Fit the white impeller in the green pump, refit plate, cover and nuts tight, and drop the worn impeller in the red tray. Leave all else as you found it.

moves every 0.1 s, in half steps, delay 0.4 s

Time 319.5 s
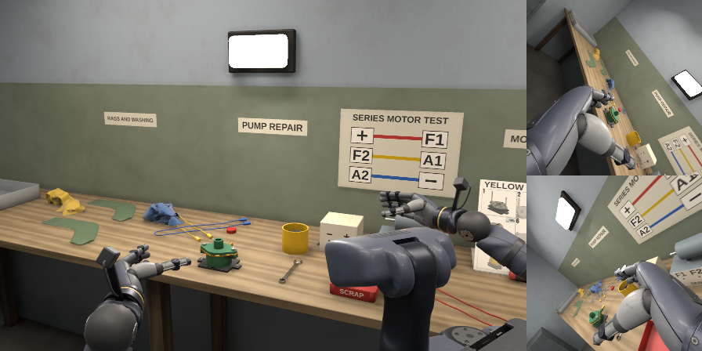C514 R582587527403510523522489597096t515488623i521606624m504606625r487607622l472604602e676626447 L452587447558496581581494442096t515512623i521394624m504394625r487393622l472396602e434668389

hold
R500498500 L500498500
R500494500e500494500 L500492500e500494500
R500486500e500486500 L500486500e500486500
R501480498e501478498 L501480498e500480500
R501474498e501472498 L501474498e500476500
R500468500e500466500 L500468500e501468498
R500462500e500462500 L500462500e501462498
R500456500e499458502 L500456500e500456500
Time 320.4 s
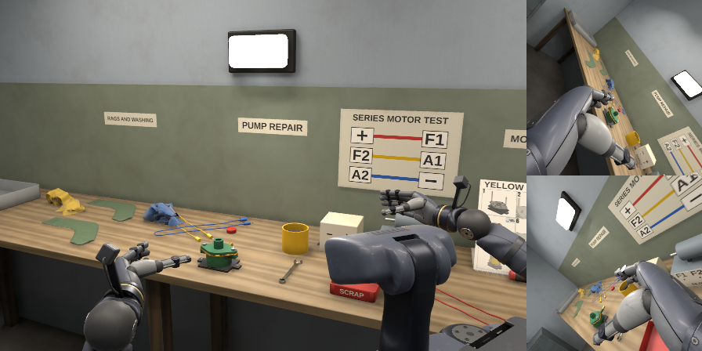C514 R582584527403510523522489597096t515488623i521606624m504606625r487607622l472604602e675624447 L452585447558496581581494442096t515512623i521394624m504394625r487393622l472396602e433665389

R500450500e499456504 L500452500e497452501
R500448500e498458506 L500450500e497450503
R500454500e499458504 L500452500e497452503
R500458500e500460500 L500458500e500458500
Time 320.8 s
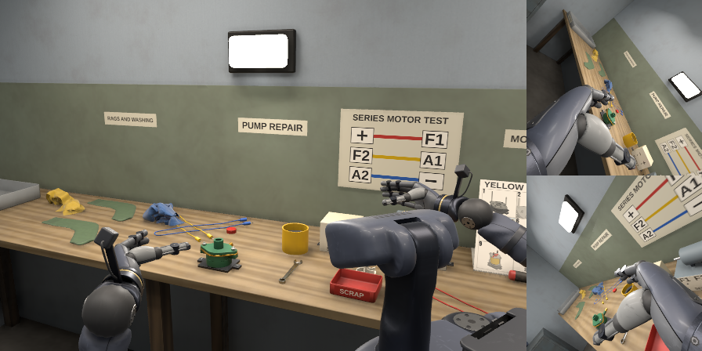C514 R582577527403510523522489597096t515488623i521606624m504606625r487607622l472604602e675615447 L452577447558496581581494442096t515512623i521394624m504394625r487393622l472396602e433656389

R500458500e500458500 L500458500e500458500
R498458499e500458500 L500458500e500458500
R500458500e500458500 L500460500e500460500
R500460500e501460498 L500462500e500462500
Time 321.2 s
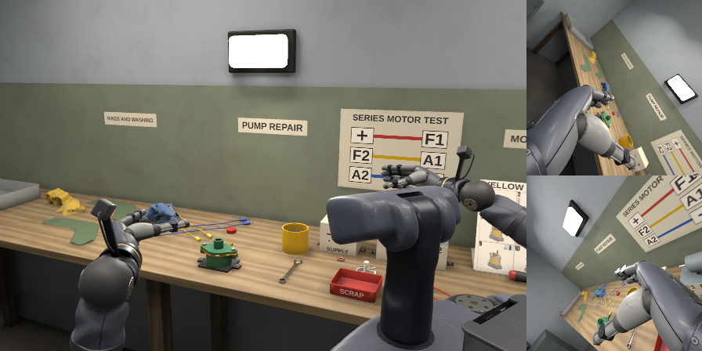C514 R582566527403510523522489597096t515488623i521606624m504606625r487607622l472604602e675606448 L452566447558496581581494442096t515512623i521394624m504394625r487393622l472396602e433646390

R500464500e501462498 L501462498e500464500
R500464500e501464498 L501464498e502464501
R501460498e500462500 L500460500e500460500
R500460500e500460500 L500460500e500460500
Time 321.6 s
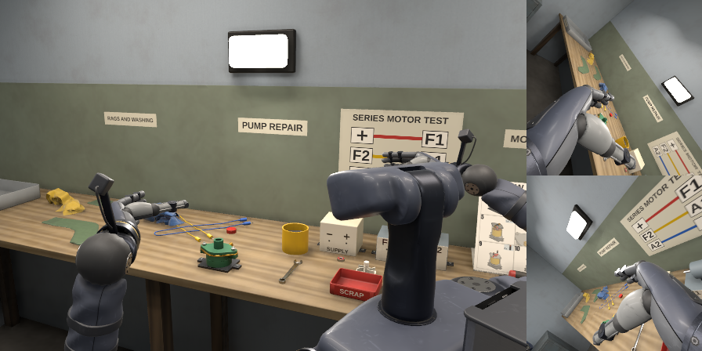C514 R582555527403510523522489597096t515488623i521606624m504606625r487607622l472604602e675597448 L452556447558496581581494442096t515512623i521394624m504394625r487393622l472396602e433636390

R500460500e500460500 L500460500e500462500
R500460500e500460500 L500462500e500462500
R500462500e500462500 L500462500e500462500
R500462500e500462500 L500462500e500462500
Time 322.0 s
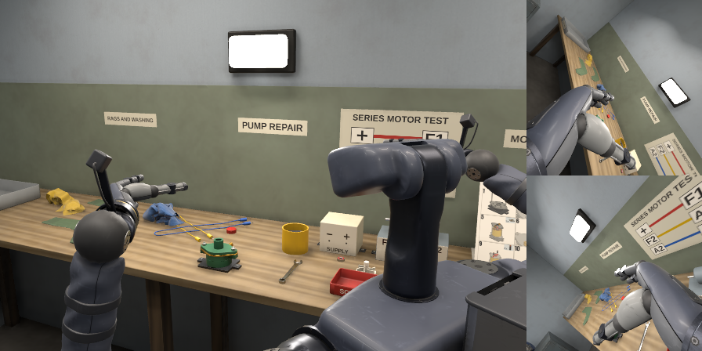C514 R582548527403510523522489597096t515488623i521606624m504606625r487607622l472604602e675588448 L452548447558496581581494442096t515512623i521394624m504394625r487393622l472396602e433628390

R500462500e500462500 L500462500e500462500
R500462500e500462500 L500462500e500462500
R500462500e500462500 L500460500e500462500
R500460500e500460500 L500460500e501462498
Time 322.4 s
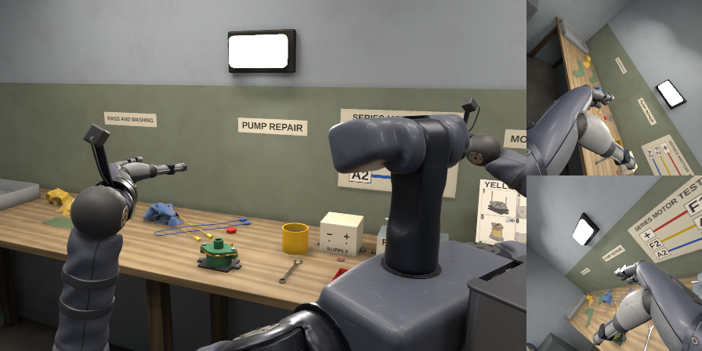C514 R582539527403510523522489597096t515488623i521606624m504606625r487607622l472604602e675580448 L452540447558496581581494442096t515512623i521394624m504394625r487393622l472396602e433619390

R501458498e500458500 L501458498e500460500
R499460497e501460498 L499460497e500460500
R500462500e500460500 L500462500e500462500
R500462500e500462500 L500464500e501464498
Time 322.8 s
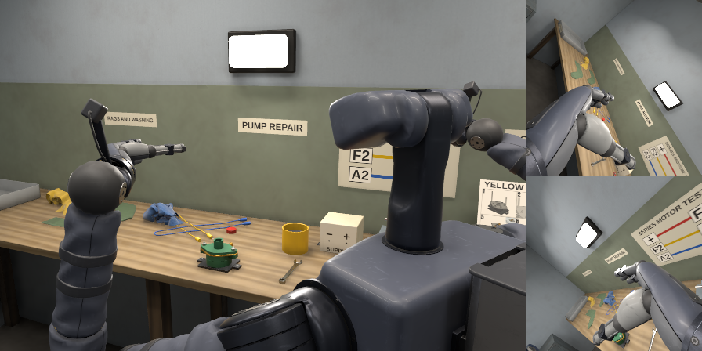C514 R582530527403510523522489597096t515488623i521606624m504606625r487607622l472604602e675571448 L452530447558496581581494442096t515512623i521394624m504394625r487393622l472396602e433611390

R500460500e500460500 L500460500e500462500
R500458500e500460500 L500458500e500458500
R500458500e500458500 L500458500e500458500
R500460500e501458498 L500460500e500460500
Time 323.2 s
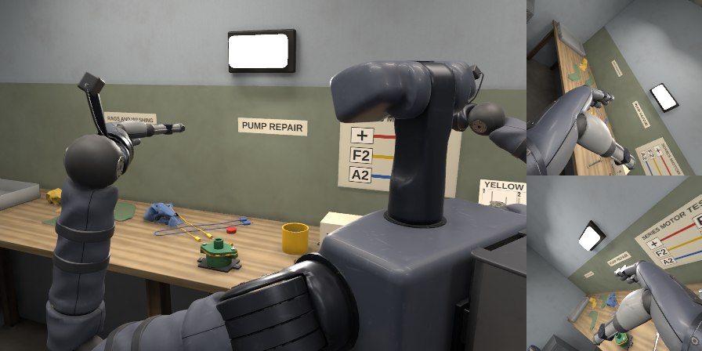C514 R582522527403510523522489597096t515488623i521606624m504606625r487607622l472604602e675562448 L452522447558496581581494442096t515512623i521394624m504394625r487393622l472396602e433602390

R500460500e500460500 L500462500e500462500
R500462500e500464500 L500462500e500462500
R500462500e500464500 L500460500e500460500
R501460498e500460500 L500460500e500460500
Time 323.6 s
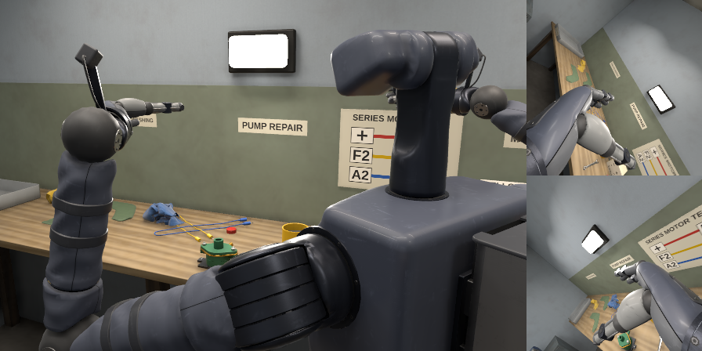C514 R582512527403510523522489597096t515488623i521606624m504606625r487607622l472604602e675553448 L452512447558496581581494442096t515512623i521394624m504394625r487393622l472396602e433593390

R501462498e501460498 L501462498e502462501
R500460500e500460500 L501460498e502462501
R500458500e500456500 L500458500e500458500
R500460500e501458498 L500460500e501460498
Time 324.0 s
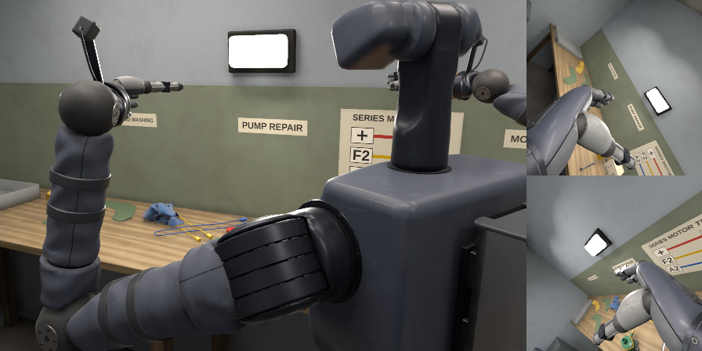C514 R582503527403510523522489597096t515488623i521606624m504606625r487607622l472604602e675545448 L452503447558496581581494442096t515512623i521394624m504394625r487393622l472396602e433584390

R500464500e502458494 L498466499e503466497
R500470500e503460493 L500472500e505474498
R500480500e501472496 L500478500e503480499
R500486500e500486500 L500484500e500484500
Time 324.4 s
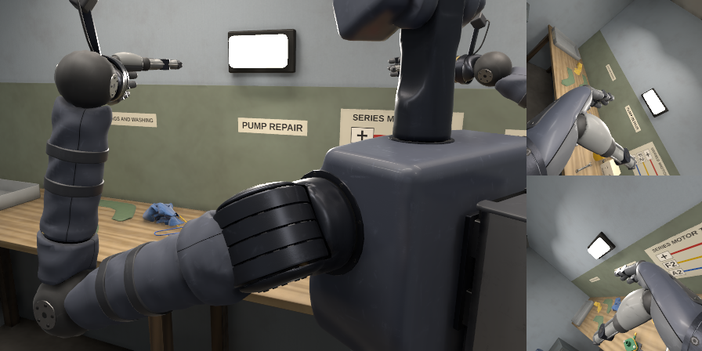C514 R582495527403510523522489597096t515488623i521606624m504606625r487607622l472604602e675535448 L452496447558496581581494442096t515512623i521394624m504394625r487393622l472396602e433575390

R500490500e499494504 L500490500
Re500496500
hold
hold
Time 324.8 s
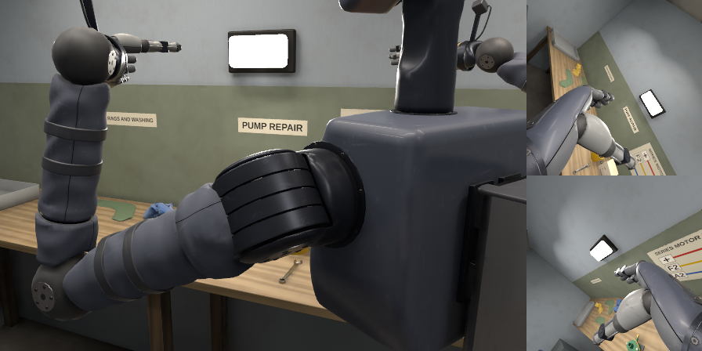C514 R582490527403510523522489597096t515488623i521606624m504606625r487607622l472604602e676529447 L452490447558496581581494442096t515512623i521394624m504394625r487393622l472396602e434571389

hold
hold
B502500502
B507500510
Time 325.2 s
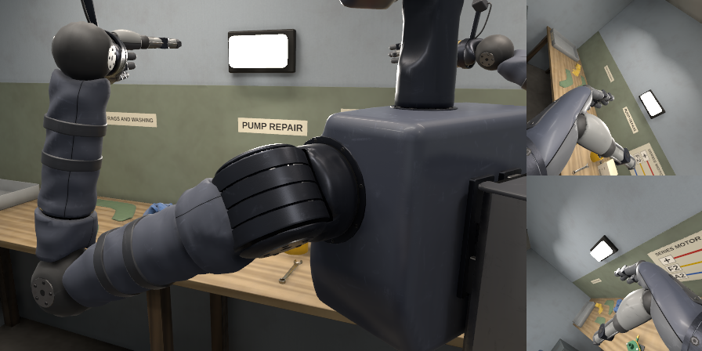C514 R582489527403510523522489597096t515488623i521606624m504606625r487607622l472604602e676529447 L452489447558496581581494442096t515512623i521394624m504394625r487393622l472396602e433570389

L497500501 B515500523
R492502503 L492502503 B524501536
B532501546
R486502507 B538502555
L492502503 B543502563
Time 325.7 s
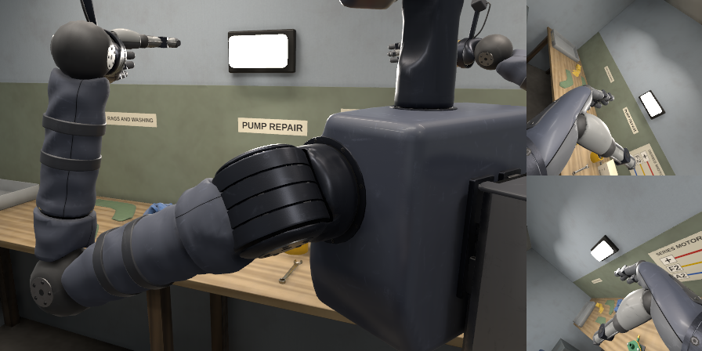C514 R576489529402509520519488597096t515488623i521606624m504606625r487607622l472604602e672529453 L450489445556496583583495444096t515512623i521394624m504394625r487393622l472396602e431570388

B548503569
R497498498 L499500494 B551503573
B552504575
B552504575
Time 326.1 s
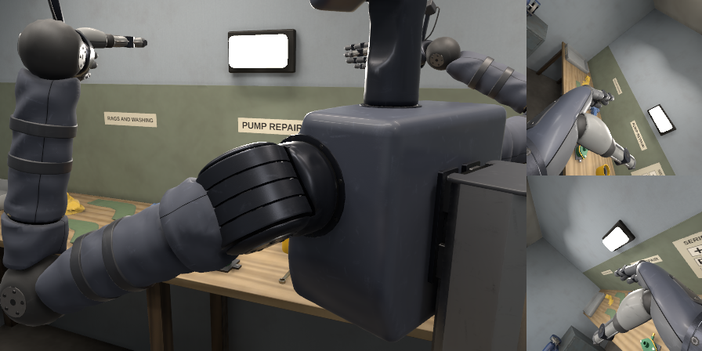C514 R545489542401510506505489599096t515488623i521606624m504606625r487607622l472604602e648528484 L432489441543496590590494456096t515512623i521394624m504394625r487393622l472396602e422570379

B550504572
B547503567
L504498496 B543503560
B538502553
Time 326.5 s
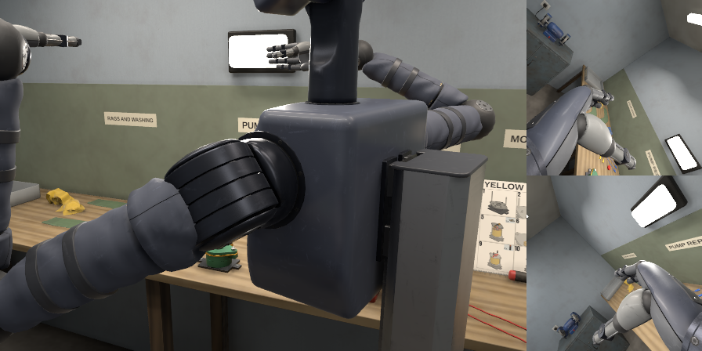C514 R487489552402510481480489597096t515488623i521606624m504606625r487607622l472604602e606528519 L404489425519496598598494481096t515512623i521394624m504394625r487393622l472396602e411570365

B531502544
R507498500 L504498499 B524501534
B516501522
R512496500 L507496500 B507501509
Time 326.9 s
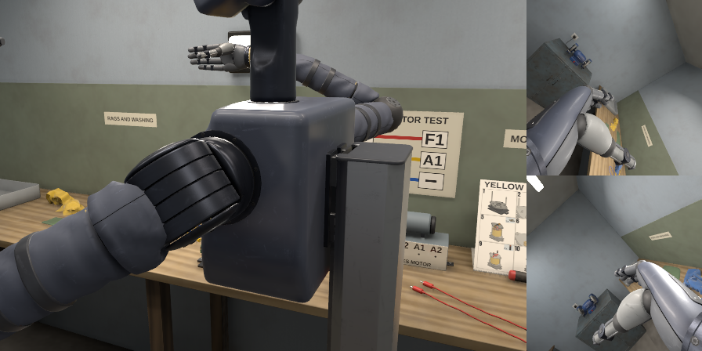C514 R443489550408510462461489592096t515488623i521606624m504606625r487607622l472604602e566528540 L385490409500496600600494500096t515512623i521394624m504394625r487393622l472396602e404570351

B505501500
L510496501 B511501494
R503500501 B521500489
B531500482
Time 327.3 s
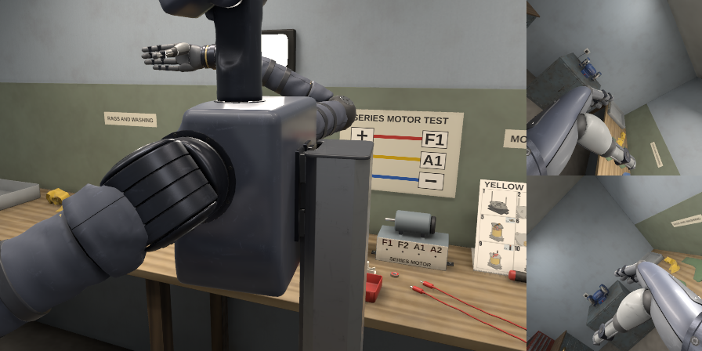C514 R426489547411510456455489588096t515488623i521606624m504606625r487607622l472604602e550528546 L378490402493496600600494507096t515512623i521394624m504394625r487393622l472396602e402570346

B541500477
R487504505 L487504505 B548499473
B554499468
B560498467
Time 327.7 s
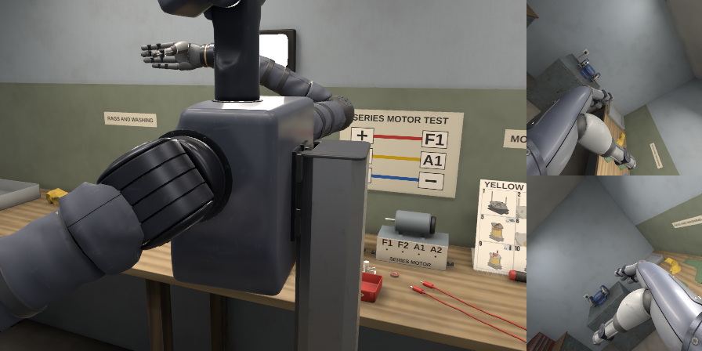C514 R425488551410509458457488590096t515488623i521606624m504606625r487607622l472604602e546528547 L372489408495496600600495504096t515512623i521394624m504394625r487393622l472396602e392570352

B564498465
R497502502 B566498464
B567497464
B567497463
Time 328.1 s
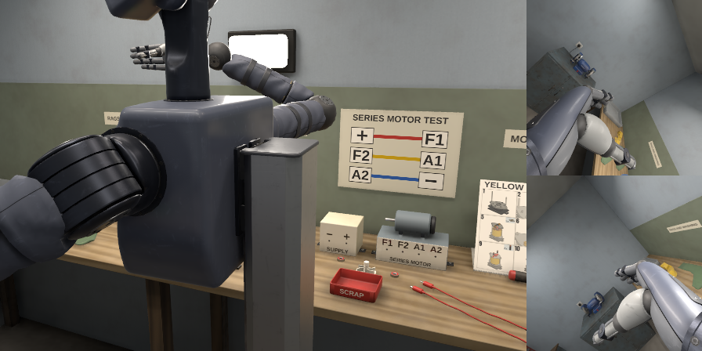C514 R413489562407510465464488592096t515488623i521606624m504606625r487607622l472604602e534528550 L351489424502496600600494497096t515512623i521394624m504394625r487393622l472396602e364570368

B566497466
L507498502 B562498469
B557498471
B551498474
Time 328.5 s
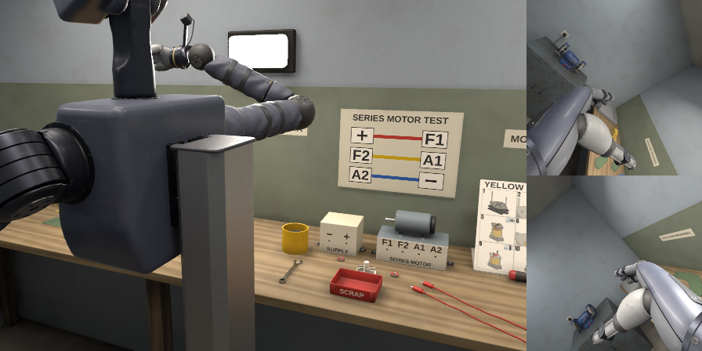C514 R401489581404510475474489596096t515488623i521606624m504606625r487607622l472604602e520529555 L324489450513496599599494486096t515512623i521394624m504394625r487393622l472396602e331570394

B544498478
L504498496 B535499484
R504498496 B526499489
B517499493
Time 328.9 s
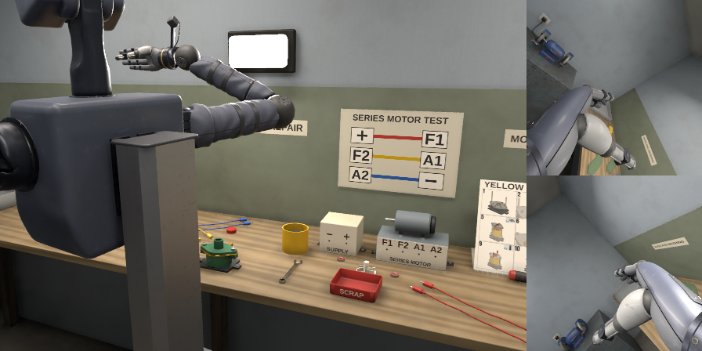C514 R392489599402510484483489598096t515488623i521606624m504606625r487607622l472604602e508529561 L303490476523496597597494477096t515512623i521394624m504394625r487393622l472396602e305570418

B507499496
B501499497
B499499491
L504498495 B500499482
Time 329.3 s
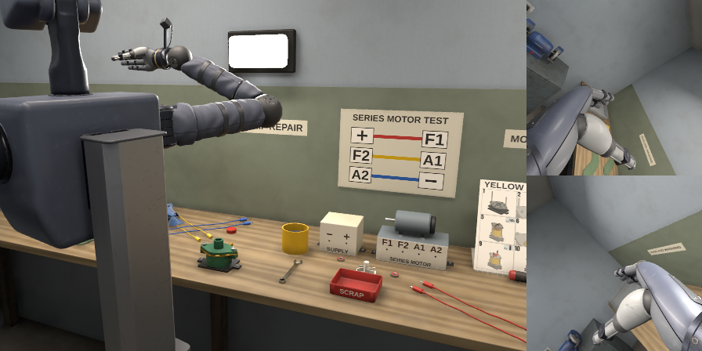C514 R387489609401510489488489599096t515488623i521606624m504606625r487607622l472604602e502528565 L292490490528496596596494472096t515512623i521394624m504394625r487393622l472396602e293570430

B500499473
R501502506 B500499466
L501500506 B500499460
B500499454
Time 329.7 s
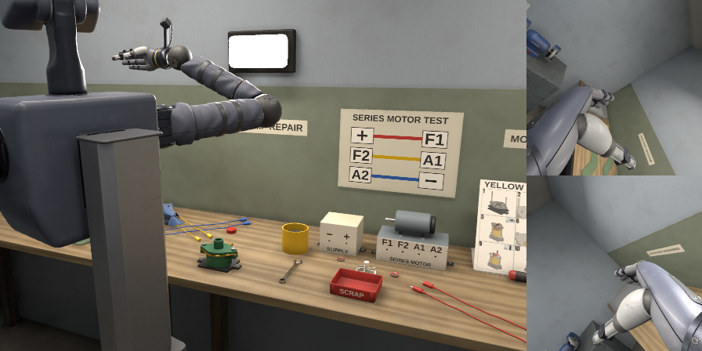C514 R391489609401510492491488599096t515488623i521606624m504606625r487607622l472604602e505528563 L293489493530496595595494469096t515512623i521394624m504394625r487393622l472396602e292570433

B500499448
B500499442
R502500501 B500499436
B500499432
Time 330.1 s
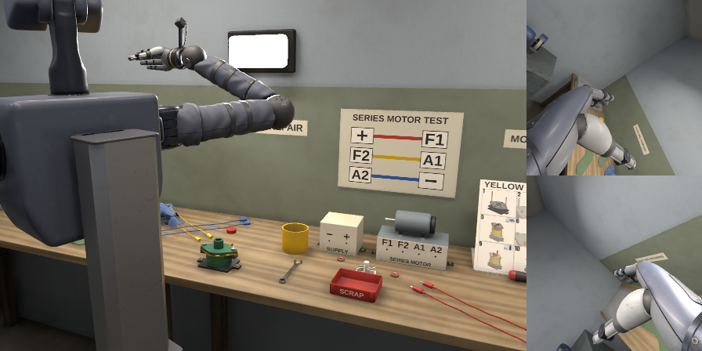C514 R406489611401510502501489599096t515488623i521606624m504606625r487607622l472604602e516528551 L296489506540496592591494460096t515512623i521394624m504394625r487393622l472396602e289570448

L501500503 B500499428
B499499425
B499499422
B499499420
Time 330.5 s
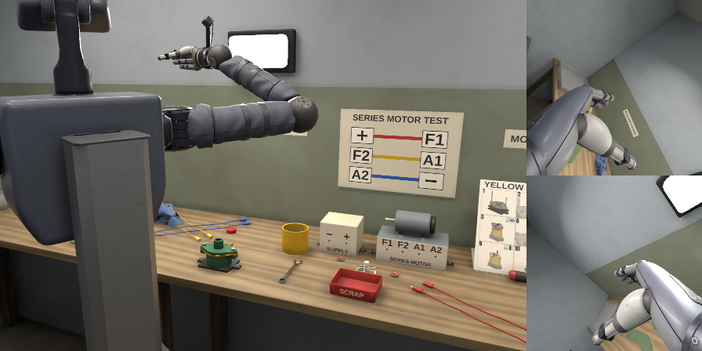C514 R433489610403510521519489597096t515488623i521606624m504606625r487607622l472604602e531529530 L306489527556496583582494444096t515512623i521394624m504394625r487393622l472396602e289570473

B500499418
B500499417
R500500500 B499499418
B499499419
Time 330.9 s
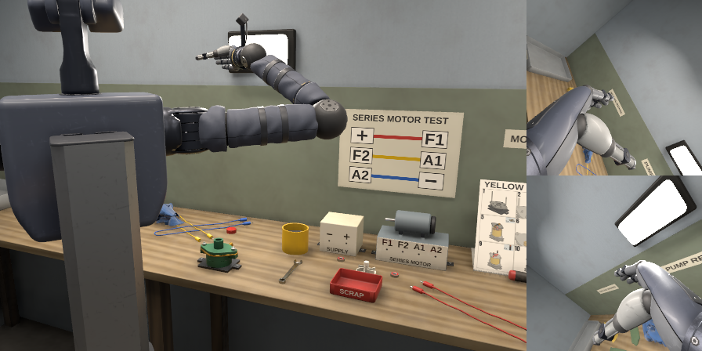C514 R472489600411510545544489589096t515488623i521606624m504606625r487607622l472604602e543529500 L327489554576496565565494424096t515512623i521394624m504394625r487393622l472396602e295570502

B499499420
B499499423
B499499426
B499499429
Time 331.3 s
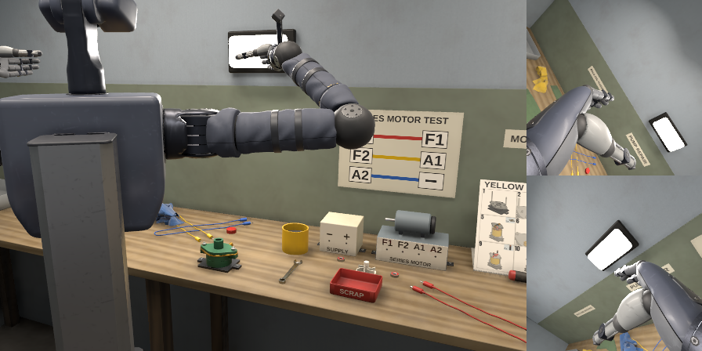C514 R504489582426510566565489575096t515488623i521606624m504606625r487607622l472604602e548529467 L352489573590496544544494410096t515512623i521394624m504394625r487393622l472396602e308570531

B499499433
B499499439
B499499444
R498500501 B499499450
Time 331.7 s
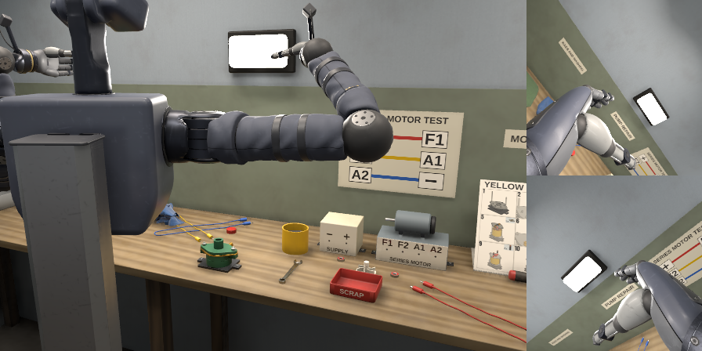C514 R529489558443510582581489558096t515488623i521606624m504606625r487607622l472604602e545529436 L379489584597496522522494403096t515512623i521394624m504394625r487393622l472396602e326570554

L497500499 B499499456
B499499463
B500499470
B500499477
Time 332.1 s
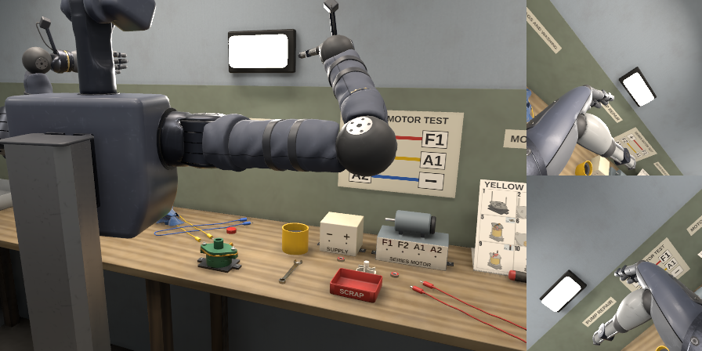C514 R542489539456510590589489544096t515488623i521606624m504606625r487607622l472604602e539529413 L399489588600496506506494400096t515512623i521394624m504394625r487393622l472396602e344570568

R498500504 L498500501 B499499485
L496500501 B499499493
hold
R497498500
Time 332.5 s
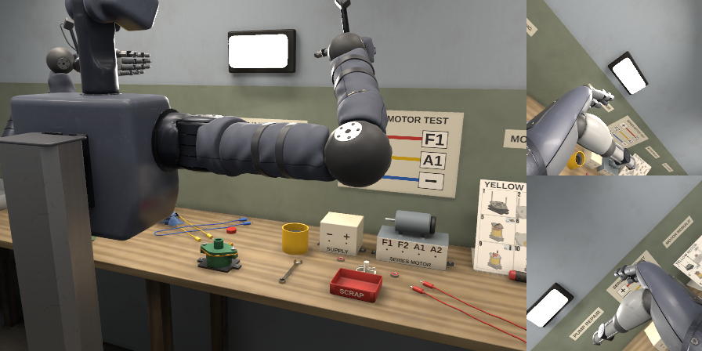C514 R550489524467510594593489534096t515488623i521606624m504606625r487607622l472604602e533528402 L413489589600496495495494400096t515512623i521394624m504394625r487393622l472396602e354570574

hold
hold
hold
B500500500
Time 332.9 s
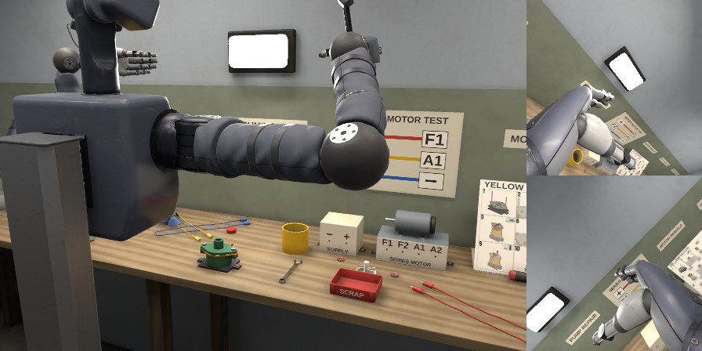C514 R550489522468510594594489533096t515488623i521606624m504606625r487607622l472604602e533528400 L414489589600496494493494400096t515512623i521394624m504394625r487393622l472396602e355570575

E506510
E519535
E534566
E545586
E546587
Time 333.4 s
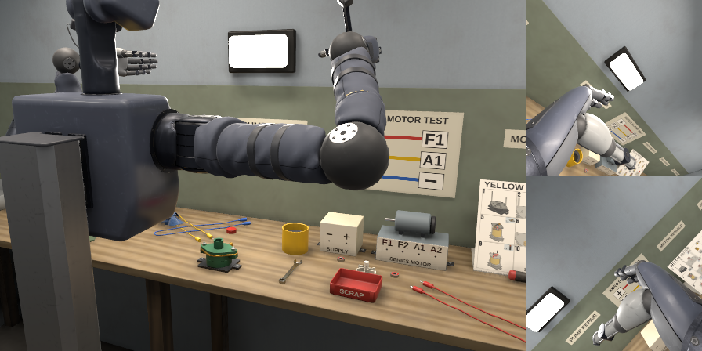C514 R550489522468510594594489533096t515488623i521606624m504606625r487607622l472604602e533528400 L414489589600496494493494400096t515512623i521394624m504394625r487393622l472396602e355570575

E534565
hold
hold
hold
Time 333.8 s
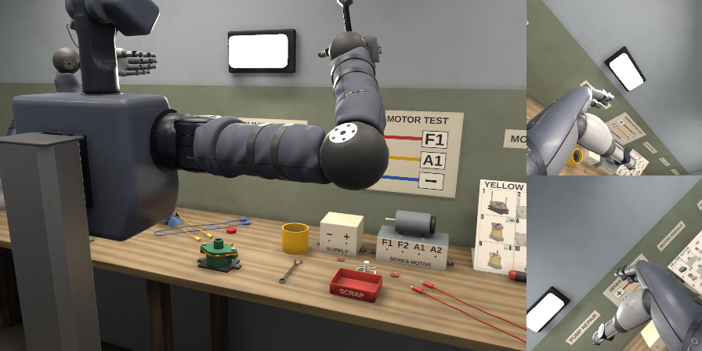C514 R550489522468510594594489533096t515488623i521606624m504606625r487607622l472604602e533528400 L414489589600496494493494400096t515512623i521394624m504394625r487393622l472396602e355570575

hold
hold
hold
hold
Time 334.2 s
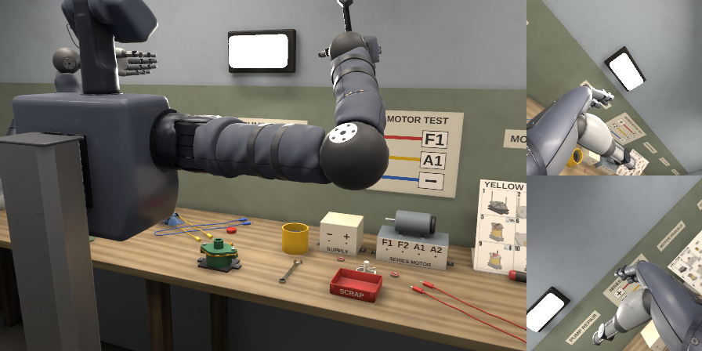C514 R550489522468510594594489533096t515488623i521606624m504606625r487607622l472604602e533528400 L414489589600496494493494400096t515512623i521394624m504394625r487393622l472396602e355570575

Lm500502500
Li498500500m500519499r500511501l500502501
Li496500500m500544485r500542494l502524507
Li495500500m502555462r502563467l506554496
Lm502541456r503551448l507561468
Li498500500m502518469l505539455
Ll501511465
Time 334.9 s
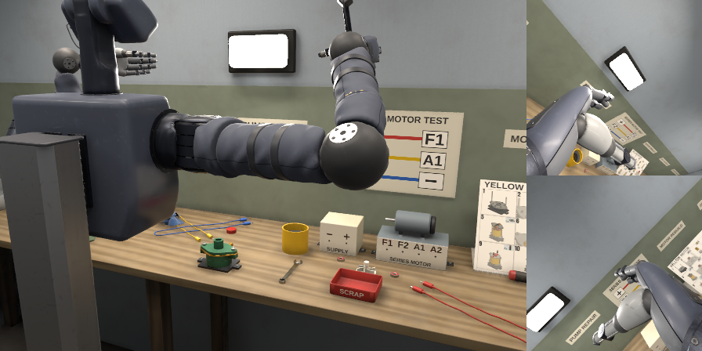C514 R550489522468510594594489533096t515488623i521606624m504606625r487607622l472604602e533528400 L414489589600496494493494400086t515512623i518395624m504428617r487423620l473411608e355570575

Lm500501494l500499484
Lm500500495r500499495l500499494
Rm500498500 Ll501500497
Ri498500500m500481499r500489501l500498501
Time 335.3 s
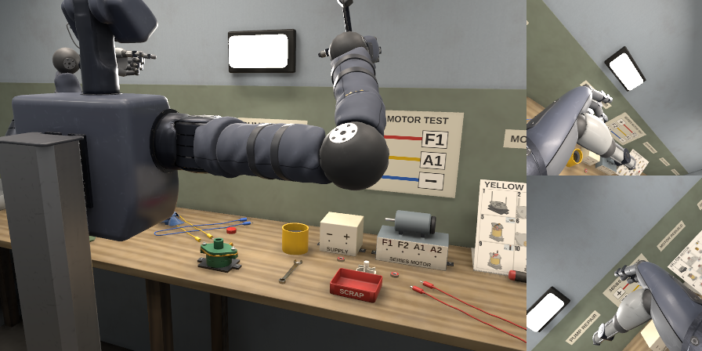C514 R550489522468510594594489533096t515488623i521606624m504606625r487607622l472604602e533528400 L414489589600496494493494400072t515512623i516395624m506457579r490460571l479462566e355570575

Ri496500500m500456485r500458494l502476507
Ri495500500m502445462r502437467l506446496
Rm502459456r503449447l507439468
Ri498500500m502482469r502477457l505461455
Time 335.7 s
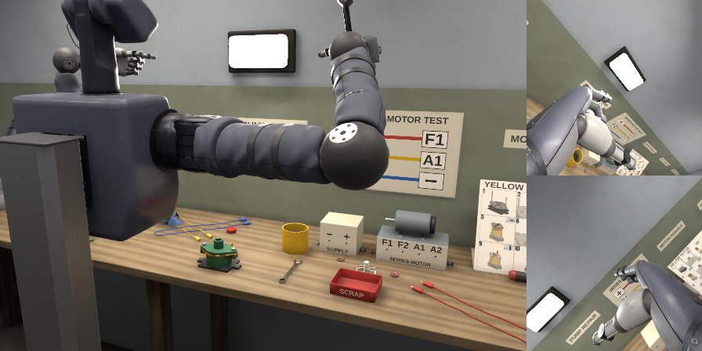C514 R550489522468510594594489533096t515488623i521606624m504601625r487604622l472604603e533528400 L414489589600496494493494400072t515512623i516395624m506457574r490460567l479461560e355570575

Rl501489465
Rm500499494r500500496l500501484
Rt500501500i500499500m500500495r500500495 Lt500499500i500501500
R493502510501496508500t500509501i500491501l501500497 L502506504501500502500t500491502i500509502
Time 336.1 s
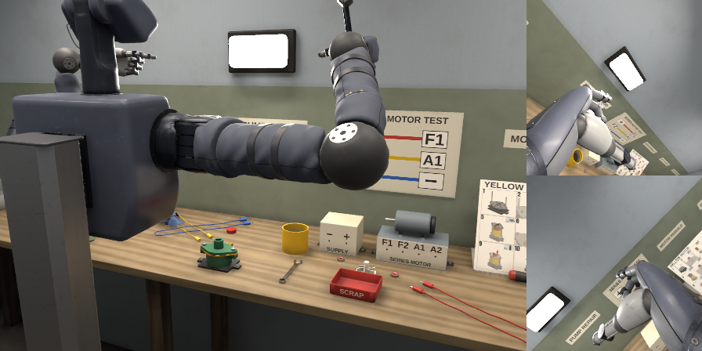C514 R550489522468510594594489533071t515488623i516604624m506544581r490540574l479538577e533528400 L414489589600496494493494400072t515512623i515395624m506457574r490460566l479461560e355570575

R481504526505488522500t500513501i500489501 L503514507502498504500t500488501i500512501
R469508540506480534500t500514499i499485495 L507524512501496506500t500486499i500515496
R463510549508474542500t500512493i500486489 L510530518501494508500t500489495i500512492
R460510553510472548500t500513486i501486483 L511534519502494510500t500489489i501514483
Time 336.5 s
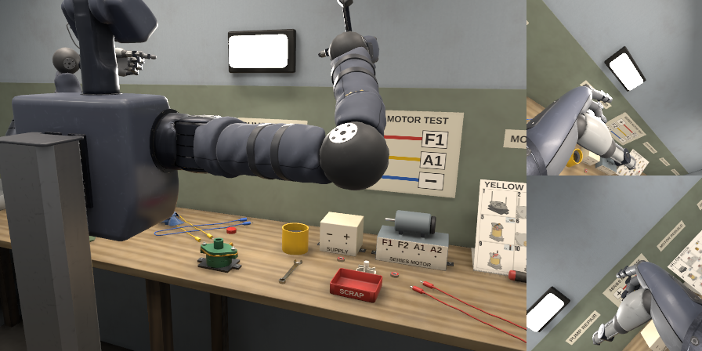C514 R550489523467508594594491534067t515491624i516602625m506544575r490540567l479539561e533528401 L414490590600497494493494400068t515510624i516398625m506457574r490460566l479461560e355570575

R458510553510474548500t500511485i501489488 L511538519502494510500t501488484i501511486
R458510553509474546500t501512489i501490494 L511540519502494510500t501489487i501510491
R459512555509472546500t501512495i501490499 L513542519502494510500t501488492i501510498
R465514550508474549500t501509498 L513542519503492512500t501490497i501511500
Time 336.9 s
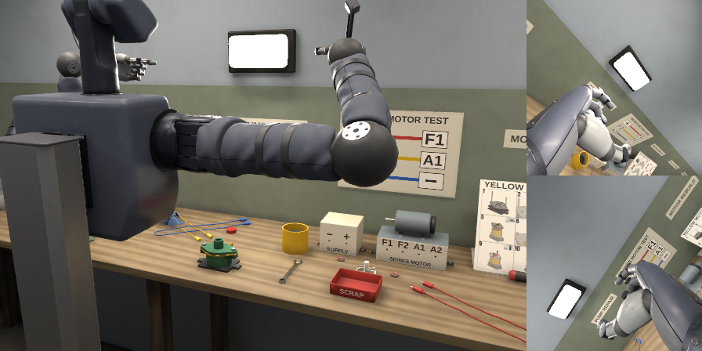C514 R541490533451490586585516550038t515509618i516581614m506544574r490540566l479539560e539529408 L416496593600503497498495400041t515493619i516418616m506457574r490460566l479461560e354574572

R472516541505478550500t501509499i501495500 L513542519503492512500t501489499i500505500
R476516535503480551500t500502499i500497498r500501499l500500499 L512542517503494512500t500495500i499500500
R477516532500482550500t500507496i502488494m500500498r500501498l500500498 L511542515503494512500t500497498i501507497m500500499r500500498l500499498
R479516531500482550500t500499500i500498500m500500501r500501500l500501500 L509544516503494512500t499503500i500502500m500500501r500500499l500500499
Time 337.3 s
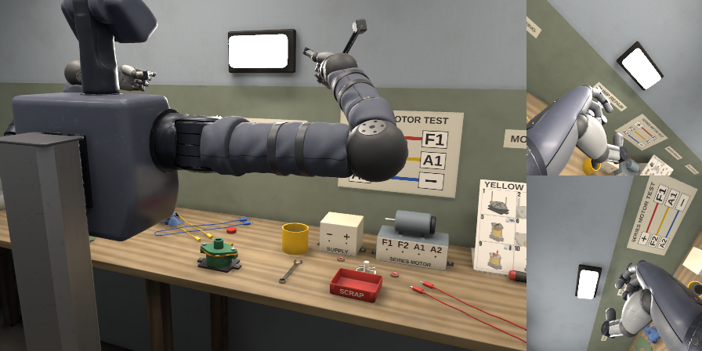C514 R532492544443464574562539567018t517523607i517569608m506544574r490540566l479539560e546530418 L419506598599511503503497400019t517478606i517431608m506457574r490460566l479461560e352579569

R481516530501482552500t501501501m500500501r500500501 L509544516503496512500t500499500m500500501
R485516526500484544500t501505499i500496500m501500500r500500499l501500500 L507536512502496510500t501493498i501506498m500500499
R490512517499488529500t502516493i503485492m500500497r500500497l500500497 L505526507501496508500t502482493i503516491m500500497r500500497l500499498
R493508510500492520500t500499501i500502501m500500501r500499500l500499500 L503518503502498505500t500497499i500503499m500499500r499500500l500499500
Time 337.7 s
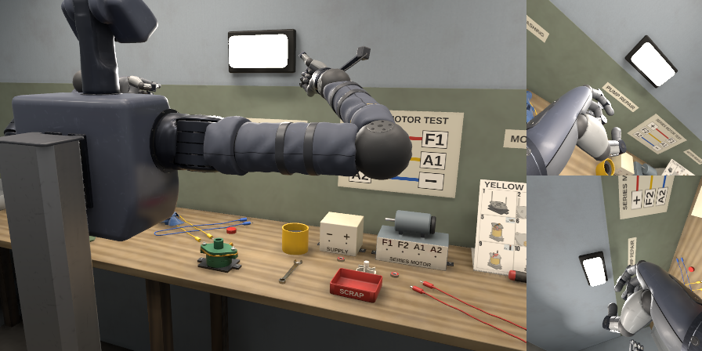C514 R528495551451442565533557575008t517530604i518561605m506543573r490540565l479539559e549531425 L421516601598520508508500400011t517473605i518437606m506457574r490460565l479461559e350583565

R492506508501492517500m500500501r500500501l500500501 L503516503502498504500t500505503i499493504m500500502r500500501l500500501
R493508510501492517500t499491504m500500502r500500502e505516515 L503516503500498504500e500504496
R495512513502490523500 L504520505501498506500e499506494
R494522522500488539500 L507532510502496510500t500502501
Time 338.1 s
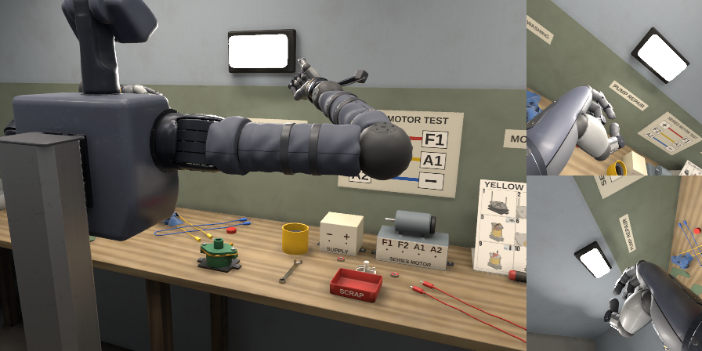C514 R525497555463430561508563577000t518535604i519558605m506543573r490540565l479539558e551533430 L423523604596526510510503401000t518463603i519444604m506456573r490460564l479460558e349586563

R493528529497486554500 L507542512503496512500
R492530527496486556500 L508546509504496514500
R492530526495486554500 L508546508506496513500
R493534525495486553500e495566537 L505544507506498513500
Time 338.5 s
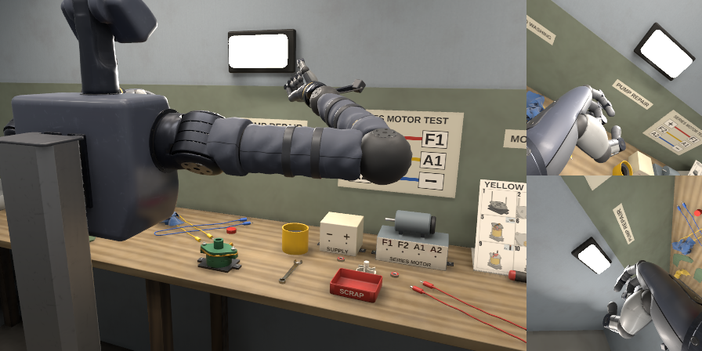C514 R524499558472424559492563577010t517529606i518565608m506543574r490540566l479539559e552538435 L424528605594530512512504401009t518470606i518436608m506457574r490460566l479461559e348587561

R497534523495488553500 L507546506504498514500
R496536521495488554500 L507548506504496514500
R496536521495488554500 L508548503504496514500
R496538521495488554500 L506546504505498515500
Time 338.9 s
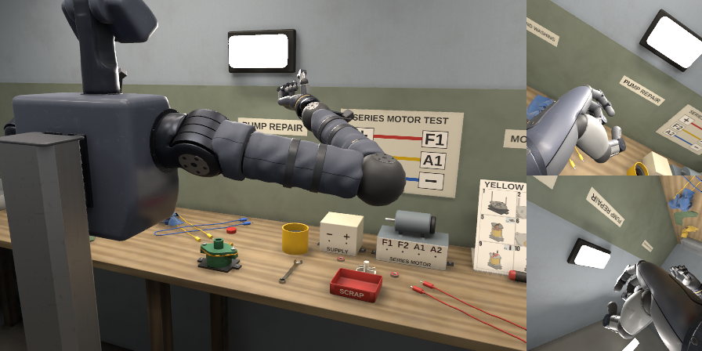C514 R524506564499420560459555573010t517529606i518565608m506543574r490540566l479539559e552551443 L425538607591539516513509401009t518471607i518436608m506457575r490460566l479461559e346591557

R497540519495490553500 L505546502505498515500
R495548519495492553500 L504548500504498514500
R495552519495494554500 L506546499504498514500
R497556519494494555500 L506546499506498515500
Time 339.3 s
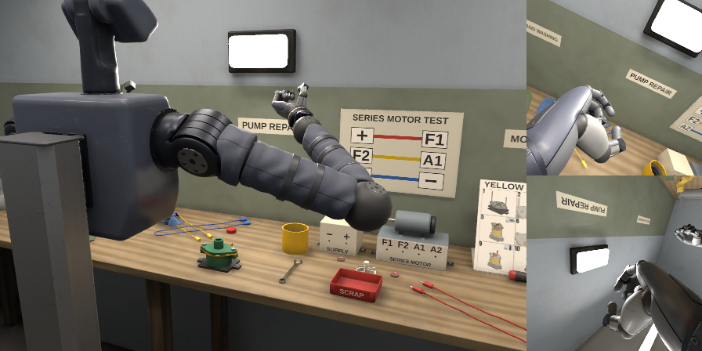C514 R525514569525427564433535566010t517529606i518565608m506543574r490540566l479539559e548566450 L427549608585548519514513402009t518471607i518436608m506457575r490460566l479461559e344593553

R498556516493494553500 L506548499506500515500
R497556512493494553500 L505548498505500515500
R494556511494494555500 L505548496505500515500
R494554511494494555500 L504546494505500515500
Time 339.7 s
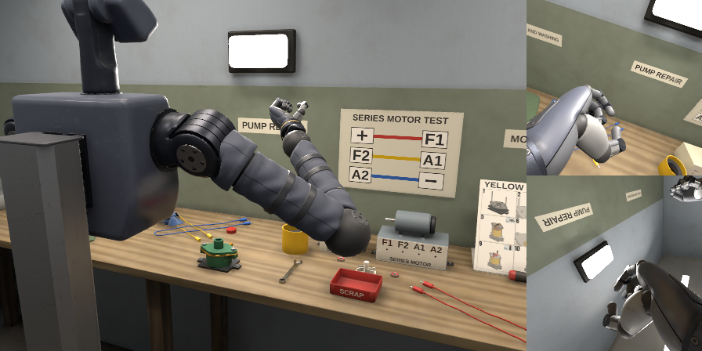C514 R525526574548446569421507561010t517529606i518565608m506543574r490540566l479539559e540582456 L428560608579557523514519403009t518471607i518436608m506457575r490460566l479461559e342596548

R493556510493496553500 L504546494505500515500
R491562508493500553500 L504548494505500515500
R488570507494502555500 L505548491506500515500e489506485
R486570504494502555500 L504546489506502515500
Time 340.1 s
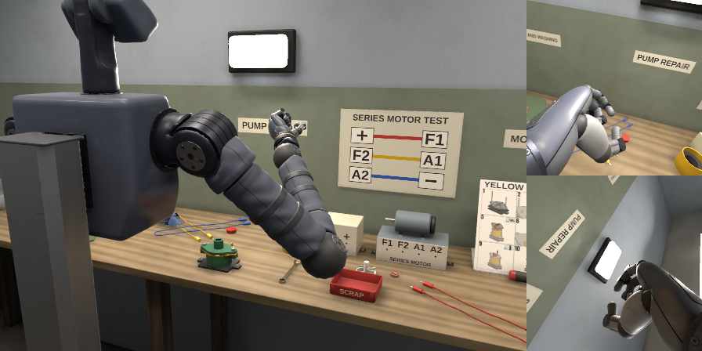C514 R524540577562473574421476557010t517529606i518565608m506543574r490540566l479539559e529594459 L428571608572565525511524404009t518471607i518436608m506457575r490460566l479461559e340598544

R483570501493504553500 L502546490505502515500
R482570499491504554500 L502546490505502515500
R481572497491504554500 L503548488505502515500
R481570495493504553500e430522496 L505546487507502516500
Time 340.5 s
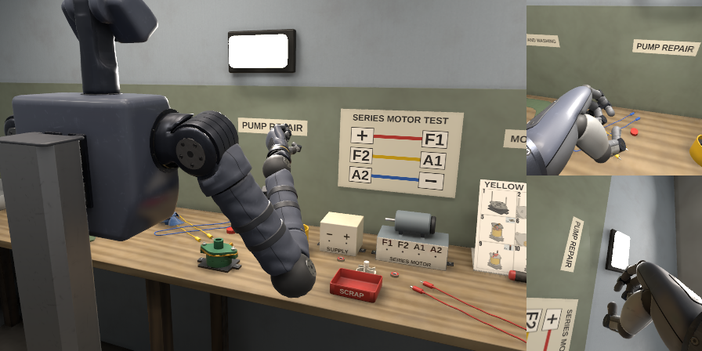C514 R522558578567509574440446560010t517529606i518565608m506543574r490540566l479539559e512606461 L429583606563572527507530405009t518471607i518436608m506457575r490460566l479461559e338599541

R478568494493504553500e454512490 L504546485507502516500
R474570492491506554500e468508486 L504546485505504515500
R472572491491508554500e471506484 L504546485505504515500
R468572488490512552500e473506483 L504546483506504515500
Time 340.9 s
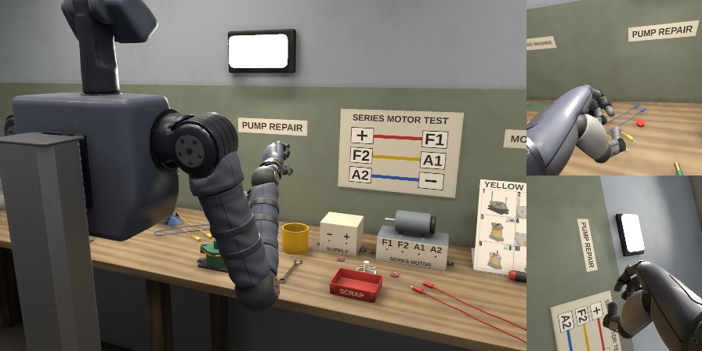C514 R518573578560536571464432564010t517529606i518565608m506543574r490540566l479539559e494613461 L430592604556578530503534406009t518471607i518436608m506457575r490460566l479461559e337601537

R464572483488514551500e476504484 L503544481506504515500
R463570479488514551500e484502483 L502544479505506517500
R463570479488514553500e492500482 L502544479505506517500
R461572480488514553500e503498481 L503542481506504515500
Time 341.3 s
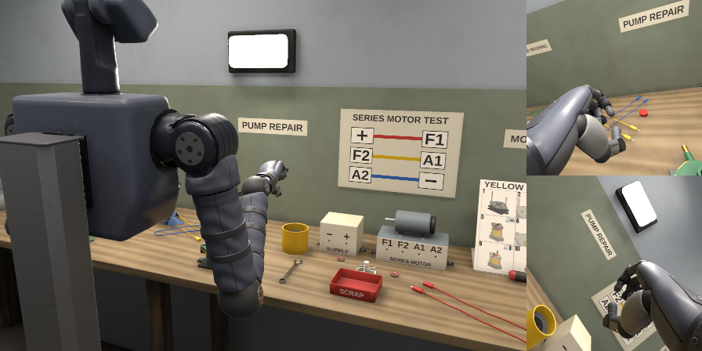C514 R511590575544562565498429570010t517529606i518565608m506543574r490540566l479539559e487615457 L430603600547582532496538408009t518471607i518436608m506457575r490460566l479461559e336602533

R463570479489514551500e511498480 L504536483506504513500
R467564480490514546500e514496483 L503532486502504510500
R470552482491510539500e514496487 L502524490501502508500
R483528492494504522500e510498493 L502512495
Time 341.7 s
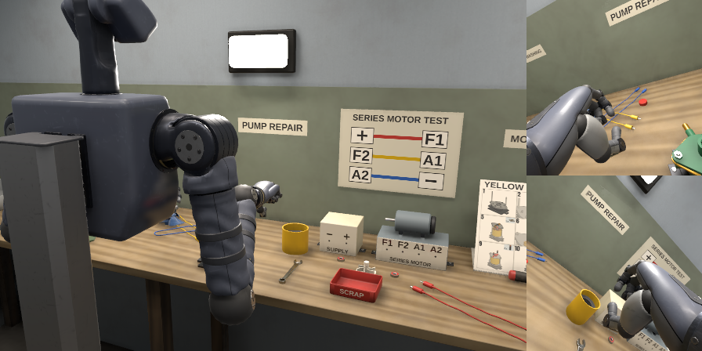C514 R502607571521581555532441574010t517529606i518565608m506543574r490540566l479539559e485615453 L430612596538586534487541410009t518471607i518436608m506457575r490460566l479461559e335603530

Re504500500
R500498500500500500500
hold
hold
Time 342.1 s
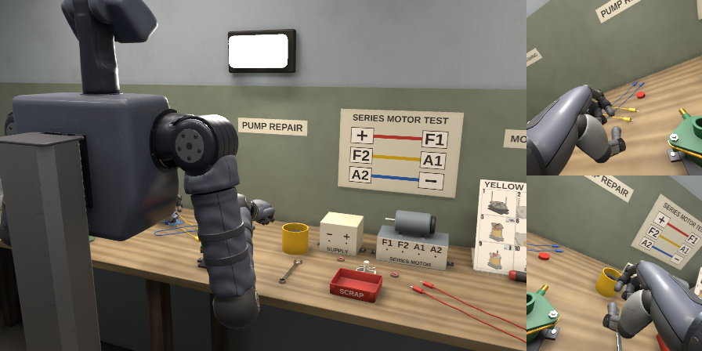C514 R495618567502587548552458574010t517529606i518565608m506543574r490540566l479539559e487614449 L430618594533588535483542411009t518471607i518436608m506457575r490460566l479461559e336604528

R495504504495492498500 L506502499498508505500
R490510511488484497500 L514508498496516511500
R485514515484478494500 L522514499493522514500
R481514517482476495500 L526516500490526517500
R479516516481474495500 L525516498491526519500
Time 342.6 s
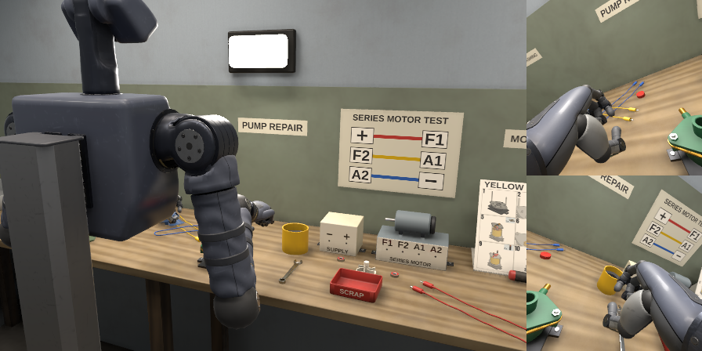C514 R495618567502588548551458575010t517529606i518565608m506543574r490540566l479539559e489614450 L431618594533588534482542411009t518471607i518436608m506457575r490460566l479461559e336604529

R479516516480472494500 L524516496491526519500
R479516516480472494500 L526516495490528517500
R479516518481474495500 L527516497490528517500
R479516518481474495500 L527516497490526517500
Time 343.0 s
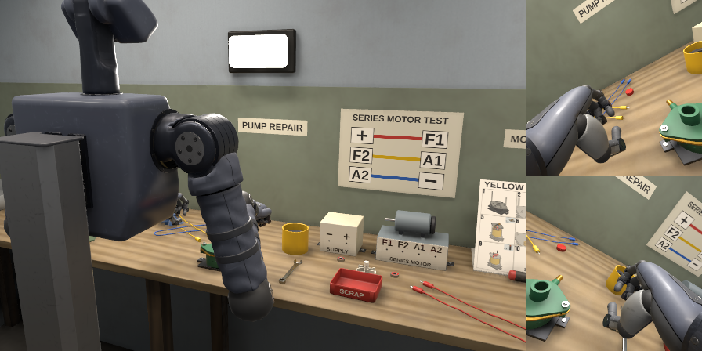C514 R490622570498594535534468589010t517529606i518565608m506543574r490540566l479539559e498612457 L436622593526594523460532414009t518471607i518436608m506457575r490460566l479461559e337600538

R479516516480472494500 L527516497490526517500
R479516516480472494500 L527516497490528517500
R479516516481474495500 L529516496490526517500
R477520517482476495500 L528522494490524517500
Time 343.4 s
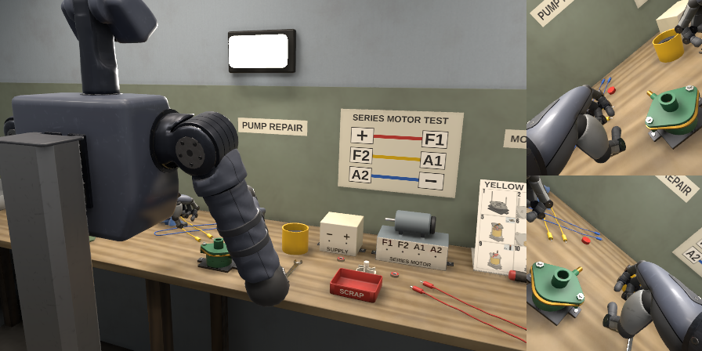C514 R486625573497598521516479597010t517529606i518565608m506543574r490540566l479539559e505609467 L441625592517598513441521422009t518471607i518436608m506457575r490460566l479461559e341596548

R476526515485480496500 L528528494491522515500
R477534512490488498500 L524534494495512509500
R480538509 L518536492e517506499
R486524504 L510524493
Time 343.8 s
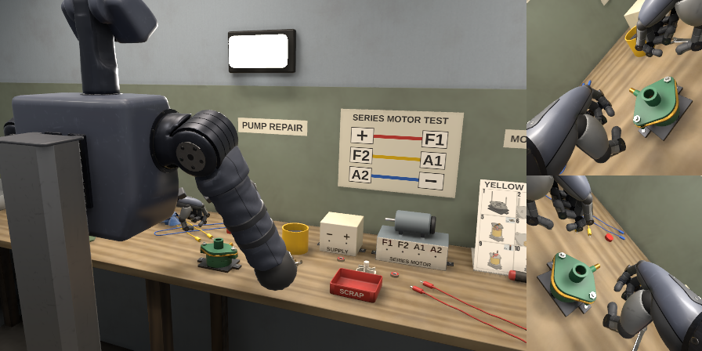C514 R481629576499600506495494600010t517529606i518565608m506543574r490540566l479539559e508605478 L447629591505600503425506434009t518471607i518436608m506457575r490460566l479461559e349593555

hold
hold
hold
hold
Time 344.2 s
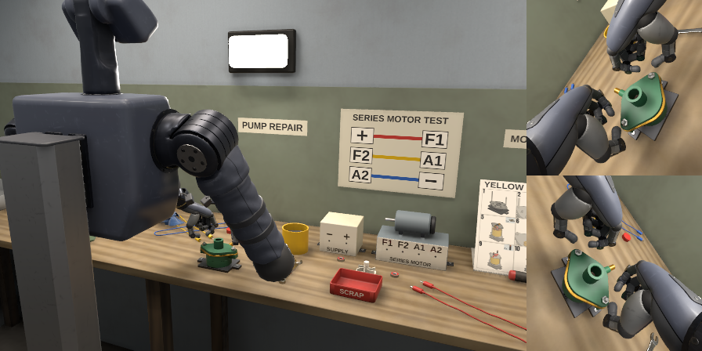C514 R477637578500600499487501599010t517529606i518565608m506543574r490540566l479539559e506606481 L451637589500600500420499440009t518471607i518436608m506457575r490460566l479461559e353594556

hold
R502508499 L501506497
R504516498503500501500 L501514497502502499500
R502520499 L502518499
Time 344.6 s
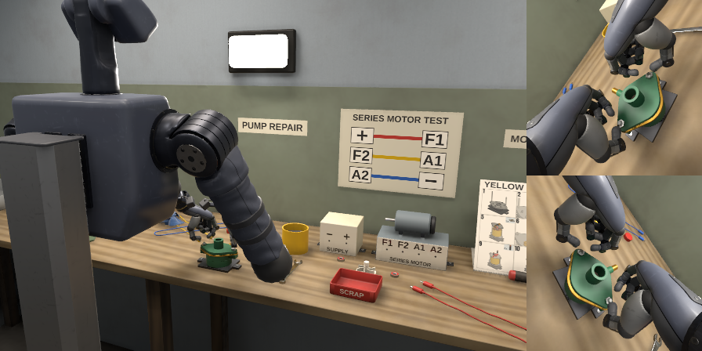C514 R477637578500600500487500599010t517529606i518565608m506543574r490540566l479539559e506606481 L451637589500600500420500440009t518471607i518436608m506457575r490460566l479461559e353594556

R502518499500500500500 L500518500500500500500
R500514500 L500516500
R500512500 L500512500
R498508501 L500508500
R499506498 L500506500
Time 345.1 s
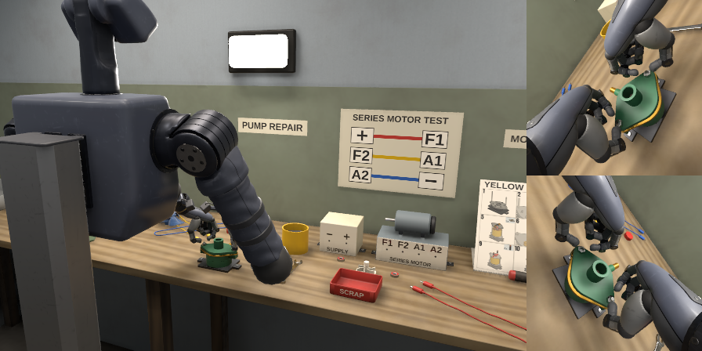C514 R477640578500600501487499599010t517529606i518565608m506543574r490540566l479539559e505606479 L451640589500600501420500441009t518471607i518436608m506457575r490460566l479461559e353595555

hold
Li499499500
Ri499500501
hold
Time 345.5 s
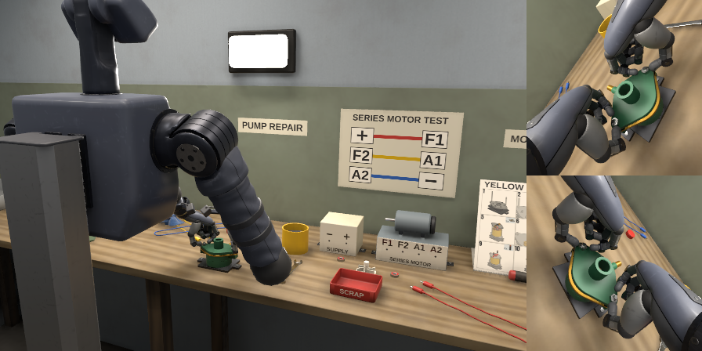C514 R477642578500600501487499599010t517529606i518565607m506543574r490540566l479539559e505606479 L451642589500600501420501440009t518471607i518436608m506457575r490460566l479461559e354595555

Rt500504500i500496501 Lt500496500i500503501
Rt500505500 L500502500t500495500i500504501
R499502498498498501500i500495500 L500500500500498500500
R499500498t500498500i500495500 L497500499t500499500i501505500
R500500500500498500500 L497500499498498501500t500503500i501505500
Ri500496501 L500498500i501505500
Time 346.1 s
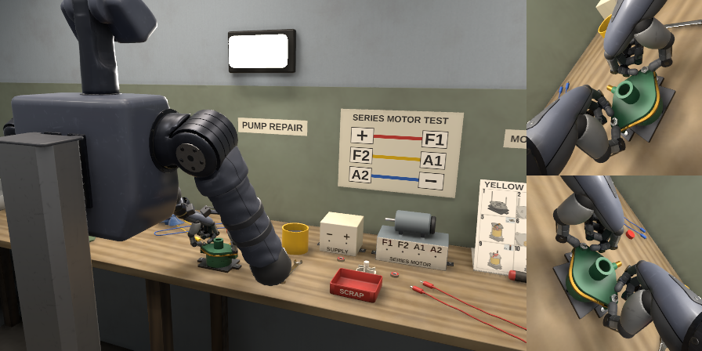C514 R477642578500600501487499599006t517532606i518562607m506543574r490540566l479539559e505607479 L452642589500600501420501440006t518468606i518438608m506457574r490460566l479461559e354595555

R500500500499498498500t500502499i500498499 L500500500500498500500t500498498i500503498m500500499
Rt501510496i501492495m500500498r500500498l500500498 Lt501489495i501509494m500500497r500500498l500500498
R501500497500494500500t502516492i503487491m500500497r500500497 L499500498500492500500t502483491i503514490r500500497l501500497
R499500498500472500500t502516491i503485490m500500497l501500497 L499500498500456500500t502484492i503515490m500500497
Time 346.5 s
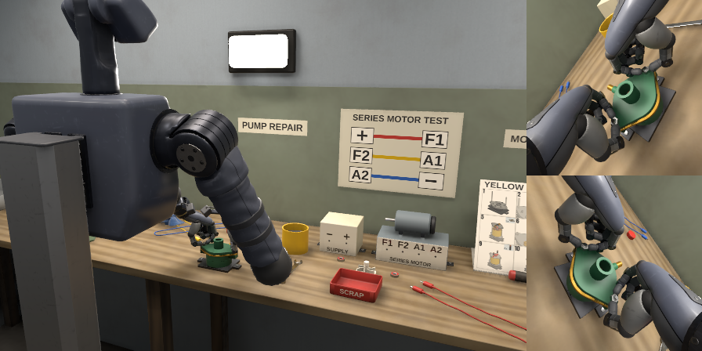C514 R477642578499600501486499599006t517530606i518558608m506543574r490540566l479539559e505606479 L451642589500600500421500439005t517469607i519442608m506457574r490460566l479461559e354595554

R498500501500448500500t502518491i504483489m500500497r500500497 L497500497500418500500t502483491i504517489m500500497r500500497l501499497
R498500501500436500500m500500497r500500497l501501498 L498500496500402500500t502483491m500500497r500500497
R498500501501440502500m500500497l501501498 L499500498500398500500m500500497l500500498e585538450
R498502501501464502500t502517490i504482488m500500497r500500497l500500498 L499500498500396500500m500500497r500500497l500500498
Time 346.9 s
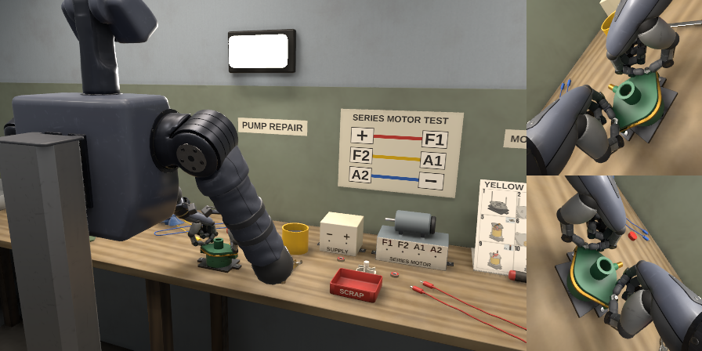C514 R477642578500600500476500597002t518533606i519557607m506543572r490540563l479539557e508605480 L451642589500600500430500428001t518466605i518442608m506457571r490460563l479461557e356598552

Rm500500497l500500498 L499500498500396500500
R500502500 L499502498500398500500m500500497r500499497l500499498e606502469
Rm500500497r500501498l500501498 L499502498501404502500e595486487
L499500498499440503500
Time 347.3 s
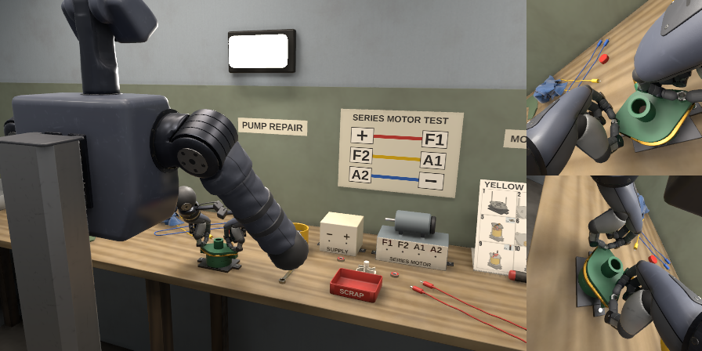C514 R477642578500600500440499580002t517534606i518557608m507543568r490540560l479540555e515599485 L451642588501600500499500400001t517465606i518442608m506457567r490460560l479460554e373607540

Lm500499498r499499499l500499499
Rm500501498r500501498l500501499 L498502501500498500500
hold
Rt502513493i503486492m500501499r500501499 Lt502487493i503514492r500499499
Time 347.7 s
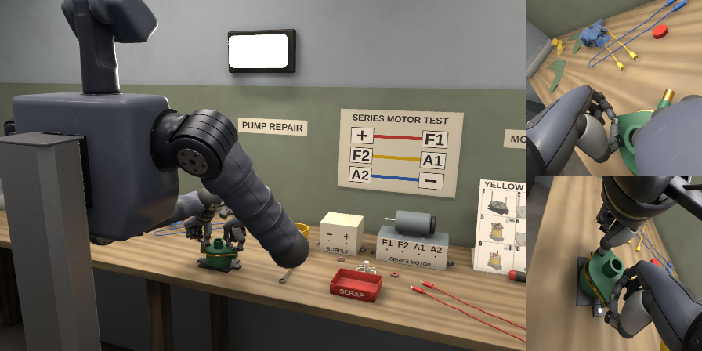C514 R477642578499600500440499580002t518534606i519557608m507543564r490541558l478541552e515599485 L451642588500600500560500420001t518465606i518442608m506457565r491459557l479459552e392605536

Rt500505498i501495498m500500501r500500501 L500500500t500495498i501505498r501500500e495498509
R500500500t500499500i500501500m500499501r500499501l500499501 Lt500501500i500499500m500500501e493496514
R500498500499502498500t500498500i500502500m500499501 L500498500500502500500t500502500i500498500r500501500
Rt500496500i500504500 L499496503500510500500t500504501i500496500e487496515
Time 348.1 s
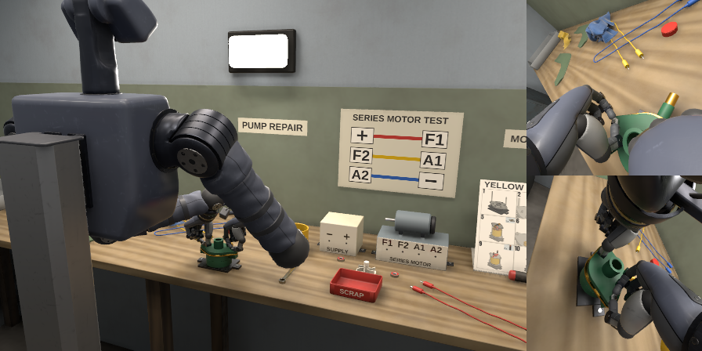C514 R477642578499600501440499580002t518534606i518557608m507544563r490542556l478542551e515599485 L451642588500600500560500420002t518465606i518442608m506456563r490458557l478458552e392605536

Rt500495502i499504500 L499498503500548500500t500505501i499496500e447500523
R500498500500508500500t500496500i499506500m500500505r500500503l501499502 L499500503500588500500t500503500i499495500m500501504r500501503l501502503
R500498500500546500500t500499500m500500506r500499504l501498503 L498500501500606500500i499497499m500501507r500501506
R497498499500588500500m500500506l501499505 L501498502499610498500m500501507r500500505l500502505
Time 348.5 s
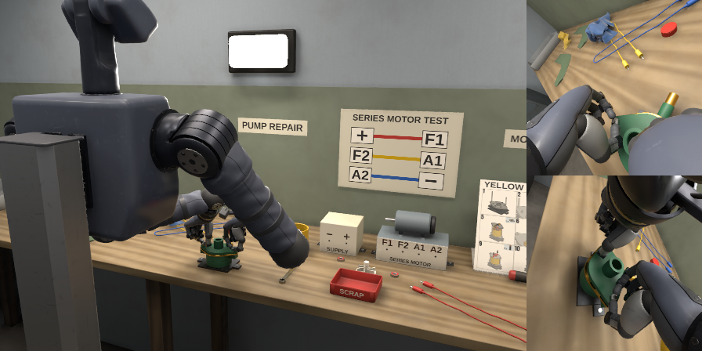C514 R477641578500600500441500580006t517531606i518560608m507544564r490541557l478541552e515599485 L451641588500600500553500415006t518468607i518439608m506456564r490459557l478458551e390605539

R498500496500606500500m500500506r500500505 L501498502499610498500m500500506r500500503l500501504
R501498497502610499500l500500503 L501498502500610500500r500500502l500500503
R501500497500610500500r499501503e414530507 L503500501500610500500r500500502
R499500498500610500500i500499499l500500502e453504536 L503500503499608498500r500500502l500500502
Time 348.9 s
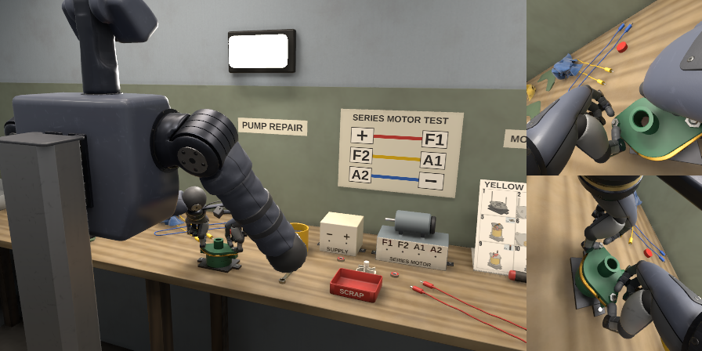C514 R477641578500600499471500596011t517528607i517565608m507543570r491540561l479539555e510603481 L451641589500600500487500401010t518471606i518435608m506457570r490460562l479461555e369604546

R500498500501602497500r500500501e461494550 L503500503498600496500r500500502
R503498501501594497500r500500501 L503498503499592498500m500500501r500500502
R499500498499594498500e426492556 L503496503499568498500
R494500496498602501500e450474574 L503494501498532496500
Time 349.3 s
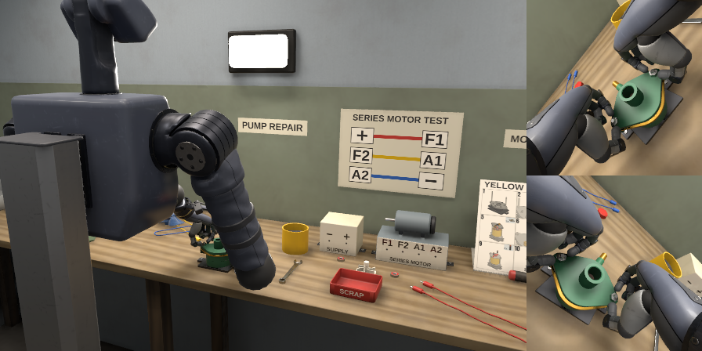C514 R477641577498600500550501586011t517529607i517565608m507543574r490540565l479539559e495609482 L451642589499600500418499442010t518471606i517435608m506457573r490460564l479461558e353593557

R497498497497582499500e475468568
R500496500499540498500
L500500500500500500500
R501500497 L502500499
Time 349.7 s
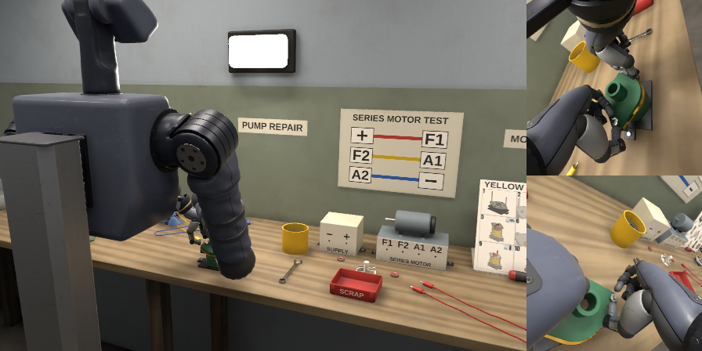C514 R477641577499600501597501523010t517529607i518565607m507543574r490540566l479539560e482607494 L452641589500600500401500488010t518471606i518435608m506457574r490460566l478461559e352584565

hold
hold
R498502501t500504499i500496500e509496505 Lt500496500i501504500
Rt500505499e514496507 L500502500500498500500t500495500i501505500
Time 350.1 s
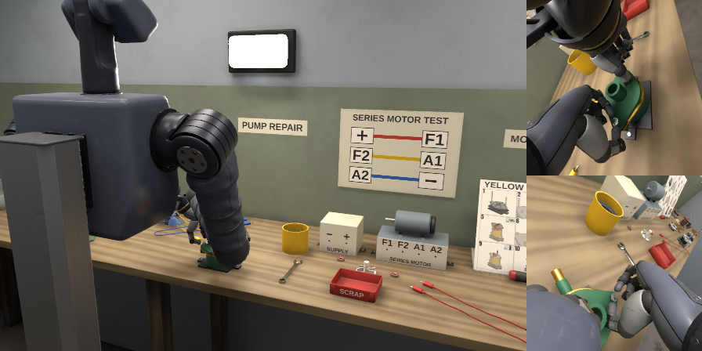C514 R477641577500600501599500513010t517529607i518565607m507543574r490540566l479539560e481604498 L452641589500600500401500488010t518471606i518435608m506457574r490460566l478461559e352584565

R501502502i500495501 L500504500
R501502502500498500500i501495500e513496505 L500502500500498500500i500505500
Rt500502500i501495500e518494505 Lt500502500i500505500
R500502500500498500500i500500499 L500500500500498500500t500504500i500505500
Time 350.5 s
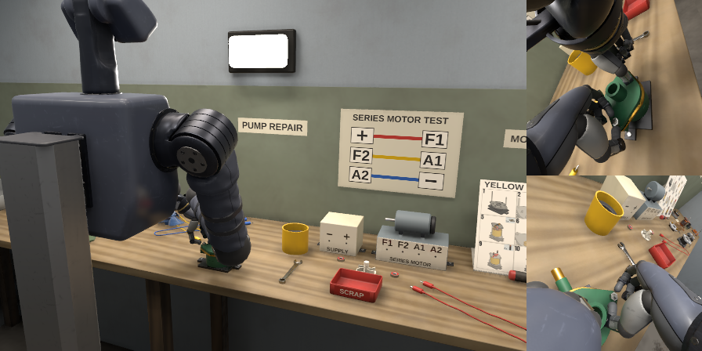C514 R477642577500600501599500513005t517532606i518562608m507543574r490540566l479539560e482604499 L452642589500600500401500487004t518467606i518439608m506457574r490460566l478461559e352584565

Rt500500499i500497498e514494503 Lt500496497i501505497m500500499r500500499l501500499
R500500500500490500500t501507496i502491495m500500498r500500498l500500498 L498502501500498500500t501488494i502511493m500500497r500500497l501500497
R500500500500452500500t502514492i503484491m500500497r500500497l501500497e552500479 Lt502482491i504515489
R501500502500414500500t502516491i503484490m500500497 L497502499500494500500m500500497r500500497l501500497
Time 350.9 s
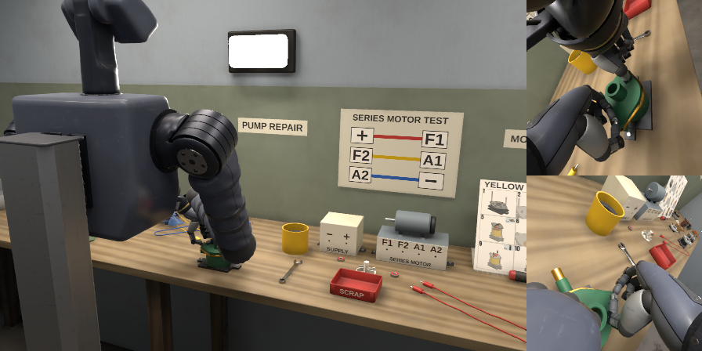C514 R477642577500600501599500514002t517534606i518559608m507543574r490540566l479539560e485603500 L452642589501600500401501486003t518468606i518442608m506457574r490460566l478461559e352584565

R501500502500402500500t502517491i502482490m500500497r500500497l501501497 L497502499501462502500t502482491i504518488m500500497r500500497l501500498e499536468
R501502502500406500500t503517490m500500497r500500497e580492454 L497502499498428501500m500500497l500500498
R499502503500406500500m500500497l500500498 L497504499500408500500m500500497r500500497l500500498
R499502503500398500500i502483489m500500497r500500497l500500498 L496504500500396500500m500500497l500500498
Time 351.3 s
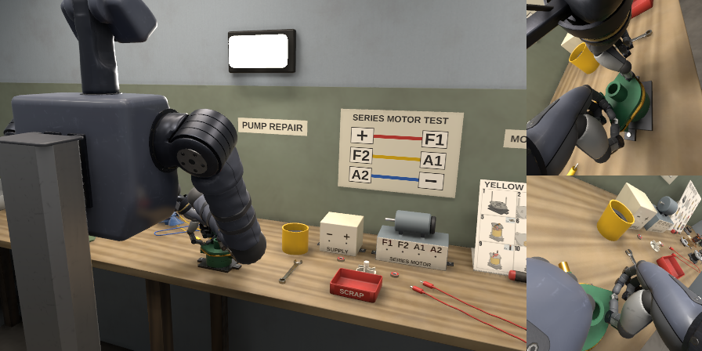C514 R477642577500600501583500555001t517534606i520558608m507543571r490540563l479539557e496603496 L452642589500600500402500480001t518466606i518442608m506457571r491460562l479461556e352585565

R499504503500392500500 L497504499500390500500m500500497r499500497l500499498
R497504503500392500500m500500497r500501497l500501498e582438499 L497504499500390500500
R497504503498400501500 L497504499500396500500m500500497r500499498l500499499
R497504503498410501500 L497504499500406500500e586520467
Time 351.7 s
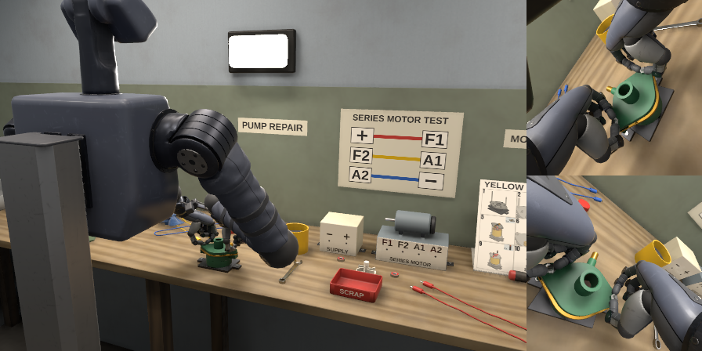C514 R477642578500600500533500595001t517534606i520558608m507543567r490540560l479540554e515598487 L451641589500600500431500428001t518466606i519442609m507457567r491460560l479461554e356597553

R497504503500422500500t503518489m500501498r500501498l500501498 L497504499500412500500
R499502503502452499500 L499504498498406501500m500498499r499499499l500499499
L499504498498402501500e599490483
Rm500501499r499502499 L499504498499436503500
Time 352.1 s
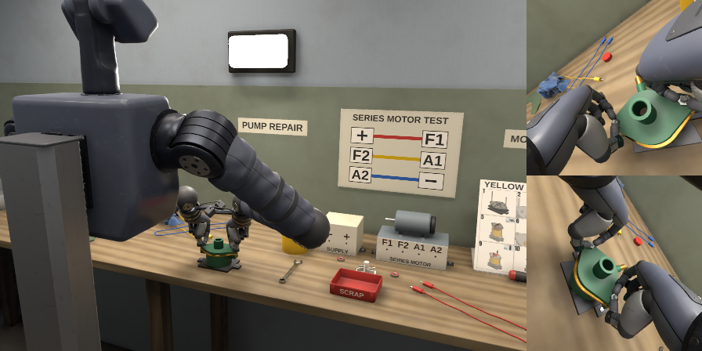C514 R477641578500600500458500591002t517534606i519558608m507543564r490541558l478541552e529585489 L451641588501600500501500400001t517466606i519442609m507457564r490459557l479460552e373606542

Lr500498499l500499499
L498504501500496500500
hold
hold
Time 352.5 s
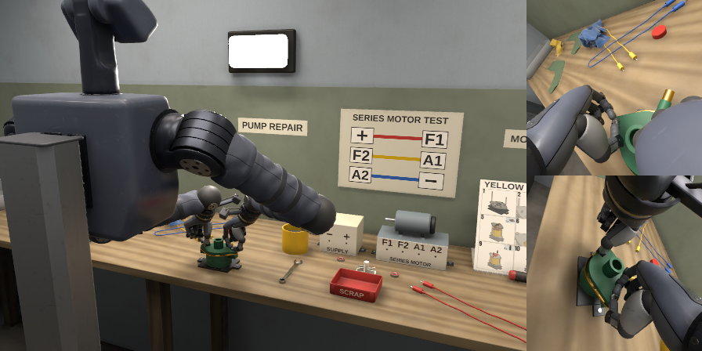C514 R477641578500600501440499580002t517534606i519558608m507545563r490542556l478542551e531581491 L451641588500600500559500419002t517466606i519442609m507455563r490459556l478459551e391605538

R499502503t502514492i502487492 Lt502486493i503514491
Rt501505498i501495498 L498502501498502501500t501495498i501505497
R499500503498502501500t500499500i499501500 L498500501t500501500i500499500
R498498501t500498500i499503500 L499500503500510500500t500502500i500498500
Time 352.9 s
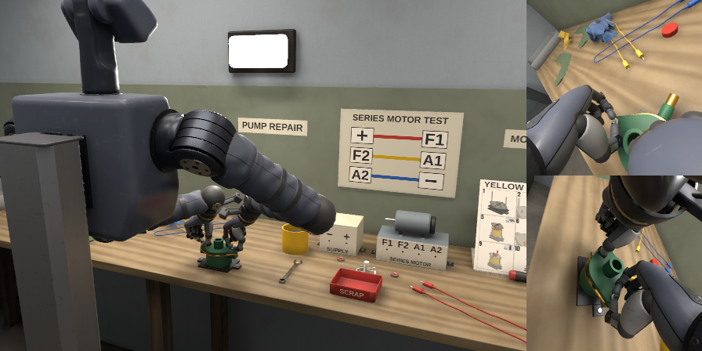C514 R477641578500600501440499580002t517534606i519558608m507545562r490543556l478542551e531581491 L451641588501600501560500420002t517466606i519442609m507455563r490457556l478458550e391605538

Rt500496501i499504500 L499500503500548500500t500504501i500496500
R499500503502506499500t500495500i500505500 L499500503500586500500t500505501i500495500e410504529
R498500501499536498500i499505500m500499505r500498504l500498504e481536478 L499500503500596500500t499505500i499494499m500501505r500502504l500502504
R499500498497570499500t500499500m500498507l500499503 L499498503500592500500t500501499i499496499m500501506r500501504l501503504
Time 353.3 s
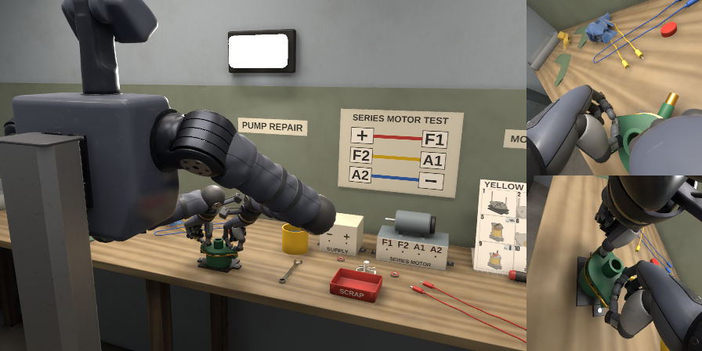C514 R477641578499600500441500580004t517533606i519559608m507545562r490543556l478542551e531581491 L451641588500600500557500418004t518467606i518441609m507455563r490457556l478458550e390605538

R503500497500592500500m500499508r500498507l501498506 L500498500499594498500m500500506r500502507l500501504
R504498498502602499500m500500506r500500504l501500503 L504498500499602498500t500499500m500500506r500500504l500500502e409462546
R502498499502608499500m500500505r500500502l500500503 L504498500499608498500m500501505r500500504l500500502
R500500500502612499500r500500502l500500502 L502498504499610498500r500500502
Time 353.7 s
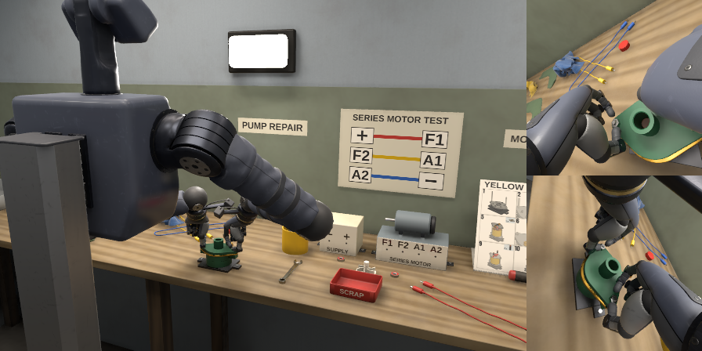C514 R477642578500600499464501593011t517528606i518564608m507544567r490541559l478540553e527587488 L450641589499600500494500400012t517472606i518435608m507456567r490458559l478460553e371604545

R499500498499606498500e404542529 L501500502499604498500i500501500m500500502r500500502l501500502
R498500496499596498500r500500502e416522541 L503498501499596498500
R499500498499592498500r500500502l501500501 L503498503499584498500r500500502l500500502
R499500498500598500500 L503496503498550496500r500501501
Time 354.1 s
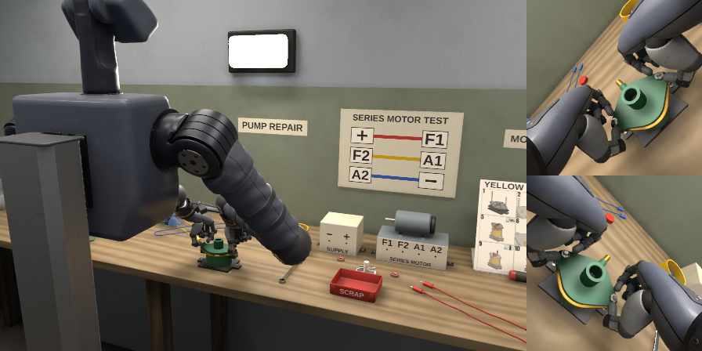C514 R477641578499600501542500591010t517529607i518565608m507543574r490541563l478540557e511600487 L451641589499600500425499434011t517471606i517435608m507457573r490459564l478460556e354594556

R497500497498598501500l501500501e416492557 L503496501498518496500r500501501
R496500495497564499500r500499501 Ll501500501
hold
R501500497499504498500 L502500499
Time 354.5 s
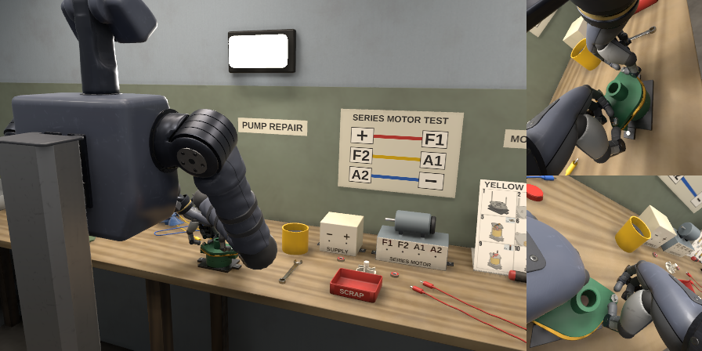C514 R477641578499600501592501540010t517529607i518565608m507543574r490541565l479540559e492604496 L452641589500600500401500486010t517471606i518435608m507456574r490459566l478460558e352584565

Ll500501501
R500500500
Rt500504500i500495500 Lt500496500i500504500
R498500501500498500500t500505500i500494500 L498502501500498500500t500495500i500505500
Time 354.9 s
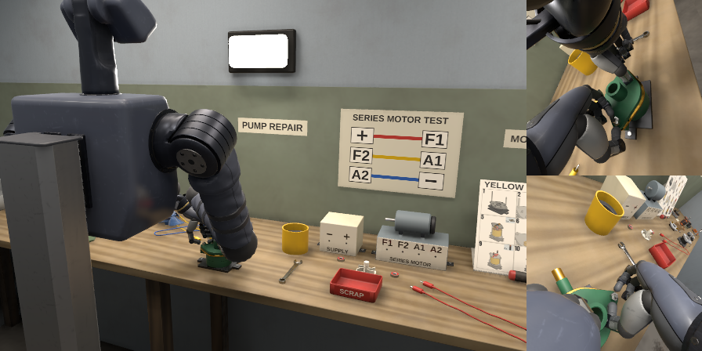C514 R477641577500600500599500512010t517529607i518565608m507543574r490540566l479539559e486603501 L452641589501600500401501488010t517471606i518435608m507456574r490460566l479460559e352584565

hold
R502502499500498500500i501494500 L501502497i500505500
R500502500i500499499 L501502497500498500500t500498500i500505500
R500502500500498500500 L500502500t500499500i500503500
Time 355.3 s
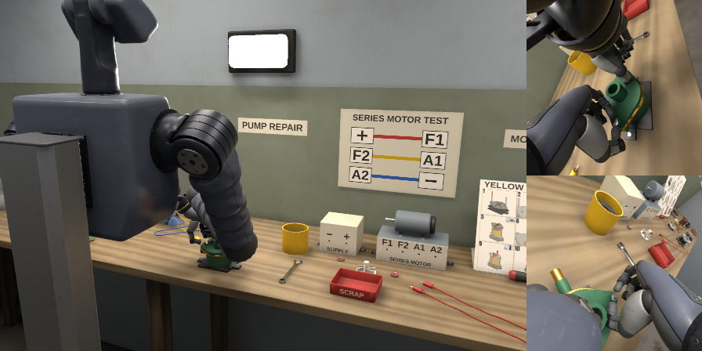C514 R477641577500600500599500513005t517532607i518561609m507543574r490540566l479539559e486603501 L452641589501600500401501487006t517468606i518438608m507456574r490460566l479461560e352584565

Rt501501498i501496497r500500499 L498502501500498500500t501499498i501503498m500500499r500500499l500500499
R498500501500498500500t501505496i502491496m500500497r500500497l500500497 Lt501495497i501506496m500500497r500500497l501500497
R500500500500490500500t501508495i502489495 L500502500501498502500t501492495i502509494
R498500501500452500500m500500497r500500497e547502477 Lt501493497m500500497r500500497l501499497
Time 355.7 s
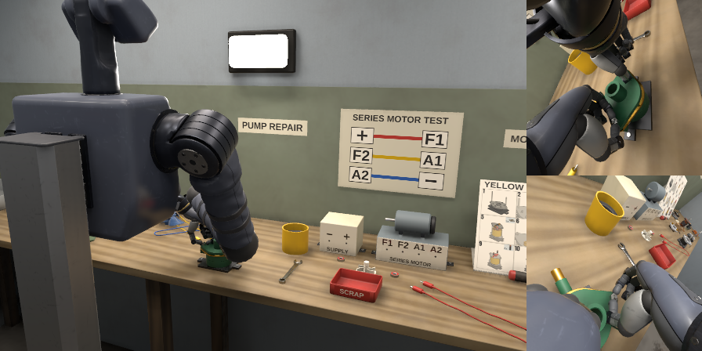C514 R477641577500600500599500514003t517534607i518559608m507543574r490540566l479539559e486603501 L452642589501600500401501486002t517466607i518442609m507456574r490460566l479461560e352584565

R499500503500414500500t501509496i502489495m500500497r500500497l501501498 L499500498500494500500t501491496i502510495m500500497r500500497l501499497
R501500502500402500500m500500497l501501498 L499500498500462500500m500500497r500500497e497534469
R501500502500406500500m500500497r500500497l501501498 L497500499500428500500m500500497r500500497l500500498
R499502503500406500500m500500497r500501497l500500498e591474464 L497502499500408500500m500500497r500500497l500500498
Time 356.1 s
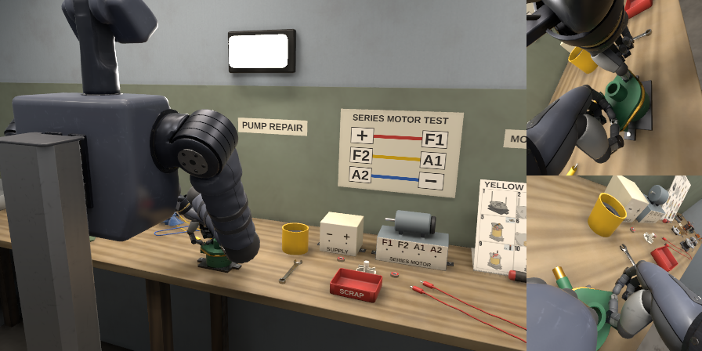C514 R477642577500600500595500530002t518534605i518558608m507543571r490540563l479540557e490603498 L452642589500600500401500485002t518466605i518442608m507456571r490460563l479461557e352584565

R497502503500398500500 L497502499500396500500
R497502503500392500500m500500497r500501497l500500498 L497502499500390500500m500500497r500499498l500499498
R497502503501392502500 L497502499500390500500
R497502503501400502500e567434512 L497502497500398500500e586536451
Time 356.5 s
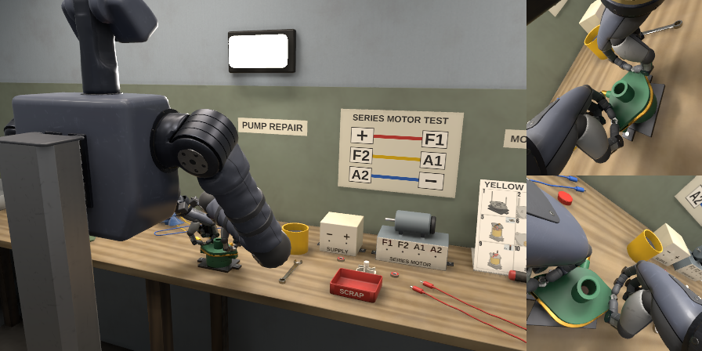C514 R477641578500600500551500586001t518534606i520557609m507544567r490540560l479541554e510600489 L451642589500600500418500443002t517466606i519442608m507456567r490460560l479460554e353593556

R497502503500412500500i500489494m500501498r500501499l500501499 L497502499500408500500m500499498r499499499l500499499e582520468
R497502503500422500500 L499502498500414500500
R497502503500450500500 L499502498501408502500
Rr500501499 L499502498501402502500r500499499e602494473
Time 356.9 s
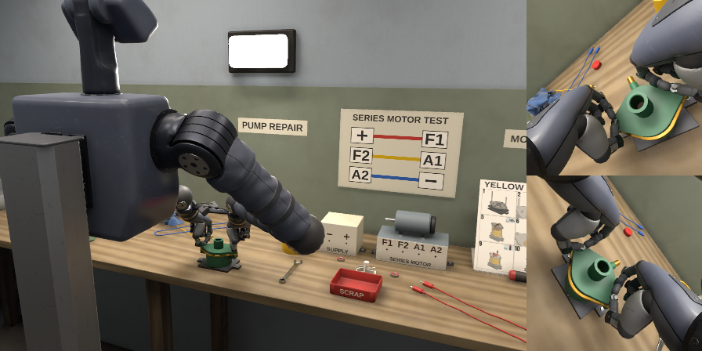C514 R477641578500600500466500594001t518534606i520557609m507544564r490541557l478541552e528587488 L451642589501600500492500400002t517466606i519442608m507456564r490459558l479459552e368605544

R499502503 L499502498501434502500
L500502500498476501500
R499502503500500500500
L498502501500500500500
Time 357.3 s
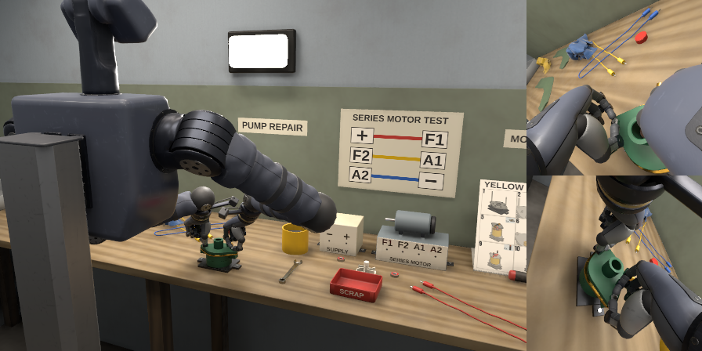C514 R477641578500600501440500580002t518534606i518557609m507545563r490542556l478542551e532580492 L451642588501600501551500414002t517466606i519442608m507455563r490458557l478459551e388606538

hold
Rt500507497i502491495 Lt501493497i501509495r500499499
Rt500503499i501497498 Lt500497499i500503498
R499502503500502500500t500499500i500501500 L498500501500502500500t500501500i500499500r500501500
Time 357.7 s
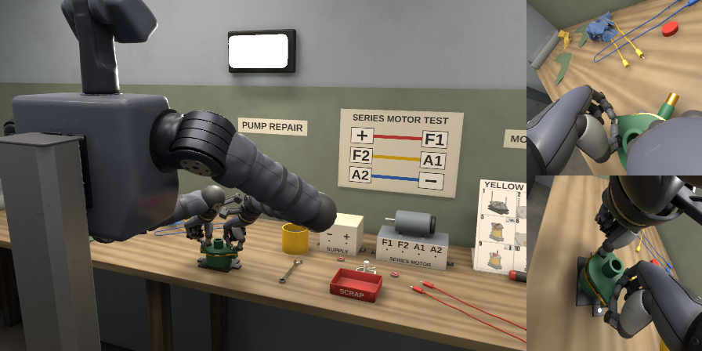C514 R477641578500600501439499580002t518534606i518557609m507545563r490542556l478542551e532580492 L451642588500600501560500420002t518466606i519442608m507455563r490458556l478459551e392605537

R499500503t500498500i499502500 Lt500502500i500498500r500501500
R498500501500502500500t500496501i499504500 L501498502500508500500t500504500i500496500
Rt500495502i499504500 L499498503500544500500t500505501i500495500
R498500501499506498500t499495500i499506499m500499505r500498503l500499503 L499498503500584500500t500504500i500495500m500501505r500501504l501502502
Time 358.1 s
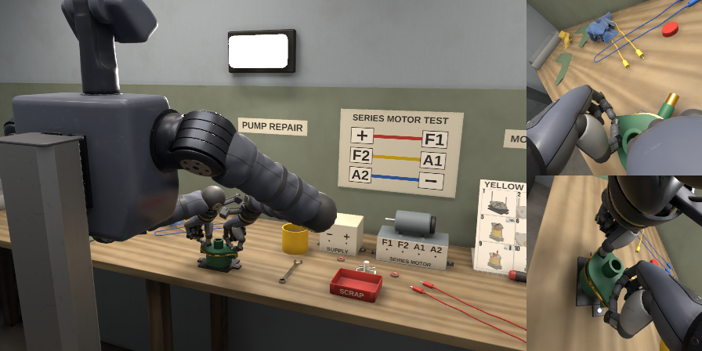C514 R477641578500600501440499580003t519533606i518558609m507545563r490542556l478542551e532580492 L451641588500600501560500420003t518466606i518442608m507455563r490458556l478459551e392605537

R497498499497534499500t499499499m500499506r500498506e483534481 L499500503500596500500t500501500i499497500m500502507l500502505e399498533
R497498497498566501500m500500507r500500505l501497504 L499500503499592498500m500501508r500501507l500502505
R503500497500588500500m499500506r500500503l501498503 L501498502499592498500m500500506l500501503
R504500498502602499500t500501500m499500505r500500502l501499503 L503498501499600498500m499500504r500500504l501500502
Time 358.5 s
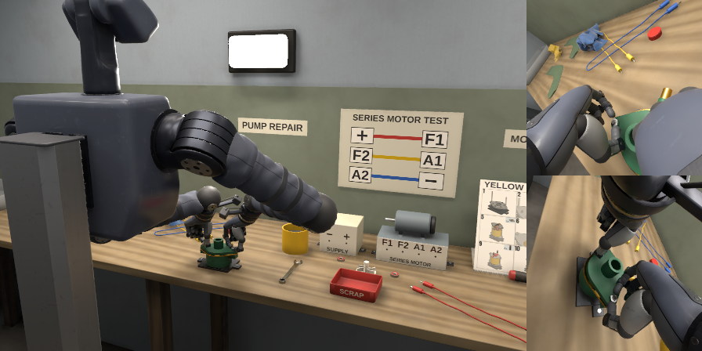C514 R477641579500600501442499581010t518528608i518562608m507544564r490542557l478541552e531580492 L451641588500600500531500405010t518471606i518437608m507455564r490459557l478459552e382606539

R502500499502608499500r500500502 L503498503500608500500m499500503r500500502l501500502e416450557
R500498500500610500500m500500502r500500502l500500502 L503498503499610498500r500500502
R500498500499608498500i500499500r500500502l500500502 L501498502499606498500l500500502
R499500498499598498500e413524540 L501498502499596498500
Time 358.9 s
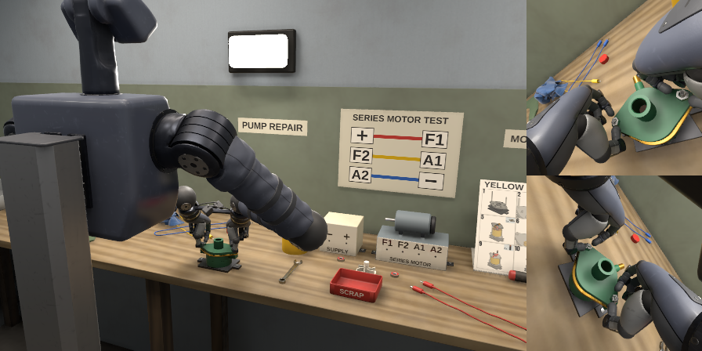C514 R477641578499600500499500600011t518529606i517565608m506543572r490541562l479539556e522593486 L451642589499600500460500408010t518471606i517435608m507457572r490460564l478461557e362602548

R498500496499592498500r500500502 L503498503499586498500
R501500497499596498500l500500501e411504552 L504496505498554496500
R498500496497600499500
R497498497499568498500
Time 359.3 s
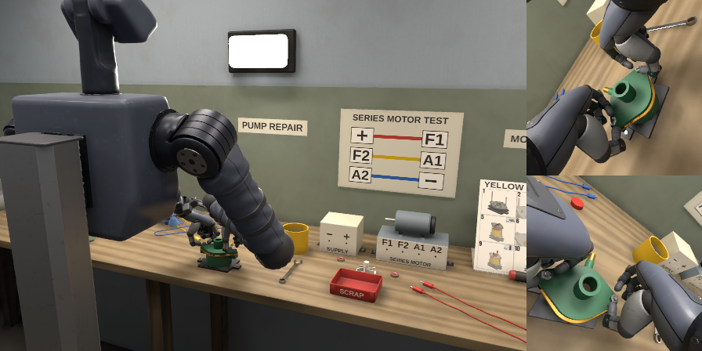C514 R477641578499600501570500571010t518529606i517565608m506543574r490541565l479539559e503602491 L451642589499600501407499464010t518471606i517435608m506457574r490460566l479461559e352589561

L498500501500500500500
R501500497499504498500
R502500499
hold
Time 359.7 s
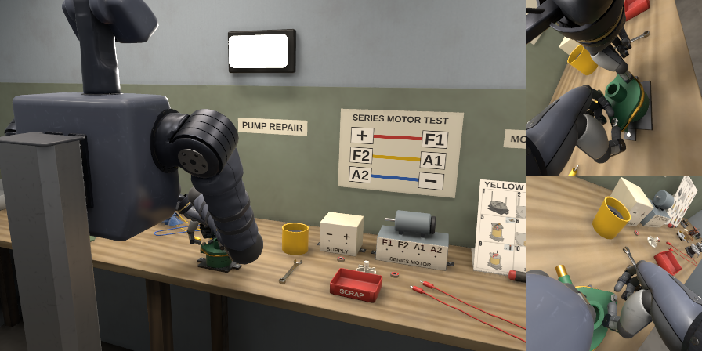C514 R477641577499600501599500514010t518529606i517565608m506543574r490541566l479539560e486603500 L452641589501600500401501487010t518471606i517435608m506457574r490460566l479461559e352585565

Rt500503500i501496500r500499500 Lt500497501i501504500
R498500501t500505500i501495500 L500500500t500495501i501505500
R500502500i501495500 Lt500496500i501505500
R502502499501498502500i500495500 L502500499500498500500t500497500i500505500
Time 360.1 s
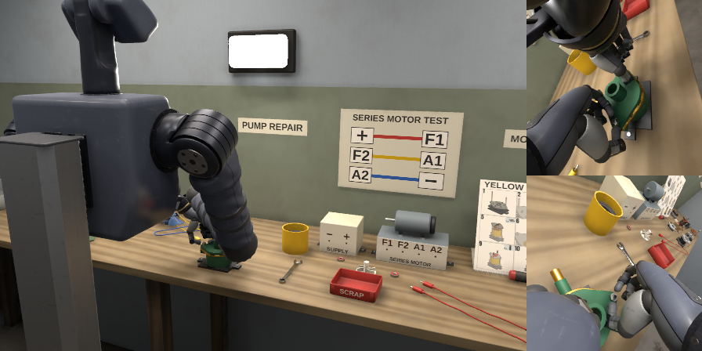C514 R477641577500600500599500513010t518529606i517565608m506543574r490541566l479539560e485602501 L452641589500600500401500488010t518471606i517435608m506457574r490460566l479461559e352585565

R502502499i499500500 Li500505500
R500502500500498500500t500501500i500501500 L502500499500498500500t500503500i501506500
Rt500499499i501497499 L500502500500498500500t500499498i500503498
R500500500500498500500t500503498i501493497m500500498r500501498l500501498 L500502500500498500500t501494496i501505495m500500497r500500497l500499498
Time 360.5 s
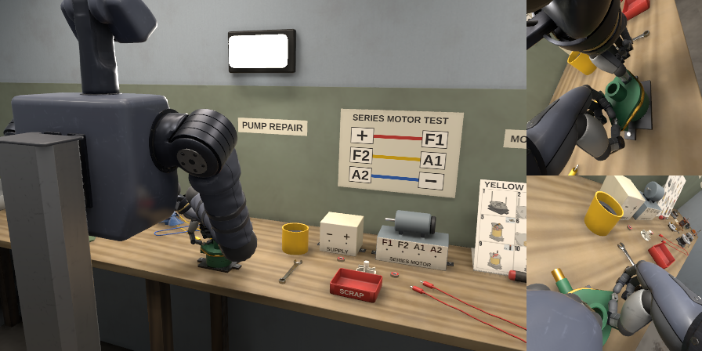C514 R477641577500600501599500513003t518534607i518559608m506543574r490540566l479539560e486603501 L452641589500600500401500487003t518466607i518441608m506457574r490460566l479461559e352585565

R500500500500492500500t501507496i502489495m500500497r500500497l501500497 Lt501490495i501508494l501500497
R500500500500456500500t501508496i502490495m500500497l501501497 Lm501500497r500500497l501499497
R501500502500416500500t501509496i502489495m500500497r500500497l501501497e581502460 L499500498500496500500t501490496i502510495m500500497r500500497l501499498
R501500502500402500500m500500497r500500497 L499500498500466500500m500500497r500500497l500500498e499532472
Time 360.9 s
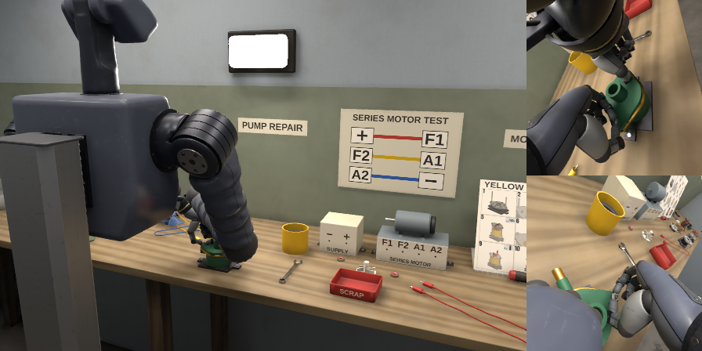C514 R477642577500600501599500514002t518534606i519559608m506543574r490540566l478539559e486603500 L452642589500600500401500485002t518467606i518443608m506457573r490460565l479461559e352585564

R501500502500406500500m500500497l500500498 L499500498500430500500m500500497r500500497l500500498
R499502503500406500500m500500497r499500497l500500498 L497502499500408500500m500500497r500500497l500500498
R499502503500400500500m500500497l500500498e593462468 L497502497500398500500
R499502503500394500500 L498502496500392500500m500500497r500499498l500499498
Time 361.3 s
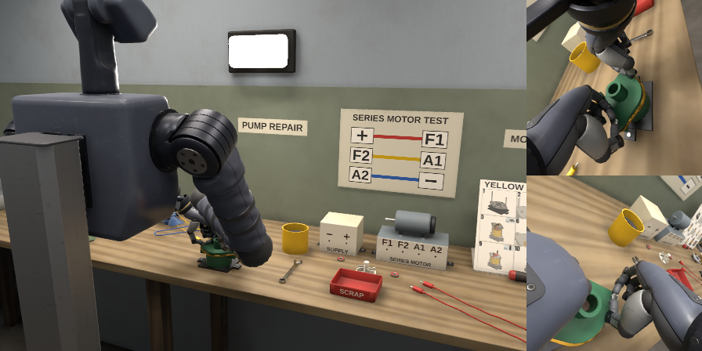C514 R477642577500600500579500561002t517534606i519558608m506543570r491540562l479540555e500603493 L452641589500600500403500475002t517466606i518442608m506457569r490460561l479460555e352588562

R499502503500392500500m500500497r500501498l500501498 L499502498500390500500
R499502503501398502500 L499502498500396500500
R499502503501410502500 L499502498500408500500m500499498r499499499l500499499e586520467
R499502503500420500500m500501499r500501499l500501499 L501502497500414500500
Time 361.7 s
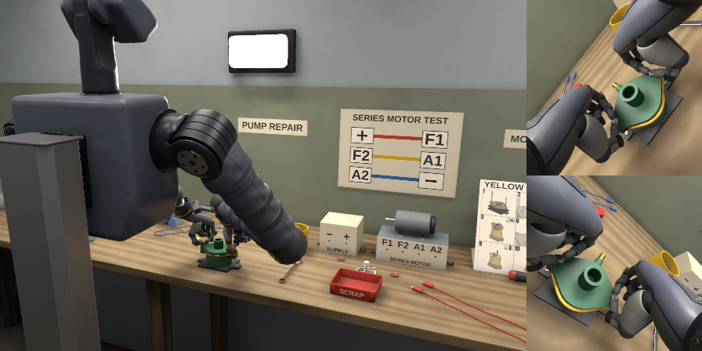C514 R477641578500600500515500599002t517534606i519558608m506543566r490540559l479540553e519595487 L451641589500600500446500416001t517466606i518442608m506457566r490460558l479460553e359600549

R499502503500448500500 L501502497501408502500
R499502503501480502500 L501502497498402501500m500499499r500499499l500500499e603492481
R499502503m500501499r500501499 L501502497498430501500
L502502499501472502500
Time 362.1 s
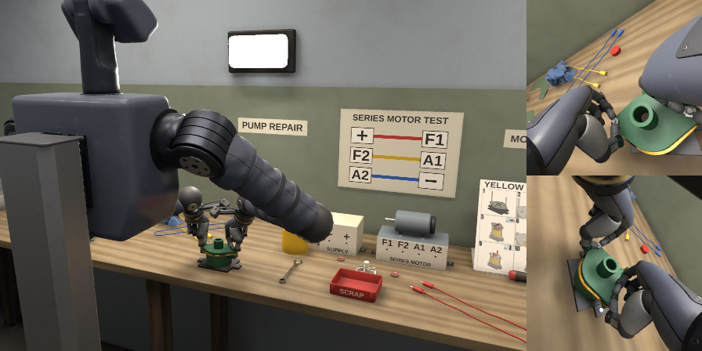C514 R477641578500600500447500585002t517534606i519557608m506544564r490541557l478541552e531582491 L451641588501600500515500401002t517466606i518442608m506456563r490458557l478458552e377606540

R499502503499500498500
hold
Rt501508496i501492495r500501500 L500502500498500501500t501492497i502509495r500499500
R499502503500502500500t500503498i500496498 Lt501497499i501504498
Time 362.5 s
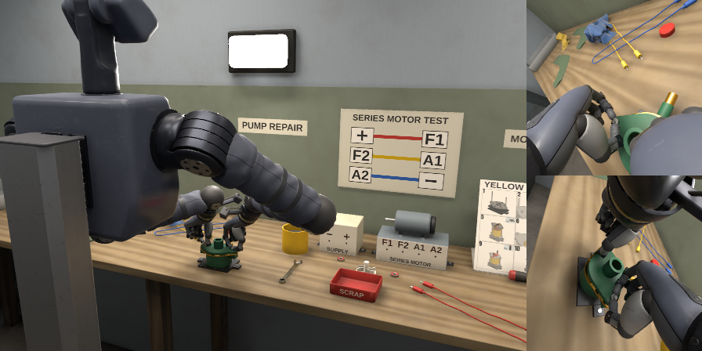C514 R477641578499600501440499580003t518534606i519557608m506545563r490542556l478542551e531581492 L451641588500600501560501420002t518466606i518442608m506455562r490458556l478458551e391605537

Rt500499500i500501500r500499500 L503500501t500501500i500499500r500501500
R499500503500502500500t500498500i500502500r500499500 L503500501500502500500t500502500i499498500r500501500
R499498503t500496500i500503500 L501498502500506500500t500504500i499497500
R500498500500502500500t500496500i500504500 L499498503500540500500t500505500i499496499e454504516
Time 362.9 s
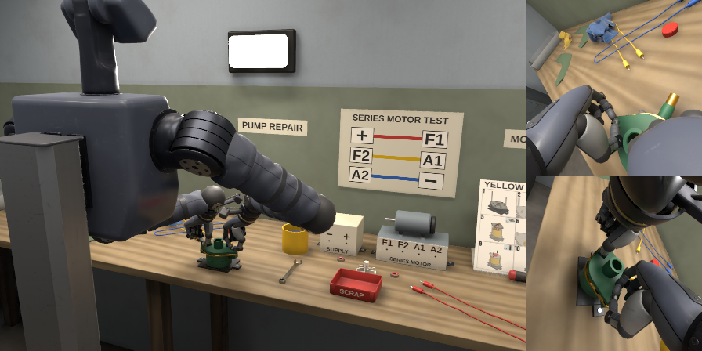C514 R477641578500600501440499580003t518534606i519557608m506545562r490543556l478542551e531581492 L451641588500600500560500420002t518466606i519442608m506455562r490457556l478458551e392605537

R500498500500504500500t500495501i500506500m500499504r500500503l501498502 L499500503500580500500i500494499m500501504r500501504l500501503
R497500499497530499500t500499500i499505499m500498507r500499504l500499502e486526484 L496500502500596500500t500501500i500496499m500502507
R497500499497564499500m500499508r500497504l501498506 L496498502499594498500m500501508r500503504l501502506
R501502497500586500500i499501500m500500507r500499506l500499504 L499498503499592498500m500500507r500501505l501500504e407478541
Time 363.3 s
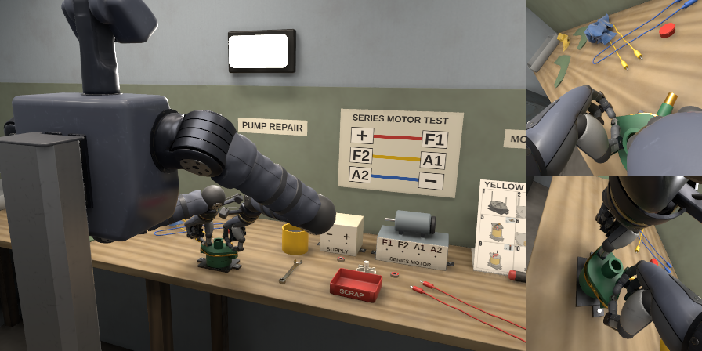C514 R477641578500600501441499580008t518530606i519560608m506545562r490542556l478542551e531581491 L451641588500600500549500413008t518470606i518439608m506455562r490458556l478458551e388605539

R504500498502600499500m500500505 L503500501500600500500m500500505l500500503
R502498499502608499500l500500502 L503500503500608500500r500499503l500500502
R499498498502612499500r500500502 L502498504499610498500r500500502
R499500498500608500500l500500502 L499498503499606498500m500500501r500500502e447432563
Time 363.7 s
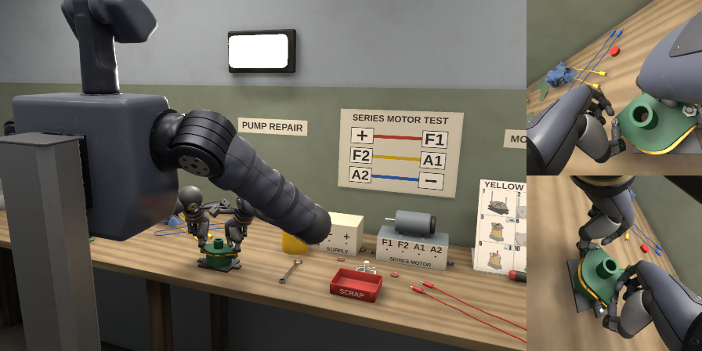C514 R477641578500600499477500597011t518529606i518565608m506544571r490540562l479540556e526589487 L451641589500600500480500402010t518471606i518435607m506456571r490461561l478460556e368604546

R499500498499598498500e412526539 L499498503499596498500l500500501
R499500498499592498500 L502498504499588498500
R499500498499596498500l501500501e411506550 L504498505498558496500
R498500496497602499500 L503496503498522496500l501501501
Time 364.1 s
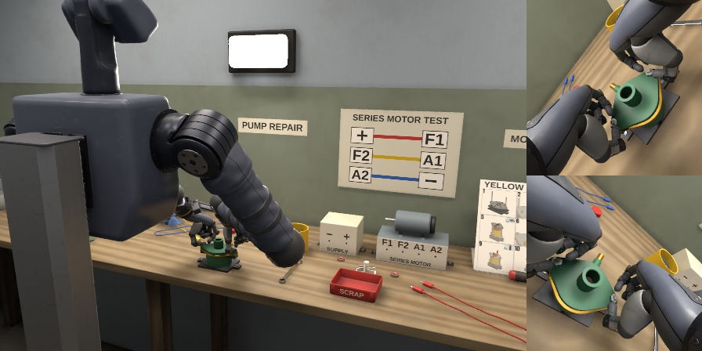C514 R477641578499600501555500583011t518529606i517566608m506543574r490540565l478540558e508602488 L452641588499600500415499447010t518470606i518435607m506457574r490460565l478460558e353592558

R497498497499572498500
R495498498499528498500 L498498501500500500500
L500500500
hold
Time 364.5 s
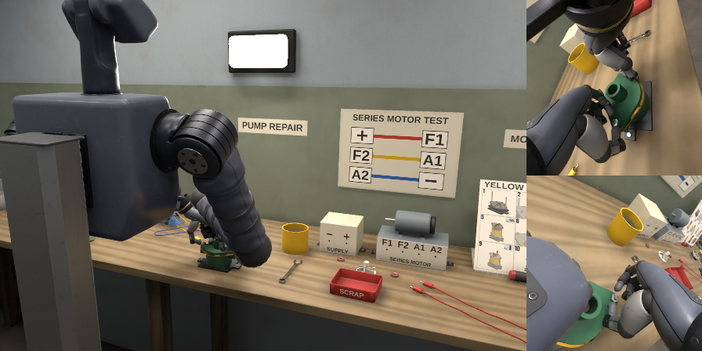C514 R477641577499600501597501525011t518529606i517566608m506543574r490540566l479539559e489603499 L452641589500600500401500488010t518470606i518435607m506457574r490460566l478460559e352584565

hold
hold
hold
hold
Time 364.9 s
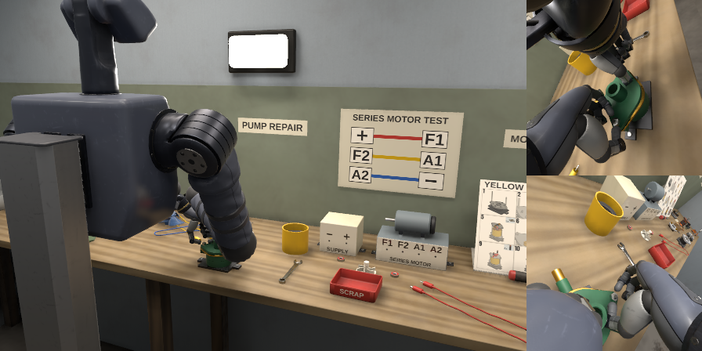C514 R477641577500600501599500513011t518529606i517566608m506543574r490540566l479540560e485603501 L452641589500600500401500488010t518470606i518435607m506457574r490460566l479461560e352584565

R500500500
hold
hold
hold
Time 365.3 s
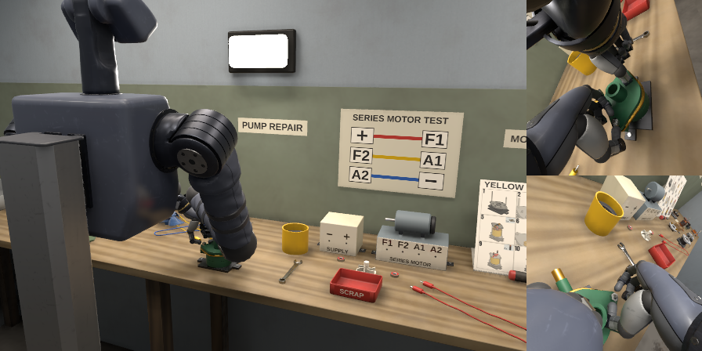C514 R477641577500600500599500513011t518529606i517566608m506543574r490540566l479540560e485603501 L452641589500600500401500488010t518470606i518435607m506457574r490460566l479461560e352584565

R499500498t500505500i501495500 Lt500495500i500504500
R499502498 L498502501500498500500
R501504497i501494499 Li500505500
R501502497500498500500i500494499 L500502500500498500500i501505500
Rt500501500i500499500 Lt500504500
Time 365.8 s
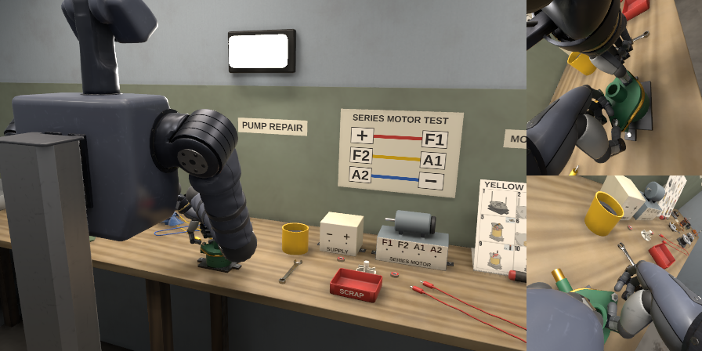C514 R477641577500600500599500513011t518529606i517565608m506543574r490540566l479540560e485603501 L452641589500600500401500488010t518470606i518435607m506457574r490460566l479461560e352584565

R500500500500498500500t500501500 L500500500500498500500i501505500
R498500501500498500500t500503500 Lt500499499i500502499m500500499l500500499
R500500500500490500500t500501499i500495498 L497500499500498500500t501493497i501505496m500500497r500500497l500500498
R501500502500452500500t500505497i501491496m500500497r500500497l500500497 Lt501489496i501508495l501500497
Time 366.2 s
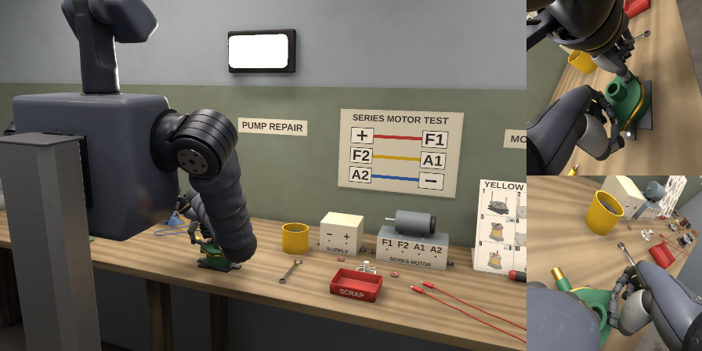C514 R477642577500600500599500514003t518534606i518560608m506543574r490540566l479540560e485603500 L452641589500600500401500486003t518467606i519441608m506457574r490460566l479461560e352584565

R503500501500414500500t501507495i502489494e584502459 L499500498500494500500t501492497m500500497r500500497
R501500502500404500500t501508496m500500497 L499502498501462502500t501492497i502510495m500500497r500500497l501499497e499536468
R501500502500408500500t501509496i502490495m500500497r500500497l501500498 L497502499500428500500m500500497r500500497
R499500503501404502500m500500497l501501498 L497502497500408500500m500500497r500500497l500500498
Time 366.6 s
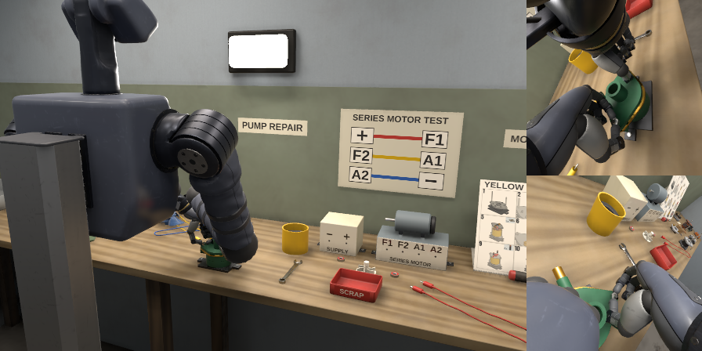C514 R477642577500600500597500522002t517535606i518560608m506543574r490540566l479540559e489604498 L452642589500600500401500485002t518466605i519442608m506457572r490460564l479461558e352584565

R499500503500398500500m500500497r500500497l500500498e596462469 L497502497500396500500i501511494m500500497r500500497l500500498
R499500503500394500500m500500497r500500497l500500498 L498502496500392500500
R497502503501392502500 L499502498500390500500t500492496m500500497r500499498l500499498
R496502502501398502500t502509495m500500497r499501498l500501498 L498502496500396500500
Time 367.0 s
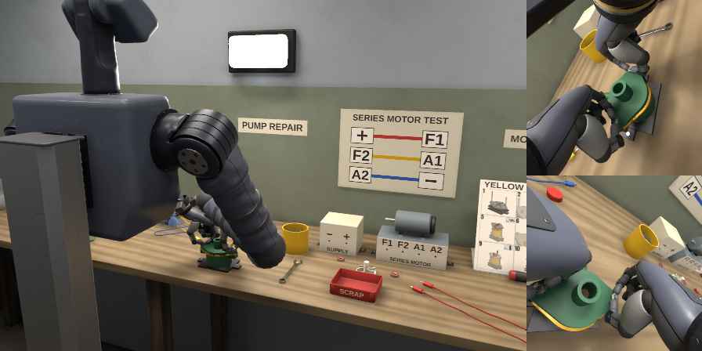C514 R477642577500600500551500586002t517534606i518558608m506543569r491540561l479540555e509600489 L451641589500600500418500443001t518465605i520442608m506457568r490460560l479460555e353594556

R496502502500408500500 L499502498501406502500e586520467
R496502502500422500500 L499502498501412502500m500499498r499499499l500499499
R496500502501452502500m500501498r500501499l500501498 L499502498500406500500
R496500502 L499502498500404500500e597490482
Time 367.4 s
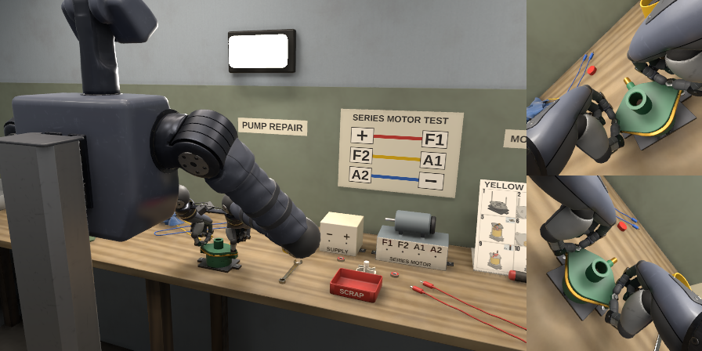C514 R477642578500600500482500598001t517535606i518558608m506543566r491540559l479540553e527588487 L451641589501600500476500403002t518466606i518442608m506457565r491460558l479460553e369605543

L499502498499438503500t501491496i502510494m500499499r500499499
Rm500501500r500501499 L500502500499478503500
L498502501500496500500
hold
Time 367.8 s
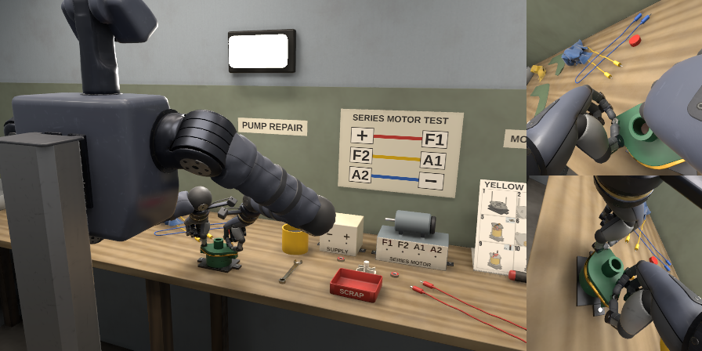C514 R477642578500600500440500580002t517534606i518558608m506544563r490541557l478541552e531581491 L451641588501600500544500410002t518466606i518442608m506456563r490459557l478459552e388606538

Rt501507497i501493496r500501499 Lt500493497i501508495r500499499
Rt500502499i500497499r500501500 Lt500498499i500503499r500499500
Rt500499500i500501500r500499500 Lt500501500i500499500r500501500
R498498501500502500500t500498500i500502500 L498500501500502500500t500503500i500498500r500501500
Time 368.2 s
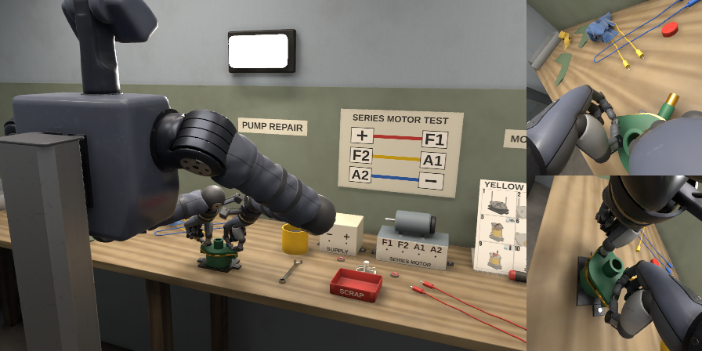C514 R477642578500600500440499580003t517534606i519558608m506545563r490542556l478542551e531581491 L451641588500600501560500420002t518466606i518442608m506455562r490458556l478459551e391605538

R498498501t500496501i500504500r500499500 L499500503500510500500t500504502i500496500
Rt500495500i500505500 L499500503500548500500t500505501i500495500
R498498501500508500500i499505500m500499505r500499502l500499504 L501498502500586500500t499505500i499495500m500501505r500501502l500501501e410504529
R497500499499538498500t500499500m500498507r500499506l500499503e485532480 L498498501500596500500t500501499m500502507r500501506l500502505
R499500498499570498500m500498508r500499505l501498506 L499498503500592500500t500499500m500501508r500501505l500501504
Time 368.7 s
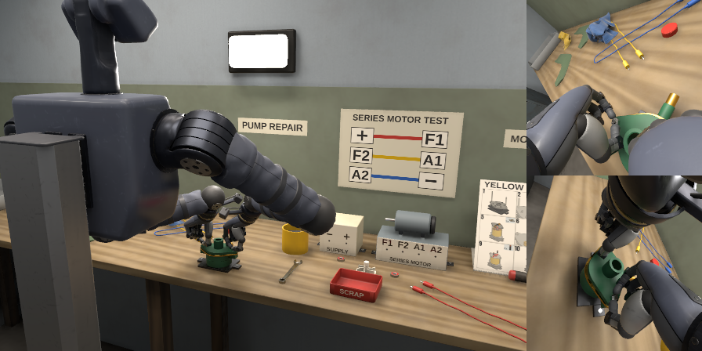C514 R477641578499600500440499580007t517531607i518561608m506545563r490541556l478542551e531581491 L451641588500600501553500415007t518469607i518439608m506455562r490459556l478459551e390605538

R501500497500590500500m500500506l500500503 L503498501499594498500m500500506l500501503
R504498498500602500500m500500504r500500502l500500503 L504498500499602498500m500500505r500500502l500500502e409462546
R504500498500608500500r500500502l500500502 L503500501500608500500r500500502
R500498500502610499500 L502498504499610498500r500500502l501500502
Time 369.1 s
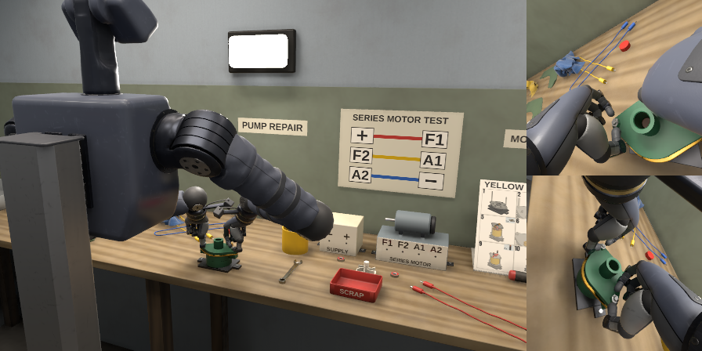C514 R476641578500600500464500593011t517529607i517565608m506543570r490540561l478540555e528587488 L450641589500600501495501400011t518472606i517435608m506457569r490460561l478460555e371604545

R497498499501606497500r500500502 L502498504497606499500r500500502
R499500498499598498500r500500502l500500501e413524540 L503498501499596498500r500500502l500500502
R501500497499592498500 L503498501499584498500r500500502l500500502
R501500497499598498500m500501501r500500502e409502551 L503496503499550498500
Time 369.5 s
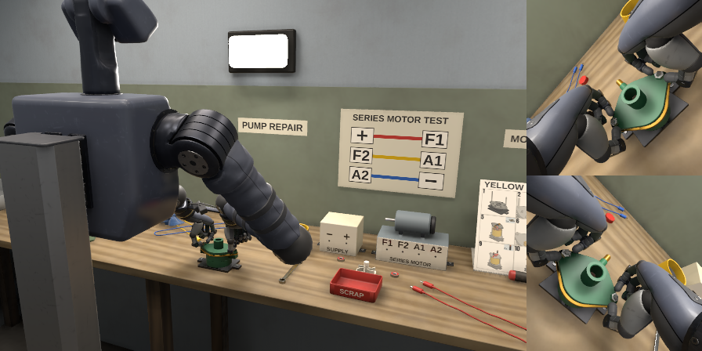C514 R477641578499600500541500591010t517529607i517565608m506543573r490540563l478540558e512600487 L451641589499600500425500434010t518471607i517435608m506457574r490460563l478460557e354594556

R497500497498598501500l501499501 L503496503
R495498498499564498500m500500501 L500500500499504498500
hold
hold
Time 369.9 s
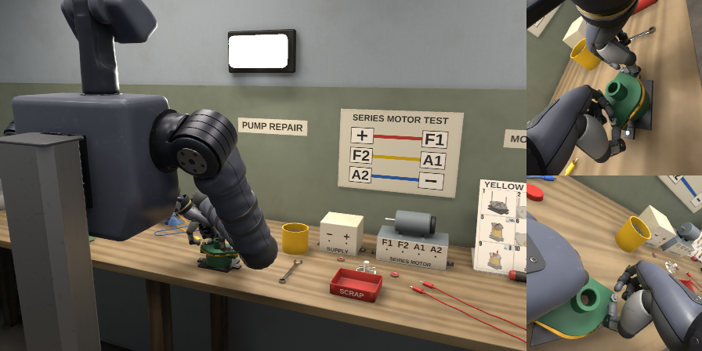C514 R477641577499600501595501531011t517529607i517565608m506543574r490540566l478540559e493604496 L452641589500600501401500487010t518471607i517435608m506457574r490460566l478461560e352584565

L504498498
hold
hold
Rt500505500i501495500 L498502501500498500500t500495500i501506500
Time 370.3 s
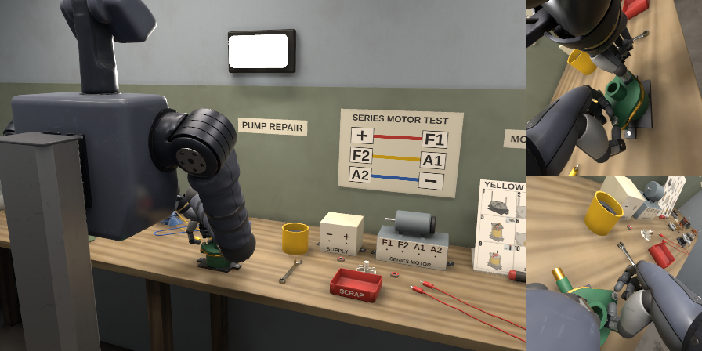C514 R477641577500600501599500513010t517529607i517565608m506543575r490540566l479539560e485603500 L452641589500600500401500488010t518471607i517435608m506457574r490460566l478461560e352583565

R500502500 L500502500
R502504499500498500500i500495500 L502502499500498500500i501506500
Ri500497500 L502502499i501506500
Rt500501500i500500499 L500502500500498500500t500503499i500501499
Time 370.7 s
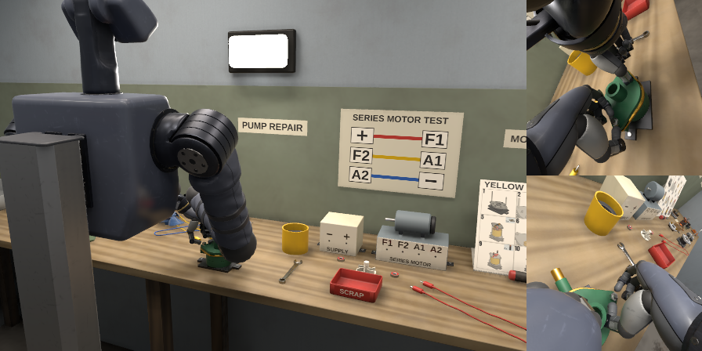C514 R476641577500600501599500513009t517530607i518564608m506543575r490540566l479539560e485603500 L452641589500600500401500487009t518470607i518436608m506457574r490460566l478461560e352584565

R500500500500498500500t500498499i500499499 Lt500499498i500503497r500500499l501500499
Rt501501498i501495498m500500499r500500499l500500499 L499500498500498500500t501495496i501506495m500500497r500500497l501500497
R500500500500490500500t501505496i502491496m500500497r500500497l500500497 Lt501492496i502509495
R501500502500452500500t501508496i502490495 Lm500500497r500500497
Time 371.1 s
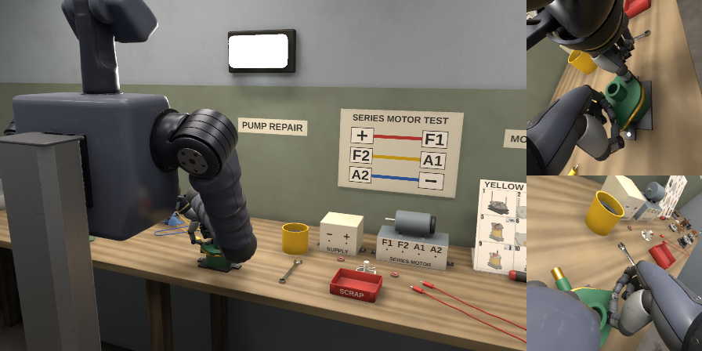C514 R477642577500600501599500514003t517534607i518561608m506543575r490540566l479539560e485603500 L452642589500600500401500486004t518468606i518442608m506457574r490460566l478461560e352584565

R501498502500414500500m500500497r500500497l501500497e584502459 L499500498500494500500t501492497i502511495m500500497r500500497l500500498
R501498502500402500500t501509497i501490495m500500497r500500497l501501497 L498500496500462500500m500500497l500500498e498534470
R501500502500406500500m500500497 L498500496500428500500m500500497r500500497l500500498
R501500502500406500500m500500497r500500497l500500498 L497502497500408500500m500500497r500500497l501499498
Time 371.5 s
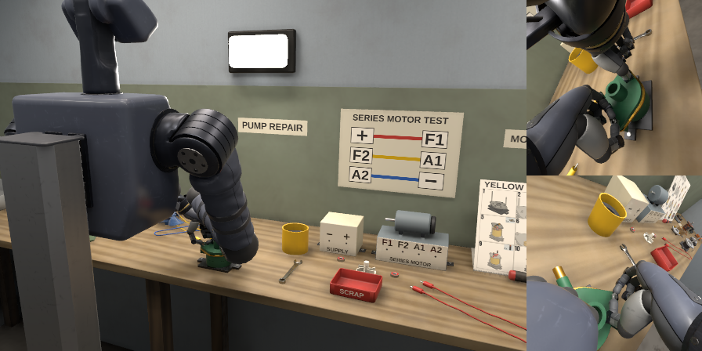C514 R477642577500600500592500538002t517534605i519558607m506543572r491540564l479539557e489604497 L452642589500600500401500485002t518466605i519442608m506457571r490460562l479461557e352584565

R499500503500398500500i502490495m500500497r499500497l500500498e594462470 L497502497500396500500
R499500503501394502500 L497502497500390500500m500500497r500499498l500499498
R497500503501392502500m500500497r500501497l500501498 L498502496500390500500
R496502502500398500500 L498502496500396500500
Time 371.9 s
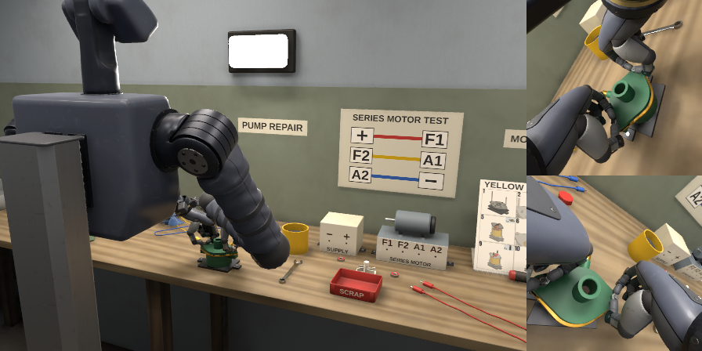C514 R477642578500600500551500586002t517534606i518558608m507543568r491540561l479540554e509601489 L451641589500600500418500443002t518466606i519442608m506456567r491460559l479460554e353593557

R496502502500408500500 L499502498500406500500m500499498r499499499l500499498e587520469
R496502502501422502500t502509495m500501498r499501499l500501499 L499502498500412500500
R498500501501454502500 L499502498500404500500
R498500501500484500500 L501502497499402503500r500499499e604494474
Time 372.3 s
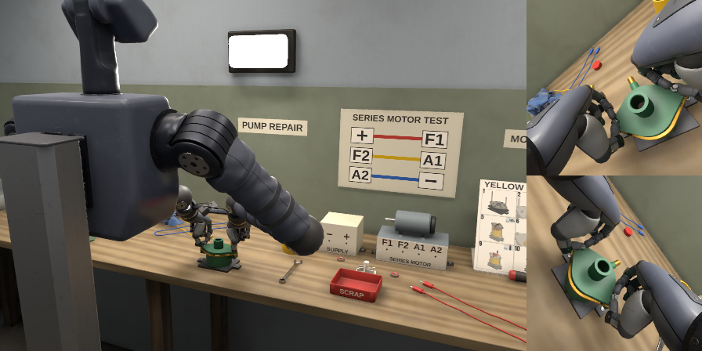C514 R477642578501600500465500594001t517534606i518558608m507543565r491541557l479541552e527588487 L451641589501600500493500400002t518466606i519442608m507456564r491459558l479459552e368605544

Rm500501499r500502499 L501502497499438503500
L500502500501478502500
Lt501491496i502511493r500499499
hold
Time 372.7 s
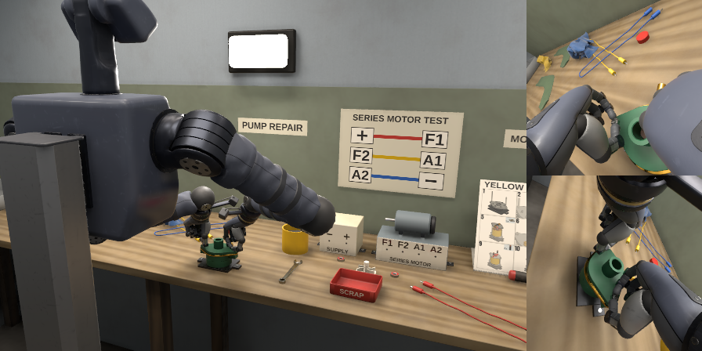C514 R477642578500600501440499580002t518534606i518557608m507544563r490541557l478541551e531582491 L451641588501600500552500414002t518466606i519443608m506455563r490458557l478458551e388606538

Rt500507497i501493496 Lt500493497i500509495
Rt500502499i500497499 L501500502t500498499i498504498
R498498501t500499500i500501500 Lt500501500i498499500r500501500
R498498501500502500500t500498500i500502500 L498498501500502500500t500503500i500498500
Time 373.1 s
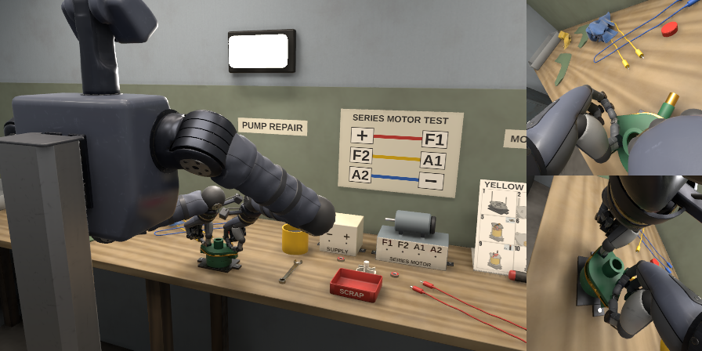C514 R477642578500600501440499580002t518534606i518557608m507545562r490543556l478542551e531582491 L451642588500600500560500420001t518466606i522443608m506455563r490457556l478458551e391605537

R498498501t500496501i500503500 L498498501500510500500t501504501i500497499
Rt500495500i499504499 L499498503500548500500t501505501i500496499
R500498500500506500500t500495501i499505500m500499505r500498504l500500503 L499498503500586500500t500504500i499494500m500501505r500502503l501502502
R499498498498538501500t499499500m500498507r500499504l500499503e482530479 L498500501500596500500t500501500m500502507r500501506l500502505e399496533
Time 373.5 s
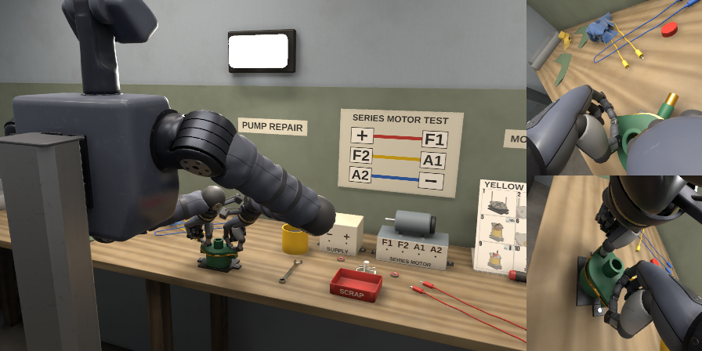C514 R477641578500600501440499580004t518533606i518559608m507545562r490543556l478542551e531582491 L451641588500600500559500419004t517467606i519441609m506455563r490458556l478458551e391605538

R499500498497570499500m500499508r500498507l501498506 L498500501499592498500m500502507r500501505
R501502497500590500500i500501500m500500506l500499503 L501498502499594498500t500499500m500500506
R502500499502602499500m500500505r500500503l500500503 L503498501500602500500m500499505r500499504l500500503
R502500499502608499500r500500502l500500502 L503500503500608500500e416450557
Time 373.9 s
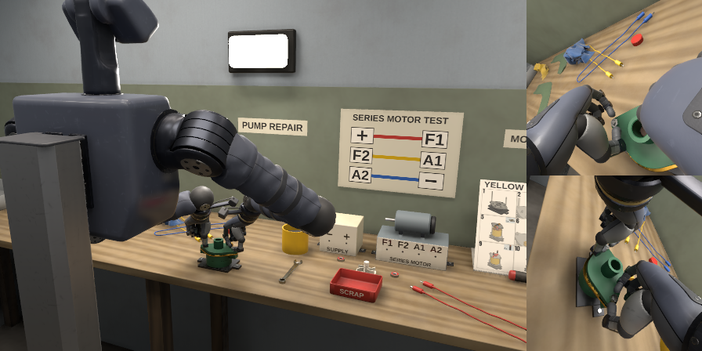C514 R477641578499600499457500590011t518528607i518564608m507543568r490541559l478541554e529584489 L451641589500600500503500400010t518472606i518435608m507457568r490460560l479460554e376606542

R500498500499610498500r500500502 L502500504499610498500
R499498498499606498500r500500502e407540532 L501498502499604498500r500500502l500500502
R499500498499598498500l500500501e417522541 L501498502499594498500
R501500497499592498500r500500501 L503498503499582498500r500501501l501500501
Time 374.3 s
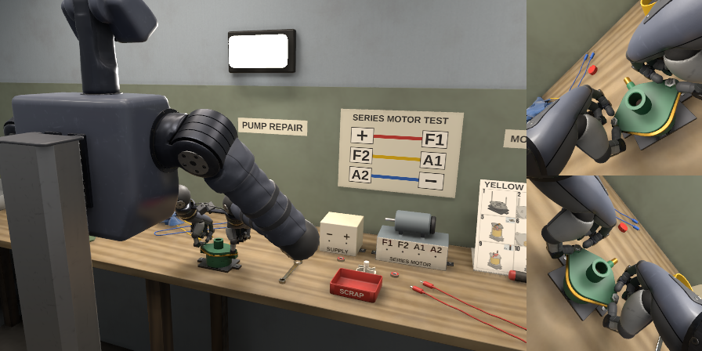C514 R477641578499600500531500595010t517529607i518565608m507543574r490541564l478540558e517598486 L451641589499600501431500427010t518471606i518435608m506457574r490459564l478460557e358598552

R501500497499598498500 L503496503499550498500
R497500497499598498500l501499501e413492556 L503498501499518498500
R494498496499564498500 Ll500501501
hold
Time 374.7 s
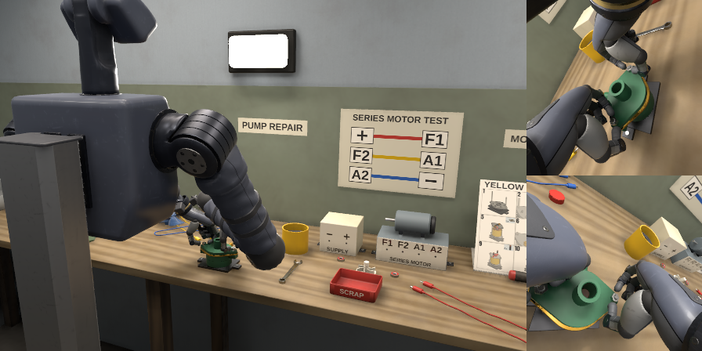C514 R477641577499600501587501549010t517529607i518565608m507543574r490541566l478540559e498604493 L452641589500600501401500484010t518471606i518435608m506456574r490459566l479460559e352586564

hold
L502498499
hold
hold
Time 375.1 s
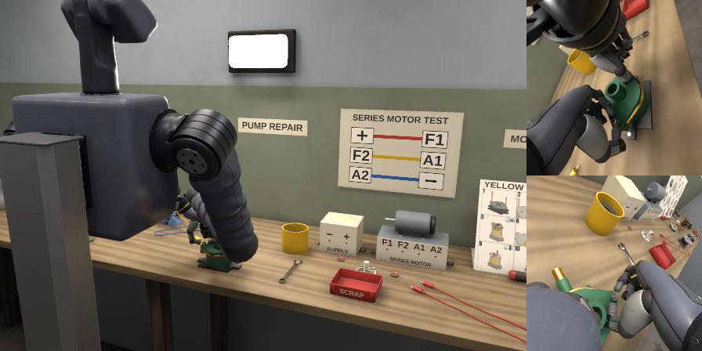C514 R476641577500600501599500513010t517529607i518565608m507543574r490540566l479539560e486603501 L452641589500600501401501488010t518471606i518435608m506456574r490460566l479461560e352584565

hold
L498500501
hold
hold
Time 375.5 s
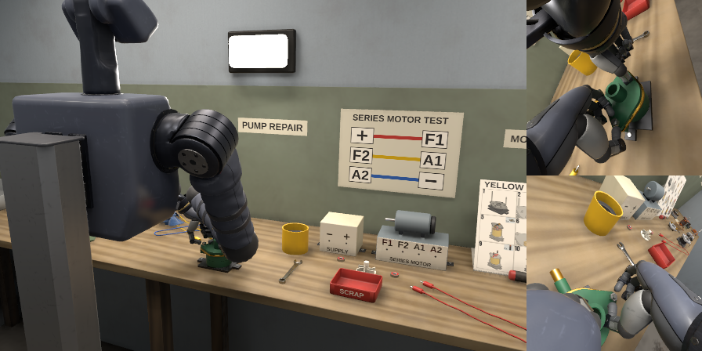C514 R477641577500600501599500513010t517529607i518565608m507543574r490540566l479539560e486603501 L452641589500600501401500488010t518471606i518435608m506456574r490460566l479461560e352584565

hold
hold
R500502500t500505500i500495500 Lt500495500i500505500
R500504500 L500502500500498500500
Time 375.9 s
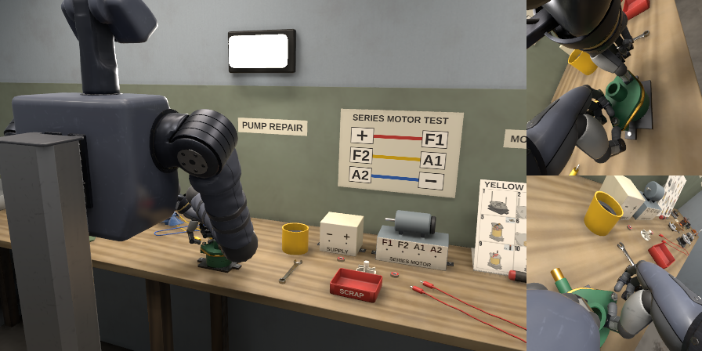C514 R477641577500600501599500513010t517529607i518565608m507543574r490540566l479539560e486603501 L452641589500600501401500488010t518471606i518435608m506456574r490460566l479461560e352584565

R500504500500498500500i500495500 L502502499i500506500
Rt500502500i500495500 L501502497i501506500
R500500500500498500500i500499500 L499502498500498500500i501506500
Rt500497499i500499499 Lt500501499i500502498
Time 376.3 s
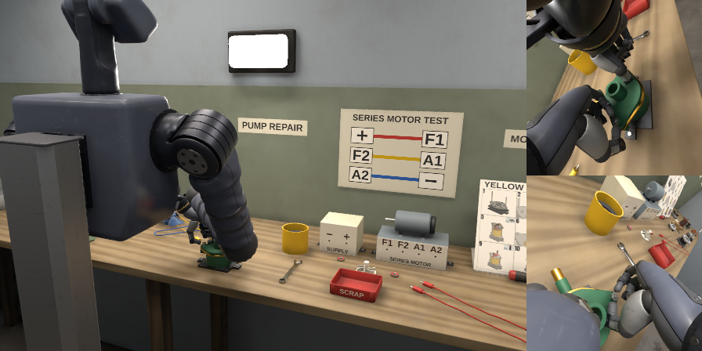C514 R477642577500600501599500513005t517532607i518561608m507543574r490540566l479539560e486603501 L451641589500600501401500487005t518468606i518438608m507456574r490460566l479461560e352584565

R500500500500498500500t501501498i501496498m500500499r500500499l500500499 L500500500498498501500t501497498i501505496m500500498r500500498l500499498
R500500500500490500500t501506496i502492495m500500497r500500497l500500497 Lt501493496i502508494m500500497r500500497l501500497
R500500500500452500500i502492496l501500497e547502477 Lt501492496m500500497l501499497
R501500502500414500500m500500497r500500497 L499500498502494499500t501491496i502510495m500500497r500500497l501499497
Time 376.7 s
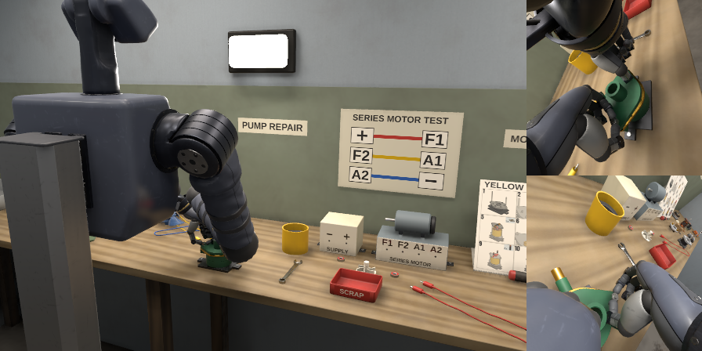C514 R477642577500600501599500514004t517533607i518560608m507543574r490540566l479539560e486603500 L452641589500600501401500486003t517467606i518442609m507456574r490460566l479461560e352585565

R501498502500404500500t501507498i501492497m500500497r500500497l501501497 L498500496500462500500m500500497r500500497e496536467
R501498502500406500500i501492497m500500497 L498500496500428500500m500500497l500500498
R499498503500404500500t501508497i501491496m500500497r500500497l500500498e594472465 L497500499500408500500m500500497r500500497l500500498
R499500503501398502500t501509496i501491495m500500497r500500497l500500498 L497500499500396500500m500500497l500500498
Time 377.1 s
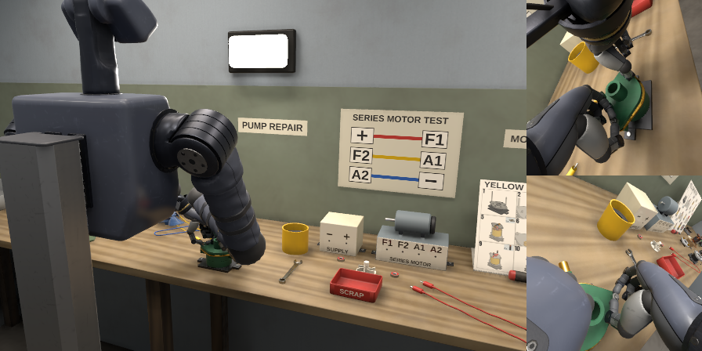C514 R477642577500600500583500555001t517534605i519557607m507543570r490540563l479539557e496603495 L452642589500600500402500480001t518465605i520443608m507456570r490460562l479460556e352585564

R499500503501394502500i501490495m500500497l500500498 L497500499502390499500
R499500503501392502500t502509496m500500497r500501497l500501498e581438495 L499500498502390499500m500500497r499499498l500499498
R497502503500400500500 L499500498500398500500
R497502503500412500500 L499500498501408502500e584520468
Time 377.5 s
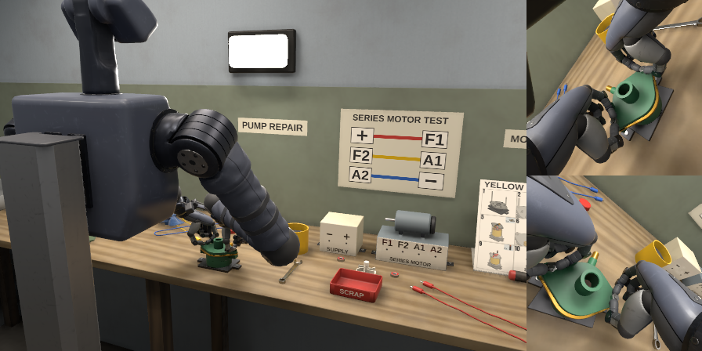C514 R477642578500600500532500595001t517535606i519557608m507543567r490540560l479539554e516597488 L451642589500600499431499428001t517465605i521443608m507456567r491460559l479460554e356597553

R497500503501422502500m500501499r499501499l500501499 L499500498501414502500t502491496m500499498r500499498l500499499
R499500503501450502500 L500500500501408502500
L499500498501404502500e599490481
Rm500501499r500502499 L499500498501434502500
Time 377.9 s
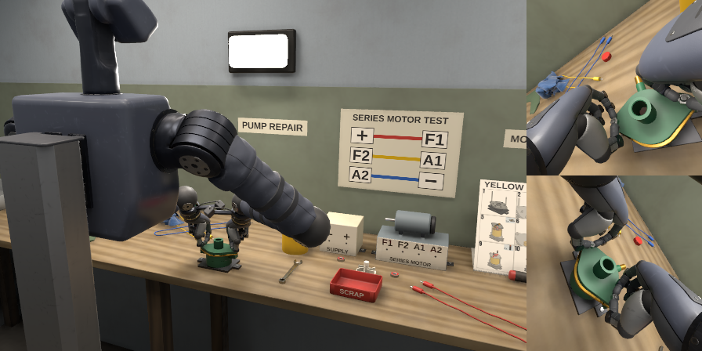C514 R477642578501600500459500591001t517534606i518557608m507543564r491541557l479540552e530584490 L451642588501600500501500400001t517465606i521443608m507456564r490459557l479459552e373606542

L500500500501474502500
hold
hold
R498500501t500505497i501495497 Lt501495498i499506497r500499500
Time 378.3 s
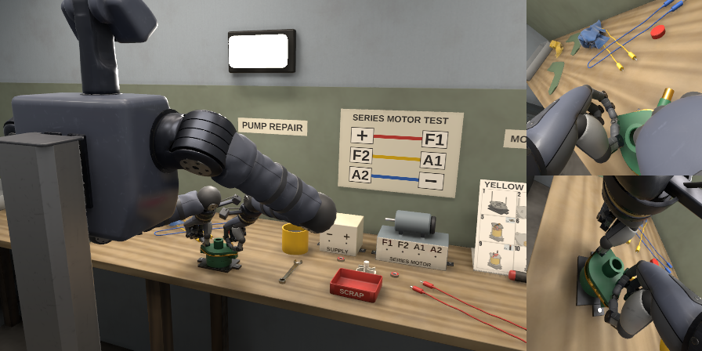C514 R477642578500600501440499580001t518534606i518557608m507545563r490542556l478541551e531580492 L451642588500600500558500419001t518466606i521443608m507455562r490458556l478458551e391605537

Rt500501500i500499500 L499500503500502500500t500499500i500501500r500500499
R498498501500502500500t500499500i500501500 L499498503t500501500i501499500r500501500
Rt500497501i500502500 L498498501500510500500t500503500i501497499r500501500
Rt500496500i500503499 L499500503500548500500t500504499i501496499e449504518
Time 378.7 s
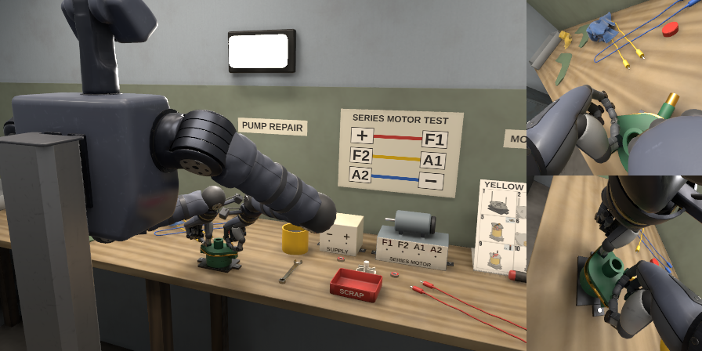C514 R477642578500600501440499580002t518534606i518557608m507545563r490543556l478541551e531580492 L451641588500600501560500420002t518466606i520443608m507455562r490458556l478458551e392605537

R498498501500506500500t500494500i499507499m500499502r500499502l500499502 L500500504500586500500t499505500i499493500m500501502r500500502l500501501
R497500499498536501500i499506500m500499506r500498503l500499503e484534479 L498500501500596500500t500502500i498495500m500501506r500501506l501502503
R499500498498570501500t500499500m500498507r500498507 L498498501499592498500m500500507r500501504l500502505
R500500496500590500500i500501500m500499507r500500504l501499505 L500498500499594498500i498500500m500500506r500500503l500500504
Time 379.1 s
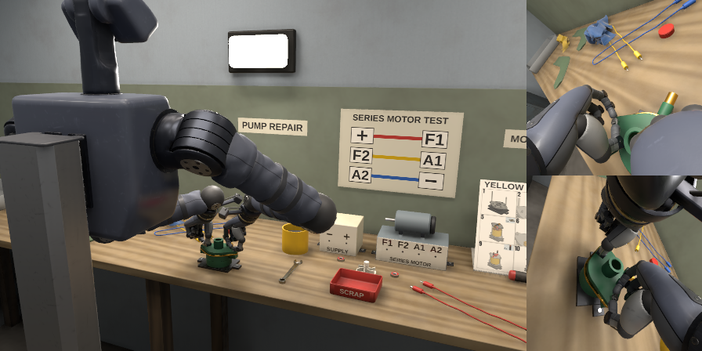C514 R477641578500600501441499581007t518530607i518560608m507545563r490543556l478541551e531580492 L451641589500600501538501408007t518469606i521439608m507455562r490459556l478458551e387605539

R504498498501602497500t500502500m500500506r500499503 L504498500500602500500m500500506r500500502l500501503e410462548
R502500499499608498500r500500502l500500503 L503500501500608500500i499500500l500500502
R500500500500610500500r500500502l500500502 L501500502497610499500r500500502
R499500498501606497500r500500502l500500502 L501500502497606499500m500500501r500500502l501500502
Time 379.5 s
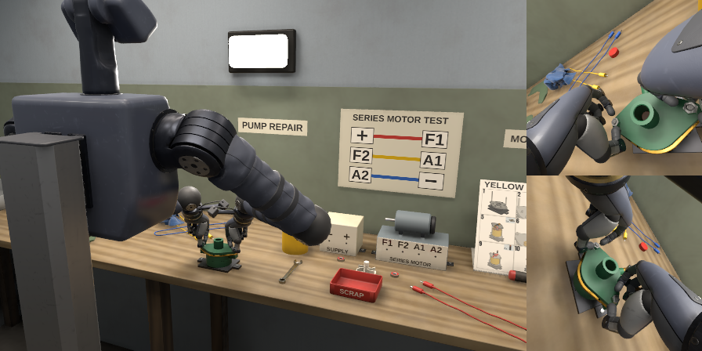C514 R477641578499600500481500598011t518528606i517565608m507543570r490541562l478540555e526590487 L451641589500600500477500403010t518471606i519435608m507456569r490460561l478460556e366604546

R500500496499598498500r500500502e415524540 L503498503499596498500r500500502
R500500496499592498500 L503498503499584498500r500500502
R502498499499598498500r500499501e410504553 L503496503499550498500r500500502l500500501
R497500499499598498500r500499501 L503496501499518498500
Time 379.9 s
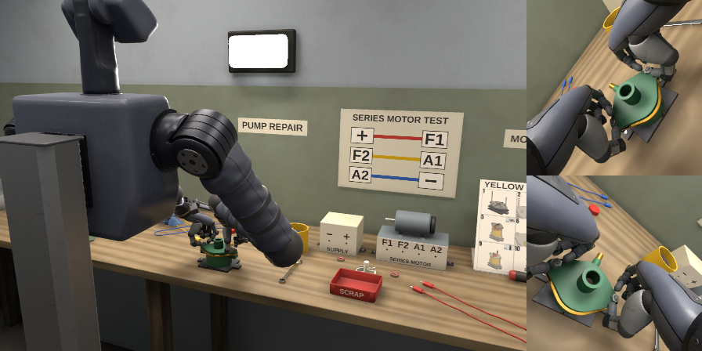C514 R477641578499600500558500581010t518529606i518565608m507544574r490541564l478539559e507602489 L451642589499600500413499450010t518471606i518435608m507456573r490460563l478460558e352591559

R495498498499562498500
R497498497499522498500 L498500501499500498500
hold
hold
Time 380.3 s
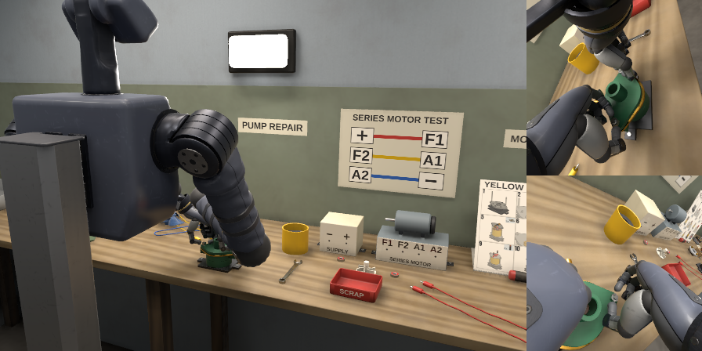C514 R477641577499600501597501522010t518529606i518565608m507544574r490540566l478539559e488603499 L452641589500600500401500488010t518471606i518435608m507456574r490460566l479461559e352584565

R500502500498500501500
hold
Rt500505500i501495500 Lt499495500i500505500
L499502498500498500500
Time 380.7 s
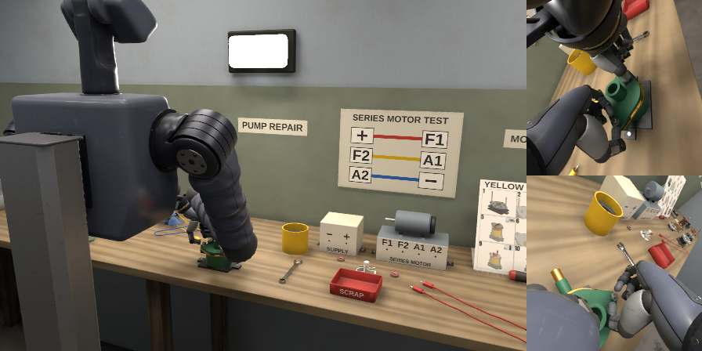C514 R477641577500600501599500513010t518529606i518565608m507544574r490540566l478539559e486603501 L452641589500600500401500488010t518471606i518435608m507456574r490460566l479461559e352584565

R499502498500498500500i500495500 Lt500496500i501505500
Ri500495500 L502502499500498500500i501505500
R500502500500498500500i499500500 L500500500t501501500i501505500
Rt500501500i500501500 L498500501500498500500i500501499
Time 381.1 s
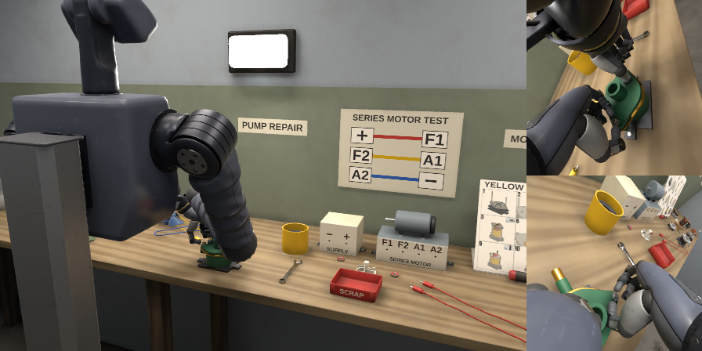C514 R477641577500600500599500513005t518533606i518562608m507544574r490540566l478539559e485603501 L452641589500600500401500487005t517467606i518439608m507456574r490460566l479461559e352584565

R498500501500498500500t500500498i501496498r500500499 Lt501497498i501504497m500500499r500500498l500500499
Rt500504497i501492497m500500497r500500497l501500498 L499500498500498500500t501493496i501508495m500500497r500500497l501500497
R500500500500472500500t501507496i502489495 L499500498
R501500502502430499500m500500497r500500497l501500497e569504463 Lt500493497i501509496m500500497r500500497
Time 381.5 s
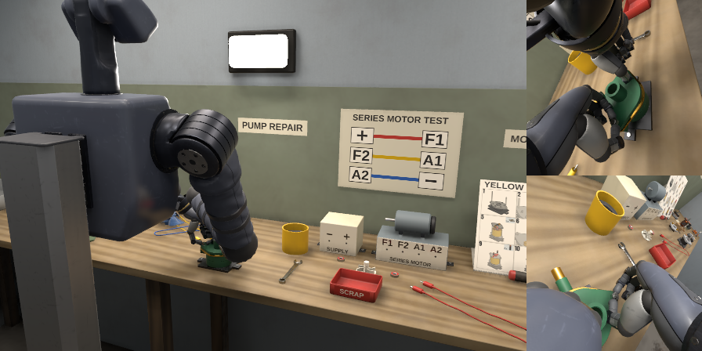C514 R477642577500600500599500514003t518534607i518561608m507544574r490540566l478539559e485603501 L452642589500600500401500486004t518468606i519442609m507456574r490460566l479461559e352585565

R500498500502406499500t501508496i502490495m500500497r500500497 L499500498500480500500m500500497r500500497l500500498e497518484
R500498500500404500500m500500497r500500497l500500498 L497500499501444502500t501492497i502509495m500500497l500500498e499546459
R499500503500406500500m500500497r500500497l500500498 L497500499500416500500t501491496i502510495m500500497r500500497l500500498
R499500503500402500500m500500497r500500497l500500498 L496500500500400500500m500500497l500499498
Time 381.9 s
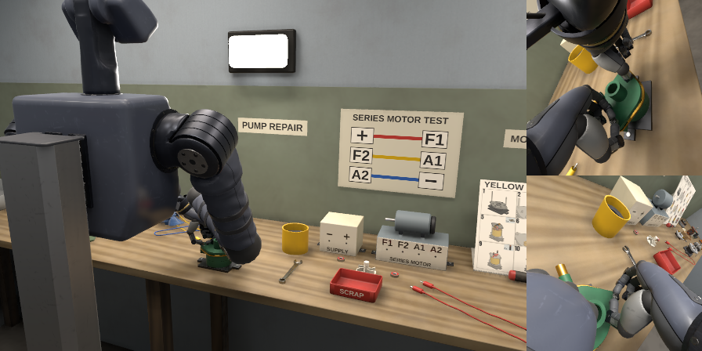C514 R477642577500600500592500538001t518535605i518558607m507544571r490540563l479539557e493603497 L452642589500600500401500485001t518466605i518442607m507456571r490460563l479461557e352585564

R499500503501396502500e594454474 L497500499502394499500m500500497r500499497l500499498
R497500503501392502500m500500497r500501498l500501498 L497500499502390499500
R497500503500394500500 L497500497500392500500m500499497l500499498
R497500503500404500500 L497500497501402502500r499499498e585524465
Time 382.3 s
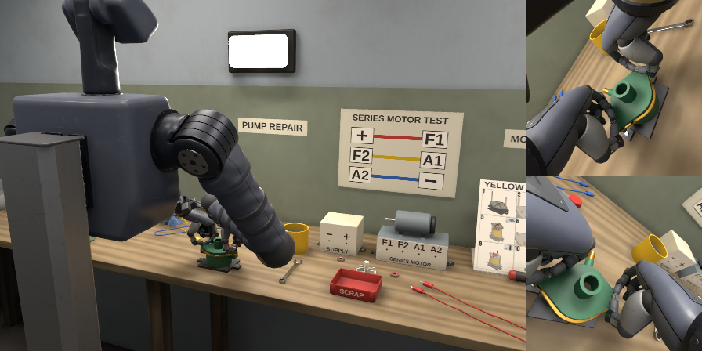C514 R477642578501600500542500591001t518535605i519558607m507544567r490540559l479540554e512599488 L451642589500600499424500435001t517465605i519443608m507456567r491460559l479460554e354596554

R495500502499416503500m500501498r499501499l500501498 L497500499501414502500
R495500504501436502500 L497500499501414502500
R497498503501468502500 L499502498500402500500r500498499l500499499e602498473
Rt501509496r500501499 L499500498500416500500
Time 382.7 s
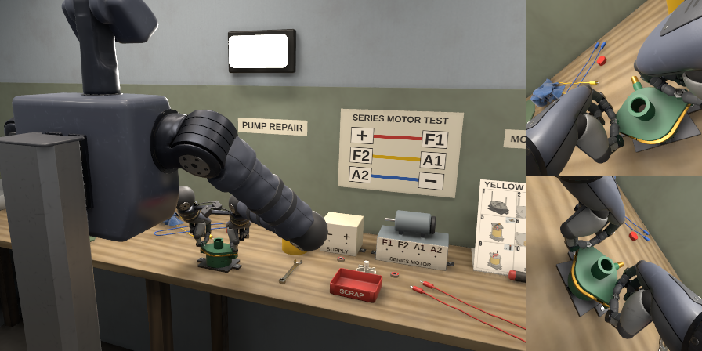C514 R477642578501600500459500591001t518535605i519557607m507544564r490541558l479541552e529586489 L451642588501600500501500400001t518465606i519443608m507455563r490459557l478459552e371606543

R496500502 L499500498501458502500
R496500502500500500500 L498500501501488502500
hold
hold
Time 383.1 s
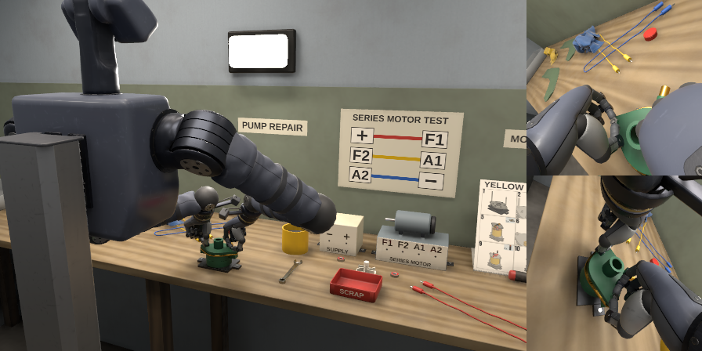C514 R477642578500600501440499580001t518535605i519557607m507545563r490542557l478541551e531581492 L451642588501600500556500417001t518466606i519443608m507455563r490457556l478458551e390606537

Rt500505498i501495498 Lt500495498i501505497
R496498502t500501500i500499500 L498500501500504500500t500499500i500501500
R496498502500502500500t500499500i500501500 L498498501t500501500i500499500
R496498502t500497500i500503499 L498498501499510498500t500503500i500498500
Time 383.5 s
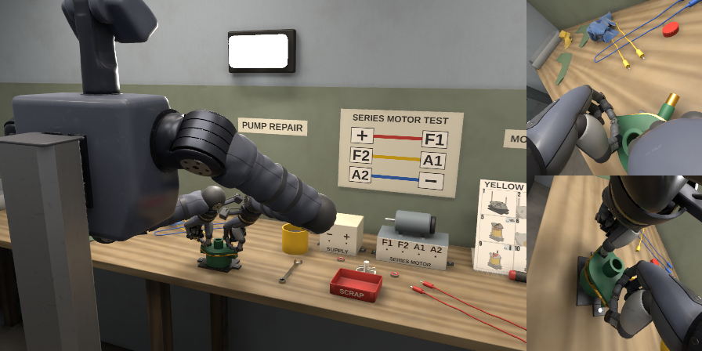C514 R477642578500600501440499580001t518535605i519557607m507545563r490542556l478541551e531581492 L451641588500600501560501420001t518466606i519443608m507455563r490457555l478458551e392605537

R496498502t500496499i500504499 L499500503499546498500t500504499i500497499
R496498502497508499500t500495501i499506500m500499502r500499502l500499501 L499500503500586500500t499505499i499493499m500501502r500501502l500501501
R497500499497538499500t499496500m500499506r500500504l500499503e482534479 L499498503500598500500t500503500m500501506r500502504l500501503e399498533
R498500496499570498500t499499500m500500507r500499503 L498498501500592500500i499496500m500502507r500503505l500501504
R502502495500590500500m500500506r500499506l501499506 L500498500500594500500t500499501m500501507r500501506l501502506
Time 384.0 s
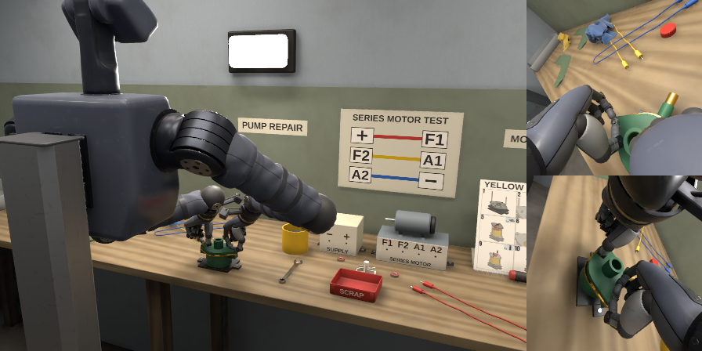C514 R477641578499600501440499580005t518532606i519559607m507545563r490542556l478541551e531581492 L451641588501600500553500415005t518468606i518441608m507455563r490457555l478458551e387606538

R504500498500602500500m499500506l500500504 L504500500500602500500m499500505r500501504e410464548
R504500498500608500500r500500504l500500503 L503500503499608498500i500501500m499499504l500501502
R500498500502610499500r500500502l500500502 L502500504499608498500r500500502l500500502
R499500498499606498500m500500501r500500502 L501498502499604498500r500500502
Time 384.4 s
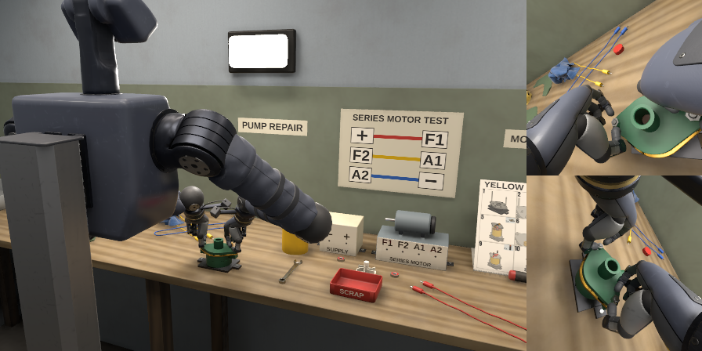C514 R476641578499600500481500598011t517528606i518565608m507544570r490541561l478540555e525590487 L451641589499600500476500403011t518472606i517435608m507457570r490460561l478459555e367604545

R498500496499598498500e413524540 L501498502497596499500r500500502
R500500496499594498500 L503498503499584498500r500500502
R501500497499598498500l501499501e409504551 L503496503498550496500l501501501
R498502496497598499500
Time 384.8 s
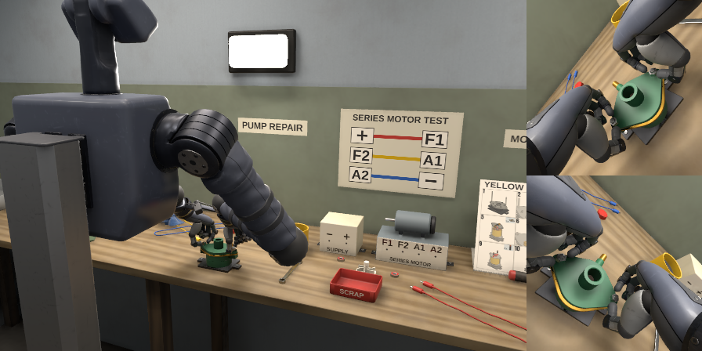C514 R477641578499600501550500587011t517529606i518565608m506544574r490540565l478540558e507602489 L451642589499600501419500442010t518471606i517435608m506457574r490460564l478461558e352592558

R497498497499564498500 L500500500
L500500500500500500500
R501500497499504498500
hold
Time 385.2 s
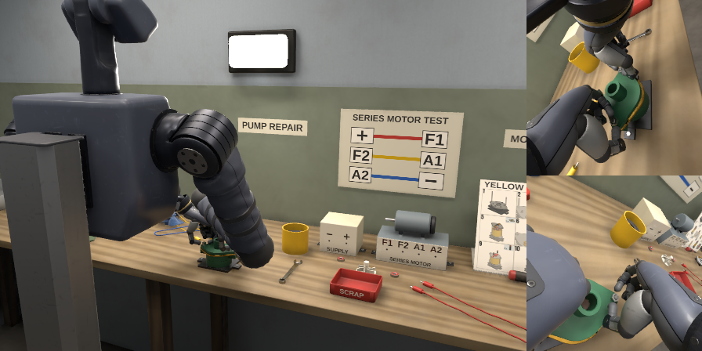C514 R477641577499600501595501531011t517529606i518565608m506543574r490540566l479539559e488603499 L452641589500600500401500488010t518471606i517435608m506457574r490460566l479461560e352585564

hold
hold
R498500501500498500500t500505500i500495500 Lt500495500i501505500
R500502500 L499502503500498500500
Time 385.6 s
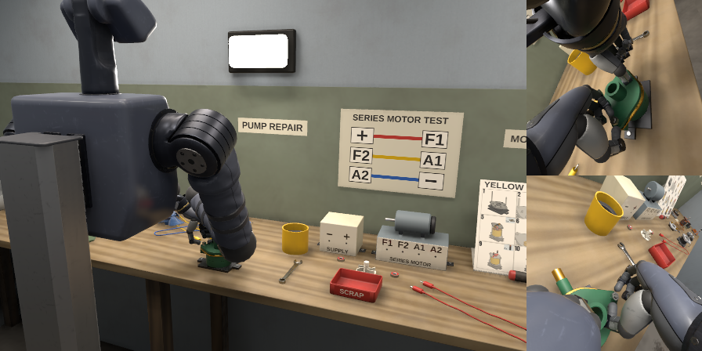C514 R477641577500600501599500512011t517529606i518565608m506543574r490540566l479539560e485603501 L452641589500600500401500488010t518471606i517435608m506457574r490460566l479461560e352585564

Li501505500
R502502499500498500500i500495500 L500502500500498500500i500505500
Rt500501500i500501500 Lt500503500i500505500
R497500499500498500500t500502501i500501500 L500500500500498500500t500502499i500501499
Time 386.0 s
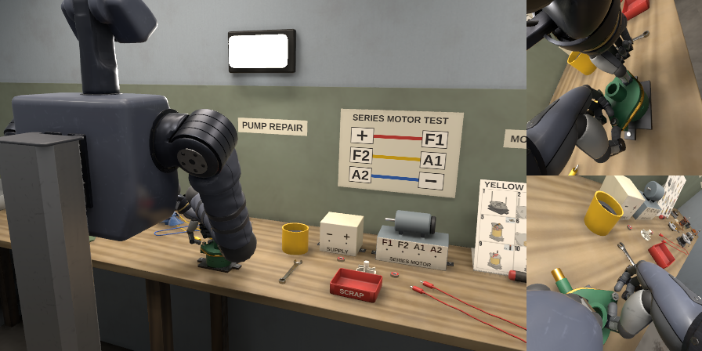C514 R476641577500600501599500513006t517532606i518562608m506543574r490540566l479539560e485603500 L451641589500600500401500487005t518467606i518438608m506457574r490460566l479461560e352585564

Rt501500500i501497499 Lt501497498i501504497m500500498r500500498l500499498
R500502500500490500500t501503498i501492497m500500498r500500498l500501498 L497500499500498500500t501492496i502508495m500500497r500500497l500500497
R503500501500452500500t501507495i502489495m500500497r500500497l501500497e549502476 Li501507496l501500497
R501500502500414500500i502490495m500500497 L499500498500494500500t500493497i501509496m500500497r500500497l501500497
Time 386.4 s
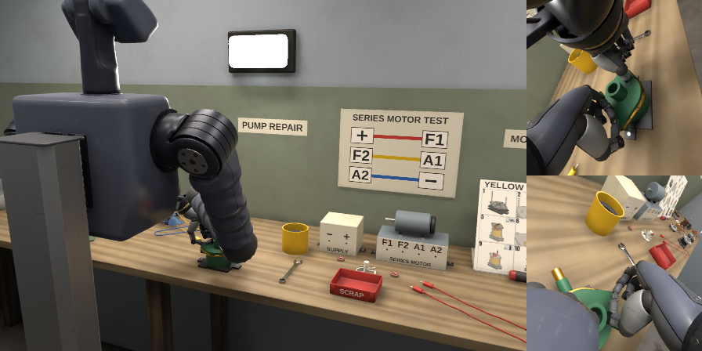C514 R477642577500600501599500514004t517534606i518561608m506543574r490540566l479539560e485603500 L452641589500600500401500486004t517468607i518441609m506457574r490460566l479461560e352585564

R500498500500402500500t501508496i502490495m500500497r500500497l501500497 L499500498500462500500t500493497m500500497r500500497e500534470
R500498500500406500500m500500497r500500497 L497500499500428500500t501492497i502510496m500500497r500500497l500500498
R499498503500406500500i501491496m500500497l500500498e592474466 L497500499500408500500m500500497r500500497l500500498
R497500503500398500500t501508496m500500497r500500497l500500498 L497500499500396500500i502509495m500500497l500500498
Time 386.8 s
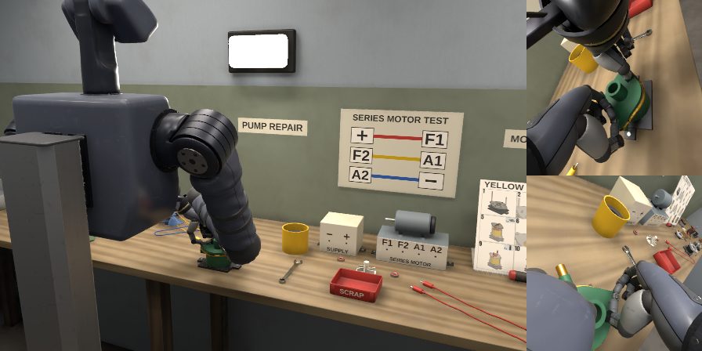C514 R477642577500600500592500538001t518535605i519558607m506544571r490540564l479539557e495603495 L452642589500600500401500484001t518465605i519442607m506457571r490460563l479461557e352585564

R499500503501394502500 L497500499500392500500m501500497r500499497l500499498
R499500503501392502500m500500497r500501497l500501498 L497500499503390501500
R497500503501398502500e568432511 L499500498503396501500m500499498l500499498e589536450
R496500502501408502500 L499500498500406500500m500499498r499499498e587518469
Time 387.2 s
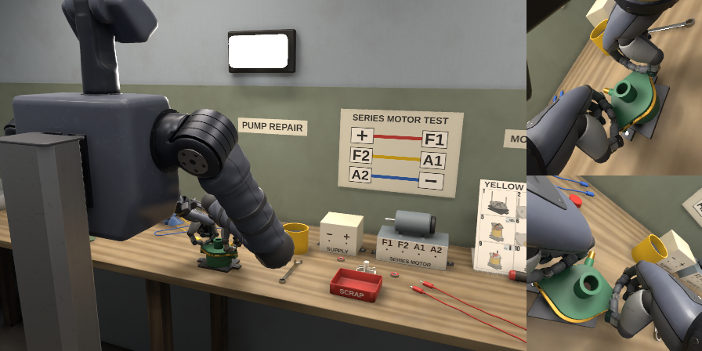C514 R477642578501600500542500591001t518535605i519557607m506544568r490540561l479539555e515598488 L451642589500600499424500435001t517465606i519443608m506456567r490460560l479461554e356598552

R497500503500422500500m500501498r499501499l500501499 L500500500500412500500
R497500503500454500500 L500500500501406502500
R496498502501484502500 L499500498499404503500i501508496r500498499l500499500e599488483
Rr500501499l500501499 L500500500499438503500
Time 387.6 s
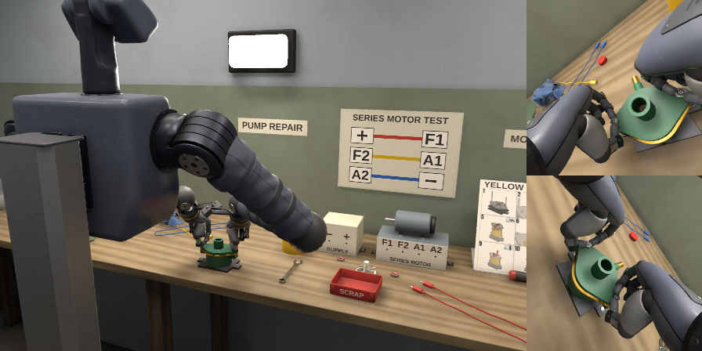C514 R477642578500600500458500591001t518535605i518557607m506544565r490541558l479540552e530584489 L451642589501600500502500400001t517466606i519443607m506456564r490459557l479460552e373606541

R496500502498500501500 L501500502501478502500
R496500502
hold
Rt500507497i501493497 Lt502493497i501506497
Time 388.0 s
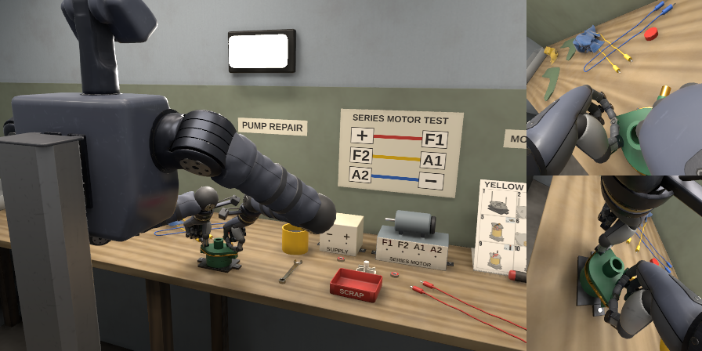C514 R477642578500600501440499580001t518534606i519557608m506545563r490542557l478541552e531581492 L451642588500600500559500419001t517466606i519443607m507455563r490457556l478459551e391605537

Rt500502499i500498499 Lt500498499i500502499
R498498501t500499500i500501500 Lt500501500i500499500
R498498501500502500500t500498500i500502500 L499498503500504500500t500502500i500498500
R499498503t500496501i500503500 L499498503500512500500t500504501i500497500
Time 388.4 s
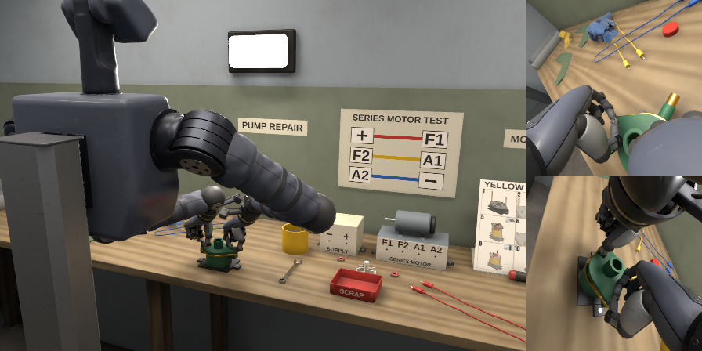C514 R477642578500600500440499580002t518534606i518557608m506545563r490542556l478542551e531581492 L451642588500600501560500420002t517466606i519443607m507455563r490457556l478459551e392605537

Rt500496500i499504499 L500498504498548501500t500504500i500496500
R498498501500506500500t500495501i499505500m500499505r500500503l501498502 L500498504498586501500t500505501i499495500m500501505r500502504l500501501e411504530
R497500499499538498500t500498499m500498507r500499504l500499503e481538478 L498500501500596500500t501502500i499496500m500500506r500501504l501502505
R498500496497570499500t500500499m500498507r500498507l501498506 L498500501499592498500t501500500m500500506r500502507l500501504
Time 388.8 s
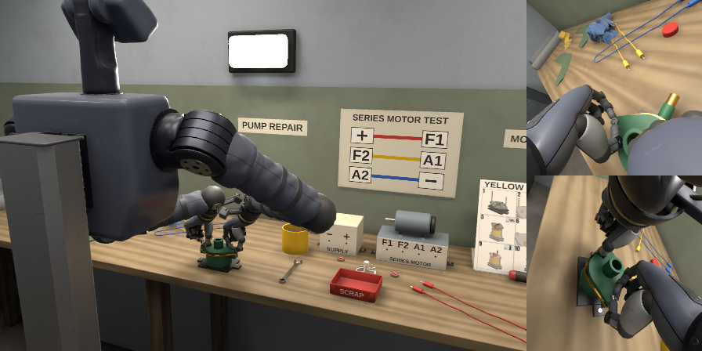C514 R477641578499600501440499580005t518532606i518559608m506545563r490542556l478542551e531581492 L451641588500600501559501419004t517468606i519441608m507455563r490457556l478459551e391605537

R500500496500590500500i500501500m500500506l500499504 L502500499499594498500i499499500m500500506r500500504l500501503
R504500498502602499500t500501500m500501504r500499505 L504498500499602498500m500501505r500500503l500500502e407462547
R504500498500608500500m500501503r500500502l500500502 L503498501500610500500r500500502
R500500500500610500500r500500502 L501498502499610498500r500500502l501500502
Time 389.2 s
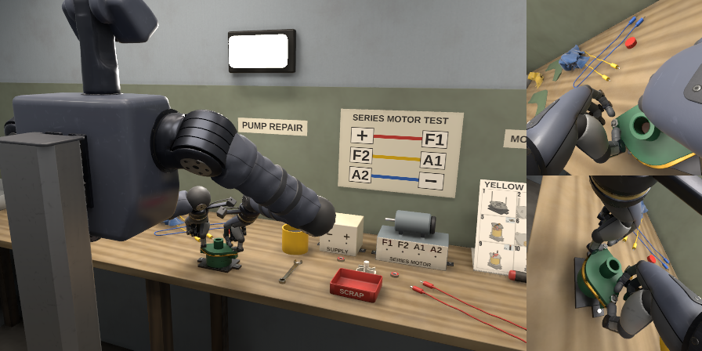C514 R476641578500600499464500593011t518528606i518564608m506543570r490541561l478540554e528587488 L450641589500600500495500400011t518472607i518436608m507456569r490459560l478460555e371605544

R497500499499606498500 L501500502499606498500r500500502
R498500496499598498500l500500501e415524540 L501500502499596498500r500500502l500500502
R500500496499592498500 L503498503499582498500r500501501l500500502
R500500496499598498500l501500501 L503496503499550498500m499500501r500501501
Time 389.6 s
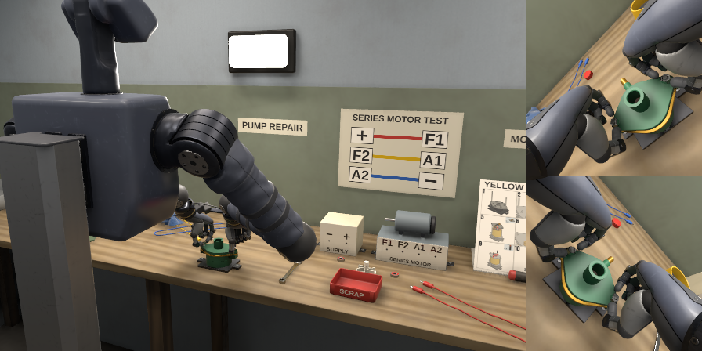C514 R477641578499600500541500591010t518529606i518565608m506543574r490540565l478539558e512600487 L451641589499600500425499434010t518471607i518435608m507457573r490459564l478460557e354595555

R497502497497598499500e408494554 L503496501499518498500
R494500496497562499500
R497498497499522498500
hold
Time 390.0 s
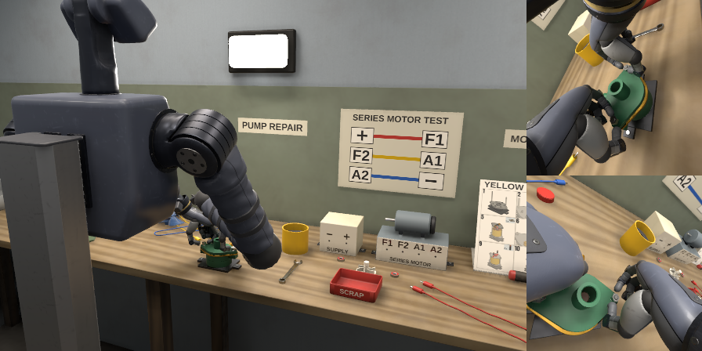C514 R477641577499600501587500549010t518529606i518565608m506543574r490540566l478539559e492604496 L452641589500600501401500484010t518471607i518435608m507457574r490459566l478461559e352585565

hold
hold
R498500501
Rt500505500i501495500 Lt500495500i501505500
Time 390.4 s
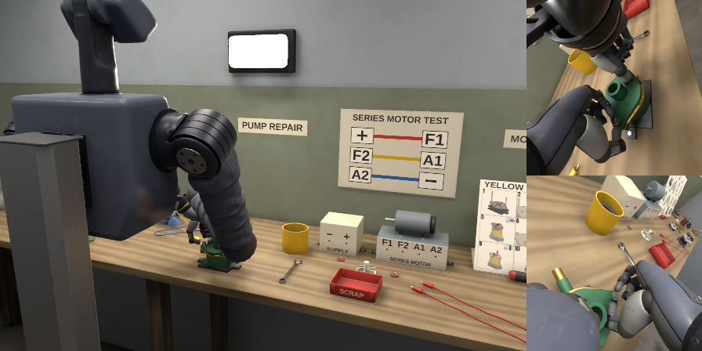C514 R476641577500600501599500512010t518529606i518565608m506543574r490540566l479539559e485603500 L451641589500600500401500488010t518471607i518435608m506457574r490460566l478461560e352584565

L500502500
R501502502500498500500i500495500 L502502499500498500500i501505500
Ri499500500 L501502497t500498500i500505500
R500502500500498500500t500501500i500501500 Li500505500
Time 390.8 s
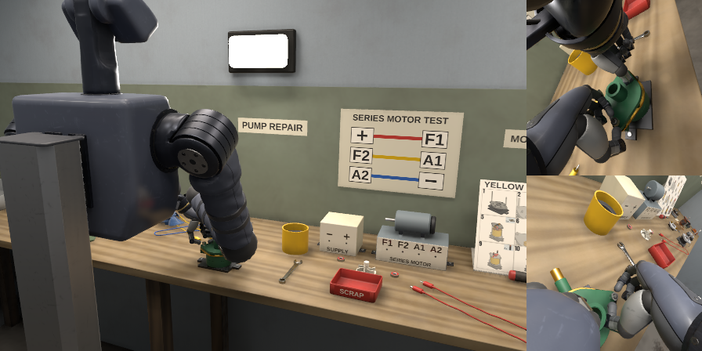C514 R476641577500600501599500513010t518529606i518565608m506543574r490540566l479539559e485603500 L452641589500600500401500487010t518471607i518435608m506457574r490460566l478461560e352584565

R500500500500498500500t500502500 L499500498500498500500t500502499i500501499
R500500500500498500500t500503500 Lt500500498i500502498m500499499r500500499l500500499
R500500500500498500500t500501500 L498502501500498500500t501497498i501504497m501500497r500500497l500500498
R502500499500478500500t500500499i500497499 Ll501500497
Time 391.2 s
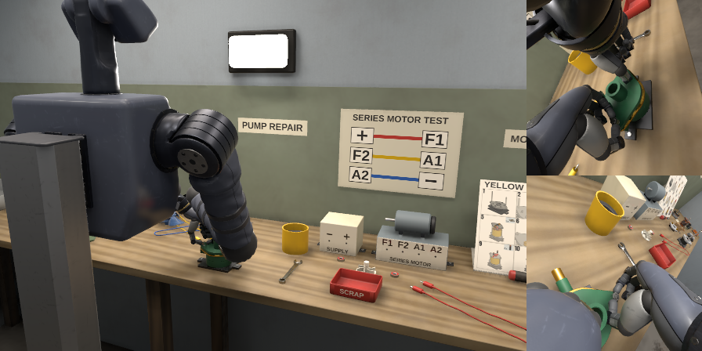C514 R477642577500600500599500513004t518534606i518561608m506543574r490540566l479539559e485603501 L452641589500600500401500487003t518467607i518441608m506457574r490460566l478461560e352585564

R503500501500444500500t500502498i500495498m500500497r500501498l500500498 Lt500499500i500503499m500500497r500500497
R503500501500422500500t500505497i501493497r500500497 L499500498500482500500m500500497r500500497l501499498
R502498499500414500500i501495497m500500497l500500497e585494460 L497500499500450500500t500499499i501504498m500500497r500500497l500500498
R502498499500414500500t500506497i501495498m500500497r500500497 L497498499500430500500t500498499m500500497r500500497l500500498
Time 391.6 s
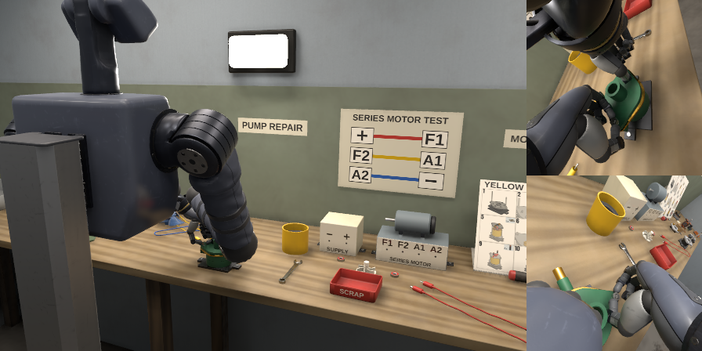C514 R476642577500600500599500517003t518535607i518562608m506543574r490540566l479539559e487603499 L452642589500600500401500485003t518467605i518442607m506457572r490460564l478461558e352585564

R503498501502414499500m500500497r500500497l501501498 L497498499500424500500t500497499i501505498m500500497r500500497l500500498
R503498501503414501500m500500497r500500497l501501498e583468470 L497498499500422500500m500500497l500499498
R505498502501414502500m500500497r500500497l500501498 L499500498500422500500t500496498i501506497m500500497r500499498l500499498
R503498503501412502500m500500497l500500498 L499500498500422500500l500499498
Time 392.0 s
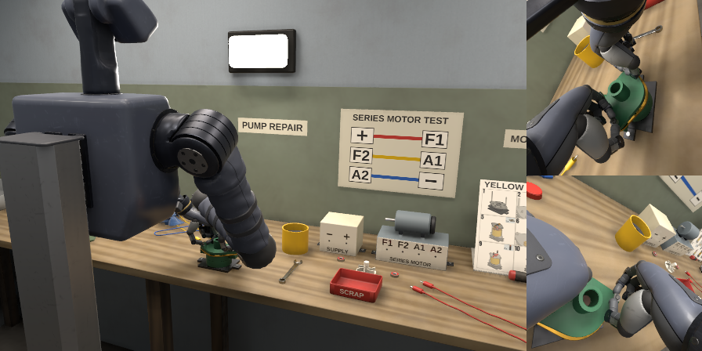C514 R477642578500600500567500574000t518536606i519558607m506543570r490540563l479540556e504602491 L451642589500600500411500455002t518466605i519442607m507457568r490460560l479460555e352590560

R504498505501412502500m500500497r500501497l500500498 L499500498500422500500t500495498i501507497m500499498r500499498
R504498505500414500500m500500497l500501498 L499500498501422502500e566530467
R502498505500414500500t499506498m500501498 L499500498501422502500r499499499l500499499
R503498507501416502500r500501499l500501499 L500498500501440502500m500499499
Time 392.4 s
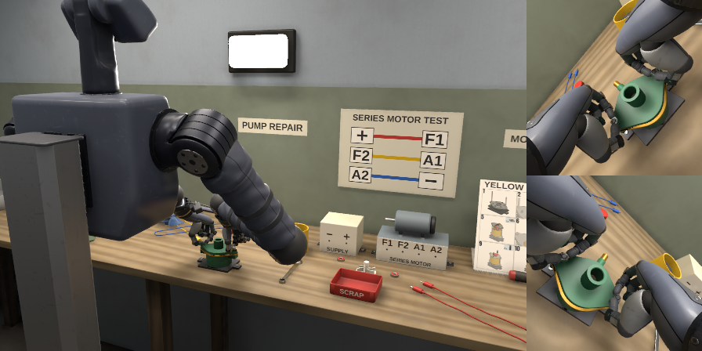C514 R476642578500600500515500599000t519536605i519557607m506544567r490540560l479541554e520594486 L451642589501600499444500417002t518466606i519442607m507457565r490459558l478459553e359600550

R503496507501420502500m500501499 L500496500501472502500
R501496508501434502500r499501499l500500499e507460541 L500494500r500498499
R500494509501464502500i501496499r499501499 L501492502
R495492504i501495498 L501488502
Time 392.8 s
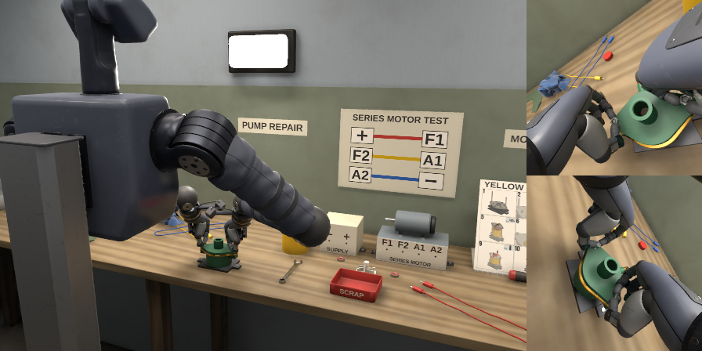C514 R476642577501600500451501587000t519536605i519557607m506544563r490541557l478542552e530583491 L451641588501600500499500400002t518466606i518443608m507456563r490458556l478458551e373605543

R492488501r500501499 L499482498
R492482501 L497482499
R492476501500498500500 L497490499
R494476501
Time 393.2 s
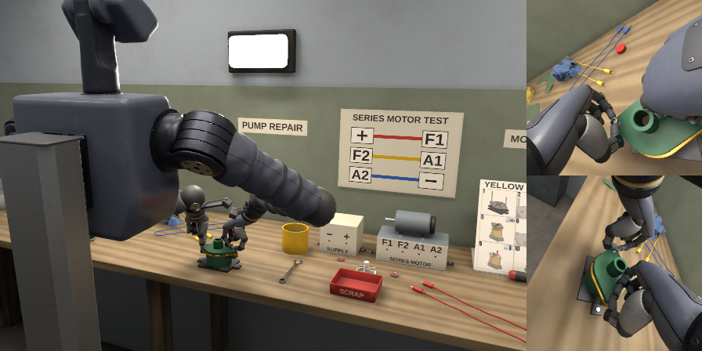C514 R477641578499600501423499564001t518535606i518558608m506545563r490542556l478542551e532577495 L451639589500600500506500400002t518466606i518443608m506455563r490457556l478458551e374605543

Rt501505498i501496498
hold
Rt500500502i500498502m500499512r500497510l501497509
Rt500501502
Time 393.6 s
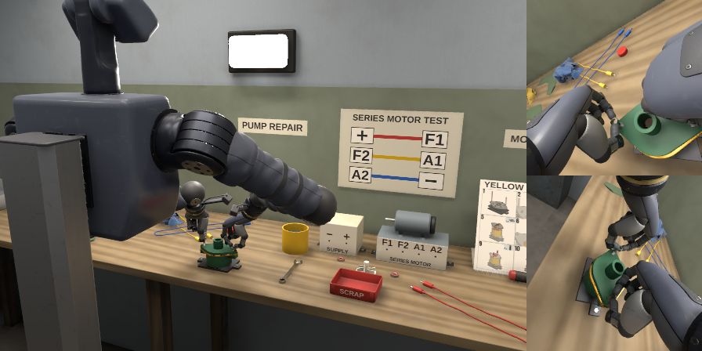C514 R476638578499600501422499563000t518540604i519554606m506545563r490543556l478542551e532576496 L451637589500600500506500400002t518466606i518443608m506455563r490457556l478458551e374604544

Rt500500502i500500502
Rt500502499i500498499m500500502l500500502
Rm500500498r500501498l500501498
Rt500504498i500496498m500500497
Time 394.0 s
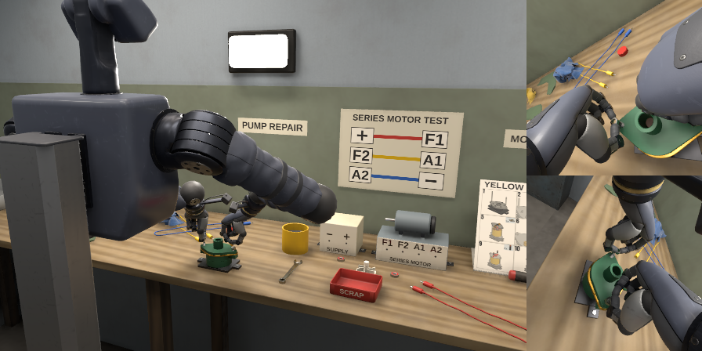C514 R476637579500600501422499563000t518541605i519553607m507543569r490540561l479539555e532576496 L451637589500600500505500400002t518466606i518443608m506455563r490457556l478458551e374605544

Rt500502499i500498499m500500497r500500497l501500497 L496500500500504500500
Rm500500497r500500497l501500498 L483498501500514500500
Rm500500497r500501498l500501498 L470496500500524500500
L461496500500532500500
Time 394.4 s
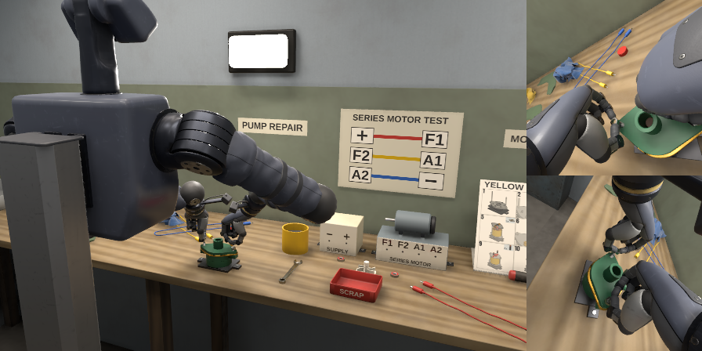C514 R476637579500600500422499563000t517541606i519553608m507544572r490541564l478539558e532576496 L451637589500600500505500400002t518466606i518443608m506455563r490457556l478458551e374605544

Rr500501499 L457496501500536500500
L459502501500538500500
L459512501500536500500
L455530502497536499500
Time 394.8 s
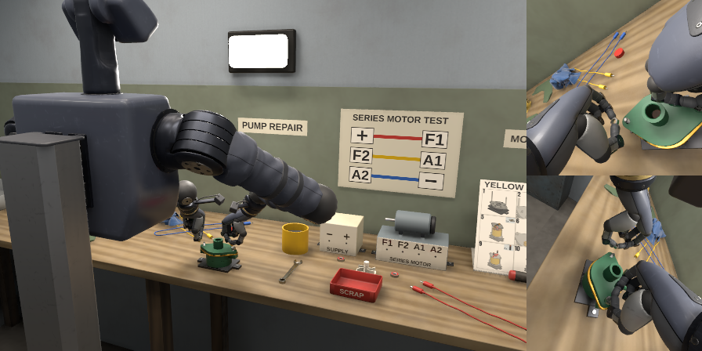C514 R476637579500600501422499563000t517541606i519553608m507544569r490541561l479540555e532576496 L445636589500600501489501401002t518466606i518443608m506455563r490457556l478458551e364604545

L454546500497536499500
L457554501500534500500e434474498
Rt500501499 L467554499500528500500e452478499
L480546500500516500500
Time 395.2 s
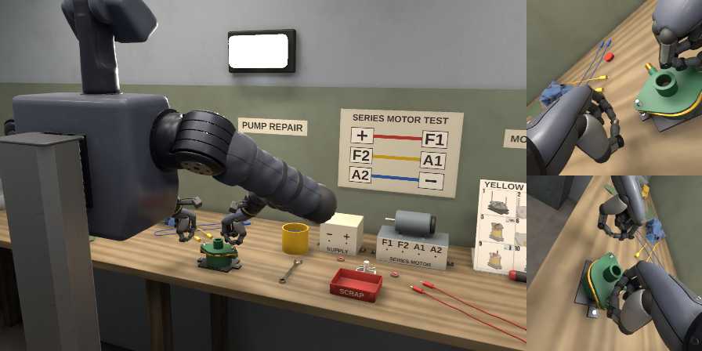C514 R477637579499600501422499563000t517541606i519553608m507544568r490541561l478540555e532576496 L434641589500600500458500409002t518466606i518443608m506455563r490457556l478458551e348600546

L492540501500506500500
L498536501
L499528498
L499514498
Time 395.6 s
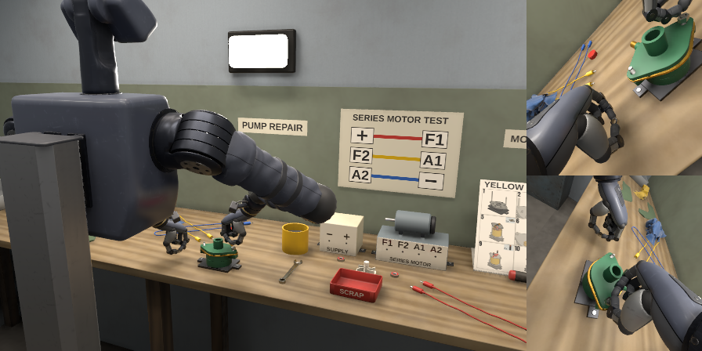C514 R476637579500600500422499563000t517541606i519553608m507544568r490541561l478540555e532576496 L428652589500600500443500418002t518466606i518443608m506455563r490457556l478458551e337596545

hold
hold
hold
hold
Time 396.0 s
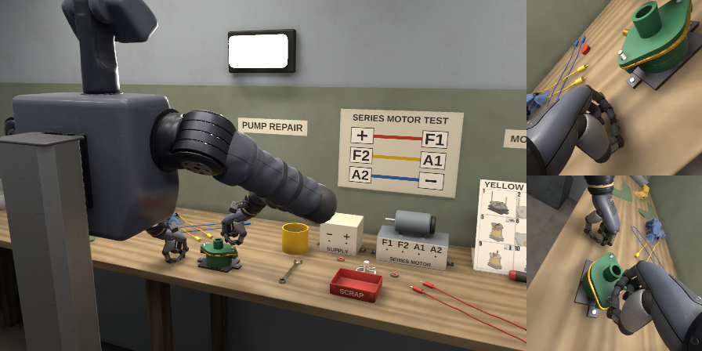C514 R476637579500600500422499563000t517541606i519553608m507544568r490541561l478540555e532576496 L428657589500600500443500418002t518466606i518443608m506455563r490457556l478458551e338597544

hold
Rt500502499 L502500499
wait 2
Rt501502499
R500498500499502498500t501500500i500501499m500500501r500500501
R502498499t500494501i499506500m500500502r500499503l501499502
R502498499500508500500t500489501i499511500m499501504r500499505l500499504
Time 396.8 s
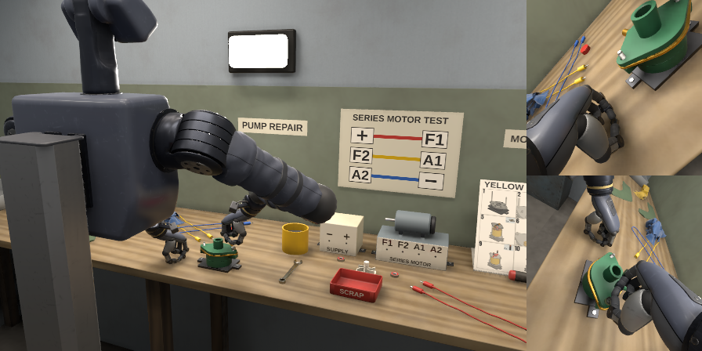C514 R476637579500600501422499563000t517541606i519553608m507544568r490541561l478540555e532576496 L428657589500600500443500418002t518466606i518443608m506455563r490457556l478458551e338597544

R501500497498536501500t500489502i499510501l500499504e492532473
R501500497498568501500t500493501i499507500m500500502l500500502e481560456
R501500497500586500500t500497500m500500502r500500501 L500500500
R502498499502592499500t500499499
R500498500502592499500t500500499m500500501
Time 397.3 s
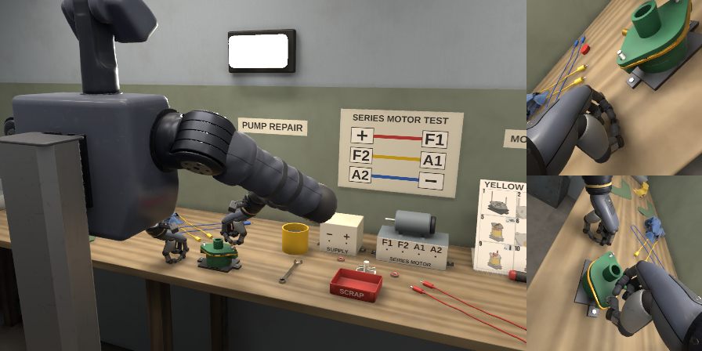C514 R477637579500600500427500568004t517533607i518560608m506544571r490540564l479539558e532578493 L428657589500600500443500418002t518466606i518443608m506455563r490457556l478458551e338597544

R499500498502588499500
R499500498501558497500
R500500500499522498500
hold
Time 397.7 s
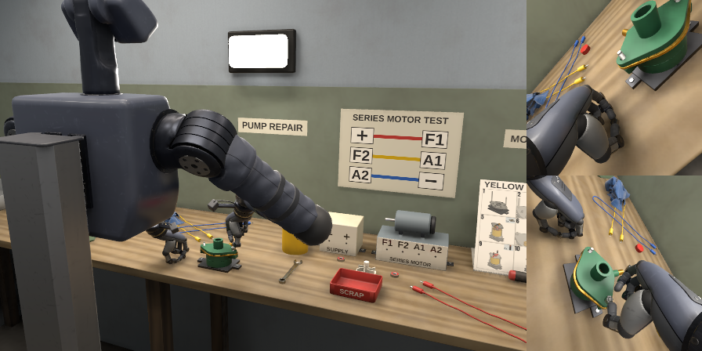C514 R477637578499600500482500598011t517529607i517565608m506544574r490540566l479539559e525591487 L428657589500600500443500418002t518466606i518443608m506455563r490457556l478458551e338597544

R500500500500500500500
hold
R497506499
R497514499
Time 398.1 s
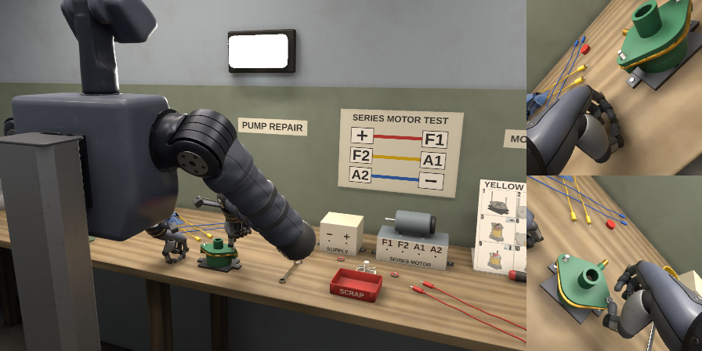C514 R477637578500600500516500599011t517529606i517565608m506544574r490540566l479539559e519595487 L428657589500600500443500418002t518466606i518443608m506455563r490457556l478458551e338597544

R499518498
R499518498
R500514500
R500508500
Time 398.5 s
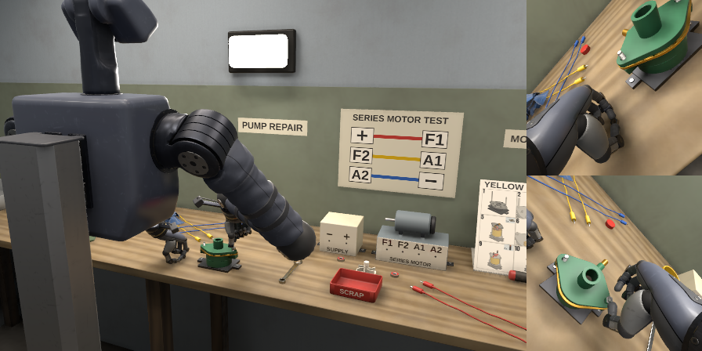C514 R477638578500600500516500599011t517529606i517565608m506544574r490540566l479539559e519595487 L428657589500600500443500418002t518466606i518443608m506455563r490457556l478458551e338597544

hold
hold
hold
hold
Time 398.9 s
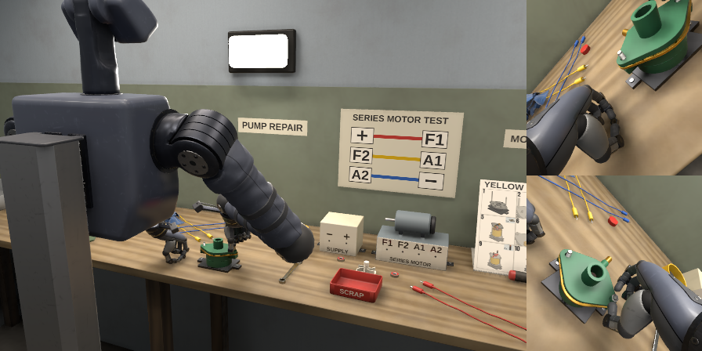C514 R477641578500600500516500599011t517529606i517565608m506544574r490540566l479539559e518596486 L428657589500600500443500418002t518466606i518443608m507455563r490457556l478458551e338597544

R502500499
hold
R502500499
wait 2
Rt500503500i500497500
R499500503t500505500i501495500 Lt501494497i501506498
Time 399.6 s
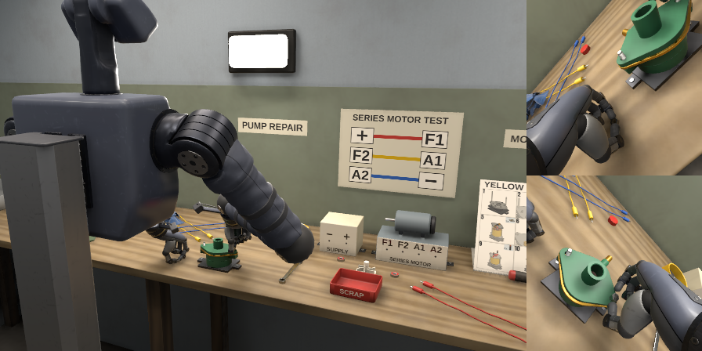C514 R477641578500600500516500599011t517529606i517565608m506544574r490540566l479539559e518596486 L428657589500600500443500418002t518466606i518443608m506455563r490457556l478458551e338597544

R499502503500502500500
Ri501495500
Rt500497500i500495500
R500500500500502500500i500495500
Rt500499499i500499499
R500500500499508498500t500503499i500498498m500500499r500500499l500500499
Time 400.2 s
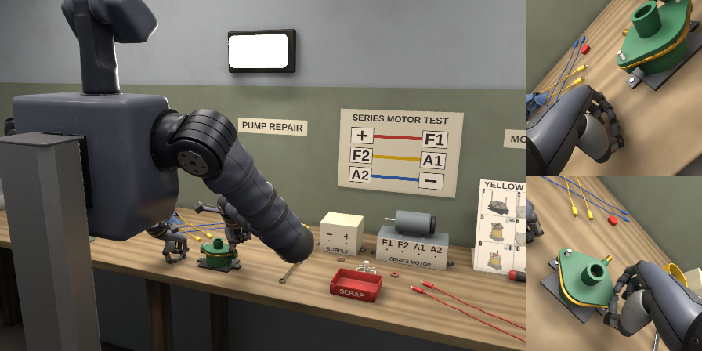C514 R477641578500600500517500599004t517533607i518560608m506544574r490540566l479539559e518596486 L428657589500600500443500418002t518466606i518443608m506455563r490457556l478458551e338597544

R499500498499534498500t501506498i501496497m500500497r500500497l500500497
R499500498500560500500t501506498i501495497l501500497
R498500496500574500500i501494497m500500497r500500497
R499500498500572500500t501505498m500500497r500500497l501501498
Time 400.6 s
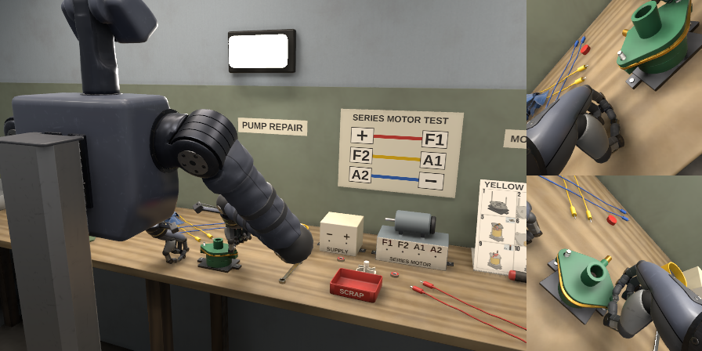C514 R477641578500600500519500598005t517531606i518558608m506544574r490540566l479539559e517597486 L428657589500600500443500418002t518466606i518443608m506455563r490457556l478458551e338597544

R497500499500544500500m500500497l500501498
R497500499499516498500i501494498m500500497r500500497l500500498
R499500498m500500497r500500497l500500498
R499500498500500500500
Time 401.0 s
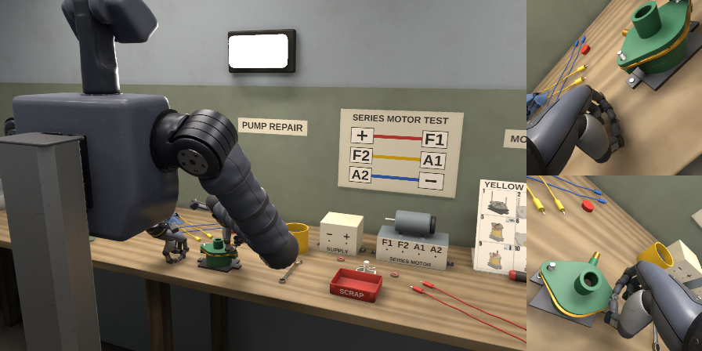C514 R477642577500600500564500577002t518534606i519557607m506544570r490540562l479540556e504603490 L428657589500600500443500418002t518466606i518443608m506455563r490457556l478458551e338597544

Rm500500497r500501498l500501498
hold
R499500498500498500500
Rm500501498r499501499l500501499
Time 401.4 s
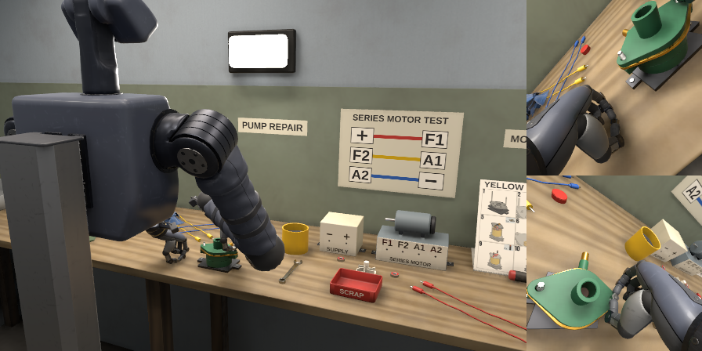C514 R477641577500600500570500572002t518534606i518558608m506544566r490540559l479540553e502603491 L428657589500600500443500418002t518466606i518443608m506455563r490457556l478458551e338597544

R497500499500498500500
hold
R499500498500498500500t500504498i501493496r500501499
hold
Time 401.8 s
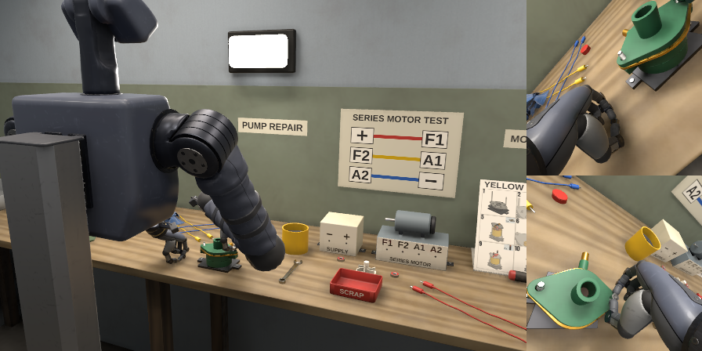C514 R477641577500600500569500572002t518534606i518558608m506545563r490541557l478541552e502603490 L428657589500600500443500418002t518466606i518443608m506455563r490457556l478458551e338597544

R497500499500492500500e513494499 Lt499495498i501507496
R498500501500462500500e541486489
R498500501500430500500
R498500501500416500500
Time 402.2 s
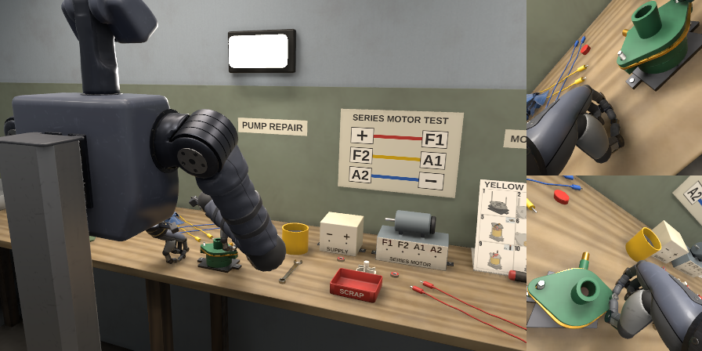C514 R477641577500600500568500574002t518534606i518558608m506545562r490542556l478542551e502603490 L428657589500600500443500418002t518466606i518443608m506455563r490457556l478458551e338597544

R499500503500414500500
R499500503501414502500e572450495
R499500503501414502500
R498500501501414502500
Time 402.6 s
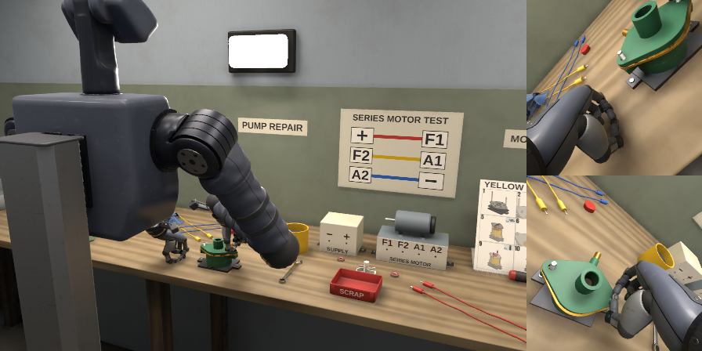C514 R477641578501600499531500595002t517534606i518557608m506545562r490542556l478542551e514599487 L428657589500600500443500418002t517466606i518443608m506455563r490457556l478458551e338597544

R498500501500414500500
R499500503500416500500
R497498503499422503500
R496496502499448503500
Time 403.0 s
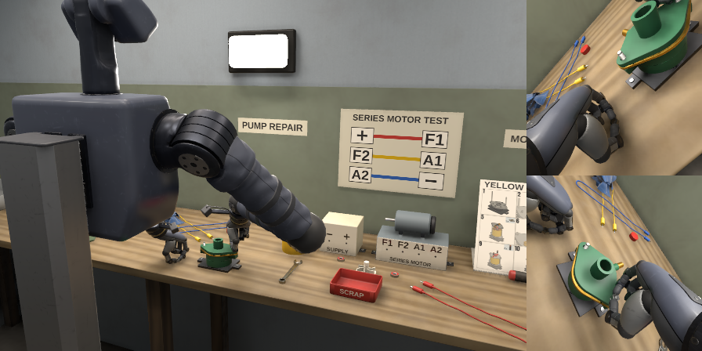C514 R477641578501600500458500591002t517534606i518557607m506545562r490542556l478542551e527587488 L428657589500600500443500418002t517466606i518443608m506455563r490457556l478458551e338597544

R496494500
R494492496
R494488496
R495484498
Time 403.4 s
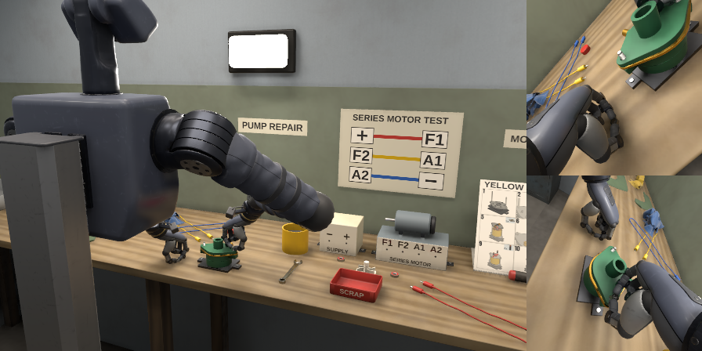C514 R477641579500600500423500563002t518534606i519557607m506545562r490542556l478542551e530579495 L428657589500600500443500418002t517466606i518443608m506455563r490457556l478458551e338597544

R497482497
R499486498
hold
hold
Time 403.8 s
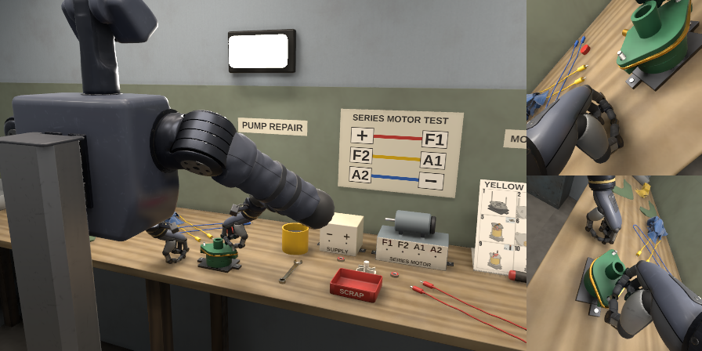C514 R476638578500600500422500563002t518534606i518557607m506545562r490542556l478542551e531579495 L428657589500600500443500418002t517466606i518443608m506455563r490457556l478458551e338597544

hold
R509498492500510500500
R521498482500522500500
R527498473500532500500
R530496469500536500500
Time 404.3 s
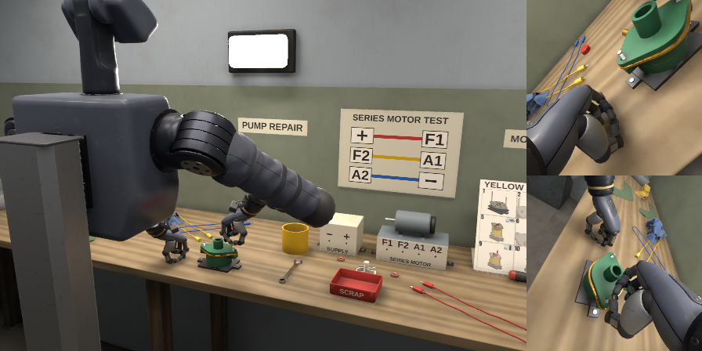C514 R476637578500600500422500563002t518534606i518557607m506545562r490542556l478542551e531578495 L428657589500600500443500418002t517466606i518443608m506455563r490457556l478458551e338597544

R531500471502538499500
R528508470500538500500
R531524467500538500500 Lt501495498i501506497
R536540467500536500500
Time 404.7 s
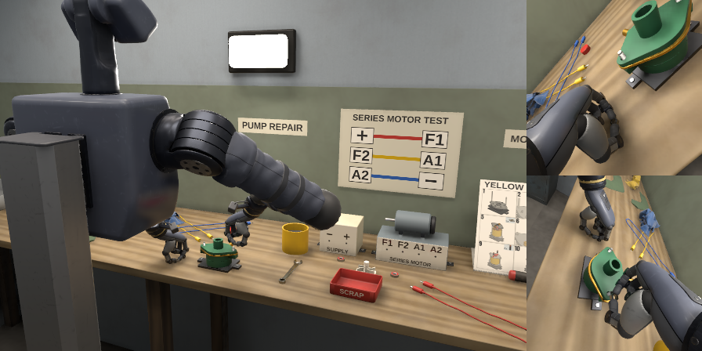C514 R481636574500600500435500576002t518534606i518557607m506545562r490542556l478542551e536578487 L428657589500600500443500418002t517466606i518443608m506455563r490457556l478458551e338597544

R532554468500534500500
R528558475500532500500
R516552482500522500500
R508542492500510500500
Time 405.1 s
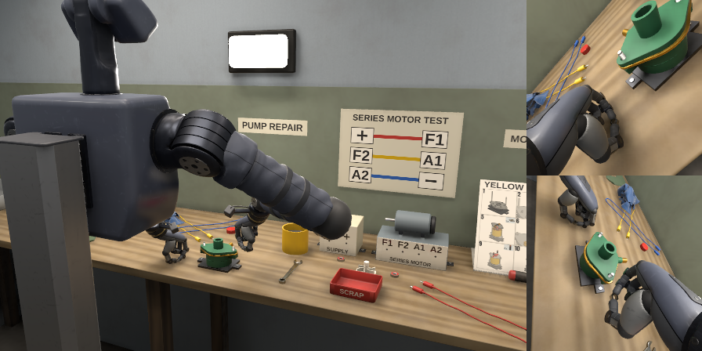C514 R488640567500600500459500591002t518534606i518557607m506545562r490542556l478542551e538581475 L428657589500600500443500418002t517466606i518443608m506455563r490457556l478458551e338597544

R503538497
R501534497
R500518500
R500506500
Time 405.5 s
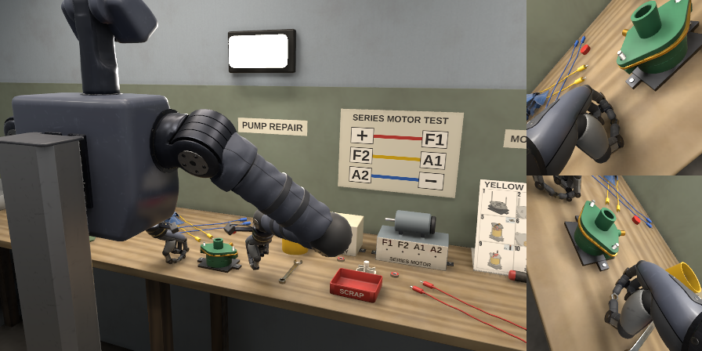C514 R493651562500600500478500598002t518534606i518557607m506545562r490542556l478542551e535586469 L428657589500600500443500418002t518466606i518443608m506455563r490457556l478458551e338597544

hold
hold
hold
hold
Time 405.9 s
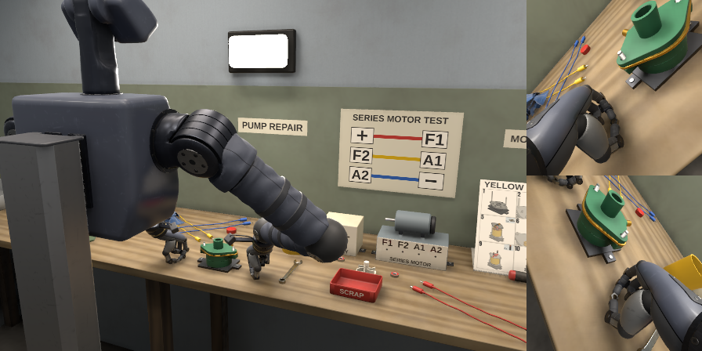C514 R494657562500600500478500598002t518534606i519557607m506545562r490542556l478542551e534588469 L428657589500600500443500418002t518466606i518443608m507455563r490457556l478458551e338597544

R498502501
hold
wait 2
R500502500500502500500t500502499i501497499 L500500500500502500500t501497499i501503499
Rt500499500i500499500 Lt500499500i500501500
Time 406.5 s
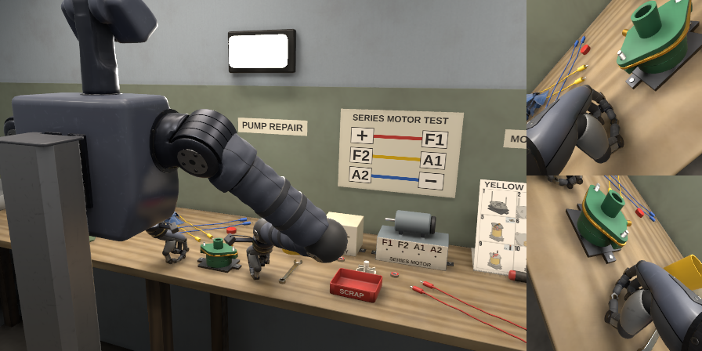C514 R493657562500600500478500598002t518534606i519557607m506545562r490542556l478542551e534588469 L428657589500600500443500418002t518466606i518443608m506455563r490457556l478458551e338597544

Rt500498500i500501500 Lt500502500i500499500
R500498500499498498500t500497500i499503500 L500498500t500503500i500497500
R495472502502496495500t500496500i499504500 L497480503503500497500t500504500i500496499
R490440507505490491500t500493500i499510500m500499503r500499502l500499501 L495458504508502492500t499507500i499491499m500501503r500501502l500501501
R481416513508484483500t499486501i498516500m500499506r500497503l500500503 L488444503515506489500t499505500m500501507r500504504l501502505
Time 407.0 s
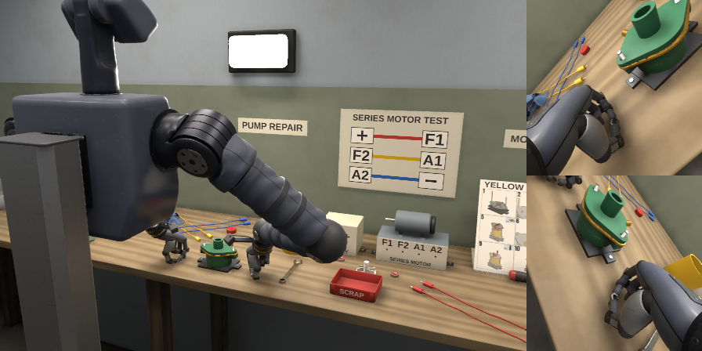C514 R493657562500600500479500598003t518533606i519557607m506545562r490542556l478542551e534588469 L428657589500600500442500418003t518467607i518442609m506455563r490457556l478458551e338597544

R472408517511478475500t498488502i498515500r500499506l500499504 L483438505521508484500m500502507r500501505l500501503
R462420523511476475500t498492500m500500506r500499504 L477436512524510481500m500501507r500501503l501502506
R455440533511476475500m500500506r500500503l501498505 L470436517522510480500m500500505r500499504
R444462542511476475500t500499499r500500502l501498503e479500562 L461438526522510481500e435450491
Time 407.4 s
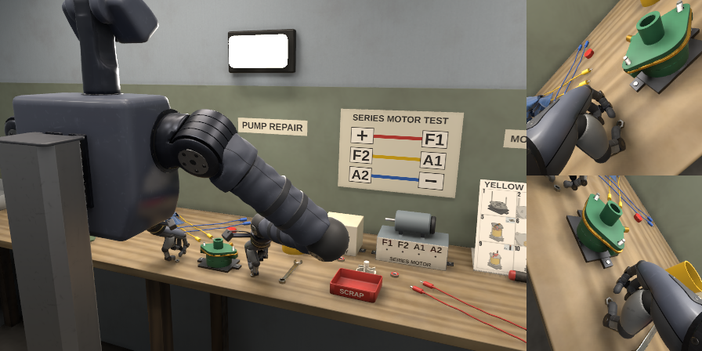C514 R492648563505600503474498596013t518527606i518565607m506544564r490542557l478541552e536586470 L428651590504600504441506419012t517473607i518435608m507456564r490457557l478458551e333595543

R435482546511476475500m500500503r500500502l501499503 L455442533522510481500r500499503l500500502
R430494550513476475500r500500502l500500502 L460454528518508486500m500500501r500500502
R430502550511478475500r500500502 L471468519511504491500
R440502544511482480500r500500502 L487482510506502493500r500501501
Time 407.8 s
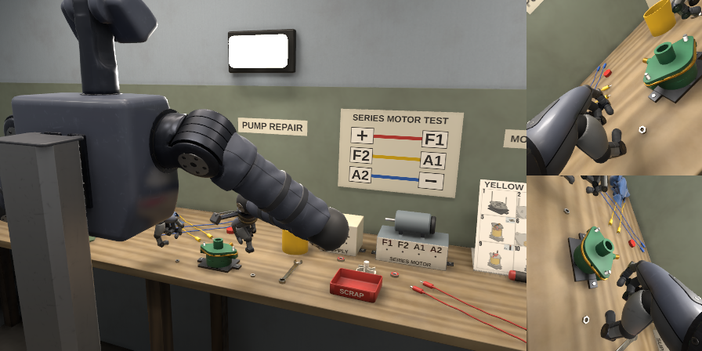C514 R484632569522596514456497590029t516517607i516577607m506544572r490540562l478540557e534584481 L422636593518596521438528426015t517474606i517432608m507457573r490459562l479461558e320587541

R457502532509486485500 Lr500501501
R479502516504492494500
R495500504502496499500
Lr500500501
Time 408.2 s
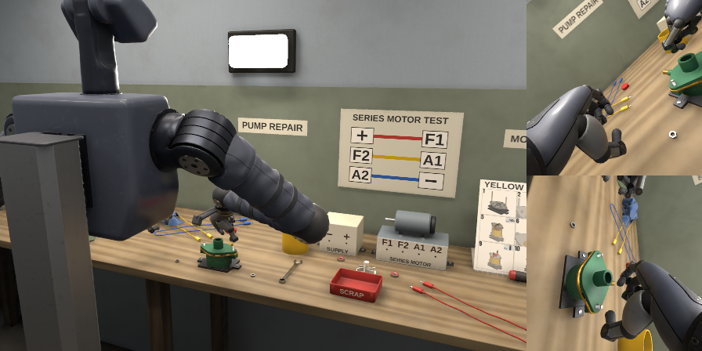C514 R469631581536589527441499581029t516516607i516577607m506544574r490540565l478539559e523587494 L415627599528591530438542433015t517474606i517432608m506457574r490459565l478461559e312580539

R499500498500500500500
hold
R500500500
hold
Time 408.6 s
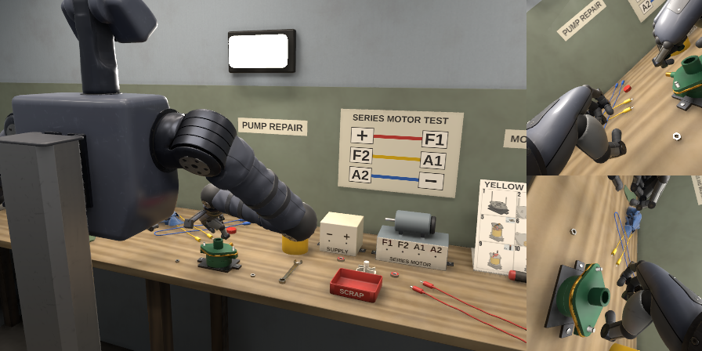C514 R465631584539586532437500577029t516516607i516577607m506544574r490540566l478539560e521587497 L415627599529591531438542434015t517474606i517432608m506457574r490460565l478461559e312580539

hold
hold
hold
hold
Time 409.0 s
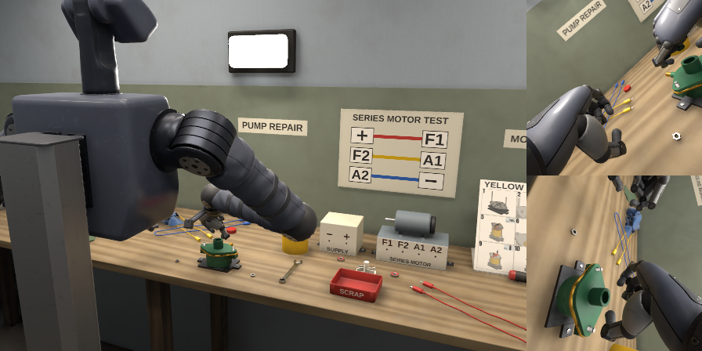C514 R465631584539586532437500577029t516516607i516577607m506544574r490540566l478539560e521587497 L415627599529591531438542434015t517474606i517432608m506457574r490460566l478461559e312580539

Lt500500501i499499502
Lt501506509i498492511
R502500499 Lt502519517i498478517
Lt501531515i499470513
Lt498530507i500476505
Li501485499
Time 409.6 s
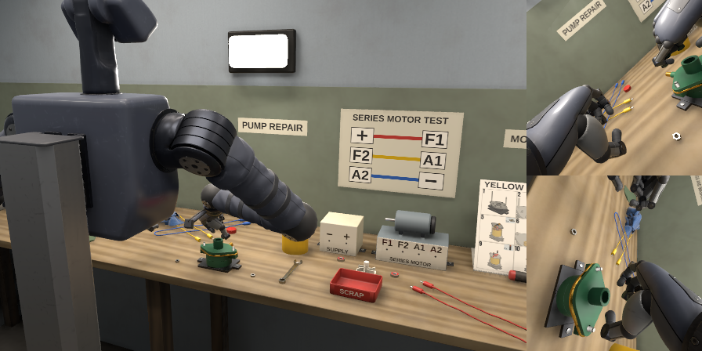C514 R465631584539586532437500577029t516516607i516577607m506544574r490540566l478539560e521587497 L415627599529591531438542434017t517475609i516430612m506457574r490460566l478461559e312580539

Lt497509499
Li500497499
hold
R500504500 Lt500489501i500512501
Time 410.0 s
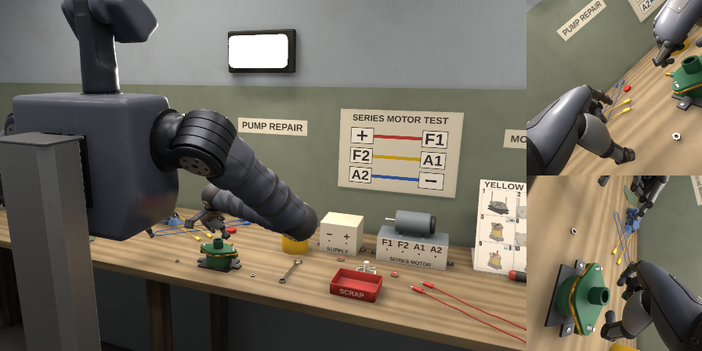C514 R466631584539586532437500577029t516516607i516577607m506544574r490540566l478539560e521587497 L415627599529591531438542434070t516511623i515396624m506457574r490460566l478461559e312580539

R499518498 Lt500485502i500518502
R497530499 Lt500485501i500516501
R497532499 Lt500489500i500513500
R499526498 Lt500490500i500512500
R499514498 Lt500489500i500512500
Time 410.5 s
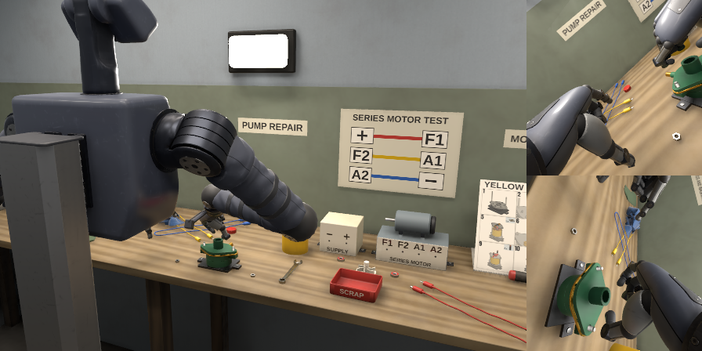C514 R465633584539586532437500577029t516516607i516577607m506544574r490540566l478539560e521588496 L415627599529591531438542434057t515503624i515406625m506457574r490460566l478461559e312580539

Lt500489500i500512500
Lt500491500i500510500
Lt500491500i500505500
Rt501505499i501495500 Li500501500
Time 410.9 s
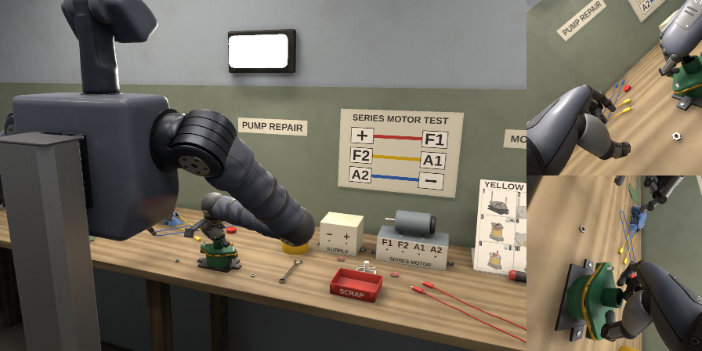C514 R465638584539586532437500577029t516516607i516577607m506544574r490540566l478539560e520590495 L415627599529591531438542434035t515489625i515422625m506457574r490460566l478461559e312580539

Lt500497499i500506499m500500499r500500499
Rt501505500i501495500 Lt500496500i500502500m499500500r500501500
Rt500503500i500495500 Lt500497499i500503499r500500499
Ri500495500 Lt500499500i500499500m500500501r500500501
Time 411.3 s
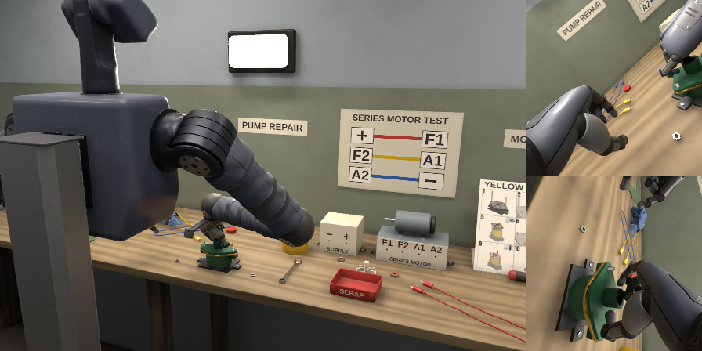C514 R465638584539586532437500577028t516517607i516576607m506544574r490540566l478539560e520590495 L415627599529591531438542434019t515478625i515431625m507457574r490460566l478461559e312580539

Ri500495500 Lt500498500i500502500r500499500
Rt501503500i501495500 Lt500494499i500505499m500500498r500500499l501500499
Rt501504500i500501500 Lt500499500i500499500m500500499r500500499l501500500
Rt500501500i500499500 Lm500500501r500501500
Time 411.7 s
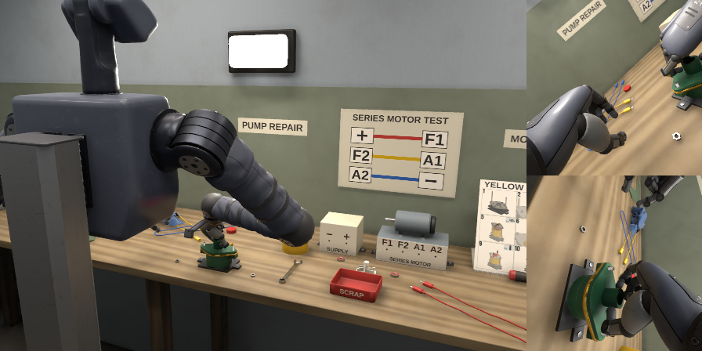C514 R465638584539586532437500577019t517523606i517569607m506544574r490540566l478539560e520590495 L415627599529591531438542434014t515475624i516434625m506457574r490460566l478461559e312580539

Rt500506498i501493497m500500498r500500498l501500498 Li499496501m500500501r500500501l500500501
Rt500511496i502486494m500500497r500500497
Rt501514495i503485493m500500497l501500497
Rm500500497r500500497
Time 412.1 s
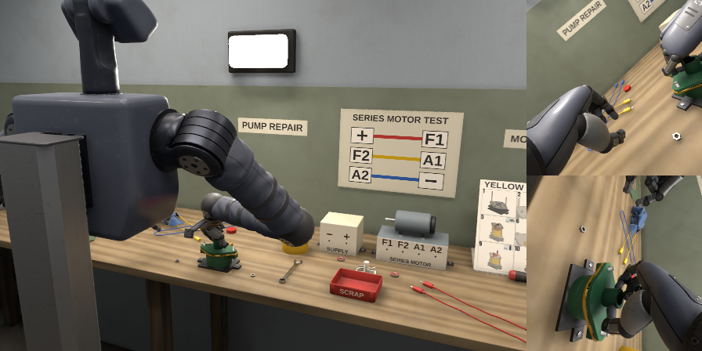C514 R465638584539586532437500577017t517524606i517568608m506544574r490540566l478539560e520590495 L415627599529591531438542434012t515472624i516434625m506457573r490460565l479461559e312580539

R500496500t501515495i503484493m500500497r500500497l501500498
R500494500t501511496i502488495m500500497l500500498
R500490500t501512496i502487494m500500497r500500497l500500498
R500486500t500507497i501491496m500500497l500500498
R500484500t500506497i501492496m500500497r500501497l500501498
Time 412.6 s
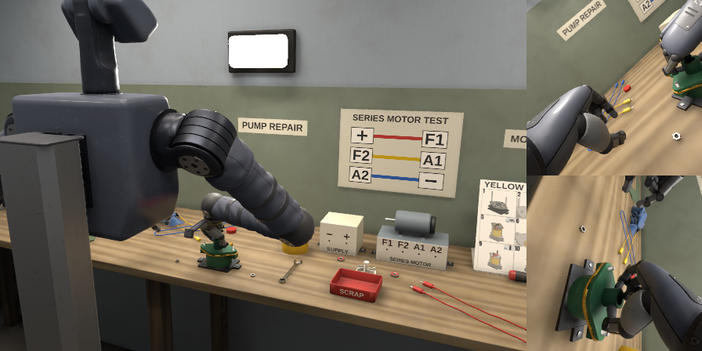C514 R465638584539586532437500577015t517525607i518567608m507544569r490540562l479539556e520590495 L415627599529591531438542434014t515474624i515433625m506457574r490460566l479461560e312580539

R500482500m500500497l500501498e508488508
R500480500t500507497i502491496l500501498
R500482500t500509496i502489495m500501498r500501499
R500482500t500511496i502487494l500501499
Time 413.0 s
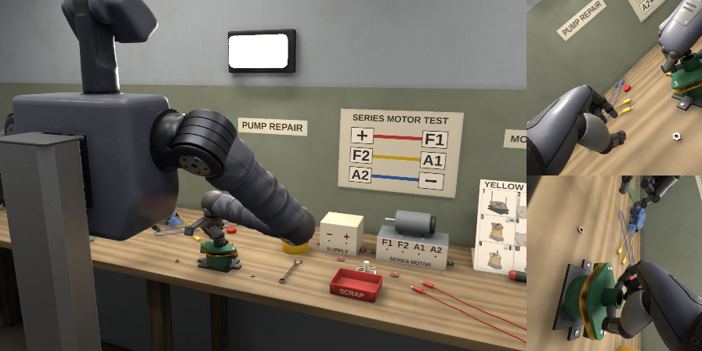C514 R465636584539586532437500577015t517525607i517567608m507544566r490540559l479540554e520589496 L415627599529591531438542434014t515474624i515433625m506457574r490460566l479461560e312580539

R499484498t500512495i502486493r499501499
R499490498t500514494i503484492r499501499l500501499
Rt501515493
Rr500502499
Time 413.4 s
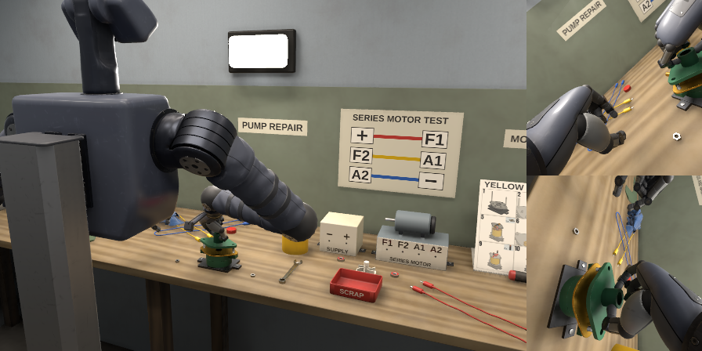C514 R465632584539586532437500577016t517525607i517567608m507545563r490541557l478541552e521587497 L415627599529591531438542434014t515474624i515433625m506457574r490460566l479461560e312580539

hold
Rt501515494
hold
hold
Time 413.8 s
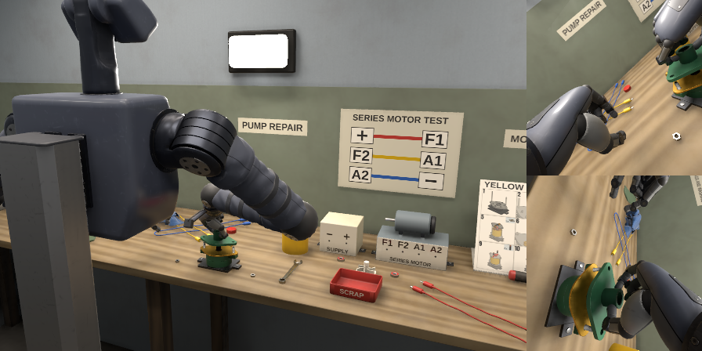C514 R465631584539586532437500577016t517526607i517567608m507545563r490542556l478542551e522587497 L415627599529591531438542434014t515474624i515433625m506457574r490460566l479461560e312580539

R497500499
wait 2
R529494496
R561492491 L502498499
R588494487 L515498494497492497500
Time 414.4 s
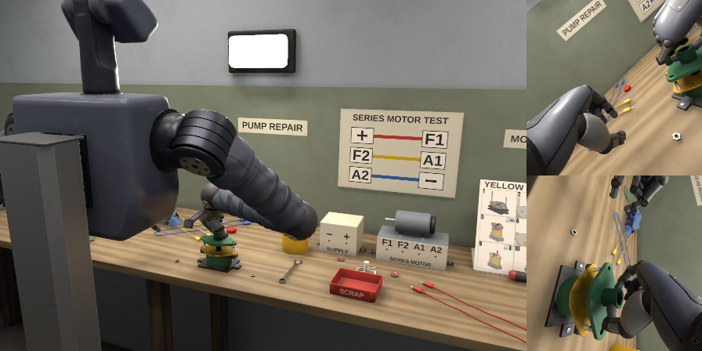C514 R465631584539586532437500577016t517526607i517567608m507545563r490543556l478542551e521587497 L415627599529591531438542434014t515474624i515433625m506457574r490460566l479461560e312580539

R603498485 L532500488490484493500
R606498484 L546500484484478489500
R606498484 L553500481484474488500
R607498486 L553500481484472488500
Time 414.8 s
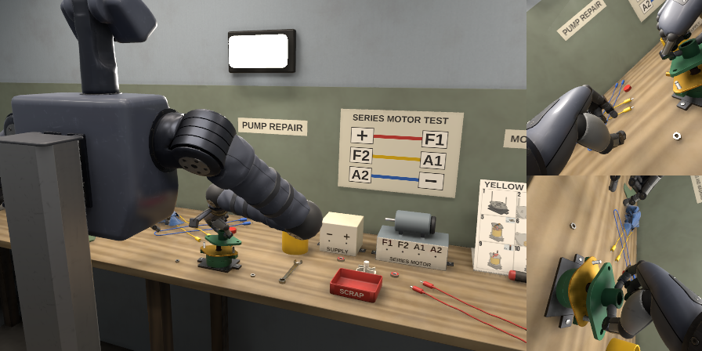C514 R473630583539586532437500577016t517526607i517567608m507545563r490543556l478542551e529584491 L415627599529591531439542433014t515474624i515433625m506457574r490460566l479461560e313582538

R607498486e544452457 L553500481484472488500
R605500485 L555500480484472488500
R606500484 L556502482482472488500e577550481
R606500484498500501500 L554502483481472487500e579542481
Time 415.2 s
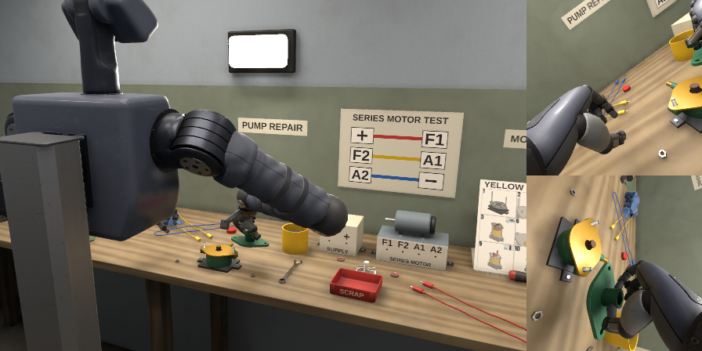C514 R497630579539586532437500577016t517526607i517567608m507545563r490543556l478542551e540576480 L426627596532591525455538419014t515474624i515433625m506457574r490460566l479461560e325595535

R605500487 L553500481484472488500e581538475
R603506485 L553500481484472488500e582534473
R598518485 L553500481484472488500e585528474
R579546487 L553500481484472488500e583522475
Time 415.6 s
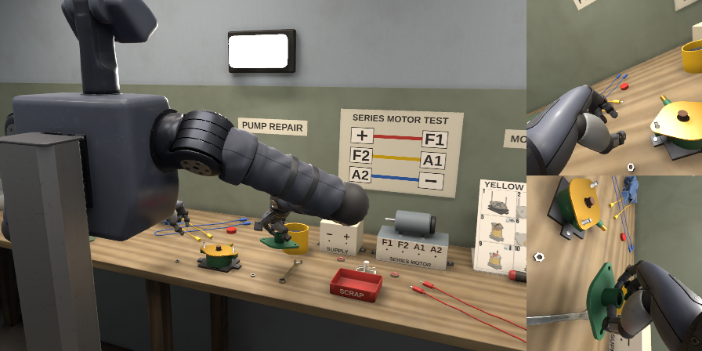C514 R521630576539586532437500577016t517526607i517567608m507545563r490543556l478542551e548565471 L438627591536591520478529407014t515474624i515433625m506457574r490460566l479461560e342606530

R557572490 L553502481483472486500e575514487
R535576495 L551506482483474486500e564504501
R519562498 L546510484484474488500e553498507
R505544498 L532524488487478490500e533496512
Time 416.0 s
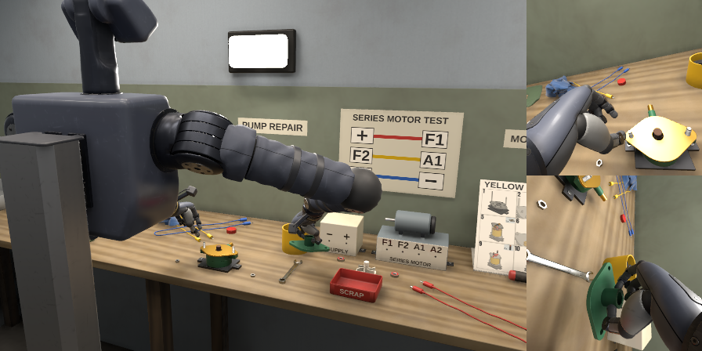C514 R543633573539587531437500578016t517526607i517567608m507545563r490543556l478542551e550560469 L450627587541590517501518402014t515474624i515433625m506457574r490460566l479461560e360612524

R501528497 L518536492490486493500e514496511
R499512498 L507526497494494496500e503498507
L501508497497498499500e500500504
Le499500503
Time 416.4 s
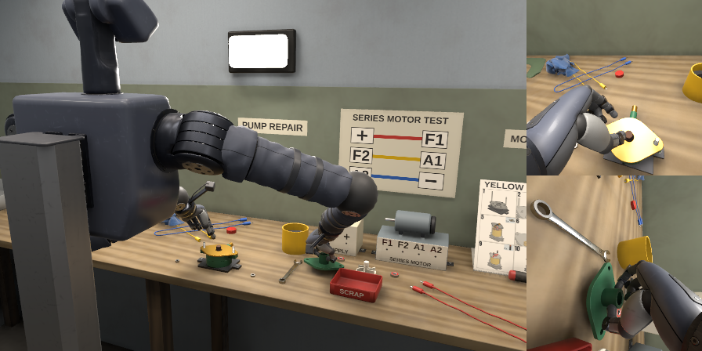C514 R550649572538587531437500577016t517526607i517567608m507545563r490543556l478542551e548565472 L461629583547587514522504403014t515474624i515433625m506457574r490460566l479461560e372613525

R500502500
hold
hold
R500502500500502500500t500511495i502487494 L499512503
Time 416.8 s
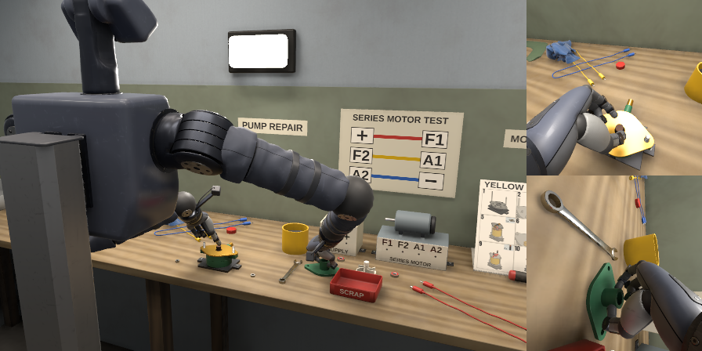C514 R550651572539587531437500577016t517526607i517567608m507545563r490543556l478542551e547566473 L463633582548587514527500404014t515474624i515433625m506457574r490460566l479461560e372612526

Rt500504499i501495499 L502524504
R500502500500500500500t500499500i500501500 L501528502
R500498500t500498500i500502500 L502524499
R500476500t500496500i500503500 L500516500
R501450502t499495501i499504500
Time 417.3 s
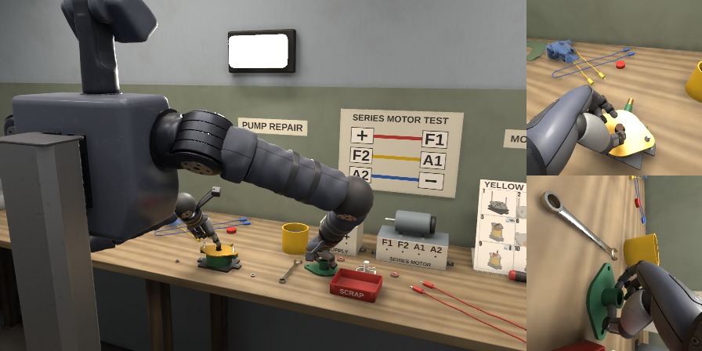C514 R550651572539587531437500578016t517525607i517567609m507545563r490543556l478542551e547566473 L463637583548587514527500404014t515474624i515433625m506457574r490460566l479461560e372613526

R501438502t499492500i499509499m500499505r500498504l500498504
R500440500t499495500m500499506r500499503l500499503
R500462500m500500506r500498507l501498506
Ri500501500m500500506r500499504l501500503 Lt499500500
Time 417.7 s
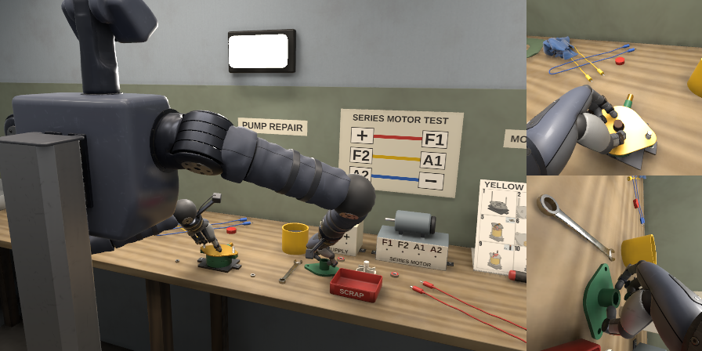C514 R550646572539587531437500578021t517522607i517570609m507545563r490543556l478542551e549563471 L463639583548587514527500404014t516474624i515433625m506457574r490460566l479461560e371613525

Rm500499505r500500504l500500503
Rm500499504r500500502l500500502
Rr500500502
hold
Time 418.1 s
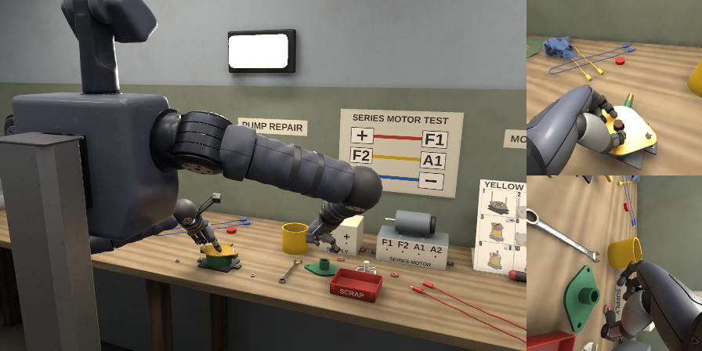C514 R550637572539587531437500578030t516517607i516578608m507544570r490541562l479540556e551559469 L463639583548587514527500404014t516474624i515433625m506457574r490460566l479461560e371613525

Rt501499501i500501502r500500501
Rt502495508i499507510 Lt498501501
Rt502486515i498517516l500500501
Rt499478514i499522513r500499501
Rt500478508 Lt498501500
Rt499486502i501510500l501499501
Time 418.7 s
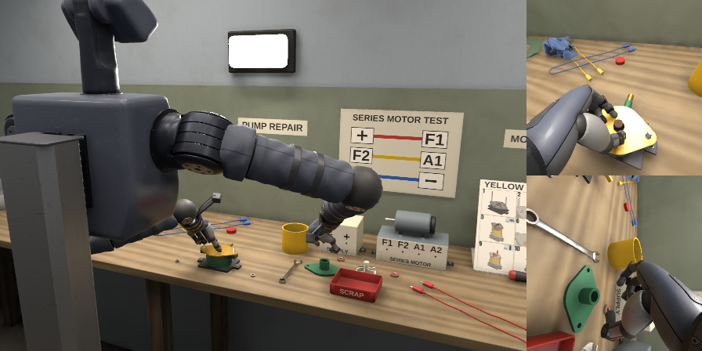C514 R550638572539587531437500578030t516516608i516578609m507543574r490541565l478540558e551559469 L463639583548587514527500404014t516474624i515433625m506457574r490460566l479461560e371613525

Rt499493499
hold
hold
Rt499512501i500492502 Lt499494500i500505500
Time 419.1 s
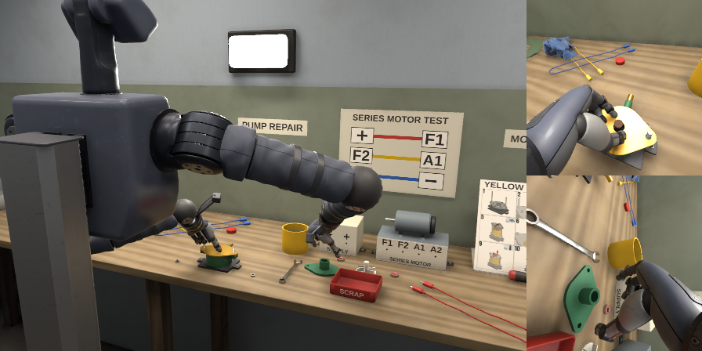C514 R550638572539587531437500578066t517492624i515602625m507543574r490540566l478540559e551559469 L463639583548587514527500404014t515474625i515433625m506457574r490460566l479461560e371613525

Rt499517502i500488502
Rt500516501i500488501 Lt500493500i501505500
Rt500512500i500489500 Lt500493499i501505500
Rt500511500i500489500 Lt499493499i500505500
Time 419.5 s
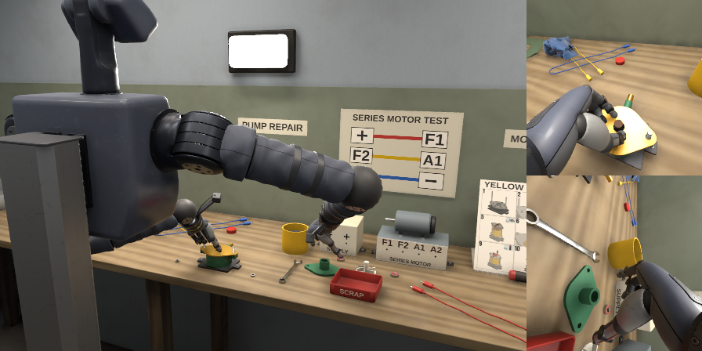C514 R550638572539587531437500578068t515490623i515604624m507543574r490540566l479539560e551559469 L463639583548587514527500404013t515473625i515433625m506457574r490460566l479461560e371613525

Rt500514500i500489500 Lt499498499i500505500
R500500500t500512500i500489500 Lt500492498i501506498
Rt500510500i500489500 Lt501480493i503518493m500500498r500500497l500500498
Rt500503500i500492500 Lt503468486i506528486m500500497
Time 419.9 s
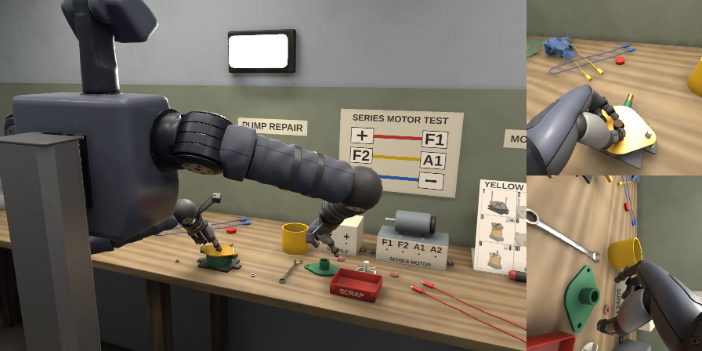C514 R550638572539587531437500578044t515508624i515589626m507543574r490540566l479539560e551559469 L463639583548587513527500404005t516468625i516439626m506457574r490460566l479461560e371613525

Rt501506499i501491499m500500499r500500499l500500499 Lt503465484i506530484m500500497r500500497l501500497
Rt500501500i500496500m500500501r500500501l500501500 Li506531484m500500497r500500497
Rt500506499i500492499m499500500r500501500 Lm500500497r500500497l501499497
Rt501518495i502481495m500500498r500501498l500501498 Lm500500497r500500497
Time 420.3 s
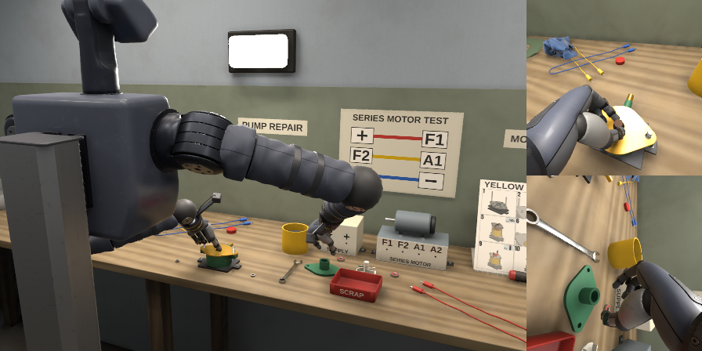C514 R550638572539587531437500578023t515521625i515575626m507543574r490540566l479539560e551559469 L463639583548587514527500404003t516467625i516441625m506457573r490460565l479461559e371613525

Rt500505499i500495499m500501500r500500499l500500499 Lm500500497r500500497l500500498
Rt499495501i499506501r500499501l500499500 Lm500500497r500500497l500500498
Rt499489503i498512503m500500502 L501496502
L501492502m500500497r499499498l500499498
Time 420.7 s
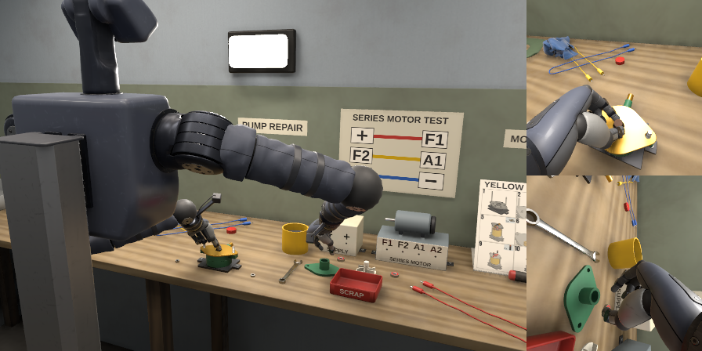C514 R550638572539587531437500578014t515526624i515567625m506543574r490541566l479539560e551559469 L463639583548587514527500404002t516466624i516442625m506456569r490460561l479460555e371613525

L501488502t502473489i504524489m500500497l500499498
L498482501t503472488i504525488
L498478501t504469486i505528486m500499498r500499499l500499499
L498480501t505466484i506531484e500496511
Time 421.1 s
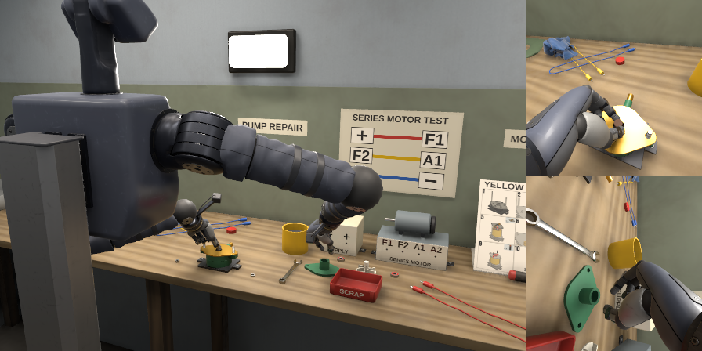C514 R550638572539587531437500578015t515526624i515568625m506544574r490540566l478539559e551559469 L463639583548587513527500404002t516466624i516442625m506456566r491460558l479460553e372613525

L500482500r500499499e497494519
L500482500r500498499e496494521
L498478501e496494521
L499476498e499494518
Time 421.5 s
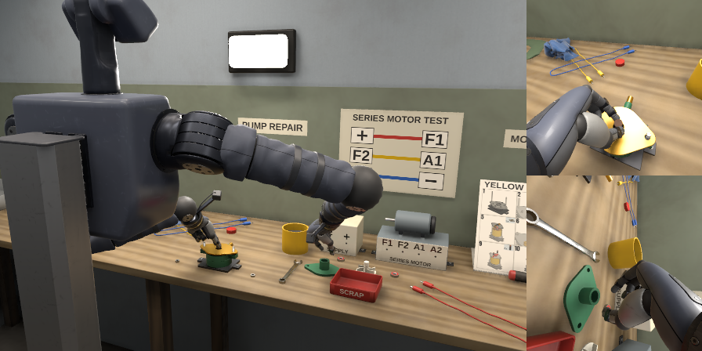C514 R550638572539587531437500578017t515524625i515569625m506543575r490540566l478539559e551559469 L463636583548587514527500404002t515466624i516441625m507456563r490459557l478459551e372612526

L499470498
L499474498
hold
L500496500
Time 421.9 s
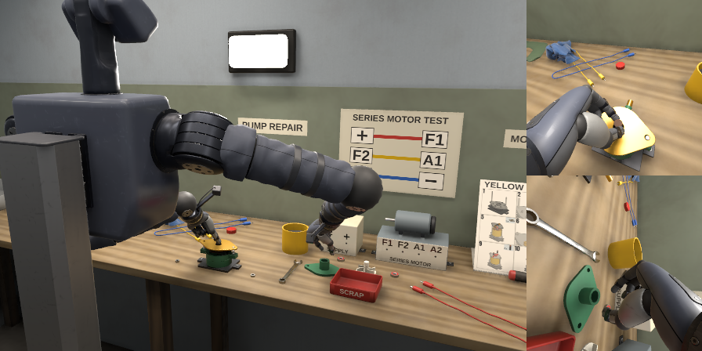C514 R550638572539587531437500578017t515524625i515569625m506543575r490540566l478539559e551559469 L463632583548587514527500404002t515465624i516441625m507455562r490457556l478458551e371611530

hold
hold
hold
L480488509500494500500t505469486i506529486
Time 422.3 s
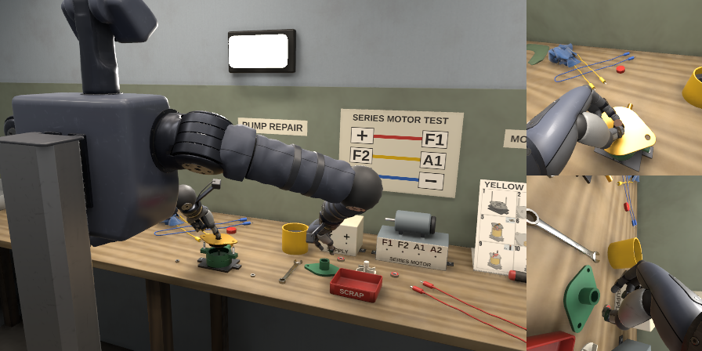C514 R550638572539587531437500578017t515524625i515569625m506543575r490540566l478539559e551559469 L463628583548587514527500404002t515465624i516441625m507455562r490457556l478458551e372611531

L459478520500488500500t504473489i505525489e477494517
L437484530500484500500t503476491i504522491e461492520
R500498500 L421494539500480500500t503479492i504520492e451494508
R502488499504508505500 L414500542500478500500t502481493i503518493e450496500
R504478498507518510500 L414500542500480500500t503482494e449494498
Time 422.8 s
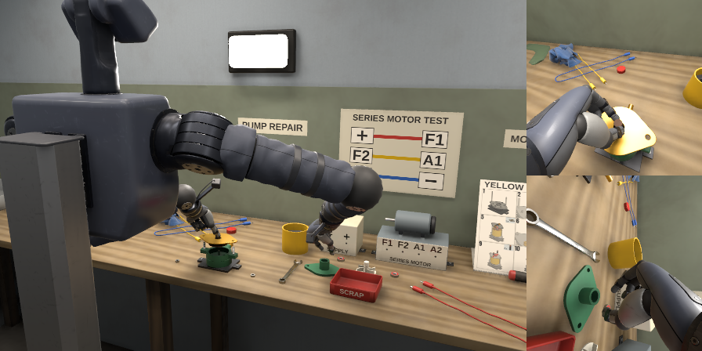C514 R550638572539587531437500578017t515524625i515569625m506543575r490540566l478539559e551559469 L460627584547587515530500405002t516465624i516441625m507455562r490457556l478458551e370610532

R505474498508526514500 L414498542500480500500t503483494i501517493e452494499
R508470499511532515500 L414500542500478500500t503483494i502516494e455492498
R510468498511532515500 L418510542500478500500t503484494e459492496
R511466500511532515500 L424524540500478500500i502515495e464494492
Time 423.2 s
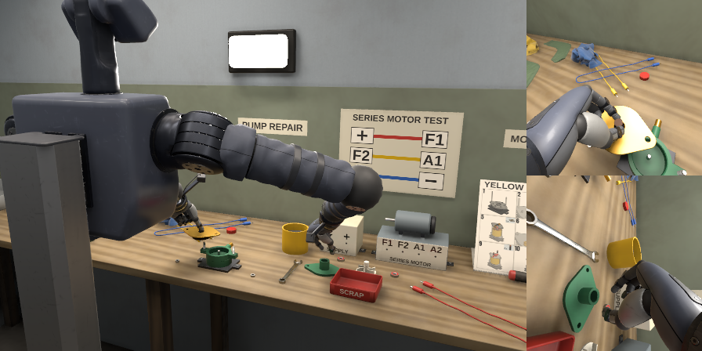C514 R551636572538587531441497580017t515524625i515569625m506543575r490540566l478539559e551559467 L443626593545587522544500410003t515465624i517440626m507455562r490457556l478458551e359609533

R513470499511534515500 L439550529500482500500t502484495e473498483
R514474498512534517500 L459570520501486502500e482502479
R516478497512532517500 L476568510501490502500t501485495e493504484
R518484496511532515500 L487552506500494500500
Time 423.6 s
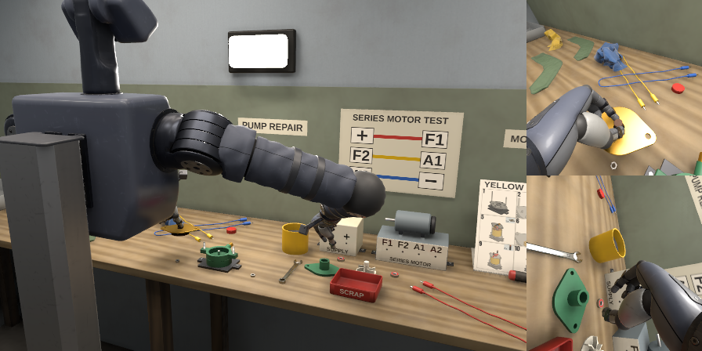C514 R552630572535589530462485591017t515524625i515569625m506543575r490540566l478539559e550562461 L425628603541587529558500418003t516466624i516441626m507455562r490457556l478458551e349608532

R516488497511532515500 L495536502
R514490496512534517500 L497526499
R512492497512534517500 L499514498
R514496498511532515500
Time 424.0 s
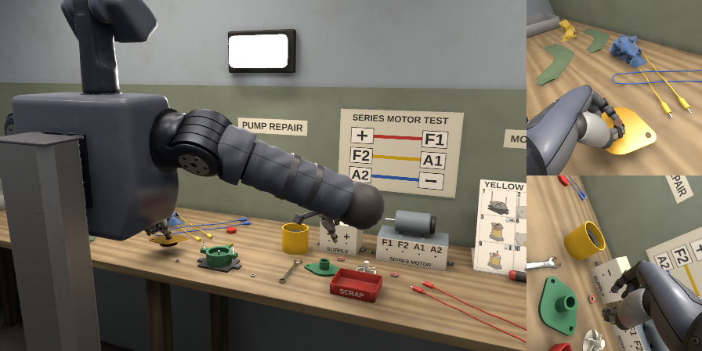C514 R556624571531591529491473596017t515524625i515569625m506543575r490540566l478539559e548567457 L416643608538587532565500424003t516465624i515440626m507455562r490457556l478458551e347608529

R516498497511532515500
R518498496511532515500
R516498497511532515500
R518498496511532515500e485524505
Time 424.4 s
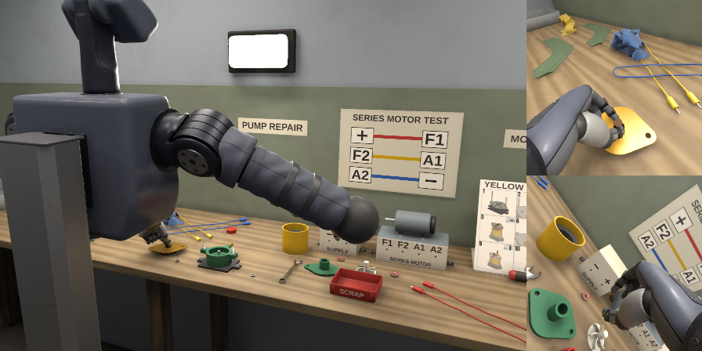C514 R559622571527592529516466593017t515524625i515569625m506543575r490540566l478539559e545574455 L416646608538587533566500425003t516465624i515440626m507455562r490457556l478458551e347609528

R518500496511532515500e485522506
R518500496511534515500
R518500496511534515500
R519500498511532515500
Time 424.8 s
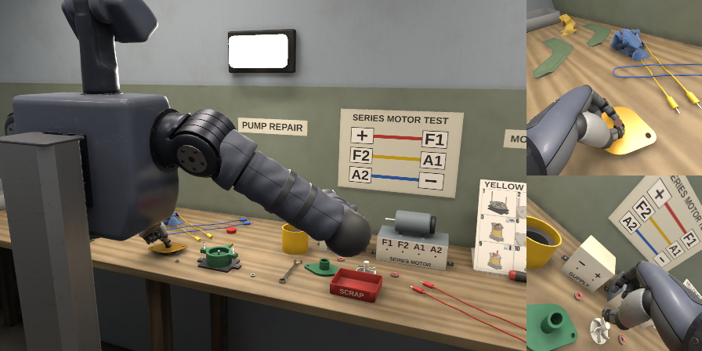C514 R562622570523592531542462582017t515524625i515569625m506543575r490540566l478539559e541580455 L416646608538587533566500425003t516465624i515440626m507455562r490457556l478458551e347609528

R518502496511532515500
R518500496511532515500
R518502496511532515500
R516504497511532515500
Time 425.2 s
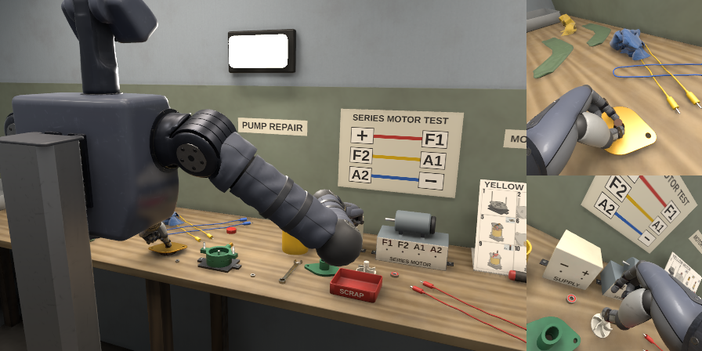C514 R567622569521592533565462565017t515524625i515569625m506543575r490540566l478539559e537586457 L416646608538587533566500425003t516465624i515440626m507455562r490457556l478458551e347609528

R515504495511532515500
R515504495511532515500e484514522
R514506496509532516500
R513506499511532515500 Lt501486496i503516494
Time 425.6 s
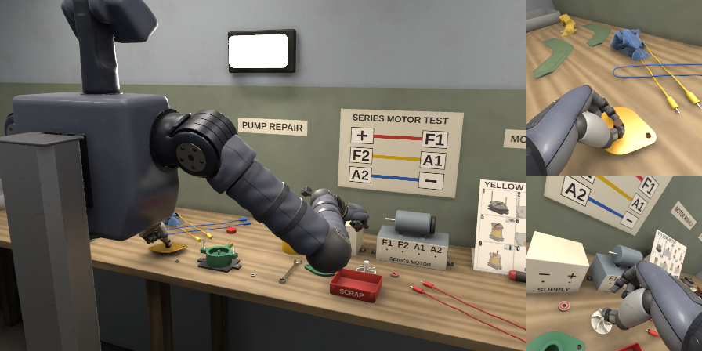C514 R571622569518591537585467541017t515524625i515569625m506543575r490540566l478539559e532591460 L416646608538587533566500425003t516465624i515440626m507455562r490457556l478458551e347609528

R516512497512532517500
R520520496511532515500
R522530495511534515500
R520540496511534515500
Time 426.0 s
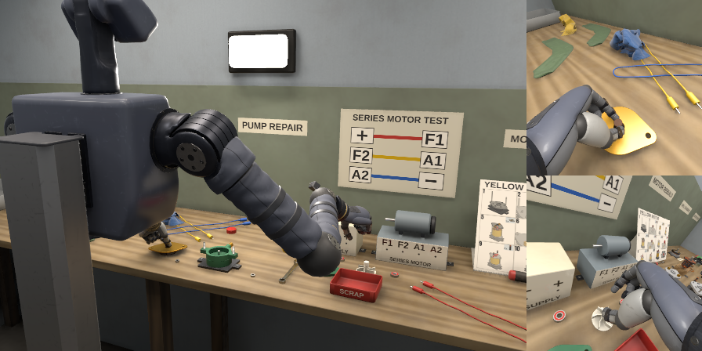C514 R574624568516590540596476516017t515524625i515569625m506543575r490540566l478539559e528594465 L416646608538587533566500425003t516466625i516440626m507455562r490457556l478458551e347609528

R518548496509532516500
R514552496509530516500
R509546496510528513500e485506526
R507538497509524511500 L499498498
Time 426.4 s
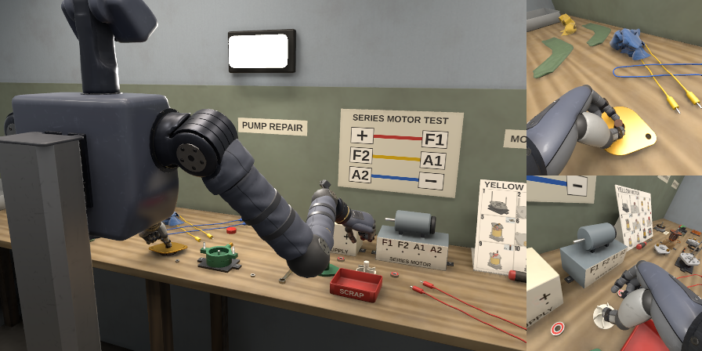C514 R579630568516588544599487489017t515524625i515569625m506543575r490540566l478539559e523598471 L416647608538587532566500425003t516466625i516441626m507455562r490457556l478458551e347609528

R505522498505514507500
hold
hold
hold
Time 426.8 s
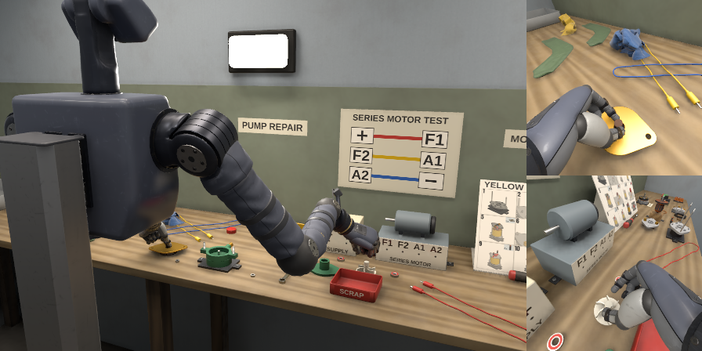C514 R581640567516587547595499468017t515524625i515569625m506543575r490540566l478539559e519599477 L416647608538587532566500425003t516466625i516441626m507455562r490457556l478458551e347609528

hold
R502498499
hold
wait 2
R500514500 Lt501492498i501507498
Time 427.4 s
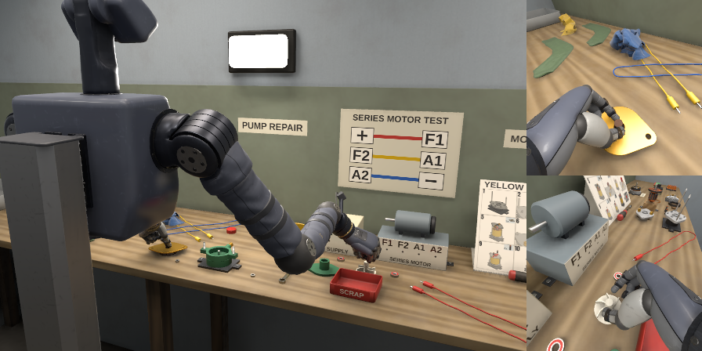C514 R581641567516587547594500467017t515524625i515569625m506543575r490540566l478539559e518599478 L416647608538587532566500425003t516466625i516441626m507455562r490457556l478458551e347609527

R498530501499500498500 Lt500499500i500501500
R496534502 Lt500501500i500499500
R497528499 L500498500t500503500i500498500
R499516498 L500492500t500504499i500497499
L500484500t500508499i499492499m500500502r500501502l500501501
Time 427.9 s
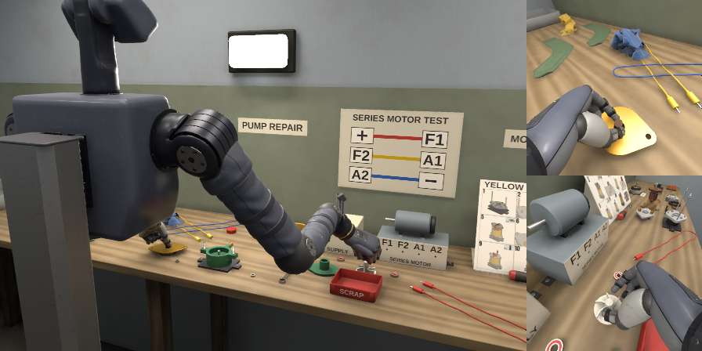C514 R582644567517587547594500467017t515524625i515569625m506543575r490540566l478539559e518600478 L416646608538587532566500425004t516467625i516440626m507455562r490457556l478458551e347609527

L500470500t500512500i499487500m500501507r500503503l501503503
L499460498m500501505r500501505l500502505
L499472498t500505500i500494500m500500506r500501503l500501503
L500490500m500500506r500500502l500500502
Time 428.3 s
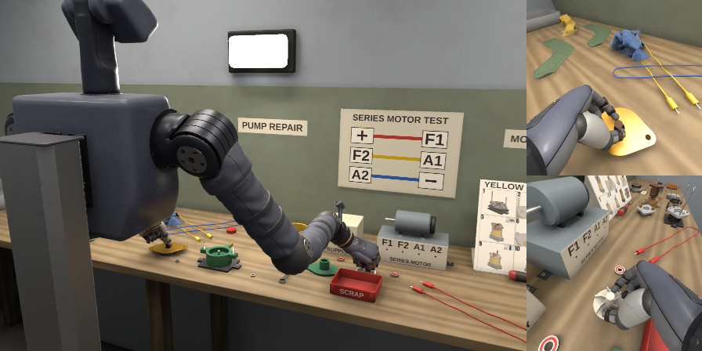C514 R581648567517587547594500467017t515524625i515569625m506543575r490540566l478539559e517600479 L416645608538587533566500425011t516472625i516436625m507455563r490457556l478459551e347609528

Lr500500504l501500502
hold
Lr500501502
Lt499504501i500495502m499500505l500500502
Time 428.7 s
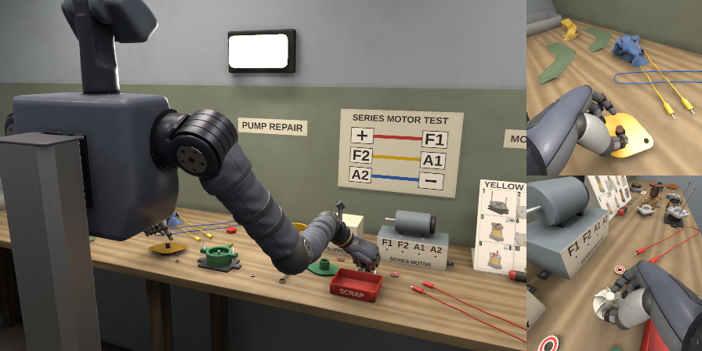C514 R581648567517587547594500467017t515524625i515569625m506543575r490540566l478539559e517600479 L416639607538587532566500425025t516480625i515426625m507456571r490459561l478461555e347608529

Lt499513501i503485502m499496522r500501500
Lt500523500i505476500m498474543r500501501l500500502
Lt500526498i506476497m499448545r500500502
Lt500520497i506484497m501444527
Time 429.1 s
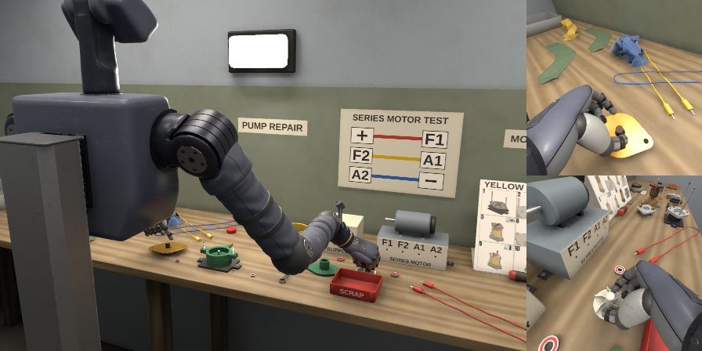C514 R581648567517587547594500467017t515524625i515569625m506543575r490540566l478539559e517600479 L416639608538587532566500425026t515481625i515424626m506456575r490460564l479461558e347608529

Lt500510498m502464507
Lm502483500
hold
Rt500504500i500497500
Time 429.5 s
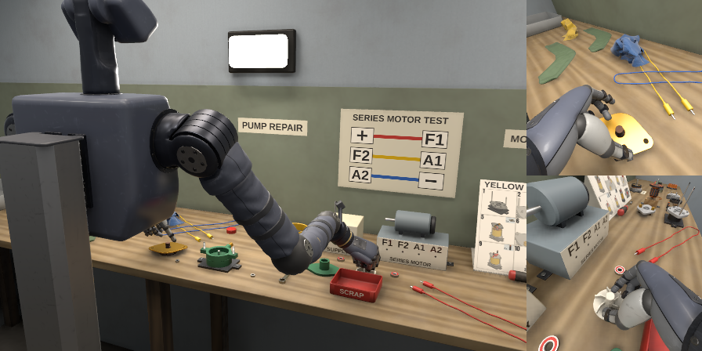C514 R581648567517587547594500467017t515524625i515569625m506543575r490540566l478539559e517600479 L416639608538587532566500425090t515509624i522397625m505411626r490460565l479461559e347608529

Rt500506500i500495500
Rt500506500i500494500
Rt500505500i500494500
Rt500505500i501494500
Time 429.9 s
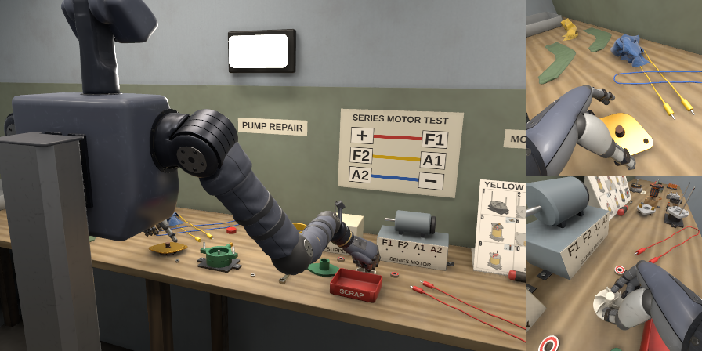C514 R581648567517587547594500467016t515525625i515568626m506543575r490540566l478539559e517600479 L416639608538587532566500425096t515512623i524394624m507394626r490460566l479461559e347608529

Rt500505500i501494500
Rt500505500i501494500
Rt500504499i500496499
Rt501508497i501492497m500500497r500501498l501501498
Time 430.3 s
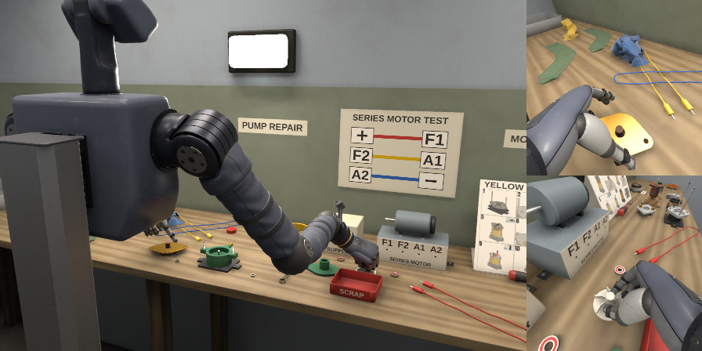C514 R581648567517587547594500467006t515532625i515561626m506543574r490540566l478539559e517600479 L416639608538587532566500425096t515512623i524394624m507394626r490460566l479461559e347608529

Rt501511496i502489496r500500497
Ri502490496m500500497r500500497l501501497
R500496500t501512496i502489496m500500497r500500497
R500492500t501512497m500500497r500500497l500500498
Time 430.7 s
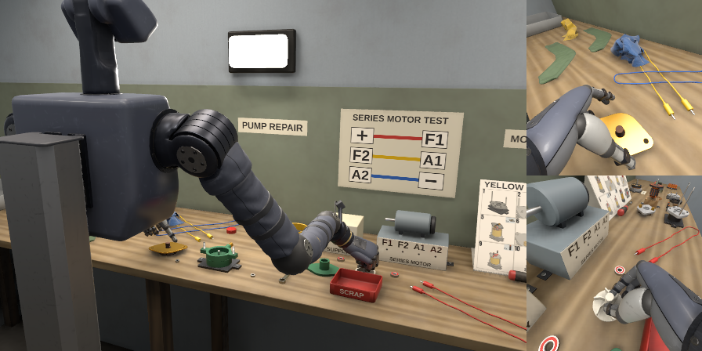C514 R581648567517587547594500467004t515533625i516559626m506543574r490540566l479539559e517600479 L416639608538587532566500425096t515512623i524394624m507394626r490460566l479461559e347608529

R500486500t501510497i501490497m500500497r500500497l500500498
R500480500t501507498i501493498m500500497r500500497l500500498
R500470500t501506499i501494499m500500497l500501498
R500464500r500501499
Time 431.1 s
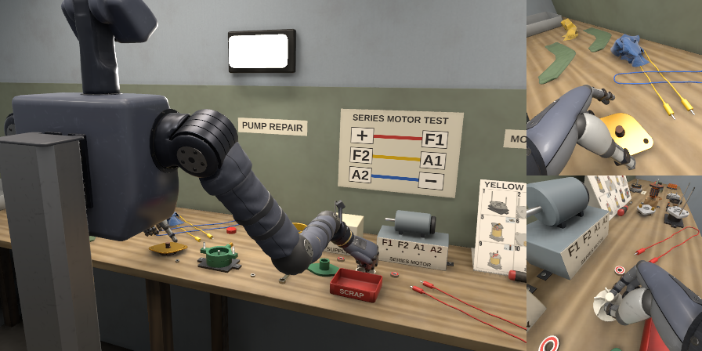C514 R581648567517587547594500467003t515533624i516559625m507544570r490540562l479540556e517600479 L416639608538587532566500425096t515512623i524394624m507394626r490460566l479461559e347608529

R500474500
R500490500m500500501l500500501
hold
hold
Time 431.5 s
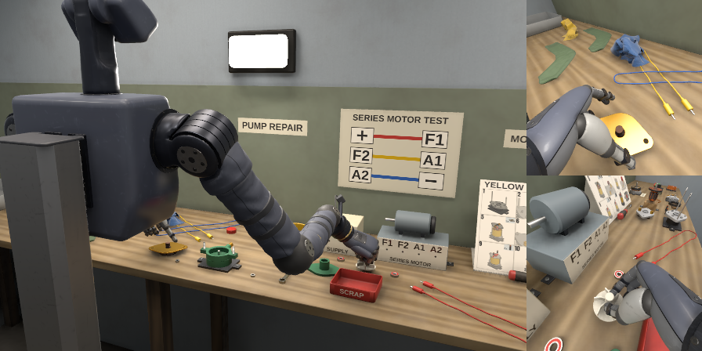C514 R581641567517587547594500467004t515533625i516559626m507544566r490540559l479541553e518600478 L416639608538587532566500425096t515512623i524394624m507394626r490460566l479461559e347608529

hold
R494468501500496500500 L500494500504508505500
R483436501500490500500e516492482 L499490498508518508500e474486511
R470416502500486500500t501507498r499500501e519492479 L497486497509526511500
R454414505500482500500e514494483 L498484496510530513500
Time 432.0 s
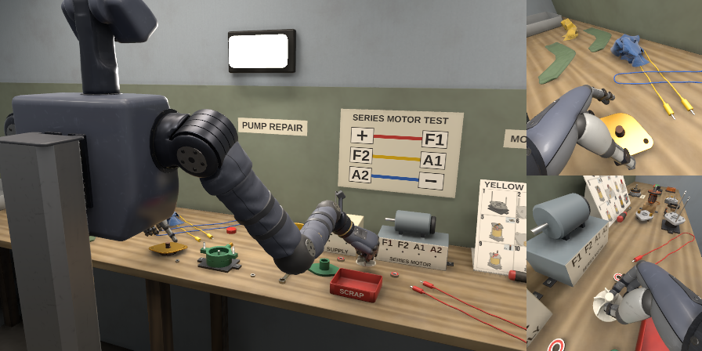C514 R581640567517587547594500467004t515533625i516559626m507544567r490541559l478541554e518600478 L416639608538587532566500425096t515512623i524394624m507394626r490460566l479461559e347608529

R432436510500480500500t501508498i500492498r500501500e502502484 L499482498512532512500
R412464513500478500500t502509497i501491497m500500499r500501499l500500499e490512487 L501482497512532512500
R399486514501478502500i501490496m500501498r500501498e480518489 L499484498510532513500
R395496514501480502500t502511497i502489496m500500497r500501498l500501498e474518492 L499484498510532513500
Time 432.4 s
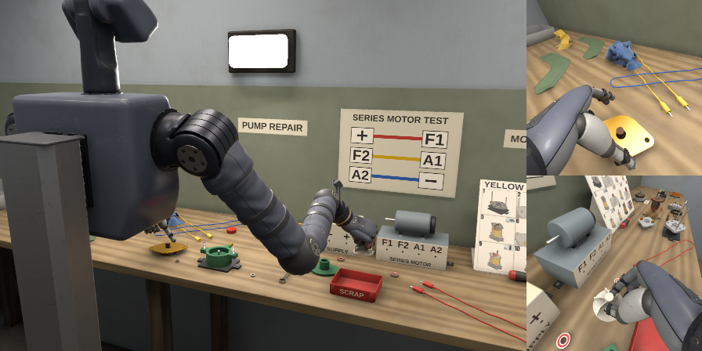C514 R576626568513587548597499474004t515533625i516560626m507544567r490541560l478541554e521598474 L416637607536588532553509416096t515512623i524394624m507394626r490460566l479461559e340605531

R395500514500480500500t501510497i501491497m500500497r500501498e474518496 L499482498512530512500
R397500515500480500500t501507498i501495498m500500499e473518499 L500484496512530512500
R395500515500480500500i501495499m500500501r500500501l501499500e471516504 L500486496512532512500
R395500514500482500500m500500502r500499502l501499501e472514506 L499486494510532513500
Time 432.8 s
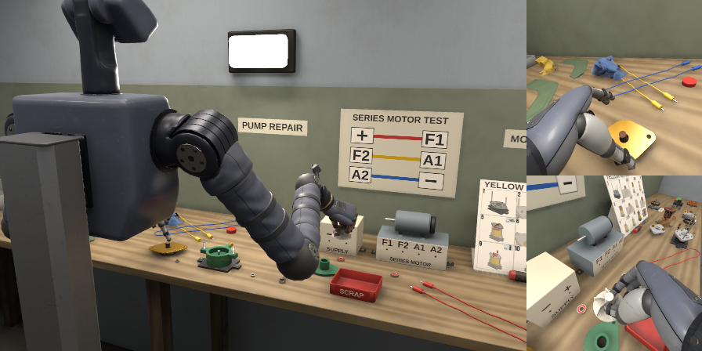C514 R556619570505587550600500490004t516533625i516559626m507544566r490542559l478541553e517602471 L416633607535588531530520407096t515512623i524394624m507394626r490460566l479461559e332599534

R395500514500482500500t500506499m500500502l501499502 L499488492510532513500
R396500513499480503500i501493498m500500502 L499490492512532512500
R397500515499480503500 L499492492512532512500
R395500515500480500500e469510514 L499494492510532513500
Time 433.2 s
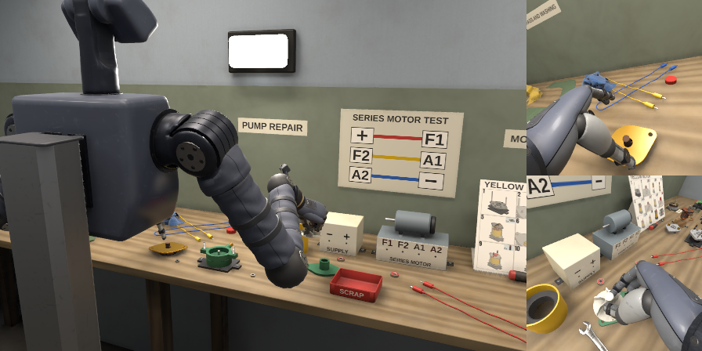C514 R533619573498587550600499505004t516533624i516560626m507544565r490542558l478541552e511605472 L416630606534589531505531405096t515512623i524394624m507394626r490460566l479461559e324593537

R395500515500480500500e470508515 L500496489510532513500
R397500515500480500500e467508519 L499496487512530512500
R395500514500480500500e468506521 L498496486512530512500
R395500514501480502500e486496528 L498496486510532513500
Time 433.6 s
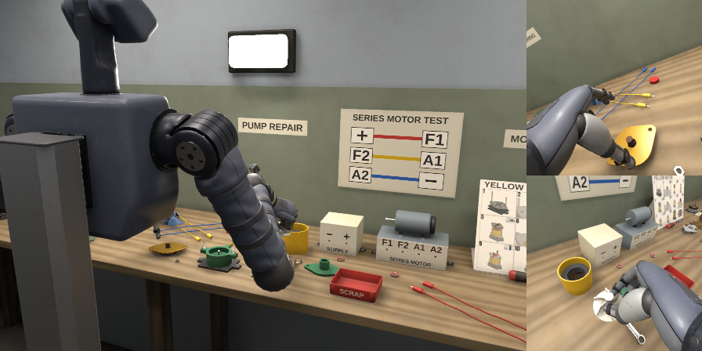C514 R509619576490587549598500519004t515533625i516559626m507544567r490542559l479540554e503608475 L415628604532590530478538410096t515512623i524394624m507394626r490460566l479461559e318585540

R397504515501480502500e487496530 L501498487510532513500
R405516513500480500500t501507498r500500501e475502522 L500498489509528511500
R426542511500482500500e476506504 L499498494507518506500
R452564506500486500500e486506489
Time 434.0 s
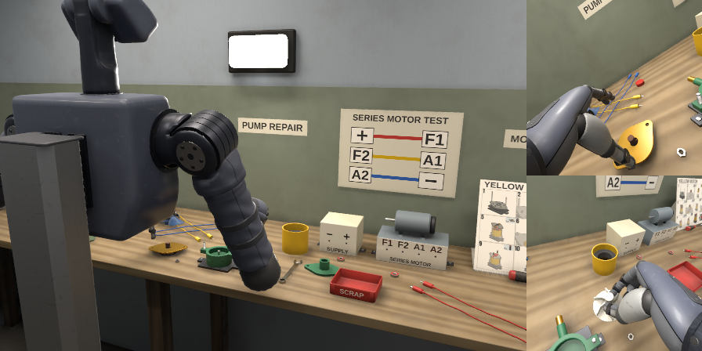C514 R485619580483587547594500534004t515533625i516559626m507544567r490542559l479540554e498609480 L415627601530590531454542422096t515512623i524394624m507394626r490460566l479461559e313578543

R478564501i501493498e494506481
R497552497501498502500t501508498i501492498r500500499e497506484 L502500499
R502530499t501507498m500500499l500500499
R502510499t501506498i501494498
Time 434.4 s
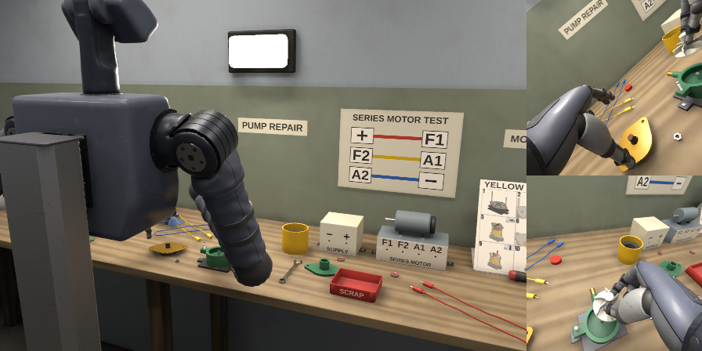C514 R465628582477587544588499548004t516533625i516559626m507544567r490542560l479540554e493610482 L415626599529590531439543434096t515512623i524394624m507394626r490460566l479461559e311574544

R500500500m499500500l501500500
Rm500500501l500500501
Rr500500501
R503502497505500502500
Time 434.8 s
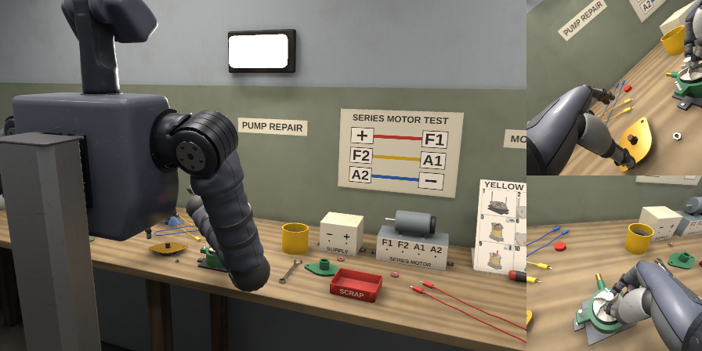C514 R465635582476587544587500549004t516533625i516559626m507544567r490542560l479540554e493611479 L415627599529590531439543434096t515512623i524394624m507394626r490460566l479461559e311574544

R502506495510500502500
R502510495507500501500
R501512497
R500516500
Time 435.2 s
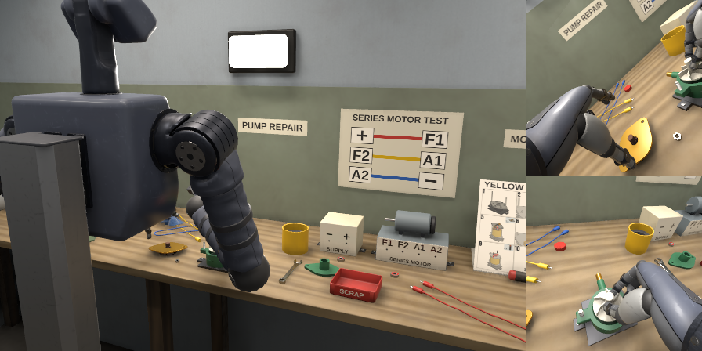C514 R465635582475586545587500549004t516533625i516559626m507544567r490542560l478540554e493611478 L415627599529590531439543434096t515512623i524394624m507394626r490460566l479461559e311574544

R500516500
R500510500
hold
hold
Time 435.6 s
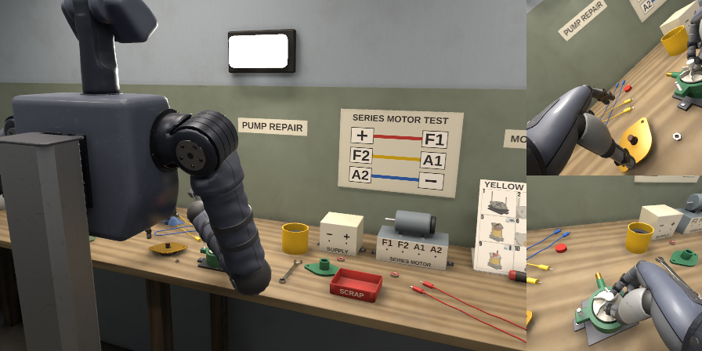C514 R465637582475584548587499549004t516533625i516559626m507544567r490542560l478540554e493611476 L415626599529590531439543434096t515512623i524394624m507394626r490460566l479461559e311574544

hold
R500508500
R500514500
R499516498
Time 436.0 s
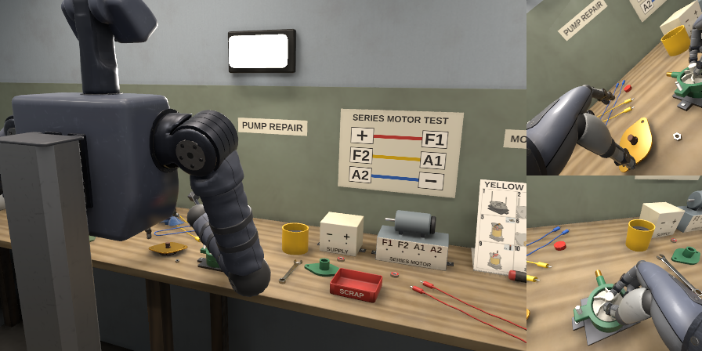C514 R465639582475584548587499549004t516533625i516559626m507544567r490542560l478540554e493611476 L415626599529590531439543434096t515512623i524394624m507394626r490460566l479461559e311574544

R499514498
R499514498i500493498
R500514500t499507499i501492498r500500499
R500514500t499508498i501491497m500500499l501500499
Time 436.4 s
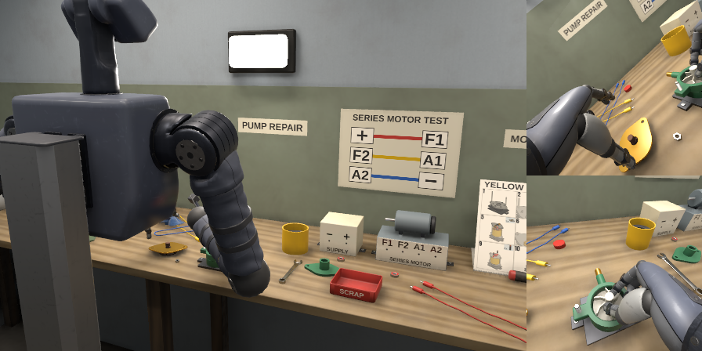C514 R465641582475584548587499549004t516533624i516560626m507544567r490542560l478540554e493612475 L415626599529590531439543434096t515512623i524394624m507394626r490460566l479461559e311574544

Rt499509498i502490497m500500498r500501498l500501498
Rt499510497i502489496m500500497r500501498
Ri502488496r499501497l500501498
Rt499508498i501491497r500500499
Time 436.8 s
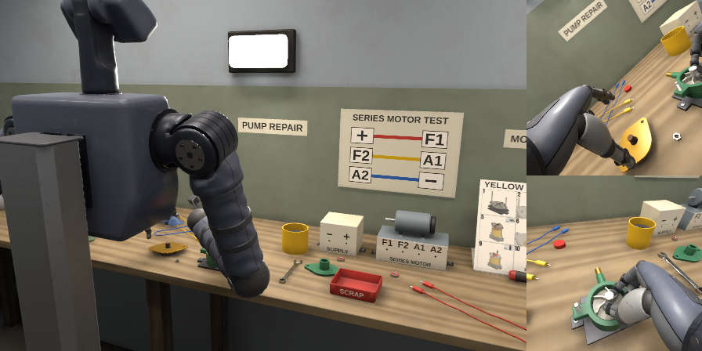C514 R465642581475584549587498549003t517534625i516560626m507544566r490542559l479541554e493612475 L415626599530590531439543434096t515512623i524394624m507394626r490460566l479461559e311574544

R500510500t499503499i500497499m500500501l501500500
R500506500t500499500i500501500r500500502l500499501
R500502500t500497500i500502500
R500500500t500496500i500503500r500500501l500500501
R501498502t499495500i499504500
R500494500t498491500i499507500m500499503r500498503l500500502
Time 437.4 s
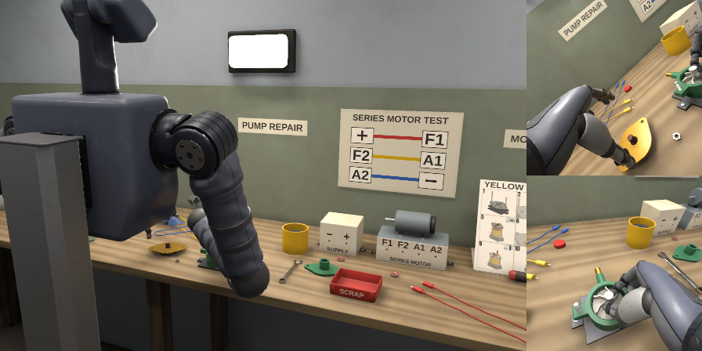C514 R465642581475584548587499549004t517534624i516560626m507544565r490542558l479541552e493612475 L415626599530590531439543434096t515512623i524394624m507394626r490460566l479461559e311574544

R500484500t498494500m500499505e507496506
R500474500t499497500m499500504r500498504l501498503
R500464500t499500500m499501504r500499503l501498503
R500462500m500500502r500500502l501499504
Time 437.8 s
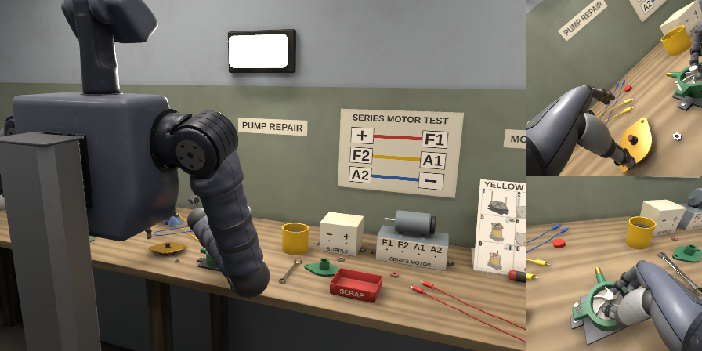C514 R465641581475584548587499549014t516526624i515567626m507544567r490541560l478541554e492612475 L415626599529590531439543433096t515512623i524394624m507394626r490460566l479461559e311574544

R500474500m500500502r500500502l500500502
Rm500500502r500500502l500500502
Rm500500502
Rm500500502
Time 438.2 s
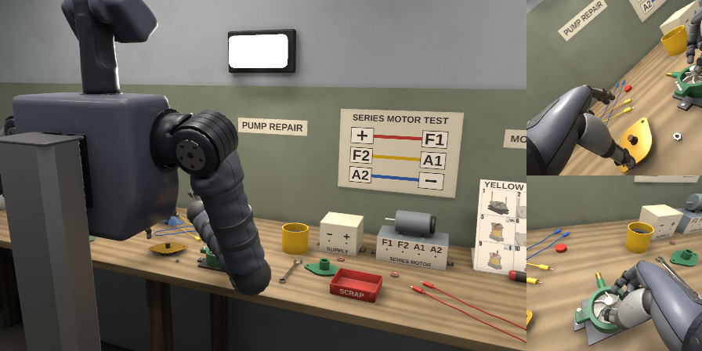C514 R465634582475584548587499549017t515525624i515569626m506544571r490540564l479539557e493611477 L415626599529590531439543434096t515512623i524394624m507394626r490460566l479461559e311574544

hold
hold
hold
R500502500
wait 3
Rt500499500i500501500
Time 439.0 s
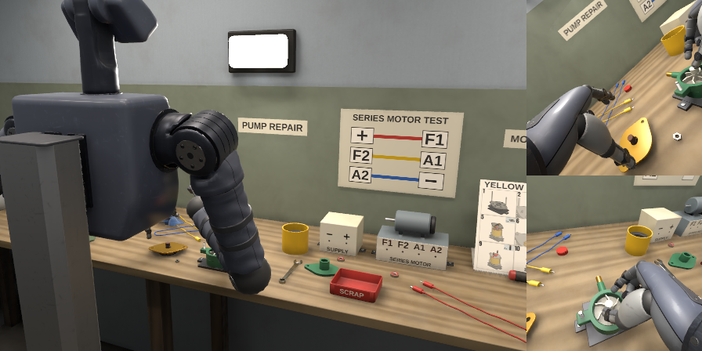C514 R465633582475584548587499549017t515525624i515569626m506543574r490540566l479539559e493611477 L415626599529590531439543434096t515512623i524394624m507394626r490460566l479461559e311574544

Rt500492501i499510501
Rt499478502i499523501
Rt500469500i500531499
Rt500472497i501526496
Ri501514497
hold
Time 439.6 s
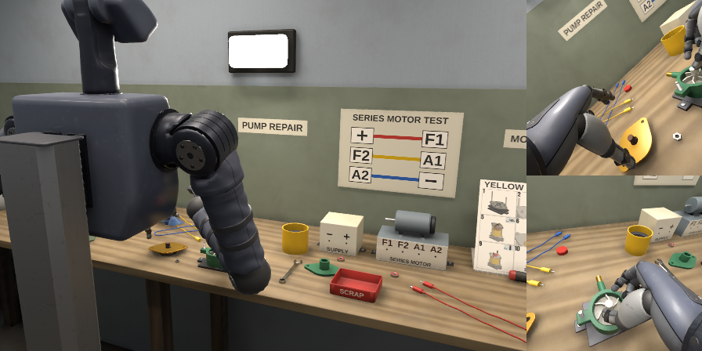C514 R465633582475584548587499549031t515516626i514580627m506543574r490540566l479539559e493611477 L415626599529590531439543434096t515512623i524394624m507394626r490460566l479461559e311574544

Rt500497499
hold
R504486500499494494500t500513502i500492502
R515462500498482486500t500516500i500489502
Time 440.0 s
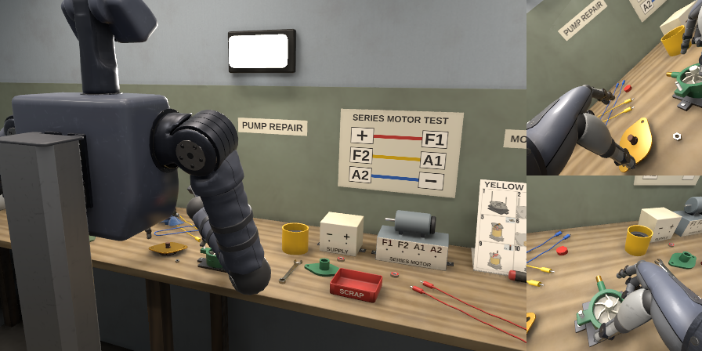C514 R465633582475584548587499549071t515489623i515606624m506543574r490540566l479539559e493611477 L415626599529590531439543434096t515512623i524394624m507394626r490460566l479461559e311574544

R536458497495472478500t500515498i500488501e565476509
R563474494494464472500t500510492i500489495
R582490492493458468500t501512484i500490490
R586496493493458468500t501510486i501488483
R586498493494458467500t500505491i500493488
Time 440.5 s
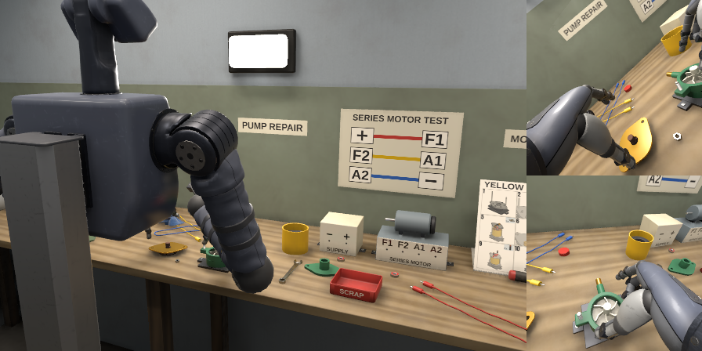C514 R469628581478587543580491559051t515503623i515594626m506543574r490540566l479539559e500608478 L415626599530590531439543434096t515512623i524394624m507394626r490460566l479461559e311574544

R586498491494458467500t500502496i500497492e592438475
R586498491493458468500t500501500i500500501e585432476 L502502504498496505500
R586500491493460468500t500504499i500497500m500500498r500501499l500500499e573430477 L505504511492490512500
R586500491493460468500t500500499i500498499m499500500r500500501l501500500 L507508516488482516500
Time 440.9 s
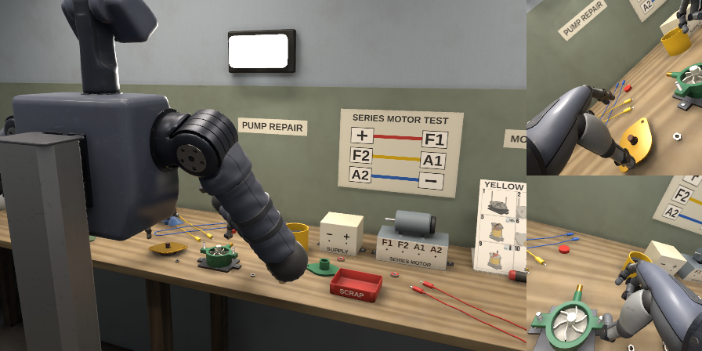C514 R488626579489594533554478581031t516516608i516579610m506543574r490540566l479539559e521598474 L415626599529590531439543434096t515512623i524394624m507394626r490460566l479461559e311574544

R586500491493458468500i500499498m500500501r500500501 L508510523485478522500
R586500491494458467500t500498500m500500501l500500501 L508512523484476522500
R586500491494458467500 L507512521482476523500
R583500490493458468500 L506524519483476525500
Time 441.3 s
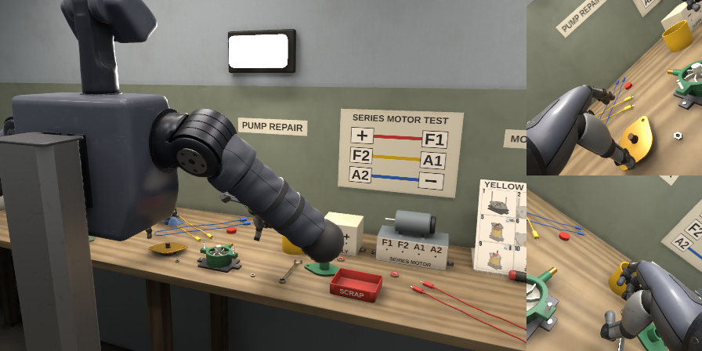C514 R505626577501596527524474593028t516518607i516577609m506544573r490540565l479539559e538583469 L415627601523593529440537429096t515512623i524394624m507394626r490460566l479461559e315575548

R585500489493458468500 L508544518484476524500
R583506490493458468500 L507554516485478522500
R577512490493458468500 L506552513488482518500
R566530491493460470500 L503536507492488512500e538514512
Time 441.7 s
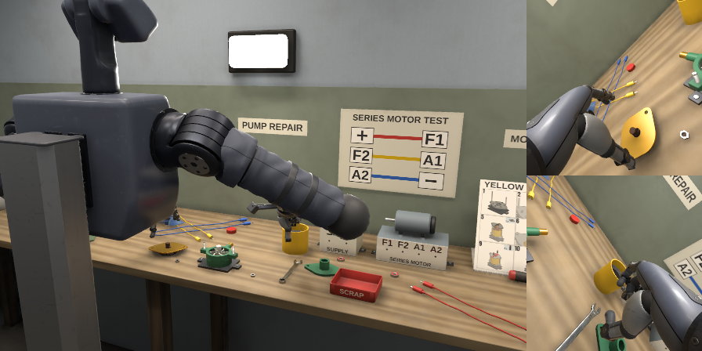C514 R526626575519595525482478596029t516516607i516577608m506543574r490540566l479539560e547568465 L416632606499599517452514414096t515512623i524394624m507394626r490460566l479461559e327580555

R553560492495466474500 L501516502496494506500
R535572495497474479500e496496535
R521564497498482486500e493502529
R510542498498488490500
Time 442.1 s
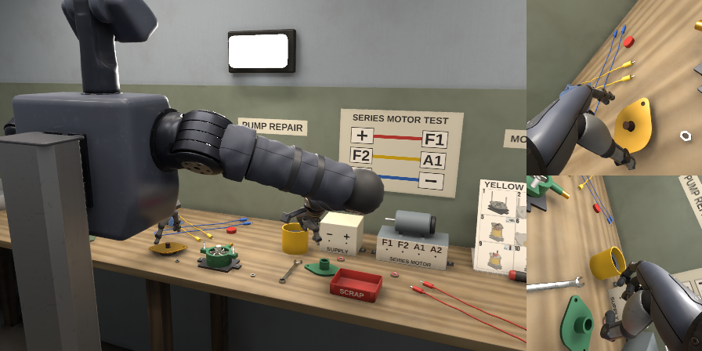C514 R542628573531591528453490588029t516516607i516577608m506543574r490540566l479539560e552557467 L417642608485599507462501407096t515512623i524394624m507394626r490460566l479461559e338586558

R504520498
hold
hold
hold
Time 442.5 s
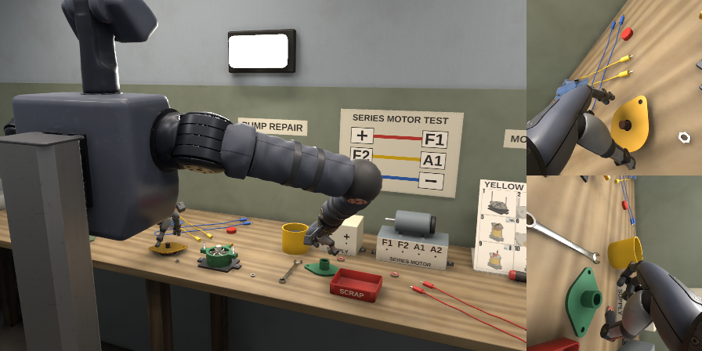C514 R550642572538587532438499578029t516516607i516577608m506543574r490540566l479539560e550557473 L417643608483598506464499407096t515512623i524394624m507394626r490460566l479461559e339586558

hold
hold
L498500501
hold
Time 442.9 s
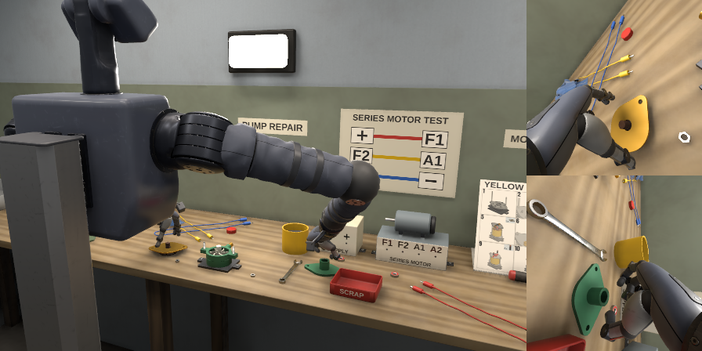C514 R550643572539586532437500577029t516516607i516577608m506543574r490540566l479539560e550557473 L417642608483598506464500407096t515512623i524394624m507394626r490460566l479461559e339586558

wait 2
L500518500
L500536500501500497500
L502538499
L500530500
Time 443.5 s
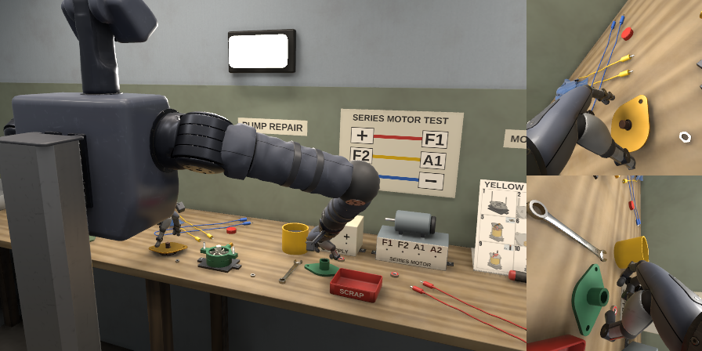C514 R550643572539586532437500577029t516516607i516577608m506543574r490540566l479539560e550557473 L417643608483598506464500407096t515512623i524394624m507394626r490460566l479461559e339586558

L499518498
hold
hold
hold
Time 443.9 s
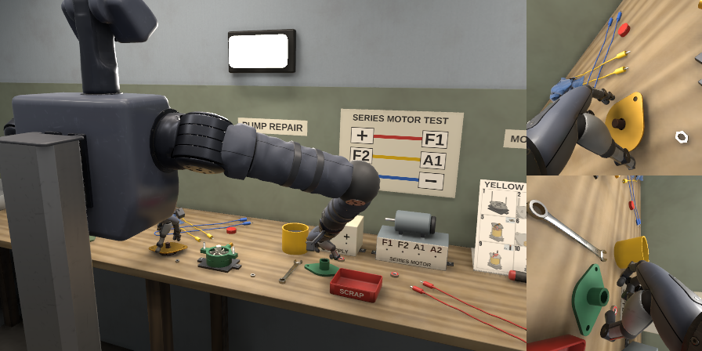C514 R550643572539586532437500577029t516516607i516577608m506543574r490540566l479539560e550557473 L417650608484599506464500407096t515512623i524394624m507394626r490460566l479461559e340588556

hold
L500498500
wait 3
Lt500496501i500508501m500505499
hold
Lt500494501i500507501m500505500
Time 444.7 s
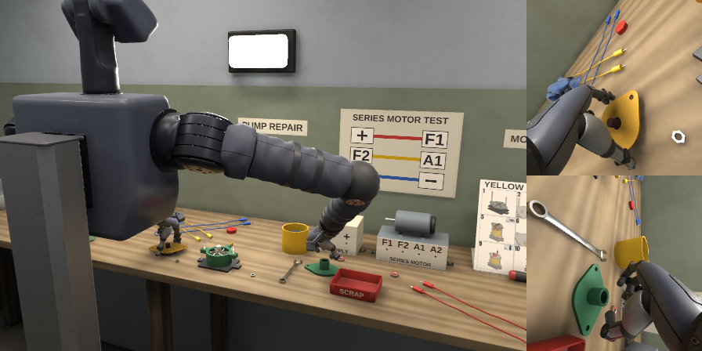C514 R550643572539586532437500577029t516516607i516577608m506543574r490540566l479539560e550557473 L417650608484599507464500407096t515512623i524395624m507394626r490460566l479461559e340588556

Lt500493500i500501500m500506500
Lt500494500i500499500m500506500
Lt500500501m500505500
Lt500494502i500504501m500503501
Lt500483502i500509502m500507501r500499498l500500498
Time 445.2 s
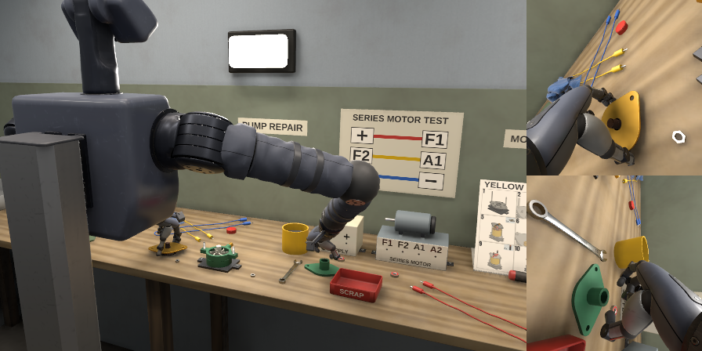C514 R550643572539586532437500577029t516516607i516577608m506543574r490540566l479539560e550557473 L417650608484599507464500407089t515505624i524401625m507401625r490460566l479461559e340588556

Lt500472501i499513501m500511500r500500497l501500497
Lt501472500i499514501m500513499
L500498500r500500497l501499497
L500494500r500500497
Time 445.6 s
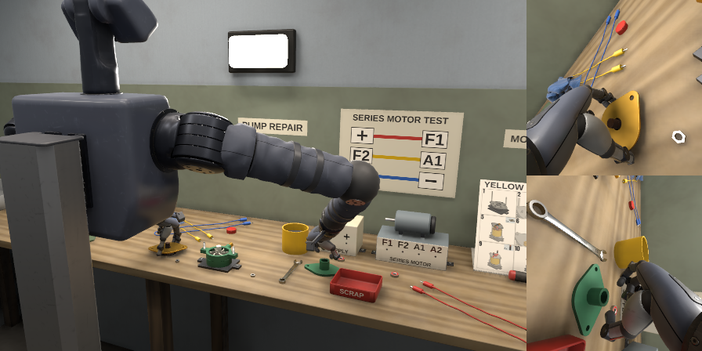C514 R550643572539586532437500577029t516516607i516577608m506543574r490540566l479539560e550557473 L417650608484599507464500407087t515504625i524402626m507402625r490460565l479461559e340588556

L500490500l500500498
L500484500r500500497l500500498
L500480500
L500478500m500513500r500499497l500499498
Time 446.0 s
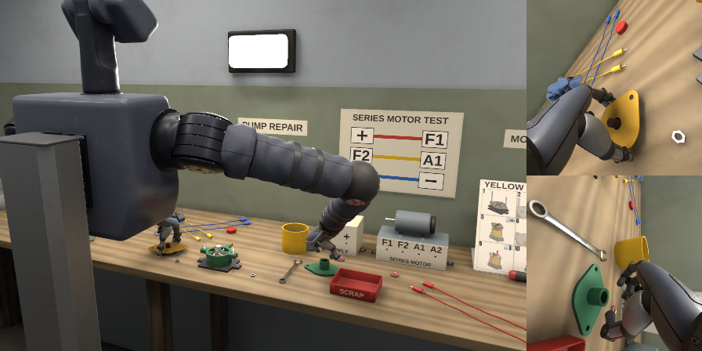C514 R550643572539586532437500577029t516516607i516577608m506543574r490540566l479539560e550557473 L417650608484599506464500407085t515503624i524403625m506403625r490460561l479460555e340588556

L500474500
L500470500
L499476498r499499499l500499499
hold
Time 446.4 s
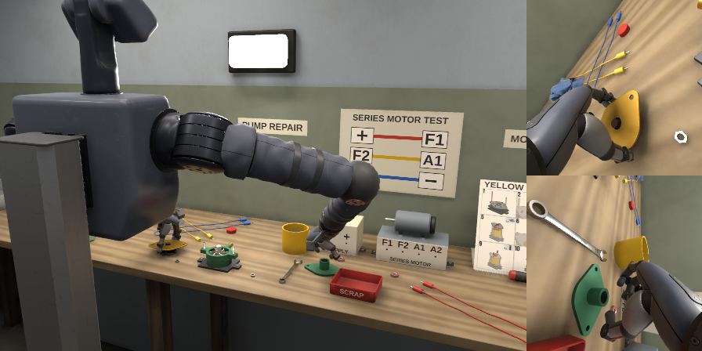C514 R550643572539586532437500577029t516516607i516577608m506543574r490540566l479539560e550557473 L417647608484599507464500407085t515503624i524403625m506403625r491460558l479460553e339587557

hold
L500498500t500474501r500499499l500500499
hold
L505482498500504500500
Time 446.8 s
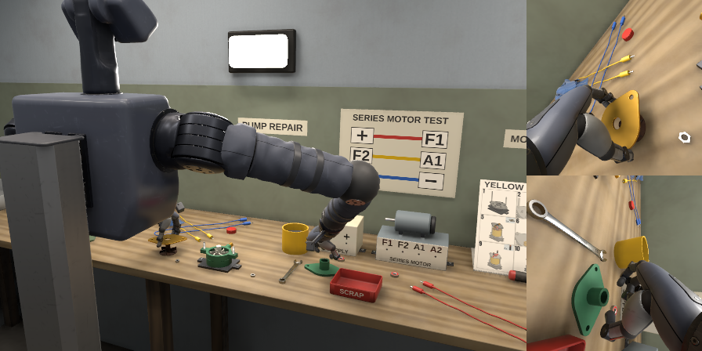C514 R550643572539586532437500577029t516516607i516577608m506543574r490540566l479539560e550557473 L417642608484599507464500407085t515503624i524403625m506403625r490458557l478459552e338586557

L512452493500510500500e496480515
L531438482500516500500e507480521
L562450466500522500500e530496519
R499500498 L585472454500524500500e551510517
L595486447500524500500
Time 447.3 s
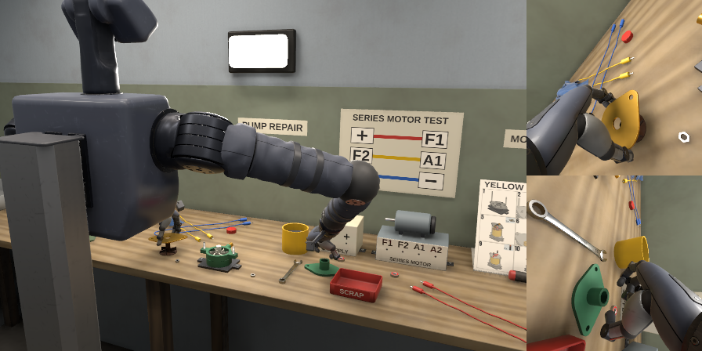C514 R550643572539586532437500577029t516516607i516577608m506543574r490540566l479539560e550557473 L419636607485599507459500409085t515503624i524403625m506403625r490458556l478459551e338584559

L597496447500524500500
L597498447500524500500
L595498447500524500500
L595498447500524500500e576508504
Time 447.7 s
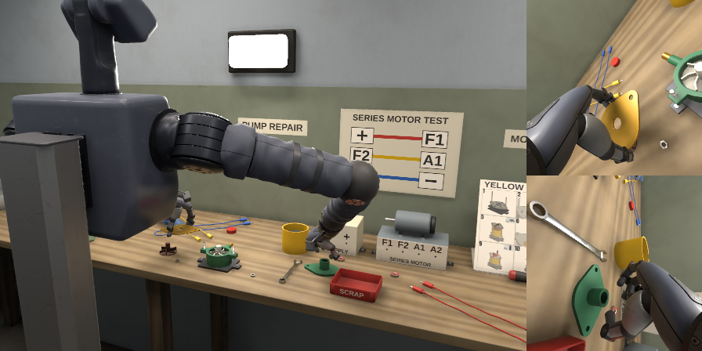C514 R550643572539586532437500577029t516516607i516577608m506543574r490540566l479539560e550557473 L435631599486598510445500417085t515503624i524403625m506403625r490458556l478459551e347586562

L579504457500520500500e564504502
L554518470500514500500e541508495
L528520483500508500500e521508493
L510510493e507504497
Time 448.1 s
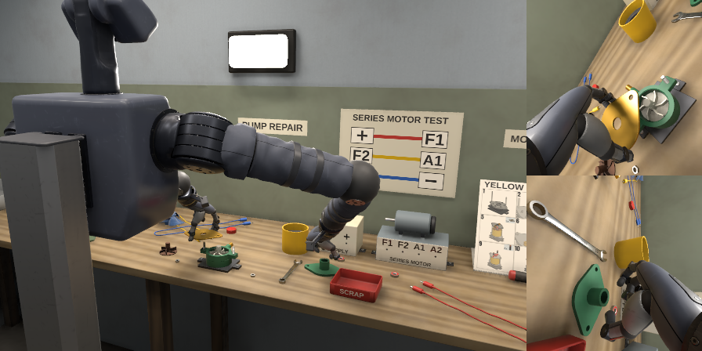C514 R550643572539586532437500577029t516516607i516577608m506543574r490540566l479539560e550557473 L459631586487598512429500429085t515503625i524403625m506403625r490458556l478459551e364589563

hold
hold
hold
L499500498
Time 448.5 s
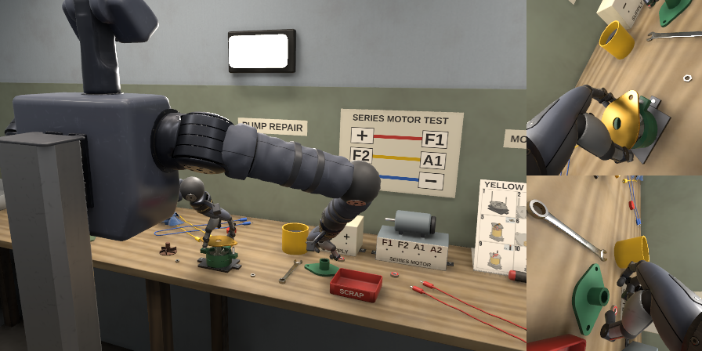C514 R550643572539586532437500577029t516516607i516577608m506543574r490540566l479539560e550557473 L464634583488598513426500433085t515503625i524403625m506403625r490458556l478459551e371590562

L499502498503500501500
L499504498
L500506500
L500510500
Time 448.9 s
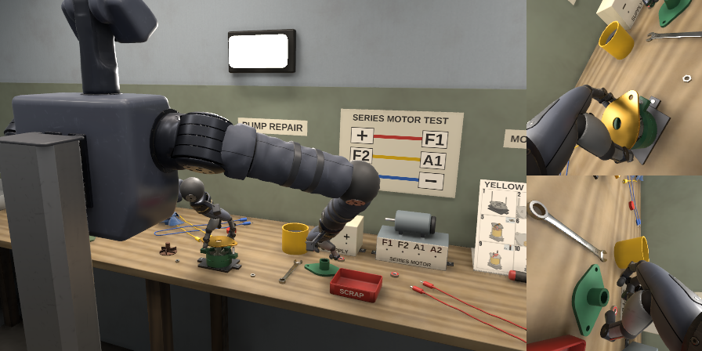C514 R550643572539586532437500577029t516516607i516577608m506543574r490540566l479539560e550557473 L464634583488598513426500433085t515503625i524403625m506403625r490458556l478459551e371590562

L500510500
L499512498
L499516498t502473501i498514502r500499500
L500516500
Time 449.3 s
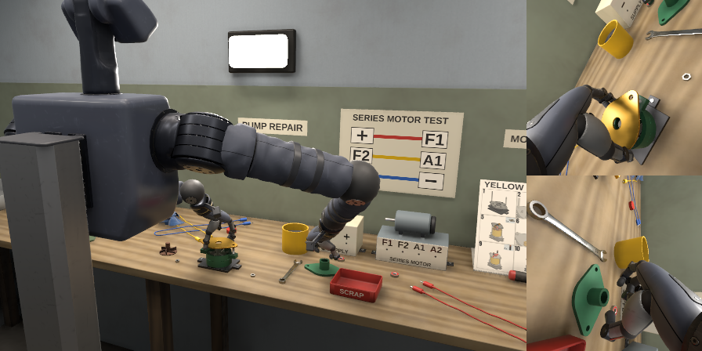C514 R550643572539586532437500577029t516516607i516577608m506543574r490540566l479539560e550557473 L464636583487598514426500433085t515503625i524403625m506403625r490458556l478459551e371591561

L500514500
L500512500
L499508498
hold
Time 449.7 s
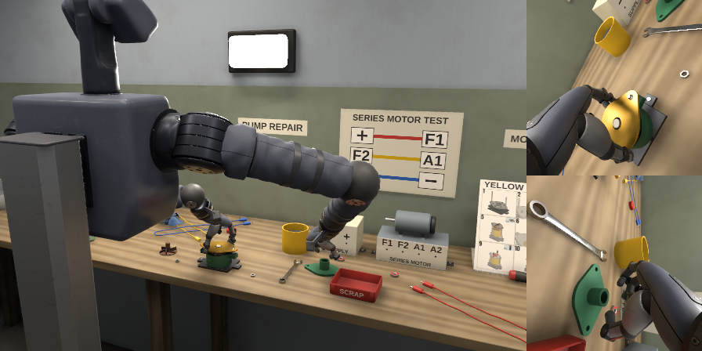C514 R550643572539586532437500577029t516516607i516577608m506543574r490540566l479539560e550557473 L464640583487598514426500433085t516503625i524403626m506403625r490457556l478459551e371592560

hold
Lt500474501
hold
R500502500 L498500501t500480501i499511501m500510500
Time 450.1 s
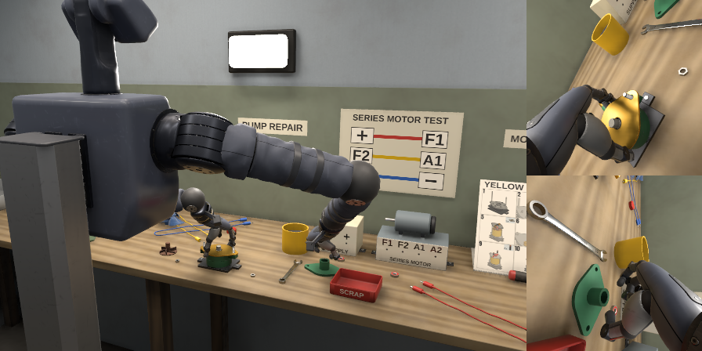C514 R550643572539586532437500577029t516516607i516577608m506543574r490540566l479539560e550557473 L464642583487598514426500433086t516503625i524403626m506403625r490457556l478459551e371593560

R500516500 Lt500493501i500503501m500503500
R499532498500502500500 Lt500501500i500499500m500499500
R499536498 Lt500502500i500498500m500498500
R500530500 Lt500503500i500497500m500497500
R500518500 Lt500503500i500496500m500496500
L500498500t500505499i500495499m500493500r500502503l500501504
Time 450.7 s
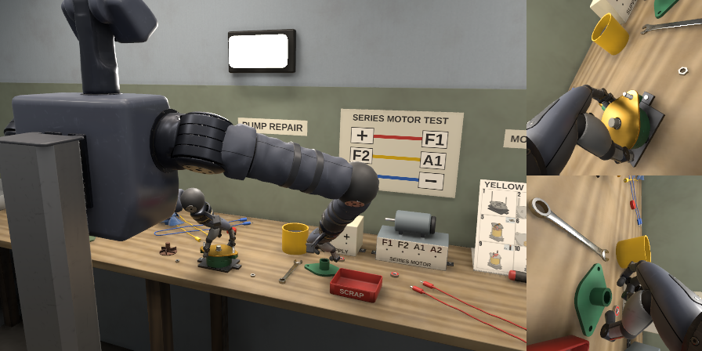C514 R550647572539586532437500578029t516516607i516577608m506543574r490540566l479539560e549559474 L464642583488598514426500433088t516505624i524402626m506402625r490457556l478459551e371593560

L499492498r500501503l500501503
L499484498i500498499r500502507l501502506
L500470500r500500504l500500503
L500462500t499501500r500500504l500500503
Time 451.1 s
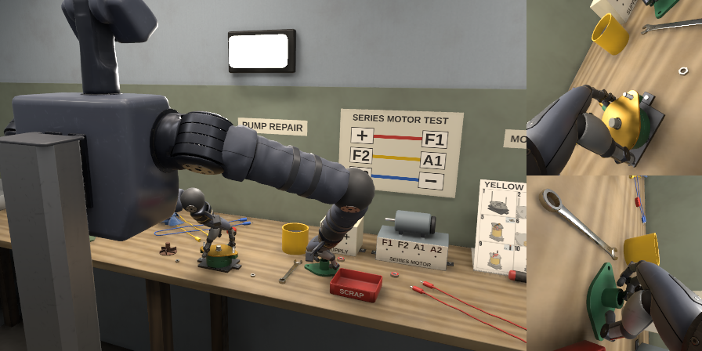C514 R550652572539587531437500578029t516516607i516577608m506543574r490540566l479539560e548562475 L464642583487598514426500433096t516509624i524397625m506397625r490457557l478459552e371593560

L500474500i500497499r500500502l500500502
Lr500500502
hold
Lr500501501l501500501
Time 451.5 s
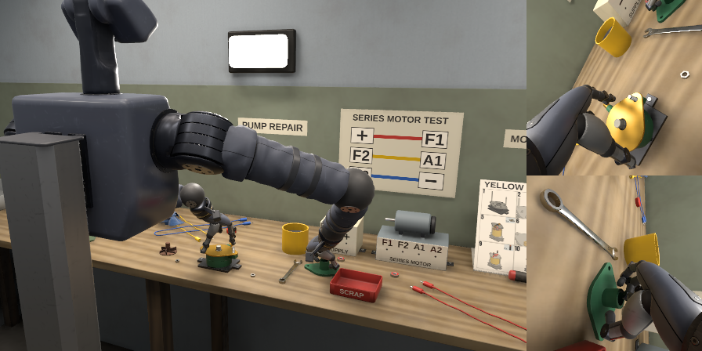C514 R550651572539586531437500578029t516516607i516577608m506543574r490540566l479539560e548562475 L464636583488598514426500433096t516512623i524398626m506394625r490459563l478460557e371591561

Rt500504500i500496500 Lr500501501
Rt501505500i501495500 Lr500501501
Ri501495500
Rt501504500i501495500
Ri500495500
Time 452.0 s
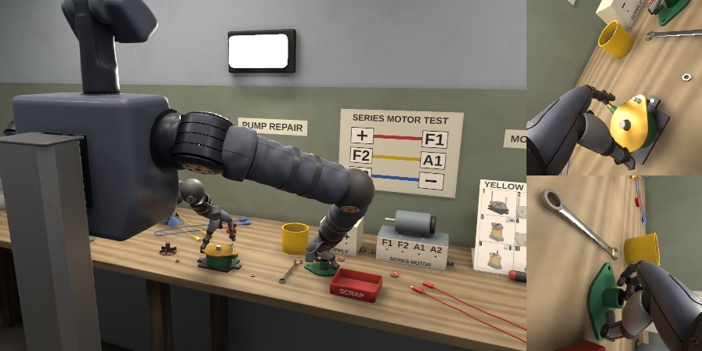C514 R550651572539586531437500578028t516517607i516577608m506543574r490540566l479539560e548562475 L464635583487598514426500433096t515512623i524396625m506394625r490459565l479460559e371591561

Ri500495500
Ri501495500
Rt500503500i500499500
Rt500501499i501497499
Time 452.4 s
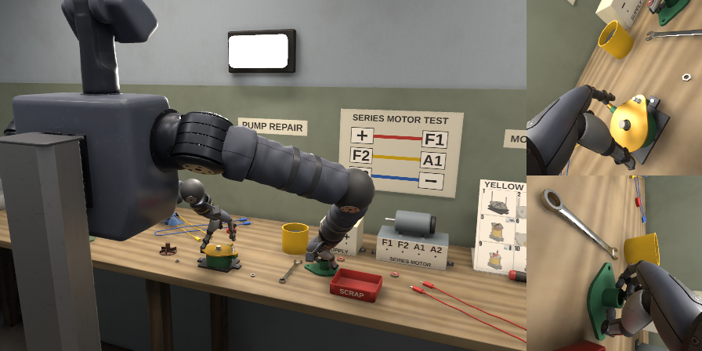C514 R550651572539586531437500578019t517522607i517570608m506543574r490540566l479539560e548562475 L464635583487598514426500433096t515512623i524396625m506394625r490460566l479460559e371591561

Rt500507497i501493496m500500498r500500497l500501498
Rt501511495i502488494m500500497l501500497
Rt501513495i502487494m500500497r500500497l501500497
R500498500t501514495i502486494m500500497r500500497l501501497
R500494500t501512496i502487495m500500497r500500497l501500497
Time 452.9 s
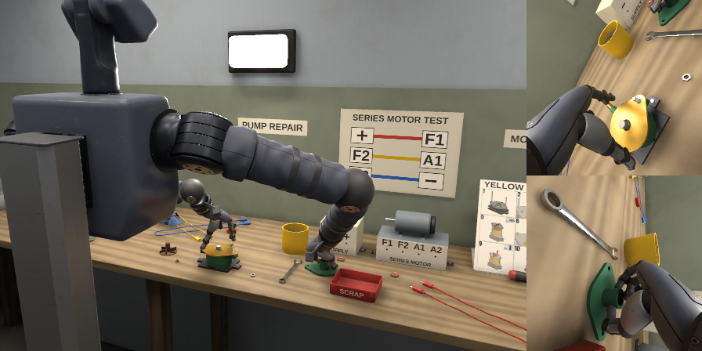C514 R550651572539586531437500578016t517524606i518566607m506543573r490540565l478539559e548562475 L464635583487598514426500433096t515512623i524396625m506394625r490460566l479460559e371591561

R500490500t500507498i501491497m500500497r500500497l500500498
R500484500t500506498i501492497m500500497r500500497l500500498
R500478500m500500497l500500498
R500466500m500500497r500501497l500501498e508478494
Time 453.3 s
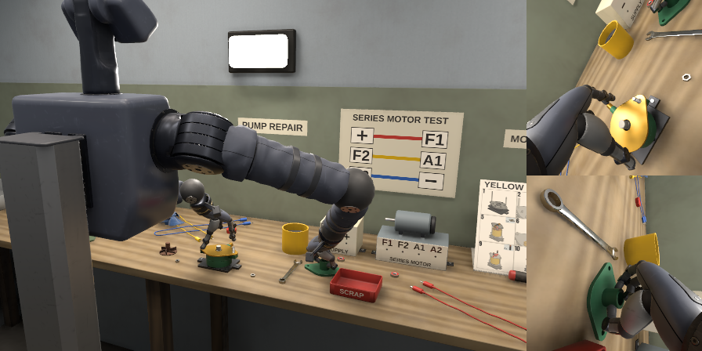C514 R550651572539587531437500578015t517525607i517567608m506544570r490540562l479540555e548562475 L464635583487598514426500433096t515512623i524396625m506394625r490460566l479460559e371591561

R500460500t500508497i502490496m500500497l500501498e510474493
R498474501t500509496i502489495
Rt500511495i502487494m500501498r499501499l500501499
R500498500t501513495i503486493
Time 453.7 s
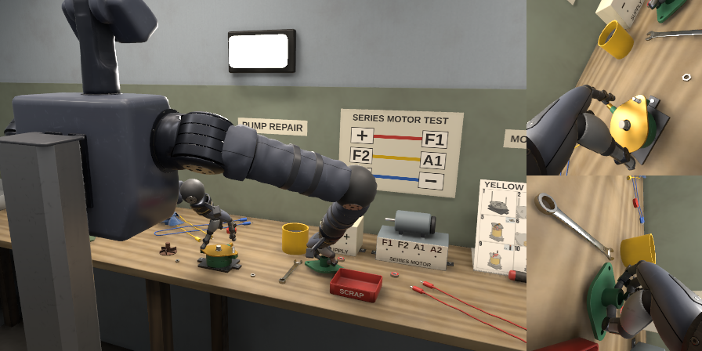C514 R551645572539586532437500578015t517525607i517566608m506544565r491540558l479540553e550559474 L464635583487598514426500433096t515512623i524396625m506394625r490460566l479460559e371591561

Rt501514494i503484492m500501499r499501499l500501499
R497494499t501515494r500502499 L498494501
R491468500 L488474503502500495500
R481440502 L473454508505498487500e456488510
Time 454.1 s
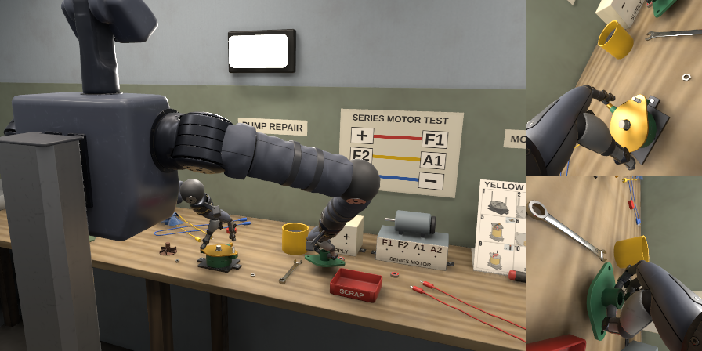C514 R550643572539586531437500578015t517525607i518566608m506545563r490541557l478541551e550557473 L464635583487598514426500433096t515512623i524396625m506394625r490460566l479460559e371591561

R455432507500498500500 L442462517507498482500e419486505
R427442508 L415480524508498479500e387488491
R405464513 L401494528507498477500e372484477
R397488515 L400498531507498477500e373476470
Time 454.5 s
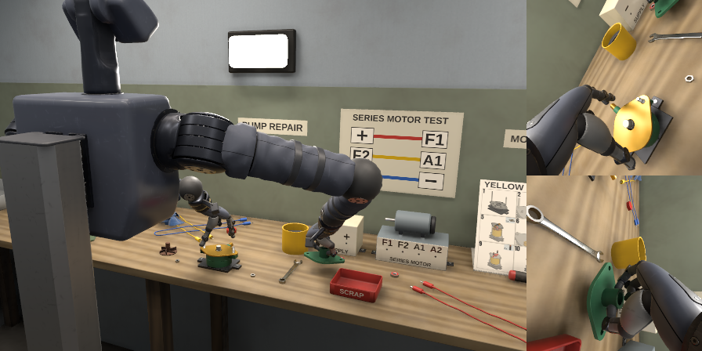C514 R549637572539586532437500578016t517525607i517566608m506545563r490543556l478542551e552555471 L462630584492598516426505433096t515512623i524396625m506394625r490460566l479460559e366590562

R394498516 L403498532509498476500e378466466
R395500515502500499500 L404498531509496476500
R395498513 L405498528508496479500
R395498513 L409500527507498482500
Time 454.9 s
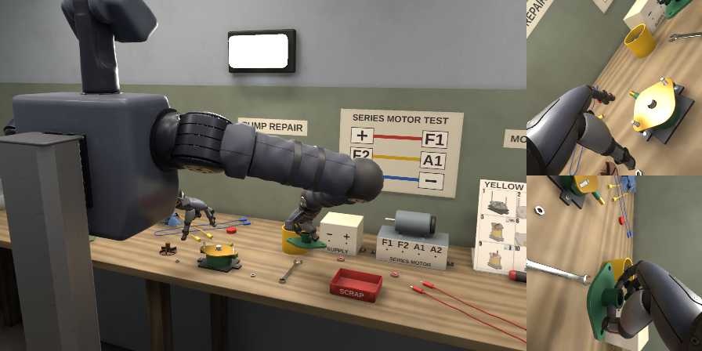C514 R530629575539587532437500577016t517525607i517566608m506545563r490543556l478542551e551557472 L442627590508597522429521433096t515512623i524396625m506394625r490460566l479460559e340586558

R393498514 L425500524506498484500
R393500514 L447500519505498487500
R395500515e457534556 L472500510
R395500515e451532558
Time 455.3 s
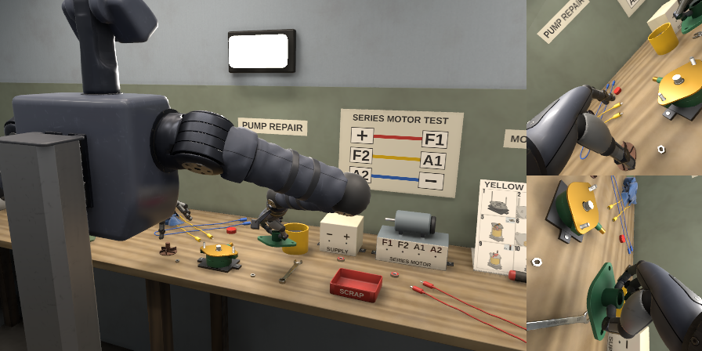C514 R507629578539586532437500577016t517525607i517566608m506545563r490543556l478542551e545567479 L422626597523593529435537433096t515512623i524396625m506394625r490460566l479460559e317577549

R395500515502498499500e446534556 L500500500500500500500
R401502513e442532552 L502500499
R423508508
R450514505
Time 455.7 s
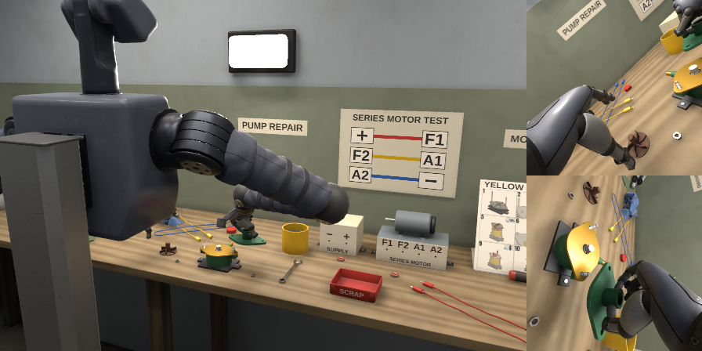C514 R480629582539586532437500577016t517525607i517566608m506545563r490543556l478542551e535575491 L415626599528591531438542433096t515512623i524396625m506394625r490460566l479460559e311573545

R477510502500500500500
R496504500
R502500499
hold
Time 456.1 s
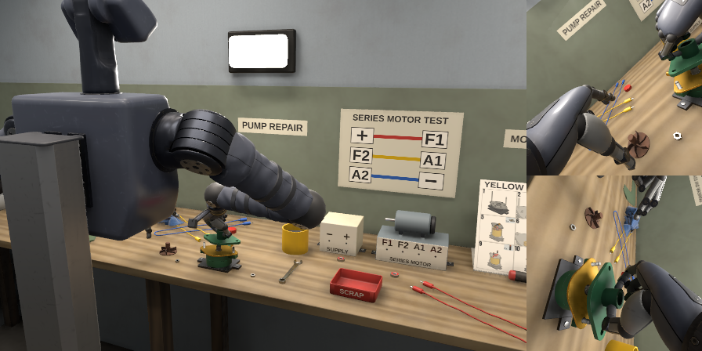C514 R465631584540586533436500577016t518525607i517566608m506545563r490543556l478542551e525582500 L415626599528591531438542433096t515512623i524396625m506394625r490460566l479460559e311573545

hold
hold
Lm500501500
Li497498499m499515500
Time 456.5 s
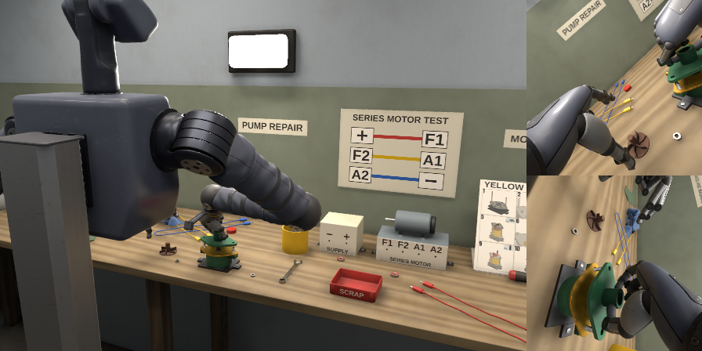C514 R465632584540586533436500577016t517525607i517566608m506545563r490543556l478542551e524582500 L415626599528591531438542433096t515512623i524396625m506394625r490460566l479460559e311573545

Li494498499m498541488
Li493498499m499555465
Lm501544452
Li497499499m502521463
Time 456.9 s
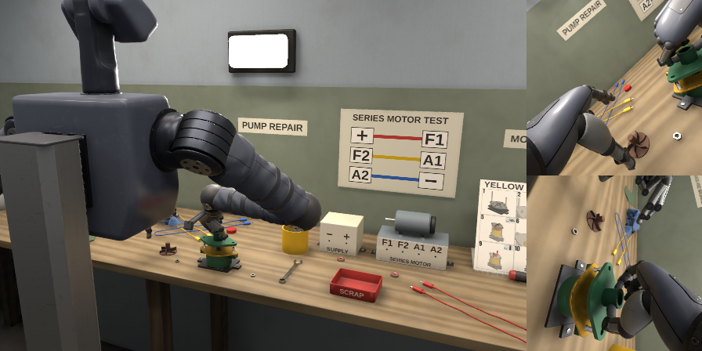C514 R465632584540586533436500577016t517525607i517566608m506545563r490543556l478542551e524582500 L415626599528591531438542433096t515512623i523396625m506398626r490460566l479460559e311573545

hold
Lm500501495
Lm500500498
hold
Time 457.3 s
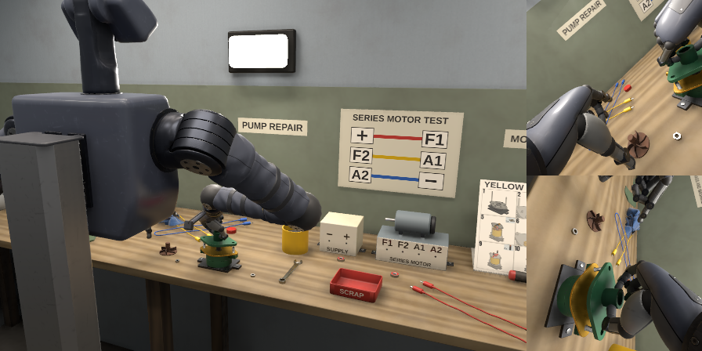C514 R465632584540586533436500577016t517525607i517566608m506545563r490543556l478542551e524582500 L415626599528591531438542433072t515512623i516395624m506455580r490460566l479460559e311573545

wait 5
R499502498499502498500
R499504498500502496500
R499506498
R499506498
R500508500
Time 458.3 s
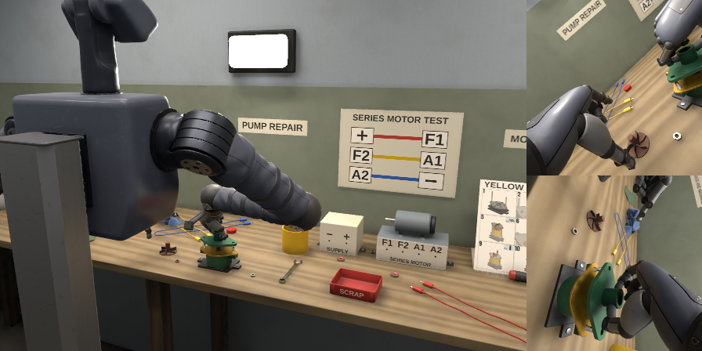C514 R465632584540586533436500577016t517525607i517566608m506545563r490543556l478542551e524582500 L415626599528591531438542433070t515512623i515398625m506456574r490460566l479460559e311573545

R500512500
R499514498
R499514498
R500512500
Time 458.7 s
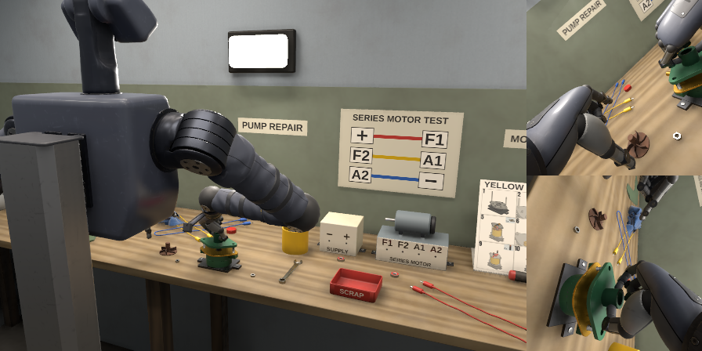C514 R465633584542585533437501578016t517525607i517566608m506545563r490543556l478542551e523583500 L415626599528591531438542433070t515512623i515398625m506456574r490460566l479460559e311573545

R500512500
R499508498
R499504498
hold
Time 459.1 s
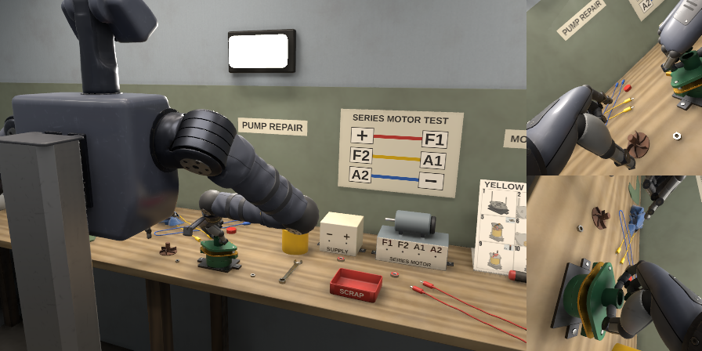C514 R465636584542585533437501578016t517525607i517566608m506545563r490543556l478542551e522584499 L415626599528591531438542433070t515512623i515398625m506456574r490460566l479460559e311573545

R500500500
hold
hold
hold
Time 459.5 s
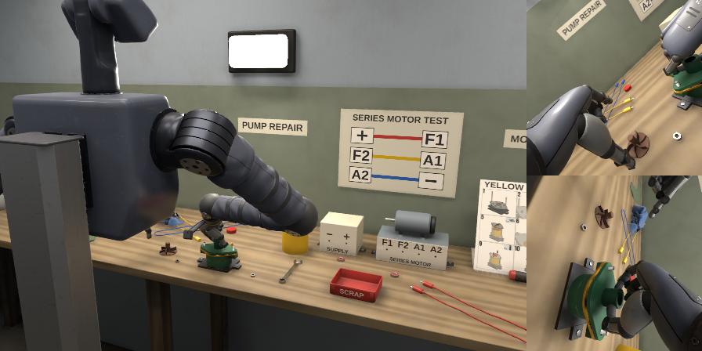C514 R465638584542585533437501578016t518525607i517566608m506545563r490543556l478542551e522585499 L415626599528591531438542433070t515512623i515398625m506456574r490460566l479460559e311573545

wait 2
Rt500509496i502490495 Lt500489501i500506500
Rt500502499i500498499 Lt500484501i500512501
Rt500499500i500501500 Lt500485498i500512500
R502496499t500497500i500503500 L502502499t500489493i500511491
R504476498499502503500t499495501i499503500 L510508493493498505500t501488485i500511485
R508456494497506508500t499494500i499506500m500500502r500499501l500499501 L521516484485496511500t501490485i501510483
R523460483492514517500t499497499i499505499m500499506r500499502 L533522477481496517500t501489489i501509490
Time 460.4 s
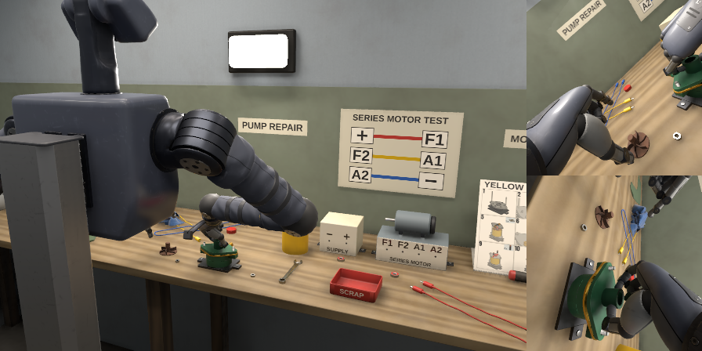C514 R465638584542585533437501578016t518525607i517568608m506545563r490543556l478542551e522585499 L415626599528591531438542433050t515497624i515409626m506456574r490460566l479460559e311573545

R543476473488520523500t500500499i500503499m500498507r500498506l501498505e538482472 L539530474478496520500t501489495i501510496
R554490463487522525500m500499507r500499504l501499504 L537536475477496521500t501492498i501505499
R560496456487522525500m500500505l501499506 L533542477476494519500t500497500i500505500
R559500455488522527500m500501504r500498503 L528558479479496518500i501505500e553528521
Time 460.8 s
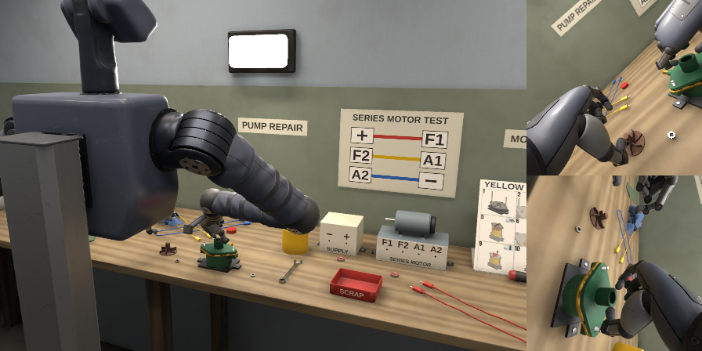C514 R467631582538588528441499581025t517519607i516573608m506544565r490542557l478541551e525583498 L419630596521595523437531429029t516484608i516423608m506456574r490460566l479460559e316576549

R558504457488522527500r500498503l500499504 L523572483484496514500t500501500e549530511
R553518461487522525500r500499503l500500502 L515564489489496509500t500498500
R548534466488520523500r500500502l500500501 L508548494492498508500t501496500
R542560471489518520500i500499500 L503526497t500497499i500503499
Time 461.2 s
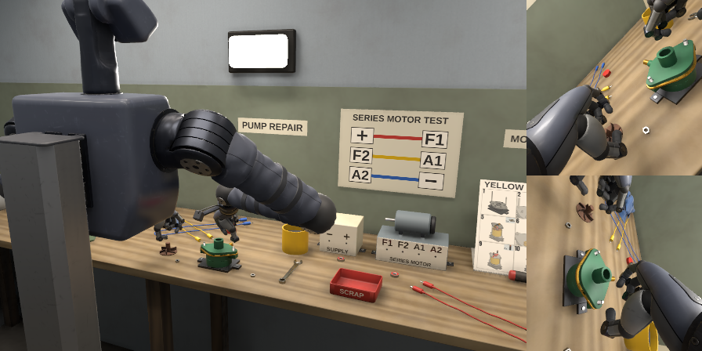C514 R479630572523596514456497590024t517520607i517574608m506544573r490541562l479539558e535580486 L426640590506600506437509423018t517476607i517431608m506456574r490460566l479460559e328582554

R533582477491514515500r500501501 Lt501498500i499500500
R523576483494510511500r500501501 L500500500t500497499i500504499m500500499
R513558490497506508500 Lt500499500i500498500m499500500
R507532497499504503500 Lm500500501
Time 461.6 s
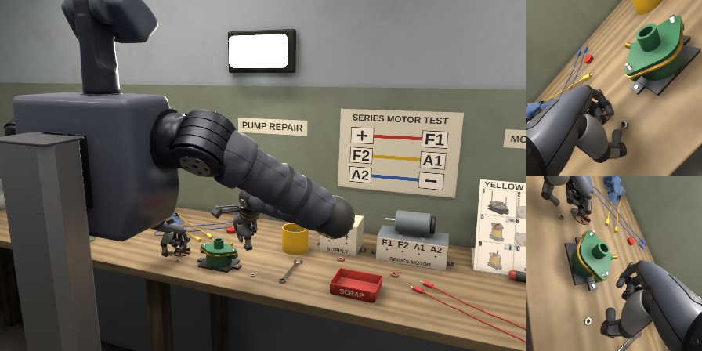C514 R489638564506600503471499596024t517520607i517574608m506544574r490539565l479539560e540579475 L428651588500600500438500422013t517474606i518434607m506456574r490460566l479460559e334586555

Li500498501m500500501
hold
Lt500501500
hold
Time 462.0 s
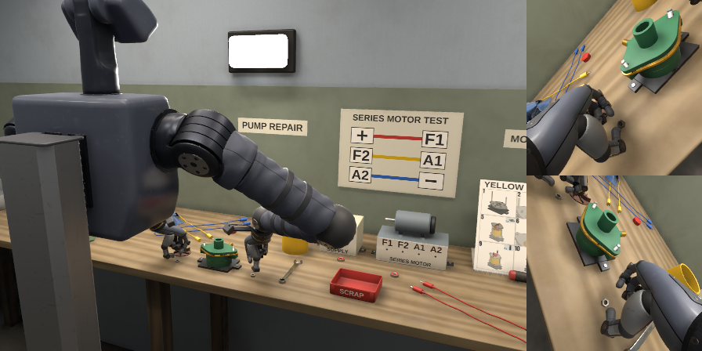C514 R493651562500600500476500597023t517520607i517573608m506544574r490540566l479539560e538582471 L428651588500600500438500422012t517472606i518434607m506456574r490460566l479460559e334587555

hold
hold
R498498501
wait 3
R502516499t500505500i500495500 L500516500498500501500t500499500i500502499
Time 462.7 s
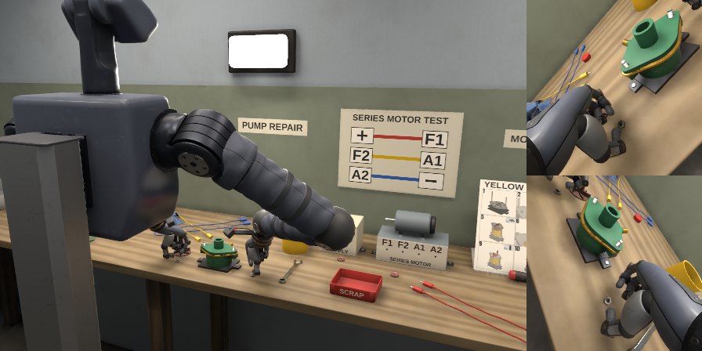C514 R493651562500600500476500597023t517520607i517573608m506544574r490540566l479539560e538582471 L428651588500600500438501422013t517473606i518434608m506456575r490460566l479460559e334587555

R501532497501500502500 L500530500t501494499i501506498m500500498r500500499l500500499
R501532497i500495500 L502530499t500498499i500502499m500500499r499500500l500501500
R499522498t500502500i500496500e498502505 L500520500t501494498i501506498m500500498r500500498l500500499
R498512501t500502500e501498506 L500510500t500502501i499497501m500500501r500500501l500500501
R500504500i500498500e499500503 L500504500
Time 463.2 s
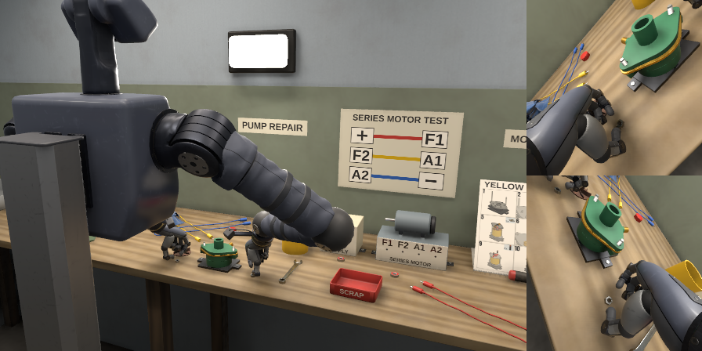C514 R493654562500600500476500597018t517524607i517569608m506544574r490540566l479539560e537583471 L428655588500600499438499422010t517471606i518436607m506456574r490460565l479460559e335588554

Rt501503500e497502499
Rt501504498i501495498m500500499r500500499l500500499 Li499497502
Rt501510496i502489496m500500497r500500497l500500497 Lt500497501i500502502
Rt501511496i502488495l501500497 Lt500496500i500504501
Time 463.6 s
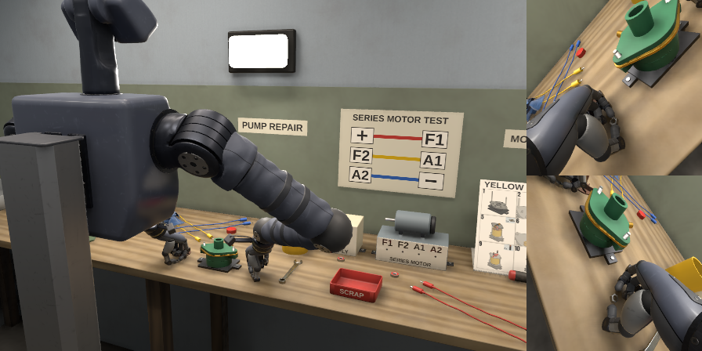C514 R493657562500600501476499597014t517526606i517566607m506544574r490540566l479539560e537584472 L428657588500600500438500422008t518469606i518437606m506457574r490460566l479461559e336589553

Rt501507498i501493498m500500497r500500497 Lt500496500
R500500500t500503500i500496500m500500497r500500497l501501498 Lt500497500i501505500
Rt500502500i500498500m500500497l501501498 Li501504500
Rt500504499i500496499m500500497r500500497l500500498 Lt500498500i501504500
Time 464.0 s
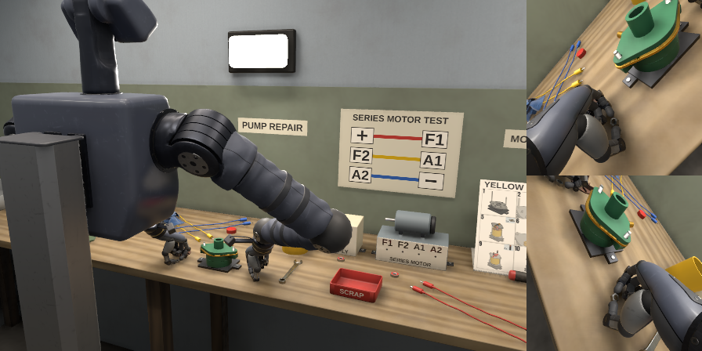C514 R493657562500600500476500597004t518533604i519559605m506544571r490540563l479539557e537584472 L428657589500600500438500422006t518468607i518437608m506457574r490460566l478461559e336589553

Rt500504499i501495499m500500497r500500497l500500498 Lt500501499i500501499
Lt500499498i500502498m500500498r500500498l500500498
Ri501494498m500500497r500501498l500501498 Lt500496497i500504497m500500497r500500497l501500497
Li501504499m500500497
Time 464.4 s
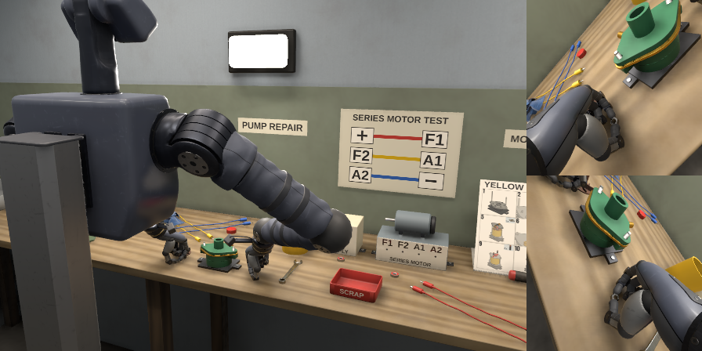C514 R493657562500600501476499597002t518534605i518559606m506544567r491540560l479540554e537584472 L428657589500600500438500422002t518466607i519441608m506457574r490460566l478461559e336589553

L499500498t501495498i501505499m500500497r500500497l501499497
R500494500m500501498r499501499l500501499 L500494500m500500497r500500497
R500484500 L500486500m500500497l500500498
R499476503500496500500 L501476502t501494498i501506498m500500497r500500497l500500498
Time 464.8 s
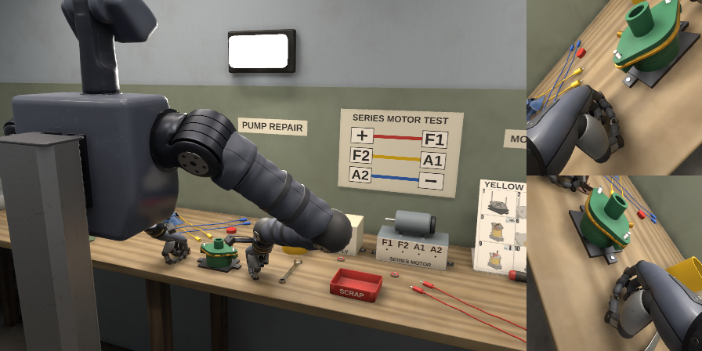C514 R493657562500600501476499597002t518534606i518558607m506544564r491541558l479541552e537584472 L428657589500600500438500422002t518466605i519441607m506456571r490460563l479461557e336589553

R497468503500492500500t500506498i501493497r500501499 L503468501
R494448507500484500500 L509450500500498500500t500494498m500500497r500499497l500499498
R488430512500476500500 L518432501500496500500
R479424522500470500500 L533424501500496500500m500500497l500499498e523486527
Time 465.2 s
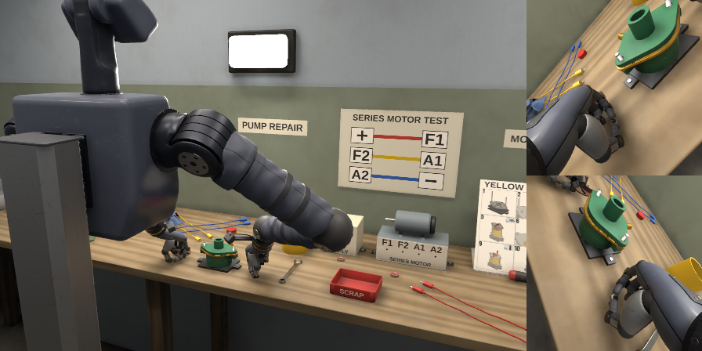C514 R493653562500600500474500597003t518534606i518558607m506545562r490542557l478542552e538582472 L428654588500600500438500422002t518466606i519442608m506456567r490460560l479460554e335588554

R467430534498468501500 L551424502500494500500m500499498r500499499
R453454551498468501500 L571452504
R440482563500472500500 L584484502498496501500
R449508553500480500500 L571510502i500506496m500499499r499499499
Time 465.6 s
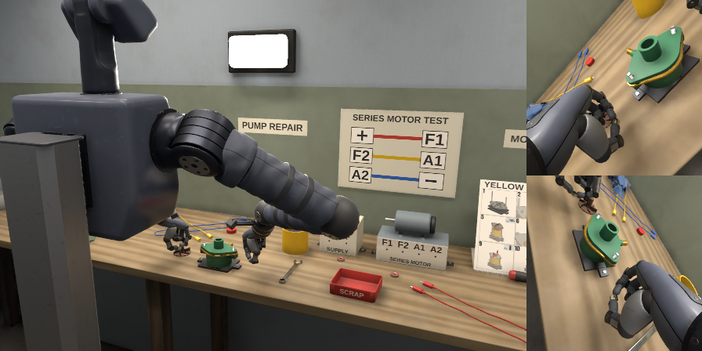C514 R489638566500600501457499590003t517534606i518558608m506545562r490542556l478542551e542575476 L434639589500600500440500420001t518465606i519442608m506456564r490459557l478459552e337585558

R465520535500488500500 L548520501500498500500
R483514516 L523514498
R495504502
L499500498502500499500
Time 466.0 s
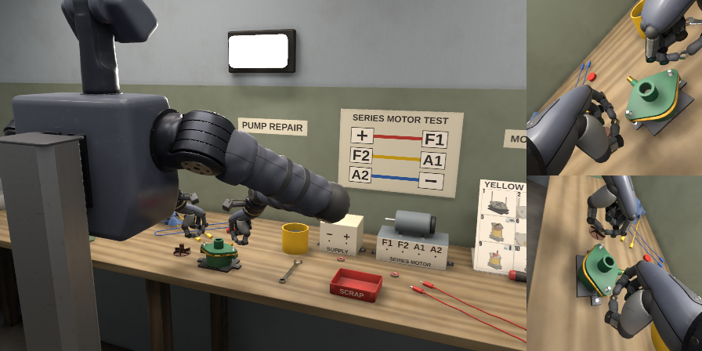C514 R479635576500600500441500581003t517534606i518558608m506545562r490542556l478542551e536574492 L448636589500600499442499418002t518466606i519442608m506455563r490458557l478459551e353588561

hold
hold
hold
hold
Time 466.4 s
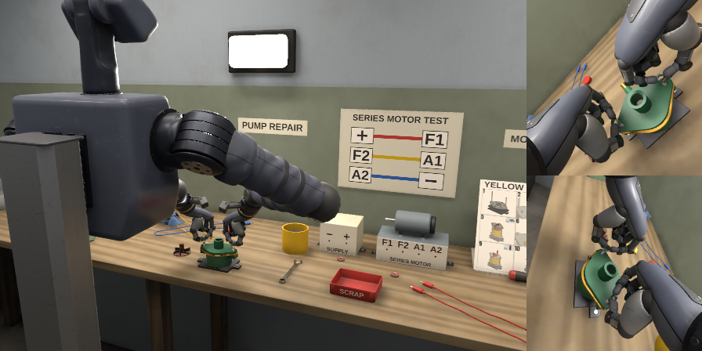C514 R477637578500600500440500580003t517534606i518558608m506545562r490542556l478542551e534575494 L451637589500600500443500418002t518466606i518442608m506455562r490458556l478459551e356590561

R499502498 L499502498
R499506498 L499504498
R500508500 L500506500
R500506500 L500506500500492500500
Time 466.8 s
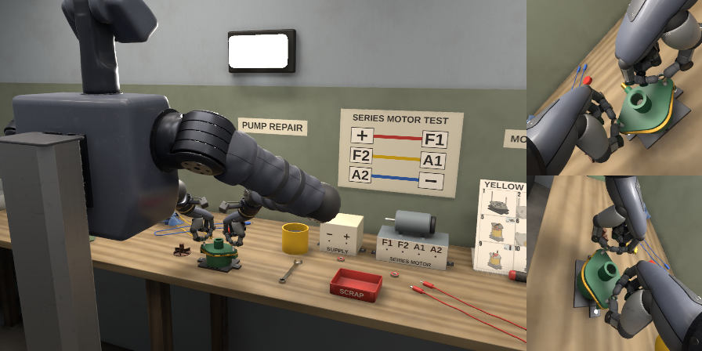C514 R477637578500600500440500580003t517534606i518558608m506545562r490542556l478542551e534575494 L451637589500600500443500418002t518466606i518442608m506455562r490458556l478459551e356590561

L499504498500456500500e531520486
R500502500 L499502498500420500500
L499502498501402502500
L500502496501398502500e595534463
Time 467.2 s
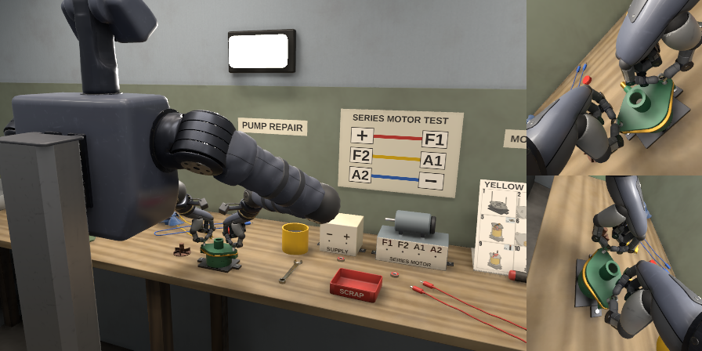C514 R477639578500600500440500580003t517534606i518558608m506545562r490542556l478542551e534575494 L451639589500600500445500417002t518466606i518442608m506455562r490458556l478459551e356591560

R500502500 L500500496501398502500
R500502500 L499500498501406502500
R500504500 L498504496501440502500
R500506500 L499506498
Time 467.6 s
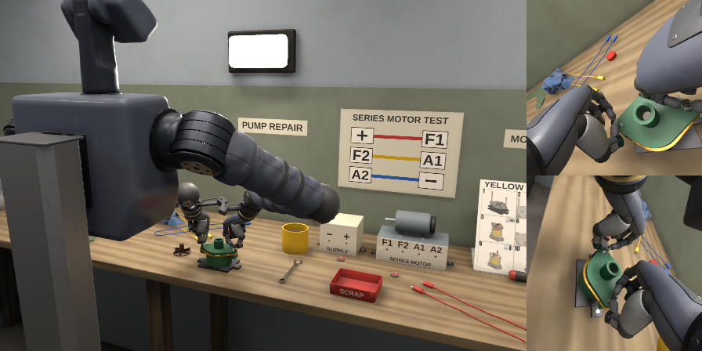C514 R477639578500600500440500580003t517534606i518558608m506545562r490542556l478542551e534576494 L451639589501600500518500402002t518466606i518442608m506455562r490458556l478459551e373598553

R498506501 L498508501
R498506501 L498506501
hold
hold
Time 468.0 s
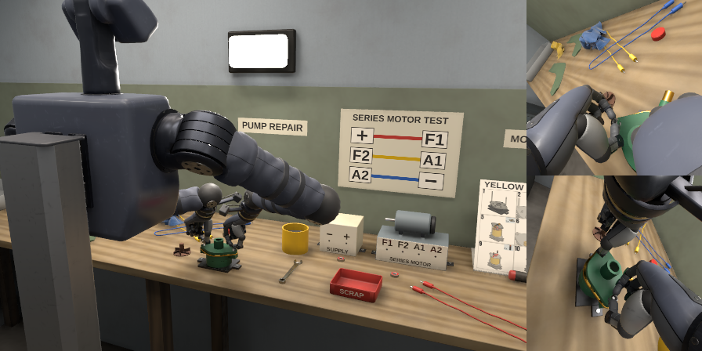C514 R477640578500600500440500580003t517534607i518557608m506545562r490542556l478542551e534576494 L451640588500600500552500415002t518466606i518442608m506455562r490458556l478459551e386600548

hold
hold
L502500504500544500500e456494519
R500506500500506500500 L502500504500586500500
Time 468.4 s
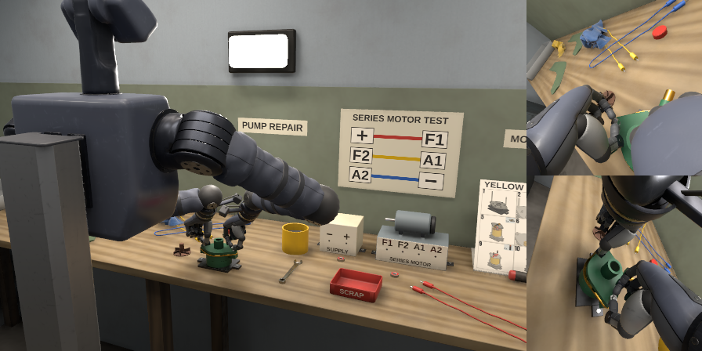C514 R477640578500600500440500580003t517534606i518557608m506545562r490542556l478542551e533576494 L451641588500600500552500414002t518466606i518442608m506455562r490458556l478459551e386600548

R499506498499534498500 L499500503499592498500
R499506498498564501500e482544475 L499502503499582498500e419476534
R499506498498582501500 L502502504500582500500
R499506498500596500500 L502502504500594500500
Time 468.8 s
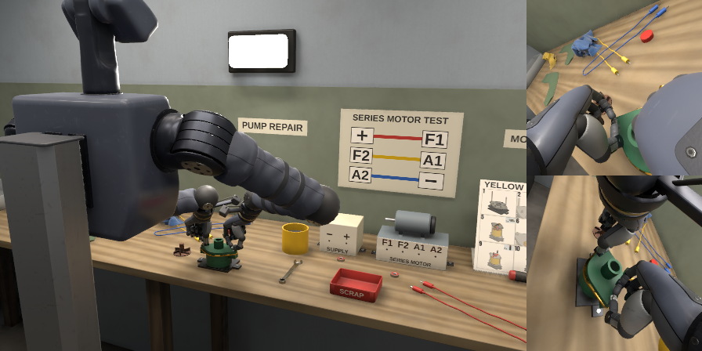C514 R477640578500600500444500583003t517534606i518557608m506545562r490542556l478542551e533576494 L451641588500600500514500401003t518466606i518442608m506455562r490458556l478459551e377599551

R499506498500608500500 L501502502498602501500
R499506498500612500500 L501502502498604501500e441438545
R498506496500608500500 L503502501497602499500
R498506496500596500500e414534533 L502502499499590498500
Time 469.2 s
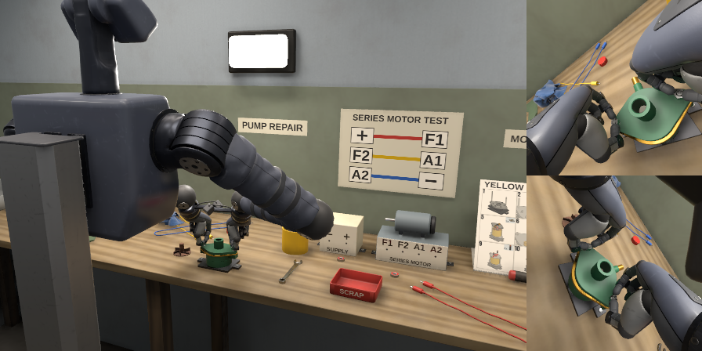C514 R477640578500600500495500600003t517534606i518558608m506545562r490542556l478542551e527587489 L451641589499600500458500409003t517466606i518442607m506455562r490458556l478459551e360593559

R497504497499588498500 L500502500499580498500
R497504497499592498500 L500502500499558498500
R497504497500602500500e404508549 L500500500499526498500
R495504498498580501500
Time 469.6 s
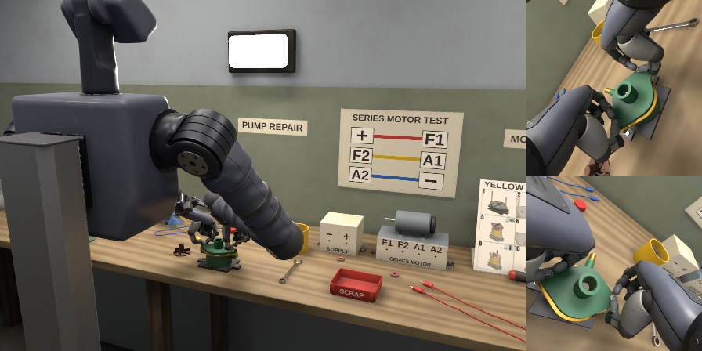C514 R477640578499600500567500574003t516534606i518558608m506545562r490542556l478542551e509598494 L452641589499600500407499462003t517466606i518442607m506455562r490458556l478459551e351580568

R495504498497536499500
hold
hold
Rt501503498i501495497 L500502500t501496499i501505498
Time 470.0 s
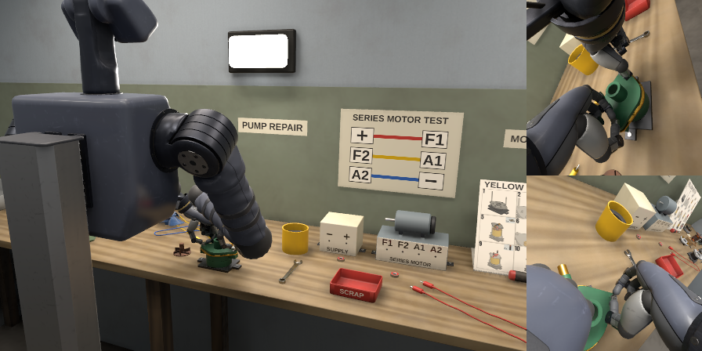C514 R477640577499600500599500517003t516534606i518558608m506545562r490542556l478542551e491600502 L452641589500600500401500487003t518466606i518442607m506455562r490458556l478459551e352575571

R497506499t500501499i500498499 L500502500500498500500t500499499i500501499
R497506499500498500500t500499500i500501500 Lt500501500i500499500
R499506498500490500500t500497500i500502500 L500504500500498500500t500502500i500497500
R500506500500452500500t500495502i500504500 Lt500504500i500496500
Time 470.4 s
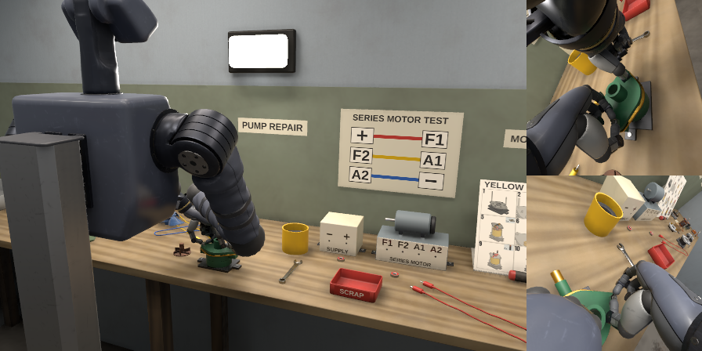C514 R477640577500600500599500513003t517534606i518558608m506545562r490542556l478542551e490600503 L452641589500600500401500487003t518466607i518442607m506455562r490458556l478459551e352575571

R501502502500414500500t500495501i500504500 L500500500500494500500t500505502i499496500
R502498499500408500500t500498500i499503500e591490458 L499500498500466500500t500503500i499496500m500501502r500501502l500501501e495524483
R504498498501414502500i499503500m500499504r500498502l500499502 L499500498500436500500m500502507r500500504
R501498502501414502500m500499506r500498506l500499503 L497498499500418500500m500502507r500501503l501502505
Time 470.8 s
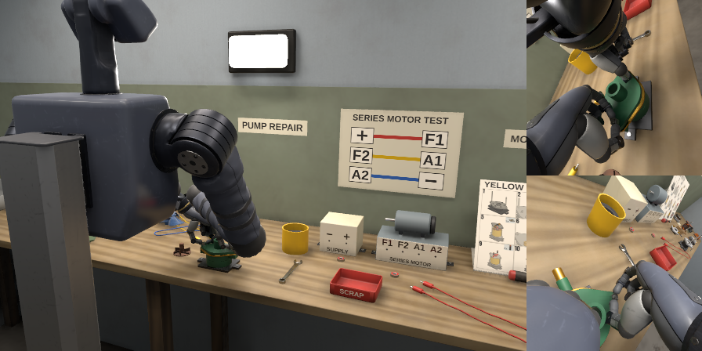C514 R477641577500600500596500529007t517532606i518561608m506545562r490542556l478542551e494600501 L452641589500600500401500486006t518468606i518439607m506455562r490458556l478459551e352575571

R499500503500404500500t501500500i500501500m500500506e587462469 L498498501500404500500m500501507r500501506l501501504
R500500504500394500500m500500506l501499505 L498500501503394501500m500500505
R502498504501390502500m500500505r500500502 L500498500503390501500m500500504r500501505l500500502
R501498502500396504500m500499505r500500502l500499504 L502498499503394501500r500500502l500500502
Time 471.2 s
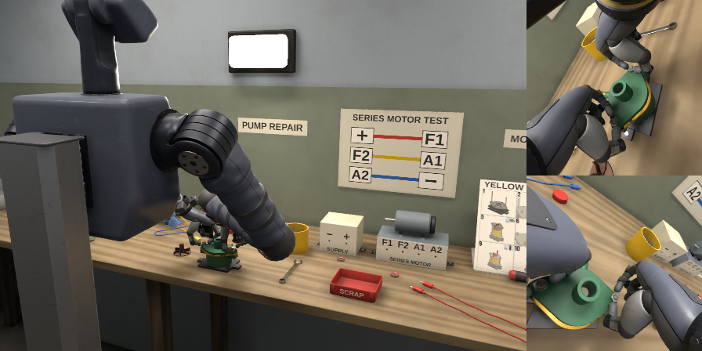C514 R477641578500600500548500588010t517529606i517565608m506544567r490540560l478541554e512597492 L451641589500600499420499440010t518471606i518435607m506457569r490459560l478460554e351583565

R501498502499408503500r500500502l500499502 L501500497501406502500r500500502e583534466
R500498504501418502500r500500502 L498500496501416502500l500500502
R501496506501440502500r500500502 L497500499501414502500
R500496504501472502500 L499500498500402500500
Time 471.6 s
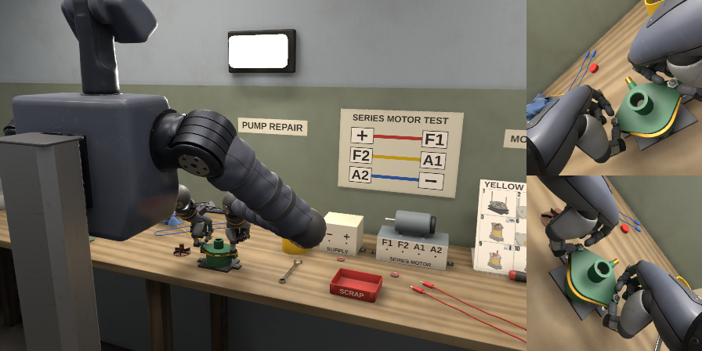C514 R477642578501600499479501598010t518529606i518565608m506544573r490540563l479540558e529585489 L451641589500600500479500402010t518471606i518435607m506457573r490460565l478461557e364597555

Rr500500501 L502500495501418502500l501500501e583502475
L502500495499460503500
hold
hold
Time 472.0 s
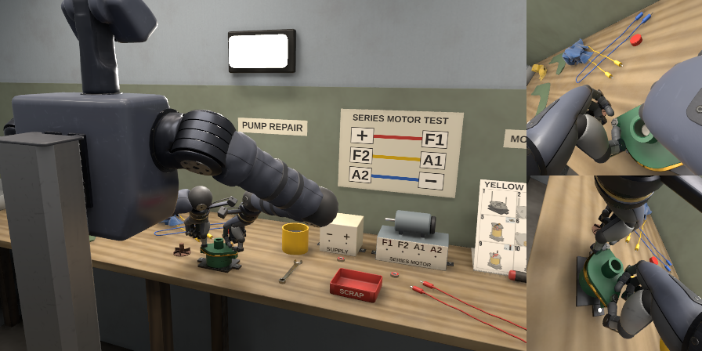C514 R477641578501600500440501580010t518529606i518565608m506543574r490540565l478539559e533577494 L450641589501600500546500411010t518471606i518435607m506457574r490460566l478461559e383601548

hold
hold
R502502499t500505500i500495500 L504500498t500495500i501505500
R502504499500502500500 L504502498500502500500
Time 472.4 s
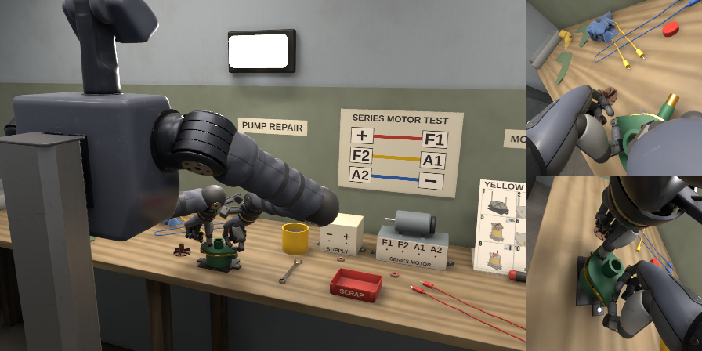C514 R477641578500600500440500580010t518529606i518565608m506543574r490540566l479539559e533577494 L451641588500600500561500421010t518471606i518435607m506457574r490460566l479461559e388601547

Ri501495500
Rt500497500i501495500 L498502501500502500500t500498500i500505500
R498500501500502500500i501495500 Lt500503500
Ri500495500 L500500500500502500500i500502500
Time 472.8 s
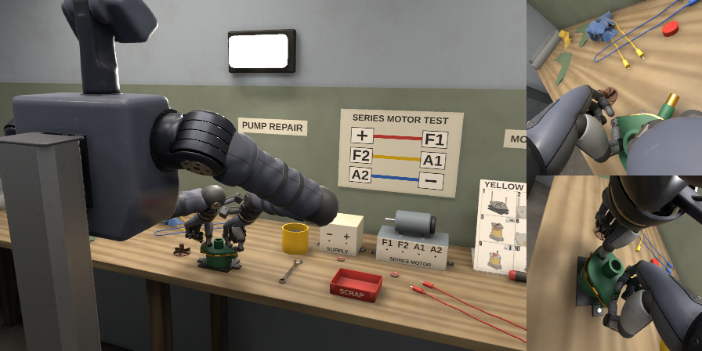C514 R477642578500600500440500580004t518533606i518561608m506543574r490540566l479539559e533577494 L451641588500600500560500420004t518467606i518439608m506457574r490460566l479461559e389601547

R500502500500502500500t500502499i500499499 Lt500498498i500502498r500500499l500500499
Rt501506498i501496497m500500498r500501498l500501498 L499500498500510500500t500493497i501505497m500500497r500500497l500500497
Rt501510496i502493495m500500497r500500497l501500497 L500500500500548500500t501490495i502508495
R499500498500506500500m500500497l501501497 L501500502500586500500m500500497r500500497l501500497
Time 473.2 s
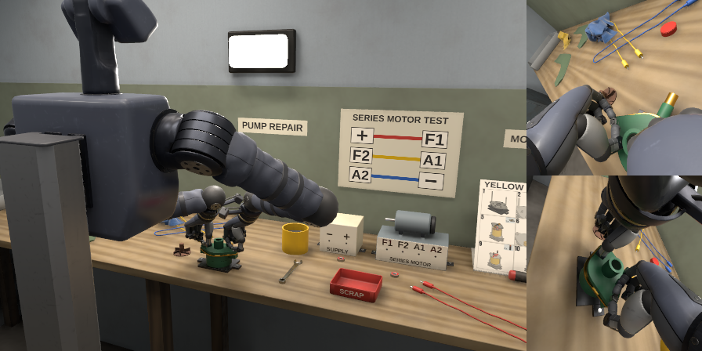C514 R477642579500600500441500581005t517530606i519557608m506543574r490540566l479539559e533577494 L451642588500600500559500419005t518469607i518442608m506457574r490460566l479461559e388601547

R497500499500534500500t500509496i501490495m500500497r500500497l501501498 L499500503500592500500t501491497i502509496m500500497r500500497l501499498e409484536
R497500499500564500500m500500497r500500497l501501498 L499498503499584498500m500500497l501499498
R499500498500582500500m500500497l500500498 L501498502499586498500i501509496m500500497r500500497l500500498
R499500498500596500500t502508496i502491496m500500497r500500497l500500498 L503500501500596500500m500500497l500500498e418460538
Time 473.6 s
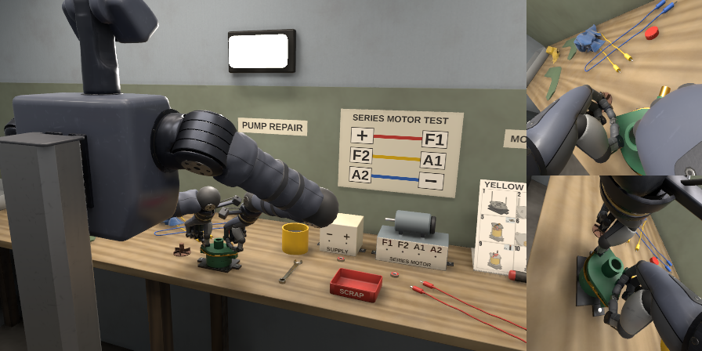C514 R477642578500600500443500582001t518534605i520556607m506543572r490540563l479539556e533578493 L451642588499600500528500404001t518466605i519443607m506457571r490460563l479461556e379601550

R499500498500606500500m500500497l500500498 L503500501500604500500m500500497r500499497l500500498
R499500498501610497500 L503500501499608498500
R499500498501606497500m500500497r500501498l500501498 L503500501497604499500m500499498r500499498l500499498
R499500498499594498500 L502500499497590499500
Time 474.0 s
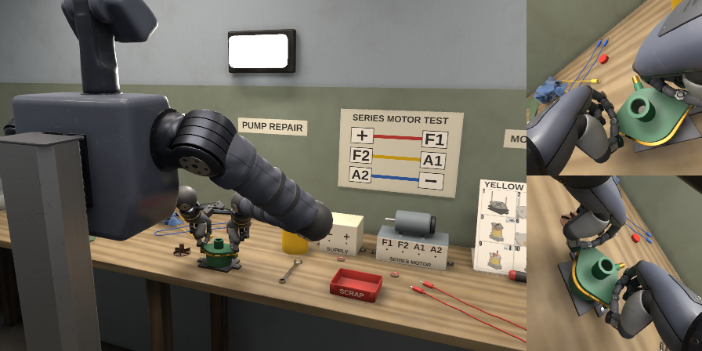C514 R477642578499600499508501600001t517534606i519556607m507543567r490540560l479540554e526588489 L451642589499600500451500413001t517466606i519443607m507457566r490460560l479460553e361594558

R497500499499584498500 L502502499497580499500m500499498r500499498
R497500499499586498500m500501498r499501499l500501499e418514542 L503500501499560498500e506456533
R497500497500598500500 L501498502499528498500
R495500498499582498500 Lt502491495m500499499r499498499l500499500
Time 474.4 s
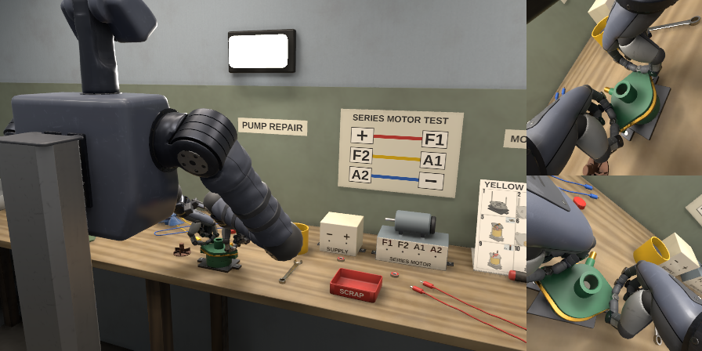C514 R477642577499600500568500573001t517534606i520556608m507543564r490541558l479541552e508599493 L452642589499600500408499461001t517465606i519443607m506456564r490459557l478459552e352581567

R495500498497540499500i501490494m500501500r500501499
hold
R497500499
hold
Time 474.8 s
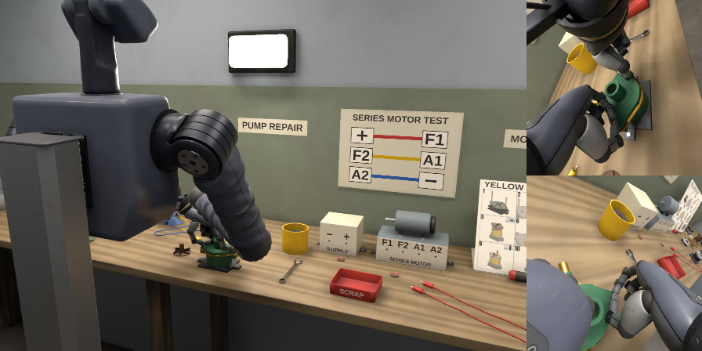C514 R477642577500600501599500514001t517534606i520557608m507544563r490542557l478542551e490601501 L452642589500600500401500487002t518465606i519443608m506455563r490457556l478458551e352575571

Rt501504498i500495498 Lt501496498i500505498
Rt499500500i500499500 Lt500501500i500501500
R498498501500498500500t500498500i500501500 L500498500500498500500t500502500i500499500
R498496501t500497500i500502500 L500498500t500503500i500497499
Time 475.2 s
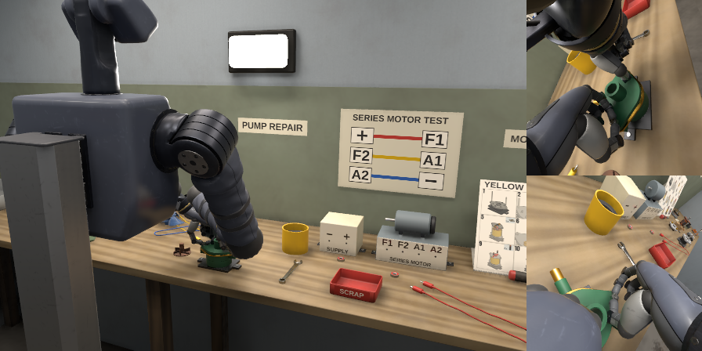C514 R477642577500600500599500513002t517534606i520557608m507545563r490542556l478542551e489601502 L452642589500600500401500487002t518466606i519443608m506455562r490457556l478458551e352575571

R500498500500474500500t501496501i500503499 L500498500t500503499i500496499
R501498502500430500500t500495500i499506499m500499503r500499502l500499501e569498468 Lt500505501i500494500m500501503r500501502l500501501
R503500501500408500500t500498500i498506499m500499506r500497503l501497503 L499500498500482500500t500502500i499495500m500501506r501504504l501502505e494516487
R504500498500410500500r500498506l500499504 L500502496501448502500m500500507r500501505l500501503
R502500499500414500500i499501500m500500506l500499503 L499500498501426502500t500499500i499499500m500500506r500501503l501502505
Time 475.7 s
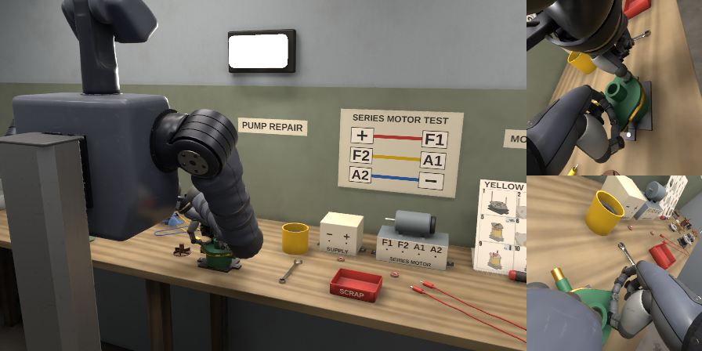C514 R477641577500600500598500521007t517531606i520560608m507545563r490542556l478542551e491601501 L452641589500600500401500486007t518469606i519440607m506455562r490457556l478458551e352575571

R501498502501408502500m500500505r500500503l500501504e586470467 L498498501502410499500m500500505r500499504l501501504
R500498504501398502500m500499505r500500502l501499504 L498498501502398499500m500501504
R502500504501392502500r500500502l501499504 L498498501502390499500m500501503r500499503l500500502
R503500503501392502500r500500502e577432497 L499498498503390501500r500500502l500500502
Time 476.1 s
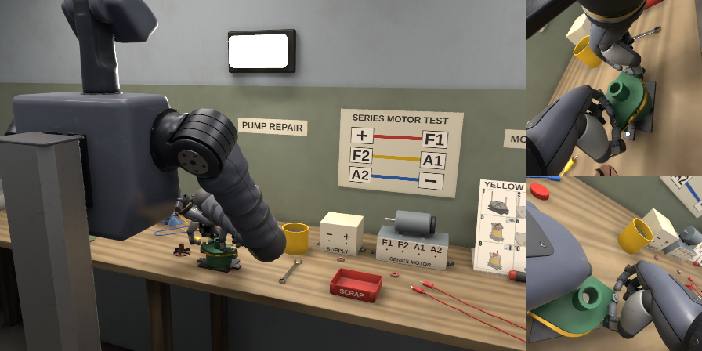C514 R477642577500600499569500572011t517529606i518566607m507544568r490540561l478540554e509599493 L452641589499600499408499462011t518471606i518435607m506455569r490459560l478459555e351582567

R503498503501402502500r500500502 L500500496501400502500
R502498504501414502500r500500502 L501500497501414502500r500501501
R500498504501426502500 L499502498501418502500r500501501
R500496504501456502500 L499500498501408502500e592512471
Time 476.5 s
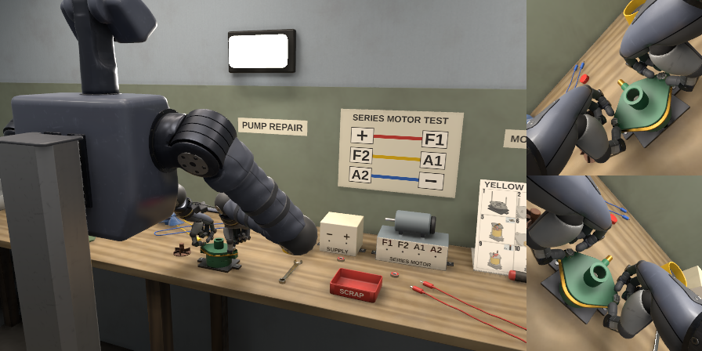C514 R477642578501600499498501600010t517529606i518565608m507543574r490540564l479539559e527587489 L451641589500600499461500408010t518471606i518435608m506457574r490459564l479461559e362595556

L500500496501406502500
R500500500501498502500 L502498495501438502500
hold
hold
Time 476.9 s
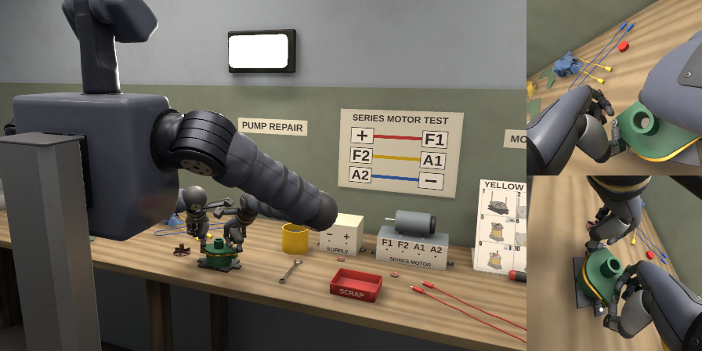C514 R477641578501600500440500580010t517529606i518565608m507543574r490540566l479539559e533577494 L451641589501600500537500407010t518471606i518435608m506457574r490460566l479461560e381601549

hold
hold
R502500499t501504500i500496500 L500502500t500496500i500504500
R504502498500502500500t501505500i500495500 L500504500t500495500i500505500
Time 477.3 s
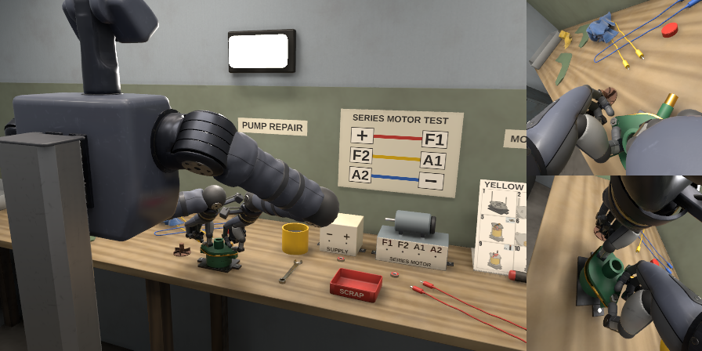C514 R477641578500600500440499580010t517529606i518565608m507543574r490540566l479539559e533577494 L451641588500600500561500420010t518471606i518435608m506457574r490460566l479461560e389601546

Ri500495500 L500504500500502500500
R500500500500502500500t500499500i500495500 Li501505500
R499500503t500497500i501495500 L498502501500502500500t500503500i501505500
R499500503500502500500i501495500 Li501505500
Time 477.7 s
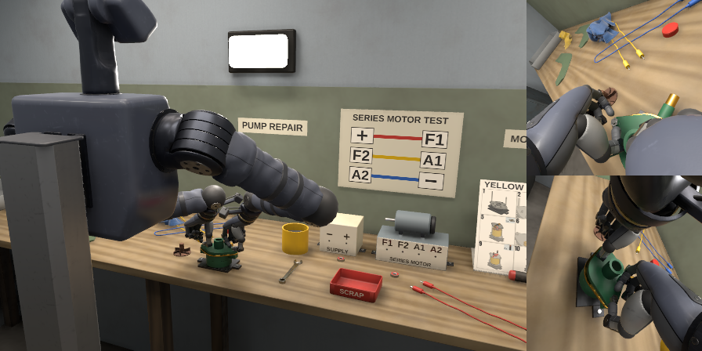C514 R477641578500600500440500580007t517531606i518563608m507543574r490540566l479539559e533577493 L451641588500600500560500420007t518469606i518437608m507457574r490460566l479461560e389601546

R500500500t500502499i500499499 L500500500498502501500t500499499i500501499l500500499
R499500498500502500500t501507497i501496497m500500498r500501498l500500498 L502500499500510500500t500494497i500504497m500500498r500500498l500500498
Rt501509496i501494495m500500497r500500497 L503500501500548500500t501490495i501507495m500500497r500500497l501500497
R499500498500506500500m500500497r500500497l501500497 L499500503500586500500t501491496m500500497r500500497e413492531
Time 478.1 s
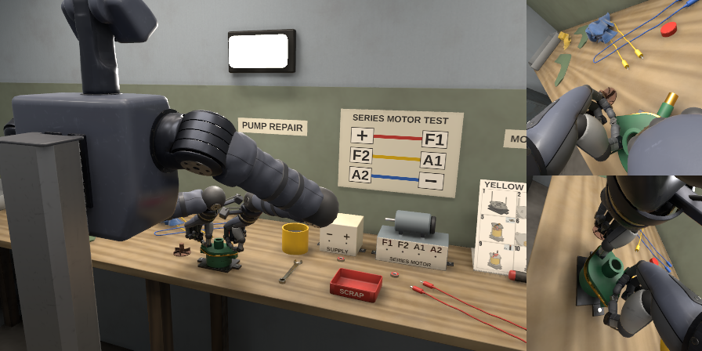C514 R477642579500600500441500581005t518531607i519558608m507543574r490540566l479539559e533577493 L451642588500600500559501419004t518468607i519442608m507457574r490460566l479461560e388601546

R497500499499534498500t500508497i501491496m500500497r500500497e485534480 L499498503499594498500t501491496i502510495m500500497r500500497l501499497
R499500498497566499500m500500497r500500497l501501497 L499498503499588498500i502509496m500500497r500500497
R499498498500586500500t501509496i502491496m500500497r500500497 L501498502500588500500m500500497r500500497l500500498
R501500497502598499500m500500497r500500497l500500498 L501498502500598500500m500500497r500500497l500500498e417456541
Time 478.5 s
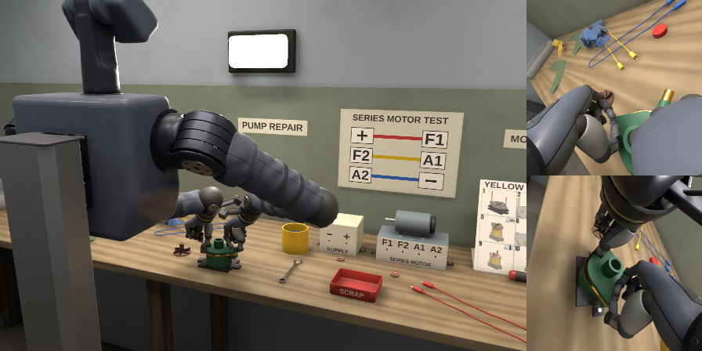C514 R477642578500600500443500582001t518534605i519557607m507543571r490540563l479539557e533578493 L451642588499600500528500404001t518466605i519443607m507457571r490460563l479461557e378600550

R499500498502608499500m500500497r500501497l500500498 L501500502499606498500
R499500498500610500500m500500497l500500498 L503500501497608499500m500500497r500499497l500499498
R499500498500604500500 L502500499497602499500
R497500499499592498500m500501498r499501498l500501499e418528536 L502500499497590499500
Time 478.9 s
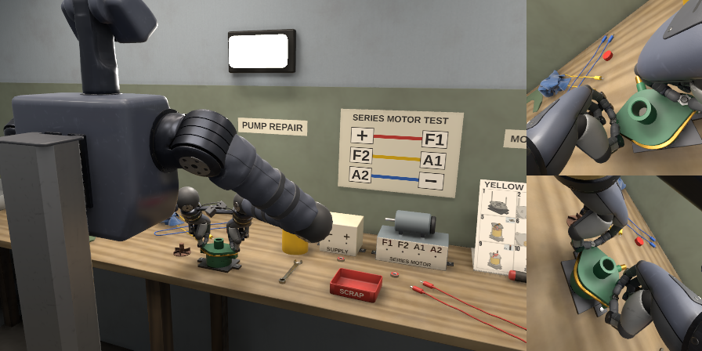C514 R477642578500600500500500600001t517534606i519557607m507543568r490540560l479540554e525590488 L451642589499600500459500409001t517466606i520443607m507457568r490460560l479460554e360594557

R497498499499582498500e430512544 L502500499497580499500m500499498r499499499l500499498
R497498499499586498500 L501500502499556498500
R497500499499598498500m500501498r500502499l500501499 L501500502499524498500
R497500499499578498500e425496544 Lm500499499r500498499
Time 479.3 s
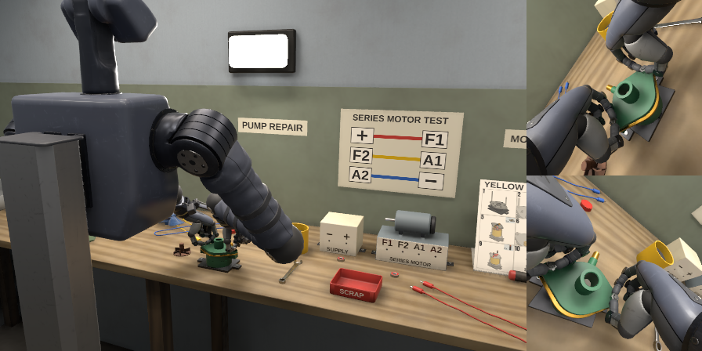C514 R477642577499600500563501577001t517534606i520556607m507543565r490541558l479540552e506600492 L452642589499600500411499455001t517465606i520443607m507457565r490459557l479459552e351581567

R497498499497536499500
R497498499497510499500
hold
R498500501 Lt501492496
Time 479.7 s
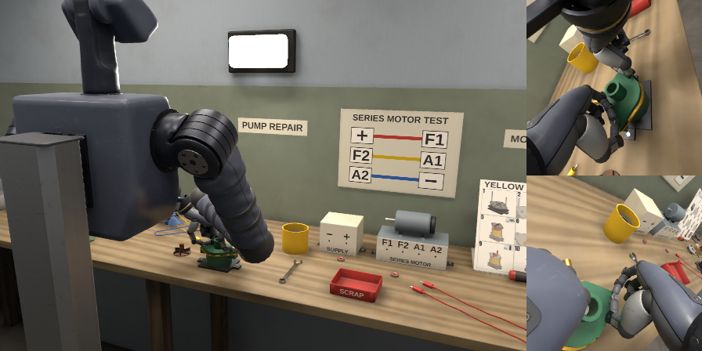C514 R477642577500600501599500517002t517534606i520556608m507545563r490543556l478542551e490601501 L452642589500600500401500487001t517466606i520443607m507455563r490458556l478458551e352576571

R498500501500498500500t501504498i500495498 L500498500t501496498i500504498
R498498501t500499500i500500501 Lt500501500i500501500
R498498501500498500500t500498500i500501500 L500498500t500502500i500499500
R500498500500498500500t500497500i500502499 L500496500500498500500t500503500i500497500
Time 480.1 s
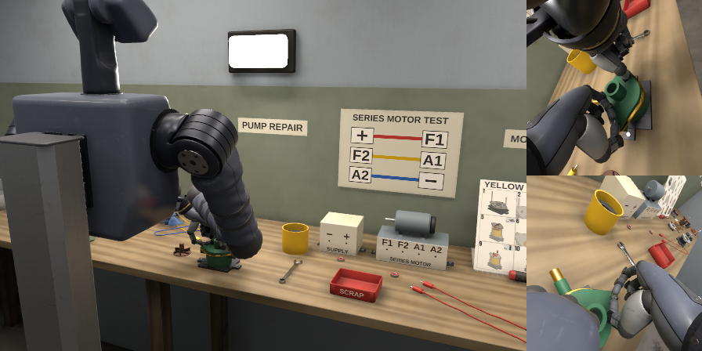C514 R477642577500600500599500512002t517534606i520557608m507545562r490543556l478542551e488601502 L452642589500600500401500487002t518466606i520443607m507455563r490457556l478458551e352576570

R501498502500470500500t500496501i500503499 Lt500504500i500496500
R501498502500426500500t500495500i499506499m500499503r500498502l500499502 Lt500505501i499494500m500501503r500502502l500501502
R504500498500406500500t500498500m500498507r500497504l500499503e592494455 L499500498500478500500t500502500m500502507r500501504l500501503
R504500498500410500500i499504500m500499509r500498506l501497504 L498500496501446502500i499497500m500502507r500502507l501502506
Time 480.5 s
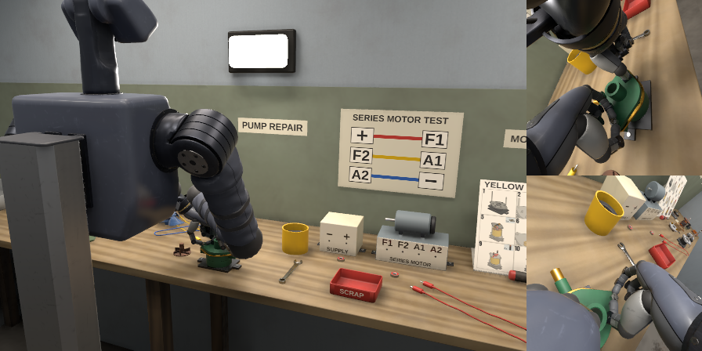C514 R477641577500600500599500514004t517533606i520559609m507545562r490543556l478542551e489601502 L452642589500600500401500486004t518468606i520442608m507455563r490457556l478458551e352576571

R503500501501416502500t501501500i499501500m500499507l501499505 L498500496501426502500i499499500m500501507l500501504
R501500502501408502500m500500505r500500503e586468467 L498500501502410499500m500500505r500500504l500500502
R500498504500398500500i499500500r500500502l500500503 L498500501502396499500r500500502l500500502
R502498504501392502500r500500502 L500500500502390499500r500500502
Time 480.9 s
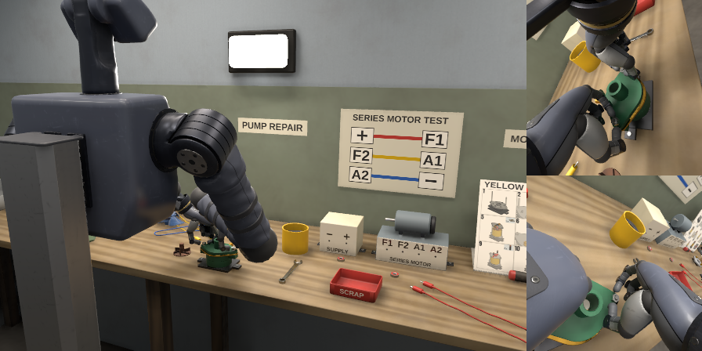C514 R477641577500600500573500568011t517528606i519565608m507543569r490540560l478540554e505600494 L451641589499600500406499467011t518472607i519436608m507457569r490458560l478460554e351579568

R503500501501392502500r500500502l500500502 L501500497500390500500
R503500501501402502500r500500502 L498500496501402502500m500500501r500500502l501500502
R502498504499414503500m499500501r500500502 L498500496501414502500r500501501
R500498504501430502500 L499500498501416502500e584520472
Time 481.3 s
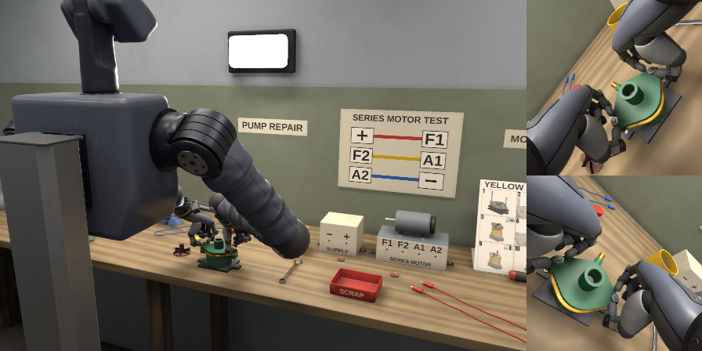C514 R477641578501600499507501600010t518529606i518565608m507543573r490540564l478539558e523591488 L451641589500600500453500412010t518471606i518435608m507457573r490459564l478460557e358593559

R500496504501460502500e513470520 L499500498499408503500l500501501
L500500496499408503500
R503498501501498502500 L503500492501442502500
L502500495501480502500
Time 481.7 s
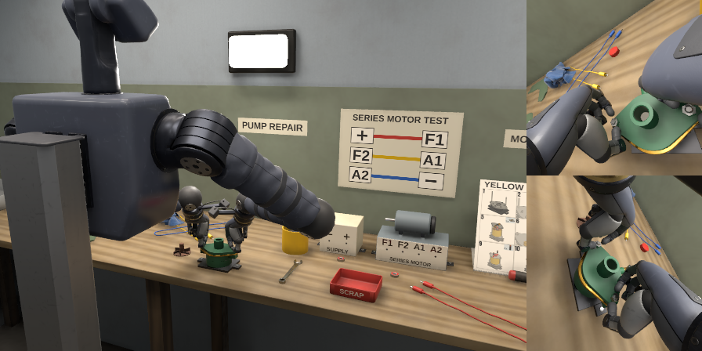C514 R477641578501600500449501586010t518529606i518565608m506543574r490540566l478539559e532579492 L451641589501600500512500401010t518471606i518435608m507457574r490460566l479460559e376600550

hold
hold
hold
hold
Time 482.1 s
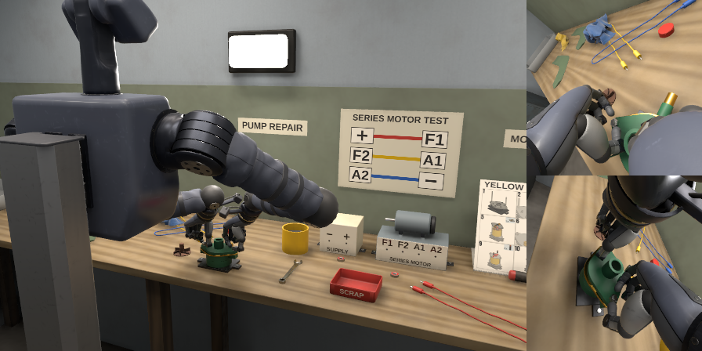C514 R477641578500600500439500579010t518529606i518565608m506543574r490540566l478539559e533578493 L451641588500600500560500420010t518471606i518435608m507457574r490460566l479461560e389601546

hold
L502500499
hold
hold
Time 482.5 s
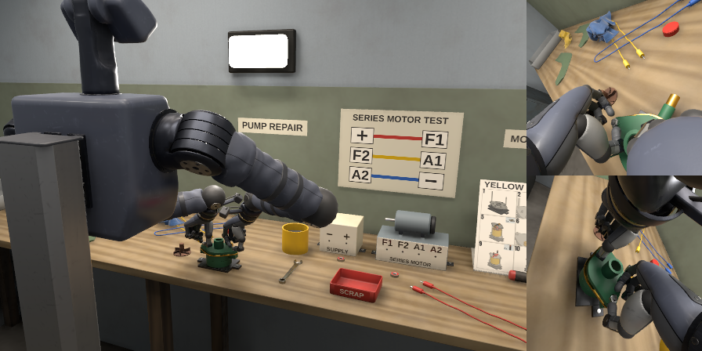C514 R477641579500600500439500580010t518529606i518565608m506543574r490540566l478539559e533578493 L451641588500600500560500420010t518471606i518435608m507457574r490460566l479461560e389601546

hold
Rt500501500i500499500 L500500500t500499500i500501500
R499502498t500505500i501495500 Lt500495500i500505500
R499502498500502500500 L497502499500502500500
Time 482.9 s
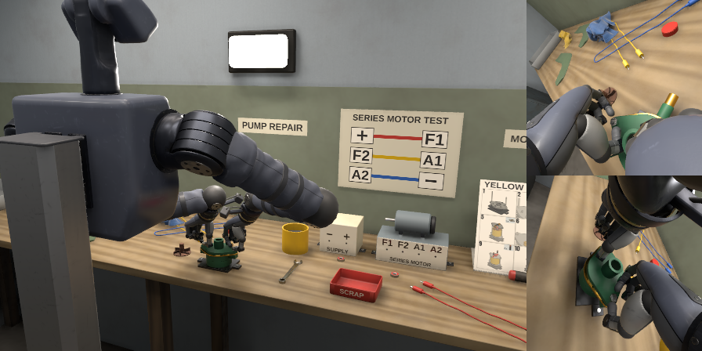C514 R477641579500600500439500580010t518529606i518565608m506543574r490540566l478539559e533578493 L451641588500600500560500420010t518471606i518435608m507457574r490460566l479461560e389601546

R497502499i501495500 Li501505500
R498502501500502500500t500497500i500495500 L498500501500502500500t500498500i501505500
R498502501i500495500 Lt500503500i501505500
R498502501500502500500i500495500 L500500500500502500500t500501499i500502499
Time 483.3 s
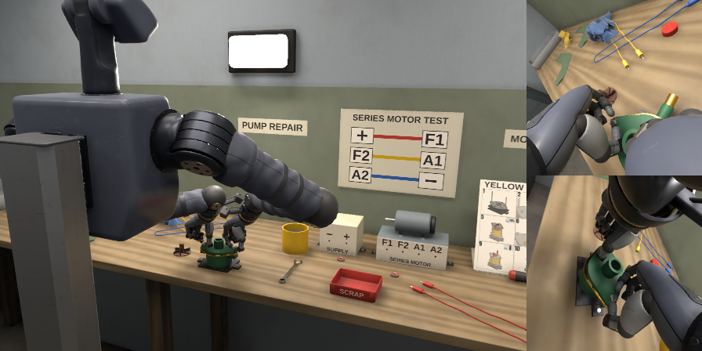C514 R477641578500600500440500580006t518531607i518563608m506543574r490540566l478539559e533578493 L451641588500600500560500420006t518469606i518438608m507457574r490460566l479461560e389601546

Rt500502499i500498499 Lt500496497i500504497m500500498r500500498l500499498
R501500497500502500500t501506498i501497498m500500498r500500497l501500498 L502500499500510500500t500491496i501507495m500500497r500500497l501500497
Rt501508497i501495496m501500497 L501500502500546500500t501491496i502508495m500500497r500500497l501499497
R500500500500506500500r500500497l501500497 L499500503500584500500t501491497i502510495m500500497r500500497l501499497e413492531
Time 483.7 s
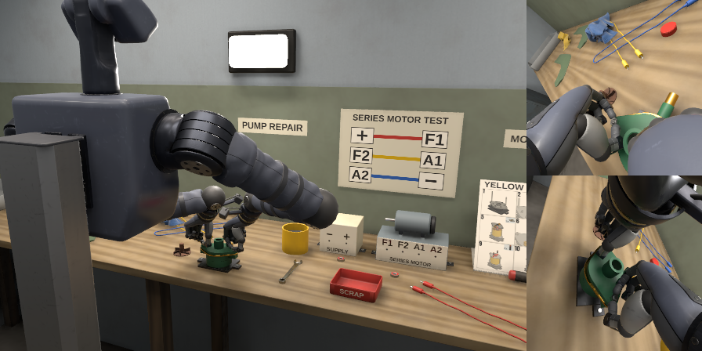C514 R477642578500600500441500581005t517530607i518557608m506543574r490540566l478539559e532578493 L451642588500600500559500419004t518469607i519443609m507457574r490460566l479461560e388601546

R497500499499534498500t500507497i501492496m500500497r500500497e484534479 L499500503500594500500m500500497r500500497
R499500498499566498500i501491496m500500497r500500497l501500498 L499498503500588500500t501491496m500500497r500500497l500500498
R501500497500586500500t501508496m500500497r500500497l500500498 L501500502499590498500m500500497r500500497l500500498
R501500497500600500500t502508496i502490495m500500497r500500497l500500498 L503500501497600499500
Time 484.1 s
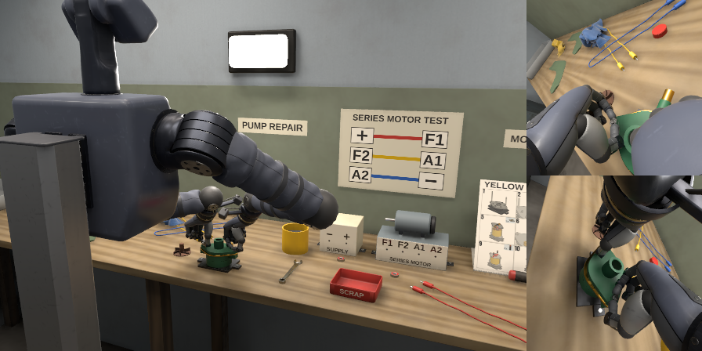C514 R477642578500600500442499582002t518533606i519557607m506543572r490540564l479539558e532579493 L451642588500600500538500407001t517466605i519443607m507457571r490460563l479461557e378601549

R501500497500608500500m500500497l500500498 L501500502498606501500m500500497r500499497l500499498e422444547
R499500498502610499500t501508496i502490495m500500497r500501497l500501498 L503500501499608498500
R498500496501604497500 L502500499499602498500m500500497l500499498
R498500496499592498500m500501498l500501498e418526536 L502500499499590498500
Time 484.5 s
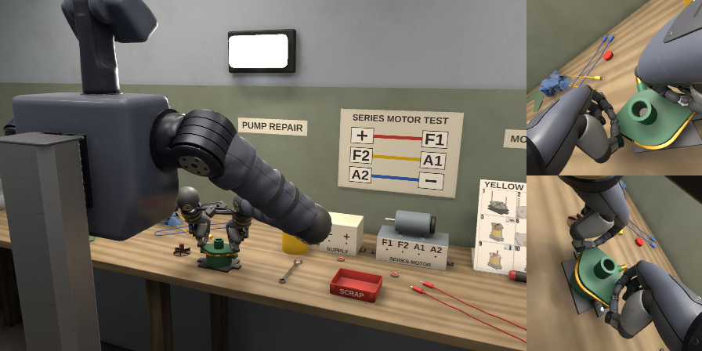C514 R477642578500600499500501600001t517534606i518557608m507543568r490540560l479540555e524591487 L451642589499600500459500409001t518466606i519443608m507457567r490460559l479460554e360595557

R498500496499582498500e432510543 L502500499497580499500m500499498r500499499
R498500496499586498500m500501498r499501499l500501499 L500500500497556499500
R497500497498598501500 L500500500499526498500
R497500497497578499500 Lm500499500r499498499
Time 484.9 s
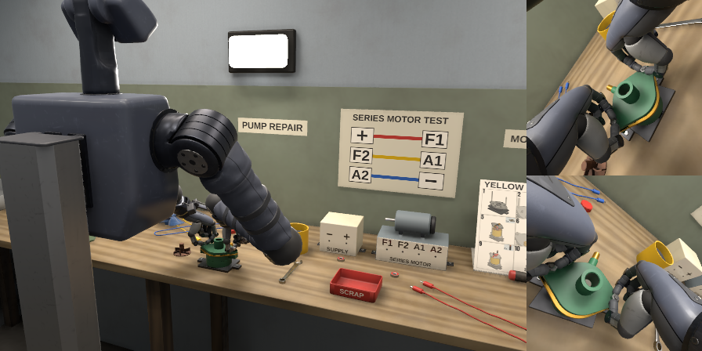C514 R477642578499600500563500577001t517534606i519556608m507543565r490541557l479541553e505601492 L452642589499600501411499455001t518466606i519443608m507457564r490459557l478459552e351581567

R497500497499536498500m500501499r500502499
hold
hold
hold
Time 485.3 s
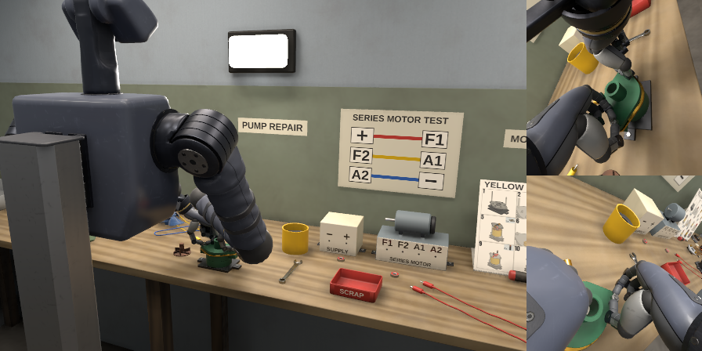C514 R477642577499600500599501516001t518534606i519556608m507544563r490542556l478542551e488602501 L452642589500600500401500488001t518466606i519443608m507456563r490458556l478459551e352576571

hold
L497498499
hold
hold
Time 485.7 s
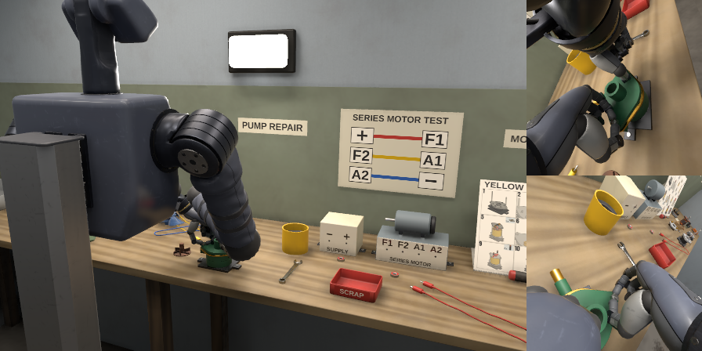C514 R477642577500600501599500512002t518534606i519556608m507545562r490543556l478542551e487602501 L452642589500600500401500487002t518466606i519443608m507455563r490457556l478459551e352576571

R497498499t500506497i501493496 Lt501494497i501507496
Rt500502499i500498499 L497498499500498500500t500498499i500502499
R497496499500498500500t500499500i500501500 L497496499t500501500i500499500
R497496499500490500500t500497500i500502500e515496500 L497496499500498500500t500503500i500498500
R500498500500452500500t500496500i500502499e550500480 Lt500504501i500498499
R503498501500414500500t500495500i500504499m500500501 L500498500500494500500t500505500i500496499m500500501
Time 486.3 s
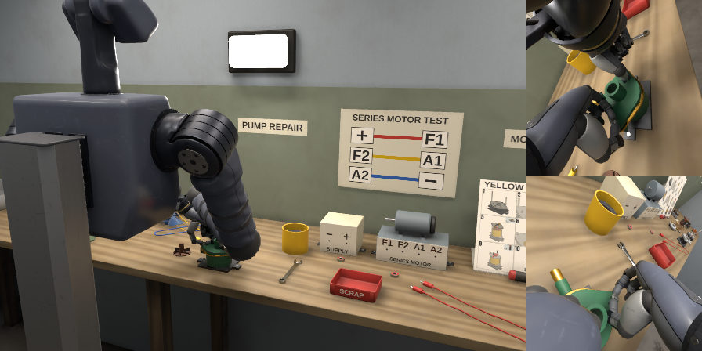C514 R477642577500600500599500513003t518534606i518558608m507545562r490543556l478542551e487602501 L452642589500600500401500487002t518466606i518442608m507455563r490457556l478459551e352576571

R502500499500406500500t500498500i499506499m500499505r500499502l500500503 L499500498500466500500t500503500i499494499m500501505r500501502l500501504e495524483
R502500499500412500500m500499506r500498506l501498505 L498500496500436500500m500502507r500502506l500501503
R501498502500414500500i500502500m500500506r500498504l500499503e583474466 L498500496500418500500i500498500m500501508r500501504l501502506
R500498504501404502500m500500506r500498506l501498504 L498498501502404499500m499500506r500501506l501501504
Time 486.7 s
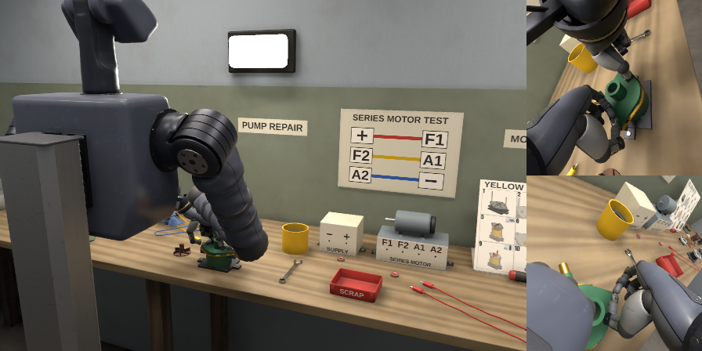C514 R477641577500600500589500546008t518530606i518561608m507545562r490543556l478542551e497602497 L451641589500600500401500484008t518470606i518439608m507455563r490457556l478459551e352576570

R502500504501394502500m500499505r500499505 L500500500502394499500i500501500r500501505l501501504
R501500502501390502500m500499504l501499503e585440489 L502500499501390502500m500500502
R502500504501396502500 L501500497501394502500r500500502
R502498505501408502500r500500501l500500502 L498500496503404501500m500500501r500500501
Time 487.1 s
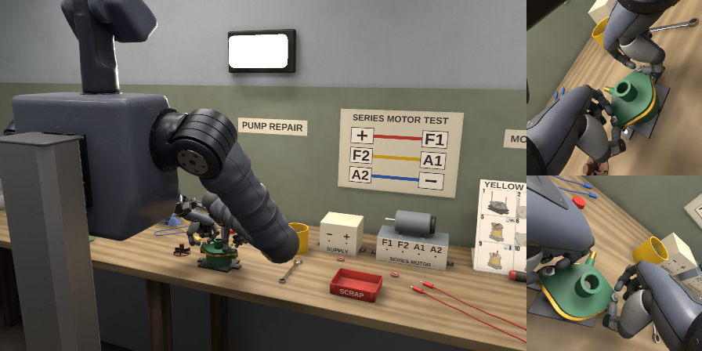C514 R477641578501600499539500592011t518529606i518565607m507544570r490541561l478540556e515596489 L451641589500600499427499432011t518471606i518434608m507457572r490459561l478461557e353587562

R500498504501416502500r500500501l500500501 L498500496501414502500r500500501e583524470
R500496504501440502500 L498500496499412503500
R502496504501474502500 L501500497501400502500
L503500492501422502500
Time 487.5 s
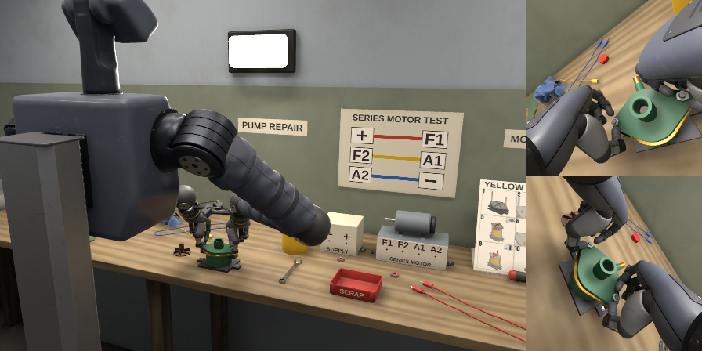C514 R477642578501600500463501593010t518529606i518565607m507543574r490540565l479539559e530583490 L451641589501600500496500400011t518471606i517435608m506457574r490460565l479461559e369599552

R502500499 L503500492499464503500
hold
hold
hold
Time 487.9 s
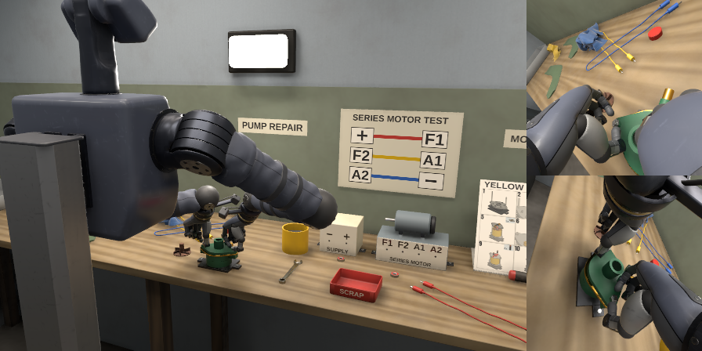C514 R477641578500600500439500579010t518529606i518565607m507543574r490540566l479539559e532578493 L451641588501600500557500418011t518471606i517435608m506457574r490460566l479461559e387602545

hold
L503500501
L503500501
hold
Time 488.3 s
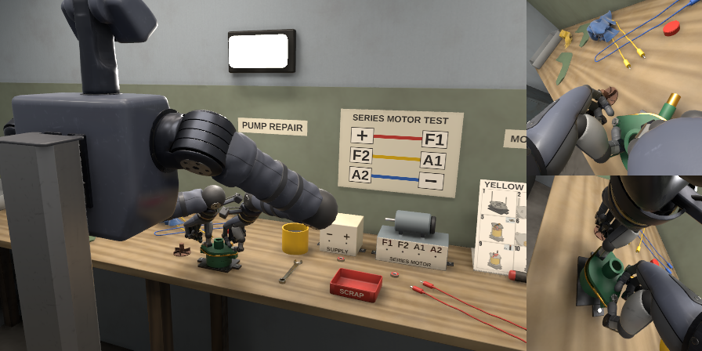C514 R477641578500600500440500580010t518529606i518565607m507543574r490540566l479539559e532578493 L450641588500600500561500421011t518471606i517435608m506457574r490460566l479461559e389601545

hold
R498500501t500505500i500495500 Lt500495500i501505500
R500502500500502500500 L500500500500502500500
R500502500i500495500 L500502500i501505500
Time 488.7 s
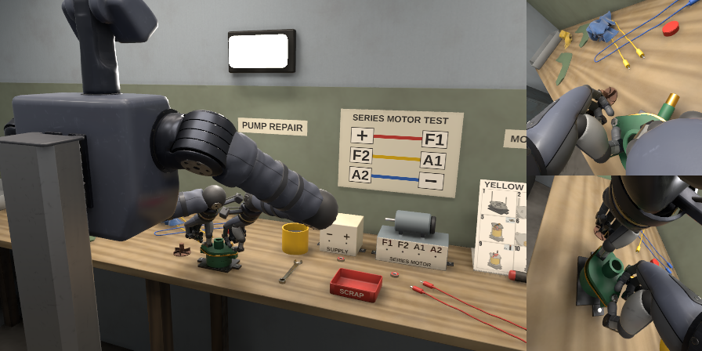C514 R477641578500600500440500580010t518529606i518565607m507543574r490540566l479539559e532578493 L451641588500600500561500420011t518471606i517435608m506457574r490460566l479461559e389601545

R498502501500502500500t500498500i501495500 L500502500500502500500t500499500i500505500
Ri501495500 Lt500503500i500505500
R499500503500502500500i501495500 L498502501500502500500t500504500i500505500
Ri499500500 Lt500498499i500502498m500500499
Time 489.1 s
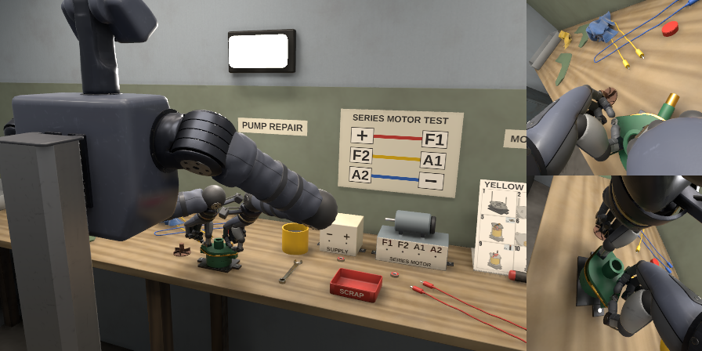C514 R477642578500600500440500580004t518533606i518560608m507543574r490540566l479539559e532579493 L451641588500600500560500420004t518467606i519440608m506457574r490460566l479461559e389601545

R502500499500502500500t500505498i500498498m500500499r500500499l500500499 L502500499500510500500t501493497i501505496m500500497r500500497l500499498
Rt501509496i501495496m500500497r500500497l501500497 L502500499500548500500t501489496i502507495l501500497e451496522
R499500498500506500500t501510496i502492495 L501498502500586500500t501492496m500500497r500500497l501500497
R497500499500534500500i502491495m500500497r500500497l501501497e484534479 L499498503499594498500t501491497i502510495m500500497r500500497l501499498
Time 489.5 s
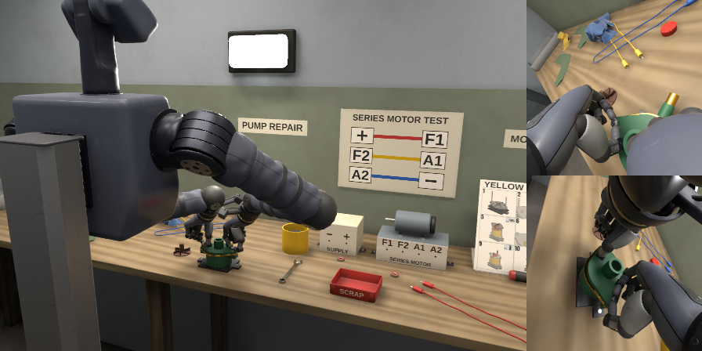C514 R477642579500600500441500581005t518530607i519556608m507543574r490540566l479539559e532579493 L451642588500600500558500419004t517468606i519443607m506457574r490460566l479461559e389601545

R497500499500566500500t501508497i502490495m500500497r500500497l501501497 L499500503499588498500t501491496m500500497l501500498
R499500498500586500500m500500497 L501500502500588500500i501511495m500500497r500500497l500500498e418470536
R499500498500600500500m500500497r500500497l500500498 L503500501500598500500m500500497l500500498
R497500499500608500500t501508496i500490495m500500497l500500498 L503500501499606498500m500500497r500499497l500500498
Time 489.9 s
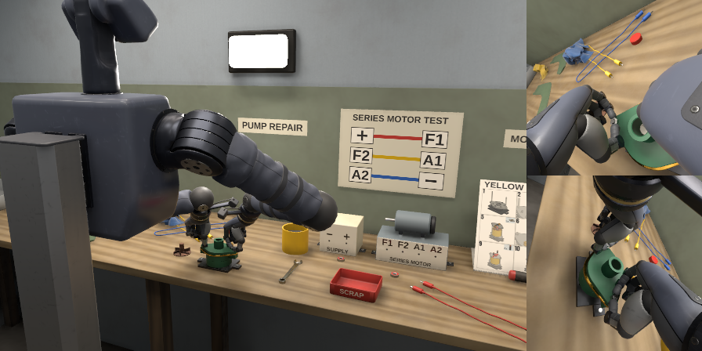C514 R477642578500600500451500587001t518533606i519556607m507543571r490540563l479539556e531582491 L451642588500600500511500401002t518466606i520443608m506456570r490460562l479461556e374600551

R497498499500610500500m500500497r500501497l500500498 L503500501499608498500
R497498499501604497500 L502502499497602499500m500500497r500499498l500499498e461432550
R497500499499592498500t503508495m500501497r500501498l500501499e421524539 L502502499497588499500
R497500499499582498500 L500500500500580500500
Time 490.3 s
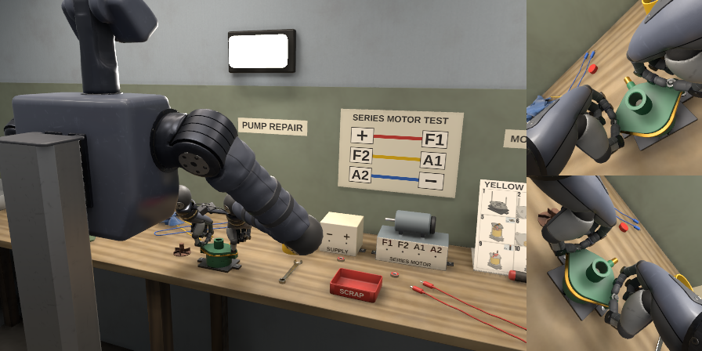C514 R477642578499600500530501595001t517534606i521556608m507544566r490540559l479540553e519595487 L451642589499600500433500426002t518466606i519443608m506456566r490459559l479460553e356591559

R499500498499586498500e420506546 L500500500500556500500i502510494m500499499r500499499l500499499
R497500497499598498500r499501499l500501499 L500500500499524498500
R495500498499578498500
R495500498499536498500 Lm500499500r499499499
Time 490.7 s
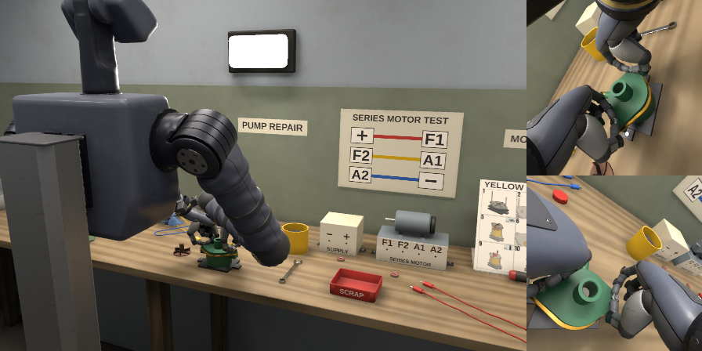C514 R477642577499600500584501554001t517534606i521556608m507545563r490541557l479541552e501602494 L452642589499600500402499482001t518466606i519443608m506456563r490459557l478459552e352578569

hold
hold
R497500499498500501500
hold
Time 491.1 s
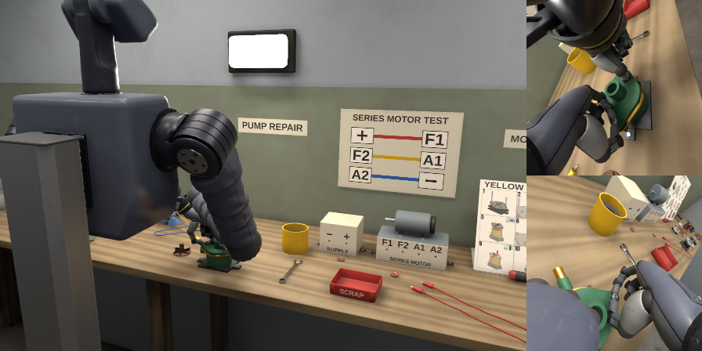C514 R477642577500600501599500513001t518534606i521556608m507545563r490542556l478542551e487602501 L452642589500600500401500487002t518466606i519443608m506455563r490458556l478458551e352576570

L497498499
hold
hold
R497498499t501505497i499492495r500501499 Lt501494497i501507496
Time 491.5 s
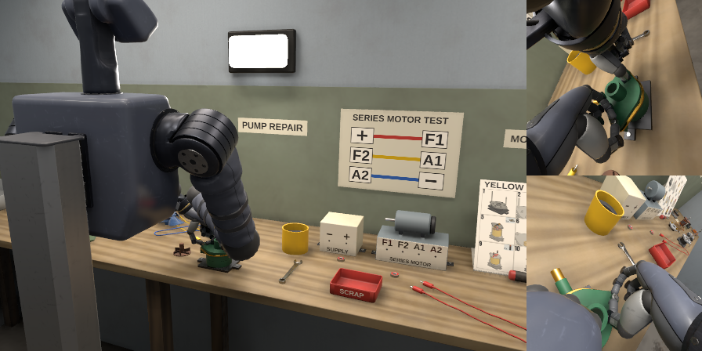C514 R477642577500600500599500513001t518534606i521556608m507545563r490542556l478542551e487602501 L452642589500600500401500487002t517466606i519443608m506455563r490457556l478458551e352576570

Rt500502499i499498499r500501500 Lt500498499i500502499
R497496499500498500500t500499500i501500500r500499500 L497496499500498500500t500501500i500499500
R497496499500490500500t500497500i501501500r500499500 Lt500503500i500498500
R500498500502452499500t500496500i501502499e548502479 Lt500505501i500497499
R501500502502414499500t500495500i501504499m500500501r500500501 L500498500500494500500t500505500i500496499m500500501r500500501
R503500501500406500500t499497500i499506499m500499505r500499504l500499501 L499498498500466500500t500503500i499494499m500501505r500502503l500501501e492526482
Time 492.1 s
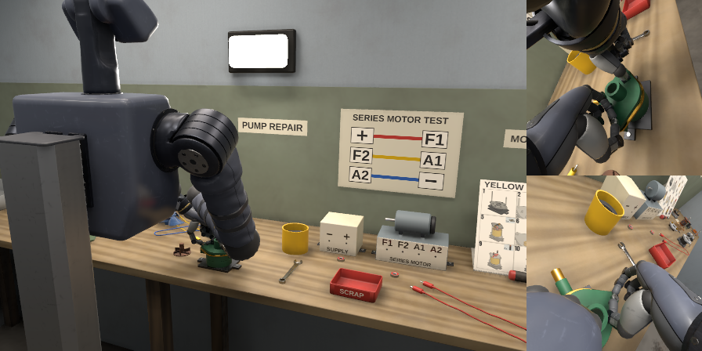C514 R477642577500600500599500513002t518534606i519558608m507545563r490543556l478542551e487602501 L452642589500600500401500487002t517466606i519442609m506455563r490457556l478458551e352576570

R503498501500414500500i498505499m500498507l501498505 L499500498501436502500t500501500i498496500m500500506r500502506l501502505
R501498502500414500500i498502500m500499507r500499507l500498504e583476466 L497500499501418502500m500500506r500501504l500501504
R499500503501404502500i498500500m500500506 L498498501502404499500i499500500m500500506l500501503
R502500504501396502500r500500504l501498503 L500500500502392499500m500501505r500500502l501502503
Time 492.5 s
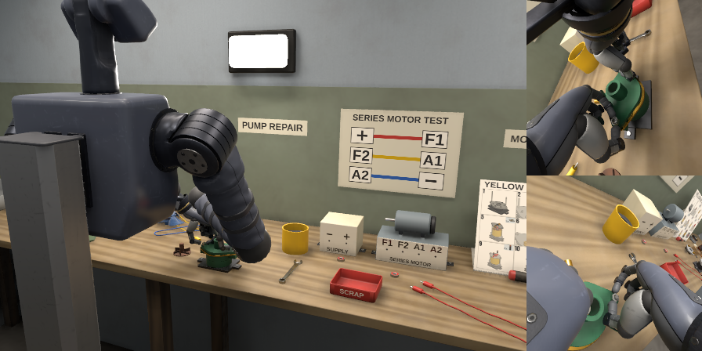C514 R477641578500600500579500561010t518529606i521563608m507544565r490541557l478541551e501602494 L451641589500600499403500475010t517471606i519437608m506455564r490458557l478459551e351578569

R503500503501392502500r500500502l501499503 L501500497503390501500l501501503
R503500501499394503500i499500500m499500501r500500502e573432507 L501498497503394501500r500500502
R502498504501406502500 L499498498503404501500m500500501r500500502
R501498506501418502500m500500501l500500501 L499500498501414502500r500500502l500500502e583522470
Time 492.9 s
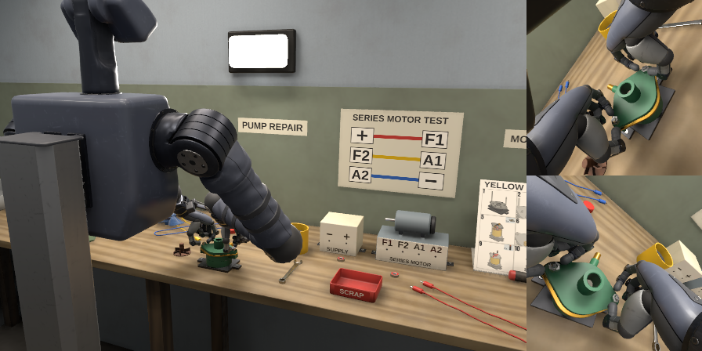C514 R476641578501600500519500598010t517529606i518565608m507543573r490540564l478539556e519595488 L451641589500600499442499418011t517471606i517435608m506456572r490459561l478461556e356591559

R500498504501442502500 L498502496499412503500r500500502
R502496504501474502500l500501501 L501500497501400502500
L501500493501422502500
L503498492501466502500
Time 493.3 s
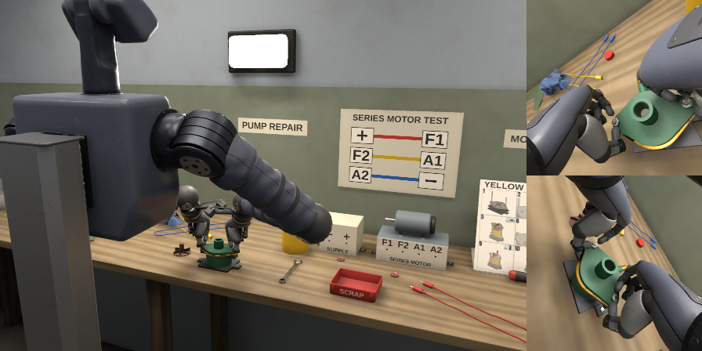C514 R477642578501600500456501590010t517529606i517565608m506543574r490540566l479538558e531581491 L451641589501600500504500400011t517471606i517435608m506456574r490459564l479461558e373600551

L501500497498492501500
Lr500501501
L498500501500500500500
L500500500
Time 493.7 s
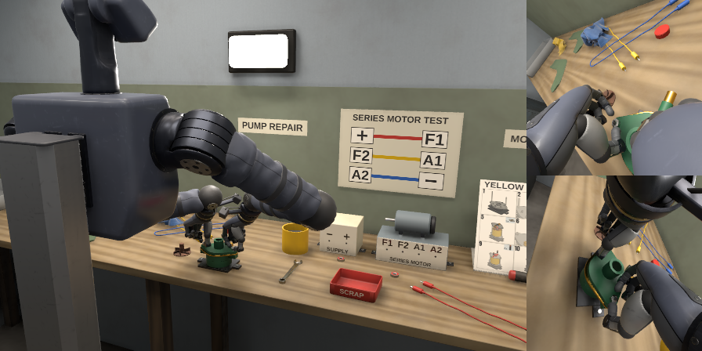C514 R477641578500600500439500579011t517529606i517565608m506543574r490540566l478539559e532579493 L451641588500600500560500420011t517471606i517435608m506456574r490459565l478461560e389602545

hold
R502500499
hold
hold
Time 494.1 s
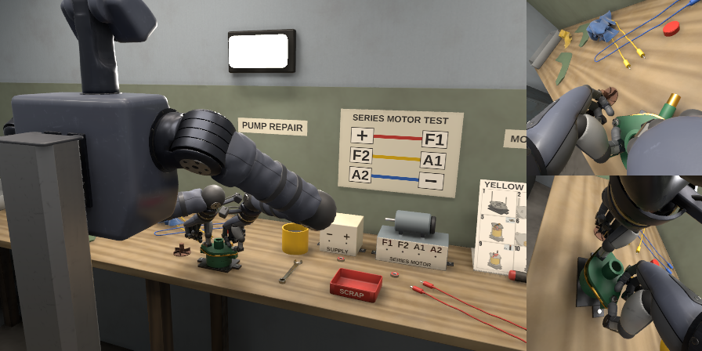C514 R477641579500600500440500580011t517529606i517565608m506543574r490540566l478539559e532579493 L450641588500600500561500420011t517471606i517435608m506456574r490460566l478461560e389601545

R500502500t500505500i500495500 Lt500495500i500505500
R500502500500502500500 L501502502500502500500
R500502500i500495500 Li501505500
R500502500500502500500t500497500i500495500 L501502502500502500500t500501500i501505500
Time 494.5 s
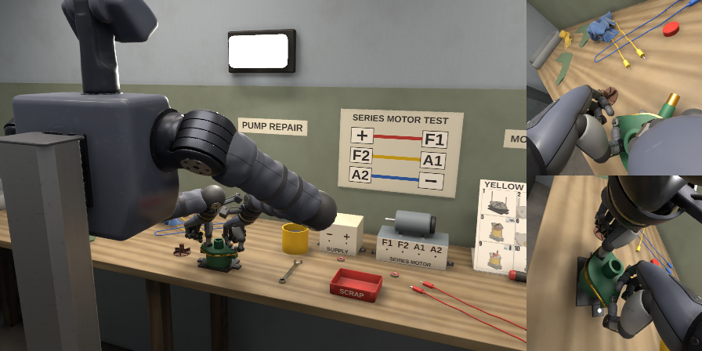C514 R477641578500600500440500580011t517529606i517565608m506543574r490540566l478539559e532579493 L451641588500600500561500420011t517471606i517435608m506456574r490460566l478461560e389601545

Ri500495500 L501502502500502500500t501503500i501505500
R498500501500502500500i501495500 L498502501500502500500t500503500i500505500
Rt500501500i500499499 L500500500500502500500t500501500i500501499
Rt501505498i501496497m500500498r500500498l500500499 L501500497500510500500t500496499i500503498m500500499r500500499l501499499
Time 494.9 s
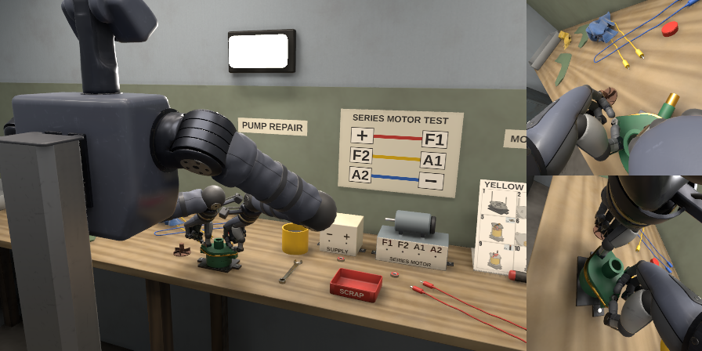C514 R477642578500600500440500580004t517532606i518560608m507543574r490540566l478539559e532579492 L451641588500600500560500420004t517467606i518439608m506456574r490460566l478461560e389601545

Rt501509497i501493495m500500497r500500497l501500497 L500500500500546500500t501491497i502506496m500500497r500500497l501499497e451498522
R499500498500508500500t501509496i502492495m500500497 L499500503500586500500t501489496i502509495
R499500498500538500500i502489494m500500497r500500497l501501497e483536477 L499498503500596500500t501491496m500500497r500500497l501500497
R499500498499568498500t500508497m500500497r500500497 L501498502500590500500t501490495i501510494m500500497r500500497l501500498
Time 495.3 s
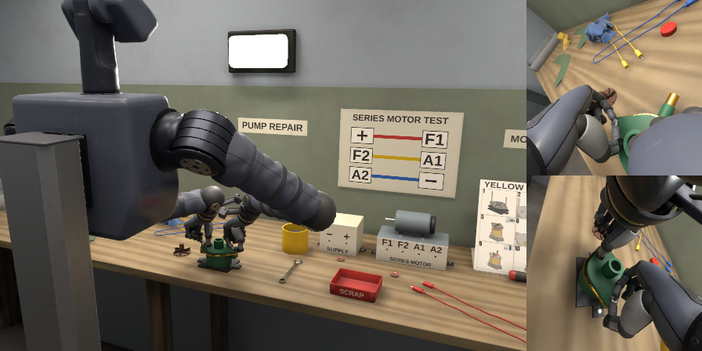C514 R477642579500600500441500581004t517531606i519556608m507543574r490540566l478539559e532580492 L451642588500600500556500417005t517469606i518443608m506456574r490460566l478461559e388602545

R499500498500588500500m500500497l500500498 L501500502499592498500m500500497l500500498e414468538
R499502498500602500500m500500497r500500497l500500498 L501500502499602498500i502511494m500500497r500500497l500500498
R499502498500608500500 L501500502497608499500m500500497l500500498
R499500498501610497500m500500497r500501497l500501498 L502500499497610499500m500500497r500499497l500499498
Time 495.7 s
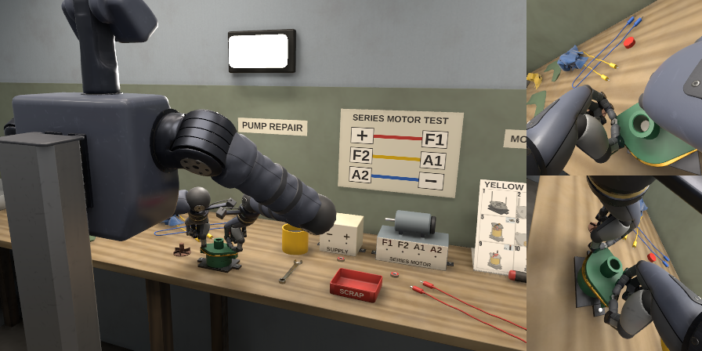C514 R477642578500600500458500591001t517534605i518556608m507543570r490540562l479540556e528586488 L451642589499600500502500400002t518467606i519444608m506456570r490460563l479461556e369599552

R498500496501604497500 L502500499499602498500
R498500496499590498500m500500497r500501498l500501498e423522538 L501500497499588498500t500491495m500500497r500499498l500499498e482436547
R498500496497582499500 L499500498500580500500
R497500497499588498500e418504547 L499500498500554500500m500499498r500499498l500499499
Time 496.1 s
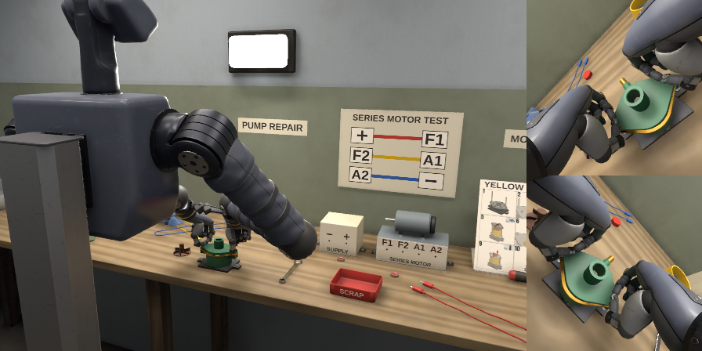C514 R477642578499600500532501595001t517534606i518556608m507543567r490540559l479540553e512599488 L451642589499600500432499427002t519466606i519443608m506456567r490460560l479460554e353588562

R497500497499598498500t502507496m500501499r500501499l500501499 L497498499499522498500
R497500497499574498500
R497500497497532499500 Lr500498499
Rm500501499r499502499
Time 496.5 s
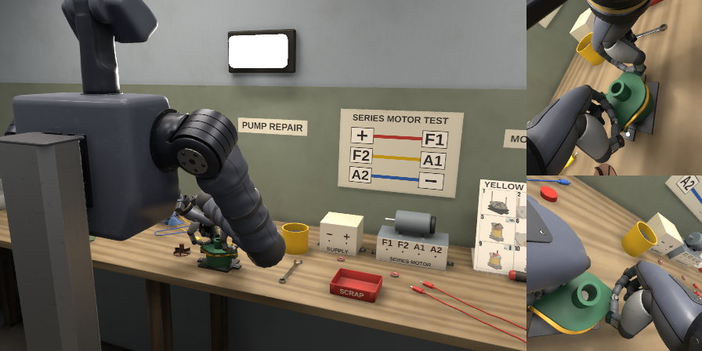C514 R477642577499600500585501553001t517534606i519556608m507543564r490541557l478541551e495603496 L452642589500600500402500483002t519466606i519443608m506456563r490459558l478459552e352577570

hold
Rt501507497i502490494 Li501510494
Rt501503498i501495497r500499500 Lt500496498i501505497
Rt500499500i499500500m500499501 Lt500501500i501500500
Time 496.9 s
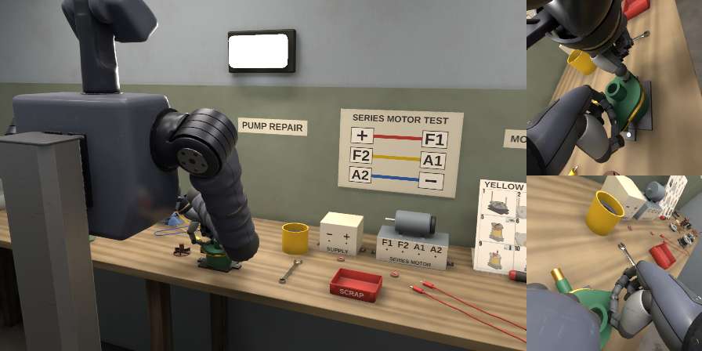C514 R477642577500600500599500513001t517534606i519556608m507544563r490542556l478542551e486602501 L452642589501600500401501487002t518466606i519443608m506455563r490458556l478458551e352576570

R497498499500498500500t500498500i500501500 L498498501501498502500t500502500i500499500
Rt500496501i500503500 L498496501t500504501i500498500
R500498500500470500500t500495501i500503499 L500496500500498500500t500505501i500497499
R501498502500426500500t500496500i499507499m500500503r500500502l500499501e572504466 L500498500t500504500i500493499m500501503r500502502l500501501
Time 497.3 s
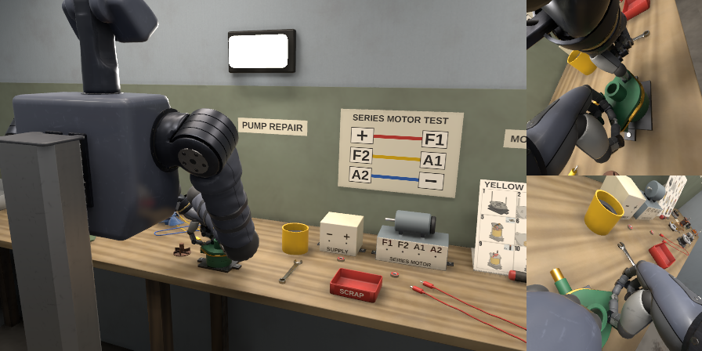C514 R477642577500600500599500513002t518534606i519557608m507545562r490542556l478542550e486602501 L452642589500600500401500487003t518466606i519442608m506455563r490457556l478458551e352576570

R503498501500406500500t500499500i499506499m500500506r500498506l501498505 L499500498498478501500t500501499i499494499m500501506r500503504l501503503e494520487
R503498501500410500500i499504500m500499507r500500505l500498503 L499500498498446501500t499500499i498497500r500502507l501502505
R501498502501416502500i500501500m500500506r500499503l501498505 L499500498500424500500t499499500i499500500m500500506
R499500503501408502500i500499500m500500505r500500502l500500503e588470466 L497500499503408501500m500500506r500500503l500500502
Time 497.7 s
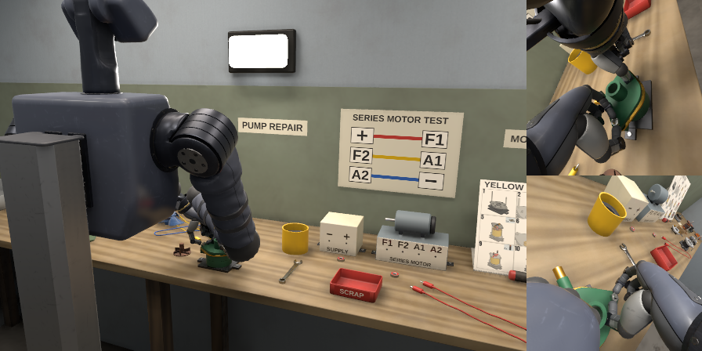C514 R477641577500600500595500530008t518529607i518561608m507544563r490542556l478542550e493603497 L452641589500600500401500486009t518471607i519439608m506455563r490457556l478458551e352576570

R501500502501396502500r500500502l500500503 L497500499503396501500r500500502l500500502
R503498503501392502500r500500502l500500503 L500498500502392499500r500500502
R502498504501392502500r500500502 L502498499502392499500m500500501
R502498504501402502500m499500501r500500502e563432514 L501500497501400502500r500500502l500500502
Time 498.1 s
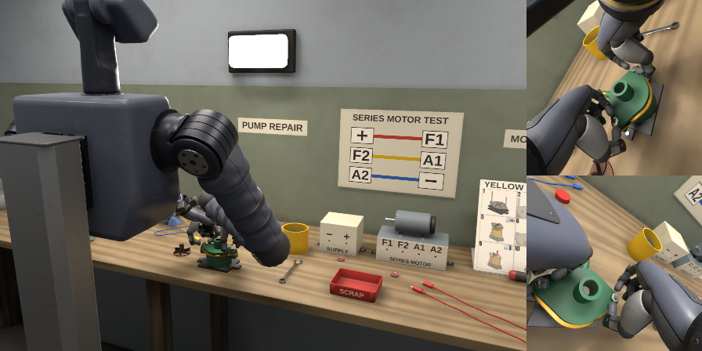C514 R477642578500600499546501589011t518529607i518566608m507544572r490541562l478539556e512599489 L451641589499600499422499438011t517471607i518435608m506456571r490460563l479461556e352586563

R500498504501412502500r500500502l501500501 L498502496501412502500
R500498504501428502500m500500501 L499502498501414502500e587518470
R502496504501462502500r500499501 L500502496499404503500
R502498504501488502500 L502498495499410503500
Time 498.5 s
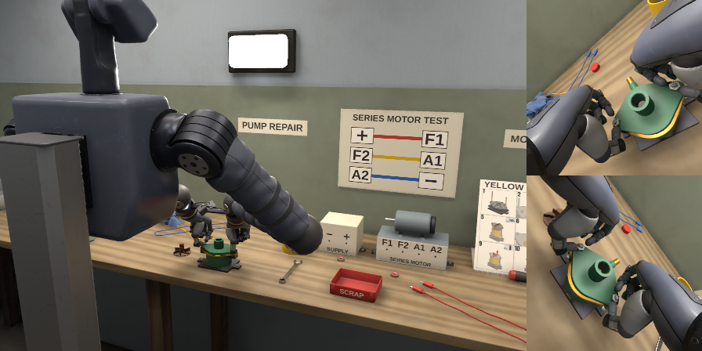C514 R477642578501600499477501597010t518529607i518565608m507544573r490541564l478539559e528586489 L451641589501600500481500402010t517471607i518435608m506456574r490460565l478461558e367599553

R502500499 L504498494499448503500
L501498497501484502500
hold
hold
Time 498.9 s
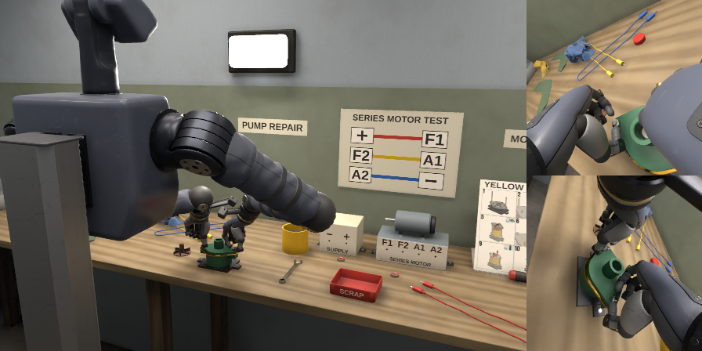C514 R477641578500600500440500580010t518529607i518565608m506543574r490540566l479539560e531580492 L451641589501600500548499412010t517471607i518435608m506456574r490460566l478461559e387602545

R498500501
hold
L504500500
hold
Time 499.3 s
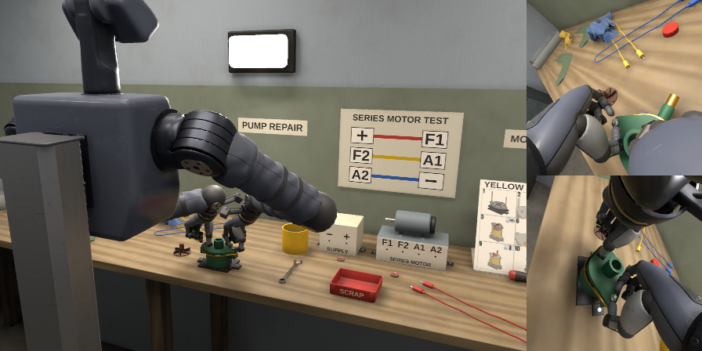C514 R477641578500600500439500579010t518529607i518565608m507543574r490540566l479539560e532580492 L450641588500600500560500420010t517471607i518435608m506456574r490460566l478461559e389602545

hold
R498500501500502500500t500502500i500499500 L500502500t500498500i500502500
R500502500t500505500i501495500 L499504498t500495500i500505500
L499502498500502500500
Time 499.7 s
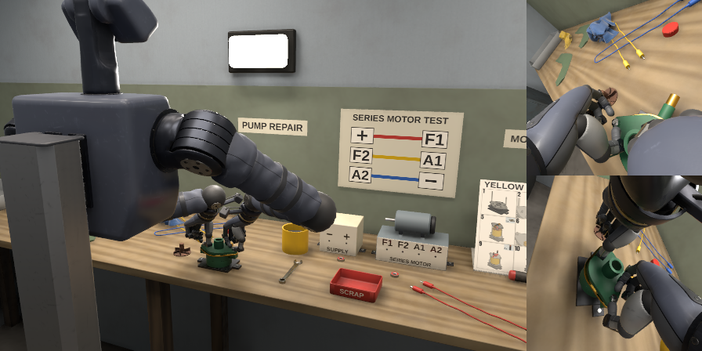C514 R477641578500600500439500580010t518529607i518565608m507543574r490540566l479539560e531580492 L451641588500600500560500420010t517471607i518435608m506456574r490460566l478461559e389601545

R499502498500502500500t500499500i500495500 L500502500i501505500
Ri500495500 L498502501500502500500t500503500i501505500
R498500501500502500500i500495500 Li500505500
R499500503500502500500i501495500 L498500501500502500500t500500499i500501499
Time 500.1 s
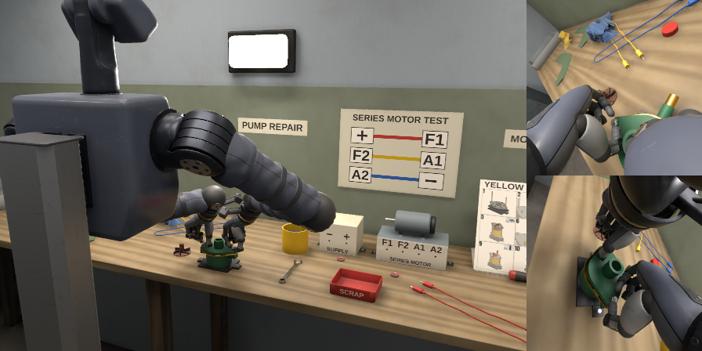C514 R477642578500600500440500580005t518532607i518561608m507544574r490540566l479539560e531580492 L451642588500600500560500420005t517467607i518439608m506456574r490460566l478461559e389602545

R500500500500502500500t500502499i500499499 L500500500500510500500t501494497i501504497m500500498r500500498l501500498
Rt501506497i501497497m500500498r500500498l500500498 L502500499500546500500t501490495i501507495m500500497r500500497e452498519
R501500497500506500500t501510496i501493495m500500497r500500497 L501500502500584500500t501491496i502508495m500500497l501499497
R499500498500536500500t501509496i502490494m500500497r500500497l501500497e483536477 L499498503499596498500t501491496i502510495m500500497r500500497
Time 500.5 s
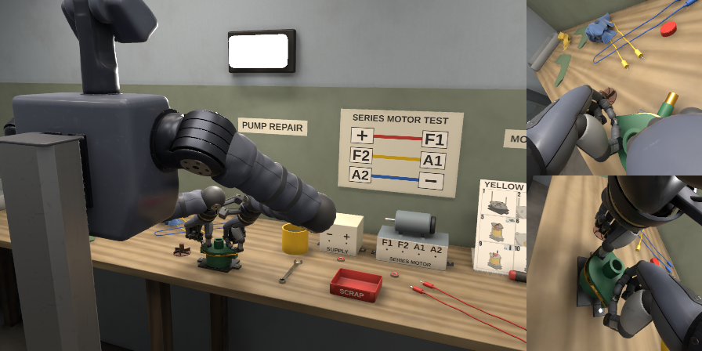C514 R477642578500600500441500581005t517530607i518557608m507544574r490540566l479539560e531580492 L451642588500600500559500419005t517470607i518443608m506456574r490460566l478461559e389602545

R499500498500568500500t500509496i502489494m500500497r500500497 L499498503499592498500m500500497r500500497l501500498
R499500498500590500500m500500497r500500497l501501498 L501498502500592500500m500500497l500500498e414468538
R499500498500602500500m500500497r500500497l500500498 L503500501500600500500t500491496m500500497r500500497l500500498
R499500498500608500500m500500497r500500497l500500498 L503500501497606499500
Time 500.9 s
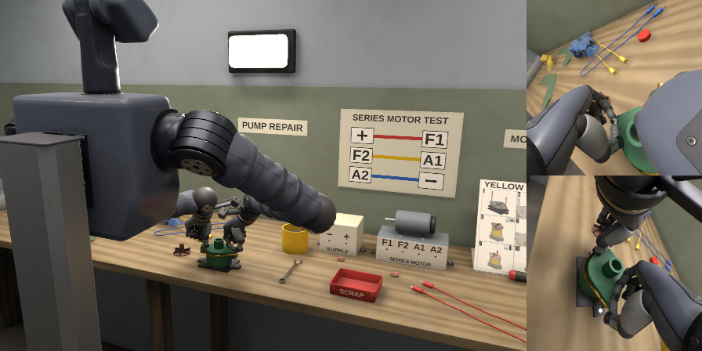C514 R477642578500600500446500584002t518533606i518557608m507544572r490540564l479539558e530584490 L451642588500600500519500402002t518467606i519443607m506456571r490460563l479460557e374601550

R498500496499610498500 L502500499497608499500m500500497r500499497l500499498e439436551
R498500496499602498500m500500497r500501497l500501498 L502500499499602498500
R497500497499590498500e422522536 L501500497499590498500m500500497r499499498l500499498
R497500497499582498500m500500497l500501498 L499500498500580500500
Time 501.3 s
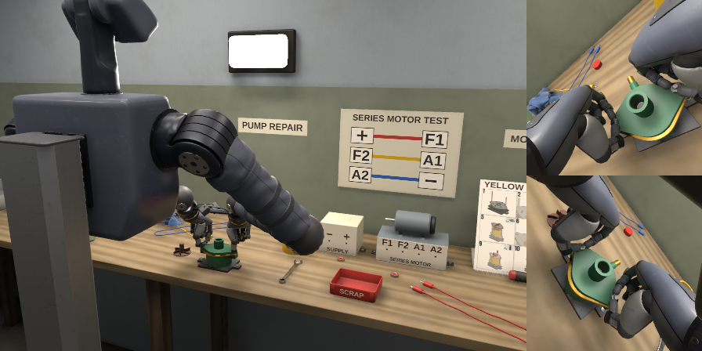C514 R477642578499600500512500599002t518534606i518557608m507544569r490540560l479540555e517597486 L451642589499600500448500414002t518466606i519443607m507456567r491460560l479460554e356592559

R497500497500588500500e419504544 L500500500500554500500
R497500497500598500500m500501498r500501499l500501499 Lt501491495m500499499r500499499l500499499
R494500496499574498500
R494500496497532499500 L498500501498500501500
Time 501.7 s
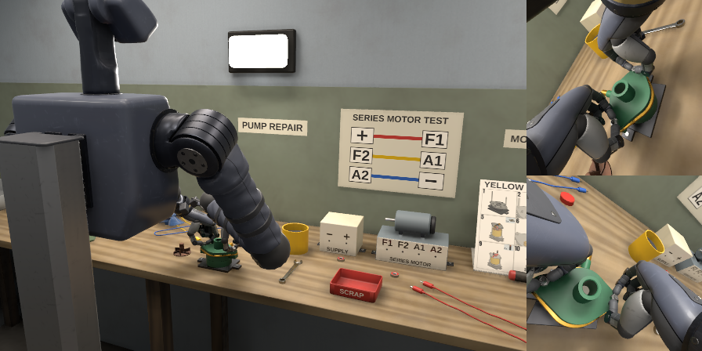C514 R477642578500600500576500566002t518534606i518557608m507544565r490541557l478541553e499603493 L452642589500600500404500471002t518466606i519443608m507456564r490459557l479459552e351578569

Rt500508496r499502499l500500499
R497500497500500500500
hold
Rt500507497i502489494 Lt500492496i501509496r500499500
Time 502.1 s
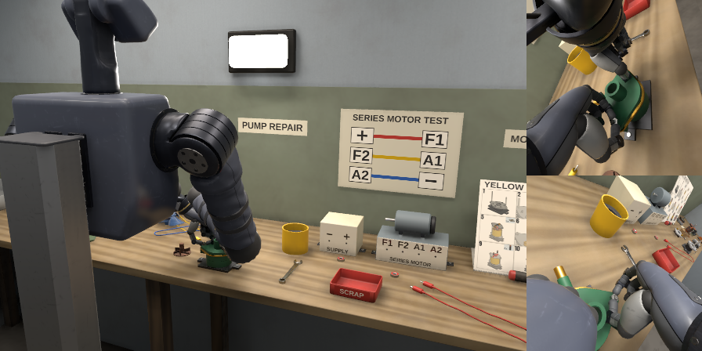C514 R477642577500600500599500513002t518534606i518558608m507545563r490541556l478542552e486602501 L452642589500600500401500487002t518466606i519443608m507455563r490458556l478458551e352577570

Rt500503499i501495498 Lt500496498i501504498
Rt500499500i500501500 L497498499500498500500t500501500i500499500r500501500
R496498500498498501500t500498500i500502500 Lt500502500i500498500r500501500
R496498500498496501500t500497500i500503500 L500496500500498500500t500504501i500497500
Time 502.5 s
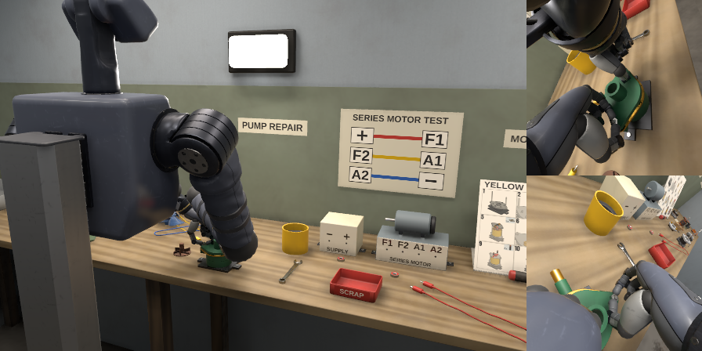C514 R477642577500600500599500513002t518534606i518558608m507545563r490543556l478541551e485602501 L452642589500600500401500487002t518466606i518443608m507455563r490458556l478458551e352577570

R498498501500464500500t500496500i500504500 Lt500504500i500497499
R501498502500422500500i499506499m500499504r500498503l500500502e576506460 Li499495500m500501504r500501502l500501501
R504498500500406500500m500500506r501497504l500499503 L501500497500476500500i499496500m500501506r500501506l501502505e494522485
R504498500501410502500t499500500i499502499m500500506r500498506l501498506 L501500497500442500500m500500507l500501504
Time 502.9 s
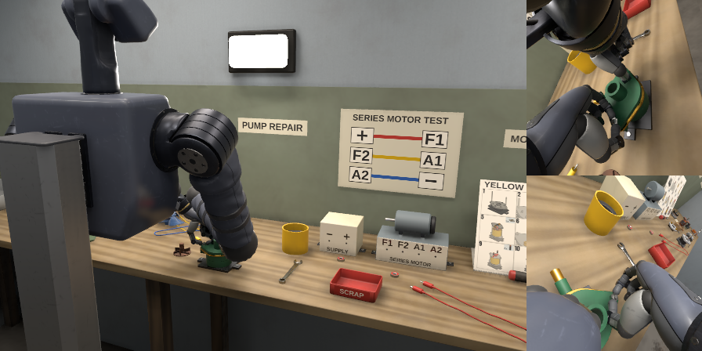C514 R477641577500600500599500514006t518532606i518560609m507545563r490543556l478541551e485602501 L452642589500600500401500486006t518468607i518440608m507455563r490458556l478458551e352577570

R500500500501414502500m500500506l501499504 L498500496500422500500m500500506l501502504
R499500503501408502500i500499500m500499505e588468466 L497498499500408500500m500500505r500500502l501502503
R500500504501396502500r500500502l500500502 L498498501502396499500m500500504r500500502l501501503
R502498504501390502500r500500502 L500500500503390501500r500500502l500500503
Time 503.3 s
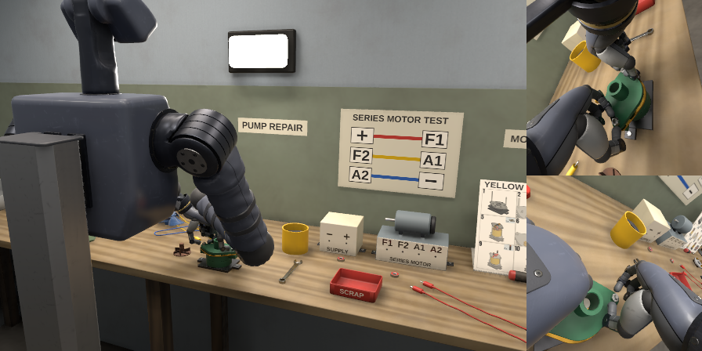C514 R477641577500600500572500569011t518529606i517566608m507544569r490540560l478540554e503602492 L452642589499600499406499466010t518471606i518436608m507456568r490459561l478460555e351581567

R503498503501392502500m499500501r500500502l500500502 L501500497501392502500r500500502
R503498503501404502500r500500502 L501500497501402502500r500500502
R500498504501414502500r500500502l501500501 L499500498501412502500e583526470
R498498505501432502500 L497500497501414502500
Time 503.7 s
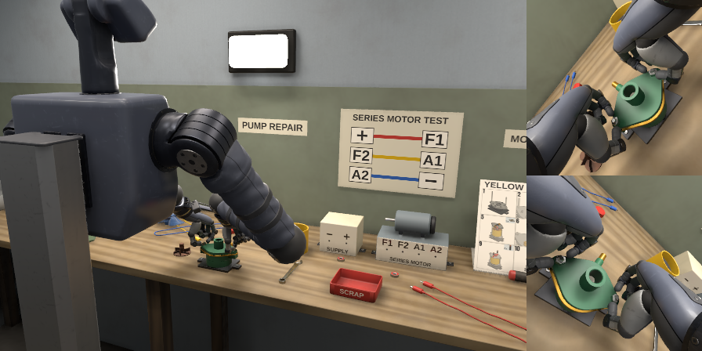C514 R476642578500600499515501599010t517529606i517565608m507543573r490540563l478540557e521593487 L451641589501600499446500416010t518471606i517435608m507456573r490459564l479461558e359594557

R500496504501464502500e513472519 L499500498501404502500
Rl500499501 L502500495499412503500
L504498494499452503500
L501498497501486502500
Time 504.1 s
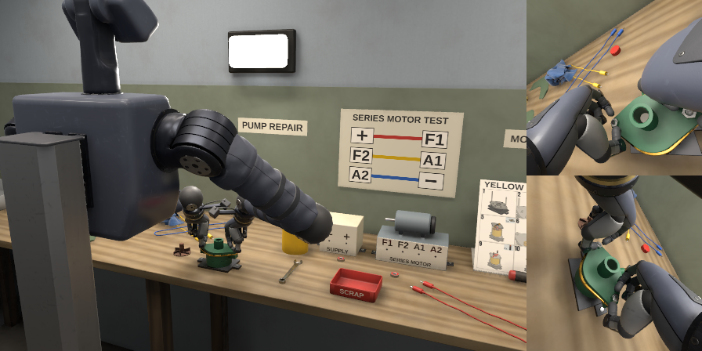C514 R476641578501600500443501582010t517529606i517565608m506543574r490540566l479540559e530582491 L451641589501600500523500403011t518471606i517435608m507456574r490459566l479461560e377601549

L498500501
hold
hold
R503502501t500502500i500497500 Lt499497500i500503500
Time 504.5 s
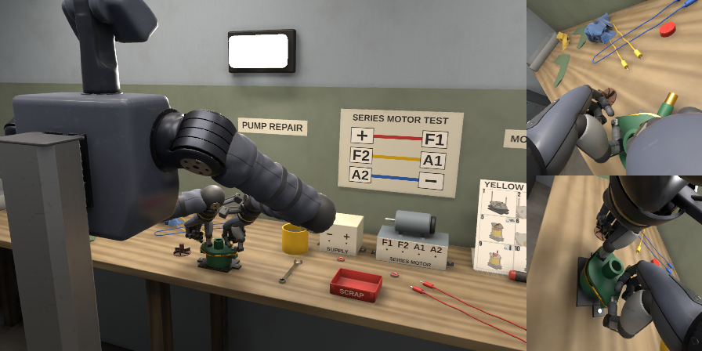C514 R477641578500600500440500580010t517529606i517565608m506543574r490540566l478539560e531580492 L451641588500600500560500420011t518471606i517435608m507456574r490459566l479461560e389602545

R504502500t500505500i501495500 L502502499500502500500t500495500i501505500
R502502499500502500500i501495500 Li501505500
R500502500i501495500 L500502500500502500500t500497500i501505500
R498502501500502500500t500497500i500495500 Lt500501500i501505500
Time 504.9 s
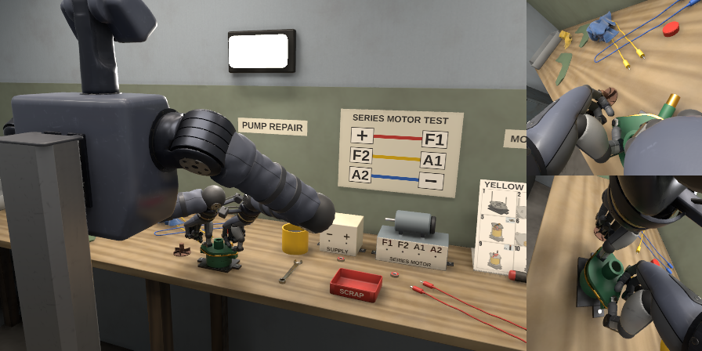C514 R477641578500600500440500580009t517530606i517565608m506543574r490540566l478539560e531581492 L451641588500600500560500420010t518471606i518436608m507456574r490459566l479461560e389602545

Ri500495500 L500500500500502500500t500503500i500501500
R500500500500502500500i500494500 Lt500499498i500503497m500500499r500500499l500500499
Rt501502499i501498498 L500500500500510500500t501494497i501507496m500500497r500500497l501500497
Rt501507497i501495496m500500498r500500498l501501498 L500500500500548500500i501506496
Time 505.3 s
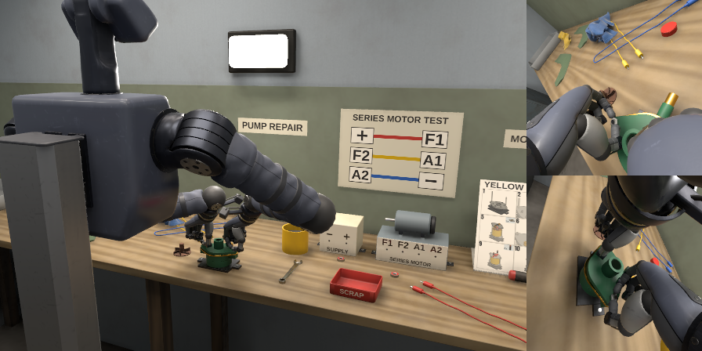C514 R477642578500600500441500580003t517533606i519559608m506543574r490540566l478539560e531581492 L451642588500600500559500419003t518467607i519441608m507456574r490459566l479461560e389602545

R501502497500506500500t501510496i502492494m501500497r500500497 L501500502500586500500i501505498m500500497r500500497l501499497e412496534
R499502498500536500500l501500497e483536477 L501500502500596500500i501506498m500500497r500500497l501500497
R499502498500570500500t501509496i502489494m500500497r500500497l501500497 L501500502500590500500t500495498i501507497m500500497
R501502497500590500500m500500497r500500497 L501500502499592498500t500494497m500500497r500500497l500500498
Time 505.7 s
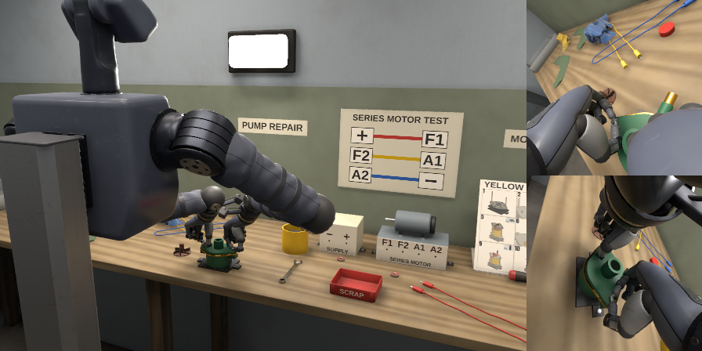C514 R477642579500600500442500581003t518532606i519557608m506543573r490540565l479539559e531581492 L451642588500600500545500411003t518467606i519442607m507456572r490459563l479461557e384602546

R499502498500600500500m500500497l500500498 L501500502497600499500t501493496i502508495m500500497l500500498e416458541
R499502498500608500500m500500497r500500497l500500498 L503500501498606501500t501492496i502509495m500500497r499499497
R499502498500610500500 L503502501500608500500t501491495i502510494m500500497l500499498
R498502496500604500500m500500497r500501497l500501498 L502502499499600498500m500500497e461434550
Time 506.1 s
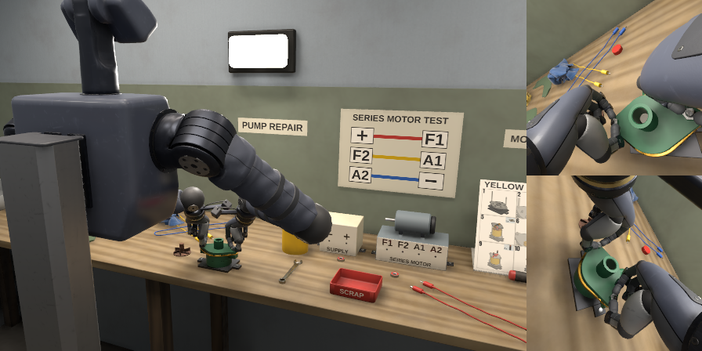C514 R477642578500600500474500596002t518534606i519557608m506543570r490540562l479539556e525590487 L451642589499600500485500401002t518466606i518442608m507456568r491460560l480461555e364598554

R497502499499590498500e420520537 L502500499499588498500m500499498r500499498
R497500499499582498500 L502500499497578499500
R497500499500588500500m500501498r500501498l500501498 L503500501499554498500t501492496m500499499r500499499l500499499
R497500499500598500500e408498554
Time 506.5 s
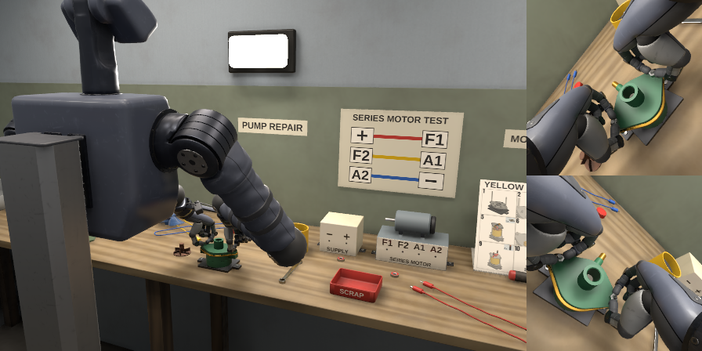C514 R478642577499600500558500581002t518534606i519557608m506543566r490540559l479540553e507602489 L452642589499600500414499450002t517466606i519442608m507456564r490459557l479460552e352585564

R496500500499574498500 L501500502500504500500
R496500500499532498500m500501499r499502499
hold
L500500500
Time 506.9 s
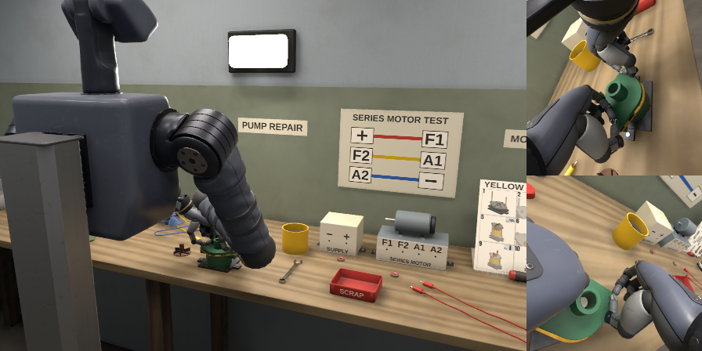C514 R477642577499600501596500527002t518534606i519557609m506544563r490542556l478541551e489603498 L452642589500600500401500487003t518466606i519442608m507455563r490458556l478459551e352577570

Rt501507496i502490494 Li502509495r500499500
Rt500503499i501495498 Lt501496498i501504498
Rt500499500i499500500 Lt500501500i499500500r500501500
R499498503500498500500t500498500i500502500 L500498500500498500500t500502500i499498500r500501500
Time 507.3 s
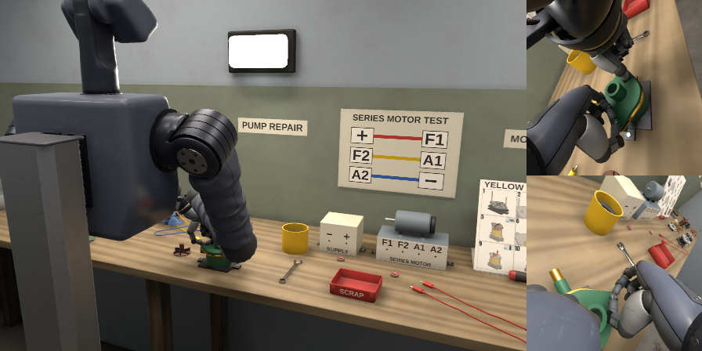C514 R477642577500600500599500513002t518534606i519557609m506545563r489543556l478541551e485603500 L452642589500600500401500487003t518466606i519442608m507455563r490458556l478459551e352577570

R499498503498496501500t500496501i500503500 L500496500t500504501i499497500
R501498502500466500500t500495501i500504499 L500498500500498500500t500505501i500496500
R503498501500422500500t500497500i499506499m500499504r500498502l500499501 Lt500503500i500495500m500501504r500501502l500501502
R504500498500404500500m500499506r500499504l501498505e595500452 L501500497500476500500m500501506r500501506l500502505e495522485
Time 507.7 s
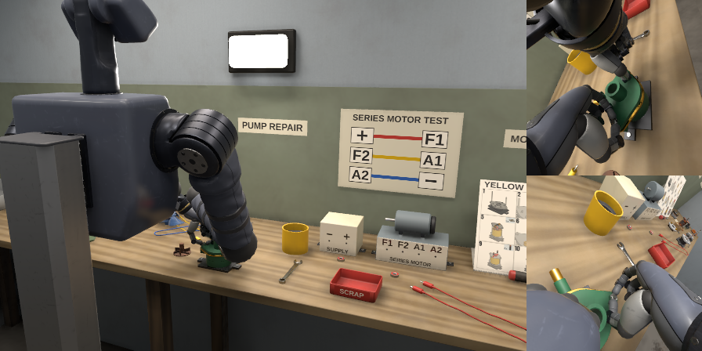C514 R477641577500600500599500513004t518533606i518559609m506545563r489543556l478541551e485603500 L452641589500600500401500487004t518467606i518442608m507455563r490458556l478459551e352577570

R504500498501410502500m500500506r500498507l500499504 L500500496501440502500m500500506l500501504
R503500501501412502500m500500506l501499503 L498500496501418502500m500500506
R500498504501404502500m500500505r500500502l500500502e590468467 L498498501502404499500m500501505r500500502l501500502
R500498504500394500500m500499504r500500502 L498498501502394499500m499501504r500500502
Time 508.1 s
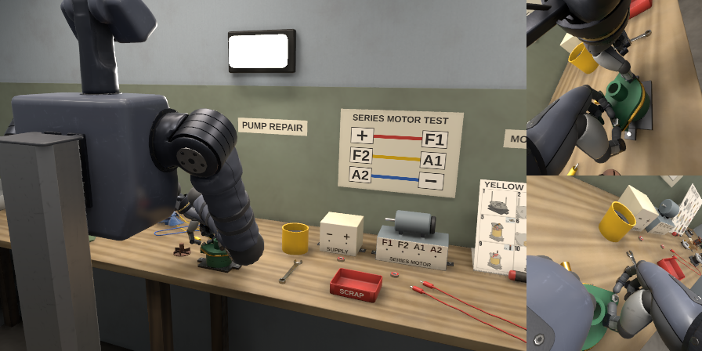C514 R477641577500600500582500557011t518529606i518564608m506544566r490542558l478540552e498603494 L452641589500600500402500479010t518471607i518436608m507456566r490459559l478460553e351579569

R502500504501390502500i500499500r500500502l501500502 L498498501502390499500i499499500r500500502l500500502
R501500502501394502500m500500502l501500502 L500500500501392502500m500500501r500500502l500500502
R501498502501404502500r500500502 L501500497501402502500m500500501r500500502
R502498504501412502500l500500502 L498500496501410502500l500500502e586524467
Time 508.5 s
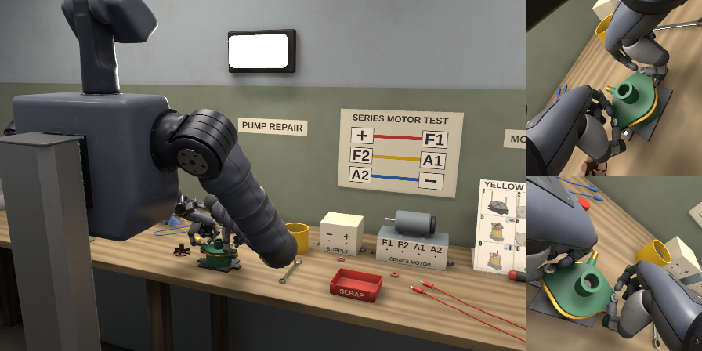C514 R477641578501600499533501594011t518529606i518565608m506544572r490541562l478539556e517597487 L451641589500600499431499428010t518471606i518436608m507456572r490459563l479460556e356591559

R502496505501434502500 L497500497501408502500
R500496504501470502500r500499501 L499500498501400502500
L502500495501418502500
R502500499 L504500494499460503500
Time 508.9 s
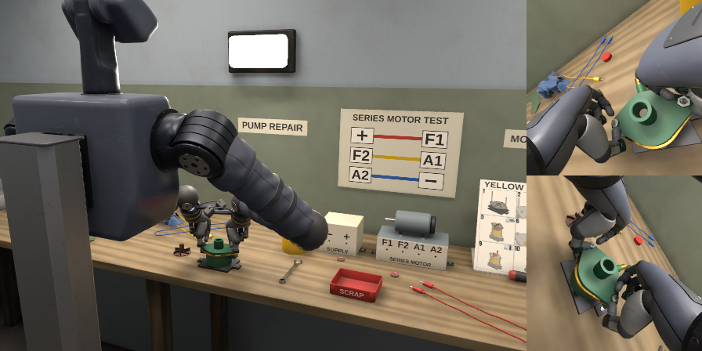C514 R477642578501600500458501591011t518529606i518565608m506544574r490541565l479539558e529584490 L451641588501600500501499400011t518471606i517435608m506457574r490459565l478461558e373601550

hold
hold
hold
hold
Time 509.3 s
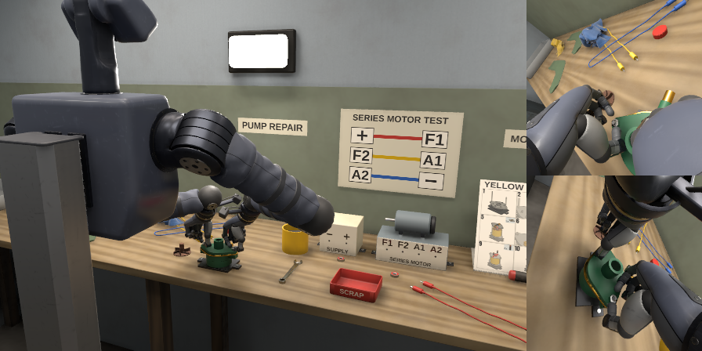C514 R477641578500600500440500580011t518529606i518565608m506544574r490540566l478539559e530582491 L451641588500600500559500420011t518471606i517435608m506457574r490459566l478460559e389602544

R501502497t499504500i500496500 Lt500496500i501504500
Rt499505500i500495500 L502500499500502500500t500495500i501505500
R499502498i501495500 Li501505500
R498502501500502500500t500503500i500495500 L498502501500502500500i500505500
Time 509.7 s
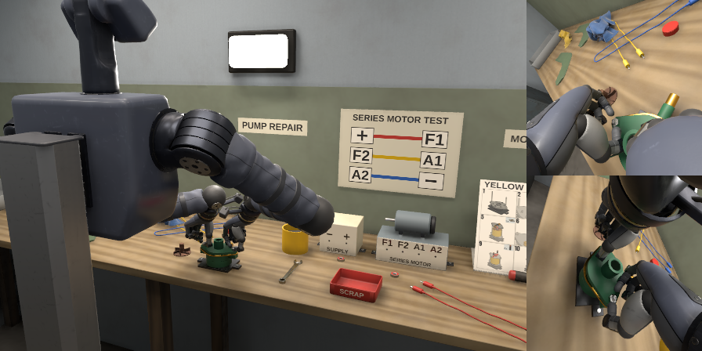C514 R477641579500600500440500580011t518529606i518565608m506544574r490540566l478539559e530582491 L451641588500600500561500420011t518471606i517435608m506457574r490459566l478460559e390602544

Rt501499500i501495500 Li500505500
R500500500500502500500t501497500i501495500 L500500500500502500500t499501500i500505500
Rt500501499i500498499m500500499 L500500500t500500499i501502498
R500502500500502500500t501505497i501495496m500500497r500501498l501500498 L500500500500510500500t500496497i501505496m500500498r500500498l501500498
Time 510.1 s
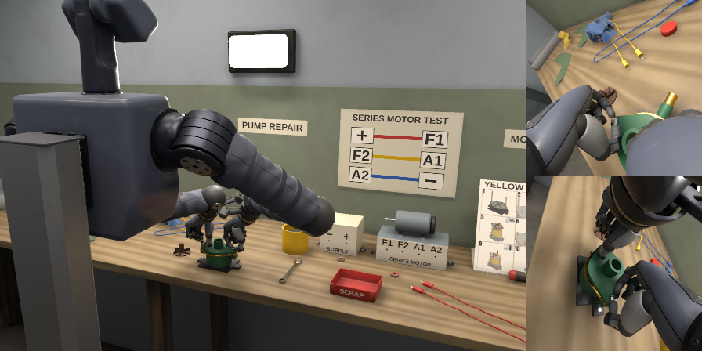C514 R477642578500600500441500580003t517533607i518559608m507544574r490540566l478539559e530582491 L451641588500600500559500420003t518467607i518440608m506457574r490459566l478460559e389602544

Rt501510495i502492494r500500497 L500500500500548500500t501492496i502508495m500500497r500500497e450500520
R499500498500506500500m500500497l501500497 L501500502500586500500t501492496m500500497l501500497
R499500498500536500500t500509496i501489494m500500497r500500497e485530480 L499500503500596500500t501491496i502510495m500500497r500500497
R498500496498568501500t500509496m500500497r500500497l501500498 L499500503499590498500m500500497r500500497l501500498e409480536
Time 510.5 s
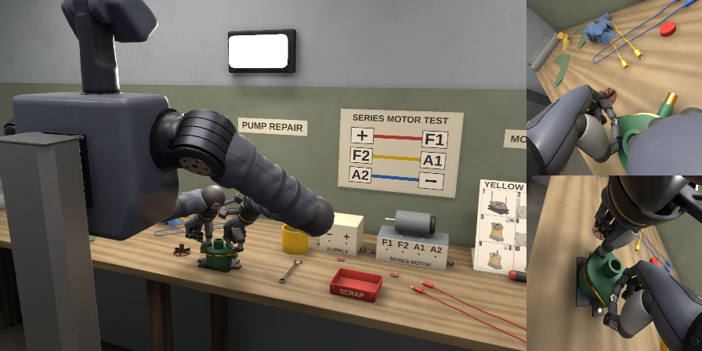C514 R477642579500600500441500581004t518532606i519557608m507544574r490540566l478539559e530582491 L451642588500600500558500419003t518467606i519442608m506457574r490459565l478460559e388602544

R499500498500590500500m500500497r500500497l501501498 L501500502499592498500m500500497l500500498
R501502497500602500500 L503502501500600500500m500500497r500500497l500500498
R500502496500608500500m500500497r500501497l500500498 L503502501500606500500e424446546
R498502496499610498500 L503502501499608498500t502491495m500500497r500499497l500499498
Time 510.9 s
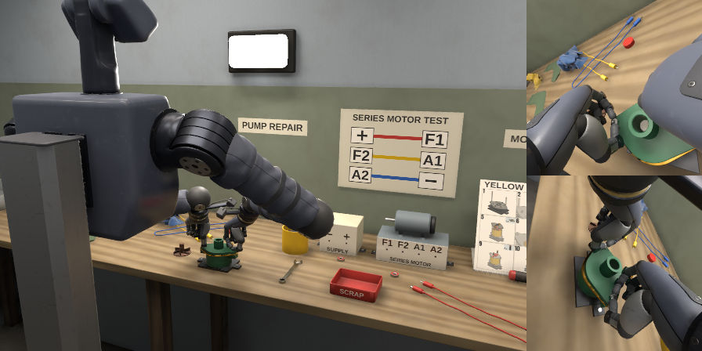C514 R477642578500600500458500591002t517534606i518558608m507544570r490540562l479539556e527588487 L451641589500600500501500400002t518466606i520442608m506457570r490459562l479460556e369599552

R498502496499604498500m500500497r500501497l500500498 L502502499497602499500
R498500496500592500500e418522536 L502502499500590500500m500500497l500499498
R498500496500586500500m500501498r500501498l500501498 L502502499500578500500m500499498r499499499
R497500497499592498500 L502500499499552498500
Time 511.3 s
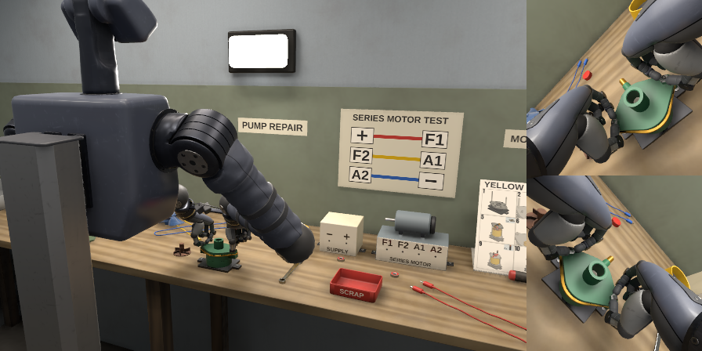C514 R477642578499600500532500595002t517534606i518558608m507544567r490540559l479540554e511600487 L451641589499600500431499427002t517466606i520442608m506456567r490460559l479460554e353588561

R497500497499600498500e414494557
R497500497500570500500m500500499r499501499l500501499 L500500500m500499499r500499499l500499499
R497500497500528500500
hold
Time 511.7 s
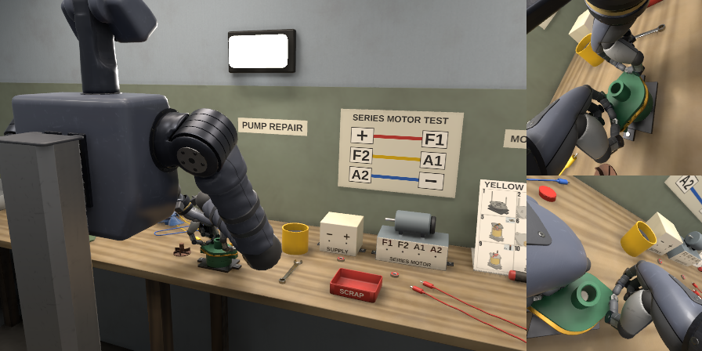C514 R477642577499600500586500551002t517534606i518557608m507545564r490541557l478541552e492604495 L452641589499600500401499483002t518466606i520442608m506456563r490458557l478459552e352578569

hold
R497500499t500505497i501493496 Lt501494497i500506497
Rt500501500i500499500 Lt500499500i500501500
R497498499498498501500t500499500i500501500 L500498500500498500500t500501500i500499500
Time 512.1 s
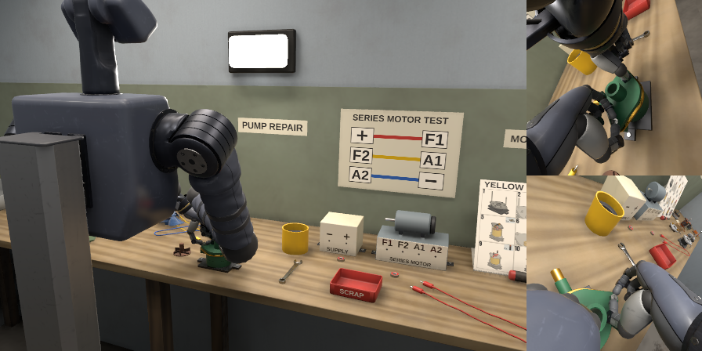C514 R477642577500600501599500513002t518534606i518557608m507545563r490542556l478542551e485603500 L452641589500600500401500487002t518466606i520442608m506455562r490457556l478458551e352578570

R497498499498490501500t500497500i500503500 L500496500t500503500i500497500
R501498502500452500500t500495501i500504499e547502477 L500498500t500504500i500496499
R503498501502414499500t500495500i499506499m500500502r500499502l500499501 L500500500501494502500t500505500i500494500m500501502r500501502l500501501
R502500499500406500500t500498500m500499506r501497503l501497503 L501500497501464502500t500502500i499495500m500501506e496524482
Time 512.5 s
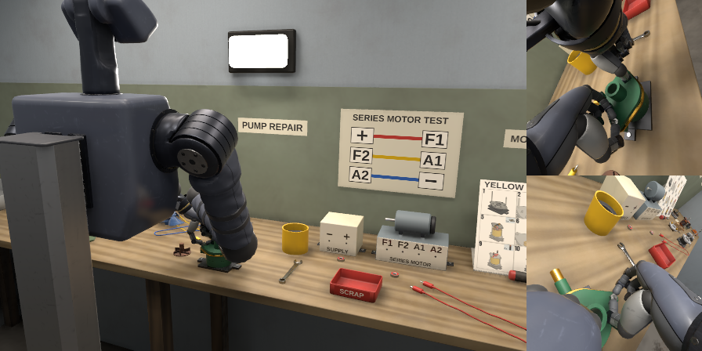C514 R477641577500600500599500514004t518533606i518559609m507545563r489542556l478542551e485603500 L452641589500600500401500486004t518467606i520442608m506455562r490457556l478458551e352578569

R502500499500412500500m500498507r500499506l500499504 L501500497500434500500r500502506l501502505
R502498504501410502500m500499507r500499504l501499503e590474465 L497500499500414500500i499499500m500500506r500501504l501501503
R500498504501400502500m500500505r500500503l501500505 L496498502502400499500i499500500m500500506l501501506
R502498504501392502500i500499500m500501504r500500502 L498498501502392499500r500500502
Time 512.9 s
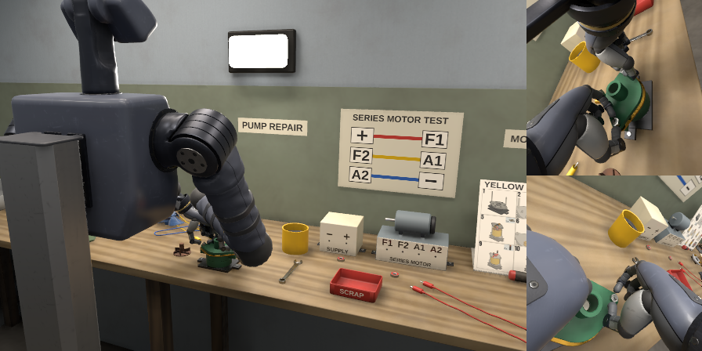C514 R477642577500600500579500561011t517528606i517565608m507544565r490541557l478540552e499603493 L452641589499600500403499475011t518471606i519436608m506456565r490458557l478459552e351580568

R502498504501390502500r500500502l500500504 L501500497503390501500m500501503r500500502l500501504
R502498504501396502500r500500502l500500502e574434509 L501500497501396502500r500500502l500500502e584548459
R502498504501408502500r500500502 L499500498501406502500m500500501r500500502l500500501
R500498504501418502500r500500502 L497500499501414502500r500500502
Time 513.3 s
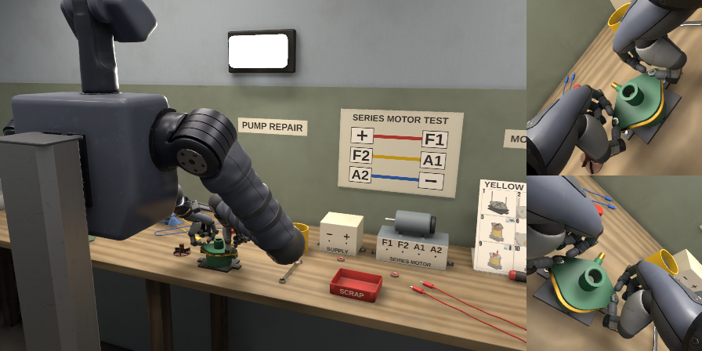C514 R477642578501600499517501599011t518529606i517565608m507543573r490540562l479539557e518596487 L451641589500600499444500417010t518471606i518435608m506456572r490459562l479461558e357593558

R500498504501444502500r500500502 L498500496501410502500r500500502
R502496504501476502500 L500500496501402502500e602504468
L501500493499426503500
L502500495499468503500
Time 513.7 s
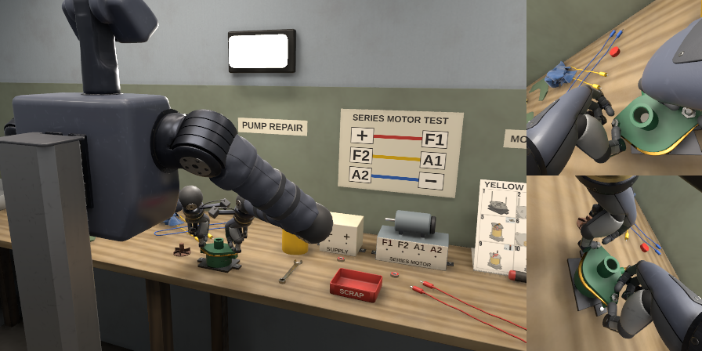C514 R477642578501600500448501585010t518529606i517565608m507544574r490540565l479539559e530583491 L451641589501600500513500401010t518471606i518435608m506457574r490459565l478461559e374601549

hold
L498500501500500500500
hold
hold
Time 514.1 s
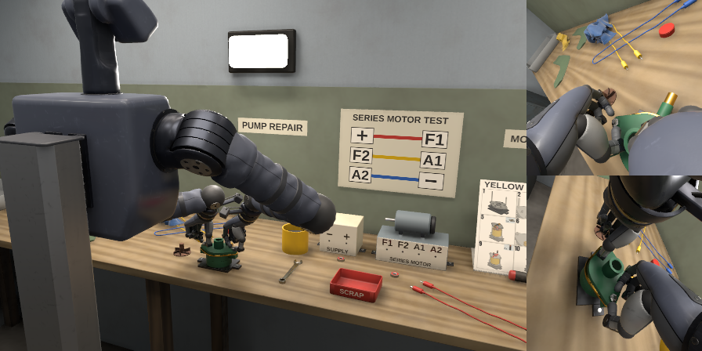C514 R477641578500600500439500579010t518529606i517565608m507544574r490540566l479539559e531581492 L451641588500600500561500420010t518471606i518435608m506456574r490459566l478461559e389602544

R502502499500502500500t500505500i501495500 L502500499t500495500i501505500
R502504499 L502502499500502500500
R500504500500502500500i501495500 L500504500i501505500
Rt500502500i500495500 L498504501500502500500i500505500
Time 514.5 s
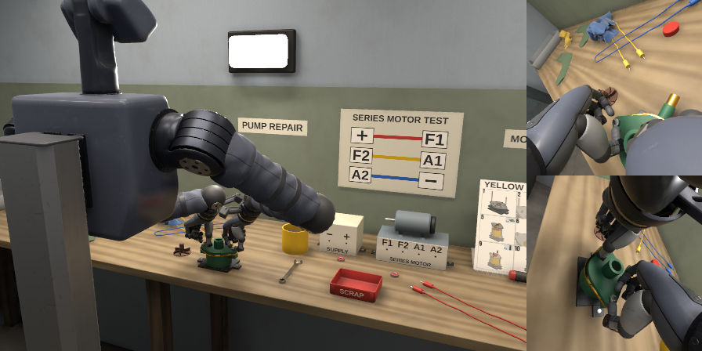C514 R477641578500600500439500580010t518529606i517565608m507544574r490540566l479539559e531581492 L451641588500600500561500420010t518471606i518435608m506456574r490459566l478461559e390602544

R498502501500502500500t500497500i500495500 L498502501500502500500i500505500
Ri500495500 L500500500500502500500t500503500i500501499
R500502500500502500500t501507496i501494496m500500499r500500499l500500499 L500500500500502500500t500495496i501507495m500500499r500500499l501500499
R501502497t502516492i503488492m500500497r500500497l500500497 L500500500500508500500t502486492i503514490m500500497r500500497l501500497
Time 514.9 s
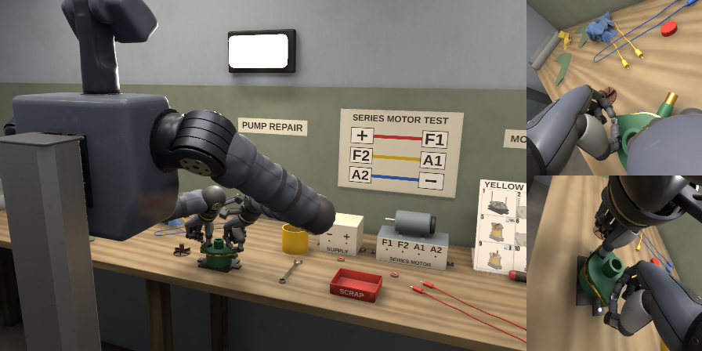C514 R477642578500600500441500581003t517533607i518558608m507544574r490540566l479539559e531581492 L451642588500600500559500420002t518466606i519441608m506456574r490459566l478461559e389602544

Rt503522488i504483487l501500497 L501500502500542500500t502481489i504518488
R499502498500506500500m500500497r500500497 L501500502500580500500m500500497r500500497e421498528
R499502498500536500500t503521488i505480486m500500497r500500497l501501498e481534478 L502500504500594500500t502480488i504520487m500500497r500500497l500500498
R499502498498568501500t503521487m500500497l501501498 L502500504500592500500m500500497l500500498
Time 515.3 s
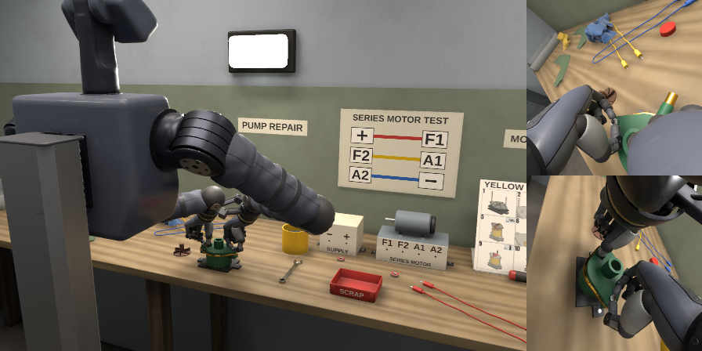C514 R477642579500600500442500581003t518533606i518557608m507544573r490540565l478539558e531581491 L451642588500600500557500418002t518466605i518442607m506456573r490459565l479461558e388602544

R501502497498586501500t503521487m500500497r500500497l500500498 L502502504500592500500m500500497r500500497l501499498
R500504496500592500500m500500497r500500497l500500498 L503502503500596500500i504520486m500500497r500500497l501499498e416462541
R500502496500596500500 L503502501499600498500
R498502496500596500500i505479485m500500497r500501498l500501498 L503502501497600499500m500500497r500499497l500500498
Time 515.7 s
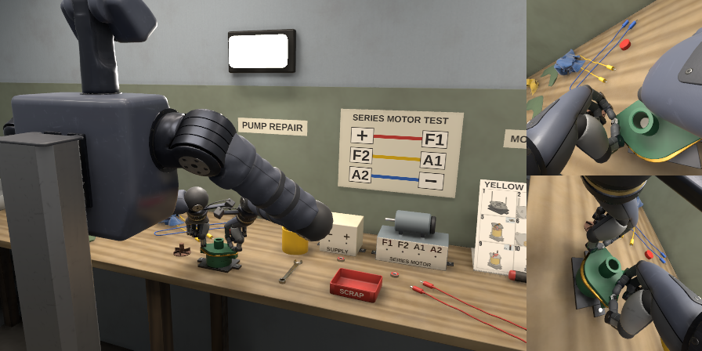C514 R477642578500600500465500594002t517534606i518557609m507544569r490540561l479540555e528587488 L451641589500600500497500400002t518466606i519443608m506456569r490460561l479461555e370600551

R498502496499592498500 L503502501498596501500
R498504496500588500500e422528532 L504504498500592500500
R498504496500590500500i505479484m500501498r500501498l500501499 L504502498499566498500i505520485m500499498r499499499l500499499
R498504496498594501500e415510546 L502502499499530498500
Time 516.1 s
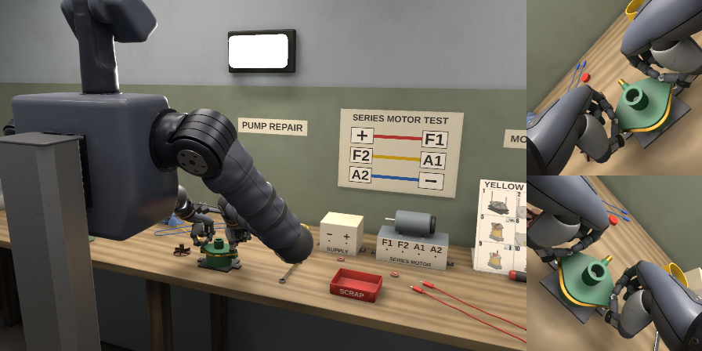C514 R477642578500600500533500594002t517534607i518557609m507544565r490540559l479540553e513599486 L451641589500600500430500429002t519466606i518443608m506456566r490459558l479460553e354590560

R498504496498570501500 L501502497500508500500
R497504497499532498500r499502499 Lt498479486r500498499l500499499
hold
hold
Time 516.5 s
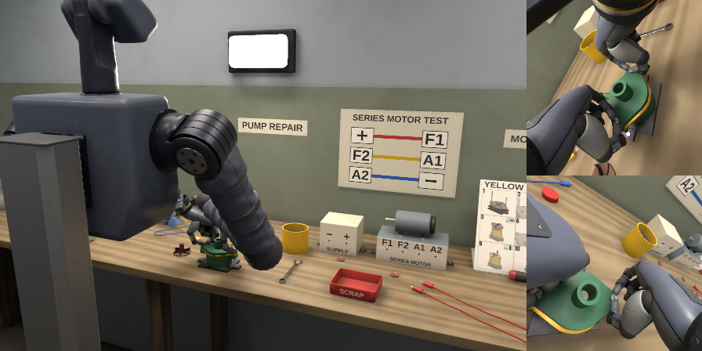C514 R477642577499600500588500547002t513534607i518558609m507545563r490541556l478542551e496604494 L452641589500600500405500469003t521466607i518442609m506455563r490458556l479459551e351581567

R498502501498502501500t505515492i503484490 Lt498485491i503516490
Rt501505498i501495498r500499500 Lt500495498i501505498r500501500
R498502501500500500500t500499500i500501500 Lt501501500i500499500
R498500501t499497500i499502500 L502500499t501503500i499498500
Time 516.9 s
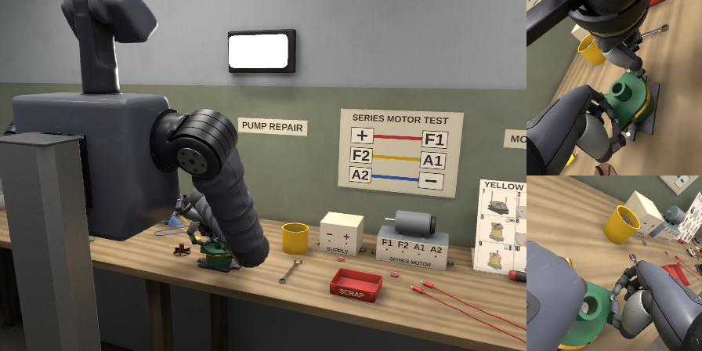C514 R477642577500600500592500540002t514534607i518558609m507545562r490543556l478542551e493604496 L452641589500600500405500469003t521466607i518442609m506455563r490457556l478458551e351581567

R498484501t499496501i499504500 L497480499500498500500t501504501i499496500
R502466499500498500500t500495502i499505500m500500501 L492458501501492497500t500505500i499494500m500500501r500500501l500500501
R507462495505492498500t501489500i499513499m500499505r500498503l500500503 L485458505503482492500t498511500i499487499m500501505r500501504l500502504
R513468490511486495500t502489500i499514499m500499506r500499506l501498505 L480470504505474487500t496511500i498487499m500502507r500501503l500501503
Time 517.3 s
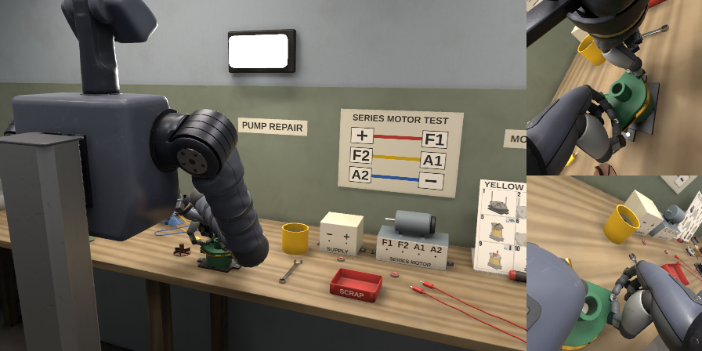C514 R477642577500600500592500539004t514533607i518559609m507545562r490542556l478542551e492604496 L452641589500600500405500469005t521468607i518441609m506455563r490458556l478458551e351581567

R518474486515482495500t502492499i499510499m499500506r500499505l500499503 L477478503504470485500t496507500i499491499m500502508r500502506l500501504e459510476
R520478487517480495500t502497499m499500506l501498505 L476480504504468485500t497502499m500500506r500500504e462512473
R522482486515480495500m500499505r500500502 L476480504506468484500m500499504r500500503l501502504e464518468
R521480484515480494500m500499504r500500502 L476482504506468484500r500500502
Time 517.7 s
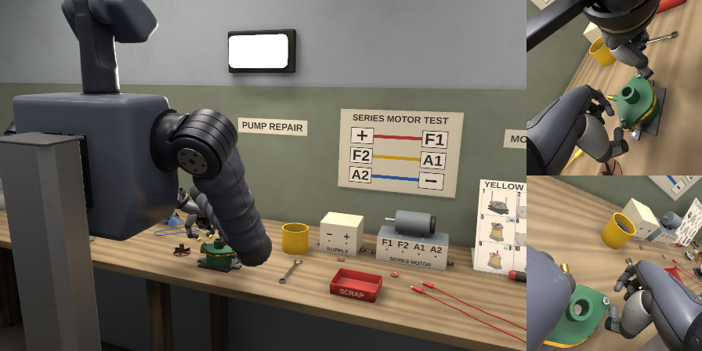C514 R479634576502600506589496546023t515521607i517573608m507544568r490540560l478541555e496603495 L449633590507600503411508456023t518480607i516427608m506457568r490459559l478459554e345581565

R520480485516480493500r500500502l500500502 L476482504506468484500r500500502l501501503
R520480485517480495500r500500502 L475480502506468484500m500500501r500500502
R522480486515480495500r500500502 L475480502504468485500r500500502
R522480486515480495500r500500502 L476482504504470485500
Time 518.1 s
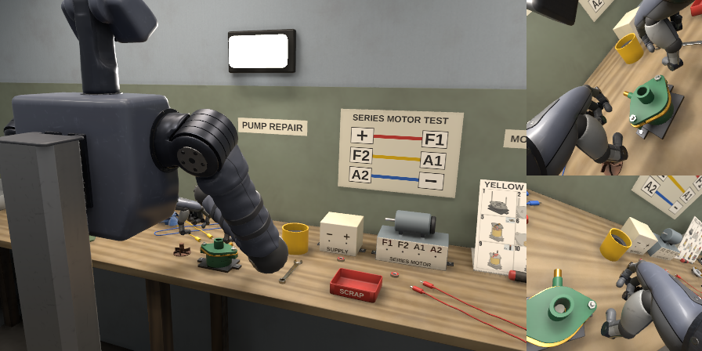C514 R484629573505598519580485558025t516519606i516575608m506543574r490540563l479539559e506603486 L444628591518598510426520436024t516480606i516426608m506456573r490459563l479461558e338585558

R522482486515480495500 L476482504506470484500
R520482487517480495500e549478457 L476482504506468484500
R520480487517482495500e547474458 L477482503506468484500
R522480486515482494500 L477482503506468484500
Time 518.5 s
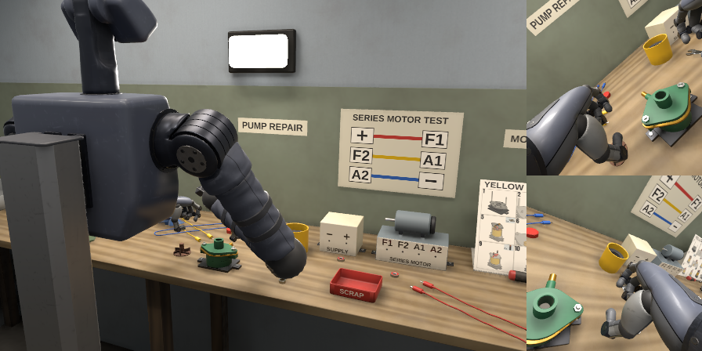C514 R488625571505595530571476566025t516519606i516575608m506543574r490540565l478539560e516601476 L439624592525595518444529423024t516480606i516426608m506456574r490459565l479461559e333590550

R522480486515480494500 L477482503504468485500
R520482487515482495500 L477484503505472487500e503518472
R512488493510488498500 L487490501503482492500
L496498500501494497500
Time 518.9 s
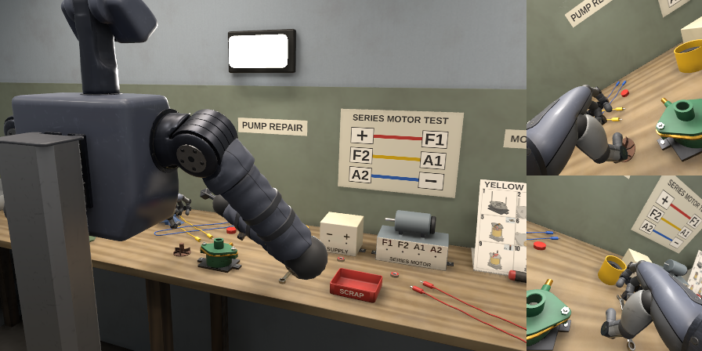C514 R493621568504591541559464572025t516519606i516575608m506543574r490540566l478539560e526596467 L434620593531590529468539413024t516480606i516426608m506456574r490459566l479461559e331595541

R500500500
hold
L500500500
hold
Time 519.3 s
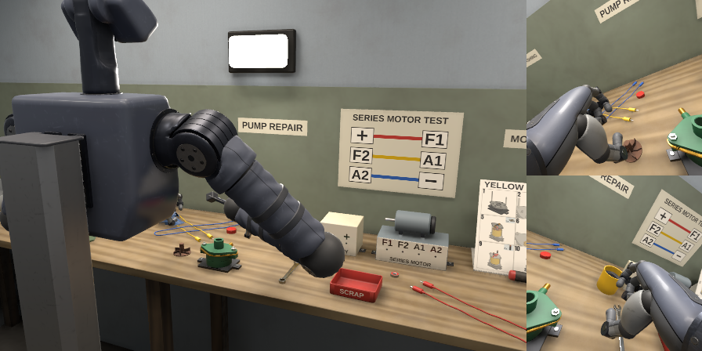C514 R495618567502588548551458575025t516519606i516575608m506543574r490540566l478539560e531592460 L431618594533588535483542411024t516480606i516426608m506456574r490459566l479461559e332598537

Rt500499501i499501502
Rt501495508i499507510
Rt503485516i498518516
Rt500475515i500524513
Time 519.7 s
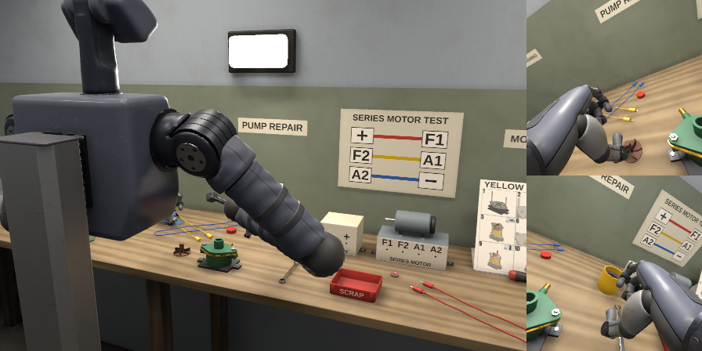C514 R495618567502588548551458575025t516519606i516575608m506543574r490540566l478539560e531592460 L431618594533588535483542411024t516480606i516426608m506456574r490459566l479461559e332598537

Rt499475508i500518506
R500500500i501512500
Rt498493499
hold
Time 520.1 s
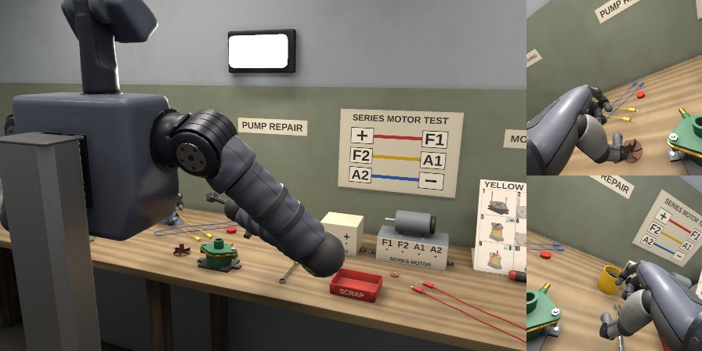C514 R495618567502588548552458575056t518499623i515598625m506543574r490540566l478539560e531592460 L431618594533588535483542411024t516480606i516426608m506456574r490459566l479461559e332598537

hold
Rt500509501i500496501 L472494497500496500500
Rt500517501i500488501 L443488494500492500500
Rt500516501i500488501 L421484493500492500500
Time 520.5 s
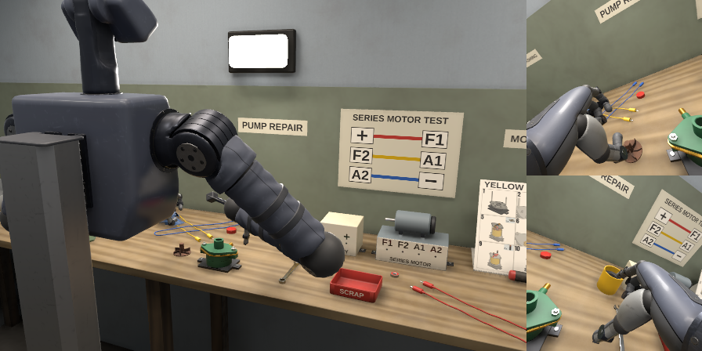C514 R495618567502588548552458575070t515489623i515605624m506543574r490540566l478539560e531592460 L431618594533588535483542411024t516480606i516426608m506456574r490459566l479461559e332598538

R494500501t500514500i500491499 L408482494500490500500e418442483
R470500515498500505500t500514500i500490499 L402482495500488500500e417430484
R444502531495498509500t500514500i500488500 L402482495500488500500e418420482
R423504543494496511500t500513500i500487500 L404482494500490500500e421406484
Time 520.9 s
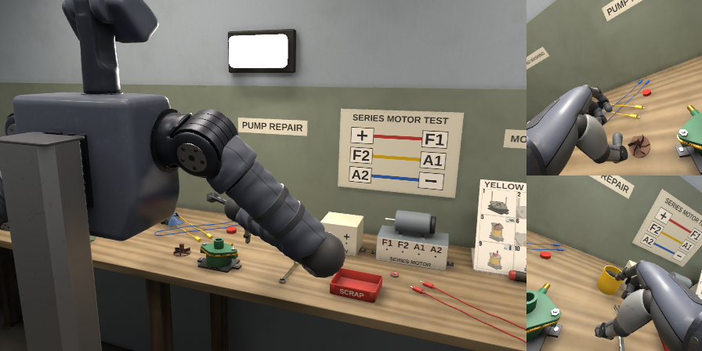C514 R495618567502588548552458575048t515505624i515592626m506543574r490540566l478539560e531592460 L417615593531588537487542410024t516480606i516426608m506456574r490459566l479461559e323593535

R411504550493494514500t500509500i500488500 L404482494500490500500e426386491
R405504553491494515500t500497500i500498500 L404482494500488500500e438366503
R408502549491496515500t501508498i501490498m500500499r500500499l500500499 L405482493501488502500e457336527
R416504543493496514500t500502500i500496500m500500501r501500500l501500500 L416484493501490502500e488316558
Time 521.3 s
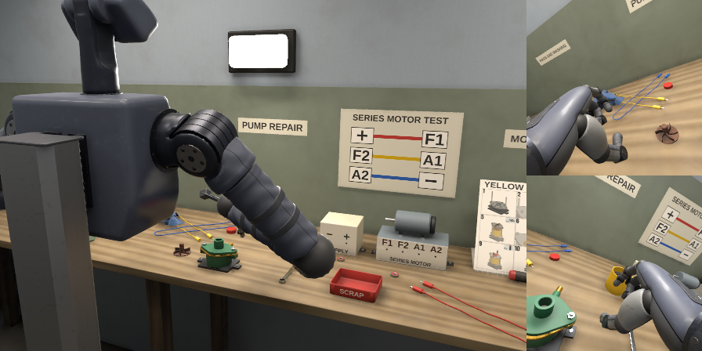C514 R484619573496589546553463577028t515519624i515580625m506543574r490540566l478539560e524597469 L398611592529587539494542410024t516480606i516426608m506456574r490459566l479461559e304575531

R424504542495496513500r500500501 L428484495500492500500e522320571
R427504543495496513500t500503500i500496500m500501500r500500501 L424484496498490501500e540340557
R418502547493496514500t501520495i502480495m500500497r500500498l500500498 L413484497498490501500e546360535
R408504549493494514500t500503500i500497500m500500499r500500499l499500500 L402480495500488500500e543382514
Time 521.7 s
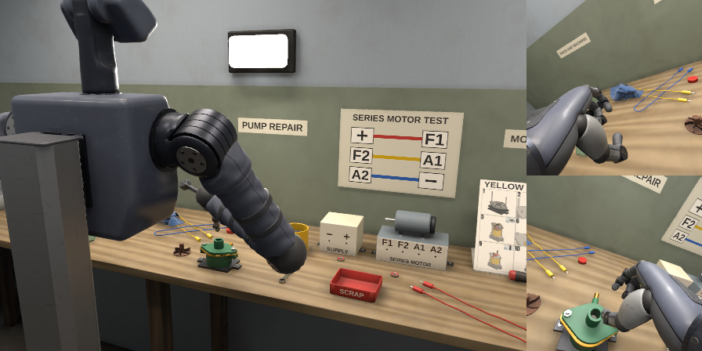C514 R463619583484590540553474581016t516525623i516570624m506543574r490540566l479539559e511601485 L378607590525587542501543410024t516480606i516426608m506456574r490459566l479461559e295539537

R402504550494494516500t499494501i499505501m500500501 L399478494500488500500e527410486
R402506550492494517500r500500501l500500501 L405480494501488502500e505438463
R406516550492494517500e445472559 L419484494501490502500e493460455
R419534544494496516500e468458562 L441490495500492500500e492474462
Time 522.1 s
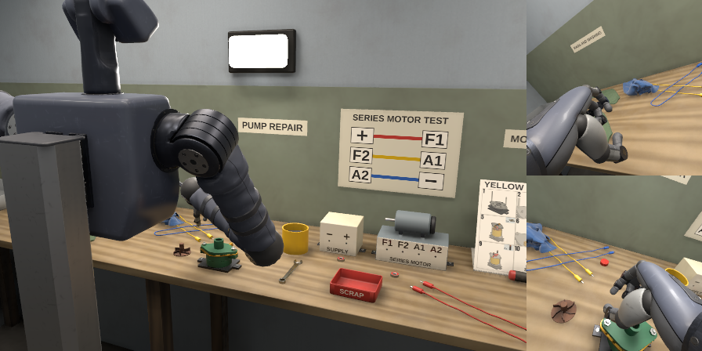C514 R442621595472590534552485584003t516534623i516561624m506543573r490540565l478539559e497602497 L357603589522588543509542410024t516480606i516426608m506456574r490459566l479461559e305508546

R443564534494498511500e484460548 L473494499e494488481
R464584522495498509500e491470534
R480576513497498508500e496476526
R492554506e501482517
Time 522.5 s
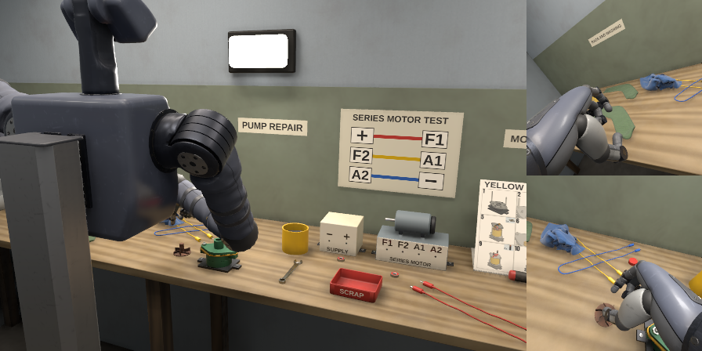C514 R424625604461588528550495586017t515524624i515568625m506544574r490540566l479539560e485596510 L341600588519587545514542411024t516480606i516426608m506456574r490459566l479461559e304497537

R501526502 L499500498
R502506499 L499500498
hold
hold
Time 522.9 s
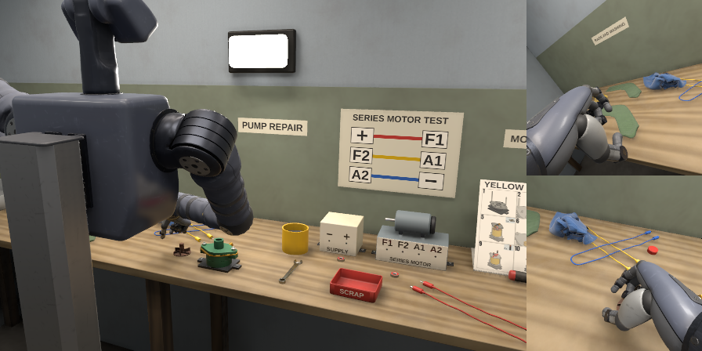C514 R418641608457587525549500587017t515524624i515569625m506544574r490540566l479539560e483590516 L341600588519588544515542411024t516480606i516426608m506456574r490459566l479461559e304497537

R514486492e528490503
R529472485e553482505
R541460480e561482499
R542458475e560488491
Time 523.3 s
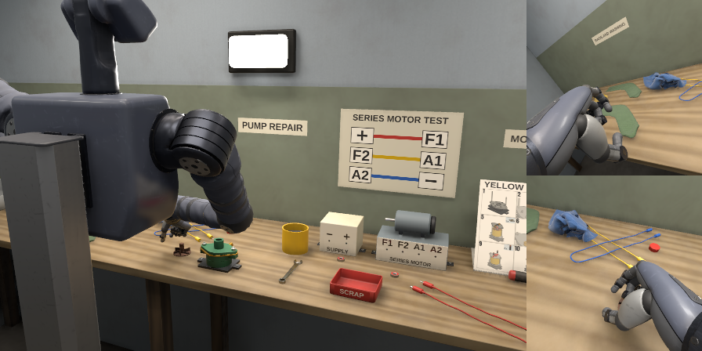C514 R418641607457587525549500587017t515524624i515569625m506544574r490540566l479539560e483590517 L341600588519588545515542411024t516480606i516426608m506456574r490459566l479461559e304497537

R535464480
R525474487
R513486494
R504496498
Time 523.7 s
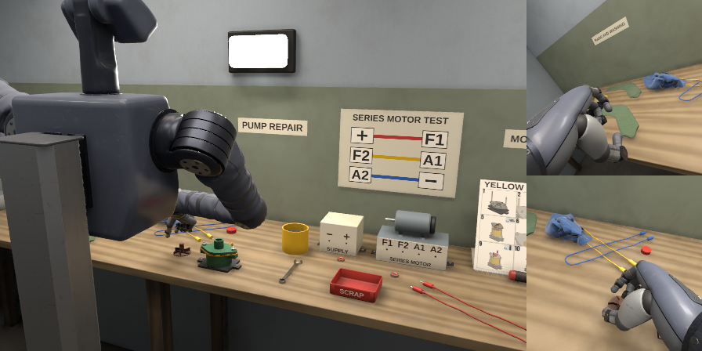C514 R425633603457587525550500587017t515524624i515569625m506544574r490540566l479539560e495587516 L341600588519588544515542411024t516480606i516426608m506456574r490459566l479461559e304497537

hold
hold
R504524509500504500500
R505548517501508502500
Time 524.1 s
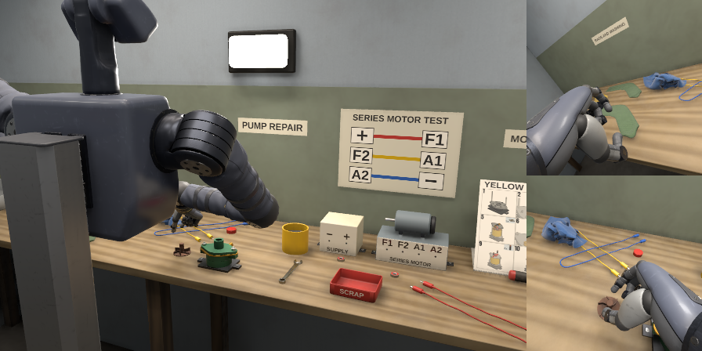C514 R429630601457587525549500587017t515524624i515569625m506544574r490540566l479539560e499586515 L341600588519588544515542411024t516480606i516426608m506456574r490459566l479461559e304497537

R504554520501510502500
R505544517500508500500
R504524509
R503508501500502500500
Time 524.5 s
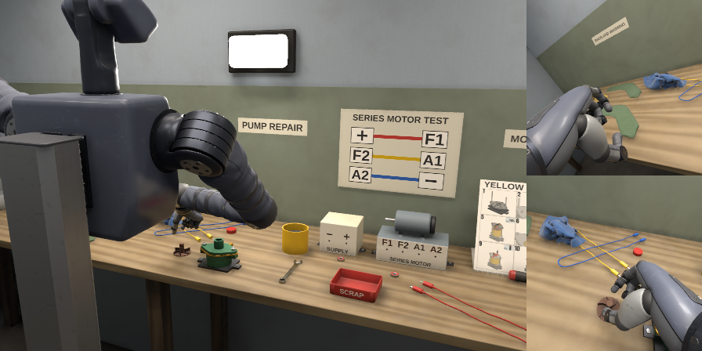C514 R429636604457586527553500585017t515524624i515569625m506544574r490540566l479539560e497588515 L341600588519588545515542411024t516480606i516426608m506456574r490459566l479461559e304497537

hold
hold
R500516500e496498502
R500532500
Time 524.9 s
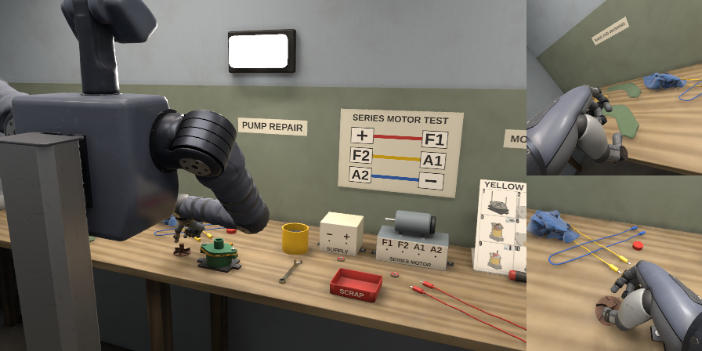C514 R430641606458586528555500583017t515524624i515569625m506544574r490540566l479539560e493590514 L341600588519588544515542411024t516480606i516426608m506456574r490459566l479461559e304497537

R500534500
R499528498
hold
R502504499
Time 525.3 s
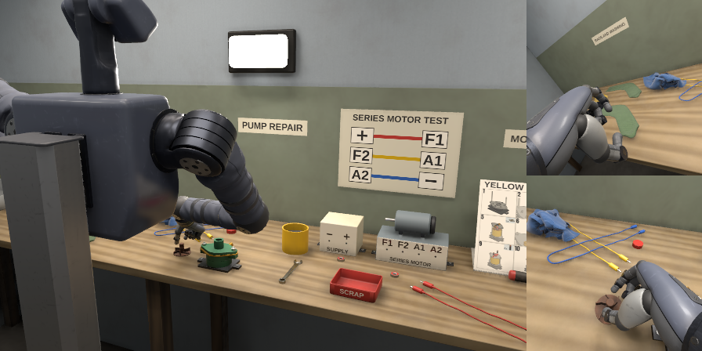C514 R430644606458586528555500583017t515524624i515569625m506544574r490540566l479539560e492590514 L341600588519588544515542411024t516480606i516426608m506456574r490459566l479461559e304497537

hold
hold
R500500500t500504500i499498500
Rt500505500i499497500
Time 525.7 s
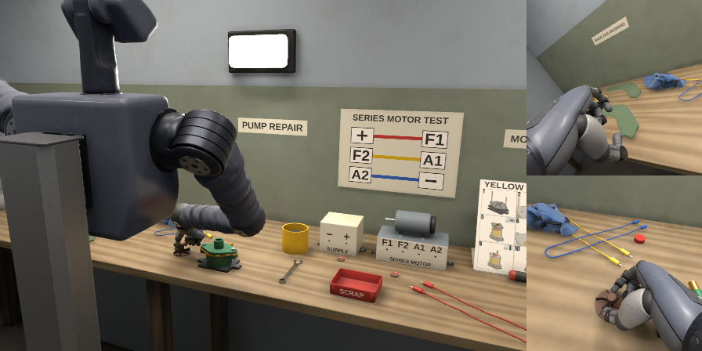C514 R430648606458586528555500583017t515524624i515569625m506544574r490540566l479539560e491591514 L341600588519588544515542411024t516480606i516426608m506456574r490459566l479461559e304497537

Ri500497500
Rt500504500i500496500
Rt500503500i500496500
Rt500503500i500496500
Rt500503500i500496500
Rt500503500i500496500
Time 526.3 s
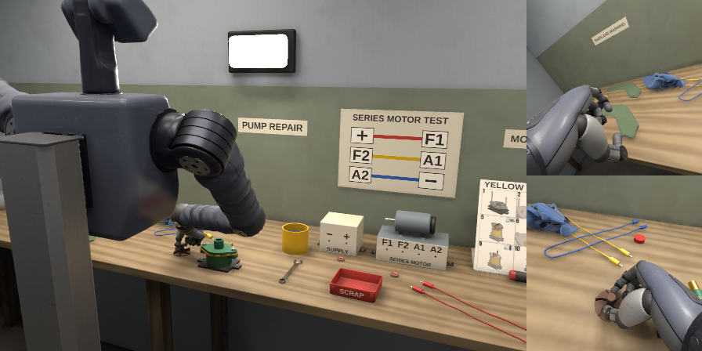C514 R430648606458586528555500583011t515529624i515566625m506544574r490540566l479539560e491591513 L341600588519588544515542411024t516480606i516426608m506456574r490459566l479461559e304497537

Rt500504500i500496500
Rt500501500i500499500
Rt501505498i501495498m500500499r500500499l500500499
Rt501509497i502491497m500500497r500500497l501500497
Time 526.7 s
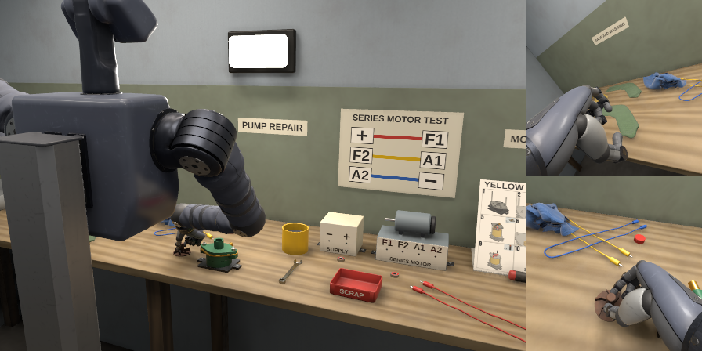C514 R430648606458586528555500583006t515532624i515562625m506544574r490540566l479539560e491591513 L341600588519588544515542411024t516480606i516426608m506456574r490459566l479461559e304497537

hold
R500496500i501491497m500500497r500500497
R500492500m500500497r500500497l500500498
R500484500t501509497m500500497l500500498
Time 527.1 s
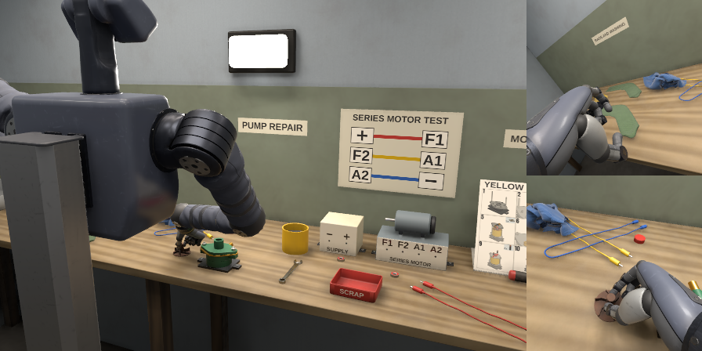C514 R430648606458586528555500583004t515533624i516560625m506544573r490540565l479539558e491591514 L341600588519588544515542411024t516480606i516426608m506456574r490459566l479461559e304497537

R502478499m500500497r500500497l500500498
R500468500m500500497r500500497l501501498
R500464500
R499476498m500500497r500501498l500501498e508490509
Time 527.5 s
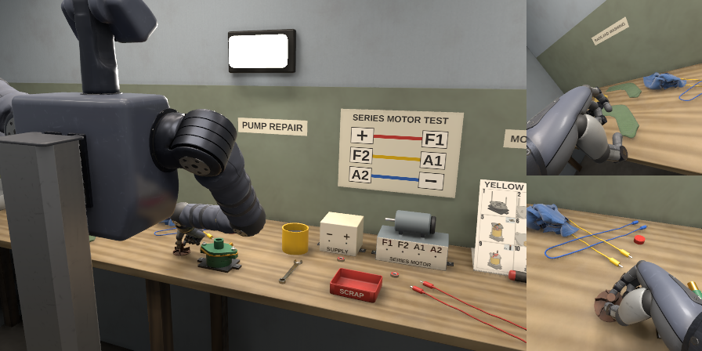C514 R430646606458586528555500583003t515533624i516560625m506544569r491540561l479539555e491591514 L341600588519588544515542411024t516480606i516426608m506456574r490459566l479461559e304497537

hold
R500500500m500500497r499501498l500501498
hold
R502494499500502500500
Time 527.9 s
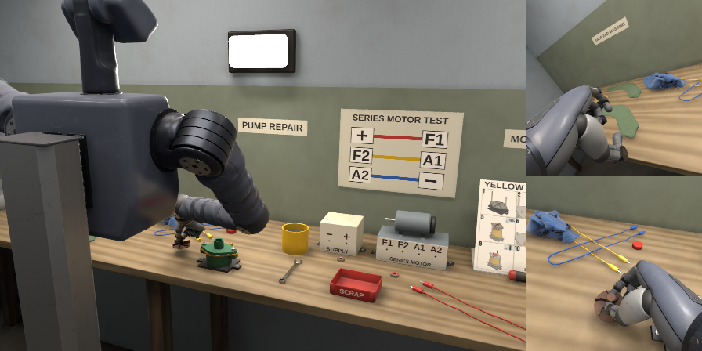C514 R430640606458586528555500583003t515534624i516560625m506544566r491540558l479540553e493589515 L341600588519588544515542411024t516480606i516426608m506456574r490459566l479461559e304497537

R507468497500508500500m500501499r500502499l500501499
R516440491500514500500
R530422483500520500500e527486501
R548422475500526500500e536486497
R569446463499528498500e547496482
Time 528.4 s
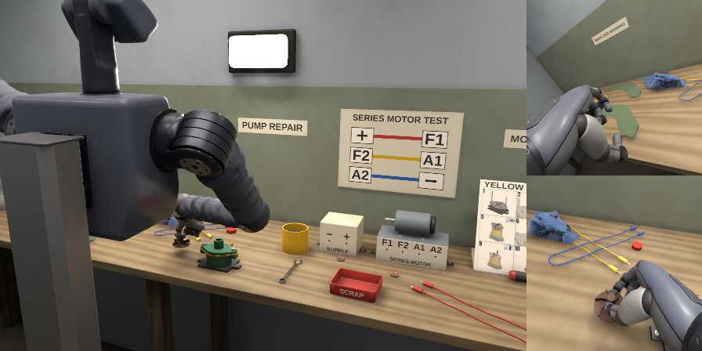C514 R431637606459586529557500582004t515534624i516560625m507544563r490541556l479542551e494589515 L341600588519588544515542411024t516480606i516426608m506456574r490459566l479461559e304497537

R587476453499526498500e555508465
R594494450498526501500e558510453
R598500450498526501500e556510449
R596502451500526500500e555506447
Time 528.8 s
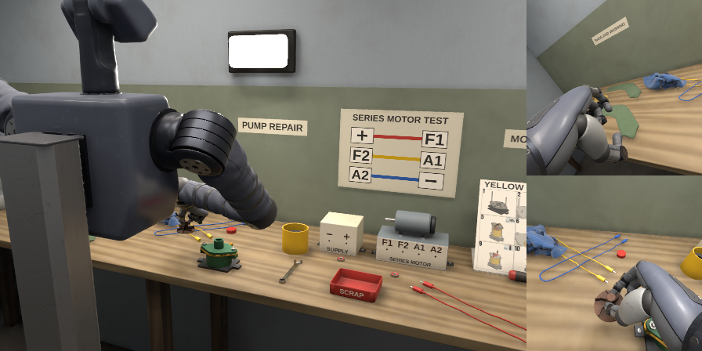C514 R439623601464586535569500572004t515534624i516560625m507545563r490543556l478542551e502587513 L341600588519588544515542411024t516480606i516426608m506456574r490459566l479461559e304497537

R596502449500526500500e553504446
R594500450500526500500e550500445
R594502450500526500500e548498446
R596500451500526500500e546494445
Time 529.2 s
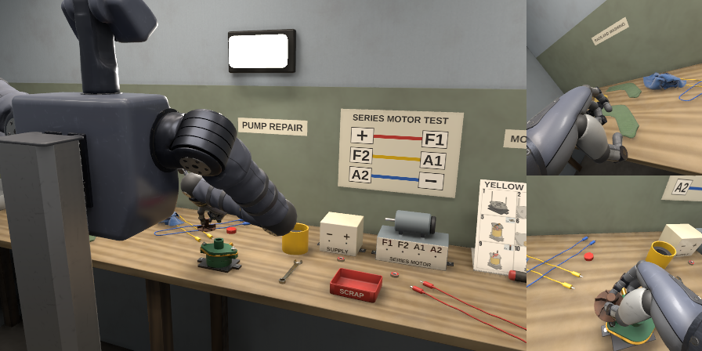C514 R460621591471587541582500557004t515534624i516560625m507545563r490543556l478542551e515589502 L341600588519588544515542411024t516480606i516426608m506456574r490459566l479461559e304497537

R596500451499526498500e543490444
R595500452499526498500e541488445
R595502452500526500500e539486444
R593500453500526500500e536482443
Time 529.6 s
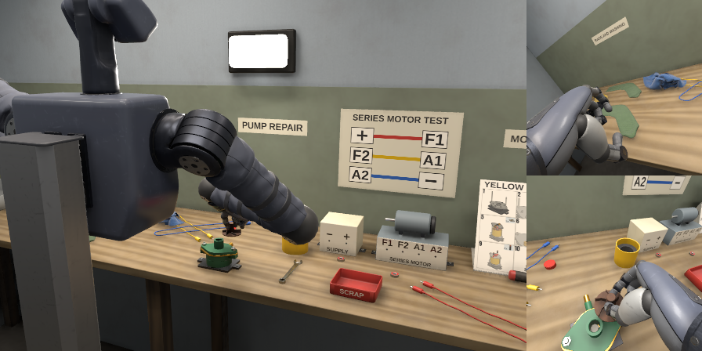C514 R484621579481586547593500537004t515534624i516560625m507545563r490543556l478542551e526588490 L341600588519588544515542411024t516480606i516426608m506456574r490459566l479461559e304497537

R594500450500526500500e534478444
R594502450498526501500e532476444
R595500452500526500500e529474448
R595498452500526500500e528472449
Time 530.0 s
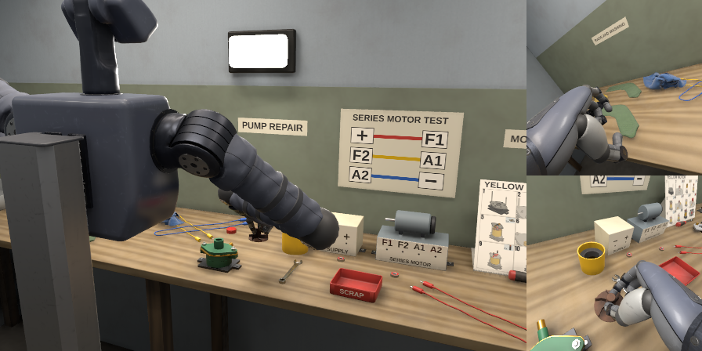C514 R503621569490586549598500520004t515534624i516560625m507545563r490543556l478542551e535585477 L341600588519588544515542411024t516480606i516426608m506456574r490459566l479461559e304497537

R595500452500526500500e526470449
R595500452499526498500e523468453
R595500452499526498500e519468454
R593500453500526500500e516468458
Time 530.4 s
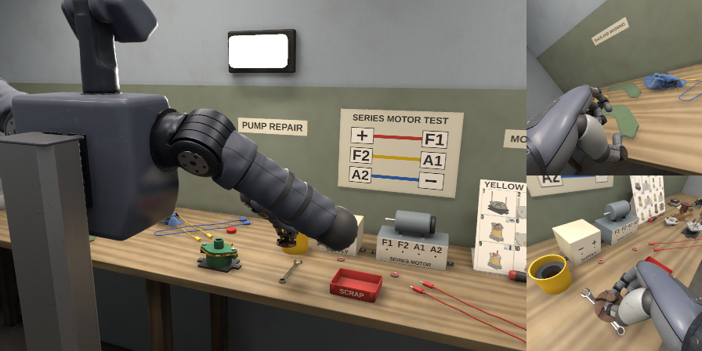C514 R524621558499586550600500501004t515534624i516560625m507545563r490543556l478542551e542579464 L341600588519588544515542411024t516480606i516426608m506456574r490459566l479461559e304497537

R593502453500526500500e515468460
R591512454498526501500e511474469
R584526457498526501500e505484476
R559548470499520498500e496506491
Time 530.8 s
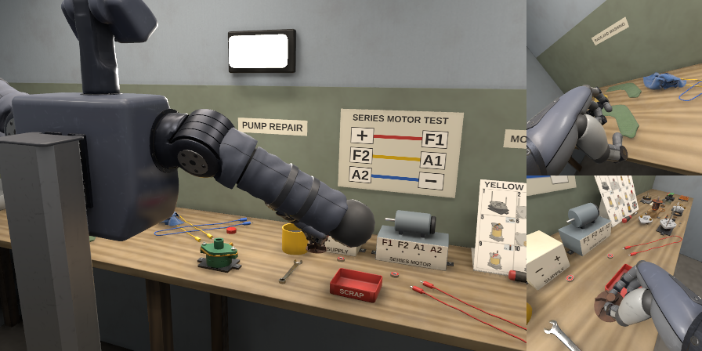C514 R545621548510587549598500481004t515534624i516560625m507545563r490543556l478542551e546572454 L341600588519588544515542411024t516480606i516426608m506456574r490459566l479461559e304497537

R530562485499512498500e490522502
R509544496500506500500e492518506
R502516499
hold
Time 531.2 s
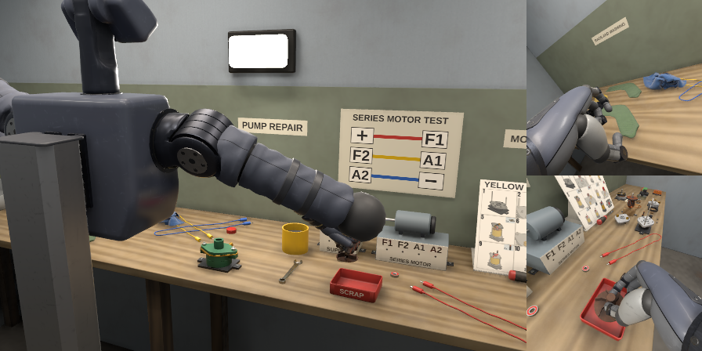C514 R565625538519587546593500462004t515534624i516560625m507545563r490543556l478542551e547568449 L341600588519588545515542411024t516480606i516426608m506456574r490459566l479461559e304497537

hold
hold
hold
hold
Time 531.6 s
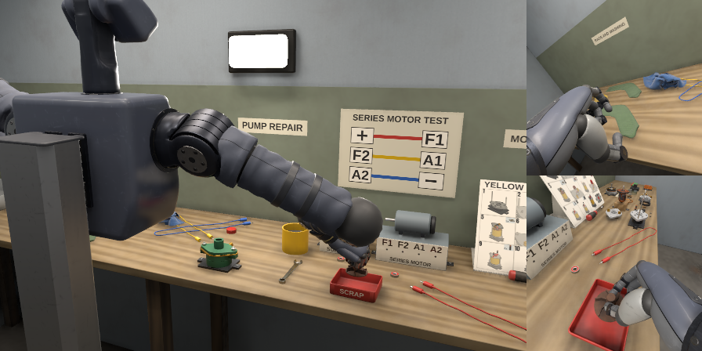C514 R567633537520587545591500459004t515534624i516560625m507545563r490543556l478542551e546571450 L341600588519588544515542411024t516480606i516426608m506456574r490459566l479461559e304497537

R499498503
hold
hold
hold
R500518500
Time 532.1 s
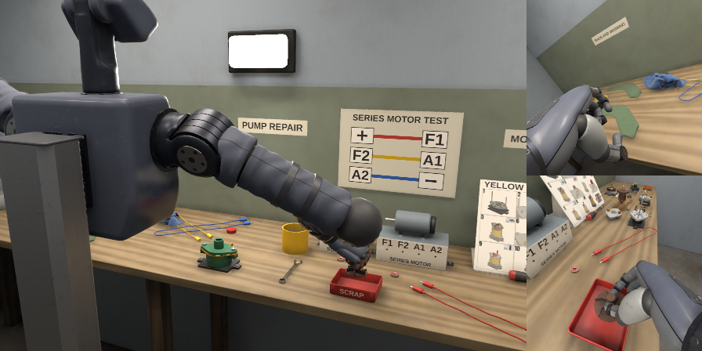C514 R567633537520587545591500459004t515534624i516560625m507545563r490543556l478542551e546571450 L341600588519588544515542411024t516480606i516426608m506456574r490459566l479461559e304497537

R500536500
R500542500
R500542500
R500538500
R500532500
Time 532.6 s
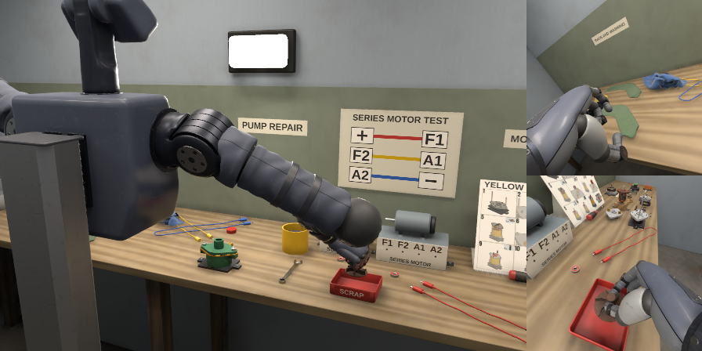C514 R567636537520587545591500459004t515534624i516560625m507545563r490543556l478542551e545573450 L341600588519588545515542411024t516480606i516426608m506456574r490459566l479461559e304497537

R498518501
hold
hold
hold
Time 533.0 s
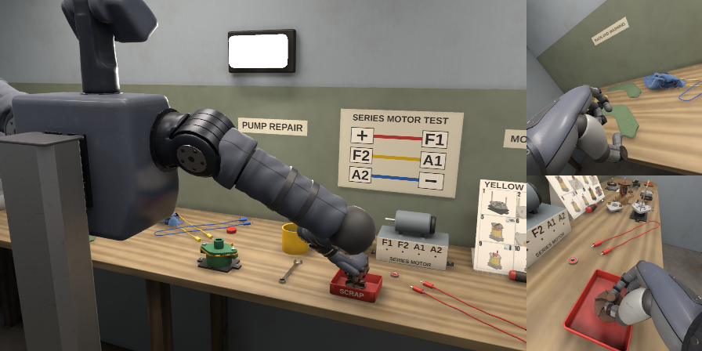C514 R567645537520587545591500459004t515534624i516560625m507545563r490543556l478542551e543577452 L341600588519588544515542411024t516480606i516426608m506456574r490459566l479461559e304497537

Rt500504499i500496499
Rt500501500i500499500
Rt500498500i500501500
R502496499t500497500i500503500
R500476500t500496500i500504500
R497452499t500492500i499508500m500500502r500499502l500499501
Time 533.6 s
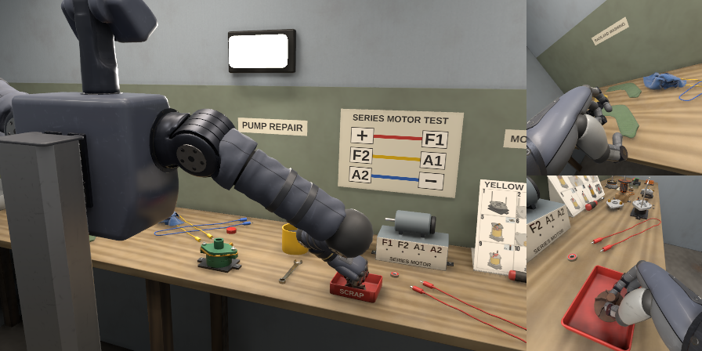C514 R567646537521587545591500459004t515533624i516560625m507545563r490543556l478542551e543577452 L341600588519588544515542411024t516480606i516426608m506456574r490459566l479461559e304497537

R490434491t500484500i499516500m500497504r500497503l501497503e520464485
R478426479t500482500i500519500m500500505r500498506l500499504
R465430470t500486500i500514500m500500506r500499504l500499503
R455438463m500500506r500500503l500499506
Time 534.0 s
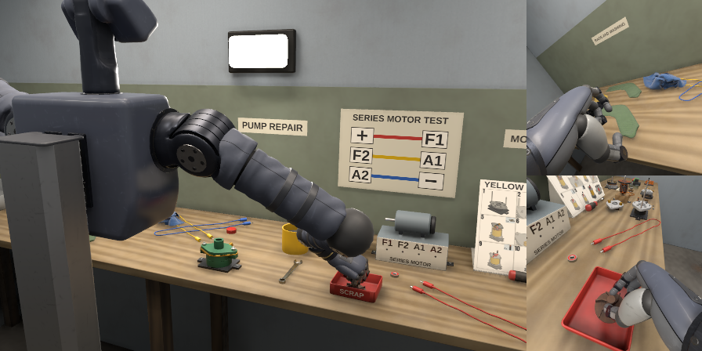C514 R567641537521587545591500459012t515528624i515565625m507545563r490542556l478542551e544575451 L341600588519588544515542411024t516480606i516426608m506456574r490459566l479461559e304497537

R451440458m500500505r500500502
R454442459i500501500m500500504r500500502
R459450466r500500502
R468462472r500500502
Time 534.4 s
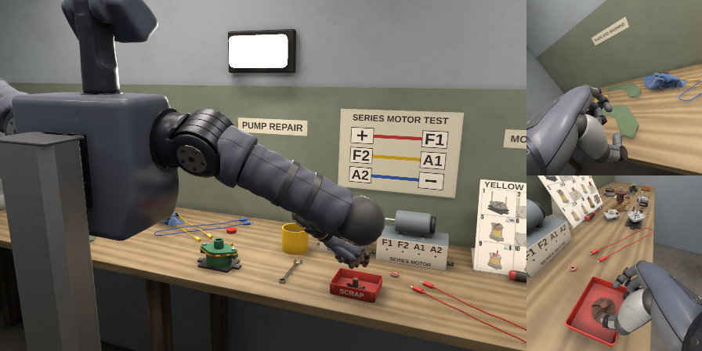C514 R561627532521587545591500459038t515511624i515583625m507544569r490540561l478540555e547567445 L341600588519588544515542411024t516480606i516426608m506456574r490459566l479461559e304497537

R483480486r500500502
R494494496r500500502
hold
hold
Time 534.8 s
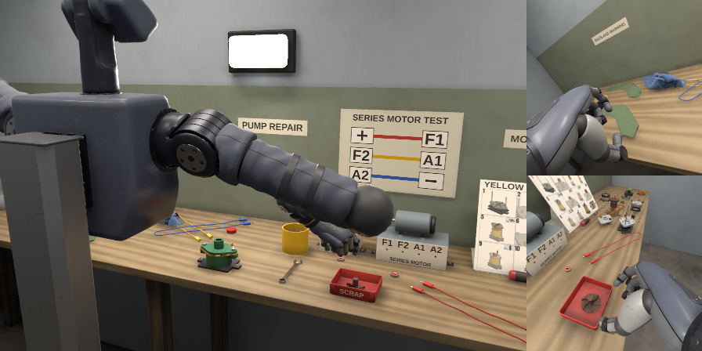C514 R551615524521587545591500459040t515509624i515584625m507544574r490540564l478539559e549561440 L341600588519588545515542411024t516480606i516426608m506456574r490459566l479461559e304497537

hold
hold
hold
hold
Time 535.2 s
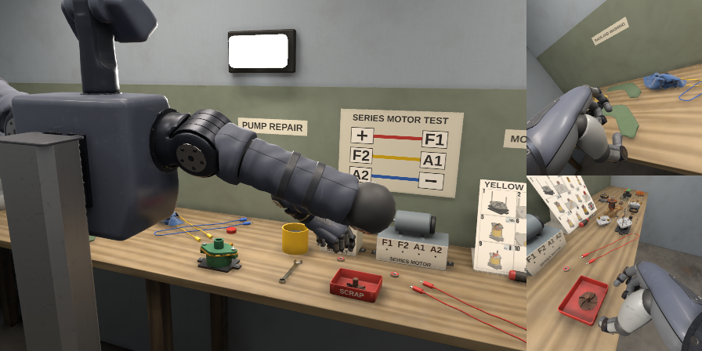C514 R550614523521587545591500459040t515509624i515584625m507544574r490540566l478539559e549560440 L341600588519588544515542411024t516480606i516426608m506456574r490459566l479461559e304497537

hold
hold
hold
hold
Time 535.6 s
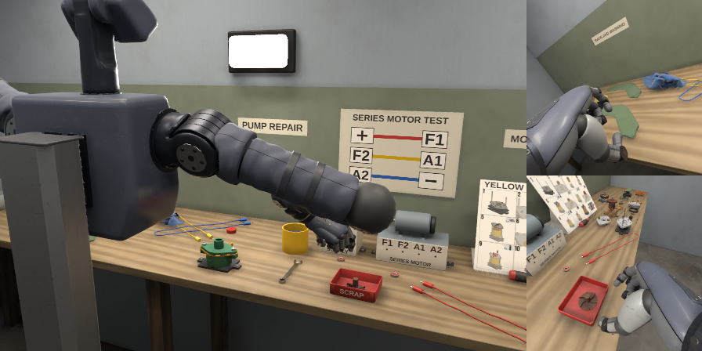C514 R550613523521587545591500459040t515509624i515584625m507544574r490540566l478539559e549560440 L341600588519588545515542411024t516480606i516426608m506456574r490459566l479461559e304497537

hold
hold
hold
hold
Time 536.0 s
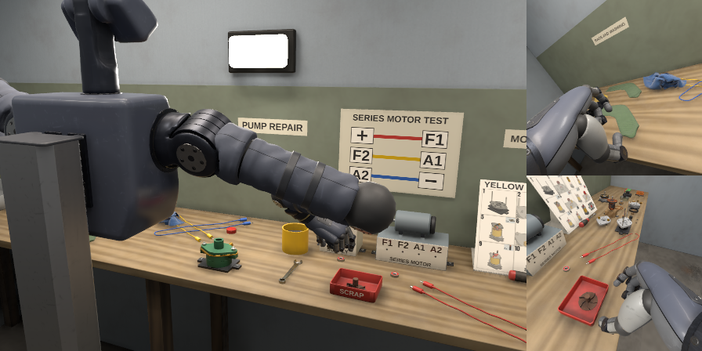C514 R550614523521587545591500459040t515509624i515584625m507544574r490540566l478539559e549560440 L341600588519588544515542411024t516480606i516426608m506456574r490459566l479461559e304497537

done
